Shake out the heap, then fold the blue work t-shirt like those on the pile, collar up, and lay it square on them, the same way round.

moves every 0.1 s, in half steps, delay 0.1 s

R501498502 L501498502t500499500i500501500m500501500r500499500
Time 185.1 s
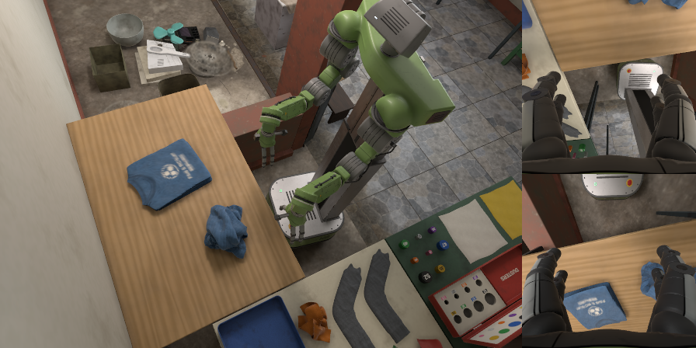C562 R539841459500600500527500404126t518426647i518574647m482574647r482426647e593796511 L567840373500600500473500596126t518574647i518426647m482426647r482574647e624800421

R502498501 L496498507500504500500t500494500i500506500m500506500r500494500
L488500513500510500500t500488500i500512500m500512500r500488500
L475502522500520500500t500489500i500512500m500512500r500488500e494496498
L461502532500528500500t500491500i500511500m500511500r500489500e489494496
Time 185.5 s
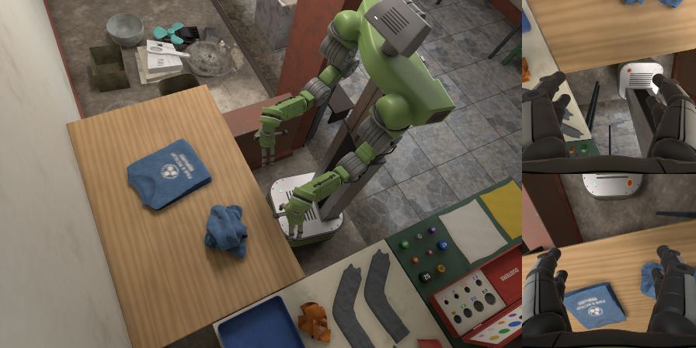C562 R539841459500600500527500404126t518426647i518574647m482574647r482426647e593796511 L564841375500600500480500598110t518563647i518437647m482437647r482563647e623799420

L453500536500532500500t500494500i500511500m500511500r500489500
L453502538500534500500t500495500i500509500m500509500r500491500
L453500538499534502500t500495500i500504500m500504500r500496500
L455502537501534502500t500494500i500503500m500503500r500497500
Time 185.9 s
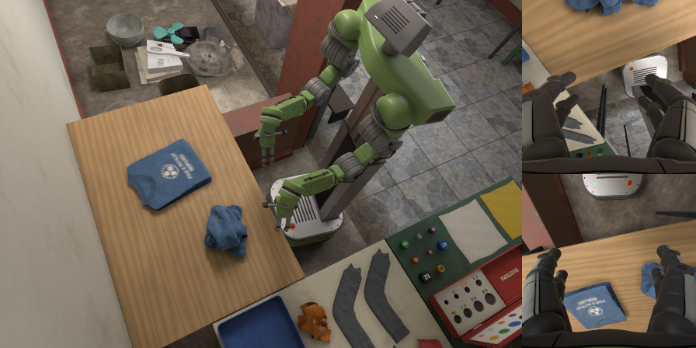C562 R539841459500600500527500404126t518426647i518574647m482574647r482426647e593796511 L553841383500600499507501600091t518555647i518448647m482448647r482552647e619799419

L455502537501532502500t500494501i500515500m500515500r500485500
L455502537502532501500t500502500i500502500m500502500r500498500
L456504535500534500500t500500499i500500499m500500499r500500499
R501500502 L457506533500534500500t500499499i500494499m500494499r500506499
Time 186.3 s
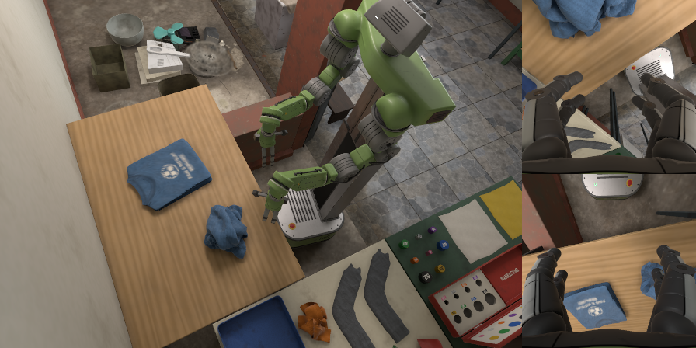C562 R539841459500600500527500404126t518426647i518574647m482574647r482426647e593796511 L545842390501600500527500596084t518553647i518453647m482453647r482547647e613799418

L457508533499534502500
L458510533501534502500i500498500m500498500r500502500
L459514531502532501500
L459516531500532500500
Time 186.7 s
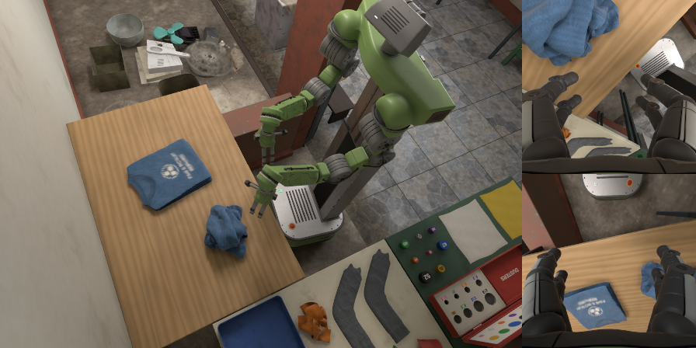C562 R539841459500600500527500404126t518426647i518574647m482574647r482426647e593796511 L536845396500600500550500587085t518551646i518450646m482450646r482550646e607801418

Re500498500 L457520531499534502500e465518500
L455524530499534502500
L456530528500534500500
L456534526502532501500
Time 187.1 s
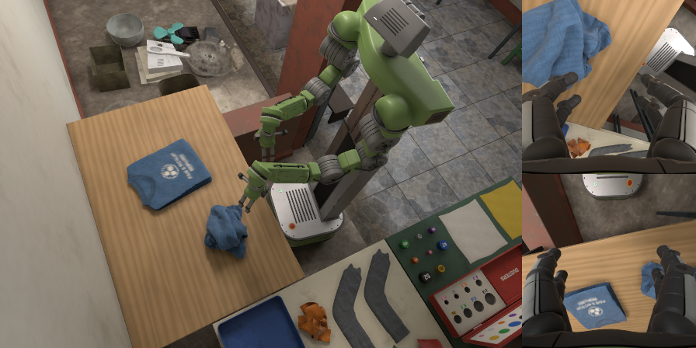C562 R539841459500600500527500404126t518426647i518574647m482574647r482426647e593795511 L526850402501600500569500572085t518550646i518450646m482450646r482550646e599804418

L459538525501532502500
L461540524499534502500
L461542524499534502500
L461542524499534502500
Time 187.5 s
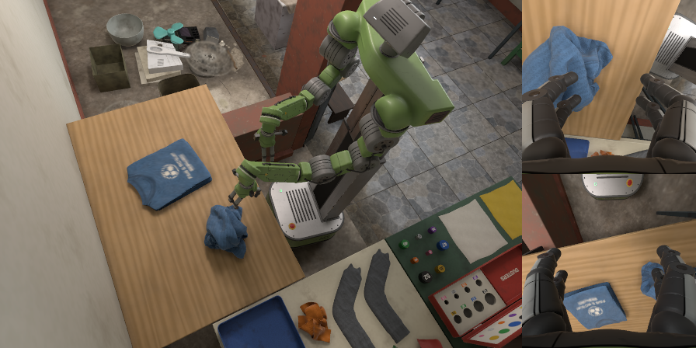C562 R539841459500600500527500404126t518426647i518574647m482574647r482426647e593795511 L517859407501600500584499554085t518550646i518450646m482450646r482550646e593806419

L462542522501534502500
L462544522501532502500
L467538519499528502500
L474528515499522502500
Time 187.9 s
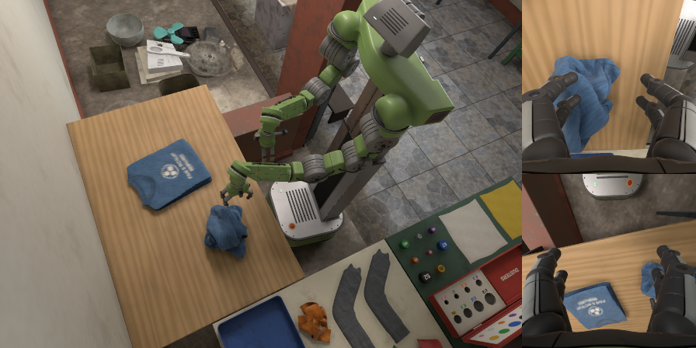C562 R539841459500600500527500404126t518426647i518574647m482574647r482426647e593795511 L509868411501600500594499533085t518550646i518450646m482450646r482550646e586806420

L484516510499514502500
hold
hold
L502498501
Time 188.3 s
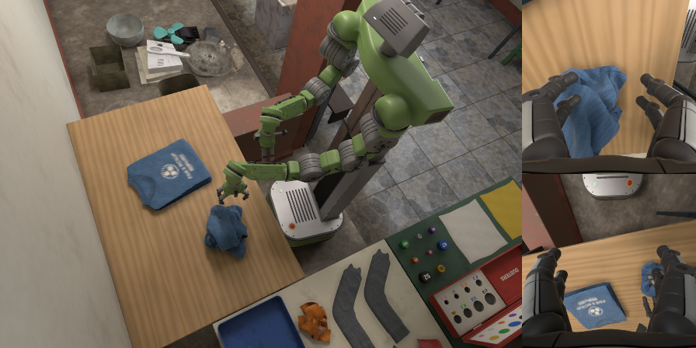C562 R539841459500600500527500404126t518426647i518574647m482574647r482426647e593795512 L507870413500600500596500527085t518550646i518450646m482450646r482550646e584806420

Lt500498500i500501500m500501500r500499500
L501504498t500493500i500507500m500507500r500493500
L497512495t500488500i500512500m500512500r500488500
L494522492t500490500i500513500m500513500r500487500
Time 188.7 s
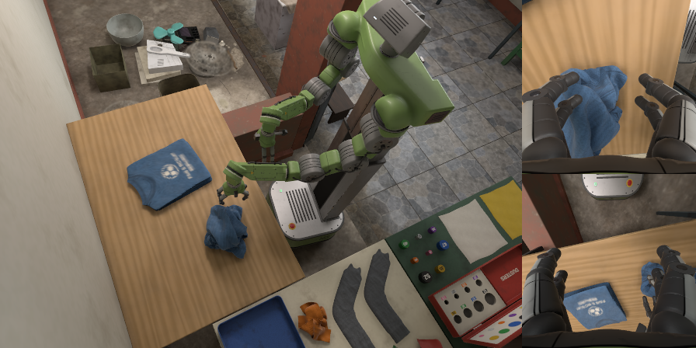C562 R539841459500600500527500404126t518426647i518574647m482574647r482426647e593795511 L507871412500600500596500527072t518544647i518455646m482455646r482544646e584806420

L491532489502500501500t500494500i500511500m500511500r500489500
L491540487t500496500i500505500m500505500r500495500
L491540487t500496500i500504500m500504500r500496500
L491540489t500495500
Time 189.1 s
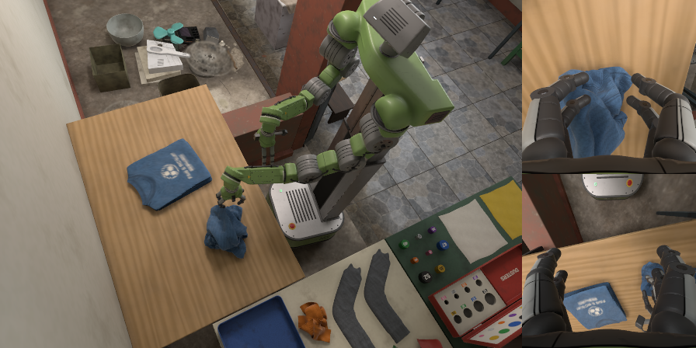C562 R539841459500600500527500404126t518426647i518574647m482574647r482426647e593795511 L504879410500600501596499527055t518536647i518465646m482465646r482535646e580806419

L493540489t500491499i500514498m500514498r500486498
L496536493t500498500i500501500m500501500r500499500
L497528495
L499516496
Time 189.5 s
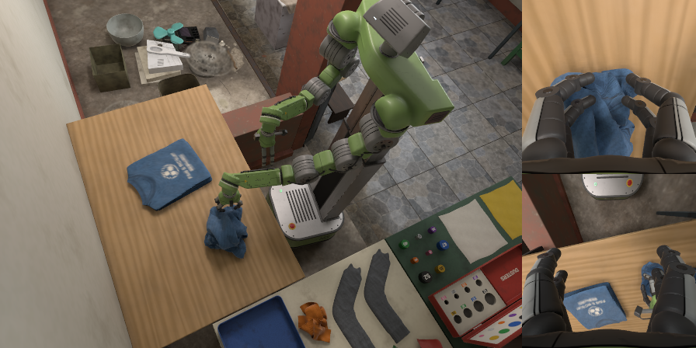C562 R539841459500600500527500404126t518426647i518574647m482574647r482426647e593795512 L503887408500600501596500527046t518532646i518470646m482470646r482530646e577805418

hold
hold
hold
hold
hold
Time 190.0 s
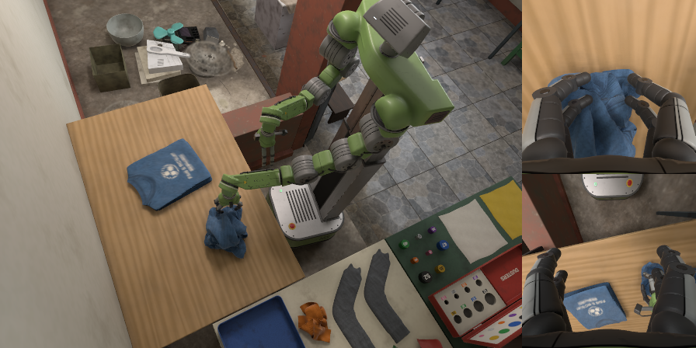C562 R539841459500600500527500404126t518426647i518574647m482574647r482426647e593795512 L503888407500600501596500527049t518532647i518467646m482468646r482533646e577805418

L503498503
hold
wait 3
L502502501
L502508501
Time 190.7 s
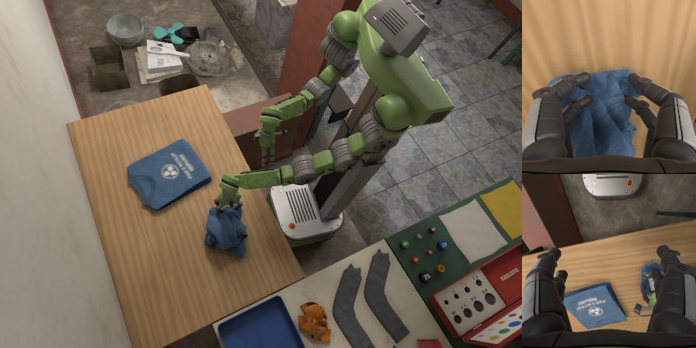C562 R539841459500600500527500404126t518426647i518574647m482574647r482426647e593795512 L503888408500600501596500527049t518532647i518467646m482467646r482533646e577806418

L502512501
L502512501
L502510501
L502510501
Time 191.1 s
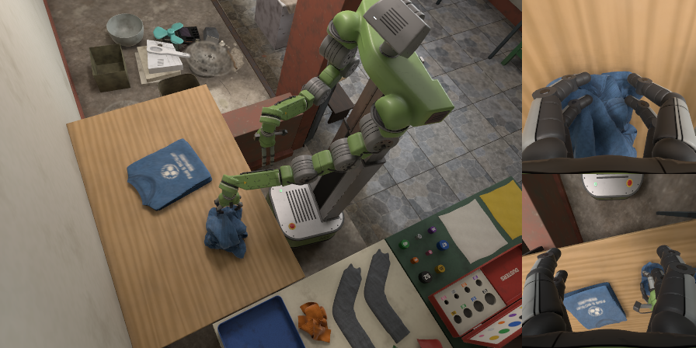C562 R539841459500600500527500404126t518426647i518574647m482574647r482426647e593795511 L503890408500600501596500527049t518532647i518467646m482467646r482533646e576805418

L502510501
L502510501
L502510499m500499501
L502510499
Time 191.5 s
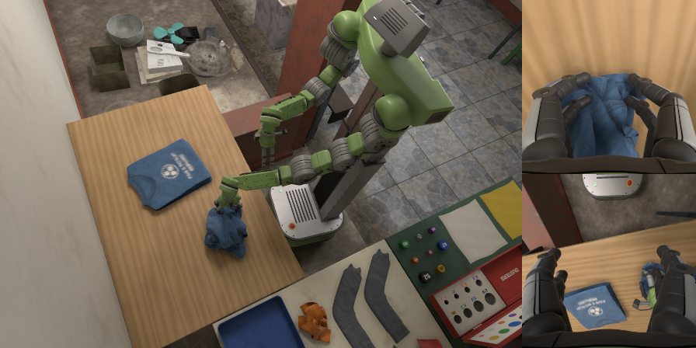C562 R539841459500600500527500404126t518426647i518574647m482574647r482426647e593795512 L503893408500600501596500527049t518532647i518467646m482467646r482533646e575805417

L502510501
L502512501
L502512501
L504514501
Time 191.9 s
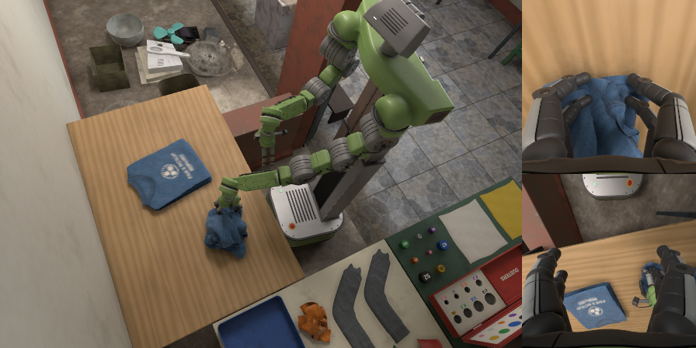C562 R539841459500600500527500404126t518426647i518574647m482574647r482426647e593795511 L503895407500600500596500527049t518532647i518467646m482468647r482533646e574805417

L502498501500500500500
L504496501m500496501
hold
hold
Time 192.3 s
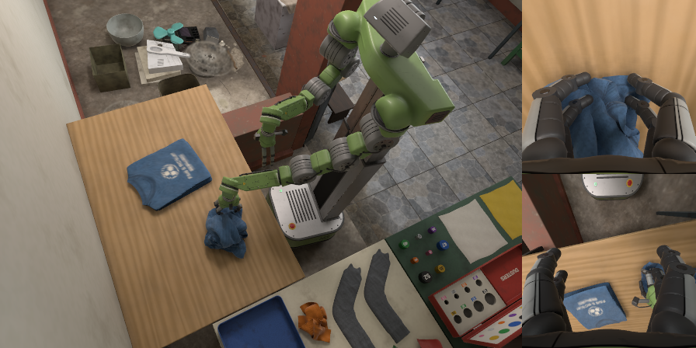C562 R539841459500600500527500404126t518426647i518574647m482574647r482426647e593795511 L503895407499600500596501527049t518532647i518467646m482468647r482533646e575805417

Lm500496500
Lm500496501
hold
hold
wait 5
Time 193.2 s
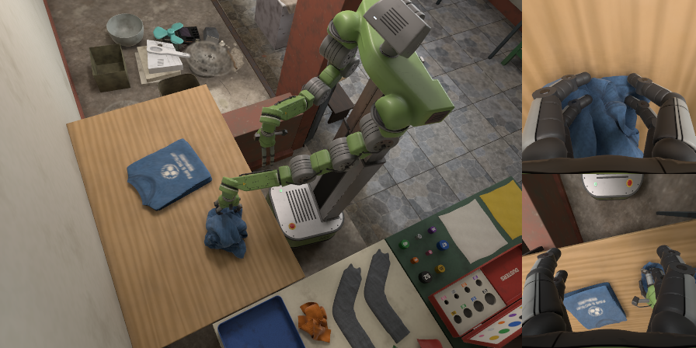C562 R539841459500600500527500404126t518426647i518574647m482574647r482426647e593795511 L503894407499600500596501527049t518532647i518467646m482467647r482533646e575805417

L504500501t500498500i500501500m500500501r500499500
L504500501501502498500t500495500i500505500m500505500r500495500
hold
L504502501t500495500i500505500m500506500r500495500
Lt500495500i500505500m500505500r500495500
Lt500495500i500505500m500505500r500495500
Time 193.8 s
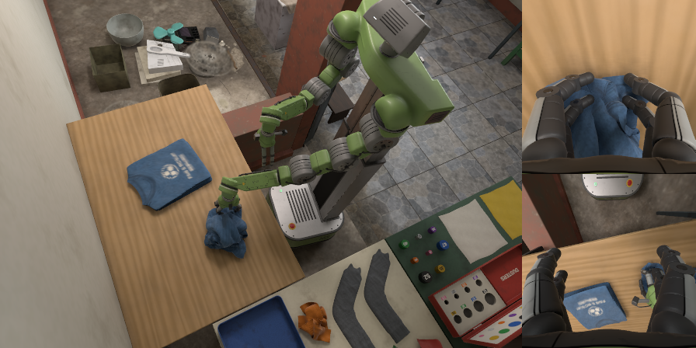C562 R539841459500600500527500404126t518426647i518574647m482574647r482426647e593795511 L502895408500600500596500526037t518526647i518473646m482471647r482527646e574805417

Lt500495500i500504500m500505500r500495500
Lt500495500i500504500m500505500r500495500
Lt500495500i500504500m500505500r500495500
L504504501t500495500i500504500m500506500r500495500
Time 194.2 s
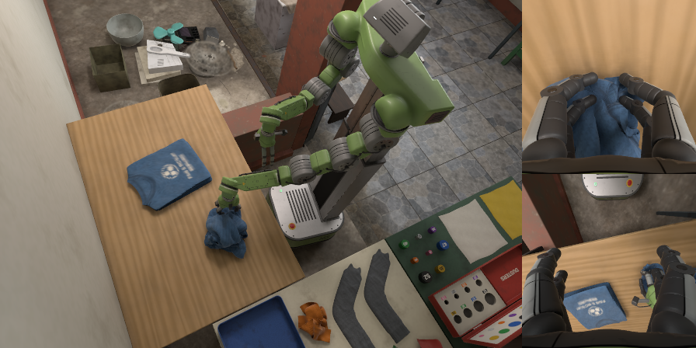C562 R539841459500600500527500404126t518426647i518574647m482574647r482426647e593795512 L502895408500600500596500526025t518519646i518478646m482475647r482522647e574805417

Lt500495500i500504500r500495500
L506502500t500495500i500504500m500506500r500495500
L506502500t500495500i500504500m500506500r500495500
Lt500495500i500504500m500506500r500495500
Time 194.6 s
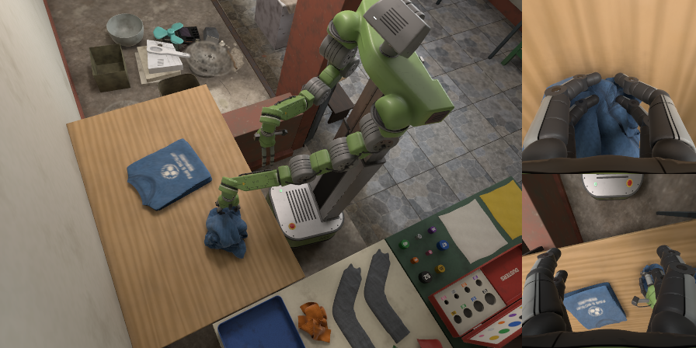C562 R539841459500600500527500404126t518426647i518574647m482574647r482426647e593795511 L502895407500600500596500526013t518512646i518483646m482479647r482517647e574805417

Lt500495500i500504500m500506500r500494500
Lt500495500i500504500m500506499r500494499
Lt500495500i500504500m500507499r500494499
Lt500495500i500504500r500494499
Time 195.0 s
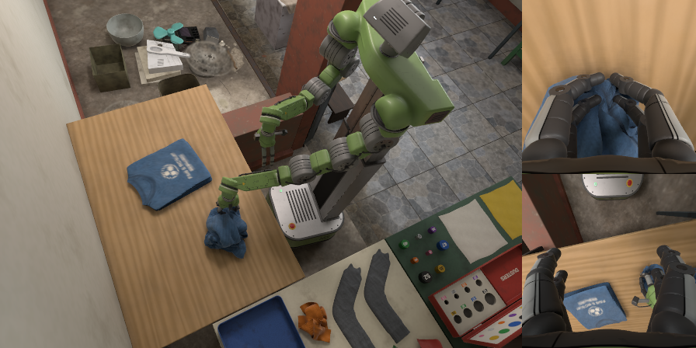C562 R539841459500600500527500404126t518426647i518574647m482574647r482426647e593795511 L502895407500600500596500526003t518507647i518487646m482482647r482513647e574805417

L504504501t500495500i500504500m500506499r500494499
Lt500495500i500505500m500506500r500494500
L506502502i500505500m500501500r500494500
Li500506499r500493499
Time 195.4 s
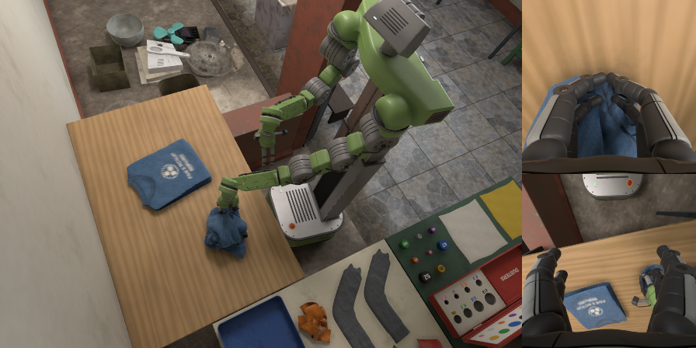C562 R539841459500600500527500404126t518426647i518574647m482574647r482426647e593795511 L503895408500600500596500526000t518503648i518490648m482483648r482510648e574804417

Li500507499r500491498
Li500508499
L504502501r500497499
Li500509498
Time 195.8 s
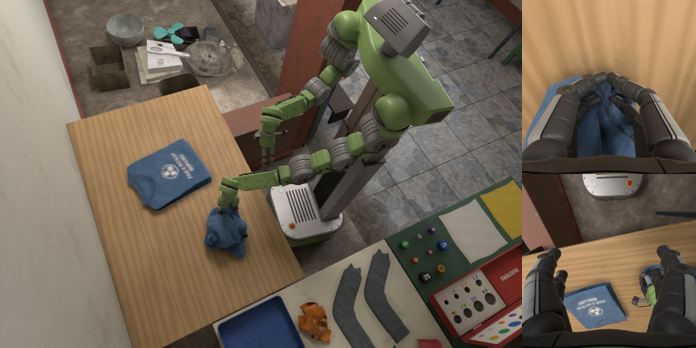C562 R539841459500600500527500404126t518426647i518574647m482574647r482426647e593795511 L503895408500600500596500526000t518504648i518492649m482482647r482508648e574805417

L502500501t500486493i500519490m500518493r500482491
Lt500474484i500535476m500535481r500465477
Lt500464473i500547460m500546468r500455462
L504500499i500546461r500457464
hold
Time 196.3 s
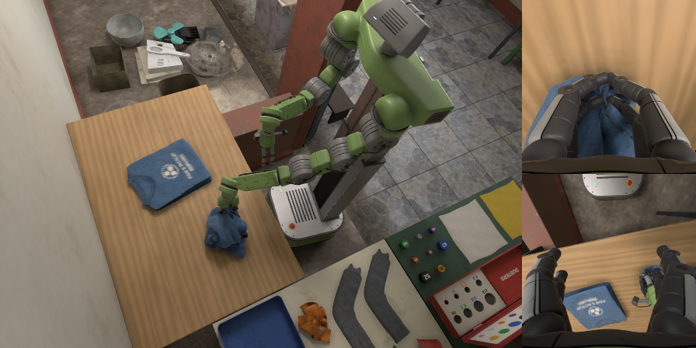C562 R539841459500600500527500404126t518426647i518574647m482574647r482426647e593795511 L503895407500600500596500526000t518502647i518493648m482486646r482504646e574804417

Lt500467475
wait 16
L502484499
L505466497
L504444495
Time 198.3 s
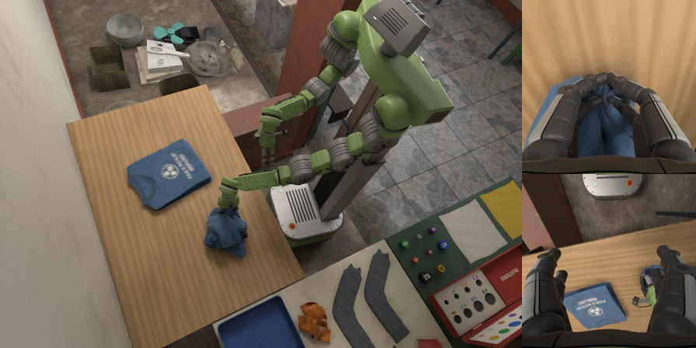C562 R539841459500600500527500404126t518426647i518574647m482574647r482426647e593795511 L503893407500600500596500526000t518502647i518493648m482486646r482504646e576805417

L505428491500498500500
L504418489
L505418489
L507418485500500500500
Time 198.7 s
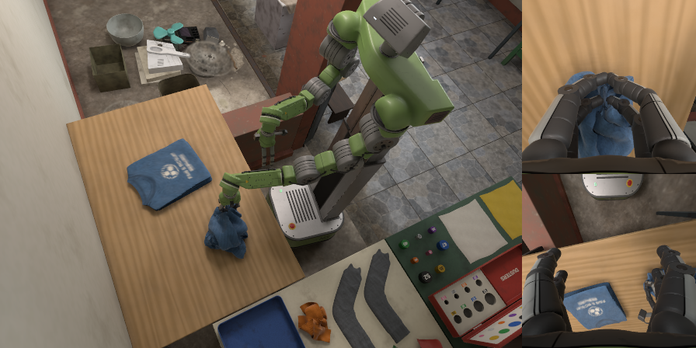C562 R539841459500600500527500404126t518426647i518574647m482574647r482426647e593795511 L504878405500600500596500527000t518502647i518493648m482486646r482504646e580805417

L507420483499500502500
L508422480498500508500
L511422478496498511500
L511422478496500513500
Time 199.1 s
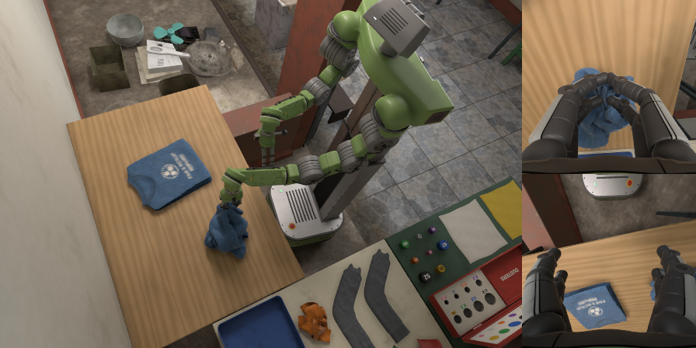C562 R539841459500600500527500404126t518426647i518574647m482574647r482426647e593795511 L505862401495600499596505527000t518502647i518493648m482486646r482504646e585804416

L511422478495500515500
L511424476494500513500
L511424476496500513500
L510424476496500513500
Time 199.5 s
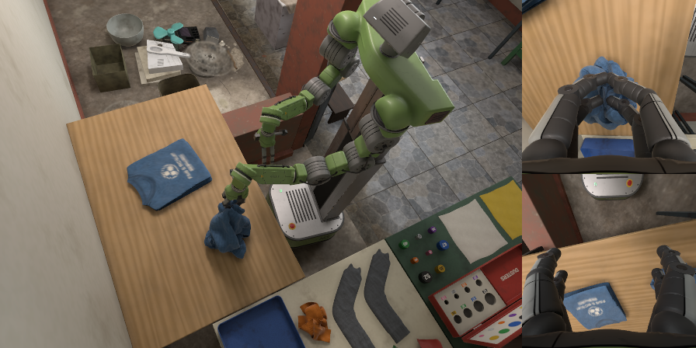C562 R539841459500600500527500404126t518426647i518574647m482574647r482426647e593795511 L507844396484599496595517527000t518502647i518493648m482485646r482503646e590802416

L510424476496498513500e510492495
L511424476496498511500e504490493
L511424476496500511500e502488492
L512424474496500513500
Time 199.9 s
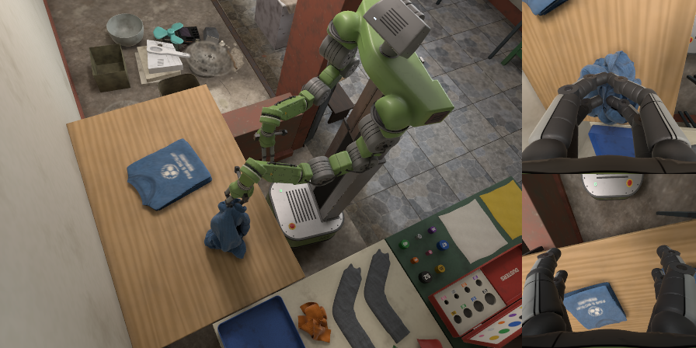C562 R539841459500600500527500404126t518426647i518574647m482574647r482426647e593795511 L508831391476597494593525527000t518502647i518493648m482485646r482503646e592801414

L511426476494500513500
L510438482495500509500
L506456487498500506500
L504476493499500504500
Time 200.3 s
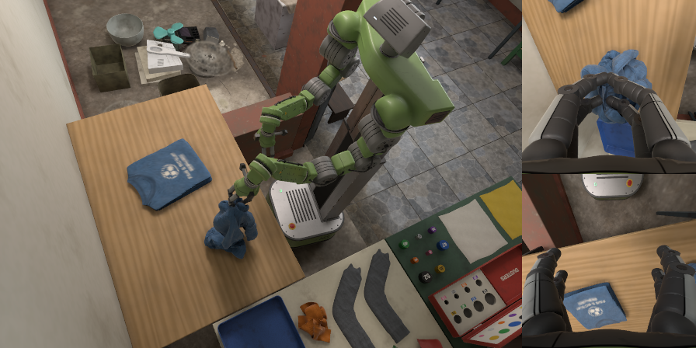C562 R539841459500600500527500404126t518426647i518574647m482574647r482426647e593795511 L510817386468594491591533526000t518502647i518493648m482485646r482503645e593797413

hold
hold
hold
hold
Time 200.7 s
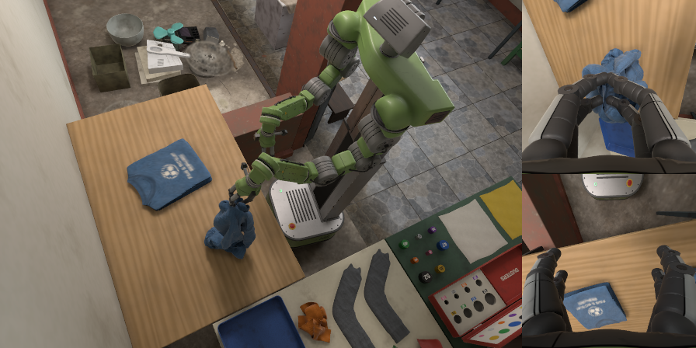C562 R539841459500600500527500404126t518426647i518574647m482574647r482426647e593795511 L510815386467594491590534526000t518502647i518493648m482485646r482503645e593797413

L502480501499500504500
L502458501497500510500
L501432498495500515500
L501416498495500517500
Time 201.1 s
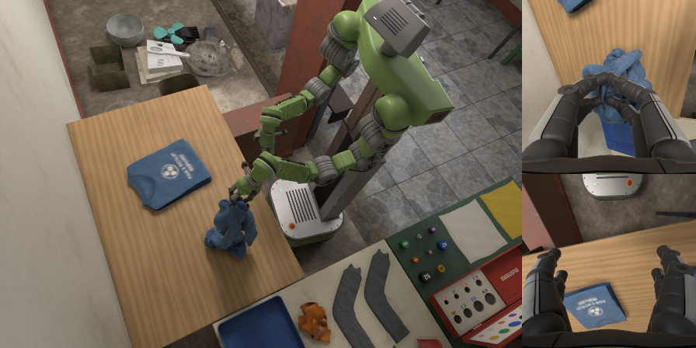C562 R539841459500600500527500404126t518426647i518574647m482574647r482426647e593795511 L510808385462592489588540525000t518502647i518493648m482485646r482503645e593795413

L501406498494500519500
L501406498494500519500
L501406498494500519500e489476495
L501406498494500519500r500459466e486478491
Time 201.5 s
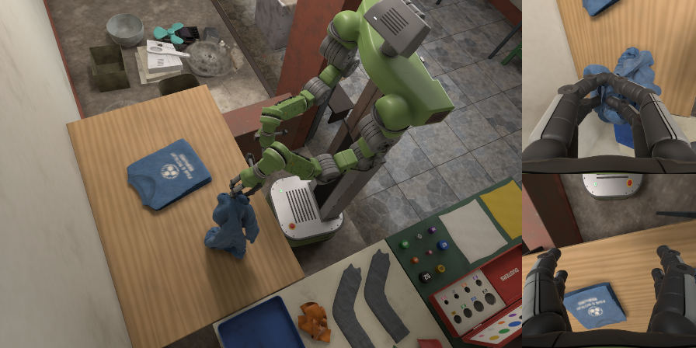C562 R539841459500600500527500404126t518426647i518574647m482574647r482426647e593795511 L509791384451586486583551524000t518502647i518493648m482485646r482503645e592790412

L501406496494500519500
L501406496494500519500
L501406498494500521500
L501406498494500521500
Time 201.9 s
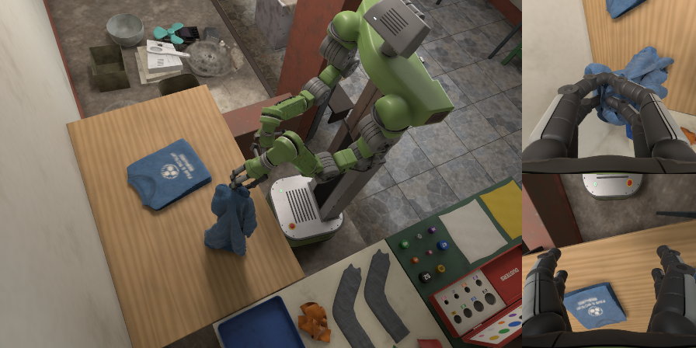C562 R539841459500600500527500404126t518426647i518574647m482574647r482426647e593795511 L508772383440578483575562521000t518502647i518493648m482485647r482502645e589784410

L501406498494500521500
L501408498494500519500
L501406498494500519500e478466489
L501406496494500521500e477466487
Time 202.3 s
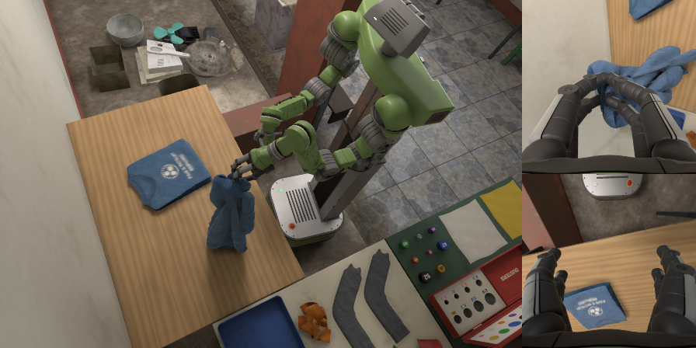C562 R539841459500600500527500404126t518426647i518574647m482574647r482426647e593796511 L508753383430568481566573519000t518502647i518493648m482484647r482502645e586776408

L501406496494500521500e477468487
L501408498494500521500
L502406499494500521500
L502406499494500521500
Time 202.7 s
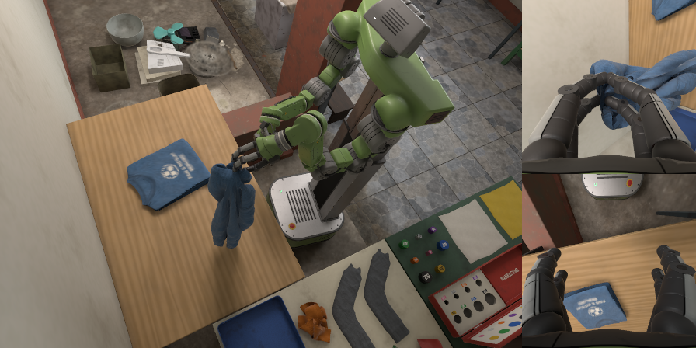C562 R539841459500600500527500404126t518426647i518574647m482574647r482426647e593795511 L507734381421557478555582516000t518502647i518493648m482484647r482501645e582769406

L503406497492500519500m500546467
L501408498492500519500
L501408498494500521500e475462486
L501412498494500521500e474468484
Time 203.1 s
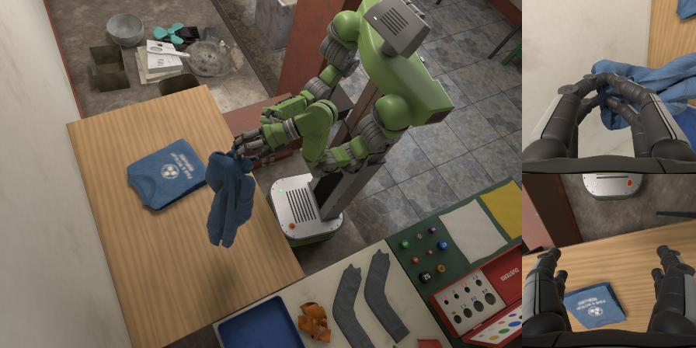C562 R539841459500600500527500404126t518426647i518574647m482574647r482426647e593795511 L506714380414545476543589512000t518502647i518493648m482484647r482501644e578759403

L501426498495500517500
L502444501496500513500
L504470501
hold
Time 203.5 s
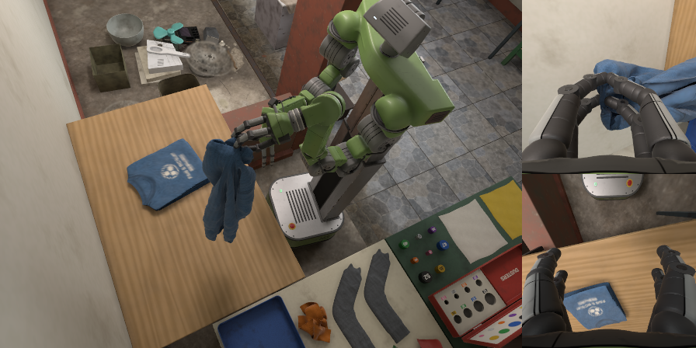C562 R539841459500600500527500404126t518426647i518574647m482574647r482426647e593795512 L506701380410535475534594509000t518502647i518493648m482484647r482501644e575754401

L503496503
hold
L501498502499500502500
hold
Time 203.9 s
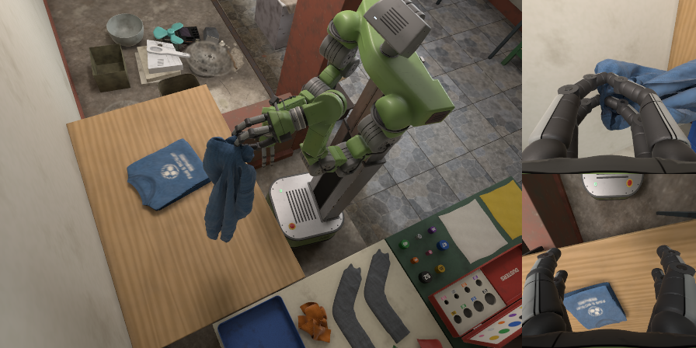C562 R539841459500600500527500404126t518426647i518574647m482574647r482426647e593795512 L506700380410535475533594509000t518502647i518493648m482484647r482501644e575754401

L501504502
L486576498
L463670491
L455702488
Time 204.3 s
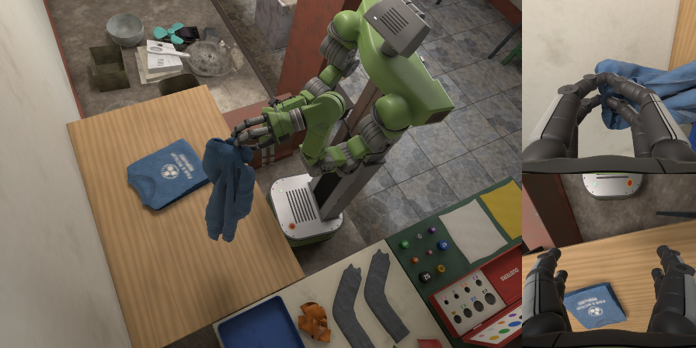C562 R539841459500600500527500404126t518426647i518574647m482574647r482426647e593795511 L503710379409534475533594509000t518502647i518493648m482484647r482501644e577769403

L475626492e527608515
L508512502e500514500
L553384518
L591296530
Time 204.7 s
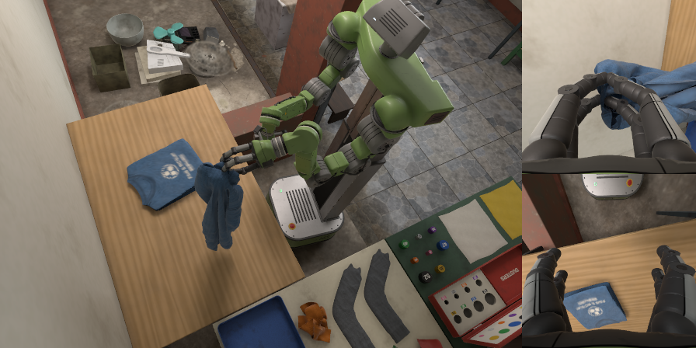C562 R539841459500600500527500404126t518426647i518574647m482574647r482426647e593795511 L500729378409534475533594509000t518502647i518493648m482484647r482501644e579776403

L589316529
L552408516
L485540495
L425654479
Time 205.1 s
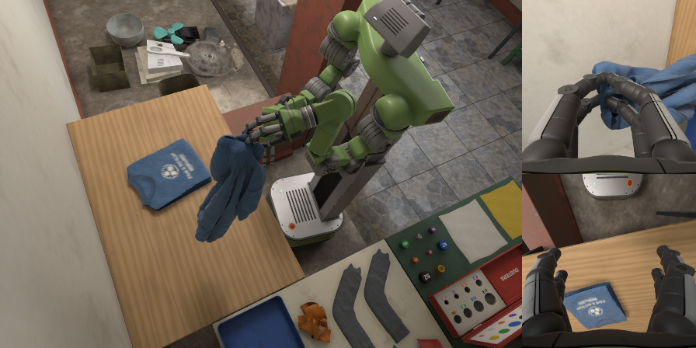C562 R539841460500600500527500404126t518426647i518574647m482574647r482426647e593795511 L514700382409534475533594509000t518502647i518493648m482484647r482501644e580758402

L400710471
L435648480
L488540498e499538502
L549402519
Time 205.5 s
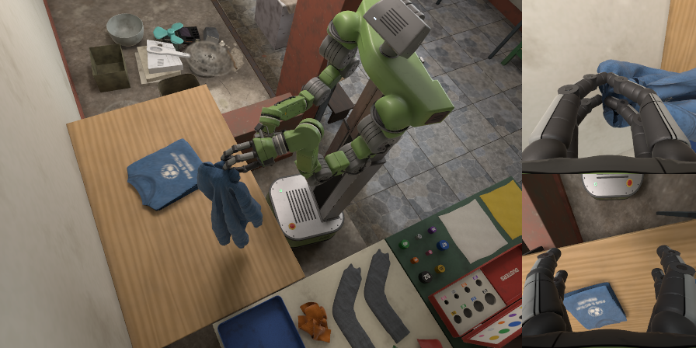C562 R538841459500600500527500404126t518426647i518574647m482574647r482426647e593796511 L497733377410534475533594509000t518502647i518493648m482484647r482501644e581782404

L593306531
Re499502498 L598300530e494326486
L557390518
L494512498
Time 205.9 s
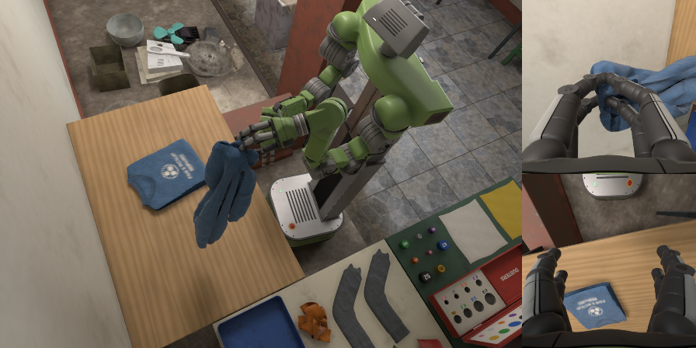C562 R539841459500600500527500404126t518426647i518574647m482574647r482426647e593796511 L513701382409534475533594509000t518502647i518493648m482484647r482501644e579755402

L432636481
L400708471
Re500498500 L427666478e510642514
L476564495
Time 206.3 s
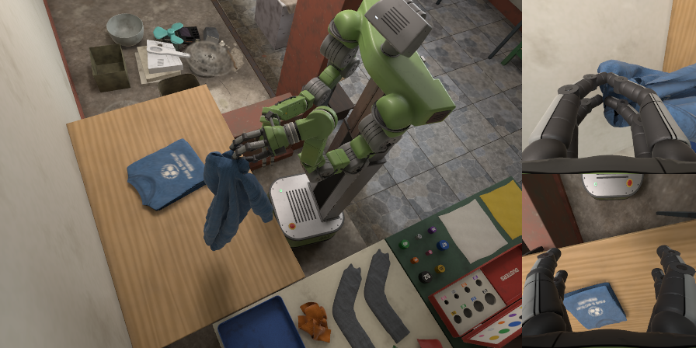C562 R538841459500600500527500404126t518426647i518574647m482574647r482426647e593796511 L499729378410535475534594510000t518502647i518493648m482484647r482501644e580782404

L539418516
L585304528
L587304529
L547400517
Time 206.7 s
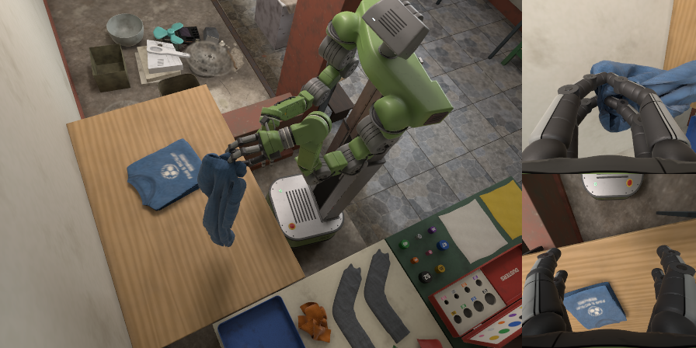C562 R539841459500600500527500404126t518426647i518574647m482574647r482426647e593796512 L508709380409534475532594509000t518502647i518493648m482484647r482501644e578760402

L496542499
L462664488
L462684486
L487604494
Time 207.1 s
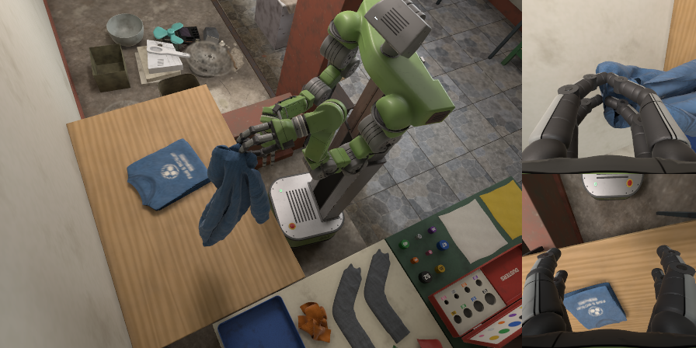C562 R539841459500600500527500404126t518426647i518574647m482574647r482426647e593796511 L506723380410535475533594509000t518502647i518493648m482484647r482501644e583779405

L505522504
hold
hold
hold
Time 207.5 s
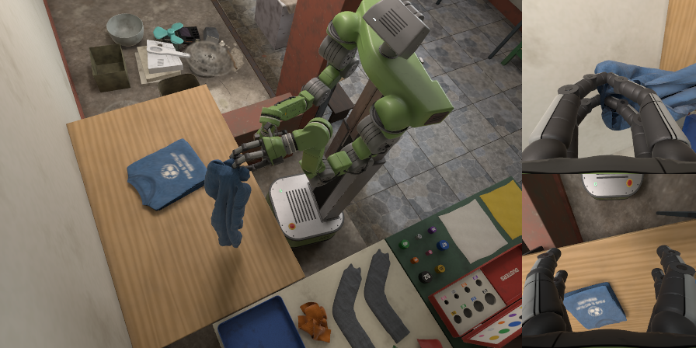C562 R539841459500600500527500404126t518426647i518574647m482574647r482426647e593796511 L506730380409534475533594509000t518502647i518493648m482484647r482501644e584782405

hold
hold
hold
L502498501
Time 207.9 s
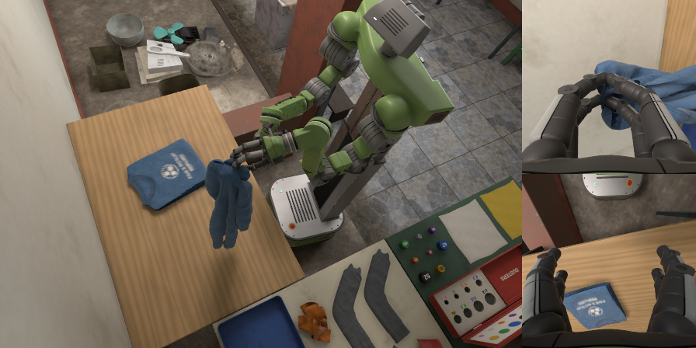C562 R539841459500600500527500404126t518426647i518574647m482574647r482426647e593796511 L506730380409534475533594509000t518502647i518493648m482484647r482501644e584782405

Le485502495
hold
hold
hold
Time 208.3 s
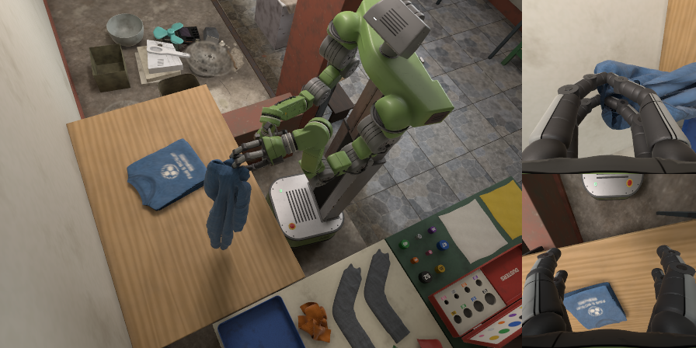C562 R539841459500600500527500404126t518426647i518574647m482574647r482426647e593796511 L506730380409534475533594509000t518502647i518493648m482484647r482501644e583782405

hold
hold
hold
hold
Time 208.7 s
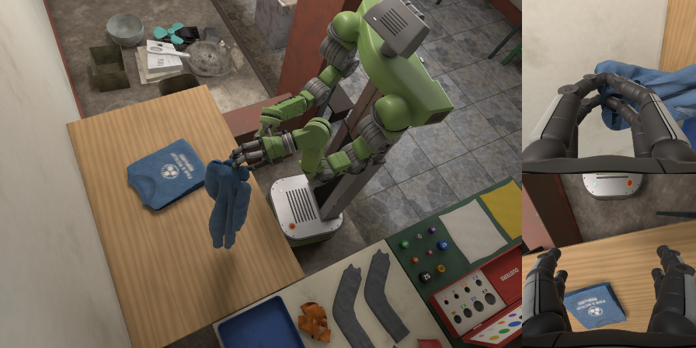C562 R539841459500600500527500404126t518426647i518574647m482574647r482426647e593796511 L505730379409534475533594509000t518502647i518493648m482484647r482501644e583782405

hold
hold
hold
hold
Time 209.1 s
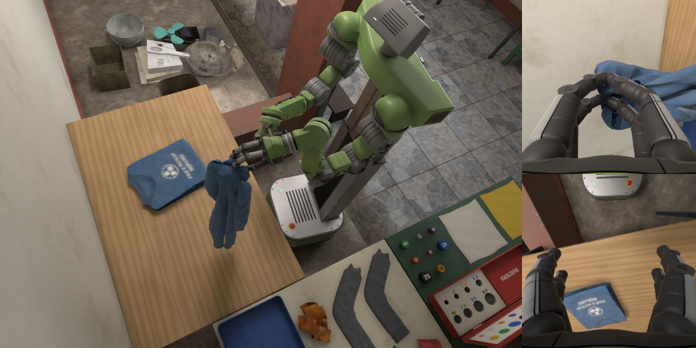C562 R539841459500600500527500404126t518426647i518574647m482574647r482426647e593796511 L505730380409534475533594509000t518502647i518493648m482484647r482501644e583782405

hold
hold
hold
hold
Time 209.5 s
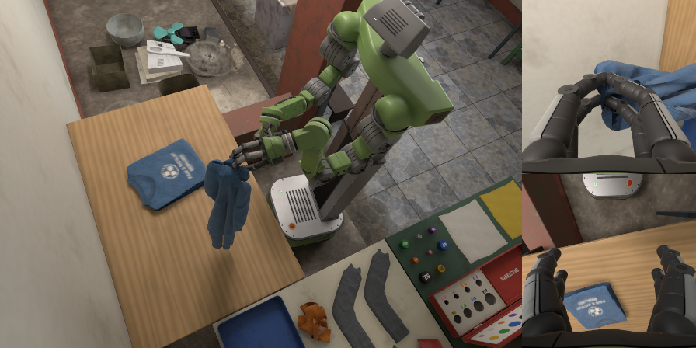C562 R539841459500600500527500404126t518426647i518574647m482574647r482426647e593796511 L505730379409534475533594509000t518502647i518493648m482484647r482501644e583782405

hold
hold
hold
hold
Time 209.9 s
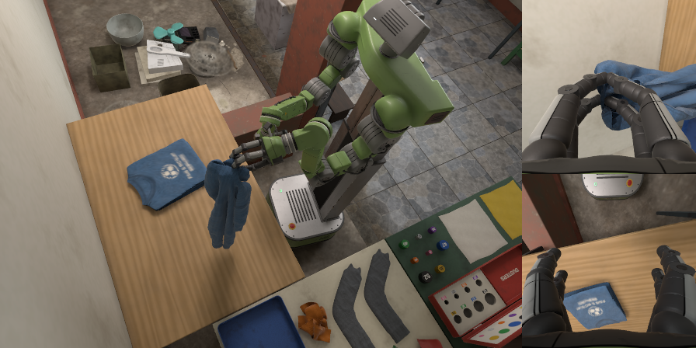C562 R539841459500600500527500404126t518426647i518574647m482574647r482426647e593796511 L505730379409534475533594509000t518502647i518493648m482484647r482501644e583782405

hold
R502498501
R501490498496496505500
R500478494493492508500
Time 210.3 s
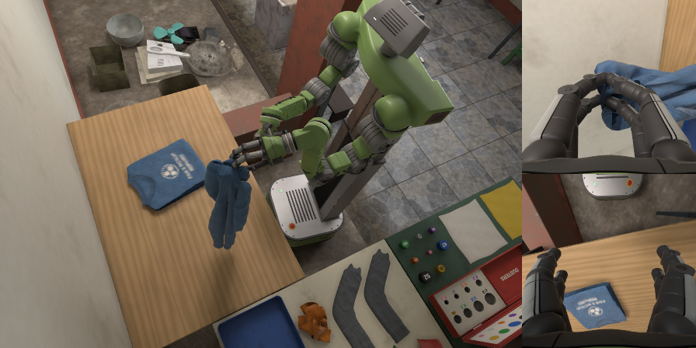C562 R539841459500600500527500404126t518426647i518574647m482574647r482426647e593796512 L505730379409534475533594509000t518502647i518493648m482484647r482501644e583782405

R501466490488486513500
R498456485484482518500
R498454485483480520500
R496452484483480520500
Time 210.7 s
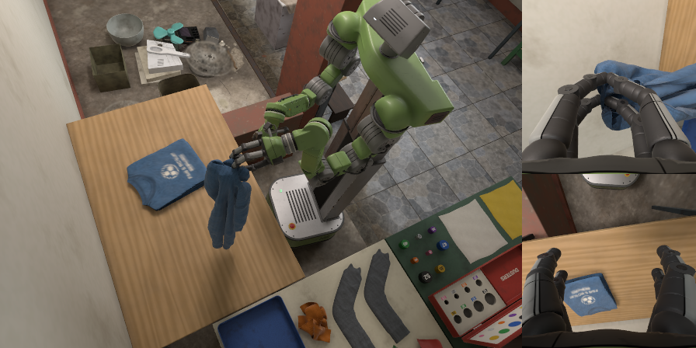C562 R538833456490599490537495407126t518426647i518574647m482574647r482426647e596797514 L505730379409534475533594509000t518502647i518493648m482484647r482501644e583782405

R496452484482480519500
R497454482482480519500
R497454482483480522500
R496454484483480522500
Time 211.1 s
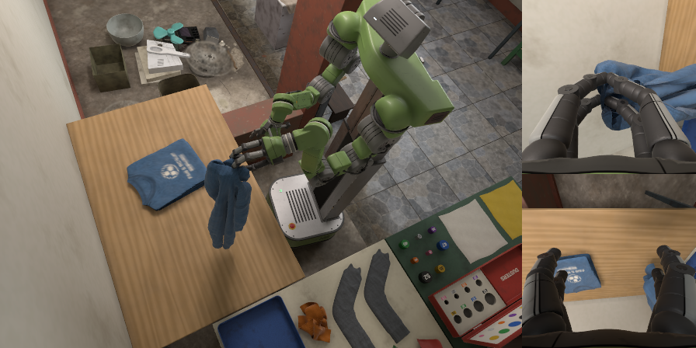C562 R536824452478595476551490415126t518426647i518574647m482574647r482426647e599798517 L505730380409534475533594509000t518502647i518493648m482484647r482501644e583782405

R498452485483480520500
R498454485482480519500
R496454484482480519500
R496454484482480519500
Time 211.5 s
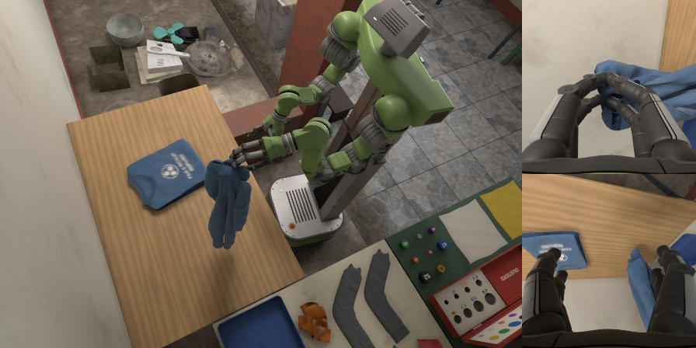C562 R535814448470587461565489425126t518426647i518574647m482574647r482426647e601800519 L505730380409534475533594509000t518502647i518493648m482484647r482501644e583782405

R497454482483480520500
R497454482483480520500
R495454484482480519500
R495454484482480519500
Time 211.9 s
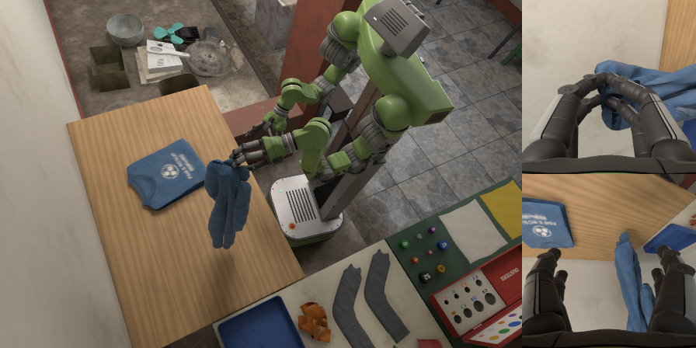C562 R534804443465577446576490436126t518426647i518574647m482574647r482426647e602802520 L505730380409534475533594509000t518502647i518493648m482484647r482501644e583782405

R496454484481480521500
R496454484483480522500
R496456484483482520500
R496460484484482518500
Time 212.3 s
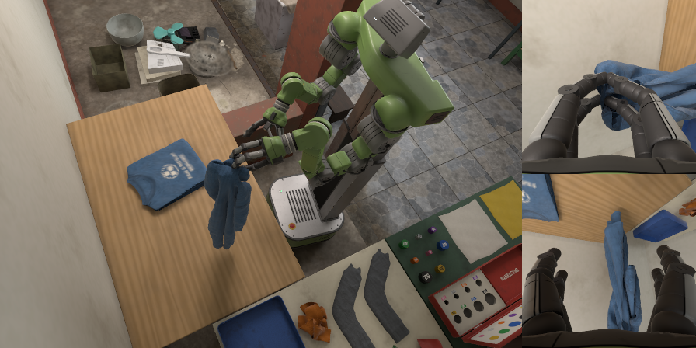C562 R533795439463564432586495449126t518426647i518574647m482574647r482426647e601804519 L505730380409534475533594509000t518502647i518493648m482484647r482501644e583782405

R496466486485484514500
R495472488488488511500
R498484493494492506500
hold
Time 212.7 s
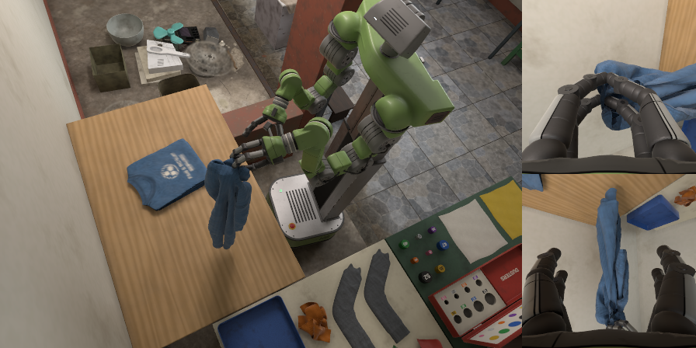C562 R531788436464553423591500458126t518426647i518574647m482574647r482426647e591816512 L505730379409534475533594509000t518502647i518493648m482484647r482501644e583782405

R505498504
hold
hold
hold
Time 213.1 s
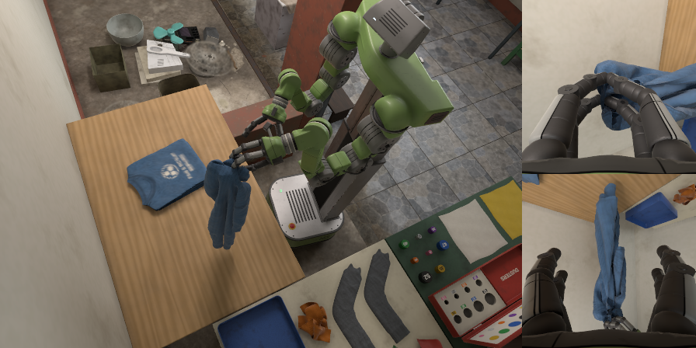C562 R532787436465553423591500459126t518426647i518574647m482574647r482426647e590817511 L506730380409534475533594509000t518502647i518493648m482484647r482501644e583782405

hold
R501500502
hold
hold
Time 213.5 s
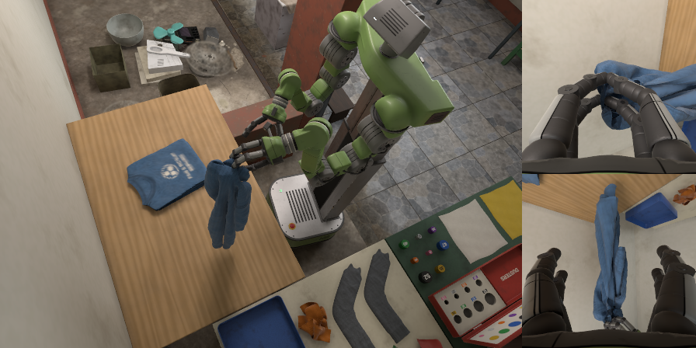C562 R532788436465553423591500459126t518426647i518574647m482574647r482426647e590817512 L505730379409534475533594509000t518502647i518493648m482484647r482501644e583782405

hold
hold
hold
hold
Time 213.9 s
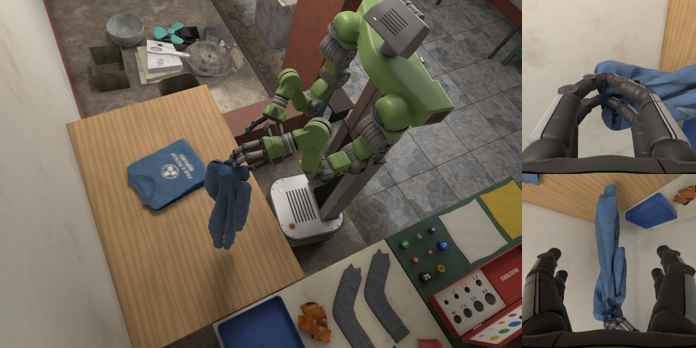C562 R532788436465553423591500459126t518426647i518574647m482574647r482426647e590817512 L506730380409534475533594509000t518502647i518493648m482484647r482501644e583782405

hold
hold
hold
hold
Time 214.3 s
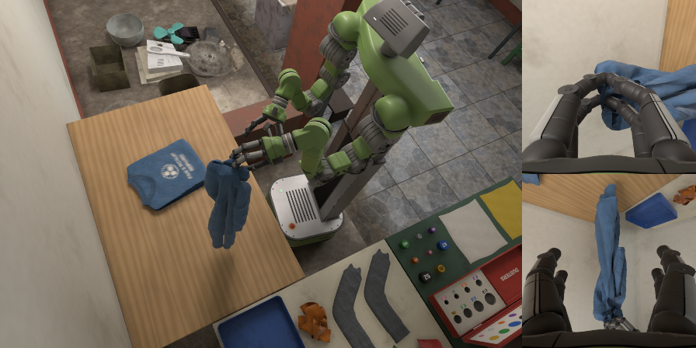C562 R532788436465553423591500459126t518426647i518574647m482574647r482426647e590817512 L505730379409534475533594509000t518502647i518493648m482484647r482501644e583782405

hold
hold
hold
hold
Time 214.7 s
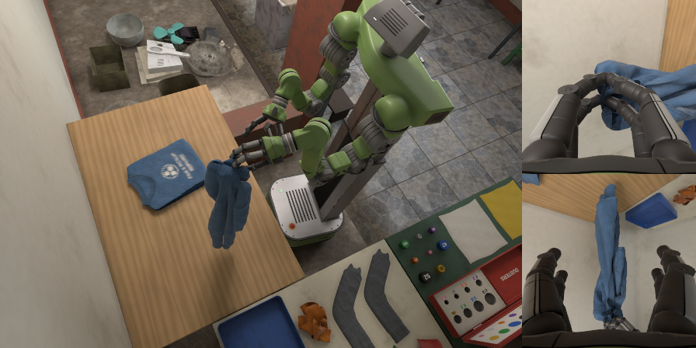C562 R532788436465553423591500459126t518426647i518574647m482574647r482426647e590817512 L505730380409534475533594509000t518502647i518493648m482484647r482501644e583782405

hold
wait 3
R498500501501500504500
R492502500503500509500
R484502499507498517500
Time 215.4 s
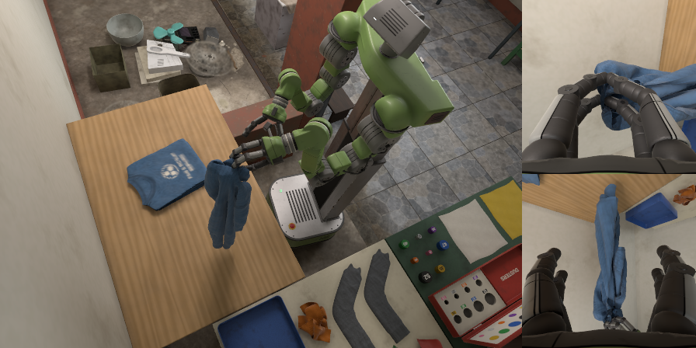C562 R531788436464553423591502459126t518426647i518574647m482574647r482426647e590817512 L505730380409534475533594509000t518502647i518493648m482484647r482501644e583782405

R476504497511498526500
R468506494514496536500
R460506494520494544500
R456504495525494549500e502500499
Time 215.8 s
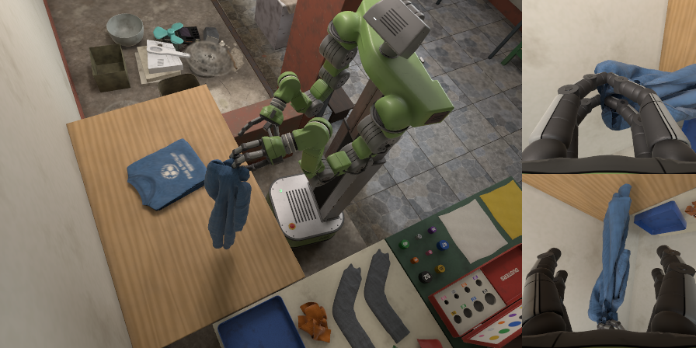C562 R525789435455551427590524462126t518426647i518574647m482574647r482426647e590817511 L505730379409534475533594509000t518502647i518493648m482484647r482501644e583782405

R452504494529492557500e508496502 Le490502497
R452504492535490563500e511496504
R451502489543488572500
R454498488549486578500
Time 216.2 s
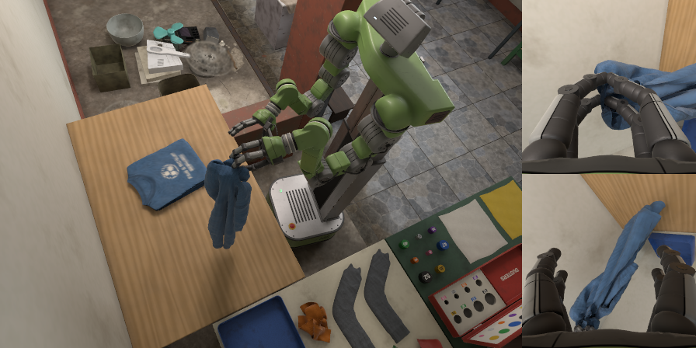C562 R514790434440545434573565479126t518426647i518574647m482574647r482426647e592817511 L505730379409534475533594509000t518502647i518493648m482484647r482501644e582783404

R459492483556484584500
R465486477560482590500
R476482470567482596500
R491478462573480602500
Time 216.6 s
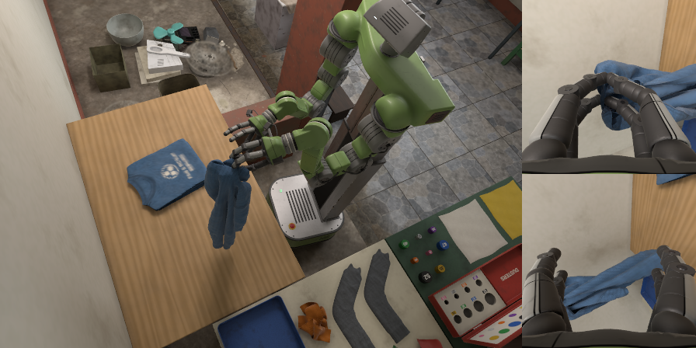C562 R505788429424529442522596520126t518426647i518574647m482574647r482426647e593818510 L505730379409534475533594509000t518502647i518493648m482484647r482501644e582783404

R509474450579480606500
R526472441581480611500
R539472435580480614500
R543472440577482618500
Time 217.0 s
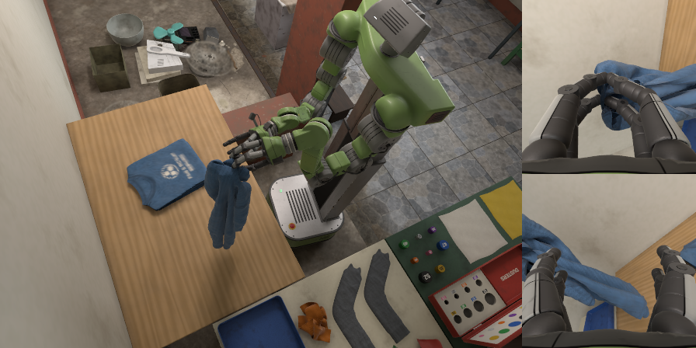C562 R507782418420502440452558566126t518426647i518574647m482574647r482426647e595819511 L505730379409534475533594509000t518502647i518493648m482484647r482501644e582782404

R537472455571490618500
R518476474564498614500
R500482494557502607500
R487490509554506604500
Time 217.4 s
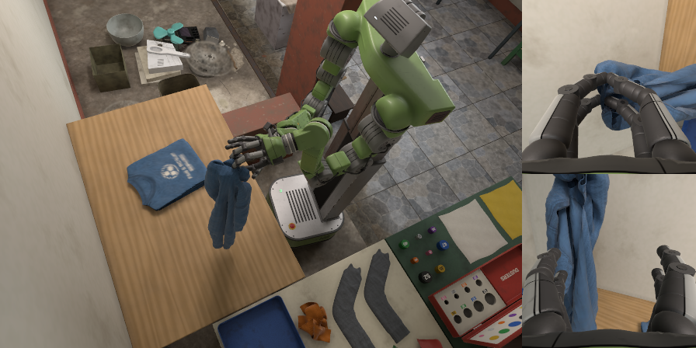C562 R512776408436473428439461569126t518426647i518574647m482574647r482426647e596818512 L506730379409534475533594509000t518502647i518493648m482484647r482501644e582783404

R487500515551508601500
R498516512559504608500
R505536512561502607500
R500546515556502597500
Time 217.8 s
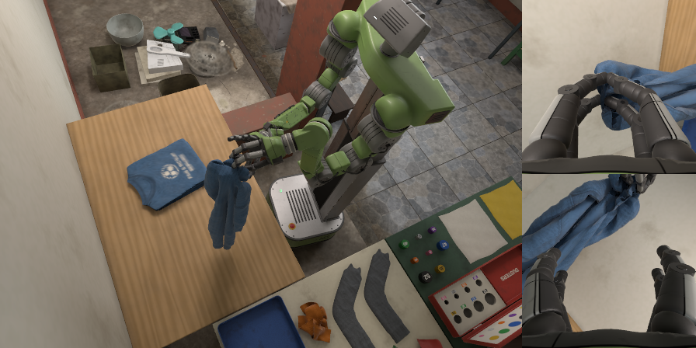C562 R511778411453464419482415549126t518426647i518574647m482574647r482426647e596802514 L506730380409534475533594509000t518502647i518493648m482484647r482501644e582783404

R495548522549502592500
R495550530545500591500
R497550539540500588500
R499548544535500584500e479506500 Le498500499
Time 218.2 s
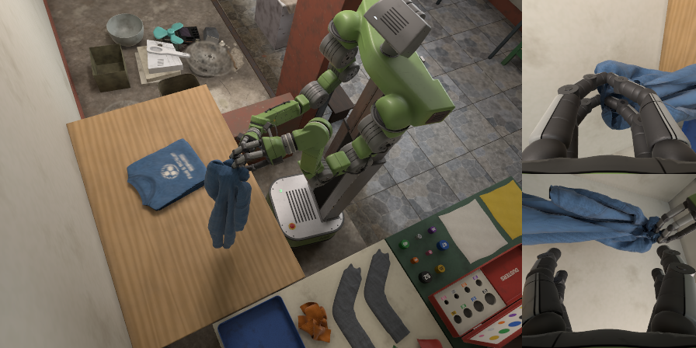C562 R510789415474470408543411517126t518426647i518574647m482574647r482426647e592806514 L505730379409534475533594509000t518502647i518493648m482484647r482501644e582783404

R504548547530498580500
R506546550528494573500
R508546549524494566500
R508542549521492561500
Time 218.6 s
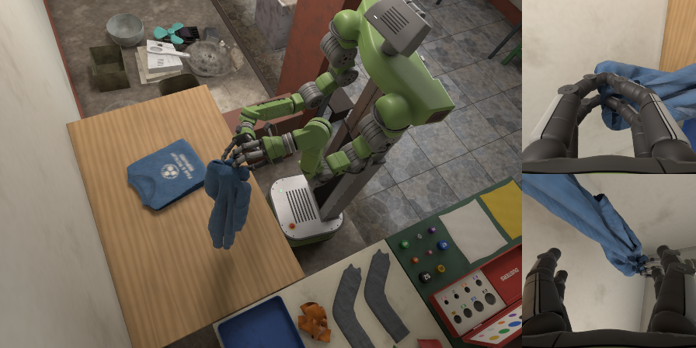C562 R511799425490481402584445502126t518426647i518574647m482574647r482426647e589807515 L506730380409534475533594509000t518502647i518493648m482484647r482501644e582783404

R511540545517492555500
R512536543514492548500
R511532539511492541500
R510526535508492534500
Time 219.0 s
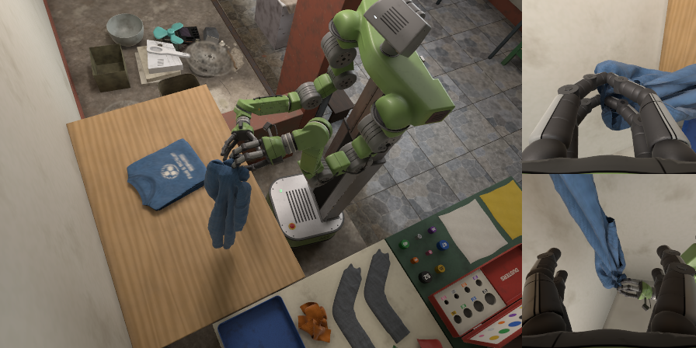C562 R513808434500491400598480502126t518426647i518574647m482574647r482426647e588809516 L505730380409534475533594509000t518502647i518493648m482484647r482501644e582783404

R510520528506494527500
R508514521506494521500
R506508514504496514500
R504504507502498507500
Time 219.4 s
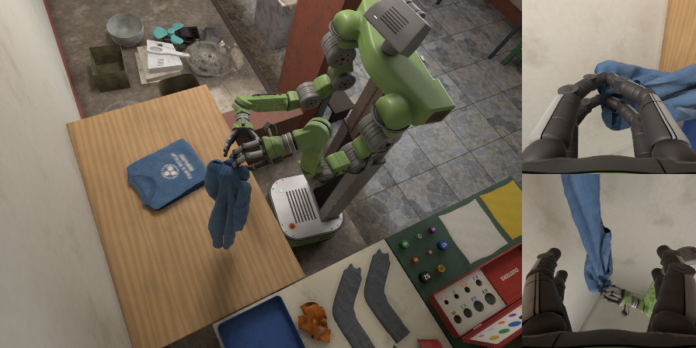C562 R515812439506496400600498506126t518426647i518574647m482574647r482426647e587810517 L505730380409534475533594509000t518502647i518493648m482484647r482501644e582783404

hold
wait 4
R504496501
hold
hold
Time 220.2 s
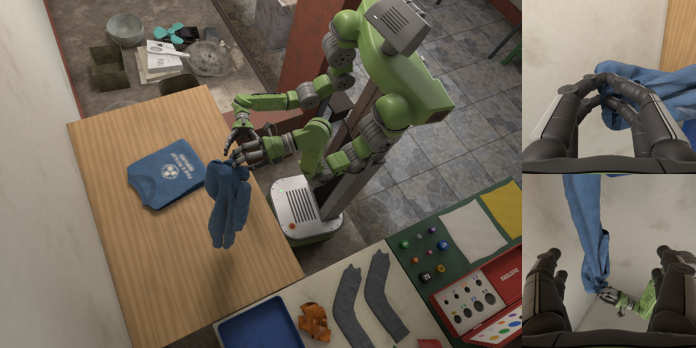C562 R515813439506497400600500506126t518426647i518574647m482574647r482426647e587810517 L505730380409534475533594509000t518502647i518493648m482484647r482501644e582783404

hold
L505492504500504500500
L509486505498510499500
L511478504498516499500
L513476504500520500500
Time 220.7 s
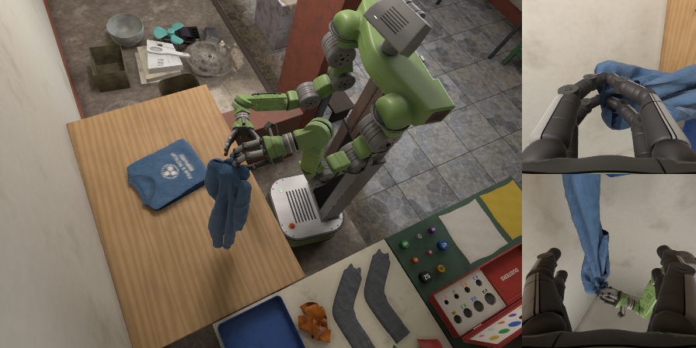C562 R515813440506497400600500506126t518426647i518574647m482574647r482426647e587810517 L506728380408534480534594507000t518502647i518493648m482484647r482501644e583780402

L515472505499522502500
L517472505499522502500
L517472507500522500500
R502500501 L515472507500524500500
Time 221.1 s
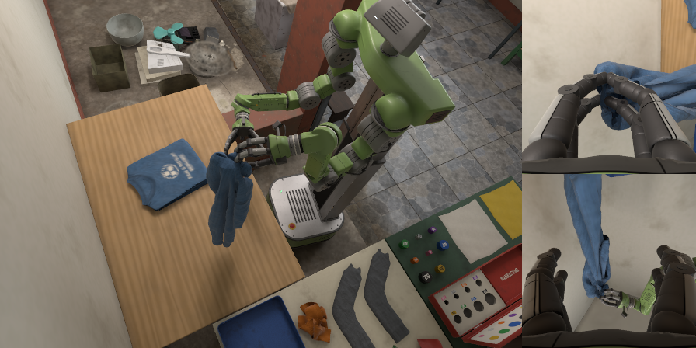C562 R515813439506497400600500506126t518426647i518574647m482574647r482426647e587810517 L509724381406534493534594502000t518502647i518493648m482484647r482501644e585775396

L515472507500524500500
L515472507499522502500
L515472507499522502500
L514470509500524500500
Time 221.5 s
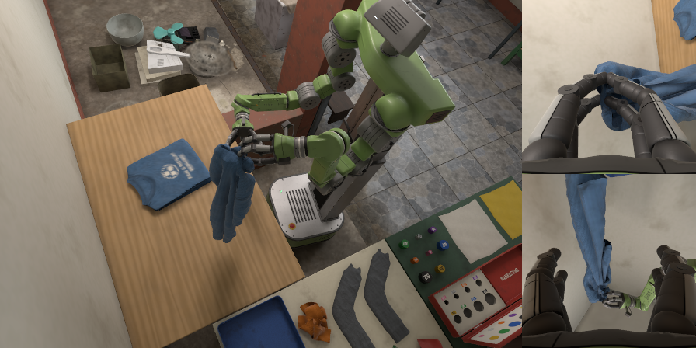C562 R515813439506497400600500506126t518426647i518574647m482574647r482426647e587810517 L511718383406534508534594497000t518502647i518493648m482484647r482501644e587770391

L515470507500524500500
L515472507499522502500
L515472507498522501500
L514472509498522499500
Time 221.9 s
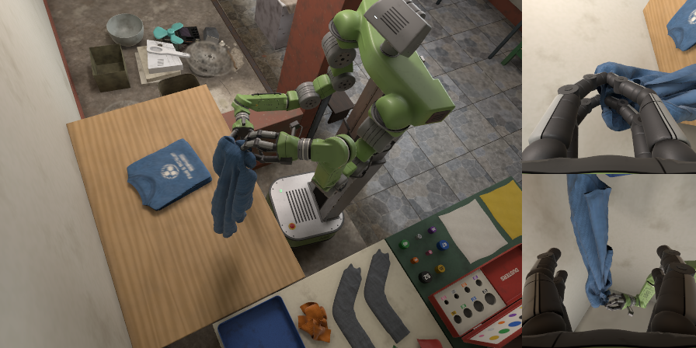C562 R515813439506497400600500506126t518426647i518574647m482574647r482426647e587810517 L513713384409534523533594492000t518502647i518493648m482484647r482501644e588763386

L514472509500522500500
L514472509499522502500
L512472508499524502500
L512472508500524500500
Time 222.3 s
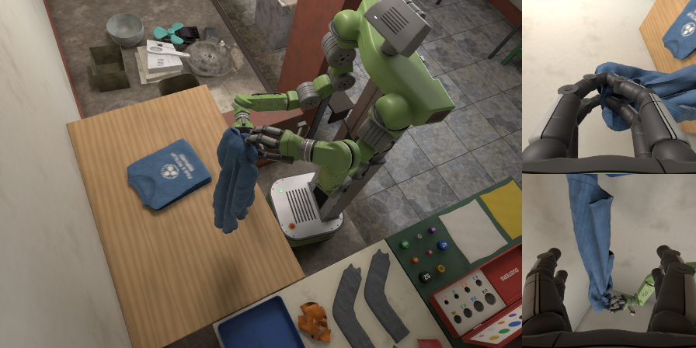C562 R515813439506497400600500506126t518426647i518574647m482574647r482426647e587810517 L516707386414534537531594486000t518502647i518493648m482484647r482501644e589757382

L515472507500522500500
L514472509499522502500
L514472509499522502500
L512472508500522500500
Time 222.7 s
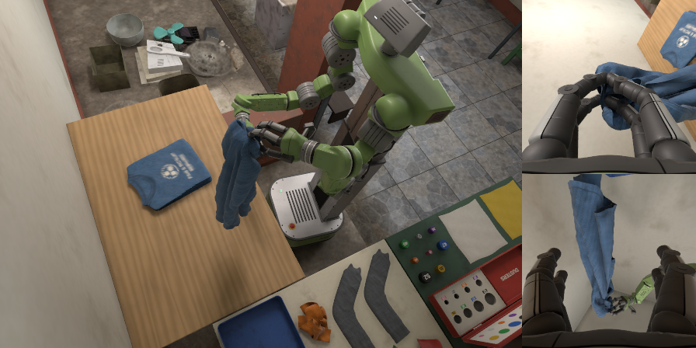C562 R515813439506497400600500506126t518426647i518574647m482574647r482426647e587810517 L518702387421534551528594481000t518502647i518493648m482484647r482501644e589750379

L512472508500522500500
R501498502 L512472510499522502500
L512476508499518502500
L508482507500514500500
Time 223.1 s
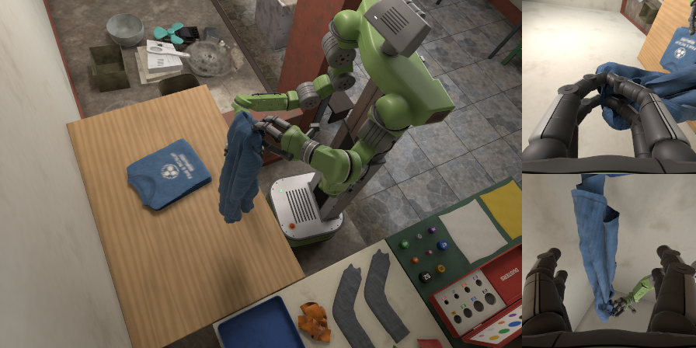C562 R515813439506497400600500506126t518426647i518574647m482574647r482426647e587810517 L521697388430534563525594477000t518502647i518493648m482484647r482501644e588743376

L506490506
hold
hold
hold
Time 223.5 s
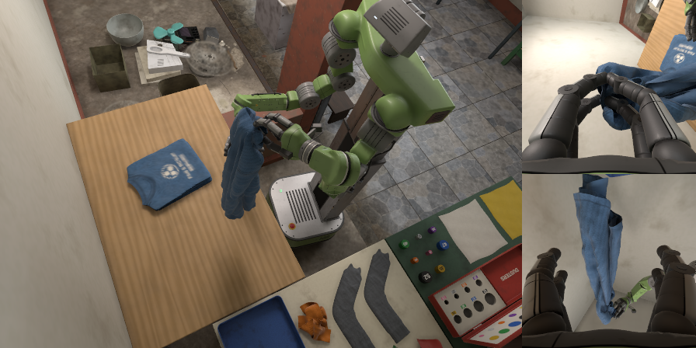C562 R515813439506497400600500506126t518426647i518574647m482574647r482426647e587810517 L522695389433534566525594476000t518502647i518493648m482484647r482501644e588741376

hold
hold
L505498506
hold
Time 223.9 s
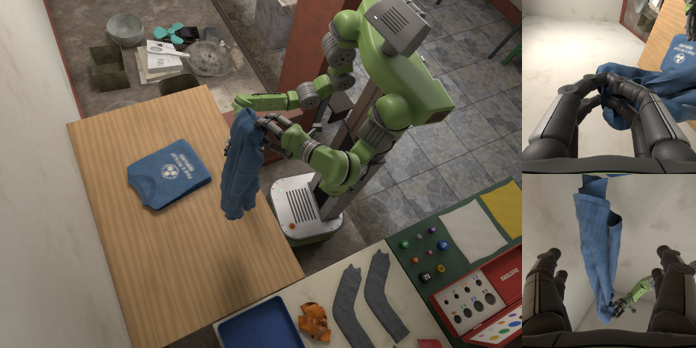C562 R515813439506497400600500506126t518426647i518574647m482574647r482426647e587810517 L522695389433534566524594476000t518502647i518493648m482484647r482501644e588741376

L505498506
hold
hold
hold
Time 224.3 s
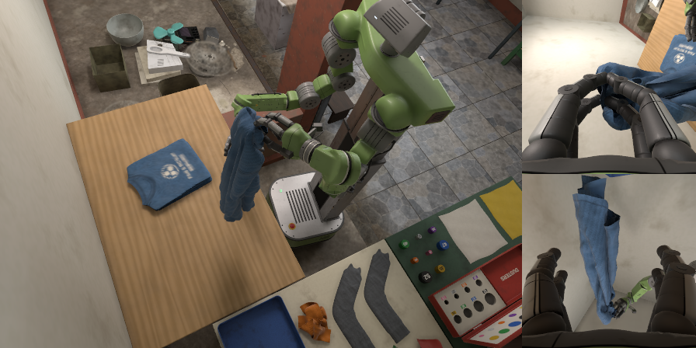C562 R515813439506497400600500506126t518426647i518574647m482574647r482426647e587810517 L522695389433534566524594476000t518502647i518493648m482484647r482501644e588741376

hold
hold
hold
hold
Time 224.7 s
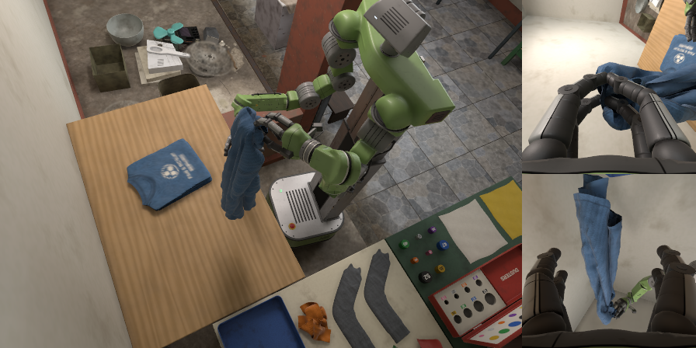C562 R515813439506497400600500506126t518426647i518574647m482574647r482426647e587810517 L522695389433534566524594476000t518502647i518493648m482484647r482501644e588741376

hold
hold
hold
hold
hold
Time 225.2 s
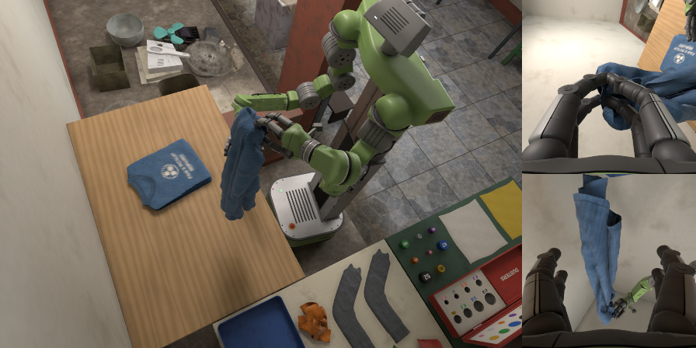C562 R515813439506497400600500506126t518426647i518574647m482574647r482426647e587810517 L522695389433534566524594476000t518502647i518493648m482484647r482501644e588741376

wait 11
R505498497t500504500i500496500m500496500r500504500
R507498490500504500500t500510500i500490500m500490500r500510500
R512500483499506502500t500512500i500489500m500489500r500511500
R515500477499508502500t500510500i500489500m500489500r500511500
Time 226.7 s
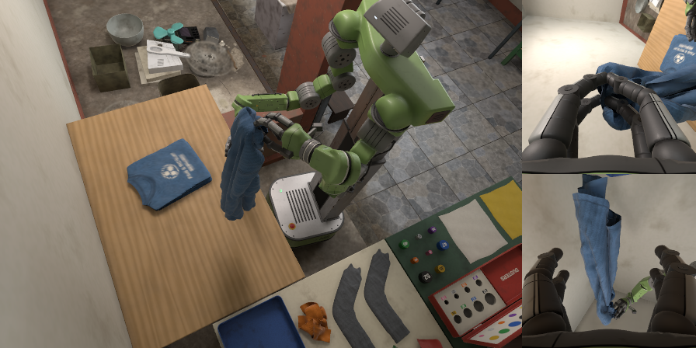C562 R516813437504497400600500504117t518433647i518566647m482566647r482434647e589810517 L522695389433534566525594476000t518502647i518493648m482484647r482501644e588741376

R516500476500508500500t500507500i500489500m500489500r500511500
R516500476500508500500t500505500i500489500m500489500r500511500
R513500477500508500500t500505500i500489500m500489500r500511500
R514500475498510499500t500506500i500489500m500489500r500511500
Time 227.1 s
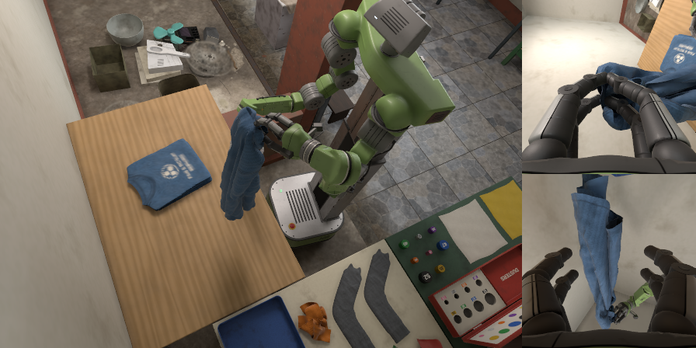C562 R518813432499497400600500499094t518443647i518553647m482553647r482447647e593811517 L522695389433534566524594476000t518502647i518493648m482484647r482501644e588741376

R514500475498510499500t500507500i500489500m500489500r500511500
R514502475500508500500t500508500i500489500m500489500r500511500
R513500477500508500500t500509500i500489500m500489500r500511500
R514500475500510500500t500509500i500489500m500489500r500511500
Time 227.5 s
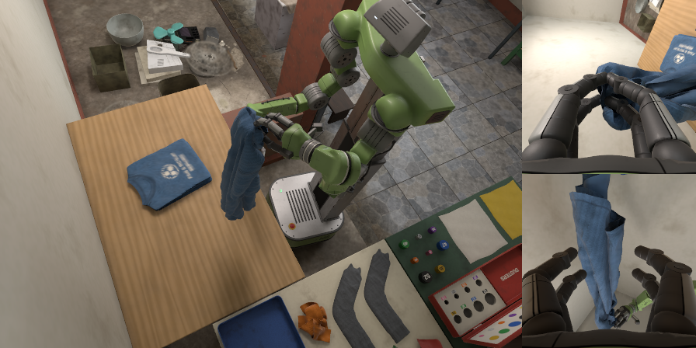C562 R521813426493497400600500493072t518452647i518540647m482540647r482460647e597811518 L522695389433534566524594476000t518502647i518493648m482484647r482501644e588741376

R512500474499510502500t500509500i500495500m500495500r500505500
R512500474499510502500t500510500i500495500m500495500r500505500
R508500475t500504499i500498499m500498499r500502499
R508498475t500508498i500484496m500484496r500516496
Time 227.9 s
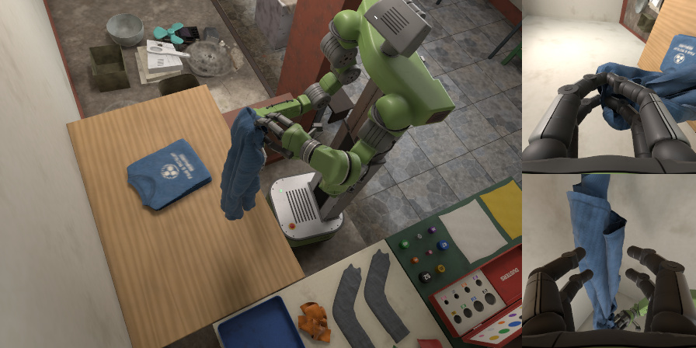C562 R522814420486496401599501486052t518464647i518532647m482532647r482468647e599811519 L522695389433534566524594476000t518502647i518493648m482484647r482501644e588741376

R504498472t500502500i500499500m500499500r500501500
R502498471t500504501
R500498473t500502501
R499496475
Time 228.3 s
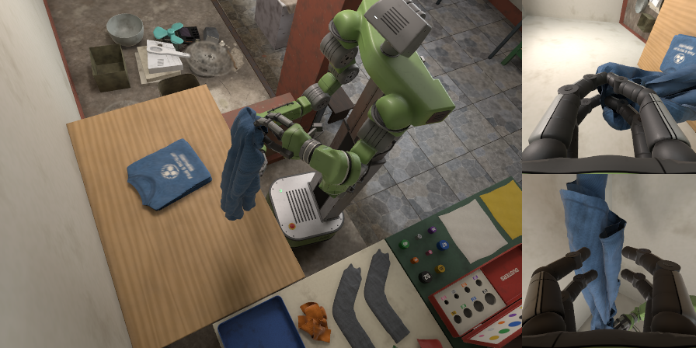C562 R523814414486496401599500486044t518468647i518529647m482528647r482471647e597812517 L522695389433534566525594476000t518502647i518493648m482484647r482501644e588741376

R497496474i500501500m500501500r500499500
R497498474
R497498474
R497498474
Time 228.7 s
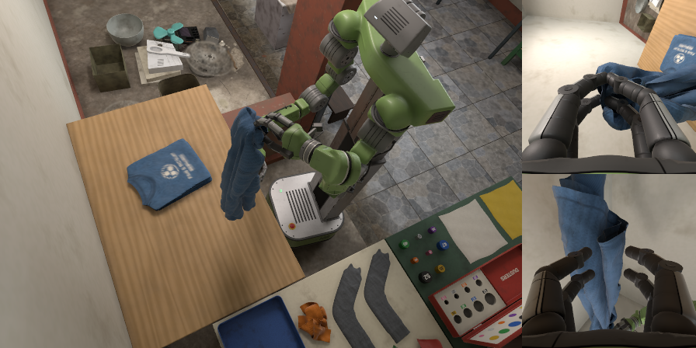C562 R522813408486496401599501486044t518470647i518530647m482530647r482470647e594812514 L522695389433534566524594476000t518502647i518493648m482484647r482501644e588741376

R498498472
R497496474
R497496474e484492485
R499498475e484492483
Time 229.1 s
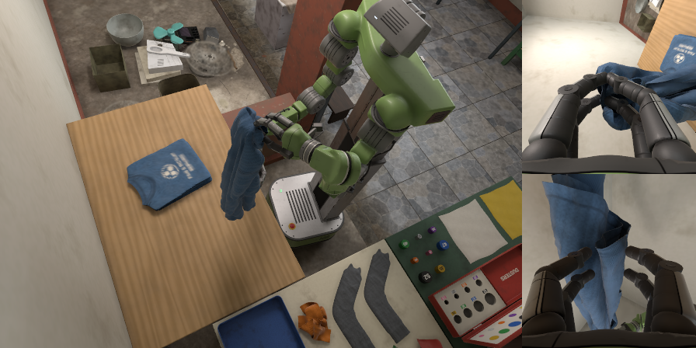C562 R521813402486496401599501486044t518470647i518530647m482530647r482470647e591811511 L522695389433534566525594476000t518502647i518493648m482484647r482501644e588741376

R500498479e488494486
R500498487
R499496496
hold
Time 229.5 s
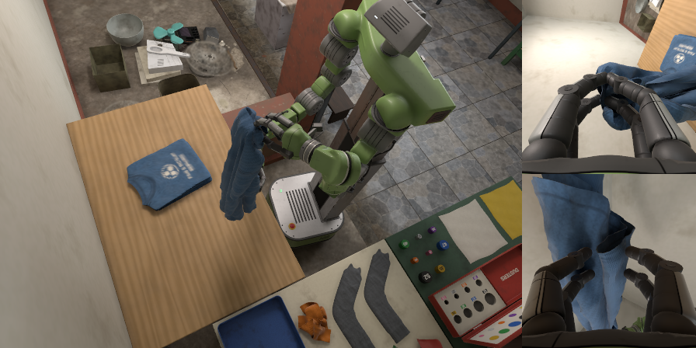C562 R520813397486496401599501486044t518470647i518530647m482530647r482470647e589810509 L522695389433534566524594476000t518502647i518493648m482484647r482501644e588741376

hold
hold
R501498502
hold
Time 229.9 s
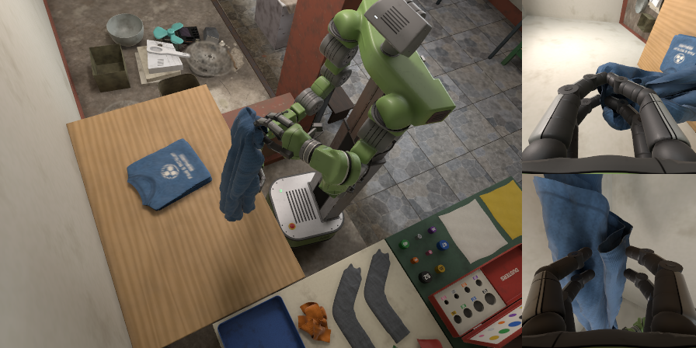C562 R520813397486496401599501486044t518470647i518530647m482530647r482470647e589810509 L522695389433534566524594476000t518502647i518493648m482484647r482501644e588741376

hold
R501498504
hold
hold
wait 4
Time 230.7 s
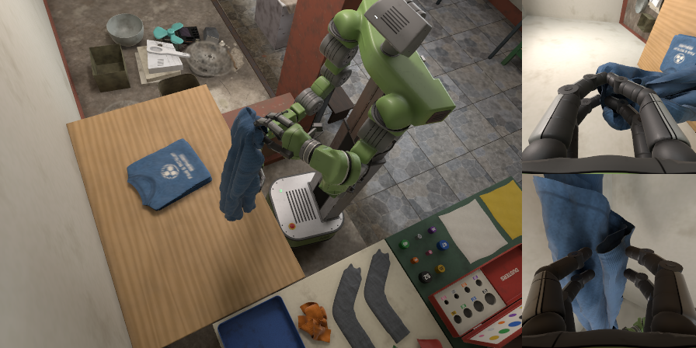C562 R520813397486496401599501486044t518470647i518530647m482530647r482470647e589810509 L522695389433534566524594476000t518502647i518493648m482484647r482501644e588741376

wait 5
R502498501t500503500i500497500m500497500r500503500
R502498499t500506500i500495500m500495500r500505500
R501500498i500495500m500495500r500505500
R501500498t500506500i500495500m500495500r500505500
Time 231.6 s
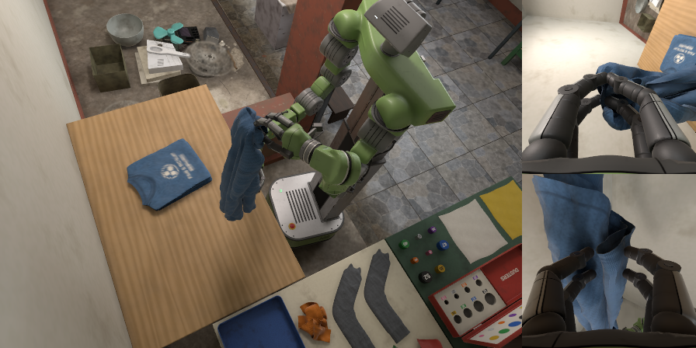C562 R520813397486496401599501486035t518475647i518526647m482526647r482474647e588810509 L522695389433534566524594476000t518502647i518493648m482484647r482501644e588741376

Rt500506500i500495500m500495500r500505500
Rt500506500i500495500m500495500r500505500
Rt500506500i500495500m500495500r500505500
Rt500506500i500495500m500495500r500505500
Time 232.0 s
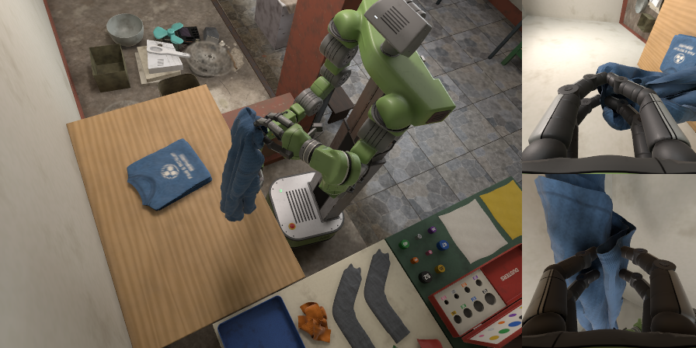C562 R520813396486496401599501486023t518482647i518521647m482521647r482479647e588810508 L522695389433534566524594476000t518502647i518493648m482484647r482501644e588741376

Rt500506500i500495500m500495500r500505500
Rt500506500i500495500m500495500r500505500
Rt500505500i500495500m500495500r500505500
Rt500505500i500495500m500495500r500505500
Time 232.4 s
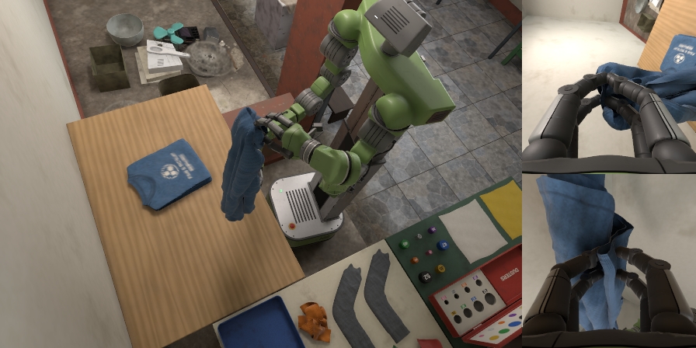C562 R520813396486496401599501486009t518489647i518515647m482515647r482485647e588810508 L522695389433534566524594476000t518502647i518493648m482484647r482501644e588741376

Rt500505500i500495500m500495500r500505500
Rt500505500i500494500m500494500r500506500
Rt500506500i500494500m500494500r500506500
Rt500506500i500493500m500494500r500506500
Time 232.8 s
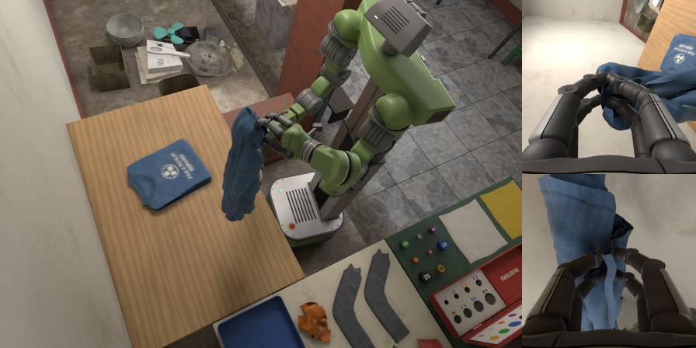C562 R520813396486496401599501486001t518494648i518511648m482509647r482491647e588810508 L522695389433534566524594476000t518502647i518493648m482484647r482501644e588741376

Rt500506499i500492499m500494500r500506500
Rt500503498i500496498m500492499r500507499
Rt500506498i500492497m500494498r500505498
Rt500519490i500474487m500477487r500523487
Rt500530482i500459473m500461473r500539473
Rt500537473i500449459m500453460r500548460
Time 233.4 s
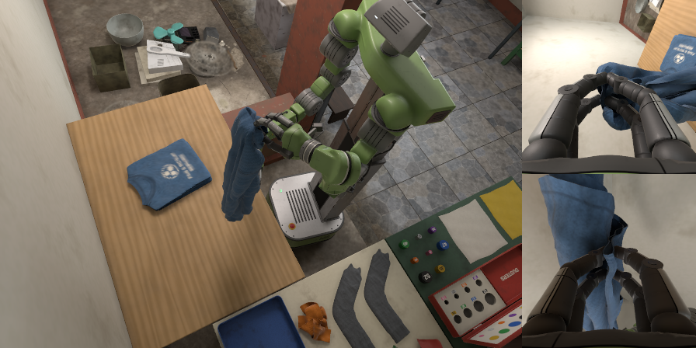C562 R520813396486496401599501486000t518495648i518511649m482508648r482492648e588810508 L522695389433534566524594476000t518502647i518493648m482484647r482501644e588741376

hold
Rr500547461
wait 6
R500486506499500491500 L504500495501500498500
R498474512497500482500 L503506484503498497500
R497460516496500472500 L502510471506494494500
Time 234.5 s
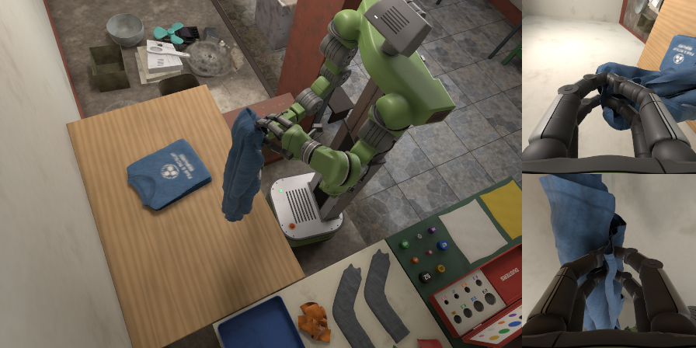C562 R520811397486496401599495486000t518496648i518511648m482507648r482492648e588810509 L522696388433534566526594477000t518502647i518493648m482484647r482501644e588741376

R494450519494498465500 L503514463507492490500
R494446521495498461500 L505514457507492490500
R494446521493498460500 L505516457507492490500
R494444521493500460500 L504516459509492490500
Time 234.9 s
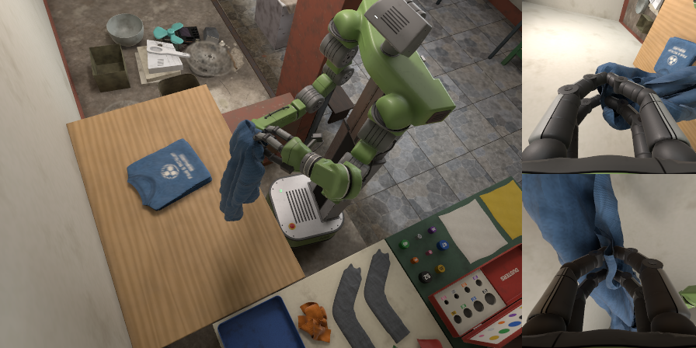C562 R518800401486497401594468487000t518496648i518511648m482507648r482492648e589806510 L522699378432536564534593484000t518502647i518493648m482484647r482501644e590741373

R493444523493498460500 L504514459510492488500
R493444523493498460500 L502514459508490488500
R494446521493498460500 L502514459507490490500
R494444519493498460500 L503516461507492490500
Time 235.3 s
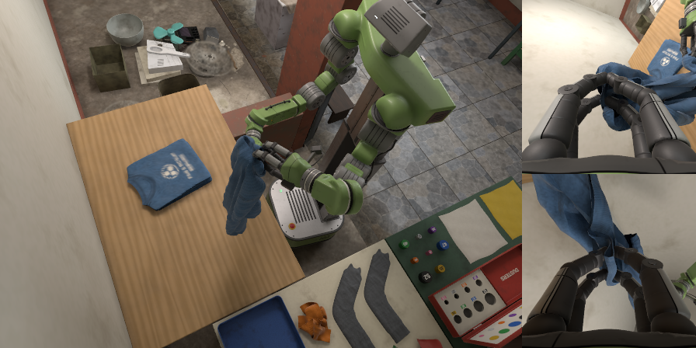C562 R516789405485496401581443490000t518496648i518511648m482507648r482492648e589801511 L522703369431537562542590493000t518502647i518493648m482484647r482501644e592740370

R494444519493498460500 L503516461510492488500
R494444521493498460500 L503516461510492488500
R494444521495498461500 L503516461507492490500
R494444519495498461500 L505518464507490490500
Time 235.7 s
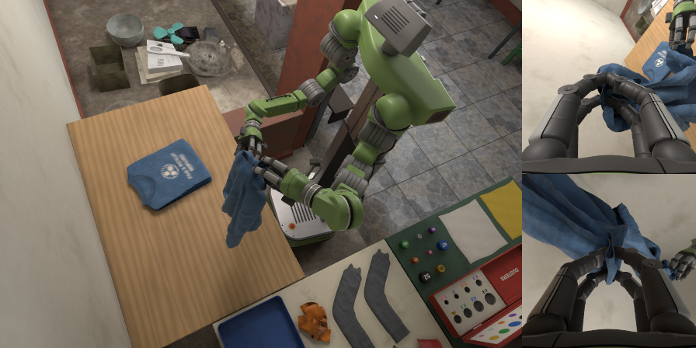C562 R515778408486496401562422494000t517496648i518511648m482507648r482492648e588797511 L522707360431539561550587501000t518502647i518493648m482484647r482501644e593738367

R494444519493498460500e489486496 L504518466509490490500
R495444517493498460500e485498493 L504518468510492488500
R495442517493500460500e483498493 L504518468508492488500
R495442515493500460500e483492493 L503520470507490490500
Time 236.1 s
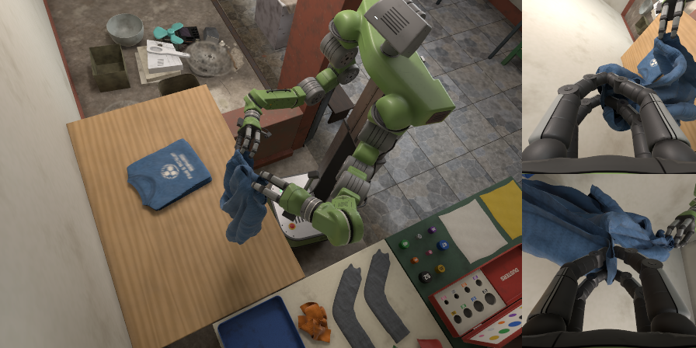C562 R513765412485496401535406498000t517496648i518511648m482507648r482492648e585795510 L522712351430541559557581511000t518502647i518493648m482484647r482501644e595737365

R496440513493498460500i500450460e480490492 L502522471507490490500
R498442514494498458500e478490489 L503522476510492488500
R498442514494498458500e478490489 L503522478510492488500
R496442511493500460500e478490489 L505524478510492488500
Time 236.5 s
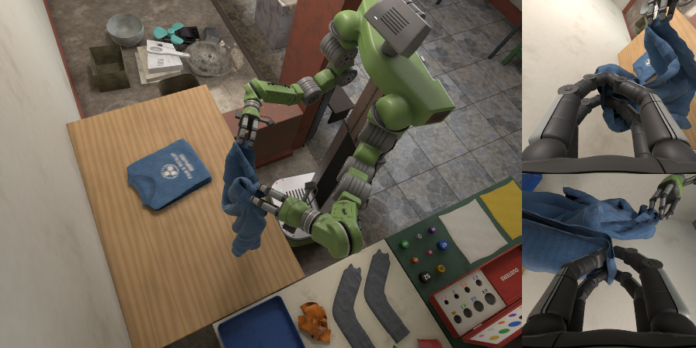C562 R512754414486496401506400503000t517496648i518511648m482507648r482492648e582793509 L522717345430542558562576520000t518502647i518493648m482484647r482501644e595737363

R497440510493502460500e480486490 L504526480510490488500
R500440508493504460500e479490487 L503528484512490489500e501504496
R500440506493506460500 L504528489512492489500e500516494
R501440504493506460500 L502528492514492490500
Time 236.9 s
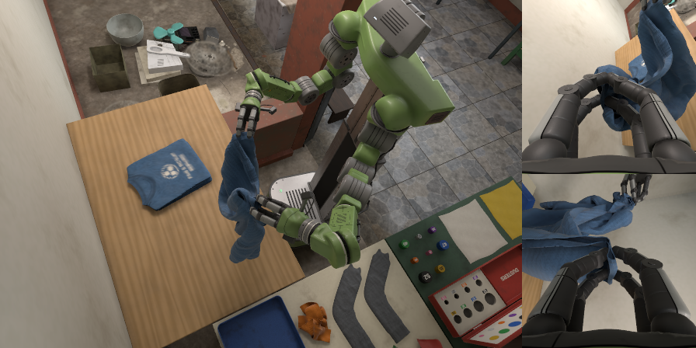C562 R511743414482497402482402507000t517496648i518510648m482507648r482492648e578790507 L522722342430543557566569529000t518502647i518493648m482484647r482501644e596739362

R501438504493506460500 L502528494514492490500
R501442502493506460500 L502534494514492490500
R501438502493506460500 L503530497514492490500
R502440501495506461500 L502534499514492488500
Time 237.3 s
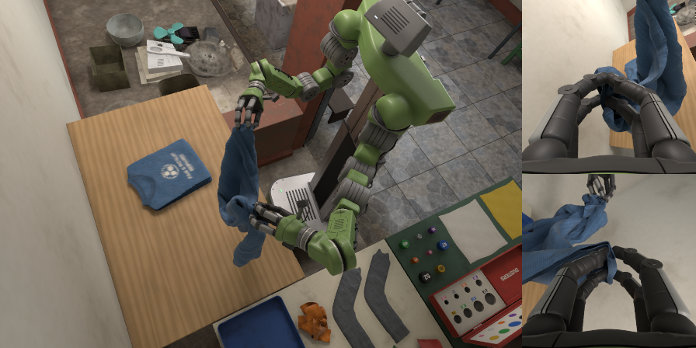C562 R511731414477498403456411512000t517496648i518510648m482507648r482492648e577782505 L522729340430542557569560540000t518502647i518493648m482484647r482501644e596743362

R502438501495508461500 L502534499512492487500
R502438501493508460500 L502534501512492489500
R500438500493506460500 L501534502514492490500
R502438499493506460500 L501536502514492490500
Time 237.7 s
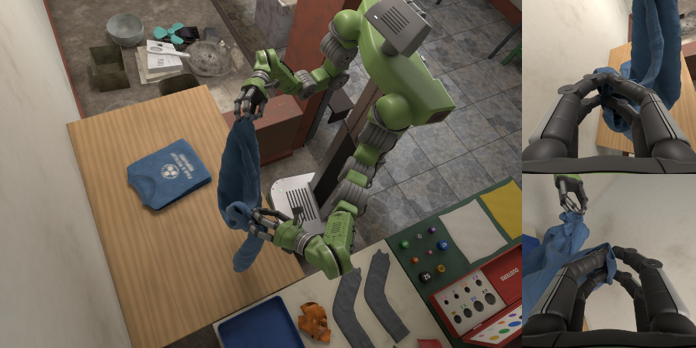C562 R510719413473501404433428518000t517496648i518510648m482507648r482492648e572775501 L522737339430543557571550549000t518502647i518493648m482484647r482501644e597747363

R502436499493506460500 L501534502514492488500
R502438499493506460500 L503536503514492488500
R502436499493506460500 L503536505514492490500
R503436497493508460500 L502536507512492489500
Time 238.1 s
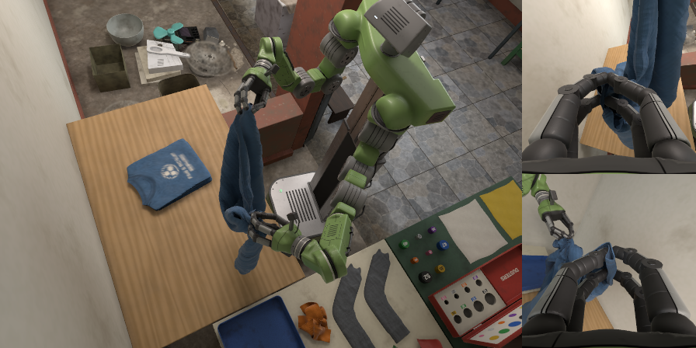C562 R510706412470505405417450524000t517496648i518510648m482507648r482492648e566766497 L522745339430542558571539558000t518502647i518493648m482484647r482501644e598752365

R503436497493508460500 L502536507512492487500
R502438499493506460500 L502536507514492488500
R502436499493506462500 L503536505514492490500
R502436499493506462500 L503538505514492490500
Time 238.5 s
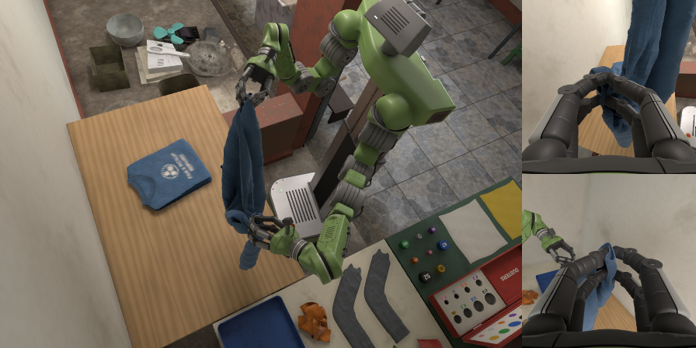C562 R510694411468510406407476529000t517496648i518510648m482507648r482492648e563754492 L522753339430543558571527565000t518502647i518493648m482484647r482501644e598756367

R502438499493506462500 L503536505514492490500
R502450499493506469500 L503528505511492491500
R504462501494504477500 L503520505506494494500
R505478504497502489500 L503508505503498497500
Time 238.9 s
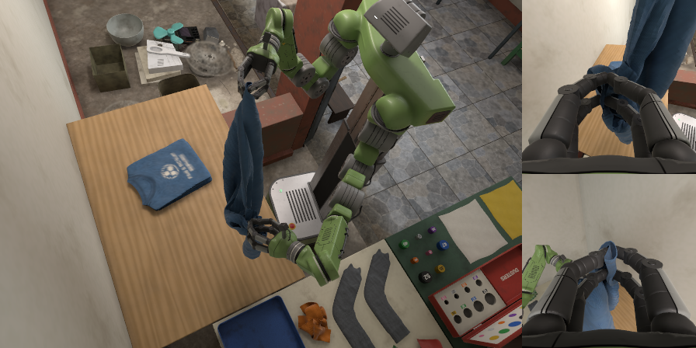C562 R510683409467514407406498533000t517496648i518511648m482507648r482492648e561742490 L522759339430542557568517571000t518502647i518493648m482484647r482500644e599760368

R503490505499502496500 L503502505
hold
hold
hold
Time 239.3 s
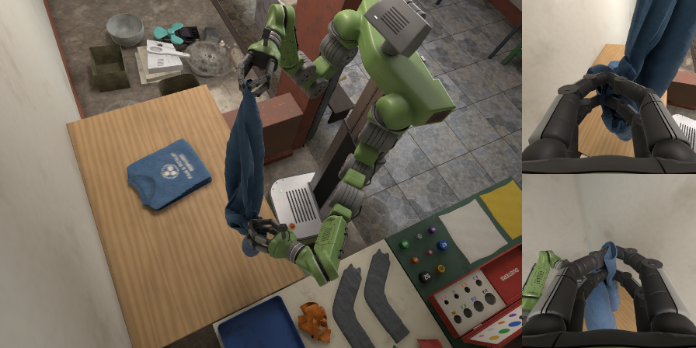C562 R510682409467514407406500534000t517496648i518511648m482507648r482492648e561741490 L522760340430542558568517571000t518502647i518493648m482484647r482500644e599760368

hold
hold
R505500506
hold
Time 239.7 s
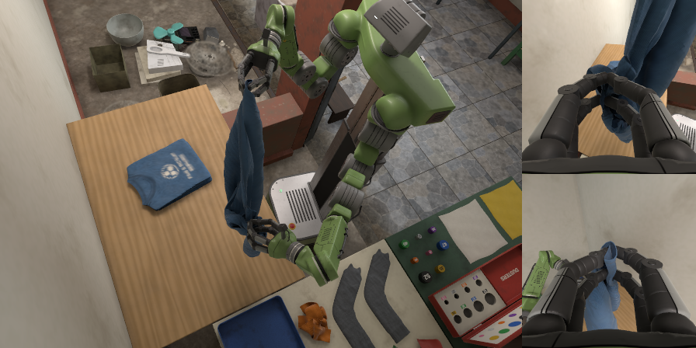C562 R510683409467514407406500534000t517496648i518511648m482507648r482492648e561741490 L522760340430542558568517571000t518502647i518493648m482484647r482500644e599760368

Re456522472
hold
hold
hold
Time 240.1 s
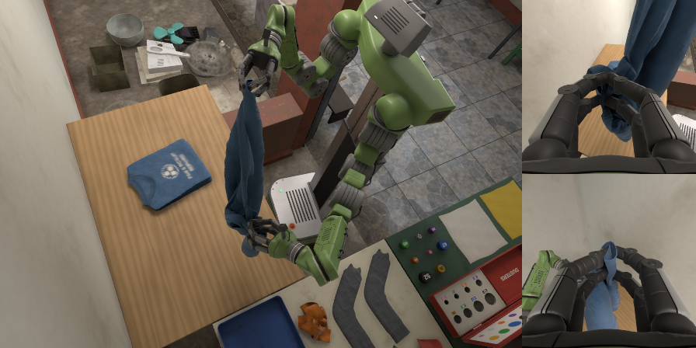C562 R510683410467514407406500534000t517496648i518511648m482507648r482492648e561741490 L522760340430542558568517571000t518502647i518493648m482484647r482500644e599760368

R503498505 Lt500467476i500545463m500545469r500462469
Lt500482487i500531478m500532481r500477483
Lt500515499i500495496m500500497r500512500
Lt500537500i500468499m500476500r500539503
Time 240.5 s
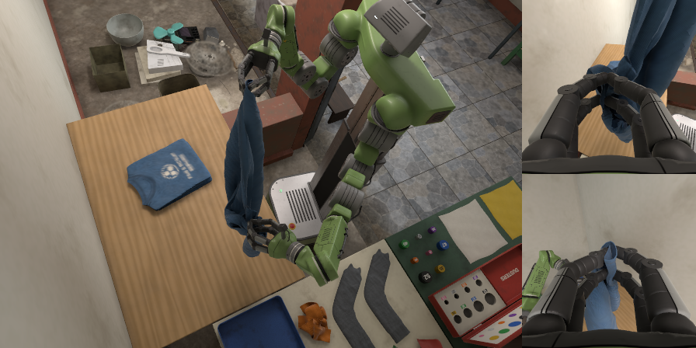C562 R510683410467514407406500534000t517496648i518511648m482507648r482492648e561741490 L522760340430542558568517571000t518509646i518493644m482485645r482506644e599760368

Li500463501m500470500r500543502
Lt500526500r500535501
Lm500488500r500515500
Lm500497500r500503500
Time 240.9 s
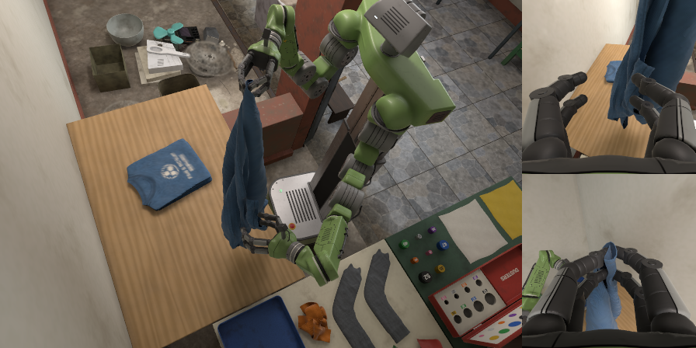C562 R510683410467514407406500534000t517496648i518511648m482507648r482492648e561741490 L522760340430542558568516571067t518541647i518459647m482457647r482544646e599760368

hold
Lm500501500
hold
hold
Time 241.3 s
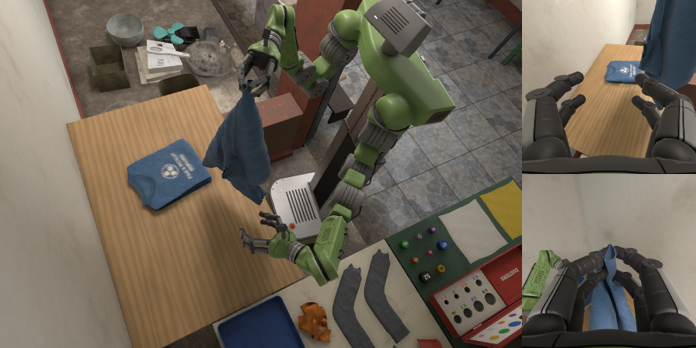C562 R510683410467514407406500534000t517496648i518511648m482507648r482492648e561741490 L522760340430543558568516571069t518543646i518457647m482457647r482544647e599760368

hold
hold
hold
hold
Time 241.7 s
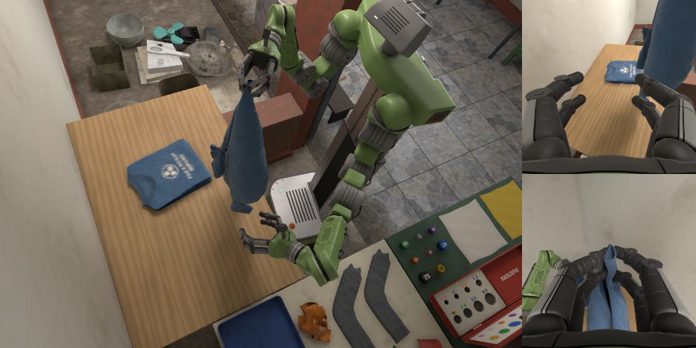C562 R510683410467514407406500534000t517496648i518511648m482507648r482492648e561741490 L522760340430542558568516571069t518543646i518457647m482457647r482544647e599760368

hold
hold
hold
hold
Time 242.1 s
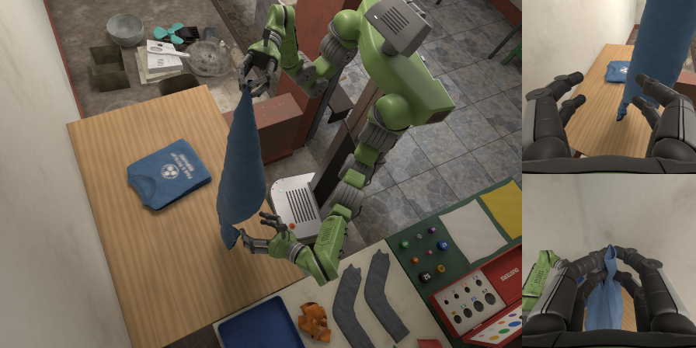C562 R510683410467514407406500534000t517496648i518511648m482507648r482492648e561741490 L522760340430543558568516571069t518543646i518457647m482457647r482544647e599760368

L504504507502500501500
L507510511504500501500
L512518514508502502500
L516522517509504505500
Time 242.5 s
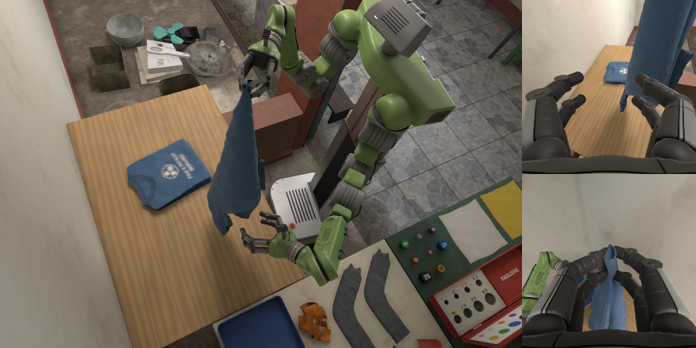C562 R510683410467514407406500534000t517496648i518511648m482507648r482492648e561741490 L523762341430540559569515571069t518543646i518457647m482457647r482544647e600762369

L518524518511504505500
L518526518511504504500
L518526518510504503500
L515526519509504505500
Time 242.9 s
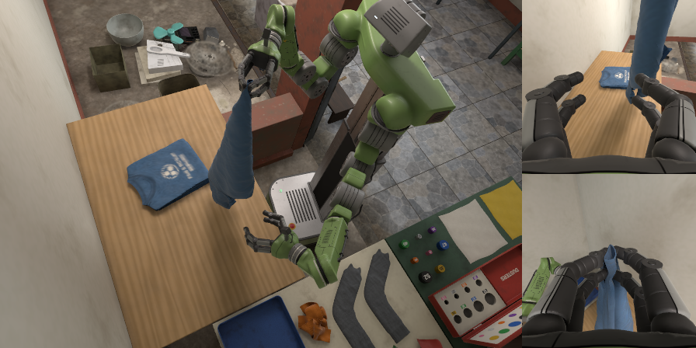C562 R510683410467514407406500534000t517496648i518511648m482507648r482492648e561741490 L526767344430534564570512570069t518543646i518457647m482457647r482544647e602767371

L515526519509504505500
L515524519511504505500
L516524517511504504500
L518526518511504504500
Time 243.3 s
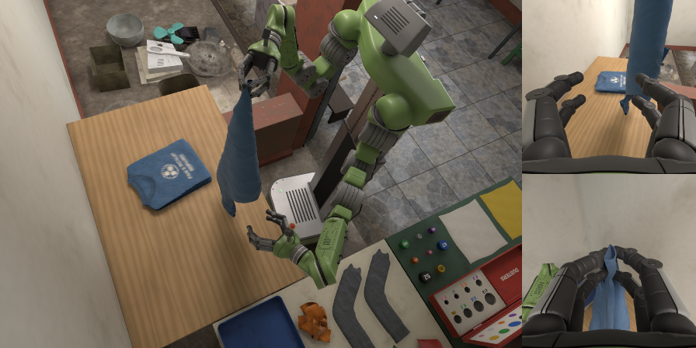C562 R510683410467514407406500534000t517496648i518511648m482507648r482492648e561741490 L529773347431526567571509570069t518543646i518457647m482457647r482544647e604771374

L517526520510504503500
L517526520509504505500
L515524519509504505500
L516526517511504505500
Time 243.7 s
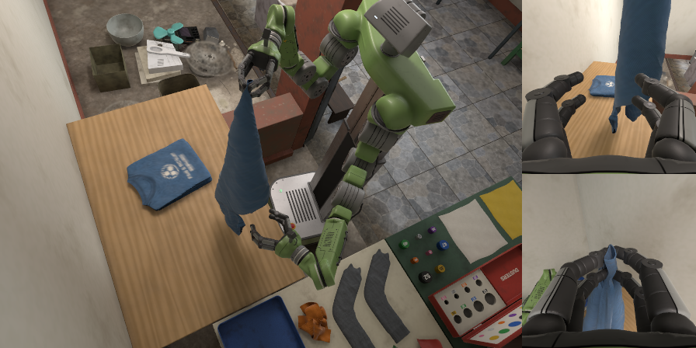C562 R510683410467514407406500534000t517496648i518511648m482507648r482492648e561741490 L532778351432519571573506568069t518543646i518457647m482457647r482544647e606775376

L516526517511502504500
L516526517511502504500
L515524519509504505500
L517526520509504505500
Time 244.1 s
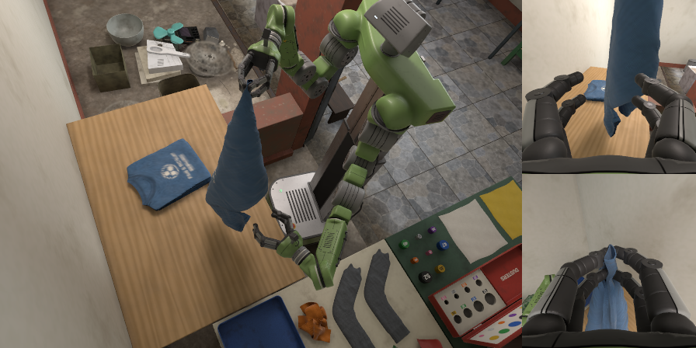C562 R510683410467514407406500534000t517496648i518511648m482507648r482492648e561741490 L535785354433511574574503567069t518543646i518457647m482457647r482544647e608779379

L517526520510504503500
L515526519511504504500
L512520514507504504500
L509514511506502502500
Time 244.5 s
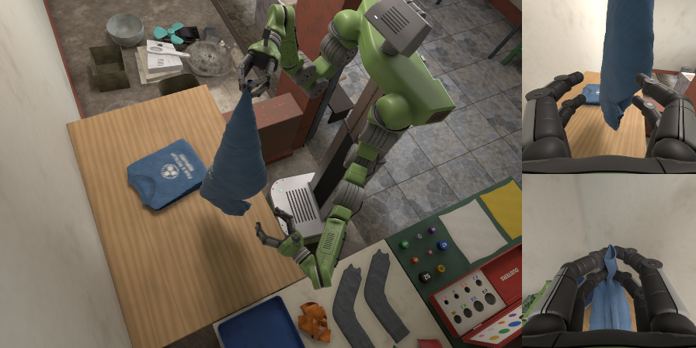C562 R510683410467514407406500534000t517496648i518511648m482507648r482492648e561741490 L537789357435505575576501566069t518543646i518457647m482457647r482544647e609782381

L506506508
hold
hold
hold
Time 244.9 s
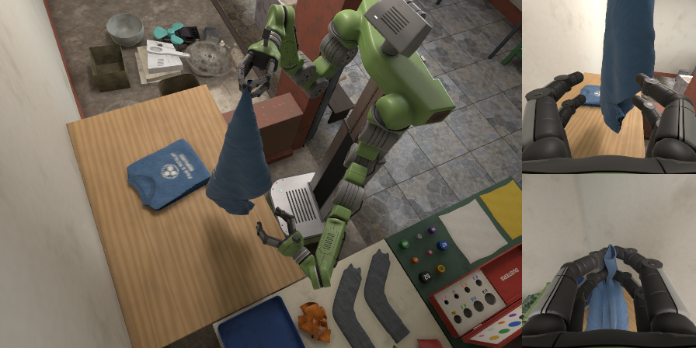C562 R510683410467514407406500534000t517496648i518511648m482507648r482492648e561741490 L538790357435504576576500565069t518543646i518457647m482457647r482544647e610782381

hold
hold
hold
hold
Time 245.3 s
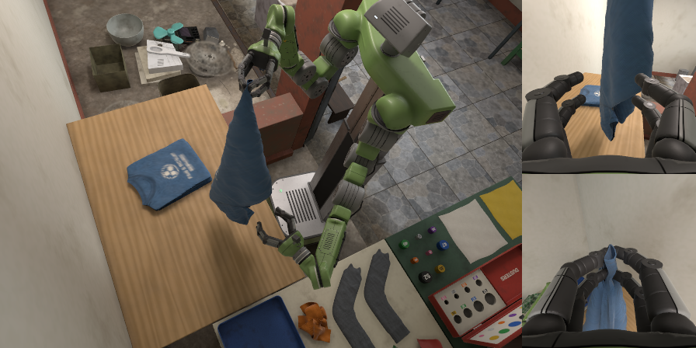C562 R510683410467514407406500534000t517496648i518511648m482507648r482492648e561741490 L538790357435504576576500565069t518543646i518457647m482457647r482544647e610782381

hold
hold
hold
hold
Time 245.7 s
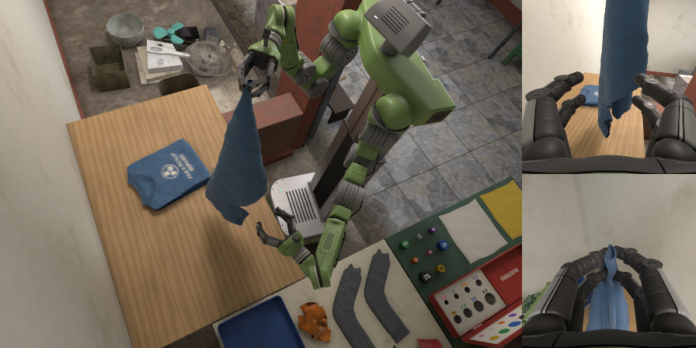C562 R510683410467514407406500534000t517496648i518511648m482507648r482492648e561741490 L538790357435504576576500565069t518543646i518457647m482457647r482544647e610782381

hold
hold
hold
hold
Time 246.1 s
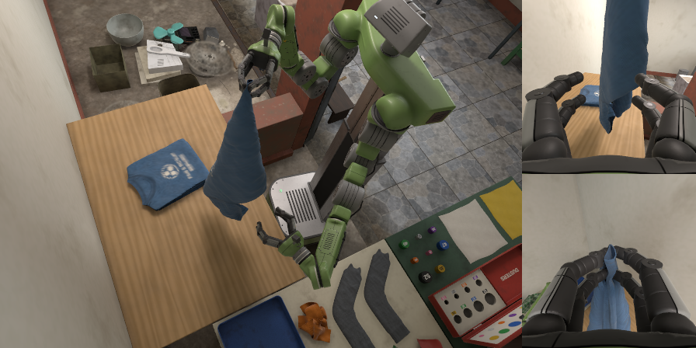C562 R510683410467514407406500534000t517496648i518511648m482507648r482492648e561741490 L538790357435504576576500565069t518543646i518457647m482457647r482544647e610782381

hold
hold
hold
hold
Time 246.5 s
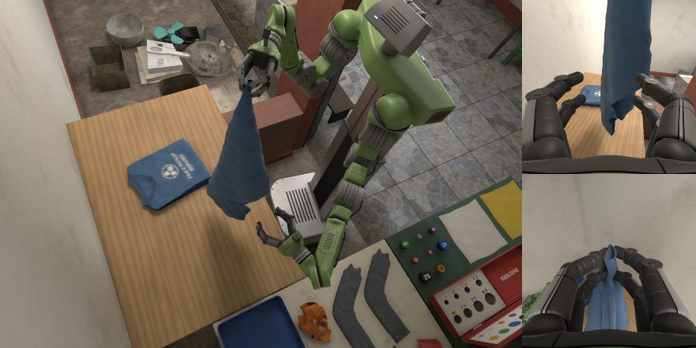C562 R510683410467514407406500534000t517496648i518511648m482507648r482492648e561741490 L538790357435504576576500565069t518543646i518457647m482457647r482544647e610782381

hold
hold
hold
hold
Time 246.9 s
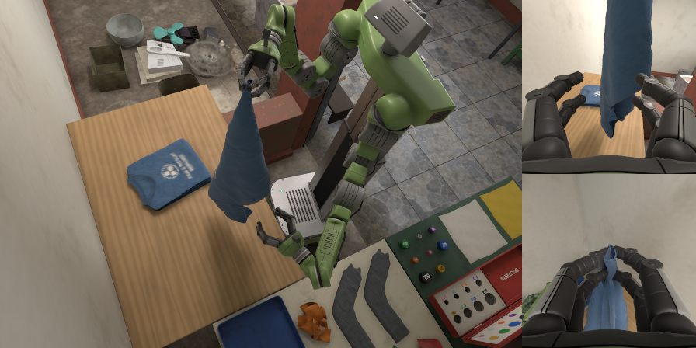C562 R510683410467514407406500534000t517496648i518511648m482507648r482492648e561741490 L538790357435504576576500565069t518543646i518457647m482457647r482544647e610782381

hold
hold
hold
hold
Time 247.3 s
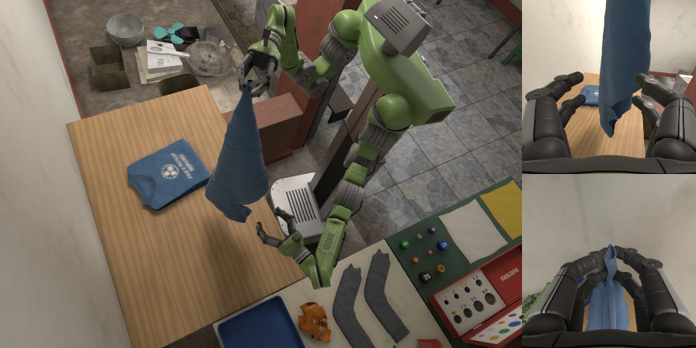C562 R510683410467514407406500534000t517496648i518511648m482507648r482492648e561741490 L538790357435504576576500565069t518543646i518457647m482457647r482544647e610782381

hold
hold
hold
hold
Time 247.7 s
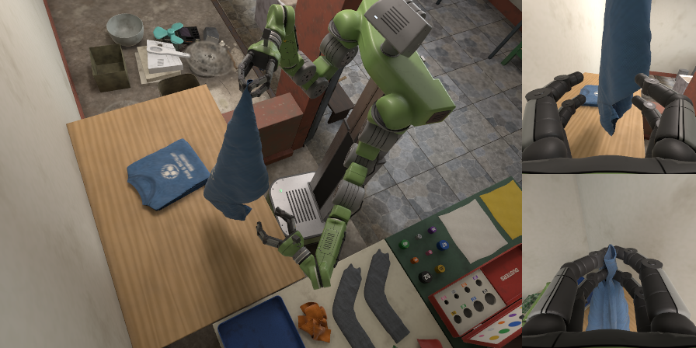C562 R510683410467514407406500534000t517496648i518511648m482507648r482492648e561741490 L538790357435504576576500565069t518543646i518457647m482457647r482544647e610782381

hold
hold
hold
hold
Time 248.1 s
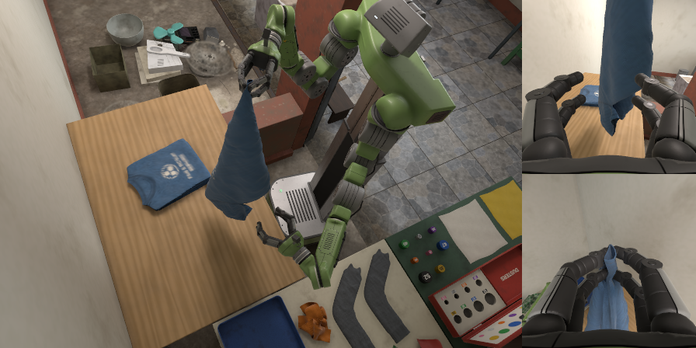C562 R510683410467514407406500534000t517496648i518511648m482507648r482492648e561741490 L538790357435504576576500565069t518543646i518457647m482457647r482544647e610782381

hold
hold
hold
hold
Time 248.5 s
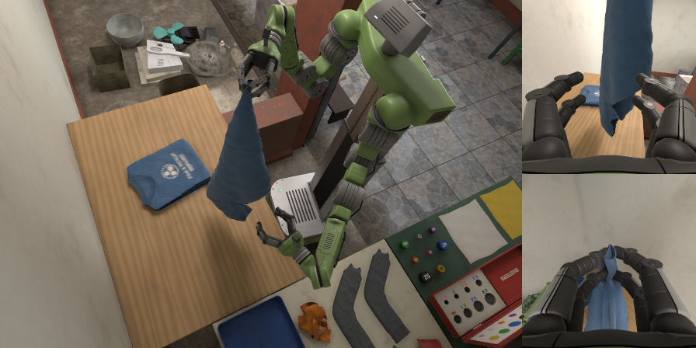C562 R510683410467514407406500534000t517496648i518511648m482507648r482492648e561741490 L538790357435504576576500565069t518543646i518457647m482457647r482544647e610782381

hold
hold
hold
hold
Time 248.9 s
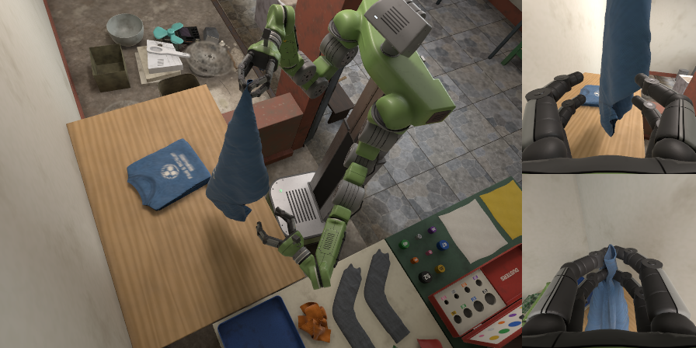C562 R510683410467514407406500534000t517496648i518511648m482507648r482492648e561741490 L538790357435504576576500565069t518543646i518457647m482457647r482544647e610782381

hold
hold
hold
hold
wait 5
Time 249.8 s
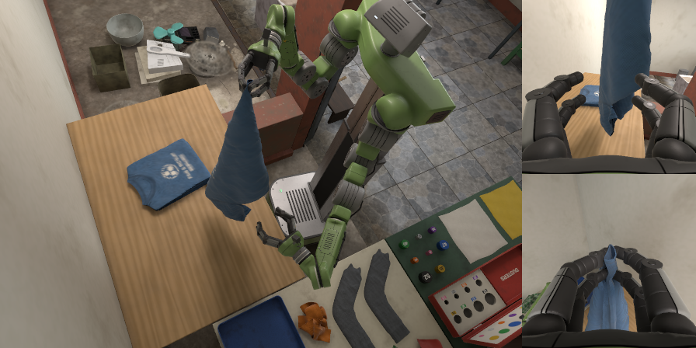C562 R510683410467514407406500534000t517496648i518511648m482507648r482492648e561741490 L538790357435504576576500565069t518543646i518457647m482457647r482544647e610782381

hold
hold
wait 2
Le499508498
hold
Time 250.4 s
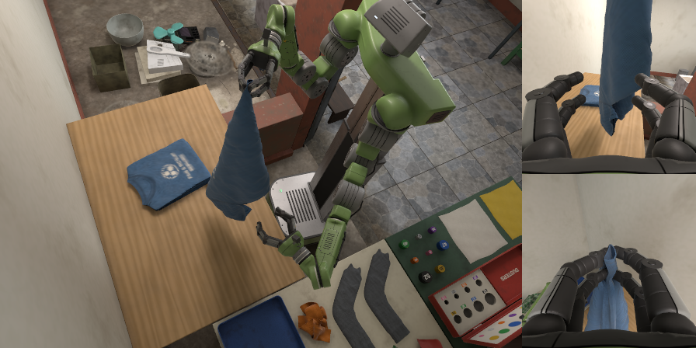C562 R510683410467514407406500534000t517496648i518511648m482507648r482492648e561741490 L538790357435504576576500565069t518543646i518457647m482457647r482544647e610782381

hold
hold
hold
hold
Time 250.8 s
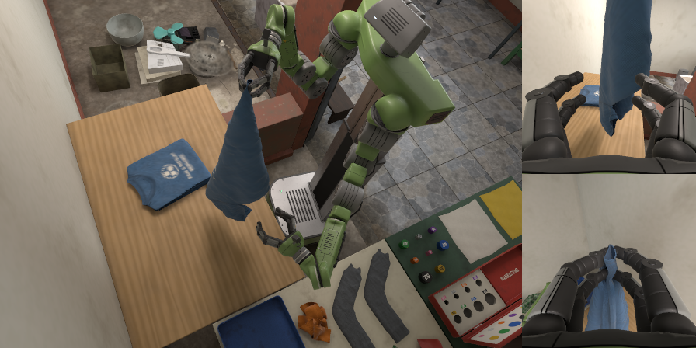C562 R510683410467514407406500534000t517496648i518511648m482507648r482492648e561741490 L538790357435504576576500565069t518543646i518457647m482457647r482544647e610783381

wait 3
R499496502498502499500 L505502510499498502500
R498496501498506499500 L507504517499494502500
R496494499500508500500 L511508526500488500500
R494494498500512500500 L513510531500484500500
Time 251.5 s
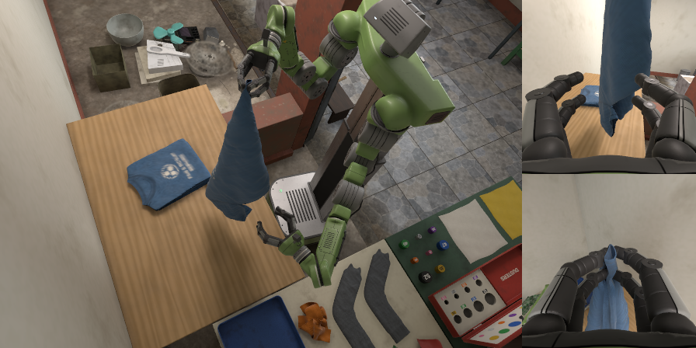C562 R509682409464514408407500536000t517496648i518511648m482507648r482492648e562741489 L538791359433504574574500567069t518543646i518457647m482457647r482544647e612786386

R492492498500514500500 L515512534500482500500
R491494495500514500500 L515514534500482500500
R490494493500514500500 L512514535502484501500
R489494495498514501500 L510514535501484502500
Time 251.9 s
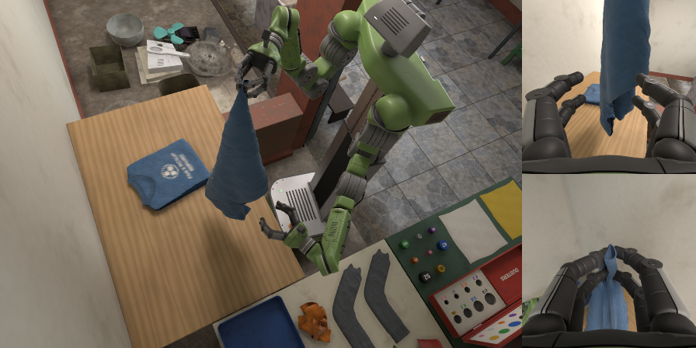C562 R507681408456515411410500544000t517496648i518511648m482507648r482492648e563740487 L541794365423504564564500577069t518543646i518457647m482457647r482544647e618791398

R489494495498514501500 L511514533499484502500
R489494495498512499500 L513514533500482500500
R491494495500512500500 L514514536500482500500
R493492496500514500500 L514514536500484500500
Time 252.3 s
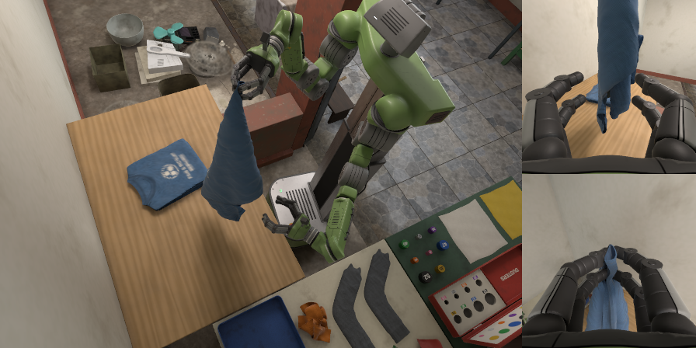C562 R504681406448514416415501552000t517496648i518511648m482507648r482492648e564739484 L543797371416504554554500584069t518543646i518457647m482457647r482544647e623794412

R491494495500514500500 L514512536499484502500
R491492495498514499500 L512514535499484502500
R489494495499514502500 L512514535500484500500
R489494495499514502500 L512514535500484500500
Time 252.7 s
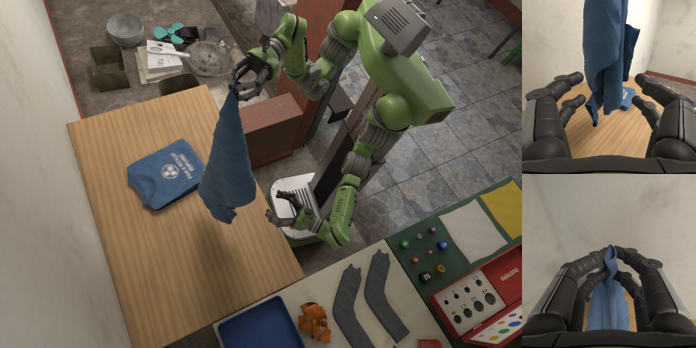C562 R501679404440514421420501560000t517496648i518511648m482507648r482492648e565738480 L545800378410503543543500590069t518543646i518457647m482457647r482544647e628795425

R489494495500514500500 L512514535502482501500
R491494495498514499500 L512514535501482502500
R501498502500500500500 L501498502500500500500
hold
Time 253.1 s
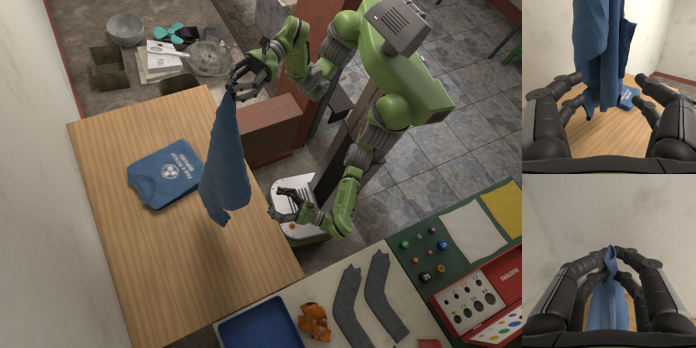C562 R500679403437514424423500564000t517496648i518511648m482507648r482492648e565737479 L546802380408504538538500592069t518543646i518457647m482457647r482544647e630795429

hold
hold
hold
hold
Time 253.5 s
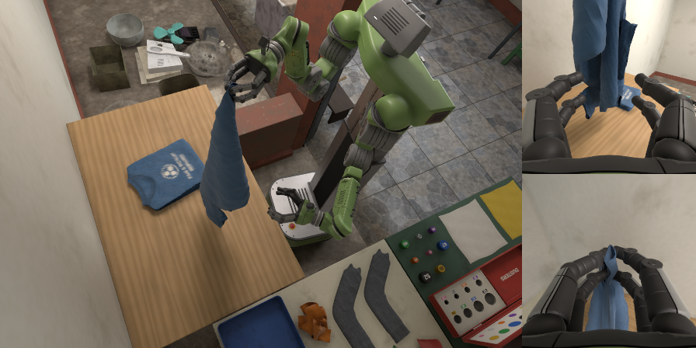C562 R500679403437515424423500564000t517496648i518511648m482507648r482492648e565737479 L546801380408504538538501593069t518543646i518457647m482457647r482544647e630795429

hold
hold
L501500502
hold
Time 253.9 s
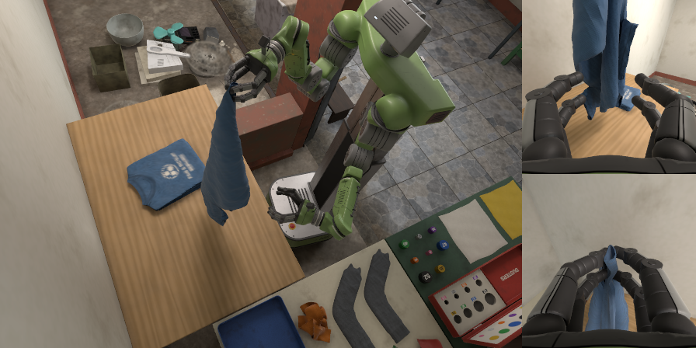C562 R500679403437514424423500564000t517496648i518511648m482507648r482492648e565737479 L546801380408504538538501593069t518543646i518457647m482457647r482544647e630795429

hold
hold
hold
hold
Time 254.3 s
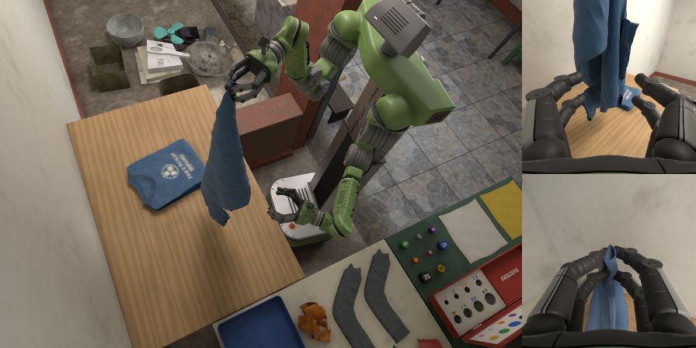C562 R500679403437514424423500564000t517496648i518511648m482507648r482492648e565737479 L546802380408504538538500593069t518543646i518457647m482457647r482544647e630795429

hold
hold
hold
hold
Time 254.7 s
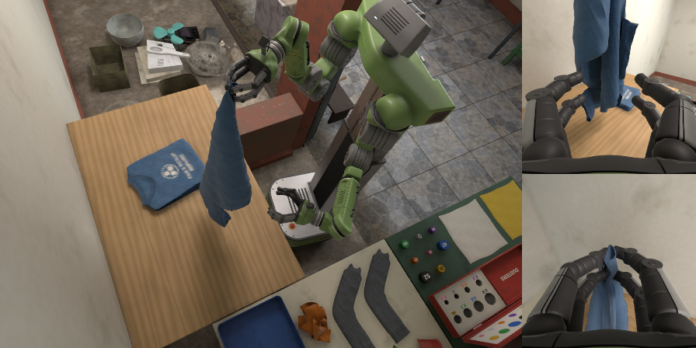C562 R500679403437514424423500564000t517496648i518511648m482507648r482492648e565737479 L546802380408504538538500593069t518543646i518457647m482457647r482544647e630795429

hold
hold
hold
hold
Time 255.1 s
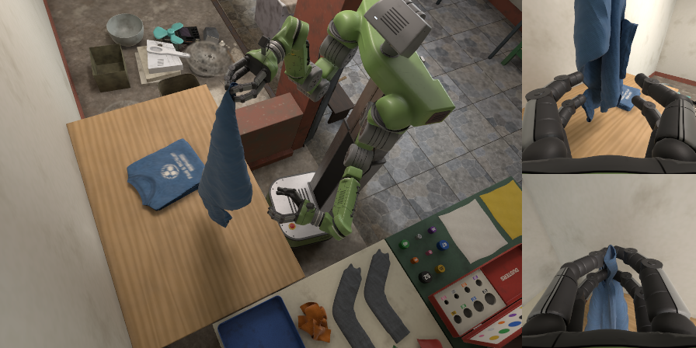C562 R500679403437514424423500564000t517496648i518511648m482507648r482492648e565737479 L546802380408504538538500593069t518543646i518457647m482457647r482544647e630795429

hold
hold
hold
hold
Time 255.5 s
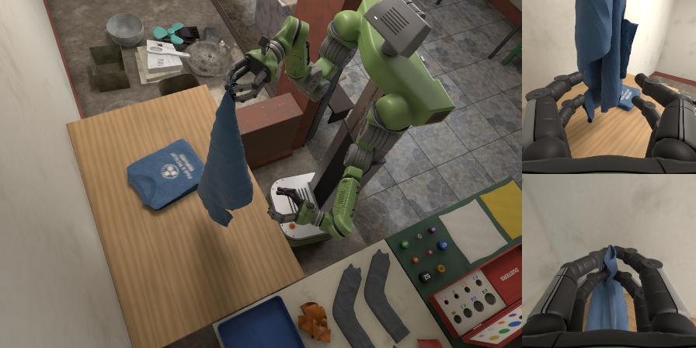C562 R500679403437514424423500564000t517496648i518511648m482507648r482492648e565737479 L546802380408504538538500593069t518543646i518457647m482457647r482544647e630795429

hold
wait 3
R503490505 L497498503501500504500
R501480504498500501500e492492493 L493496502502500507500e499510496
R503498505500500500500 L501498502500500500500
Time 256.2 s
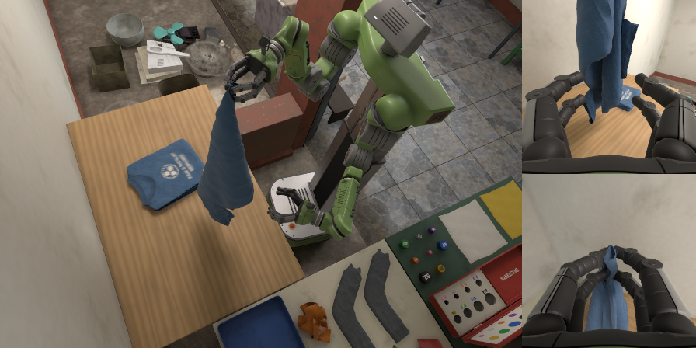C562 R500678403437514424423500564000t517496648i518511648m482507648r482492648e565736479 L546802380407502538538500593069t518543646i518457647m482457647r482544647e630795429

hold
R503504505 L505498504499500498500
hold
hold
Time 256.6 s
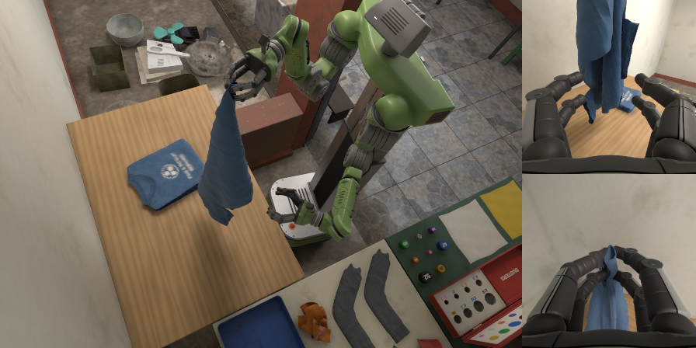C562 R500679403437515424423500564000t517496648i518511648m482507648r482492648e565737479 L546802380407503538538501593069t518543646i518457647m482457647r482544647e630795429

hold
hold
R503498503
hold
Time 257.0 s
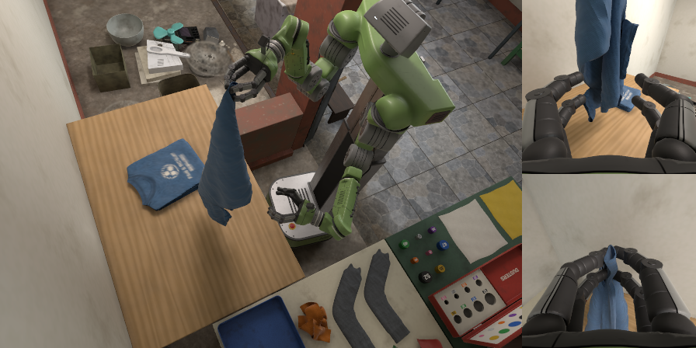C562 R500679403437515424423500564000t517496648i518511648m482507648r482492648e565737479 L546802380407503538538501593069t518543646i518457647m482457647r482544647e630795429

hold
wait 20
L495498482
L486498462
L484498451
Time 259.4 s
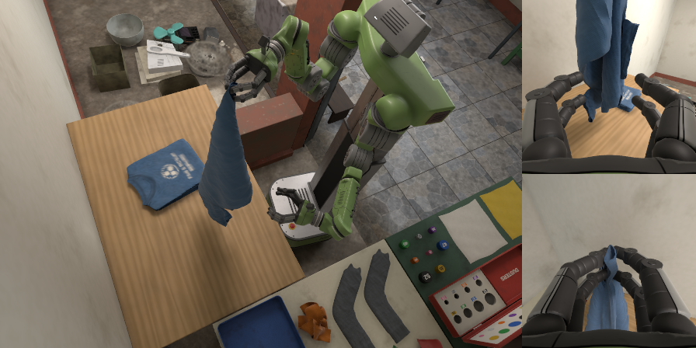C562 R500679403437515424423500564000t517496648i518511648m482507648r482492648e565737479 L545802377407503538538501593069t518543646i518457647m482457647r482544647e628796425

L484500449
L484498449
L486498452
L485498454
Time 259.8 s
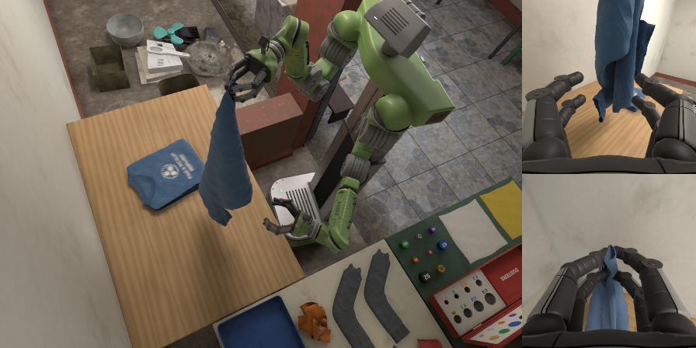C562 R500679403437515424423500564000t517496648i518511648m482507648r482492648e565737479 L541802365408503538538500592069t518543646i518457647m482457647r482544647e624797414

L486498458
L491496474
L499498491
hold
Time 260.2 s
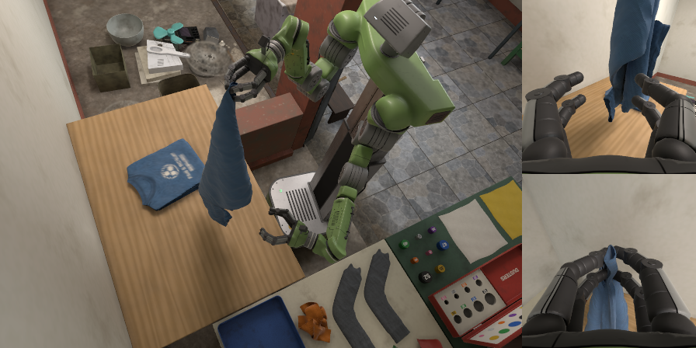C562 R500679403437515424423500564000t517496648i518511648m482507648r482492648e565737479 L538802359408503538538500592069t518543646i518457647m482457647r482544647e622797408

hold
hold
hold
hold
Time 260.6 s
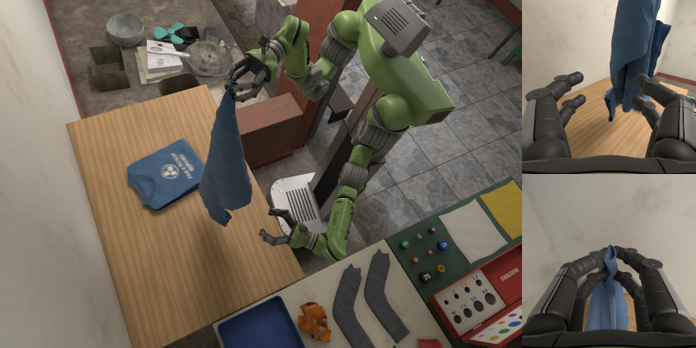C562 R500679403437515424423500564000t517496648i518511648m482507648r482492648e565737479 L538802359407503538538501593069t518543646i518457647m482457647r482544647e622797408

R501490502 L498496506501500502500
R501482502e492492491 L495494509502500507500
R501472502498500501500e488486486 L492492512505500512500
R499466502e487480488 L489492515506500514500e500518508
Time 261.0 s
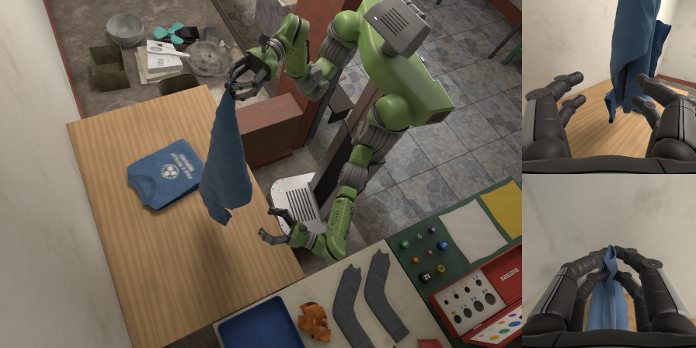C562 R499675403437514424423500564000t517496648i518511648m482507648r482492648e564735478 L537800360407497538538500593069t518543646i518457647m482457647r482544647e622797409

R499460504498500501500 L488492517505498516500
R497462503 L488490517505498516500
R499460502498500501500 L488488517505500516500
R499462502 L488490517506500514500
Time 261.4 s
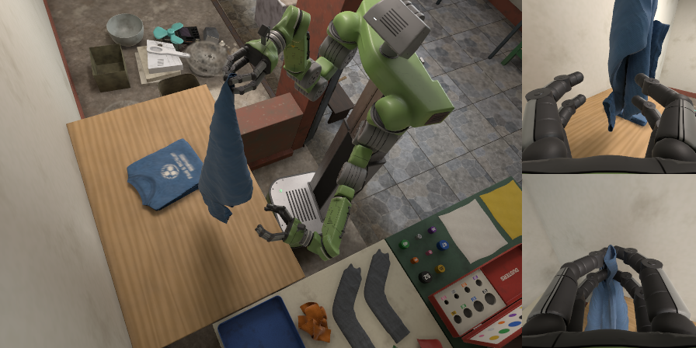C562 R498668402437513424423500564000t517496648i518511648m482507648r482492648e562728477 L534799363408486537537501593069t518543646i518457647m482457647r482544647e622800411

R499462502498500501500 L489490515506500514500
R499462502 L489490515505500516500
R499462502498500501500 L489490515505498516500
R499460502 L488490517507498517500
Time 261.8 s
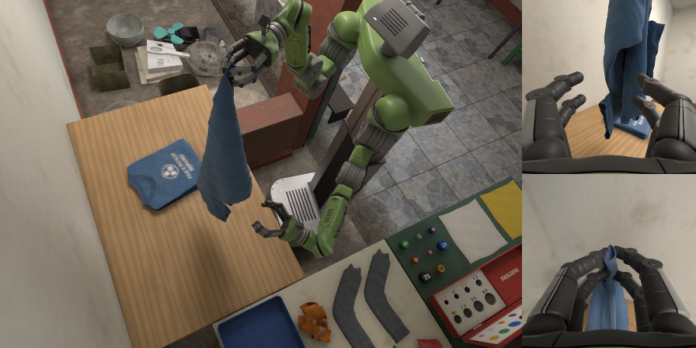C562 R498661402437512423423500563000t517496648i518511648m482507648r482492648e562721476 L532797365410475535536501593069t518543646i518457647m482457647r482544647e622802412

R499462504498500501500 L488490517507500517500
R499462504497500503500 L488488517505500516500
R499464502 L488490517506498514500
R499462502 L488492517506498514500
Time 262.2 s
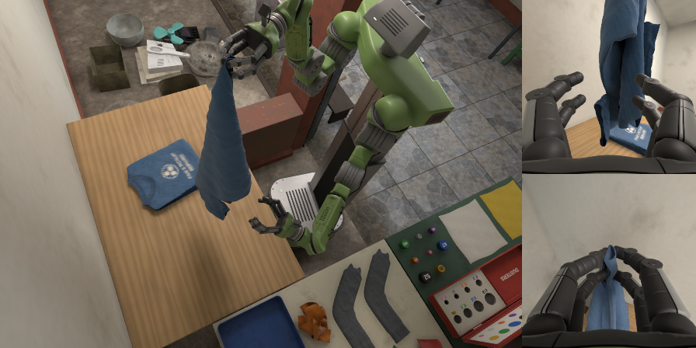C562 R497654401437511423423500563000t517496648i518511648m482507648r482492648e561715476 L529795368413463533536500593069t518543646i518457647m482457647r482544647e622803413

R499460502498500501500 L489490515505500516500
R499462504 L489488515505500516500
R499462504498502501500 L486490517505500516500
R499462502e495470494 L486490517505498516500
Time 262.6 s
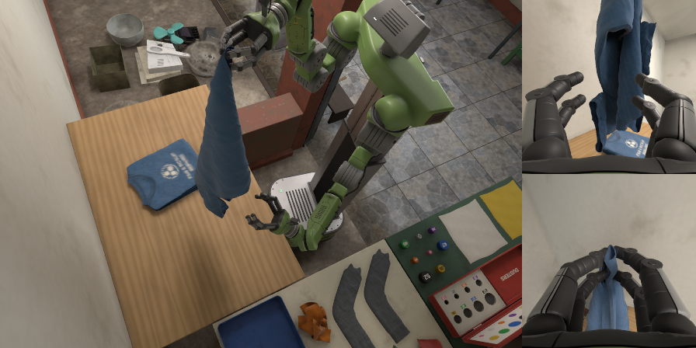C562 R496646401437510423423500564000t517496648i518511648m482507648r482492648e561707476 L526793371418453531535500593069t518543646i518457647m482457647r482544647e620805413

R499460502498500501500 L488490517505498516500
R499462502 L489490515506500514500
R499472504498500501500 L491492514505500512500
R501476504 L495492511503500509500
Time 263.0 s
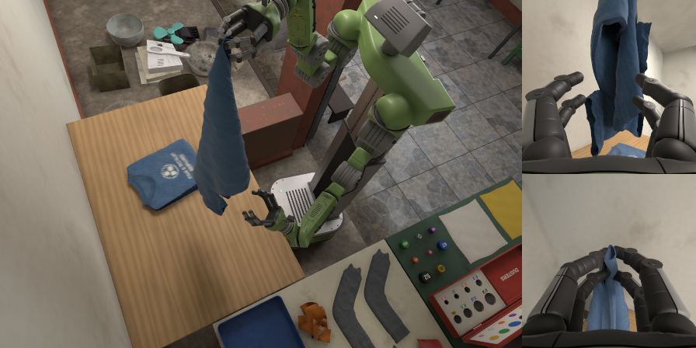C562 R495638400437509423423500564000t517496648i518511648m482507648r482492648e561700476 L523791374423442528535500594069t518543646i518457647m482457647r482544647e619805413

Re493496496 L498494508e496504499
Le498508499
hold
hold
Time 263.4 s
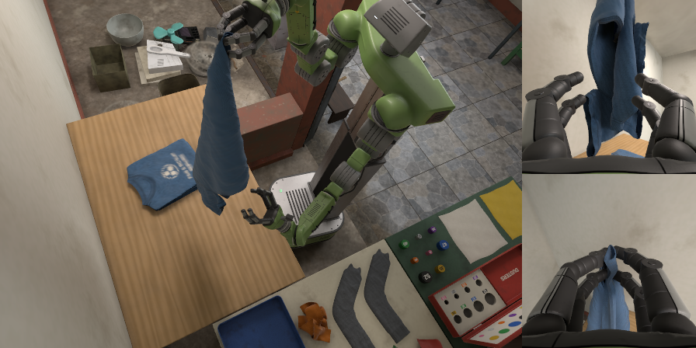C562 R495638400437509423423500564000t517496648i518511648m482507648r482492648e561700476 L523790374424441528535500594069t518543646i518457647m482457647r482544647e619806413

hold
hold
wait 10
L499494504t500499500i500501500m500501500r500499500
L496488507501498502500t500493500i500507500m500507500r500493500
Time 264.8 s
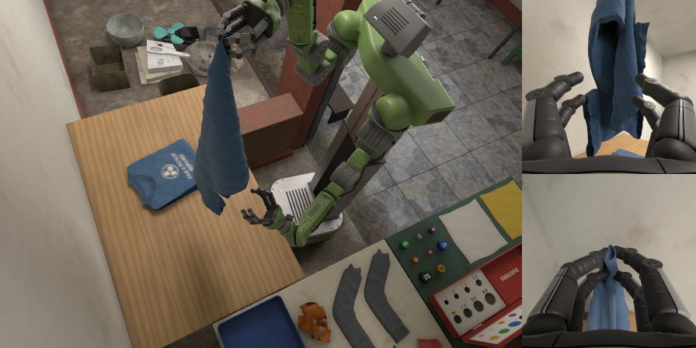C562 R495638400437509423423500564000t517496648i518511648m482507648r482492648e561700476 L523790374424441528535500594069t518543646i518457647m482457647r482543647e619806413

L491478510t500488500i500512500m500512500r500488500
L489474509t500488500i500512500m500512500r500488500
L486472510499500502500t500490500i500511500m500511500r500488500
L486474510501498504500t500492498i500512497m500513497r500488497
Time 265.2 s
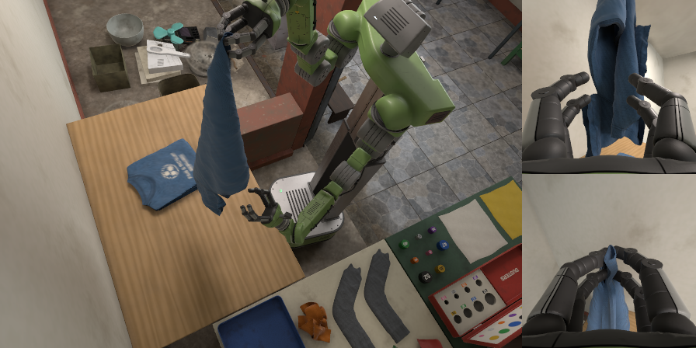C562 R495638400437509423423500564000t517496648i518511648m482507648r482492648e561700476 L520786375425440527534500594046t518530646i518468647m482468647r482532647e618805414

L489472509t500499500i500502500m500502500r500499500
L489472509501498502500t500497499i500505499m500505499r500495499
L488472511501498502500t500486496i500519494m500519494r500480494
L486472510t500500501i500499501m500499501r500500501
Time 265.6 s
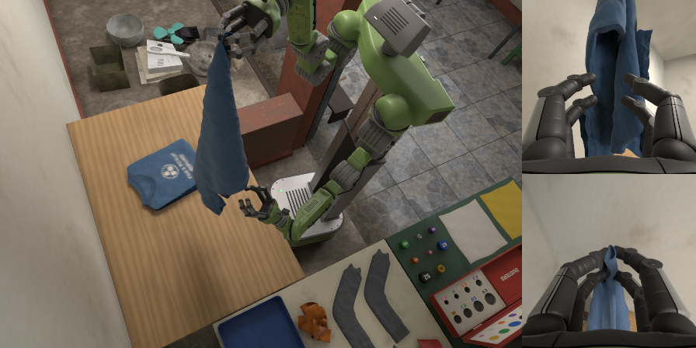C562 R495638400437509423423500564000t517496648i518511648m482507648r482492648e561700476 L517781376426438526533500594033t518525645i518476646m482476646r482525646e618805414

L486470510501498502500i500494502m500494502
L487470509501498504500
L488472511
L486472510501500504500
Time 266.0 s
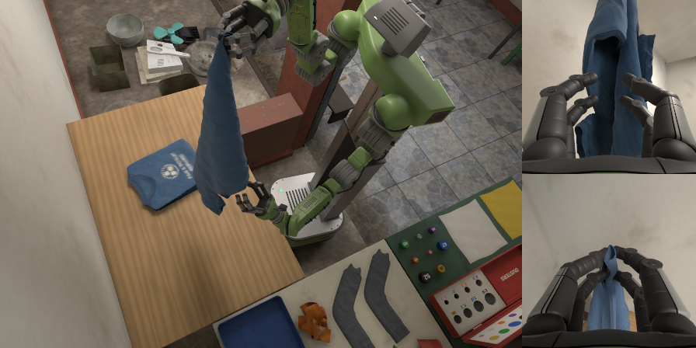C562 R495638400437509423423500564000t517496648i518511648m482507648r482492648e561700476 L514775378427436524532500595035t518526647i518475646m482475647r482525647e617804414

Re500500500 L486472510501498502500e492488498
L486472510501498502500
L488472511501498502500
L489474509
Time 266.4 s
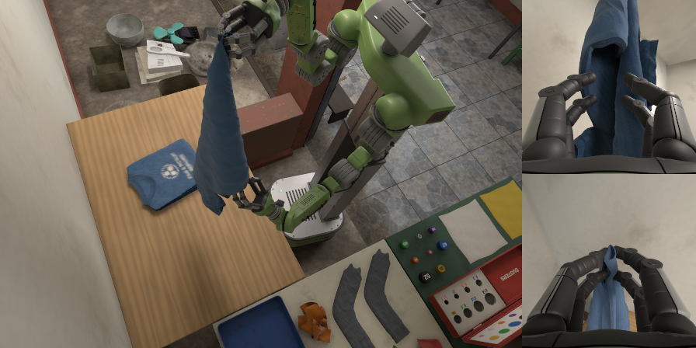C562 R495638400437509423423500564000t517496648i518511648m482507648r482492648e561700476 L511770379428435523531500595036t518526647i518474646m482474647r482526647e615802414

R503496505 L489470509499498502500
L489472509501498504500
L489476509
L491484508
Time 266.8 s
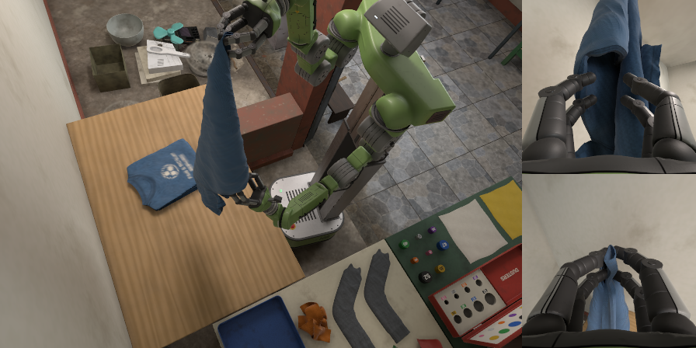C562 R495637400437509423423500564000t517496648i518511648m482507648r482492648e561699476 L508764380429433522530500595036t518526647i518474646m482474647r482526647e614801414

hold
hold
L503498503
hold
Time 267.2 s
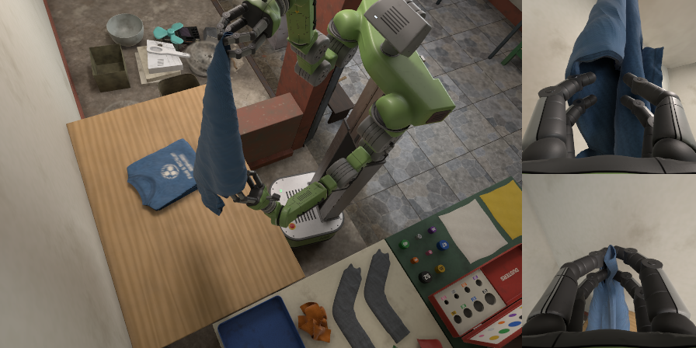C562 R495637400437509423423500564000t517496648i518511648m482507648r482492648e561699476 L507763381429433522530500595036t518526647i518474646m482474647r482526647e614801414

hold
hold
hold
hold
hold
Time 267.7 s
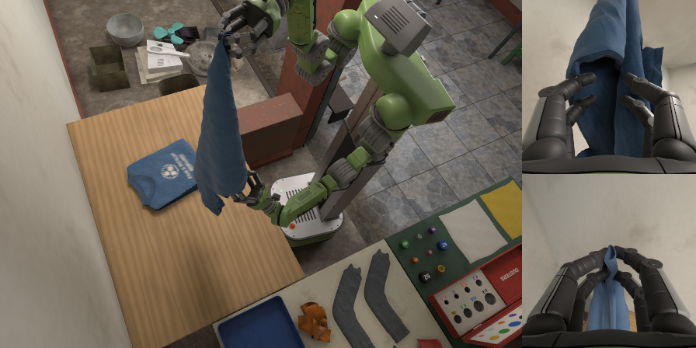C562 R495637400437509423423500564000t517496648i518511648m482507648r482492648e561699476 L507763381429433522530500595036t518526647i518474646m482474647r482526647e614801414

hold
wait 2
L499496504499500502500
L492494506501500504500
L486494506502500507500
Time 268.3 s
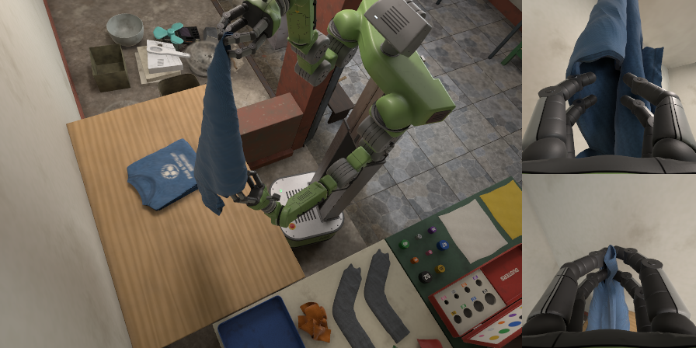C562 R495637400437509423423500564000t517496648i518511648m482507648r482492648e561699476 L507763381430432522530500595036t518526647i518474646m482474647r482526647e613801413

L483494507502502507500
L481492509502502507500
L481492509501500509500
L481494509501500509500e474516490
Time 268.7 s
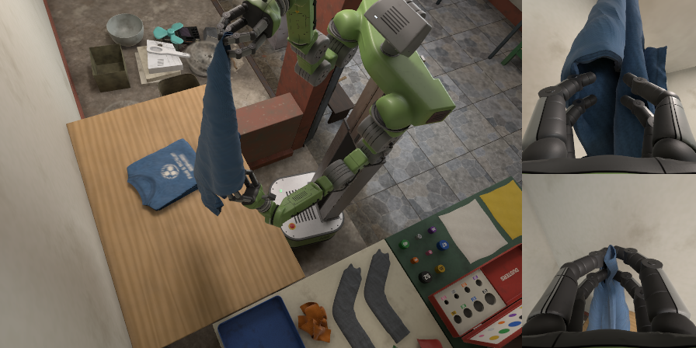C562 R495638400437509423423500564000t517496648i518511648m482507648r482492648e561699476 L503761382433428521531500595036t518526647i518474646m482474647r482526647e608801412

L483492509501502509500
L482492511502502507500
L483488514502502507500
L487490515
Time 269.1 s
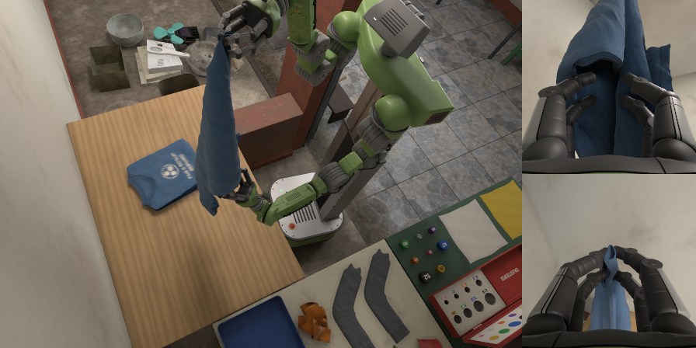C562 R495637400437509423423500564000t517496648i518511648m482507648r482492648e561699476 L499760383438424521532500595036t518526647i518474646m482474647r482526647e604806410

L488486517
L490488518
L492488519
L492486519
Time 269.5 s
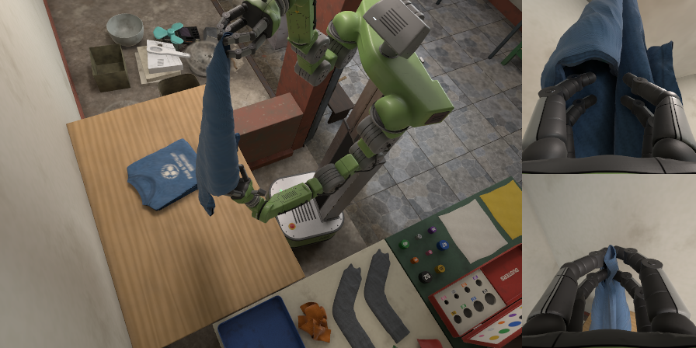C562 R495637400437509423423500564000t517496648i518511648m482507648r482492648e561699476 L496758386439423521532500595036t518526647i518474646m482474647r482526647e602807411

L492486519
L495488517
L496492513
hold
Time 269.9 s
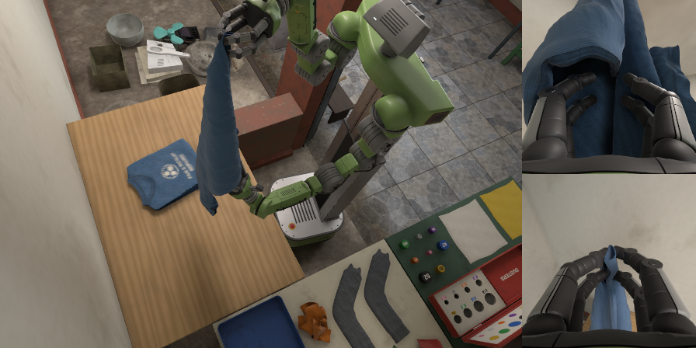C562 R495637400437509423423500564000t517496648i518511648m482507648r482492648e561699476 L494756389439424521532500595036t518526647i518474646m482474647r482526647e602806411

hold
hold
Re496500499 Le496510499
hold
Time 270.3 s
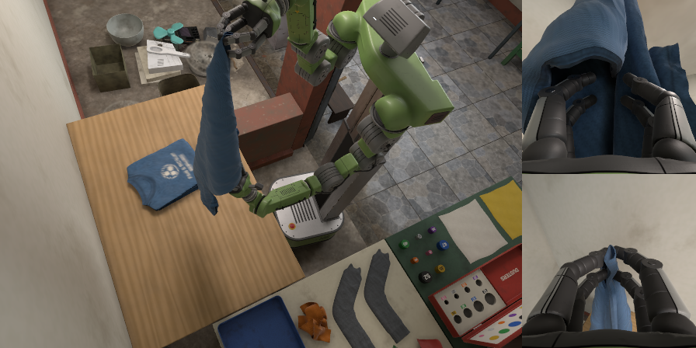C562 R495637400437509423423500564000t517496648i518511648m482507648r482492648e561699476 L494756389439424521532500595036t518526647i518474646m482474647r482526647e601807411

hold
hold
hold
hold
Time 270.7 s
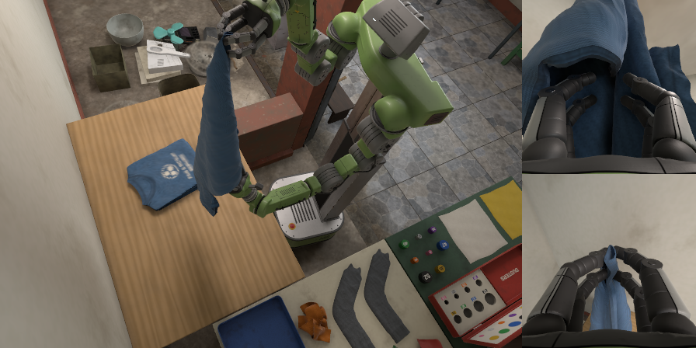C562 R495637400437509423423500564000t517496648i518511648m482507648r482492648e561699476 L494756389439424521532500595036t518526647i518474646m482474647r482526647e601807411

hold
hold
hold
hold
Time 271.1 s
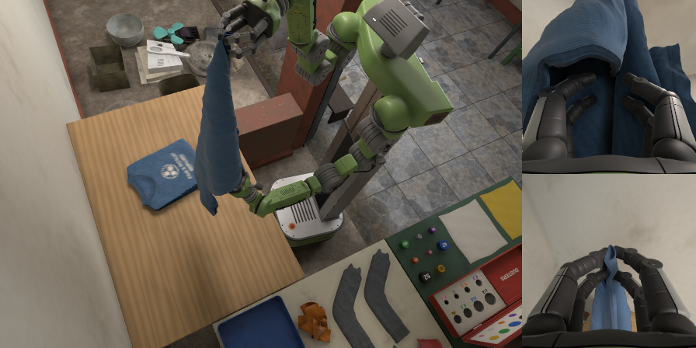C562 R495637400437509423423500564000t517496648i518511648m482507648r482492648e561699476 L494756389439424521532500595036t518526647i518474646m482474647r482526647e601807411

hold
hold
hold
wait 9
L503492505
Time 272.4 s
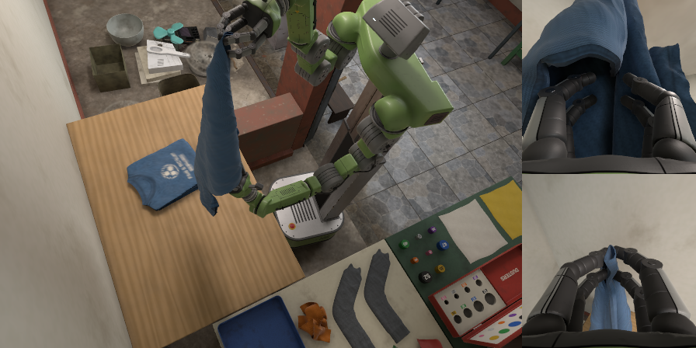C562 R495637400437509423423500564000t517496648i518511648m482507648r482492648e561699476 L494756389439424521532500595036t518526647i518474646m482474647r482526647e601807411

L501488504
L501484504
L500480506
L500476506
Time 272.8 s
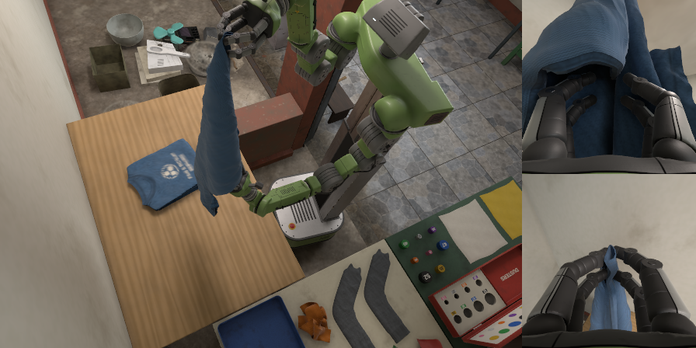C562 R495637400437509423423500564000t517496648i518511648m482507648r482492648e561699476 L494752390439424521532500595036t518526647i518474646m482474647r482526647e601807411

L500476506
L500478506
L500478506
L501478504
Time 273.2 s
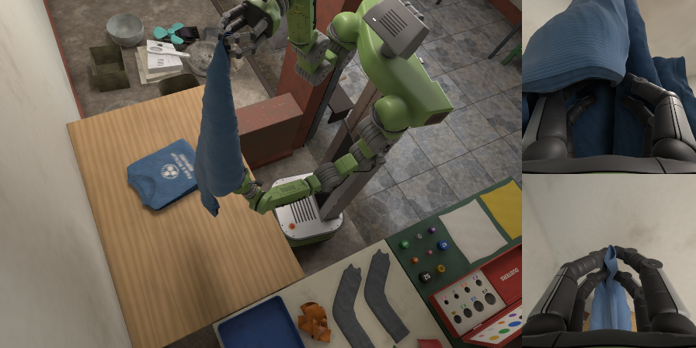C562 R495637400437509423423500564000t517496648i518511648m482507648r482492648e561699476 L493749390439424521532500595036t518526647i518474646m482474647r482526647e601806411

L501476504
L500476506502498501500
L500478506
L500480506
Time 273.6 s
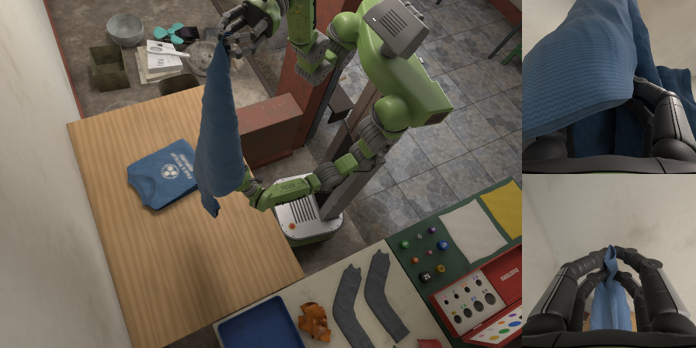C562 R495637400437509423423500564000t517496648i518511648m482507648r482492648e561699476 L493744390439423519531499595036t518526647i518474646m482474647r482526647e600805411

L502478507
L502480507
L501486504
L501492504
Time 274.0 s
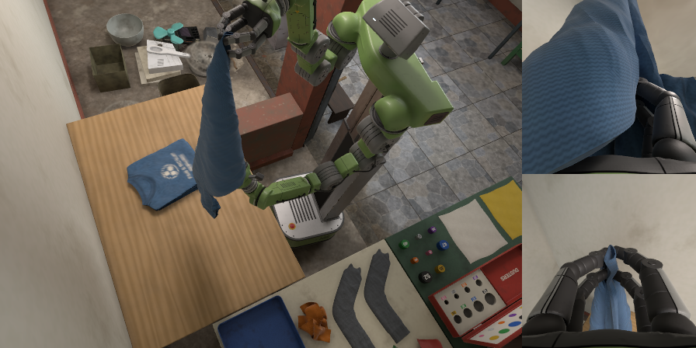C562 R495637400437509423423500564000t517496648i518511648m482507648r482492648e561699476 L492741391439423519531499595036t518526647i518474646m482474647r482526647e600804411

hold
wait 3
Lt500496500i500504500m500504500r500496500
Lt500495500i500505500m500505500r500495500
Lt500495500m500505500r500495500
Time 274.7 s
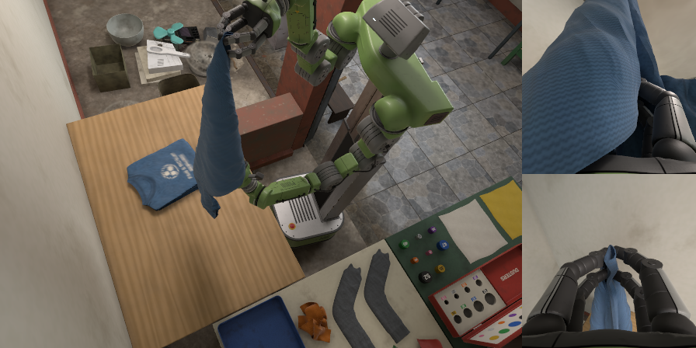C562 R495637400437509423423500564000t517496648i518511648m482507648r482492648e561699476 L492741391439423520531499595030t518523647i518477647m482477647r482523647e600804411

Lt500495500i500505500m500505500r500495500
Lt500495500i500505500m500505500r500495500
Lt500495500i500505500m500505500r500495500
Lt500495500i500505500m500505500r500495500
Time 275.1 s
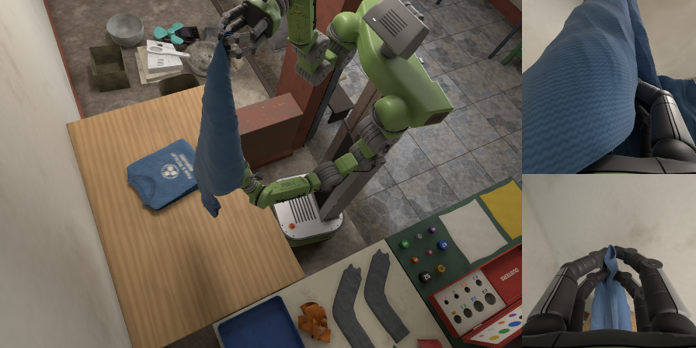C562 R495637400437509423423500564000t517496648i518511648m482507648r482492648e561699476 L492741391439423519531499595018t518517647i518483647m482483647r482517647e600804411

Lt500495500i500505500m500505500r500495500
Lt500495500i500505500m500505500r500495500
Lt500495500i500505500m500505500r500494500
Lt500495500i500505500m500505500r500494500
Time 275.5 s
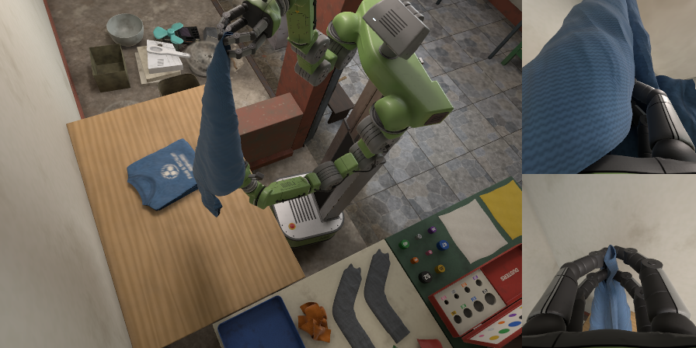C562 R495637400437509423423500564000t517496648i518511648m482507648r482492648e561699476 L492741391439423520531499595006t518510647i518488647m482488647r482512647e600804411

Lt500495500i500505500m500505500r500494500
Lt500495500i500505500m500506500r500494500
Lt500494500i500506500m500506500r500494500
Lt500493499i500507499m500507499r500492499
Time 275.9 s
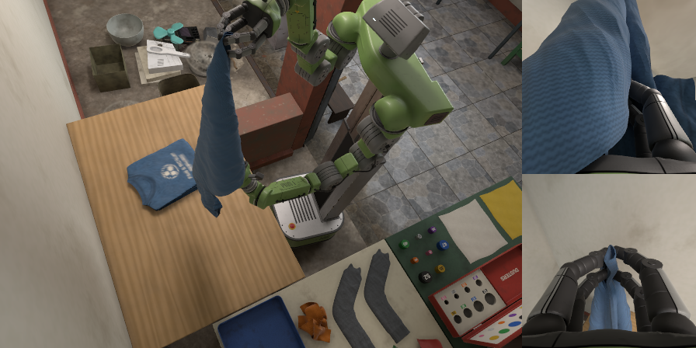C562 R495637400437509423423500564000t517496648i518511648m482507648r482492648e561699476 L492741391439423520531499595000t519507648i518491648m482491648r482508648e600804411

Lt500497498i500503498m500509498
Lt500486493i500519491m500519491r500481491
Lt500474485i500536478m500536477r500464476
Lt500464475i500548463m500548460r500452459
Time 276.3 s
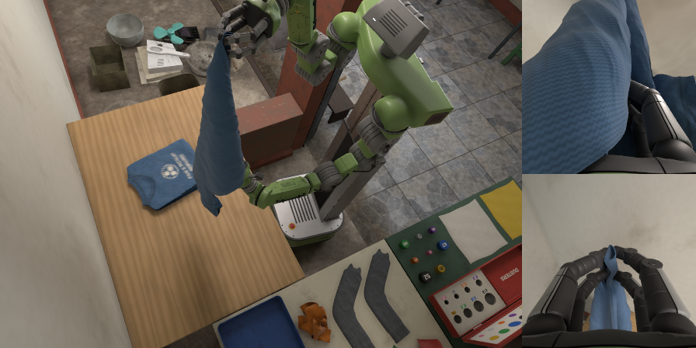C562 R495637400437509423423500564000t517496648i518511648m482507648r482492648e561699476 L492741391439423520531499595000t519506648i518491648m482491649r482507649e600804411

Lt500464474i500549461m500549459r500451458
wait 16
R502500507 L509496499502504499500
R501502509 L516496495505510497500
R500504513 L526494489510516495500
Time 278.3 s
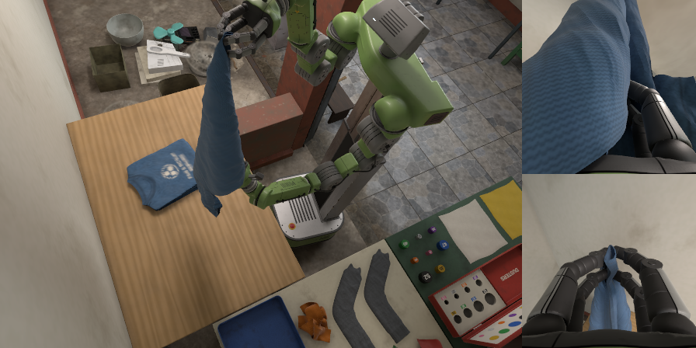C562 R495638400437509423423500564000t517496648i518511648m482507648r482492648e561700476 L493741390439423520533498594000t519505647i518491648m482492649r482507649e600804411

R502504515 L534492483513520491500
R501506517 L537494482516520490500
R501506517 L537492482516520490500
R499506516 L535492481515522492500
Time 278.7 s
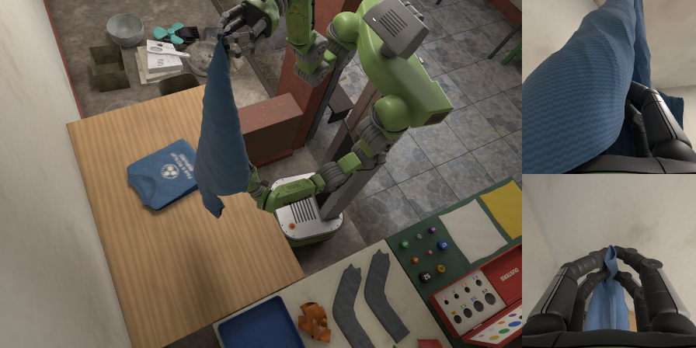C562 R495639402437509423423500564000t517496648i518511648m482507648r482492648e560702477 L499740386437425521545487588000t519505647i518491647m482492649r482507649e605804411

R499506516 L535492481515522492500
R499508516 L533494481515522492500
R499512516 L533492481515522492500
R499512518 L532492478516522490500
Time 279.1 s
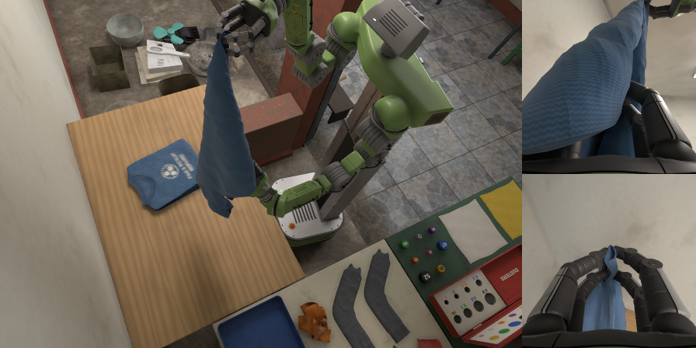C562 R494641405437508423423500564000t517496648i518511648m482507648r482492648e559705478 L506739382436427523557474578000t519505647i518491647m482492649r482507649e608803411

R499514518 L530490478516522490500
R500514521 L528490477516522490500i500548462
R499516523 L526490477516520490500e505484491
R499518523 L524488476516520490500
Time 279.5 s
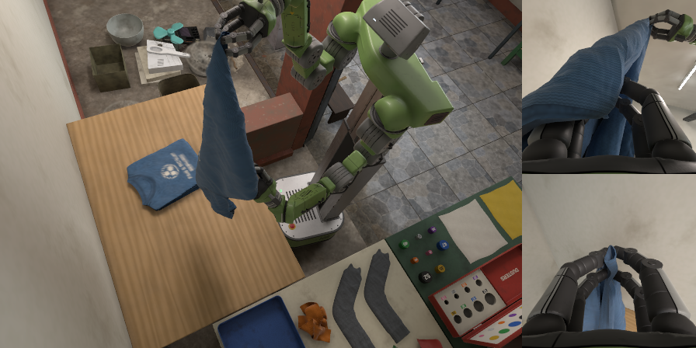C562 R493645408437508423423500564000t517496648i518511648m482507648r482492648e557709479 L512737376434430525566460563000t519505647i518491647m482492649r482507649e610802409

R499520523 L522488477516518488500
R500524521 L520488477517518486500
R499524523 L518486476517518486500
R499526525 L516484474517518486500
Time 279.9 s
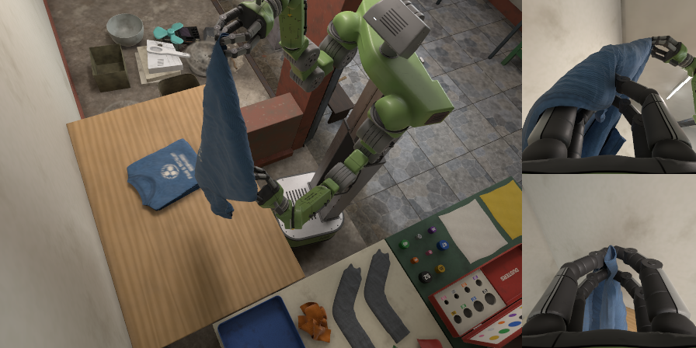C562 R493649412437508423423500564000t517496648i518511648m482507648r482492648e556715481 L516735371431432526569449551000t519505647i518491647m482492649r482507649e611799407

R499526525 L515484473517518486500
R499530525 L512484474516518488500
R500530527 L511486472519518487500
R498532527 L511484472517518486500
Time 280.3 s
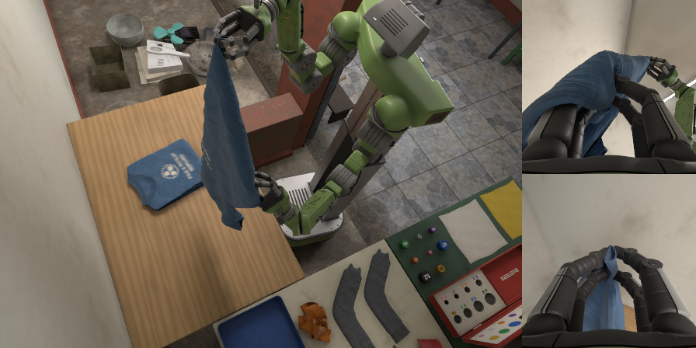C562 R492656417437508423423500564000t517496648i518511648m482507648r482492648e555722483 L518732364428436527569436532000t519505647i518492647m482492649r482507649e610796403

R500532527 L510482474517518486500
R501532525 L510482476517518486500
R501534523 L510484476517518486500
R499536523 L508484475517518486500
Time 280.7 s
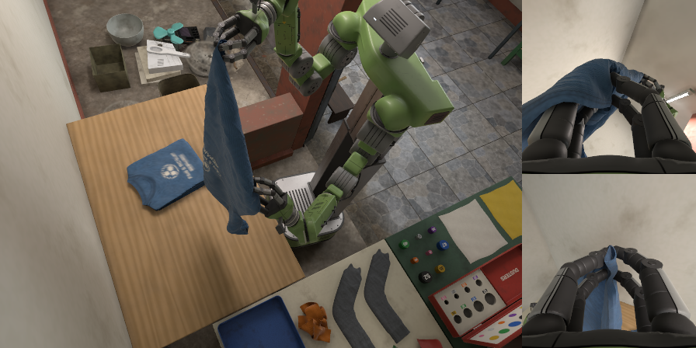C562 R491662420437508423423500564000t517496648i518511648m482507648r482492648e555730486 L519730359426440529566427517000t519505647i518492647m482492649r482507649e609793398

R499538523502500501500 L505482476517518486500
R500540521 L505480476519516487500
R500542521500500500500 L505480478519514485500
R502544521 L503480478519512485500
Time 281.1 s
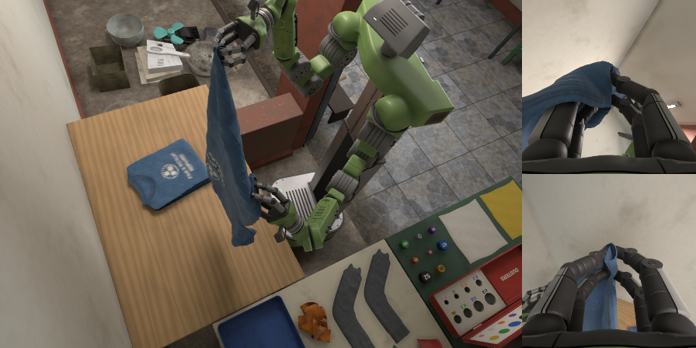C562 R491671424437509423423499564000t517496648i518511648m482507648r482492648e555738489 L520727353424443531560420500000t519505647i518492647m482492649r482507649e608789393

R502546521 L502478480519510485500
R502548520 L502478480519510485500
R503550518 L500478481522512484500
R503550518 L498478480522512484500
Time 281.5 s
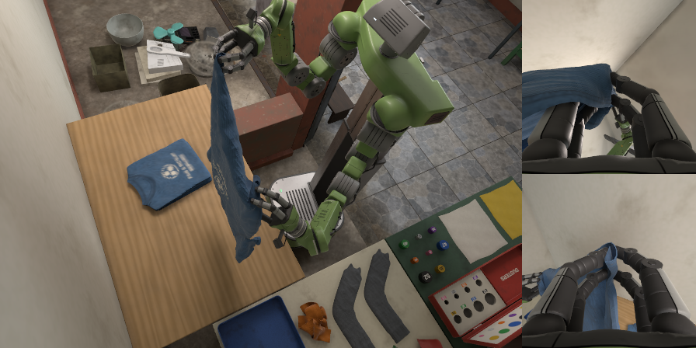C562 R491681428437508423423500564000t517496648i518511648m482507648r482492648e557748492 L520723348420448530550415484000t519505647i518492647m482492649r482507649e607784389

R502550515 L498478480519510485500
R502550515 L497478482519510485500
R502552515 L499476483520512483500
R503550518 L497478482520512483500
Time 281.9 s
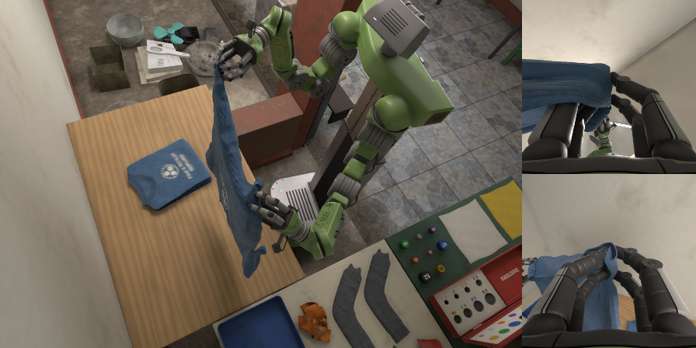C562 R491692430437508423423500564000t517496648i518511648m482507648r482492648e559758495 L518719343417452530538414467000t519505647i518492647m482492649r482507649e606779385

R504550516 L497478482519510485500
R502542513 L498482487516508488500
R501530511 L500486492513506491500
R501514509 L501492498
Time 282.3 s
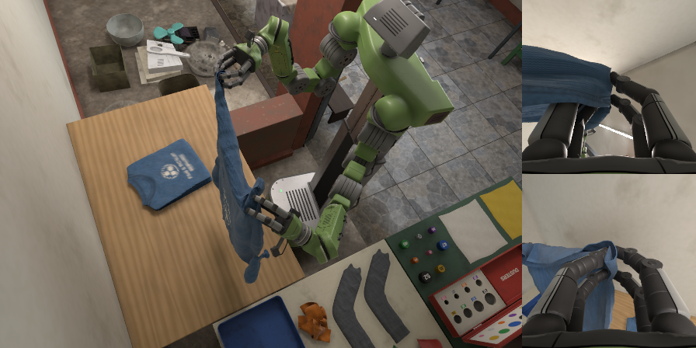C562 R491701432437508423423500564000t517496648i518511648m482507648r482492648e562765498 L517715339415457530526415454000t519505647i518492647m482492649r482507649e605774382

hold
L503496505500500500500
hold
hold
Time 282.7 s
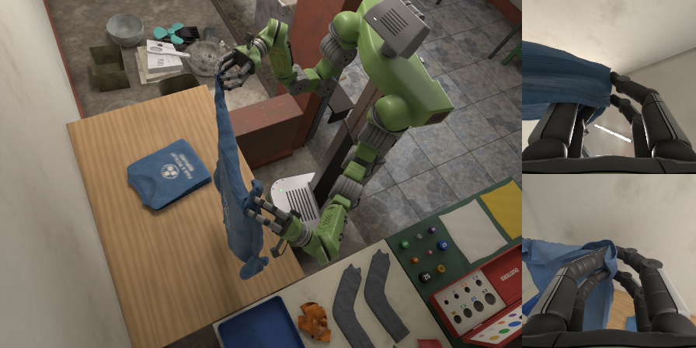C562 R491703433437508423423500564000t517496648i518511648m482507648r482492648e562766498 L517715339415457530525416452000t519505647i518492647m482492649r482507649e605774381

hold
hold
hold
hold
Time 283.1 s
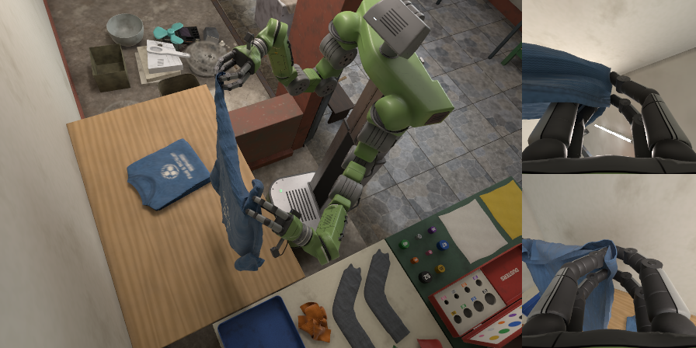C562 R491703433437509423423500564000t517496648i518511648m482507648r482492648e562766498 L517715339415457530525416452000t519505647i518492647m482492649r482507649e605774381

hold
hold
hold
hold
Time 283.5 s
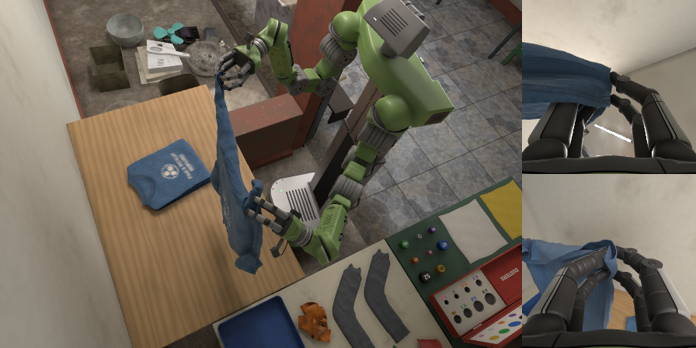C562 R491703433437509423423500564000t517496648i518511648m482507648r482492648e562766498 L517715339415457530525416452000t519505647i518492647m482492649r482507649e605774381

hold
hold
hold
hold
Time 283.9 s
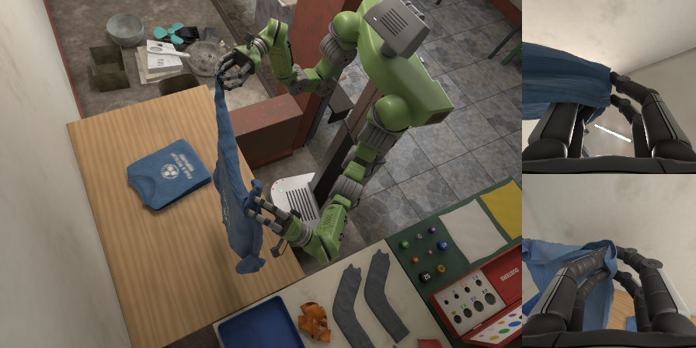C562 R491703433437509423423500564000t517496648i518511648m482507648r482492648e562766498 L517715339415457530525416452000t519505647i518492647m482492649r482507649e605774381

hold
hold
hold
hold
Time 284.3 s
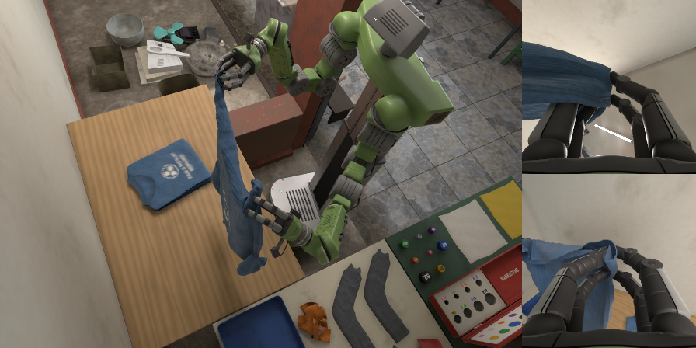C562 R491703433437509423423500564000t517496648i518511648m482507648r482492648e562766498 L517715339415457530525416452000t519505647i518492647m482492649r482507649e605774381

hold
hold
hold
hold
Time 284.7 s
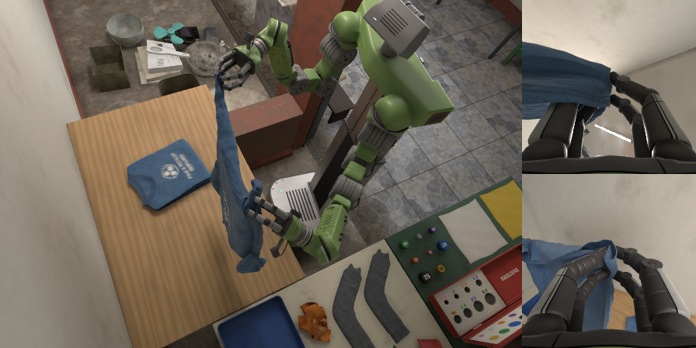C562 R491703433437509423423500564000t517496648i518511648m482507648r482492648e562766498 L517715339415457530525416452000t519505647i518492647m482492649r482507649e605774381

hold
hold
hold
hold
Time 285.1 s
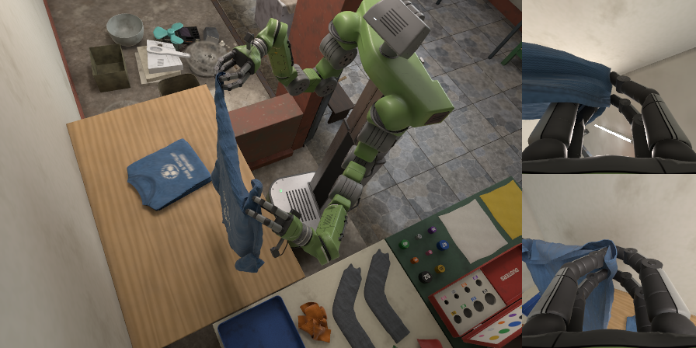C562 R491703433437509423423500564000t517496648i518511648m482507648r482492648e562766498 L517715339415457530525416452000t519505647i518492647m482492649r482507649e605774381

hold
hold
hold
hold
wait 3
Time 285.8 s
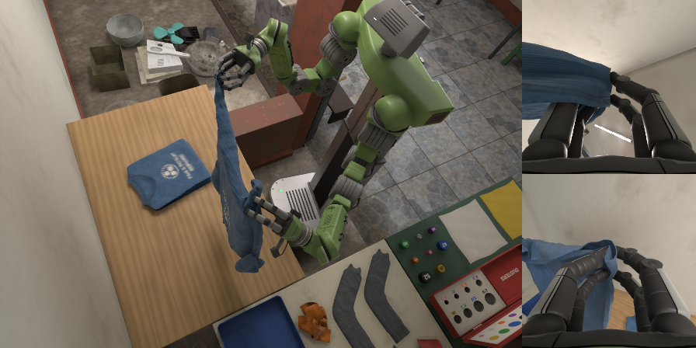C562 R491703433437509423423500564000t517496648i518511648m482507648r482492648e562766498 L517715339415457530525416452000t519505647i518492647m482492649r482507649e605774381

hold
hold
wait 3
B497500502
B488500509
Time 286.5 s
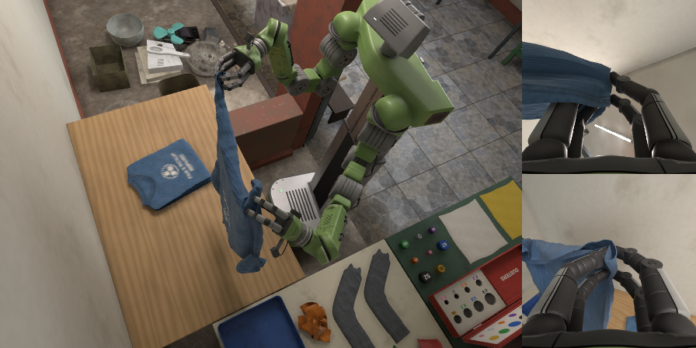C562 R491703433437509423423500564000t517496648i518511648m482507648r482492648e562766498 L517715339415457530525416452000t519505647i518492647m482492649r482507649e605774382

R505498504 B474500519
B460499528
B449498536
B441498542
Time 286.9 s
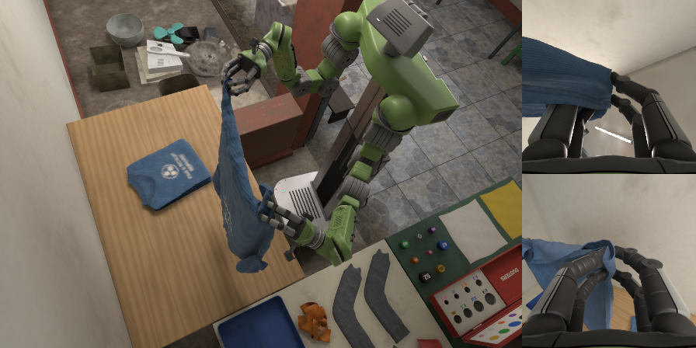C562 R503704427441509419419500559000t517496648i518511648m482507648r482492648e575766497 L535716335413458525527416453000t519505647i518492647m482492649r482507649e626774384

B436498546
B435497547
B436497546
B441497542
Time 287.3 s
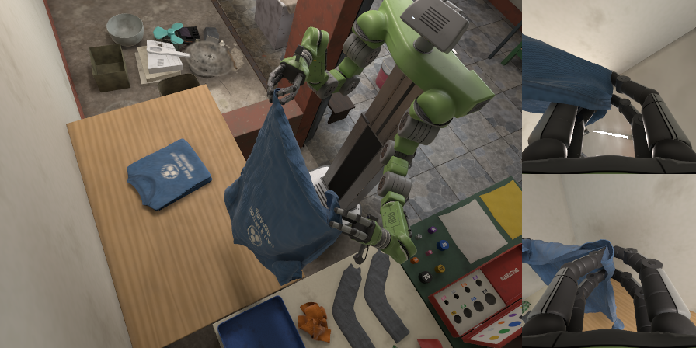C562 R540702420452508412412499548000t517496648i518511648m482507648r482492648e598766498 L583715333411457513534416457000t519505647i518492647m482492649r482507649e664774393

B449498537
B460498530
B472499521
B486500510
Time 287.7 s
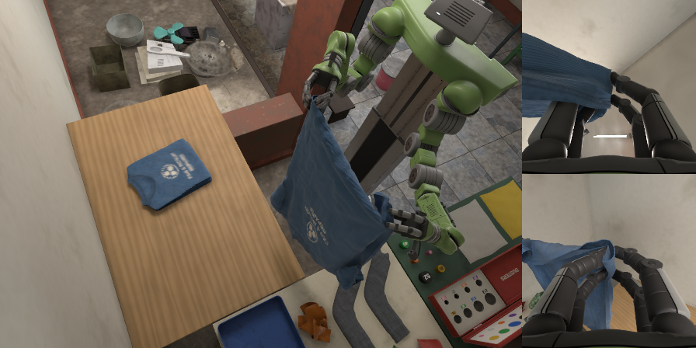C562 R564702418461508408408500539000t517496648i518511648m482507648r482492648e613766500 L616715335410457505538416461000t519505647i518492647m482492649r482507649e688774401

hold
hold
hold
hold
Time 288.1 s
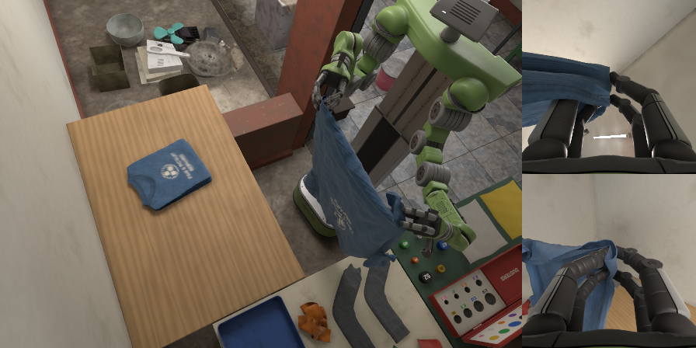C562 R565703416462509408408500538000t517496648i518511648m482507648r482492648e613766500 L618715335410458503538416461000t519505647i518492647m482492649r482507649e689774401

hold
hold
hold
hold
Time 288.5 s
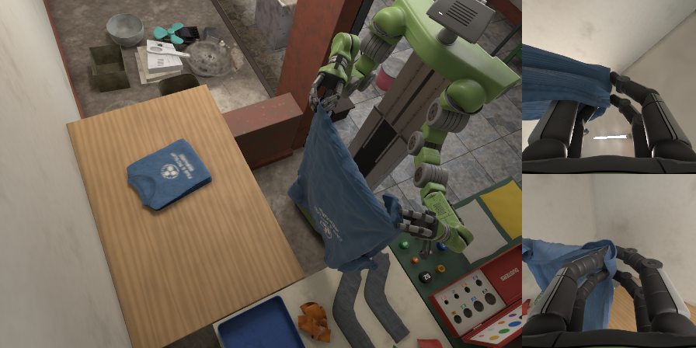C562 R566702417462508408407500538000t517496648i518511648m482507648r482492648e614766500 L619715335410457504538416461000t519505647i518492647m482492649r482507649e689774402

hold
hold
hold
hold
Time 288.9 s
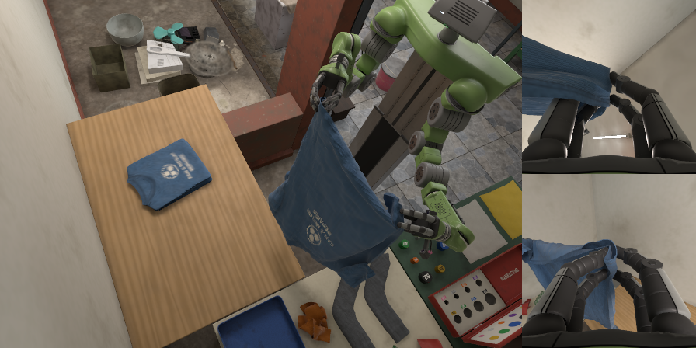C562 R565703416462509408407500538000t517496648i518511648m482507648r482492648e614766500 L618715334410457504538416461000t519505647i518492647m482492649r482507649e689774401

hold
hold
hold
R501498504
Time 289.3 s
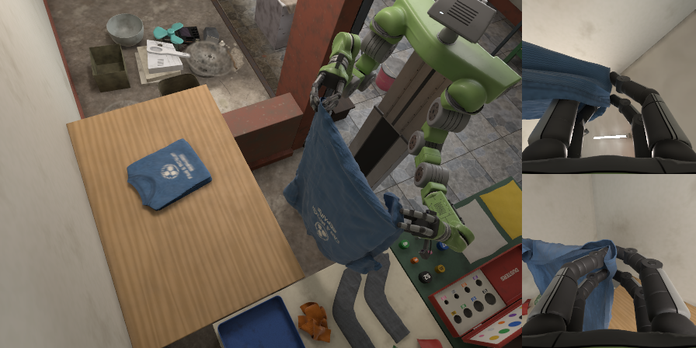C562 R566703417462508408407500538000t517496648i518511648m482507648r482492648e614766500 L619715335410457504538416461000t519505647i518492647m482492649r482507649e689774402

hold
hold
hold
hold
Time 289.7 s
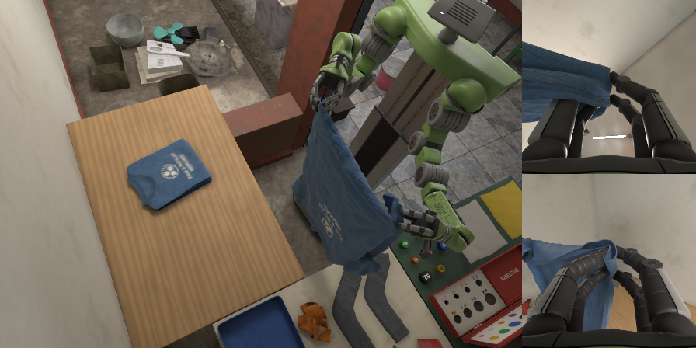C562 R565703417462509408407500538000t517496648i518511648m482507648r482492648e614766500 L618715335410457504538416461000t519505647i518492647m482492649r482507649e689774402

hold
hold
hold
hold
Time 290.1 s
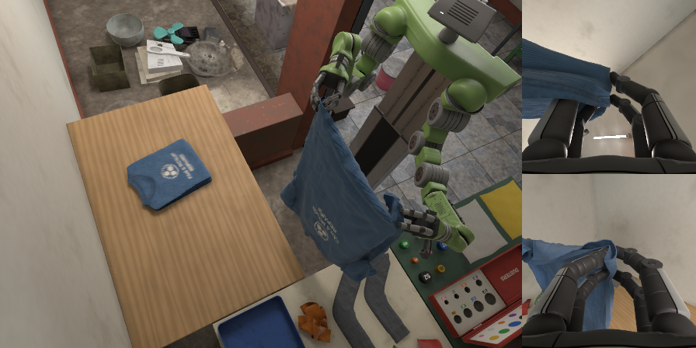C562 R566702417462509408407500538000t517496648i518511648m482507648r482492648e614766500 L618715335410457504538416461000t519505647i518492647m482492649r482507649e689774402

L501498504
hold
hold
hold
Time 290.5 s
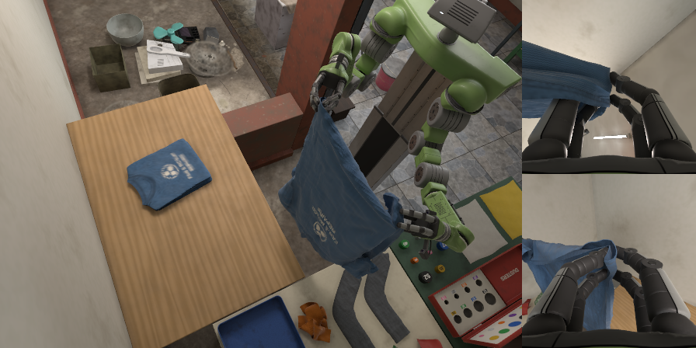C562 R565703417462509408407500538000t517496648i518511648m482507648r482492648e614766500 L618715335410457504538416461000t519505647i518492647m482492649r482507649e689774402

hold
hold
hold
hold
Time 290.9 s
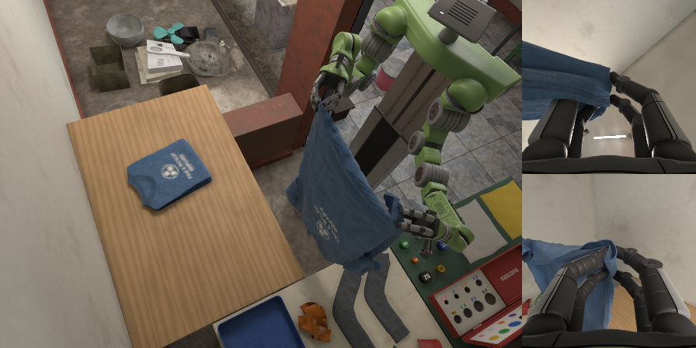C562 R566703417462509408407500538000t517496648i518511648m482507648r482492648e614766500 L618715335410457504538416461000t519505647i518492647m482492649r482507649e689774402

hold
hold
hold
hold
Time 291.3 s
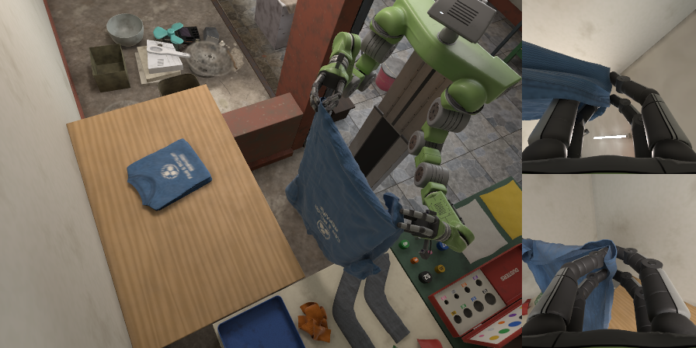C562 R565703417462509408407500538000t517496648i518511648m482507648r482492648e614766500 L618715335410457504538416461000t519505647i518492647m482492649r482507649e689774402

hold
hold
hold
hold
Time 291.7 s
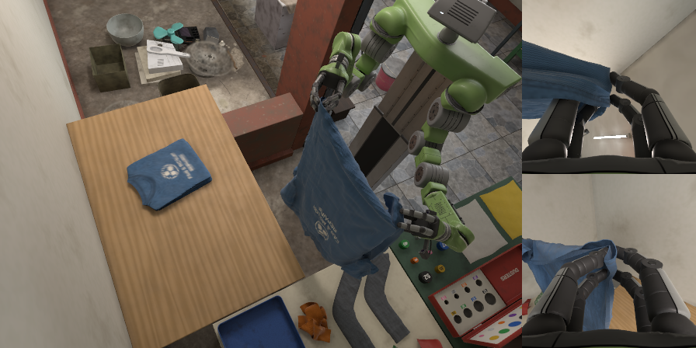C562 R566703417462509408407500538000t517496648i518511648m482507648r482492648e614766500 L618715335410457504538416461000t519505647i518492647m482492649r482507649e689774402

hold
hold
hold
hold
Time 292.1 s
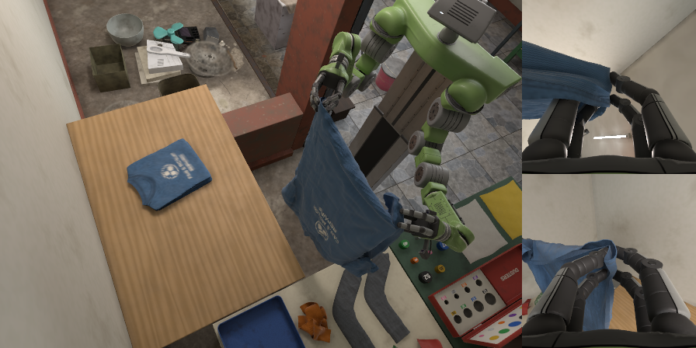C562 R566703417462509408407500538000t517496648i518511648m482507648r482492648e614766500 L618715335410457504538416461000t519505647i518492647m482492649r482507649e689774402

R495500515501500498500e491502501 L497498516498498499500
R487502529 L492500527497498497500
R480502546501500496500 L483502543494498494500
R474502557504500495500 L475500553492496493500
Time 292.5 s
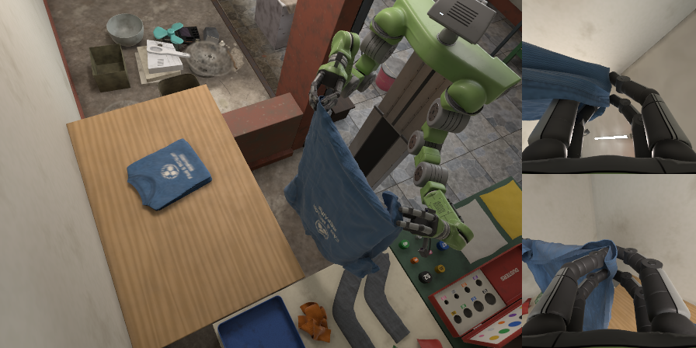C562 R564703420462509408407501538000t517496648i518511648m482507648r482492648e612766502 L617716338409459503537415463000t519505647i518492647m482492649r482507649e689776405

R472504563504500493500 L474504559492496493500
R470504564504500493500e490496518 L476504559492496493500e493522529
R471504562504500493500 L477504556492496491500e492526525
R472506558504500493500e485494516 L477506554492496491500e493528523
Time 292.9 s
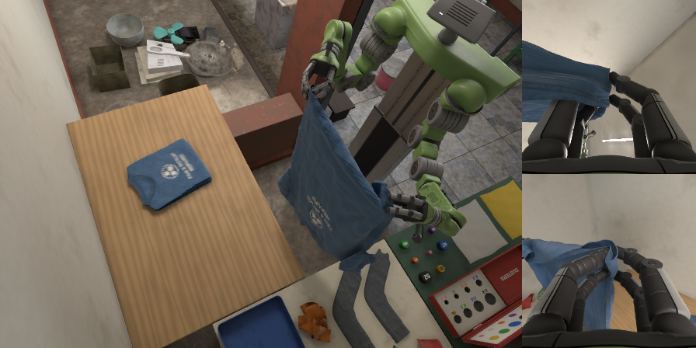C562 R558704432463514408408504538000t517496648i518511648m482507648r482492648e608765509 L612717349407463503534411469000t519505647i518492647m482492649r482507649e688780412

R472510558504500493500 L475508553492496491500e493528523
R472510558504500495500e488498517 L477508554492496493500e493526523
R472514558504500493500 L477512554492496493500e494522527
R474516559504500493500 L477514556490496493500
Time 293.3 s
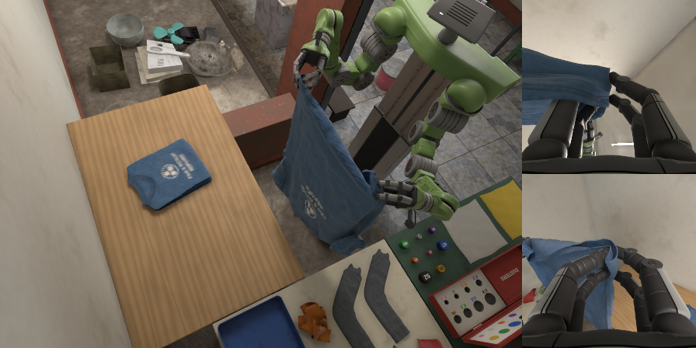C562 R552707443463518409408507538000t517496648i518511648m482507648r482492648e604765515 L606719359405469501530408475000t519505647i518492647m482492649r482507649e687786417

R474522557504500493500 L480522552490496491500
R475528553504500493500e493500517 L480528550490496491500e499522529
R478536545504500493500e495502517 L482532545492496491500e499528525
R481542540506500494500 L484540537492496491500e501528525
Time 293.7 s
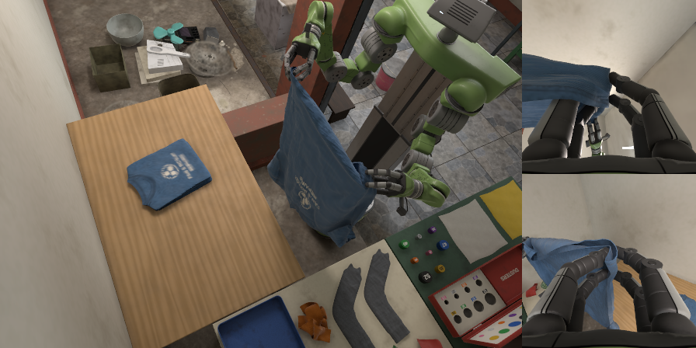C562 R546712454464523409408510539000t517496648i518511648m482507648r482492648e603766522 L602724370403474500525405482000t519505647i518492647m482492649r482507649e687791424

R485548535507502492500 L488546532493498489500
R489554530508502488500 L492552527493500488500
R491554522508500488500 L495552522496500486500
R492558519508500488500 L497556516496500486500
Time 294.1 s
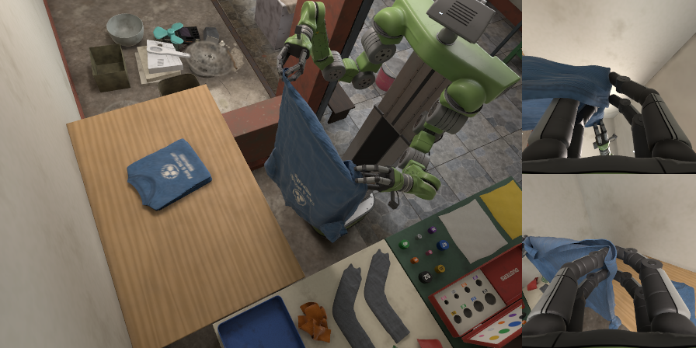C562 R543723461466530411409515540000t517496648i518511648m482507648r482492648e604770525 L599734376402482499518403486000t519505647i518492647m482492649r482507649e688795430

R495560515508500488500 L498556514496500486500
R496560511508500488500 L498558512498500487500e510506522
R498560508508500488500 L500558508497500489500e510504522
R500560506507500490500 L502558507497500489500
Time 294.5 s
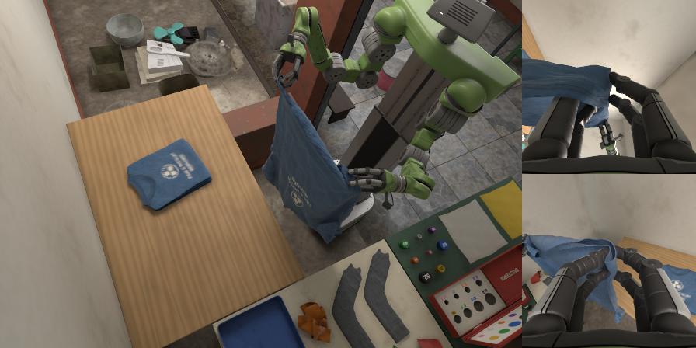C562 R541736463469537413411520541000t517496648i518510648m482507648r482492648e607774526 L598747378400491499509401488000t519505647i518492647m482492649r482507649e691797435

R500562506505500489500 L503558505497500489500
R500562506505500489500 L503558505497500489500
R501562504507500490500 L503558505497500489500
R501562502507500492500 L503560503497500489500
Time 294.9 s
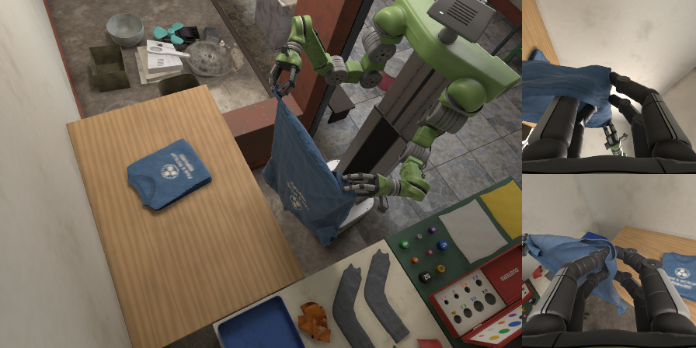C562 R541749464472543414413525542000t517496648i518510648m482507648r482492648e611779527 L598759379400499499501401490000t519505647i518492647m482492649r482507648e693799439

R501562502507500492500 L504558501497500491500
R501562502507500492500 L504558501497500491500
R504562501505500489500 L504558501497500491500
R504562501505500489500 L503558503497500489500
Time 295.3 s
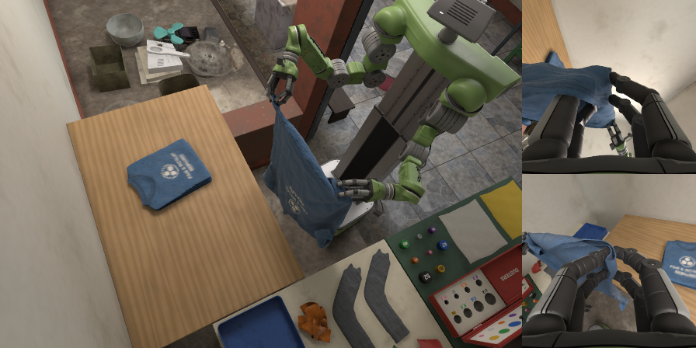C562 R541762464474549416414528543000t517496648i518510648m482507648r482492648e614784527 L598772379400505499495400492000t519505647i518492647m482492649r482507648e694801442

R501562502507500492500 L503558503499500489500
R501562502507500492500 L504558501497500491500
R502562501505500491500 L504560501497500491500
R502558501505500491500 L504556501497500491500
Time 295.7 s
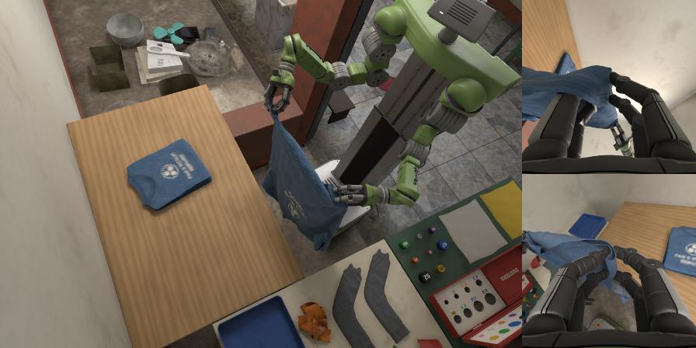C562 R541777464478554419417533544000t517496648i518510648m482507648r482492648e617787527 L598786380401513499487401494000t519505647i518492647m482492649r482507648e695803444

R502548501504500493500 L502546501499500491500
R501534502504500493500 L502534501498500493500
R501518502 L504516501
Re472546496
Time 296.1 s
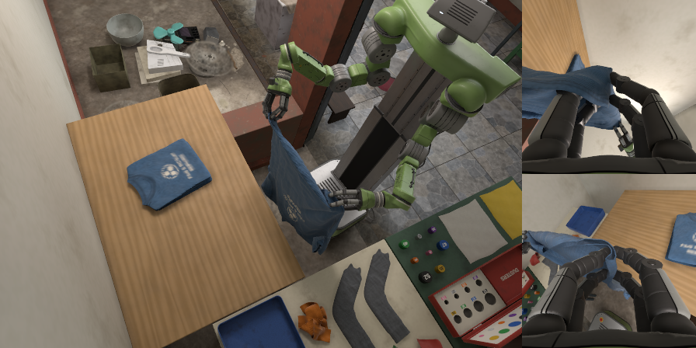C562 R541785464481557420418536545000t517496648i518510648m482507648r482492648e618789527 L598794380402517499483402495000t519505647i518492647m482492649r482507648e696804445

hold
Re472544496
R504498501
hold
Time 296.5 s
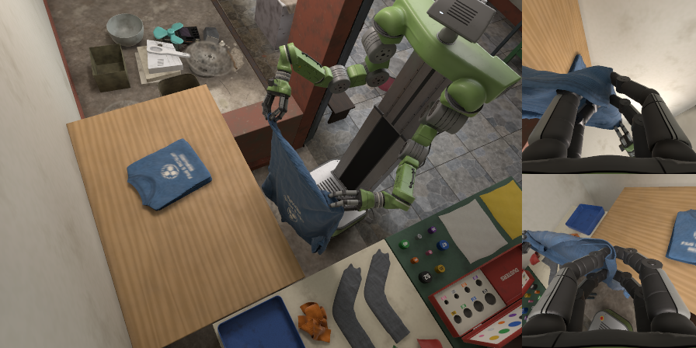C562 R541785464481557420418536545000t517496648i518510648m482507648r482492648e617791527 L598794380402517499483402495000t519505647i518492647m482492649r482507648e696804445

hold
R504498501
R504498499 L504498499
hold
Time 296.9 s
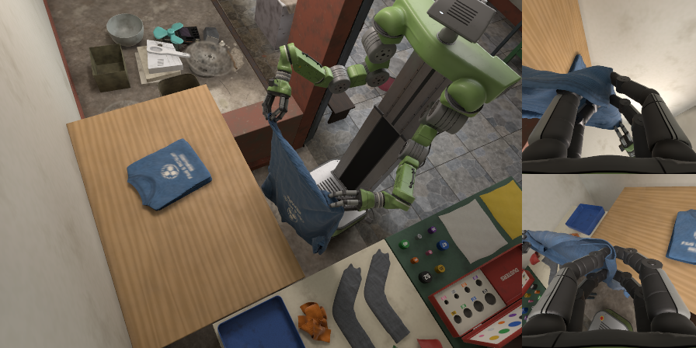C562 R541786464481557420418535545000t517496648i518510648m482507648r482492648e617791527 L598794380402517499483402495000t519505647i518492647m482492649r482507648e696804445

L502498499
hold
hold
hold
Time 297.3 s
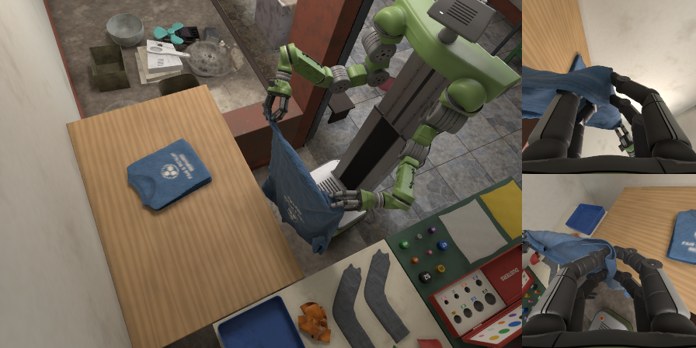C562 R541786464481557420418535545000t517496648i518510648m482507648r482492648e617791527 L598794379402517499483402495000t519505647i518492647m482492649r482507648e696804445

R501500502 L504502501
R501508502e500510500 L504508501e500510500
R504520501e498522499 L504520501e500522500
R504532501e498534499 L502530501e500534500
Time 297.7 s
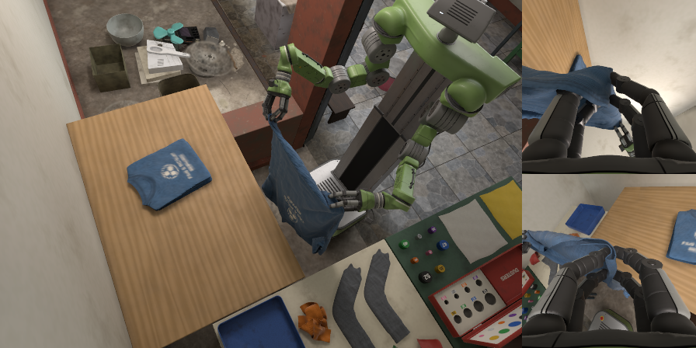C562 R541788464481557420418535545000t517496648i518510648m482507648r482492648e617793527 L598796379402517499483402495000t519505647i518492647m482492649r482507648e696806445

R502540501e500540500 L502540501e500540500
R501550502e502546501 L502550501e500544500
R501552502e502548501 L502554501e501546502
R501546502e500546500 L502548501e500546500
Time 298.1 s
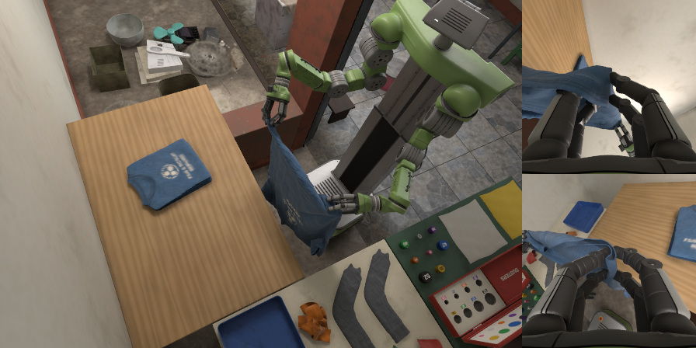C562 R541796464481557420418535545000t517496648i518510648m482507648r482492648e618802527 L598805379402518499483402495000t519505647i518492647m482492649r482507648e696815445

R501542502e498544499 L504540501e500544500
R503540503e498544499 L504538501e500544500
R503542503e500544500 L502542501e500546500
R502542501e500544500 L502544501e500546500
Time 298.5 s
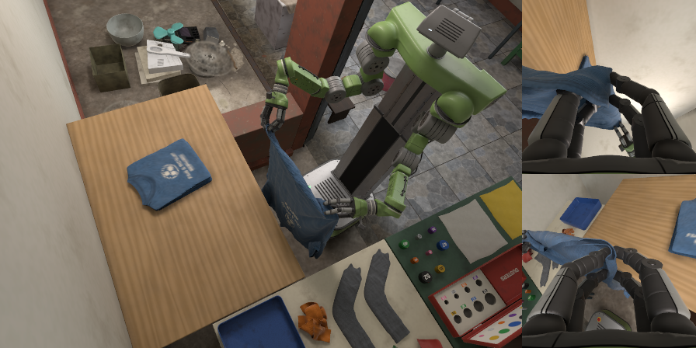C562 R541806464481557420418535545000t517496648i518510648m482507648r482492648e618812527 L598814379402517499483402495000t519505647i518492647m482492649r482507648e696825445

R502544501e498544499 L502544501e500544500
R502544501e500546500 L502544501e500544500
R501544502e500544500 L502542501e500544500
R501540502e498542499 L504540501e500544500
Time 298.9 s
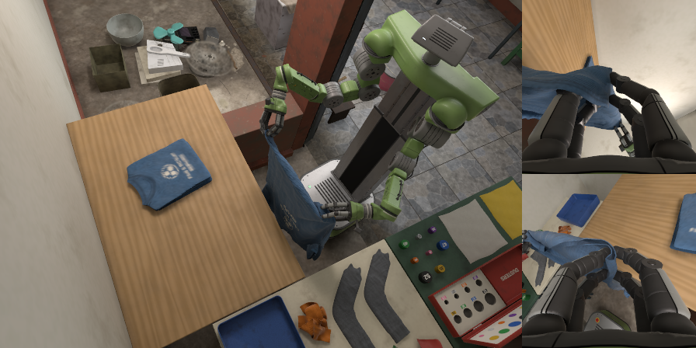C562 R541815464481557420418535545000t517496648i518510648m482507648r482492648e618821527 L598824379402517499483402495000t519505647i518492647m482492649r482507648e696834445

R501540502e498542499 L504540501e500544500
R501540502e498544499 L502540501e500544500
R502542501e500544500 L502542501e500544500
R502540501e500544500 L502542501e500542500
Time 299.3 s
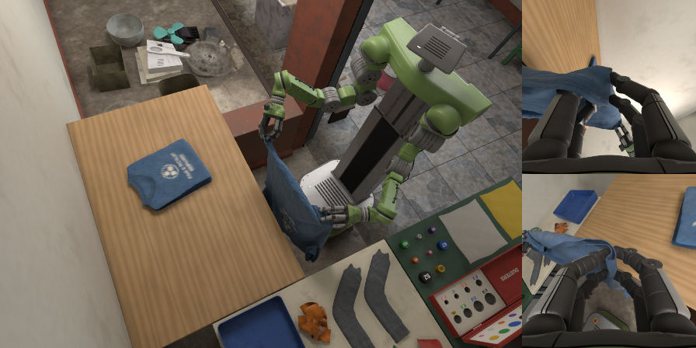C562 R541824464481557420418535545000t517496648i518510648m482507648r482492648e618830527 L598833379402517499483402495000t519505647i518492647m482492649r482507648e696843445

R504540501e500542500 L502542501e500542500
R503538503e500542500 L502538501e500542500
R501534502e498538499 L501534502e498540499
R501526502e494534498 L503524503e499536498
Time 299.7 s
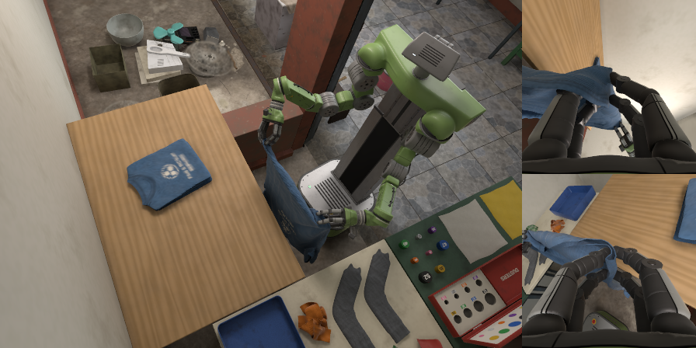C562 R542833464481557420418535545000t517496648i518510648m482507648r482492648e618838527 L598841379402517499483402495000t519505647i518492647m482492649r482507648e696851445

R501514502 L502512501e499524498
hold
R502498501
hold
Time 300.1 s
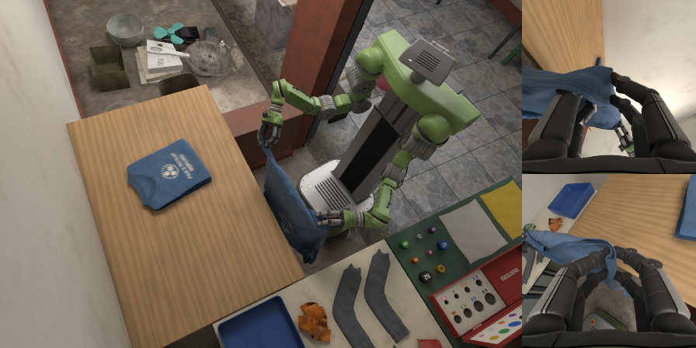C562 R541835464481557420418535545000t517496648i518510648m482507648r482492648e617841527 L598844379402517499483402495000t519505647i518492647m482492649r482507648e696854445

hold
hold
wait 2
B502500500
B507500500
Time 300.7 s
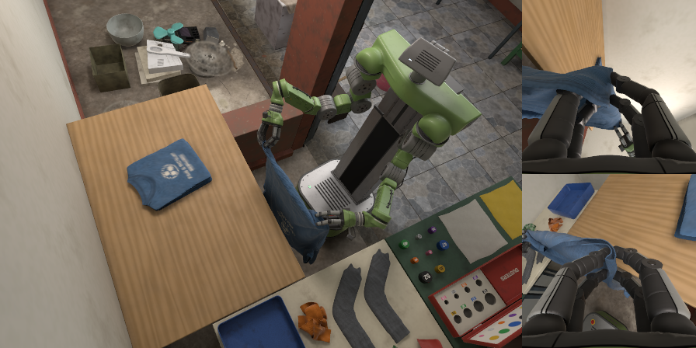C562 R541835464481557420418535545000t517496648i518510648m482507648r482492648e617841527 L598844379402517499483402495000t519505647i518492647m482492649r482507648e696854445

L502500501 B514500500
B522500500
B528500500
B533500500
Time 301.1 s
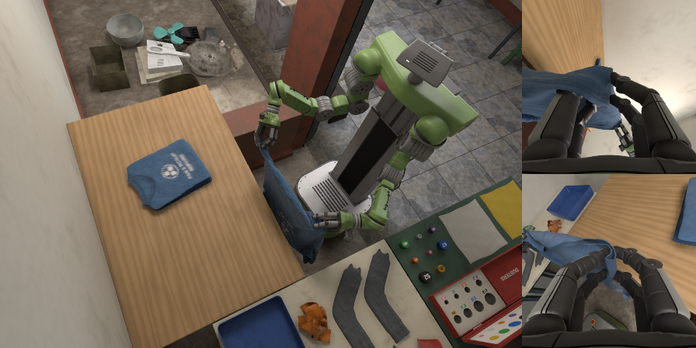C562 R535835460481557420418535545000t517496648i518510648m482507648r482492648e610841523 L592844375402517499483402495000t519505647i518492647m482492649r482507648e689854440

B538500500
B544500500
B548500500
B552500500
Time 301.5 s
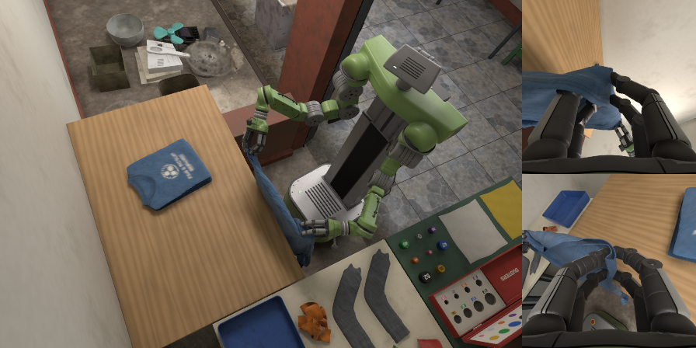C562 R520835450481557420418535545000t517496648i518510648m482507648r482492648e595841513 L577844366402517499483402495000t519505647i518492647m482492649r482507648e674854431

B556500500
B559500500
B562500500
B563500500
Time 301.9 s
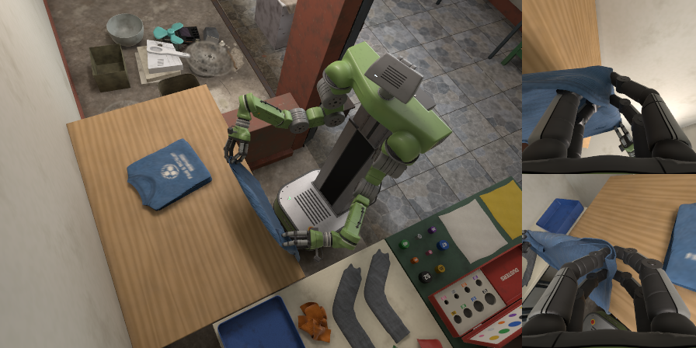C562 R500835437481557420418535545000t517496648i518510648m482507648r482492648e575841500 L557844352402518499483402495000t519505647i518492647m482492649r482507648e654854418

B565500500
B565500500
B566500500
B565500500
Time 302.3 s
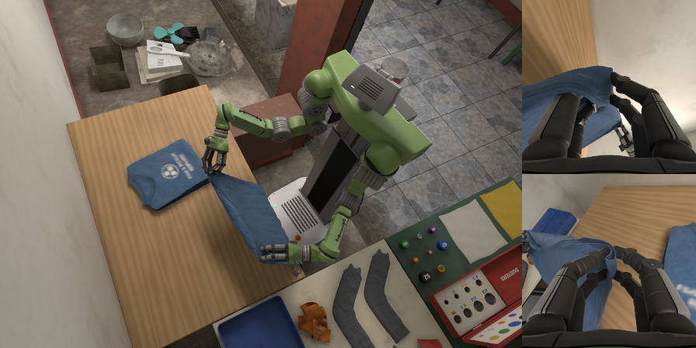C562 R477835422481557420418535545000t517496648i518510648m482507648r482492648e552841485 L534844338402518499482402495000t519505647i518492647m482492649r482507648e631854403

B564500500
B562500500
B559500500
B556500500
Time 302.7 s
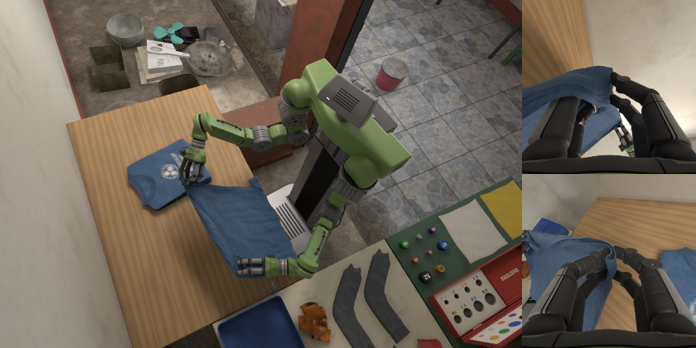C562 R455836408481557420418536545000t517496648i518510648m482507648r482492648e531841472 L512844324402518499482402495000t519505647i518492647m482492649r482507648e610854389

B553500500
B549500500
B544500500
B539500500
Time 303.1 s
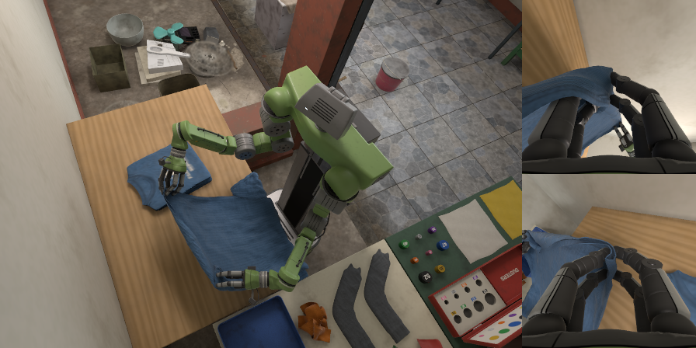C562 R438836397481557420418536545000t517496648i518510648m482507648r482492648e514841460 L495844312402518499482402495000t519505647i518492647m482492649r482507648e593854378

B533500500
B527500500
B521500500
B516500500
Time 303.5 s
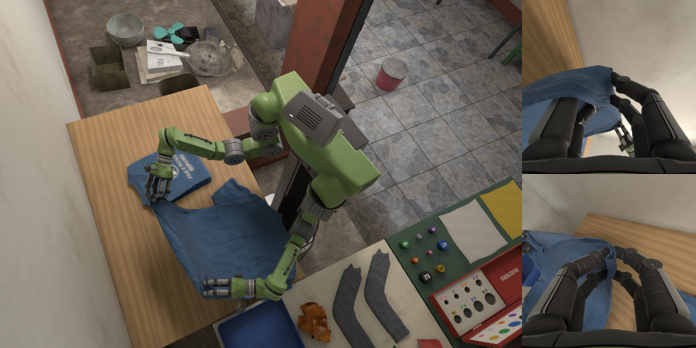C562 R428836391481557420418535545000t517496648i518510648m482507648r482492648e504841454 L485844306402518499482402495000t519505647i518492647m482492649r482507648e583854372

B509500500
hold
hold
hold
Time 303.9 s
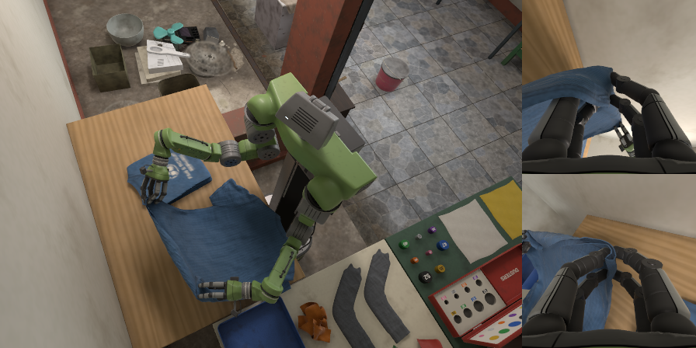C562 R426835389481557420418535545000t517496648i518510648m482507648r482492648e502841453 L483844305402518499483402495000t519505647i518492647m482492649r482507648e581854370

hold
hold
hold
hold
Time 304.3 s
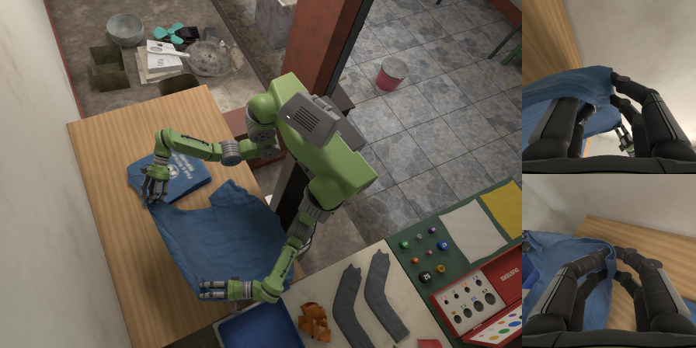C562 R426836389481557420418535545000t517496648i518510648m482507648r482492648e502841453 L483844305402518499483402495000t519505647i518492647m482492649r482507648e581854370

hold
hold
hold
hold
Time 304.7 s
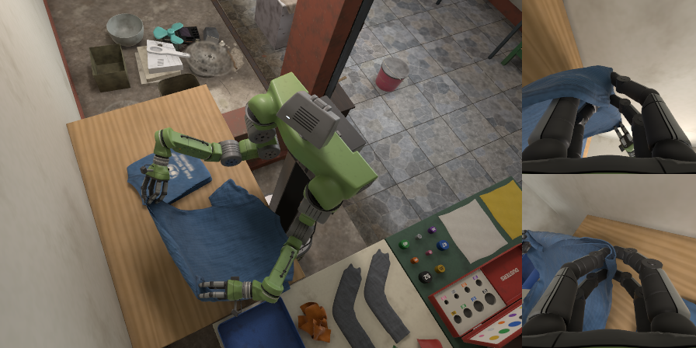C562 R426835389481557420418535545000t517496648i518510648m482507648r482492648e502841453 L483844305402518499483402495000t519505647i518492647m482492649r482507648e581854370

hold
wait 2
R498504499501500498500 L500504500
R495512496 L495510496501500498500
R488522492503500497500 L490518493502500494500
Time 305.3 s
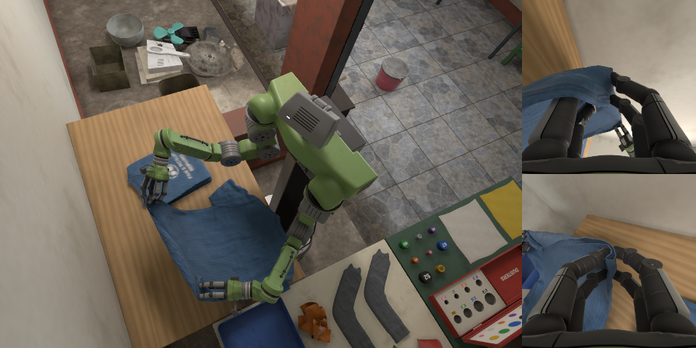C562 R425837389482558420418536545000t517496648i518510648m482507648r482492648e501841452 L482845305402518499482402495000t519505647i518492647m482492649r482507648e580855370

R484528491504500495500 L486522490502500492500
R482530490504500493500 L485524487502502492500
R483530488504500493500 L487526488502502492500
R485530489504500495500 L486526490502500492500
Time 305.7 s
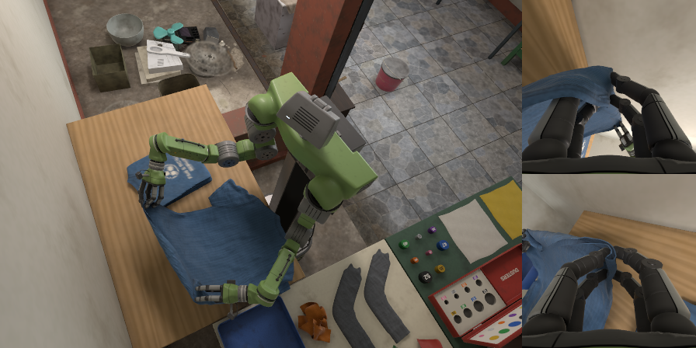C562 R422843387485561422420538546000t517496648i518510648m482507648r482492648e498841451 L479850302403523501477403493000t519505647i518492647m482492649r482507648e578854366

R484530491504502495500 L486526490502500492500
R484530491504502495500 L486526490500500492500
R482530490504500495500 L487526488500500492500
R482532490504500495500 L486526490502500492500
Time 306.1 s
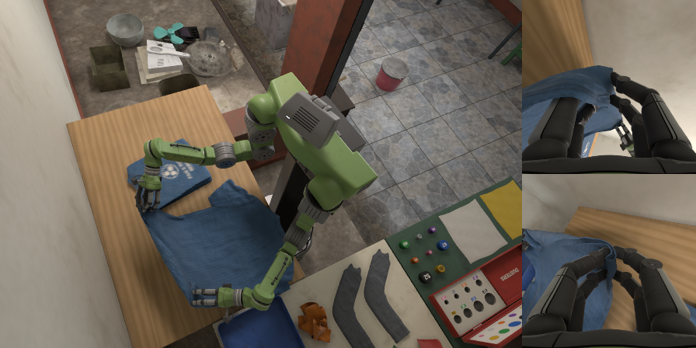C562 R418850384487563424421540547000t517496648i518510648m482507648r482492648e494841449 L476856300404528501472404492000t519505647i518492647m482492649r482507648e576854363

R483532488504500495500 L485524489502500492500
R483532488504502495500 L485526489502500492500
R482530490504502495500 L487526488502500494500
R484530491504500493500 L487524488502500494500
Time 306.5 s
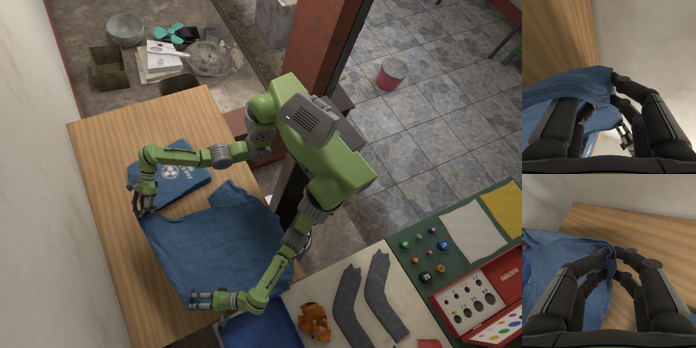C562 R414857382489566426423542548000t517496648i518510648m482507648r482492648e491841448 L472862297406533502467406490000t519505647i518492647m482492649r482507648e573854360

R484530491504500493500 L486524490500500492500
R482530490504500495500 L486526490500502492500
R482530490504500495500 L486526490502502492500
R483530488504502495500 L485524487502500492500
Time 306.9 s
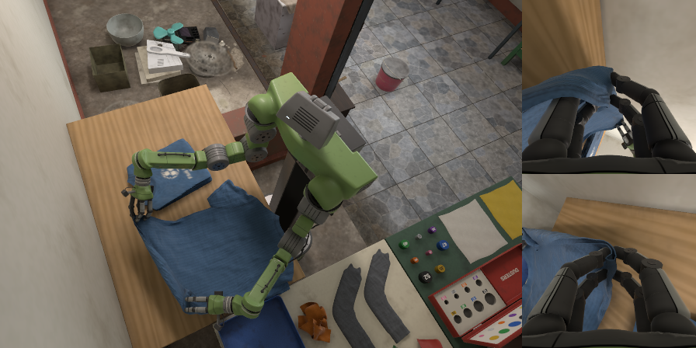C562 R410864379493568427425544549000t517496648i518510648m482507648r482492648e486840446 L469868295407537504462408489000t519505647i518492647m482492649r482507648e570854356

R483530488504502495500 L485526487502500492500r500452459
R485530489504500495500 L487524488502500492500
R482530490504500495500 L486524490502500492500
R482532490504500495500 L486526490500500492500
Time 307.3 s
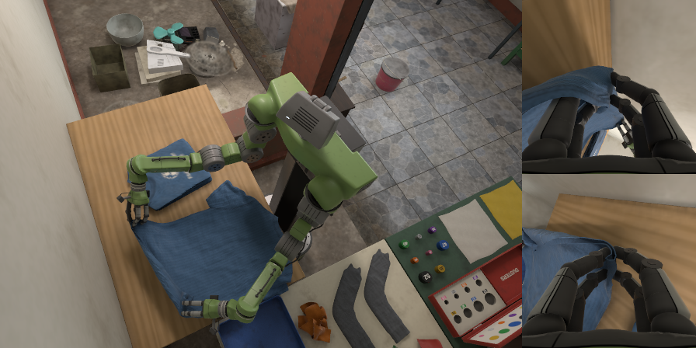C562 R406871377496571429427546550000t517496648i518510648m482507648r482492648e482839444 L466874292409542505458410488000t519505647i518492647m482492649r482507648e567853352

R482530490504502495500 L485526489500500492500
R482530490504502495500 L487526488502500492500
R482530490506500495500 L487524488502500492500
R483530488504500493500 L487526488502500492500
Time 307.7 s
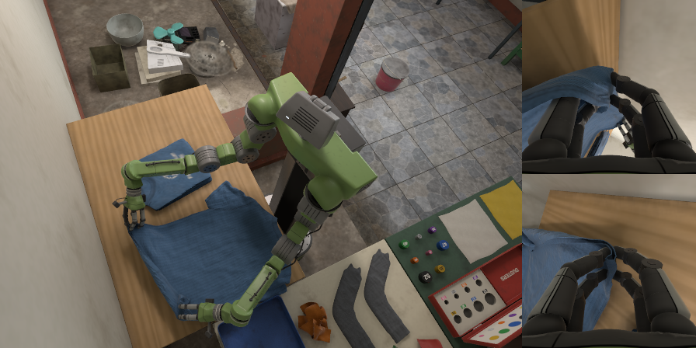C562 R402878374499573431429548552000t517496648i518510648m482507648r482492648e476838441 L463880290412547506453413487000t519505647i518492647m482492649r482507648e564852348

R485530489504502493500 L485524489502500492500
R484530491504502495500 L485526489502500492500
R484530491504500495500 L486524490500500492500
R482530490504500495500 L486526490500500492500
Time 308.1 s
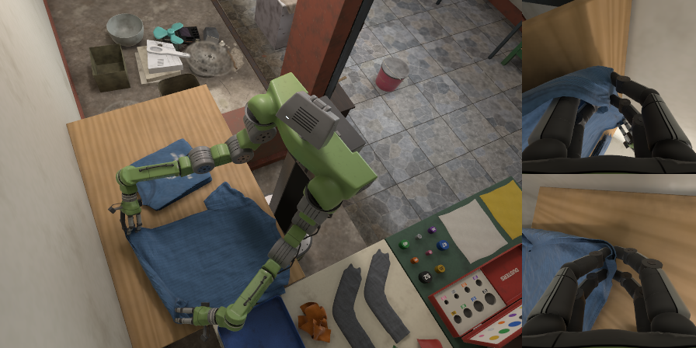C562 R399884372503575433431550553000t517496648i518510648m482507648r482492648e470835439 L459886287414551507448416485000t519505647i518492647m482491649r482507648e560851344

R482530490506500495500 L486524490502500494500
R486524491 L488520490502500494500
R489516495502502499500 L494514492
R496506499501502498500
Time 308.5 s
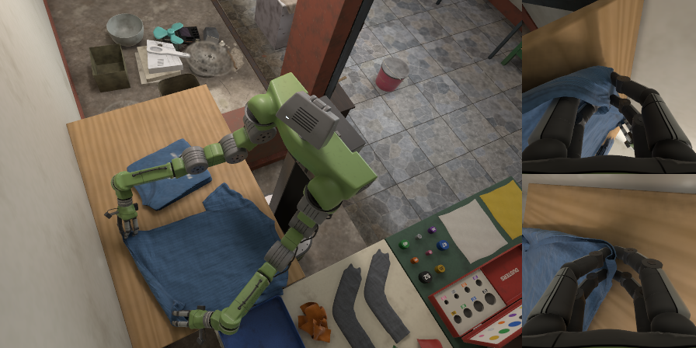C562 R395890370505576436433550554000t517496648i518510648m482507648r482492648e465831436 L456890285416554508445418485000t519505647i518492647m482492649r482507648e556850341

L502500501501500498500
R503498503
hold
hold
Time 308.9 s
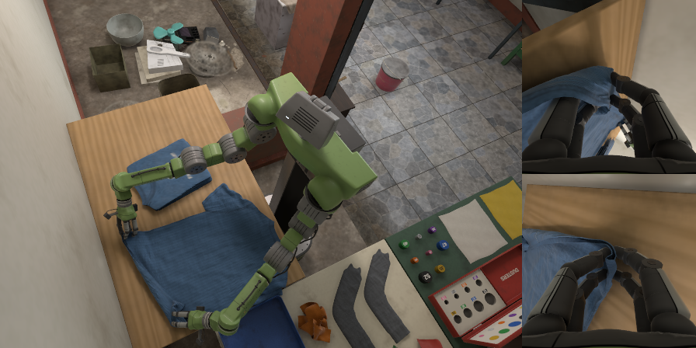C562 R395890370505576435433551555000t517496648i518510648m482507648r482492648e464831436 L456890285417555508444418484000t519505647i518492647m482492649r482507648e556849341

hold
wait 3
L504494501504496501500
L504490501510492503500
L505486504515486507500
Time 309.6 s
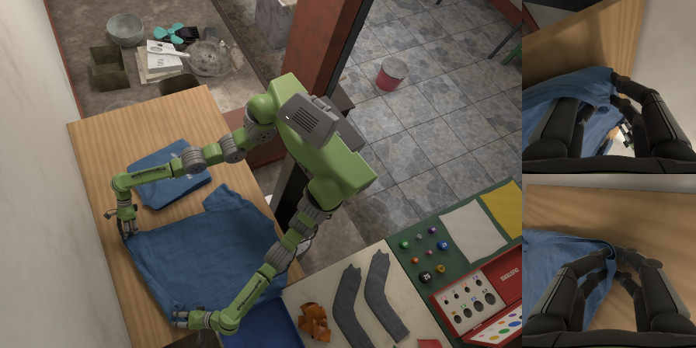C562 R395890370505576435433551555000t517496648i518510648m482507648r482492648e464831436 L456890285416554508446418480000t519505647i518492647m482492649r482507648e557849341

L505480506516482509500
L505478506517480512500
L505474506515478513500
L506476506514478515500
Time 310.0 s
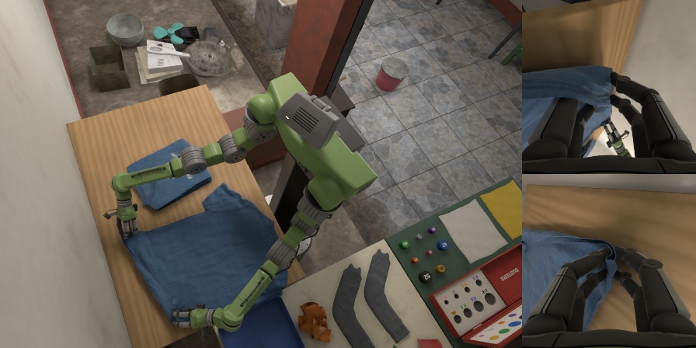C562 R395890370505576435433551555000t517496648i518510648m482507648r482492648e464831436 L457885286411546500457418462000t519505647i518492647m482492649r482507648e560851346

L506476508514478517500
L504476507513478519500
L505476506514478517500
L505476506516480517500
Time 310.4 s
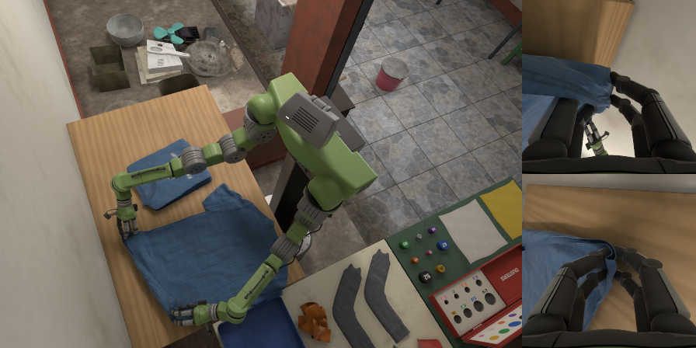C562 R395890370505576435433551555000t517496648i518510648m482507648r482492648e464831436 L457880287407537492472418450000t519505647i518492647m482492649r482507648e564854352

L504474507516480517500
L506474508516478517500
L506474506516478517500
L505478506516480517500
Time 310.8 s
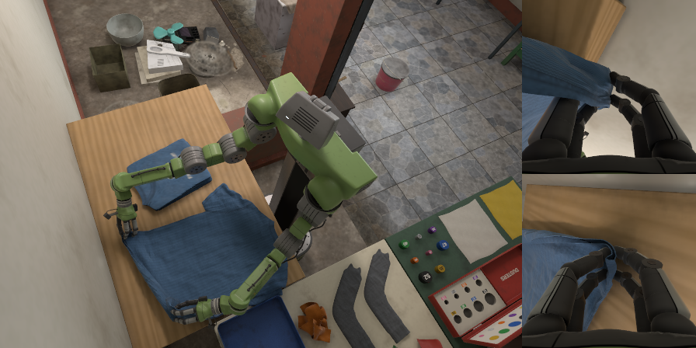C562 R395890370505576435433551555000t517496648i518510648m482507648r482492648e464831436 L458875288406526480492423436000t519505647i518492647m482492649r482507648e568855358

L503482505518482518500
Re496500499 L503488503519484518500e508496515
Re496502499 L503492503520484517500e507490512
L503494503520484517500
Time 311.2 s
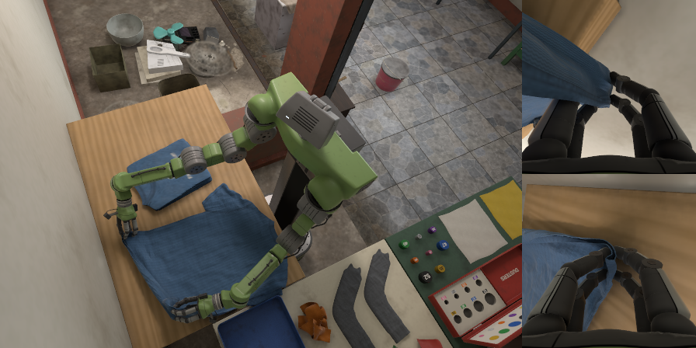C562 R395890370505576435433551555000t517496648i518510648m482507648r482492648e464831436 L458872288406518472509433427000t520505647i518492647m482492649r482507648e570854362

L503494503520484517500
L503494503521484515500
L503492503523484515500
L503494503523484515500
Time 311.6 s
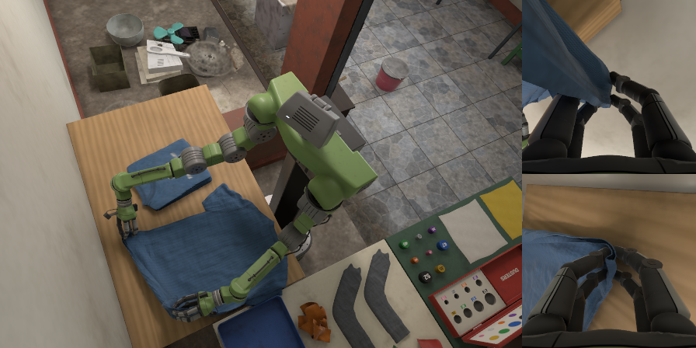C562 R395890370505576435433551555000t517496648i518510648m482507648r482492648e464831436 L459871288408514464523445420000t520505647i518493647m482492649r482507648e572854364

L503494503523484515500
L501494502523486515500
L501494502523486515500
L501492502523486515500
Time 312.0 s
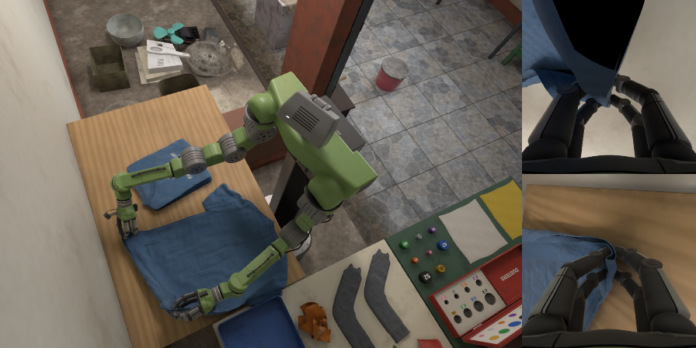C562 R395890370505576435433551555000t517496648i518510648m482507648r482492648e464831436 L459870288410510457536462415000t520505647i518493647m482492649r482507648e573851366

L503492503523484513500
L503492503523484513500
L503494503523486513500
L503492503523486513500
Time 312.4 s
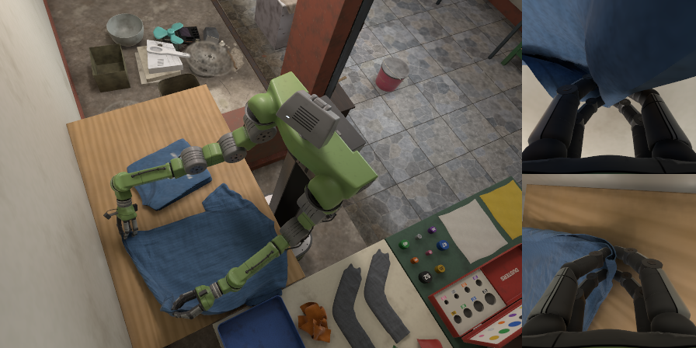C562 R395890370505576435433551555000t517496648i518510648m482507648r482492648e464831436 L459869289414510449548480415000t520504647i518493647m482492649r482507648e573847367

L502492501525486514500
L502496501525486514500
L502498501526488512500
L502500499526488512500
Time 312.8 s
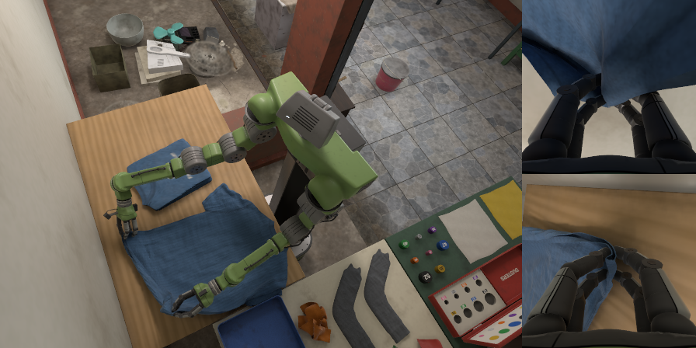C562 R395890370505576435433551555000t517496648i518510648m482507648r482492648e464831436 L460868288419512443557500418000t520504647i518493647m482492649r482507648e572843368

L501502496526488512500e492496498
L499506496526488512500
L499506496526488510500
L500506494526488510500
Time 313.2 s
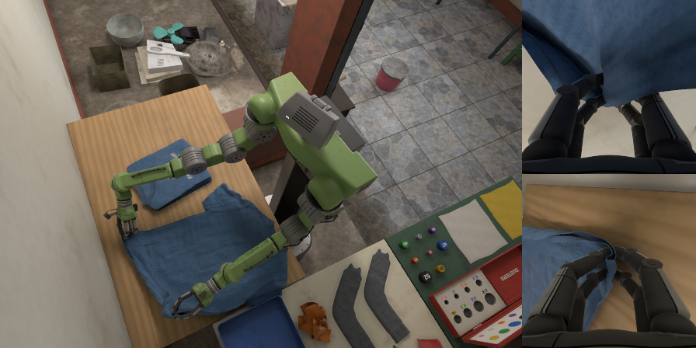C562 R395890370505576435433550555000t517496648i518510648m482507648r482492648e464832436 L459870287423516439563519425000t520504647i518493647m482492649r482507648e571842367

L502506494526488510500e490502497
Re498494499 L501504496522490511500
L501504498515492507500
L501498498507496504500
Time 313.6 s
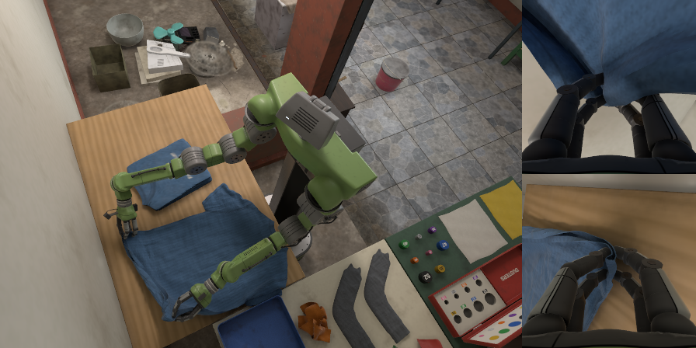C562 R395890370505576435433551555000t517496648i518510648m482507648r482492648e464831436 L459871286426521436567534434000t520504647i518493647m482492649r482507648e570843367

L502500501
hold
hold
hold
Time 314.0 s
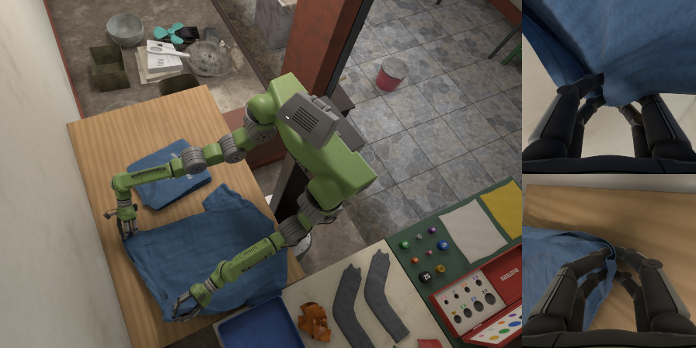C562 R395890370505576435433551555000t517496648i518510648m482507648r482492648e464831436 L459871286426521436567535434000t520504647i518493647m482492649r482507648e570843367

hold
hold
hold
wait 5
R504494499501502502500
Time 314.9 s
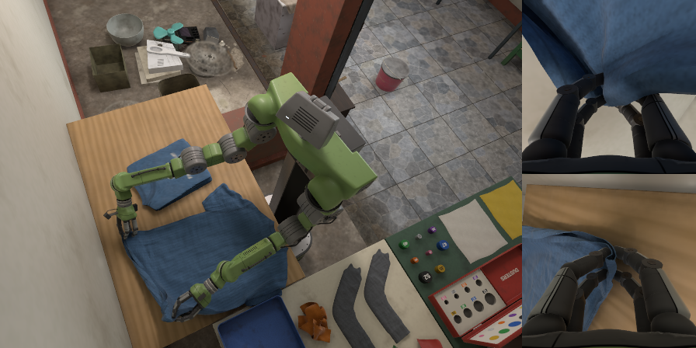C562 R395890370505576435433551555000t517496648i518510648m482507648r482492648e464831436 L459871286426521436567535434000t520504647i518493647m482492649r482507648e570843367

R507488496503506503500
R511482493505510506500
R511478491506514508500
R512476489507514511500
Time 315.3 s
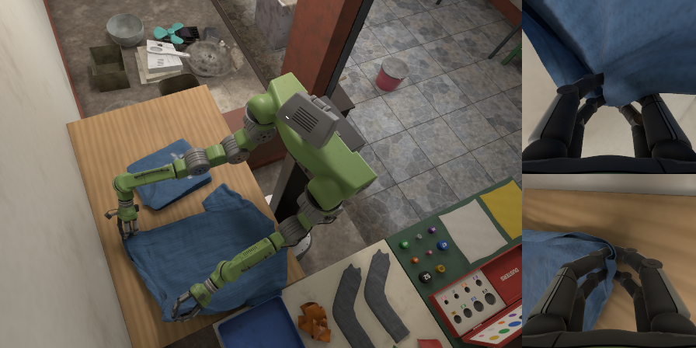C562 R396888369498578438435546560000t517496648i518510648m482507648r482492648e470835435 L459871286426521436567535434000t520504647i518493647m482492649r482507648e570843367

R512474489507514511500
R512476487506514508500
R512478487506516508500
R513478485506516508500
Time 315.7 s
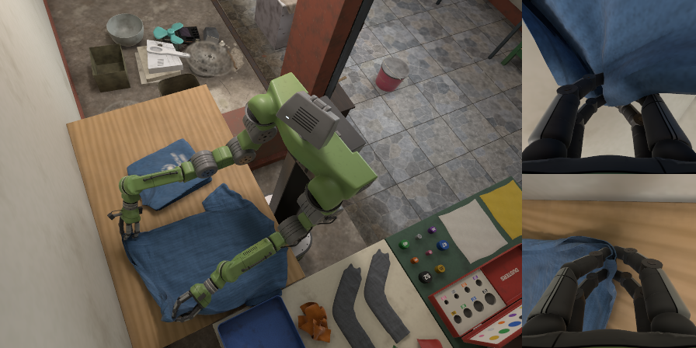C562 R398883366486581442439539569000t517496648i518510648m482507648r482492648e477837434 L459871286426521436567535434000t520504647i518493647m482492649r482507648e570843367

R513478485507514511500
R514480483507514511500
R514482481505514510500
R515482477506514508500
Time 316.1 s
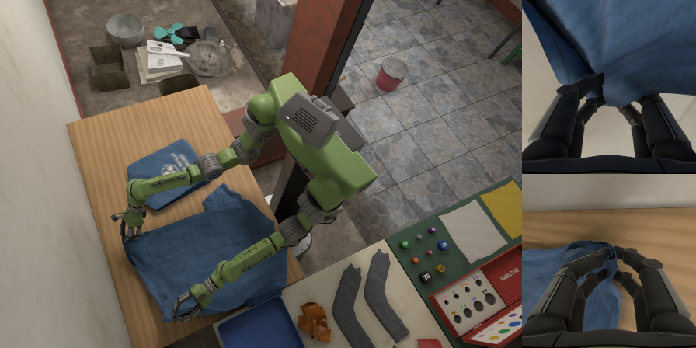C562 R400879363475582448444531577000t517496648i518510648m482507648r482492648e483839432 L459871286426521436567535434000t520504647i518493647m482492649r482507648e570843367

R516484474508512509500
R517486472508510507500
R520490470506508506500
R520492469506506506500
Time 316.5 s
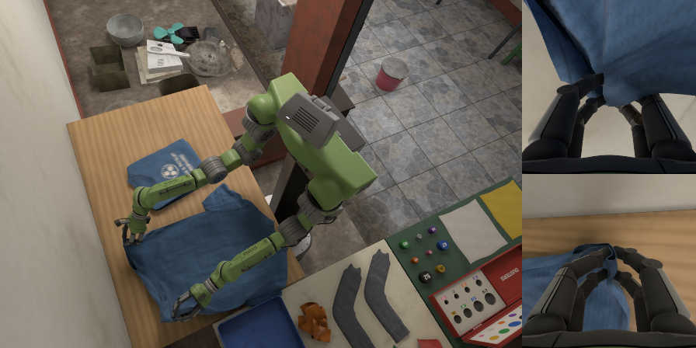C562 R403877357467583455448524582000t517496648i518510648m482507648r482492648e486839428 L459871286426521436567535434000t520504647i518493647m482492649r482507648e570843367

R518492468506506506500
R518494468507506504500
R518496468507506504500
R518498468506506506500
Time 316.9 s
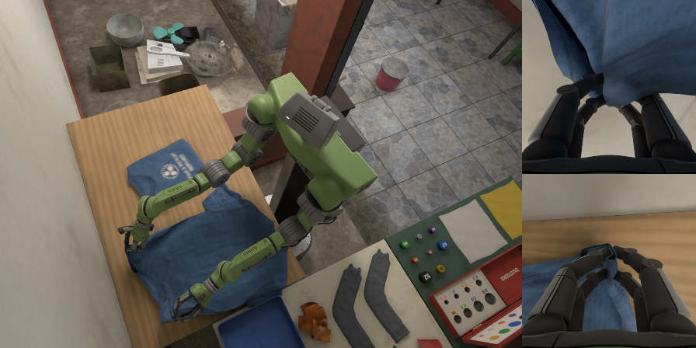C562 R406876350462584460451518585000t517496648i518510648m482507648r482493648e488838424 L459871286426521436567535434000t520504647i518493647m482492649r482507648e570843367

R518498468506506506500
R518502468506506506500
R516502467506506506500
R518508468507508504500
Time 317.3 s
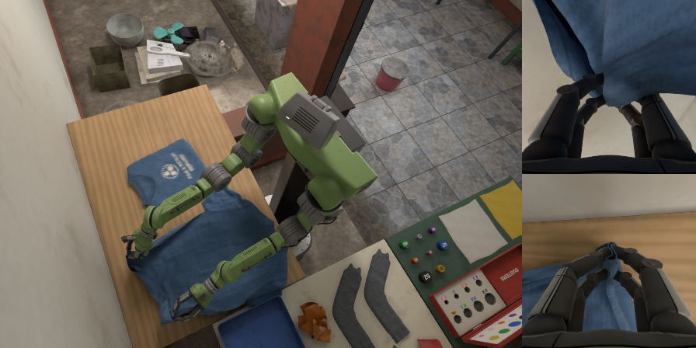C562 R409877343457584467455511588000t517496648i518510648m482507648r482493648e490836419 L459871286426521436567535434000t520504647i518493647m482492649r482507648e570843367

R516508469507506504500
R515514471505504504500
R514518475505502504500
R513522479505502504500
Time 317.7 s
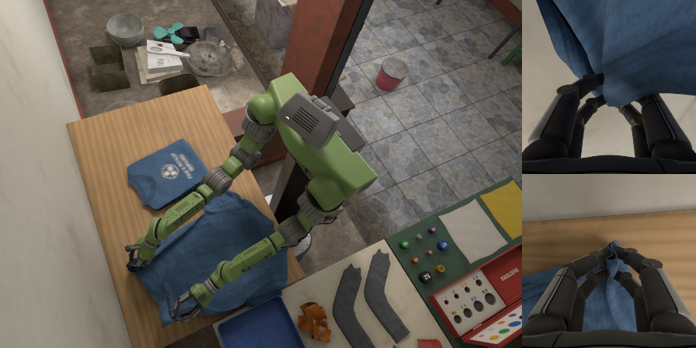C562 R412879337454584472457507590000t517496648i518510648m482507648r482493648e491835413 L459871286426521436567535434000t520504647i518493647m482492649r482507648e570843367

R512526481503502503500
R510528482503502503500
R509530484505502504500
R507528483505502504500
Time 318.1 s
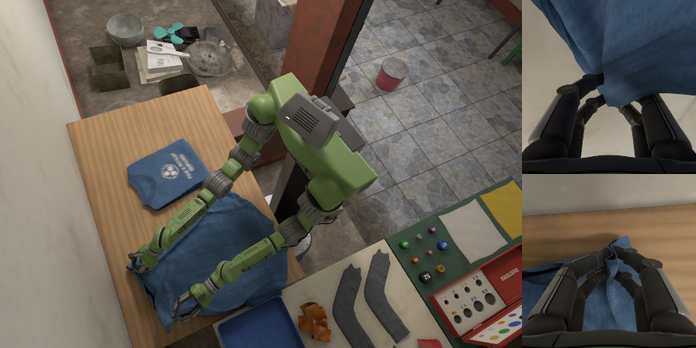C562 R414885333452584475458503591000t517496648i518510648m482507648r482493647e491835409 L459871286426521436567535434000t520504647i518493647m482492649r482507648e570843367

R509530486503502503500
R508522488503502503500
R504516493
R502508499
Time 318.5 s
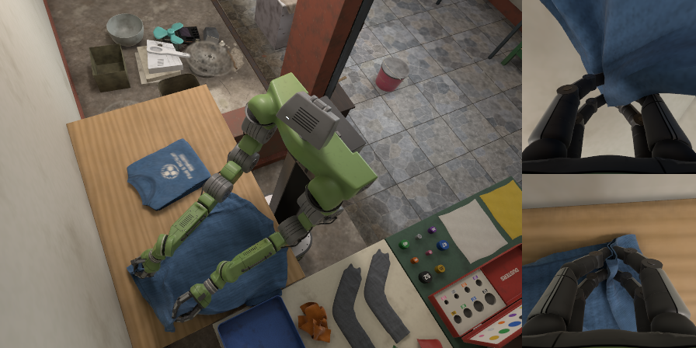C562 R415891330451584478459500591000t517496648i518510648m482507648r482493647e492835406 L459871286426521436567535434000t520504647i518493647m482492649r482507648e570843367

hold
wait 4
R499498502
hold
R499498504
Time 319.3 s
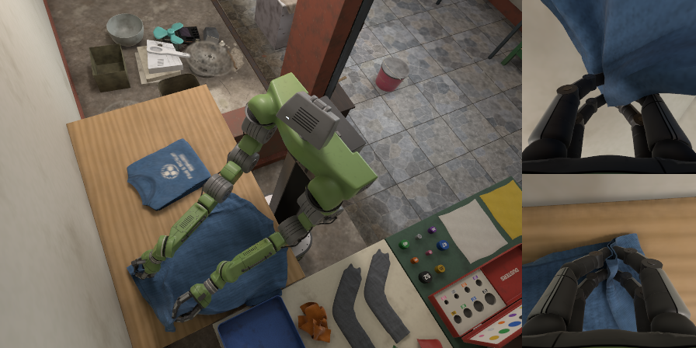C562 R415891330451584478459500591000t517496648i518510648m482507648r482493647e492835406 L459871286426521436567535434000t520504647i518493647m482492649r482507648e570843367

hold
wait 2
Rt502534475i500452462m500455463r500545464
Rt502519487i500468479m500471480r500529480
Rt502492497i500498495m500501495r500499496
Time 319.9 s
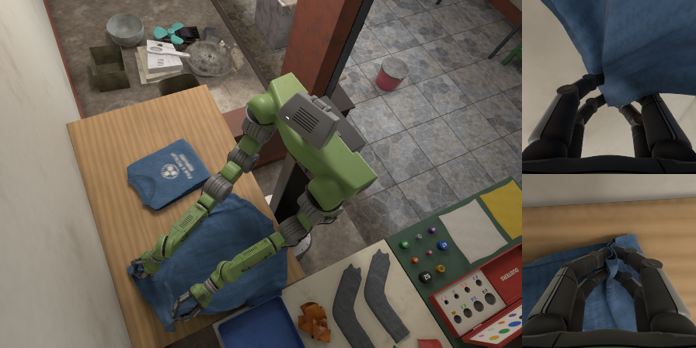C562 R414891330451584478459500591000t517496648i518510648m482508648r482493647e492835406 L459871286426521436567535434000t520504647i518493647m482492649r482507648e570843367

Rt502477499i500517498m500519499r500480499
Rt501476500i500521499m500522500r500477500
Rm500521501r500479501
Rt500495500i500508501m500508501r500492501
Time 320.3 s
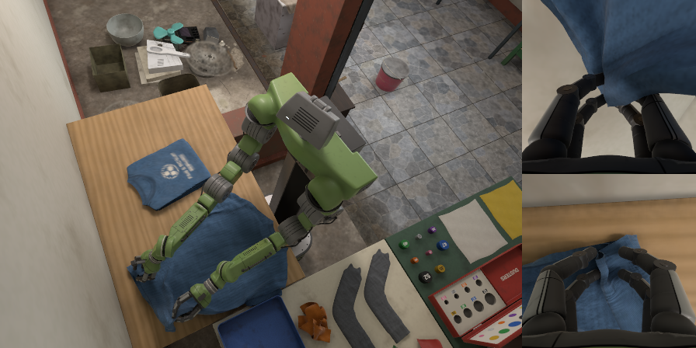C562 R414891330450584478459500591039t518471647i518527646m482527646r482473646e492835406 L459871286426521436567535434000t520504647i518493647m482492649r482507648e570843367

Rm500501500
Rr500501500
Rt500501500i500499500
Rr500501500
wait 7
R504494493t500496500i500504500m500504500r500496500
R509488484t500490500i500509500m500510500r500490500
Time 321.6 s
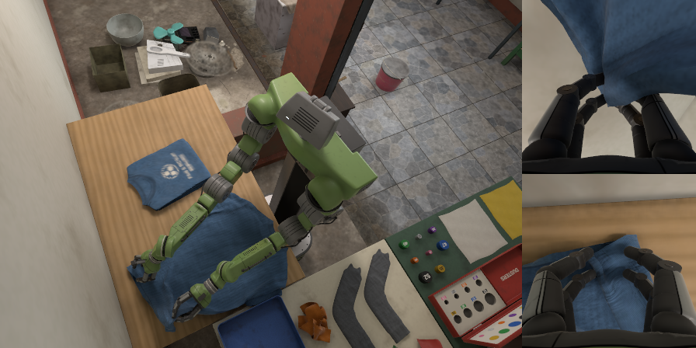C562 R414891330450584478459500591041t518472647i518528647m482528646r482472647e491834406 L459871286426521436567535434000t520504647i518493647m482492649r482507648e570843367

R513476477499500502500t500485500i500515500m500515500r500485500
R515466477t500483500i500517500m500517500r500483500
R513456485499500502500t500484500i500517500m500516500r500484500
R508450494498500501500t500490500m500511500r500489500
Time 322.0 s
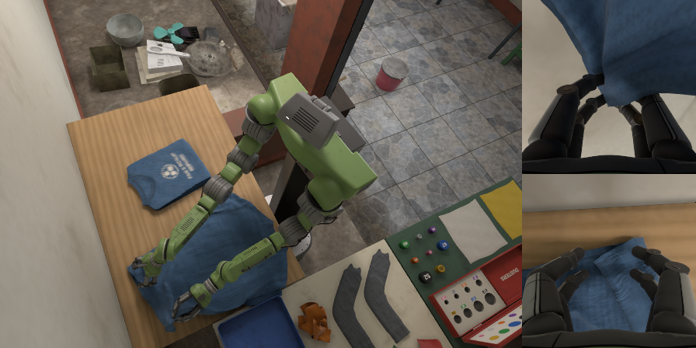C562 R417885325450583478459499591079t518452647i518547647m482547647r482453647e492831403 L459871286426521436567535434000t520504647i518493647m482492649r482507648e570843367

R506448500497500503500
R506450506 L501498502
R505452512499500502500
R501450517499500502500
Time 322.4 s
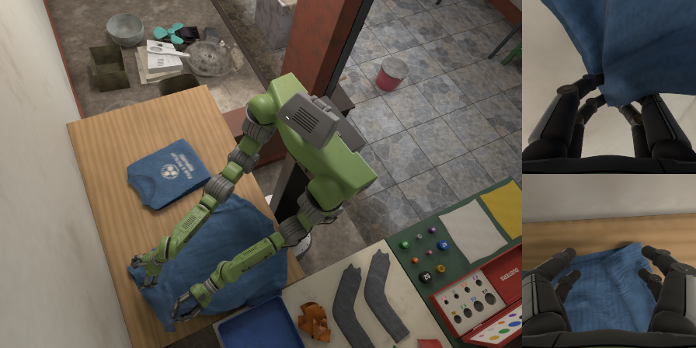C562 R418876325448582477459500591090t518447647i518553647m482553647r482448647e494830404 L459871286426521436567535434000t520504647i518493647m482492649r482507648e570843367

R499452523498498501500
R501454525495494503500
R499456529494492505500
R496458532493492504500
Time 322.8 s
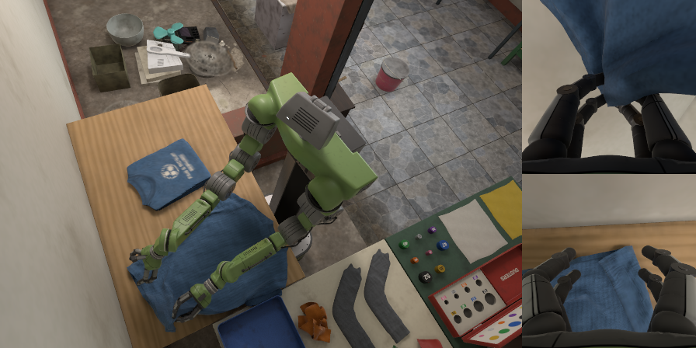C562 R418867329448581473456502590090t518447647i518553647m482553647r482447647e495831409 L459871286426521436567535434000t520504647i518493647m482492649r482507648e570843367

R496458532493492504500
R496460532493492502500
R496460534493492502500e502512528
R496460534493492502500e502512528
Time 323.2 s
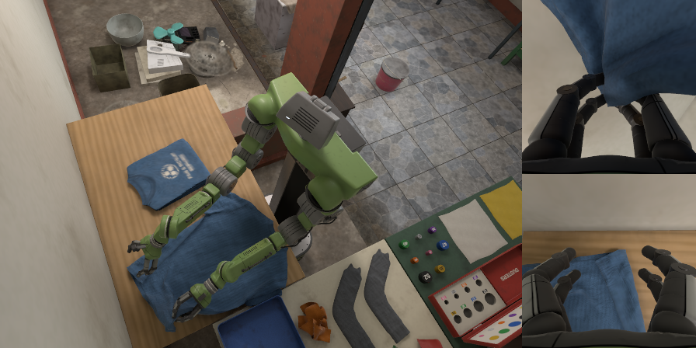C562 R417858335447578466451505587090t518447647i518553647m482553647r482447647e496833416 L459871286426521436567535434000t520504647i518493647m482492649r482507648e570843367

R497462537493492502500e502510528
R498458535493492504500e501504525
R496462534493492504500e501504525
R496460534493492502500e499502523
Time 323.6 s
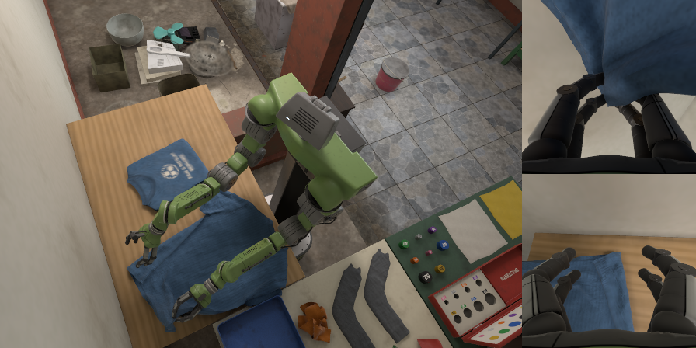C562 R416850342448574459446508584090t518447647i518553647m482553647r482447647e496835422 L459871286426521436567535434000t520504647i518493647m482492649r482507648e570843367

R495462536493492502500e497500522
R498464535493492502500e497500522
R498470529495494503500e499498516
R498476520496496501500e499498510
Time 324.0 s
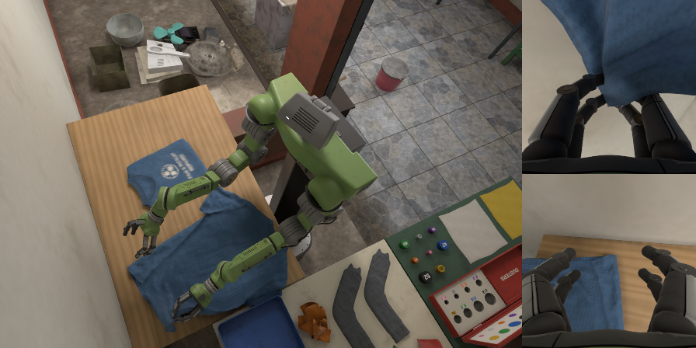C562 R415842349449571452441512580090t518447647i518553647m482553647r482447647e496835426 L459871286426521436567535434000t520504647i518493647m482492649r482507648e570843367

R498486512e499498504
R501494504e498500499
hold
hold
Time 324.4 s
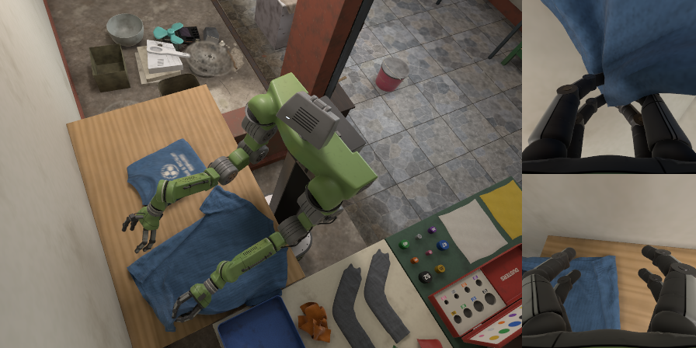C562 R415840351449571450440513579090t518447647i518553647m482553647r482447647e496835427 L459871286426521436567535434000t520504647i518493647m482492649r482507648e570843367

hold
hold
R503498503 L501498502499500498500
R507496504502502501500 L499500502494502492500
R509494505 L497502503491504487500
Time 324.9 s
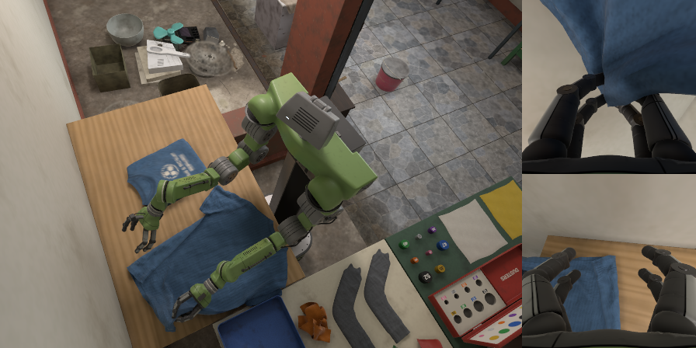C562 R416840351449571451440512579090t518447647i518553647m482553647r482447647e496835427 L459872286426522436567532433000t520504647i518493647m482492649r482507648e569842367

R513494506504502499500 L495504503488504484500
R513494506505504497500 L494504505486504483500
R513494506 L494504505486504483500
R513494506502504499500 L494504505487504481500
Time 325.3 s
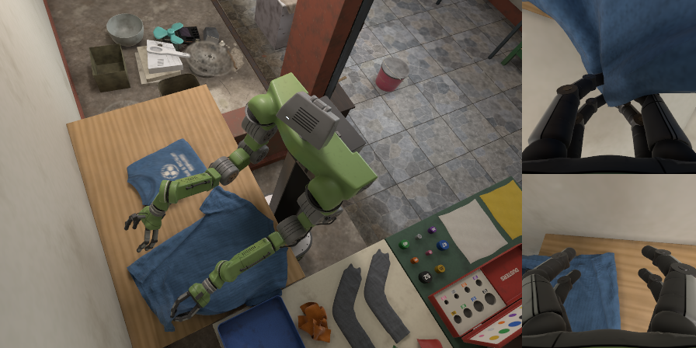C562 R418839352449572454442511581090t518447647i518553647m482553647r482447647e497834427 L458873287427525436568518429000t520504647i518493647m482492649r482507648e568840366

R515494507504504499500 L494504505487504481500
R515492507505504497500 L494504505485504481500
R513492506 L495504503485504481500
R513494506502502499500 L495504503487506481500
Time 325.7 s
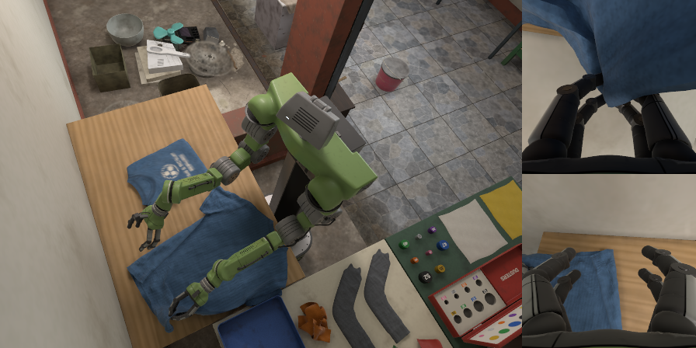C562 R420838353449574457444509583090t518447647i518553647m482553647r482447647e498833426 L456874287429528436567501426000t520504647i518493647m482492649r482507648e566838365

R513494506504504499500 L494504505486506483500
R513492506505504497500 L494504505486504483500
R512492508 L494506505487504481500
R512494508502502499500 L494504506485504481500
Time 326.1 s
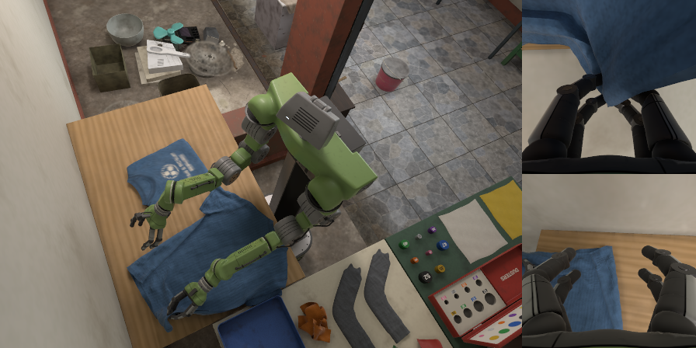C562 R423837354449576460446508584090t518447647i518553647m482553647r482447647e499832426 L455876287430531436564486424000t520504647i518493647m482492649r482507648e564838365

R513494506504504499500 L494504506485504481500
R513492506505504497500 L494504506486506483500
R515494507505504497500 L494502505486506483500
R513496506 L494504506487504481500
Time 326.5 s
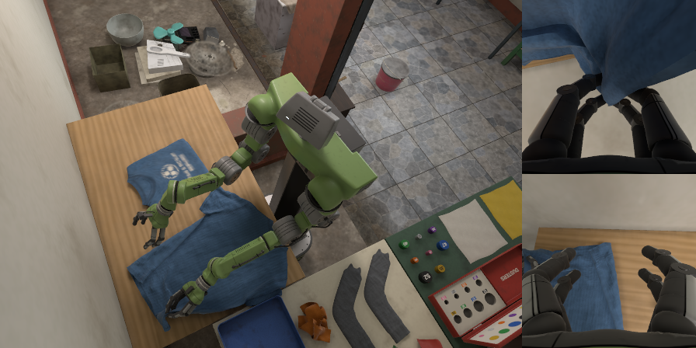C562 R425836355449578464449506586090t518447647i518553647m482553647r482447647e500830425 L454877288432533435558470424000t520504647i518493647m482492649r482507648e563837364

R513494506502502499500 L494504506487504481500
R512494508502502499500 L494504506487506481500
R513496506505502497500 L494504506486508483500
R513496506 L495504509486508483500
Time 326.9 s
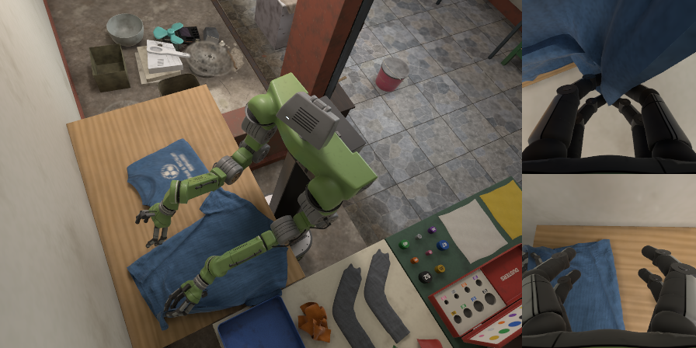C562 R427835356449579466450504586090t518447647i518553647m482553647r482447647e501830425 L452878289433535434550456426000t520504647i518493647m482492649r482507648e561835364

R513494506503500497500 L493504508487508481500
R514496509503500497500 L493504508487508481500
R513496506503500497500 L493504508487508481500
R513496506503500497500 L493504510486508483500
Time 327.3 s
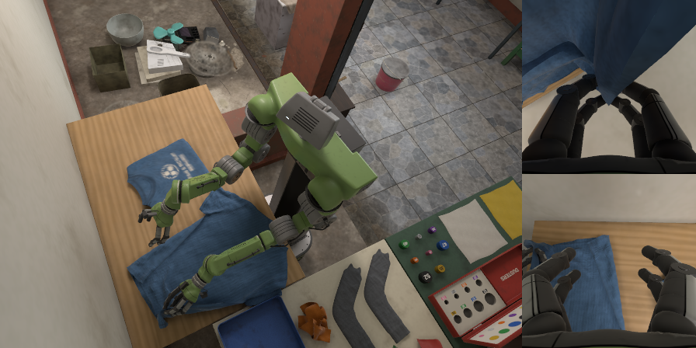C562 R430835357451581468450503587090t518447647i518553647m482553647r482447647e502828425 L450879291434538435539443428000t520504647i518493647m482492649r482507648e559834364

R513494506503502497500 L493504510486508483500
R512494508505502497500 L495506511487508481500
R513496506 L495504511487508481500
R513496506503500497500e499500496 L493502510486508483500
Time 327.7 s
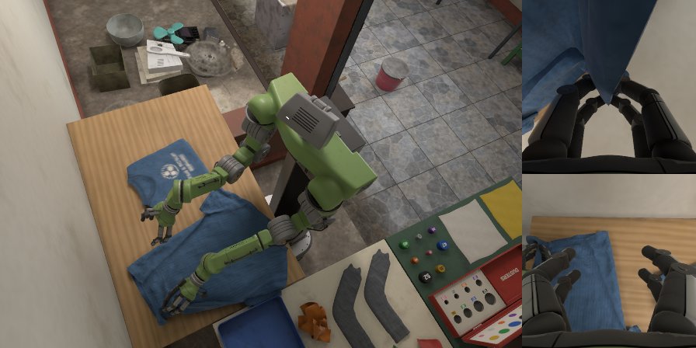C562 R432834358452583471451502587090t518447647i518553647m482553647r482447647e502827425 L449881293436540435527432432000t520504647i518492647m482492649r482507648e557833364

R515496507503500497500e498502493 L493504508487506481500
R513494506503500497500e498502493 L493504508489506482500
R513496506503500497500e497500495 L493504510489508482500
R512498508503500497500 L495506511487508481500
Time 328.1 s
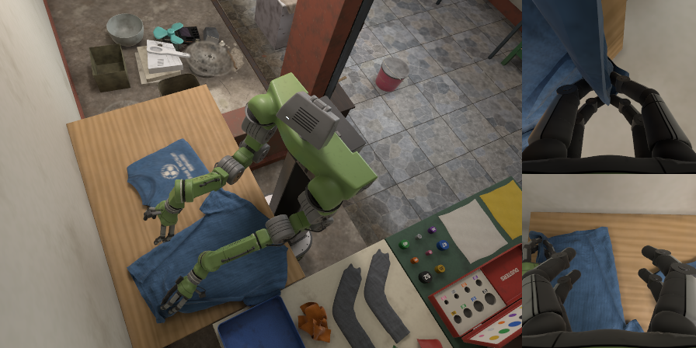C562 R435833359454584473451501587090t518447647i518553647m482553647r482447647e502827424 L447882294438542434514424437000t520504647i518492647m482492649r482507648e555832364

R513496506503500497500 L493504510486508483500
R513496506505500497500 L493504510486508483500
R513496506 L493504510488508484500
R510496507502500499500 L495502509490506486500
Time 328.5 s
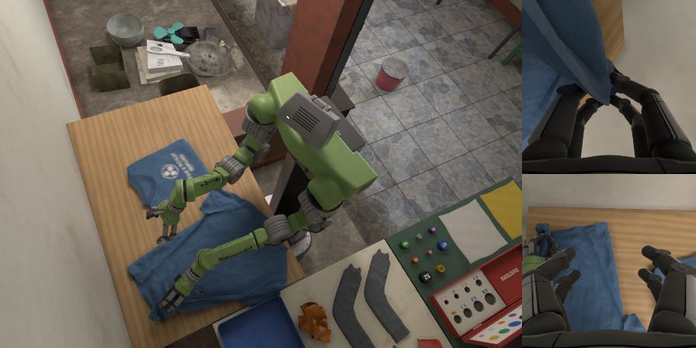C562 R437833360455586475451500587090t518447647i518553647m482553647r482447647e503826424 L445883296439543434501417444000t520504647i518492647m482492649r482507648e553833364

R509498505 L498502508493504489500
R505498504501502498500
L499500502499502498500
hold
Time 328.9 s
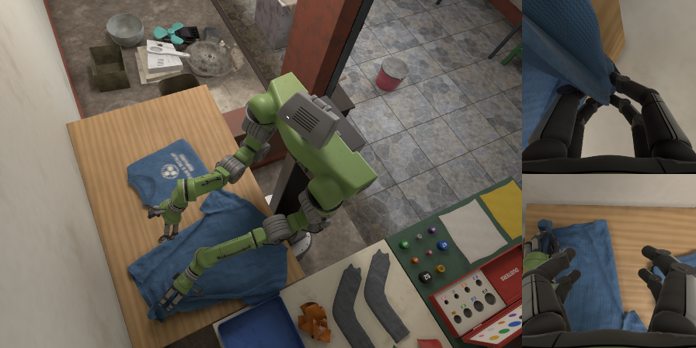C562 R438833361456586476452500588090t518447647i518553647m482553647r482447647e503826424 L445884297440544434496415447000t520504647i518492647m482492649r482507648e552833364

L502498501
hold
hold
hold
hold
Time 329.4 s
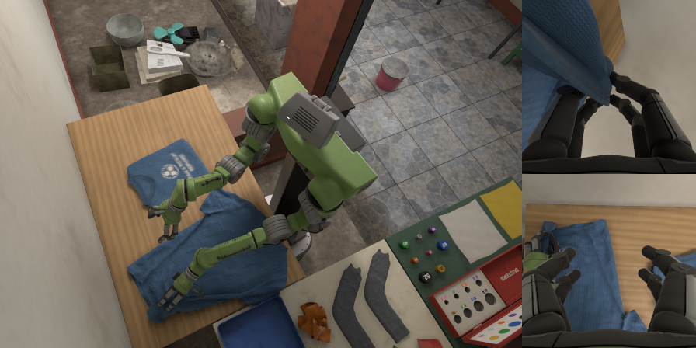C562 R438833361456586476452500588090t518447647i518553647m482553647r482447647e503826424 L445884297440544434496415447000t520504647i518492647m482492649r482507648e552833364

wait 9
L499500504499500498500
Re498498499 L496502507497502497500e496512501
Re498496499 L493504510497502495500e495514503
L491506514496502493500
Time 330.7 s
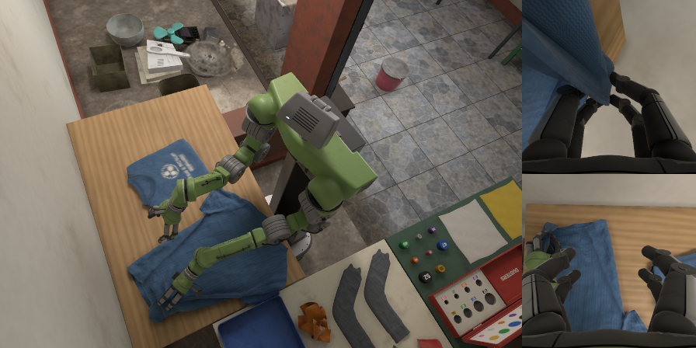C562 R438833361456586476452500588090t518447647i518553647m482553647r482447647e503825425 L444885298440545434493415448000t520504647i518492647m482492649r482507648e552835364

L491504516496504493500
L491506516496504493500
L491504514496504493500
L491506514496504493500
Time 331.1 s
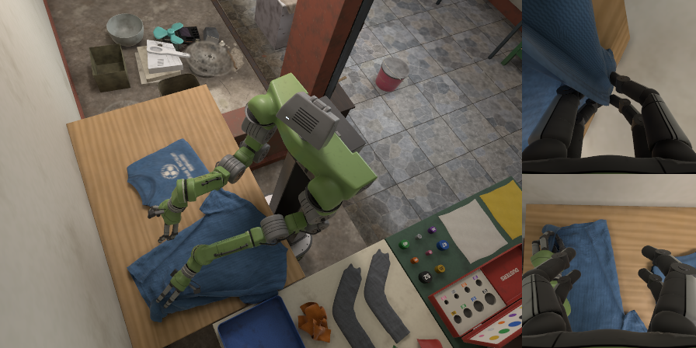C562 R438833361456586476452500588090t518447647i518553647m482553647r482447647e504825425 L442886301441546434488414451000t519504647i518492647m482492649r482507648e549835365

L491508514496504493500
L490506514496504493500
L492504512498504493500
L495502509497502495500
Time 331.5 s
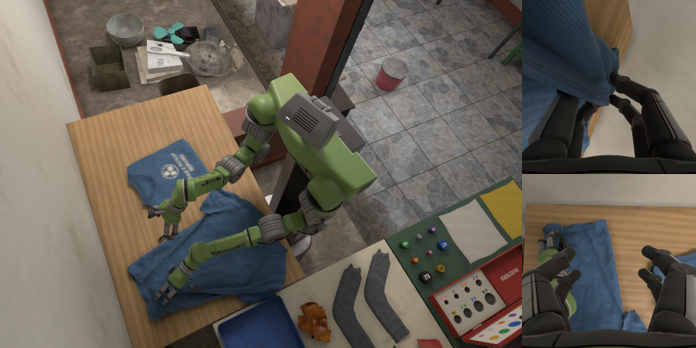C562 R438833361456586476452500588090t518447647i518553647m482553647r482447647e504825425 L440888303442548434482414453000t519505647i518492647m482492649r482507648e547835365

L498500506t499465475
hold
R502498501
hold
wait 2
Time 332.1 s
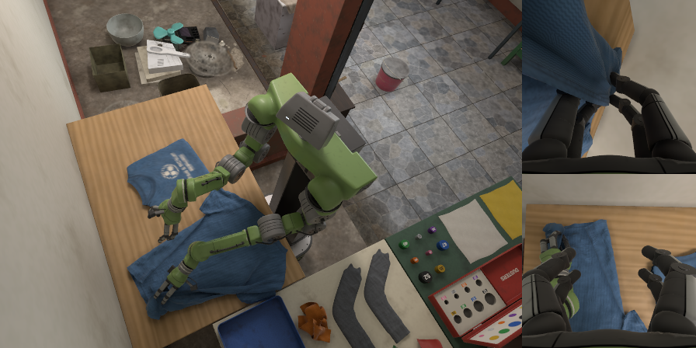C562 R438833361456586476452500588090t518447647i518553647m482553647r482447647e503825425 L439888304442548434481413454000t519505647i518492647m482492649r482507648e547835365

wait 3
Lt499469479i500543468m500545465r500456465
Lt499487490i500523485m500525483r500477483
Lt499510498i500495497m500497495r500505496
L499498502t499518500i500484500m500486499r500516499
Lt499518501i500481501m500483500r500518500
Lt500511501i500486502m500486501r500514501
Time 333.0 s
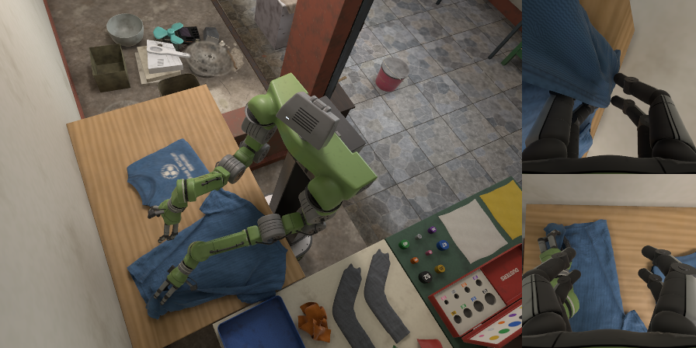C562 R438833361456586476452500588090t518447647i518553647m482553647r482447647e503825425 L439888304442548434481413454024t518521646i518481646m482482646r482519646e547835365

Lt500503500i500495500m500495500r500505500
Lt500499500
Li500501500
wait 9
L501498509
Re498498499 L504498516e505512506
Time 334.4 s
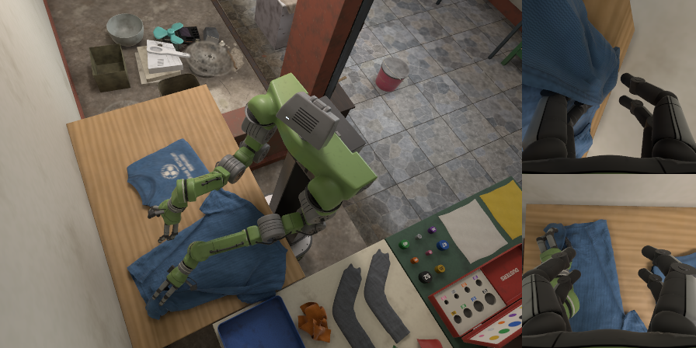C562 R438833361456586476452500588090t518447647i518553647m482553647r482447647e503825425 L439888304442548434481413454030t518523647i518477646m482477646r482524646e547835366

L503496526
L503494532
L500490535
L502492536502500501500
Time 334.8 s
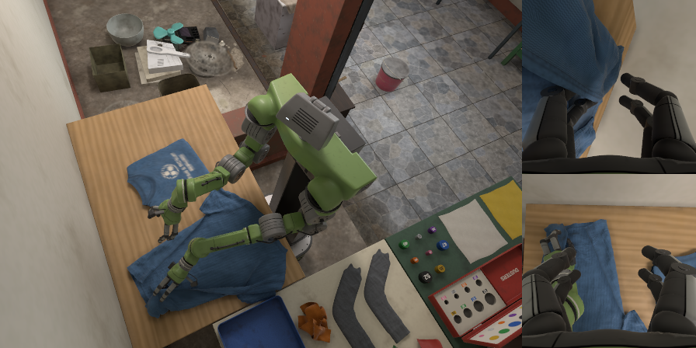C562 R438833361456586476452500588090t518447647i518553647m482553647r482447647e504825425 L439887310442548434481413454030t518523647i518477646m482477646r482524646e548836368

L502490534
L505486533
L506480527
L508474523502502499500
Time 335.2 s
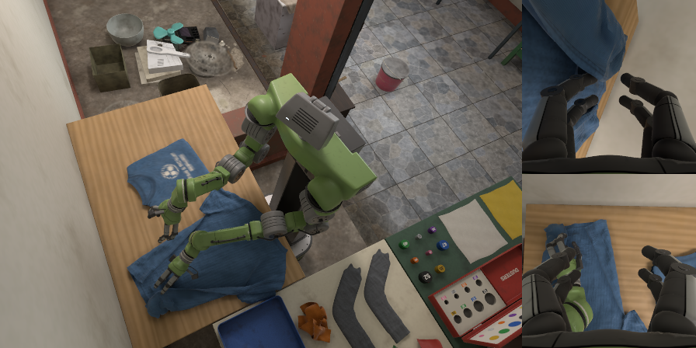C562 R438833361456586476452500588090t518447647i518553647m482553647r482447647e504825425 L440885316442548434481414453030t518523647i518477646m482477646r482524646e550835370

L507472519505502497500
L508468515506502495500
L509466513506502495500
L511464512506502495500
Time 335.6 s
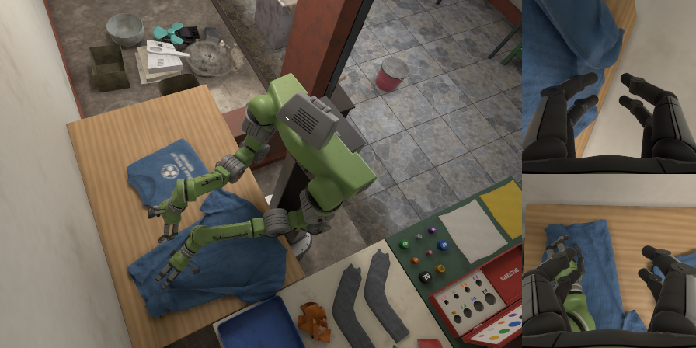C562 R438833361456586476452500588090t518447647i518553647m482553647r482447647e504825425 L441879320442552437478416451030t518523647i518477646m482477646r482524646e553832371

L512466510506502495500
L510466507505502497500
L509466505505502497500
L511468505505500497500
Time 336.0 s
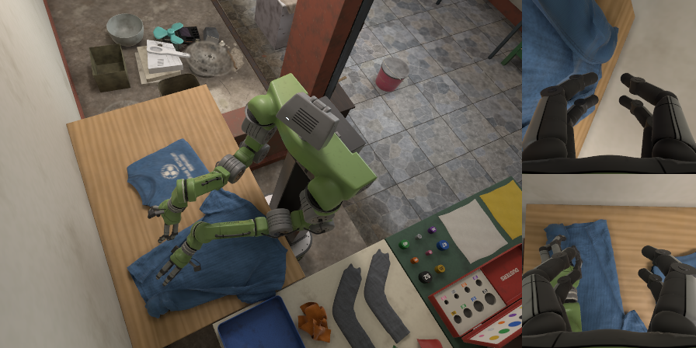C562 R438833361456586476452500588090t518447647i518553647m482553647r482447647e504825425 L443873322442555440476418448030t518523647i518477646m482477646r482524646e556835371

L509470505505500497500
L507478504
hold
L501496502501500498500
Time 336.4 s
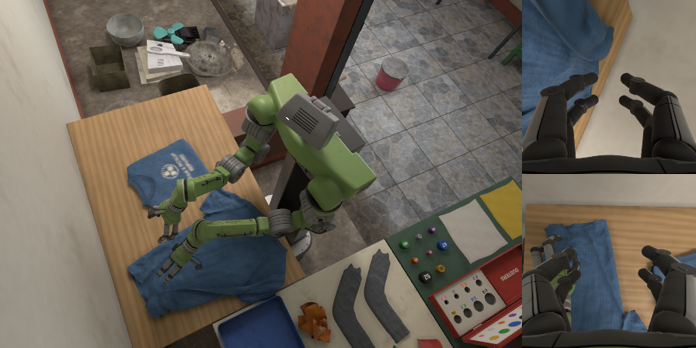C562 R438833361456586476452500588090t518447647i518553647m482553647r482447647e504825425 L444868323443558442474420446030t518523647i518477646m482477646r482524646e556835371

hold
L502498501
hold
B499500500
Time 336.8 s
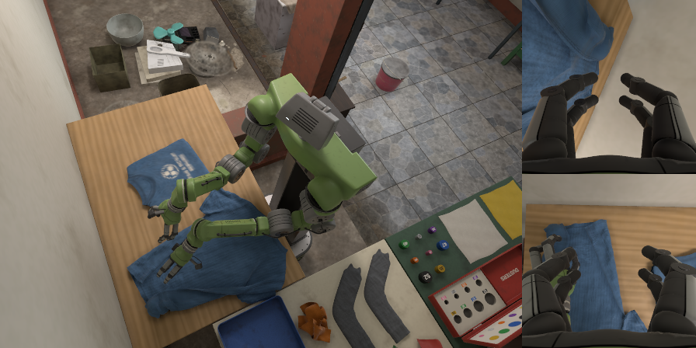C562 R438833361456586476452500588090t518447647i518553647m482553647r482447647e504825425 L444868323444559442473420446030t518523647i518477646m482477646r482524646e556835371

B494502500
B483505500
B470508500
B458511500
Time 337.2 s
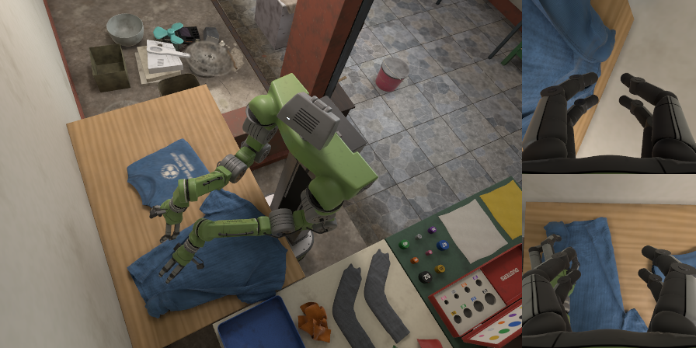C562 R442834363456587476452500588090t518447647i518553647m482553647r482447647e510825427 L449869324444559442473421445030t518523647i518477646m482477646r482524646e562835373

B449514500
B441516501
B437517501
B435517500
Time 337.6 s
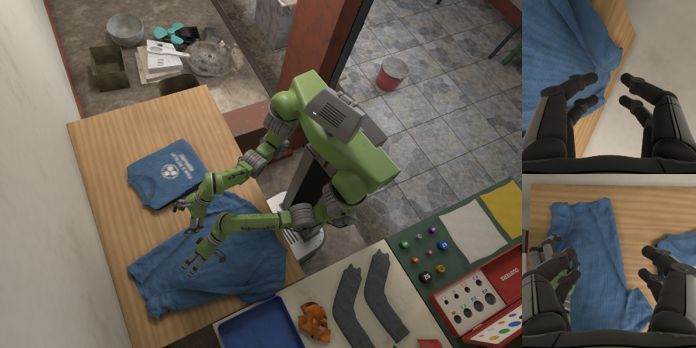C562 R467832370456586476451500587090t518447647i518553647m482553647r482447647e533825434 L474867332444559442474420446030t518523647i518477646m482477646r482524646e585835381

B436517500
B439516500
B445515501
B454512500
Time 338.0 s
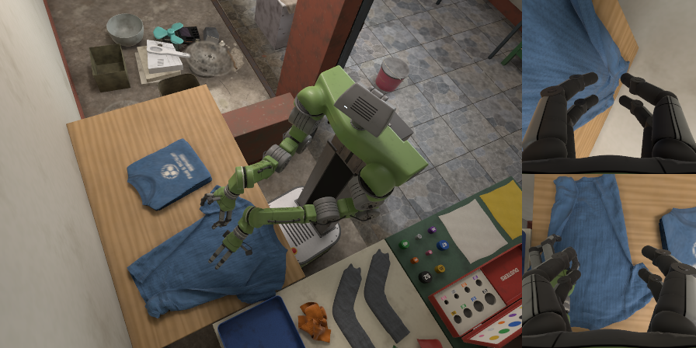C562 R493832378456586476451500587090t518447647i518553647m482553647r482447647e557825442 L499867340444558442474420446030t518523647i518477646m482477646r482524646e610835389

B464509500
B476506500
B489503500
hold
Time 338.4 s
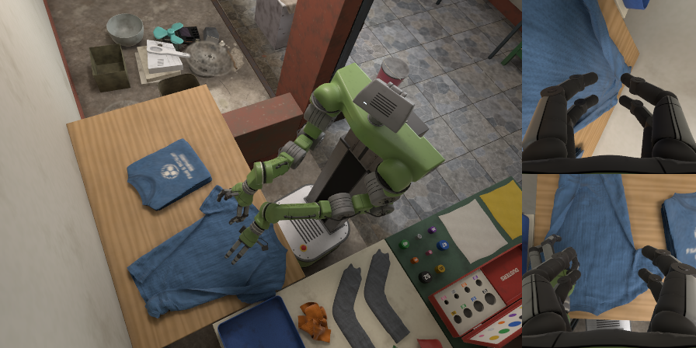C562 R504832382455586476451500587090t518447647i518553647m482553647r482447647e568825445 L510867344443558442474420446030t518523647i518477646m482477646r482524646e621835392

hold
hold
hold
hold
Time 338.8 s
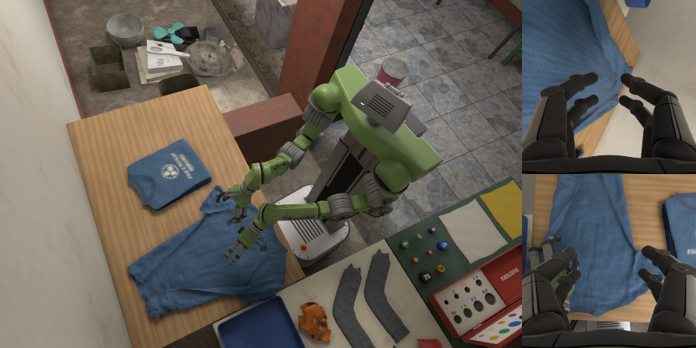C562 R502833381456587476452500587090t518447647i518553647m482553647r482447647e568825445 L508868343444559442473421446030t518523647i518477646m482477646r482524646e620835392

hold
hold
hold
hold
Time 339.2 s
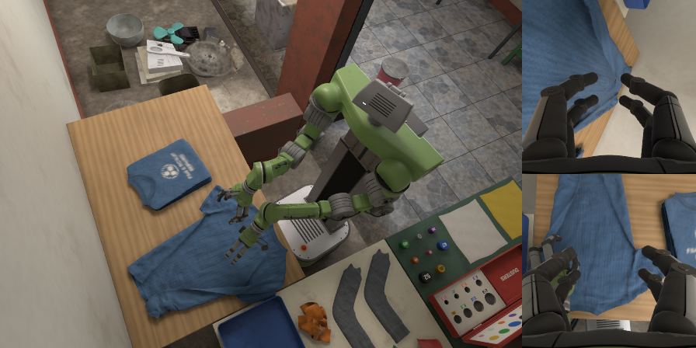C562 R503833382456586476452500587090t518447647i518553647m482553647r482447647e568825445 L509868343444559442473420446030t518523647i518477646m482477646r482524646e621835392

hold
Lt500501501i500499501m500499501r500501501
Lt500512503i500489503m500489503r500511503
Lt500525504i500471504m500471504r500528504
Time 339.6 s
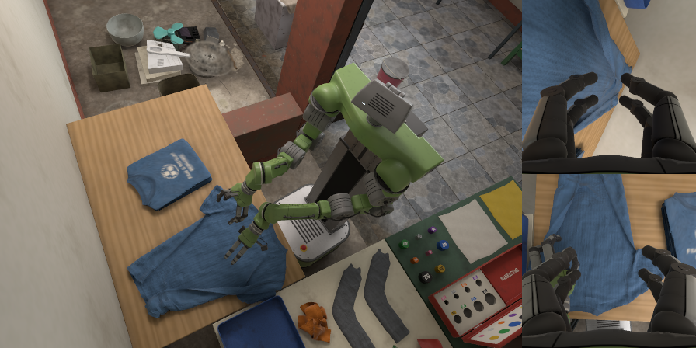C562 R503833382456586476452500587090t518447647i518553647m482553647r482447647e568825445 L509868343444559442473420446036t518526648i518474648m482474648r482526647e621835392

Lt500540501i500458501m500458501r500542501
Lt500536498i500461497m500461497r500539497
hold
Lt500513497i500489497
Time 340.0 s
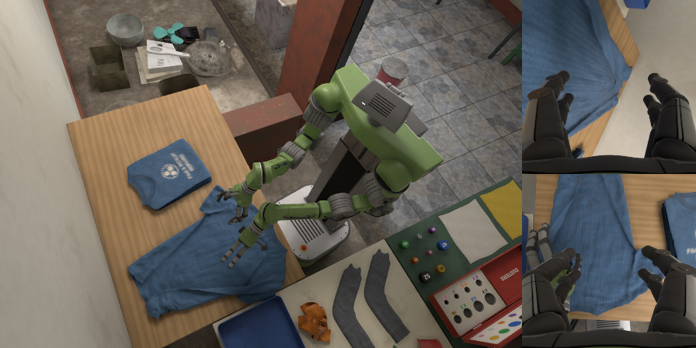C562 R503833382456586476452500587090t518447647i518553647m482553647r482447647e568825445 L509868343444559442473420446123t518569649i518430648m482430648r482570648e621835392

hold
hold
R498502508502494501500t500506500i500496500m500496500r500504500 L505498497501502498500t500490500i500504500m500504500r500496500
R494506513506486500500t500512500i500490500m500490500r500509500e491508501 L509496492502506494500t500487500i500510500m500510500r500490500
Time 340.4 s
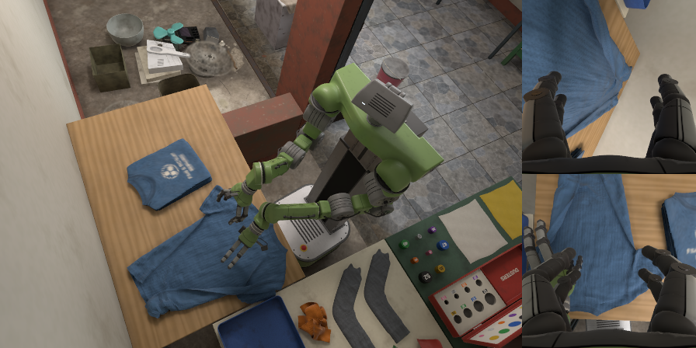C562 R502833382456586476450499587088t518448647i518552647m482552647r482448647e568825446 L509868343444559442473421446126t518573647i518428647m482427647r482573647e621835392

R491510522511480499500t500512500i500488500m500488500r500511500e483514501 L513492485503510490500t500489499i500511499m500511499r500489499
R487514528513474498500i500488500m500488500r500511500e488508498 L514490481506514487500t500492499i500510499m500510499r500490499e500508487
R485516529515470498500t500504500i500488500m500488500r500512500e490500505 L515490479507516485500t500494499i500510499m500510499r500489499e496508486
R485516529515470498500t500503500i500489500m500490500r500511500e484502510 L515488479506516487500t500495500i500512500m500512500r500488500
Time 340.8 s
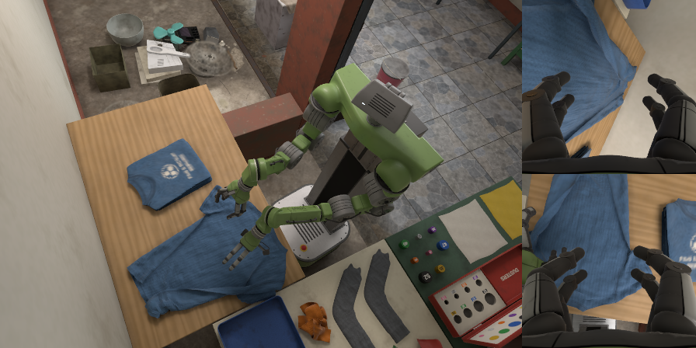C562 R500836387461589476436492576062t518460647i518538647m482538647r482461647e565827447 L512867340444566449461425446101t518558647i518442646m482442646r482558646e621836390

R485514529513470498500t500504500i500495500m500495500r500505500 L517488480506514487500t500495500i500512500m500512500r500487500
R487516529513470498500t500505500i500496500m500496500r500504500 L517490480505514485500t500494500i500513500m500513500r500487500
R484516531515470498500t500505500m500498500 L515490479505514485500t500492500i500512500m500512500r500487500
R484516531515470498500t500505500 L515490479506514487500t500492500i500512500m500512500r500487500
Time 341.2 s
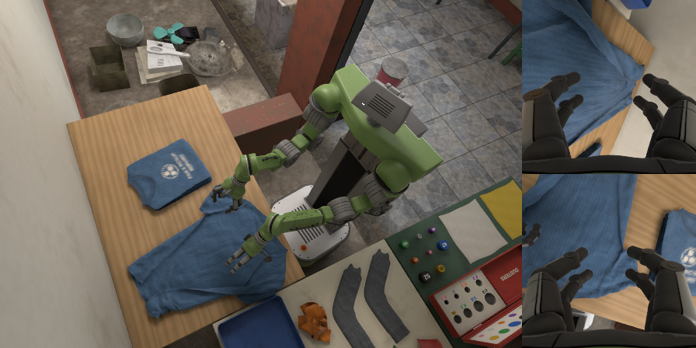C562 R497839393468592478421486560050t518466647i518532647m482532647r482468647e562827449 L515865336446573458448432448078t518551647i518457646m482457646r482542646e620834387

R485516527515470498500t500507499i500489498m500489498r500511498 L517492480506514487500t500491500i500512500m500512500r500488500
R487516528515470500500t500502500i500500499m500499500r500501500 L517492480507514485500t500491500i500511500m500511500r500495500
R487516528515470500500i500502500m500502500 L515492479507514485500t500491500i500505500m500505500r500495500
R487516529515470498500 L515492479504516487500t500489500i500504500m500504500r500496500
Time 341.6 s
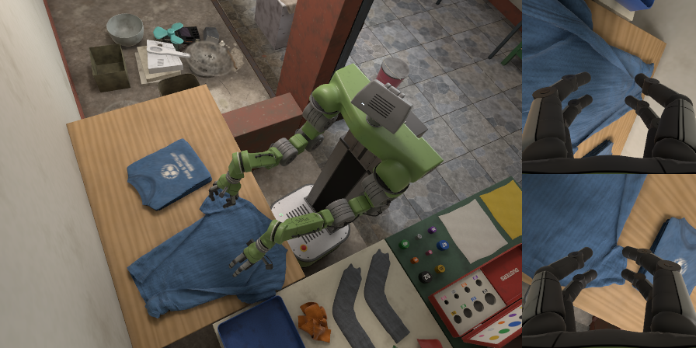C562 R493843398473594481410482539043t518470647i518529646m482528646r482471647e560828451 L518864331450580467437440451055t518540647i518469647m482469647r482533646e618831383

R485516527515470498500 L517494480504516487500t500499500r500498500
R486516525515470498500 L516494482507514485500t500492499i500516497m500516497r500486497
R489518524515470498500 L514496481507514485500t500498500i500501500m500501500r500499500
R488518526515470498500 L515496479504514487500t500495500
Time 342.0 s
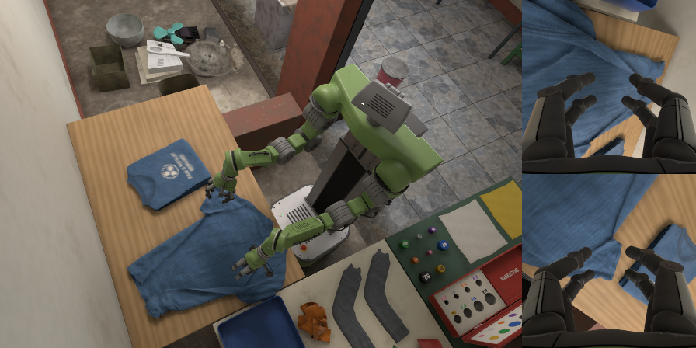C562 R491847404478596486403480517045t518469647i518531646m482531646r482470647e557827452 L520863327455586475426448456038t518532646i518478645m482478645r482524645e615827379

R488520526515470498500 L514498481504514487500t500497500
R489518524513470500500 L514500481507514485500
R490522524511470499500 L514502481507510485500
R489524524509470497500 L516504482506506487500
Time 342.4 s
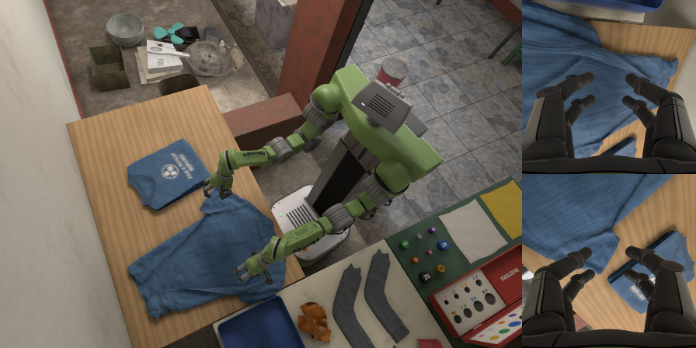C562 R488851409481598490402480493045t518469647i518531646m482531646r482470647e555829452 L523863323462591483418458462042t518529646i518472646m482472646r482529646e612823374

R489526524507468496500 L516506482506502487500
R489526524507468496500 L516508482506500487500
R491526522506468495500 L516510482504500487500
R491526522506468495500e502478515 L516512482506500487500e473526473
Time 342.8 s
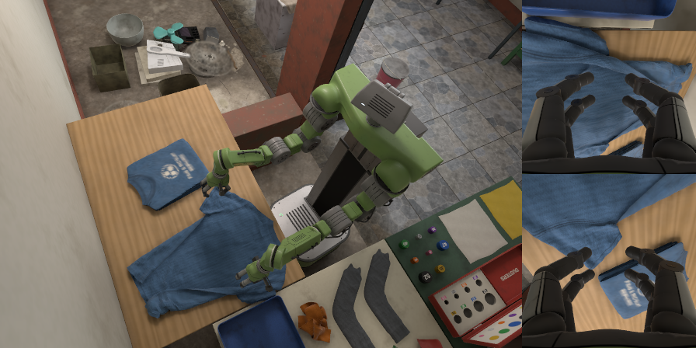C562 R485857413486599492406485470045t518469647i518531646m482531646r482470647e553831454 L526865319470595487414467461042t518529646i518472646m482472646r482529646e609820370

R492528520506468495500e505472512 L514514481507500485500e471530472
R492528520505466497500 L516516482506500487500e476512476
R490530520506466495500e493508502 L515516484504500487500e481492480
R490530518506468495500e491500501 L515516484506500487500e481494480
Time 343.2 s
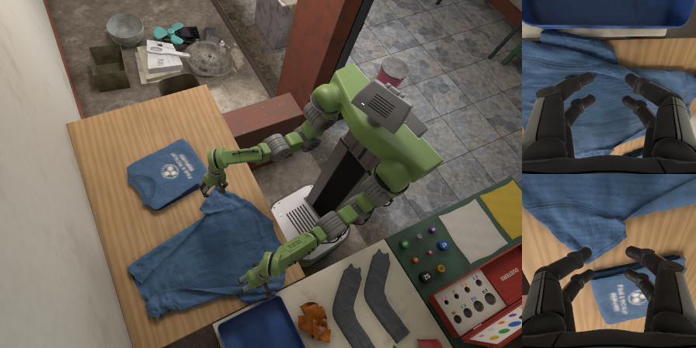C562 R483864418492599494417490446045t518469647i518531646m482531646r482470647e552829456 L530869315481598491411479460042t518529646i518472646m482472646r482529646e604824365

R492530519506468495500e494494500 L514514483506500487500e478496477
R492530519506468495500e495496503 L515518484506500487500e478500477
R492530519506466495500e492494500 L515518484506500487500e478502477
R493530517505466497500e492494500 L515518484504500487500e478500477
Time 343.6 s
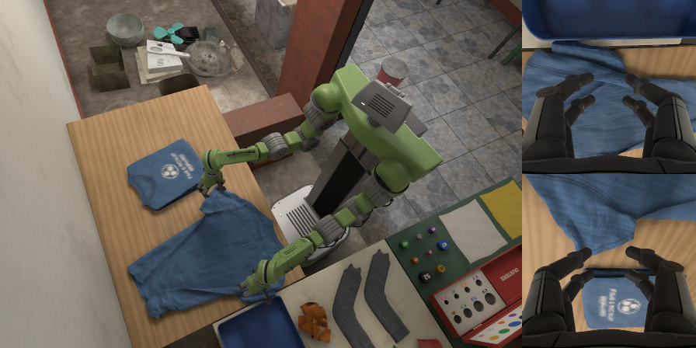C562 R481870421496600496429494429045t518469647i518531646m482531646r482470647e551827457 L532873312489599496409488459042t518529646i518472646m482472646r482529646e600823361

R493530517505468497500e496496501 L514520483504500487500e478496477
R493528517506470495500e494496500 L513518485506500487500e480494477
R493522515505474497500e490496499 L512514487505500489500e483496480
R496518511505480497500 L511510491502500492500e488498486
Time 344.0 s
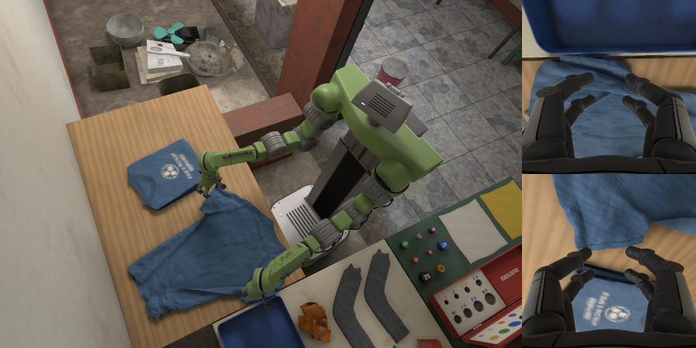C562 R480876424500600499446499416045t518469647i518531646m482531646r482470647e549826458 L535877309498600500409498459042t518529646i518472646m482472646r482529646e597823357

Re493500496 L507504496501500496500e492500491
R501502502500496500500
hold
hold
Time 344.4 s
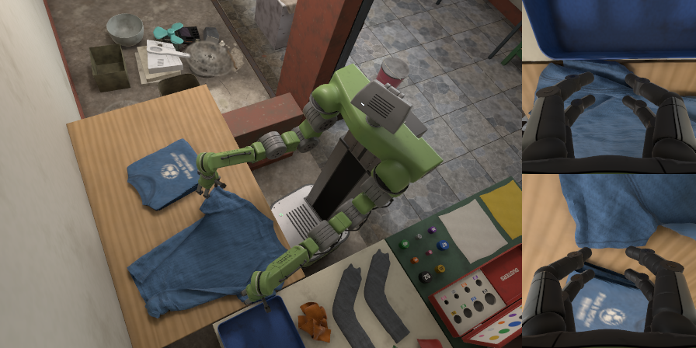C562 R479878425500600500451500413045t518469647i518531646m482531646r482470647e549826458 L536878308500600500409500459042t518529646i518472646m482472646r482529646e596823356

hold
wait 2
R504498501
hold
hold
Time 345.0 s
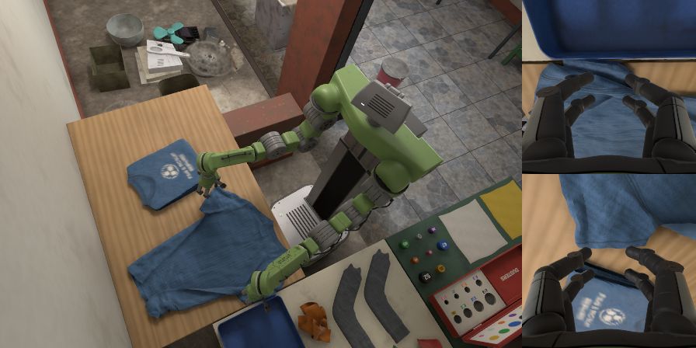C562 R479878425500600500450500413045t518469647i518531646m482531646r482470647e549826458 L535878308500600500409500459042t518529646i518472646m482472646r482529646e596823356

R502498501
hold
Lm500482501r500518501
Lm500481501r500519501
Lm500480500r500520500
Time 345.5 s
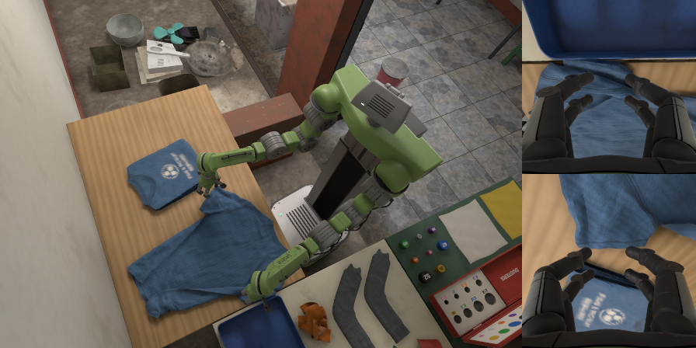C562 R479878425500600500450500413045t518469647i518531646m482531646r482470647e549826458 L535878308500600500409500459042t518529646i518472646m482459648r482541648e596823356

Lm500480498r500520498
Lm500480497r500520497
Lm500480496r500520496
Lm500481494r500519494
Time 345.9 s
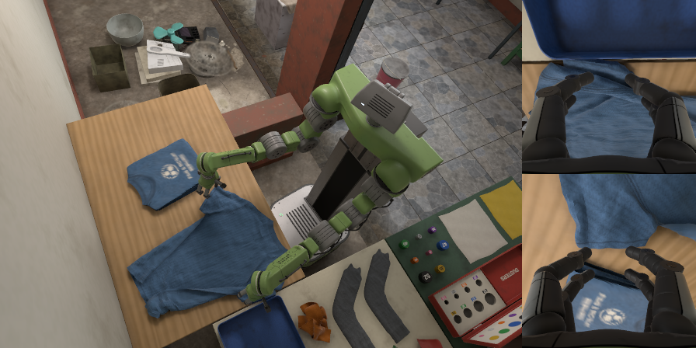C562 R479878425500600500450500413045t518469647i518531646m482531646r482470647e549826458 L535878308500600500409500459041t518529646i518472646m482436645r482565645e596823356

Lm500482494r500517494
Lm500486495r500513495
Lm500490496r500509497
Lm500492497r500507498
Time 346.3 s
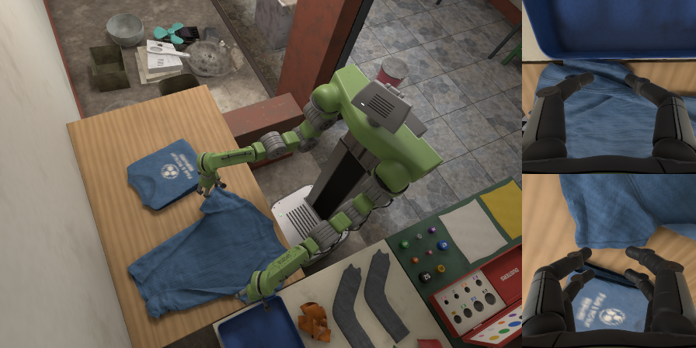C562 R479878425500600500450500413045t518469647i518531646m482531646r482470647e549826458 L535878308500600500409500459041t518529646i518472646m482417639r482582639e596823356

Lm500493497r500506498
Lm500494498r500506498
R502502501 L501502502m500495498r500506497
R502508501 L499508504m500495497r500506497
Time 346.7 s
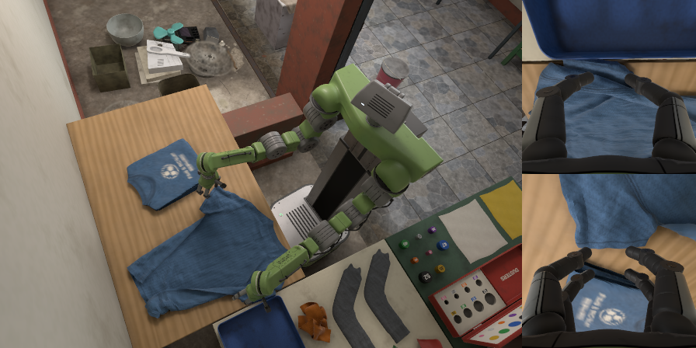C562 R479878425500600500450500413045t518469647i518531646m482531646r482470647e549827458 L535878308500600500409500459041t518529646i518472646m482409636r482590636e596823356

R502514501 L496516505m500495497r500506497
R502520501 L496522507m500495497r500505497
R502526501 L496526507m500496498r500505497e497504503
R502528501 L495528509m500496498r500505497
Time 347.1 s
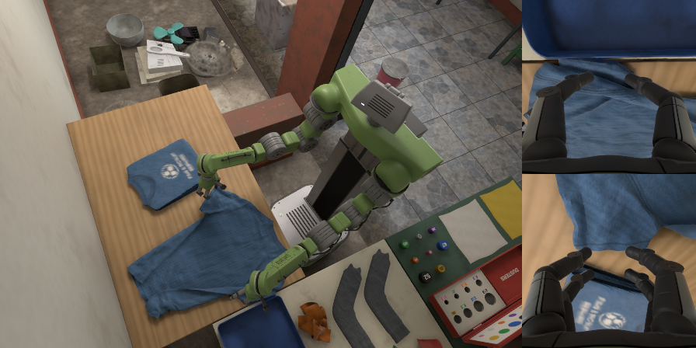C562 R479883425500600500450500413045t518469647i518531646m482531646r482470647e549829458 L534883309500600500409500459041t518529646i518472646m482402632r482598632e596825356

R502528501 L496526507m500496498
R504530501 L498528506m500496497r500504496
R502530501 L499528504m500496497
R502530501 L501530502r500503498
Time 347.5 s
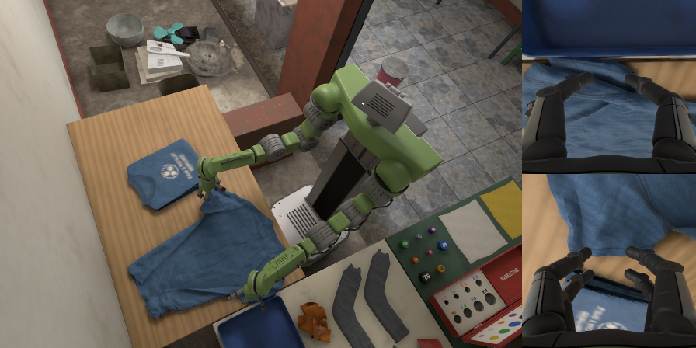C562 R479888425500600500450500413045t518469647i518531646m482531646r482470647e549832458 L533888310500600500409500459041t518529646i518472646m482398629r482602629e595827357

R501526502 L502526501r500502499
R502520501 L504520501
R501510502 L504512501
R502502501
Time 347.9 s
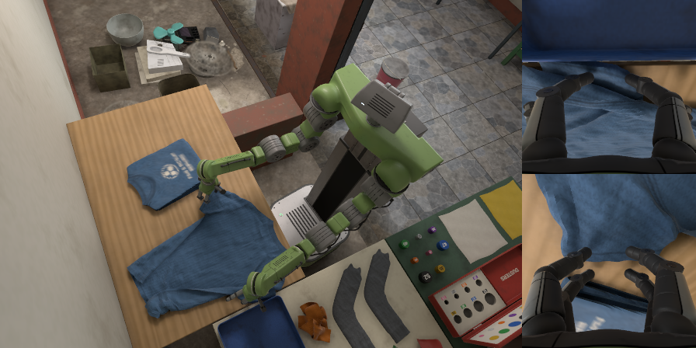C562 R479893425500600500450500413045t518469647i518531646m482531646r482470647e549834458 L533893310500600500409500459041t518529646i518472646m482396628r482604628e595829357

hold
hold
R502500501
hold
R502500501 L501500502
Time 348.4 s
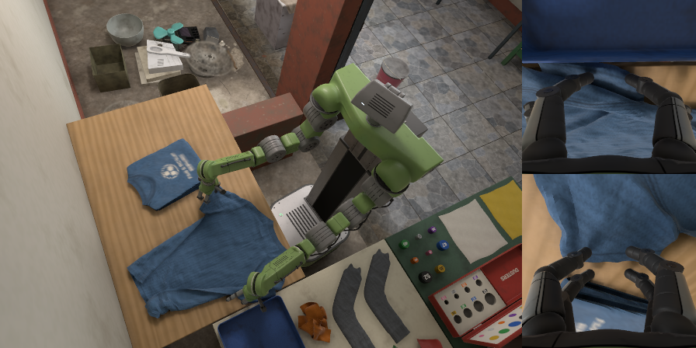C562 R479893425500600500450500413045t518469647i518531646m482531646r482470647e549834458 L533893310500600500409500459041t518529646i518472646m482396628r482604628e595830357

R502500501
R504502501
L502500501
R501500502
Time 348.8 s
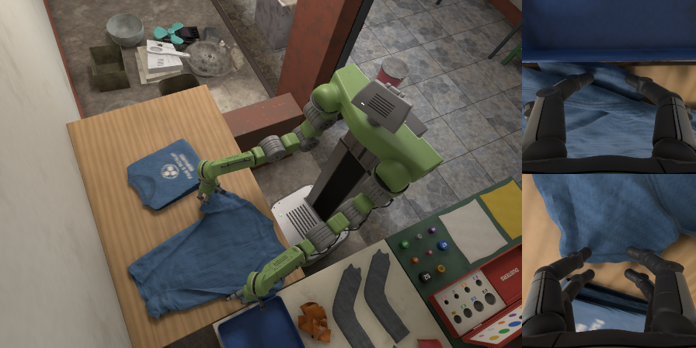C562 R480894425500600500450500413045t518469647i518531646m482531646r482470647e550834458 L533894310500600500409500459041t518529646i518472646m482396628r482604628e595830357

R501500502
R502502501 L502500501
R502502501
R502502501
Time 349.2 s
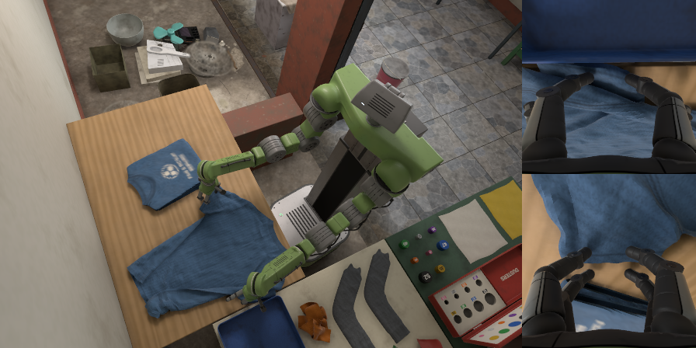C562 R479894425500600500450500413045t518469647i518531646m482531646r482470647e549835458 L533894310500600500409500459041t518529646i518472646m482396628r482604628e595830357

R502502501 L502500501
R502504501
L503500503
R501502502 L503500503
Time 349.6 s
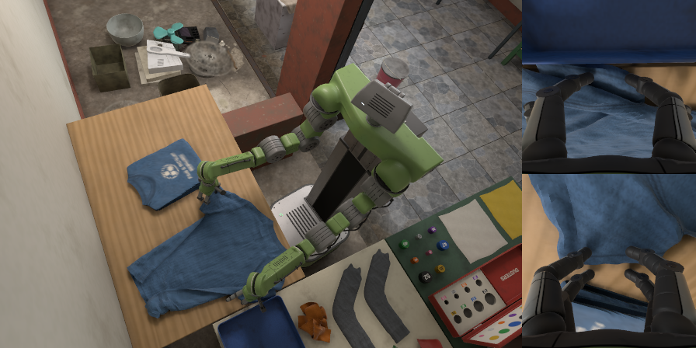C562 R479895424500600500450500413045t518469647i518531646m482531646r482470647e549835458 L533894310500600500409500459041t518529646i518472646m482396628r482604628e595830357

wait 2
R502498501
hold
R502500501 L502500501
R502502501 L502502501
R502504501 L502504501
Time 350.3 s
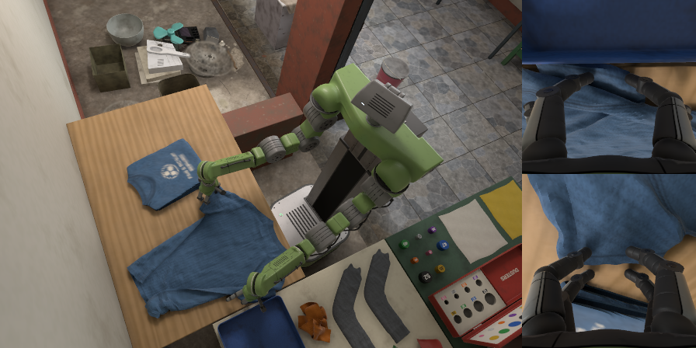C562 R479896425500600500450500413045t518469647i518531646m482531646r482470647e549835458 L533895310500600500409500459041t518529646i518472646m482396628r482604628e595830357

R502504501 L501504502
L501504502
R503504503 L501504502
L502502501
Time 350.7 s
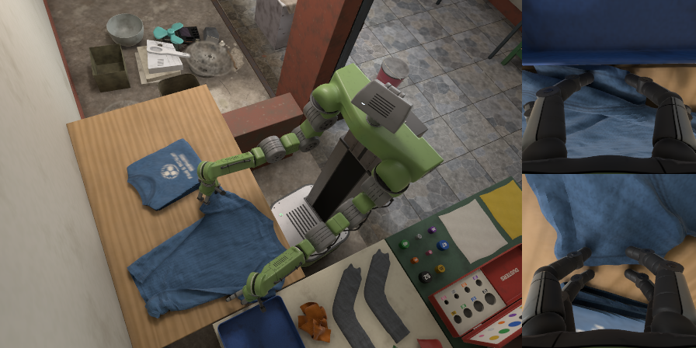C562 R479896425500600500450500413045t518469647i518530646m482531646r482470647e549836458 L533896310500600500409500459041t518529646i518472646m482396628r482604628e595831357

L502502501
R502506501
L502504501
Ri500501501
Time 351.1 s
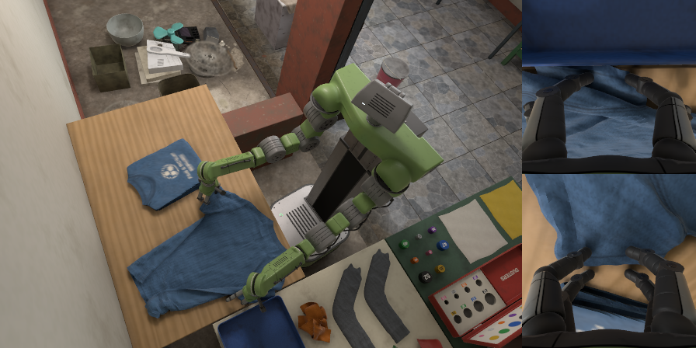C562 R479896425500600500450500413045t518469647i518530646m482531646r482470647e549835458 L533896310500600500409500459041t518529646i518471646m482396628r482604628e595831357

L502506501
hold
hold
L504508501500500500500
Ri500502501
hold
R502504501
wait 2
Lt500501499i500508502
Lt500482499i500518495
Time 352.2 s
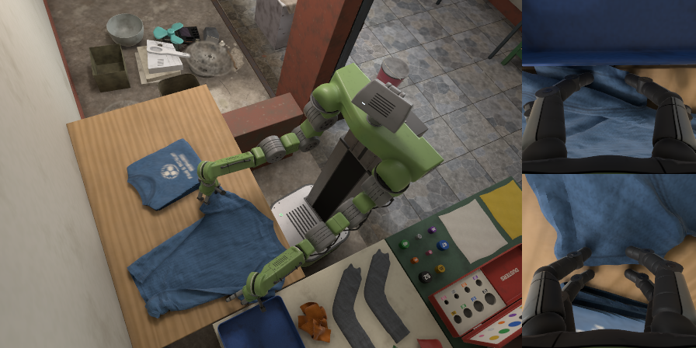C562 R479896425500600499450499413045t518469647i518530647m482531646r482470647e549835458 L533896310500600500409500459041t518529646i518471646m482396628r482604628e595831357

Lt500476496i500518495
Lt500476495i500518494
Ri500503500 Lt500480493i500514495
Li500513495
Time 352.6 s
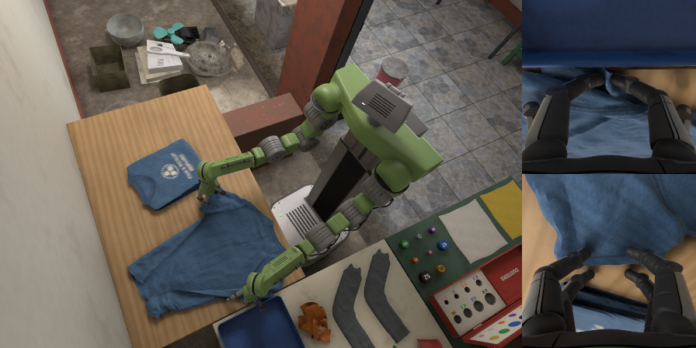C562 R479896424500600499451500413045t518469647i518530647m482531646r482470647e549835458 L533897310500600500409500459002t518506643i518489642m482396628r482604628e595831357

Li500514495
Ri500503501 Lt500489495
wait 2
Rt500501500i500501501m500499501r500502500
Rt500505500i500496500m500495500r500506500
Ri500495500
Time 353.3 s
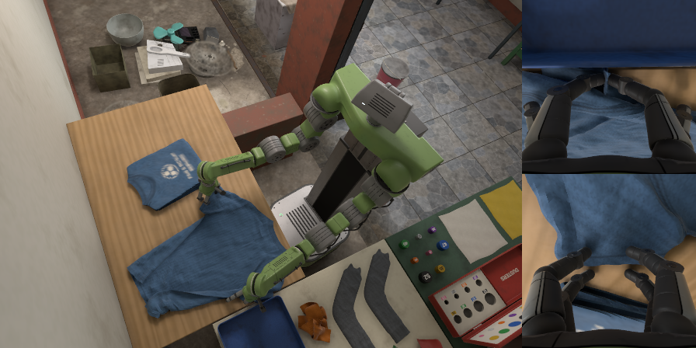C562 R479896424500600500450500413045t518469647i518531647m482531647r482470647e549835458 L533897310500600500409500459001t518504644i518488643m482396628r482604628e595831357

Rt500505500i500495500m500494500r500506500
Rt500505500i500495500m500495500r500506500
Rt500505500i500495500m500495500r500506500
Rt500505500i500495500m500495500r500506500
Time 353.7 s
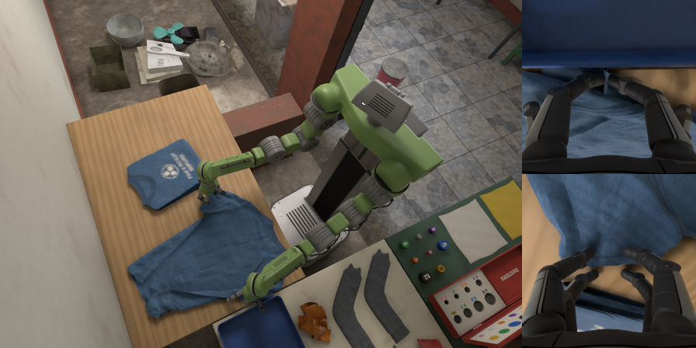C562 R479896424500600500450500413034t518476647i518526646m482524647r482478647e549835458 L533897310500600500409500459001t518504644i518488643m482396628r482604628e595831357

Rt500505500i500495500m500495500r500506500
Rt500505500i500496500m500495500r500506500
Rt500505500i500496500m500495500r500506500
Rt500505500i500496500m500495500r500506499
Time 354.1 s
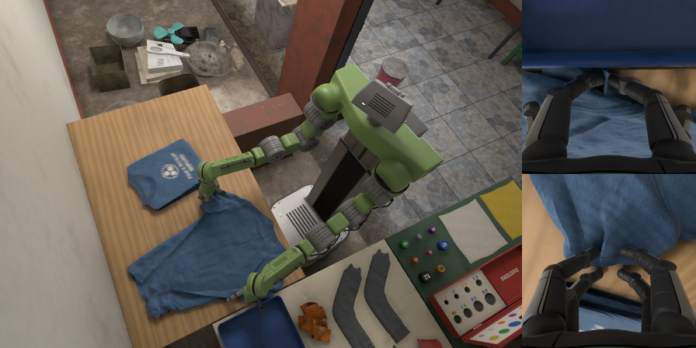C562 R479896424500600500450500413023t518482646i518521646m482518647r482485647e549835458 L533897310500600500409500459001t518504644i518488643m482396628r482604628e595831357

Rt500505500i500496500m500495500r500506499
Rt500504500i500496500m500495500r500506500
Rt500504500i500496500m500495500
Rt500504500i500496500m500495500r500505500
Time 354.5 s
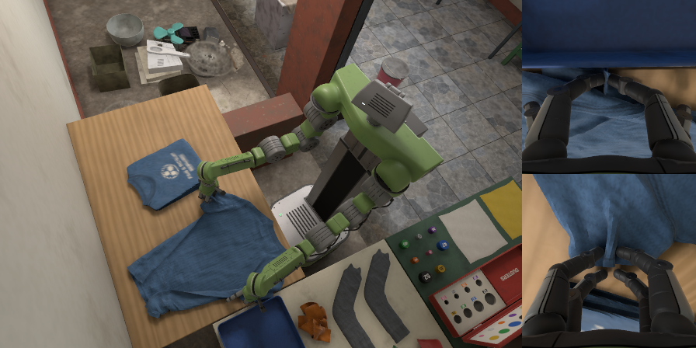C562 R479896424500600500450500413014t518487646i518517646m482512647r482492647e549835458 L533897310500600500409500459001t518504644i518488643m482396628r482604628e595831357

Rt500504501i500496501m500495500r500506500
Rt500504501i500496501m500495500r500506500
R503506503t500505500i500495500m500494500r500505500
R503506503t500506500i500494500m500493499
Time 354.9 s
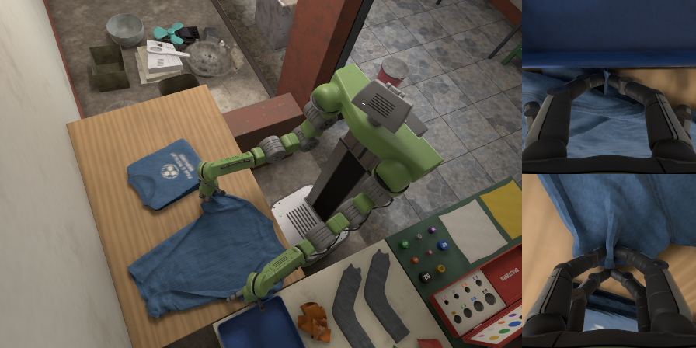C562 R479896424500600500450500413005t518492647i518513647m482509648r482496648e549835458 L533897310500600500409500459001t518504644i518488643m482396628r482604628e595831357

Rt500506500i500494500m500492499
R504506501t500504499i500496499m500492498
R504506501t500512494i500483493m500481491r500518491
Rt500524485i500465479m500464476r500535476
Rt500534476i500453464m500453460r500547459
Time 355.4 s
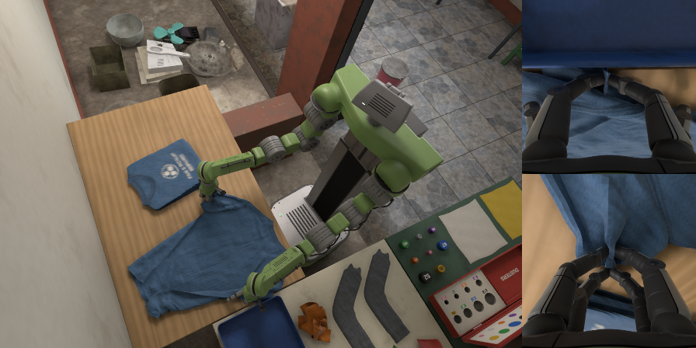C562 R479896424500600499450500413001t518495647i518512647m482505648r482496648e549835458 L533897310500600500409500459001t518504644i518488643m482396628r482604628e595831357

Rt500534475i500452463m500453459r500547458
Rm500453460r500547459
hold
hold
hold
hold
R501506502
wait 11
L501492502
L501486502
L499474504
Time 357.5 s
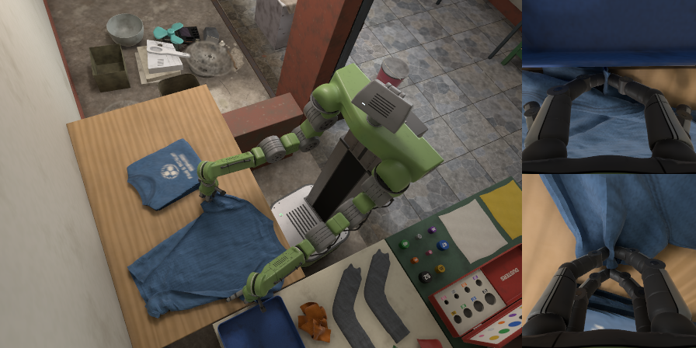C562 R479896424500600499451499413000t518496647i518512647m482505648r482496648e549835458 L533896310500600500409500459001t518504644i518487644m482396628r482604628e595831357

L499464504
L498458506
L500460506
L500460506
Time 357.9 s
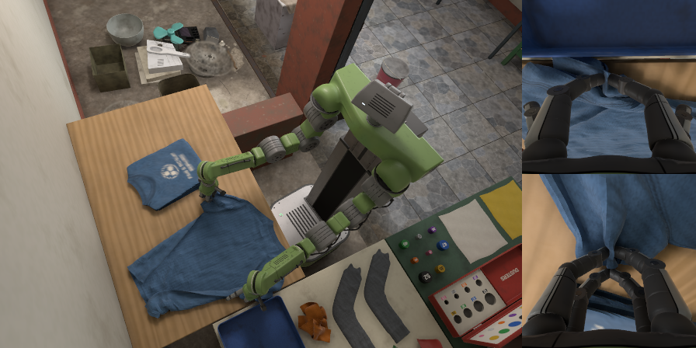C562 R479896424500600499451499413000t518496647i518512647m482505648r482496648e549835458 L533888311500600500409500459001t518504644i518487644m482396628r482604628e595828357

L498460506
L498460508
L496462511499498498500
L496462513495498496500
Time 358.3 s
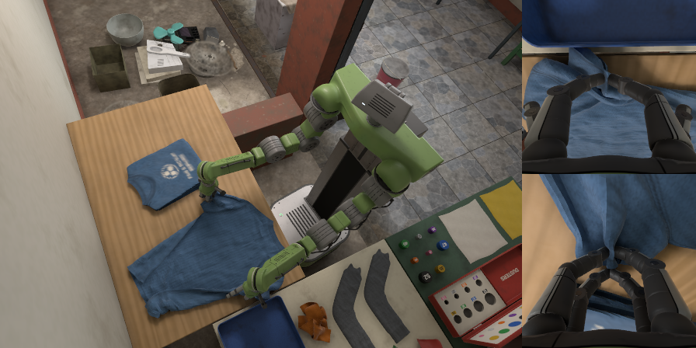C562 R479896424500600499451499413000t518496647i518512647m482505648r482496648e549835458 L532880313501600499409500459001t518504644i518487644m482396628r482604628e595824358

L495462515493500496500
L494464519493500496500
L494464519491500495500e491492514
L491466522491500495500e490494518
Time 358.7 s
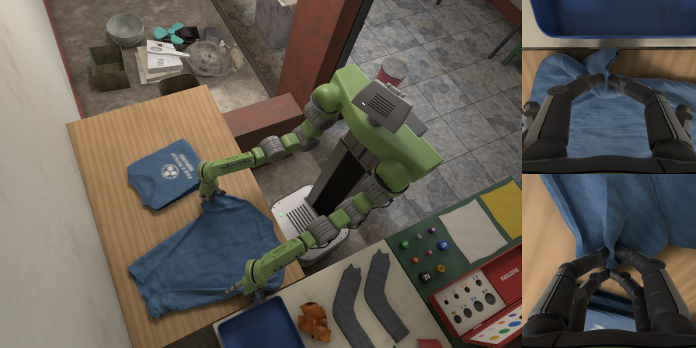C562 R479896424500600499451499413000t518496647i518512647m482505648r482496648e549836458 L531872316503600493409500459001t518504644i518487644m482396628r482604628e593821361

L489472528491500495500e488492519
Ri500452464 L489474530491500495500e489490522
L489482534491500495500
L487488536491500495500
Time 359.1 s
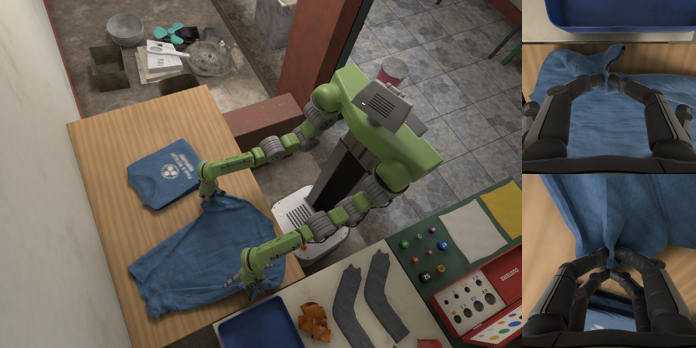C562 R479896424500600499451499413000t518496647i518512647m482505648r482496648e549835458 L529868321506599487409500459001t518504644i518487644m482396628r482604628e592820366

L484490537491500495500
L484494537491500495500
L486496538491500495500
L486500538491500495500
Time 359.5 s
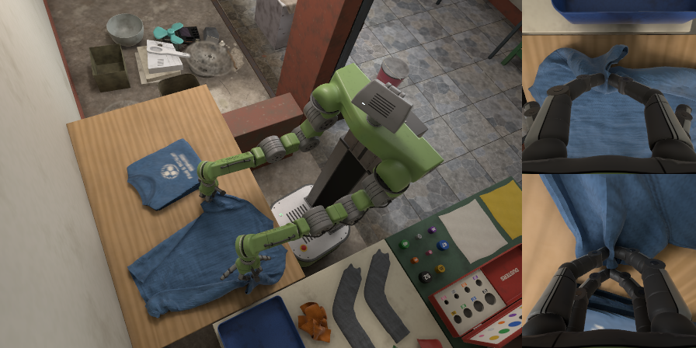C562 R479896424500600499451499413000t518496647i518512647m482505648r482496648e549835458 L526867328509598481409501458001t518504644i518487644m482396628r482604628e589819371

R503506503502502501500 L486502540490502497500
L486506538490500497500
L487508536491500495500
L485510535491500495500
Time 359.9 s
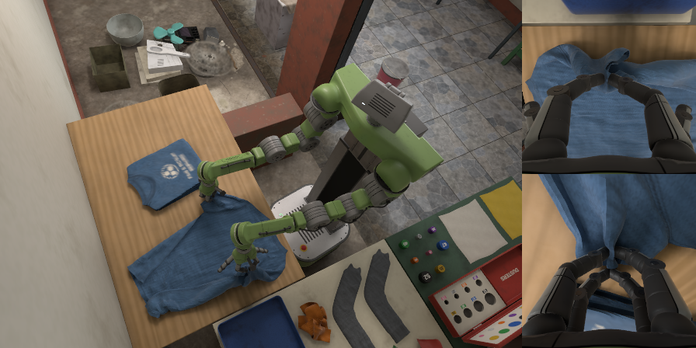C562 R479896424500600500450500414000t518496647i518512647m482505648r482496648e549835458 L523868336512596474409500459001t518504644i518487644m482396628r482604628e587820376

L485514535491500495500
L488516534492500498500
L488518532492500498500
L488522532494500498500
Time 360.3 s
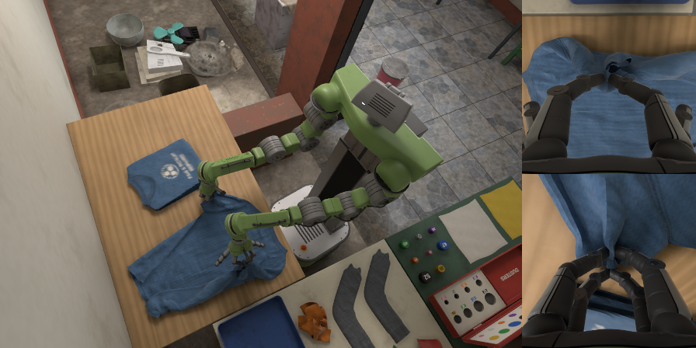C562 R479896424500600500450500414000t518496647i518512647m482505648r482496648e549835458 L519871342515594469409500459001t518504644i518487644m482396628r482604628e585822381

L489524530494500498500
L489524528494500498500
L490524526494500498500
L490526526496500499500
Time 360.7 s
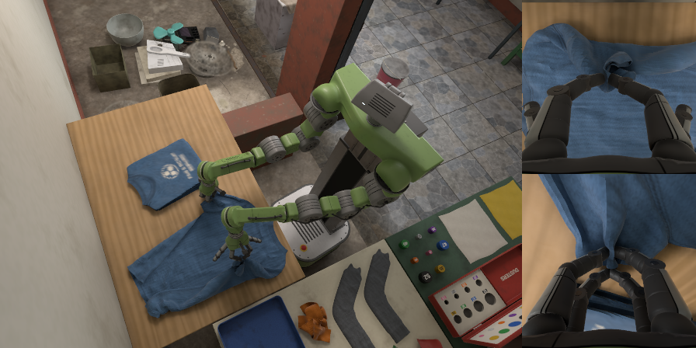C562 R479896424500600500450500414000t518496647i518512647m482505648r482496648e549835458 L517876348516592465409500458001t518504644i518487644m482396628r482604628e583824384

L490528524496502499500
L492530525494500498500
L493530523494500498500
L490530524496500499500
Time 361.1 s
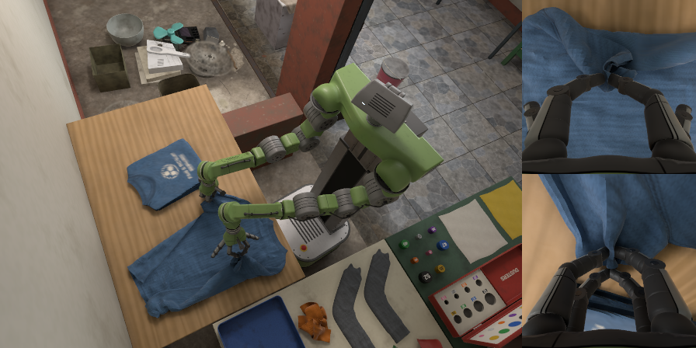C562 R479896424500600500450500414000t518496647i518512647m482505648r482496648e549835458 L515882353518591461409500459001t518504644i518487644m482396628r482604628e580826388

L491528522496500499500
L491530522496500499500
L493528523496500499500
L494522519496500499500
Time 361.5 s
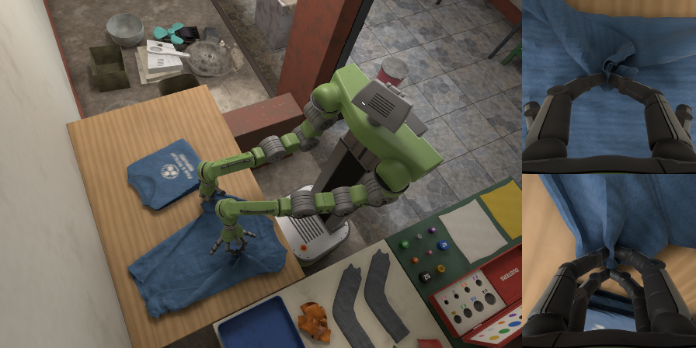C562 R479896424500600500450499414000t518496647i518512647m482505648r482496648e549835458 L513889358519589459409500458001t518504644i518487644m482396628r482604628e578828390

L496516513
L498508508498502499500
L501502502
hold
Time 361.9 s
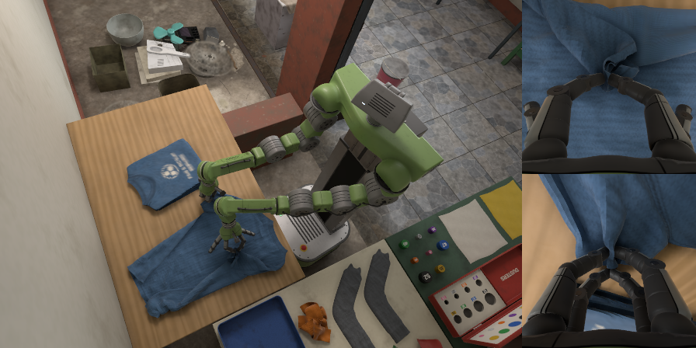C562 R479896425500600499450499414000t518496647i518512647m482505648r482496648e549835458 L512891360519588457409500459001t518504644i518487644m482396628r482604628e577828392

hold
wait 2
L502500499
hold
L502498499
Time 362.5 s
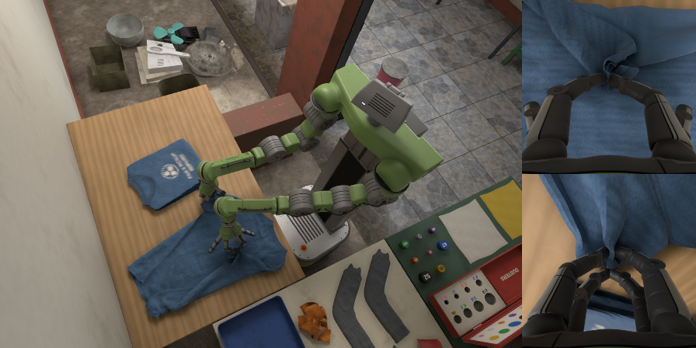C562 R479896425500600499450499414000t518496647i518512647m482505648r482496648e549835458 L512891359519588457409500459001t518504644i518487644m482396628r482604628e577828392

hold
hold
L506502494504500501500
L509502486508500502500
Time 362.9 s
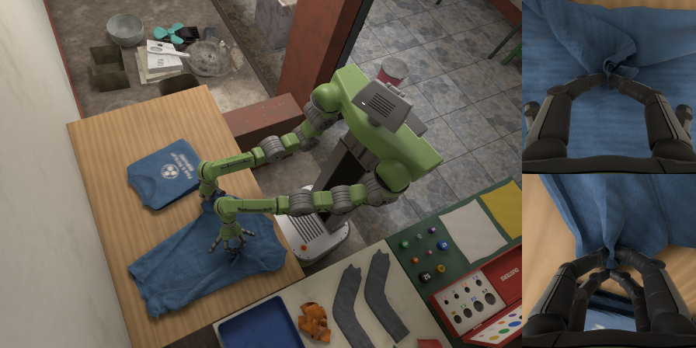C562 R479896425500600499450499414000t518496647i518512647m482505648r482496648e549835458 L512891358519589459409500459001t518504644i518487644m482396628r482604628e577828391

L512504483509498505500
L511504485507500504500
L507502490
L503498497502500501500
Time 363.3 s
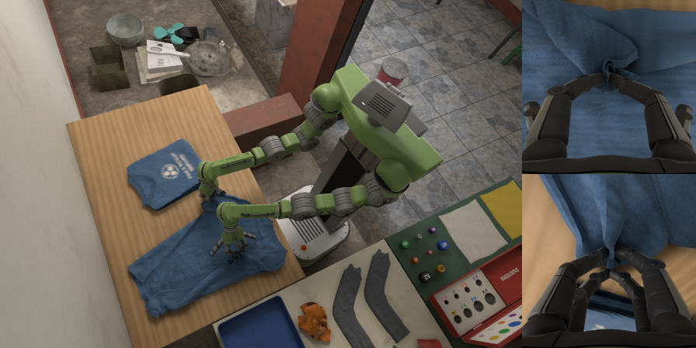C562 R479896425500600500450500414000t518496647i518512647m482505648r482496648e549835458 L513892356517591462409500459001t518504644i518487644m482396628r482604628e580831389

hold
hold
Lt500510503i500492503
Lt500521503i500485503
Lt500521503
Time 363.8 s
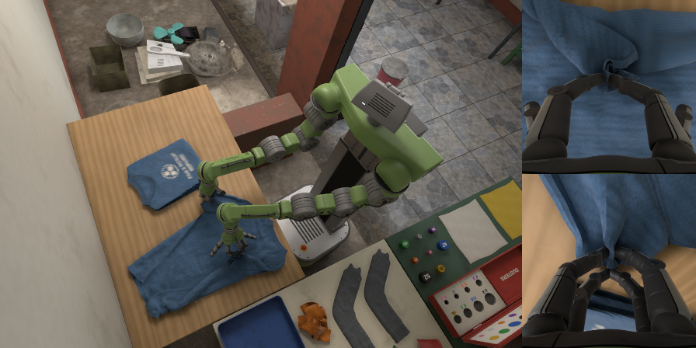C562 R479896425500600500450499414000t518496647i518512647m482505648r482496648e549835458 L514892356517591463409500459007t518508645i518486645m482396628r482604628e580831388

Lt500520501i500486501
Li500491500
L502500499i500494500
Lt500501499
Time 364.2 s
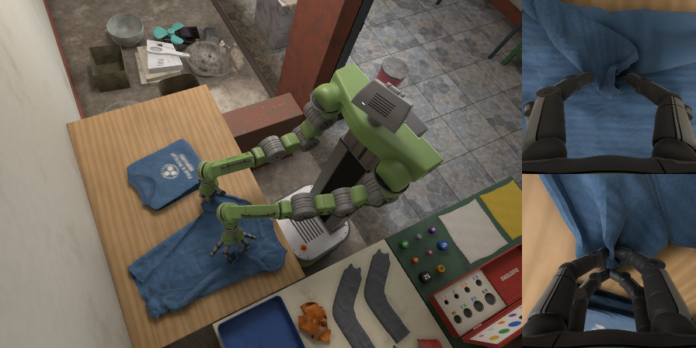C562 R479896425500600500450499414000t518496647i518512647m482505648r482496648e549835458 L514892356517591463409500459047t518532647i518469646m482396628r482604628e580831388

Lt500499499
Lt500498499
Lt500498499
Lt500498499
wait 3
L501492504
L498486508
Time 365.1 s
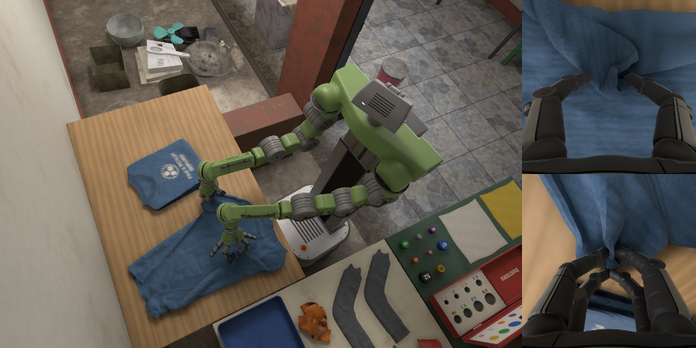C562 R479896425500600500450499414000t518496647i518512647m482505648r482496648e549835458 L514892356517591463409500459046t518529645i518468646m482396628r482604628e580831389

L497476510
L495470509
L496466505501500502500
L499468498503500503500
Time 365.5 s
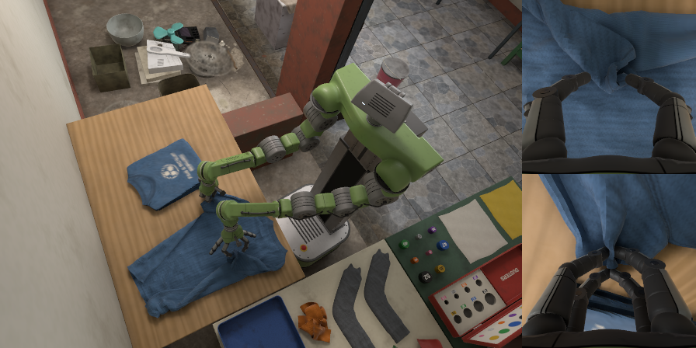C562 R479896425500600500450499414000t518496647i518512647m482505648r482496648e549835458 L512887358517591463409500459046t518529645i518468646m482396628r482604628e579828389

L501472490507500504500
L500474485511500505500
L501476482513500506500
L505476478513500504500
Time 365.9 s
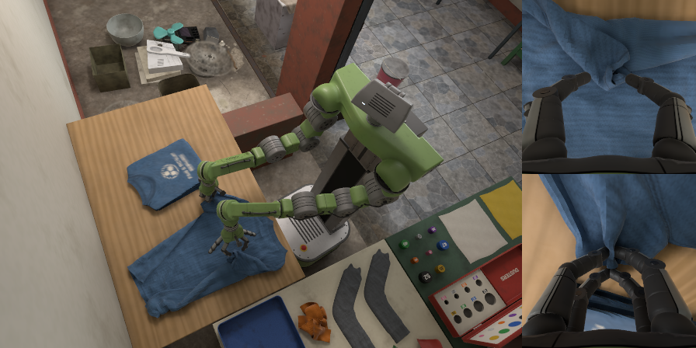C562 R479896425500600500450499414000t518496647i518512647m482505648r482496648e549835458 L512881355513594469409499459046t518529645i518468646m482396628r482604628e580826386

L505476478513500504500
L503472478513500506500
L503472478513500506500
L505474476513500506500
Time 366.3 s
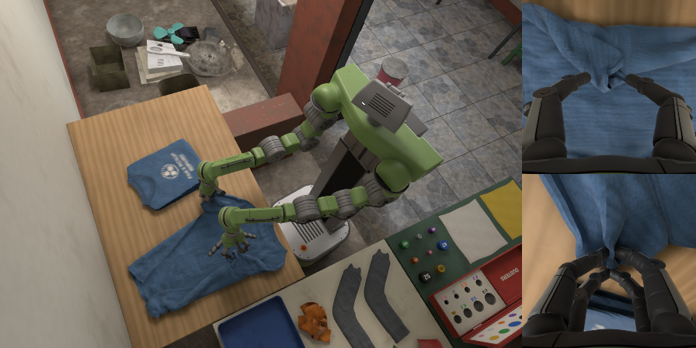C562 R479896425500600500450500414000t518496647i518512647m482505648r482496648e549835458 L512876351510597477409500459046t518529645i518468646m482396628r482604628e581823382

L504480480511500505500
L502484486509500505500
L502490492
hold
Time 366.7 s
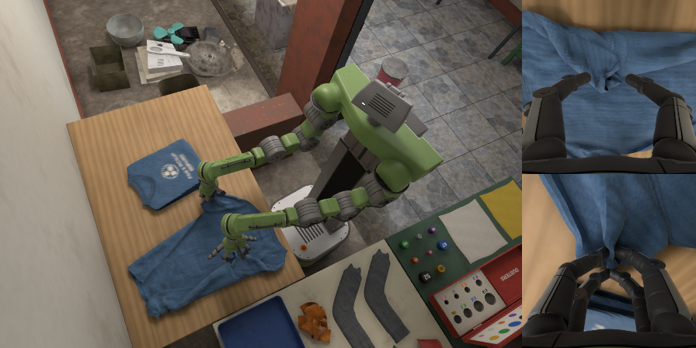C562 R479896425500600500450500414000t518496647i518512647m482505648r482496648e549835458 L512873348506599484409499459046t518529645i518468646m482396628r482604628e582822378

hold
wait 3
L501500502
hold
hold
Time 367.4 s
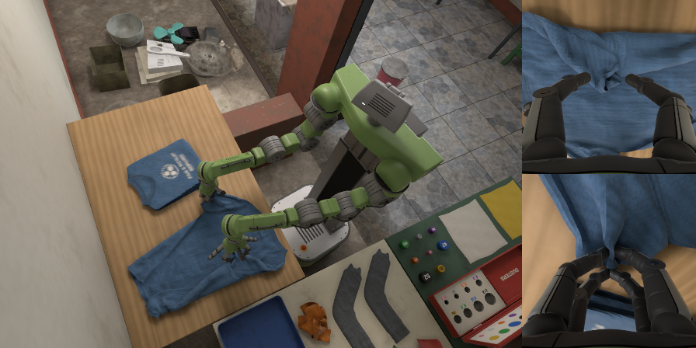C562 R479896425500600500450500414000t518496647i518512647m482505648r482496648e549835458 L512873348507599484409500459046t518529645i518468646m482396628r482604628e582822378

hold
L501504496502500501500
L502512494504500501500
L500518492508500502500
L499524489509500505500
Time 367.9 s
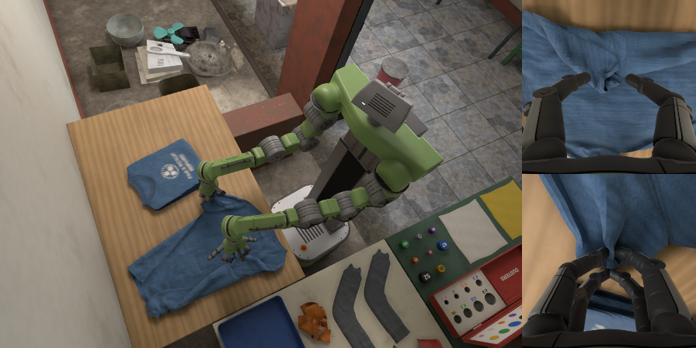C562 R479896425500600500450500414000t518496647i518512647m482505648r482496648e549835458 L512874347506599486409500459046t518529645i518468646m482396628r482604628e582823377

L498526485511500505500
L500526487511500505500
L500524487511500505500
L499526489511500505500
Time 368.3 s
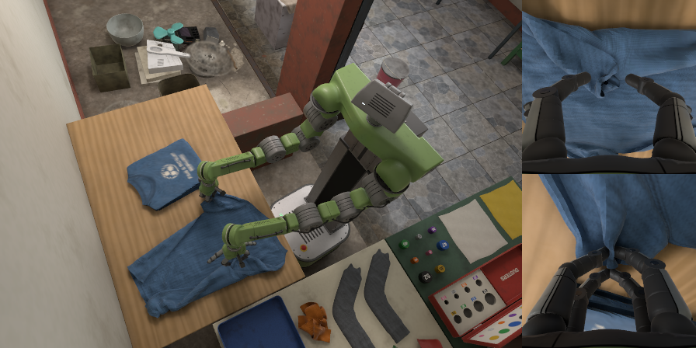C562 R479896424500600500450500414000t518496647i518512647m482505648r482496648e549835458 L512880345503600494409500459046t518529645i518468646m482396628r482604628e582826374

L499528489509500505500
L500530492507500504500
L502528494
L501528498
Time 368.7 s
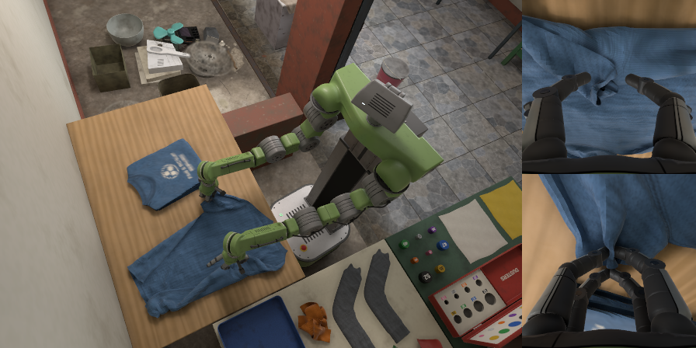C562 R479896425500600500450500414000t518496647i518512647m482505648r482496648e549835458 L511886343500600500409500459046t518529645i518468646m482396628r482604628e583829371

L501528498500500500500
L500528500
L502522501
L504516501
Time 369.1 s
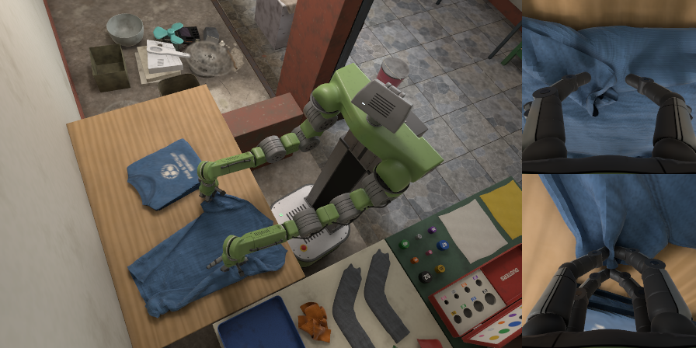C562 R479896425500600500450500414000t518496647i518512647m482505648r482496648e549835458 L511892343501600500409501459046t518529645i518468646m482396628r482604628e582831371

L502508501
hold
hold
hold
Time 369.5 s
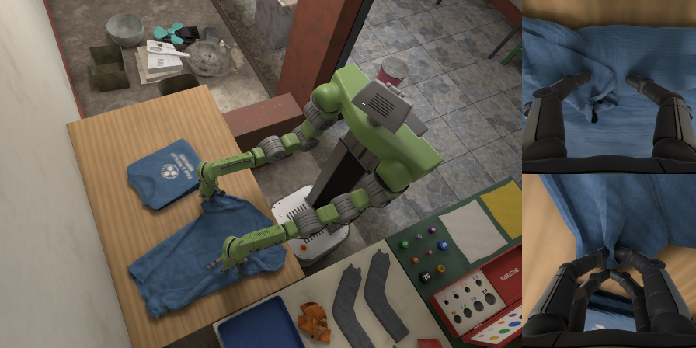C562 R479896425500600500450500414000t518496647i518512647m482505648r482496648e549835458 L511894343500600500409500459046t518529645i518468646m482396628r482604628e583831371

Lt500498500i500510501
Lt500481500i500518495
Lt500478497i500518495
Lt500477495i500518494
Lt500480493i500514496
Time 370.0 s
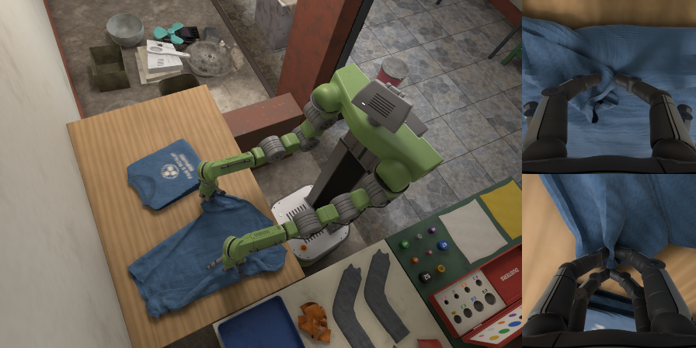C562 R479896425500600500450500414000t518496647i518512647m482505648r482496648e549835458 L511894343500600500409500459005t518508643i518487642m482396628r482604628e583831371

Li500513496
Lt500490496i500513495
Li500514495
hold
Li500515494
Li500515494
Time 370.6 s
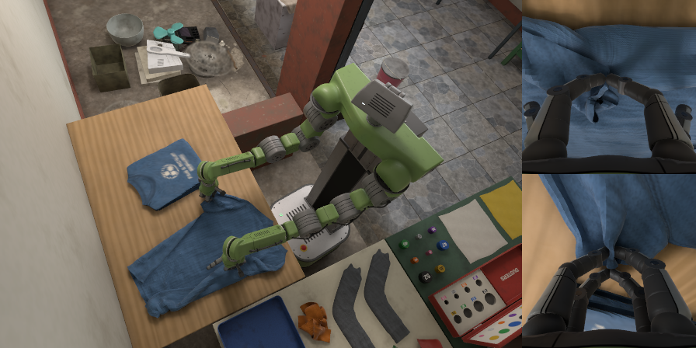C562 R479896425500600500450500414000t518496647i518512647m482505648r482496648e549835458 L511894343500600500409500459000t518503643i518488644m482396628r482604628e583831371

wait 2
L503494503i500516493
L505488504
L506482506
L506476506
L506474508
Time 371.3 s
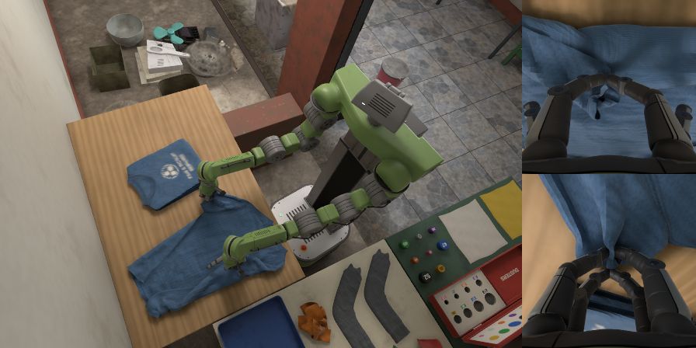C562 R479896425500600500450500414000t518496647i518512647m482505648r482496648e549835458 L511891343500600500409500459000t518503643i518488644m482396628r482604628e584831372

L506474508
L506474508
L506474508
L506474508
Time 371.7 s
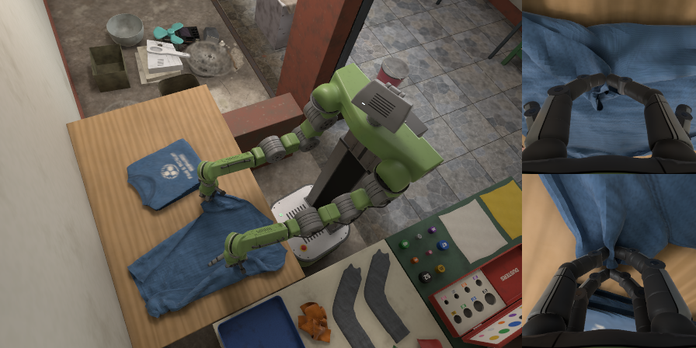C562 R479896425500600500450500414000t518496647i518512647m482505648r482496648e549835458 L512886345500600500409500459000t518503643i518488644m482396628r482604628e584830372

L506476508
L506480508
L505486504
L503492503
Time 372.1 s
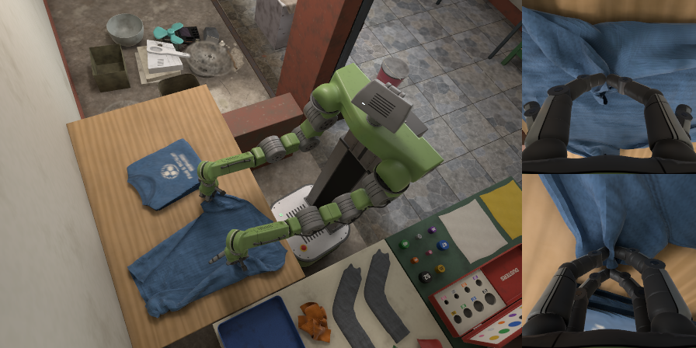C562 R479896425500600500450500414000t518496647i518512647m482505648r482496648e549835458 L513882346500600500409500459000t518503643i518488644m482396628r482604628e585829373

hold
hold
hold
L505496504498500499500
L508492509
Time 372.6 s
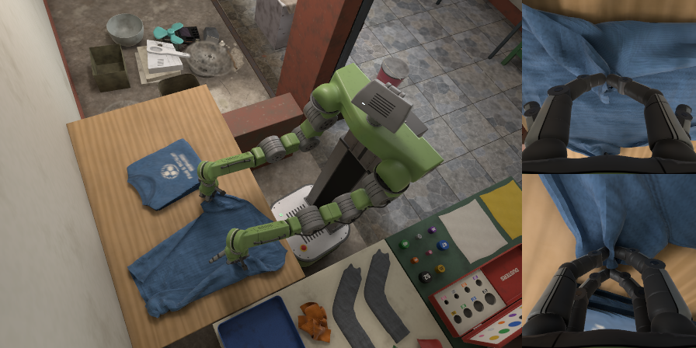C562 R479896424500600500450500414000t518496647i518512647m482505648r482496648e549835458 L513881347500600500409500459000t518503643i518488644m482396628r482604628e585828373

L511488518496500499500
L514486523496500499500
L516484524494500498500
L515486526495500496500
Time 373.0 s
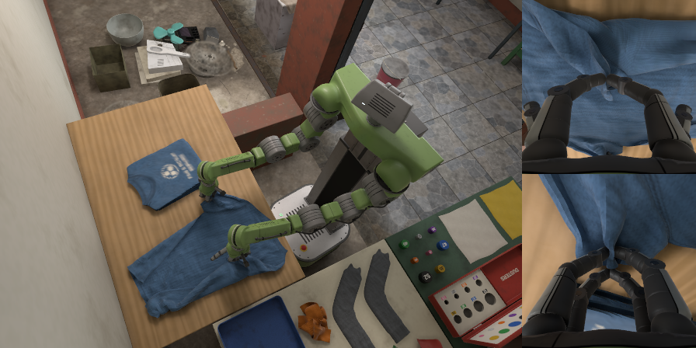C562 R479896425500600500450500414000t518496647i518512647m482505648r482496648e549835458 L515878350501600497409500459000t518503643i518488644m482396628r482604628e588829377

L517488526495500496500
L517488526
Re499504498 L515490527496500499500e511494518
L515494527495500496500
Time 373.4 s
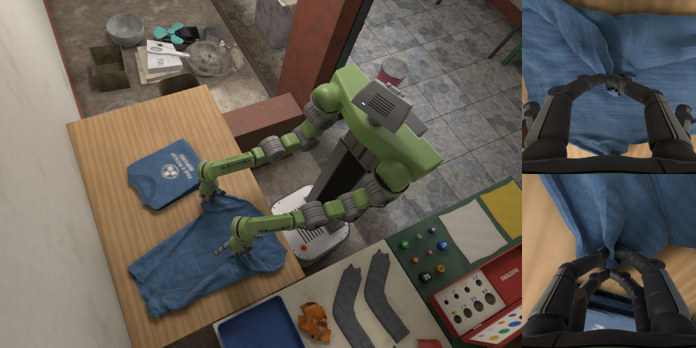C562 R479896425500600500450500414000t518496647i518512647m482505648r482496648e549835458 L519876355502600494409499459000t518503643i518488644m482396628r482604628e590829380

L514498529493500496500
L512500531495500496500
L510502530495500496500
L510506528495500496500
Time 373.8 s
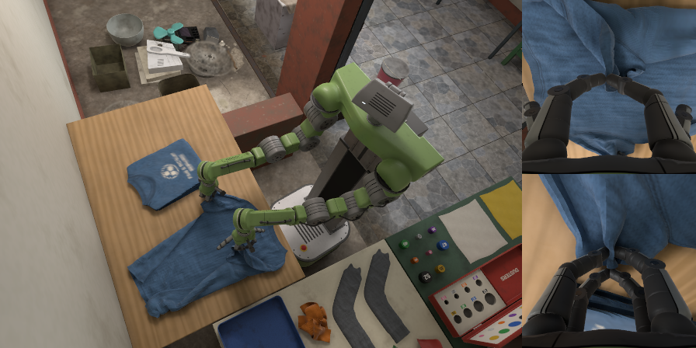C562 R479896425500600500450500414000t518496647i518512647m482505648r482496648e549835458 L521876361504599490409500459000t518503643i518488644m482396628r482604628e592829384

L510510528495500496500
L510512530492500498500
L508512530492500498500
L508514528495500496500
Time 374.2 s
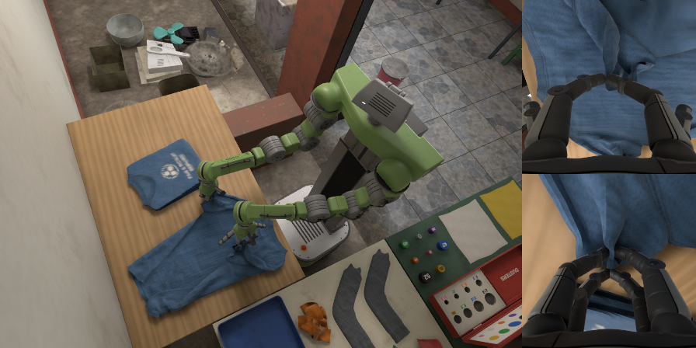C562 R479896425500600500450500414000t518496647i518512647m482505648r482496648e549835458 L523878367506599485409500459000t518503643i518488644m482396628r482604628e594831389

L507514525495500496500
L507518525495500496500
L506520523494500498500
L506522521494500498500
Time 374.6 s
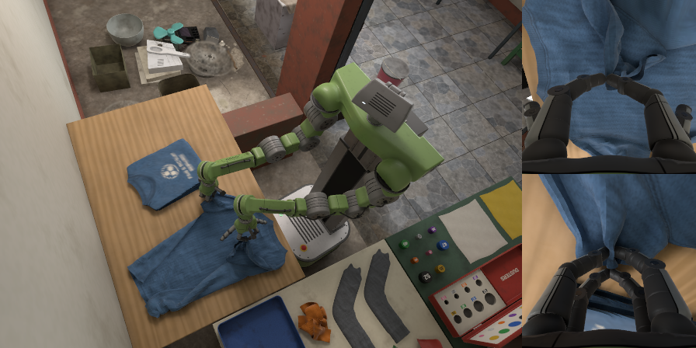C562 R479896425500600500450500414000t518496647i518512647m482505648r482496648e549835458 L524881372509598481409500459000t518503643i518488644m482396628r482604628e594833392

L507524519494500498500
L505526518494500498500
L504526514496500499500
L503526511496500499500
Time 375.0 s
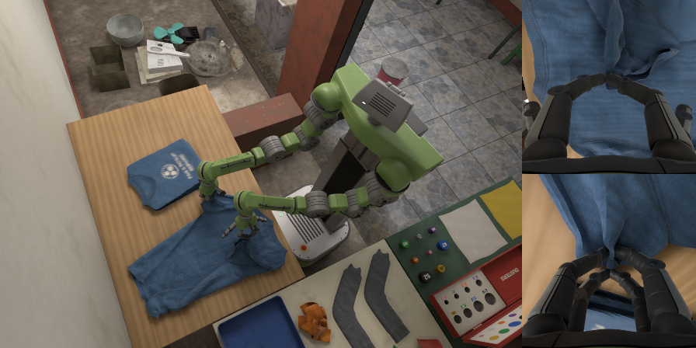C562 R479896425500600500450500414000t518496647i518512647m482505648r482496648e549835458 L525886376510597477409500459000t518503643i518488644m482396628r482604628e595837394

L503522511496500499500
L501516509496500499500
hold
L502502501
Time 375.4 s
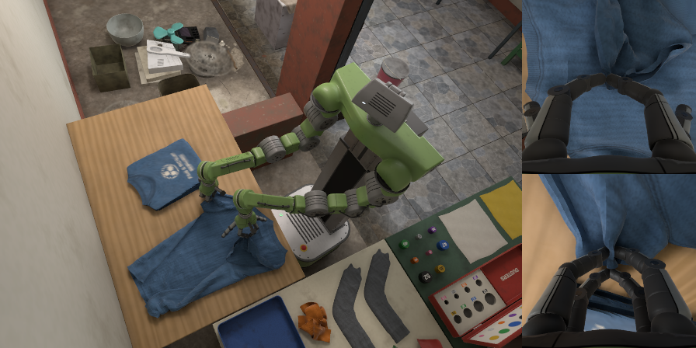C562 R479896425500600500450499414000t518496647i518512647m482505648r482496648e549835458 L525891378511596475409500459000t518503643i518488644m482396628r482604628e595838395

hold
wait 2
L503500505
L503502511
L502502513
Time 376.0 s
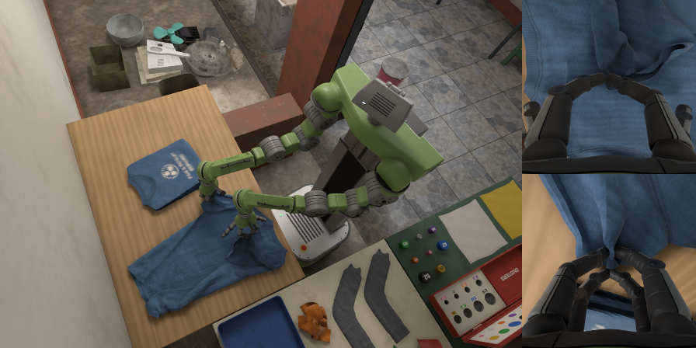C562 R479896425500600500450500414000t518496647i518512647m482505648r482496648e549835458 L525891378511596475409500459000t518503643i518488644m482396628r482604628e595839396

L502502513
L502504513
L502504513
L502502513
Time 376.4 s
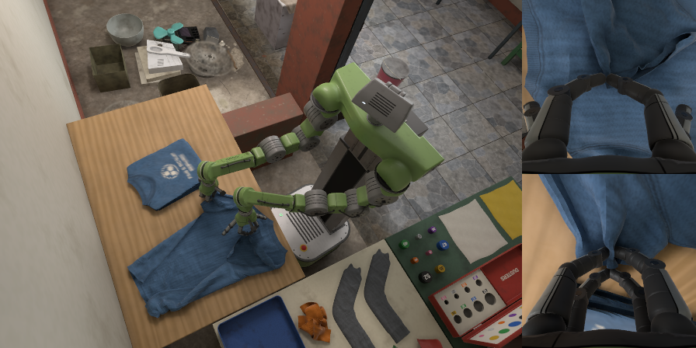C562 R479896425500600500450499414000t518496647i518512647m482505648r482496648e549835458 L525892381511596475409500459000t518503643i518488644m482396628r482604628e595839397

L502502513
L502504513
L502504513502500499500
hold
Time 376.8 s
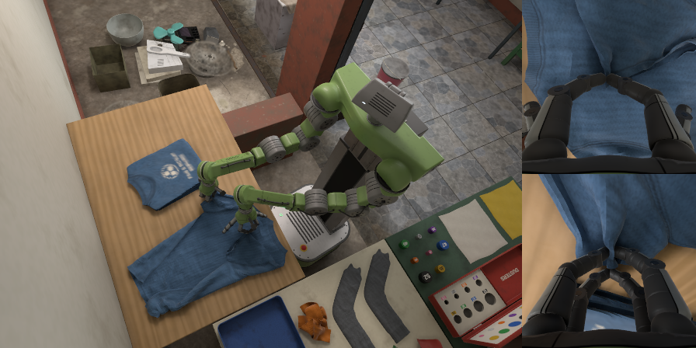C562 R479896425500600500450499414000t518496647i518512647m482505648r482496648e549835458 L526893384511596475409500459000t518503643i518488644m482396628r482604628e595839398

L501498502500500500500
hold
hold
hold
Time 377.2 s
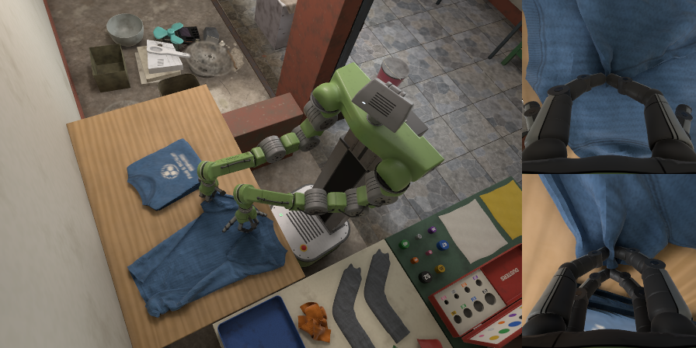C562 R479896425500600500450499414000t518496647i518512647m482505648r482496648e549835458 L526893384511596475409500459000t518503643i518488644m482396628r482604628e595839398

hold
Lt500521503i500485503
Lt500522503
Lt500523503
Lt500512501i500490501
hold
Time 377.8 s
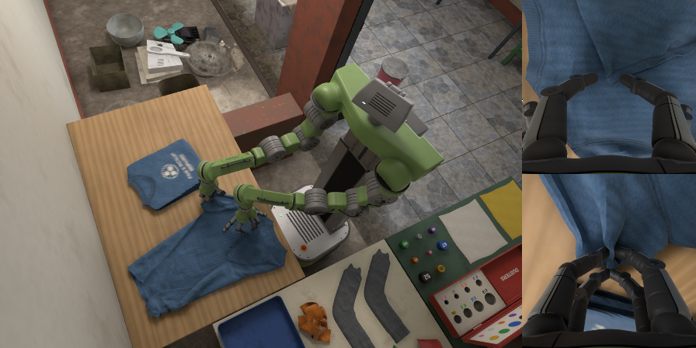C562 R479896425500600499450499414000t518496647i518512647m482505648r482496648e549835458 L526893384511596475409500459036t518526646i518475646m482396628r482604628e595839398

hold
Lt500499500
Lt500498499
Lt500497499
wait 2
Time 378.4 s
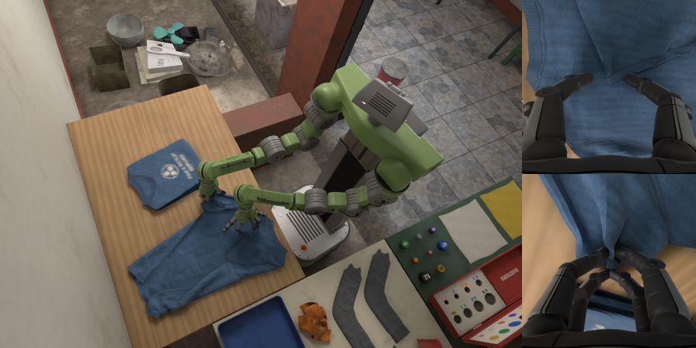C562 R479896425500600499450499414000t518496647i518512647m482505648r482496648e549835458 L526893384511596475409500459040t518527645i518471647m482396628r482604628e595839398

L502486501
L502472499
L503456497
L506446495
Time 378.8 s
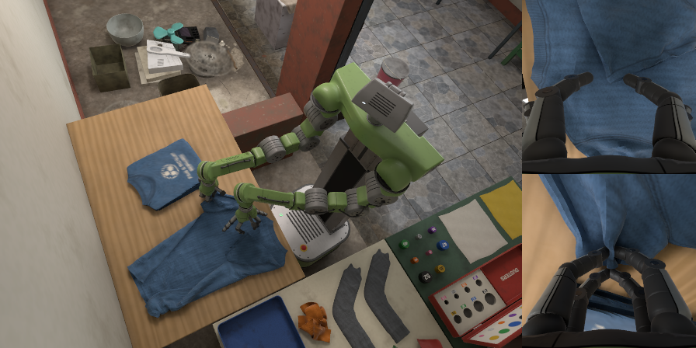C562 R479896425500600499450499414000t518496647i518512647m482505648r482496648e549835458 L526888384511596475409500459040t518527645i518471647m482396628r482604628e595837398

L512442487
L518444476500500500500
L525452468503500503500
L528458463506500506500
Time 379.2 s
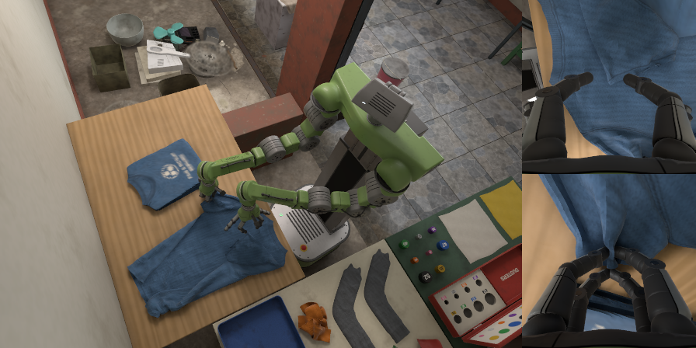C562 R479896425500600499450499414000t518496647i518512647m482505648r482496648e549835458 L529877380510597476409499459040t518527645i518471647m482396628r482604628e598831396

L532464456508500507500
L533468454506500506500
L533470454506500506500
L533472454506502506500
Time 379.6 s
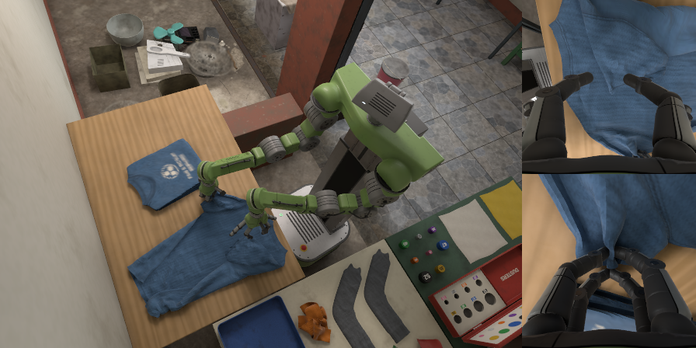C562 R479896425500600500450500414000t518496647i518512647m482505648r482496648e549835458 L535870371504598481409496459040t518527645i518471647m482396628r482604628e606830391

L534476452506502506500
L536480450505500506500
L536482450505500506500e525510480
L536484450505500506500
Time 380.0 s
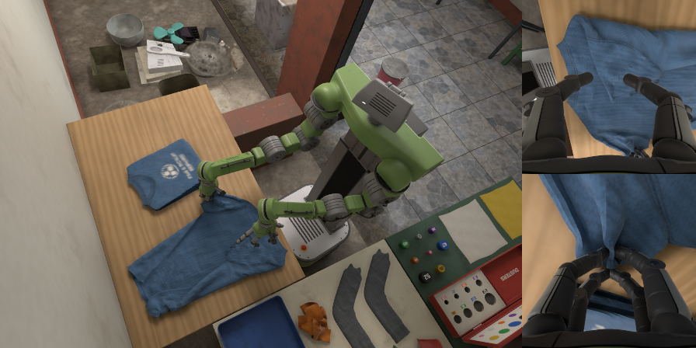C562 R479896425500600500450499414000t518496647i518512647m482505648r482496648e549836458 L542865361499599485409493460040t518527645i518471647m482396628r482604628e612830387

L536488450505500506500
L537488448504500507500
L539492449502500507500
L539494449502500507500
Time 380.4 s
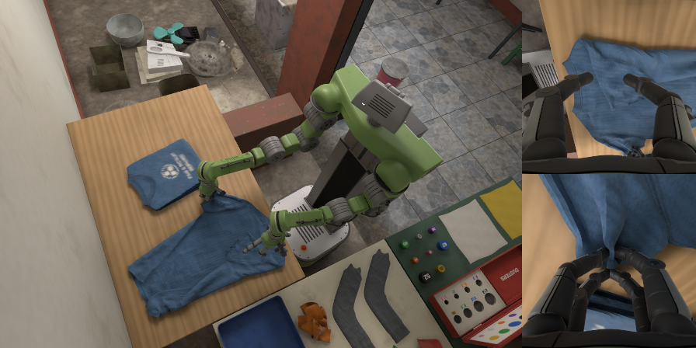C562 R479896425500600500450500414000t518496647i518512647m482505648r482496648e549836458 L549863350494599488409490460040t518527645i518471647m482396628r482604628e618832384

L539496449503500505500
L538498451503500505500
L538500451502500507500
L538500451502500507500
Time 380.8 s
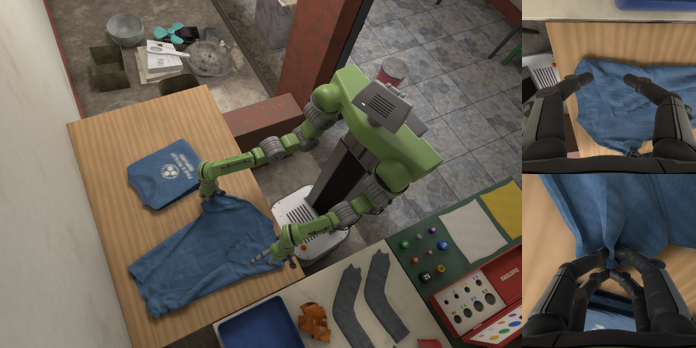C562 R479896425500600500450500414000t518496647i518512647m482505648r482496648e549836458 L557863339489599491410486460040t518527645i518471647m482396628r482604628e623834381

L539500449503500505500
L536498450503500505500
L531498461503502505500
L523500472501502504500
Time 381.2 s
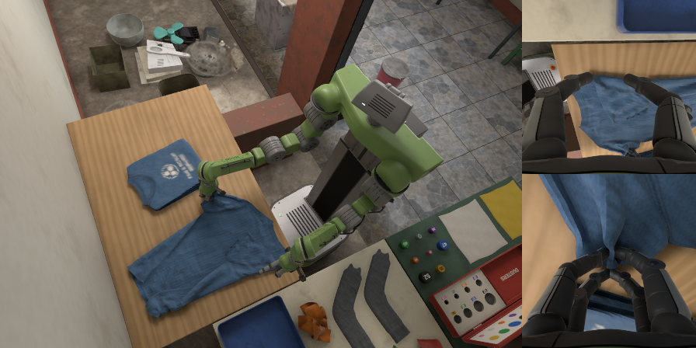C562 R479896425500600500450500414000t518496647i518512647m482505648r482496648e549836458 L564863330485599493410484460040t518527645i518471647m482396628r482604628e626835378

L513500485499500502500
hold
hold
hold
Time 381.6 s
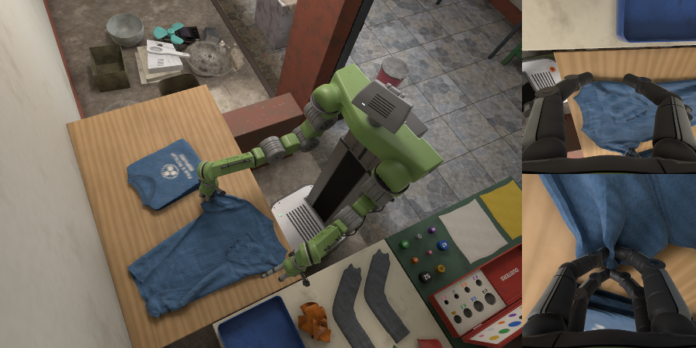C562 R479896425500600500450500414000t518496647i518512647m482505648r482496648e549836458 L565863327484598493410483460040t518527645i518471647m482396628r482604628e627836378

hold
Lm500501500
Lt500507502i500494502m500504504r500496504
Lt500522505i500479504m500513510r500487511
Lt500536503i500465502m500523515r500477516
Lt500534500i500464498m500526515r500474515
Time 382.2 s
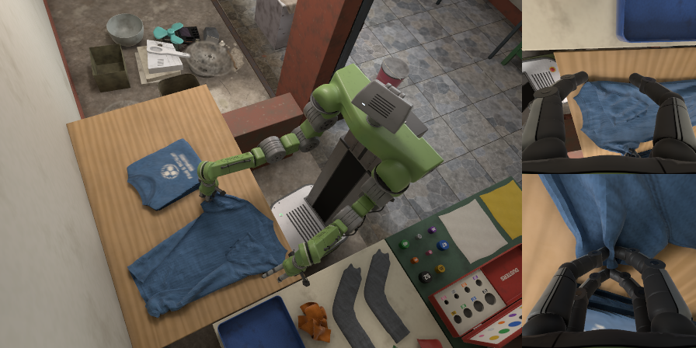C562 R479896425500600500450500414000t518496647i518512647m482505648r482496648e549836458 L565863327484599493410483460081t518548650i518451651m482410639r482592638e627836378

Lt500526496i500475496
hold
hold
hold
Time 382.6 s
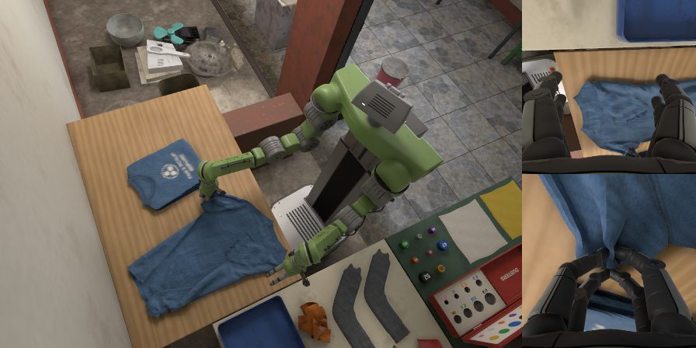C562 R479896425500600500450500414000t518496647i518512647m482505648r482496648e549836458 L565863327484599493410483460126t518574646i518427647m482426647r482575646e627836378

R504494499
R507486498500502500500
R509474497500504500500
R512464495500506500500
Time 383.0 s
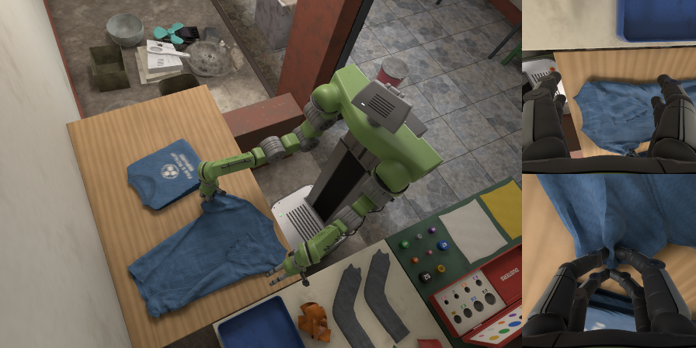C562 R480894424500600500449500414000t518496647i518512647m482505648r482496648e550835458 L565863327484599493410483460126t518574646i518426647m482426646r482574646e627836378

R515458492500508500500
R515458492502508501500
R514460490500506500500 L502498501
R514462488501506498500
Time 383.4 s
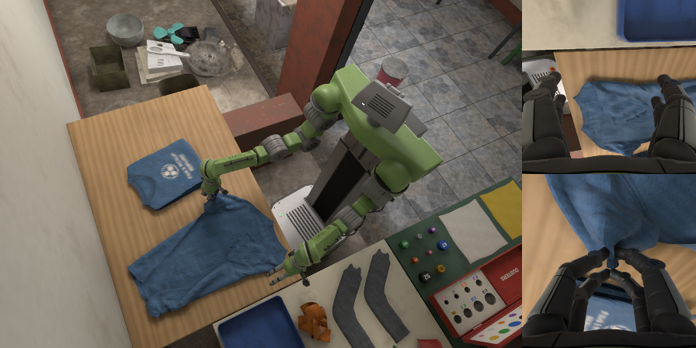C562 R483885422499600500444500417000t518496647i518512647m482505648r482496648e551831457 L565863327484599493410483460126t518574646i518426647m482426646r482574646e627836378

R517464486501508498500
R518464482502510501500
R520468483501516502500
R522470482503520503500e507488490
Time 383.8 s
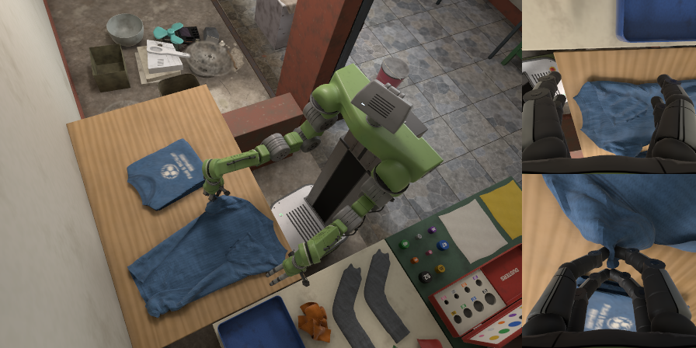C562 R486878419499600501438500421000t518496647i518512647m482505648r482496648e553827456 L565863327484599493410483460126t518574646i518426647m482426646r482574646e627836378

R523472480504520501500e506494487
R522472477504520501500e505492485
R524472476504520501500e507492485
R525474474501520502500e507492485
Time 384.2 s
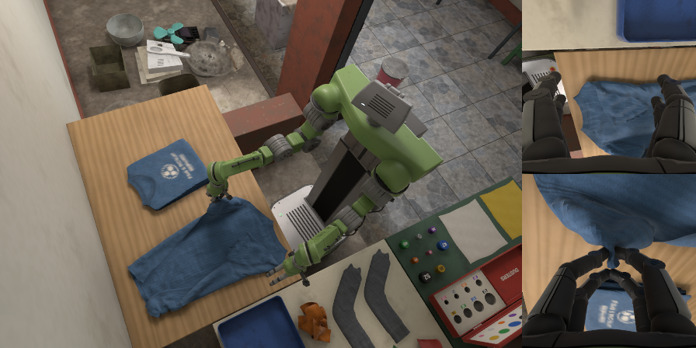C562 R490873414498600504427501431000t518496647i518512647m482505648r482496648e555825453 L565863327484599493410483460126t518574646i518426647m482426646r482574646e627836378

R525474474501520502500e507490485
R525476474504520501500e505490483
R527480473504520501500e506492481
R528484471503520503500e508494481
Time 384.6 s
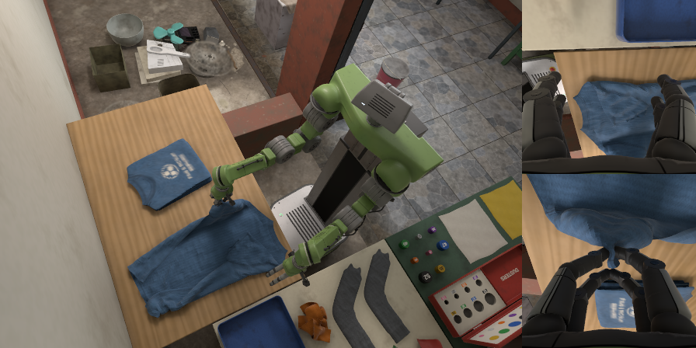C562 R495868408497600506418501443000t518496647i518512647m482505648r482496648e557824450 L565863327484599493410483460126t518574646i518426647m482426646r482574646e627836378

R526484470503520503500e508494481
R526488468503518503500e508496481
R526492468503518505500
R527494466500518506500
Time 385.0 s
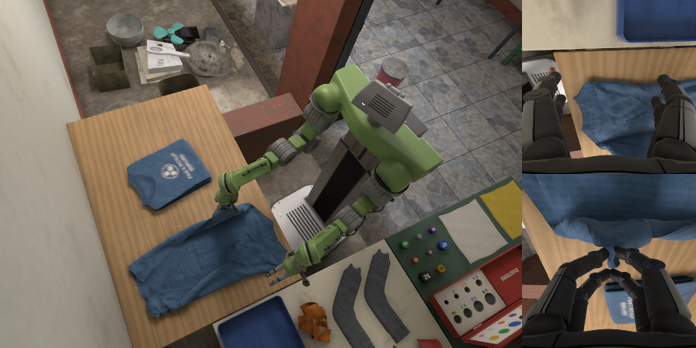C562 R501866401495599510410499456000t517496647i518512647m482505648r482496648e559822446 L565863327484599493410483460126t518574646i518426647m482426646r482574646e627836378

R527498466500518506500
R527502466502516507500
R526506468501516509500
R526508468500516508500
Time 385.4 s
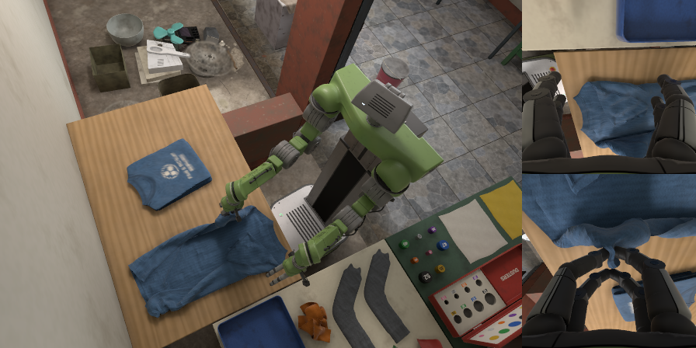C562 R506866394491599511406496465000t517496647i518512647m482505648r482496648e562822443 L565863327484599493410483460126t518574646i518426647m482426646r482574646e627836378

R525510468500516506500
R525512468502516507500
R523512467501516509500
R523516467501516509500
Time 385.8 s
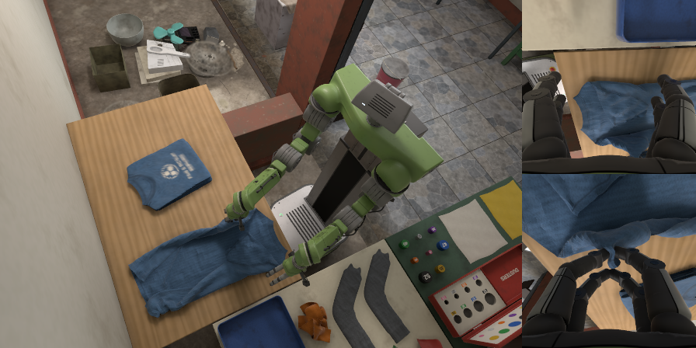C562 R510869387487598514403491477000t517496647i518512647m482505648r482496648e564822439 L565863327484599493410483460126t518574646i518426647m482426646r482574646e627836378

R522518469502516507500
R521520471500514506500e505518476 Le498498499
R519522472500510506500e505524476
R518524474500508506500e505520476
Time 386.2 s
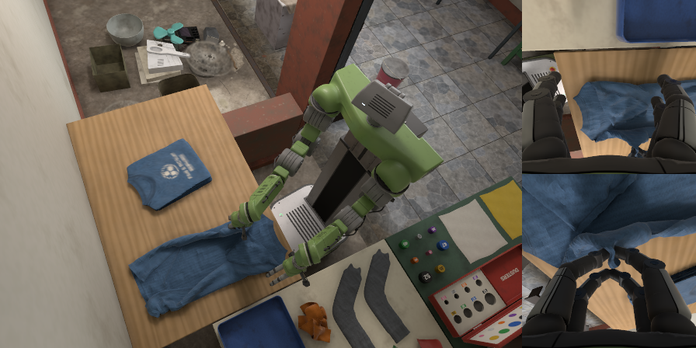C562 R514873380484597516402486486000t517496647i518512647m482505648r482496648e566825434 L565863327484599493410483460126t518574646i518426647m482426646r482574646e627835378

R516526474503508505500e505514476 Le497500497
R516528474503508505500
R516530476500510506500
R515530477500510506500
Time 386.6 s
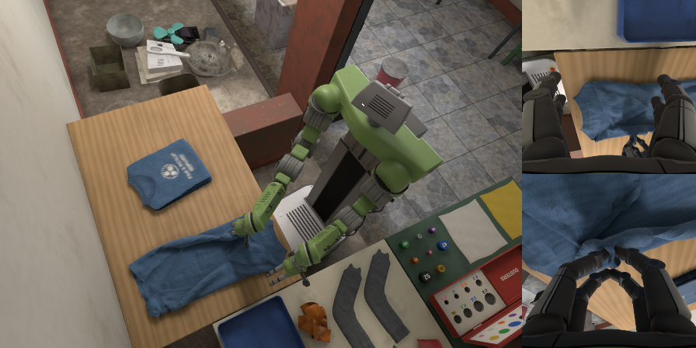C562 R517879375481596519402483492000t517496647i518512647m482505648r482496648e567827430 L565863327484599493410483460126t518574646i518426647m482426646r482574646e627836378

R515530477500508506500
R515528477500508506500
R512526483501506504500
R508518488501506502500
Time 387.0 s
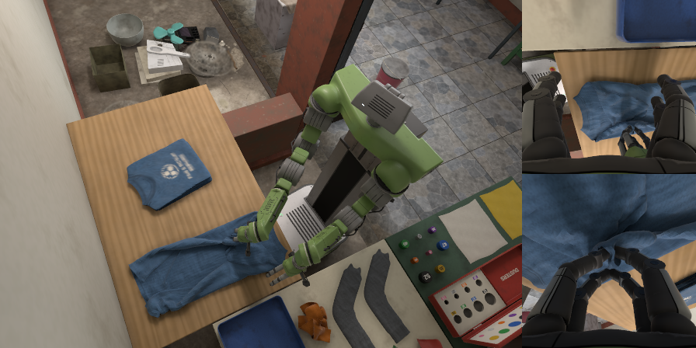C562 R520885370479595522402479497000t517496647i518512647m482505648r482496648e568828426 L565863327484599493410483460126t518574646i518426647m482426646r482574646e627836378

R506508495
hold
R501498502
hold
hold
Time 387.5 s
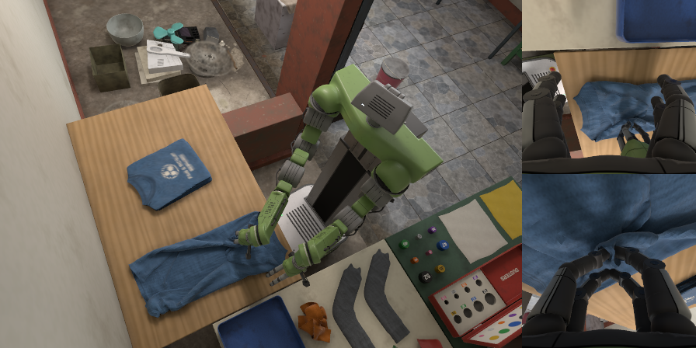C562 R520887369479595522402479499000t517496647i518512647m482505648r482496648e568828424 L565863327484599493410483460126t518574646i518426647m482426646r482574646e627836378

hold
Rt502531478i500455467m500456464r500544463
R504500501t502514489i500472483m500474482r500525481
R504500499t501489498i500500496m500505496r500493496
R504500499t501477500i500516500m500522499r500476499
R504500499499500502500t501477501i500521501m500522501
Ri500518502
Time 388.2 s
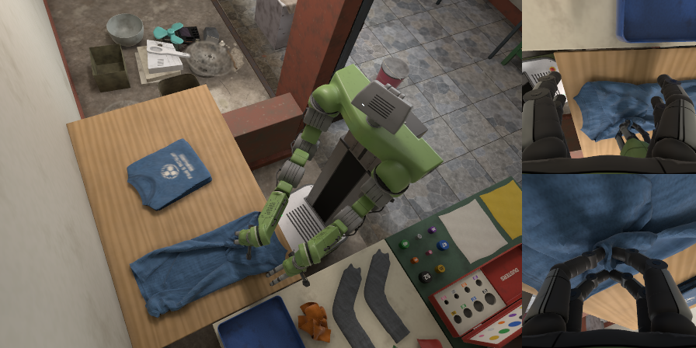C562 R521887368479595522402478499022t518480646i518517645m482516646r482484646e568828424 L565863327484599493410483460126t518574646i518426647m482426646r482574646e627836378

R504500501t500496500i500507500
R504500499i500501500
R506500500i500499500
R506500500
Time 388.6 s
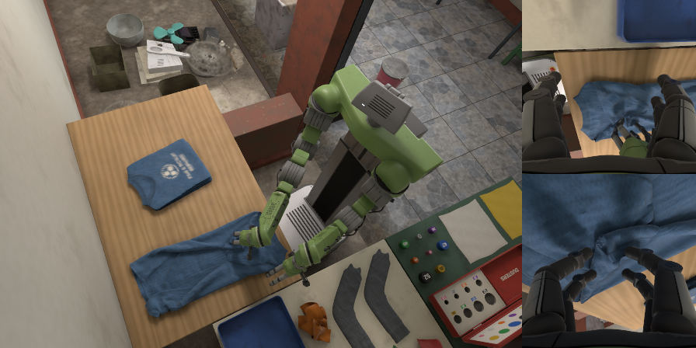C562 R522887368478595522403478499041t518471646i518529646m482527647r482472647e569828424 L565863327484599493410483460126t518574646i518426647m482426646r482574646e627836378

hold
R504500501
hold
hold
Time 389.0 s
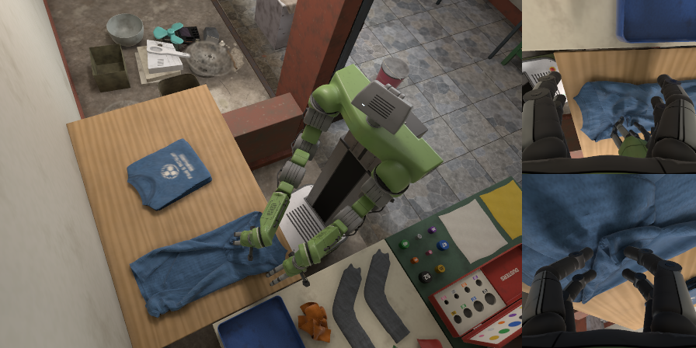C562 R523888367478595522403478499041t518471646i518528646m482527647r482472647e569829424 L565863327484599493410483460126t518574646i518426647m482426646r482574646e627836378

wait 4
R499498504
hold
hold
hold
R507498498
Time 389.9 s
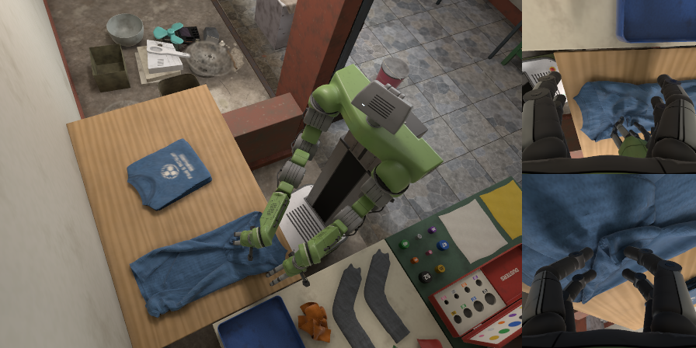C562 R522888368478595522403478499041t518471646i518528646m482527647r482472647e569829424 L565863327484599493410483460126t518574646i518426647m482426646r482574646e627836378

R514498490
R520496481
R523494478
R525488478499500498500
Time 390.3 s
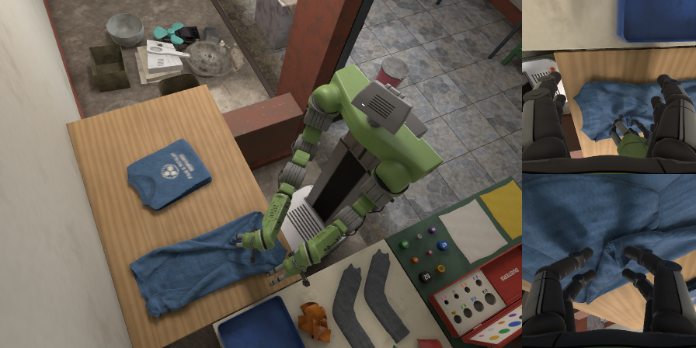C562 R526887364478595522403478499041t518471646i518528646m482527647r482472647e570827421 L565863327484599493410483460126t518574646i518426647m482426646r482574646e627836378

R522482482497498497500
R511472491494496494500
R504468501493492489500
R496464511491492487500
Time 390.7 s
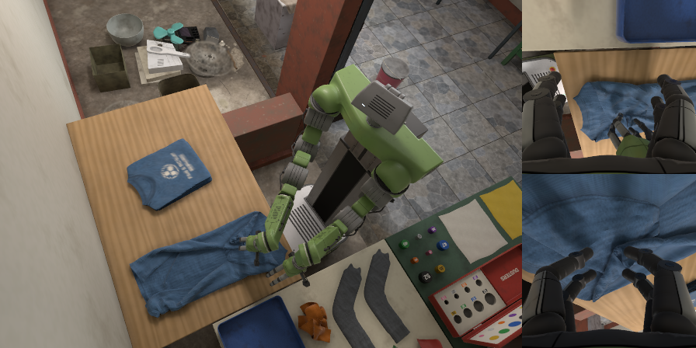C562 R529882361482597519402482496041t518471646i518528646m482527647r482472647e570824421 L565863327484599493410483460126t518574646i518426647m482426646r482574646e627836378

R493464517491492489500
R492464520493492489500
R492468525493490489500
R492472527493490489500
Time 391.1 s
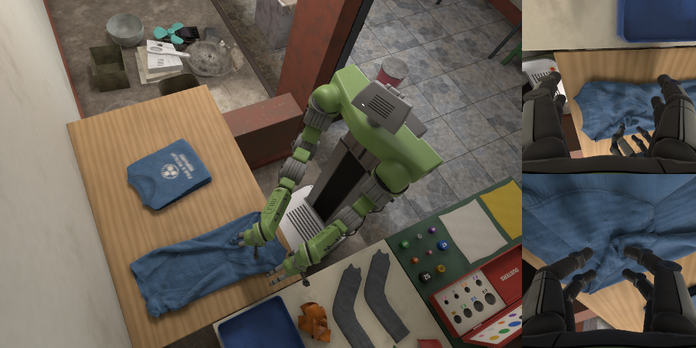C562 R528875364488599512401489491041t518471646i518528646m482527647r482472647e569822426 L565863327484599493410483460126t518574646i518426647m482426646r482574646e627836378

R491476529492488491500
R493478531492488491500
R492480533493488489500
R492480533493488489500
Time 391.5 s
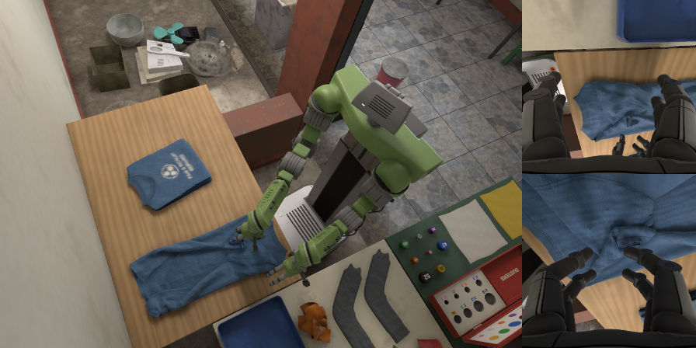C562 R526871370494600505402495483041t518471646i518528646m482527647r482472647e568822433 L565863327484599493410483460126t518574646i518426647m482426646r482574646e627836378

R492480533492488491500
R494484527494490492500
R495488522495494494500
R498494512499496498500
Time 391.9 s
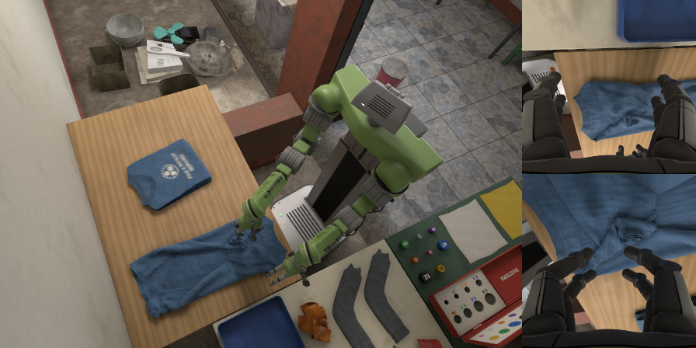C562 R525868375499600500403499476041t518471646i518528646m482527647r482472647e567821438 L565863327484599493410483460126t518574646i518426647m482426646r482574646e627836378

hold
hold
hold
R501498502
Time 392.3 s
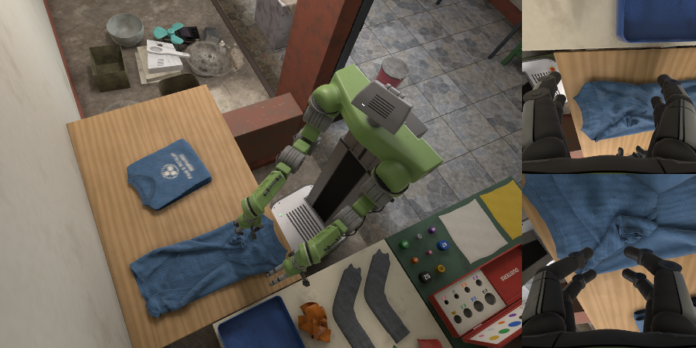C562 R525868375500600500403500475041t518471646i518528646m482527647r482472647e567821438 L565863327484599493410483460126t518574646i518426647m482426646r482574646e627836378

R497502503t500504500i500495500m500496500r500504500
R489508503
R479516502504500501500t500501500i500499500m500499500r500501500
R470524503506498502500t500508498i500488497m500487496r500512497
R463530503508498502500t500502500i500499500m500499500r500501500
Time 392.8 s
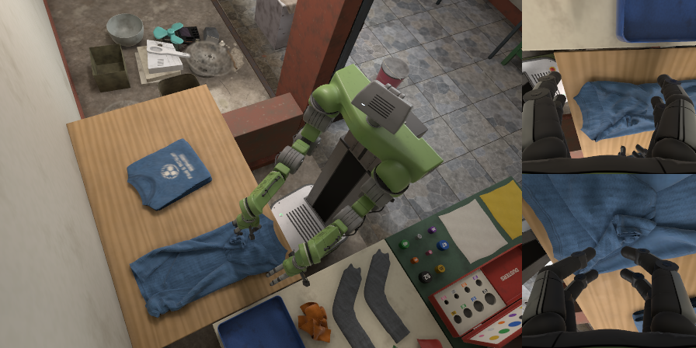C562 R521870375499600502403500475034t518475646i518524646m482524647r482475646e564822436 L565863327484599493410483460126t518574646i518426647m482426646r482574646e627836378

R461532503508498502500t500507498i500490497m500489497r500510497
R464532502507498504500t500498501i500504501m500505501r500496501
R468534503507496504500m500505501
R472538504i500506502r500494502
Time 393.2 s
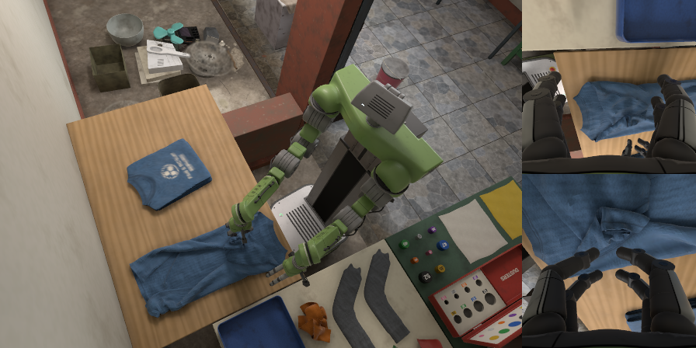C562 R514877376498600508404500474024t518479646i518519645m482519645r482481645e560824432 L565863327484599493410483460126t518574646i518426647m482426646r482574646e627836378

R476542503501498502500m500503501
R485546502
R493548502499500502500
R499544502
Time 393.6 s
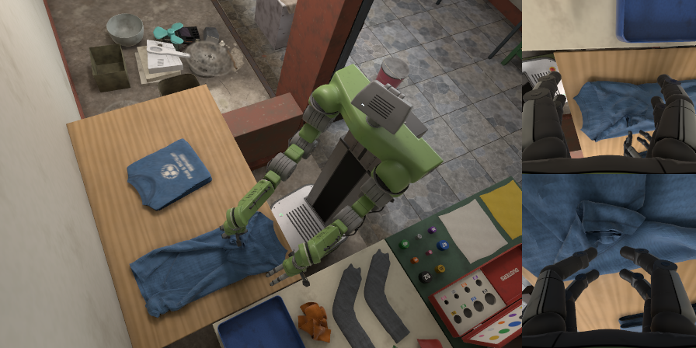C562 R509886376497599510404500472030t518477646i518523646m482523647r482477647e558829431 L565863327484599493410483460126t518574646i518426647m482426646r482574646e627836378

R501534502
R501520502
R501508502
hold
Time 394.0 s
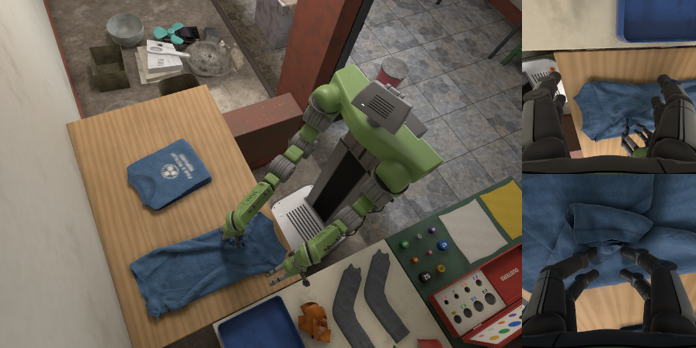C562 R509893376497599510404499472030t518477646i518523646m482524647r482477647e558831432 L565863327484599493410483460126t518574646i518426647m482426646r482574646e627836378

hold
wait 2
R502500499t500504500i500495500m500495500r500505500
R503500497499500502500
Rt500504500i500495500m500495500r500505500
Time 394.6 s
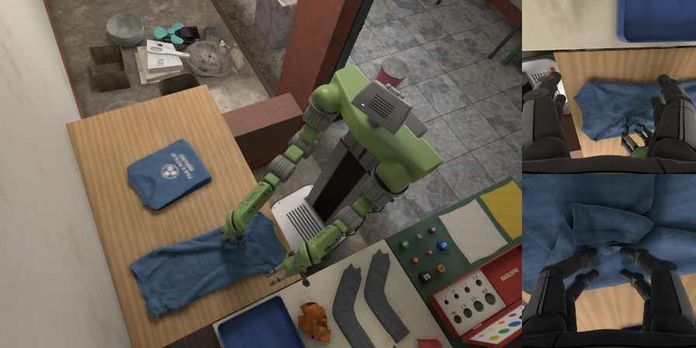C562 R509893376497599509404499472026t518479646i518521647m482521647r482479647e558831431 L565863327484599493410483460126t518574646i518426647m482426646r482574646e627836378

Rt500504500i500495500m500495500r500505500
R499500502t500504500i500495500m500495500r500505500
Rt500504500i500495500m500495500r500505500
Rt500504500i500495500m500495500r500505500
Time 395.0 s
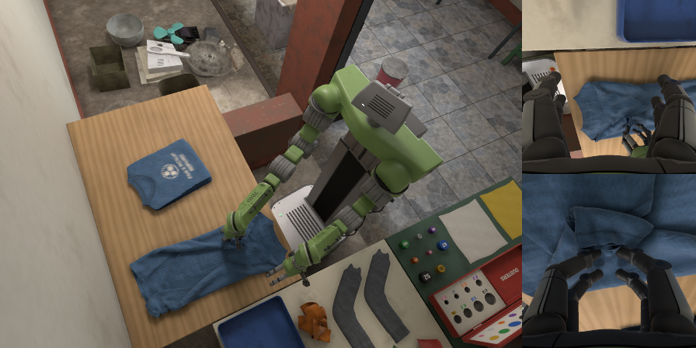C562 R509893375496599509404498472015t518484646i518515647m482516647r482485647e558832431 L565863327484599493410483460126t518574646i518426647m482426646r482574646e627836378

Rt500504500i500495500m500495500r500505500
Rt500504500i500495500m500495500r500505500
Rt500504500i500495500m500495500r500505500
Rt500504500i500495500m500495500r500505500
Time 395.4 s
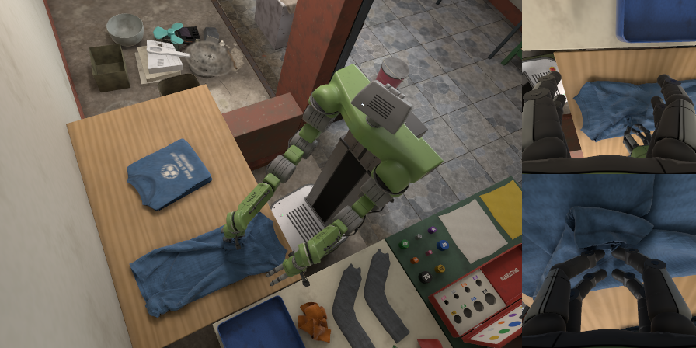C562 R509893375496599509404498472005t518489646i518510647m482510647r482490647e558832431 L565863327484599493410483460126t518574646i518426647m482426646r482574646e627836378

Rt500505500i500495500m500495500r500506500
Rt500505500i500494500m500494500r500506500
Rt500506499i500493499m500494499r500507499
Rt500507499m500493499
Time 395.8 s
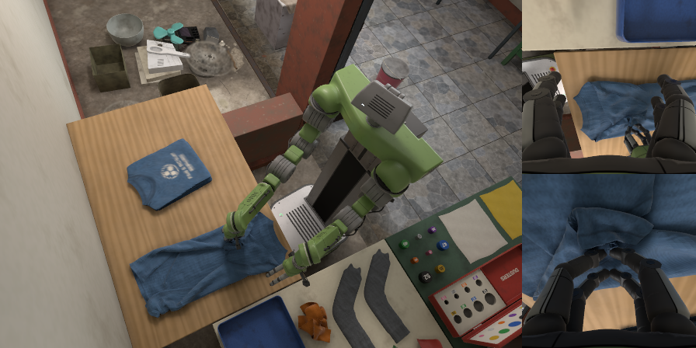C562 R509893375496599509404498472000t518491648i518507648m482507648r482494648e558832431 L565863327484599493410483460126t518574646i518426647m482426646r482574646e627836378

Rt500510496i500486494m500486494r500514494
Rt500523487i500468480m500468480r500532480
Rt500534477i500454464m500455464r500545464
Rt500536474i500451459m500453459r500547459
hold
R502498501t500535475m500454460e499488498
R504492501e501486498
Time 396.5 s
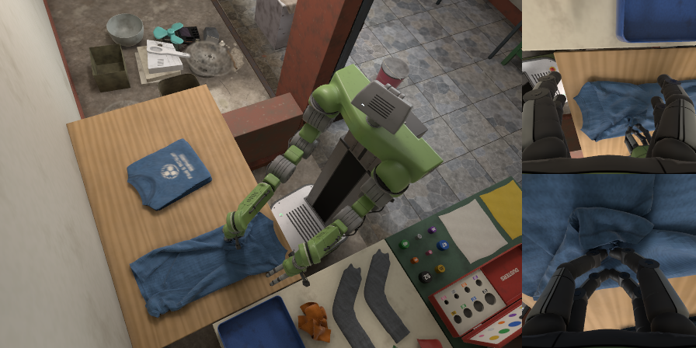C562 R509893375496599509404499472000t518493647i518507648m482505648r482496648e558831431 L565863327484599493410483460126t518574646i518426647m482426646r482574646e627835378

R506484500e501488496
R510478501e503490497
R511470499502500501500e504488495
R511466497
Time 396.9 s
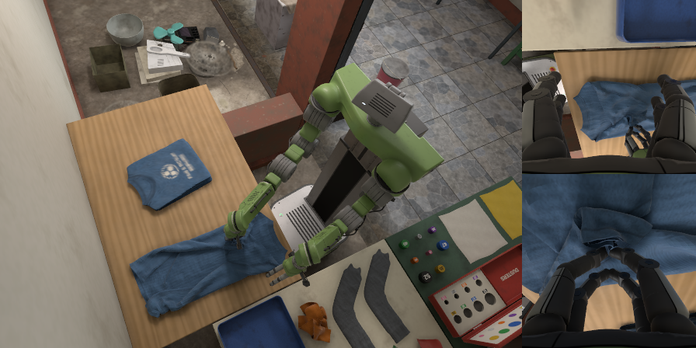C562 R510889375496599510404498472000t518493647i518507648m482505648r482496648e559828431 L565863327484599493410483460126t518574646i518426647m482426646r482574646e627835378

R511468497
R511472499
R508480500
hold
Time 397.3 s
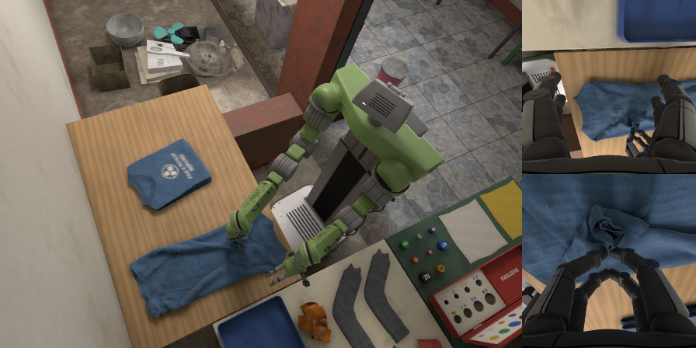C562 R512884374495599510404498472000t518493647i518507648m482505648r482496648e560826431 L565863327484599493410483460126t518574646i518426647m482426646r482574646e627835378

hold
R501498502
hold
hold
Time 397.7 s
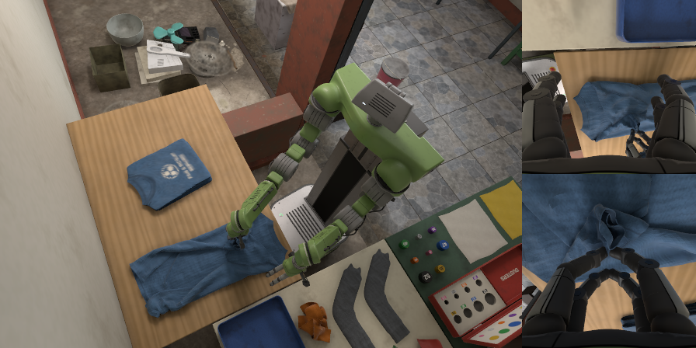C562 R513883374495599510404498472000t518493647i518507648m482505648r482496648e560825431 L565863327484599493410483460126t518574646i518426647m482426646r482574646e627835378

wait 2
R501498502500498500500
R504494501498494499500
R509486499497488497500
R516478496495482496500
R520472496495476496500
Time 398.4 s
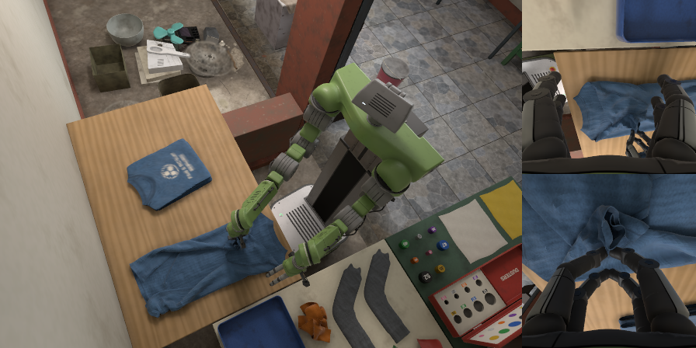C562 R514882373496600508406499467000t518493647i518507648m482505648r482496648e561825431 L565863327484599493410483460126t518574646i518426647m482426646r482574646e627835378

R522472496495474496500
R520472496495474496500
R521476494494474494500t500534476
R523478492494472494500
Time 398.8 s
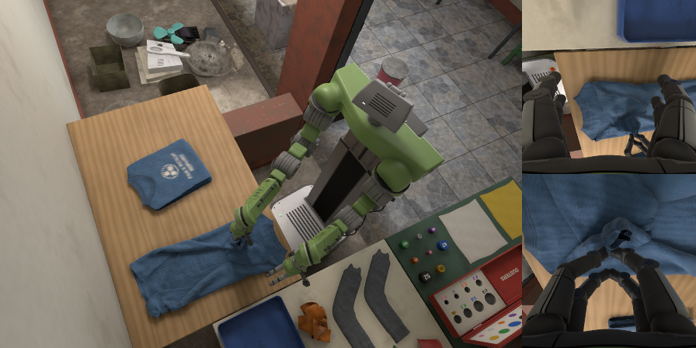C562 R518876372497600504413500450000t518494647i518507648m482505648r482496648e563824433 L565863327484599493410483460126t518574646i518426647m482426646r482574646e627835378

R524484491497472497500
R524488489498474499500
R524494489502474501500
R522498490505474504500
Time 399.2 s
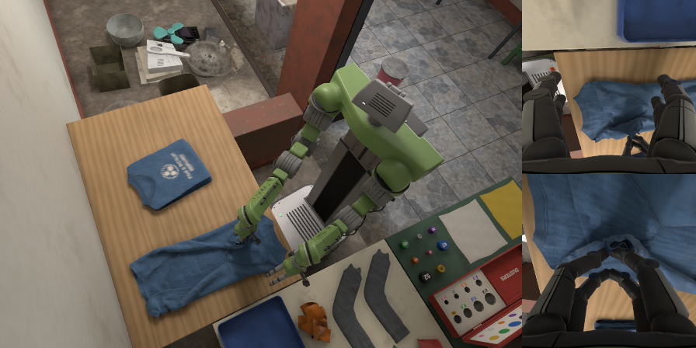C562 R523873369499600501425500434000t518494646i518507648m482505648r482496648e565824432 L565863327484599493410483460126t518574646i518426647m482426646r482574646e627835378

R522500488507474504500t501533477
R522502488506474506500
R525508487506474506500
R525510487506474506500
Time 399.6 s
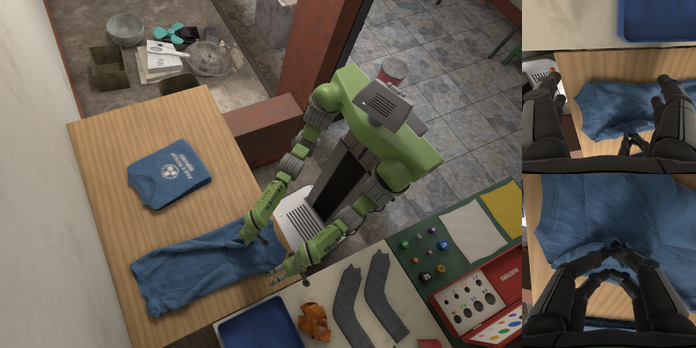C562 R527874366495600505438501421000t518495646i518507648m482505648r482496648e568825429 L565863327484599493410483460126t518574646i518426647m482426646r482574646e627835378

R523510486505474506500
R521512487505472504500
R520512489507472504500
R520514489506476506500
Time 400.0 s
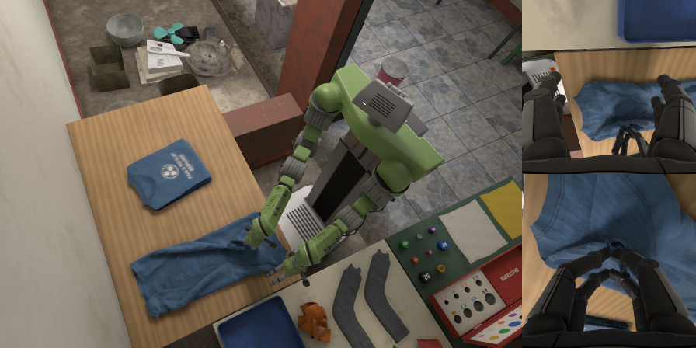C562 R532877363489599509457504410000t517496646i518507648m482505648r482496648e570827427 L565863327484599493410483460126t518574646i518426647m482426646r482574646e627835378

R521520487503484505500e512522487 Le498498499
R521530486501490502500
R519538485
R517540486
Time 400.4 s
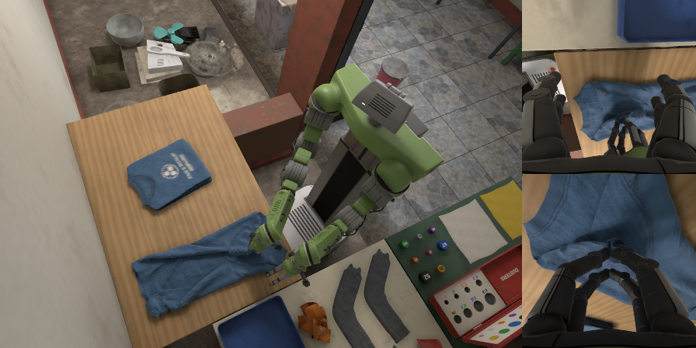C562 R535882360486599510464505407000t517496646i518507648m482505648r482496648e573831425 L565863327484599493410483460126t518574646i518426647m482426646r482574646e627835378

R514536490
R511524493
R505512497
hold
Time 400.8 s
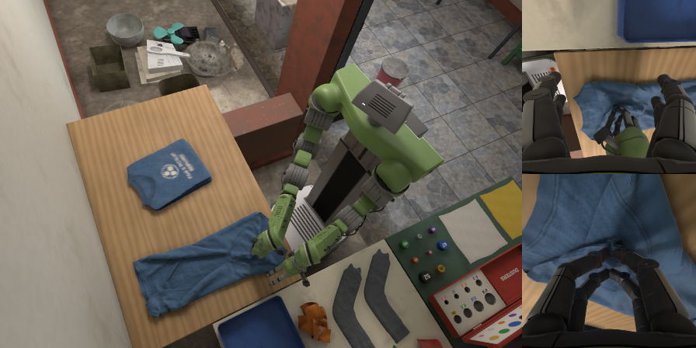C562 R538889357486598510464505407000t517496646i518507648m482505648r482496648e574833423 L565863327484599493410483460126t518574646i518426647m482426646r482574646e627835378

hold
hold
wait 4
R501506504r500546460
R501512504t501523485i500461470m500463471r500538471
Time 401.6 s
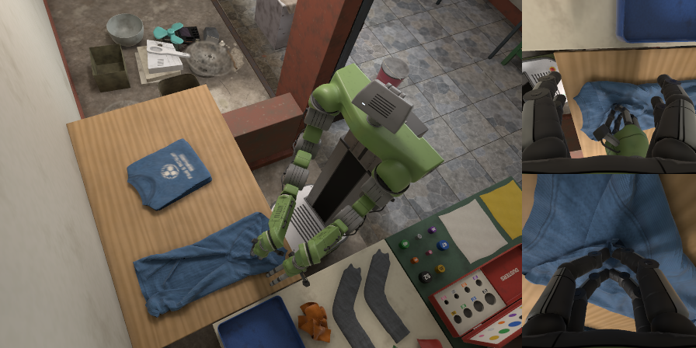C562 R538890358486599510464504407000t517496646i518507648m482505647r482496648e574833423 L565863327484599493410483460126t518574646i518426647m482426646r482574646e627835378

Rt501502495i500487489m500489490r500511490
Rt501482501i500513498m500515499r500485499
Rt501478502i500520499m500520500r500479500
Rt501478503i500521501
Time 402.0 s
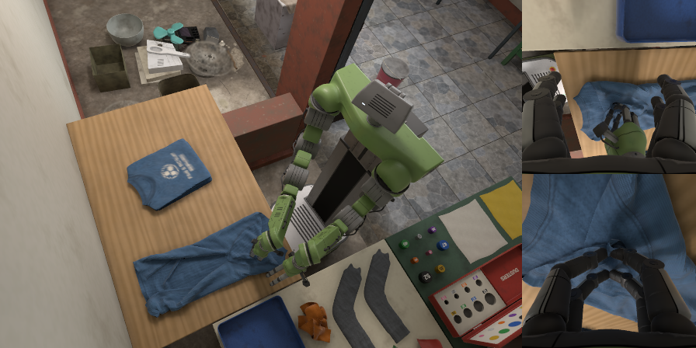C562 R538891358486599510464504407017t518482646i518515646m482514646r482486646e574834424 L565863327484599493410483460126t518574646i518426647m482426646r482574646e627835378

Rt500491501i500512501
Rt500499500i500503500
hold
hold
hold
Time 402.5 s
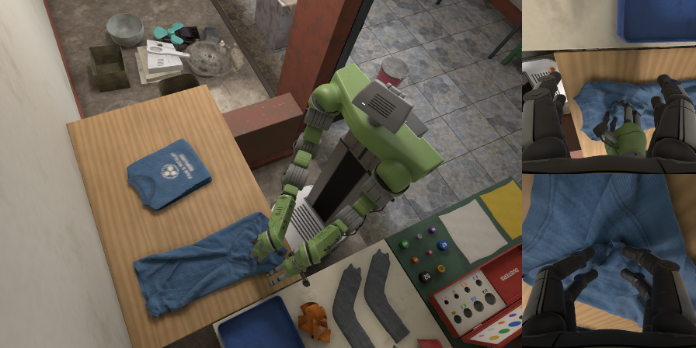C562 R538891358486599510464504407036t518474647i518526647m482525647r482475647e574834424 L565863327484599493410483460126t518574646i518426647m482426646r482574646e627835378

R500484500
R501468502
R501448504
R500438513
R497438524500506500500
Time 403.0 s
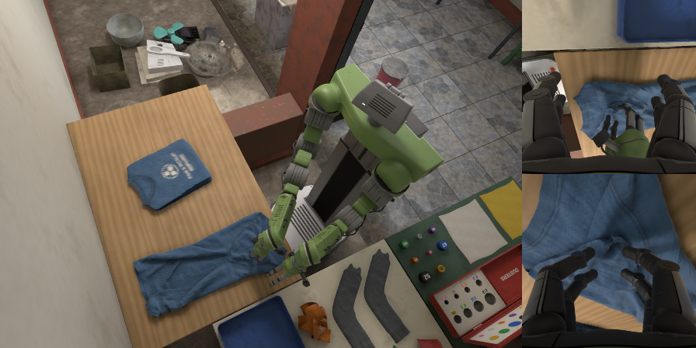C562 R538883358486599510464504407036t518474647i518526647m482525647r482475647e574829424 L565863327484599493410483460126t518574646i518426647m482426646r482574646e627835378

R497448537499512498500
R497460543495522494500
R497468545494530494500
R495472551494534494500
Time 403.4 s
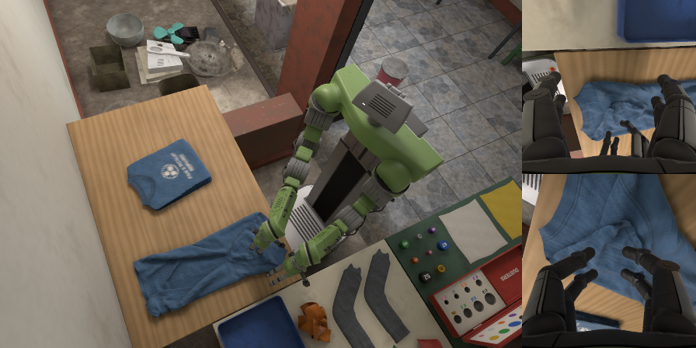C562 R537873365489599508454502411036t518474647i518526647m482525647r482475647e573825431 L565863327484599493410483460126t518574646i518426647m482426646r482574646e627835378

R496472555494536494500
R496472560494536494500
R496474561494534494500
R493474563494534494500
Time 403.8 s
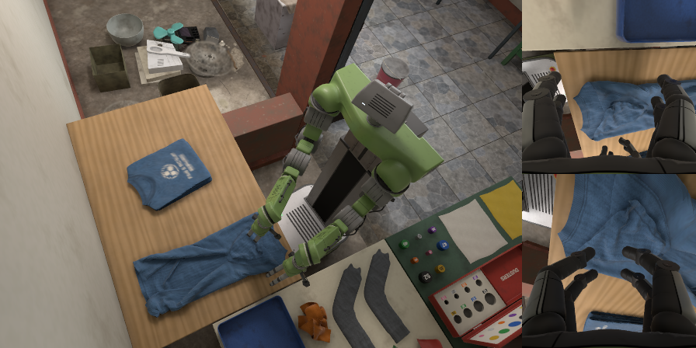C562 R536868376495600505434500425036t518474647i518526647m482525647r482475647e574822441 L565863327484599493410483460126t518574646i518426647m482426646r482574646e627835378

R494474561494534494500
R495480551494528494500
R497486539495520494500
R498492520499512498500
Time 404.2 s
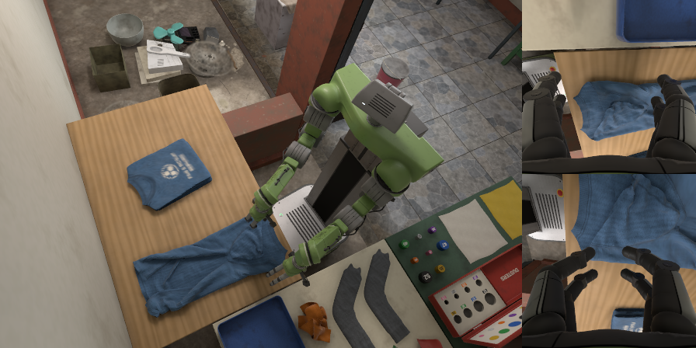C562 R535863387499600500419499441036t518474647i518526647m482525647r482475647e575827448 L565863327484599493410483460126t518574646i518426647m482426646r482574646e627835378

hold
R501500502
R501500502
hold
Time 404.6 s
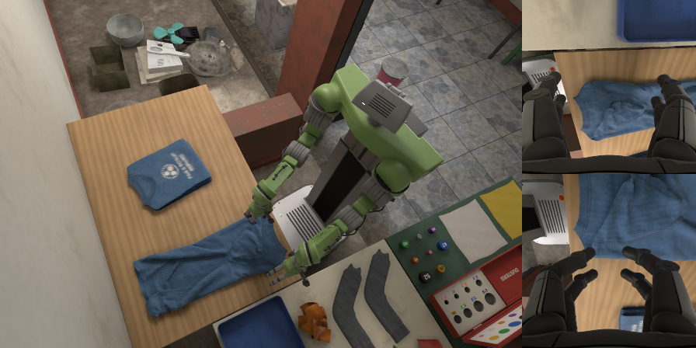C562 R535863388500600500417500444036t518474647i518526647m482525647r482475647e575828449 L565863327484599493410483460126t518574646i518426647m482426646r482574646e627835378

R499498502500498500500t500498500i500502500m500503500r500497500 L499498502t500496500i500502500m500503500r500497500
R492500500500484500500t500495500i500505500m500506500r500494500 L493500502t500490500i500508500m500509500r500491500
R484502499501470502500 L485500500t500487500i500511500m500512500r500488500
R478502497501462504500 L480502498t500489500i500511500m500512500r500489500
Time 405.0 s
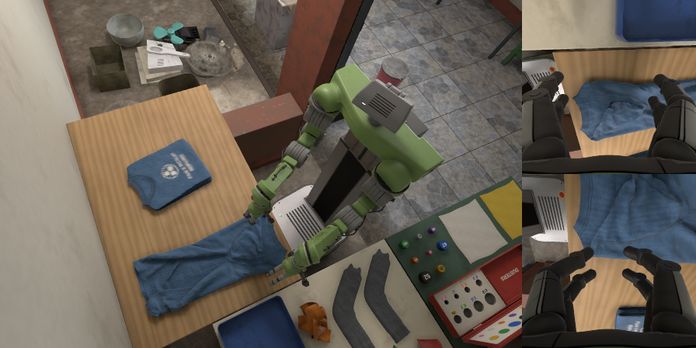C562 R533863388499600500424500435043t518470647i518530647m482530647r482470647e573828448 L564863327484599493410483460114t518564647i518434647m482435647r482565647e626835377

R476502497499460504500 L480502498t500493500i500510499m500512500r500489500
R476502497499460504500 L480502498t500495500i500510500m500512500r500489500
R478502497501460504500 L481500500500500500500t500496500i500511500m500512500r500489500
R478502497501462504500 L481500500t500495500i500512500m500512500r500489500
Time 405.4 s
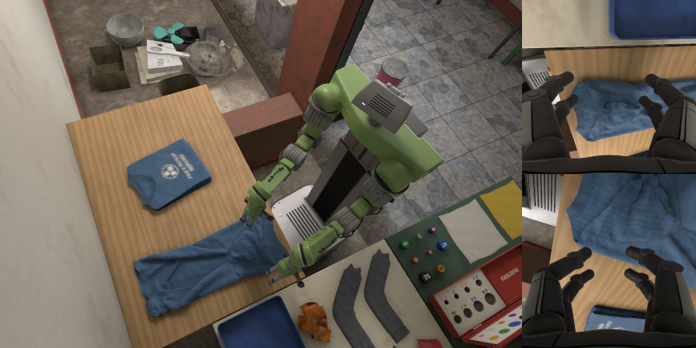C562 R528864387497600500445498416046t518469647i518531647m482531647r482469647e571830445 L559863326485599493410483460093t518556647i518447647m482449647r482552647e622835375

R478502497499462504500e492498493 L482500499t500493500i500511500m500512500r500489500
R478502497499462504500e489496495 L480500498500500500500t500492500i500511500m500512500r500488500e491496495
R478502497499460504500e489498495 L480500498t500491500i500512500m500512500r500488500
R480502496501460504500e490502493 L481502500t500491500i500512500m500505500r500489500
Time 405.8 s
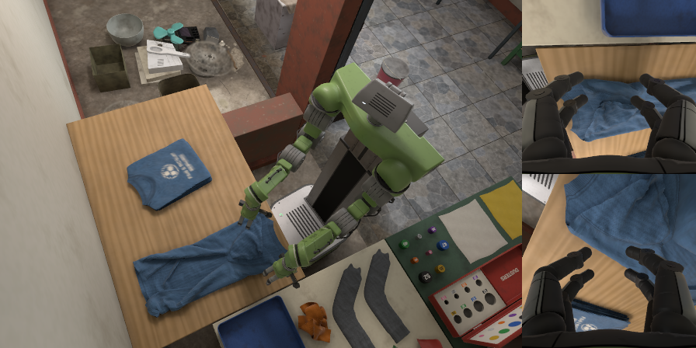C562 R523864386495600499470497405046t518469647i518531647m482531647r482469647e569830444 L555864326485599493410484460070t518547647i518461647m482463647r482538647e619834374

R478500495501460504500e491496495 L481500500500500500500t500491500i500505500m500505500r500495500
R478500495499462504500e489496495 L481500500t500490500i500504500m500503500r500496500
R480502496499462502500e492494498 L481500500t500499500m500502500
R482502497501460502500e491494495 L481502500500500500500t500491498i500517496m500515496r500484496
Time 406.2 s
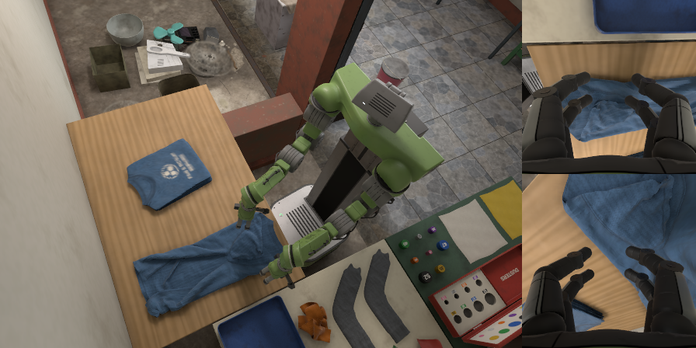C562 R518865384493600497498497400046t518469647i518531647m482531647r482469647e567829444 L551865325485599494410484460053t518536647i518468647m482468647r482532647e616833372

R480500496503460505500e490496493 L480500502t500498500i500501500m500501500r500499500
R481502494503460505500 L480502502t500495500i500498500
R481500492501460504500 L480500502500500500500
R483502495503462503500 L480500502
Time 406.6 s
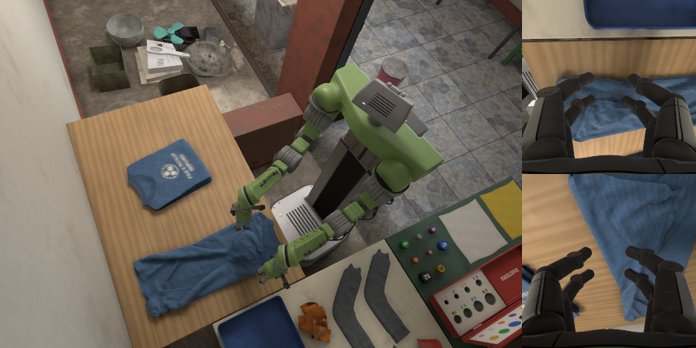C562 R514865383491600497526499404046t518469647i518531647m482531647r482469647e565829442 L546865325486599494410484460045t518532646i518470646m482470647r482530647e613833371

R483502495503462503500 L480500504
R485500495503462505500 L480500504500500500500
R485500493503460505500 L480502504
R485500493503460505500 L482500505
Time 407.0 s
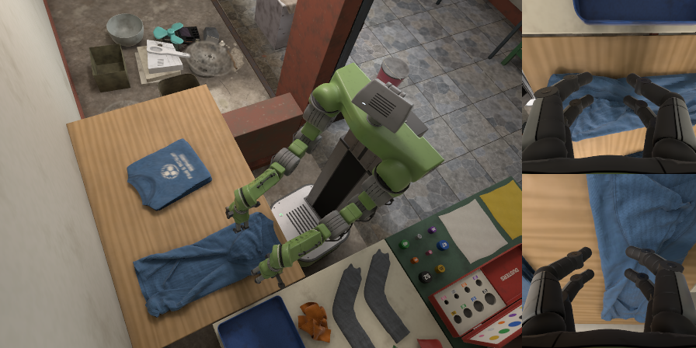C562 R510866381489599496555503417046t518469647i518531647m482531647r482469647e563831440 L541866326486599494410485460046t518531646i518469646m482469647r482531647e610832370

R485502493503462503500 L482500505500500500500
R488502492501462502500 L482500505
R488500492501462502500 L482500505
R488500492503462505500 L481500507500500500500
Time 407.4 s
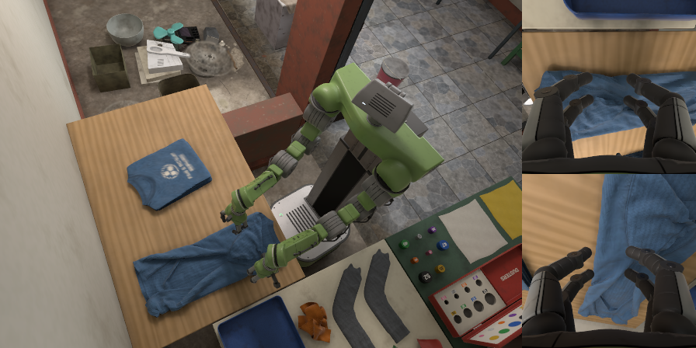C562 R507867379489599495573505432046t518469647i518531647m482531647r482469647e560832438 L538866326487599494410485460046t518531646i518469646m482469647r482531647e607831370

R488500492503460505500 L481500507
R490500493503460503500 L481500507
R490500493503462503500 L483500507
R492500491503462503500 L483500507
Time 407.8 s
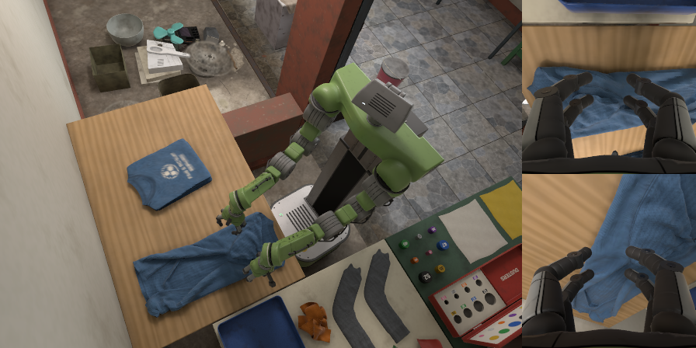C562 R504867377488599495591509459046t518469647i518531647m482531647r482469647e558833436 L533866328487599494410486460046t518531646i518469646m482469647r482531647e604831369

R492500491505462504500 L485500508
R494500492506462502500 L483500507
R494500492504460501500 L483500509
R494500492503460503500 L484500510
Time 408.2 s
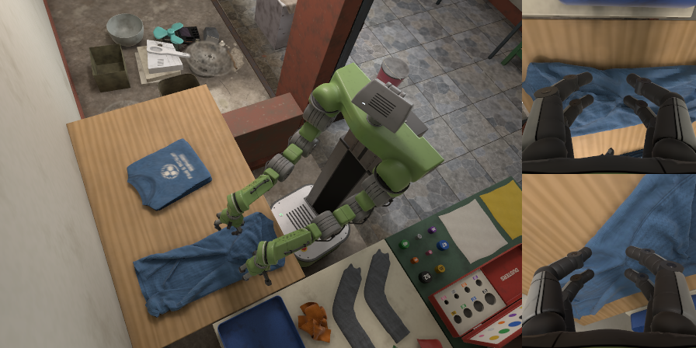C562 R503867375488599495598511482046t518469647i518531647m482531647r482469647e556833434 L530867329487599494410486460046t518531646i518469646m482469647r482531647e601830369

R492500491503462503500 L484498510500500500500
R495500490505462504500 L484500510
R495498490505462504500 L484500510
R495500490504462501500 L484502510
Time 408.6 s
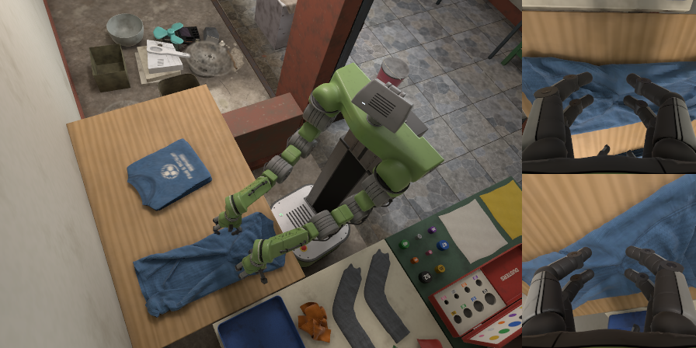C562 R501868373487599495599513511046t518469647i518531647m482531647r482469647e555834431 L526867331487599495410486460046t518531646i518469646m482469647r482531647e599830369

R495500490504462501500 L484498510
R494500492503462503500 L484500510
R496498493503464503500 L484500510
R499498496504476501500
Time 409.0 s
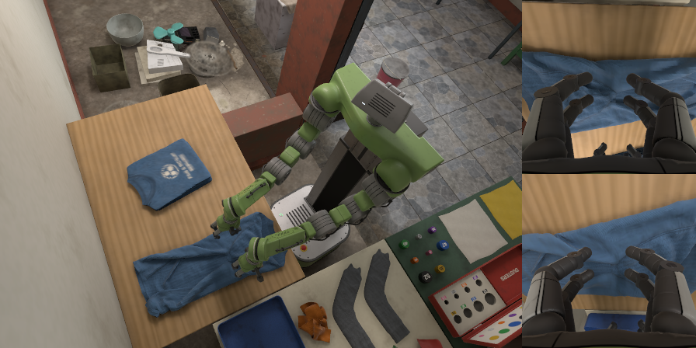C562 R500868370488599494592513537046t518469647i518531647m482531647r482469647e554834430 L522868332487599495410486460046t518531646i518469646m482469647r482531647e596829370

hold
hold
hold
L501498502
hold
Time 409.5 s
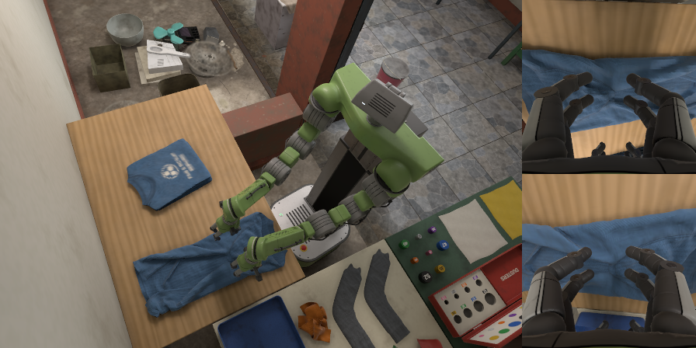C562 R500868370488599495590513541046t518469647i518531647m482531647r482469647e553833429 L522868332487599494410486460046t518531646i518469646m482469647r482531647e596829370

L499496502
L501496502
hold
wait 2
B501500500
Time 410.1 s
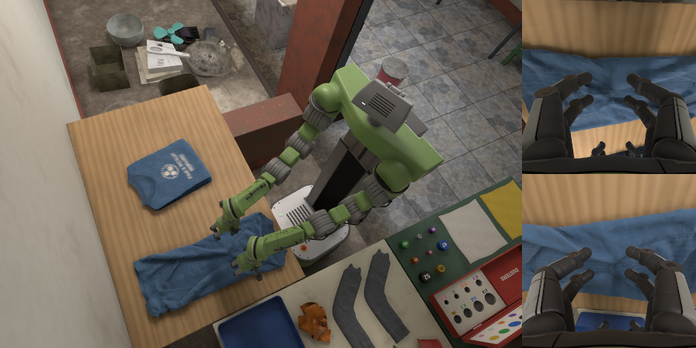C562 R500868370488599495590513541046t518469647i518531647m482531647r482469647e553833429 L522867332487599494410486460046t518531646i518469646m482469647r482531647e596829370

B506499500
B513497500
B520496500
B527495500
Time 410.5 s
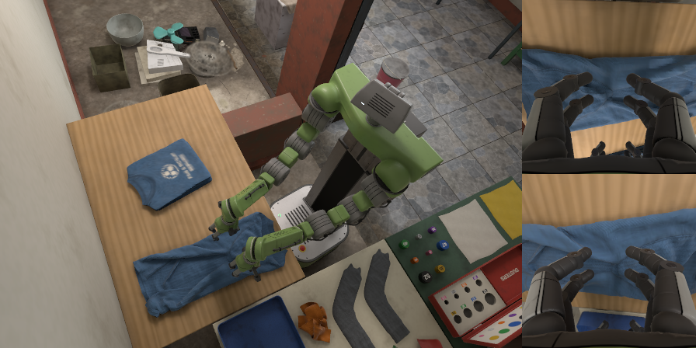C562 R496867368488599495590513541046t518469647i518531647m482531647r482469647e549833427 L518867331487599494410485460046t518531646i518469646m482469647r482531647e591829368

B533494499
B539492499
B543491500
B547491500
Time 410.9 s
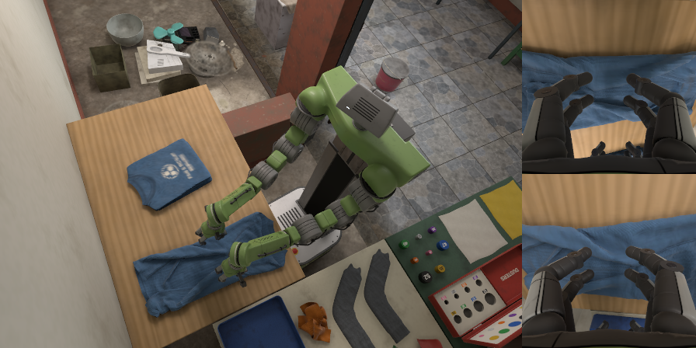C562 R479868362488599495590513541046t518469647i518531647m482531647r482469647e534833422 L501867324487599494410486460046t518531646i518469646m482469647r482531647e577829362

B550490500
B553490499
B555489500
B556489499
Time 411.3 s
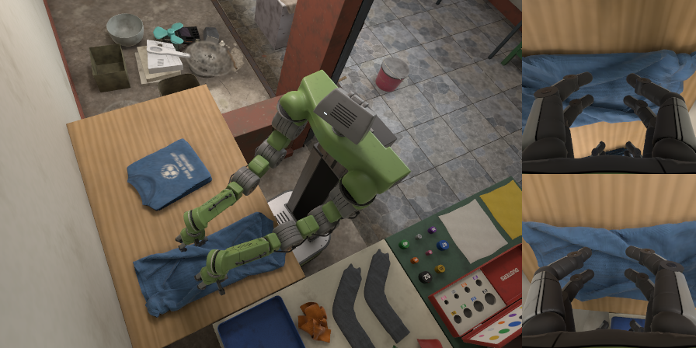C562 R458868353488599495590513541046t518469647i518531647m482531647r482469647e514833413 L480867316487599494410486460046t518531646i518469646m482469647r482531647e556829354

B555489500
B554489499
B552490500
B550490499
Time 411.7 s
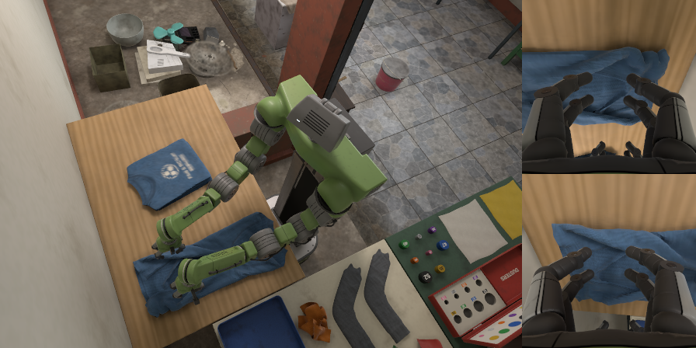C562 R439868346488599495591513540046t518469647i518531647m482531647r482469647e493833405 L461867309487599495409486460046t518531646i518469646m482469647r482531647e535829346

B546491500
B542491500
B537493500
B532494499
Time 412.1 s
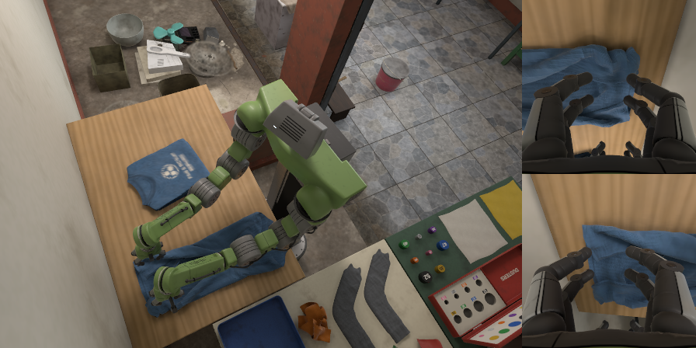C562 R422868340488599495591513540046t518469647i518531647m482531647r482469647e476833399 L444867302487599495409486460046t518531646i518469646m482469647r482531647e518829339

B525495499
B519496500
B512498500
hold
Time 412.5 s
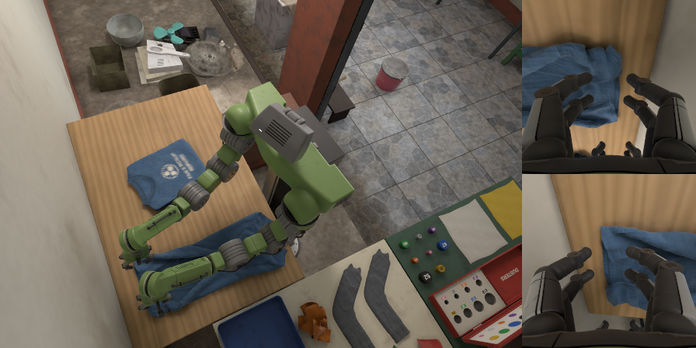C562 R413868337488599495591513540046t518469647i518531647m482531647r482469647e468833396 L435867299487599495409486460046t518531646i518469646m482469647r482531647e510829336

hold
hold
hold
hold
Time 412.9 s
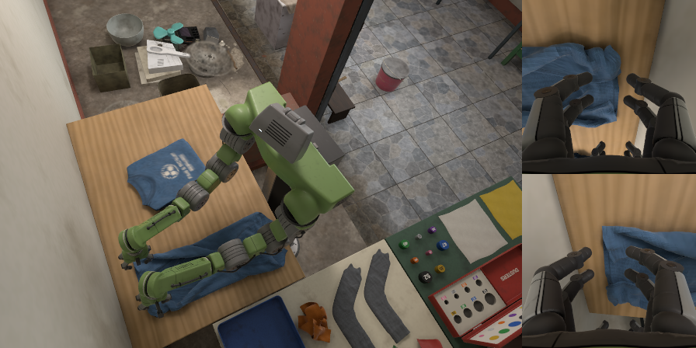C562 R414867337488599495591513540046t518469647i518531647m482531647r482469647e468833396 L436867299487599494409486460046t518531646i518469646m482469647r482531647e510829336

hold
R498508499501500498500t500497500i500503500m500502500r500498500 L496508499501496496500t500502500i500497500m500497500r500503500
R496516499502498494500 L495516496504490495500
R493526496503496490500i500502500 L490526493505484491500m500498500
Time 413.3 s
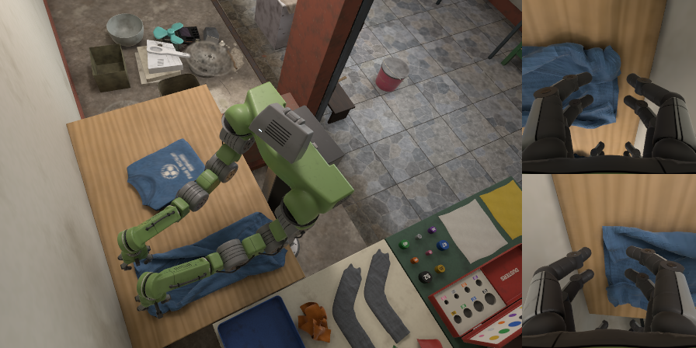C562 R413870336490599496591511541049t518467647i518533647m482532647r482468647e467833395 L435869299489599495410488457049t518532646i518468646m482467647r482532647e508828335

R490534493505496489500 L486536490508482488500
R490540493506496487500 L483540488508480488500
R489540495506496487500 L485540487508478488500
R491536495504496487500 L488538490506478487500
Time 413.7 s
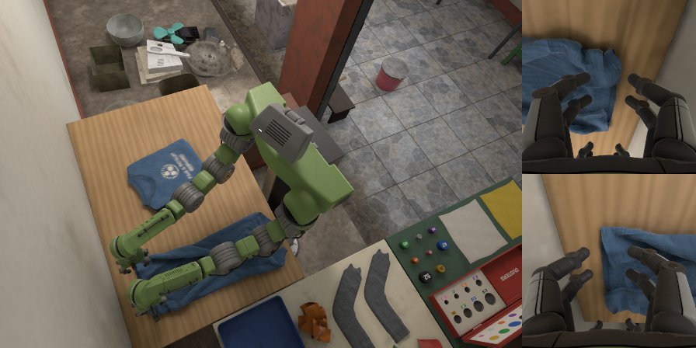C562 R411878335499600500590501544051t518466647i518533647m482533647r482467647e462830392 L432877296499600500417499444050t518533646i518467646m482467647r482533647e501825331

R493536496504496489500 L492536493505480489500
R496540499502496492500 L495540496504488493500
R500544500 L499544498
R504546501 L502546501
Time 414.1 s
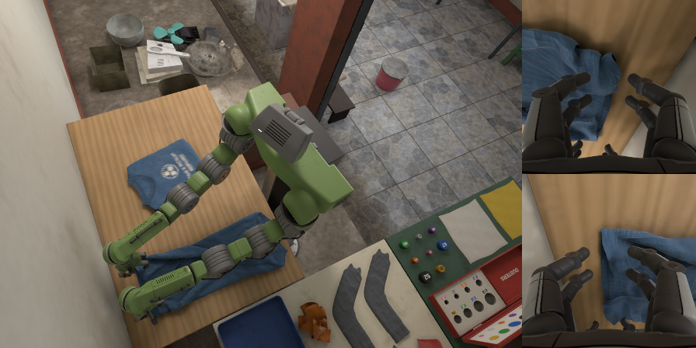C562 R410887334506600502589494546051t518466647i518533647m482533647r482467647e459827390 L430886295505600504423507437050t518533646i518467646m482467647r482533647e496823328

R505544504 L506544502
R505536504 L505536504
R505526504 L505528504
R503512503 L503512503
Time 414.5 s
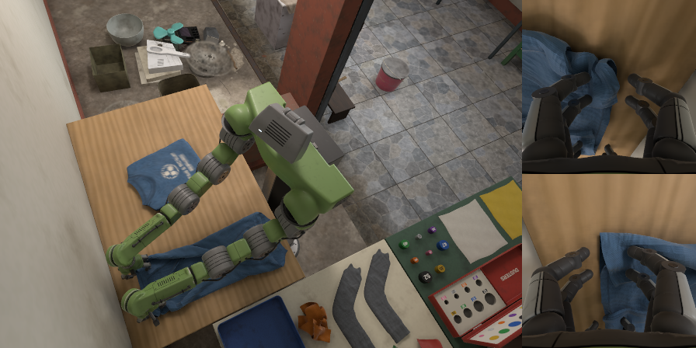C562 R410895334505600502589494546051t518466647i518533647m482533647r482467647e459830390 L431895295505600504423506437050t518533646i518467646m482467647r482533647e496827328

hold
hold
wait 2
R503498503
R505498504 L504498501i500499501
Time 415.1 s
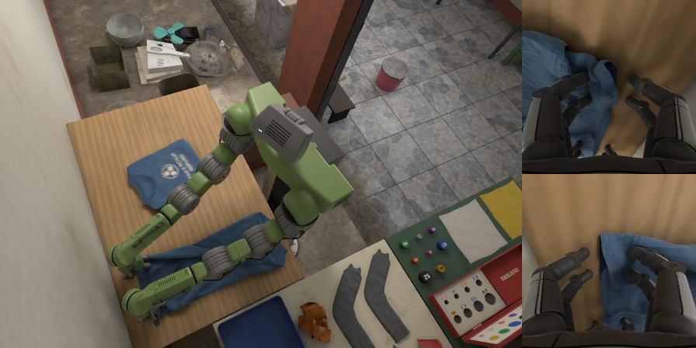C562 R410895334505600502589495546051t518466647i518533647m482533647r482467647e459830390 L431895295505600504423506437050t518533646i518467646m482467647r482533647e497828328

L506498502
hold
hold
hold
hold
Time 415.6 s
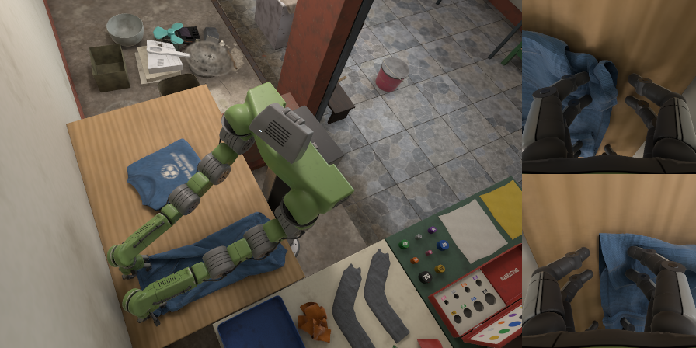C562 R410895334505600502589495546051t518466647i518533647m482533647r482467647e459831390 L431895295505600504423506437051t518533646i518466647m482467647r482533647e497828328

R503502503 L503500503
R503504503 L503502503
R503506503
R503506503m500501500 Li500500499
R503506503 L502502501
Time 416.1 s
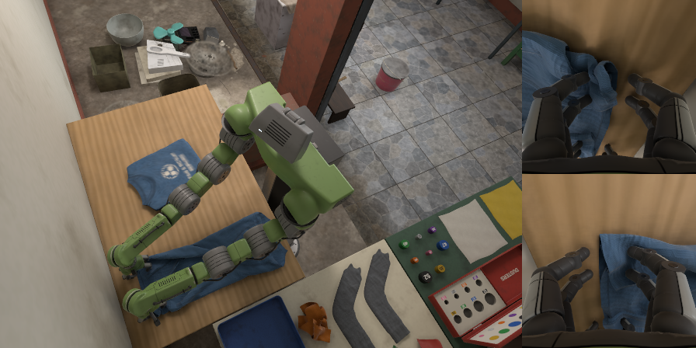C562 R410896334505600502589495546051t518466647i518533646m482533647r482467647e459831390 L431895295505600504423506437051t518533646i518466647m482467647r482533647e497828328

Rr500499500 L502502501
R503506503i500501500 L502502501
Rm500501500 L503502503
Li500500501
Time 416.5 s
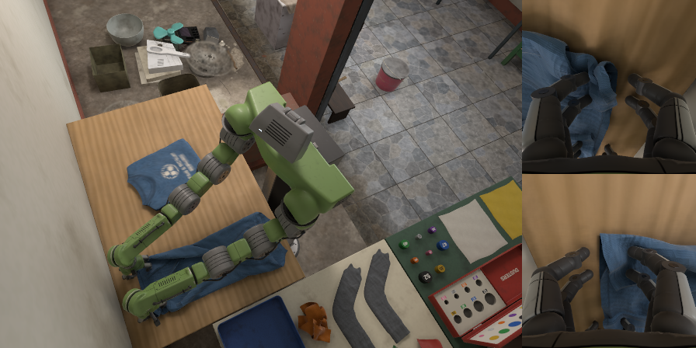C562 R410896334505600502589495546051t518466647i518534646m482533647r482467647e459830390 L431896295505600504423506437050t518533646i518466646m482467647r482533647e497828328

Rr500498500
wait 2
Ri500500501
Rr500498500
Lm500499500
hold
L502502501i500499501
R505508504
L504504501
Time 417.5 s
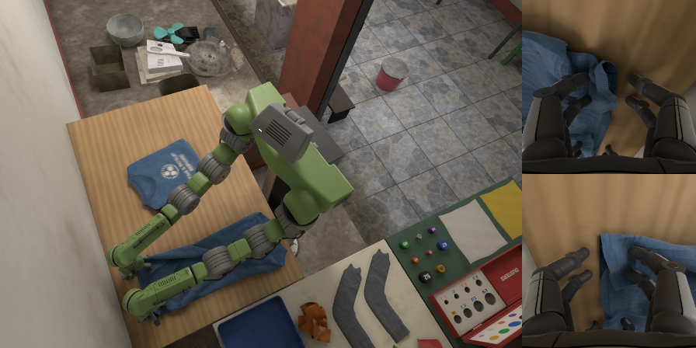C562 R410896334505600502589495546051t518466647i518533647m482533646r482466646e459830390 L431896295505600504423506437050t518533646i518467647m482466647r482533647e496828328

Li500499500
R503508503i500501500
L503506503
Rr500500501
hold
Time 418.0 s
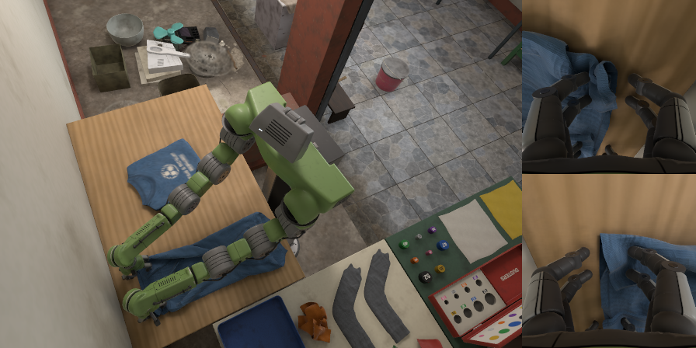C562 R410896334505600502589495546051t518466647i518534646m482534646r482466647e459830390 L431896295505600503423506437050t518533646i518467646m482466647r482533647e496828328

hold
Rt500505500i500495500m500496500r500505500 Lt500495500i500504500m500505500r500495500
hold
R505506504t500505500m500495500r500505500 Lt500495500i500505500m500505500r500495500
Rt500505500i500495500m500495500r500505500 L502504501t500495500m500505500r500495500
Rt500505500i500495500m500495500r500505500 Lt500496500i500504500m500505500r500495500
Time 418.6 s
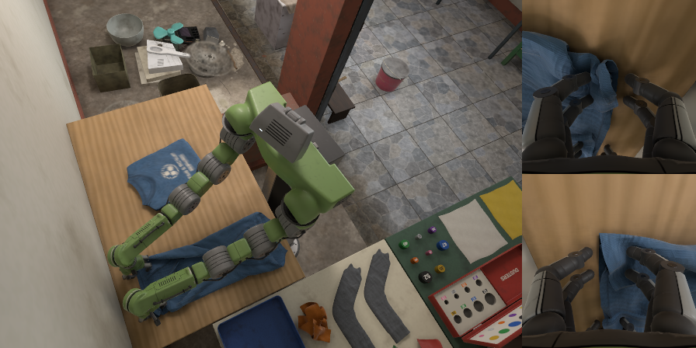C562 R411896334505600502589495546043t518472647i518531646m482531646r482470647e459830390 L431896295505600504423506437043t518528646i518469646m482470647r482529647e496828328

Rt500505500i500495500m500495500r500505500 Lt500496500i500504500m500505500r500495500
Rt500505500i500495500m500495500r500505500 L502502501t500496500i500504500m500505500r500495500
Rt500505500i500495500r500505500 Lt500496500i500504500m500505500r500495500
Rt500505500i500495500m500495500r500505500 Lt500496500i500504500m500505500r500495500
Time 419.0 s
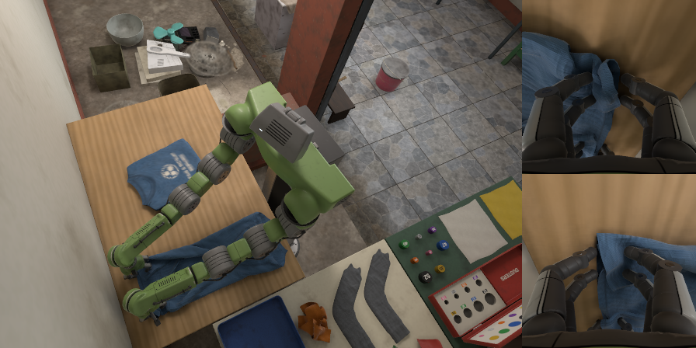C562 R411896334505600502589494546033t518478647i518527646m482527646r482476647e459830390 L431896295505600504423506437035t518522646i518471646m482474647r482523647e496828328

Rt500505500r500505500 Lt500496500i500504500m500505500r500495500
Rt500505500i500495500m500496500r500505500 Lt500496501i500504501m500505500r500495500
Rt500505500m500495500r500505500 Lt500496501i500504501m500506500r500495500
Rt500505500i500495500r500505500 Lt500495500i500504500m500506500r500494500
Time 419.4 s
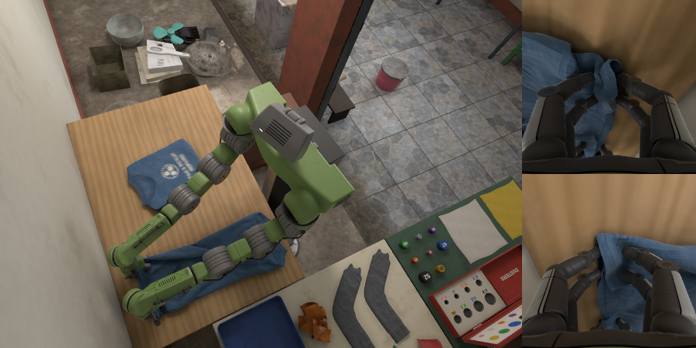C562 R411896334505600502589494546024t518485647i518524646m482524646r482482647e459830390 L431896295505600504423506437027t518517647i518474647m482478647r482517647e496828328

Rt500505500m500495500r500505500 Lt500494500i500505500m500506500r500494500
Rt500505500i500495500m500495500r500505500 Lt500494500i500506500m500506500r500494500
Rt500505500r500505500 Lt500494500m500507500r500494500
Rt500505500i500495500m500495500r500505500 L502502501t500494499i500506500m500507499r500494499
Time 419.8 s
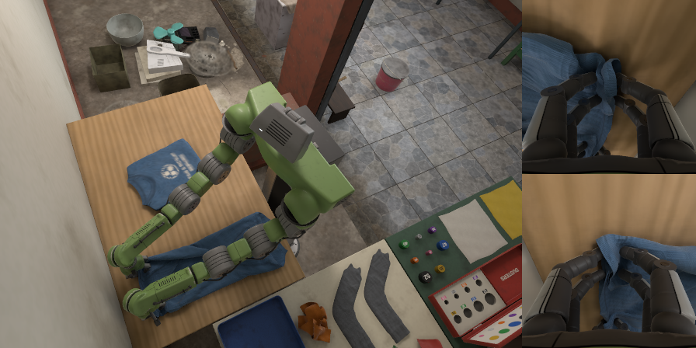C562 R411896334505600502589494546015t518490647i518521647m482520646r482487647e459830390 L431895295505600504423506437018t518511647i518477647m482483647r482511647e496828328

Rt500505500i500495500m500495500r500505500 Lt500493499i500506500m500508499r500493499
Rt500506500i500495500m500495500r500505500 Lt500494499i500506499m500508499r500493499
Rt500506500i500495500m500495500r500506500 Lt500494500i500507499m500508499
R501506502i500494500m500494500r500506500 Lt500495500i500507499m500503499r500493499
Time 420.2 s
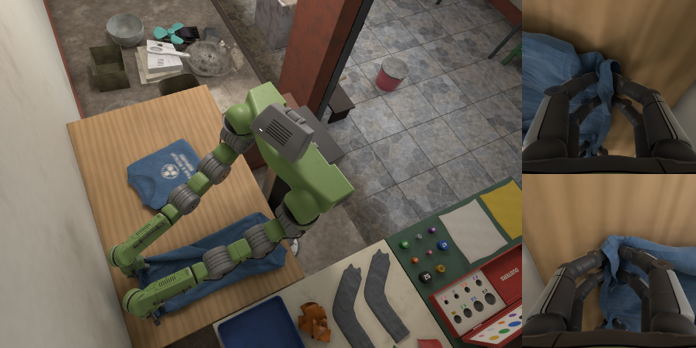C562 R411896334505600502589494546008t518496647i518519647m482518647r482492647e459830390 L431895295505600504423506437009t518505647i518480647m482486648r482508648e496828328

Ri500499499r500507499 Li500507499r500497498
Rt500502499m500493499 Lt500493497i500510497m500514495r500488495
Rt500507497i500490497m500489496r500511495 Lt500480488i500529486m500533483r500471482
Rt500519488i500471487m500471485r500528482 Lt501470479i500544473m500546469r500458468
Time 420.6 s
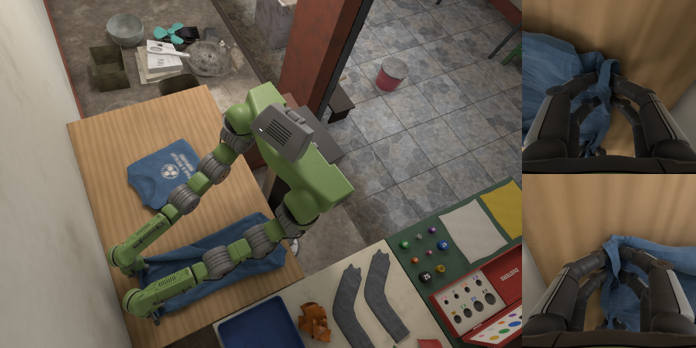C562 R411896334505600502589494546003t518500647i518518646m482515647r482496648e459830390 L431895295505600504423506437003t518501647i518482647m482487648r482506647e496828328

Rt500529479i500457474m500458472r500540467 Lt501468475i500547467m500549462r500454461
Rt500531476i500454469m500455468r500543462 L502502501i500547468m500549463r500455462
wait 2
L503504503
R503506505
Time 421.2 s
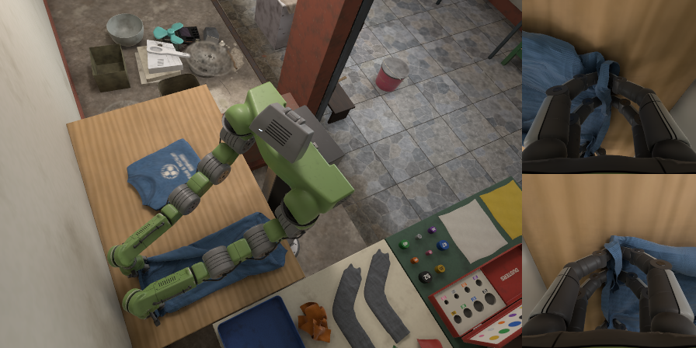C562 R411896334505600502589495546000t518502646i518517646m482514646r482498646e459830390 L431895295505600504423506437002t518500646i518482646m482488647r482505647e497828328

hold
hold
L502504501
hold
hold
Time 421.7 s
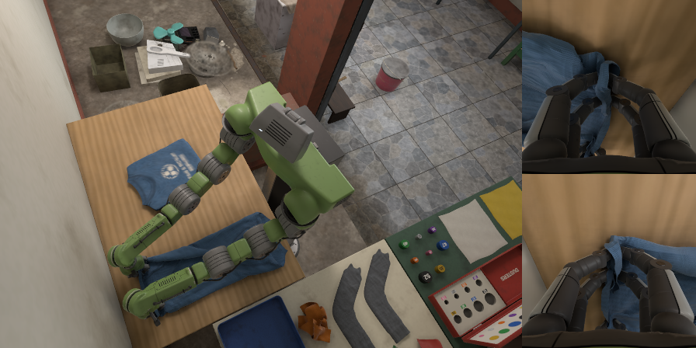C562 R411896334505600502589495546000t518502646i518517646m482514646r482498646e459830390 L431895295505600504423506437002t518500646i518482646m482488647r482505647e496828328

hold
R503508505
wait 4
L501502502
R503506505
hold
hold
R503500505499502502500 L504496501497502503500
R503494505498502506500 L502490501496506505500
R503482505498502508500 L500482500496508507500
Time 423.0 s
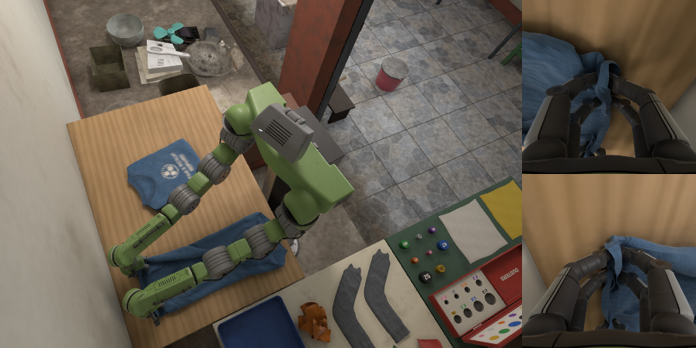C562 R411896334504600502589495545000t518501646i518517646m482514646r482498646e460832391 L431895295504600503422505438002t518500646i518482646m482488647r482505647e498829329

R505474506495502509500 L500472500495510509500
R505468506495504509500 L502468501495512509500
R504468507495504509500 L500466500493512510500
R503466505495502511500 L499468498493512510500
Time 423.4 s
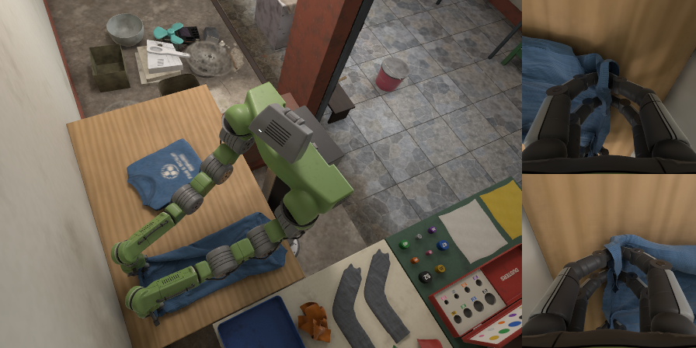C562 R411891334498600499590502543000t518501646i518517646m482514646r482498646e463836393 L430890294498600500417498444002t518500646i518482646m482488647r482505647e501832331

R503468505497502510500 L500472500493512508500
R501468504497504510500 L501470498495514509500
R501470504495504509500 L500470500495512509500
R503476505498502508500 L500474500496510507500t500469476
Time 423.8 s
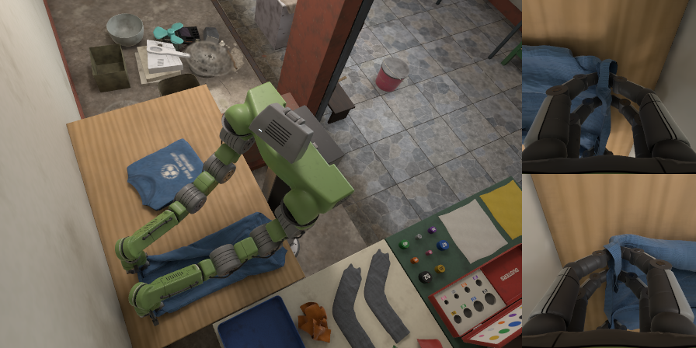C562 R411884335491599496591510541000t518501646i518517646m482514646r482497646e466838395 L430884293491599496413490452002t519500646i518482646m482488647r482505647e504833332

R503480503498502506500 L500480500496508505500
hold
hold
hold
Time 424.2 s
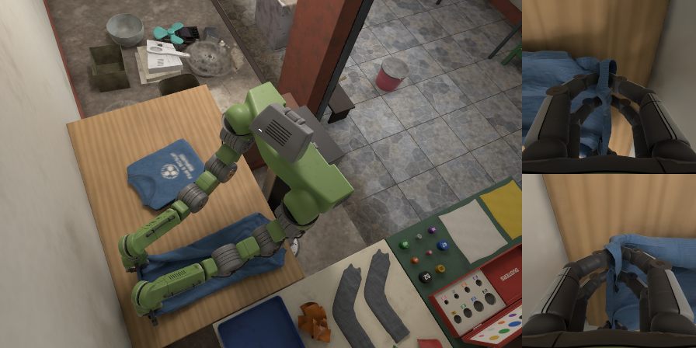C562 R411881335487599495591514540000t518501646i518517646m482514646r482497646e467839396 L429881293487599494411486456002t519500646i518482646m482488647r482505647e505833332

L501498502
hold
R501498502
hold
hold
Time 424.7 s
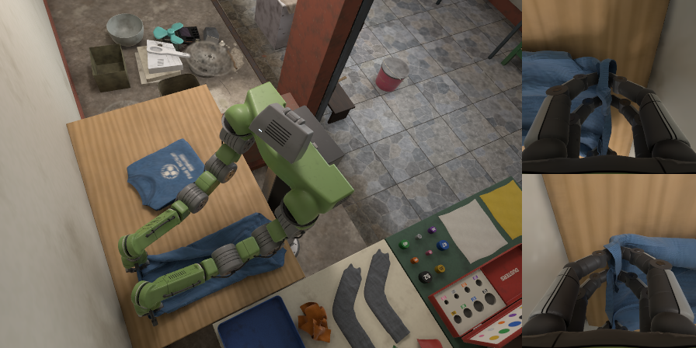C562 R411881335488599495591514540000t518501646i518517646m482514646r482497646e467839395 L429881293487599494411486456002t519500646i518482646m482488647r482505647e505833332

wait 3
R505488506499500502500 L505488504498500501500
R508476507499500504500 L509476505497502503500
R514462509498498506500 L515462507496502505500
R518452510496498505500 L520454508498502506500
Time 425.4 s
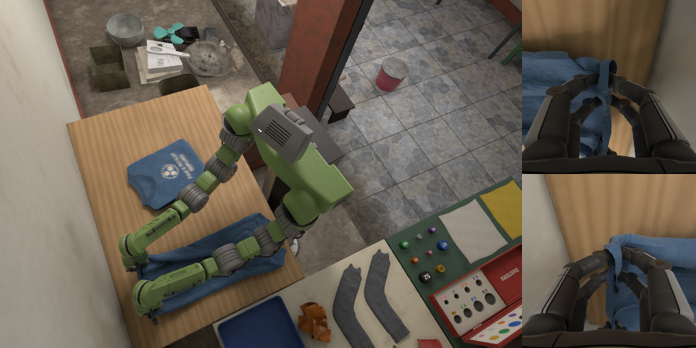C562 R411878335486599494590515540000t518501646i518517646m482514646r482497646e468839396 L430878294486599493411484457002t519500646i518482646m482488647r482506647e506834333

R520450510496500505500 L522450511499502504500
R521450513 L522452511497504503500
R523452513499500504500 L524452511497504503500
R527452515498500506500 L528454513497504503500
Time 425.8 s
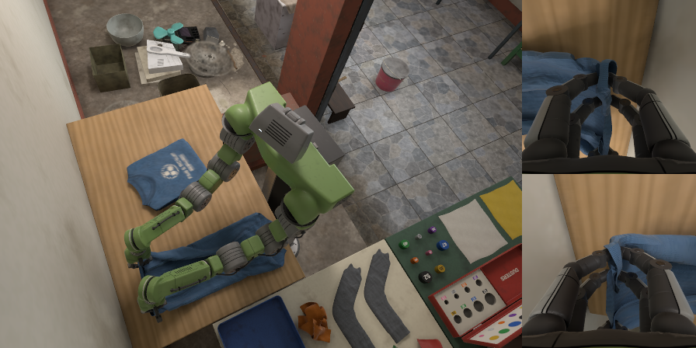C562 R415868337483598492590519540000t518501646i518517646m482514646r482497646e471837398 L434868296482598492411480459002t519500646i518482646m482488647r482506647e510833335

R533456516 L533456514497502503500i500546469
R536458517499500504500 L536460517499500504500
R536462519r500543463 L538462518499500504500
R538464520499500502500 L540464519
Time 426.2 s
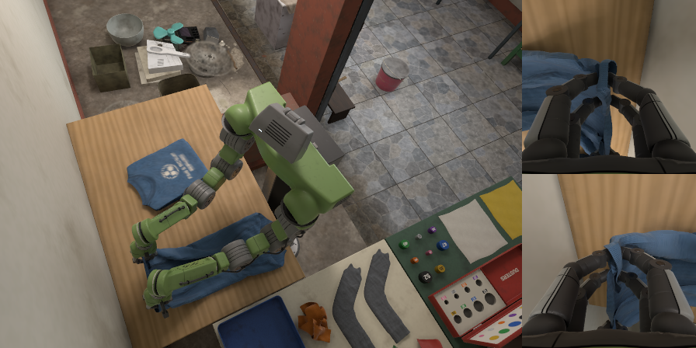C562 R422859340479597490589523540000t518501646i518517646m482513646r482497646e476836401 L441859298479597491411477460002t519500646i518483646m482488647r482506647e516832338

R540466519499500502500 L540466519498500501500
R542468519499500502500 L540468519
R542468521499500502500 L542468519499500502500
R540468521499500502500 L543468517499500502500
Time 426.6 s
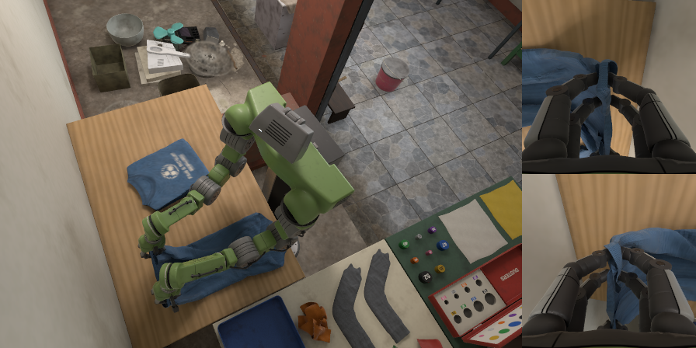C562 R430853344477597490588525540000t518501646i518517646m482513646r482497646e482833405 L449852302477597489412475461002t519500646i518483646m482488647r482506647e522831341

R533474516499500502500 L535474515
R523482513 L526482512500500500500
R512490508 L513492506500500500500
L506498502
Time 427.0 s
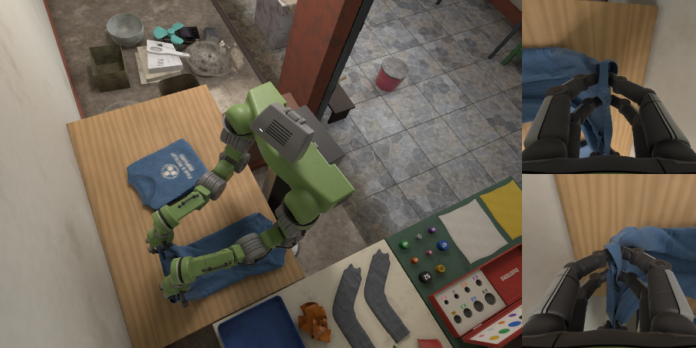C562 R436848347476596489588526540000t518501646i518517646m482513646r482497646e485831407 L455848305476596489412473461002t519500646i518483646m482488647r482506647e527830343

Re509478513
Re509480513
hold
R503498503
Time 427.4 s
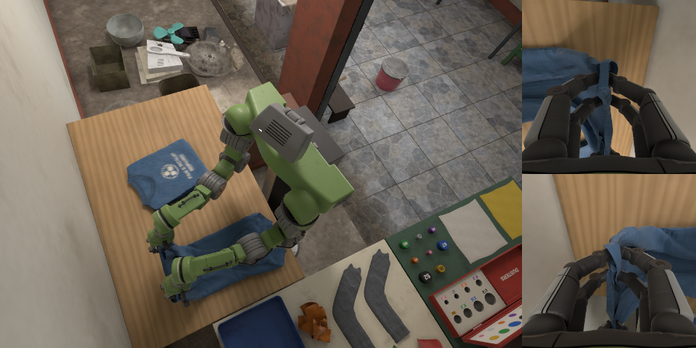C562 R436848347476597489588526540000t518501646i518517646m482513646r482497646e485830407 L455848305476596489412474460002t519500646i518483646m482488647r482506647e527830343

hold
hold
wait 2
B497501500
B489502500
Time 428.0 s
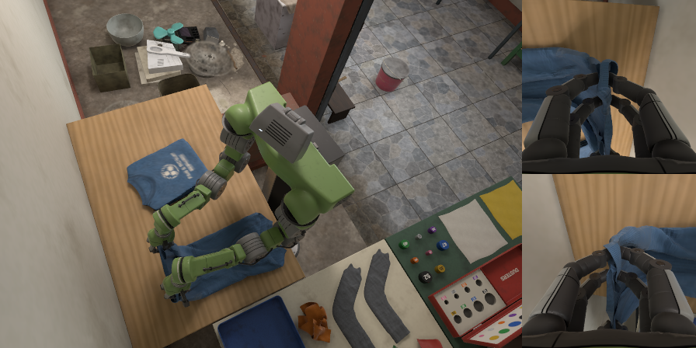C562 R436848347476597489588526540000t518501646i518517646m482513646r482497646e485830408 L455848305476597489412474460002t519500646i518483646m482488647r482506647e527830343

B477503500
R507494504499500502500 B465505500
R510492507 B454507499
L509492505 B445509499
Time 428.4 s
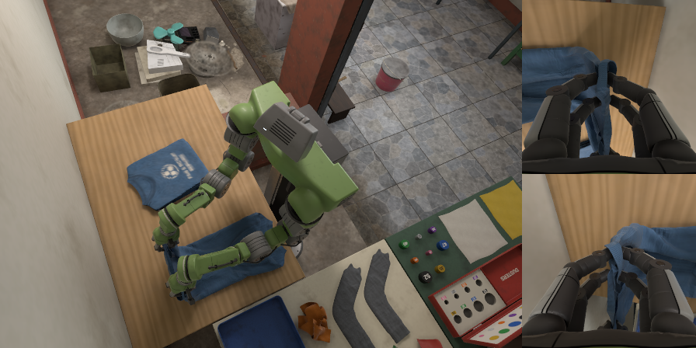C562 R445848351476597489588526540000t518501646i518517646m482513646r482497646e498830413 L464848309476597489412474460002t519500646i518483646m482488647r482506647e539830349

B439510499
B435510499
B433510499
B431511499
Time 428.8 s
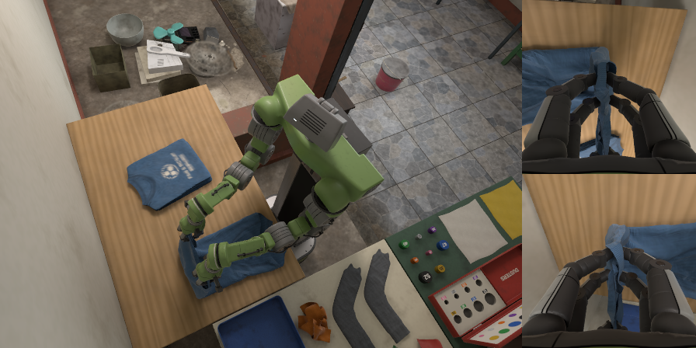C562 R469848362476596489588526539000t518501646i518517646m482513646r482497646e522830424 L488848320476596489412474461002t519500646i518483646m482488647r482506647e563829359

B433511499
B436510499
B442509500
B449508500
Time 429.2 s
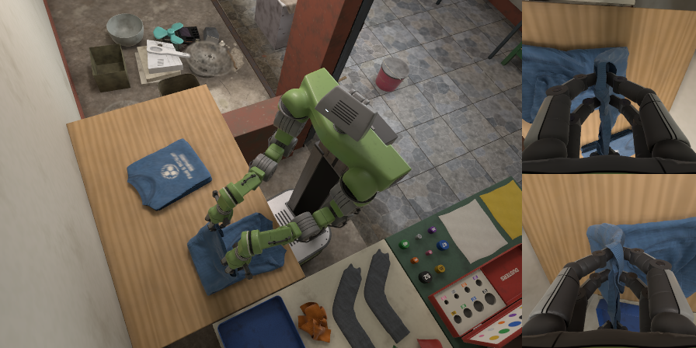C562 R495847373476596489588527539000t518501646i518517646m482513646r482497646e547831435 L514847331476596489412473461002t519500646i518483646m482488647r482506647e588829370

B458507500
B469505499
B480503499
hold
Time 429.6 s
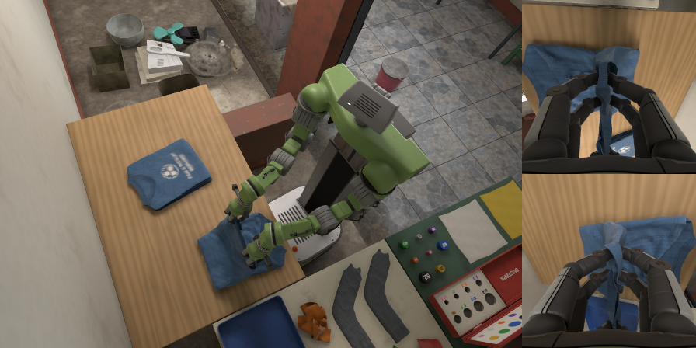C562 R510847380476596489588527539000t518501646i518517646m482513646r482497646e559831440 L529847338476596489412473461002t519500646i518483646m482488647r482506647e600830375

hold
hold
hold
hold
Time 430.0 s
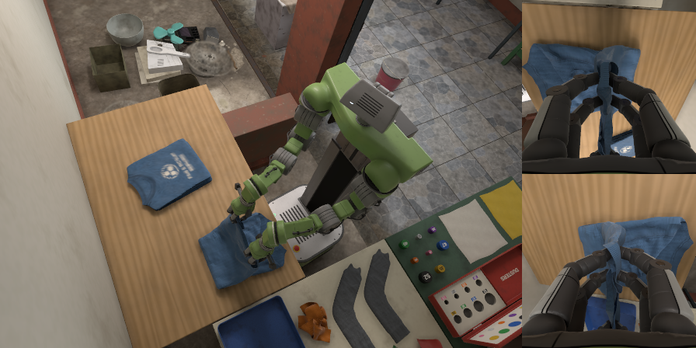C562 R509848380476597490588526539000t518501646i518517646m482513646r482497646e560831440 L528848338476597489412474461002t519500646i518483646m482488647r482506647e600830375

hold
hold
hold
hold
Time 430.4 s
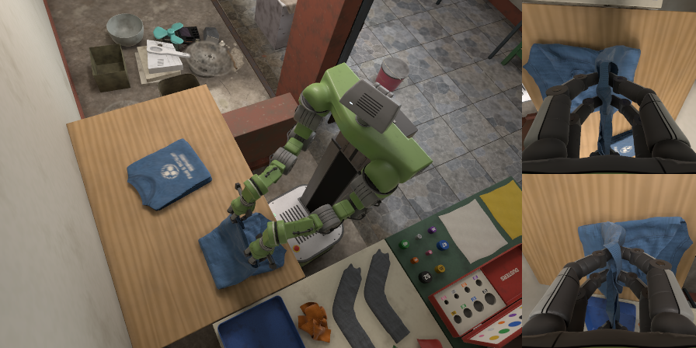C562 R511848380476596489588526539000t518501646i518517646m482513646r482497646e560831441 L529847338476596489412474461002t519500646i518483646m482488647r482506647e601829376

hold
hold
R503498503
R505498504 L505498504
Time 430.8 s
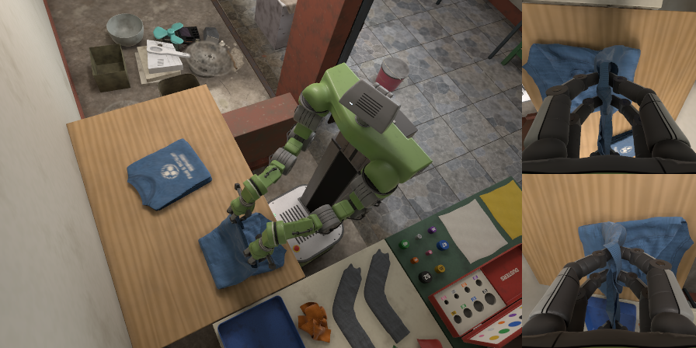C562 R510848380476597489588526539000t518501646i518517646m482513646r482497646e560831441 L529848338476597489412474461002t519500646i518483646m482488647r482506647e601829376

R509504505 L509504505
R512514508501500498500 L513514506501500498500
R520524510 L520524510
R526530512501500496500e517510520 L526530512501500496500e511516505
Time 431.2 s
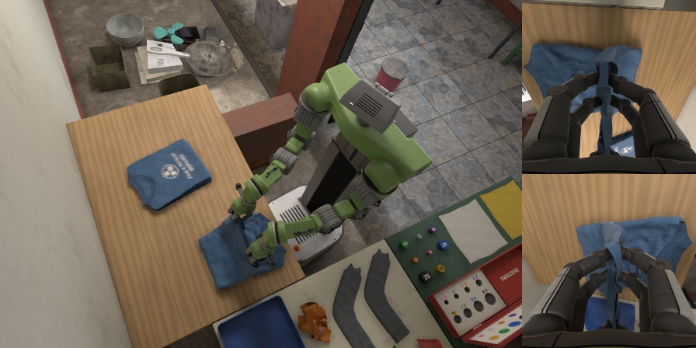C562 R512850381477597490588525539000t518501646i518517646m482513646r482497646e561832442 L531850339477597490411475461002t519500646i518483646m482488647r482506647e603832377

R529532515e518510524 L531532516e522524511
R529534515503500497500e518512522 L531532516501500496500e523524513
R529536515503500497500 L529536515e527520515
R528534513501500496500 L528534513501500496500e526516512
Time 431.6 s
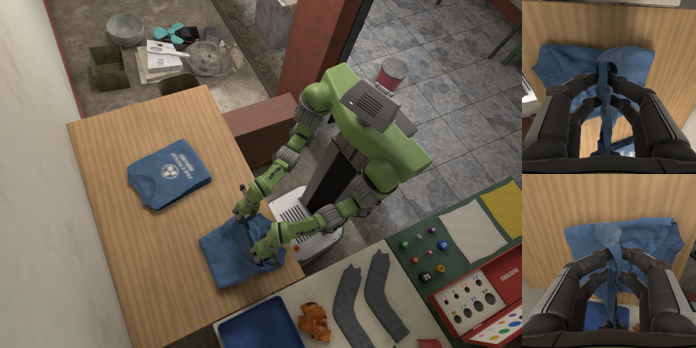C562 R518857383479597491589523539000t518501646i518517646m482513646r482497646e566835447 L537857341479597490411477461002t519500646i518483646m482488647r482506647e608836379

R528536513501500496500 L528538513501498496500
R527536515501500496500 L528538513501498496500
R525536514502500494500 L526536512502500494500
R525538514502500494500 L526538512
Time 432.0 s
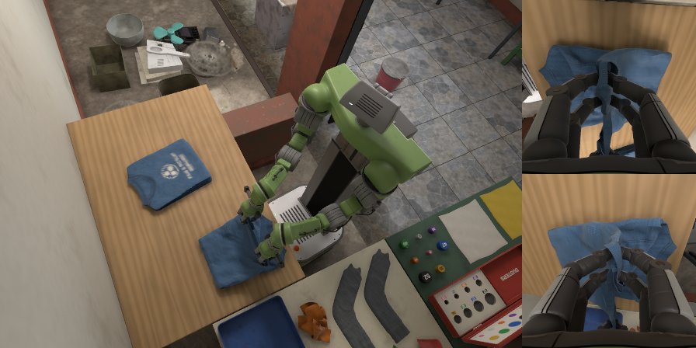C562 R524865386482598492590520540000t518501646i518517646m482514646r482497646e569840451 L543866344482598492411480460002t519500646i518483646m482488647r482506647e613841382

R524538511504498495500 L524538511502500494500
R524538511 L524538511504500495500
R524538511501500496500 L524538511
R523540513502502494500 L524538511501500496500
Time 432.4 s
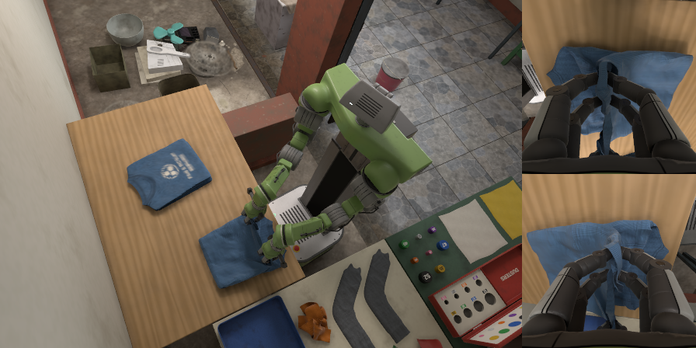C562 R528873388484599493590517541000t518501646i518517646m482514646r482497646e571844454 L547873346485599493410484460002t519500646i518483646m482488647r482506647e618845384

R518530510e508504515 L520530510501500496500
R514522509501500496500e507498512 L515522507501500496500
R509512505 L507512504
R503504503
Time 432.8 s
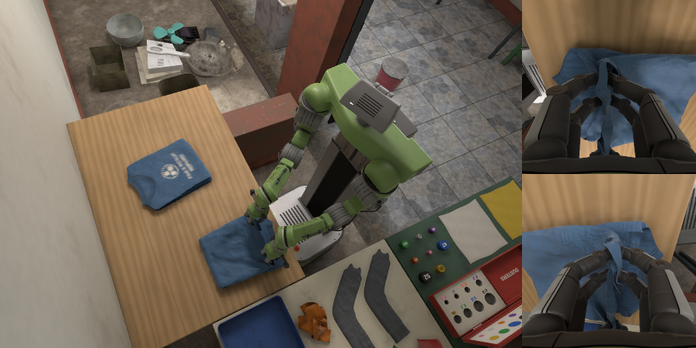C562 R532879389488599494591514540000t518501646i518517646m482514646r482497646e573845457 L551879347487599494410486459002t519500646i518482646m482488647r482506647e620847386

hold
L502498501
hold
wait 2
L500498500
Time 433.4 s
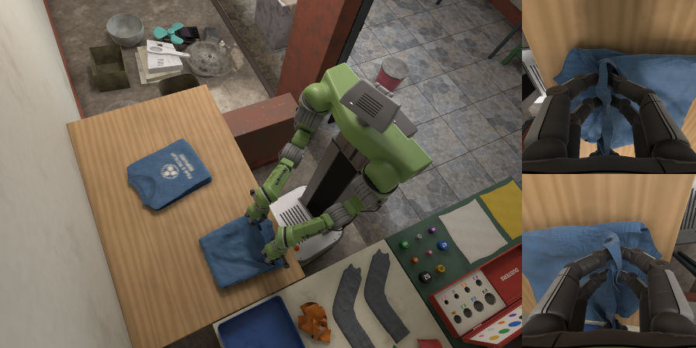C562 R532879389488599494591514540000t518501646i518517646m482514646r482497646e573845457 L551879347487599494410486459002t519500646i518482646m482488647r482506647e620847386

hold
hold
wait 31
R505502504 L505502504
R510506507502500499500 L509506505501500498500
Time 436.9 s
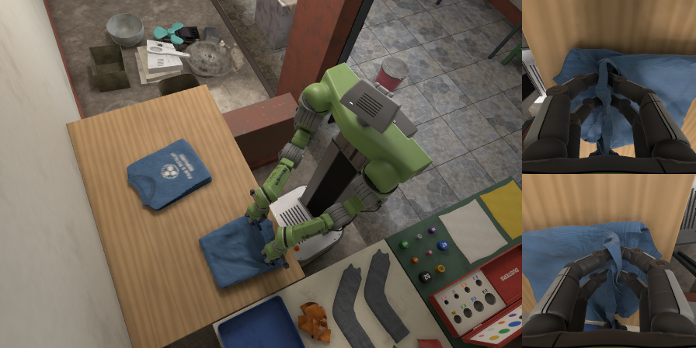C562 R532879389488599494591514540000t518501646i518517646m482514646r482497646e573845457 L551879347487599494410486459002t519500646i518482646m482488647r482506647e620847386

R515512511503500497500 L515512505501500496500
R519514512 L517514505502500494500
R521516513501500496500 L519516506502500494500
R521516513502500494500 L519514506502500494500
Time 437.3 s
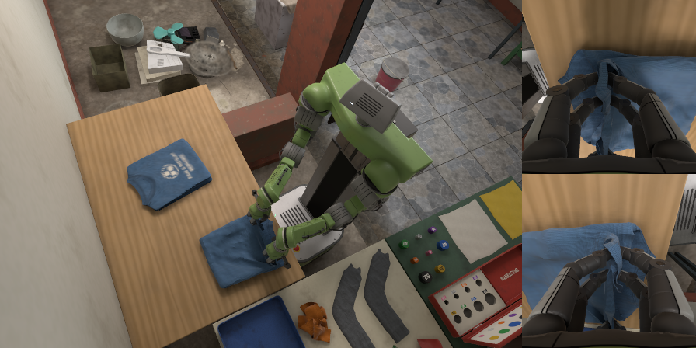C562 R536882392490599496591511541000t518501646i518517646m482514646r482497646e574846459 L554882348491599496409490459002t519500646i518482646m482488647r482505647e622848387

R519516512502500494500 L521516506502500494500
R519518514504500495500 L519518506504500495500
R519518512504500495500 L517518505504500495500
R517520512504500493500 L517518505502500494500
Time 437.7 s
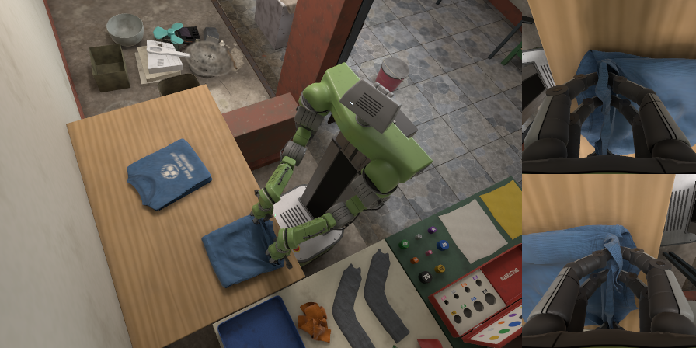C562 R539886394494600498591507541000t518501646i518517646m482514646r482497646e576847461 L557886350494600498409494459002t519500646i518482646m482488647r482505647e624849387

R517522512504498493500 L517522505502500492500
R515522511502500492500 L515522507502500492500
R514518509502500494500 L511518504502500494500
R510514507501500496500 L510512503501500496500
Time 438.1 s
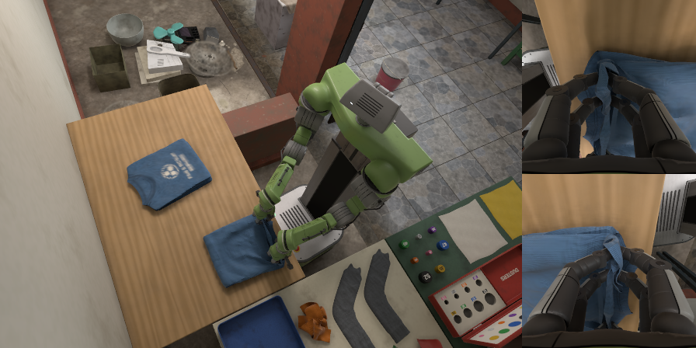C562 R543890395499600500591501541000t518501646i518517646m482514646r482497646e576848463 L560890351499600500409499459002t519500646i518482646m482488647r482505647e625849388

Lr500455463
hold
L502500499
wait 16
R501500504t500530477r500542464 L502500501t500470477m500548464
R503500505501500502500t500518486i500464480m500466480r500531477 L504500501498500501500t500481485i500537479m500537475r500466475
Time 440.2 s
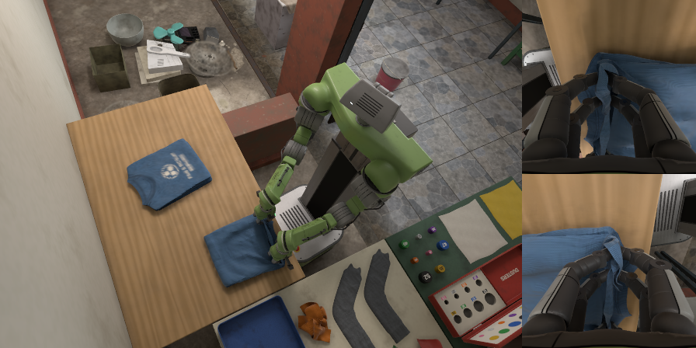C562 R543891396499600500591501541000t518501646i518517646m482514646r482497646e577848463 L561891351500600500409500459002t519500646i518482646m482488647r482505647e625849388

R503500505499500504500t500491498i500490495m500493495r500501495 L506500500497500503500t500507497i500511494m500509493r500497494
R503500505t500475500i500513500m500516500r500474500 L506500500497500503500t500527501i500488500m500483499r500523500
R503500505499500504500t500467501i500520501m500521501r500469500 L506500500499500504500t500531501i500481501m500478499r500528500
R503500505t500469501i500522502m500524502r500469501 L506498502499500504500t500530501i500478503m500475501r500529502
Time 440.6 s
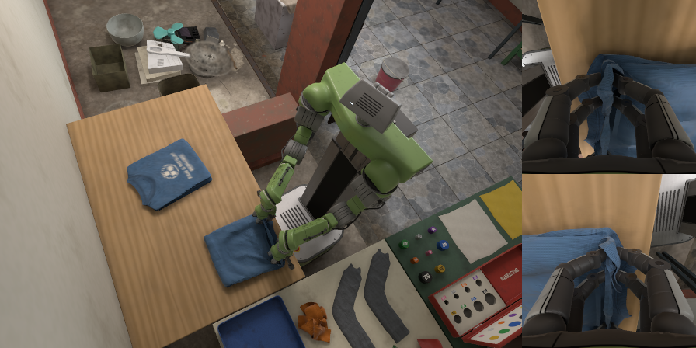C562 R544891396498600499591503541018t518485645i518518645m482518645r482486645e577849464 L562891351498600499409498459020t519517646i518481645m482483645r482515645e627851389

R503498503499500504500t500485500i500511501m500511501r500486500 L506498502499500504500t500518499i500490501m500488500r500513500
R503498503t500498500i500503500m500503500r500497500 L505500504497500503500t500507499m500497500r500503500
R505500504499500504500t500503500i500495500m500495500r500505500 L505500504497500503500t500498500i500506499m500505500r500494500
Rt500517497i500476494m500475494r500525494 L505500504499502504500t500481497i500525493m500525494r500475494
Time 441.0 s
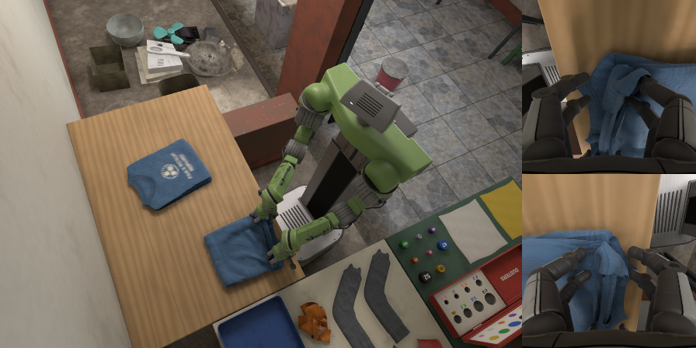C562 R544891397495600499591505541053t518464646i518534646m482534646r482466646e578849465 L563891351495600497409495459057t519539645i518466647m482466646r482534646e629852390

R503500503497500503500t500529491i500459484m500459484r500541484 L506498502499502504500t500469492i500541483m500541484r500460484
R503500503497500503500t500528491i500463484m500463484r500537484 L506500502499500504500t500467489i500541480m500541480r500459480
R505500504499500504500t500487504i500521506m500521506r500480506 L506500502t500481494i500522491m500522491r500478491
R505498504499498504500t500477506i500534510m500530508r500470508 L505500504497500503500t500493500i500505502m500510499r500489498
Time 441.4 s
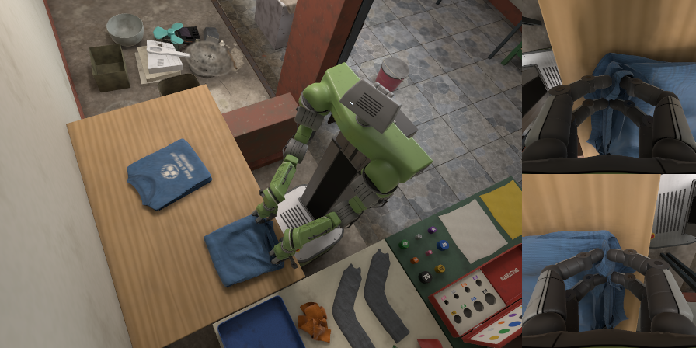C562 R545891397493600497591508541001t518487641i518504637m482508639r482492639e579850467 L563891351493600497409492460000t519513640i518498636m482492639r482508639e631853391

R503498503499500504500t500476505i500536508m500533507r500468507 L506498502497500503500t500498502i500498505m500504502r500496502
R503500505499500504500t500493501i500514502m500512502r500488502 L506500502499500504500t500499502i500496505m500502502r500498502
Rt500501500i500501500m500500499r500499500 L506500502499500504500i500496504m500501501r500499501
R503500503499500504500r500504499 L505500504t500501501i500496502m500500501r500500501
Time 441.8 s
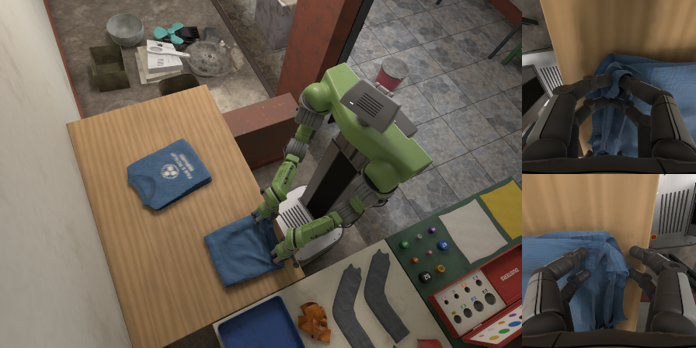C562 R545891398490599497591510541057t518464647i518537647m482537647r482463647e580851468 L564892351490599496409489460002t519513644i518495642m482491643r482508643e633854393

Ri500497500 Lt500501501i500497502m500499501r500500501
Rm500498500r500502500 Lt500502502i500497502m500498502r500501502
Li500497502r500502501
Lr500502501
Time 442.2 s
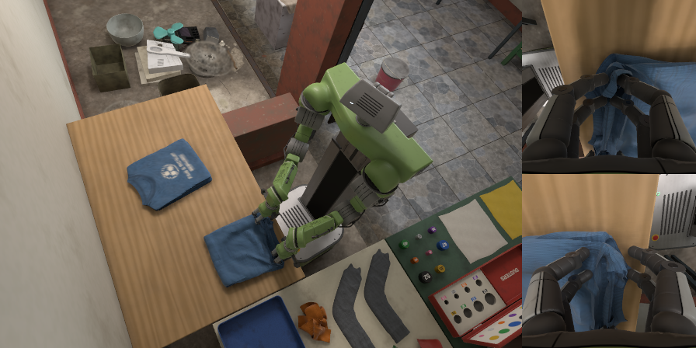C562 R545892398489599496591512541051t518466647i518534647m482533646r482467647e580851469 L565892352490599495409489460009t519515646i518490645m482489645r482510645e633854393

Lr500501501
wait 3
Li500499501m500499501
hold
Lt500504500i500495501m500495501r500505500
Lt500512501i500485501m500486501r500515501
Lt500517500i500479500m500480500r500521500
Lt500514500i500482500m500482500r500518500
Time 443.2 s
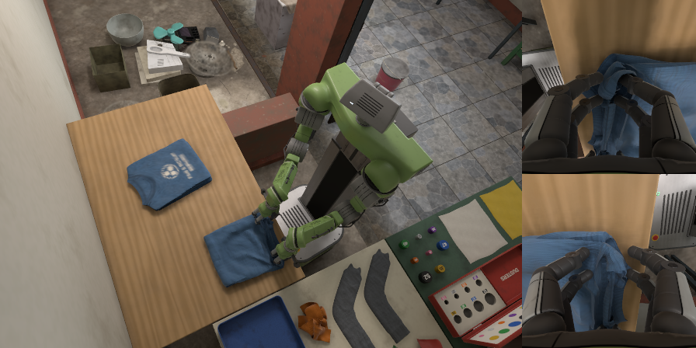C562 R545891398489599496591512541051t518466647i518534647m482533646r482467647e580851469 L565892352490599495409489460039t519529647i518474647m482473647r482526647e633854393

hold
Lm500495500
hold
Li500499500
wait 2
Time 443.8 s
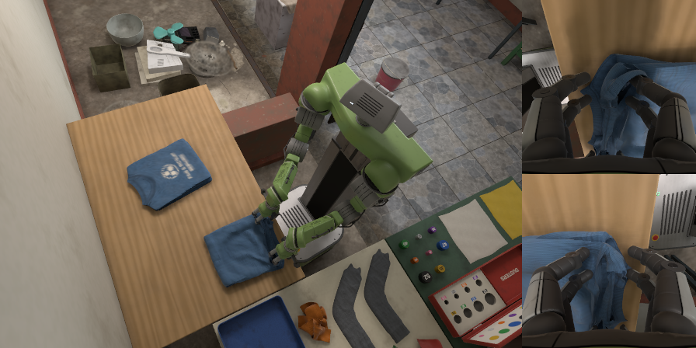C562 R545891398489599496591512541051t518466647i518534647m482533646r482467647e580851469 L565892352490599495409489460051t519534647i518466647m482466647r482534646e633854393

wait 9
R501504502498500499500 L502504501499500502500
R501508502 L504508501
R501512502 L504510501
R502510501498500499500 L503510503499498502500
R501506502 L501508502
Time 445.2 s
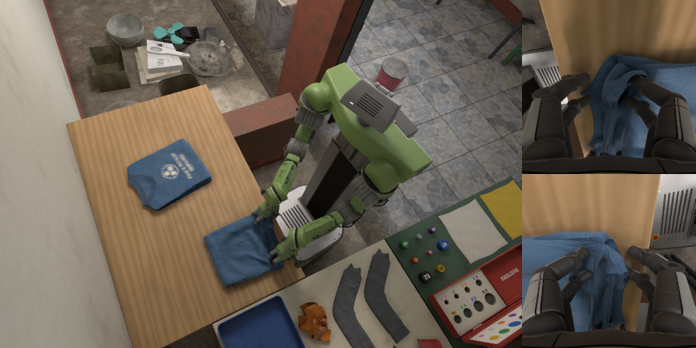C562 R545893398489599495591512541051t518466647i518534647m482533646r482467647e580853469 L565893352489599495409488460052t519534647i518466647m482466647r482534646e634855393

R501502502
hold
hold
Lr500501500
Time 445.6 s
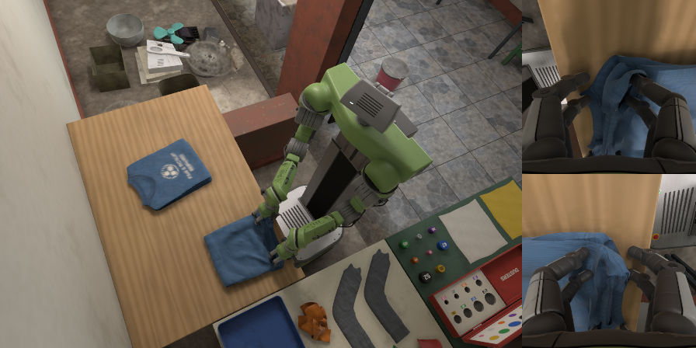C562 R546894398489599495591512541051t518467647i518534647m482533646r482467647e580853470 L565894352488599495410487459052t519534647i518466647m482466647r482534646e635856394

Rt500501500
hold
R501502502 L502502501
L502504501
R500502500 Lr500500501
R500502500 L499502502t499500500
hold
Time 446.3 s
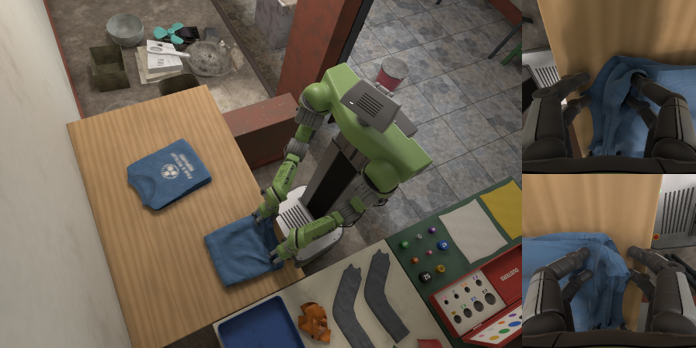C562 R545895398489599495591512541050t518467647i518534647m482533646r482467647e580853470 L565895352488599495410487459052t518534647i518466647m482466647r482534647e635856394

R501504502
L501502502
L501504502
R500502500
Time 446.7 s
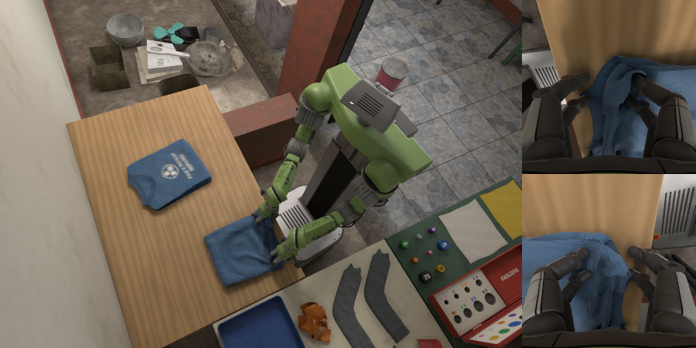C562 R545895398489599495591512541051t518467647i518534647m482533646r482467647e580853470 L565895352488599495410487459052t518534647i518466647m482466647r482534647e635856394

R500504500 Lt501500500
Rt500500499 Lr500500499
hold
L500504500
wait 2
R499504502t500502501i500497500m500498501r500503500 Lt500497500i500503500m500503500r500498500
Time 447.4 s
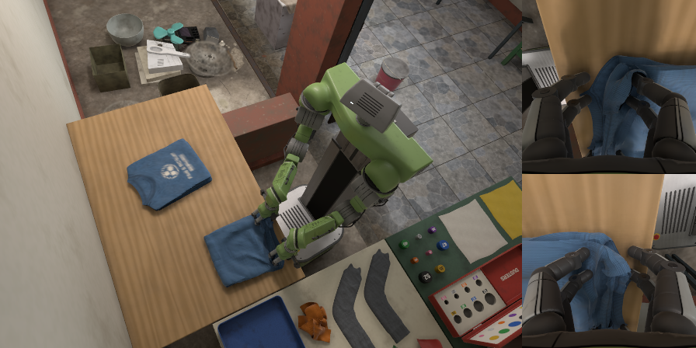C562 R545895398489599495591512541051t518467646i518533647m482533646r482467647e580853470 L565895352488599495410487459052t519534647i518466647m482466646r482534646e635856394

R499504502499500502500t500504501i500494500m500495501r500505500 Lt500495500i500505500m500505500r500496501
R500502500m500495500r500505500 L499502502498500501500i500505500
R500502500499500504500t500505500i500494500m500495500r500505500 L498502501t500495500i500505500m500505500r500496500
Rt500505500i500494500m500495500r500505500 L498502499499500502500t500495500i500505500m500505500r500495500
R499502502499500504500t500505500i500494500m500495500r500505500 L498502499499500502500t500495500i500505500m500505500r500495500
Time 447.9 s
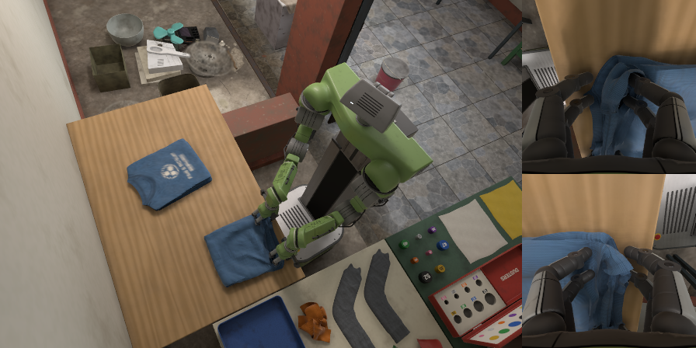C562 R545895398487599494590514541038t518472647i518526647m482527647r482471647e581854470 L565895352487599494410486459039t519528647i518473647m482472646r482529646e635857394

Rt500506500i500494500m500495500r500506500 L500502500499500504500t500495500i500505500m500505500r500495500
R498502499499500502500t500506500i500494500m500495500r500506500 L500502500t500495500i500505500m500504500r500495500
R498504499499500504500t500506500i500494500m500495500r500506500 L500502500498500501500t500495500i500505500m500504500r500495500
Rt500506500i500494500m500495500r500506500 L498502499498500501500t500495500i500505500m500504500r500495500
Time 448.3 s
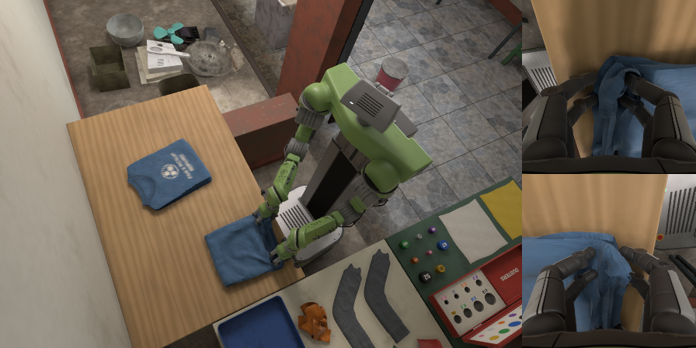C562 R544895397485599493590516540026t518477647i518519647m482523647r482476647e581855471 L564895351485599493410484459028t519523647i518479647m482477646r482523647e636857394

R499502502499500502500t500506500i500494500m500495500r500506500 L498502499499500504500t500495500i500505500m500504500r500495500
R498502501499500502500t500507499i500494499m500495500r500507499 L498504499499500504500t500494500i500505500m500504501r500495500
R498504501499500504500t500507499i500493499m500494500r500507499 Lt500494500i500505500m500504501r500495500
Rt500507499i500494499m500494499r500507499 L500502500499500502500t500494500i500506500m500504501r500495500
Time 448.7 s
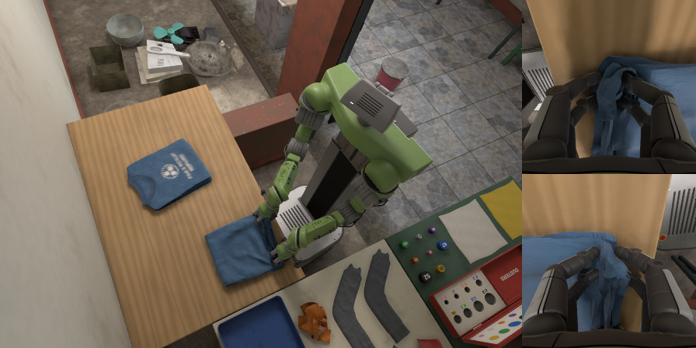C562 R544895397484598492590518540016t518482647i518514647m482519647r482480647e581855471 L564895351483598492410481460019t519518647i518484647m482481646r482518647e636858395

R500504500501500504500t500506500i500494500m500494500r500506500 L500504500499500502500t500494499i500506500m500505500r500495500
Rt500506500i500494500m500494500r500506500 L500504500499500502500t500493500i500506500m500506500r500494500
R498504501499500502500t500502499i500493499m500494500r500507499 L500502500498500501500i500506500m500506500r500494500
Ri500492499m500493500r500508499 L500504500t500494499i500506499m500506499r500493499
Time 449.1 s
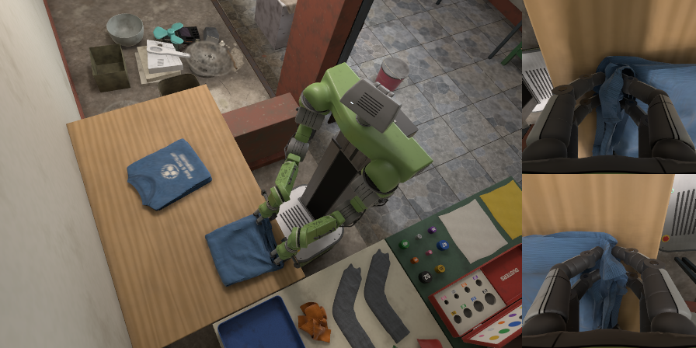C562 R544895397481598492589521540008t518486648i518510648m482515647r482484648e581855472 L563895351482598492411480460007t519512648i518489647m482485647r482514648e637858395

R499504502i500492499m500492499r500508499 L499504502500500500500t500492499i500507499m500507499r500492499
Ri500492499m500492499r500508499 Lt500494499i500508499r500492499
Rt500509497i500488495m500487495r500512495 L500504500t500498499i500505499m500506500r500497499
Rt500522490i500471482m500470483r500531483 L500506500500500500500i500503498m500507499
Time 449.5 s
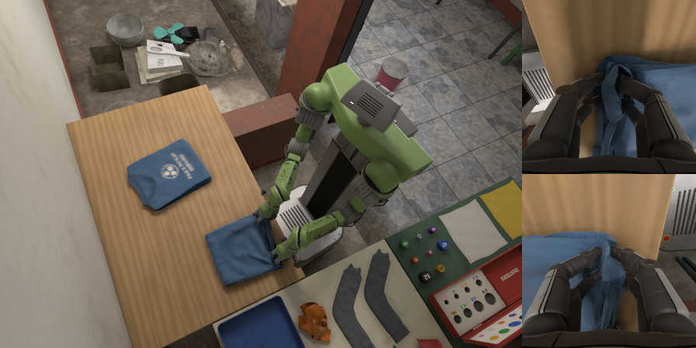C562 R544895397481598491589521540005t518485647i518506648m482512648r482486648e581855472 L563895351481598491411479460003t519510648i518491649m482488648r482512648e637858395

Rt500533481i500459466m500457468r500544468 Lm500508499
Rt500535478i500457463m500455464r500545465 L502504501t500491496i500513494m500511495r500487495
Rm500456465r500544466 Lt500479489i500531483m500528483r500469483
Lt500468480i500544468m500541469r500455469
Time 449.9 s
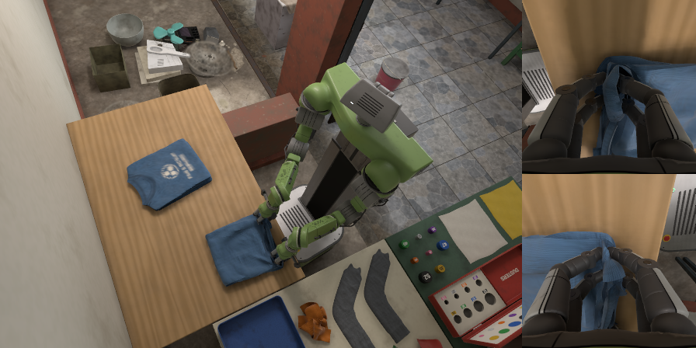C562 R544895397481598491589521540000t518487646i518503646m482508646r482490646e581856472 L563895351481598491411479460001t519509647i518492647m482492647r482511647e637858395

Rm500457466 Lt500465477i500547462m500544464r500453464
Lt500466477
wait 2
R499498502 L499496502
R498490501 L498490499
R496480499 L496480499
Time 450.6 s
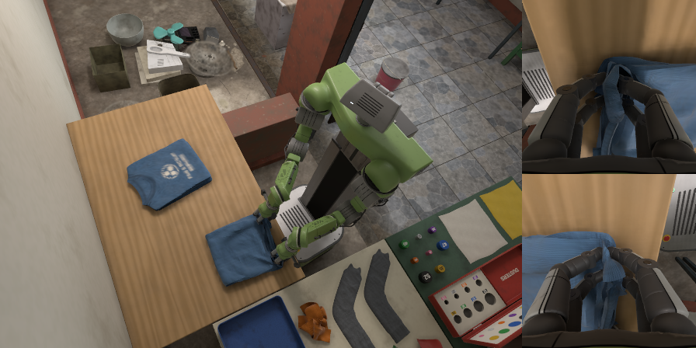C562 R543894397481598491589521540000t518488646i518503646m482508646r482490646e581855471 L563894351481598491411479460000t518508646i518492647m482493646r482510647e637858395

R494472498r500544467 L494472498
R492468498499502502500 L492468498
R492468498 L494468498
R492466498 L494466498
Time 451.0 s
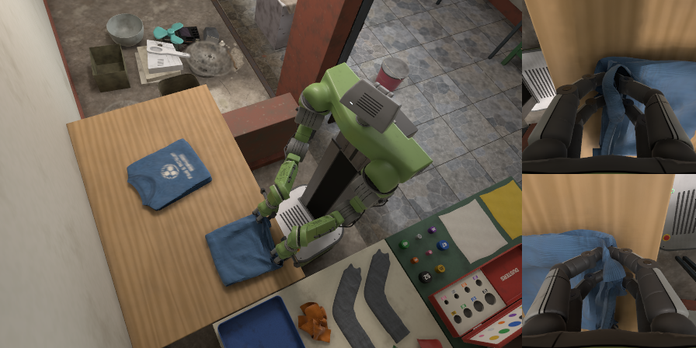C562 R542888396481598491589521540000t518488646i518503646m482508646r482490646e580853469 L562889350481598491411479460000t518508646i518492647m482493646r482510647e634856393

R492466498 L495466496
R494468500 L492466498
R494470498 L494468498
R496474499 L496474499
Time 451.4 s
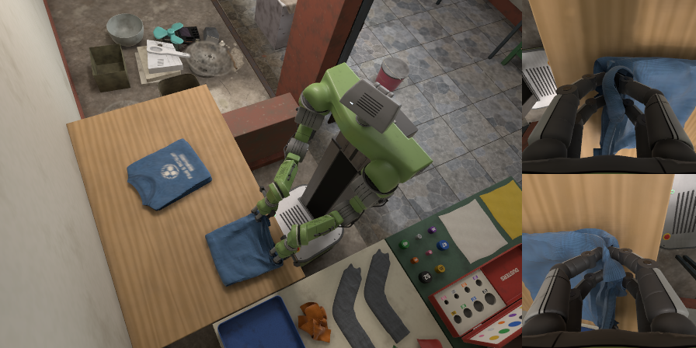C562 R540882396481598491589521540000t518488646i518503646m482508646r482490646e579849467 L560882349481598491411479460000t518508646i518492647m482493646r482510647e631852392

R498480501502500501500 L498480499
R499490502 L500488500
hold
hold
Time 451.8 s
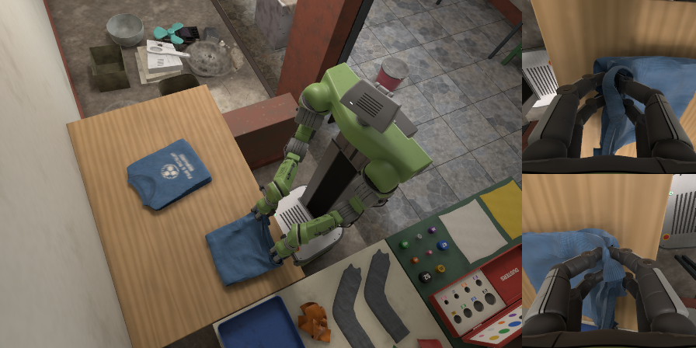C562 R540880396481598492589521540000t518488646i518503646m482508646r482490646e579848466 L560879349481598491411479460000t518508646i518492647m482493646r482510647e631851391

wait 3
R494490498498500501500 L494492498499500502500
R487482494497500503500 L487482496499500504500
R480472492496500507500 L480472492498500506500
R474466490495500509500 L474466488498500508500
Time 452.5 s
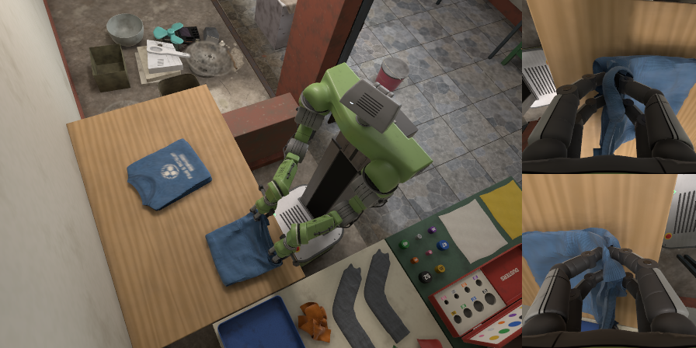C562 R537876394478597491589524540000t518488646i518503646m482508646r482490646e578847465 L557876348479597491411477460000t518508646i518492647m482493646r482510647e629850390

R470462489495500509500 L472462487497500510500
R469462486495500509500 L472462489495500511500
R471462487497500510500 L472462487495500509500
R470462489495500509500 L471462487497500510500
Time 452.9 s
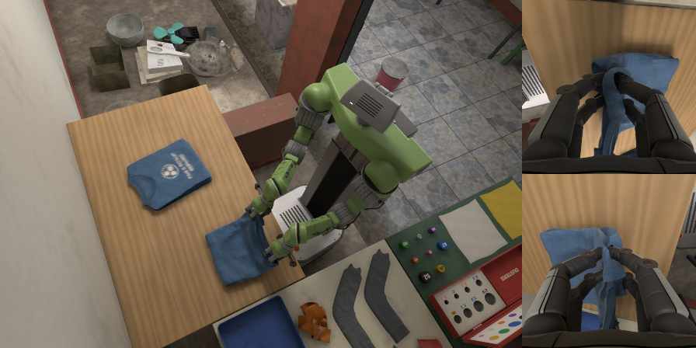C562 R530868391472595488587531539000t518487646i518503646m482508646r482490646e576845461 L550868345473595488413470461000t518508647i518492647m482493646r482510647e624849387

R470462489495500509500 L471462487497500510500
R470462489495500509500 L472462487495500511500
R471462487495500511500 L472460489495500511500
R470462489495500511500 L472462489497500510500
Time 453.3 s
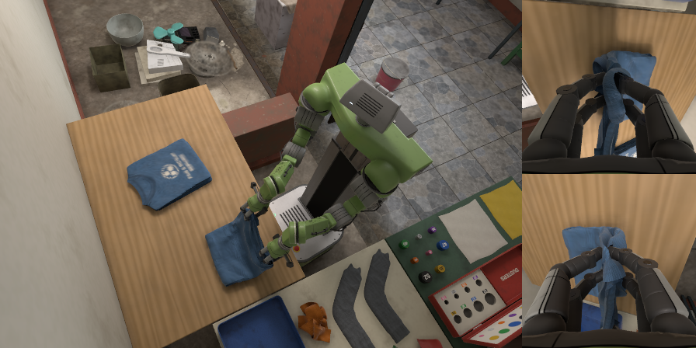C562 R523860388466593484585538538000t518487646i518503646m482508646r482490646e573843457 L543860342466593485415463462000t518508647i518492647m482493646r482510647e619847384

R476468490496500507500 L478470491498500508500
R483476495498500506500 L483478493496500505500
R492488498499500504500 L492486498
L498492499499500502500
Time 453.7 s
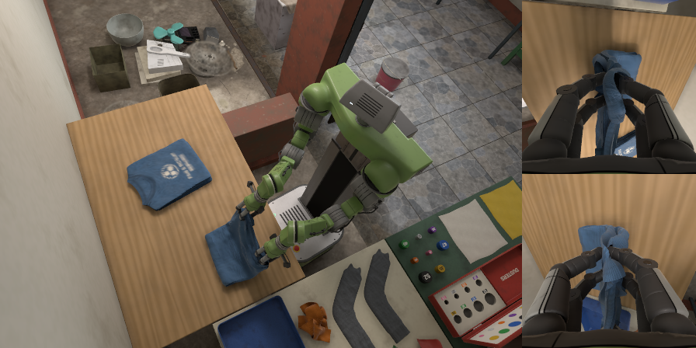C562 R519856387463591483584540537000t518487646i518503646m482508646r482490646e572842454 L540857340464592484416460463000t518508647i518492647m482493646r482510647e616845382

hold
hold
hold
R501496502 L501498502
R501490502e499494498 L501490502e502490501
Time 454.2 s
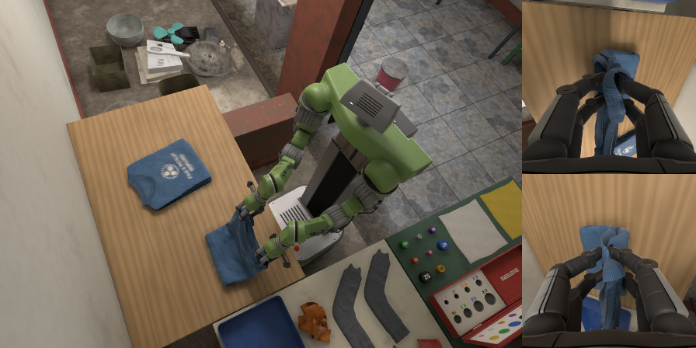C562 R520856387463591483583541537000t518487646i518503646m482508646r482490646e572842454 L540856340463592484416460462000t518508647i518492647m482493646r482510647e616845382

R501478502e499484498 L501478502e502480501
R501466502e499470498 L502466501e500468500
R501456502e499460498 L504456501e498460499
R501446502e499452498 L501446502e498452499
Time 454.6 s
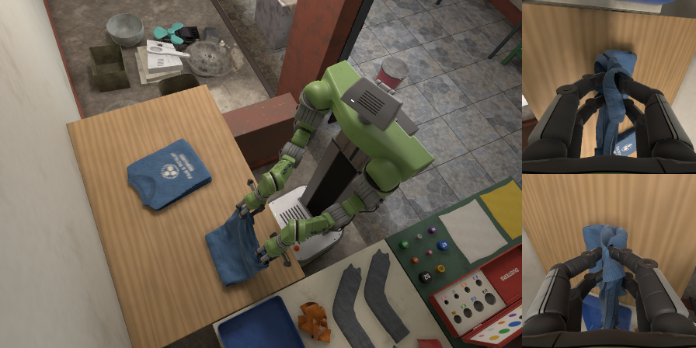C562 R519849387463591483583541537000t518487646i518503646m482508646r482490646e571837454 L540849340463592484417460462000t518508647i518492647m482493646r482510647e616839382

R501444502e499448498 L501444502e498450499
R502450501e498452499 L501450502e498454499
R502456501e500456500 L502454501e500458500
R501458502e500458500 L502456501e500458500
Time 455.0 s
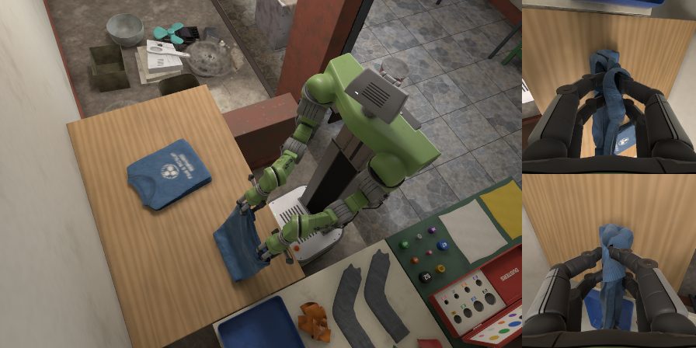C562 R519838386463591483583541537000t518487646i518503646m482508646r482490646e571826453 L540839340463592484417460462000t518508647i518492647m482493646r482510647e616829382

R501454502e500458500 L501454502e500456500
R501454502e498456499 L501454502e500456500
R501454502e498456499 L501454502e500456500
R501458502e500458500 L501456502e500458500
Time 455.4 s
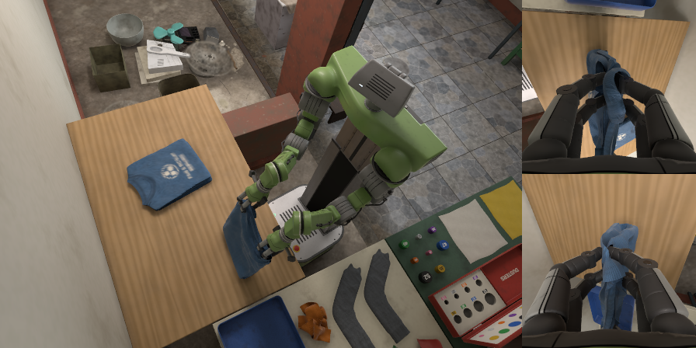C562 R519830386463591483583541537000t518487646i518503646m482508646r482490646e571817453 L540831340463592484416460462000t518508647i518492647m482493646r482510647e616820382

R501456502e500458500 L501456502e500458500
R501456502e500458500 L502456501e500458500
R501454502e499456498 L502454501e500456500
R501454502e498456499 L501454502e500456500
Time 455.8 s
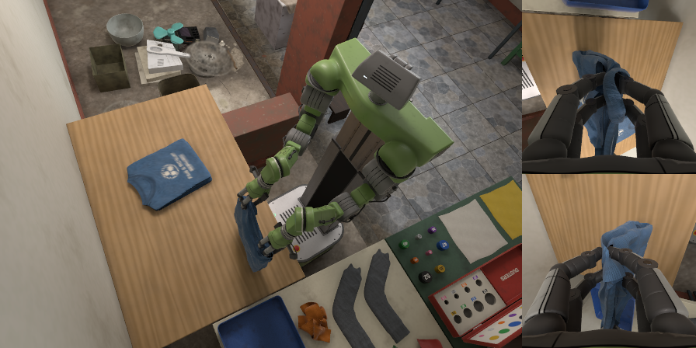C562 R519820387463591483583541537000t518487646i518503646m482508646r482490646e571808453 L540820340463592484416460462000t518508647i518492647m482493646r482510647e616811382

R501454502e500456500 L501454502e500458500
R501458502e500458500 L501456502e500460500
R503458503e500460500 L502456501e500460500
R503462503e500462500 L502460501e500462500
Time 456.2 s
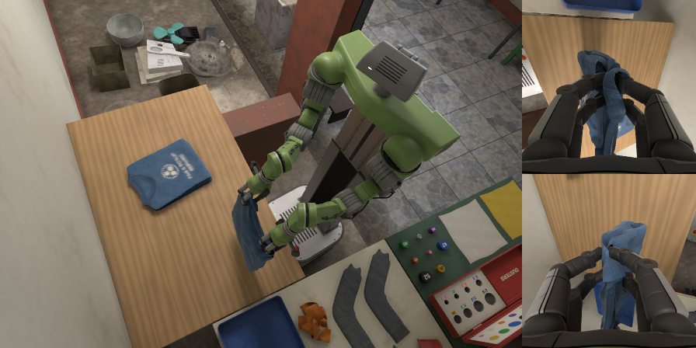C562 R519813387463591483583541537000t518487646i518503646m482508646r482490646e571799454 L540813340463592484417460462000t518508647i518492647m482493646r482510647e616802382

R502470501e500468500 L503470503e503468503
R502484501e499480502 L503484503e503482503
Re500494500
Re500500500 Le498500499
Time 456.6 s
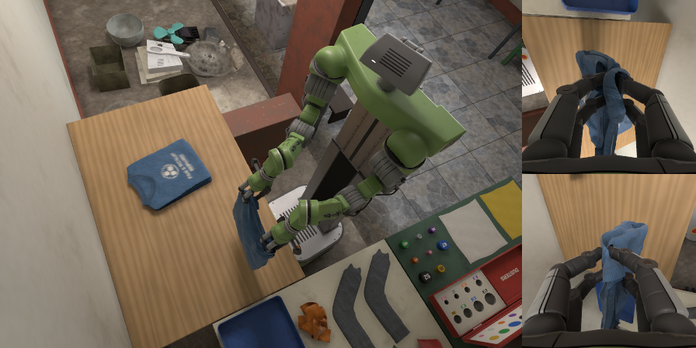C562 R520809386463591483584541537000t518487646i518503646m482508646r482490646e572795454 L540809340463592484417460462000t518508647i518492647m482493646r482510647e616798383

hold
hold
hold
hold
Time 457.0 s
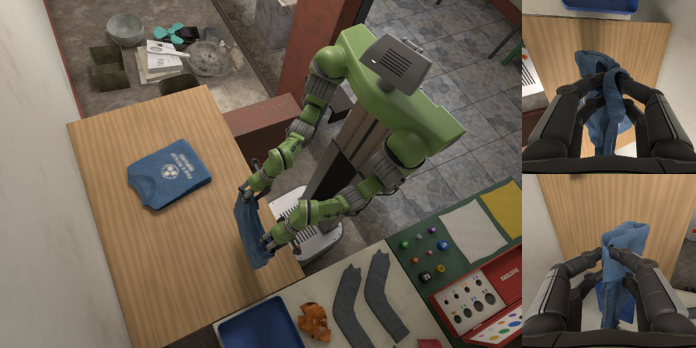C562 R520809386463591483583541537000t518487646i518503646m482508646r482490646e572795454 L540809340463592484416460462000t518508647i518492647m482493646r482510647e616798383

hold
hold
hold
hold
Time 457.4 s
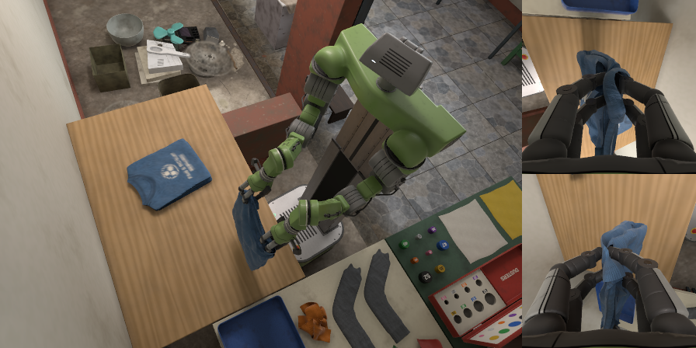C562 R520809386463591483583541537000t518487646i518503646m482508646r482490646e572795454 L540809340463592484416460462000t518508647i518492647m482493646r482510647e616797383

hold
hold
Ri500458464
B501498499
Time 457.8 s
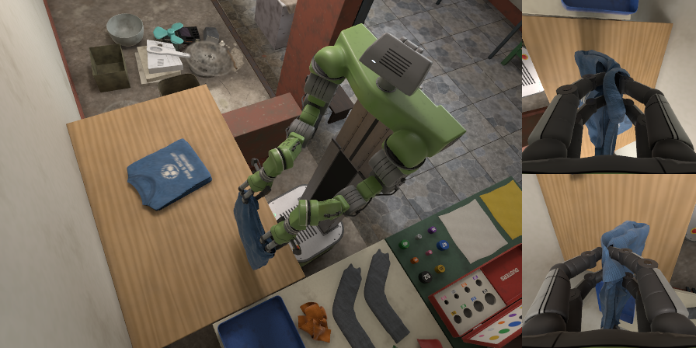C562 R520809386463591483583541537000t518487646i518503646m482508646r482490646e572795454 L540809340463592484416460462000t518508647i518492647m482493646r482510647e616797383

B505491496
B512481491
B519469485
B524459480
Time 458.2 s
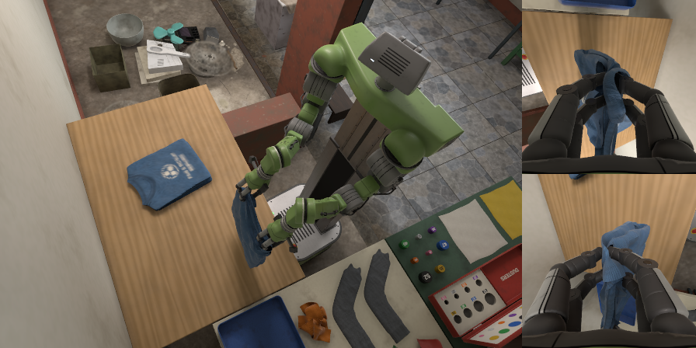C562 R513808392462591484584541535000t518487646i518503646m482508646r482490646e565795459 L532809345462591485416459464000t518508647i518492647m482493646r482510647e607797386

R486502510 B528451476
B531446473
B533443471
B534441471
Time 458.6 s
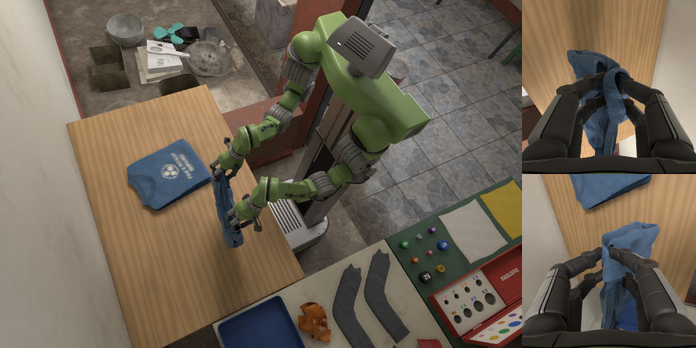C562 R485809414462591487587540529000t518487646i518503646m482508646r482490646e544795476 L501809366462592488413460471000t519508647i518492647m482493646r482510647e581797400

L509496499 B533443472
B530447474
B527453477
B523460481
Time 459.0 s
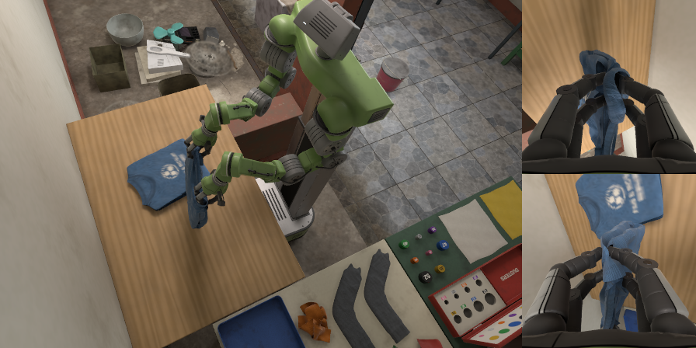C562 R460809437461591489589540522000t518487646i518503646m482508646r482490646e524795494 L472809388461592491411460477000t519508647i518492647m482493646r482510647e555797416

B518470485
B511481490
hold
hold
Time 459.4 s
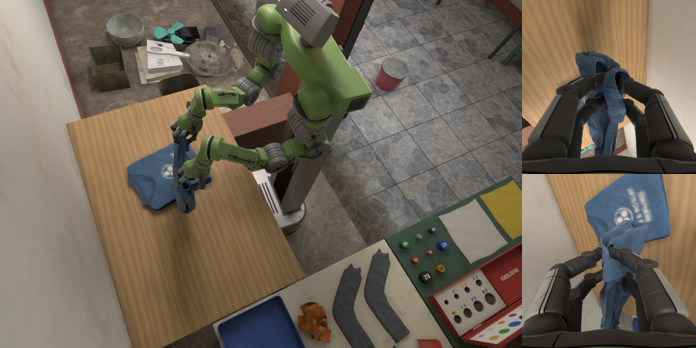C562 R450809448461591490589540519000t518487646i518503646m482508646r482490646e516795502 L461809398461592491410460480000t519508647i518492647m482493646r482510647e545797423

hold
hold
hold
hold
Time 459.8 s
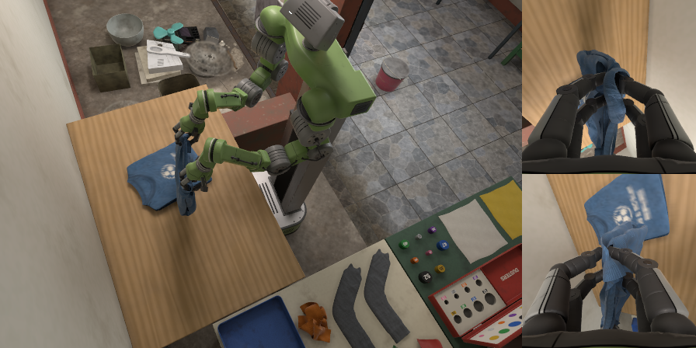C562 R452809446460591491589541520000t518487646i518503646m482508646r482490646e516795502 L463809396461592492411460480000t519508647i518492647m482493646r482510647e546797423

hold
hold
hold
hold
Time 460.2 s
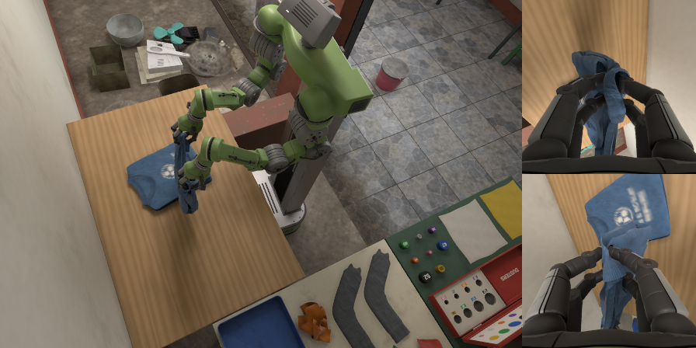C562 R451809447460591491589541519000t518487646i518503646m482508646r482490646e516795502 L462809397461592492411460480000t519508647i518492647m482493646r482510647e545797423

hold
hold
hold
hold
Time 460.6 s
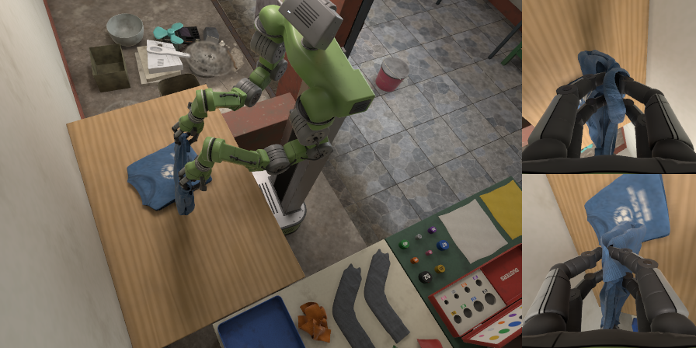C562 R452809446460591491589541520000t518487646i518503646m482508646r482490646e516795502 L462809397461592492411460480000t519508647i518492647m482493646r482510647e545797423

hold
R501498509500498500500 L503498509500498500500
R500500515 L505500516
R497500522500496500500 L508500528500494500500
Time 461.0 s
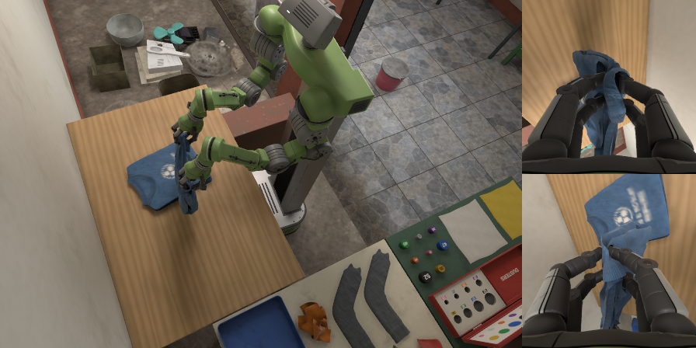C562 R451809448461591491589540521000t518487646i518503646m482508646r482490646e516795503 L462809398461592492411460479000t519508647i518492647m482493646r482510647e546798423

R498502529499494502500 L508500534500492500500
R496502534499492502500 L507500540499492502500
R496502534500492500500 L507502538499492502500
R494500532500492500500 L509502538500492500500
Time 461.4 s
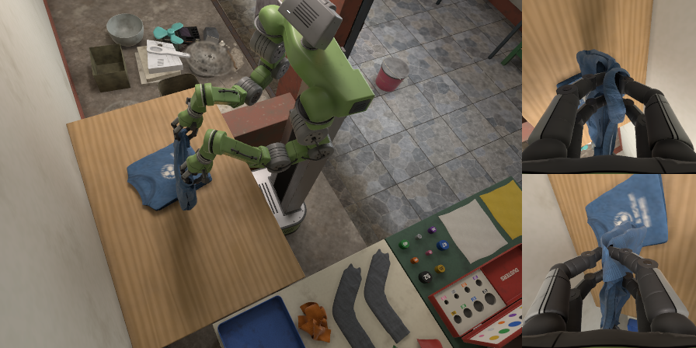C562 R450810454461591488588541525000t518487646i518503646m482508646r482490646e518797506 L464810405461591489412459474000t519508647i518492647m482493646r482510647e548799426

R495502530500492500500 L507502538500494500500
R495502530500492500500 L507502538500494500500
R496502532500492500500 L508502536500492500500
R496500532500492500500 L510500536500492500500
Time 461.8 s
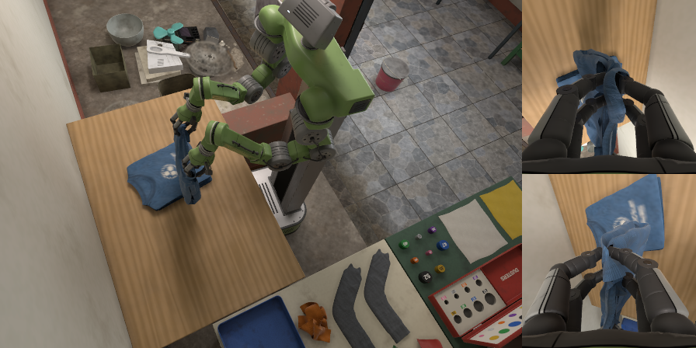C562 R449810460462591486586541530000t518487646i518503646m482508646r482490646e519799510 L465810413462591487414459470000t519508647i518492647m482493646r482510647e550800429

R494502532500492500500 L509502538500492500500
R494500532500492500500 L507502538500492500500
R496502532502494501500 L508502536500492500500
R497502530501494502500 L508500536500492500500
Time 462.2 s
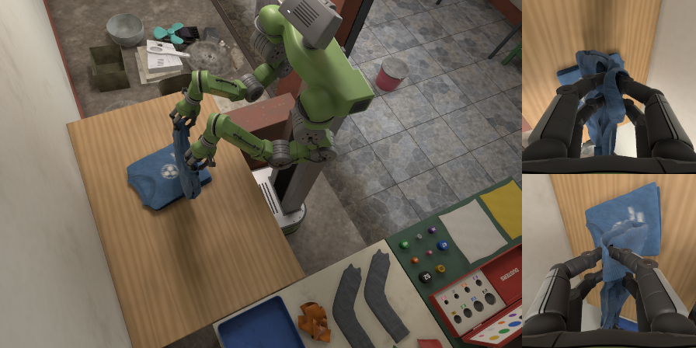C562 R447811466463591484584540535000t518487646i518503646m482508646r482490646e520800513 L466811420463591484416459465000t518508647i518492647m482493646r482510647e551800431

R495502530499492502500 L510502536500492500500
R495502530500492500500 L509502538502492501500
R494502532500492500500 L507502538502492501500
R494502532500492500500 L508500536500492500500
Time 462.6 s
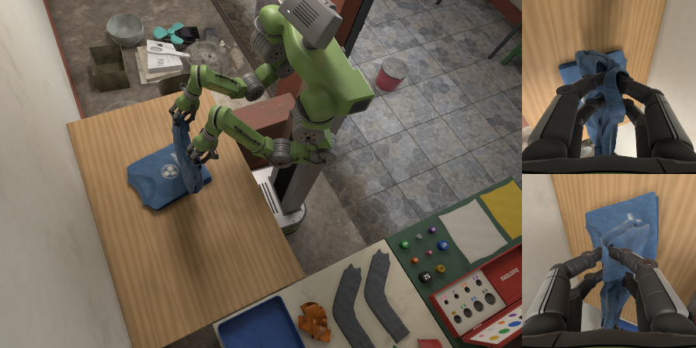C562 R446812473464591482582541540000t518487646i518503646m482508646r482490646e521801516 L468812429464591482418460459000t518508647i518492647m482493646r482510647e552800432

R497502530500492500500 L508500536500492500500
R497500530502492501500 L508502536500492500500
R497502530502492501500 L508502536500492500500
R494502532500492500500 L510502536500492500500
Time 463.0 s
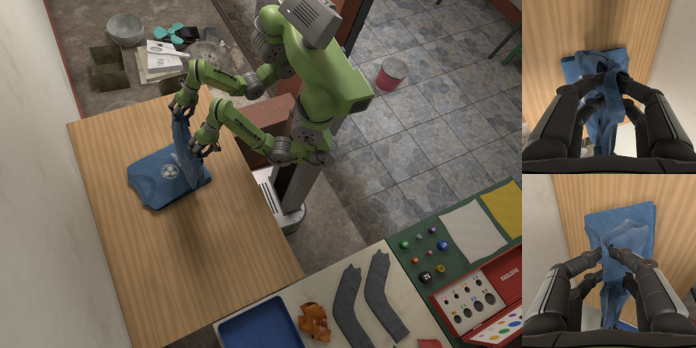C562 R445812478465591480580540545000t518487646i518503646m482508646r482490646e522802518 L469812435465592480420460455000t518508647i518492647m482493646r482510647e552800434

R494502532499492502500 L508500536500492500500
R495500530499492502500 L508502536500492500500
R497502530500492500500 L508502536502492501500
R497502530500492500500 L510502536501492502500
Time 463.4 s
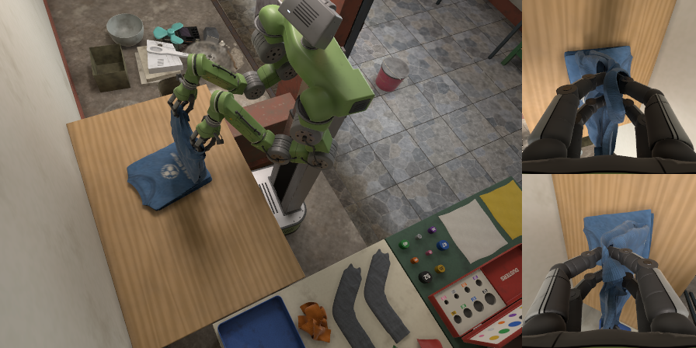C562 R443813485466591478577541549000t518487646i518503646m482508646r482490646e522803519 L470813443466591478423460450000t518508647i518492647m482493646r482510647e552799436

R495502530502492501500 L510502536500492500500
R495500530502492501500 L508502536500492500500
R496500528500492500500 L508500534500492500500
R497500524500494500500 L508500530
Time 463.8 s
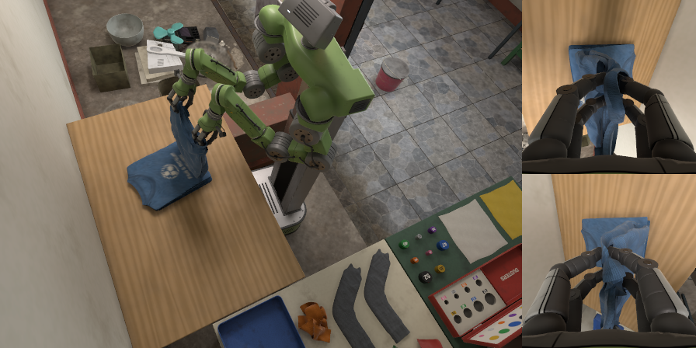C562 R442814491467591476574541554000t518487646i518503646m482508646r482490646e522803521 L472814450467591476426459446000t518508647i518492647m482493646r482510647e551798438

R499500518499496502500 L506500521500496500500
L503500509
hold
hold
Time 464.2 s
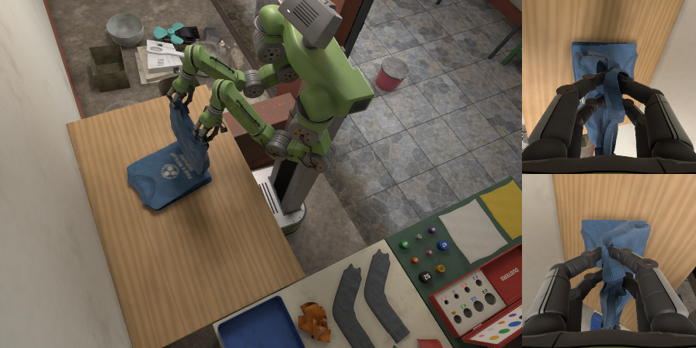C562 R441814493467591475573541555000t518487646i518503646m482508646r482490646e522803521 L472814453468591475427459445000t518508647i518492647m482493646r482510647e551798439

hold
R502498501
hold
R504498501500498500500
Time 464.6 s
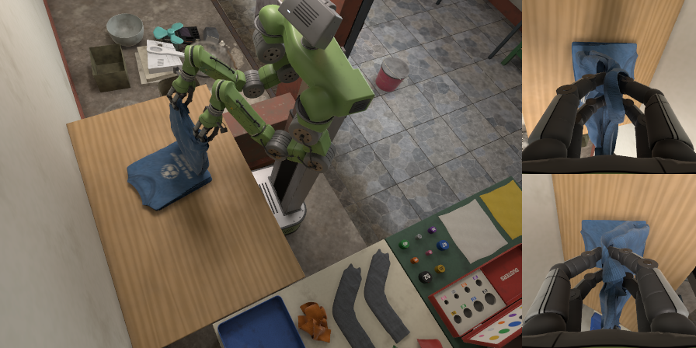C562 R441814493467591475573541555000t518487646i518503646m482508646r482490646e522803521 L472814453468591476427460445000t518508647i518492647m482493646r482510647e551798439

hold
hold
hold
hold
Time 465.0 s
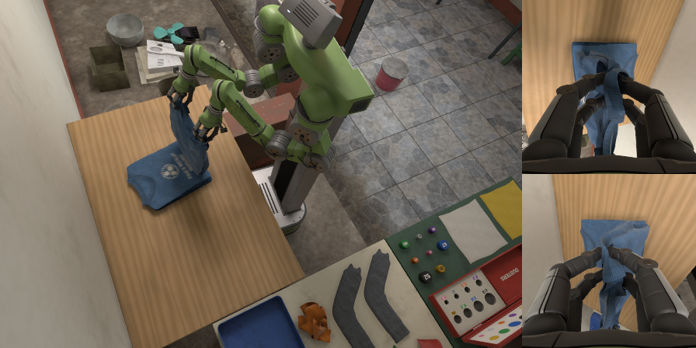C562 R442814493468591475573541555000t518487646i518503646m482508646r482490646e522803521 L472814453468591476427460445000t518508647i518492647m482493646r482510647e551798439

hold
hold
R504500499 L510500503
R508502500 L515502505
R512504502 L520504508499500502500
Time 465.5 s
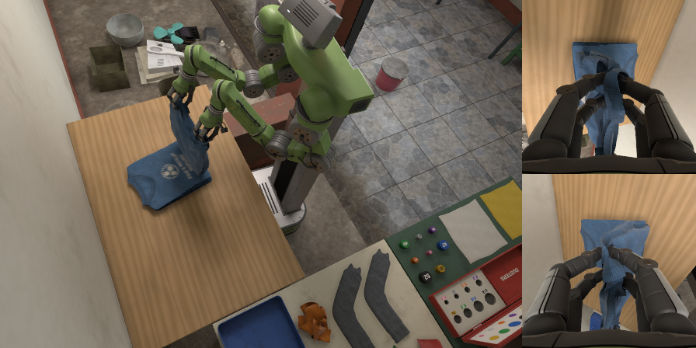C562 R442814493468591475573541555000t518487646i518503646m482508646r482490646e523803521 L473814453468592476427460445000t518508647i518492647m482493646r482510647e552798439

R514506502 L524506510
R514510502502500499500 L526510510
R512514502 L523514507
R508520502 L515522505
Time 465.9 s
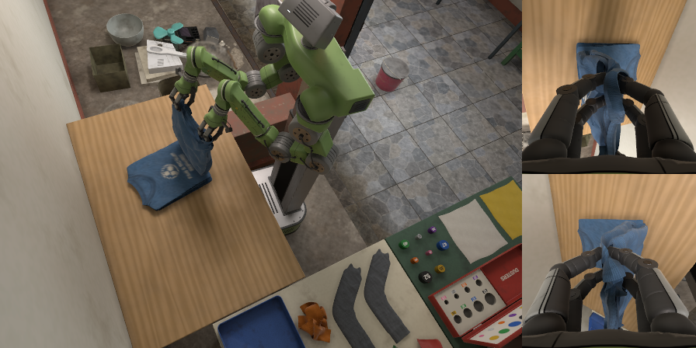C562 R444817494468592476573540555000t518487646i518503646m482508646r482490646e525804522 L478817455467591475427459445000t518508647i518492647m482493646r482510647e555800438

R504524501501498498500 L508526502502498499500
R499524498 L499526498
R494524494502500499500 L492522493502500499500e499510498
R490520491 L489520488502500499500e501504498
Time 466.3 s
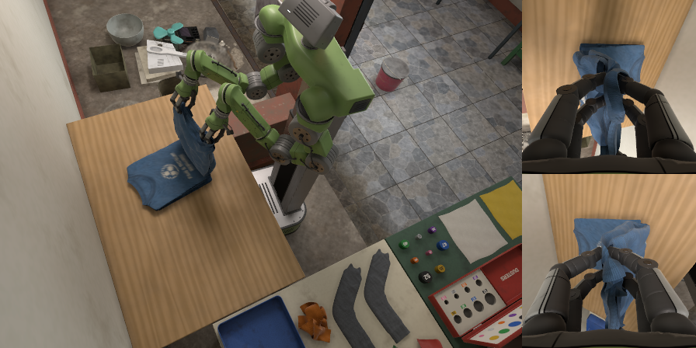C562 R444822493469592477573539556000t518487646i518503646m482508646r482490646e525807522 L477822455468592476427460444000t518508647i518492647m482493646r482510647e555803438

R489518488502500499500 L487518488503500497500
R488516486 L486516485
R486514485502500499500 L484512485502500499500
R485512487501500498500 L482512484
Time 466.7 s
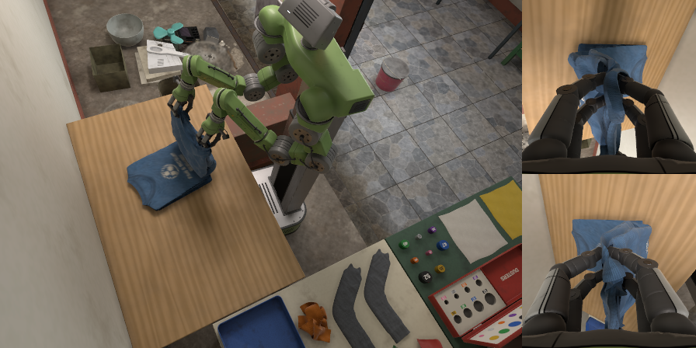C562 R441826491471593478574537557000t518487646i518503646m482508646r482490646e522808520 L474826452470593478426463444000t518508647i518492647m482493646r482510647e554804437

R485510487501500496500 L482512484502500499500
R485510487 L482512484501500498500
R485510487502500499500 L482510484501500498500
R485512487 L484512485502500499500
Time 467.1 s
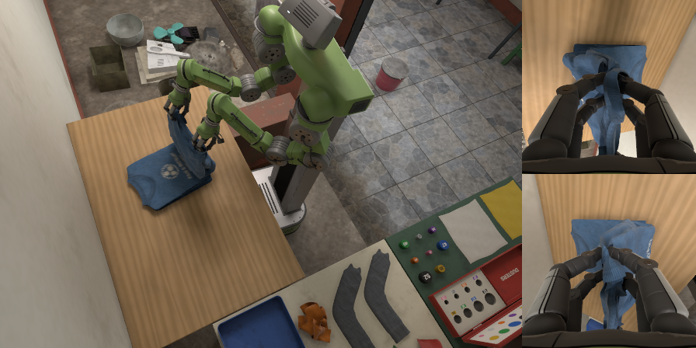C562 R437828488473594479575534557000t518487646i518503646m482508646r482490646e518808519 L469828449472594479425465444000t518508647i518492647m482493646r482510647e551805437

R486514485502500499500 L484512485502500499500
R484512485 L484514485
R485512487502498499500 L482512484501500498500
R485514487 L484514485502500499500
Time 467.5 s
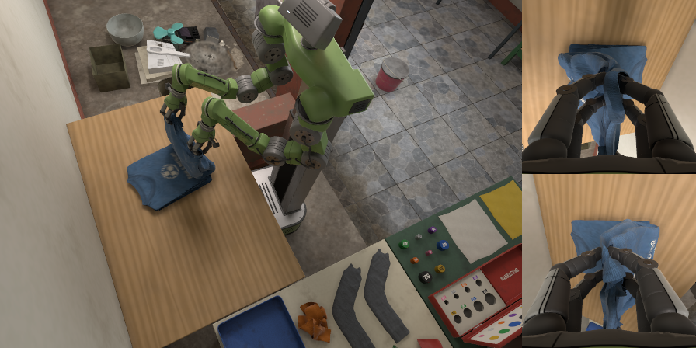C562 R433831485474595480575532558000t518488646i518503646m482508646r482490646e514809517 L465831446473594480425467443000t518508647i518492647m482493646r482510647e548806437

R485514487501500498500 L484512485502498499500
R485512487 L484514485
R485512487502500499500 L483514486501500498500
R486514485 L483514486502500499500
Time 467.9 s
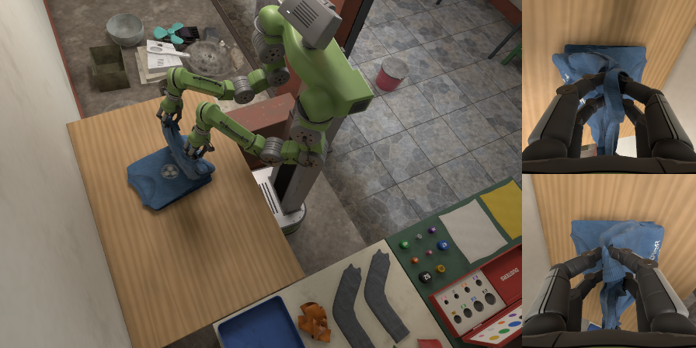C562 R429835482476595482576530558000t518488646i518503646m482508646r482490646e511809516 L461835443475595481424469443000t518508647i518492647m482493646r482510647e545807437

R486514485502500499500 L484514485502500499500
R485514487 L484514485
R485514487501500498500 L484514485501500498500
R487514488 L484514485502500499500
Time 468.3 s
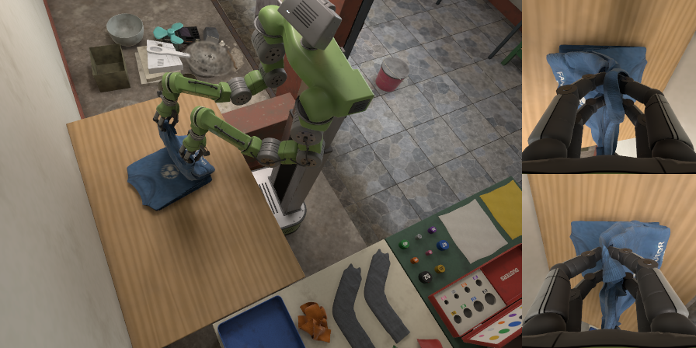C562 R426838480477596483576529558000t518488646i518503646m482508646r482490646e507809514 L457838440476595482424470442000t518508646i518492647m482493646r482510647e542808436

R487516488502500499500 L486514485502500499500
R485516487 L485514487
R485514487 L483514486501500498500
R485514487501500498500 L484516485
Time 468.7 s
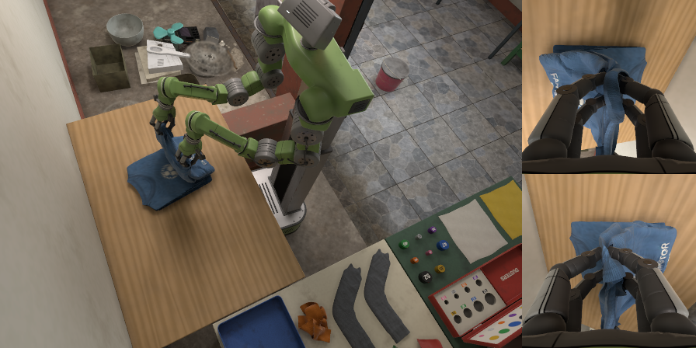C562 R423842477478596484577527558000t518488646i518503646m482508646r482490646e504809512 L453841437478596483423472442000t518508646i518492647m482493646r482510647e539809436

R485514487 L484516485502500499500
R485514487502498499500 L486516485
R487516488 L483514486502500499500
R487516488502500499500 L485514487
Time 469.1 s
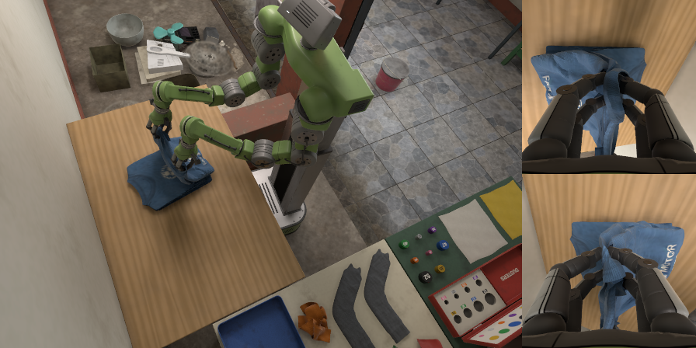C562 R419845475480597485577525559000t518488646i518503646m482508646r482490646e500809510 L450845434479597484423474442000t518508646i518492647m482493646r482510647e535809435

R487514488 L485514487502500499500
R489512488 L489512488
R492508491500500500500 L492508491
L497504495
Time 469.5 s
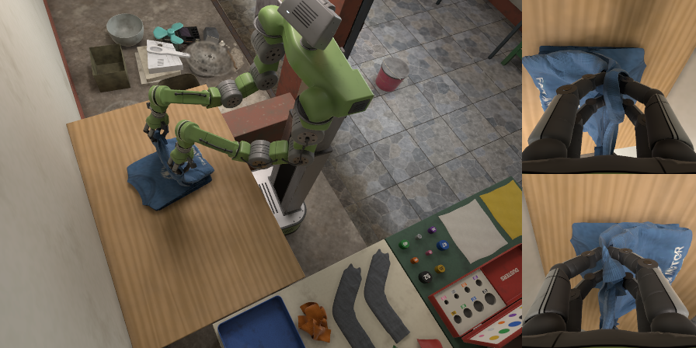C562 R416848472481597486577524559000t518488646i518503646m482508646r482490646e497808509 L447848432480597486423475442000t518508646i518492647m482493646r482510647e533809434

hold
hold
hold
hold
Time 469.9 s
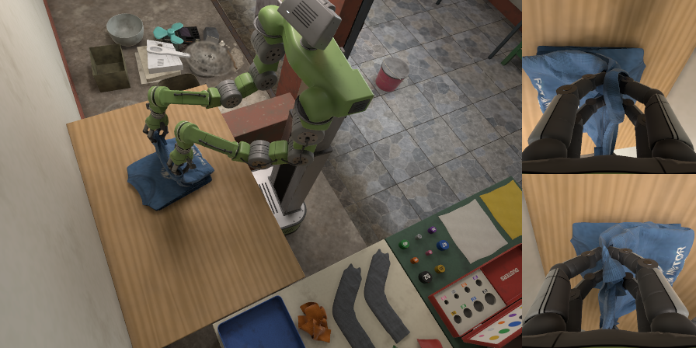C562 R416848472481597485577524559000t518488646i518503646m482508646r482490646e497808509 L446848432480597485423475442000t518508646i518492647m482493646r482510647e533809434

hold
hold
R501498498
hold
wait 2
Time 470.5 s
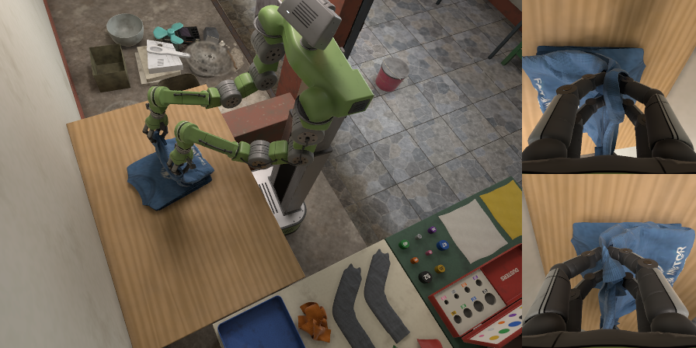C562 R416848472481597485577524559000t518488646i518503646m482508646r482490646e497808509 L446848432480597486423475442000t518508646i518492647m482493646r482510647e533809434

R504498501
R506498502 L506498502 B502500500
R510498503 L510498503 B504500500
R511498504 L511498504 B505500500
R513500504 L513498504 B507500500
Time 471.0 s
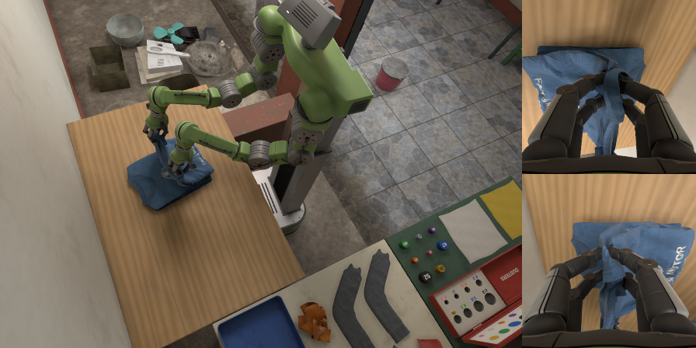C562 R416848472481597485577524559000t518488646i518503646m482508646r482490646e497809509 L447848432480597485423475442000t518508646i518492647m482493646r482510647e533810434

R519500508 L519498508 B509500500
R522500509 L522500509 B511501500
R522500509 L522500509 B511501500
R526498510 L526498510 B513501500
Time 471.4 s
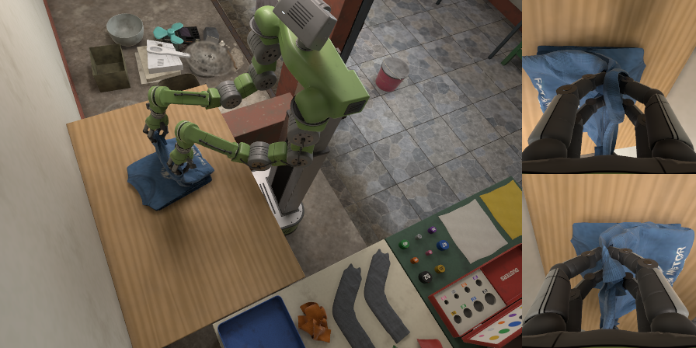C562 R416848472481597485577524559000t518488646i518503646m482508646r482490646e497810509 L446848432480597485423475442000t518508646i518492647m482493646r482510647e532811432

R528498511 L529498509 B514500500
R530498511 L530500511 B515500500
R530498511 L529500513 B516501500
R533500514 L531498514 B517501500
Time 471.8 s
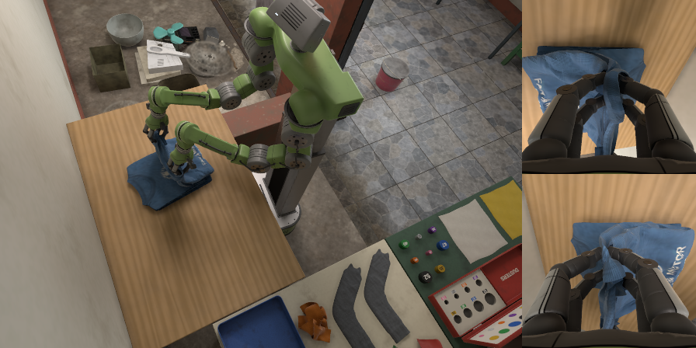C562 R416848472481597485577524559000t518488646i518503646m482508646r482490646e497811508 L446848432480597485423475442000t518508646i518492647m482493646r482510647e532812430

R533500514 L534498512 B517501500
R534500512 L536500513 B517501500
R534498512 L535498515 B517501499
R534498512 L534498512 B517501499
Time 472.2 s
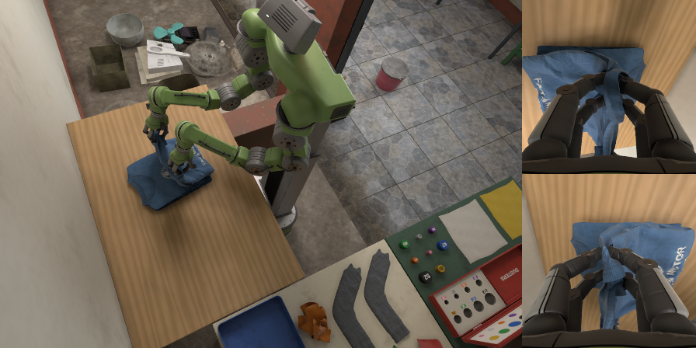C562 R416848472480597485577524559000t518488646i518503646m482508646r482490646e496813508 L447848432480597485423475442000t518508646i518492647m482493646r482510647e531813427

R533498514 L532498512 B517500500
R531498514 L531500514 B516500500
R529498513 L530500511 B515500500
R528500513 L528500511 B514501500
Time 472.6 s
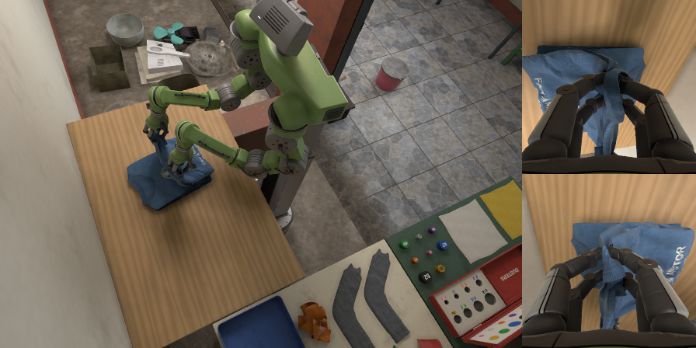C562 R416848472481597486577524559000t518488646i518503646m482508646r482490646e496813508 L446848432480597485423475442000t518508646i518492647m482493646r482510647e530814425

R528498511 L528498511 B514501500
R527498508 L526498510 B513501500
R523498507 L523498507 B511501500
R517500507 L519500508 B509501500
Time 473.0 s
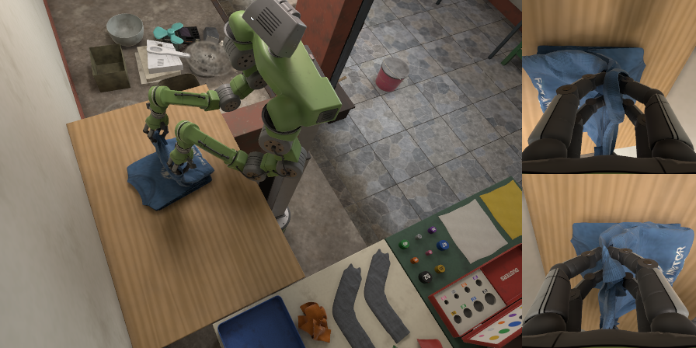C562 R416848472480597485577524559000t518488646i518503646m482508646r482490646e496814508 L446848432480597486423475442000t518508646i518492647m482493646r482510647e529814422

R517500507 L515498507 B508500500
R515498507 L513498506 B506500500
R511498505 L511498504 B504500500
B502500500
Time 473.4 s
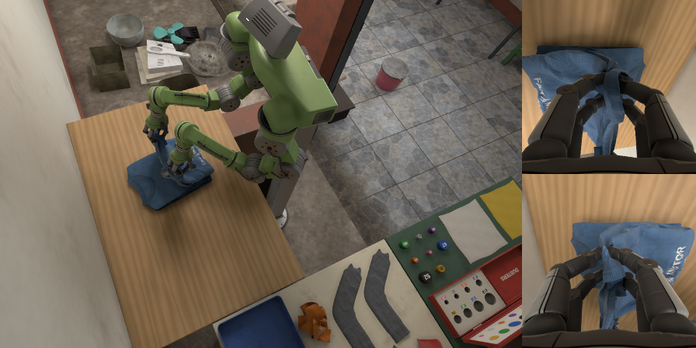C562 R416848472481597485577524559000t518488646i518503646m482508646r482490646e496814508 L446848432480597485423475442000t518508646i518492647m482493646r482510647e528814420

hold
hold
hold
hold
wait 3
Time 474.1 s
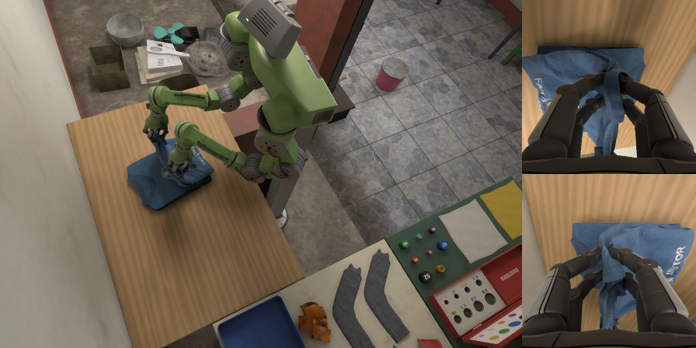C562 R416848472481597485577524559000t518488646i518503646m482508646r482490646e496814508 L446848432480597486423475442000t518508646i518492647m482493646r482510647e528814420

R499502498 L499502498
R494506494501500498500 L494506494501500498500
R488512490503500497500 L488512490503500497500
R485516487 L485516487
R484518485503500497500 L484520485503500497500
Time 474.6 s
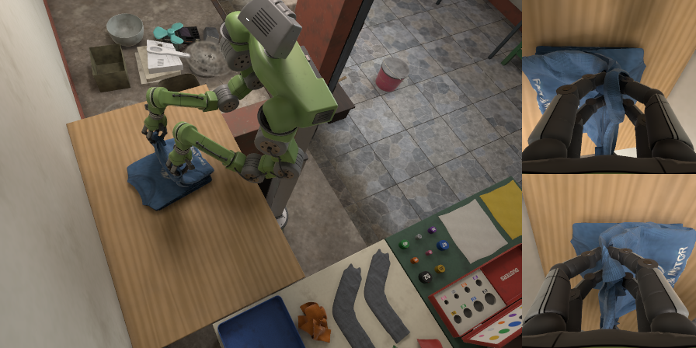C562 R414850471482598487578522559000t518488646i518503646m482508646r482490646e492814506 L445850430481597487422477442000t518508646i518492647m482493646r482510647e526815421

R484518485 L484518485503498497500
R483516486503500497500 L484518485503498497500
R483516486503500497500 L484518485503500497500
R484516485503500497500 L483518486503500497500
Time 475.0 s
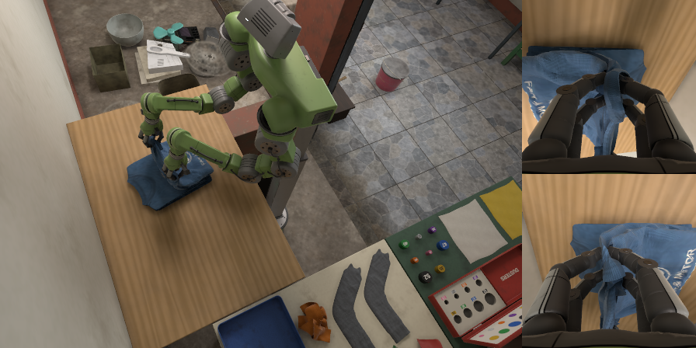C562 R410854468485598489578519559000t518488646i518503646m482508646r482490646e487814504 L441854427484598489422480441000t518508646i518492647m482493646r482510647e522815420

R484518485 L484518485501500496500
R483518486502500499500 L483516486503500497500
R483518486503500497500 L486518485503500497500
R484518485503500497500 L486518485503500497500
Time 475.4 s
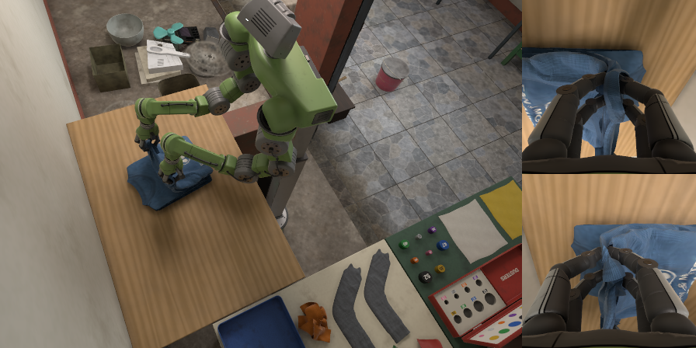C562 R406859465488599491579515559000t518488646i518503646m482508646r482490646e482814501 L436859424488599491421485441000t518508646i518492647m482493646r482510647e518816420

R483518486503500497500 L484518485503500497500
R483518486503500497500 L483518486504498495500
R483516486503500497500 L483518486
R483518486503500497500 L483518486503500497500
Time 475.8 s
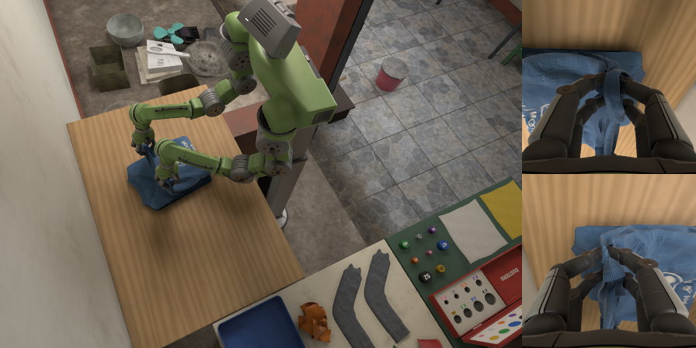C562 R403862462490599493579512560000t518488646i518503646m482508646r482490646e477813498 L433862422491599493421488440000t518508646i518492647m482493646r482510647e514816420

R485518487504500495500 L485520487503500497500
R485518487504500495500 L485520487504500495500
R485518487503498497500 L484518485504500495500
R483518486503498497500 L484518485506500495500
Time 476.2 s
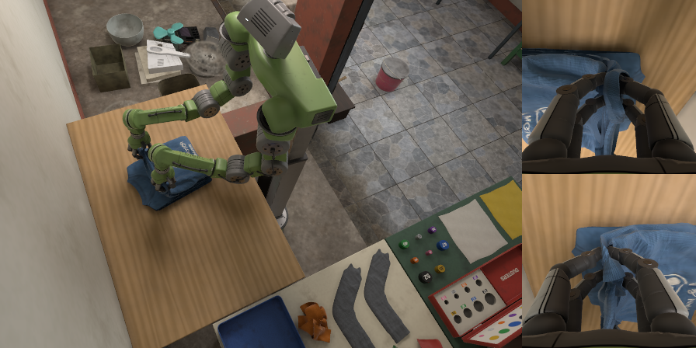C562 R399867459494600496580507560000t518488646i518503646m482508646r482490646e471812495 L429867419494600495420492440000t518508646i518492647m482493646r482510647e509815419

R483520486504500495500 L485520487506500495500
R483520486504500495500 L485520487503500497500
R485518487504500495500 L485520487504500495500
R485518487503500497500 L486518485504498495500
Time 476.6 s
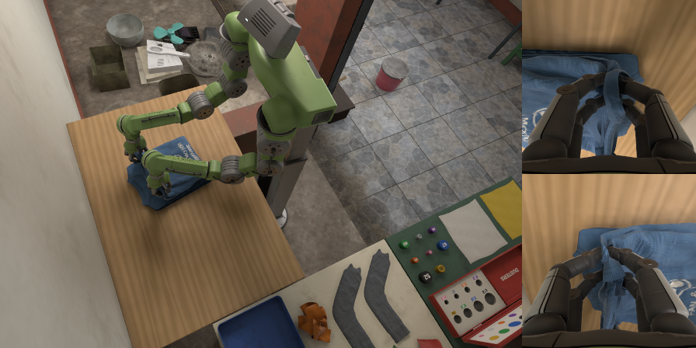C562 R395872456499600499580502560000t518488646i518503646m482508646r482491646e465810492 L425872416498600499420498440000t518508646i518492647m482493646r482510647e504815418

R485520487503500497500 L483518486503498497500
R485520487506500495500 L485520487503500497500
R485518487506500495500 L485520487504500495500
R485518487504500495500 L486520485506500495500
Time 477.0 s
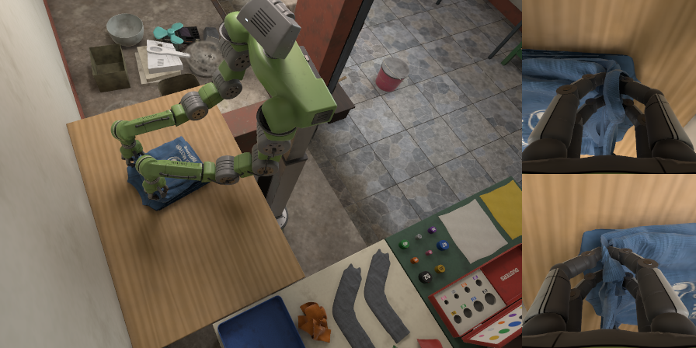C562 R392876454502600502580498560000t518488646i518503646m482508646r482491646e459807488 L422876413502600501420502440000t518508646i518492647m482493646r482510647e498814416

R485520487504500495500 L485518487506500495500
R488516490503500497500 L488516490503500497500
R492510493502500499500 L492510493
L497506495501500498500
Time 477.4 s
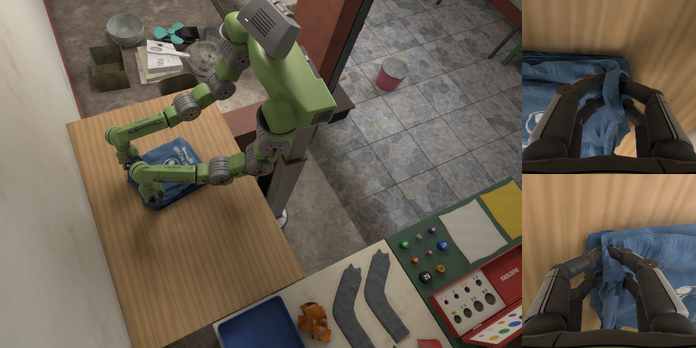C562 R389880451505600504580493560000t518488646i518503646m482508646r482491646e453804484 L419880411505600504420506440000t518508646i518492647m482493646r482510647e493812415

R502498501
hold
hold
L502498501
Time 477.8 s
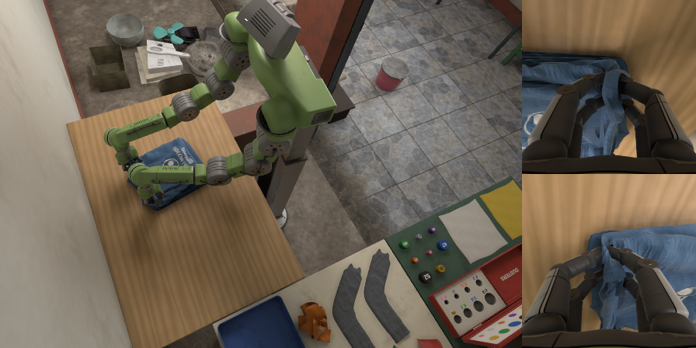C562 R388880451505600504580493560000t518488646i518503646m482508646r482491646e453804484 L419880411506600504420507440000t518508646i518492647m482493646r482510647e492812414

hold
hold
hold
R502498501
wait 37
R502502501501500498500 L502502501
R502504501501500496500 L502504501502500499500
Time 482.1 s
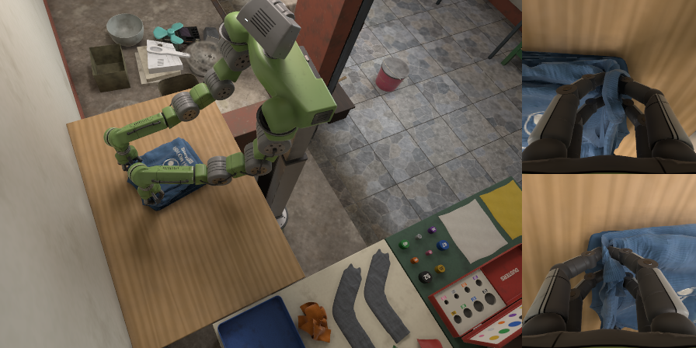C562 R388880451506600505580493560000t518488646i518503646m482508646r482491646e452804484 L419880411506600504420507440000t518508646i518492647m482493646r482510647e492812414

R502508501503498497500 L502508501503500497500
R500510500504498495500 L502510499504500495500
R502514501504500495500 L502512499504498495500
R500512500504500495500 L502512499504498495500
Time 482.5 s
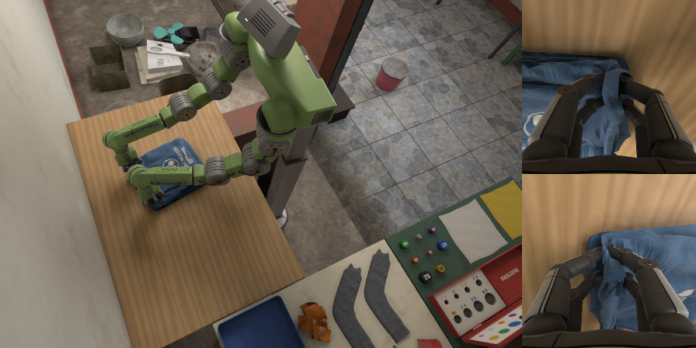C562 R388883451509599507579489560000t518488646i518503646m482508646r482491646e449801482 L419882411509599507421511440000t518508646i518492647m482493646r482510647e490811414

R502514501504500495500 L502512499506500495500
R502510501504500495500 L502512501506500495500
R504508501504500495500 L504510499504500495500
R503506503 L504508499
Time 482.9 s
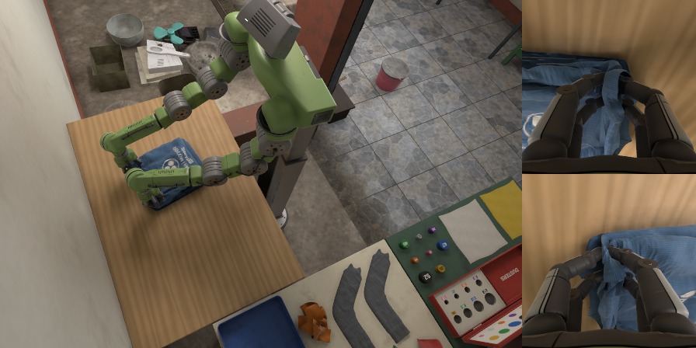C562 R388885451513599509579484560000t518488646i518503646m482508646r482491646e444797479 L419885411513599510421516440000t518508646i518492647m482493646r482510647e487810413

L502504501501500498500
L502502501
hold
hold
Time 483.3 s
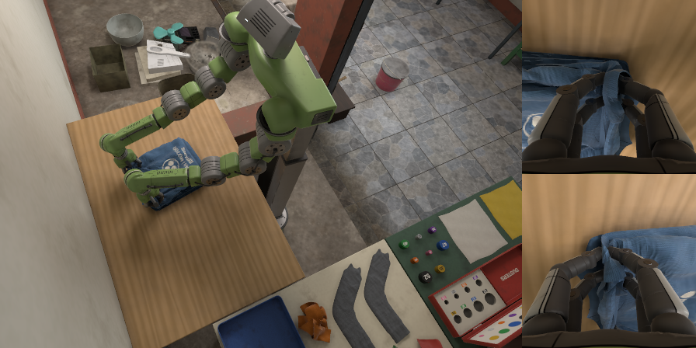C562 R388886451514599510579483560000t518488646i518503646m482508646r482491646e444797479 L419885411514599510421517441000t518508646i518492647m482493646r482510647e486809412

hold
R504500501
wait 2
Rt500529482i500462469m500461471r500539472 Lt500471481i500543467m500539470r500459470
Rt500512493i500485488m500482489r500518489 Lt500490493i500520487m500518488r500480488
Rt500490499i500515499m500511499r500490499 Lt500514500i500490498m500489499r500509499
Rt500482501i500527501m500522501r500479501 Lt500522500i500477499m500478500r500521500
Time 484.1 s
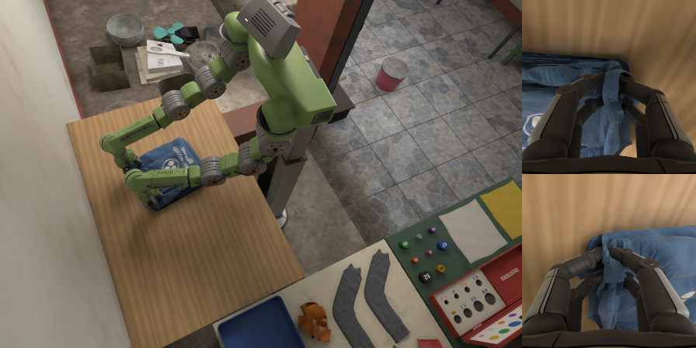C562 R388886451514599510579483560002t518487645i518505644m482509645r482490645e444797479 L419886411514599510421517441002t518510645i518493645m482490645r482510645e487809413

Rt501479502i500530502m500525501r500476502 Lt500524501i500473501m500475501r500524501
Rt500488502i500519502m500522501r500483502 Lt500513501i500479501m500478501r500517501
Rt500497500i500508500m500511500r500494500 Lt500503500i500487500m500493500
Rt500501500r500501500 Lm500501500r500501500
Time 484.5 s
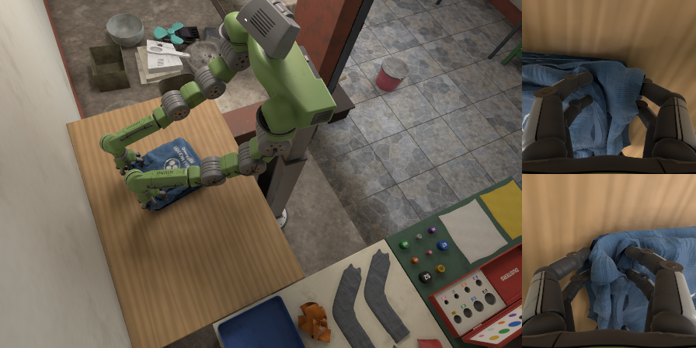C562 R388886451514599510578483560047t518468647i518531647m482535646r482468647e444797479 L419886411514599510421517440049t518532646i518467646m482466646r482532646e487809413

Rm500498500r500502500 Lt500493499i500510499m500513498r500488498
Rm500496500 Lt500482496i500529493m500527493r500472492
Rm500495500 Lt500473490i500543484m500539484r500460483
Rt500502500i500499500m500499500r500502500 Lt500480493i500530489m500527490r500473489
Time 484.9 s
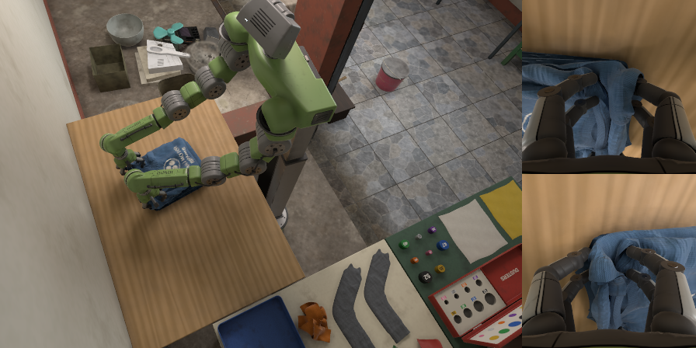C562 R388886451514599510578483560046t518469647i518532646m482532646r482469647e444797479 L419886411514599510421517440007t518514642i518491640m482490640r482508640e487809413

Rt500507499i500492499m500493499r500509499 Lt500493499i500509499m500509498r500492499
Rt500511497i500486497m500488497r500514496 Lt500499502i500499503m500504501r500497502
Rt500508498i500489498m500490498r500511497 Lt500501502i500497503m500501501r500499502
Rr500505499 Lt500501502i500496503m500501501r500500502
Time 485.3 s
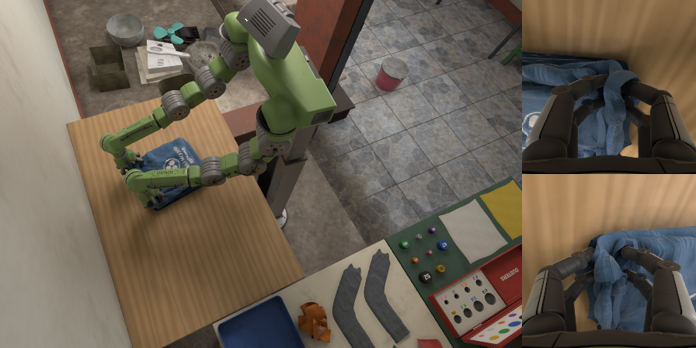C562 R388886451514599510578483560026t518479645i518520644m482523644r482481644e444797479 L419886411514599510421517440002t518512643i518494641m482489643r482509643e487809413

Rt500501501i500500501m500500501r500500501 Li500496503m500500501r500501501
Rt500500501 Lt500501502i500496503m500499502r500502502
Rm500502501r500499501 Li500497502m500498501
Ri500501501m500501501r500499501 Lm500499501r500502501
Ri500501501m500501501r500499501
R506496502t500499501i500501501m500501501r500499501 Li500499501r500501501
Li500498501m500500501
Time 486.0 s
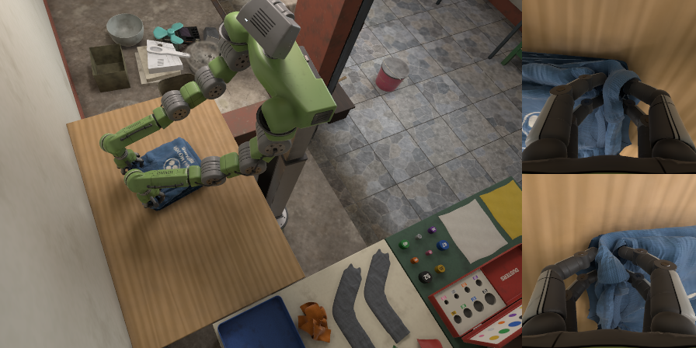C562 R388886451514599510578483560026t518479646i518521646m482524646r482480646e444797479 L419886411514599510421517440009t518514646i518489645m482487645r482512645e487809413

Lm500499501
Rt500501500
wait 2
R502498501t500499500i500501500m500501500r500499500 L500498500499500502500t500502500i500498500m500498500r500502500
R500498500499500502500t500491501i500509501m500508501r500491501 L499498498499500504500t500512502i500488502m500489501r500512502
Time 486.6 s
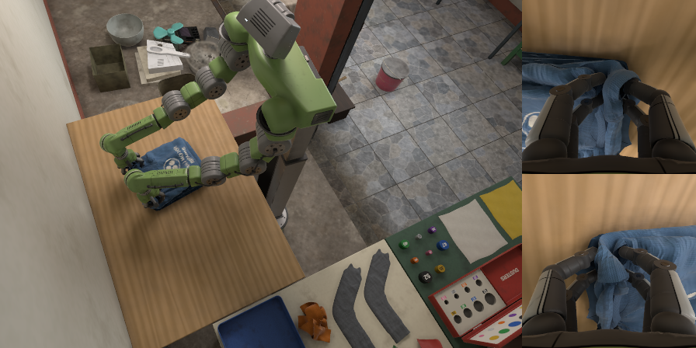C562 R388886451514599510578483560026t518479646i518521646m482524646r482479646e444797479 L419886411514599510421517440011t518514646i518487646m482486646r482512646e487810413

R498496499499500504500t500481501i500519501m500517501r500481501 L499498498497500503500t500525501i500474501m500476501r500526501
R501496498496500505500t500478500i500522500m500519500r500478500 L499498498497500503500t500528500i500470500m500472500r500530500
R501496498496500505500 L499496498496500505500i500474499
R500498500497500503500i500510499r500491499 L499498498i500481498
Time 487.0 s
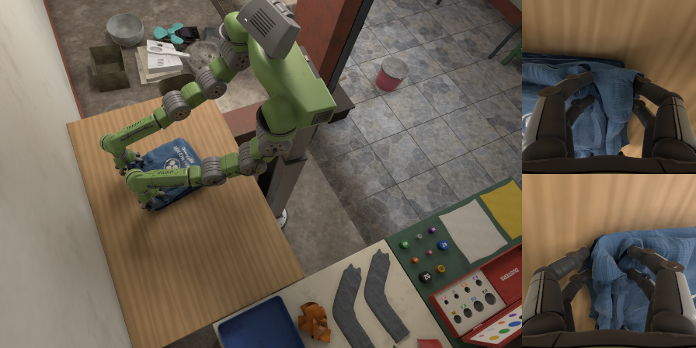C562 R387886451511599508579486560064t518459647i518539647m482540647r482461647e446799480 L418886410511599508421514440062t518540647i518463647m482462647r482538647e488810413

R498496499497500503500i500506500r500496500 L497498497497500503500i500487499
R499498498497500503500t500499500m500502500 L497498497497500503500i500492499m500498500
R499498498498500506500i500501500 L497498497496500505500
R499498498498500506500 L499498498496500505500i500499500
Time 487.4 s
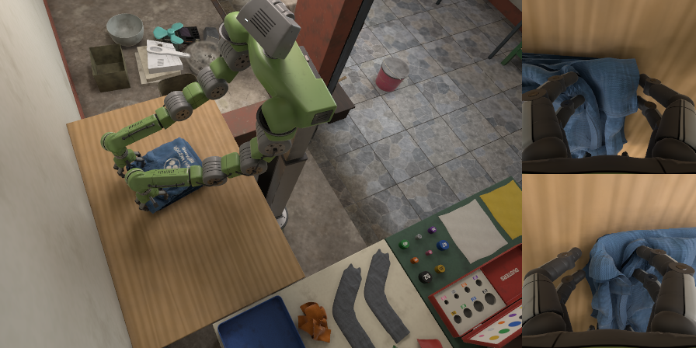C562 R386886450509599506579489560075t518455647i518546647m482545647r482455647e447800481 L417885409509599506421511440081t518545646i518448646m482455647r482545647e488811413

R501498498497500503500i500499500 L501498498i500501500
R499496498497500503500 L499498498497500503500i500503500
R498496499496500505500 L497498497496500505500i500503500
R499496498496500505500 L497498497496500505500i500504501
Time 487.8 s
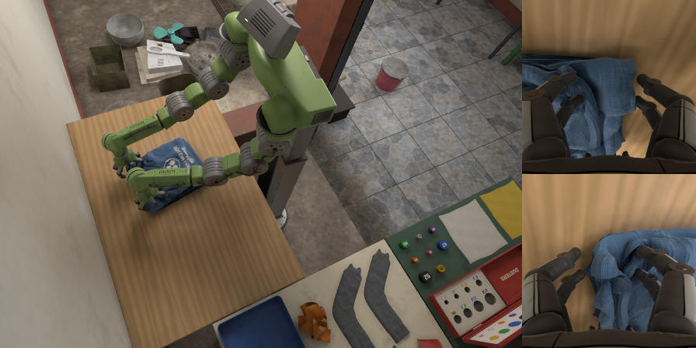C562 R386885450506600505579492560075t518455647i518546646m482546647r482455647e448801482 L416885409506600504421507440080t518545646i518450646m482455647r482545647e489811413

R501498498497500503500 L499498498498500506500
R499498498497500503500 L499498498499500504500i500503501
R500498500497500503500 L499498496497500503500i500502500
R498496499496500505500 L497498495497500503500i500502500
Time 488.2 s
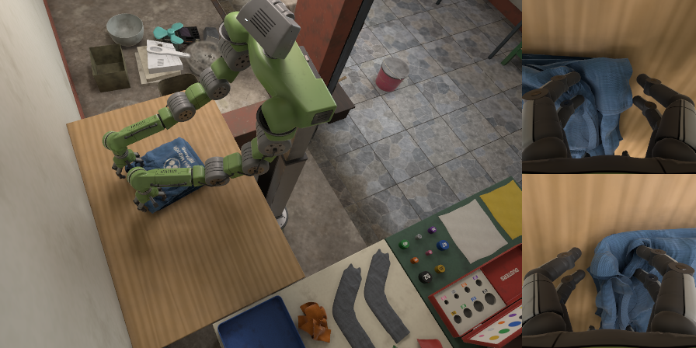C562 R385885449503600503580496560075t518455647i518545646m482546647r482455647e449803482 L415885408503600503420504440076t518545646i518454647m482455647r482545647e490812414

R499498498 L497498497496500505500i500501500
R499498498499500504500 L499498498
hold
R502498501499500502500 L500498500499500502500
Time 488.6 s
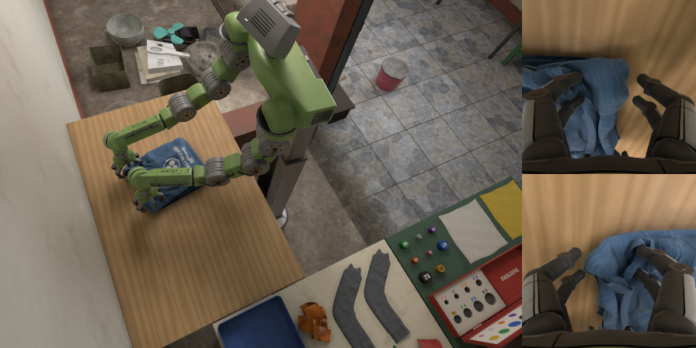C562 R384885448501600501580499561075t518455647i518545646m482546647r482455647e450803483 L414885407500600501420501440075t518546646i518455646m482455647r482545647e491812414

hold
L502498501
hold
R502496501t500497500i500503500m500503500r500497500 L502496501t500503500i500497500m500497500r500503500
R502488501t500491500i500508500m500508500r500492500 L502488501t500508500i500491500m500492500r500509500
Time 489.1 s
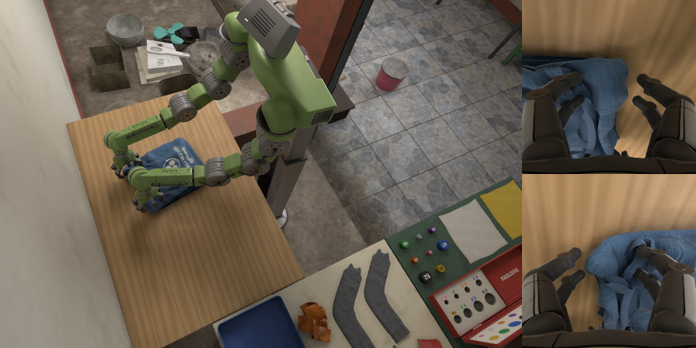C562 R384885448500600501580499561076t518454647i518546647m482546647r482454647e450804483 L414885407500600501420500440076t518546646i518454647m482454647r482546647e491813414

R502478499498500501500t500486500i500514500m500513500r500486500 L501478498498500501500t500513500i500486500m500487500r500514500
R502464499t500486500i500515500m500514500r500485500 L501464498t500514500i500485500m500485500r500515500
R502454501497500503500 L502456501498500501500
R502448501 L502450501
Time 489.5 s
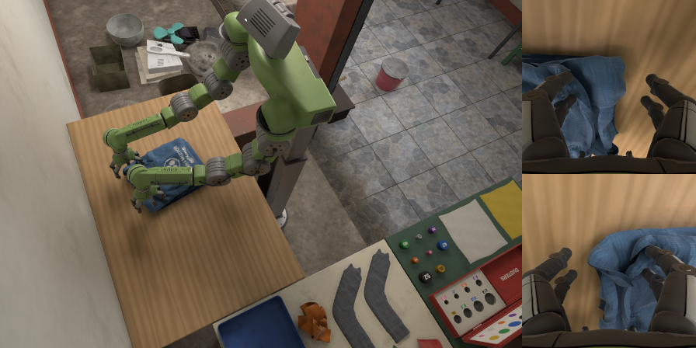C562 R383879448499600499580501560107t518438647i518561647m482561647r482438647e452804484 L414879407499600499420498440107t518561647i518439647m482439647r482561647e492812414

R505450504499500502500 L506450502498500501500
R506450506499502502500 L510450503497500503500
R511452512498502501500m500501500 L515452505
R514454517498500501500 L520454508
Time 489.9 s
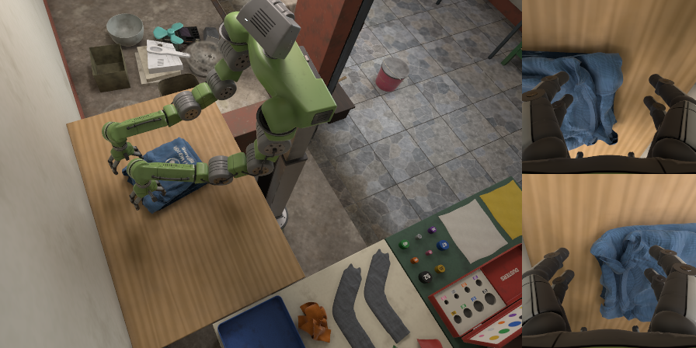C562 R384869449497600498580503560110t518437647i518563647m482562647r482437647e455804486 L415869407497600497420496440109t518563647i518437647m482437647r482563647e495811415

R516458522 L526458512
R520460525 L529462513
R521462527 L531462514
R523464528 L533464514
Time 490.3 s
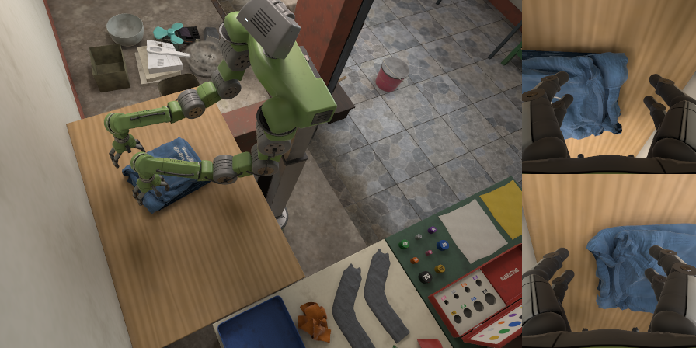C562 R389859455497600497580504560110t518437647i518563647m482563647r482437647e460805489 L422859410497600497420496440110t518563647i518437647m482437647r482563647e499810416

R523466528 L535466515
R523466528 L535468515
R522466530 L535466515
R522466530 L535466515
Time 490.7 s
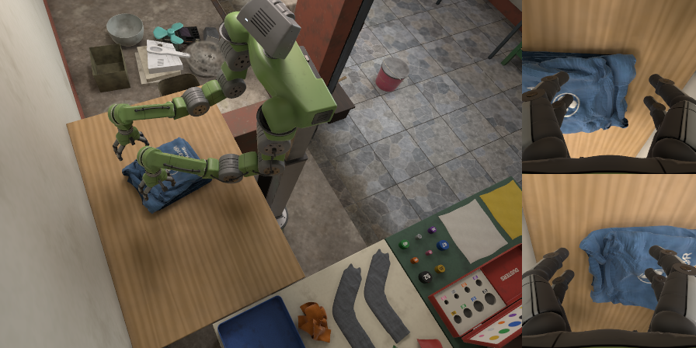C562 R392853460497600497580504560110t518437647i518563647m482563647r482437647e464805493 L428853413497600497420496440110t518563647i518437647m482437647r482563647e505810417

R522468530 L535468515
R520474523 L529474513
R516480517 L520480510
R508488509 L511490505
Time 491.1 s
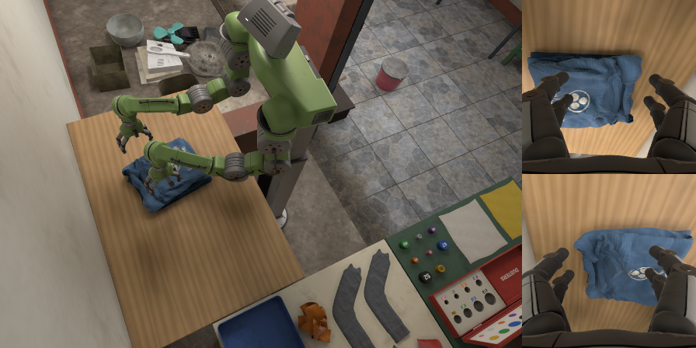C562 R396848465497600497580504560110t518437647i518563647m482563647r482437647e467804496 L433848415497600497420496440110t518563647i518437647m482437647r482563647e509808418

hold
L502500499
hold
hold
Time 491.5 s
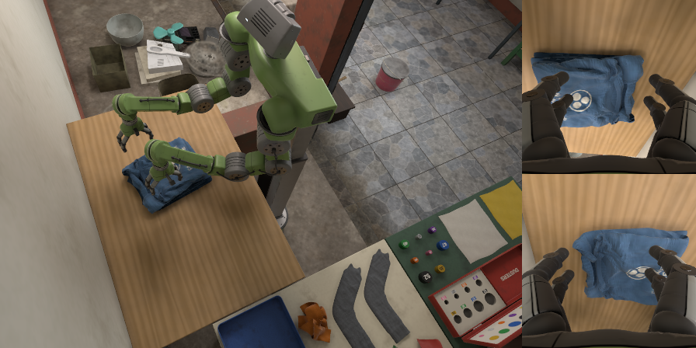C562 R396848465497600498580504560110t518437647i518563647m482563647r482437647e467803496 L434848415497600498420496440110t518563647i518437647m482437647r482563647e509808418

hold
R504502501 L504502501
R502514501e496520499 L502514501e500512500
R502532501e496536499 L502532501e498530499
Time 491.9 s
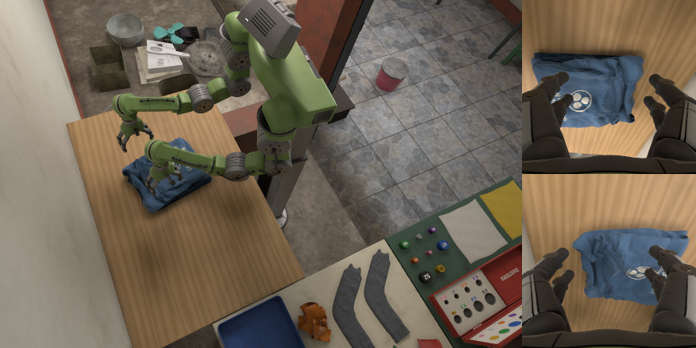C562 R396849465497600498580504560110t518437647i518563647m482563647r482437647e467805496 L434849415497600497420496440110t518563647i518437647m482437647r482563647e510809418

R502546501e498546499 L502548501e500544500
R500554500e500550500 L500554500e500550500
R502552501e498550499 L502552501e500550500
R502546501e498548499 L502544501e498548499
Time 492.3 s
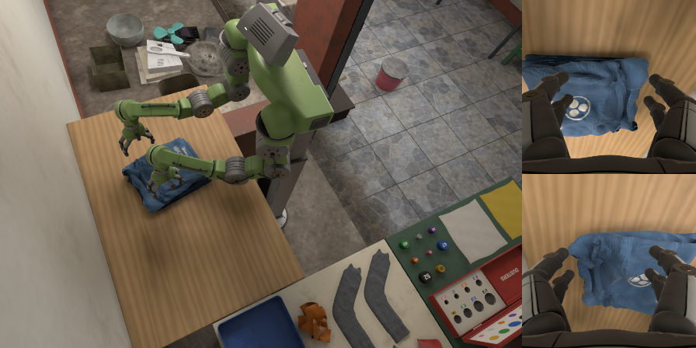C562 R396860465497600498580504560110t518437647i518563647m482563647r482437647e467815496 L434860415497600498420496440110t518563647i518437647m482437647r482563647e510818418

R504544501e498546499 L502544501e498548499
R504544501e498546499 L502544499e498548499
R502538499e496544499 L502540499e498544499
R501524498e497532497 L502524501e496532499
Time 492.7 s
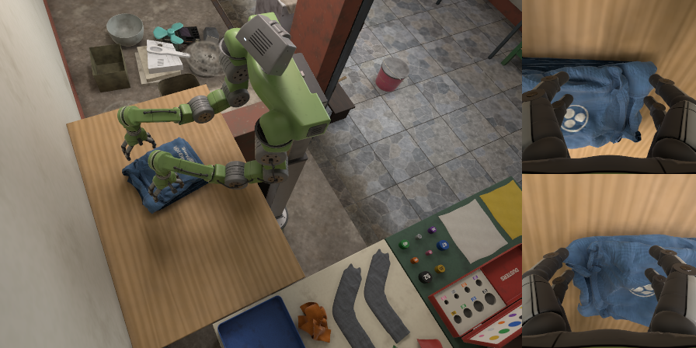C562 R396869465497600498580504560110t518437647i518563647m482563647r482437647e467824496 L434869415497600498420496440110t518563647i518437647m482437647r482563647e510828418

hold
hold
hold
hold
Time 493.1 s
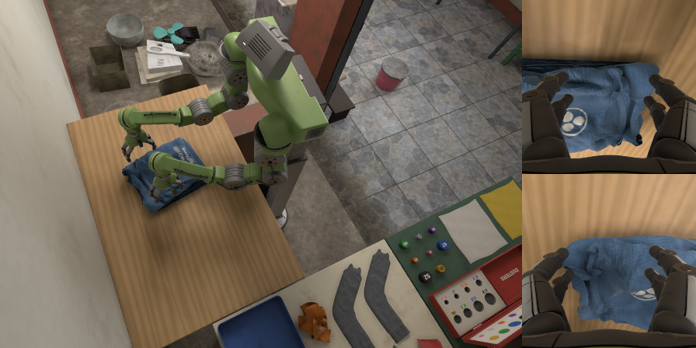C562 R396870465497600498580504560110t518437647i518563647m482563647r482437647e467826496 L434870415497600497420496440110t518563647i518437647m482437647r482563647e509830418

hold
R501500498499500502500t500505500i500496500m500496500r500503500 L498502499499500502500t500494500i500504500m500503500r500496500
R499500496497502503500t500510500i500490500m500491500r500509500 L498502499497500503500t500489500i500510500m500509500r500490500
R500502494497502503500t500511500i500488500m500489500r500511500 L498502501496500505500t500488500i500512500m500511500r500488500
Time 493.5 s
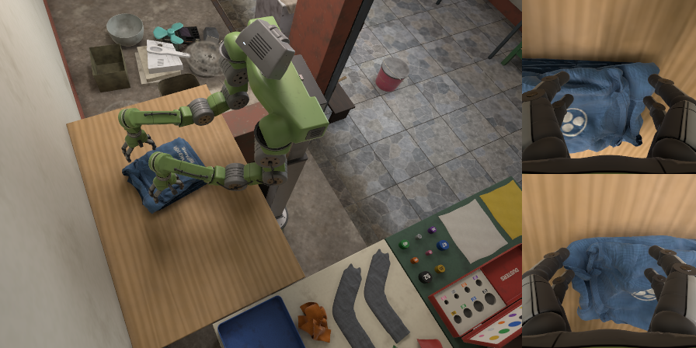C562 R396870465496600497580505560101t518442647i518559647m482559647r482440647e468827496 L433870415496600497420495440100t518557647i518441647m482440647r482559647e510830418

R499502496497502503500t500508500i500488500m500489500r500511500 L498502501i500512500m500511500r500488500
R500502494497502503500t500505500i500488500m500489500r500511500 L498502501499500504500t500496500i500512500m500511500r500488500
R500500494496502505500t500504500i500488500m500489500r500511500 L496502499496500505500t500497500i500512500m500511500r500488500
R498500493496502505500t500505500i500488500m500489500r500511500 L496502499496500505500t500495500i500512500m500511500r500488500
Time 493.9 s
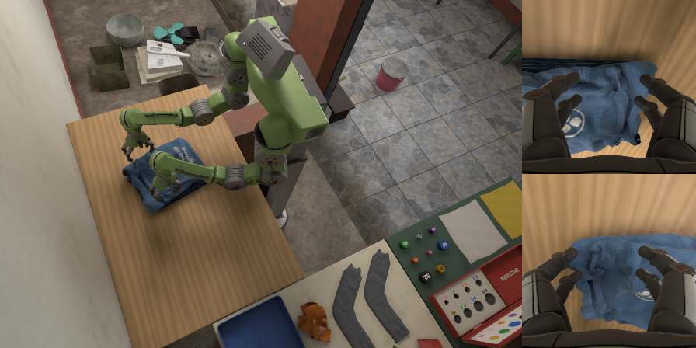C562 R395871463493600495581508558077t518451647i518544647m482545647r482454647e468828496 L432871415493600495421491440077t518549647i518456647m482454647r482544647e510832418

R499500496497502503500t500507500i500488500m500488500r500511500 L496502501497500503500t500493500i500512500m500511500r500488500
R500500494497502503500t500508500i500488500m500488500r500512500 L498502501497500503500t500492500i500512500m500512500r500488500
R500502494497502503500t500508500i500488500m500488500r500512500 L498502501496500505500t500492500i500512500m500512500r500488500
R500502494497502503500t500510500i500489500m500488500r500512500 L498502501t500489500i500511500m500512500r500489500
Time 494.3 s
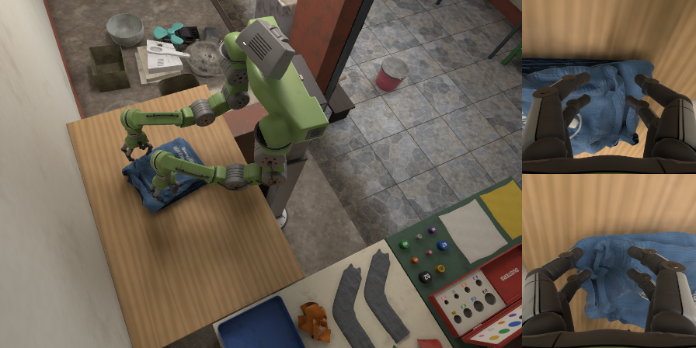C562 R395871462491599493581512557054t518460647i518530647m482532647r482468647e469829496 L431872415491599492421488440053t518540647i518470647m482468647r482530647e511833418

R500502494496504505500t500512500i500495500m500494500r500506500 L496502501497500503500t500488500i500505500m500506500r500495500
R498500493t500512500i500496500m500494500r500506500 L496502499497500503500t500488500i500504500m500506500r500496500
R498500493497502503500t500505500m500498500r500502500 L496502499496500505500t500498499m500503499r500497499
R498500493497502503500t500508498i500485496m500484496r500516496 L498502501498500506500t500492497i500516495m500517495r500484495
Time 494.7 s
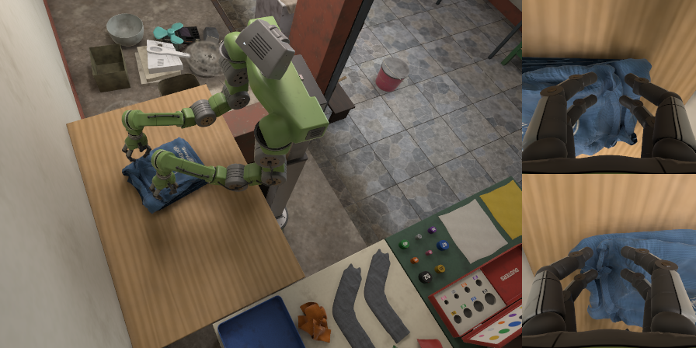C562 R394871460488599491582515555034t518473647i518523647m482524647r482476647e469829496 L430872415488599490421485440034t518527646i518477647m482476647r482523647e511834419

R499502496496502505500t500503500i500499500m500498500r500502500 L498502501498500506500t500498500i500501500m500502500r500499500
R500502494496502505500t500506499i500493498m500492498r500508498 L498502501497500503500t500497501
R500502494497502503500t500501500i500506501m500506501r500495501 L498502501497500503500t500499502
R500500494497502503500t500501501m500505501 L496502501496500505500t500492498i500511496m500511496r500489496
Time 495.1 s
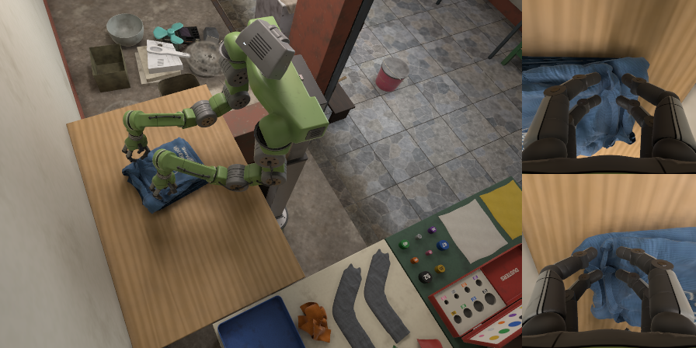C562 R393872459485598489583518553022t518478646i518517645m482516645r482483645e471831496 L429873415485598489422481441029t518524647i518479646m482479647r482521646e511835419

R499498496496502505500i500505501 L496502499t500498500i500499500m500499500r500501500
R500500494496502505500 L496502499497500503500
R498500493497502503500 L498500501497500503500
R498502493497502503500 L498502501496500505500
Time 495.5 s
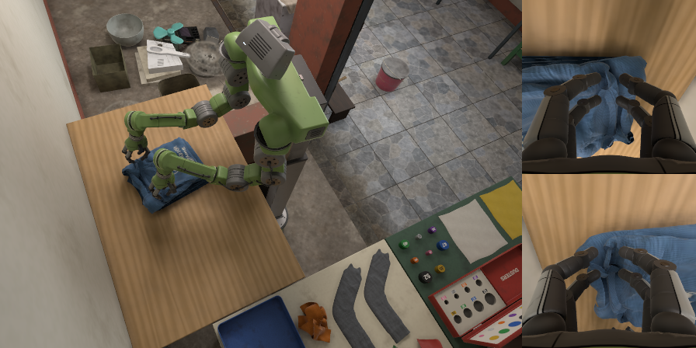C562 R392872458483598487583522552027t518478647i518521646m482522647r482479646e471832496 L427873415483598486422478441026t518521646i518479646m482479646r482520646e512836419

R498500493497502503500 L498502499
R500502494497502503500 L498504499497500503500
R499500496496502505500 L496502501496500505500
R501506498 L498506501
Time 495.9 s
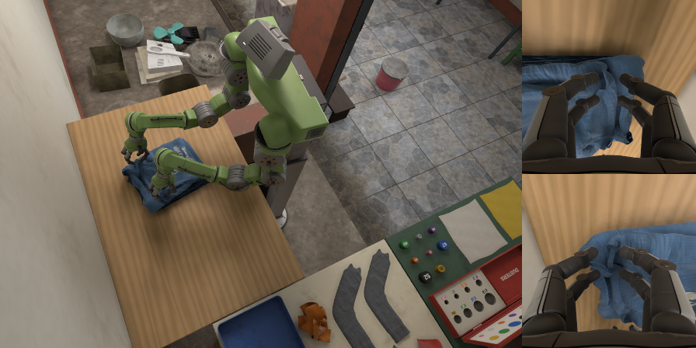C562 R392873456480597485583525550027t518478647i518521646m482522647r482479646e472833497 L426874415480597484423474442027t518522646i518479646m482478646r482521646e513837420

R502510499 L502510501
R502518501 L502518501
R502524501 L502524501
R502526501 L502526501
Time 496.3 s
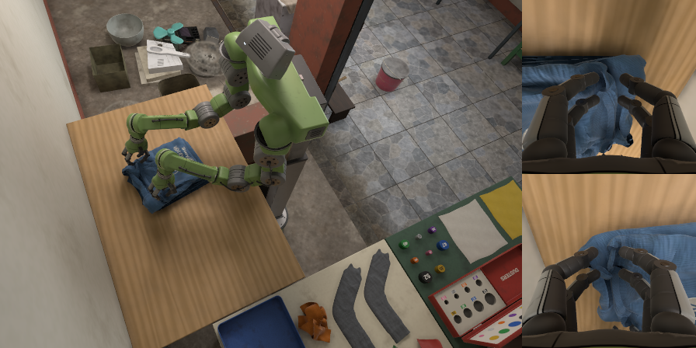C562 R392876456479597484583526550027t518478647i518521646m482522647r482479646e473834497 L426878415479597484423474442027t518522646i518479646m482478646r482521646e513838420

R502524501 L502526499
R502526501 L502524499
R502524501 L502526501
R502520501 L502520501
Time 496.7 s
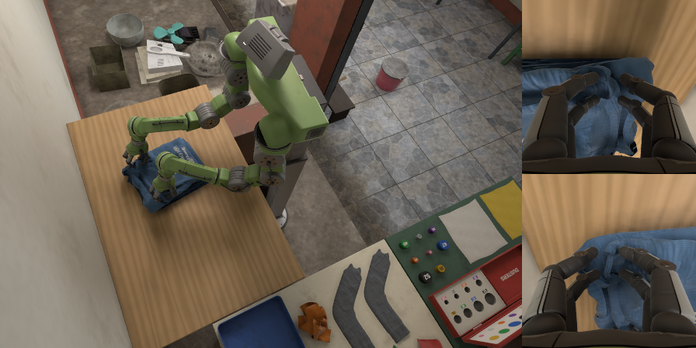C562 R392882456479597484583526550027t518478647i518521646m482522647r482479646e474836497 L426883415479597484423474442027t518522646i518479646m482478646r482521646e514840420

R502514501 L502514501
L502506501
hold
hold
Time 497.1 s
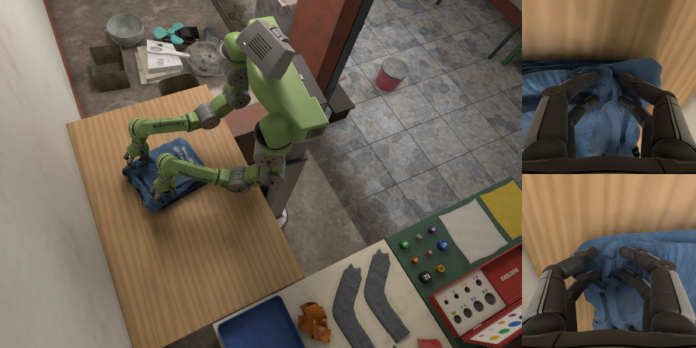C562 R392884456479597484583526550027t518478647i518521646m482522647r482479646e474836498 L426885415479597484423474442027t518522646i518479646m482478646r482521646e515840420

Li500499500
Lm500499500
hold
R501500498 Li500499501
L500502500
Li500499501
R500500500
hold
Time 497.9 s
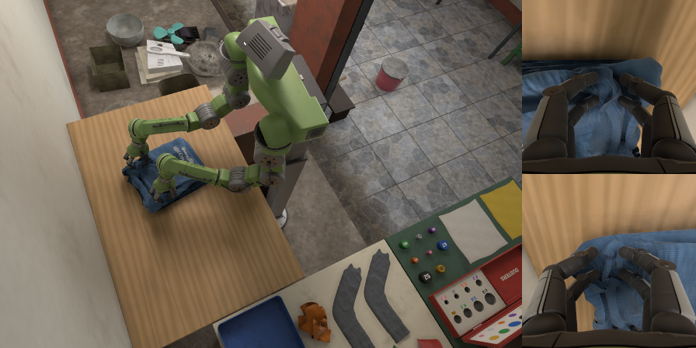C562 R391884456479597484583526550027t518478647i518522646m482522647r482479646e474836497 L426885415479597484423474442027t518522646i518478647m482478646r482521646e514840420

Li500499500
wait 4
Lm500500501
Rt500503499i500499500m500498500r500501500 Lt500498500i500502500m500502500r500499500
Rt500506499i500496500m500495500r500504500 Lt500495500i500505500m500505500r500496500
R502498501t500506500m500495500 L501498498m500505500
Rt500505500i500496500m500495500r500504500 Lt500495500i500505500m500505500r500496500
Rt500504500i500496500m500495500r500504500 L499498498t500495500i500505500m500505500r500496500
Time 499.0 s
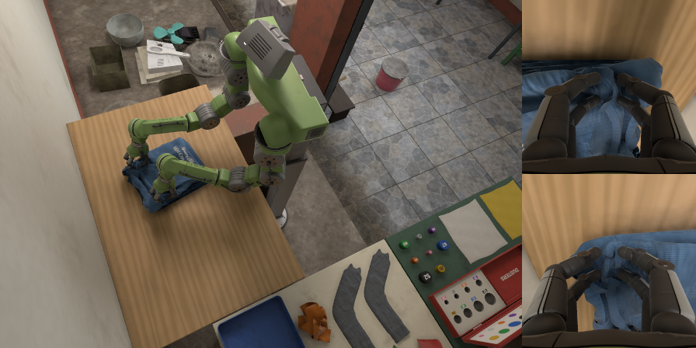C562 R391884456479597484583526550018t518484647i518518646m482518647r482482646e474836497 L426885415479597484423474442019t518517646i518482647m482482647r482518646e514840420

R502498499t500505500i500496500m500495500r500504500 Lt500495500i500505500m500505500r500496500
Rt500505500i500496500m500495500r500504500 L499498498t500495500i500505500m500505500r500496500
Rt500505500i500496500m500495500r500504500 L501498498502502501500t500495500i500505500m500505500r500496500
R502498501500502500500t500505500i500496500m500495500r500504500 L501498498t500495500i500505500m500505500r500495500
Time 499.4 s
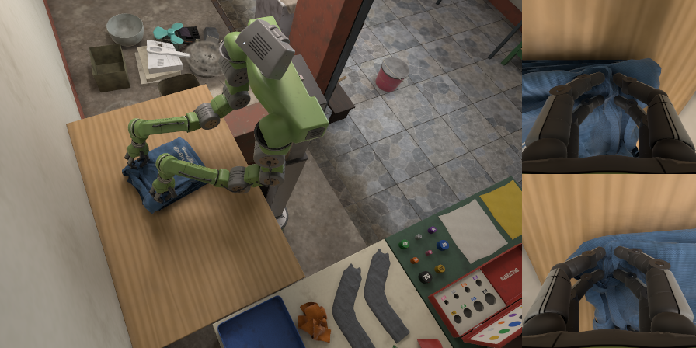C562 R391884456479597484583526550008t518490647i518514646m482512647r482486646e474836497 L425885415479597484423474442007t518511647i518488647m482487647r482514646e514840419

Rt500505500i500496500m500494499r500504500 L500500500500500500500t500495500i500505500m500505500r500495500
Rt500505500i500496500m500494499r500505500 L500500500t500495500i500506500m500506500r500495500
Rt500505500i500496500m500494500r500505500 Lt500494500i500507499m500506500r500495500
Rt500505500i500495500r500505500 Lt500493499i500508498m500506499r500494499
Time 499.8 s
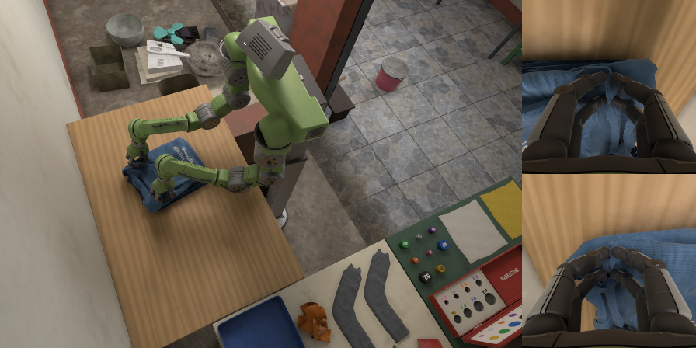C562 R391884456479597485583526549000t518495647i518511647m482507647r482490647e474836497 L425885415479597484423474442002t518508648i518489648m482492647r482511647e514840419

Rt500505499i500494499m500494499r500506499 Lt500497498i500504498m500507499r500493499
Ri500493499m500493499r500508499 Lr500492499
Rt500503499i500497499 Lt500490496i500513495m500511495r500490496
Rt500515493i500481491m500481490r500519491 Lt500477489i500531483m500529482r500472483
Rt500527483i500464477m500464475r500536476 Lt501467479i500544468m500543466r500458468
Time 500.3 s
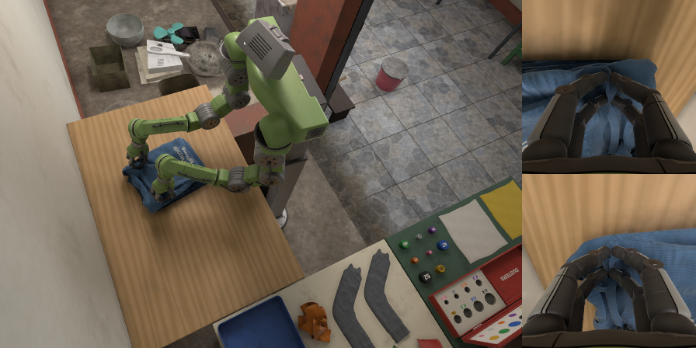C562 R391884456479597485583526549000t518496648i518511648m482506649r482491649e474836497 L425885415479597484423474442000t518505648i518489648m482494648r482510648e514840419

Rt500537473i500452461m500452458r500548459 Lt501464475i500549461m500546460r500453462
Rt500536473i500452462r500548460 Lt500465474
Rm500453459
hold
R500498500 L502498501
R499494498502498499500 L501494498502500499500
R499488498503498497500 L497490497503500497500
R497484495504496495500 L494484494504500495500
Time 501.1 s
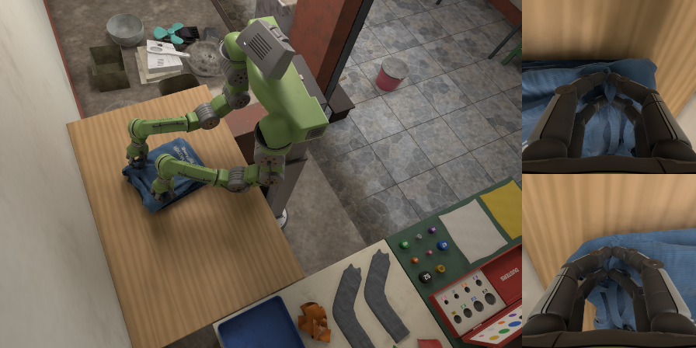C562 R391883456480597485583525550000t519497648i518511648m482506648r482491648e473835497 L425885414480597485423475442000t518505647i518489648m482494648r482510648e513839419

R494482494504496495500 L492480493504500495500
R492478493506496495500 L490478493504500495500
R492480493506496494500 L490480491504500493500
R492482491506496494500 L490482491506500494500
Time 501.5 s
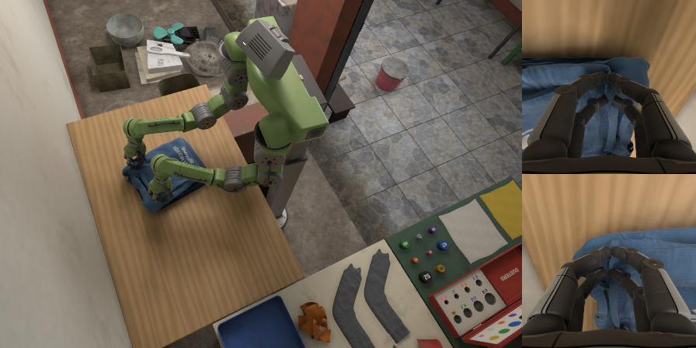C562 R390880455484598488582520553000t519497648i518511648m482506648r482491648e468832494 L423881413484598488422480441000t518505647i518489648m482494648r482510648e508837419

R490486491506496494500 L488484490506500494500
R488488490506496494500 L487486488506500494500r500454463
R488488490506496494500 L487486488504500493500
R492488491506496495500 L490488491504500493500
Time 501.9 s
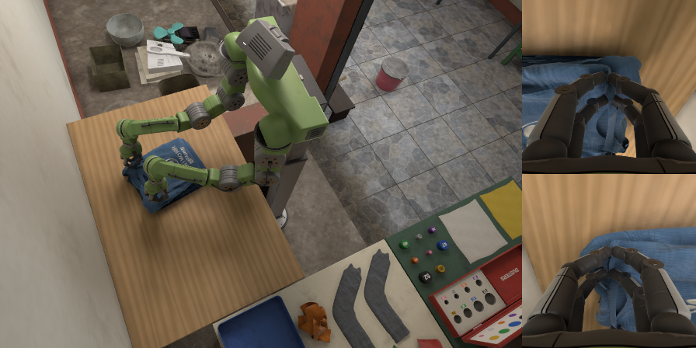C562 R387877453490599492582513556000t519497648i518511648m482506648r482491648e462827491 L420878411490599492421487440000t518505647i518489648m482494648r482510648e502833417

R495492494503498497500 L494490494
hold
L502496499500500500500
R504496501500500500500
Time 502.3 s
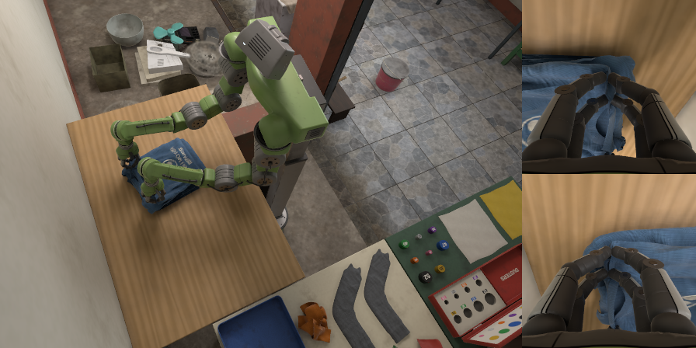C562 R386876452492599494581510557000t519497648i518511648m482506648r482491648e460826490 L419877410491599494421489440000t518505647i518489648m482494648r482510647e500832417

hold
hold
R500500500
hold
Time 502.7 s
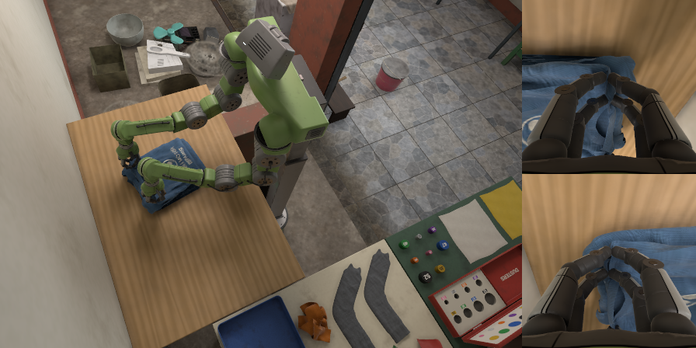C562 R386876452492599494581510557000t519497648i518511648m482506648r482491648e460826489 L419877410492599494421489440000t518505647i518489648m482494648r482510647e500832417

hold
hold
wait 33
R501498498501500498500 L501500498502500499500
R499498498504500495500 L497500497504500495500
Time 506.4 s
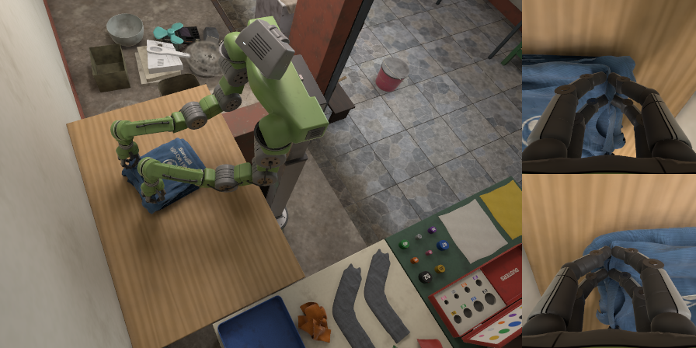C562 R386876452492600494581510557000t519497648i518511648m482506648r482491648e460826489 L419877410492599494421490440000t518505647i518489648m482494648r482510647e499832416

R497500497506498494500 L494500494504500493500
R495502496507498492500 L492502493507500492500
R493502496507498492500 L492502491507500492500
R494500494507498492500 L492500491507500492500
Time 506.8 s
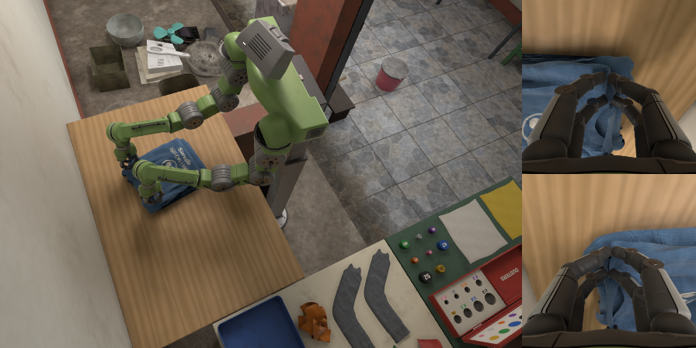C562 R385877451498600498581503559000t519497648i518511648m482506648r482491648e455822487 L417877408498600498420497439000t518505647i518489648m482494648r482509647e495829415

R495500494507498492500 L492500491507500490500
R495500494507498490500 L492500491509500490500
R495502496507498490500 L494500492509502492500
R495502496507498492500 L494502492507500492500
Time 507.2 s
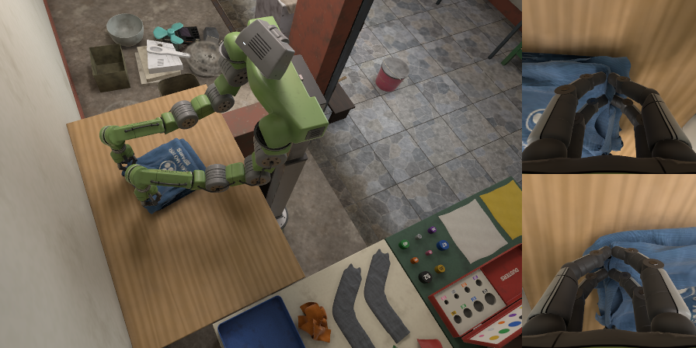C562 R383877450505600504580494560000t519497648i518511648m482506648r482491648e449817483 L416878407505600504420506440000t518505647i518489648m482494648r482509647e489826413

R495504496507500492500 L494504494507500492500t500466475
R495506494507500492500 L494506494507500490500
R495508494507500490500 L494508492507500490500
R495510496509500490500 L494510492507500492500
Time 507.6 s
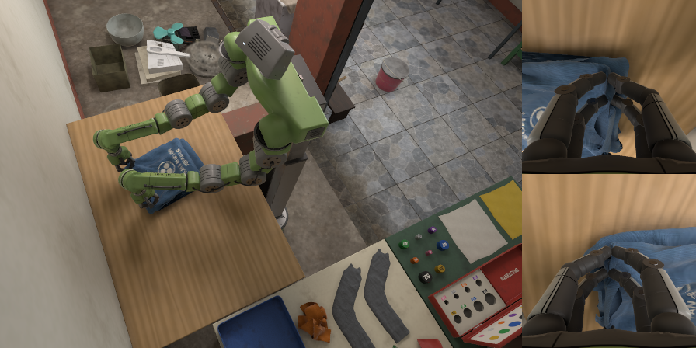C562 R382879449512599509579485560000t519497647i518511648m482506648r482491648e443812479 L414879405512599509421515440000t518505647i518489648m482494648r482509647e483822410

R495510496509500492500 L495510494507500492500
R497510497507500492500 L497510495507500492500
R499508498504500493500m500453460 L499508496506500494500
R500504500504500495500 L499506498504500495500
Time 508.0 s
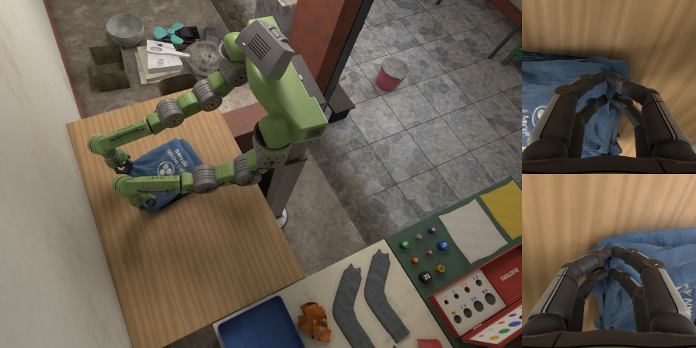C562 R381881448519597514578477558000t519497647i518511647m482506648r482491648e436804475 L413882404518597514422523441000t518505647i518489648m482493648r482509647e478820408

hold
hold
hold
hold
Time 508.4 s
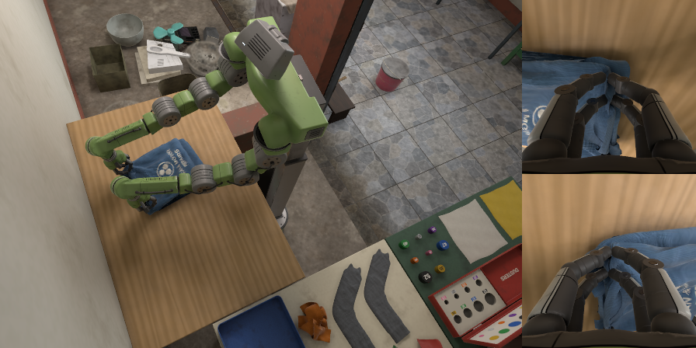C562 R380882448520597515577475558000t519497647i518511647m482506648r482491648e435802474 L413882404519597514423524441000t518505647i518489648m482493648r482509647e477819408

hold
hold
R505496504
R507496504
hold
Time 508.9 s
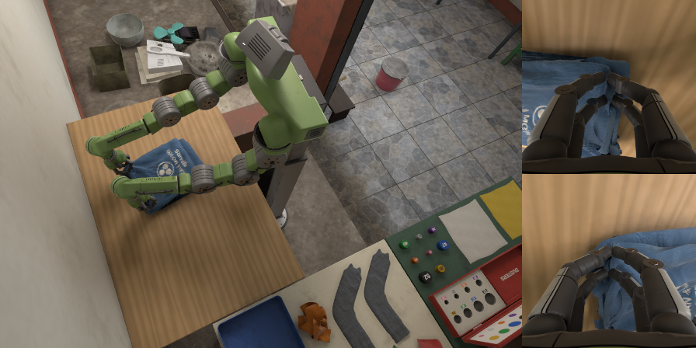C562 R381882448520597515577476558000t519497647i518511647m482506648r482491648e435803475 L413882404519597514423524441000t518505647i518489648m482493648r482509647e477819408

hold
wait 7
Rt500534475i500453464r500547462 Lt500466476m500546461r500455464
Rt500524483i500463475m500465473r500536474 Lt500477484i500539474m500535474r500465476
Rt500501494i500488492m500491491r500511491 Lt500498495i500513491m500509491r500490492
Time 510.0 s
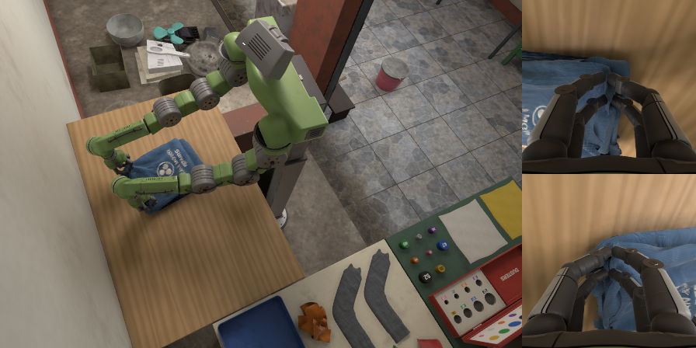C562 R381882449520597515577476558000t519497647i518511647m482506648r482491648e436803475 L413882404519597514423524441000t518505647i518489648m482493648r482509647e477819408

Rt500484499i500508499m500512498r500491498 Lt500514499i500493498m500488498r500509499
Rt500483500i500512500m500516500r500487500 Lt500516500i500488499m500485499r500513500
Rt500484501i500516502m500517501r500485501 Lt501516502i500486501m500484501r500515502
Rt500494501i500508501m500509501r500492501 Lt500506501i500492501m500492501r500508501
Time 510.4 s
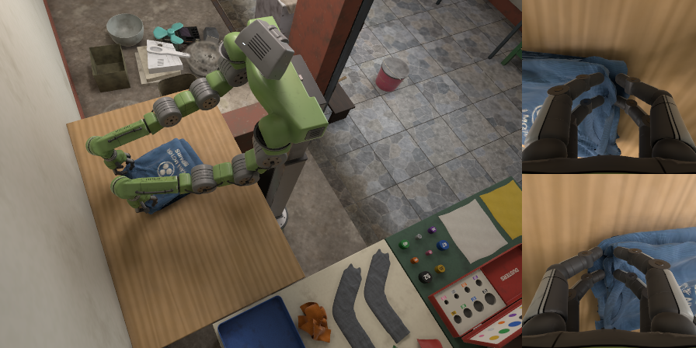C562 R381882449520597515577476558027t519478646i518521647m482521646r482479646e435803475 L413882404519597514423524441027t518522646i518479646m482479646r482521646e477819408

Ri500502500m500502500r500498500 Li500498500m500498500r500502500
Rt500501500 Lt500498500i500501500m500501500r500499500
Rt500501500r500501500
Ri500499500
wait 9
L504498501
hold
hold
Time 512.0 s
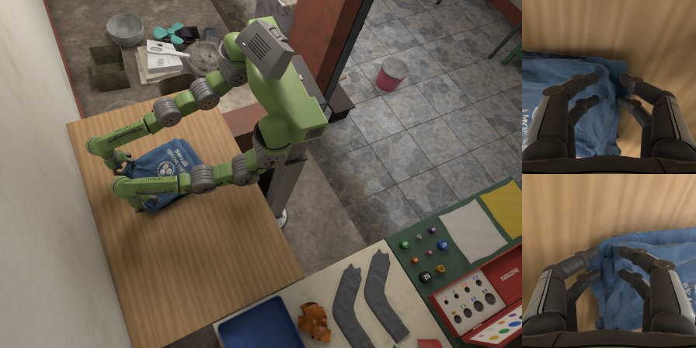C562 R381882449520597515577476558026t519479647i518521646m482522646r482479646e436803475 L413882404519597514423524441026t518521647i518479646m482479646r482521646e478819408

hold
R506498502497500503500 L504498501499500502500
R506498502496500507500 L503498503496500505500
R508498500492500512500 L503498505493500510500
R509498499490500514500 L503498505490500514500
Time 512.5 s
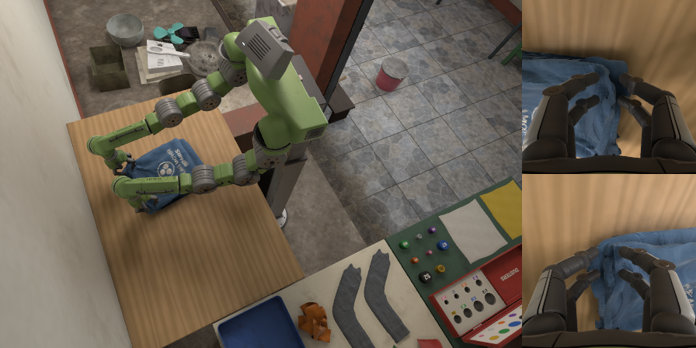C562 R381882448515598512578481559026t519479647i518521646m482522646r482479646e440808477 L413882405515598512422520441026t518521647i518479646m482479646r482521646e480821409

R511500499489500515500 L503498505489502515500
R509498499489500515500 L503498505489502515500
R509500499489500515500 L503498505489500515500
R505500497488500513500 L501500504489500515500
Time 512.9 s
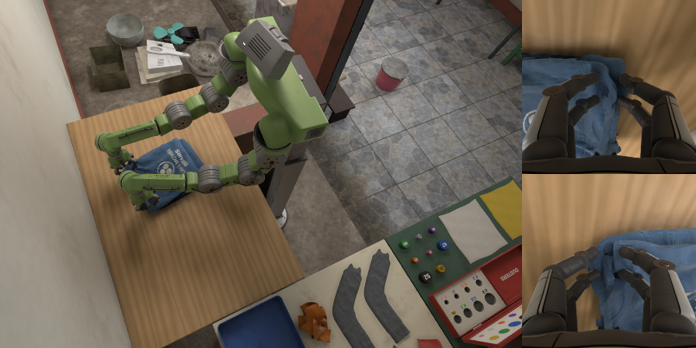C562 R382882448505600505580493560026t519479647i518521646m482522646r482479646e448817482 L412882405506600505420508440026t518521647i518479646m482479646r482521646e486826412

R505500497488500513500 L499500504490500514500
R504498495489500515500 L499500504488500513500
R502500492489500515500 L498498501487500515500
R500500492489500515500 L496500501489500515500
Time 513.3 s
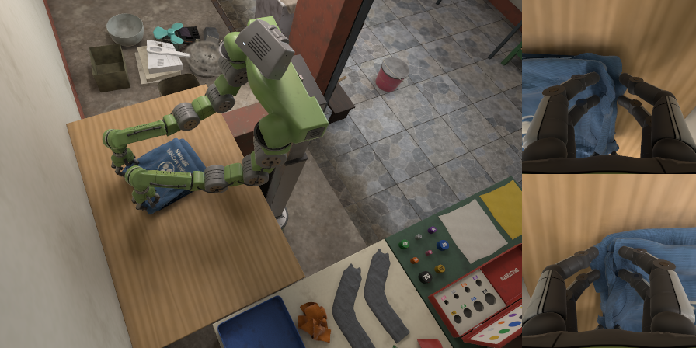C562 R382882447495600497580506560026t519479647i518521646m482522646r482479646e455823485 L412882406496600497420495440026t518521647i518479646m482479646r482521646e491830414

R497498491490500512500 L490500497491500514500
R491498489493500510500 L487500494493500510500
R487500488493500508500 L486500491493500508500
R489502488496500507500 L486498490496500507500
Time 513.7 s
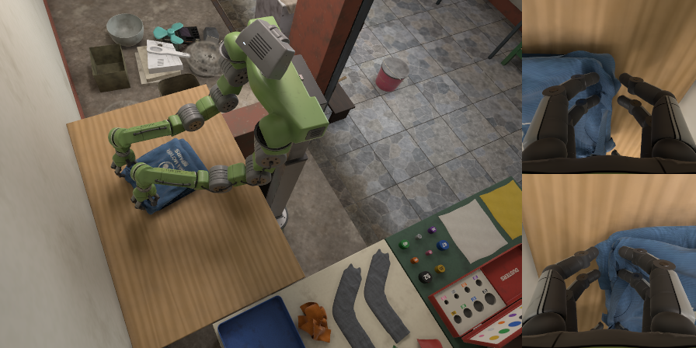C562 R380882444487599490579516559026t519479647i518521646m482522646r482479646e457826486 L409882405487599491421484441026t518521647i518479646m482479646r482521646e493832415

R489498488496500505500 L488498490496500505500
R489498488496500505500 L488498490496500505500
R489498488496500505500 L488500490496500505500
R489498488496500505500 L486498490
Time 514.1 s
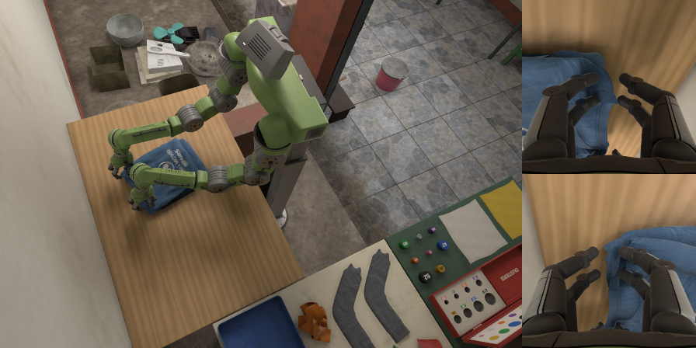C562 R377882442483598488578521559026t519479647i518521646m482522646r482479646e456826486 L406882403484598488422480441026t518521647i518479646m482479646r482521646e493832415

R489498488 L486498490497500503500
R488498490497500503500 L486496490496500505500
R488494490496500505500 L488496490496500505500
R488492490496500507500 L488492492496500505500
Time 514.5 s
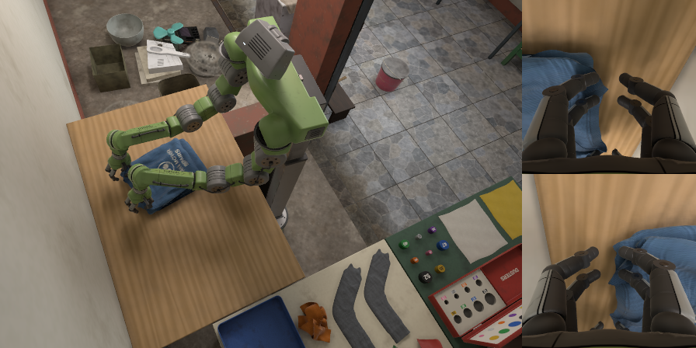C562 R375882439481597486578524558026t519479647i518521646m482522646r482479646e455825485 L402882400481597486422476442026t518521647i518479646m482479646r482521646e491832415

R491490489496500505500 L490490493496500505500
R492490491497500503500 L490490493
R492486491 L492486493
R494484494 L494484494
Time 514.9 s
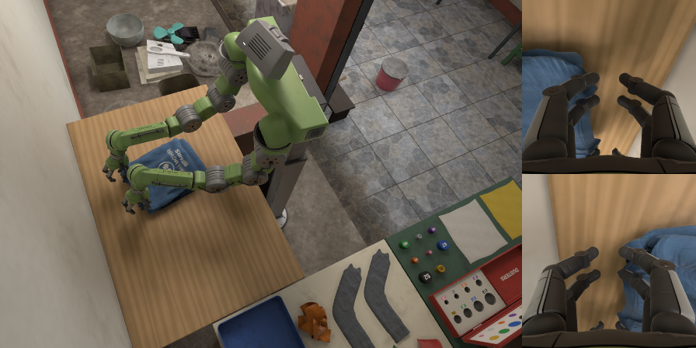C562 R372880437478596483577528558026t519479647i518521646m482522646r482479646e454824484 L400881399478596484423473442026t518521647i518479646m482479646r482521646e490831414

R495482494 L495482494
R497480497 L497480497
R499480498 L498480499
R501480498 L498480499
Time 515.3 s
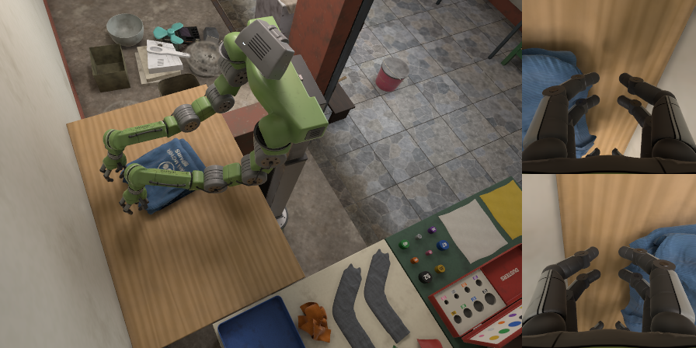C562 R370877436478596483577528558026t519479647i518521646m482522646r482479646e453823483 L398877398478596484423473442026t518521647i518479646m482479646r482521646e488829414

R501480498 L499480498
R500482500 L499480498
R500484500 L501484498
R500488500 L500488500
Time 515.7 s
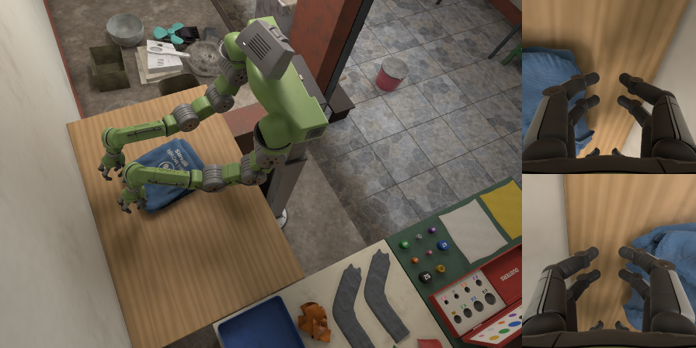C562 R370873436478596483577528558026t519479647i518521646m482522646r482479646e452821483 L398873397478596484423473442026t518521647i518479646m482479646r482521646e487828414

L502492501
R502496501
hold
hold
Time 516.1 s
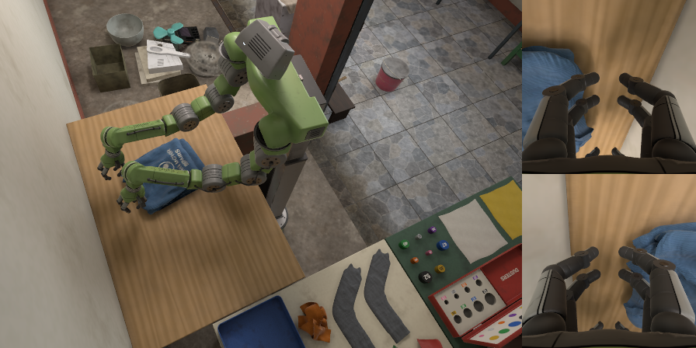C562 R370872435478596483577528558026t519479647i518521646m482522646r482479646e452821483 L398872397478596484423473442026t518521647i518479646m482479646r482521646e487828414

hold
hold
hold
R501500498
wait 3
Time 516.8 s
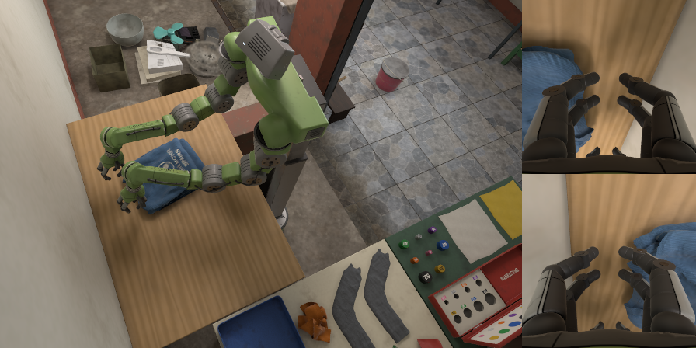C562 R370872435478596483577528558026t519479647i518521646m482522646r482479646e451821482 L398872397478596484423473442026t518521647i518479646m482479646r482521646e487828414

R505488506t500497500i500503500m500502500r500497500 L508490502t500503500i500497500m500497500r500503500
R509480511501500498500t500491500i500509500m500508500r500491500 L513480506501500498500t500509500i500491500m500492500r500509500
R514468517503500497500t500486500i500514500m500513500r500486500 L520470508t500514500i500486500m500486500r500514500
R516462522504500495500t500484500i500517500m500517500r500483500 L524464511503500497500t500517500i500483500m500483500r500517500
R518460522504500495500t500483500i500518500m500518500r500482500 L528460513504498495500t500517500i500482500m500482500r500518500
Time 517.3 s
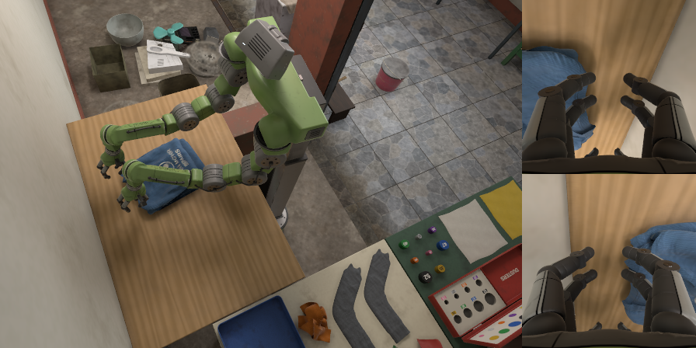C562 R372867438480597485577526558053t519465647i518534647m482533646r482466647e452820484 L401867399479597485423475442053t518535647i518466647m482466646r482534646e489827414

R518460524504500495500t500483500i500518500m500519500r500482500 L529460513t500517500i500481500m500482500r500519500
R522466525t500485500i500516500m500517500r500484500 L531464516503500497500t500515500i500484500m500484500r500516500
R525466528503500497500m500511500 L535470517504500495500
R530474530504500495500 L538472520r500505500
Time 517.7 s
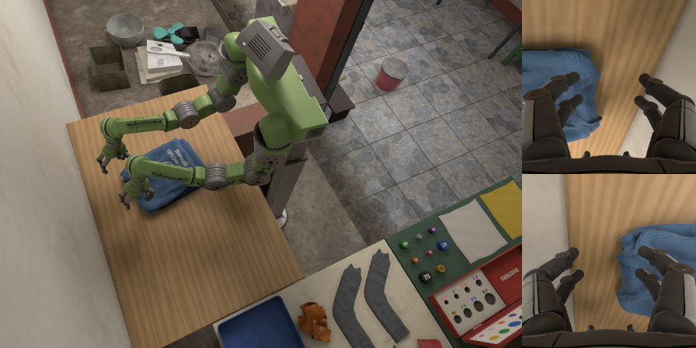C562 R375861443482597486578523559089t519447647i518552647m482552647r482448647e454819486 L406861401481597487422477441089t518553647i518448647m482448647r482552647e491825415

R530476530504500495500 L540476521502500494500i500498500
R532480533504498495500 L539480522504500495500
R532482533504500495500 L539482522504500495500
R534484531504500495500 L541484523504500495500
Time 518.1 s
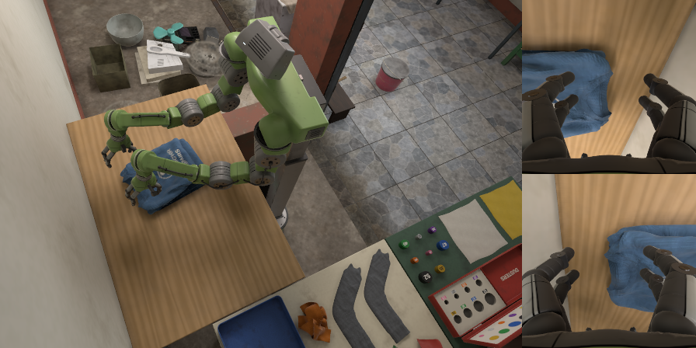C562 R381856449485598488578519560094t519445647i518555647m482555647r482445647e458818489 L414856406485598489422481441094t518555647i518445647m482445646r482555647e496824416

R534486531504500495500 L541486523
R534486531504500495500 L543488524503500497500
R536488534504500495500 L543488524504500495500
R536488534503500497500 L542488526
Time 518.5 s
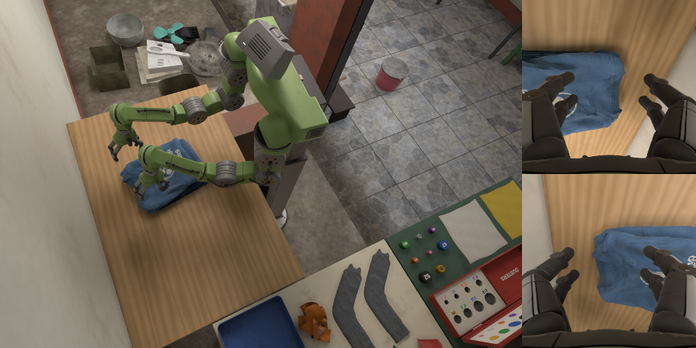C562 R388853456488599491579516560094t519445647i518555647m482555647r482445647e463818492 L423853410487599491421484440094t518555647i518445647m482445646r482555647e502823417

R536488534503500497500 L540488525502500494500
R534488531504500495500 L540490525502500494500
R534488531504500495500 L541488523504500495500
R528490525 L534492519
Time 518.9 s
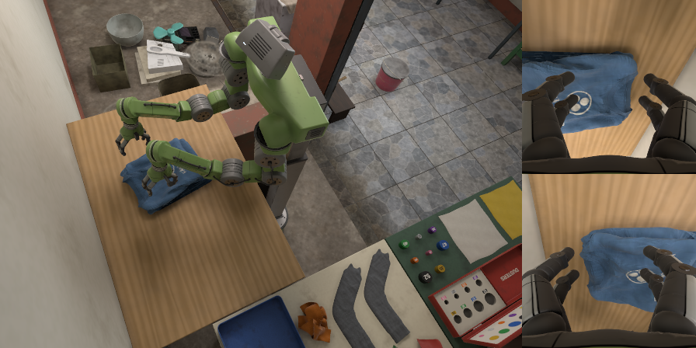C562 R395851462490599493579512560094t519445647i518555647m482555647r482445647e468818496 L431851416490599492421487440094t518555647i518445647m482445646r482555647e508821419

R521492519502500499500 L525494514
R512496510 L515496507501500498500
R505500504501500498500 L506498502
hold
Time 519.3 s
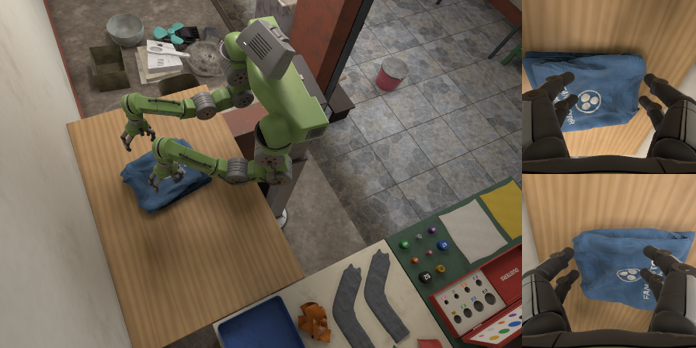C562 R399850466491599494579511560094t519445647i518555647m482555647r482445647e470817497 L435850418491599493421489440094t518555647i518445647m482445646r482555647e510820419

hold
B499500500
B491499500
B476498500
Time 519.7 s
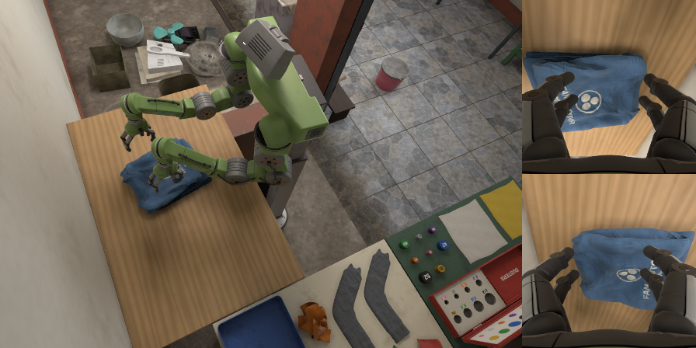C562 R399850466492599494579511560094t519445647i518555647m482555647r482445647e471817497 L435850418492599493421489440094t518555647i518445647m482445646r482555647e511820419

B460498500
B449497501
R515490505 B445497501
B449496501
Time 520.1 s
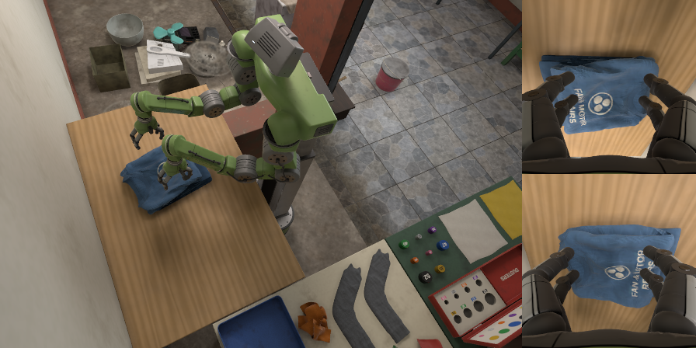C562 R414850473492599494579511560094t519445647i518555647m482555647r482445647e489817505 L451850425492599493421489440094t518555647i518445647m482445646r482555647e530820427

B460497500
B477498500
hold
hold
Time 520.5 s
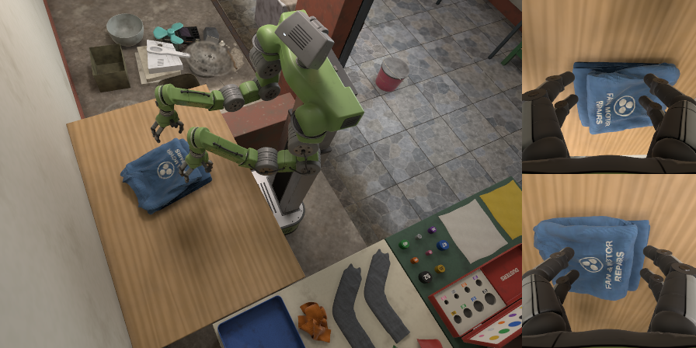C562 R429849479491599493579511560094t519445647i518555647m482555647r482445647e498817510 L466849432491599493421488440094t518555647i518445647m482445646r482555647e539820432

hold
hold
hold
hold
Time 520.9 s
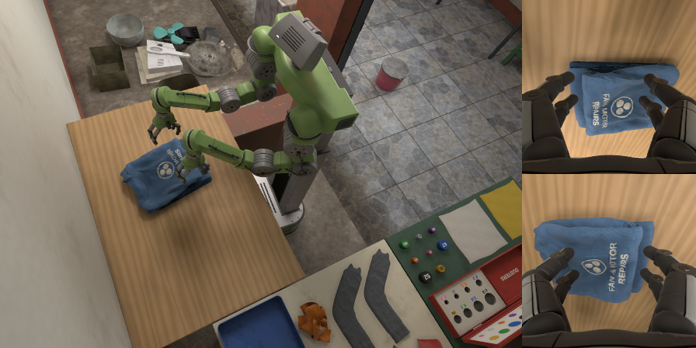C562 R426850478492599494579510560094t519445647i518555647m482555647r482445647e498817510 L462851430492599494421490440094t518555647i518445647m482445646r482555647e539820432

hold
hold
hold
hold
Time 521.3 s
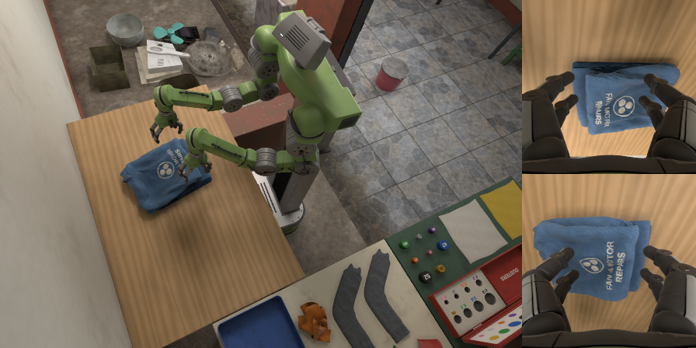C562 R427850478491599494579511560094t519445647i518555647m482555647r482445647e498817510 L464850431491599493421489440094t518555647i518445647m482445646r482555647e539820432

R505502504t500503500i500498500m500498500r500502500 L503502505t500496500i500502500m500503500r500498500
R512504508t500509500i500493500m500492500r500507500 L507506512t500491500i500507500m500508500r500493500
R515510511t500512500i500489500m500488500r500511500 L507510517t500488500i500511500m500513500r500489500
R515516513499500502500i500488500m500488500r500512500 L506514521499500502500i500511500m500512500r500489500e507506504
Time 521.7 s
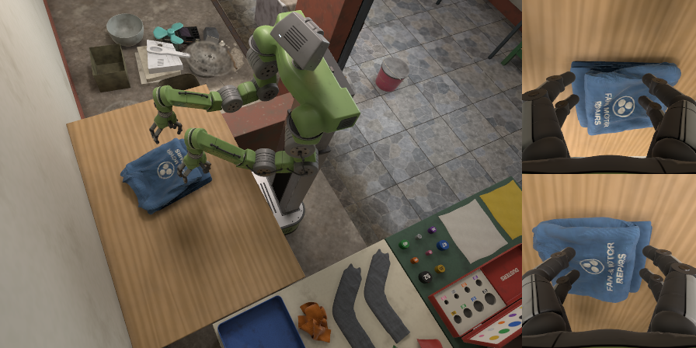C562 R428851479491599494579511560084t519451647i518551647m482551647r482449647e500818510 L464851432491599493421489440084t518549647i518449647m482450646r482551647e539822432

R515518513t500505500i500495500m500495500r500505500 L504518522t500495500i500505500m500505500r500495500e510504507
R515518513t500503500i500495500m500496500r500505500 L503518524t500497500i500505500m500503500r500495500
R514516515t500496500i500493500m500493500r500507500 L506518523t500503500i500507500m500508500r500493500
R514516515t500511499i500474496m500474496r500526496 L506516523499500502500t500488498i500527495m500525496r500473495
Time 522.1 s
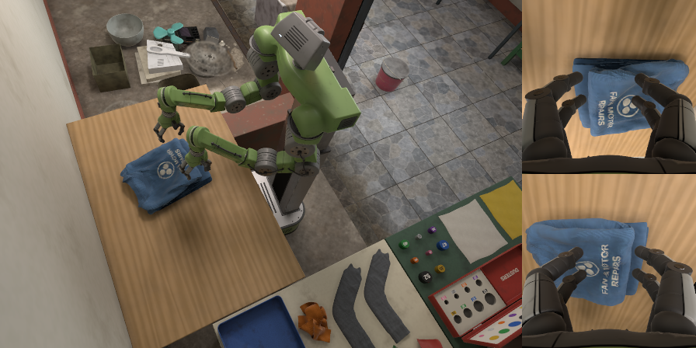C562 R431855482491599493579512560068t519458647i518542647m482542647r482458647e503822512 L464855436491599493421489440068t518542647i518458647m482458646r482542647e541823433

R516518515498500501500t500504499i500495499m500495499r500505499 L506516523t500496500i500505500m500505500r500495500
R517518514t500501499i500506500m500506500r500494500 L506516523t500499500i500494501m500493501r500506501
R517518514t500496500 L504516522
R515516513i500508501m500508501r500492501 L504518522499500502500t500503500i500492500r500508500
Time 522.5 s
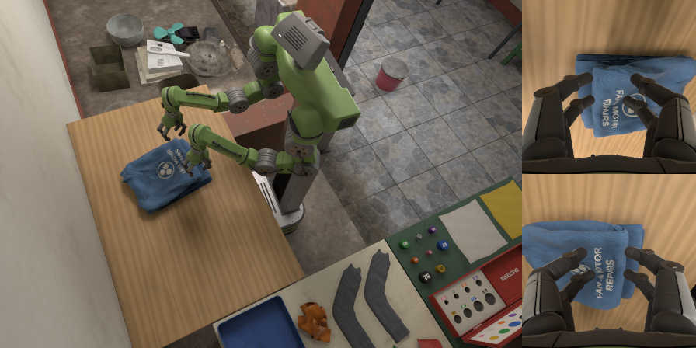C562 R433858485490599492579513560058t519461646i518535646m482535646r482465646e508825515 L465859441490599493421488440058t518539647i518464647m482465647r482535647e541826435

R514516515 L505518525
R516518515499500502500 L505516525
R517518514 L504516522
R517516514 L504516520499500502500
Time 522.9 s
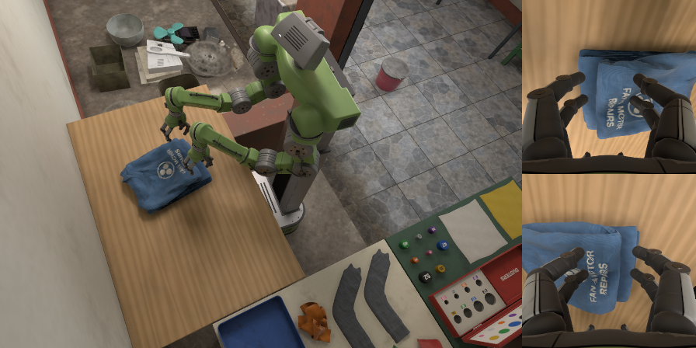C562 R437863488489599492579514560065t519459646i518540647m482540647r482460647e512828517 L465863447490599492421487440065t518540647i518459647m482460647r482541646e542829436

R512512510 L505512518
R510510507 L504510514
R505504504
hold
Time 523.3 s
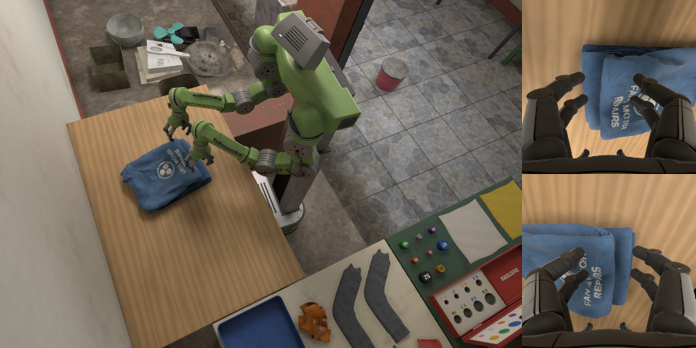C562 R438865490489599492579514560065t519459646i518540647m482540647r482460647e514830518 L466865449489599492421486440065t518540647i518459646m482460647r482541646e543830436

L502498501
hold
R502500501t500503500i500497500m500497500r500503500 L502500501t500497500i500503500m500503500r500497500
R502508499t500509500i500492500m500492500r500508500 L504508501t500492500i500508500m500508500r500492500
R505518497t500512500i500488500m500488500r500512500 L504518501501500498500t500488500i500512500m500512500r500488500
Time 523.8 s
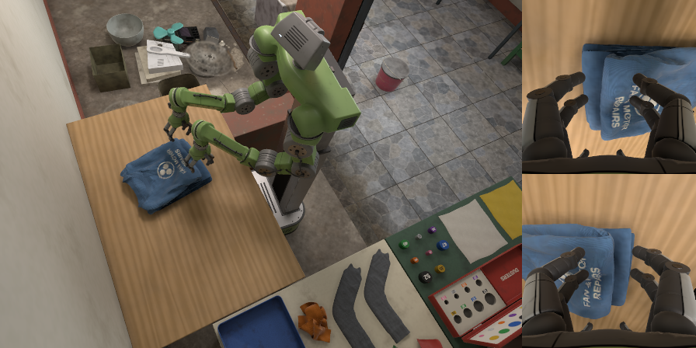C562 R438866490489599492579514560059t519463646i518537647m482538647r482463647e514830518 L466866450489599492421486440059t518537647i518462647m482463647r482538646e543831436

R505524497t500503499i500495499m500495499r500505499 L504524501t500496500i500504500m500503500r500496500
R503524497501500498500t500514497i500479495m500479495r500521495 L504522501501500498500t500491498i500514497m500514497r500486497
R503522497t500504500i500496500m500496500r500504500 L505522504t500498500i500502500m500503500r500498500
R503522497502502499500t500509498i500487497m500487497r500513497 L506522502t500495499i500507499m500508498r500493499
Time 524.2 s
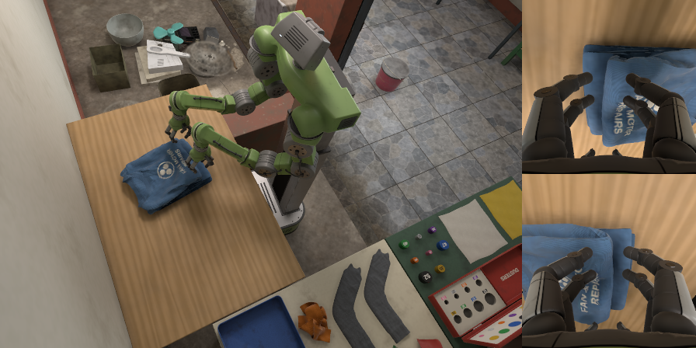C562 R439871489490599492579513560030t519476645i518521645m482522644r482479645e515832518 L466871450490599492421488440037t518527646i518474645m482475646r482526645e543833436

R505522497t500497502i500506502m500505502r500494502 L506524502501500498500t500483495i500523493m500523492r500477493
R505522497 L504522501t500497499i500505499m500505499r500495499
R504522499501500498500i500507502m500507502r500493502 L504524501502500499500t500505502i500494502m500492503r500506502
R503522497 L503522503e503504497
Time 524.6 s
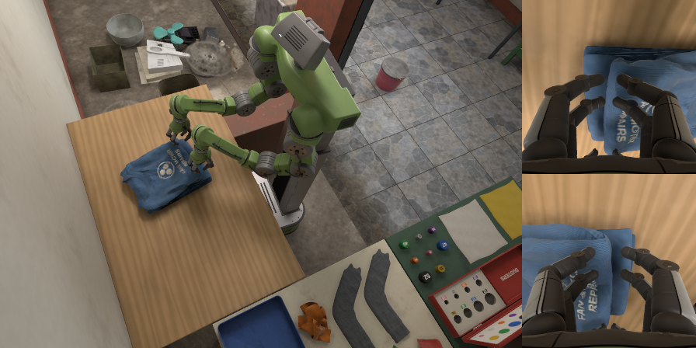C562 R439876489491599493580511560037t519473647i518526646m482526646r482474646e515834518 L467876450492599493421489440025t518522645i518481644m482482644r482519644e544835436

R503516497 L504516501m500491502
R502512499 L504512501
R502512501 L502512501
R502516501 L502516501
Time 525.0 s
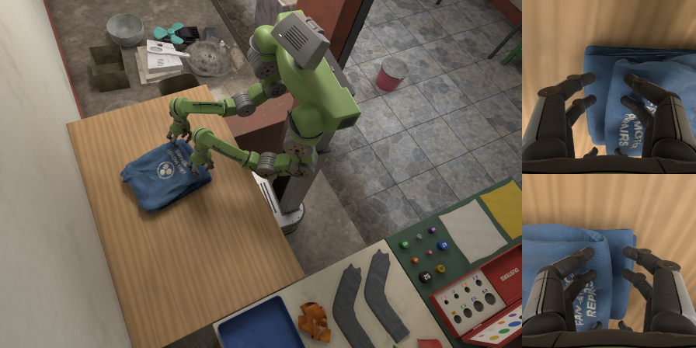C562 R439879488492599493580511560038t519473647i518527646m482527646r482473646e515835518 L467879451492599493421489440037t518527647i518474646m482473647r482526646e545836436

R502518501 L502518499
R502518501 L502518499
R502518501 L502518501
R501518498 L500518500
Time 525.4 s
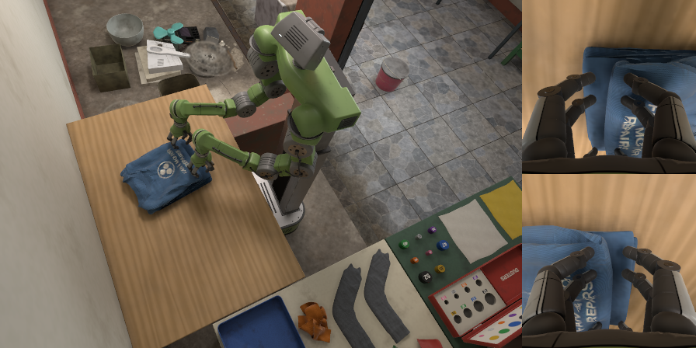C562 R439884488492599493580511560038t519473647i518527646m482527646r482473646e516836518 L467883451491599493421489440038t518527647i518474646m482473646r482526646e545837436

R502518499 L502520499r500501500
R502518501 L502518499
R502514501 L502514499
R502510501 L502510501r500501501
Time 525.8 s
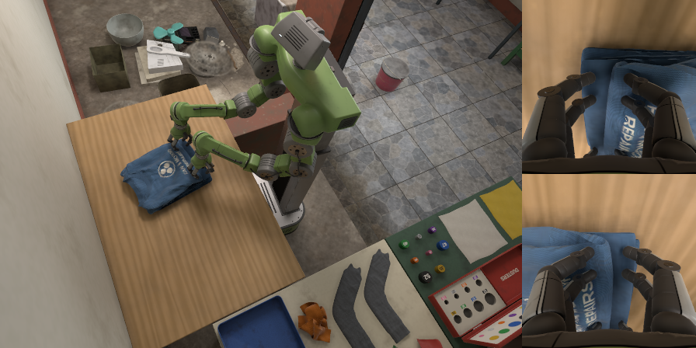C562 R439887488492599493580511559038t519473647i518527646m482527646r482473646e516837518 L467887451491599493421489440038t518527647i518474646m482473646r482527646e546838436

R502506501 L502506501
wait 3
Rt499500499
hold
hold
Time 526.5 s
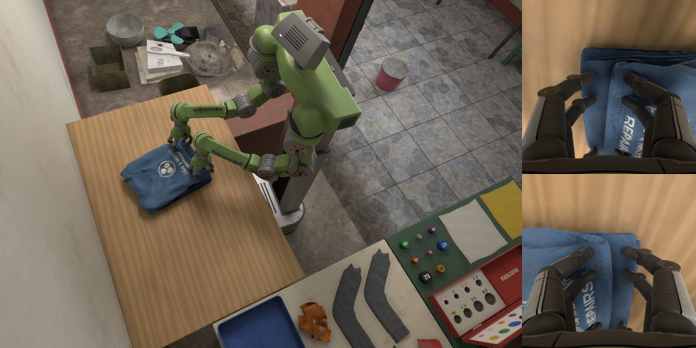C562 R439888488491599493580511560038t519473647i518527646m482527646r482473647e516838518 L467887451491599493421489440037t518526647i518474646m482473646r482527647e546839436

hold
Lr500499500
Lt500499500
Rt501500500
Rt501500501r500501501
Lr500500499
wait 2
Lt500501500
Rr500500499
hold
Rt500504500i500497500m500497500r500505499 Lt500497500i500503500m500503500r500498501
R501496498t500506500i500495500m500495500r500505500 L499500498t500495500i500504500m500505500r500496501
R499494496502498501500t500506500 L497498497501500498500t500495500i500504500
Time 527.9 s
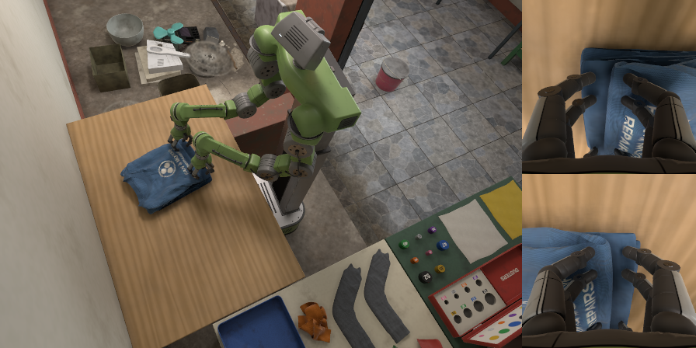C562 R439887488491599493580511559032t519476647i518525646m482525646r482476646e516838518 L467887451491599493421489440033t518524647i518476646m482475646r482525647e546839436

R497496495t500506500i500495500m500496500r500505500 L497498495t500495500i500504500m500505500r500495500
R497498497t500506500i500495500m500496500r500505500 L497498495t500495500i500504500m500505500r500495500
R497498497t500506500i500495500m500496500r500505500 L495498494t500495500i500504500m500505500r500495500
R497498497t500506499i500495500m500496500r500505500 L495498496t500495500i500504500m500505500r500495500
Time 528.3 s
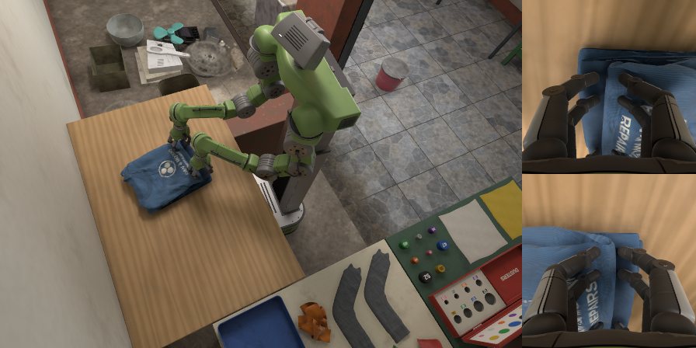C562 R438887487491599494579511560018t519484647i518518646m482519646r482482647e515837517 L465887449492600494421490440021t518517647i518481646m482482646r482519647e544838436

R497498495t500506499i500495500m500496500r500505500 L497500497t500495500i500504500m500505500r500495500
R497498495t500506500i500495500m500496500r500505500 L497500495t500495500i500504500m500505500r500495500
R497498495i500495500m500496500r500505500 L495500494t500495500i500504500m500505500r500495500
R497500497t500505500i500495500m500496500r500505500 Lt500495500i500504500m500505500r500495500
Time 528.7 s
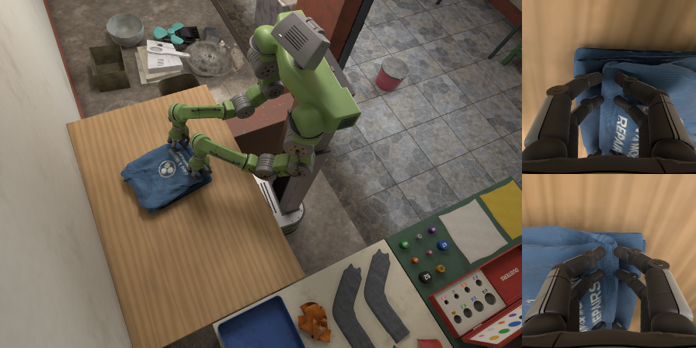C562 R437887487491599494579511560007t519490647i518513647m482515646r482486647e514837517 L464887449492599494421490440011t518512647i518485646m482487647r482514646e543838436

Rt500505500i500495500m500496500r500505500 L499500498t500495500i500504500m500505500r500495500
Rt500505500i500495500m500495500r500505500 Lt500495500i500505500m500505500r500495500
Rt500506500i500494500m500495500r500505500 Lt500495500i500505500m500505500r500495500
Rt500507499i500493499m500495500r500506500 Lt500495500i500505500m500506500r500495500
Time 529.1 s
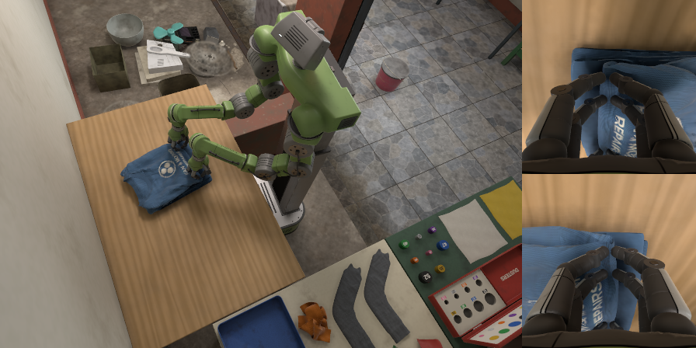C562 R437887486491599494579511560001t519493648i518511648m482510647r482492647e514837517 L464887448492600494421490440001t518506647i518489647m482492647r482509647e543838436

Ri500492499m500495500r500506500 Lt500495500i500505500m500506500r500495500
Rt500503498i500496498m500494499r500507499 Lt500495500i500506500m500507500r500495500
Rm500493499r500507499 Li500507499m500506499r500494499
Rm500492499 Lt500497499i500508499r500494499
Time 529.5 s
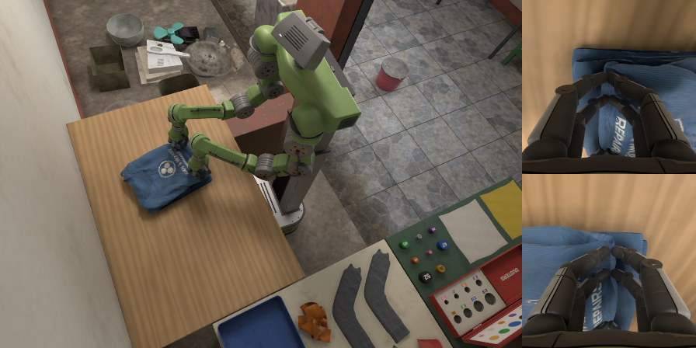C562 R437887486491599494579511560001t519494648i518511648m482509648r482493649e514837517 L464887448492600494421490440000t518503648i518492648m482494649r482506648e543838436

Rt500512495i500482493m500485493r500516492 Li500505498m500506497r500496498
Rt500524487i500465480m500468480r500533478 Lt500483491i500524487m500525486r500477487
Rt500534476i500452464m500456464r500546461 Lt500472481i500539472m500540470r500462472
Rt499536474i500451460m500454461r500547458 Lt500465474i500547460m500548458r500454461
Rm500454462r500547459
Lt500467475i500547461
hold
R502498501 L502496501
R504494501 L504492501
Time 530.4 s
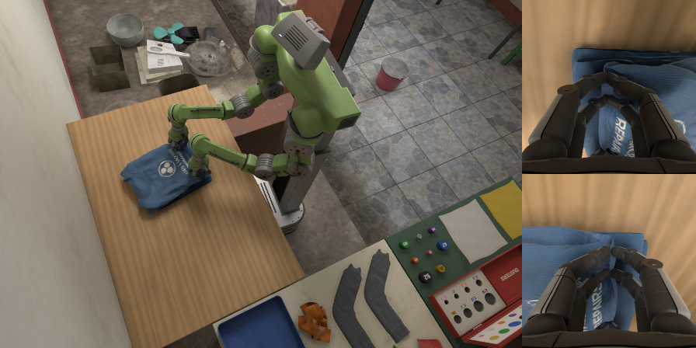C562 R437887486491599494579511560000t519495647i518510648m482509648r482494648e514837517 L464887448492600494421490440000t518501647i518492648m482495648r482504647e543838436

R504490501 L505490504
R504488501 L505488504
R505488504501502498500 L505488504
R505488504 L505488504499500502500
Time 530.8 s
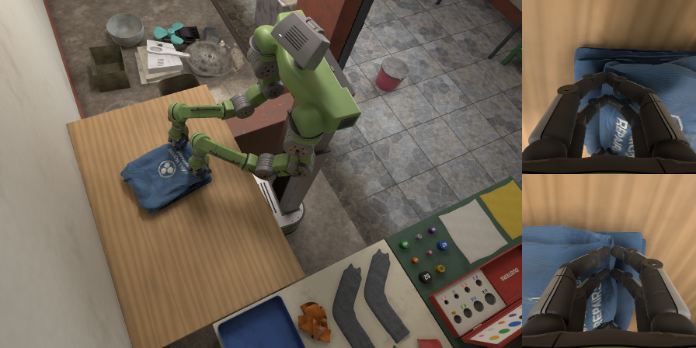C562 R437885487491599494579511560000t519495647i518510648m482509648r482494648e514836517 L465885449492599494421490440000t518501647i518492648m482495648r482504647e543837436

R504490501 L504490501
R502494501
hold
hold
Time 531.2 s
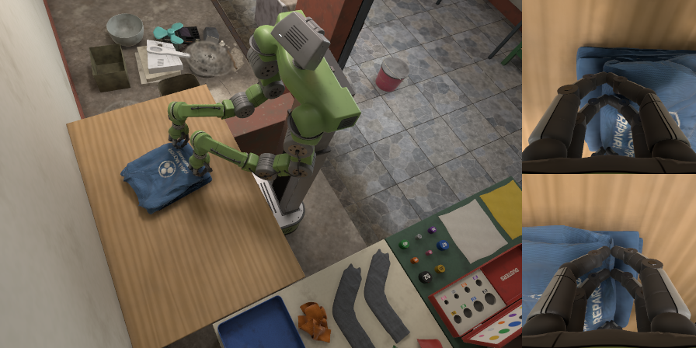C562 R437884487492600494580510560000t519495647i518510648m482509648r482494648e514836517 L465884449491599493421489440000t518501647i518492648m482495648r482504647e544837436

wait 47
L503496503t500469477i500546463m500547461r500457464
L503494503t500483487i500531478m500531477r500472479
L503492503t500510498i500500495m500498495r500503496
L504492501t500525500i500479499m500476499r500525500
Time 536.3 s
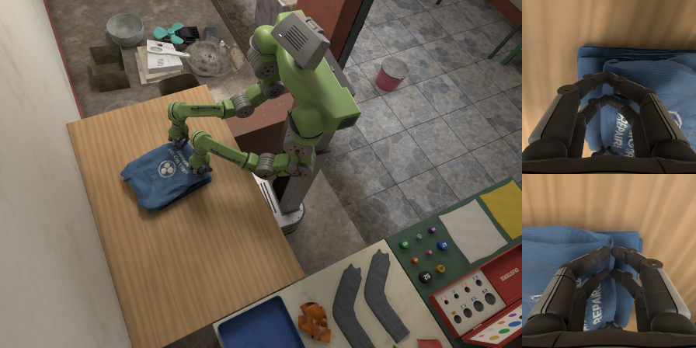C562 R437884487492600494580510560000t519495647i518510648m482509648r482494648e514836517 L465883450492599493421489440000t518503646i518493647m482495647r482505646e544837436

L506492502t500523501i500476501m500474500r500526501
L506494502t500520501i500479502
L504496501
L502498501t500504500
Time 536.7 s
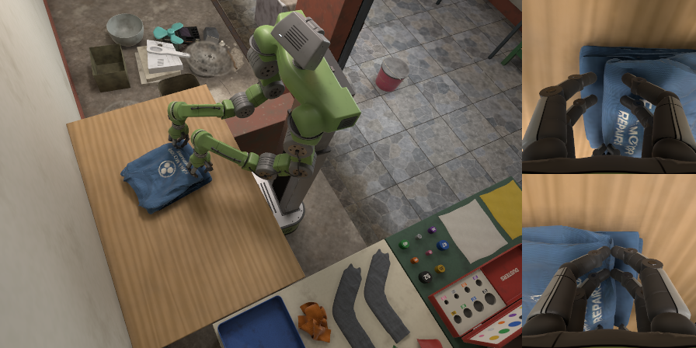C562 R437884487492600494580510560000t519495647i518510648m482509648r482494648e514836517 L466882450491599493421489440041t518529646i518471647m482471647r482529647e544837436

Lr500501500
hold
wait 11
L502502501
L502508501
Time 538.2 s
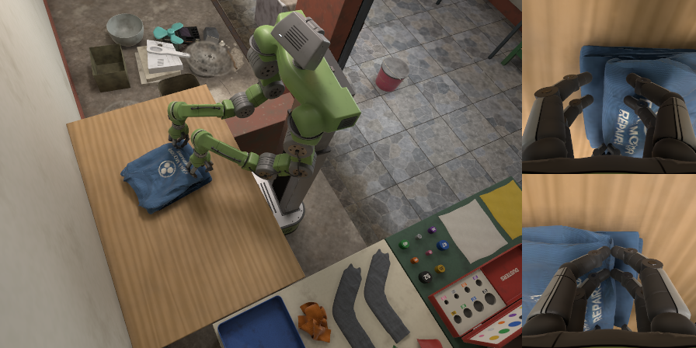C562 R437884487492600494580510560000t519495647i518510648m482509648r482494648e514836517 L466882450492599493421489440046t518531646i518469647m482469647r482531646e544837436

L502512501
L502516499
L502518499
L502518499
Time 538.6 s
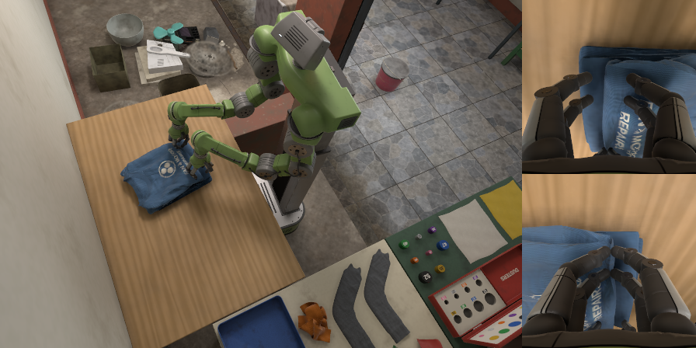C562 R437884487492600494580510560000t519495647i518510648m482509648r482494648e514836517 L466885450492599493421489440046t518531646i518469647m482469647r482531646e544838436

L502514501
L502510501
hold
L502502499502500499500
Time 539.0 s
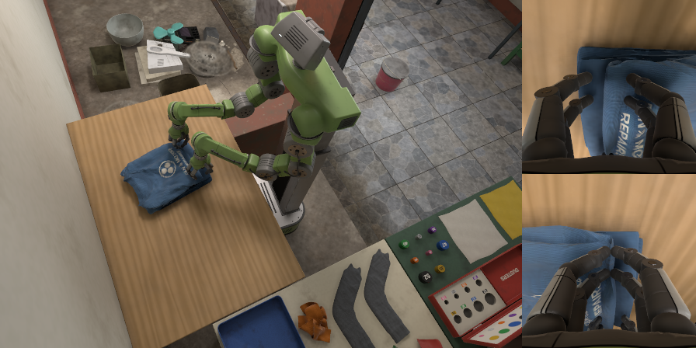C562 R437884487492600494580510560000t519495647i518510648m482509648r482494648e514836517 L466887450491599493421489440046t518531646i518469647m482469647r482531646e545839436

hold
Lr500499500
hold
hold
hold
L502500501
Lt500501501
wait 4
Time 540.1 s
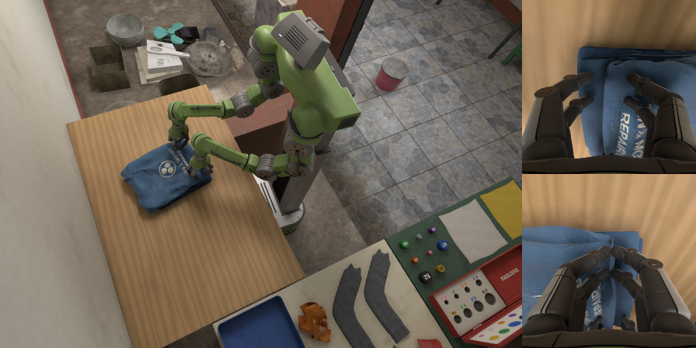C562 R437884487492600494580510560000t519495647i518510648m482509648r482494648e514836517 L466888450492600494421490440046t518531646i518469647m482469647r482531646e545839436

Lr500498501
Lt500499499
Lr500498500
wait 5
Lt500501500
Lr500500499
hold
hold
hold
hold
Lt500500501r500500501
hold
hold
Lr500499500
hold
hold
Lr500499500
Lt500499499
hold
hold
Lr500499500
hold
Lt500496500i500505500m500505500r500494500
hold
L501500498t500496500i500505500m500505500
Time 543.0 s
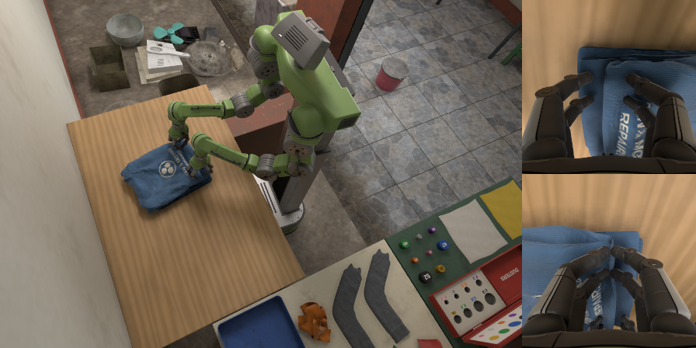C562 R437884487492600494580510560000t519495647i518510648m482509648r482494648e514836517 L466888450492600494421490440039t518528646i518472647m482472647r482528647e545839436

Lt500496500i500505500m500505500r500494500
L501502498t500496500i500505500m500505500r500494500
Lt500496500i500505500m500505500r500494500
L500500500498500501500t500496500i500505500m500505500r500494499
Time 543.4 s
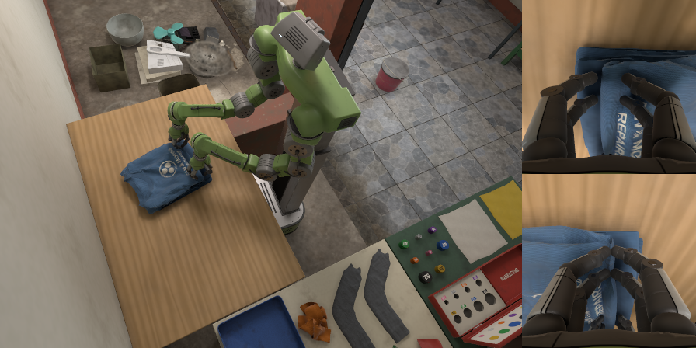C562 R437884487492600494580510560000t519495647i518510648m482509648r482494648e514836517 L465888450492600494421490440029t518523646i518478647m482478647r482523647e544839436

L500500500t500496500i500505500m500505500r500494499
Lt500496500i500505500m500505500r500494499
L501500498t500496500i500505500m500505500r500495500
Lt500496500i500505500m500505500r500495500
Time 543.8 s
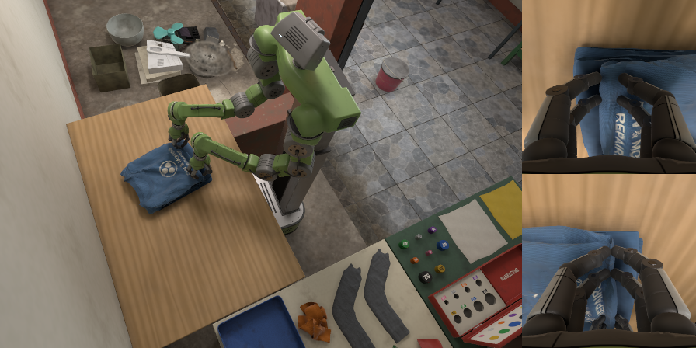C562 R437884487492600494580510560000t519495647i518510648m482509648r482494648e514836517 L465888450491599493421489440019t518519646i518484647m482483647r482519647e544839436

L501500498t500496500i500505500m500505500r500495500
Lt500496501i500506500m500505500r500494500
Lt500496500i500506500m500506500r500493499
Lt500495500i500506500m500506500r500493499
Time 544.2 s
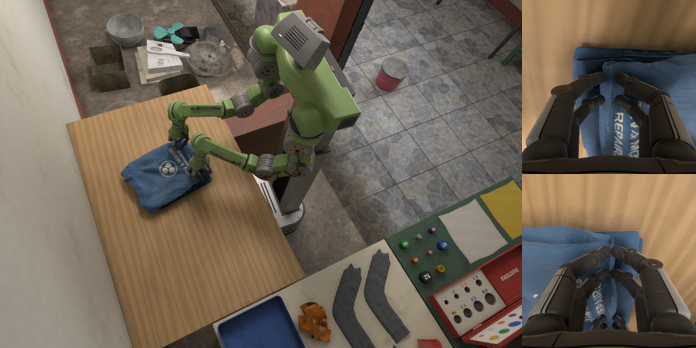C562 R437884487492600494580510560000t519495647i518510648m482509648r482494648e514836517 L465888449491599493421489440010t518514647i518489647m482488647r482516648e544839436

Lt500494499i500507499m500506499r500492499
Lt500494500i500508499m500507499
Lt500494500i500508499m500507499r500492499
Lt500494500i500508499m500507499r500497499
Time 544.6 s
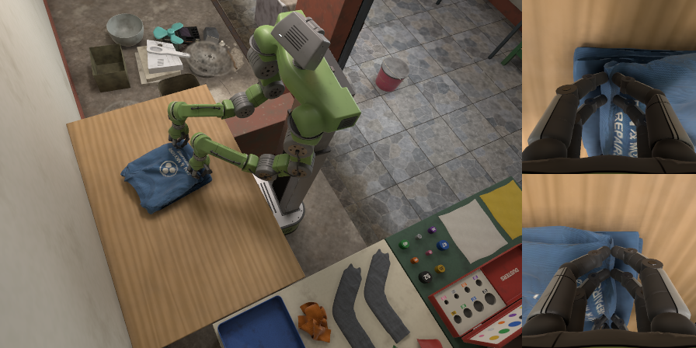C562 R437884487492600494580510560000t519495647i518510648m482509648r482494648e514836517 L465888449491599493421489440002t518510648i518492649m482491648r482513648e544839436

Lt500498499i500505498m500508499
Lt500491496i500514494m500512495r500487495
Lt500478488i500532481m500529482r500468483
Lt500467480i500545466m500542467r500454469
Lt500464475i500549458m500546460r500452462
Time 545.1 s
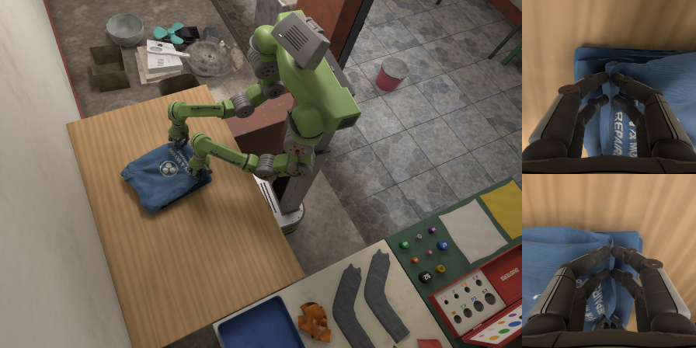C562 R437884487492600494580510560000t519495647i518510648m482509648r482494648e514836517 L465888449491599493421489440000t518509647i518493648m482494647r482511647e544839436

Li500549459m500545461r500452463
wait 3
L502496501
L504490501
L504486501
L504486501
L504486501
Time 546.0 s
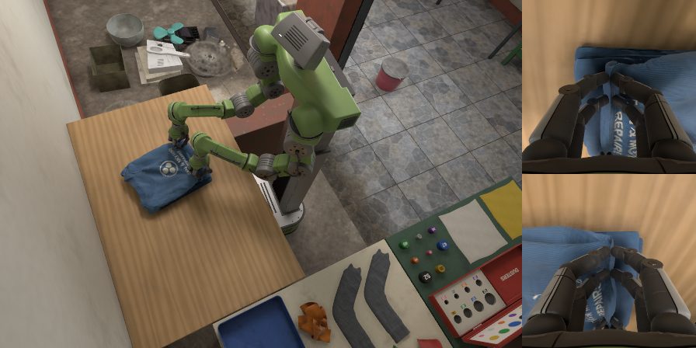C562 R437884487492600494580510560000t519495647i518510648m482509648r482494648e514836517 L465886450491599493421489440000t518509647i518493648m482494647r482511647e544838436

L506488502
L504492501502500499500
L502496501
L500498500500500500500
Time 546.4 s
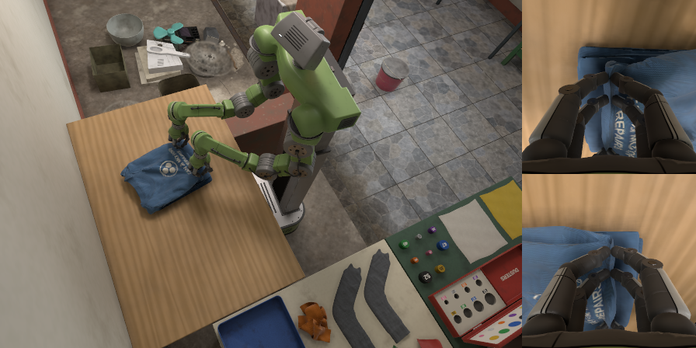C562 R437884487492600494580510560000t519495647i518510648m482509648r482494648e514836517 L465884450492600494421490440000t518509647i518493648m482494647r482511647e544837436

L502498501
hold
hold
hold
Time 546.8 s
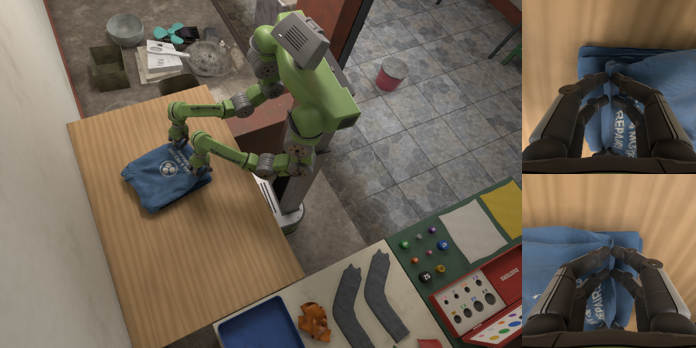C562 R437884487492600494580510560000t519495647i518510648m482509648r482494648e514836517 L465884450492599494421490440000t518509647i518493648m482494647r482511647e544837436

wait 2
R504498501499500502500 L504500501
R508498502 L506500502499500502500
R509498505497500503500 L509498505497500503500
R511498505496500505500 L513498506496500505500
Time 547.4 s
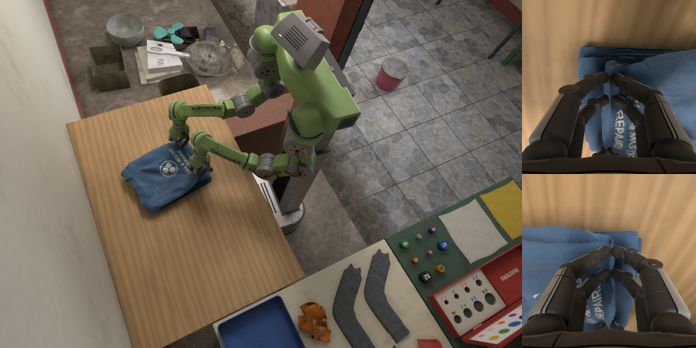C562 R438884488491599493579512560000t519495647i518510648m482509648r482494648e515836517 L466884451490599492421488440000t518509647i518493648m482494647r482511647e545838436

R512500508496500505500 L513498506
R512498508496500505500 L513498506497500503500
R510498507496500505500 L510498507496500505500
R510500507496500505500 L512498508496500505500
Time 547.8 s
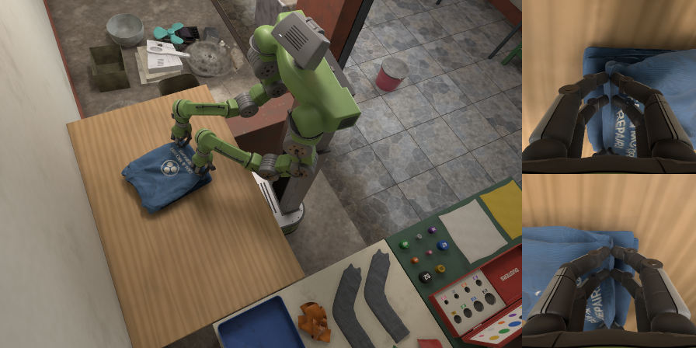C562 R440883489487599491579516559000t519495647i518510648m482509648r482494648e520837519 L468884452488599491421484440000t518509647i518493648m482494647r482511647e548838436

R511500505496500505500i500451461 L513500506496500505500
R513500506496498505500 L513500506496500505500
R512500508496500505500 L513500506496500505500
R510502507496500505500 L513502506496500505500
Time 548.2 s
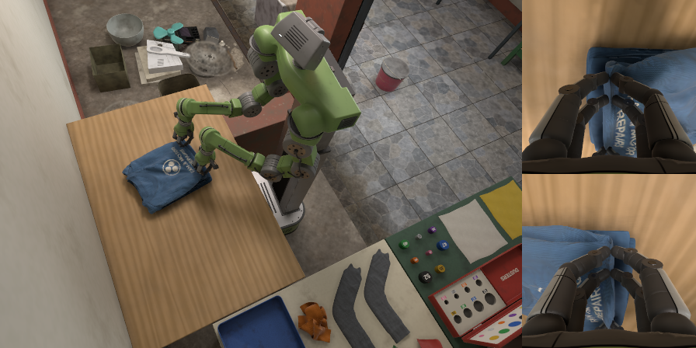C562 R442884490484598488578520559000t519495647i518510648m482509648r482494648e524839521 L470884453484598488422480441000t518509647i518493648m482494647r482511647e551839436

R510504507496500505500 L511502505496500505500
R511504505496500505500 L509504505496500505500
R511504505496500505500 L508506507496500505500m500545462
R509506505496500505500 L509506505496500505500
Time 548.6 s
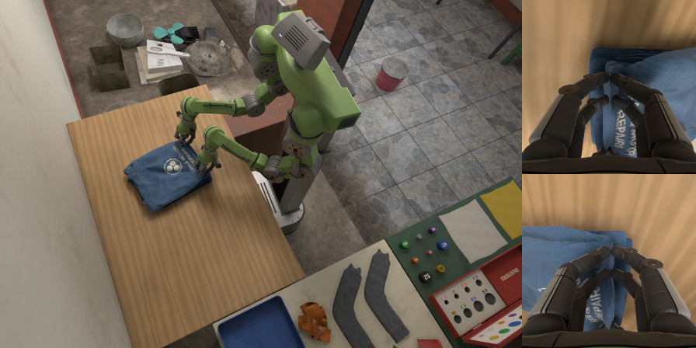C562 R444885491480597485577525559000t519495647i518510648m482509648r482494648e528840522 L472885454481597485423476441000t518509647i518493648m482494647r482511647e554840435

R507506504496500505500 L509506505496500505500
R507504504497500503500
L504502501
R502500501
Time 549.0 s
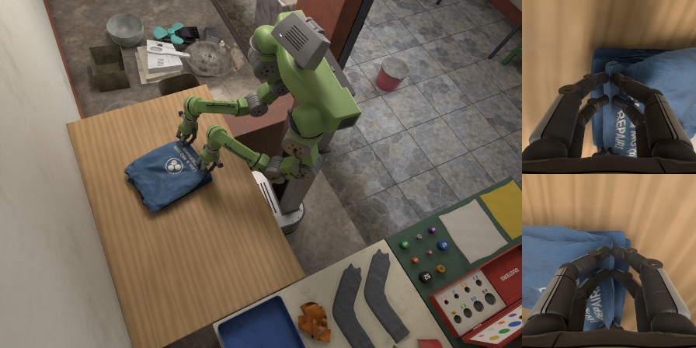C562 R444886492478596483577528558000t519495647i518510648m482509648r482494648e531840523 L472886455478596484423473442000t518509647i518493648m482494647r482511647e555841435

hold
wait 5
R502500501
hold
hold
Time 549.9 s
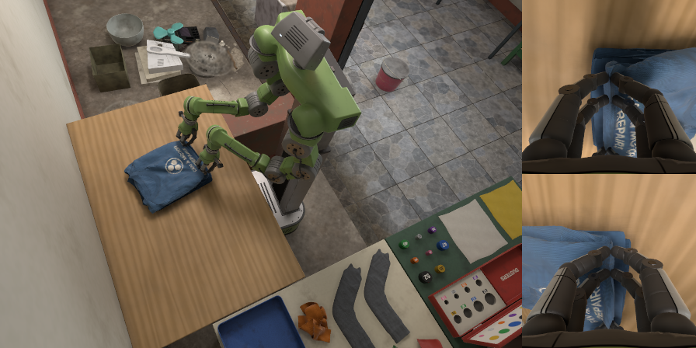C562 R444886492478596483577528558000t519495647i518510648m482509648r482494648e531840523 L472886455478596484423473442000t518509647i518493648m482494647r482511647e555841435

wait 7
Rt500533477i500453464m500456465r500545463 Lt500466477i500546462m500543465r500454466
Rt500519487i500468479m500471480r500529479 Lt500480487i500530479m500527481r500469481
Rt500497497i500495495m500497495r500501495 Lt500500496i500503494m500501495r500494495
Rt500486499i500509498m500511498r500487498 Lt500511499i500487498m500486499r500508499
Rt500485500i500512499m500513500r500485499 Lt500512501i500485500m500485500r500511500
Rt500487501i500513501m500513502r500485501 Lt500511502i500485501m500485501r500512501
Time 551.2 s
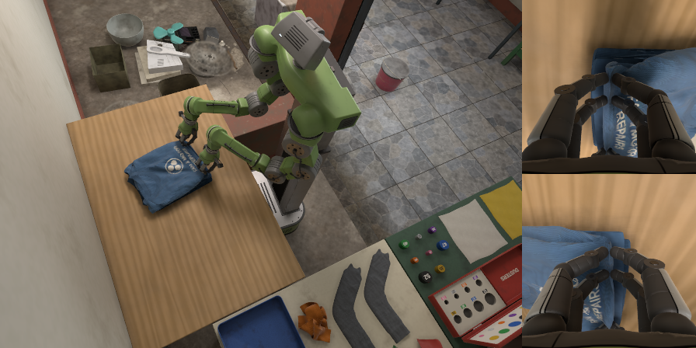C562 R444886492478596483577528558009t519487646i518512645m482513645r482489645e531840523 L472886455478596484423473442010t518515645i518488645m482488645r482514646e555841435

Rt500496500i500505501m500505501r500494501 Lt500503501i500494501m500494501r500506501
Li500499500m500500501r500501500
Rt500504499i500495499m500494498r500505499 Lt500496499i500505499m500505499r500495499
Rt500511496i500485494m500484494r500516494 Lt500490496i500514495m500514495r500485495
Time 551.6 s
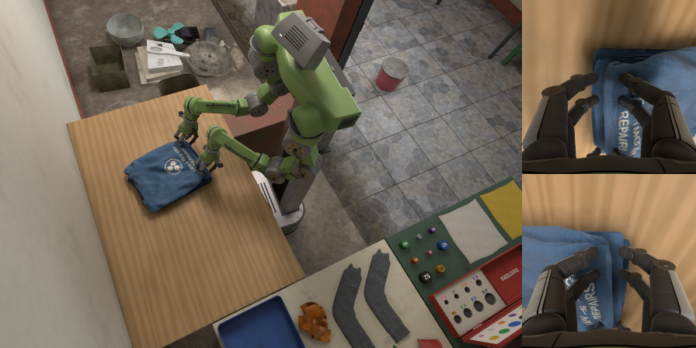C562 R444886492478596483577528558025t519479646i518520646m482521646r482479647e531840523 L473886455478596484423473442026t518520647i518479646m482479647r482522647e555841435

Rt500517494i500476490m500475490r500524490 Lt500487495i500518494m500518493r500481493
Rt500497502i500505502m500505502r500495502 Lt500493498i500510497m500510497r500489497
Rr500487505 Lt500499501i500501501m500502501r500498501
Lt500502502i500497503m500499502r500501502
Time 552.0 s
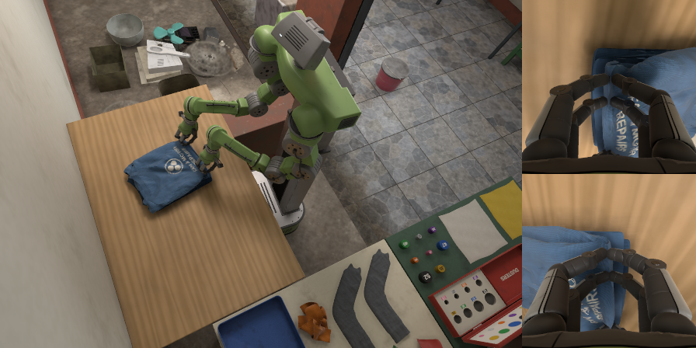C562 R444886492478596483577528558007t519487645i518510643m482510644r482489644e531840523 L472886455478596484423473442001t518510643i518493642m482491643r482509643e555841435

Li500497502m500498501
Lt500501501i500497502m500498501r500501501
Lr500501501
Lt500501501i500498501m500498501r500501501
hold
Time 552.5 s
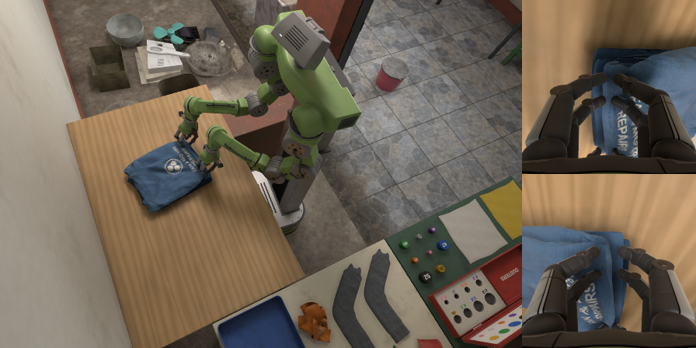C562 R444886492478596483577528558023t519480647i518520647m482520646r482480646e531840523 L472886455478596484423473442009t518513646i518488646m482487645r482512646e555841435

hold
Lr500501500
Rt500499500m500501500 Lt500501500i500498500m500499500
Lt500504501i500496501m500496501r500504501
Lt500506501i500493501m500493501r500507501
Lt500507501i500493501m500493501r500507501
Lr500505500
Lt500502500
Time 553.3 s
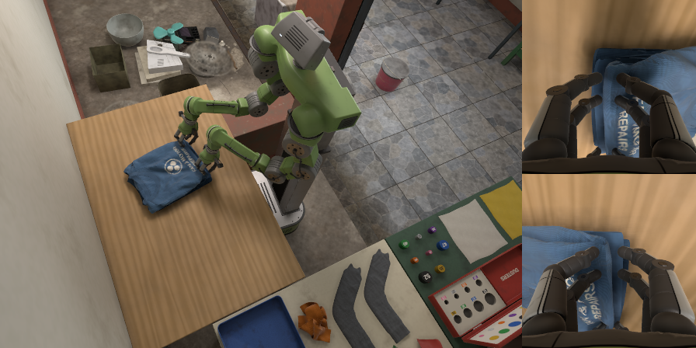C562 R444886492478596483577528558024t519480647i518520647m482520646r482480646e531840523 L472886455478596484423473442022t518519647i518481647m482481647r482519647e555841435

hold
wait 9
R502488501 L502490501
R502478501 L504478501
R504466501 L504466501
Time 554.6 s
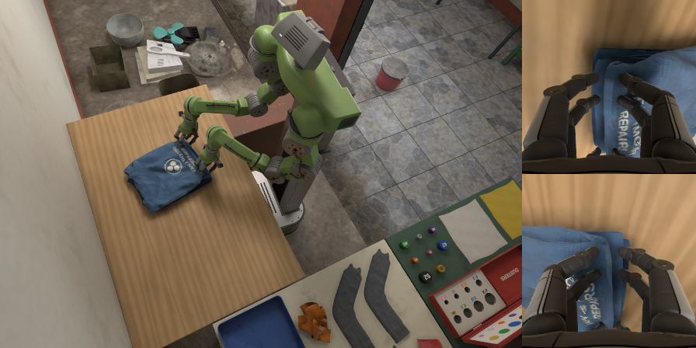C562 R444884492478596483577528558024t519480647i518520647m482520646r482480646e531840523 L472884455478596484423473442025t518520647i518480647m482479647r482520647e555841435

R502456501 L504458501
R501452498 L501452498
R495454496 L497456495
R497470497 L497472495499500502500
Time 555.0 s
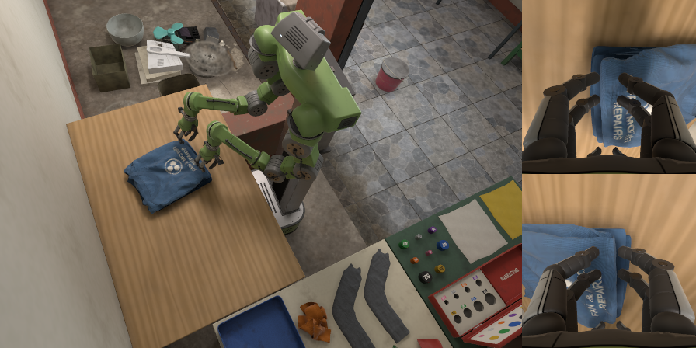C562 R444876492478596483577528558024t519480647i518520647m482520646r482480646e529837522 L472876455478596484423473442025t518520647i518480647m482479647r482520647e554838436

hold
hold
hold
hold
R493482496t500498500i500503500m500502500r500497500 L498482493t500503500i500498500m500498500r500502500
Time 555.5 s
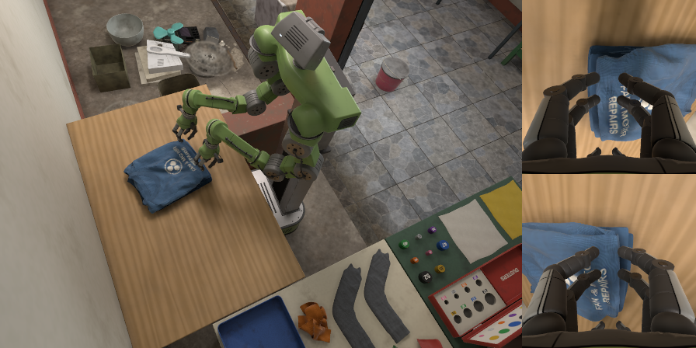C562 R444874492478596483577528558024t519480647i518520647m482520646r482480646e528837522 L472874454478596484424472442025t518520647i518480647m482479647r482520647e554837436

R484466491t500492500i500508500m500508500r500492500 L490466484t500508500i500492500m500492500r500508500
R476460489t500487500i500513500m500513500r500487500 L484460478t500513500i500487500m500487500r500513500
R475462486t500484500i500517500m500517500r500483500 L482462476t500516500i500483500m500483500r500517500
R471464485t500483500i500518500m500518500r500482500 L481464473499500498500t500517500i500482500m500482500r500518500
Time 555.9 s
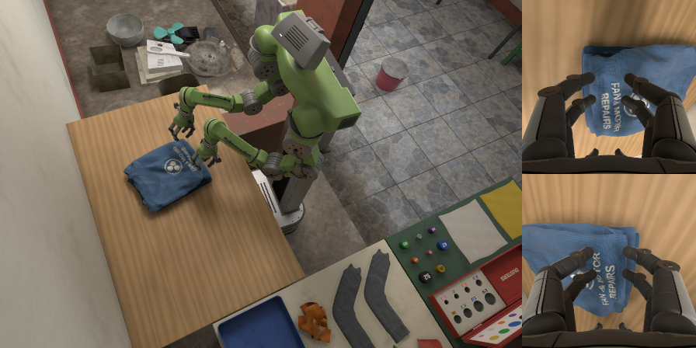C562 R439867490478596483577528558049t519467647i518532647m482532647r482468647e522834520 L469867450478596484424472442049t518533647i518468647m482468647r482532647e551834436

R471466485t500482500i500519500m500519500r500481500 L481464473t500518500i500481500m500482500r500519500
R471466485502500499500t500482500i500519500m500519500r500481500 L478466475501500498500t500518500i500481500m500482500r500519500
R471466485t500482500i500519500m500518500r500481500 L479468473t500517500i500482500m500482500r500519500
R469466484t500484500i500518500m500518500r500482500 L479468473t500516499i500482499m500481499r500518499
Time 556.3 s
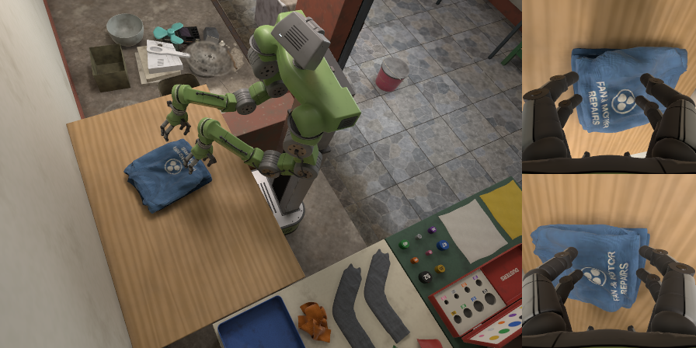C562 R432860487479596484577526558095t519444647i518555647m482555647r482445647e513830518 L464860445479596484423474442095t518556647i518445647m482445647r482555647e546830436

R469470484t500483499i500518499m500518499r500482499 L480470471t500517499i500482499m500482499r500518499
R468468482500500500500t500490500i500513499m500513499r500487499 L477468472500500500500t500510500i500487499m500487499r500513499
R467468484t500492499 L478470470t500506501r500507500
R467468484r500498500 L478470470502500501500t500503500i500498500
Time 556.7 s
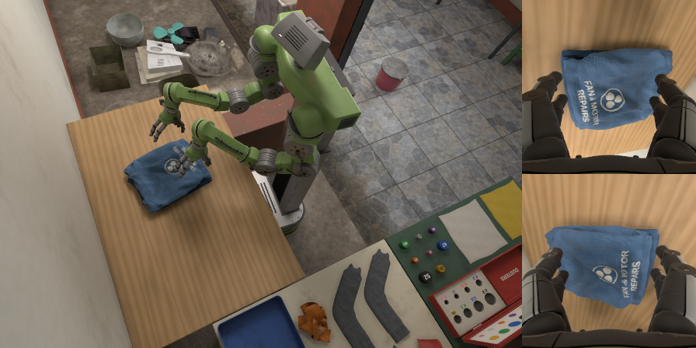C562 R425854483480597485577526558126t519427647i518574646m482573646r482426646e505825515 L459854439479597484423474442126t518572647i518427646m482427646r482574646e541826435

R469470484500500500500t499499499 L478470470
R469470484t499500500 L478468470500500500500
R469470484500500500500 L478470470
R467470484 L477470472501500498500
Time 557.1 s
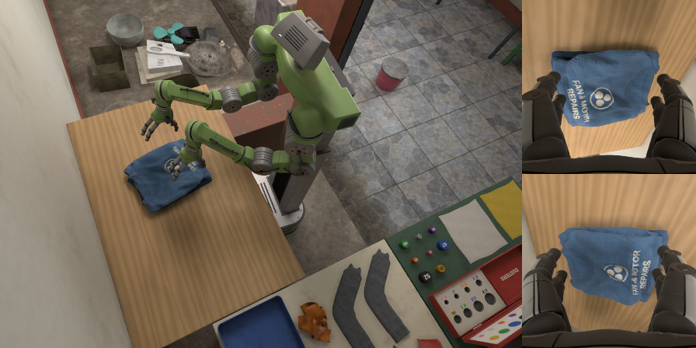C562 R417847480480597485577525558126t518426646i518574646m482574646r482426646e497820512 L453847432480597485423475442126t518574647i518426646m482426646r482574647e535822434

R469470484502500501500 L479470473
R475474486 L484474478
R484480491500500500500 L489482482
R493488496
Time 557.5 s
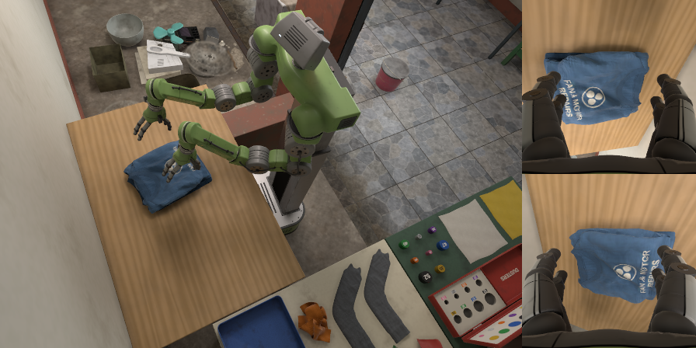C562 R413843477481597485577524559126t518426646i518574646m482574646r482426646e491816509 L450843428481597485423476442126t518574647i518426646m482426646r482574647e531818433

hold
hold
L502498501
R502500499t500503500i500496500m500496500r500503500 L502500501t500497500i500503500m500504500r500497500
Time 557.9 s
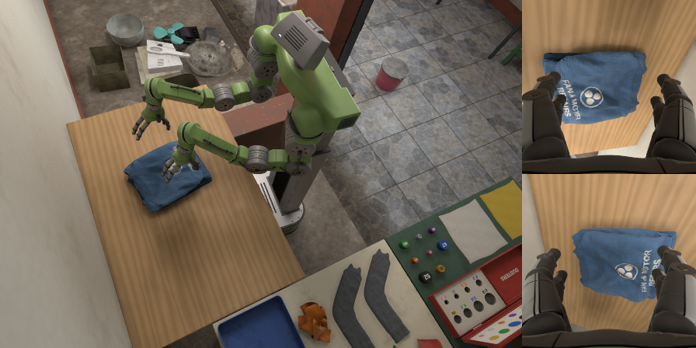C562 R412842477480597485577525559126t518426646i518574646m482574646r482426646e490815509 L450843428480597485423475442126t518574647i518426646m482426646r482574647e530818433

R504510495502500499500t500509500i500491500m500490500r500509500 L503508505502500499500t500491500i500509500m500509500r500492500
R507518490503500497500t500512500i500488500m500487500r500512500 L505518510503500497500t500488500i500512500m500513500r500488500
R508524488504500495500t500511500i500488500m500488500r500512500 L507524511504500495500t500489500i500512500m500512500r500489500
R508522488503500497500t500508500i500488500m500489500r500512500 L507524511504500495500t500492500i500512500m500512500r500489500
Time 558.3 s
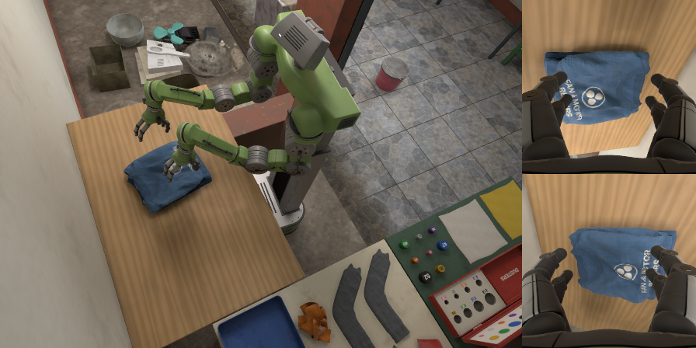C562 R413846476483598487578522559107t518438647i518561647m482560646r482439647e490816508 L450846429483598487422478441107t518562647i518439647m482440646r482562647e530819433

R507522490503500497500t500506500i500495500m500494500r500505500 L507522512503500497500t500495500i500512500m500512500r500489500
R507524490504500495500t500505500i500495500m500496500r500505500 L506522514503500497500t500495500i500512500m500512500r500489500
R507522490504500495500t500501500i500498500m500498500r500502500 L507524512504500495500t500494500i500512500m500512500r500489500
R508522488503500497500t500504501i500483500m500483500r500517500 L507524512504500495500t500493500i500512500m500512500r500489500
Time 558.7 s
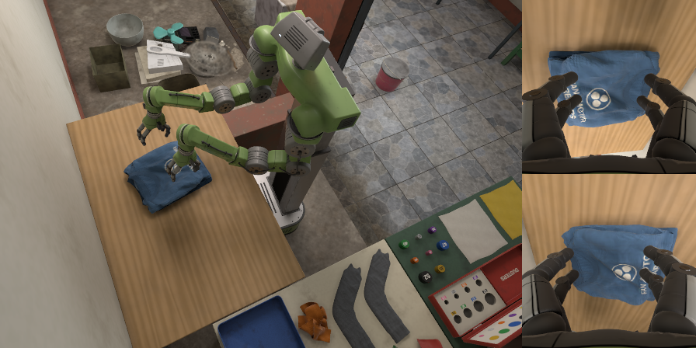C562 R414851474486598489578518560094t518445647i518554647m482554646r482446647e490817507 L451851432486598489421482441085t518554647i518453647m482454646r482549647e531821433

R508524488503500497500t500499500i500499500m500499500r500501500 L507524512503500497500t500492500i500512500m500512500r500489500
R508522488503500497500t500504500i500496500m500496500r500504500 L507522512503500497500t500491500i500512500m500512500r500488500
R507522490504500495500t500501499i500507500m500507500r500493500 L507522511504500495500t500491500i500512500m500511500r500488500
R507522490504500495500 L507522511504500495500t500491500i500505500m500505500r500489500
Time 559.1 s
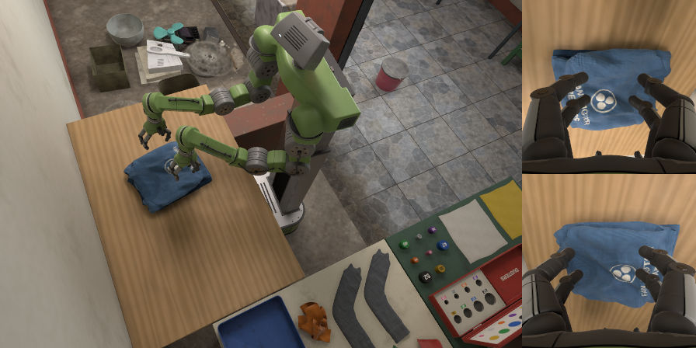C562 R415856471489599492579514560086t518447647i518549647m482549647r482451647e490818505 L452856434489599491421486440060t518543647i518467647m482468647r482535647e531823434

R508524488503500497500 L507524512506500495500t500490500i500505500m500504500r500495500
R508524488503500497500m500502500 L505524512t500488500r500496500
R507522490503500497500 L505524512503500497500t500497499i500507499m500507499r500493498
R507522490504500495500 L507522512503500497500t500486496i500522493m500522493r500477493
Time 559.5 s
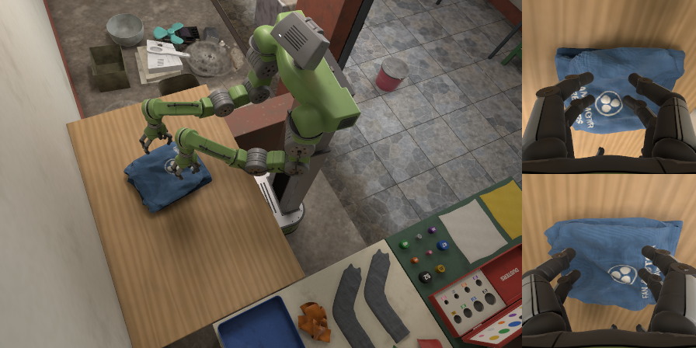C562 R416861469492600494579510560090t518447646i518553647m482552647r482447647e489819504 L453861437492599494421490440043t518532647i518472647m482472646r482528647e531825434

R508524488504500495500 L507522512504500495500t500496500i500499500m500499500r500501500
R508522488503500497500 L507522512504500495500t500489498i500509497m500509497r500491497
R508522488503500497500 L507524512504500495500t500503502i500489503m500489503r500512503
R507522490503500497500 L507524512503500497500i500492502r500508502
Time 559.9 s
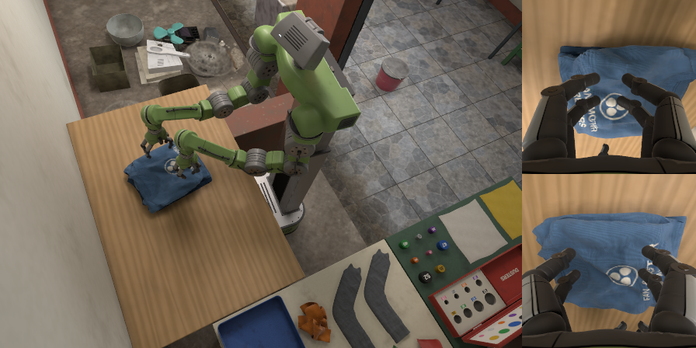C562 R418866466495600497579506560090t518447646i518553647m482552647r482447647e488820502 L454866440496600496420494440026t518523645i518481644m482481644r482519644e530827434

R507524490504500495500 L507524512503500497500
R507524490 L507522512505500497500
R508524488503502497500 L507524512506500495500
R507522490503500497500 L505522510
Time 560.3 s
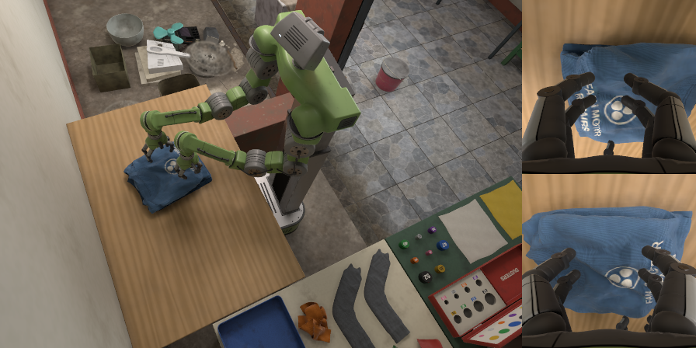C562 R419872464498600499580502560090t518447646i518553647m482552647r482447647e488820500 L455871442498600499420498440039t518528647i518472647m482473646r482527647e530829435

R506516494501500496500 L504518507501500498500
R502512499 L503512503
R502512501 L502512501
R502514501 L502516499
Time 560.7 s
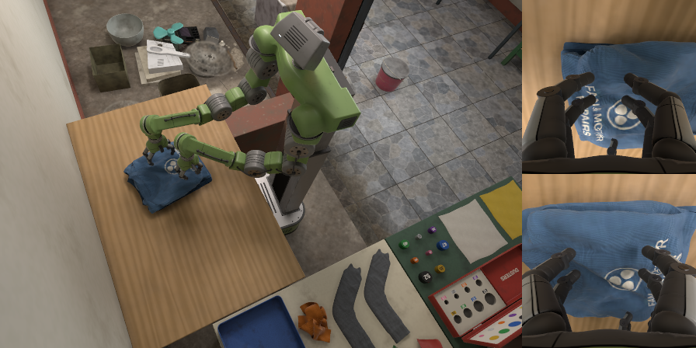C562 R419875463500600500580500560090t518447646i518553647m482552647r482447647e487821500 L455875443500600500420499440039t518528647i518472647m482473646r482528647e530830435

R502518501 L502518499
R502520501 L502518501
R502518501 L502520501
R502518501 L502518501
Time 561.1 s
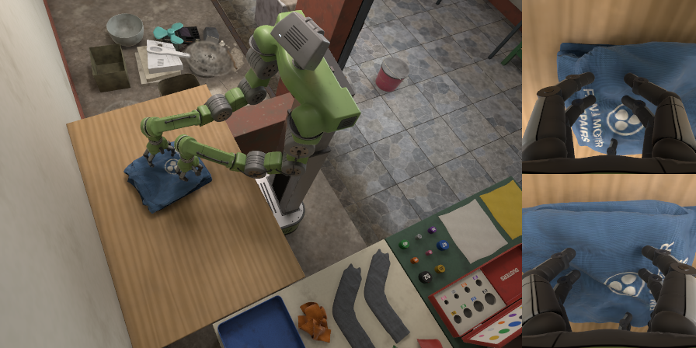C562 R419879463500600500580500560090t518447646i518553647m482552647r482447647e487823500 L455879443500600500420499440039t518528647i518472647m482473646r482528647e531832435

R502518501 L502518501
R502518499 L502518501
R504518501 L502520499
R502518501 L502518501
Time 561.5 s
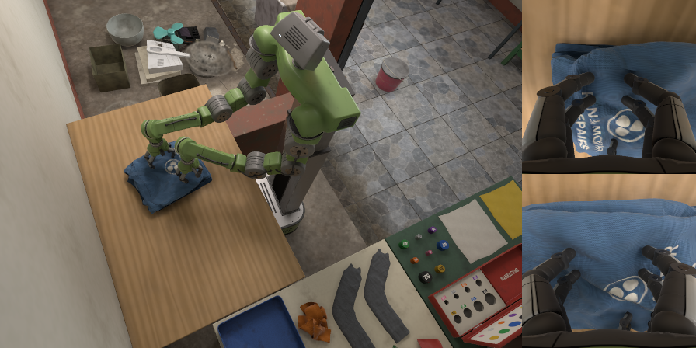C562 R419883463500600500580500560090t518447646i518553647m482553647r482447647e487824500 L455883443500600500420499440039t518528647i518472647m482473646r482528647e531834435

R502514501 L502514499
R502510501 L502510501
R502506501 L502506501
Rm500501500 Lm500499501
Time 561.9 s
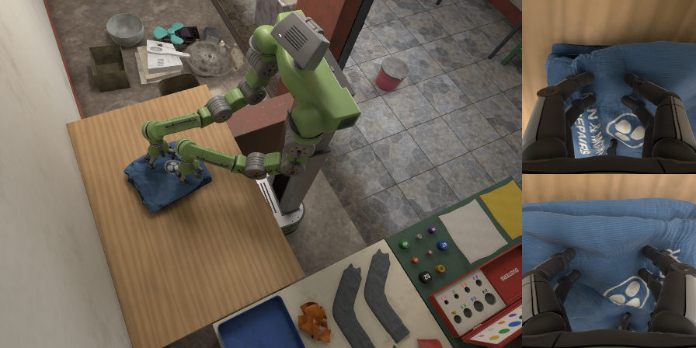C562 R419885463500600500580500560090t518447646i518553647m482552647r482447647e487825500 L455885443499600500420499440039t518528647i518472647m482473646r482528647e532835435

hold
Lt500501500r500501500
Ri500500499r500500499
Li500499500m500498500
Rt501500501
Ri500501500r500499500
hold
hold
hold
Rt500499499
Rm500501499 Lr500501500
Rt499499499
Ri500500501
Rm500501500r500500501
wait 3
Rt500500501 Li500498500
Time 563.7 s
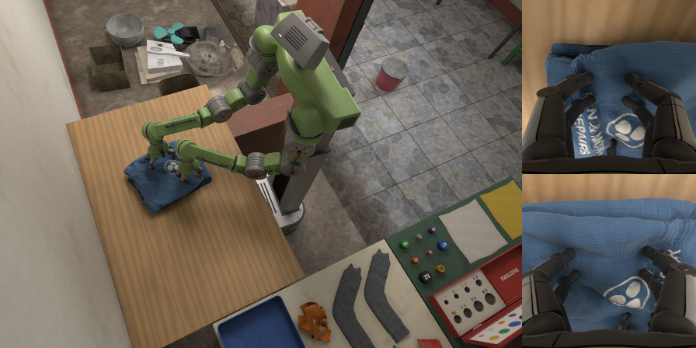C562 R419886463500600500580500560090t518447646i518553647m482553646r482447647e487825500 L455885443499600500420499440040t518528647i518472646m482472647r482528646e532835435

R502498501m500501501
R502490499 L502492499
R502482499m500500501 L502482499
R502472501 L502472501
R504464501t500503500i500497500m500497500r500502500 L502466501i500501500
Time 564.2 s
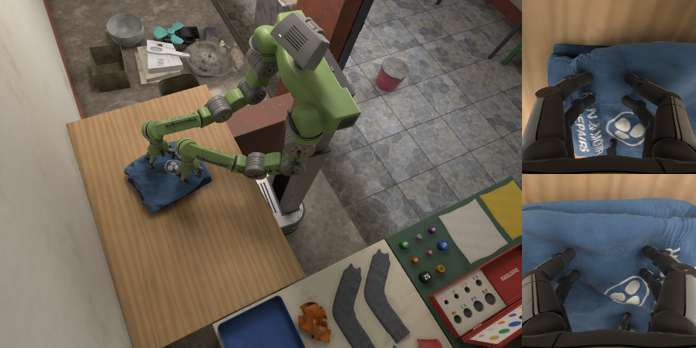C562 R419883463500600500580500560091t518447647i518553647m482554647r482447647e487824500 L455882443499600500420499440041t518528647i518471646m482471647r482528646e532834435

R502460501t500509500i500489500m500489500r500511500 L502464501501500498500m500501500
R502466501t500500499i500501499m500501499r500499499 L502466499m500501500r500499500
R502480501i500503499m500503499r500497499
Ri500506500
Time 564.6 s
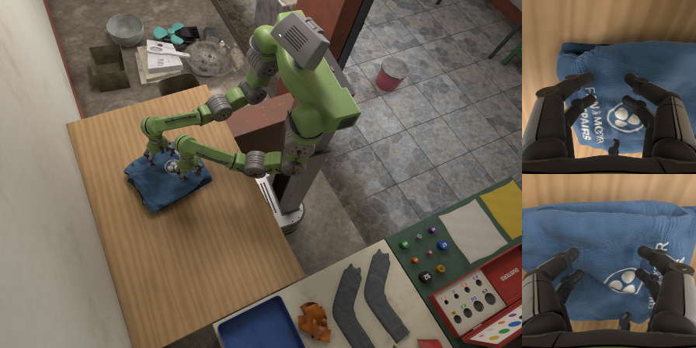C562 R419876463500600500580500560086t518449646i518551647m482551647r482449647e487822500 L456876443500600500420500440041t518528647i518472646m482472647r482528646e530831435

Rm500502500r500498500 L502498501
Ri500501500
L502498501
R502494501t500497500i500502500m500502500r500497500 L502496501t500504500i500496500m500496500r500504500
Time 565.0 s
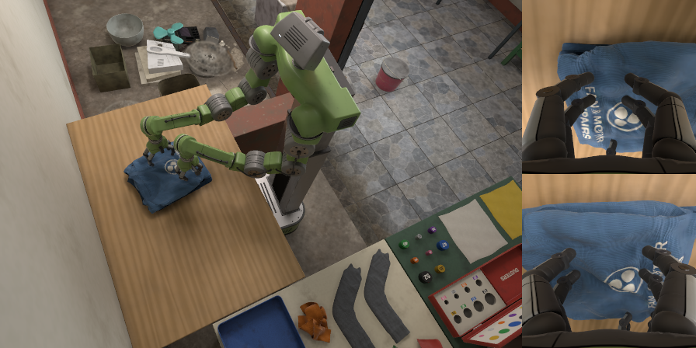C562 R419876463500600500580500560090t518447646i518553647m482553646r482447647e487821500 L456876443500600500420500440041t518528647i518472646m482472647r482528646e530831435

R502480501t500492500i500508500m500508500r500492500 L502482499t500509500i500491500m500490500r500510500
R501468502t500487500i500513500m500513500r500487500 L501468498t500514500i500486500m500485500r500515500
R503462505t500485501i500517500m500516500r500484500 L499462496t500517500i500483500m500483500r500518500
R502464507502500501500t500487501i500514500m500513500r500486500e494492498 L500464494t500517500i500482500m500482500r500518500
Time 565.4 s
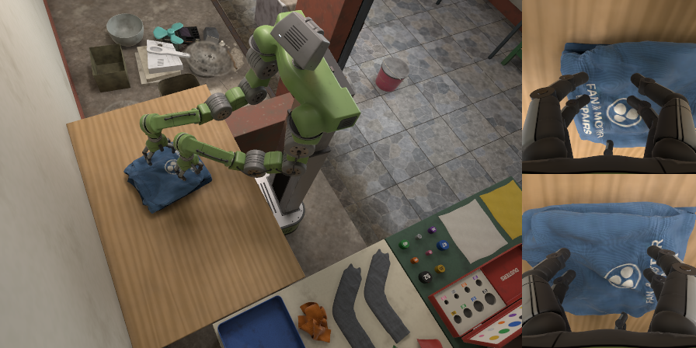C562 R419871464500600500580500560116t518434647i518566647m482566647r482434647e487819500 L455871443500600500420500440068t518543647i518459647m482458647r482541647e530828435

R500462508t500492500m500508500 L500464492t500517500i500481500m500482500r500519500
R498462508499500502500 L500464492t500517500i500481500m500482500r500518500
R498464512497500503500 L501464490497500503500t500518500i500482500m500482500r500518500
R500466515496500507500 L500464487494500506500t500513500i500485499m500485499r500515499
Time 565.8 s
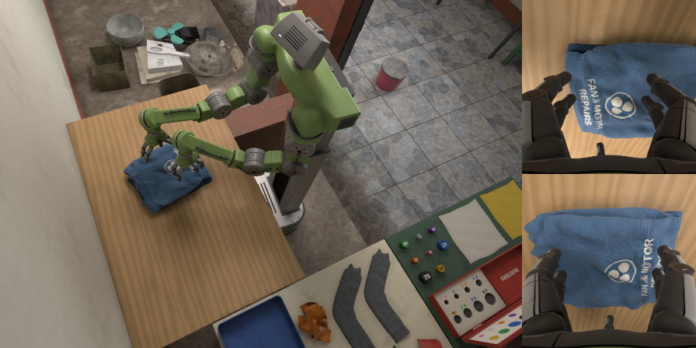C562 R419864466499600499580502560126t518426647i518574647m482574647r482425647e487818501 L455864441499600499420499440115t518566647i518435647m482435647r482565647e529824434

R499464516493500508500 L500466487493500508500t500508499
R499464516494500506500 L500466487495500509500t500505500i500496500r500504500
R497466518494500506500 L500466485494500506500t500502500
R495468515496500507500 L498466485494500506500
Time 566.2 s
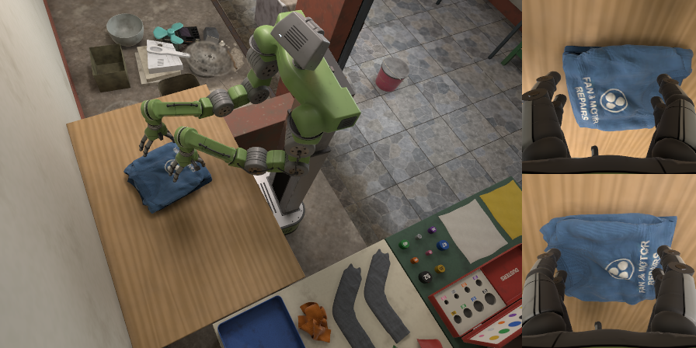C562 R418857469493600495580509560126t518426647i518574647m482574647r482426647e489817503 L454857438494600495421492440126t518575647i518425646m482426646r482575646e530822434

R497468518496500507500 L496468484494500506500
R497466518496500507500 L496468484496500507500
R496468520496500507500 L499468483496500507500
R496466520494500506500e500498506 L499468483494500506500e505482497
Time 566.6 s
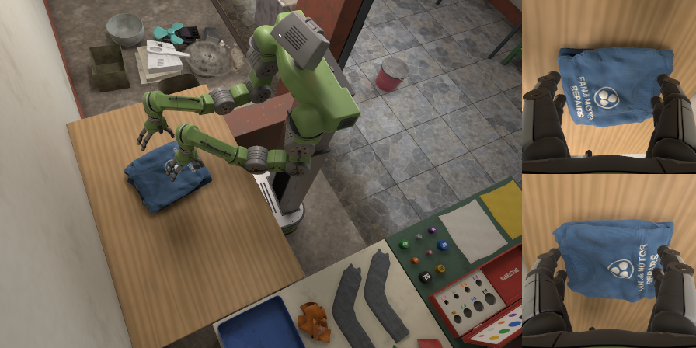C562 R416850473488599492579515560126t518426647i518574647m482574647r482426647e490816506 L453851434489599492421486440126t518574647i518426647m482426646r482574647e531820434

R496468520494500506500 L499468483494500506500
R496468520496500507500 L498468485494500506500
R497470518496500507500 L498468485494500506500
R497468518496500507500 L496468484496500507500
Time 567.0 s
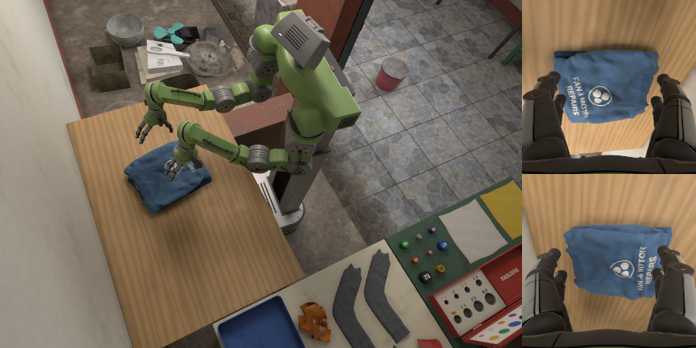C562 R415844476483598488578521559126t518426647i518574647m482574647r482426647e491816508 L452844431484598488422480441126t518574647i518426647m482426646r482574647e531817433

R498476514496500505500 L498476487496500505500
R499482510497500503500 L501482490496500505500
hold
L502496499
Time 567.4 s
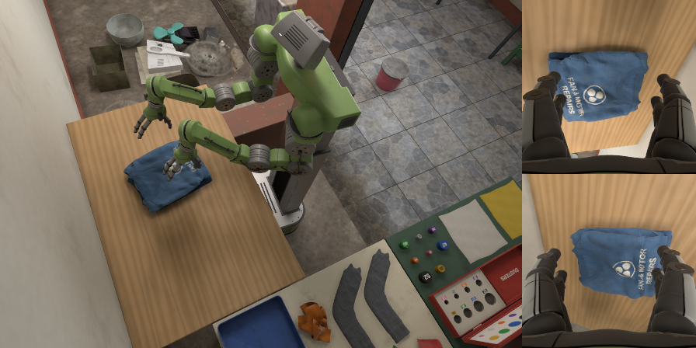C562 R414840479480597486577524558126t518426647i518574647m482574647r482426647e491815510 L452840429481597486423476441126t518574647i518426647m482426646r482574647e532816433

hold
hold
Le500488500
hold
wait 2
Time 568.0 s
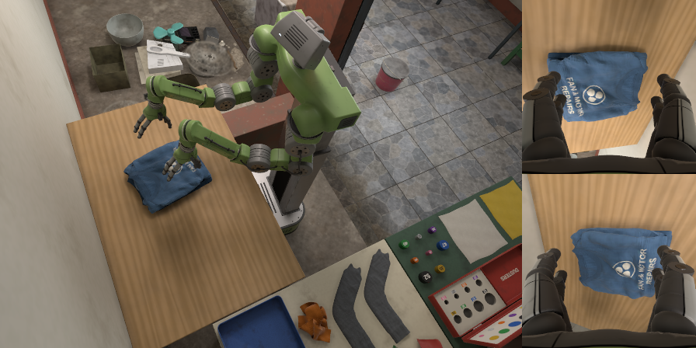C562 R414840479480597486577524558126t518426647i518574647m482574647r482426647e491815510 L452840429481597486422476441126t518574647i518426647m482426646r482574647e532815433

B495500500
B485500500
B472500500
B459500500
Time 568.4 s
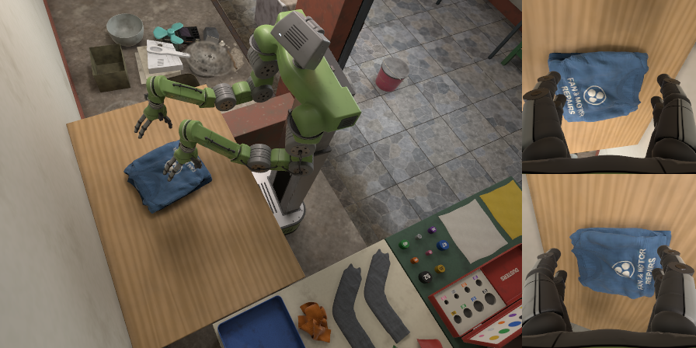C562 R416841479481597486578524559126t518426647i518574647m482574647r482426647e497815512 L454841430482597486422477441126t518574647i518426647m482426646r482574647e538815435

B448500500
B439500500
B435500500
B433500501
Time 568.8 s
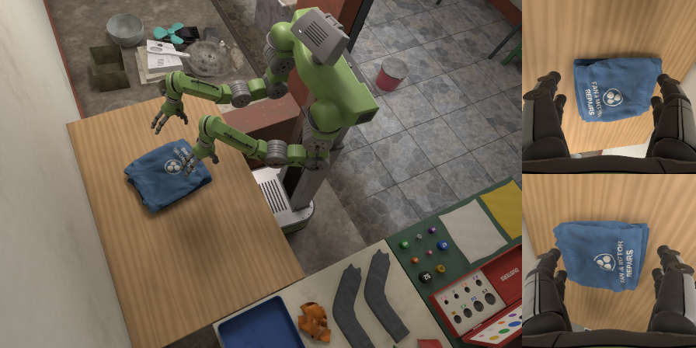C562 R439840488480597486577524558126t518426647i518574647m482574647r482426647e519815520 L476840438481597486423476442126t518574647i518426647m482426646r482574647e560815443

B435500501
B439500500
B447500500
B457500500
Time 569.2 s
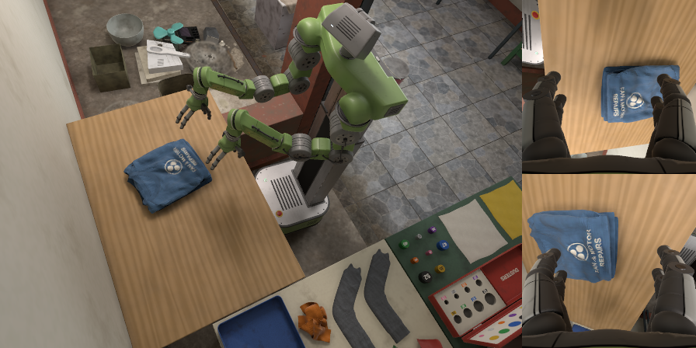C562 R463840497480597486577524559126t518426647i518574647m482574647r482426647e542815529 L501840447481597485423476441126t518574647i518426647m482426646r482574647e583815452

B469500500
B482500500
hold
hold
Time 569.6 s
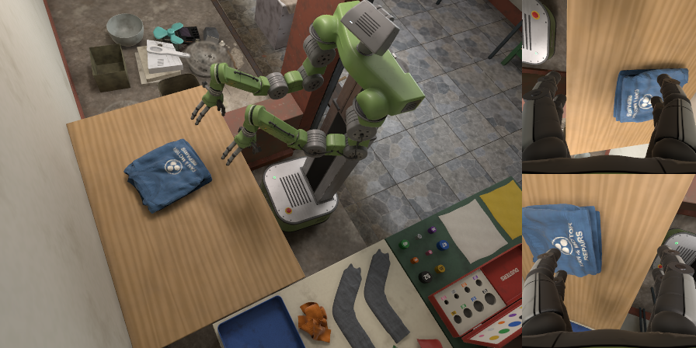C562 R475840501480597485577525559126t518426647i518574647m482574647r482426647e551815532 L512840451481597485423476441126t518574647i518426647m482426646r482574647e592815455

hold
hold
hold
L510494503
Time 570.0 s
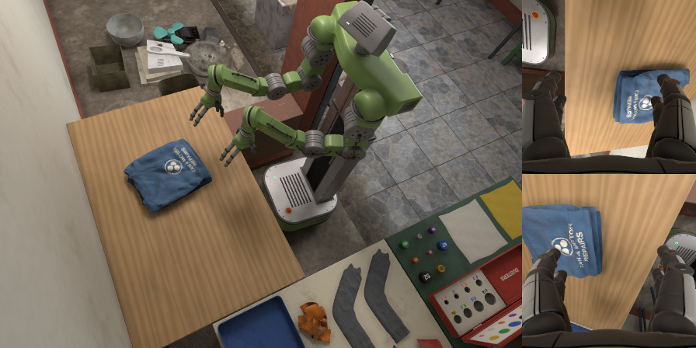C562 R472841500481597486577524559126t518426647i518574647m482574647r482426647e550815532 L510841450481597486423476441126t518574647i518426647m482426646r482574647e591815455

hold
hold
hold
hold
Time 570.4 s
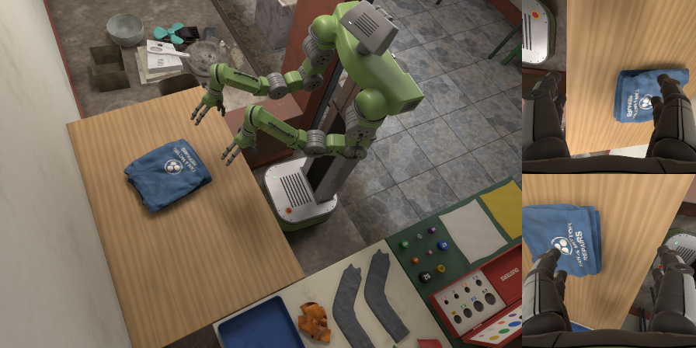C562 R474840501480597486577524559126t518426647i518574647m482574647r482426647e550815532 L511840451481597485423476441126t518574647i518426647m482426646r482574647e591815455

hold
hold
hold
hold
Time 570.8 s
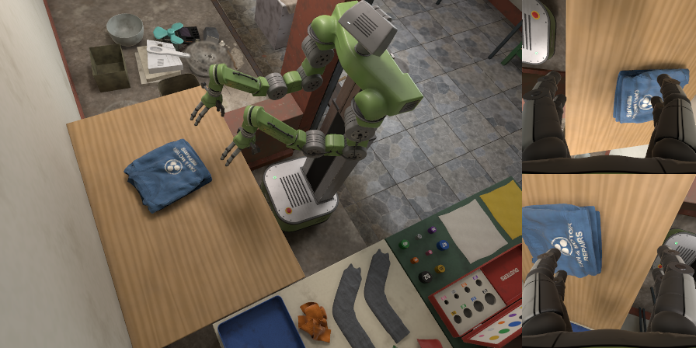C562 R474840501480597486577524559126t518426647i518574647m482574647r482426647e550815532 L511840451481597485423476441126t518574647i518426647m482426646r482574647e591815455

hold
hold
hold
hold
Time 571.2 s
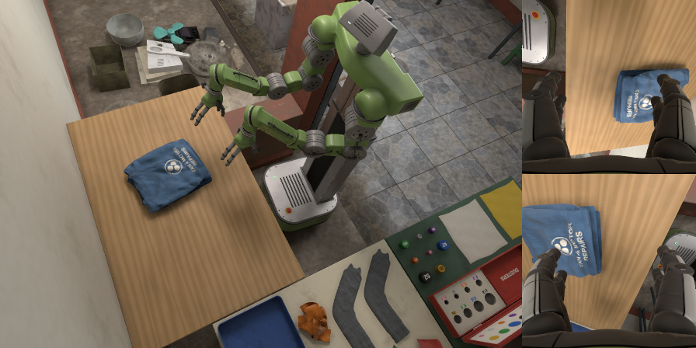C562 R473840500481597486577524559126t518426647i518574647m482574647r482426647e550815532 L511840451481597486423476441126t518574647i518426647m482426646r482574647e591815455

hold
hold
hold
hold
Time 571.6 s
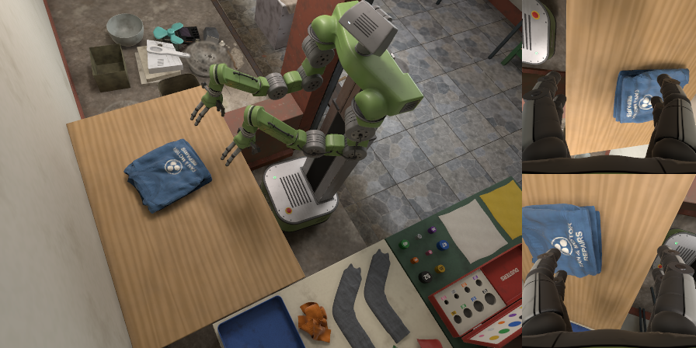C562 R473840501480597486577524559126t518426647i518574647m482574647r482426647e550815532 L511840451481597486423476441126t518574647i518426647m482426646r482574647e591815455

hold
hold
hold
hold
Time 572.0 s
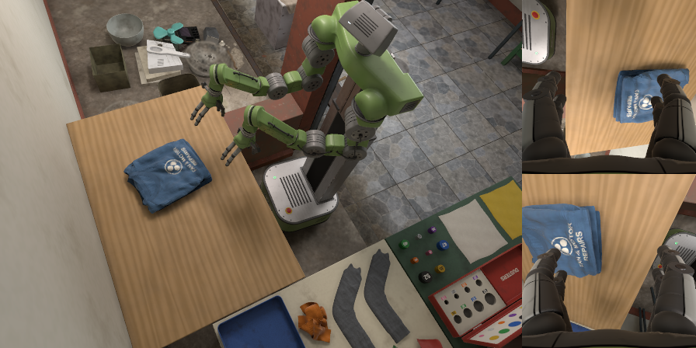C562 R473840501481597486577524559126t518426647i518574647m482574647r482426647e550815532 L511840451481597486423476441126t518574647i518426647m482426646r482574647e591815455

done
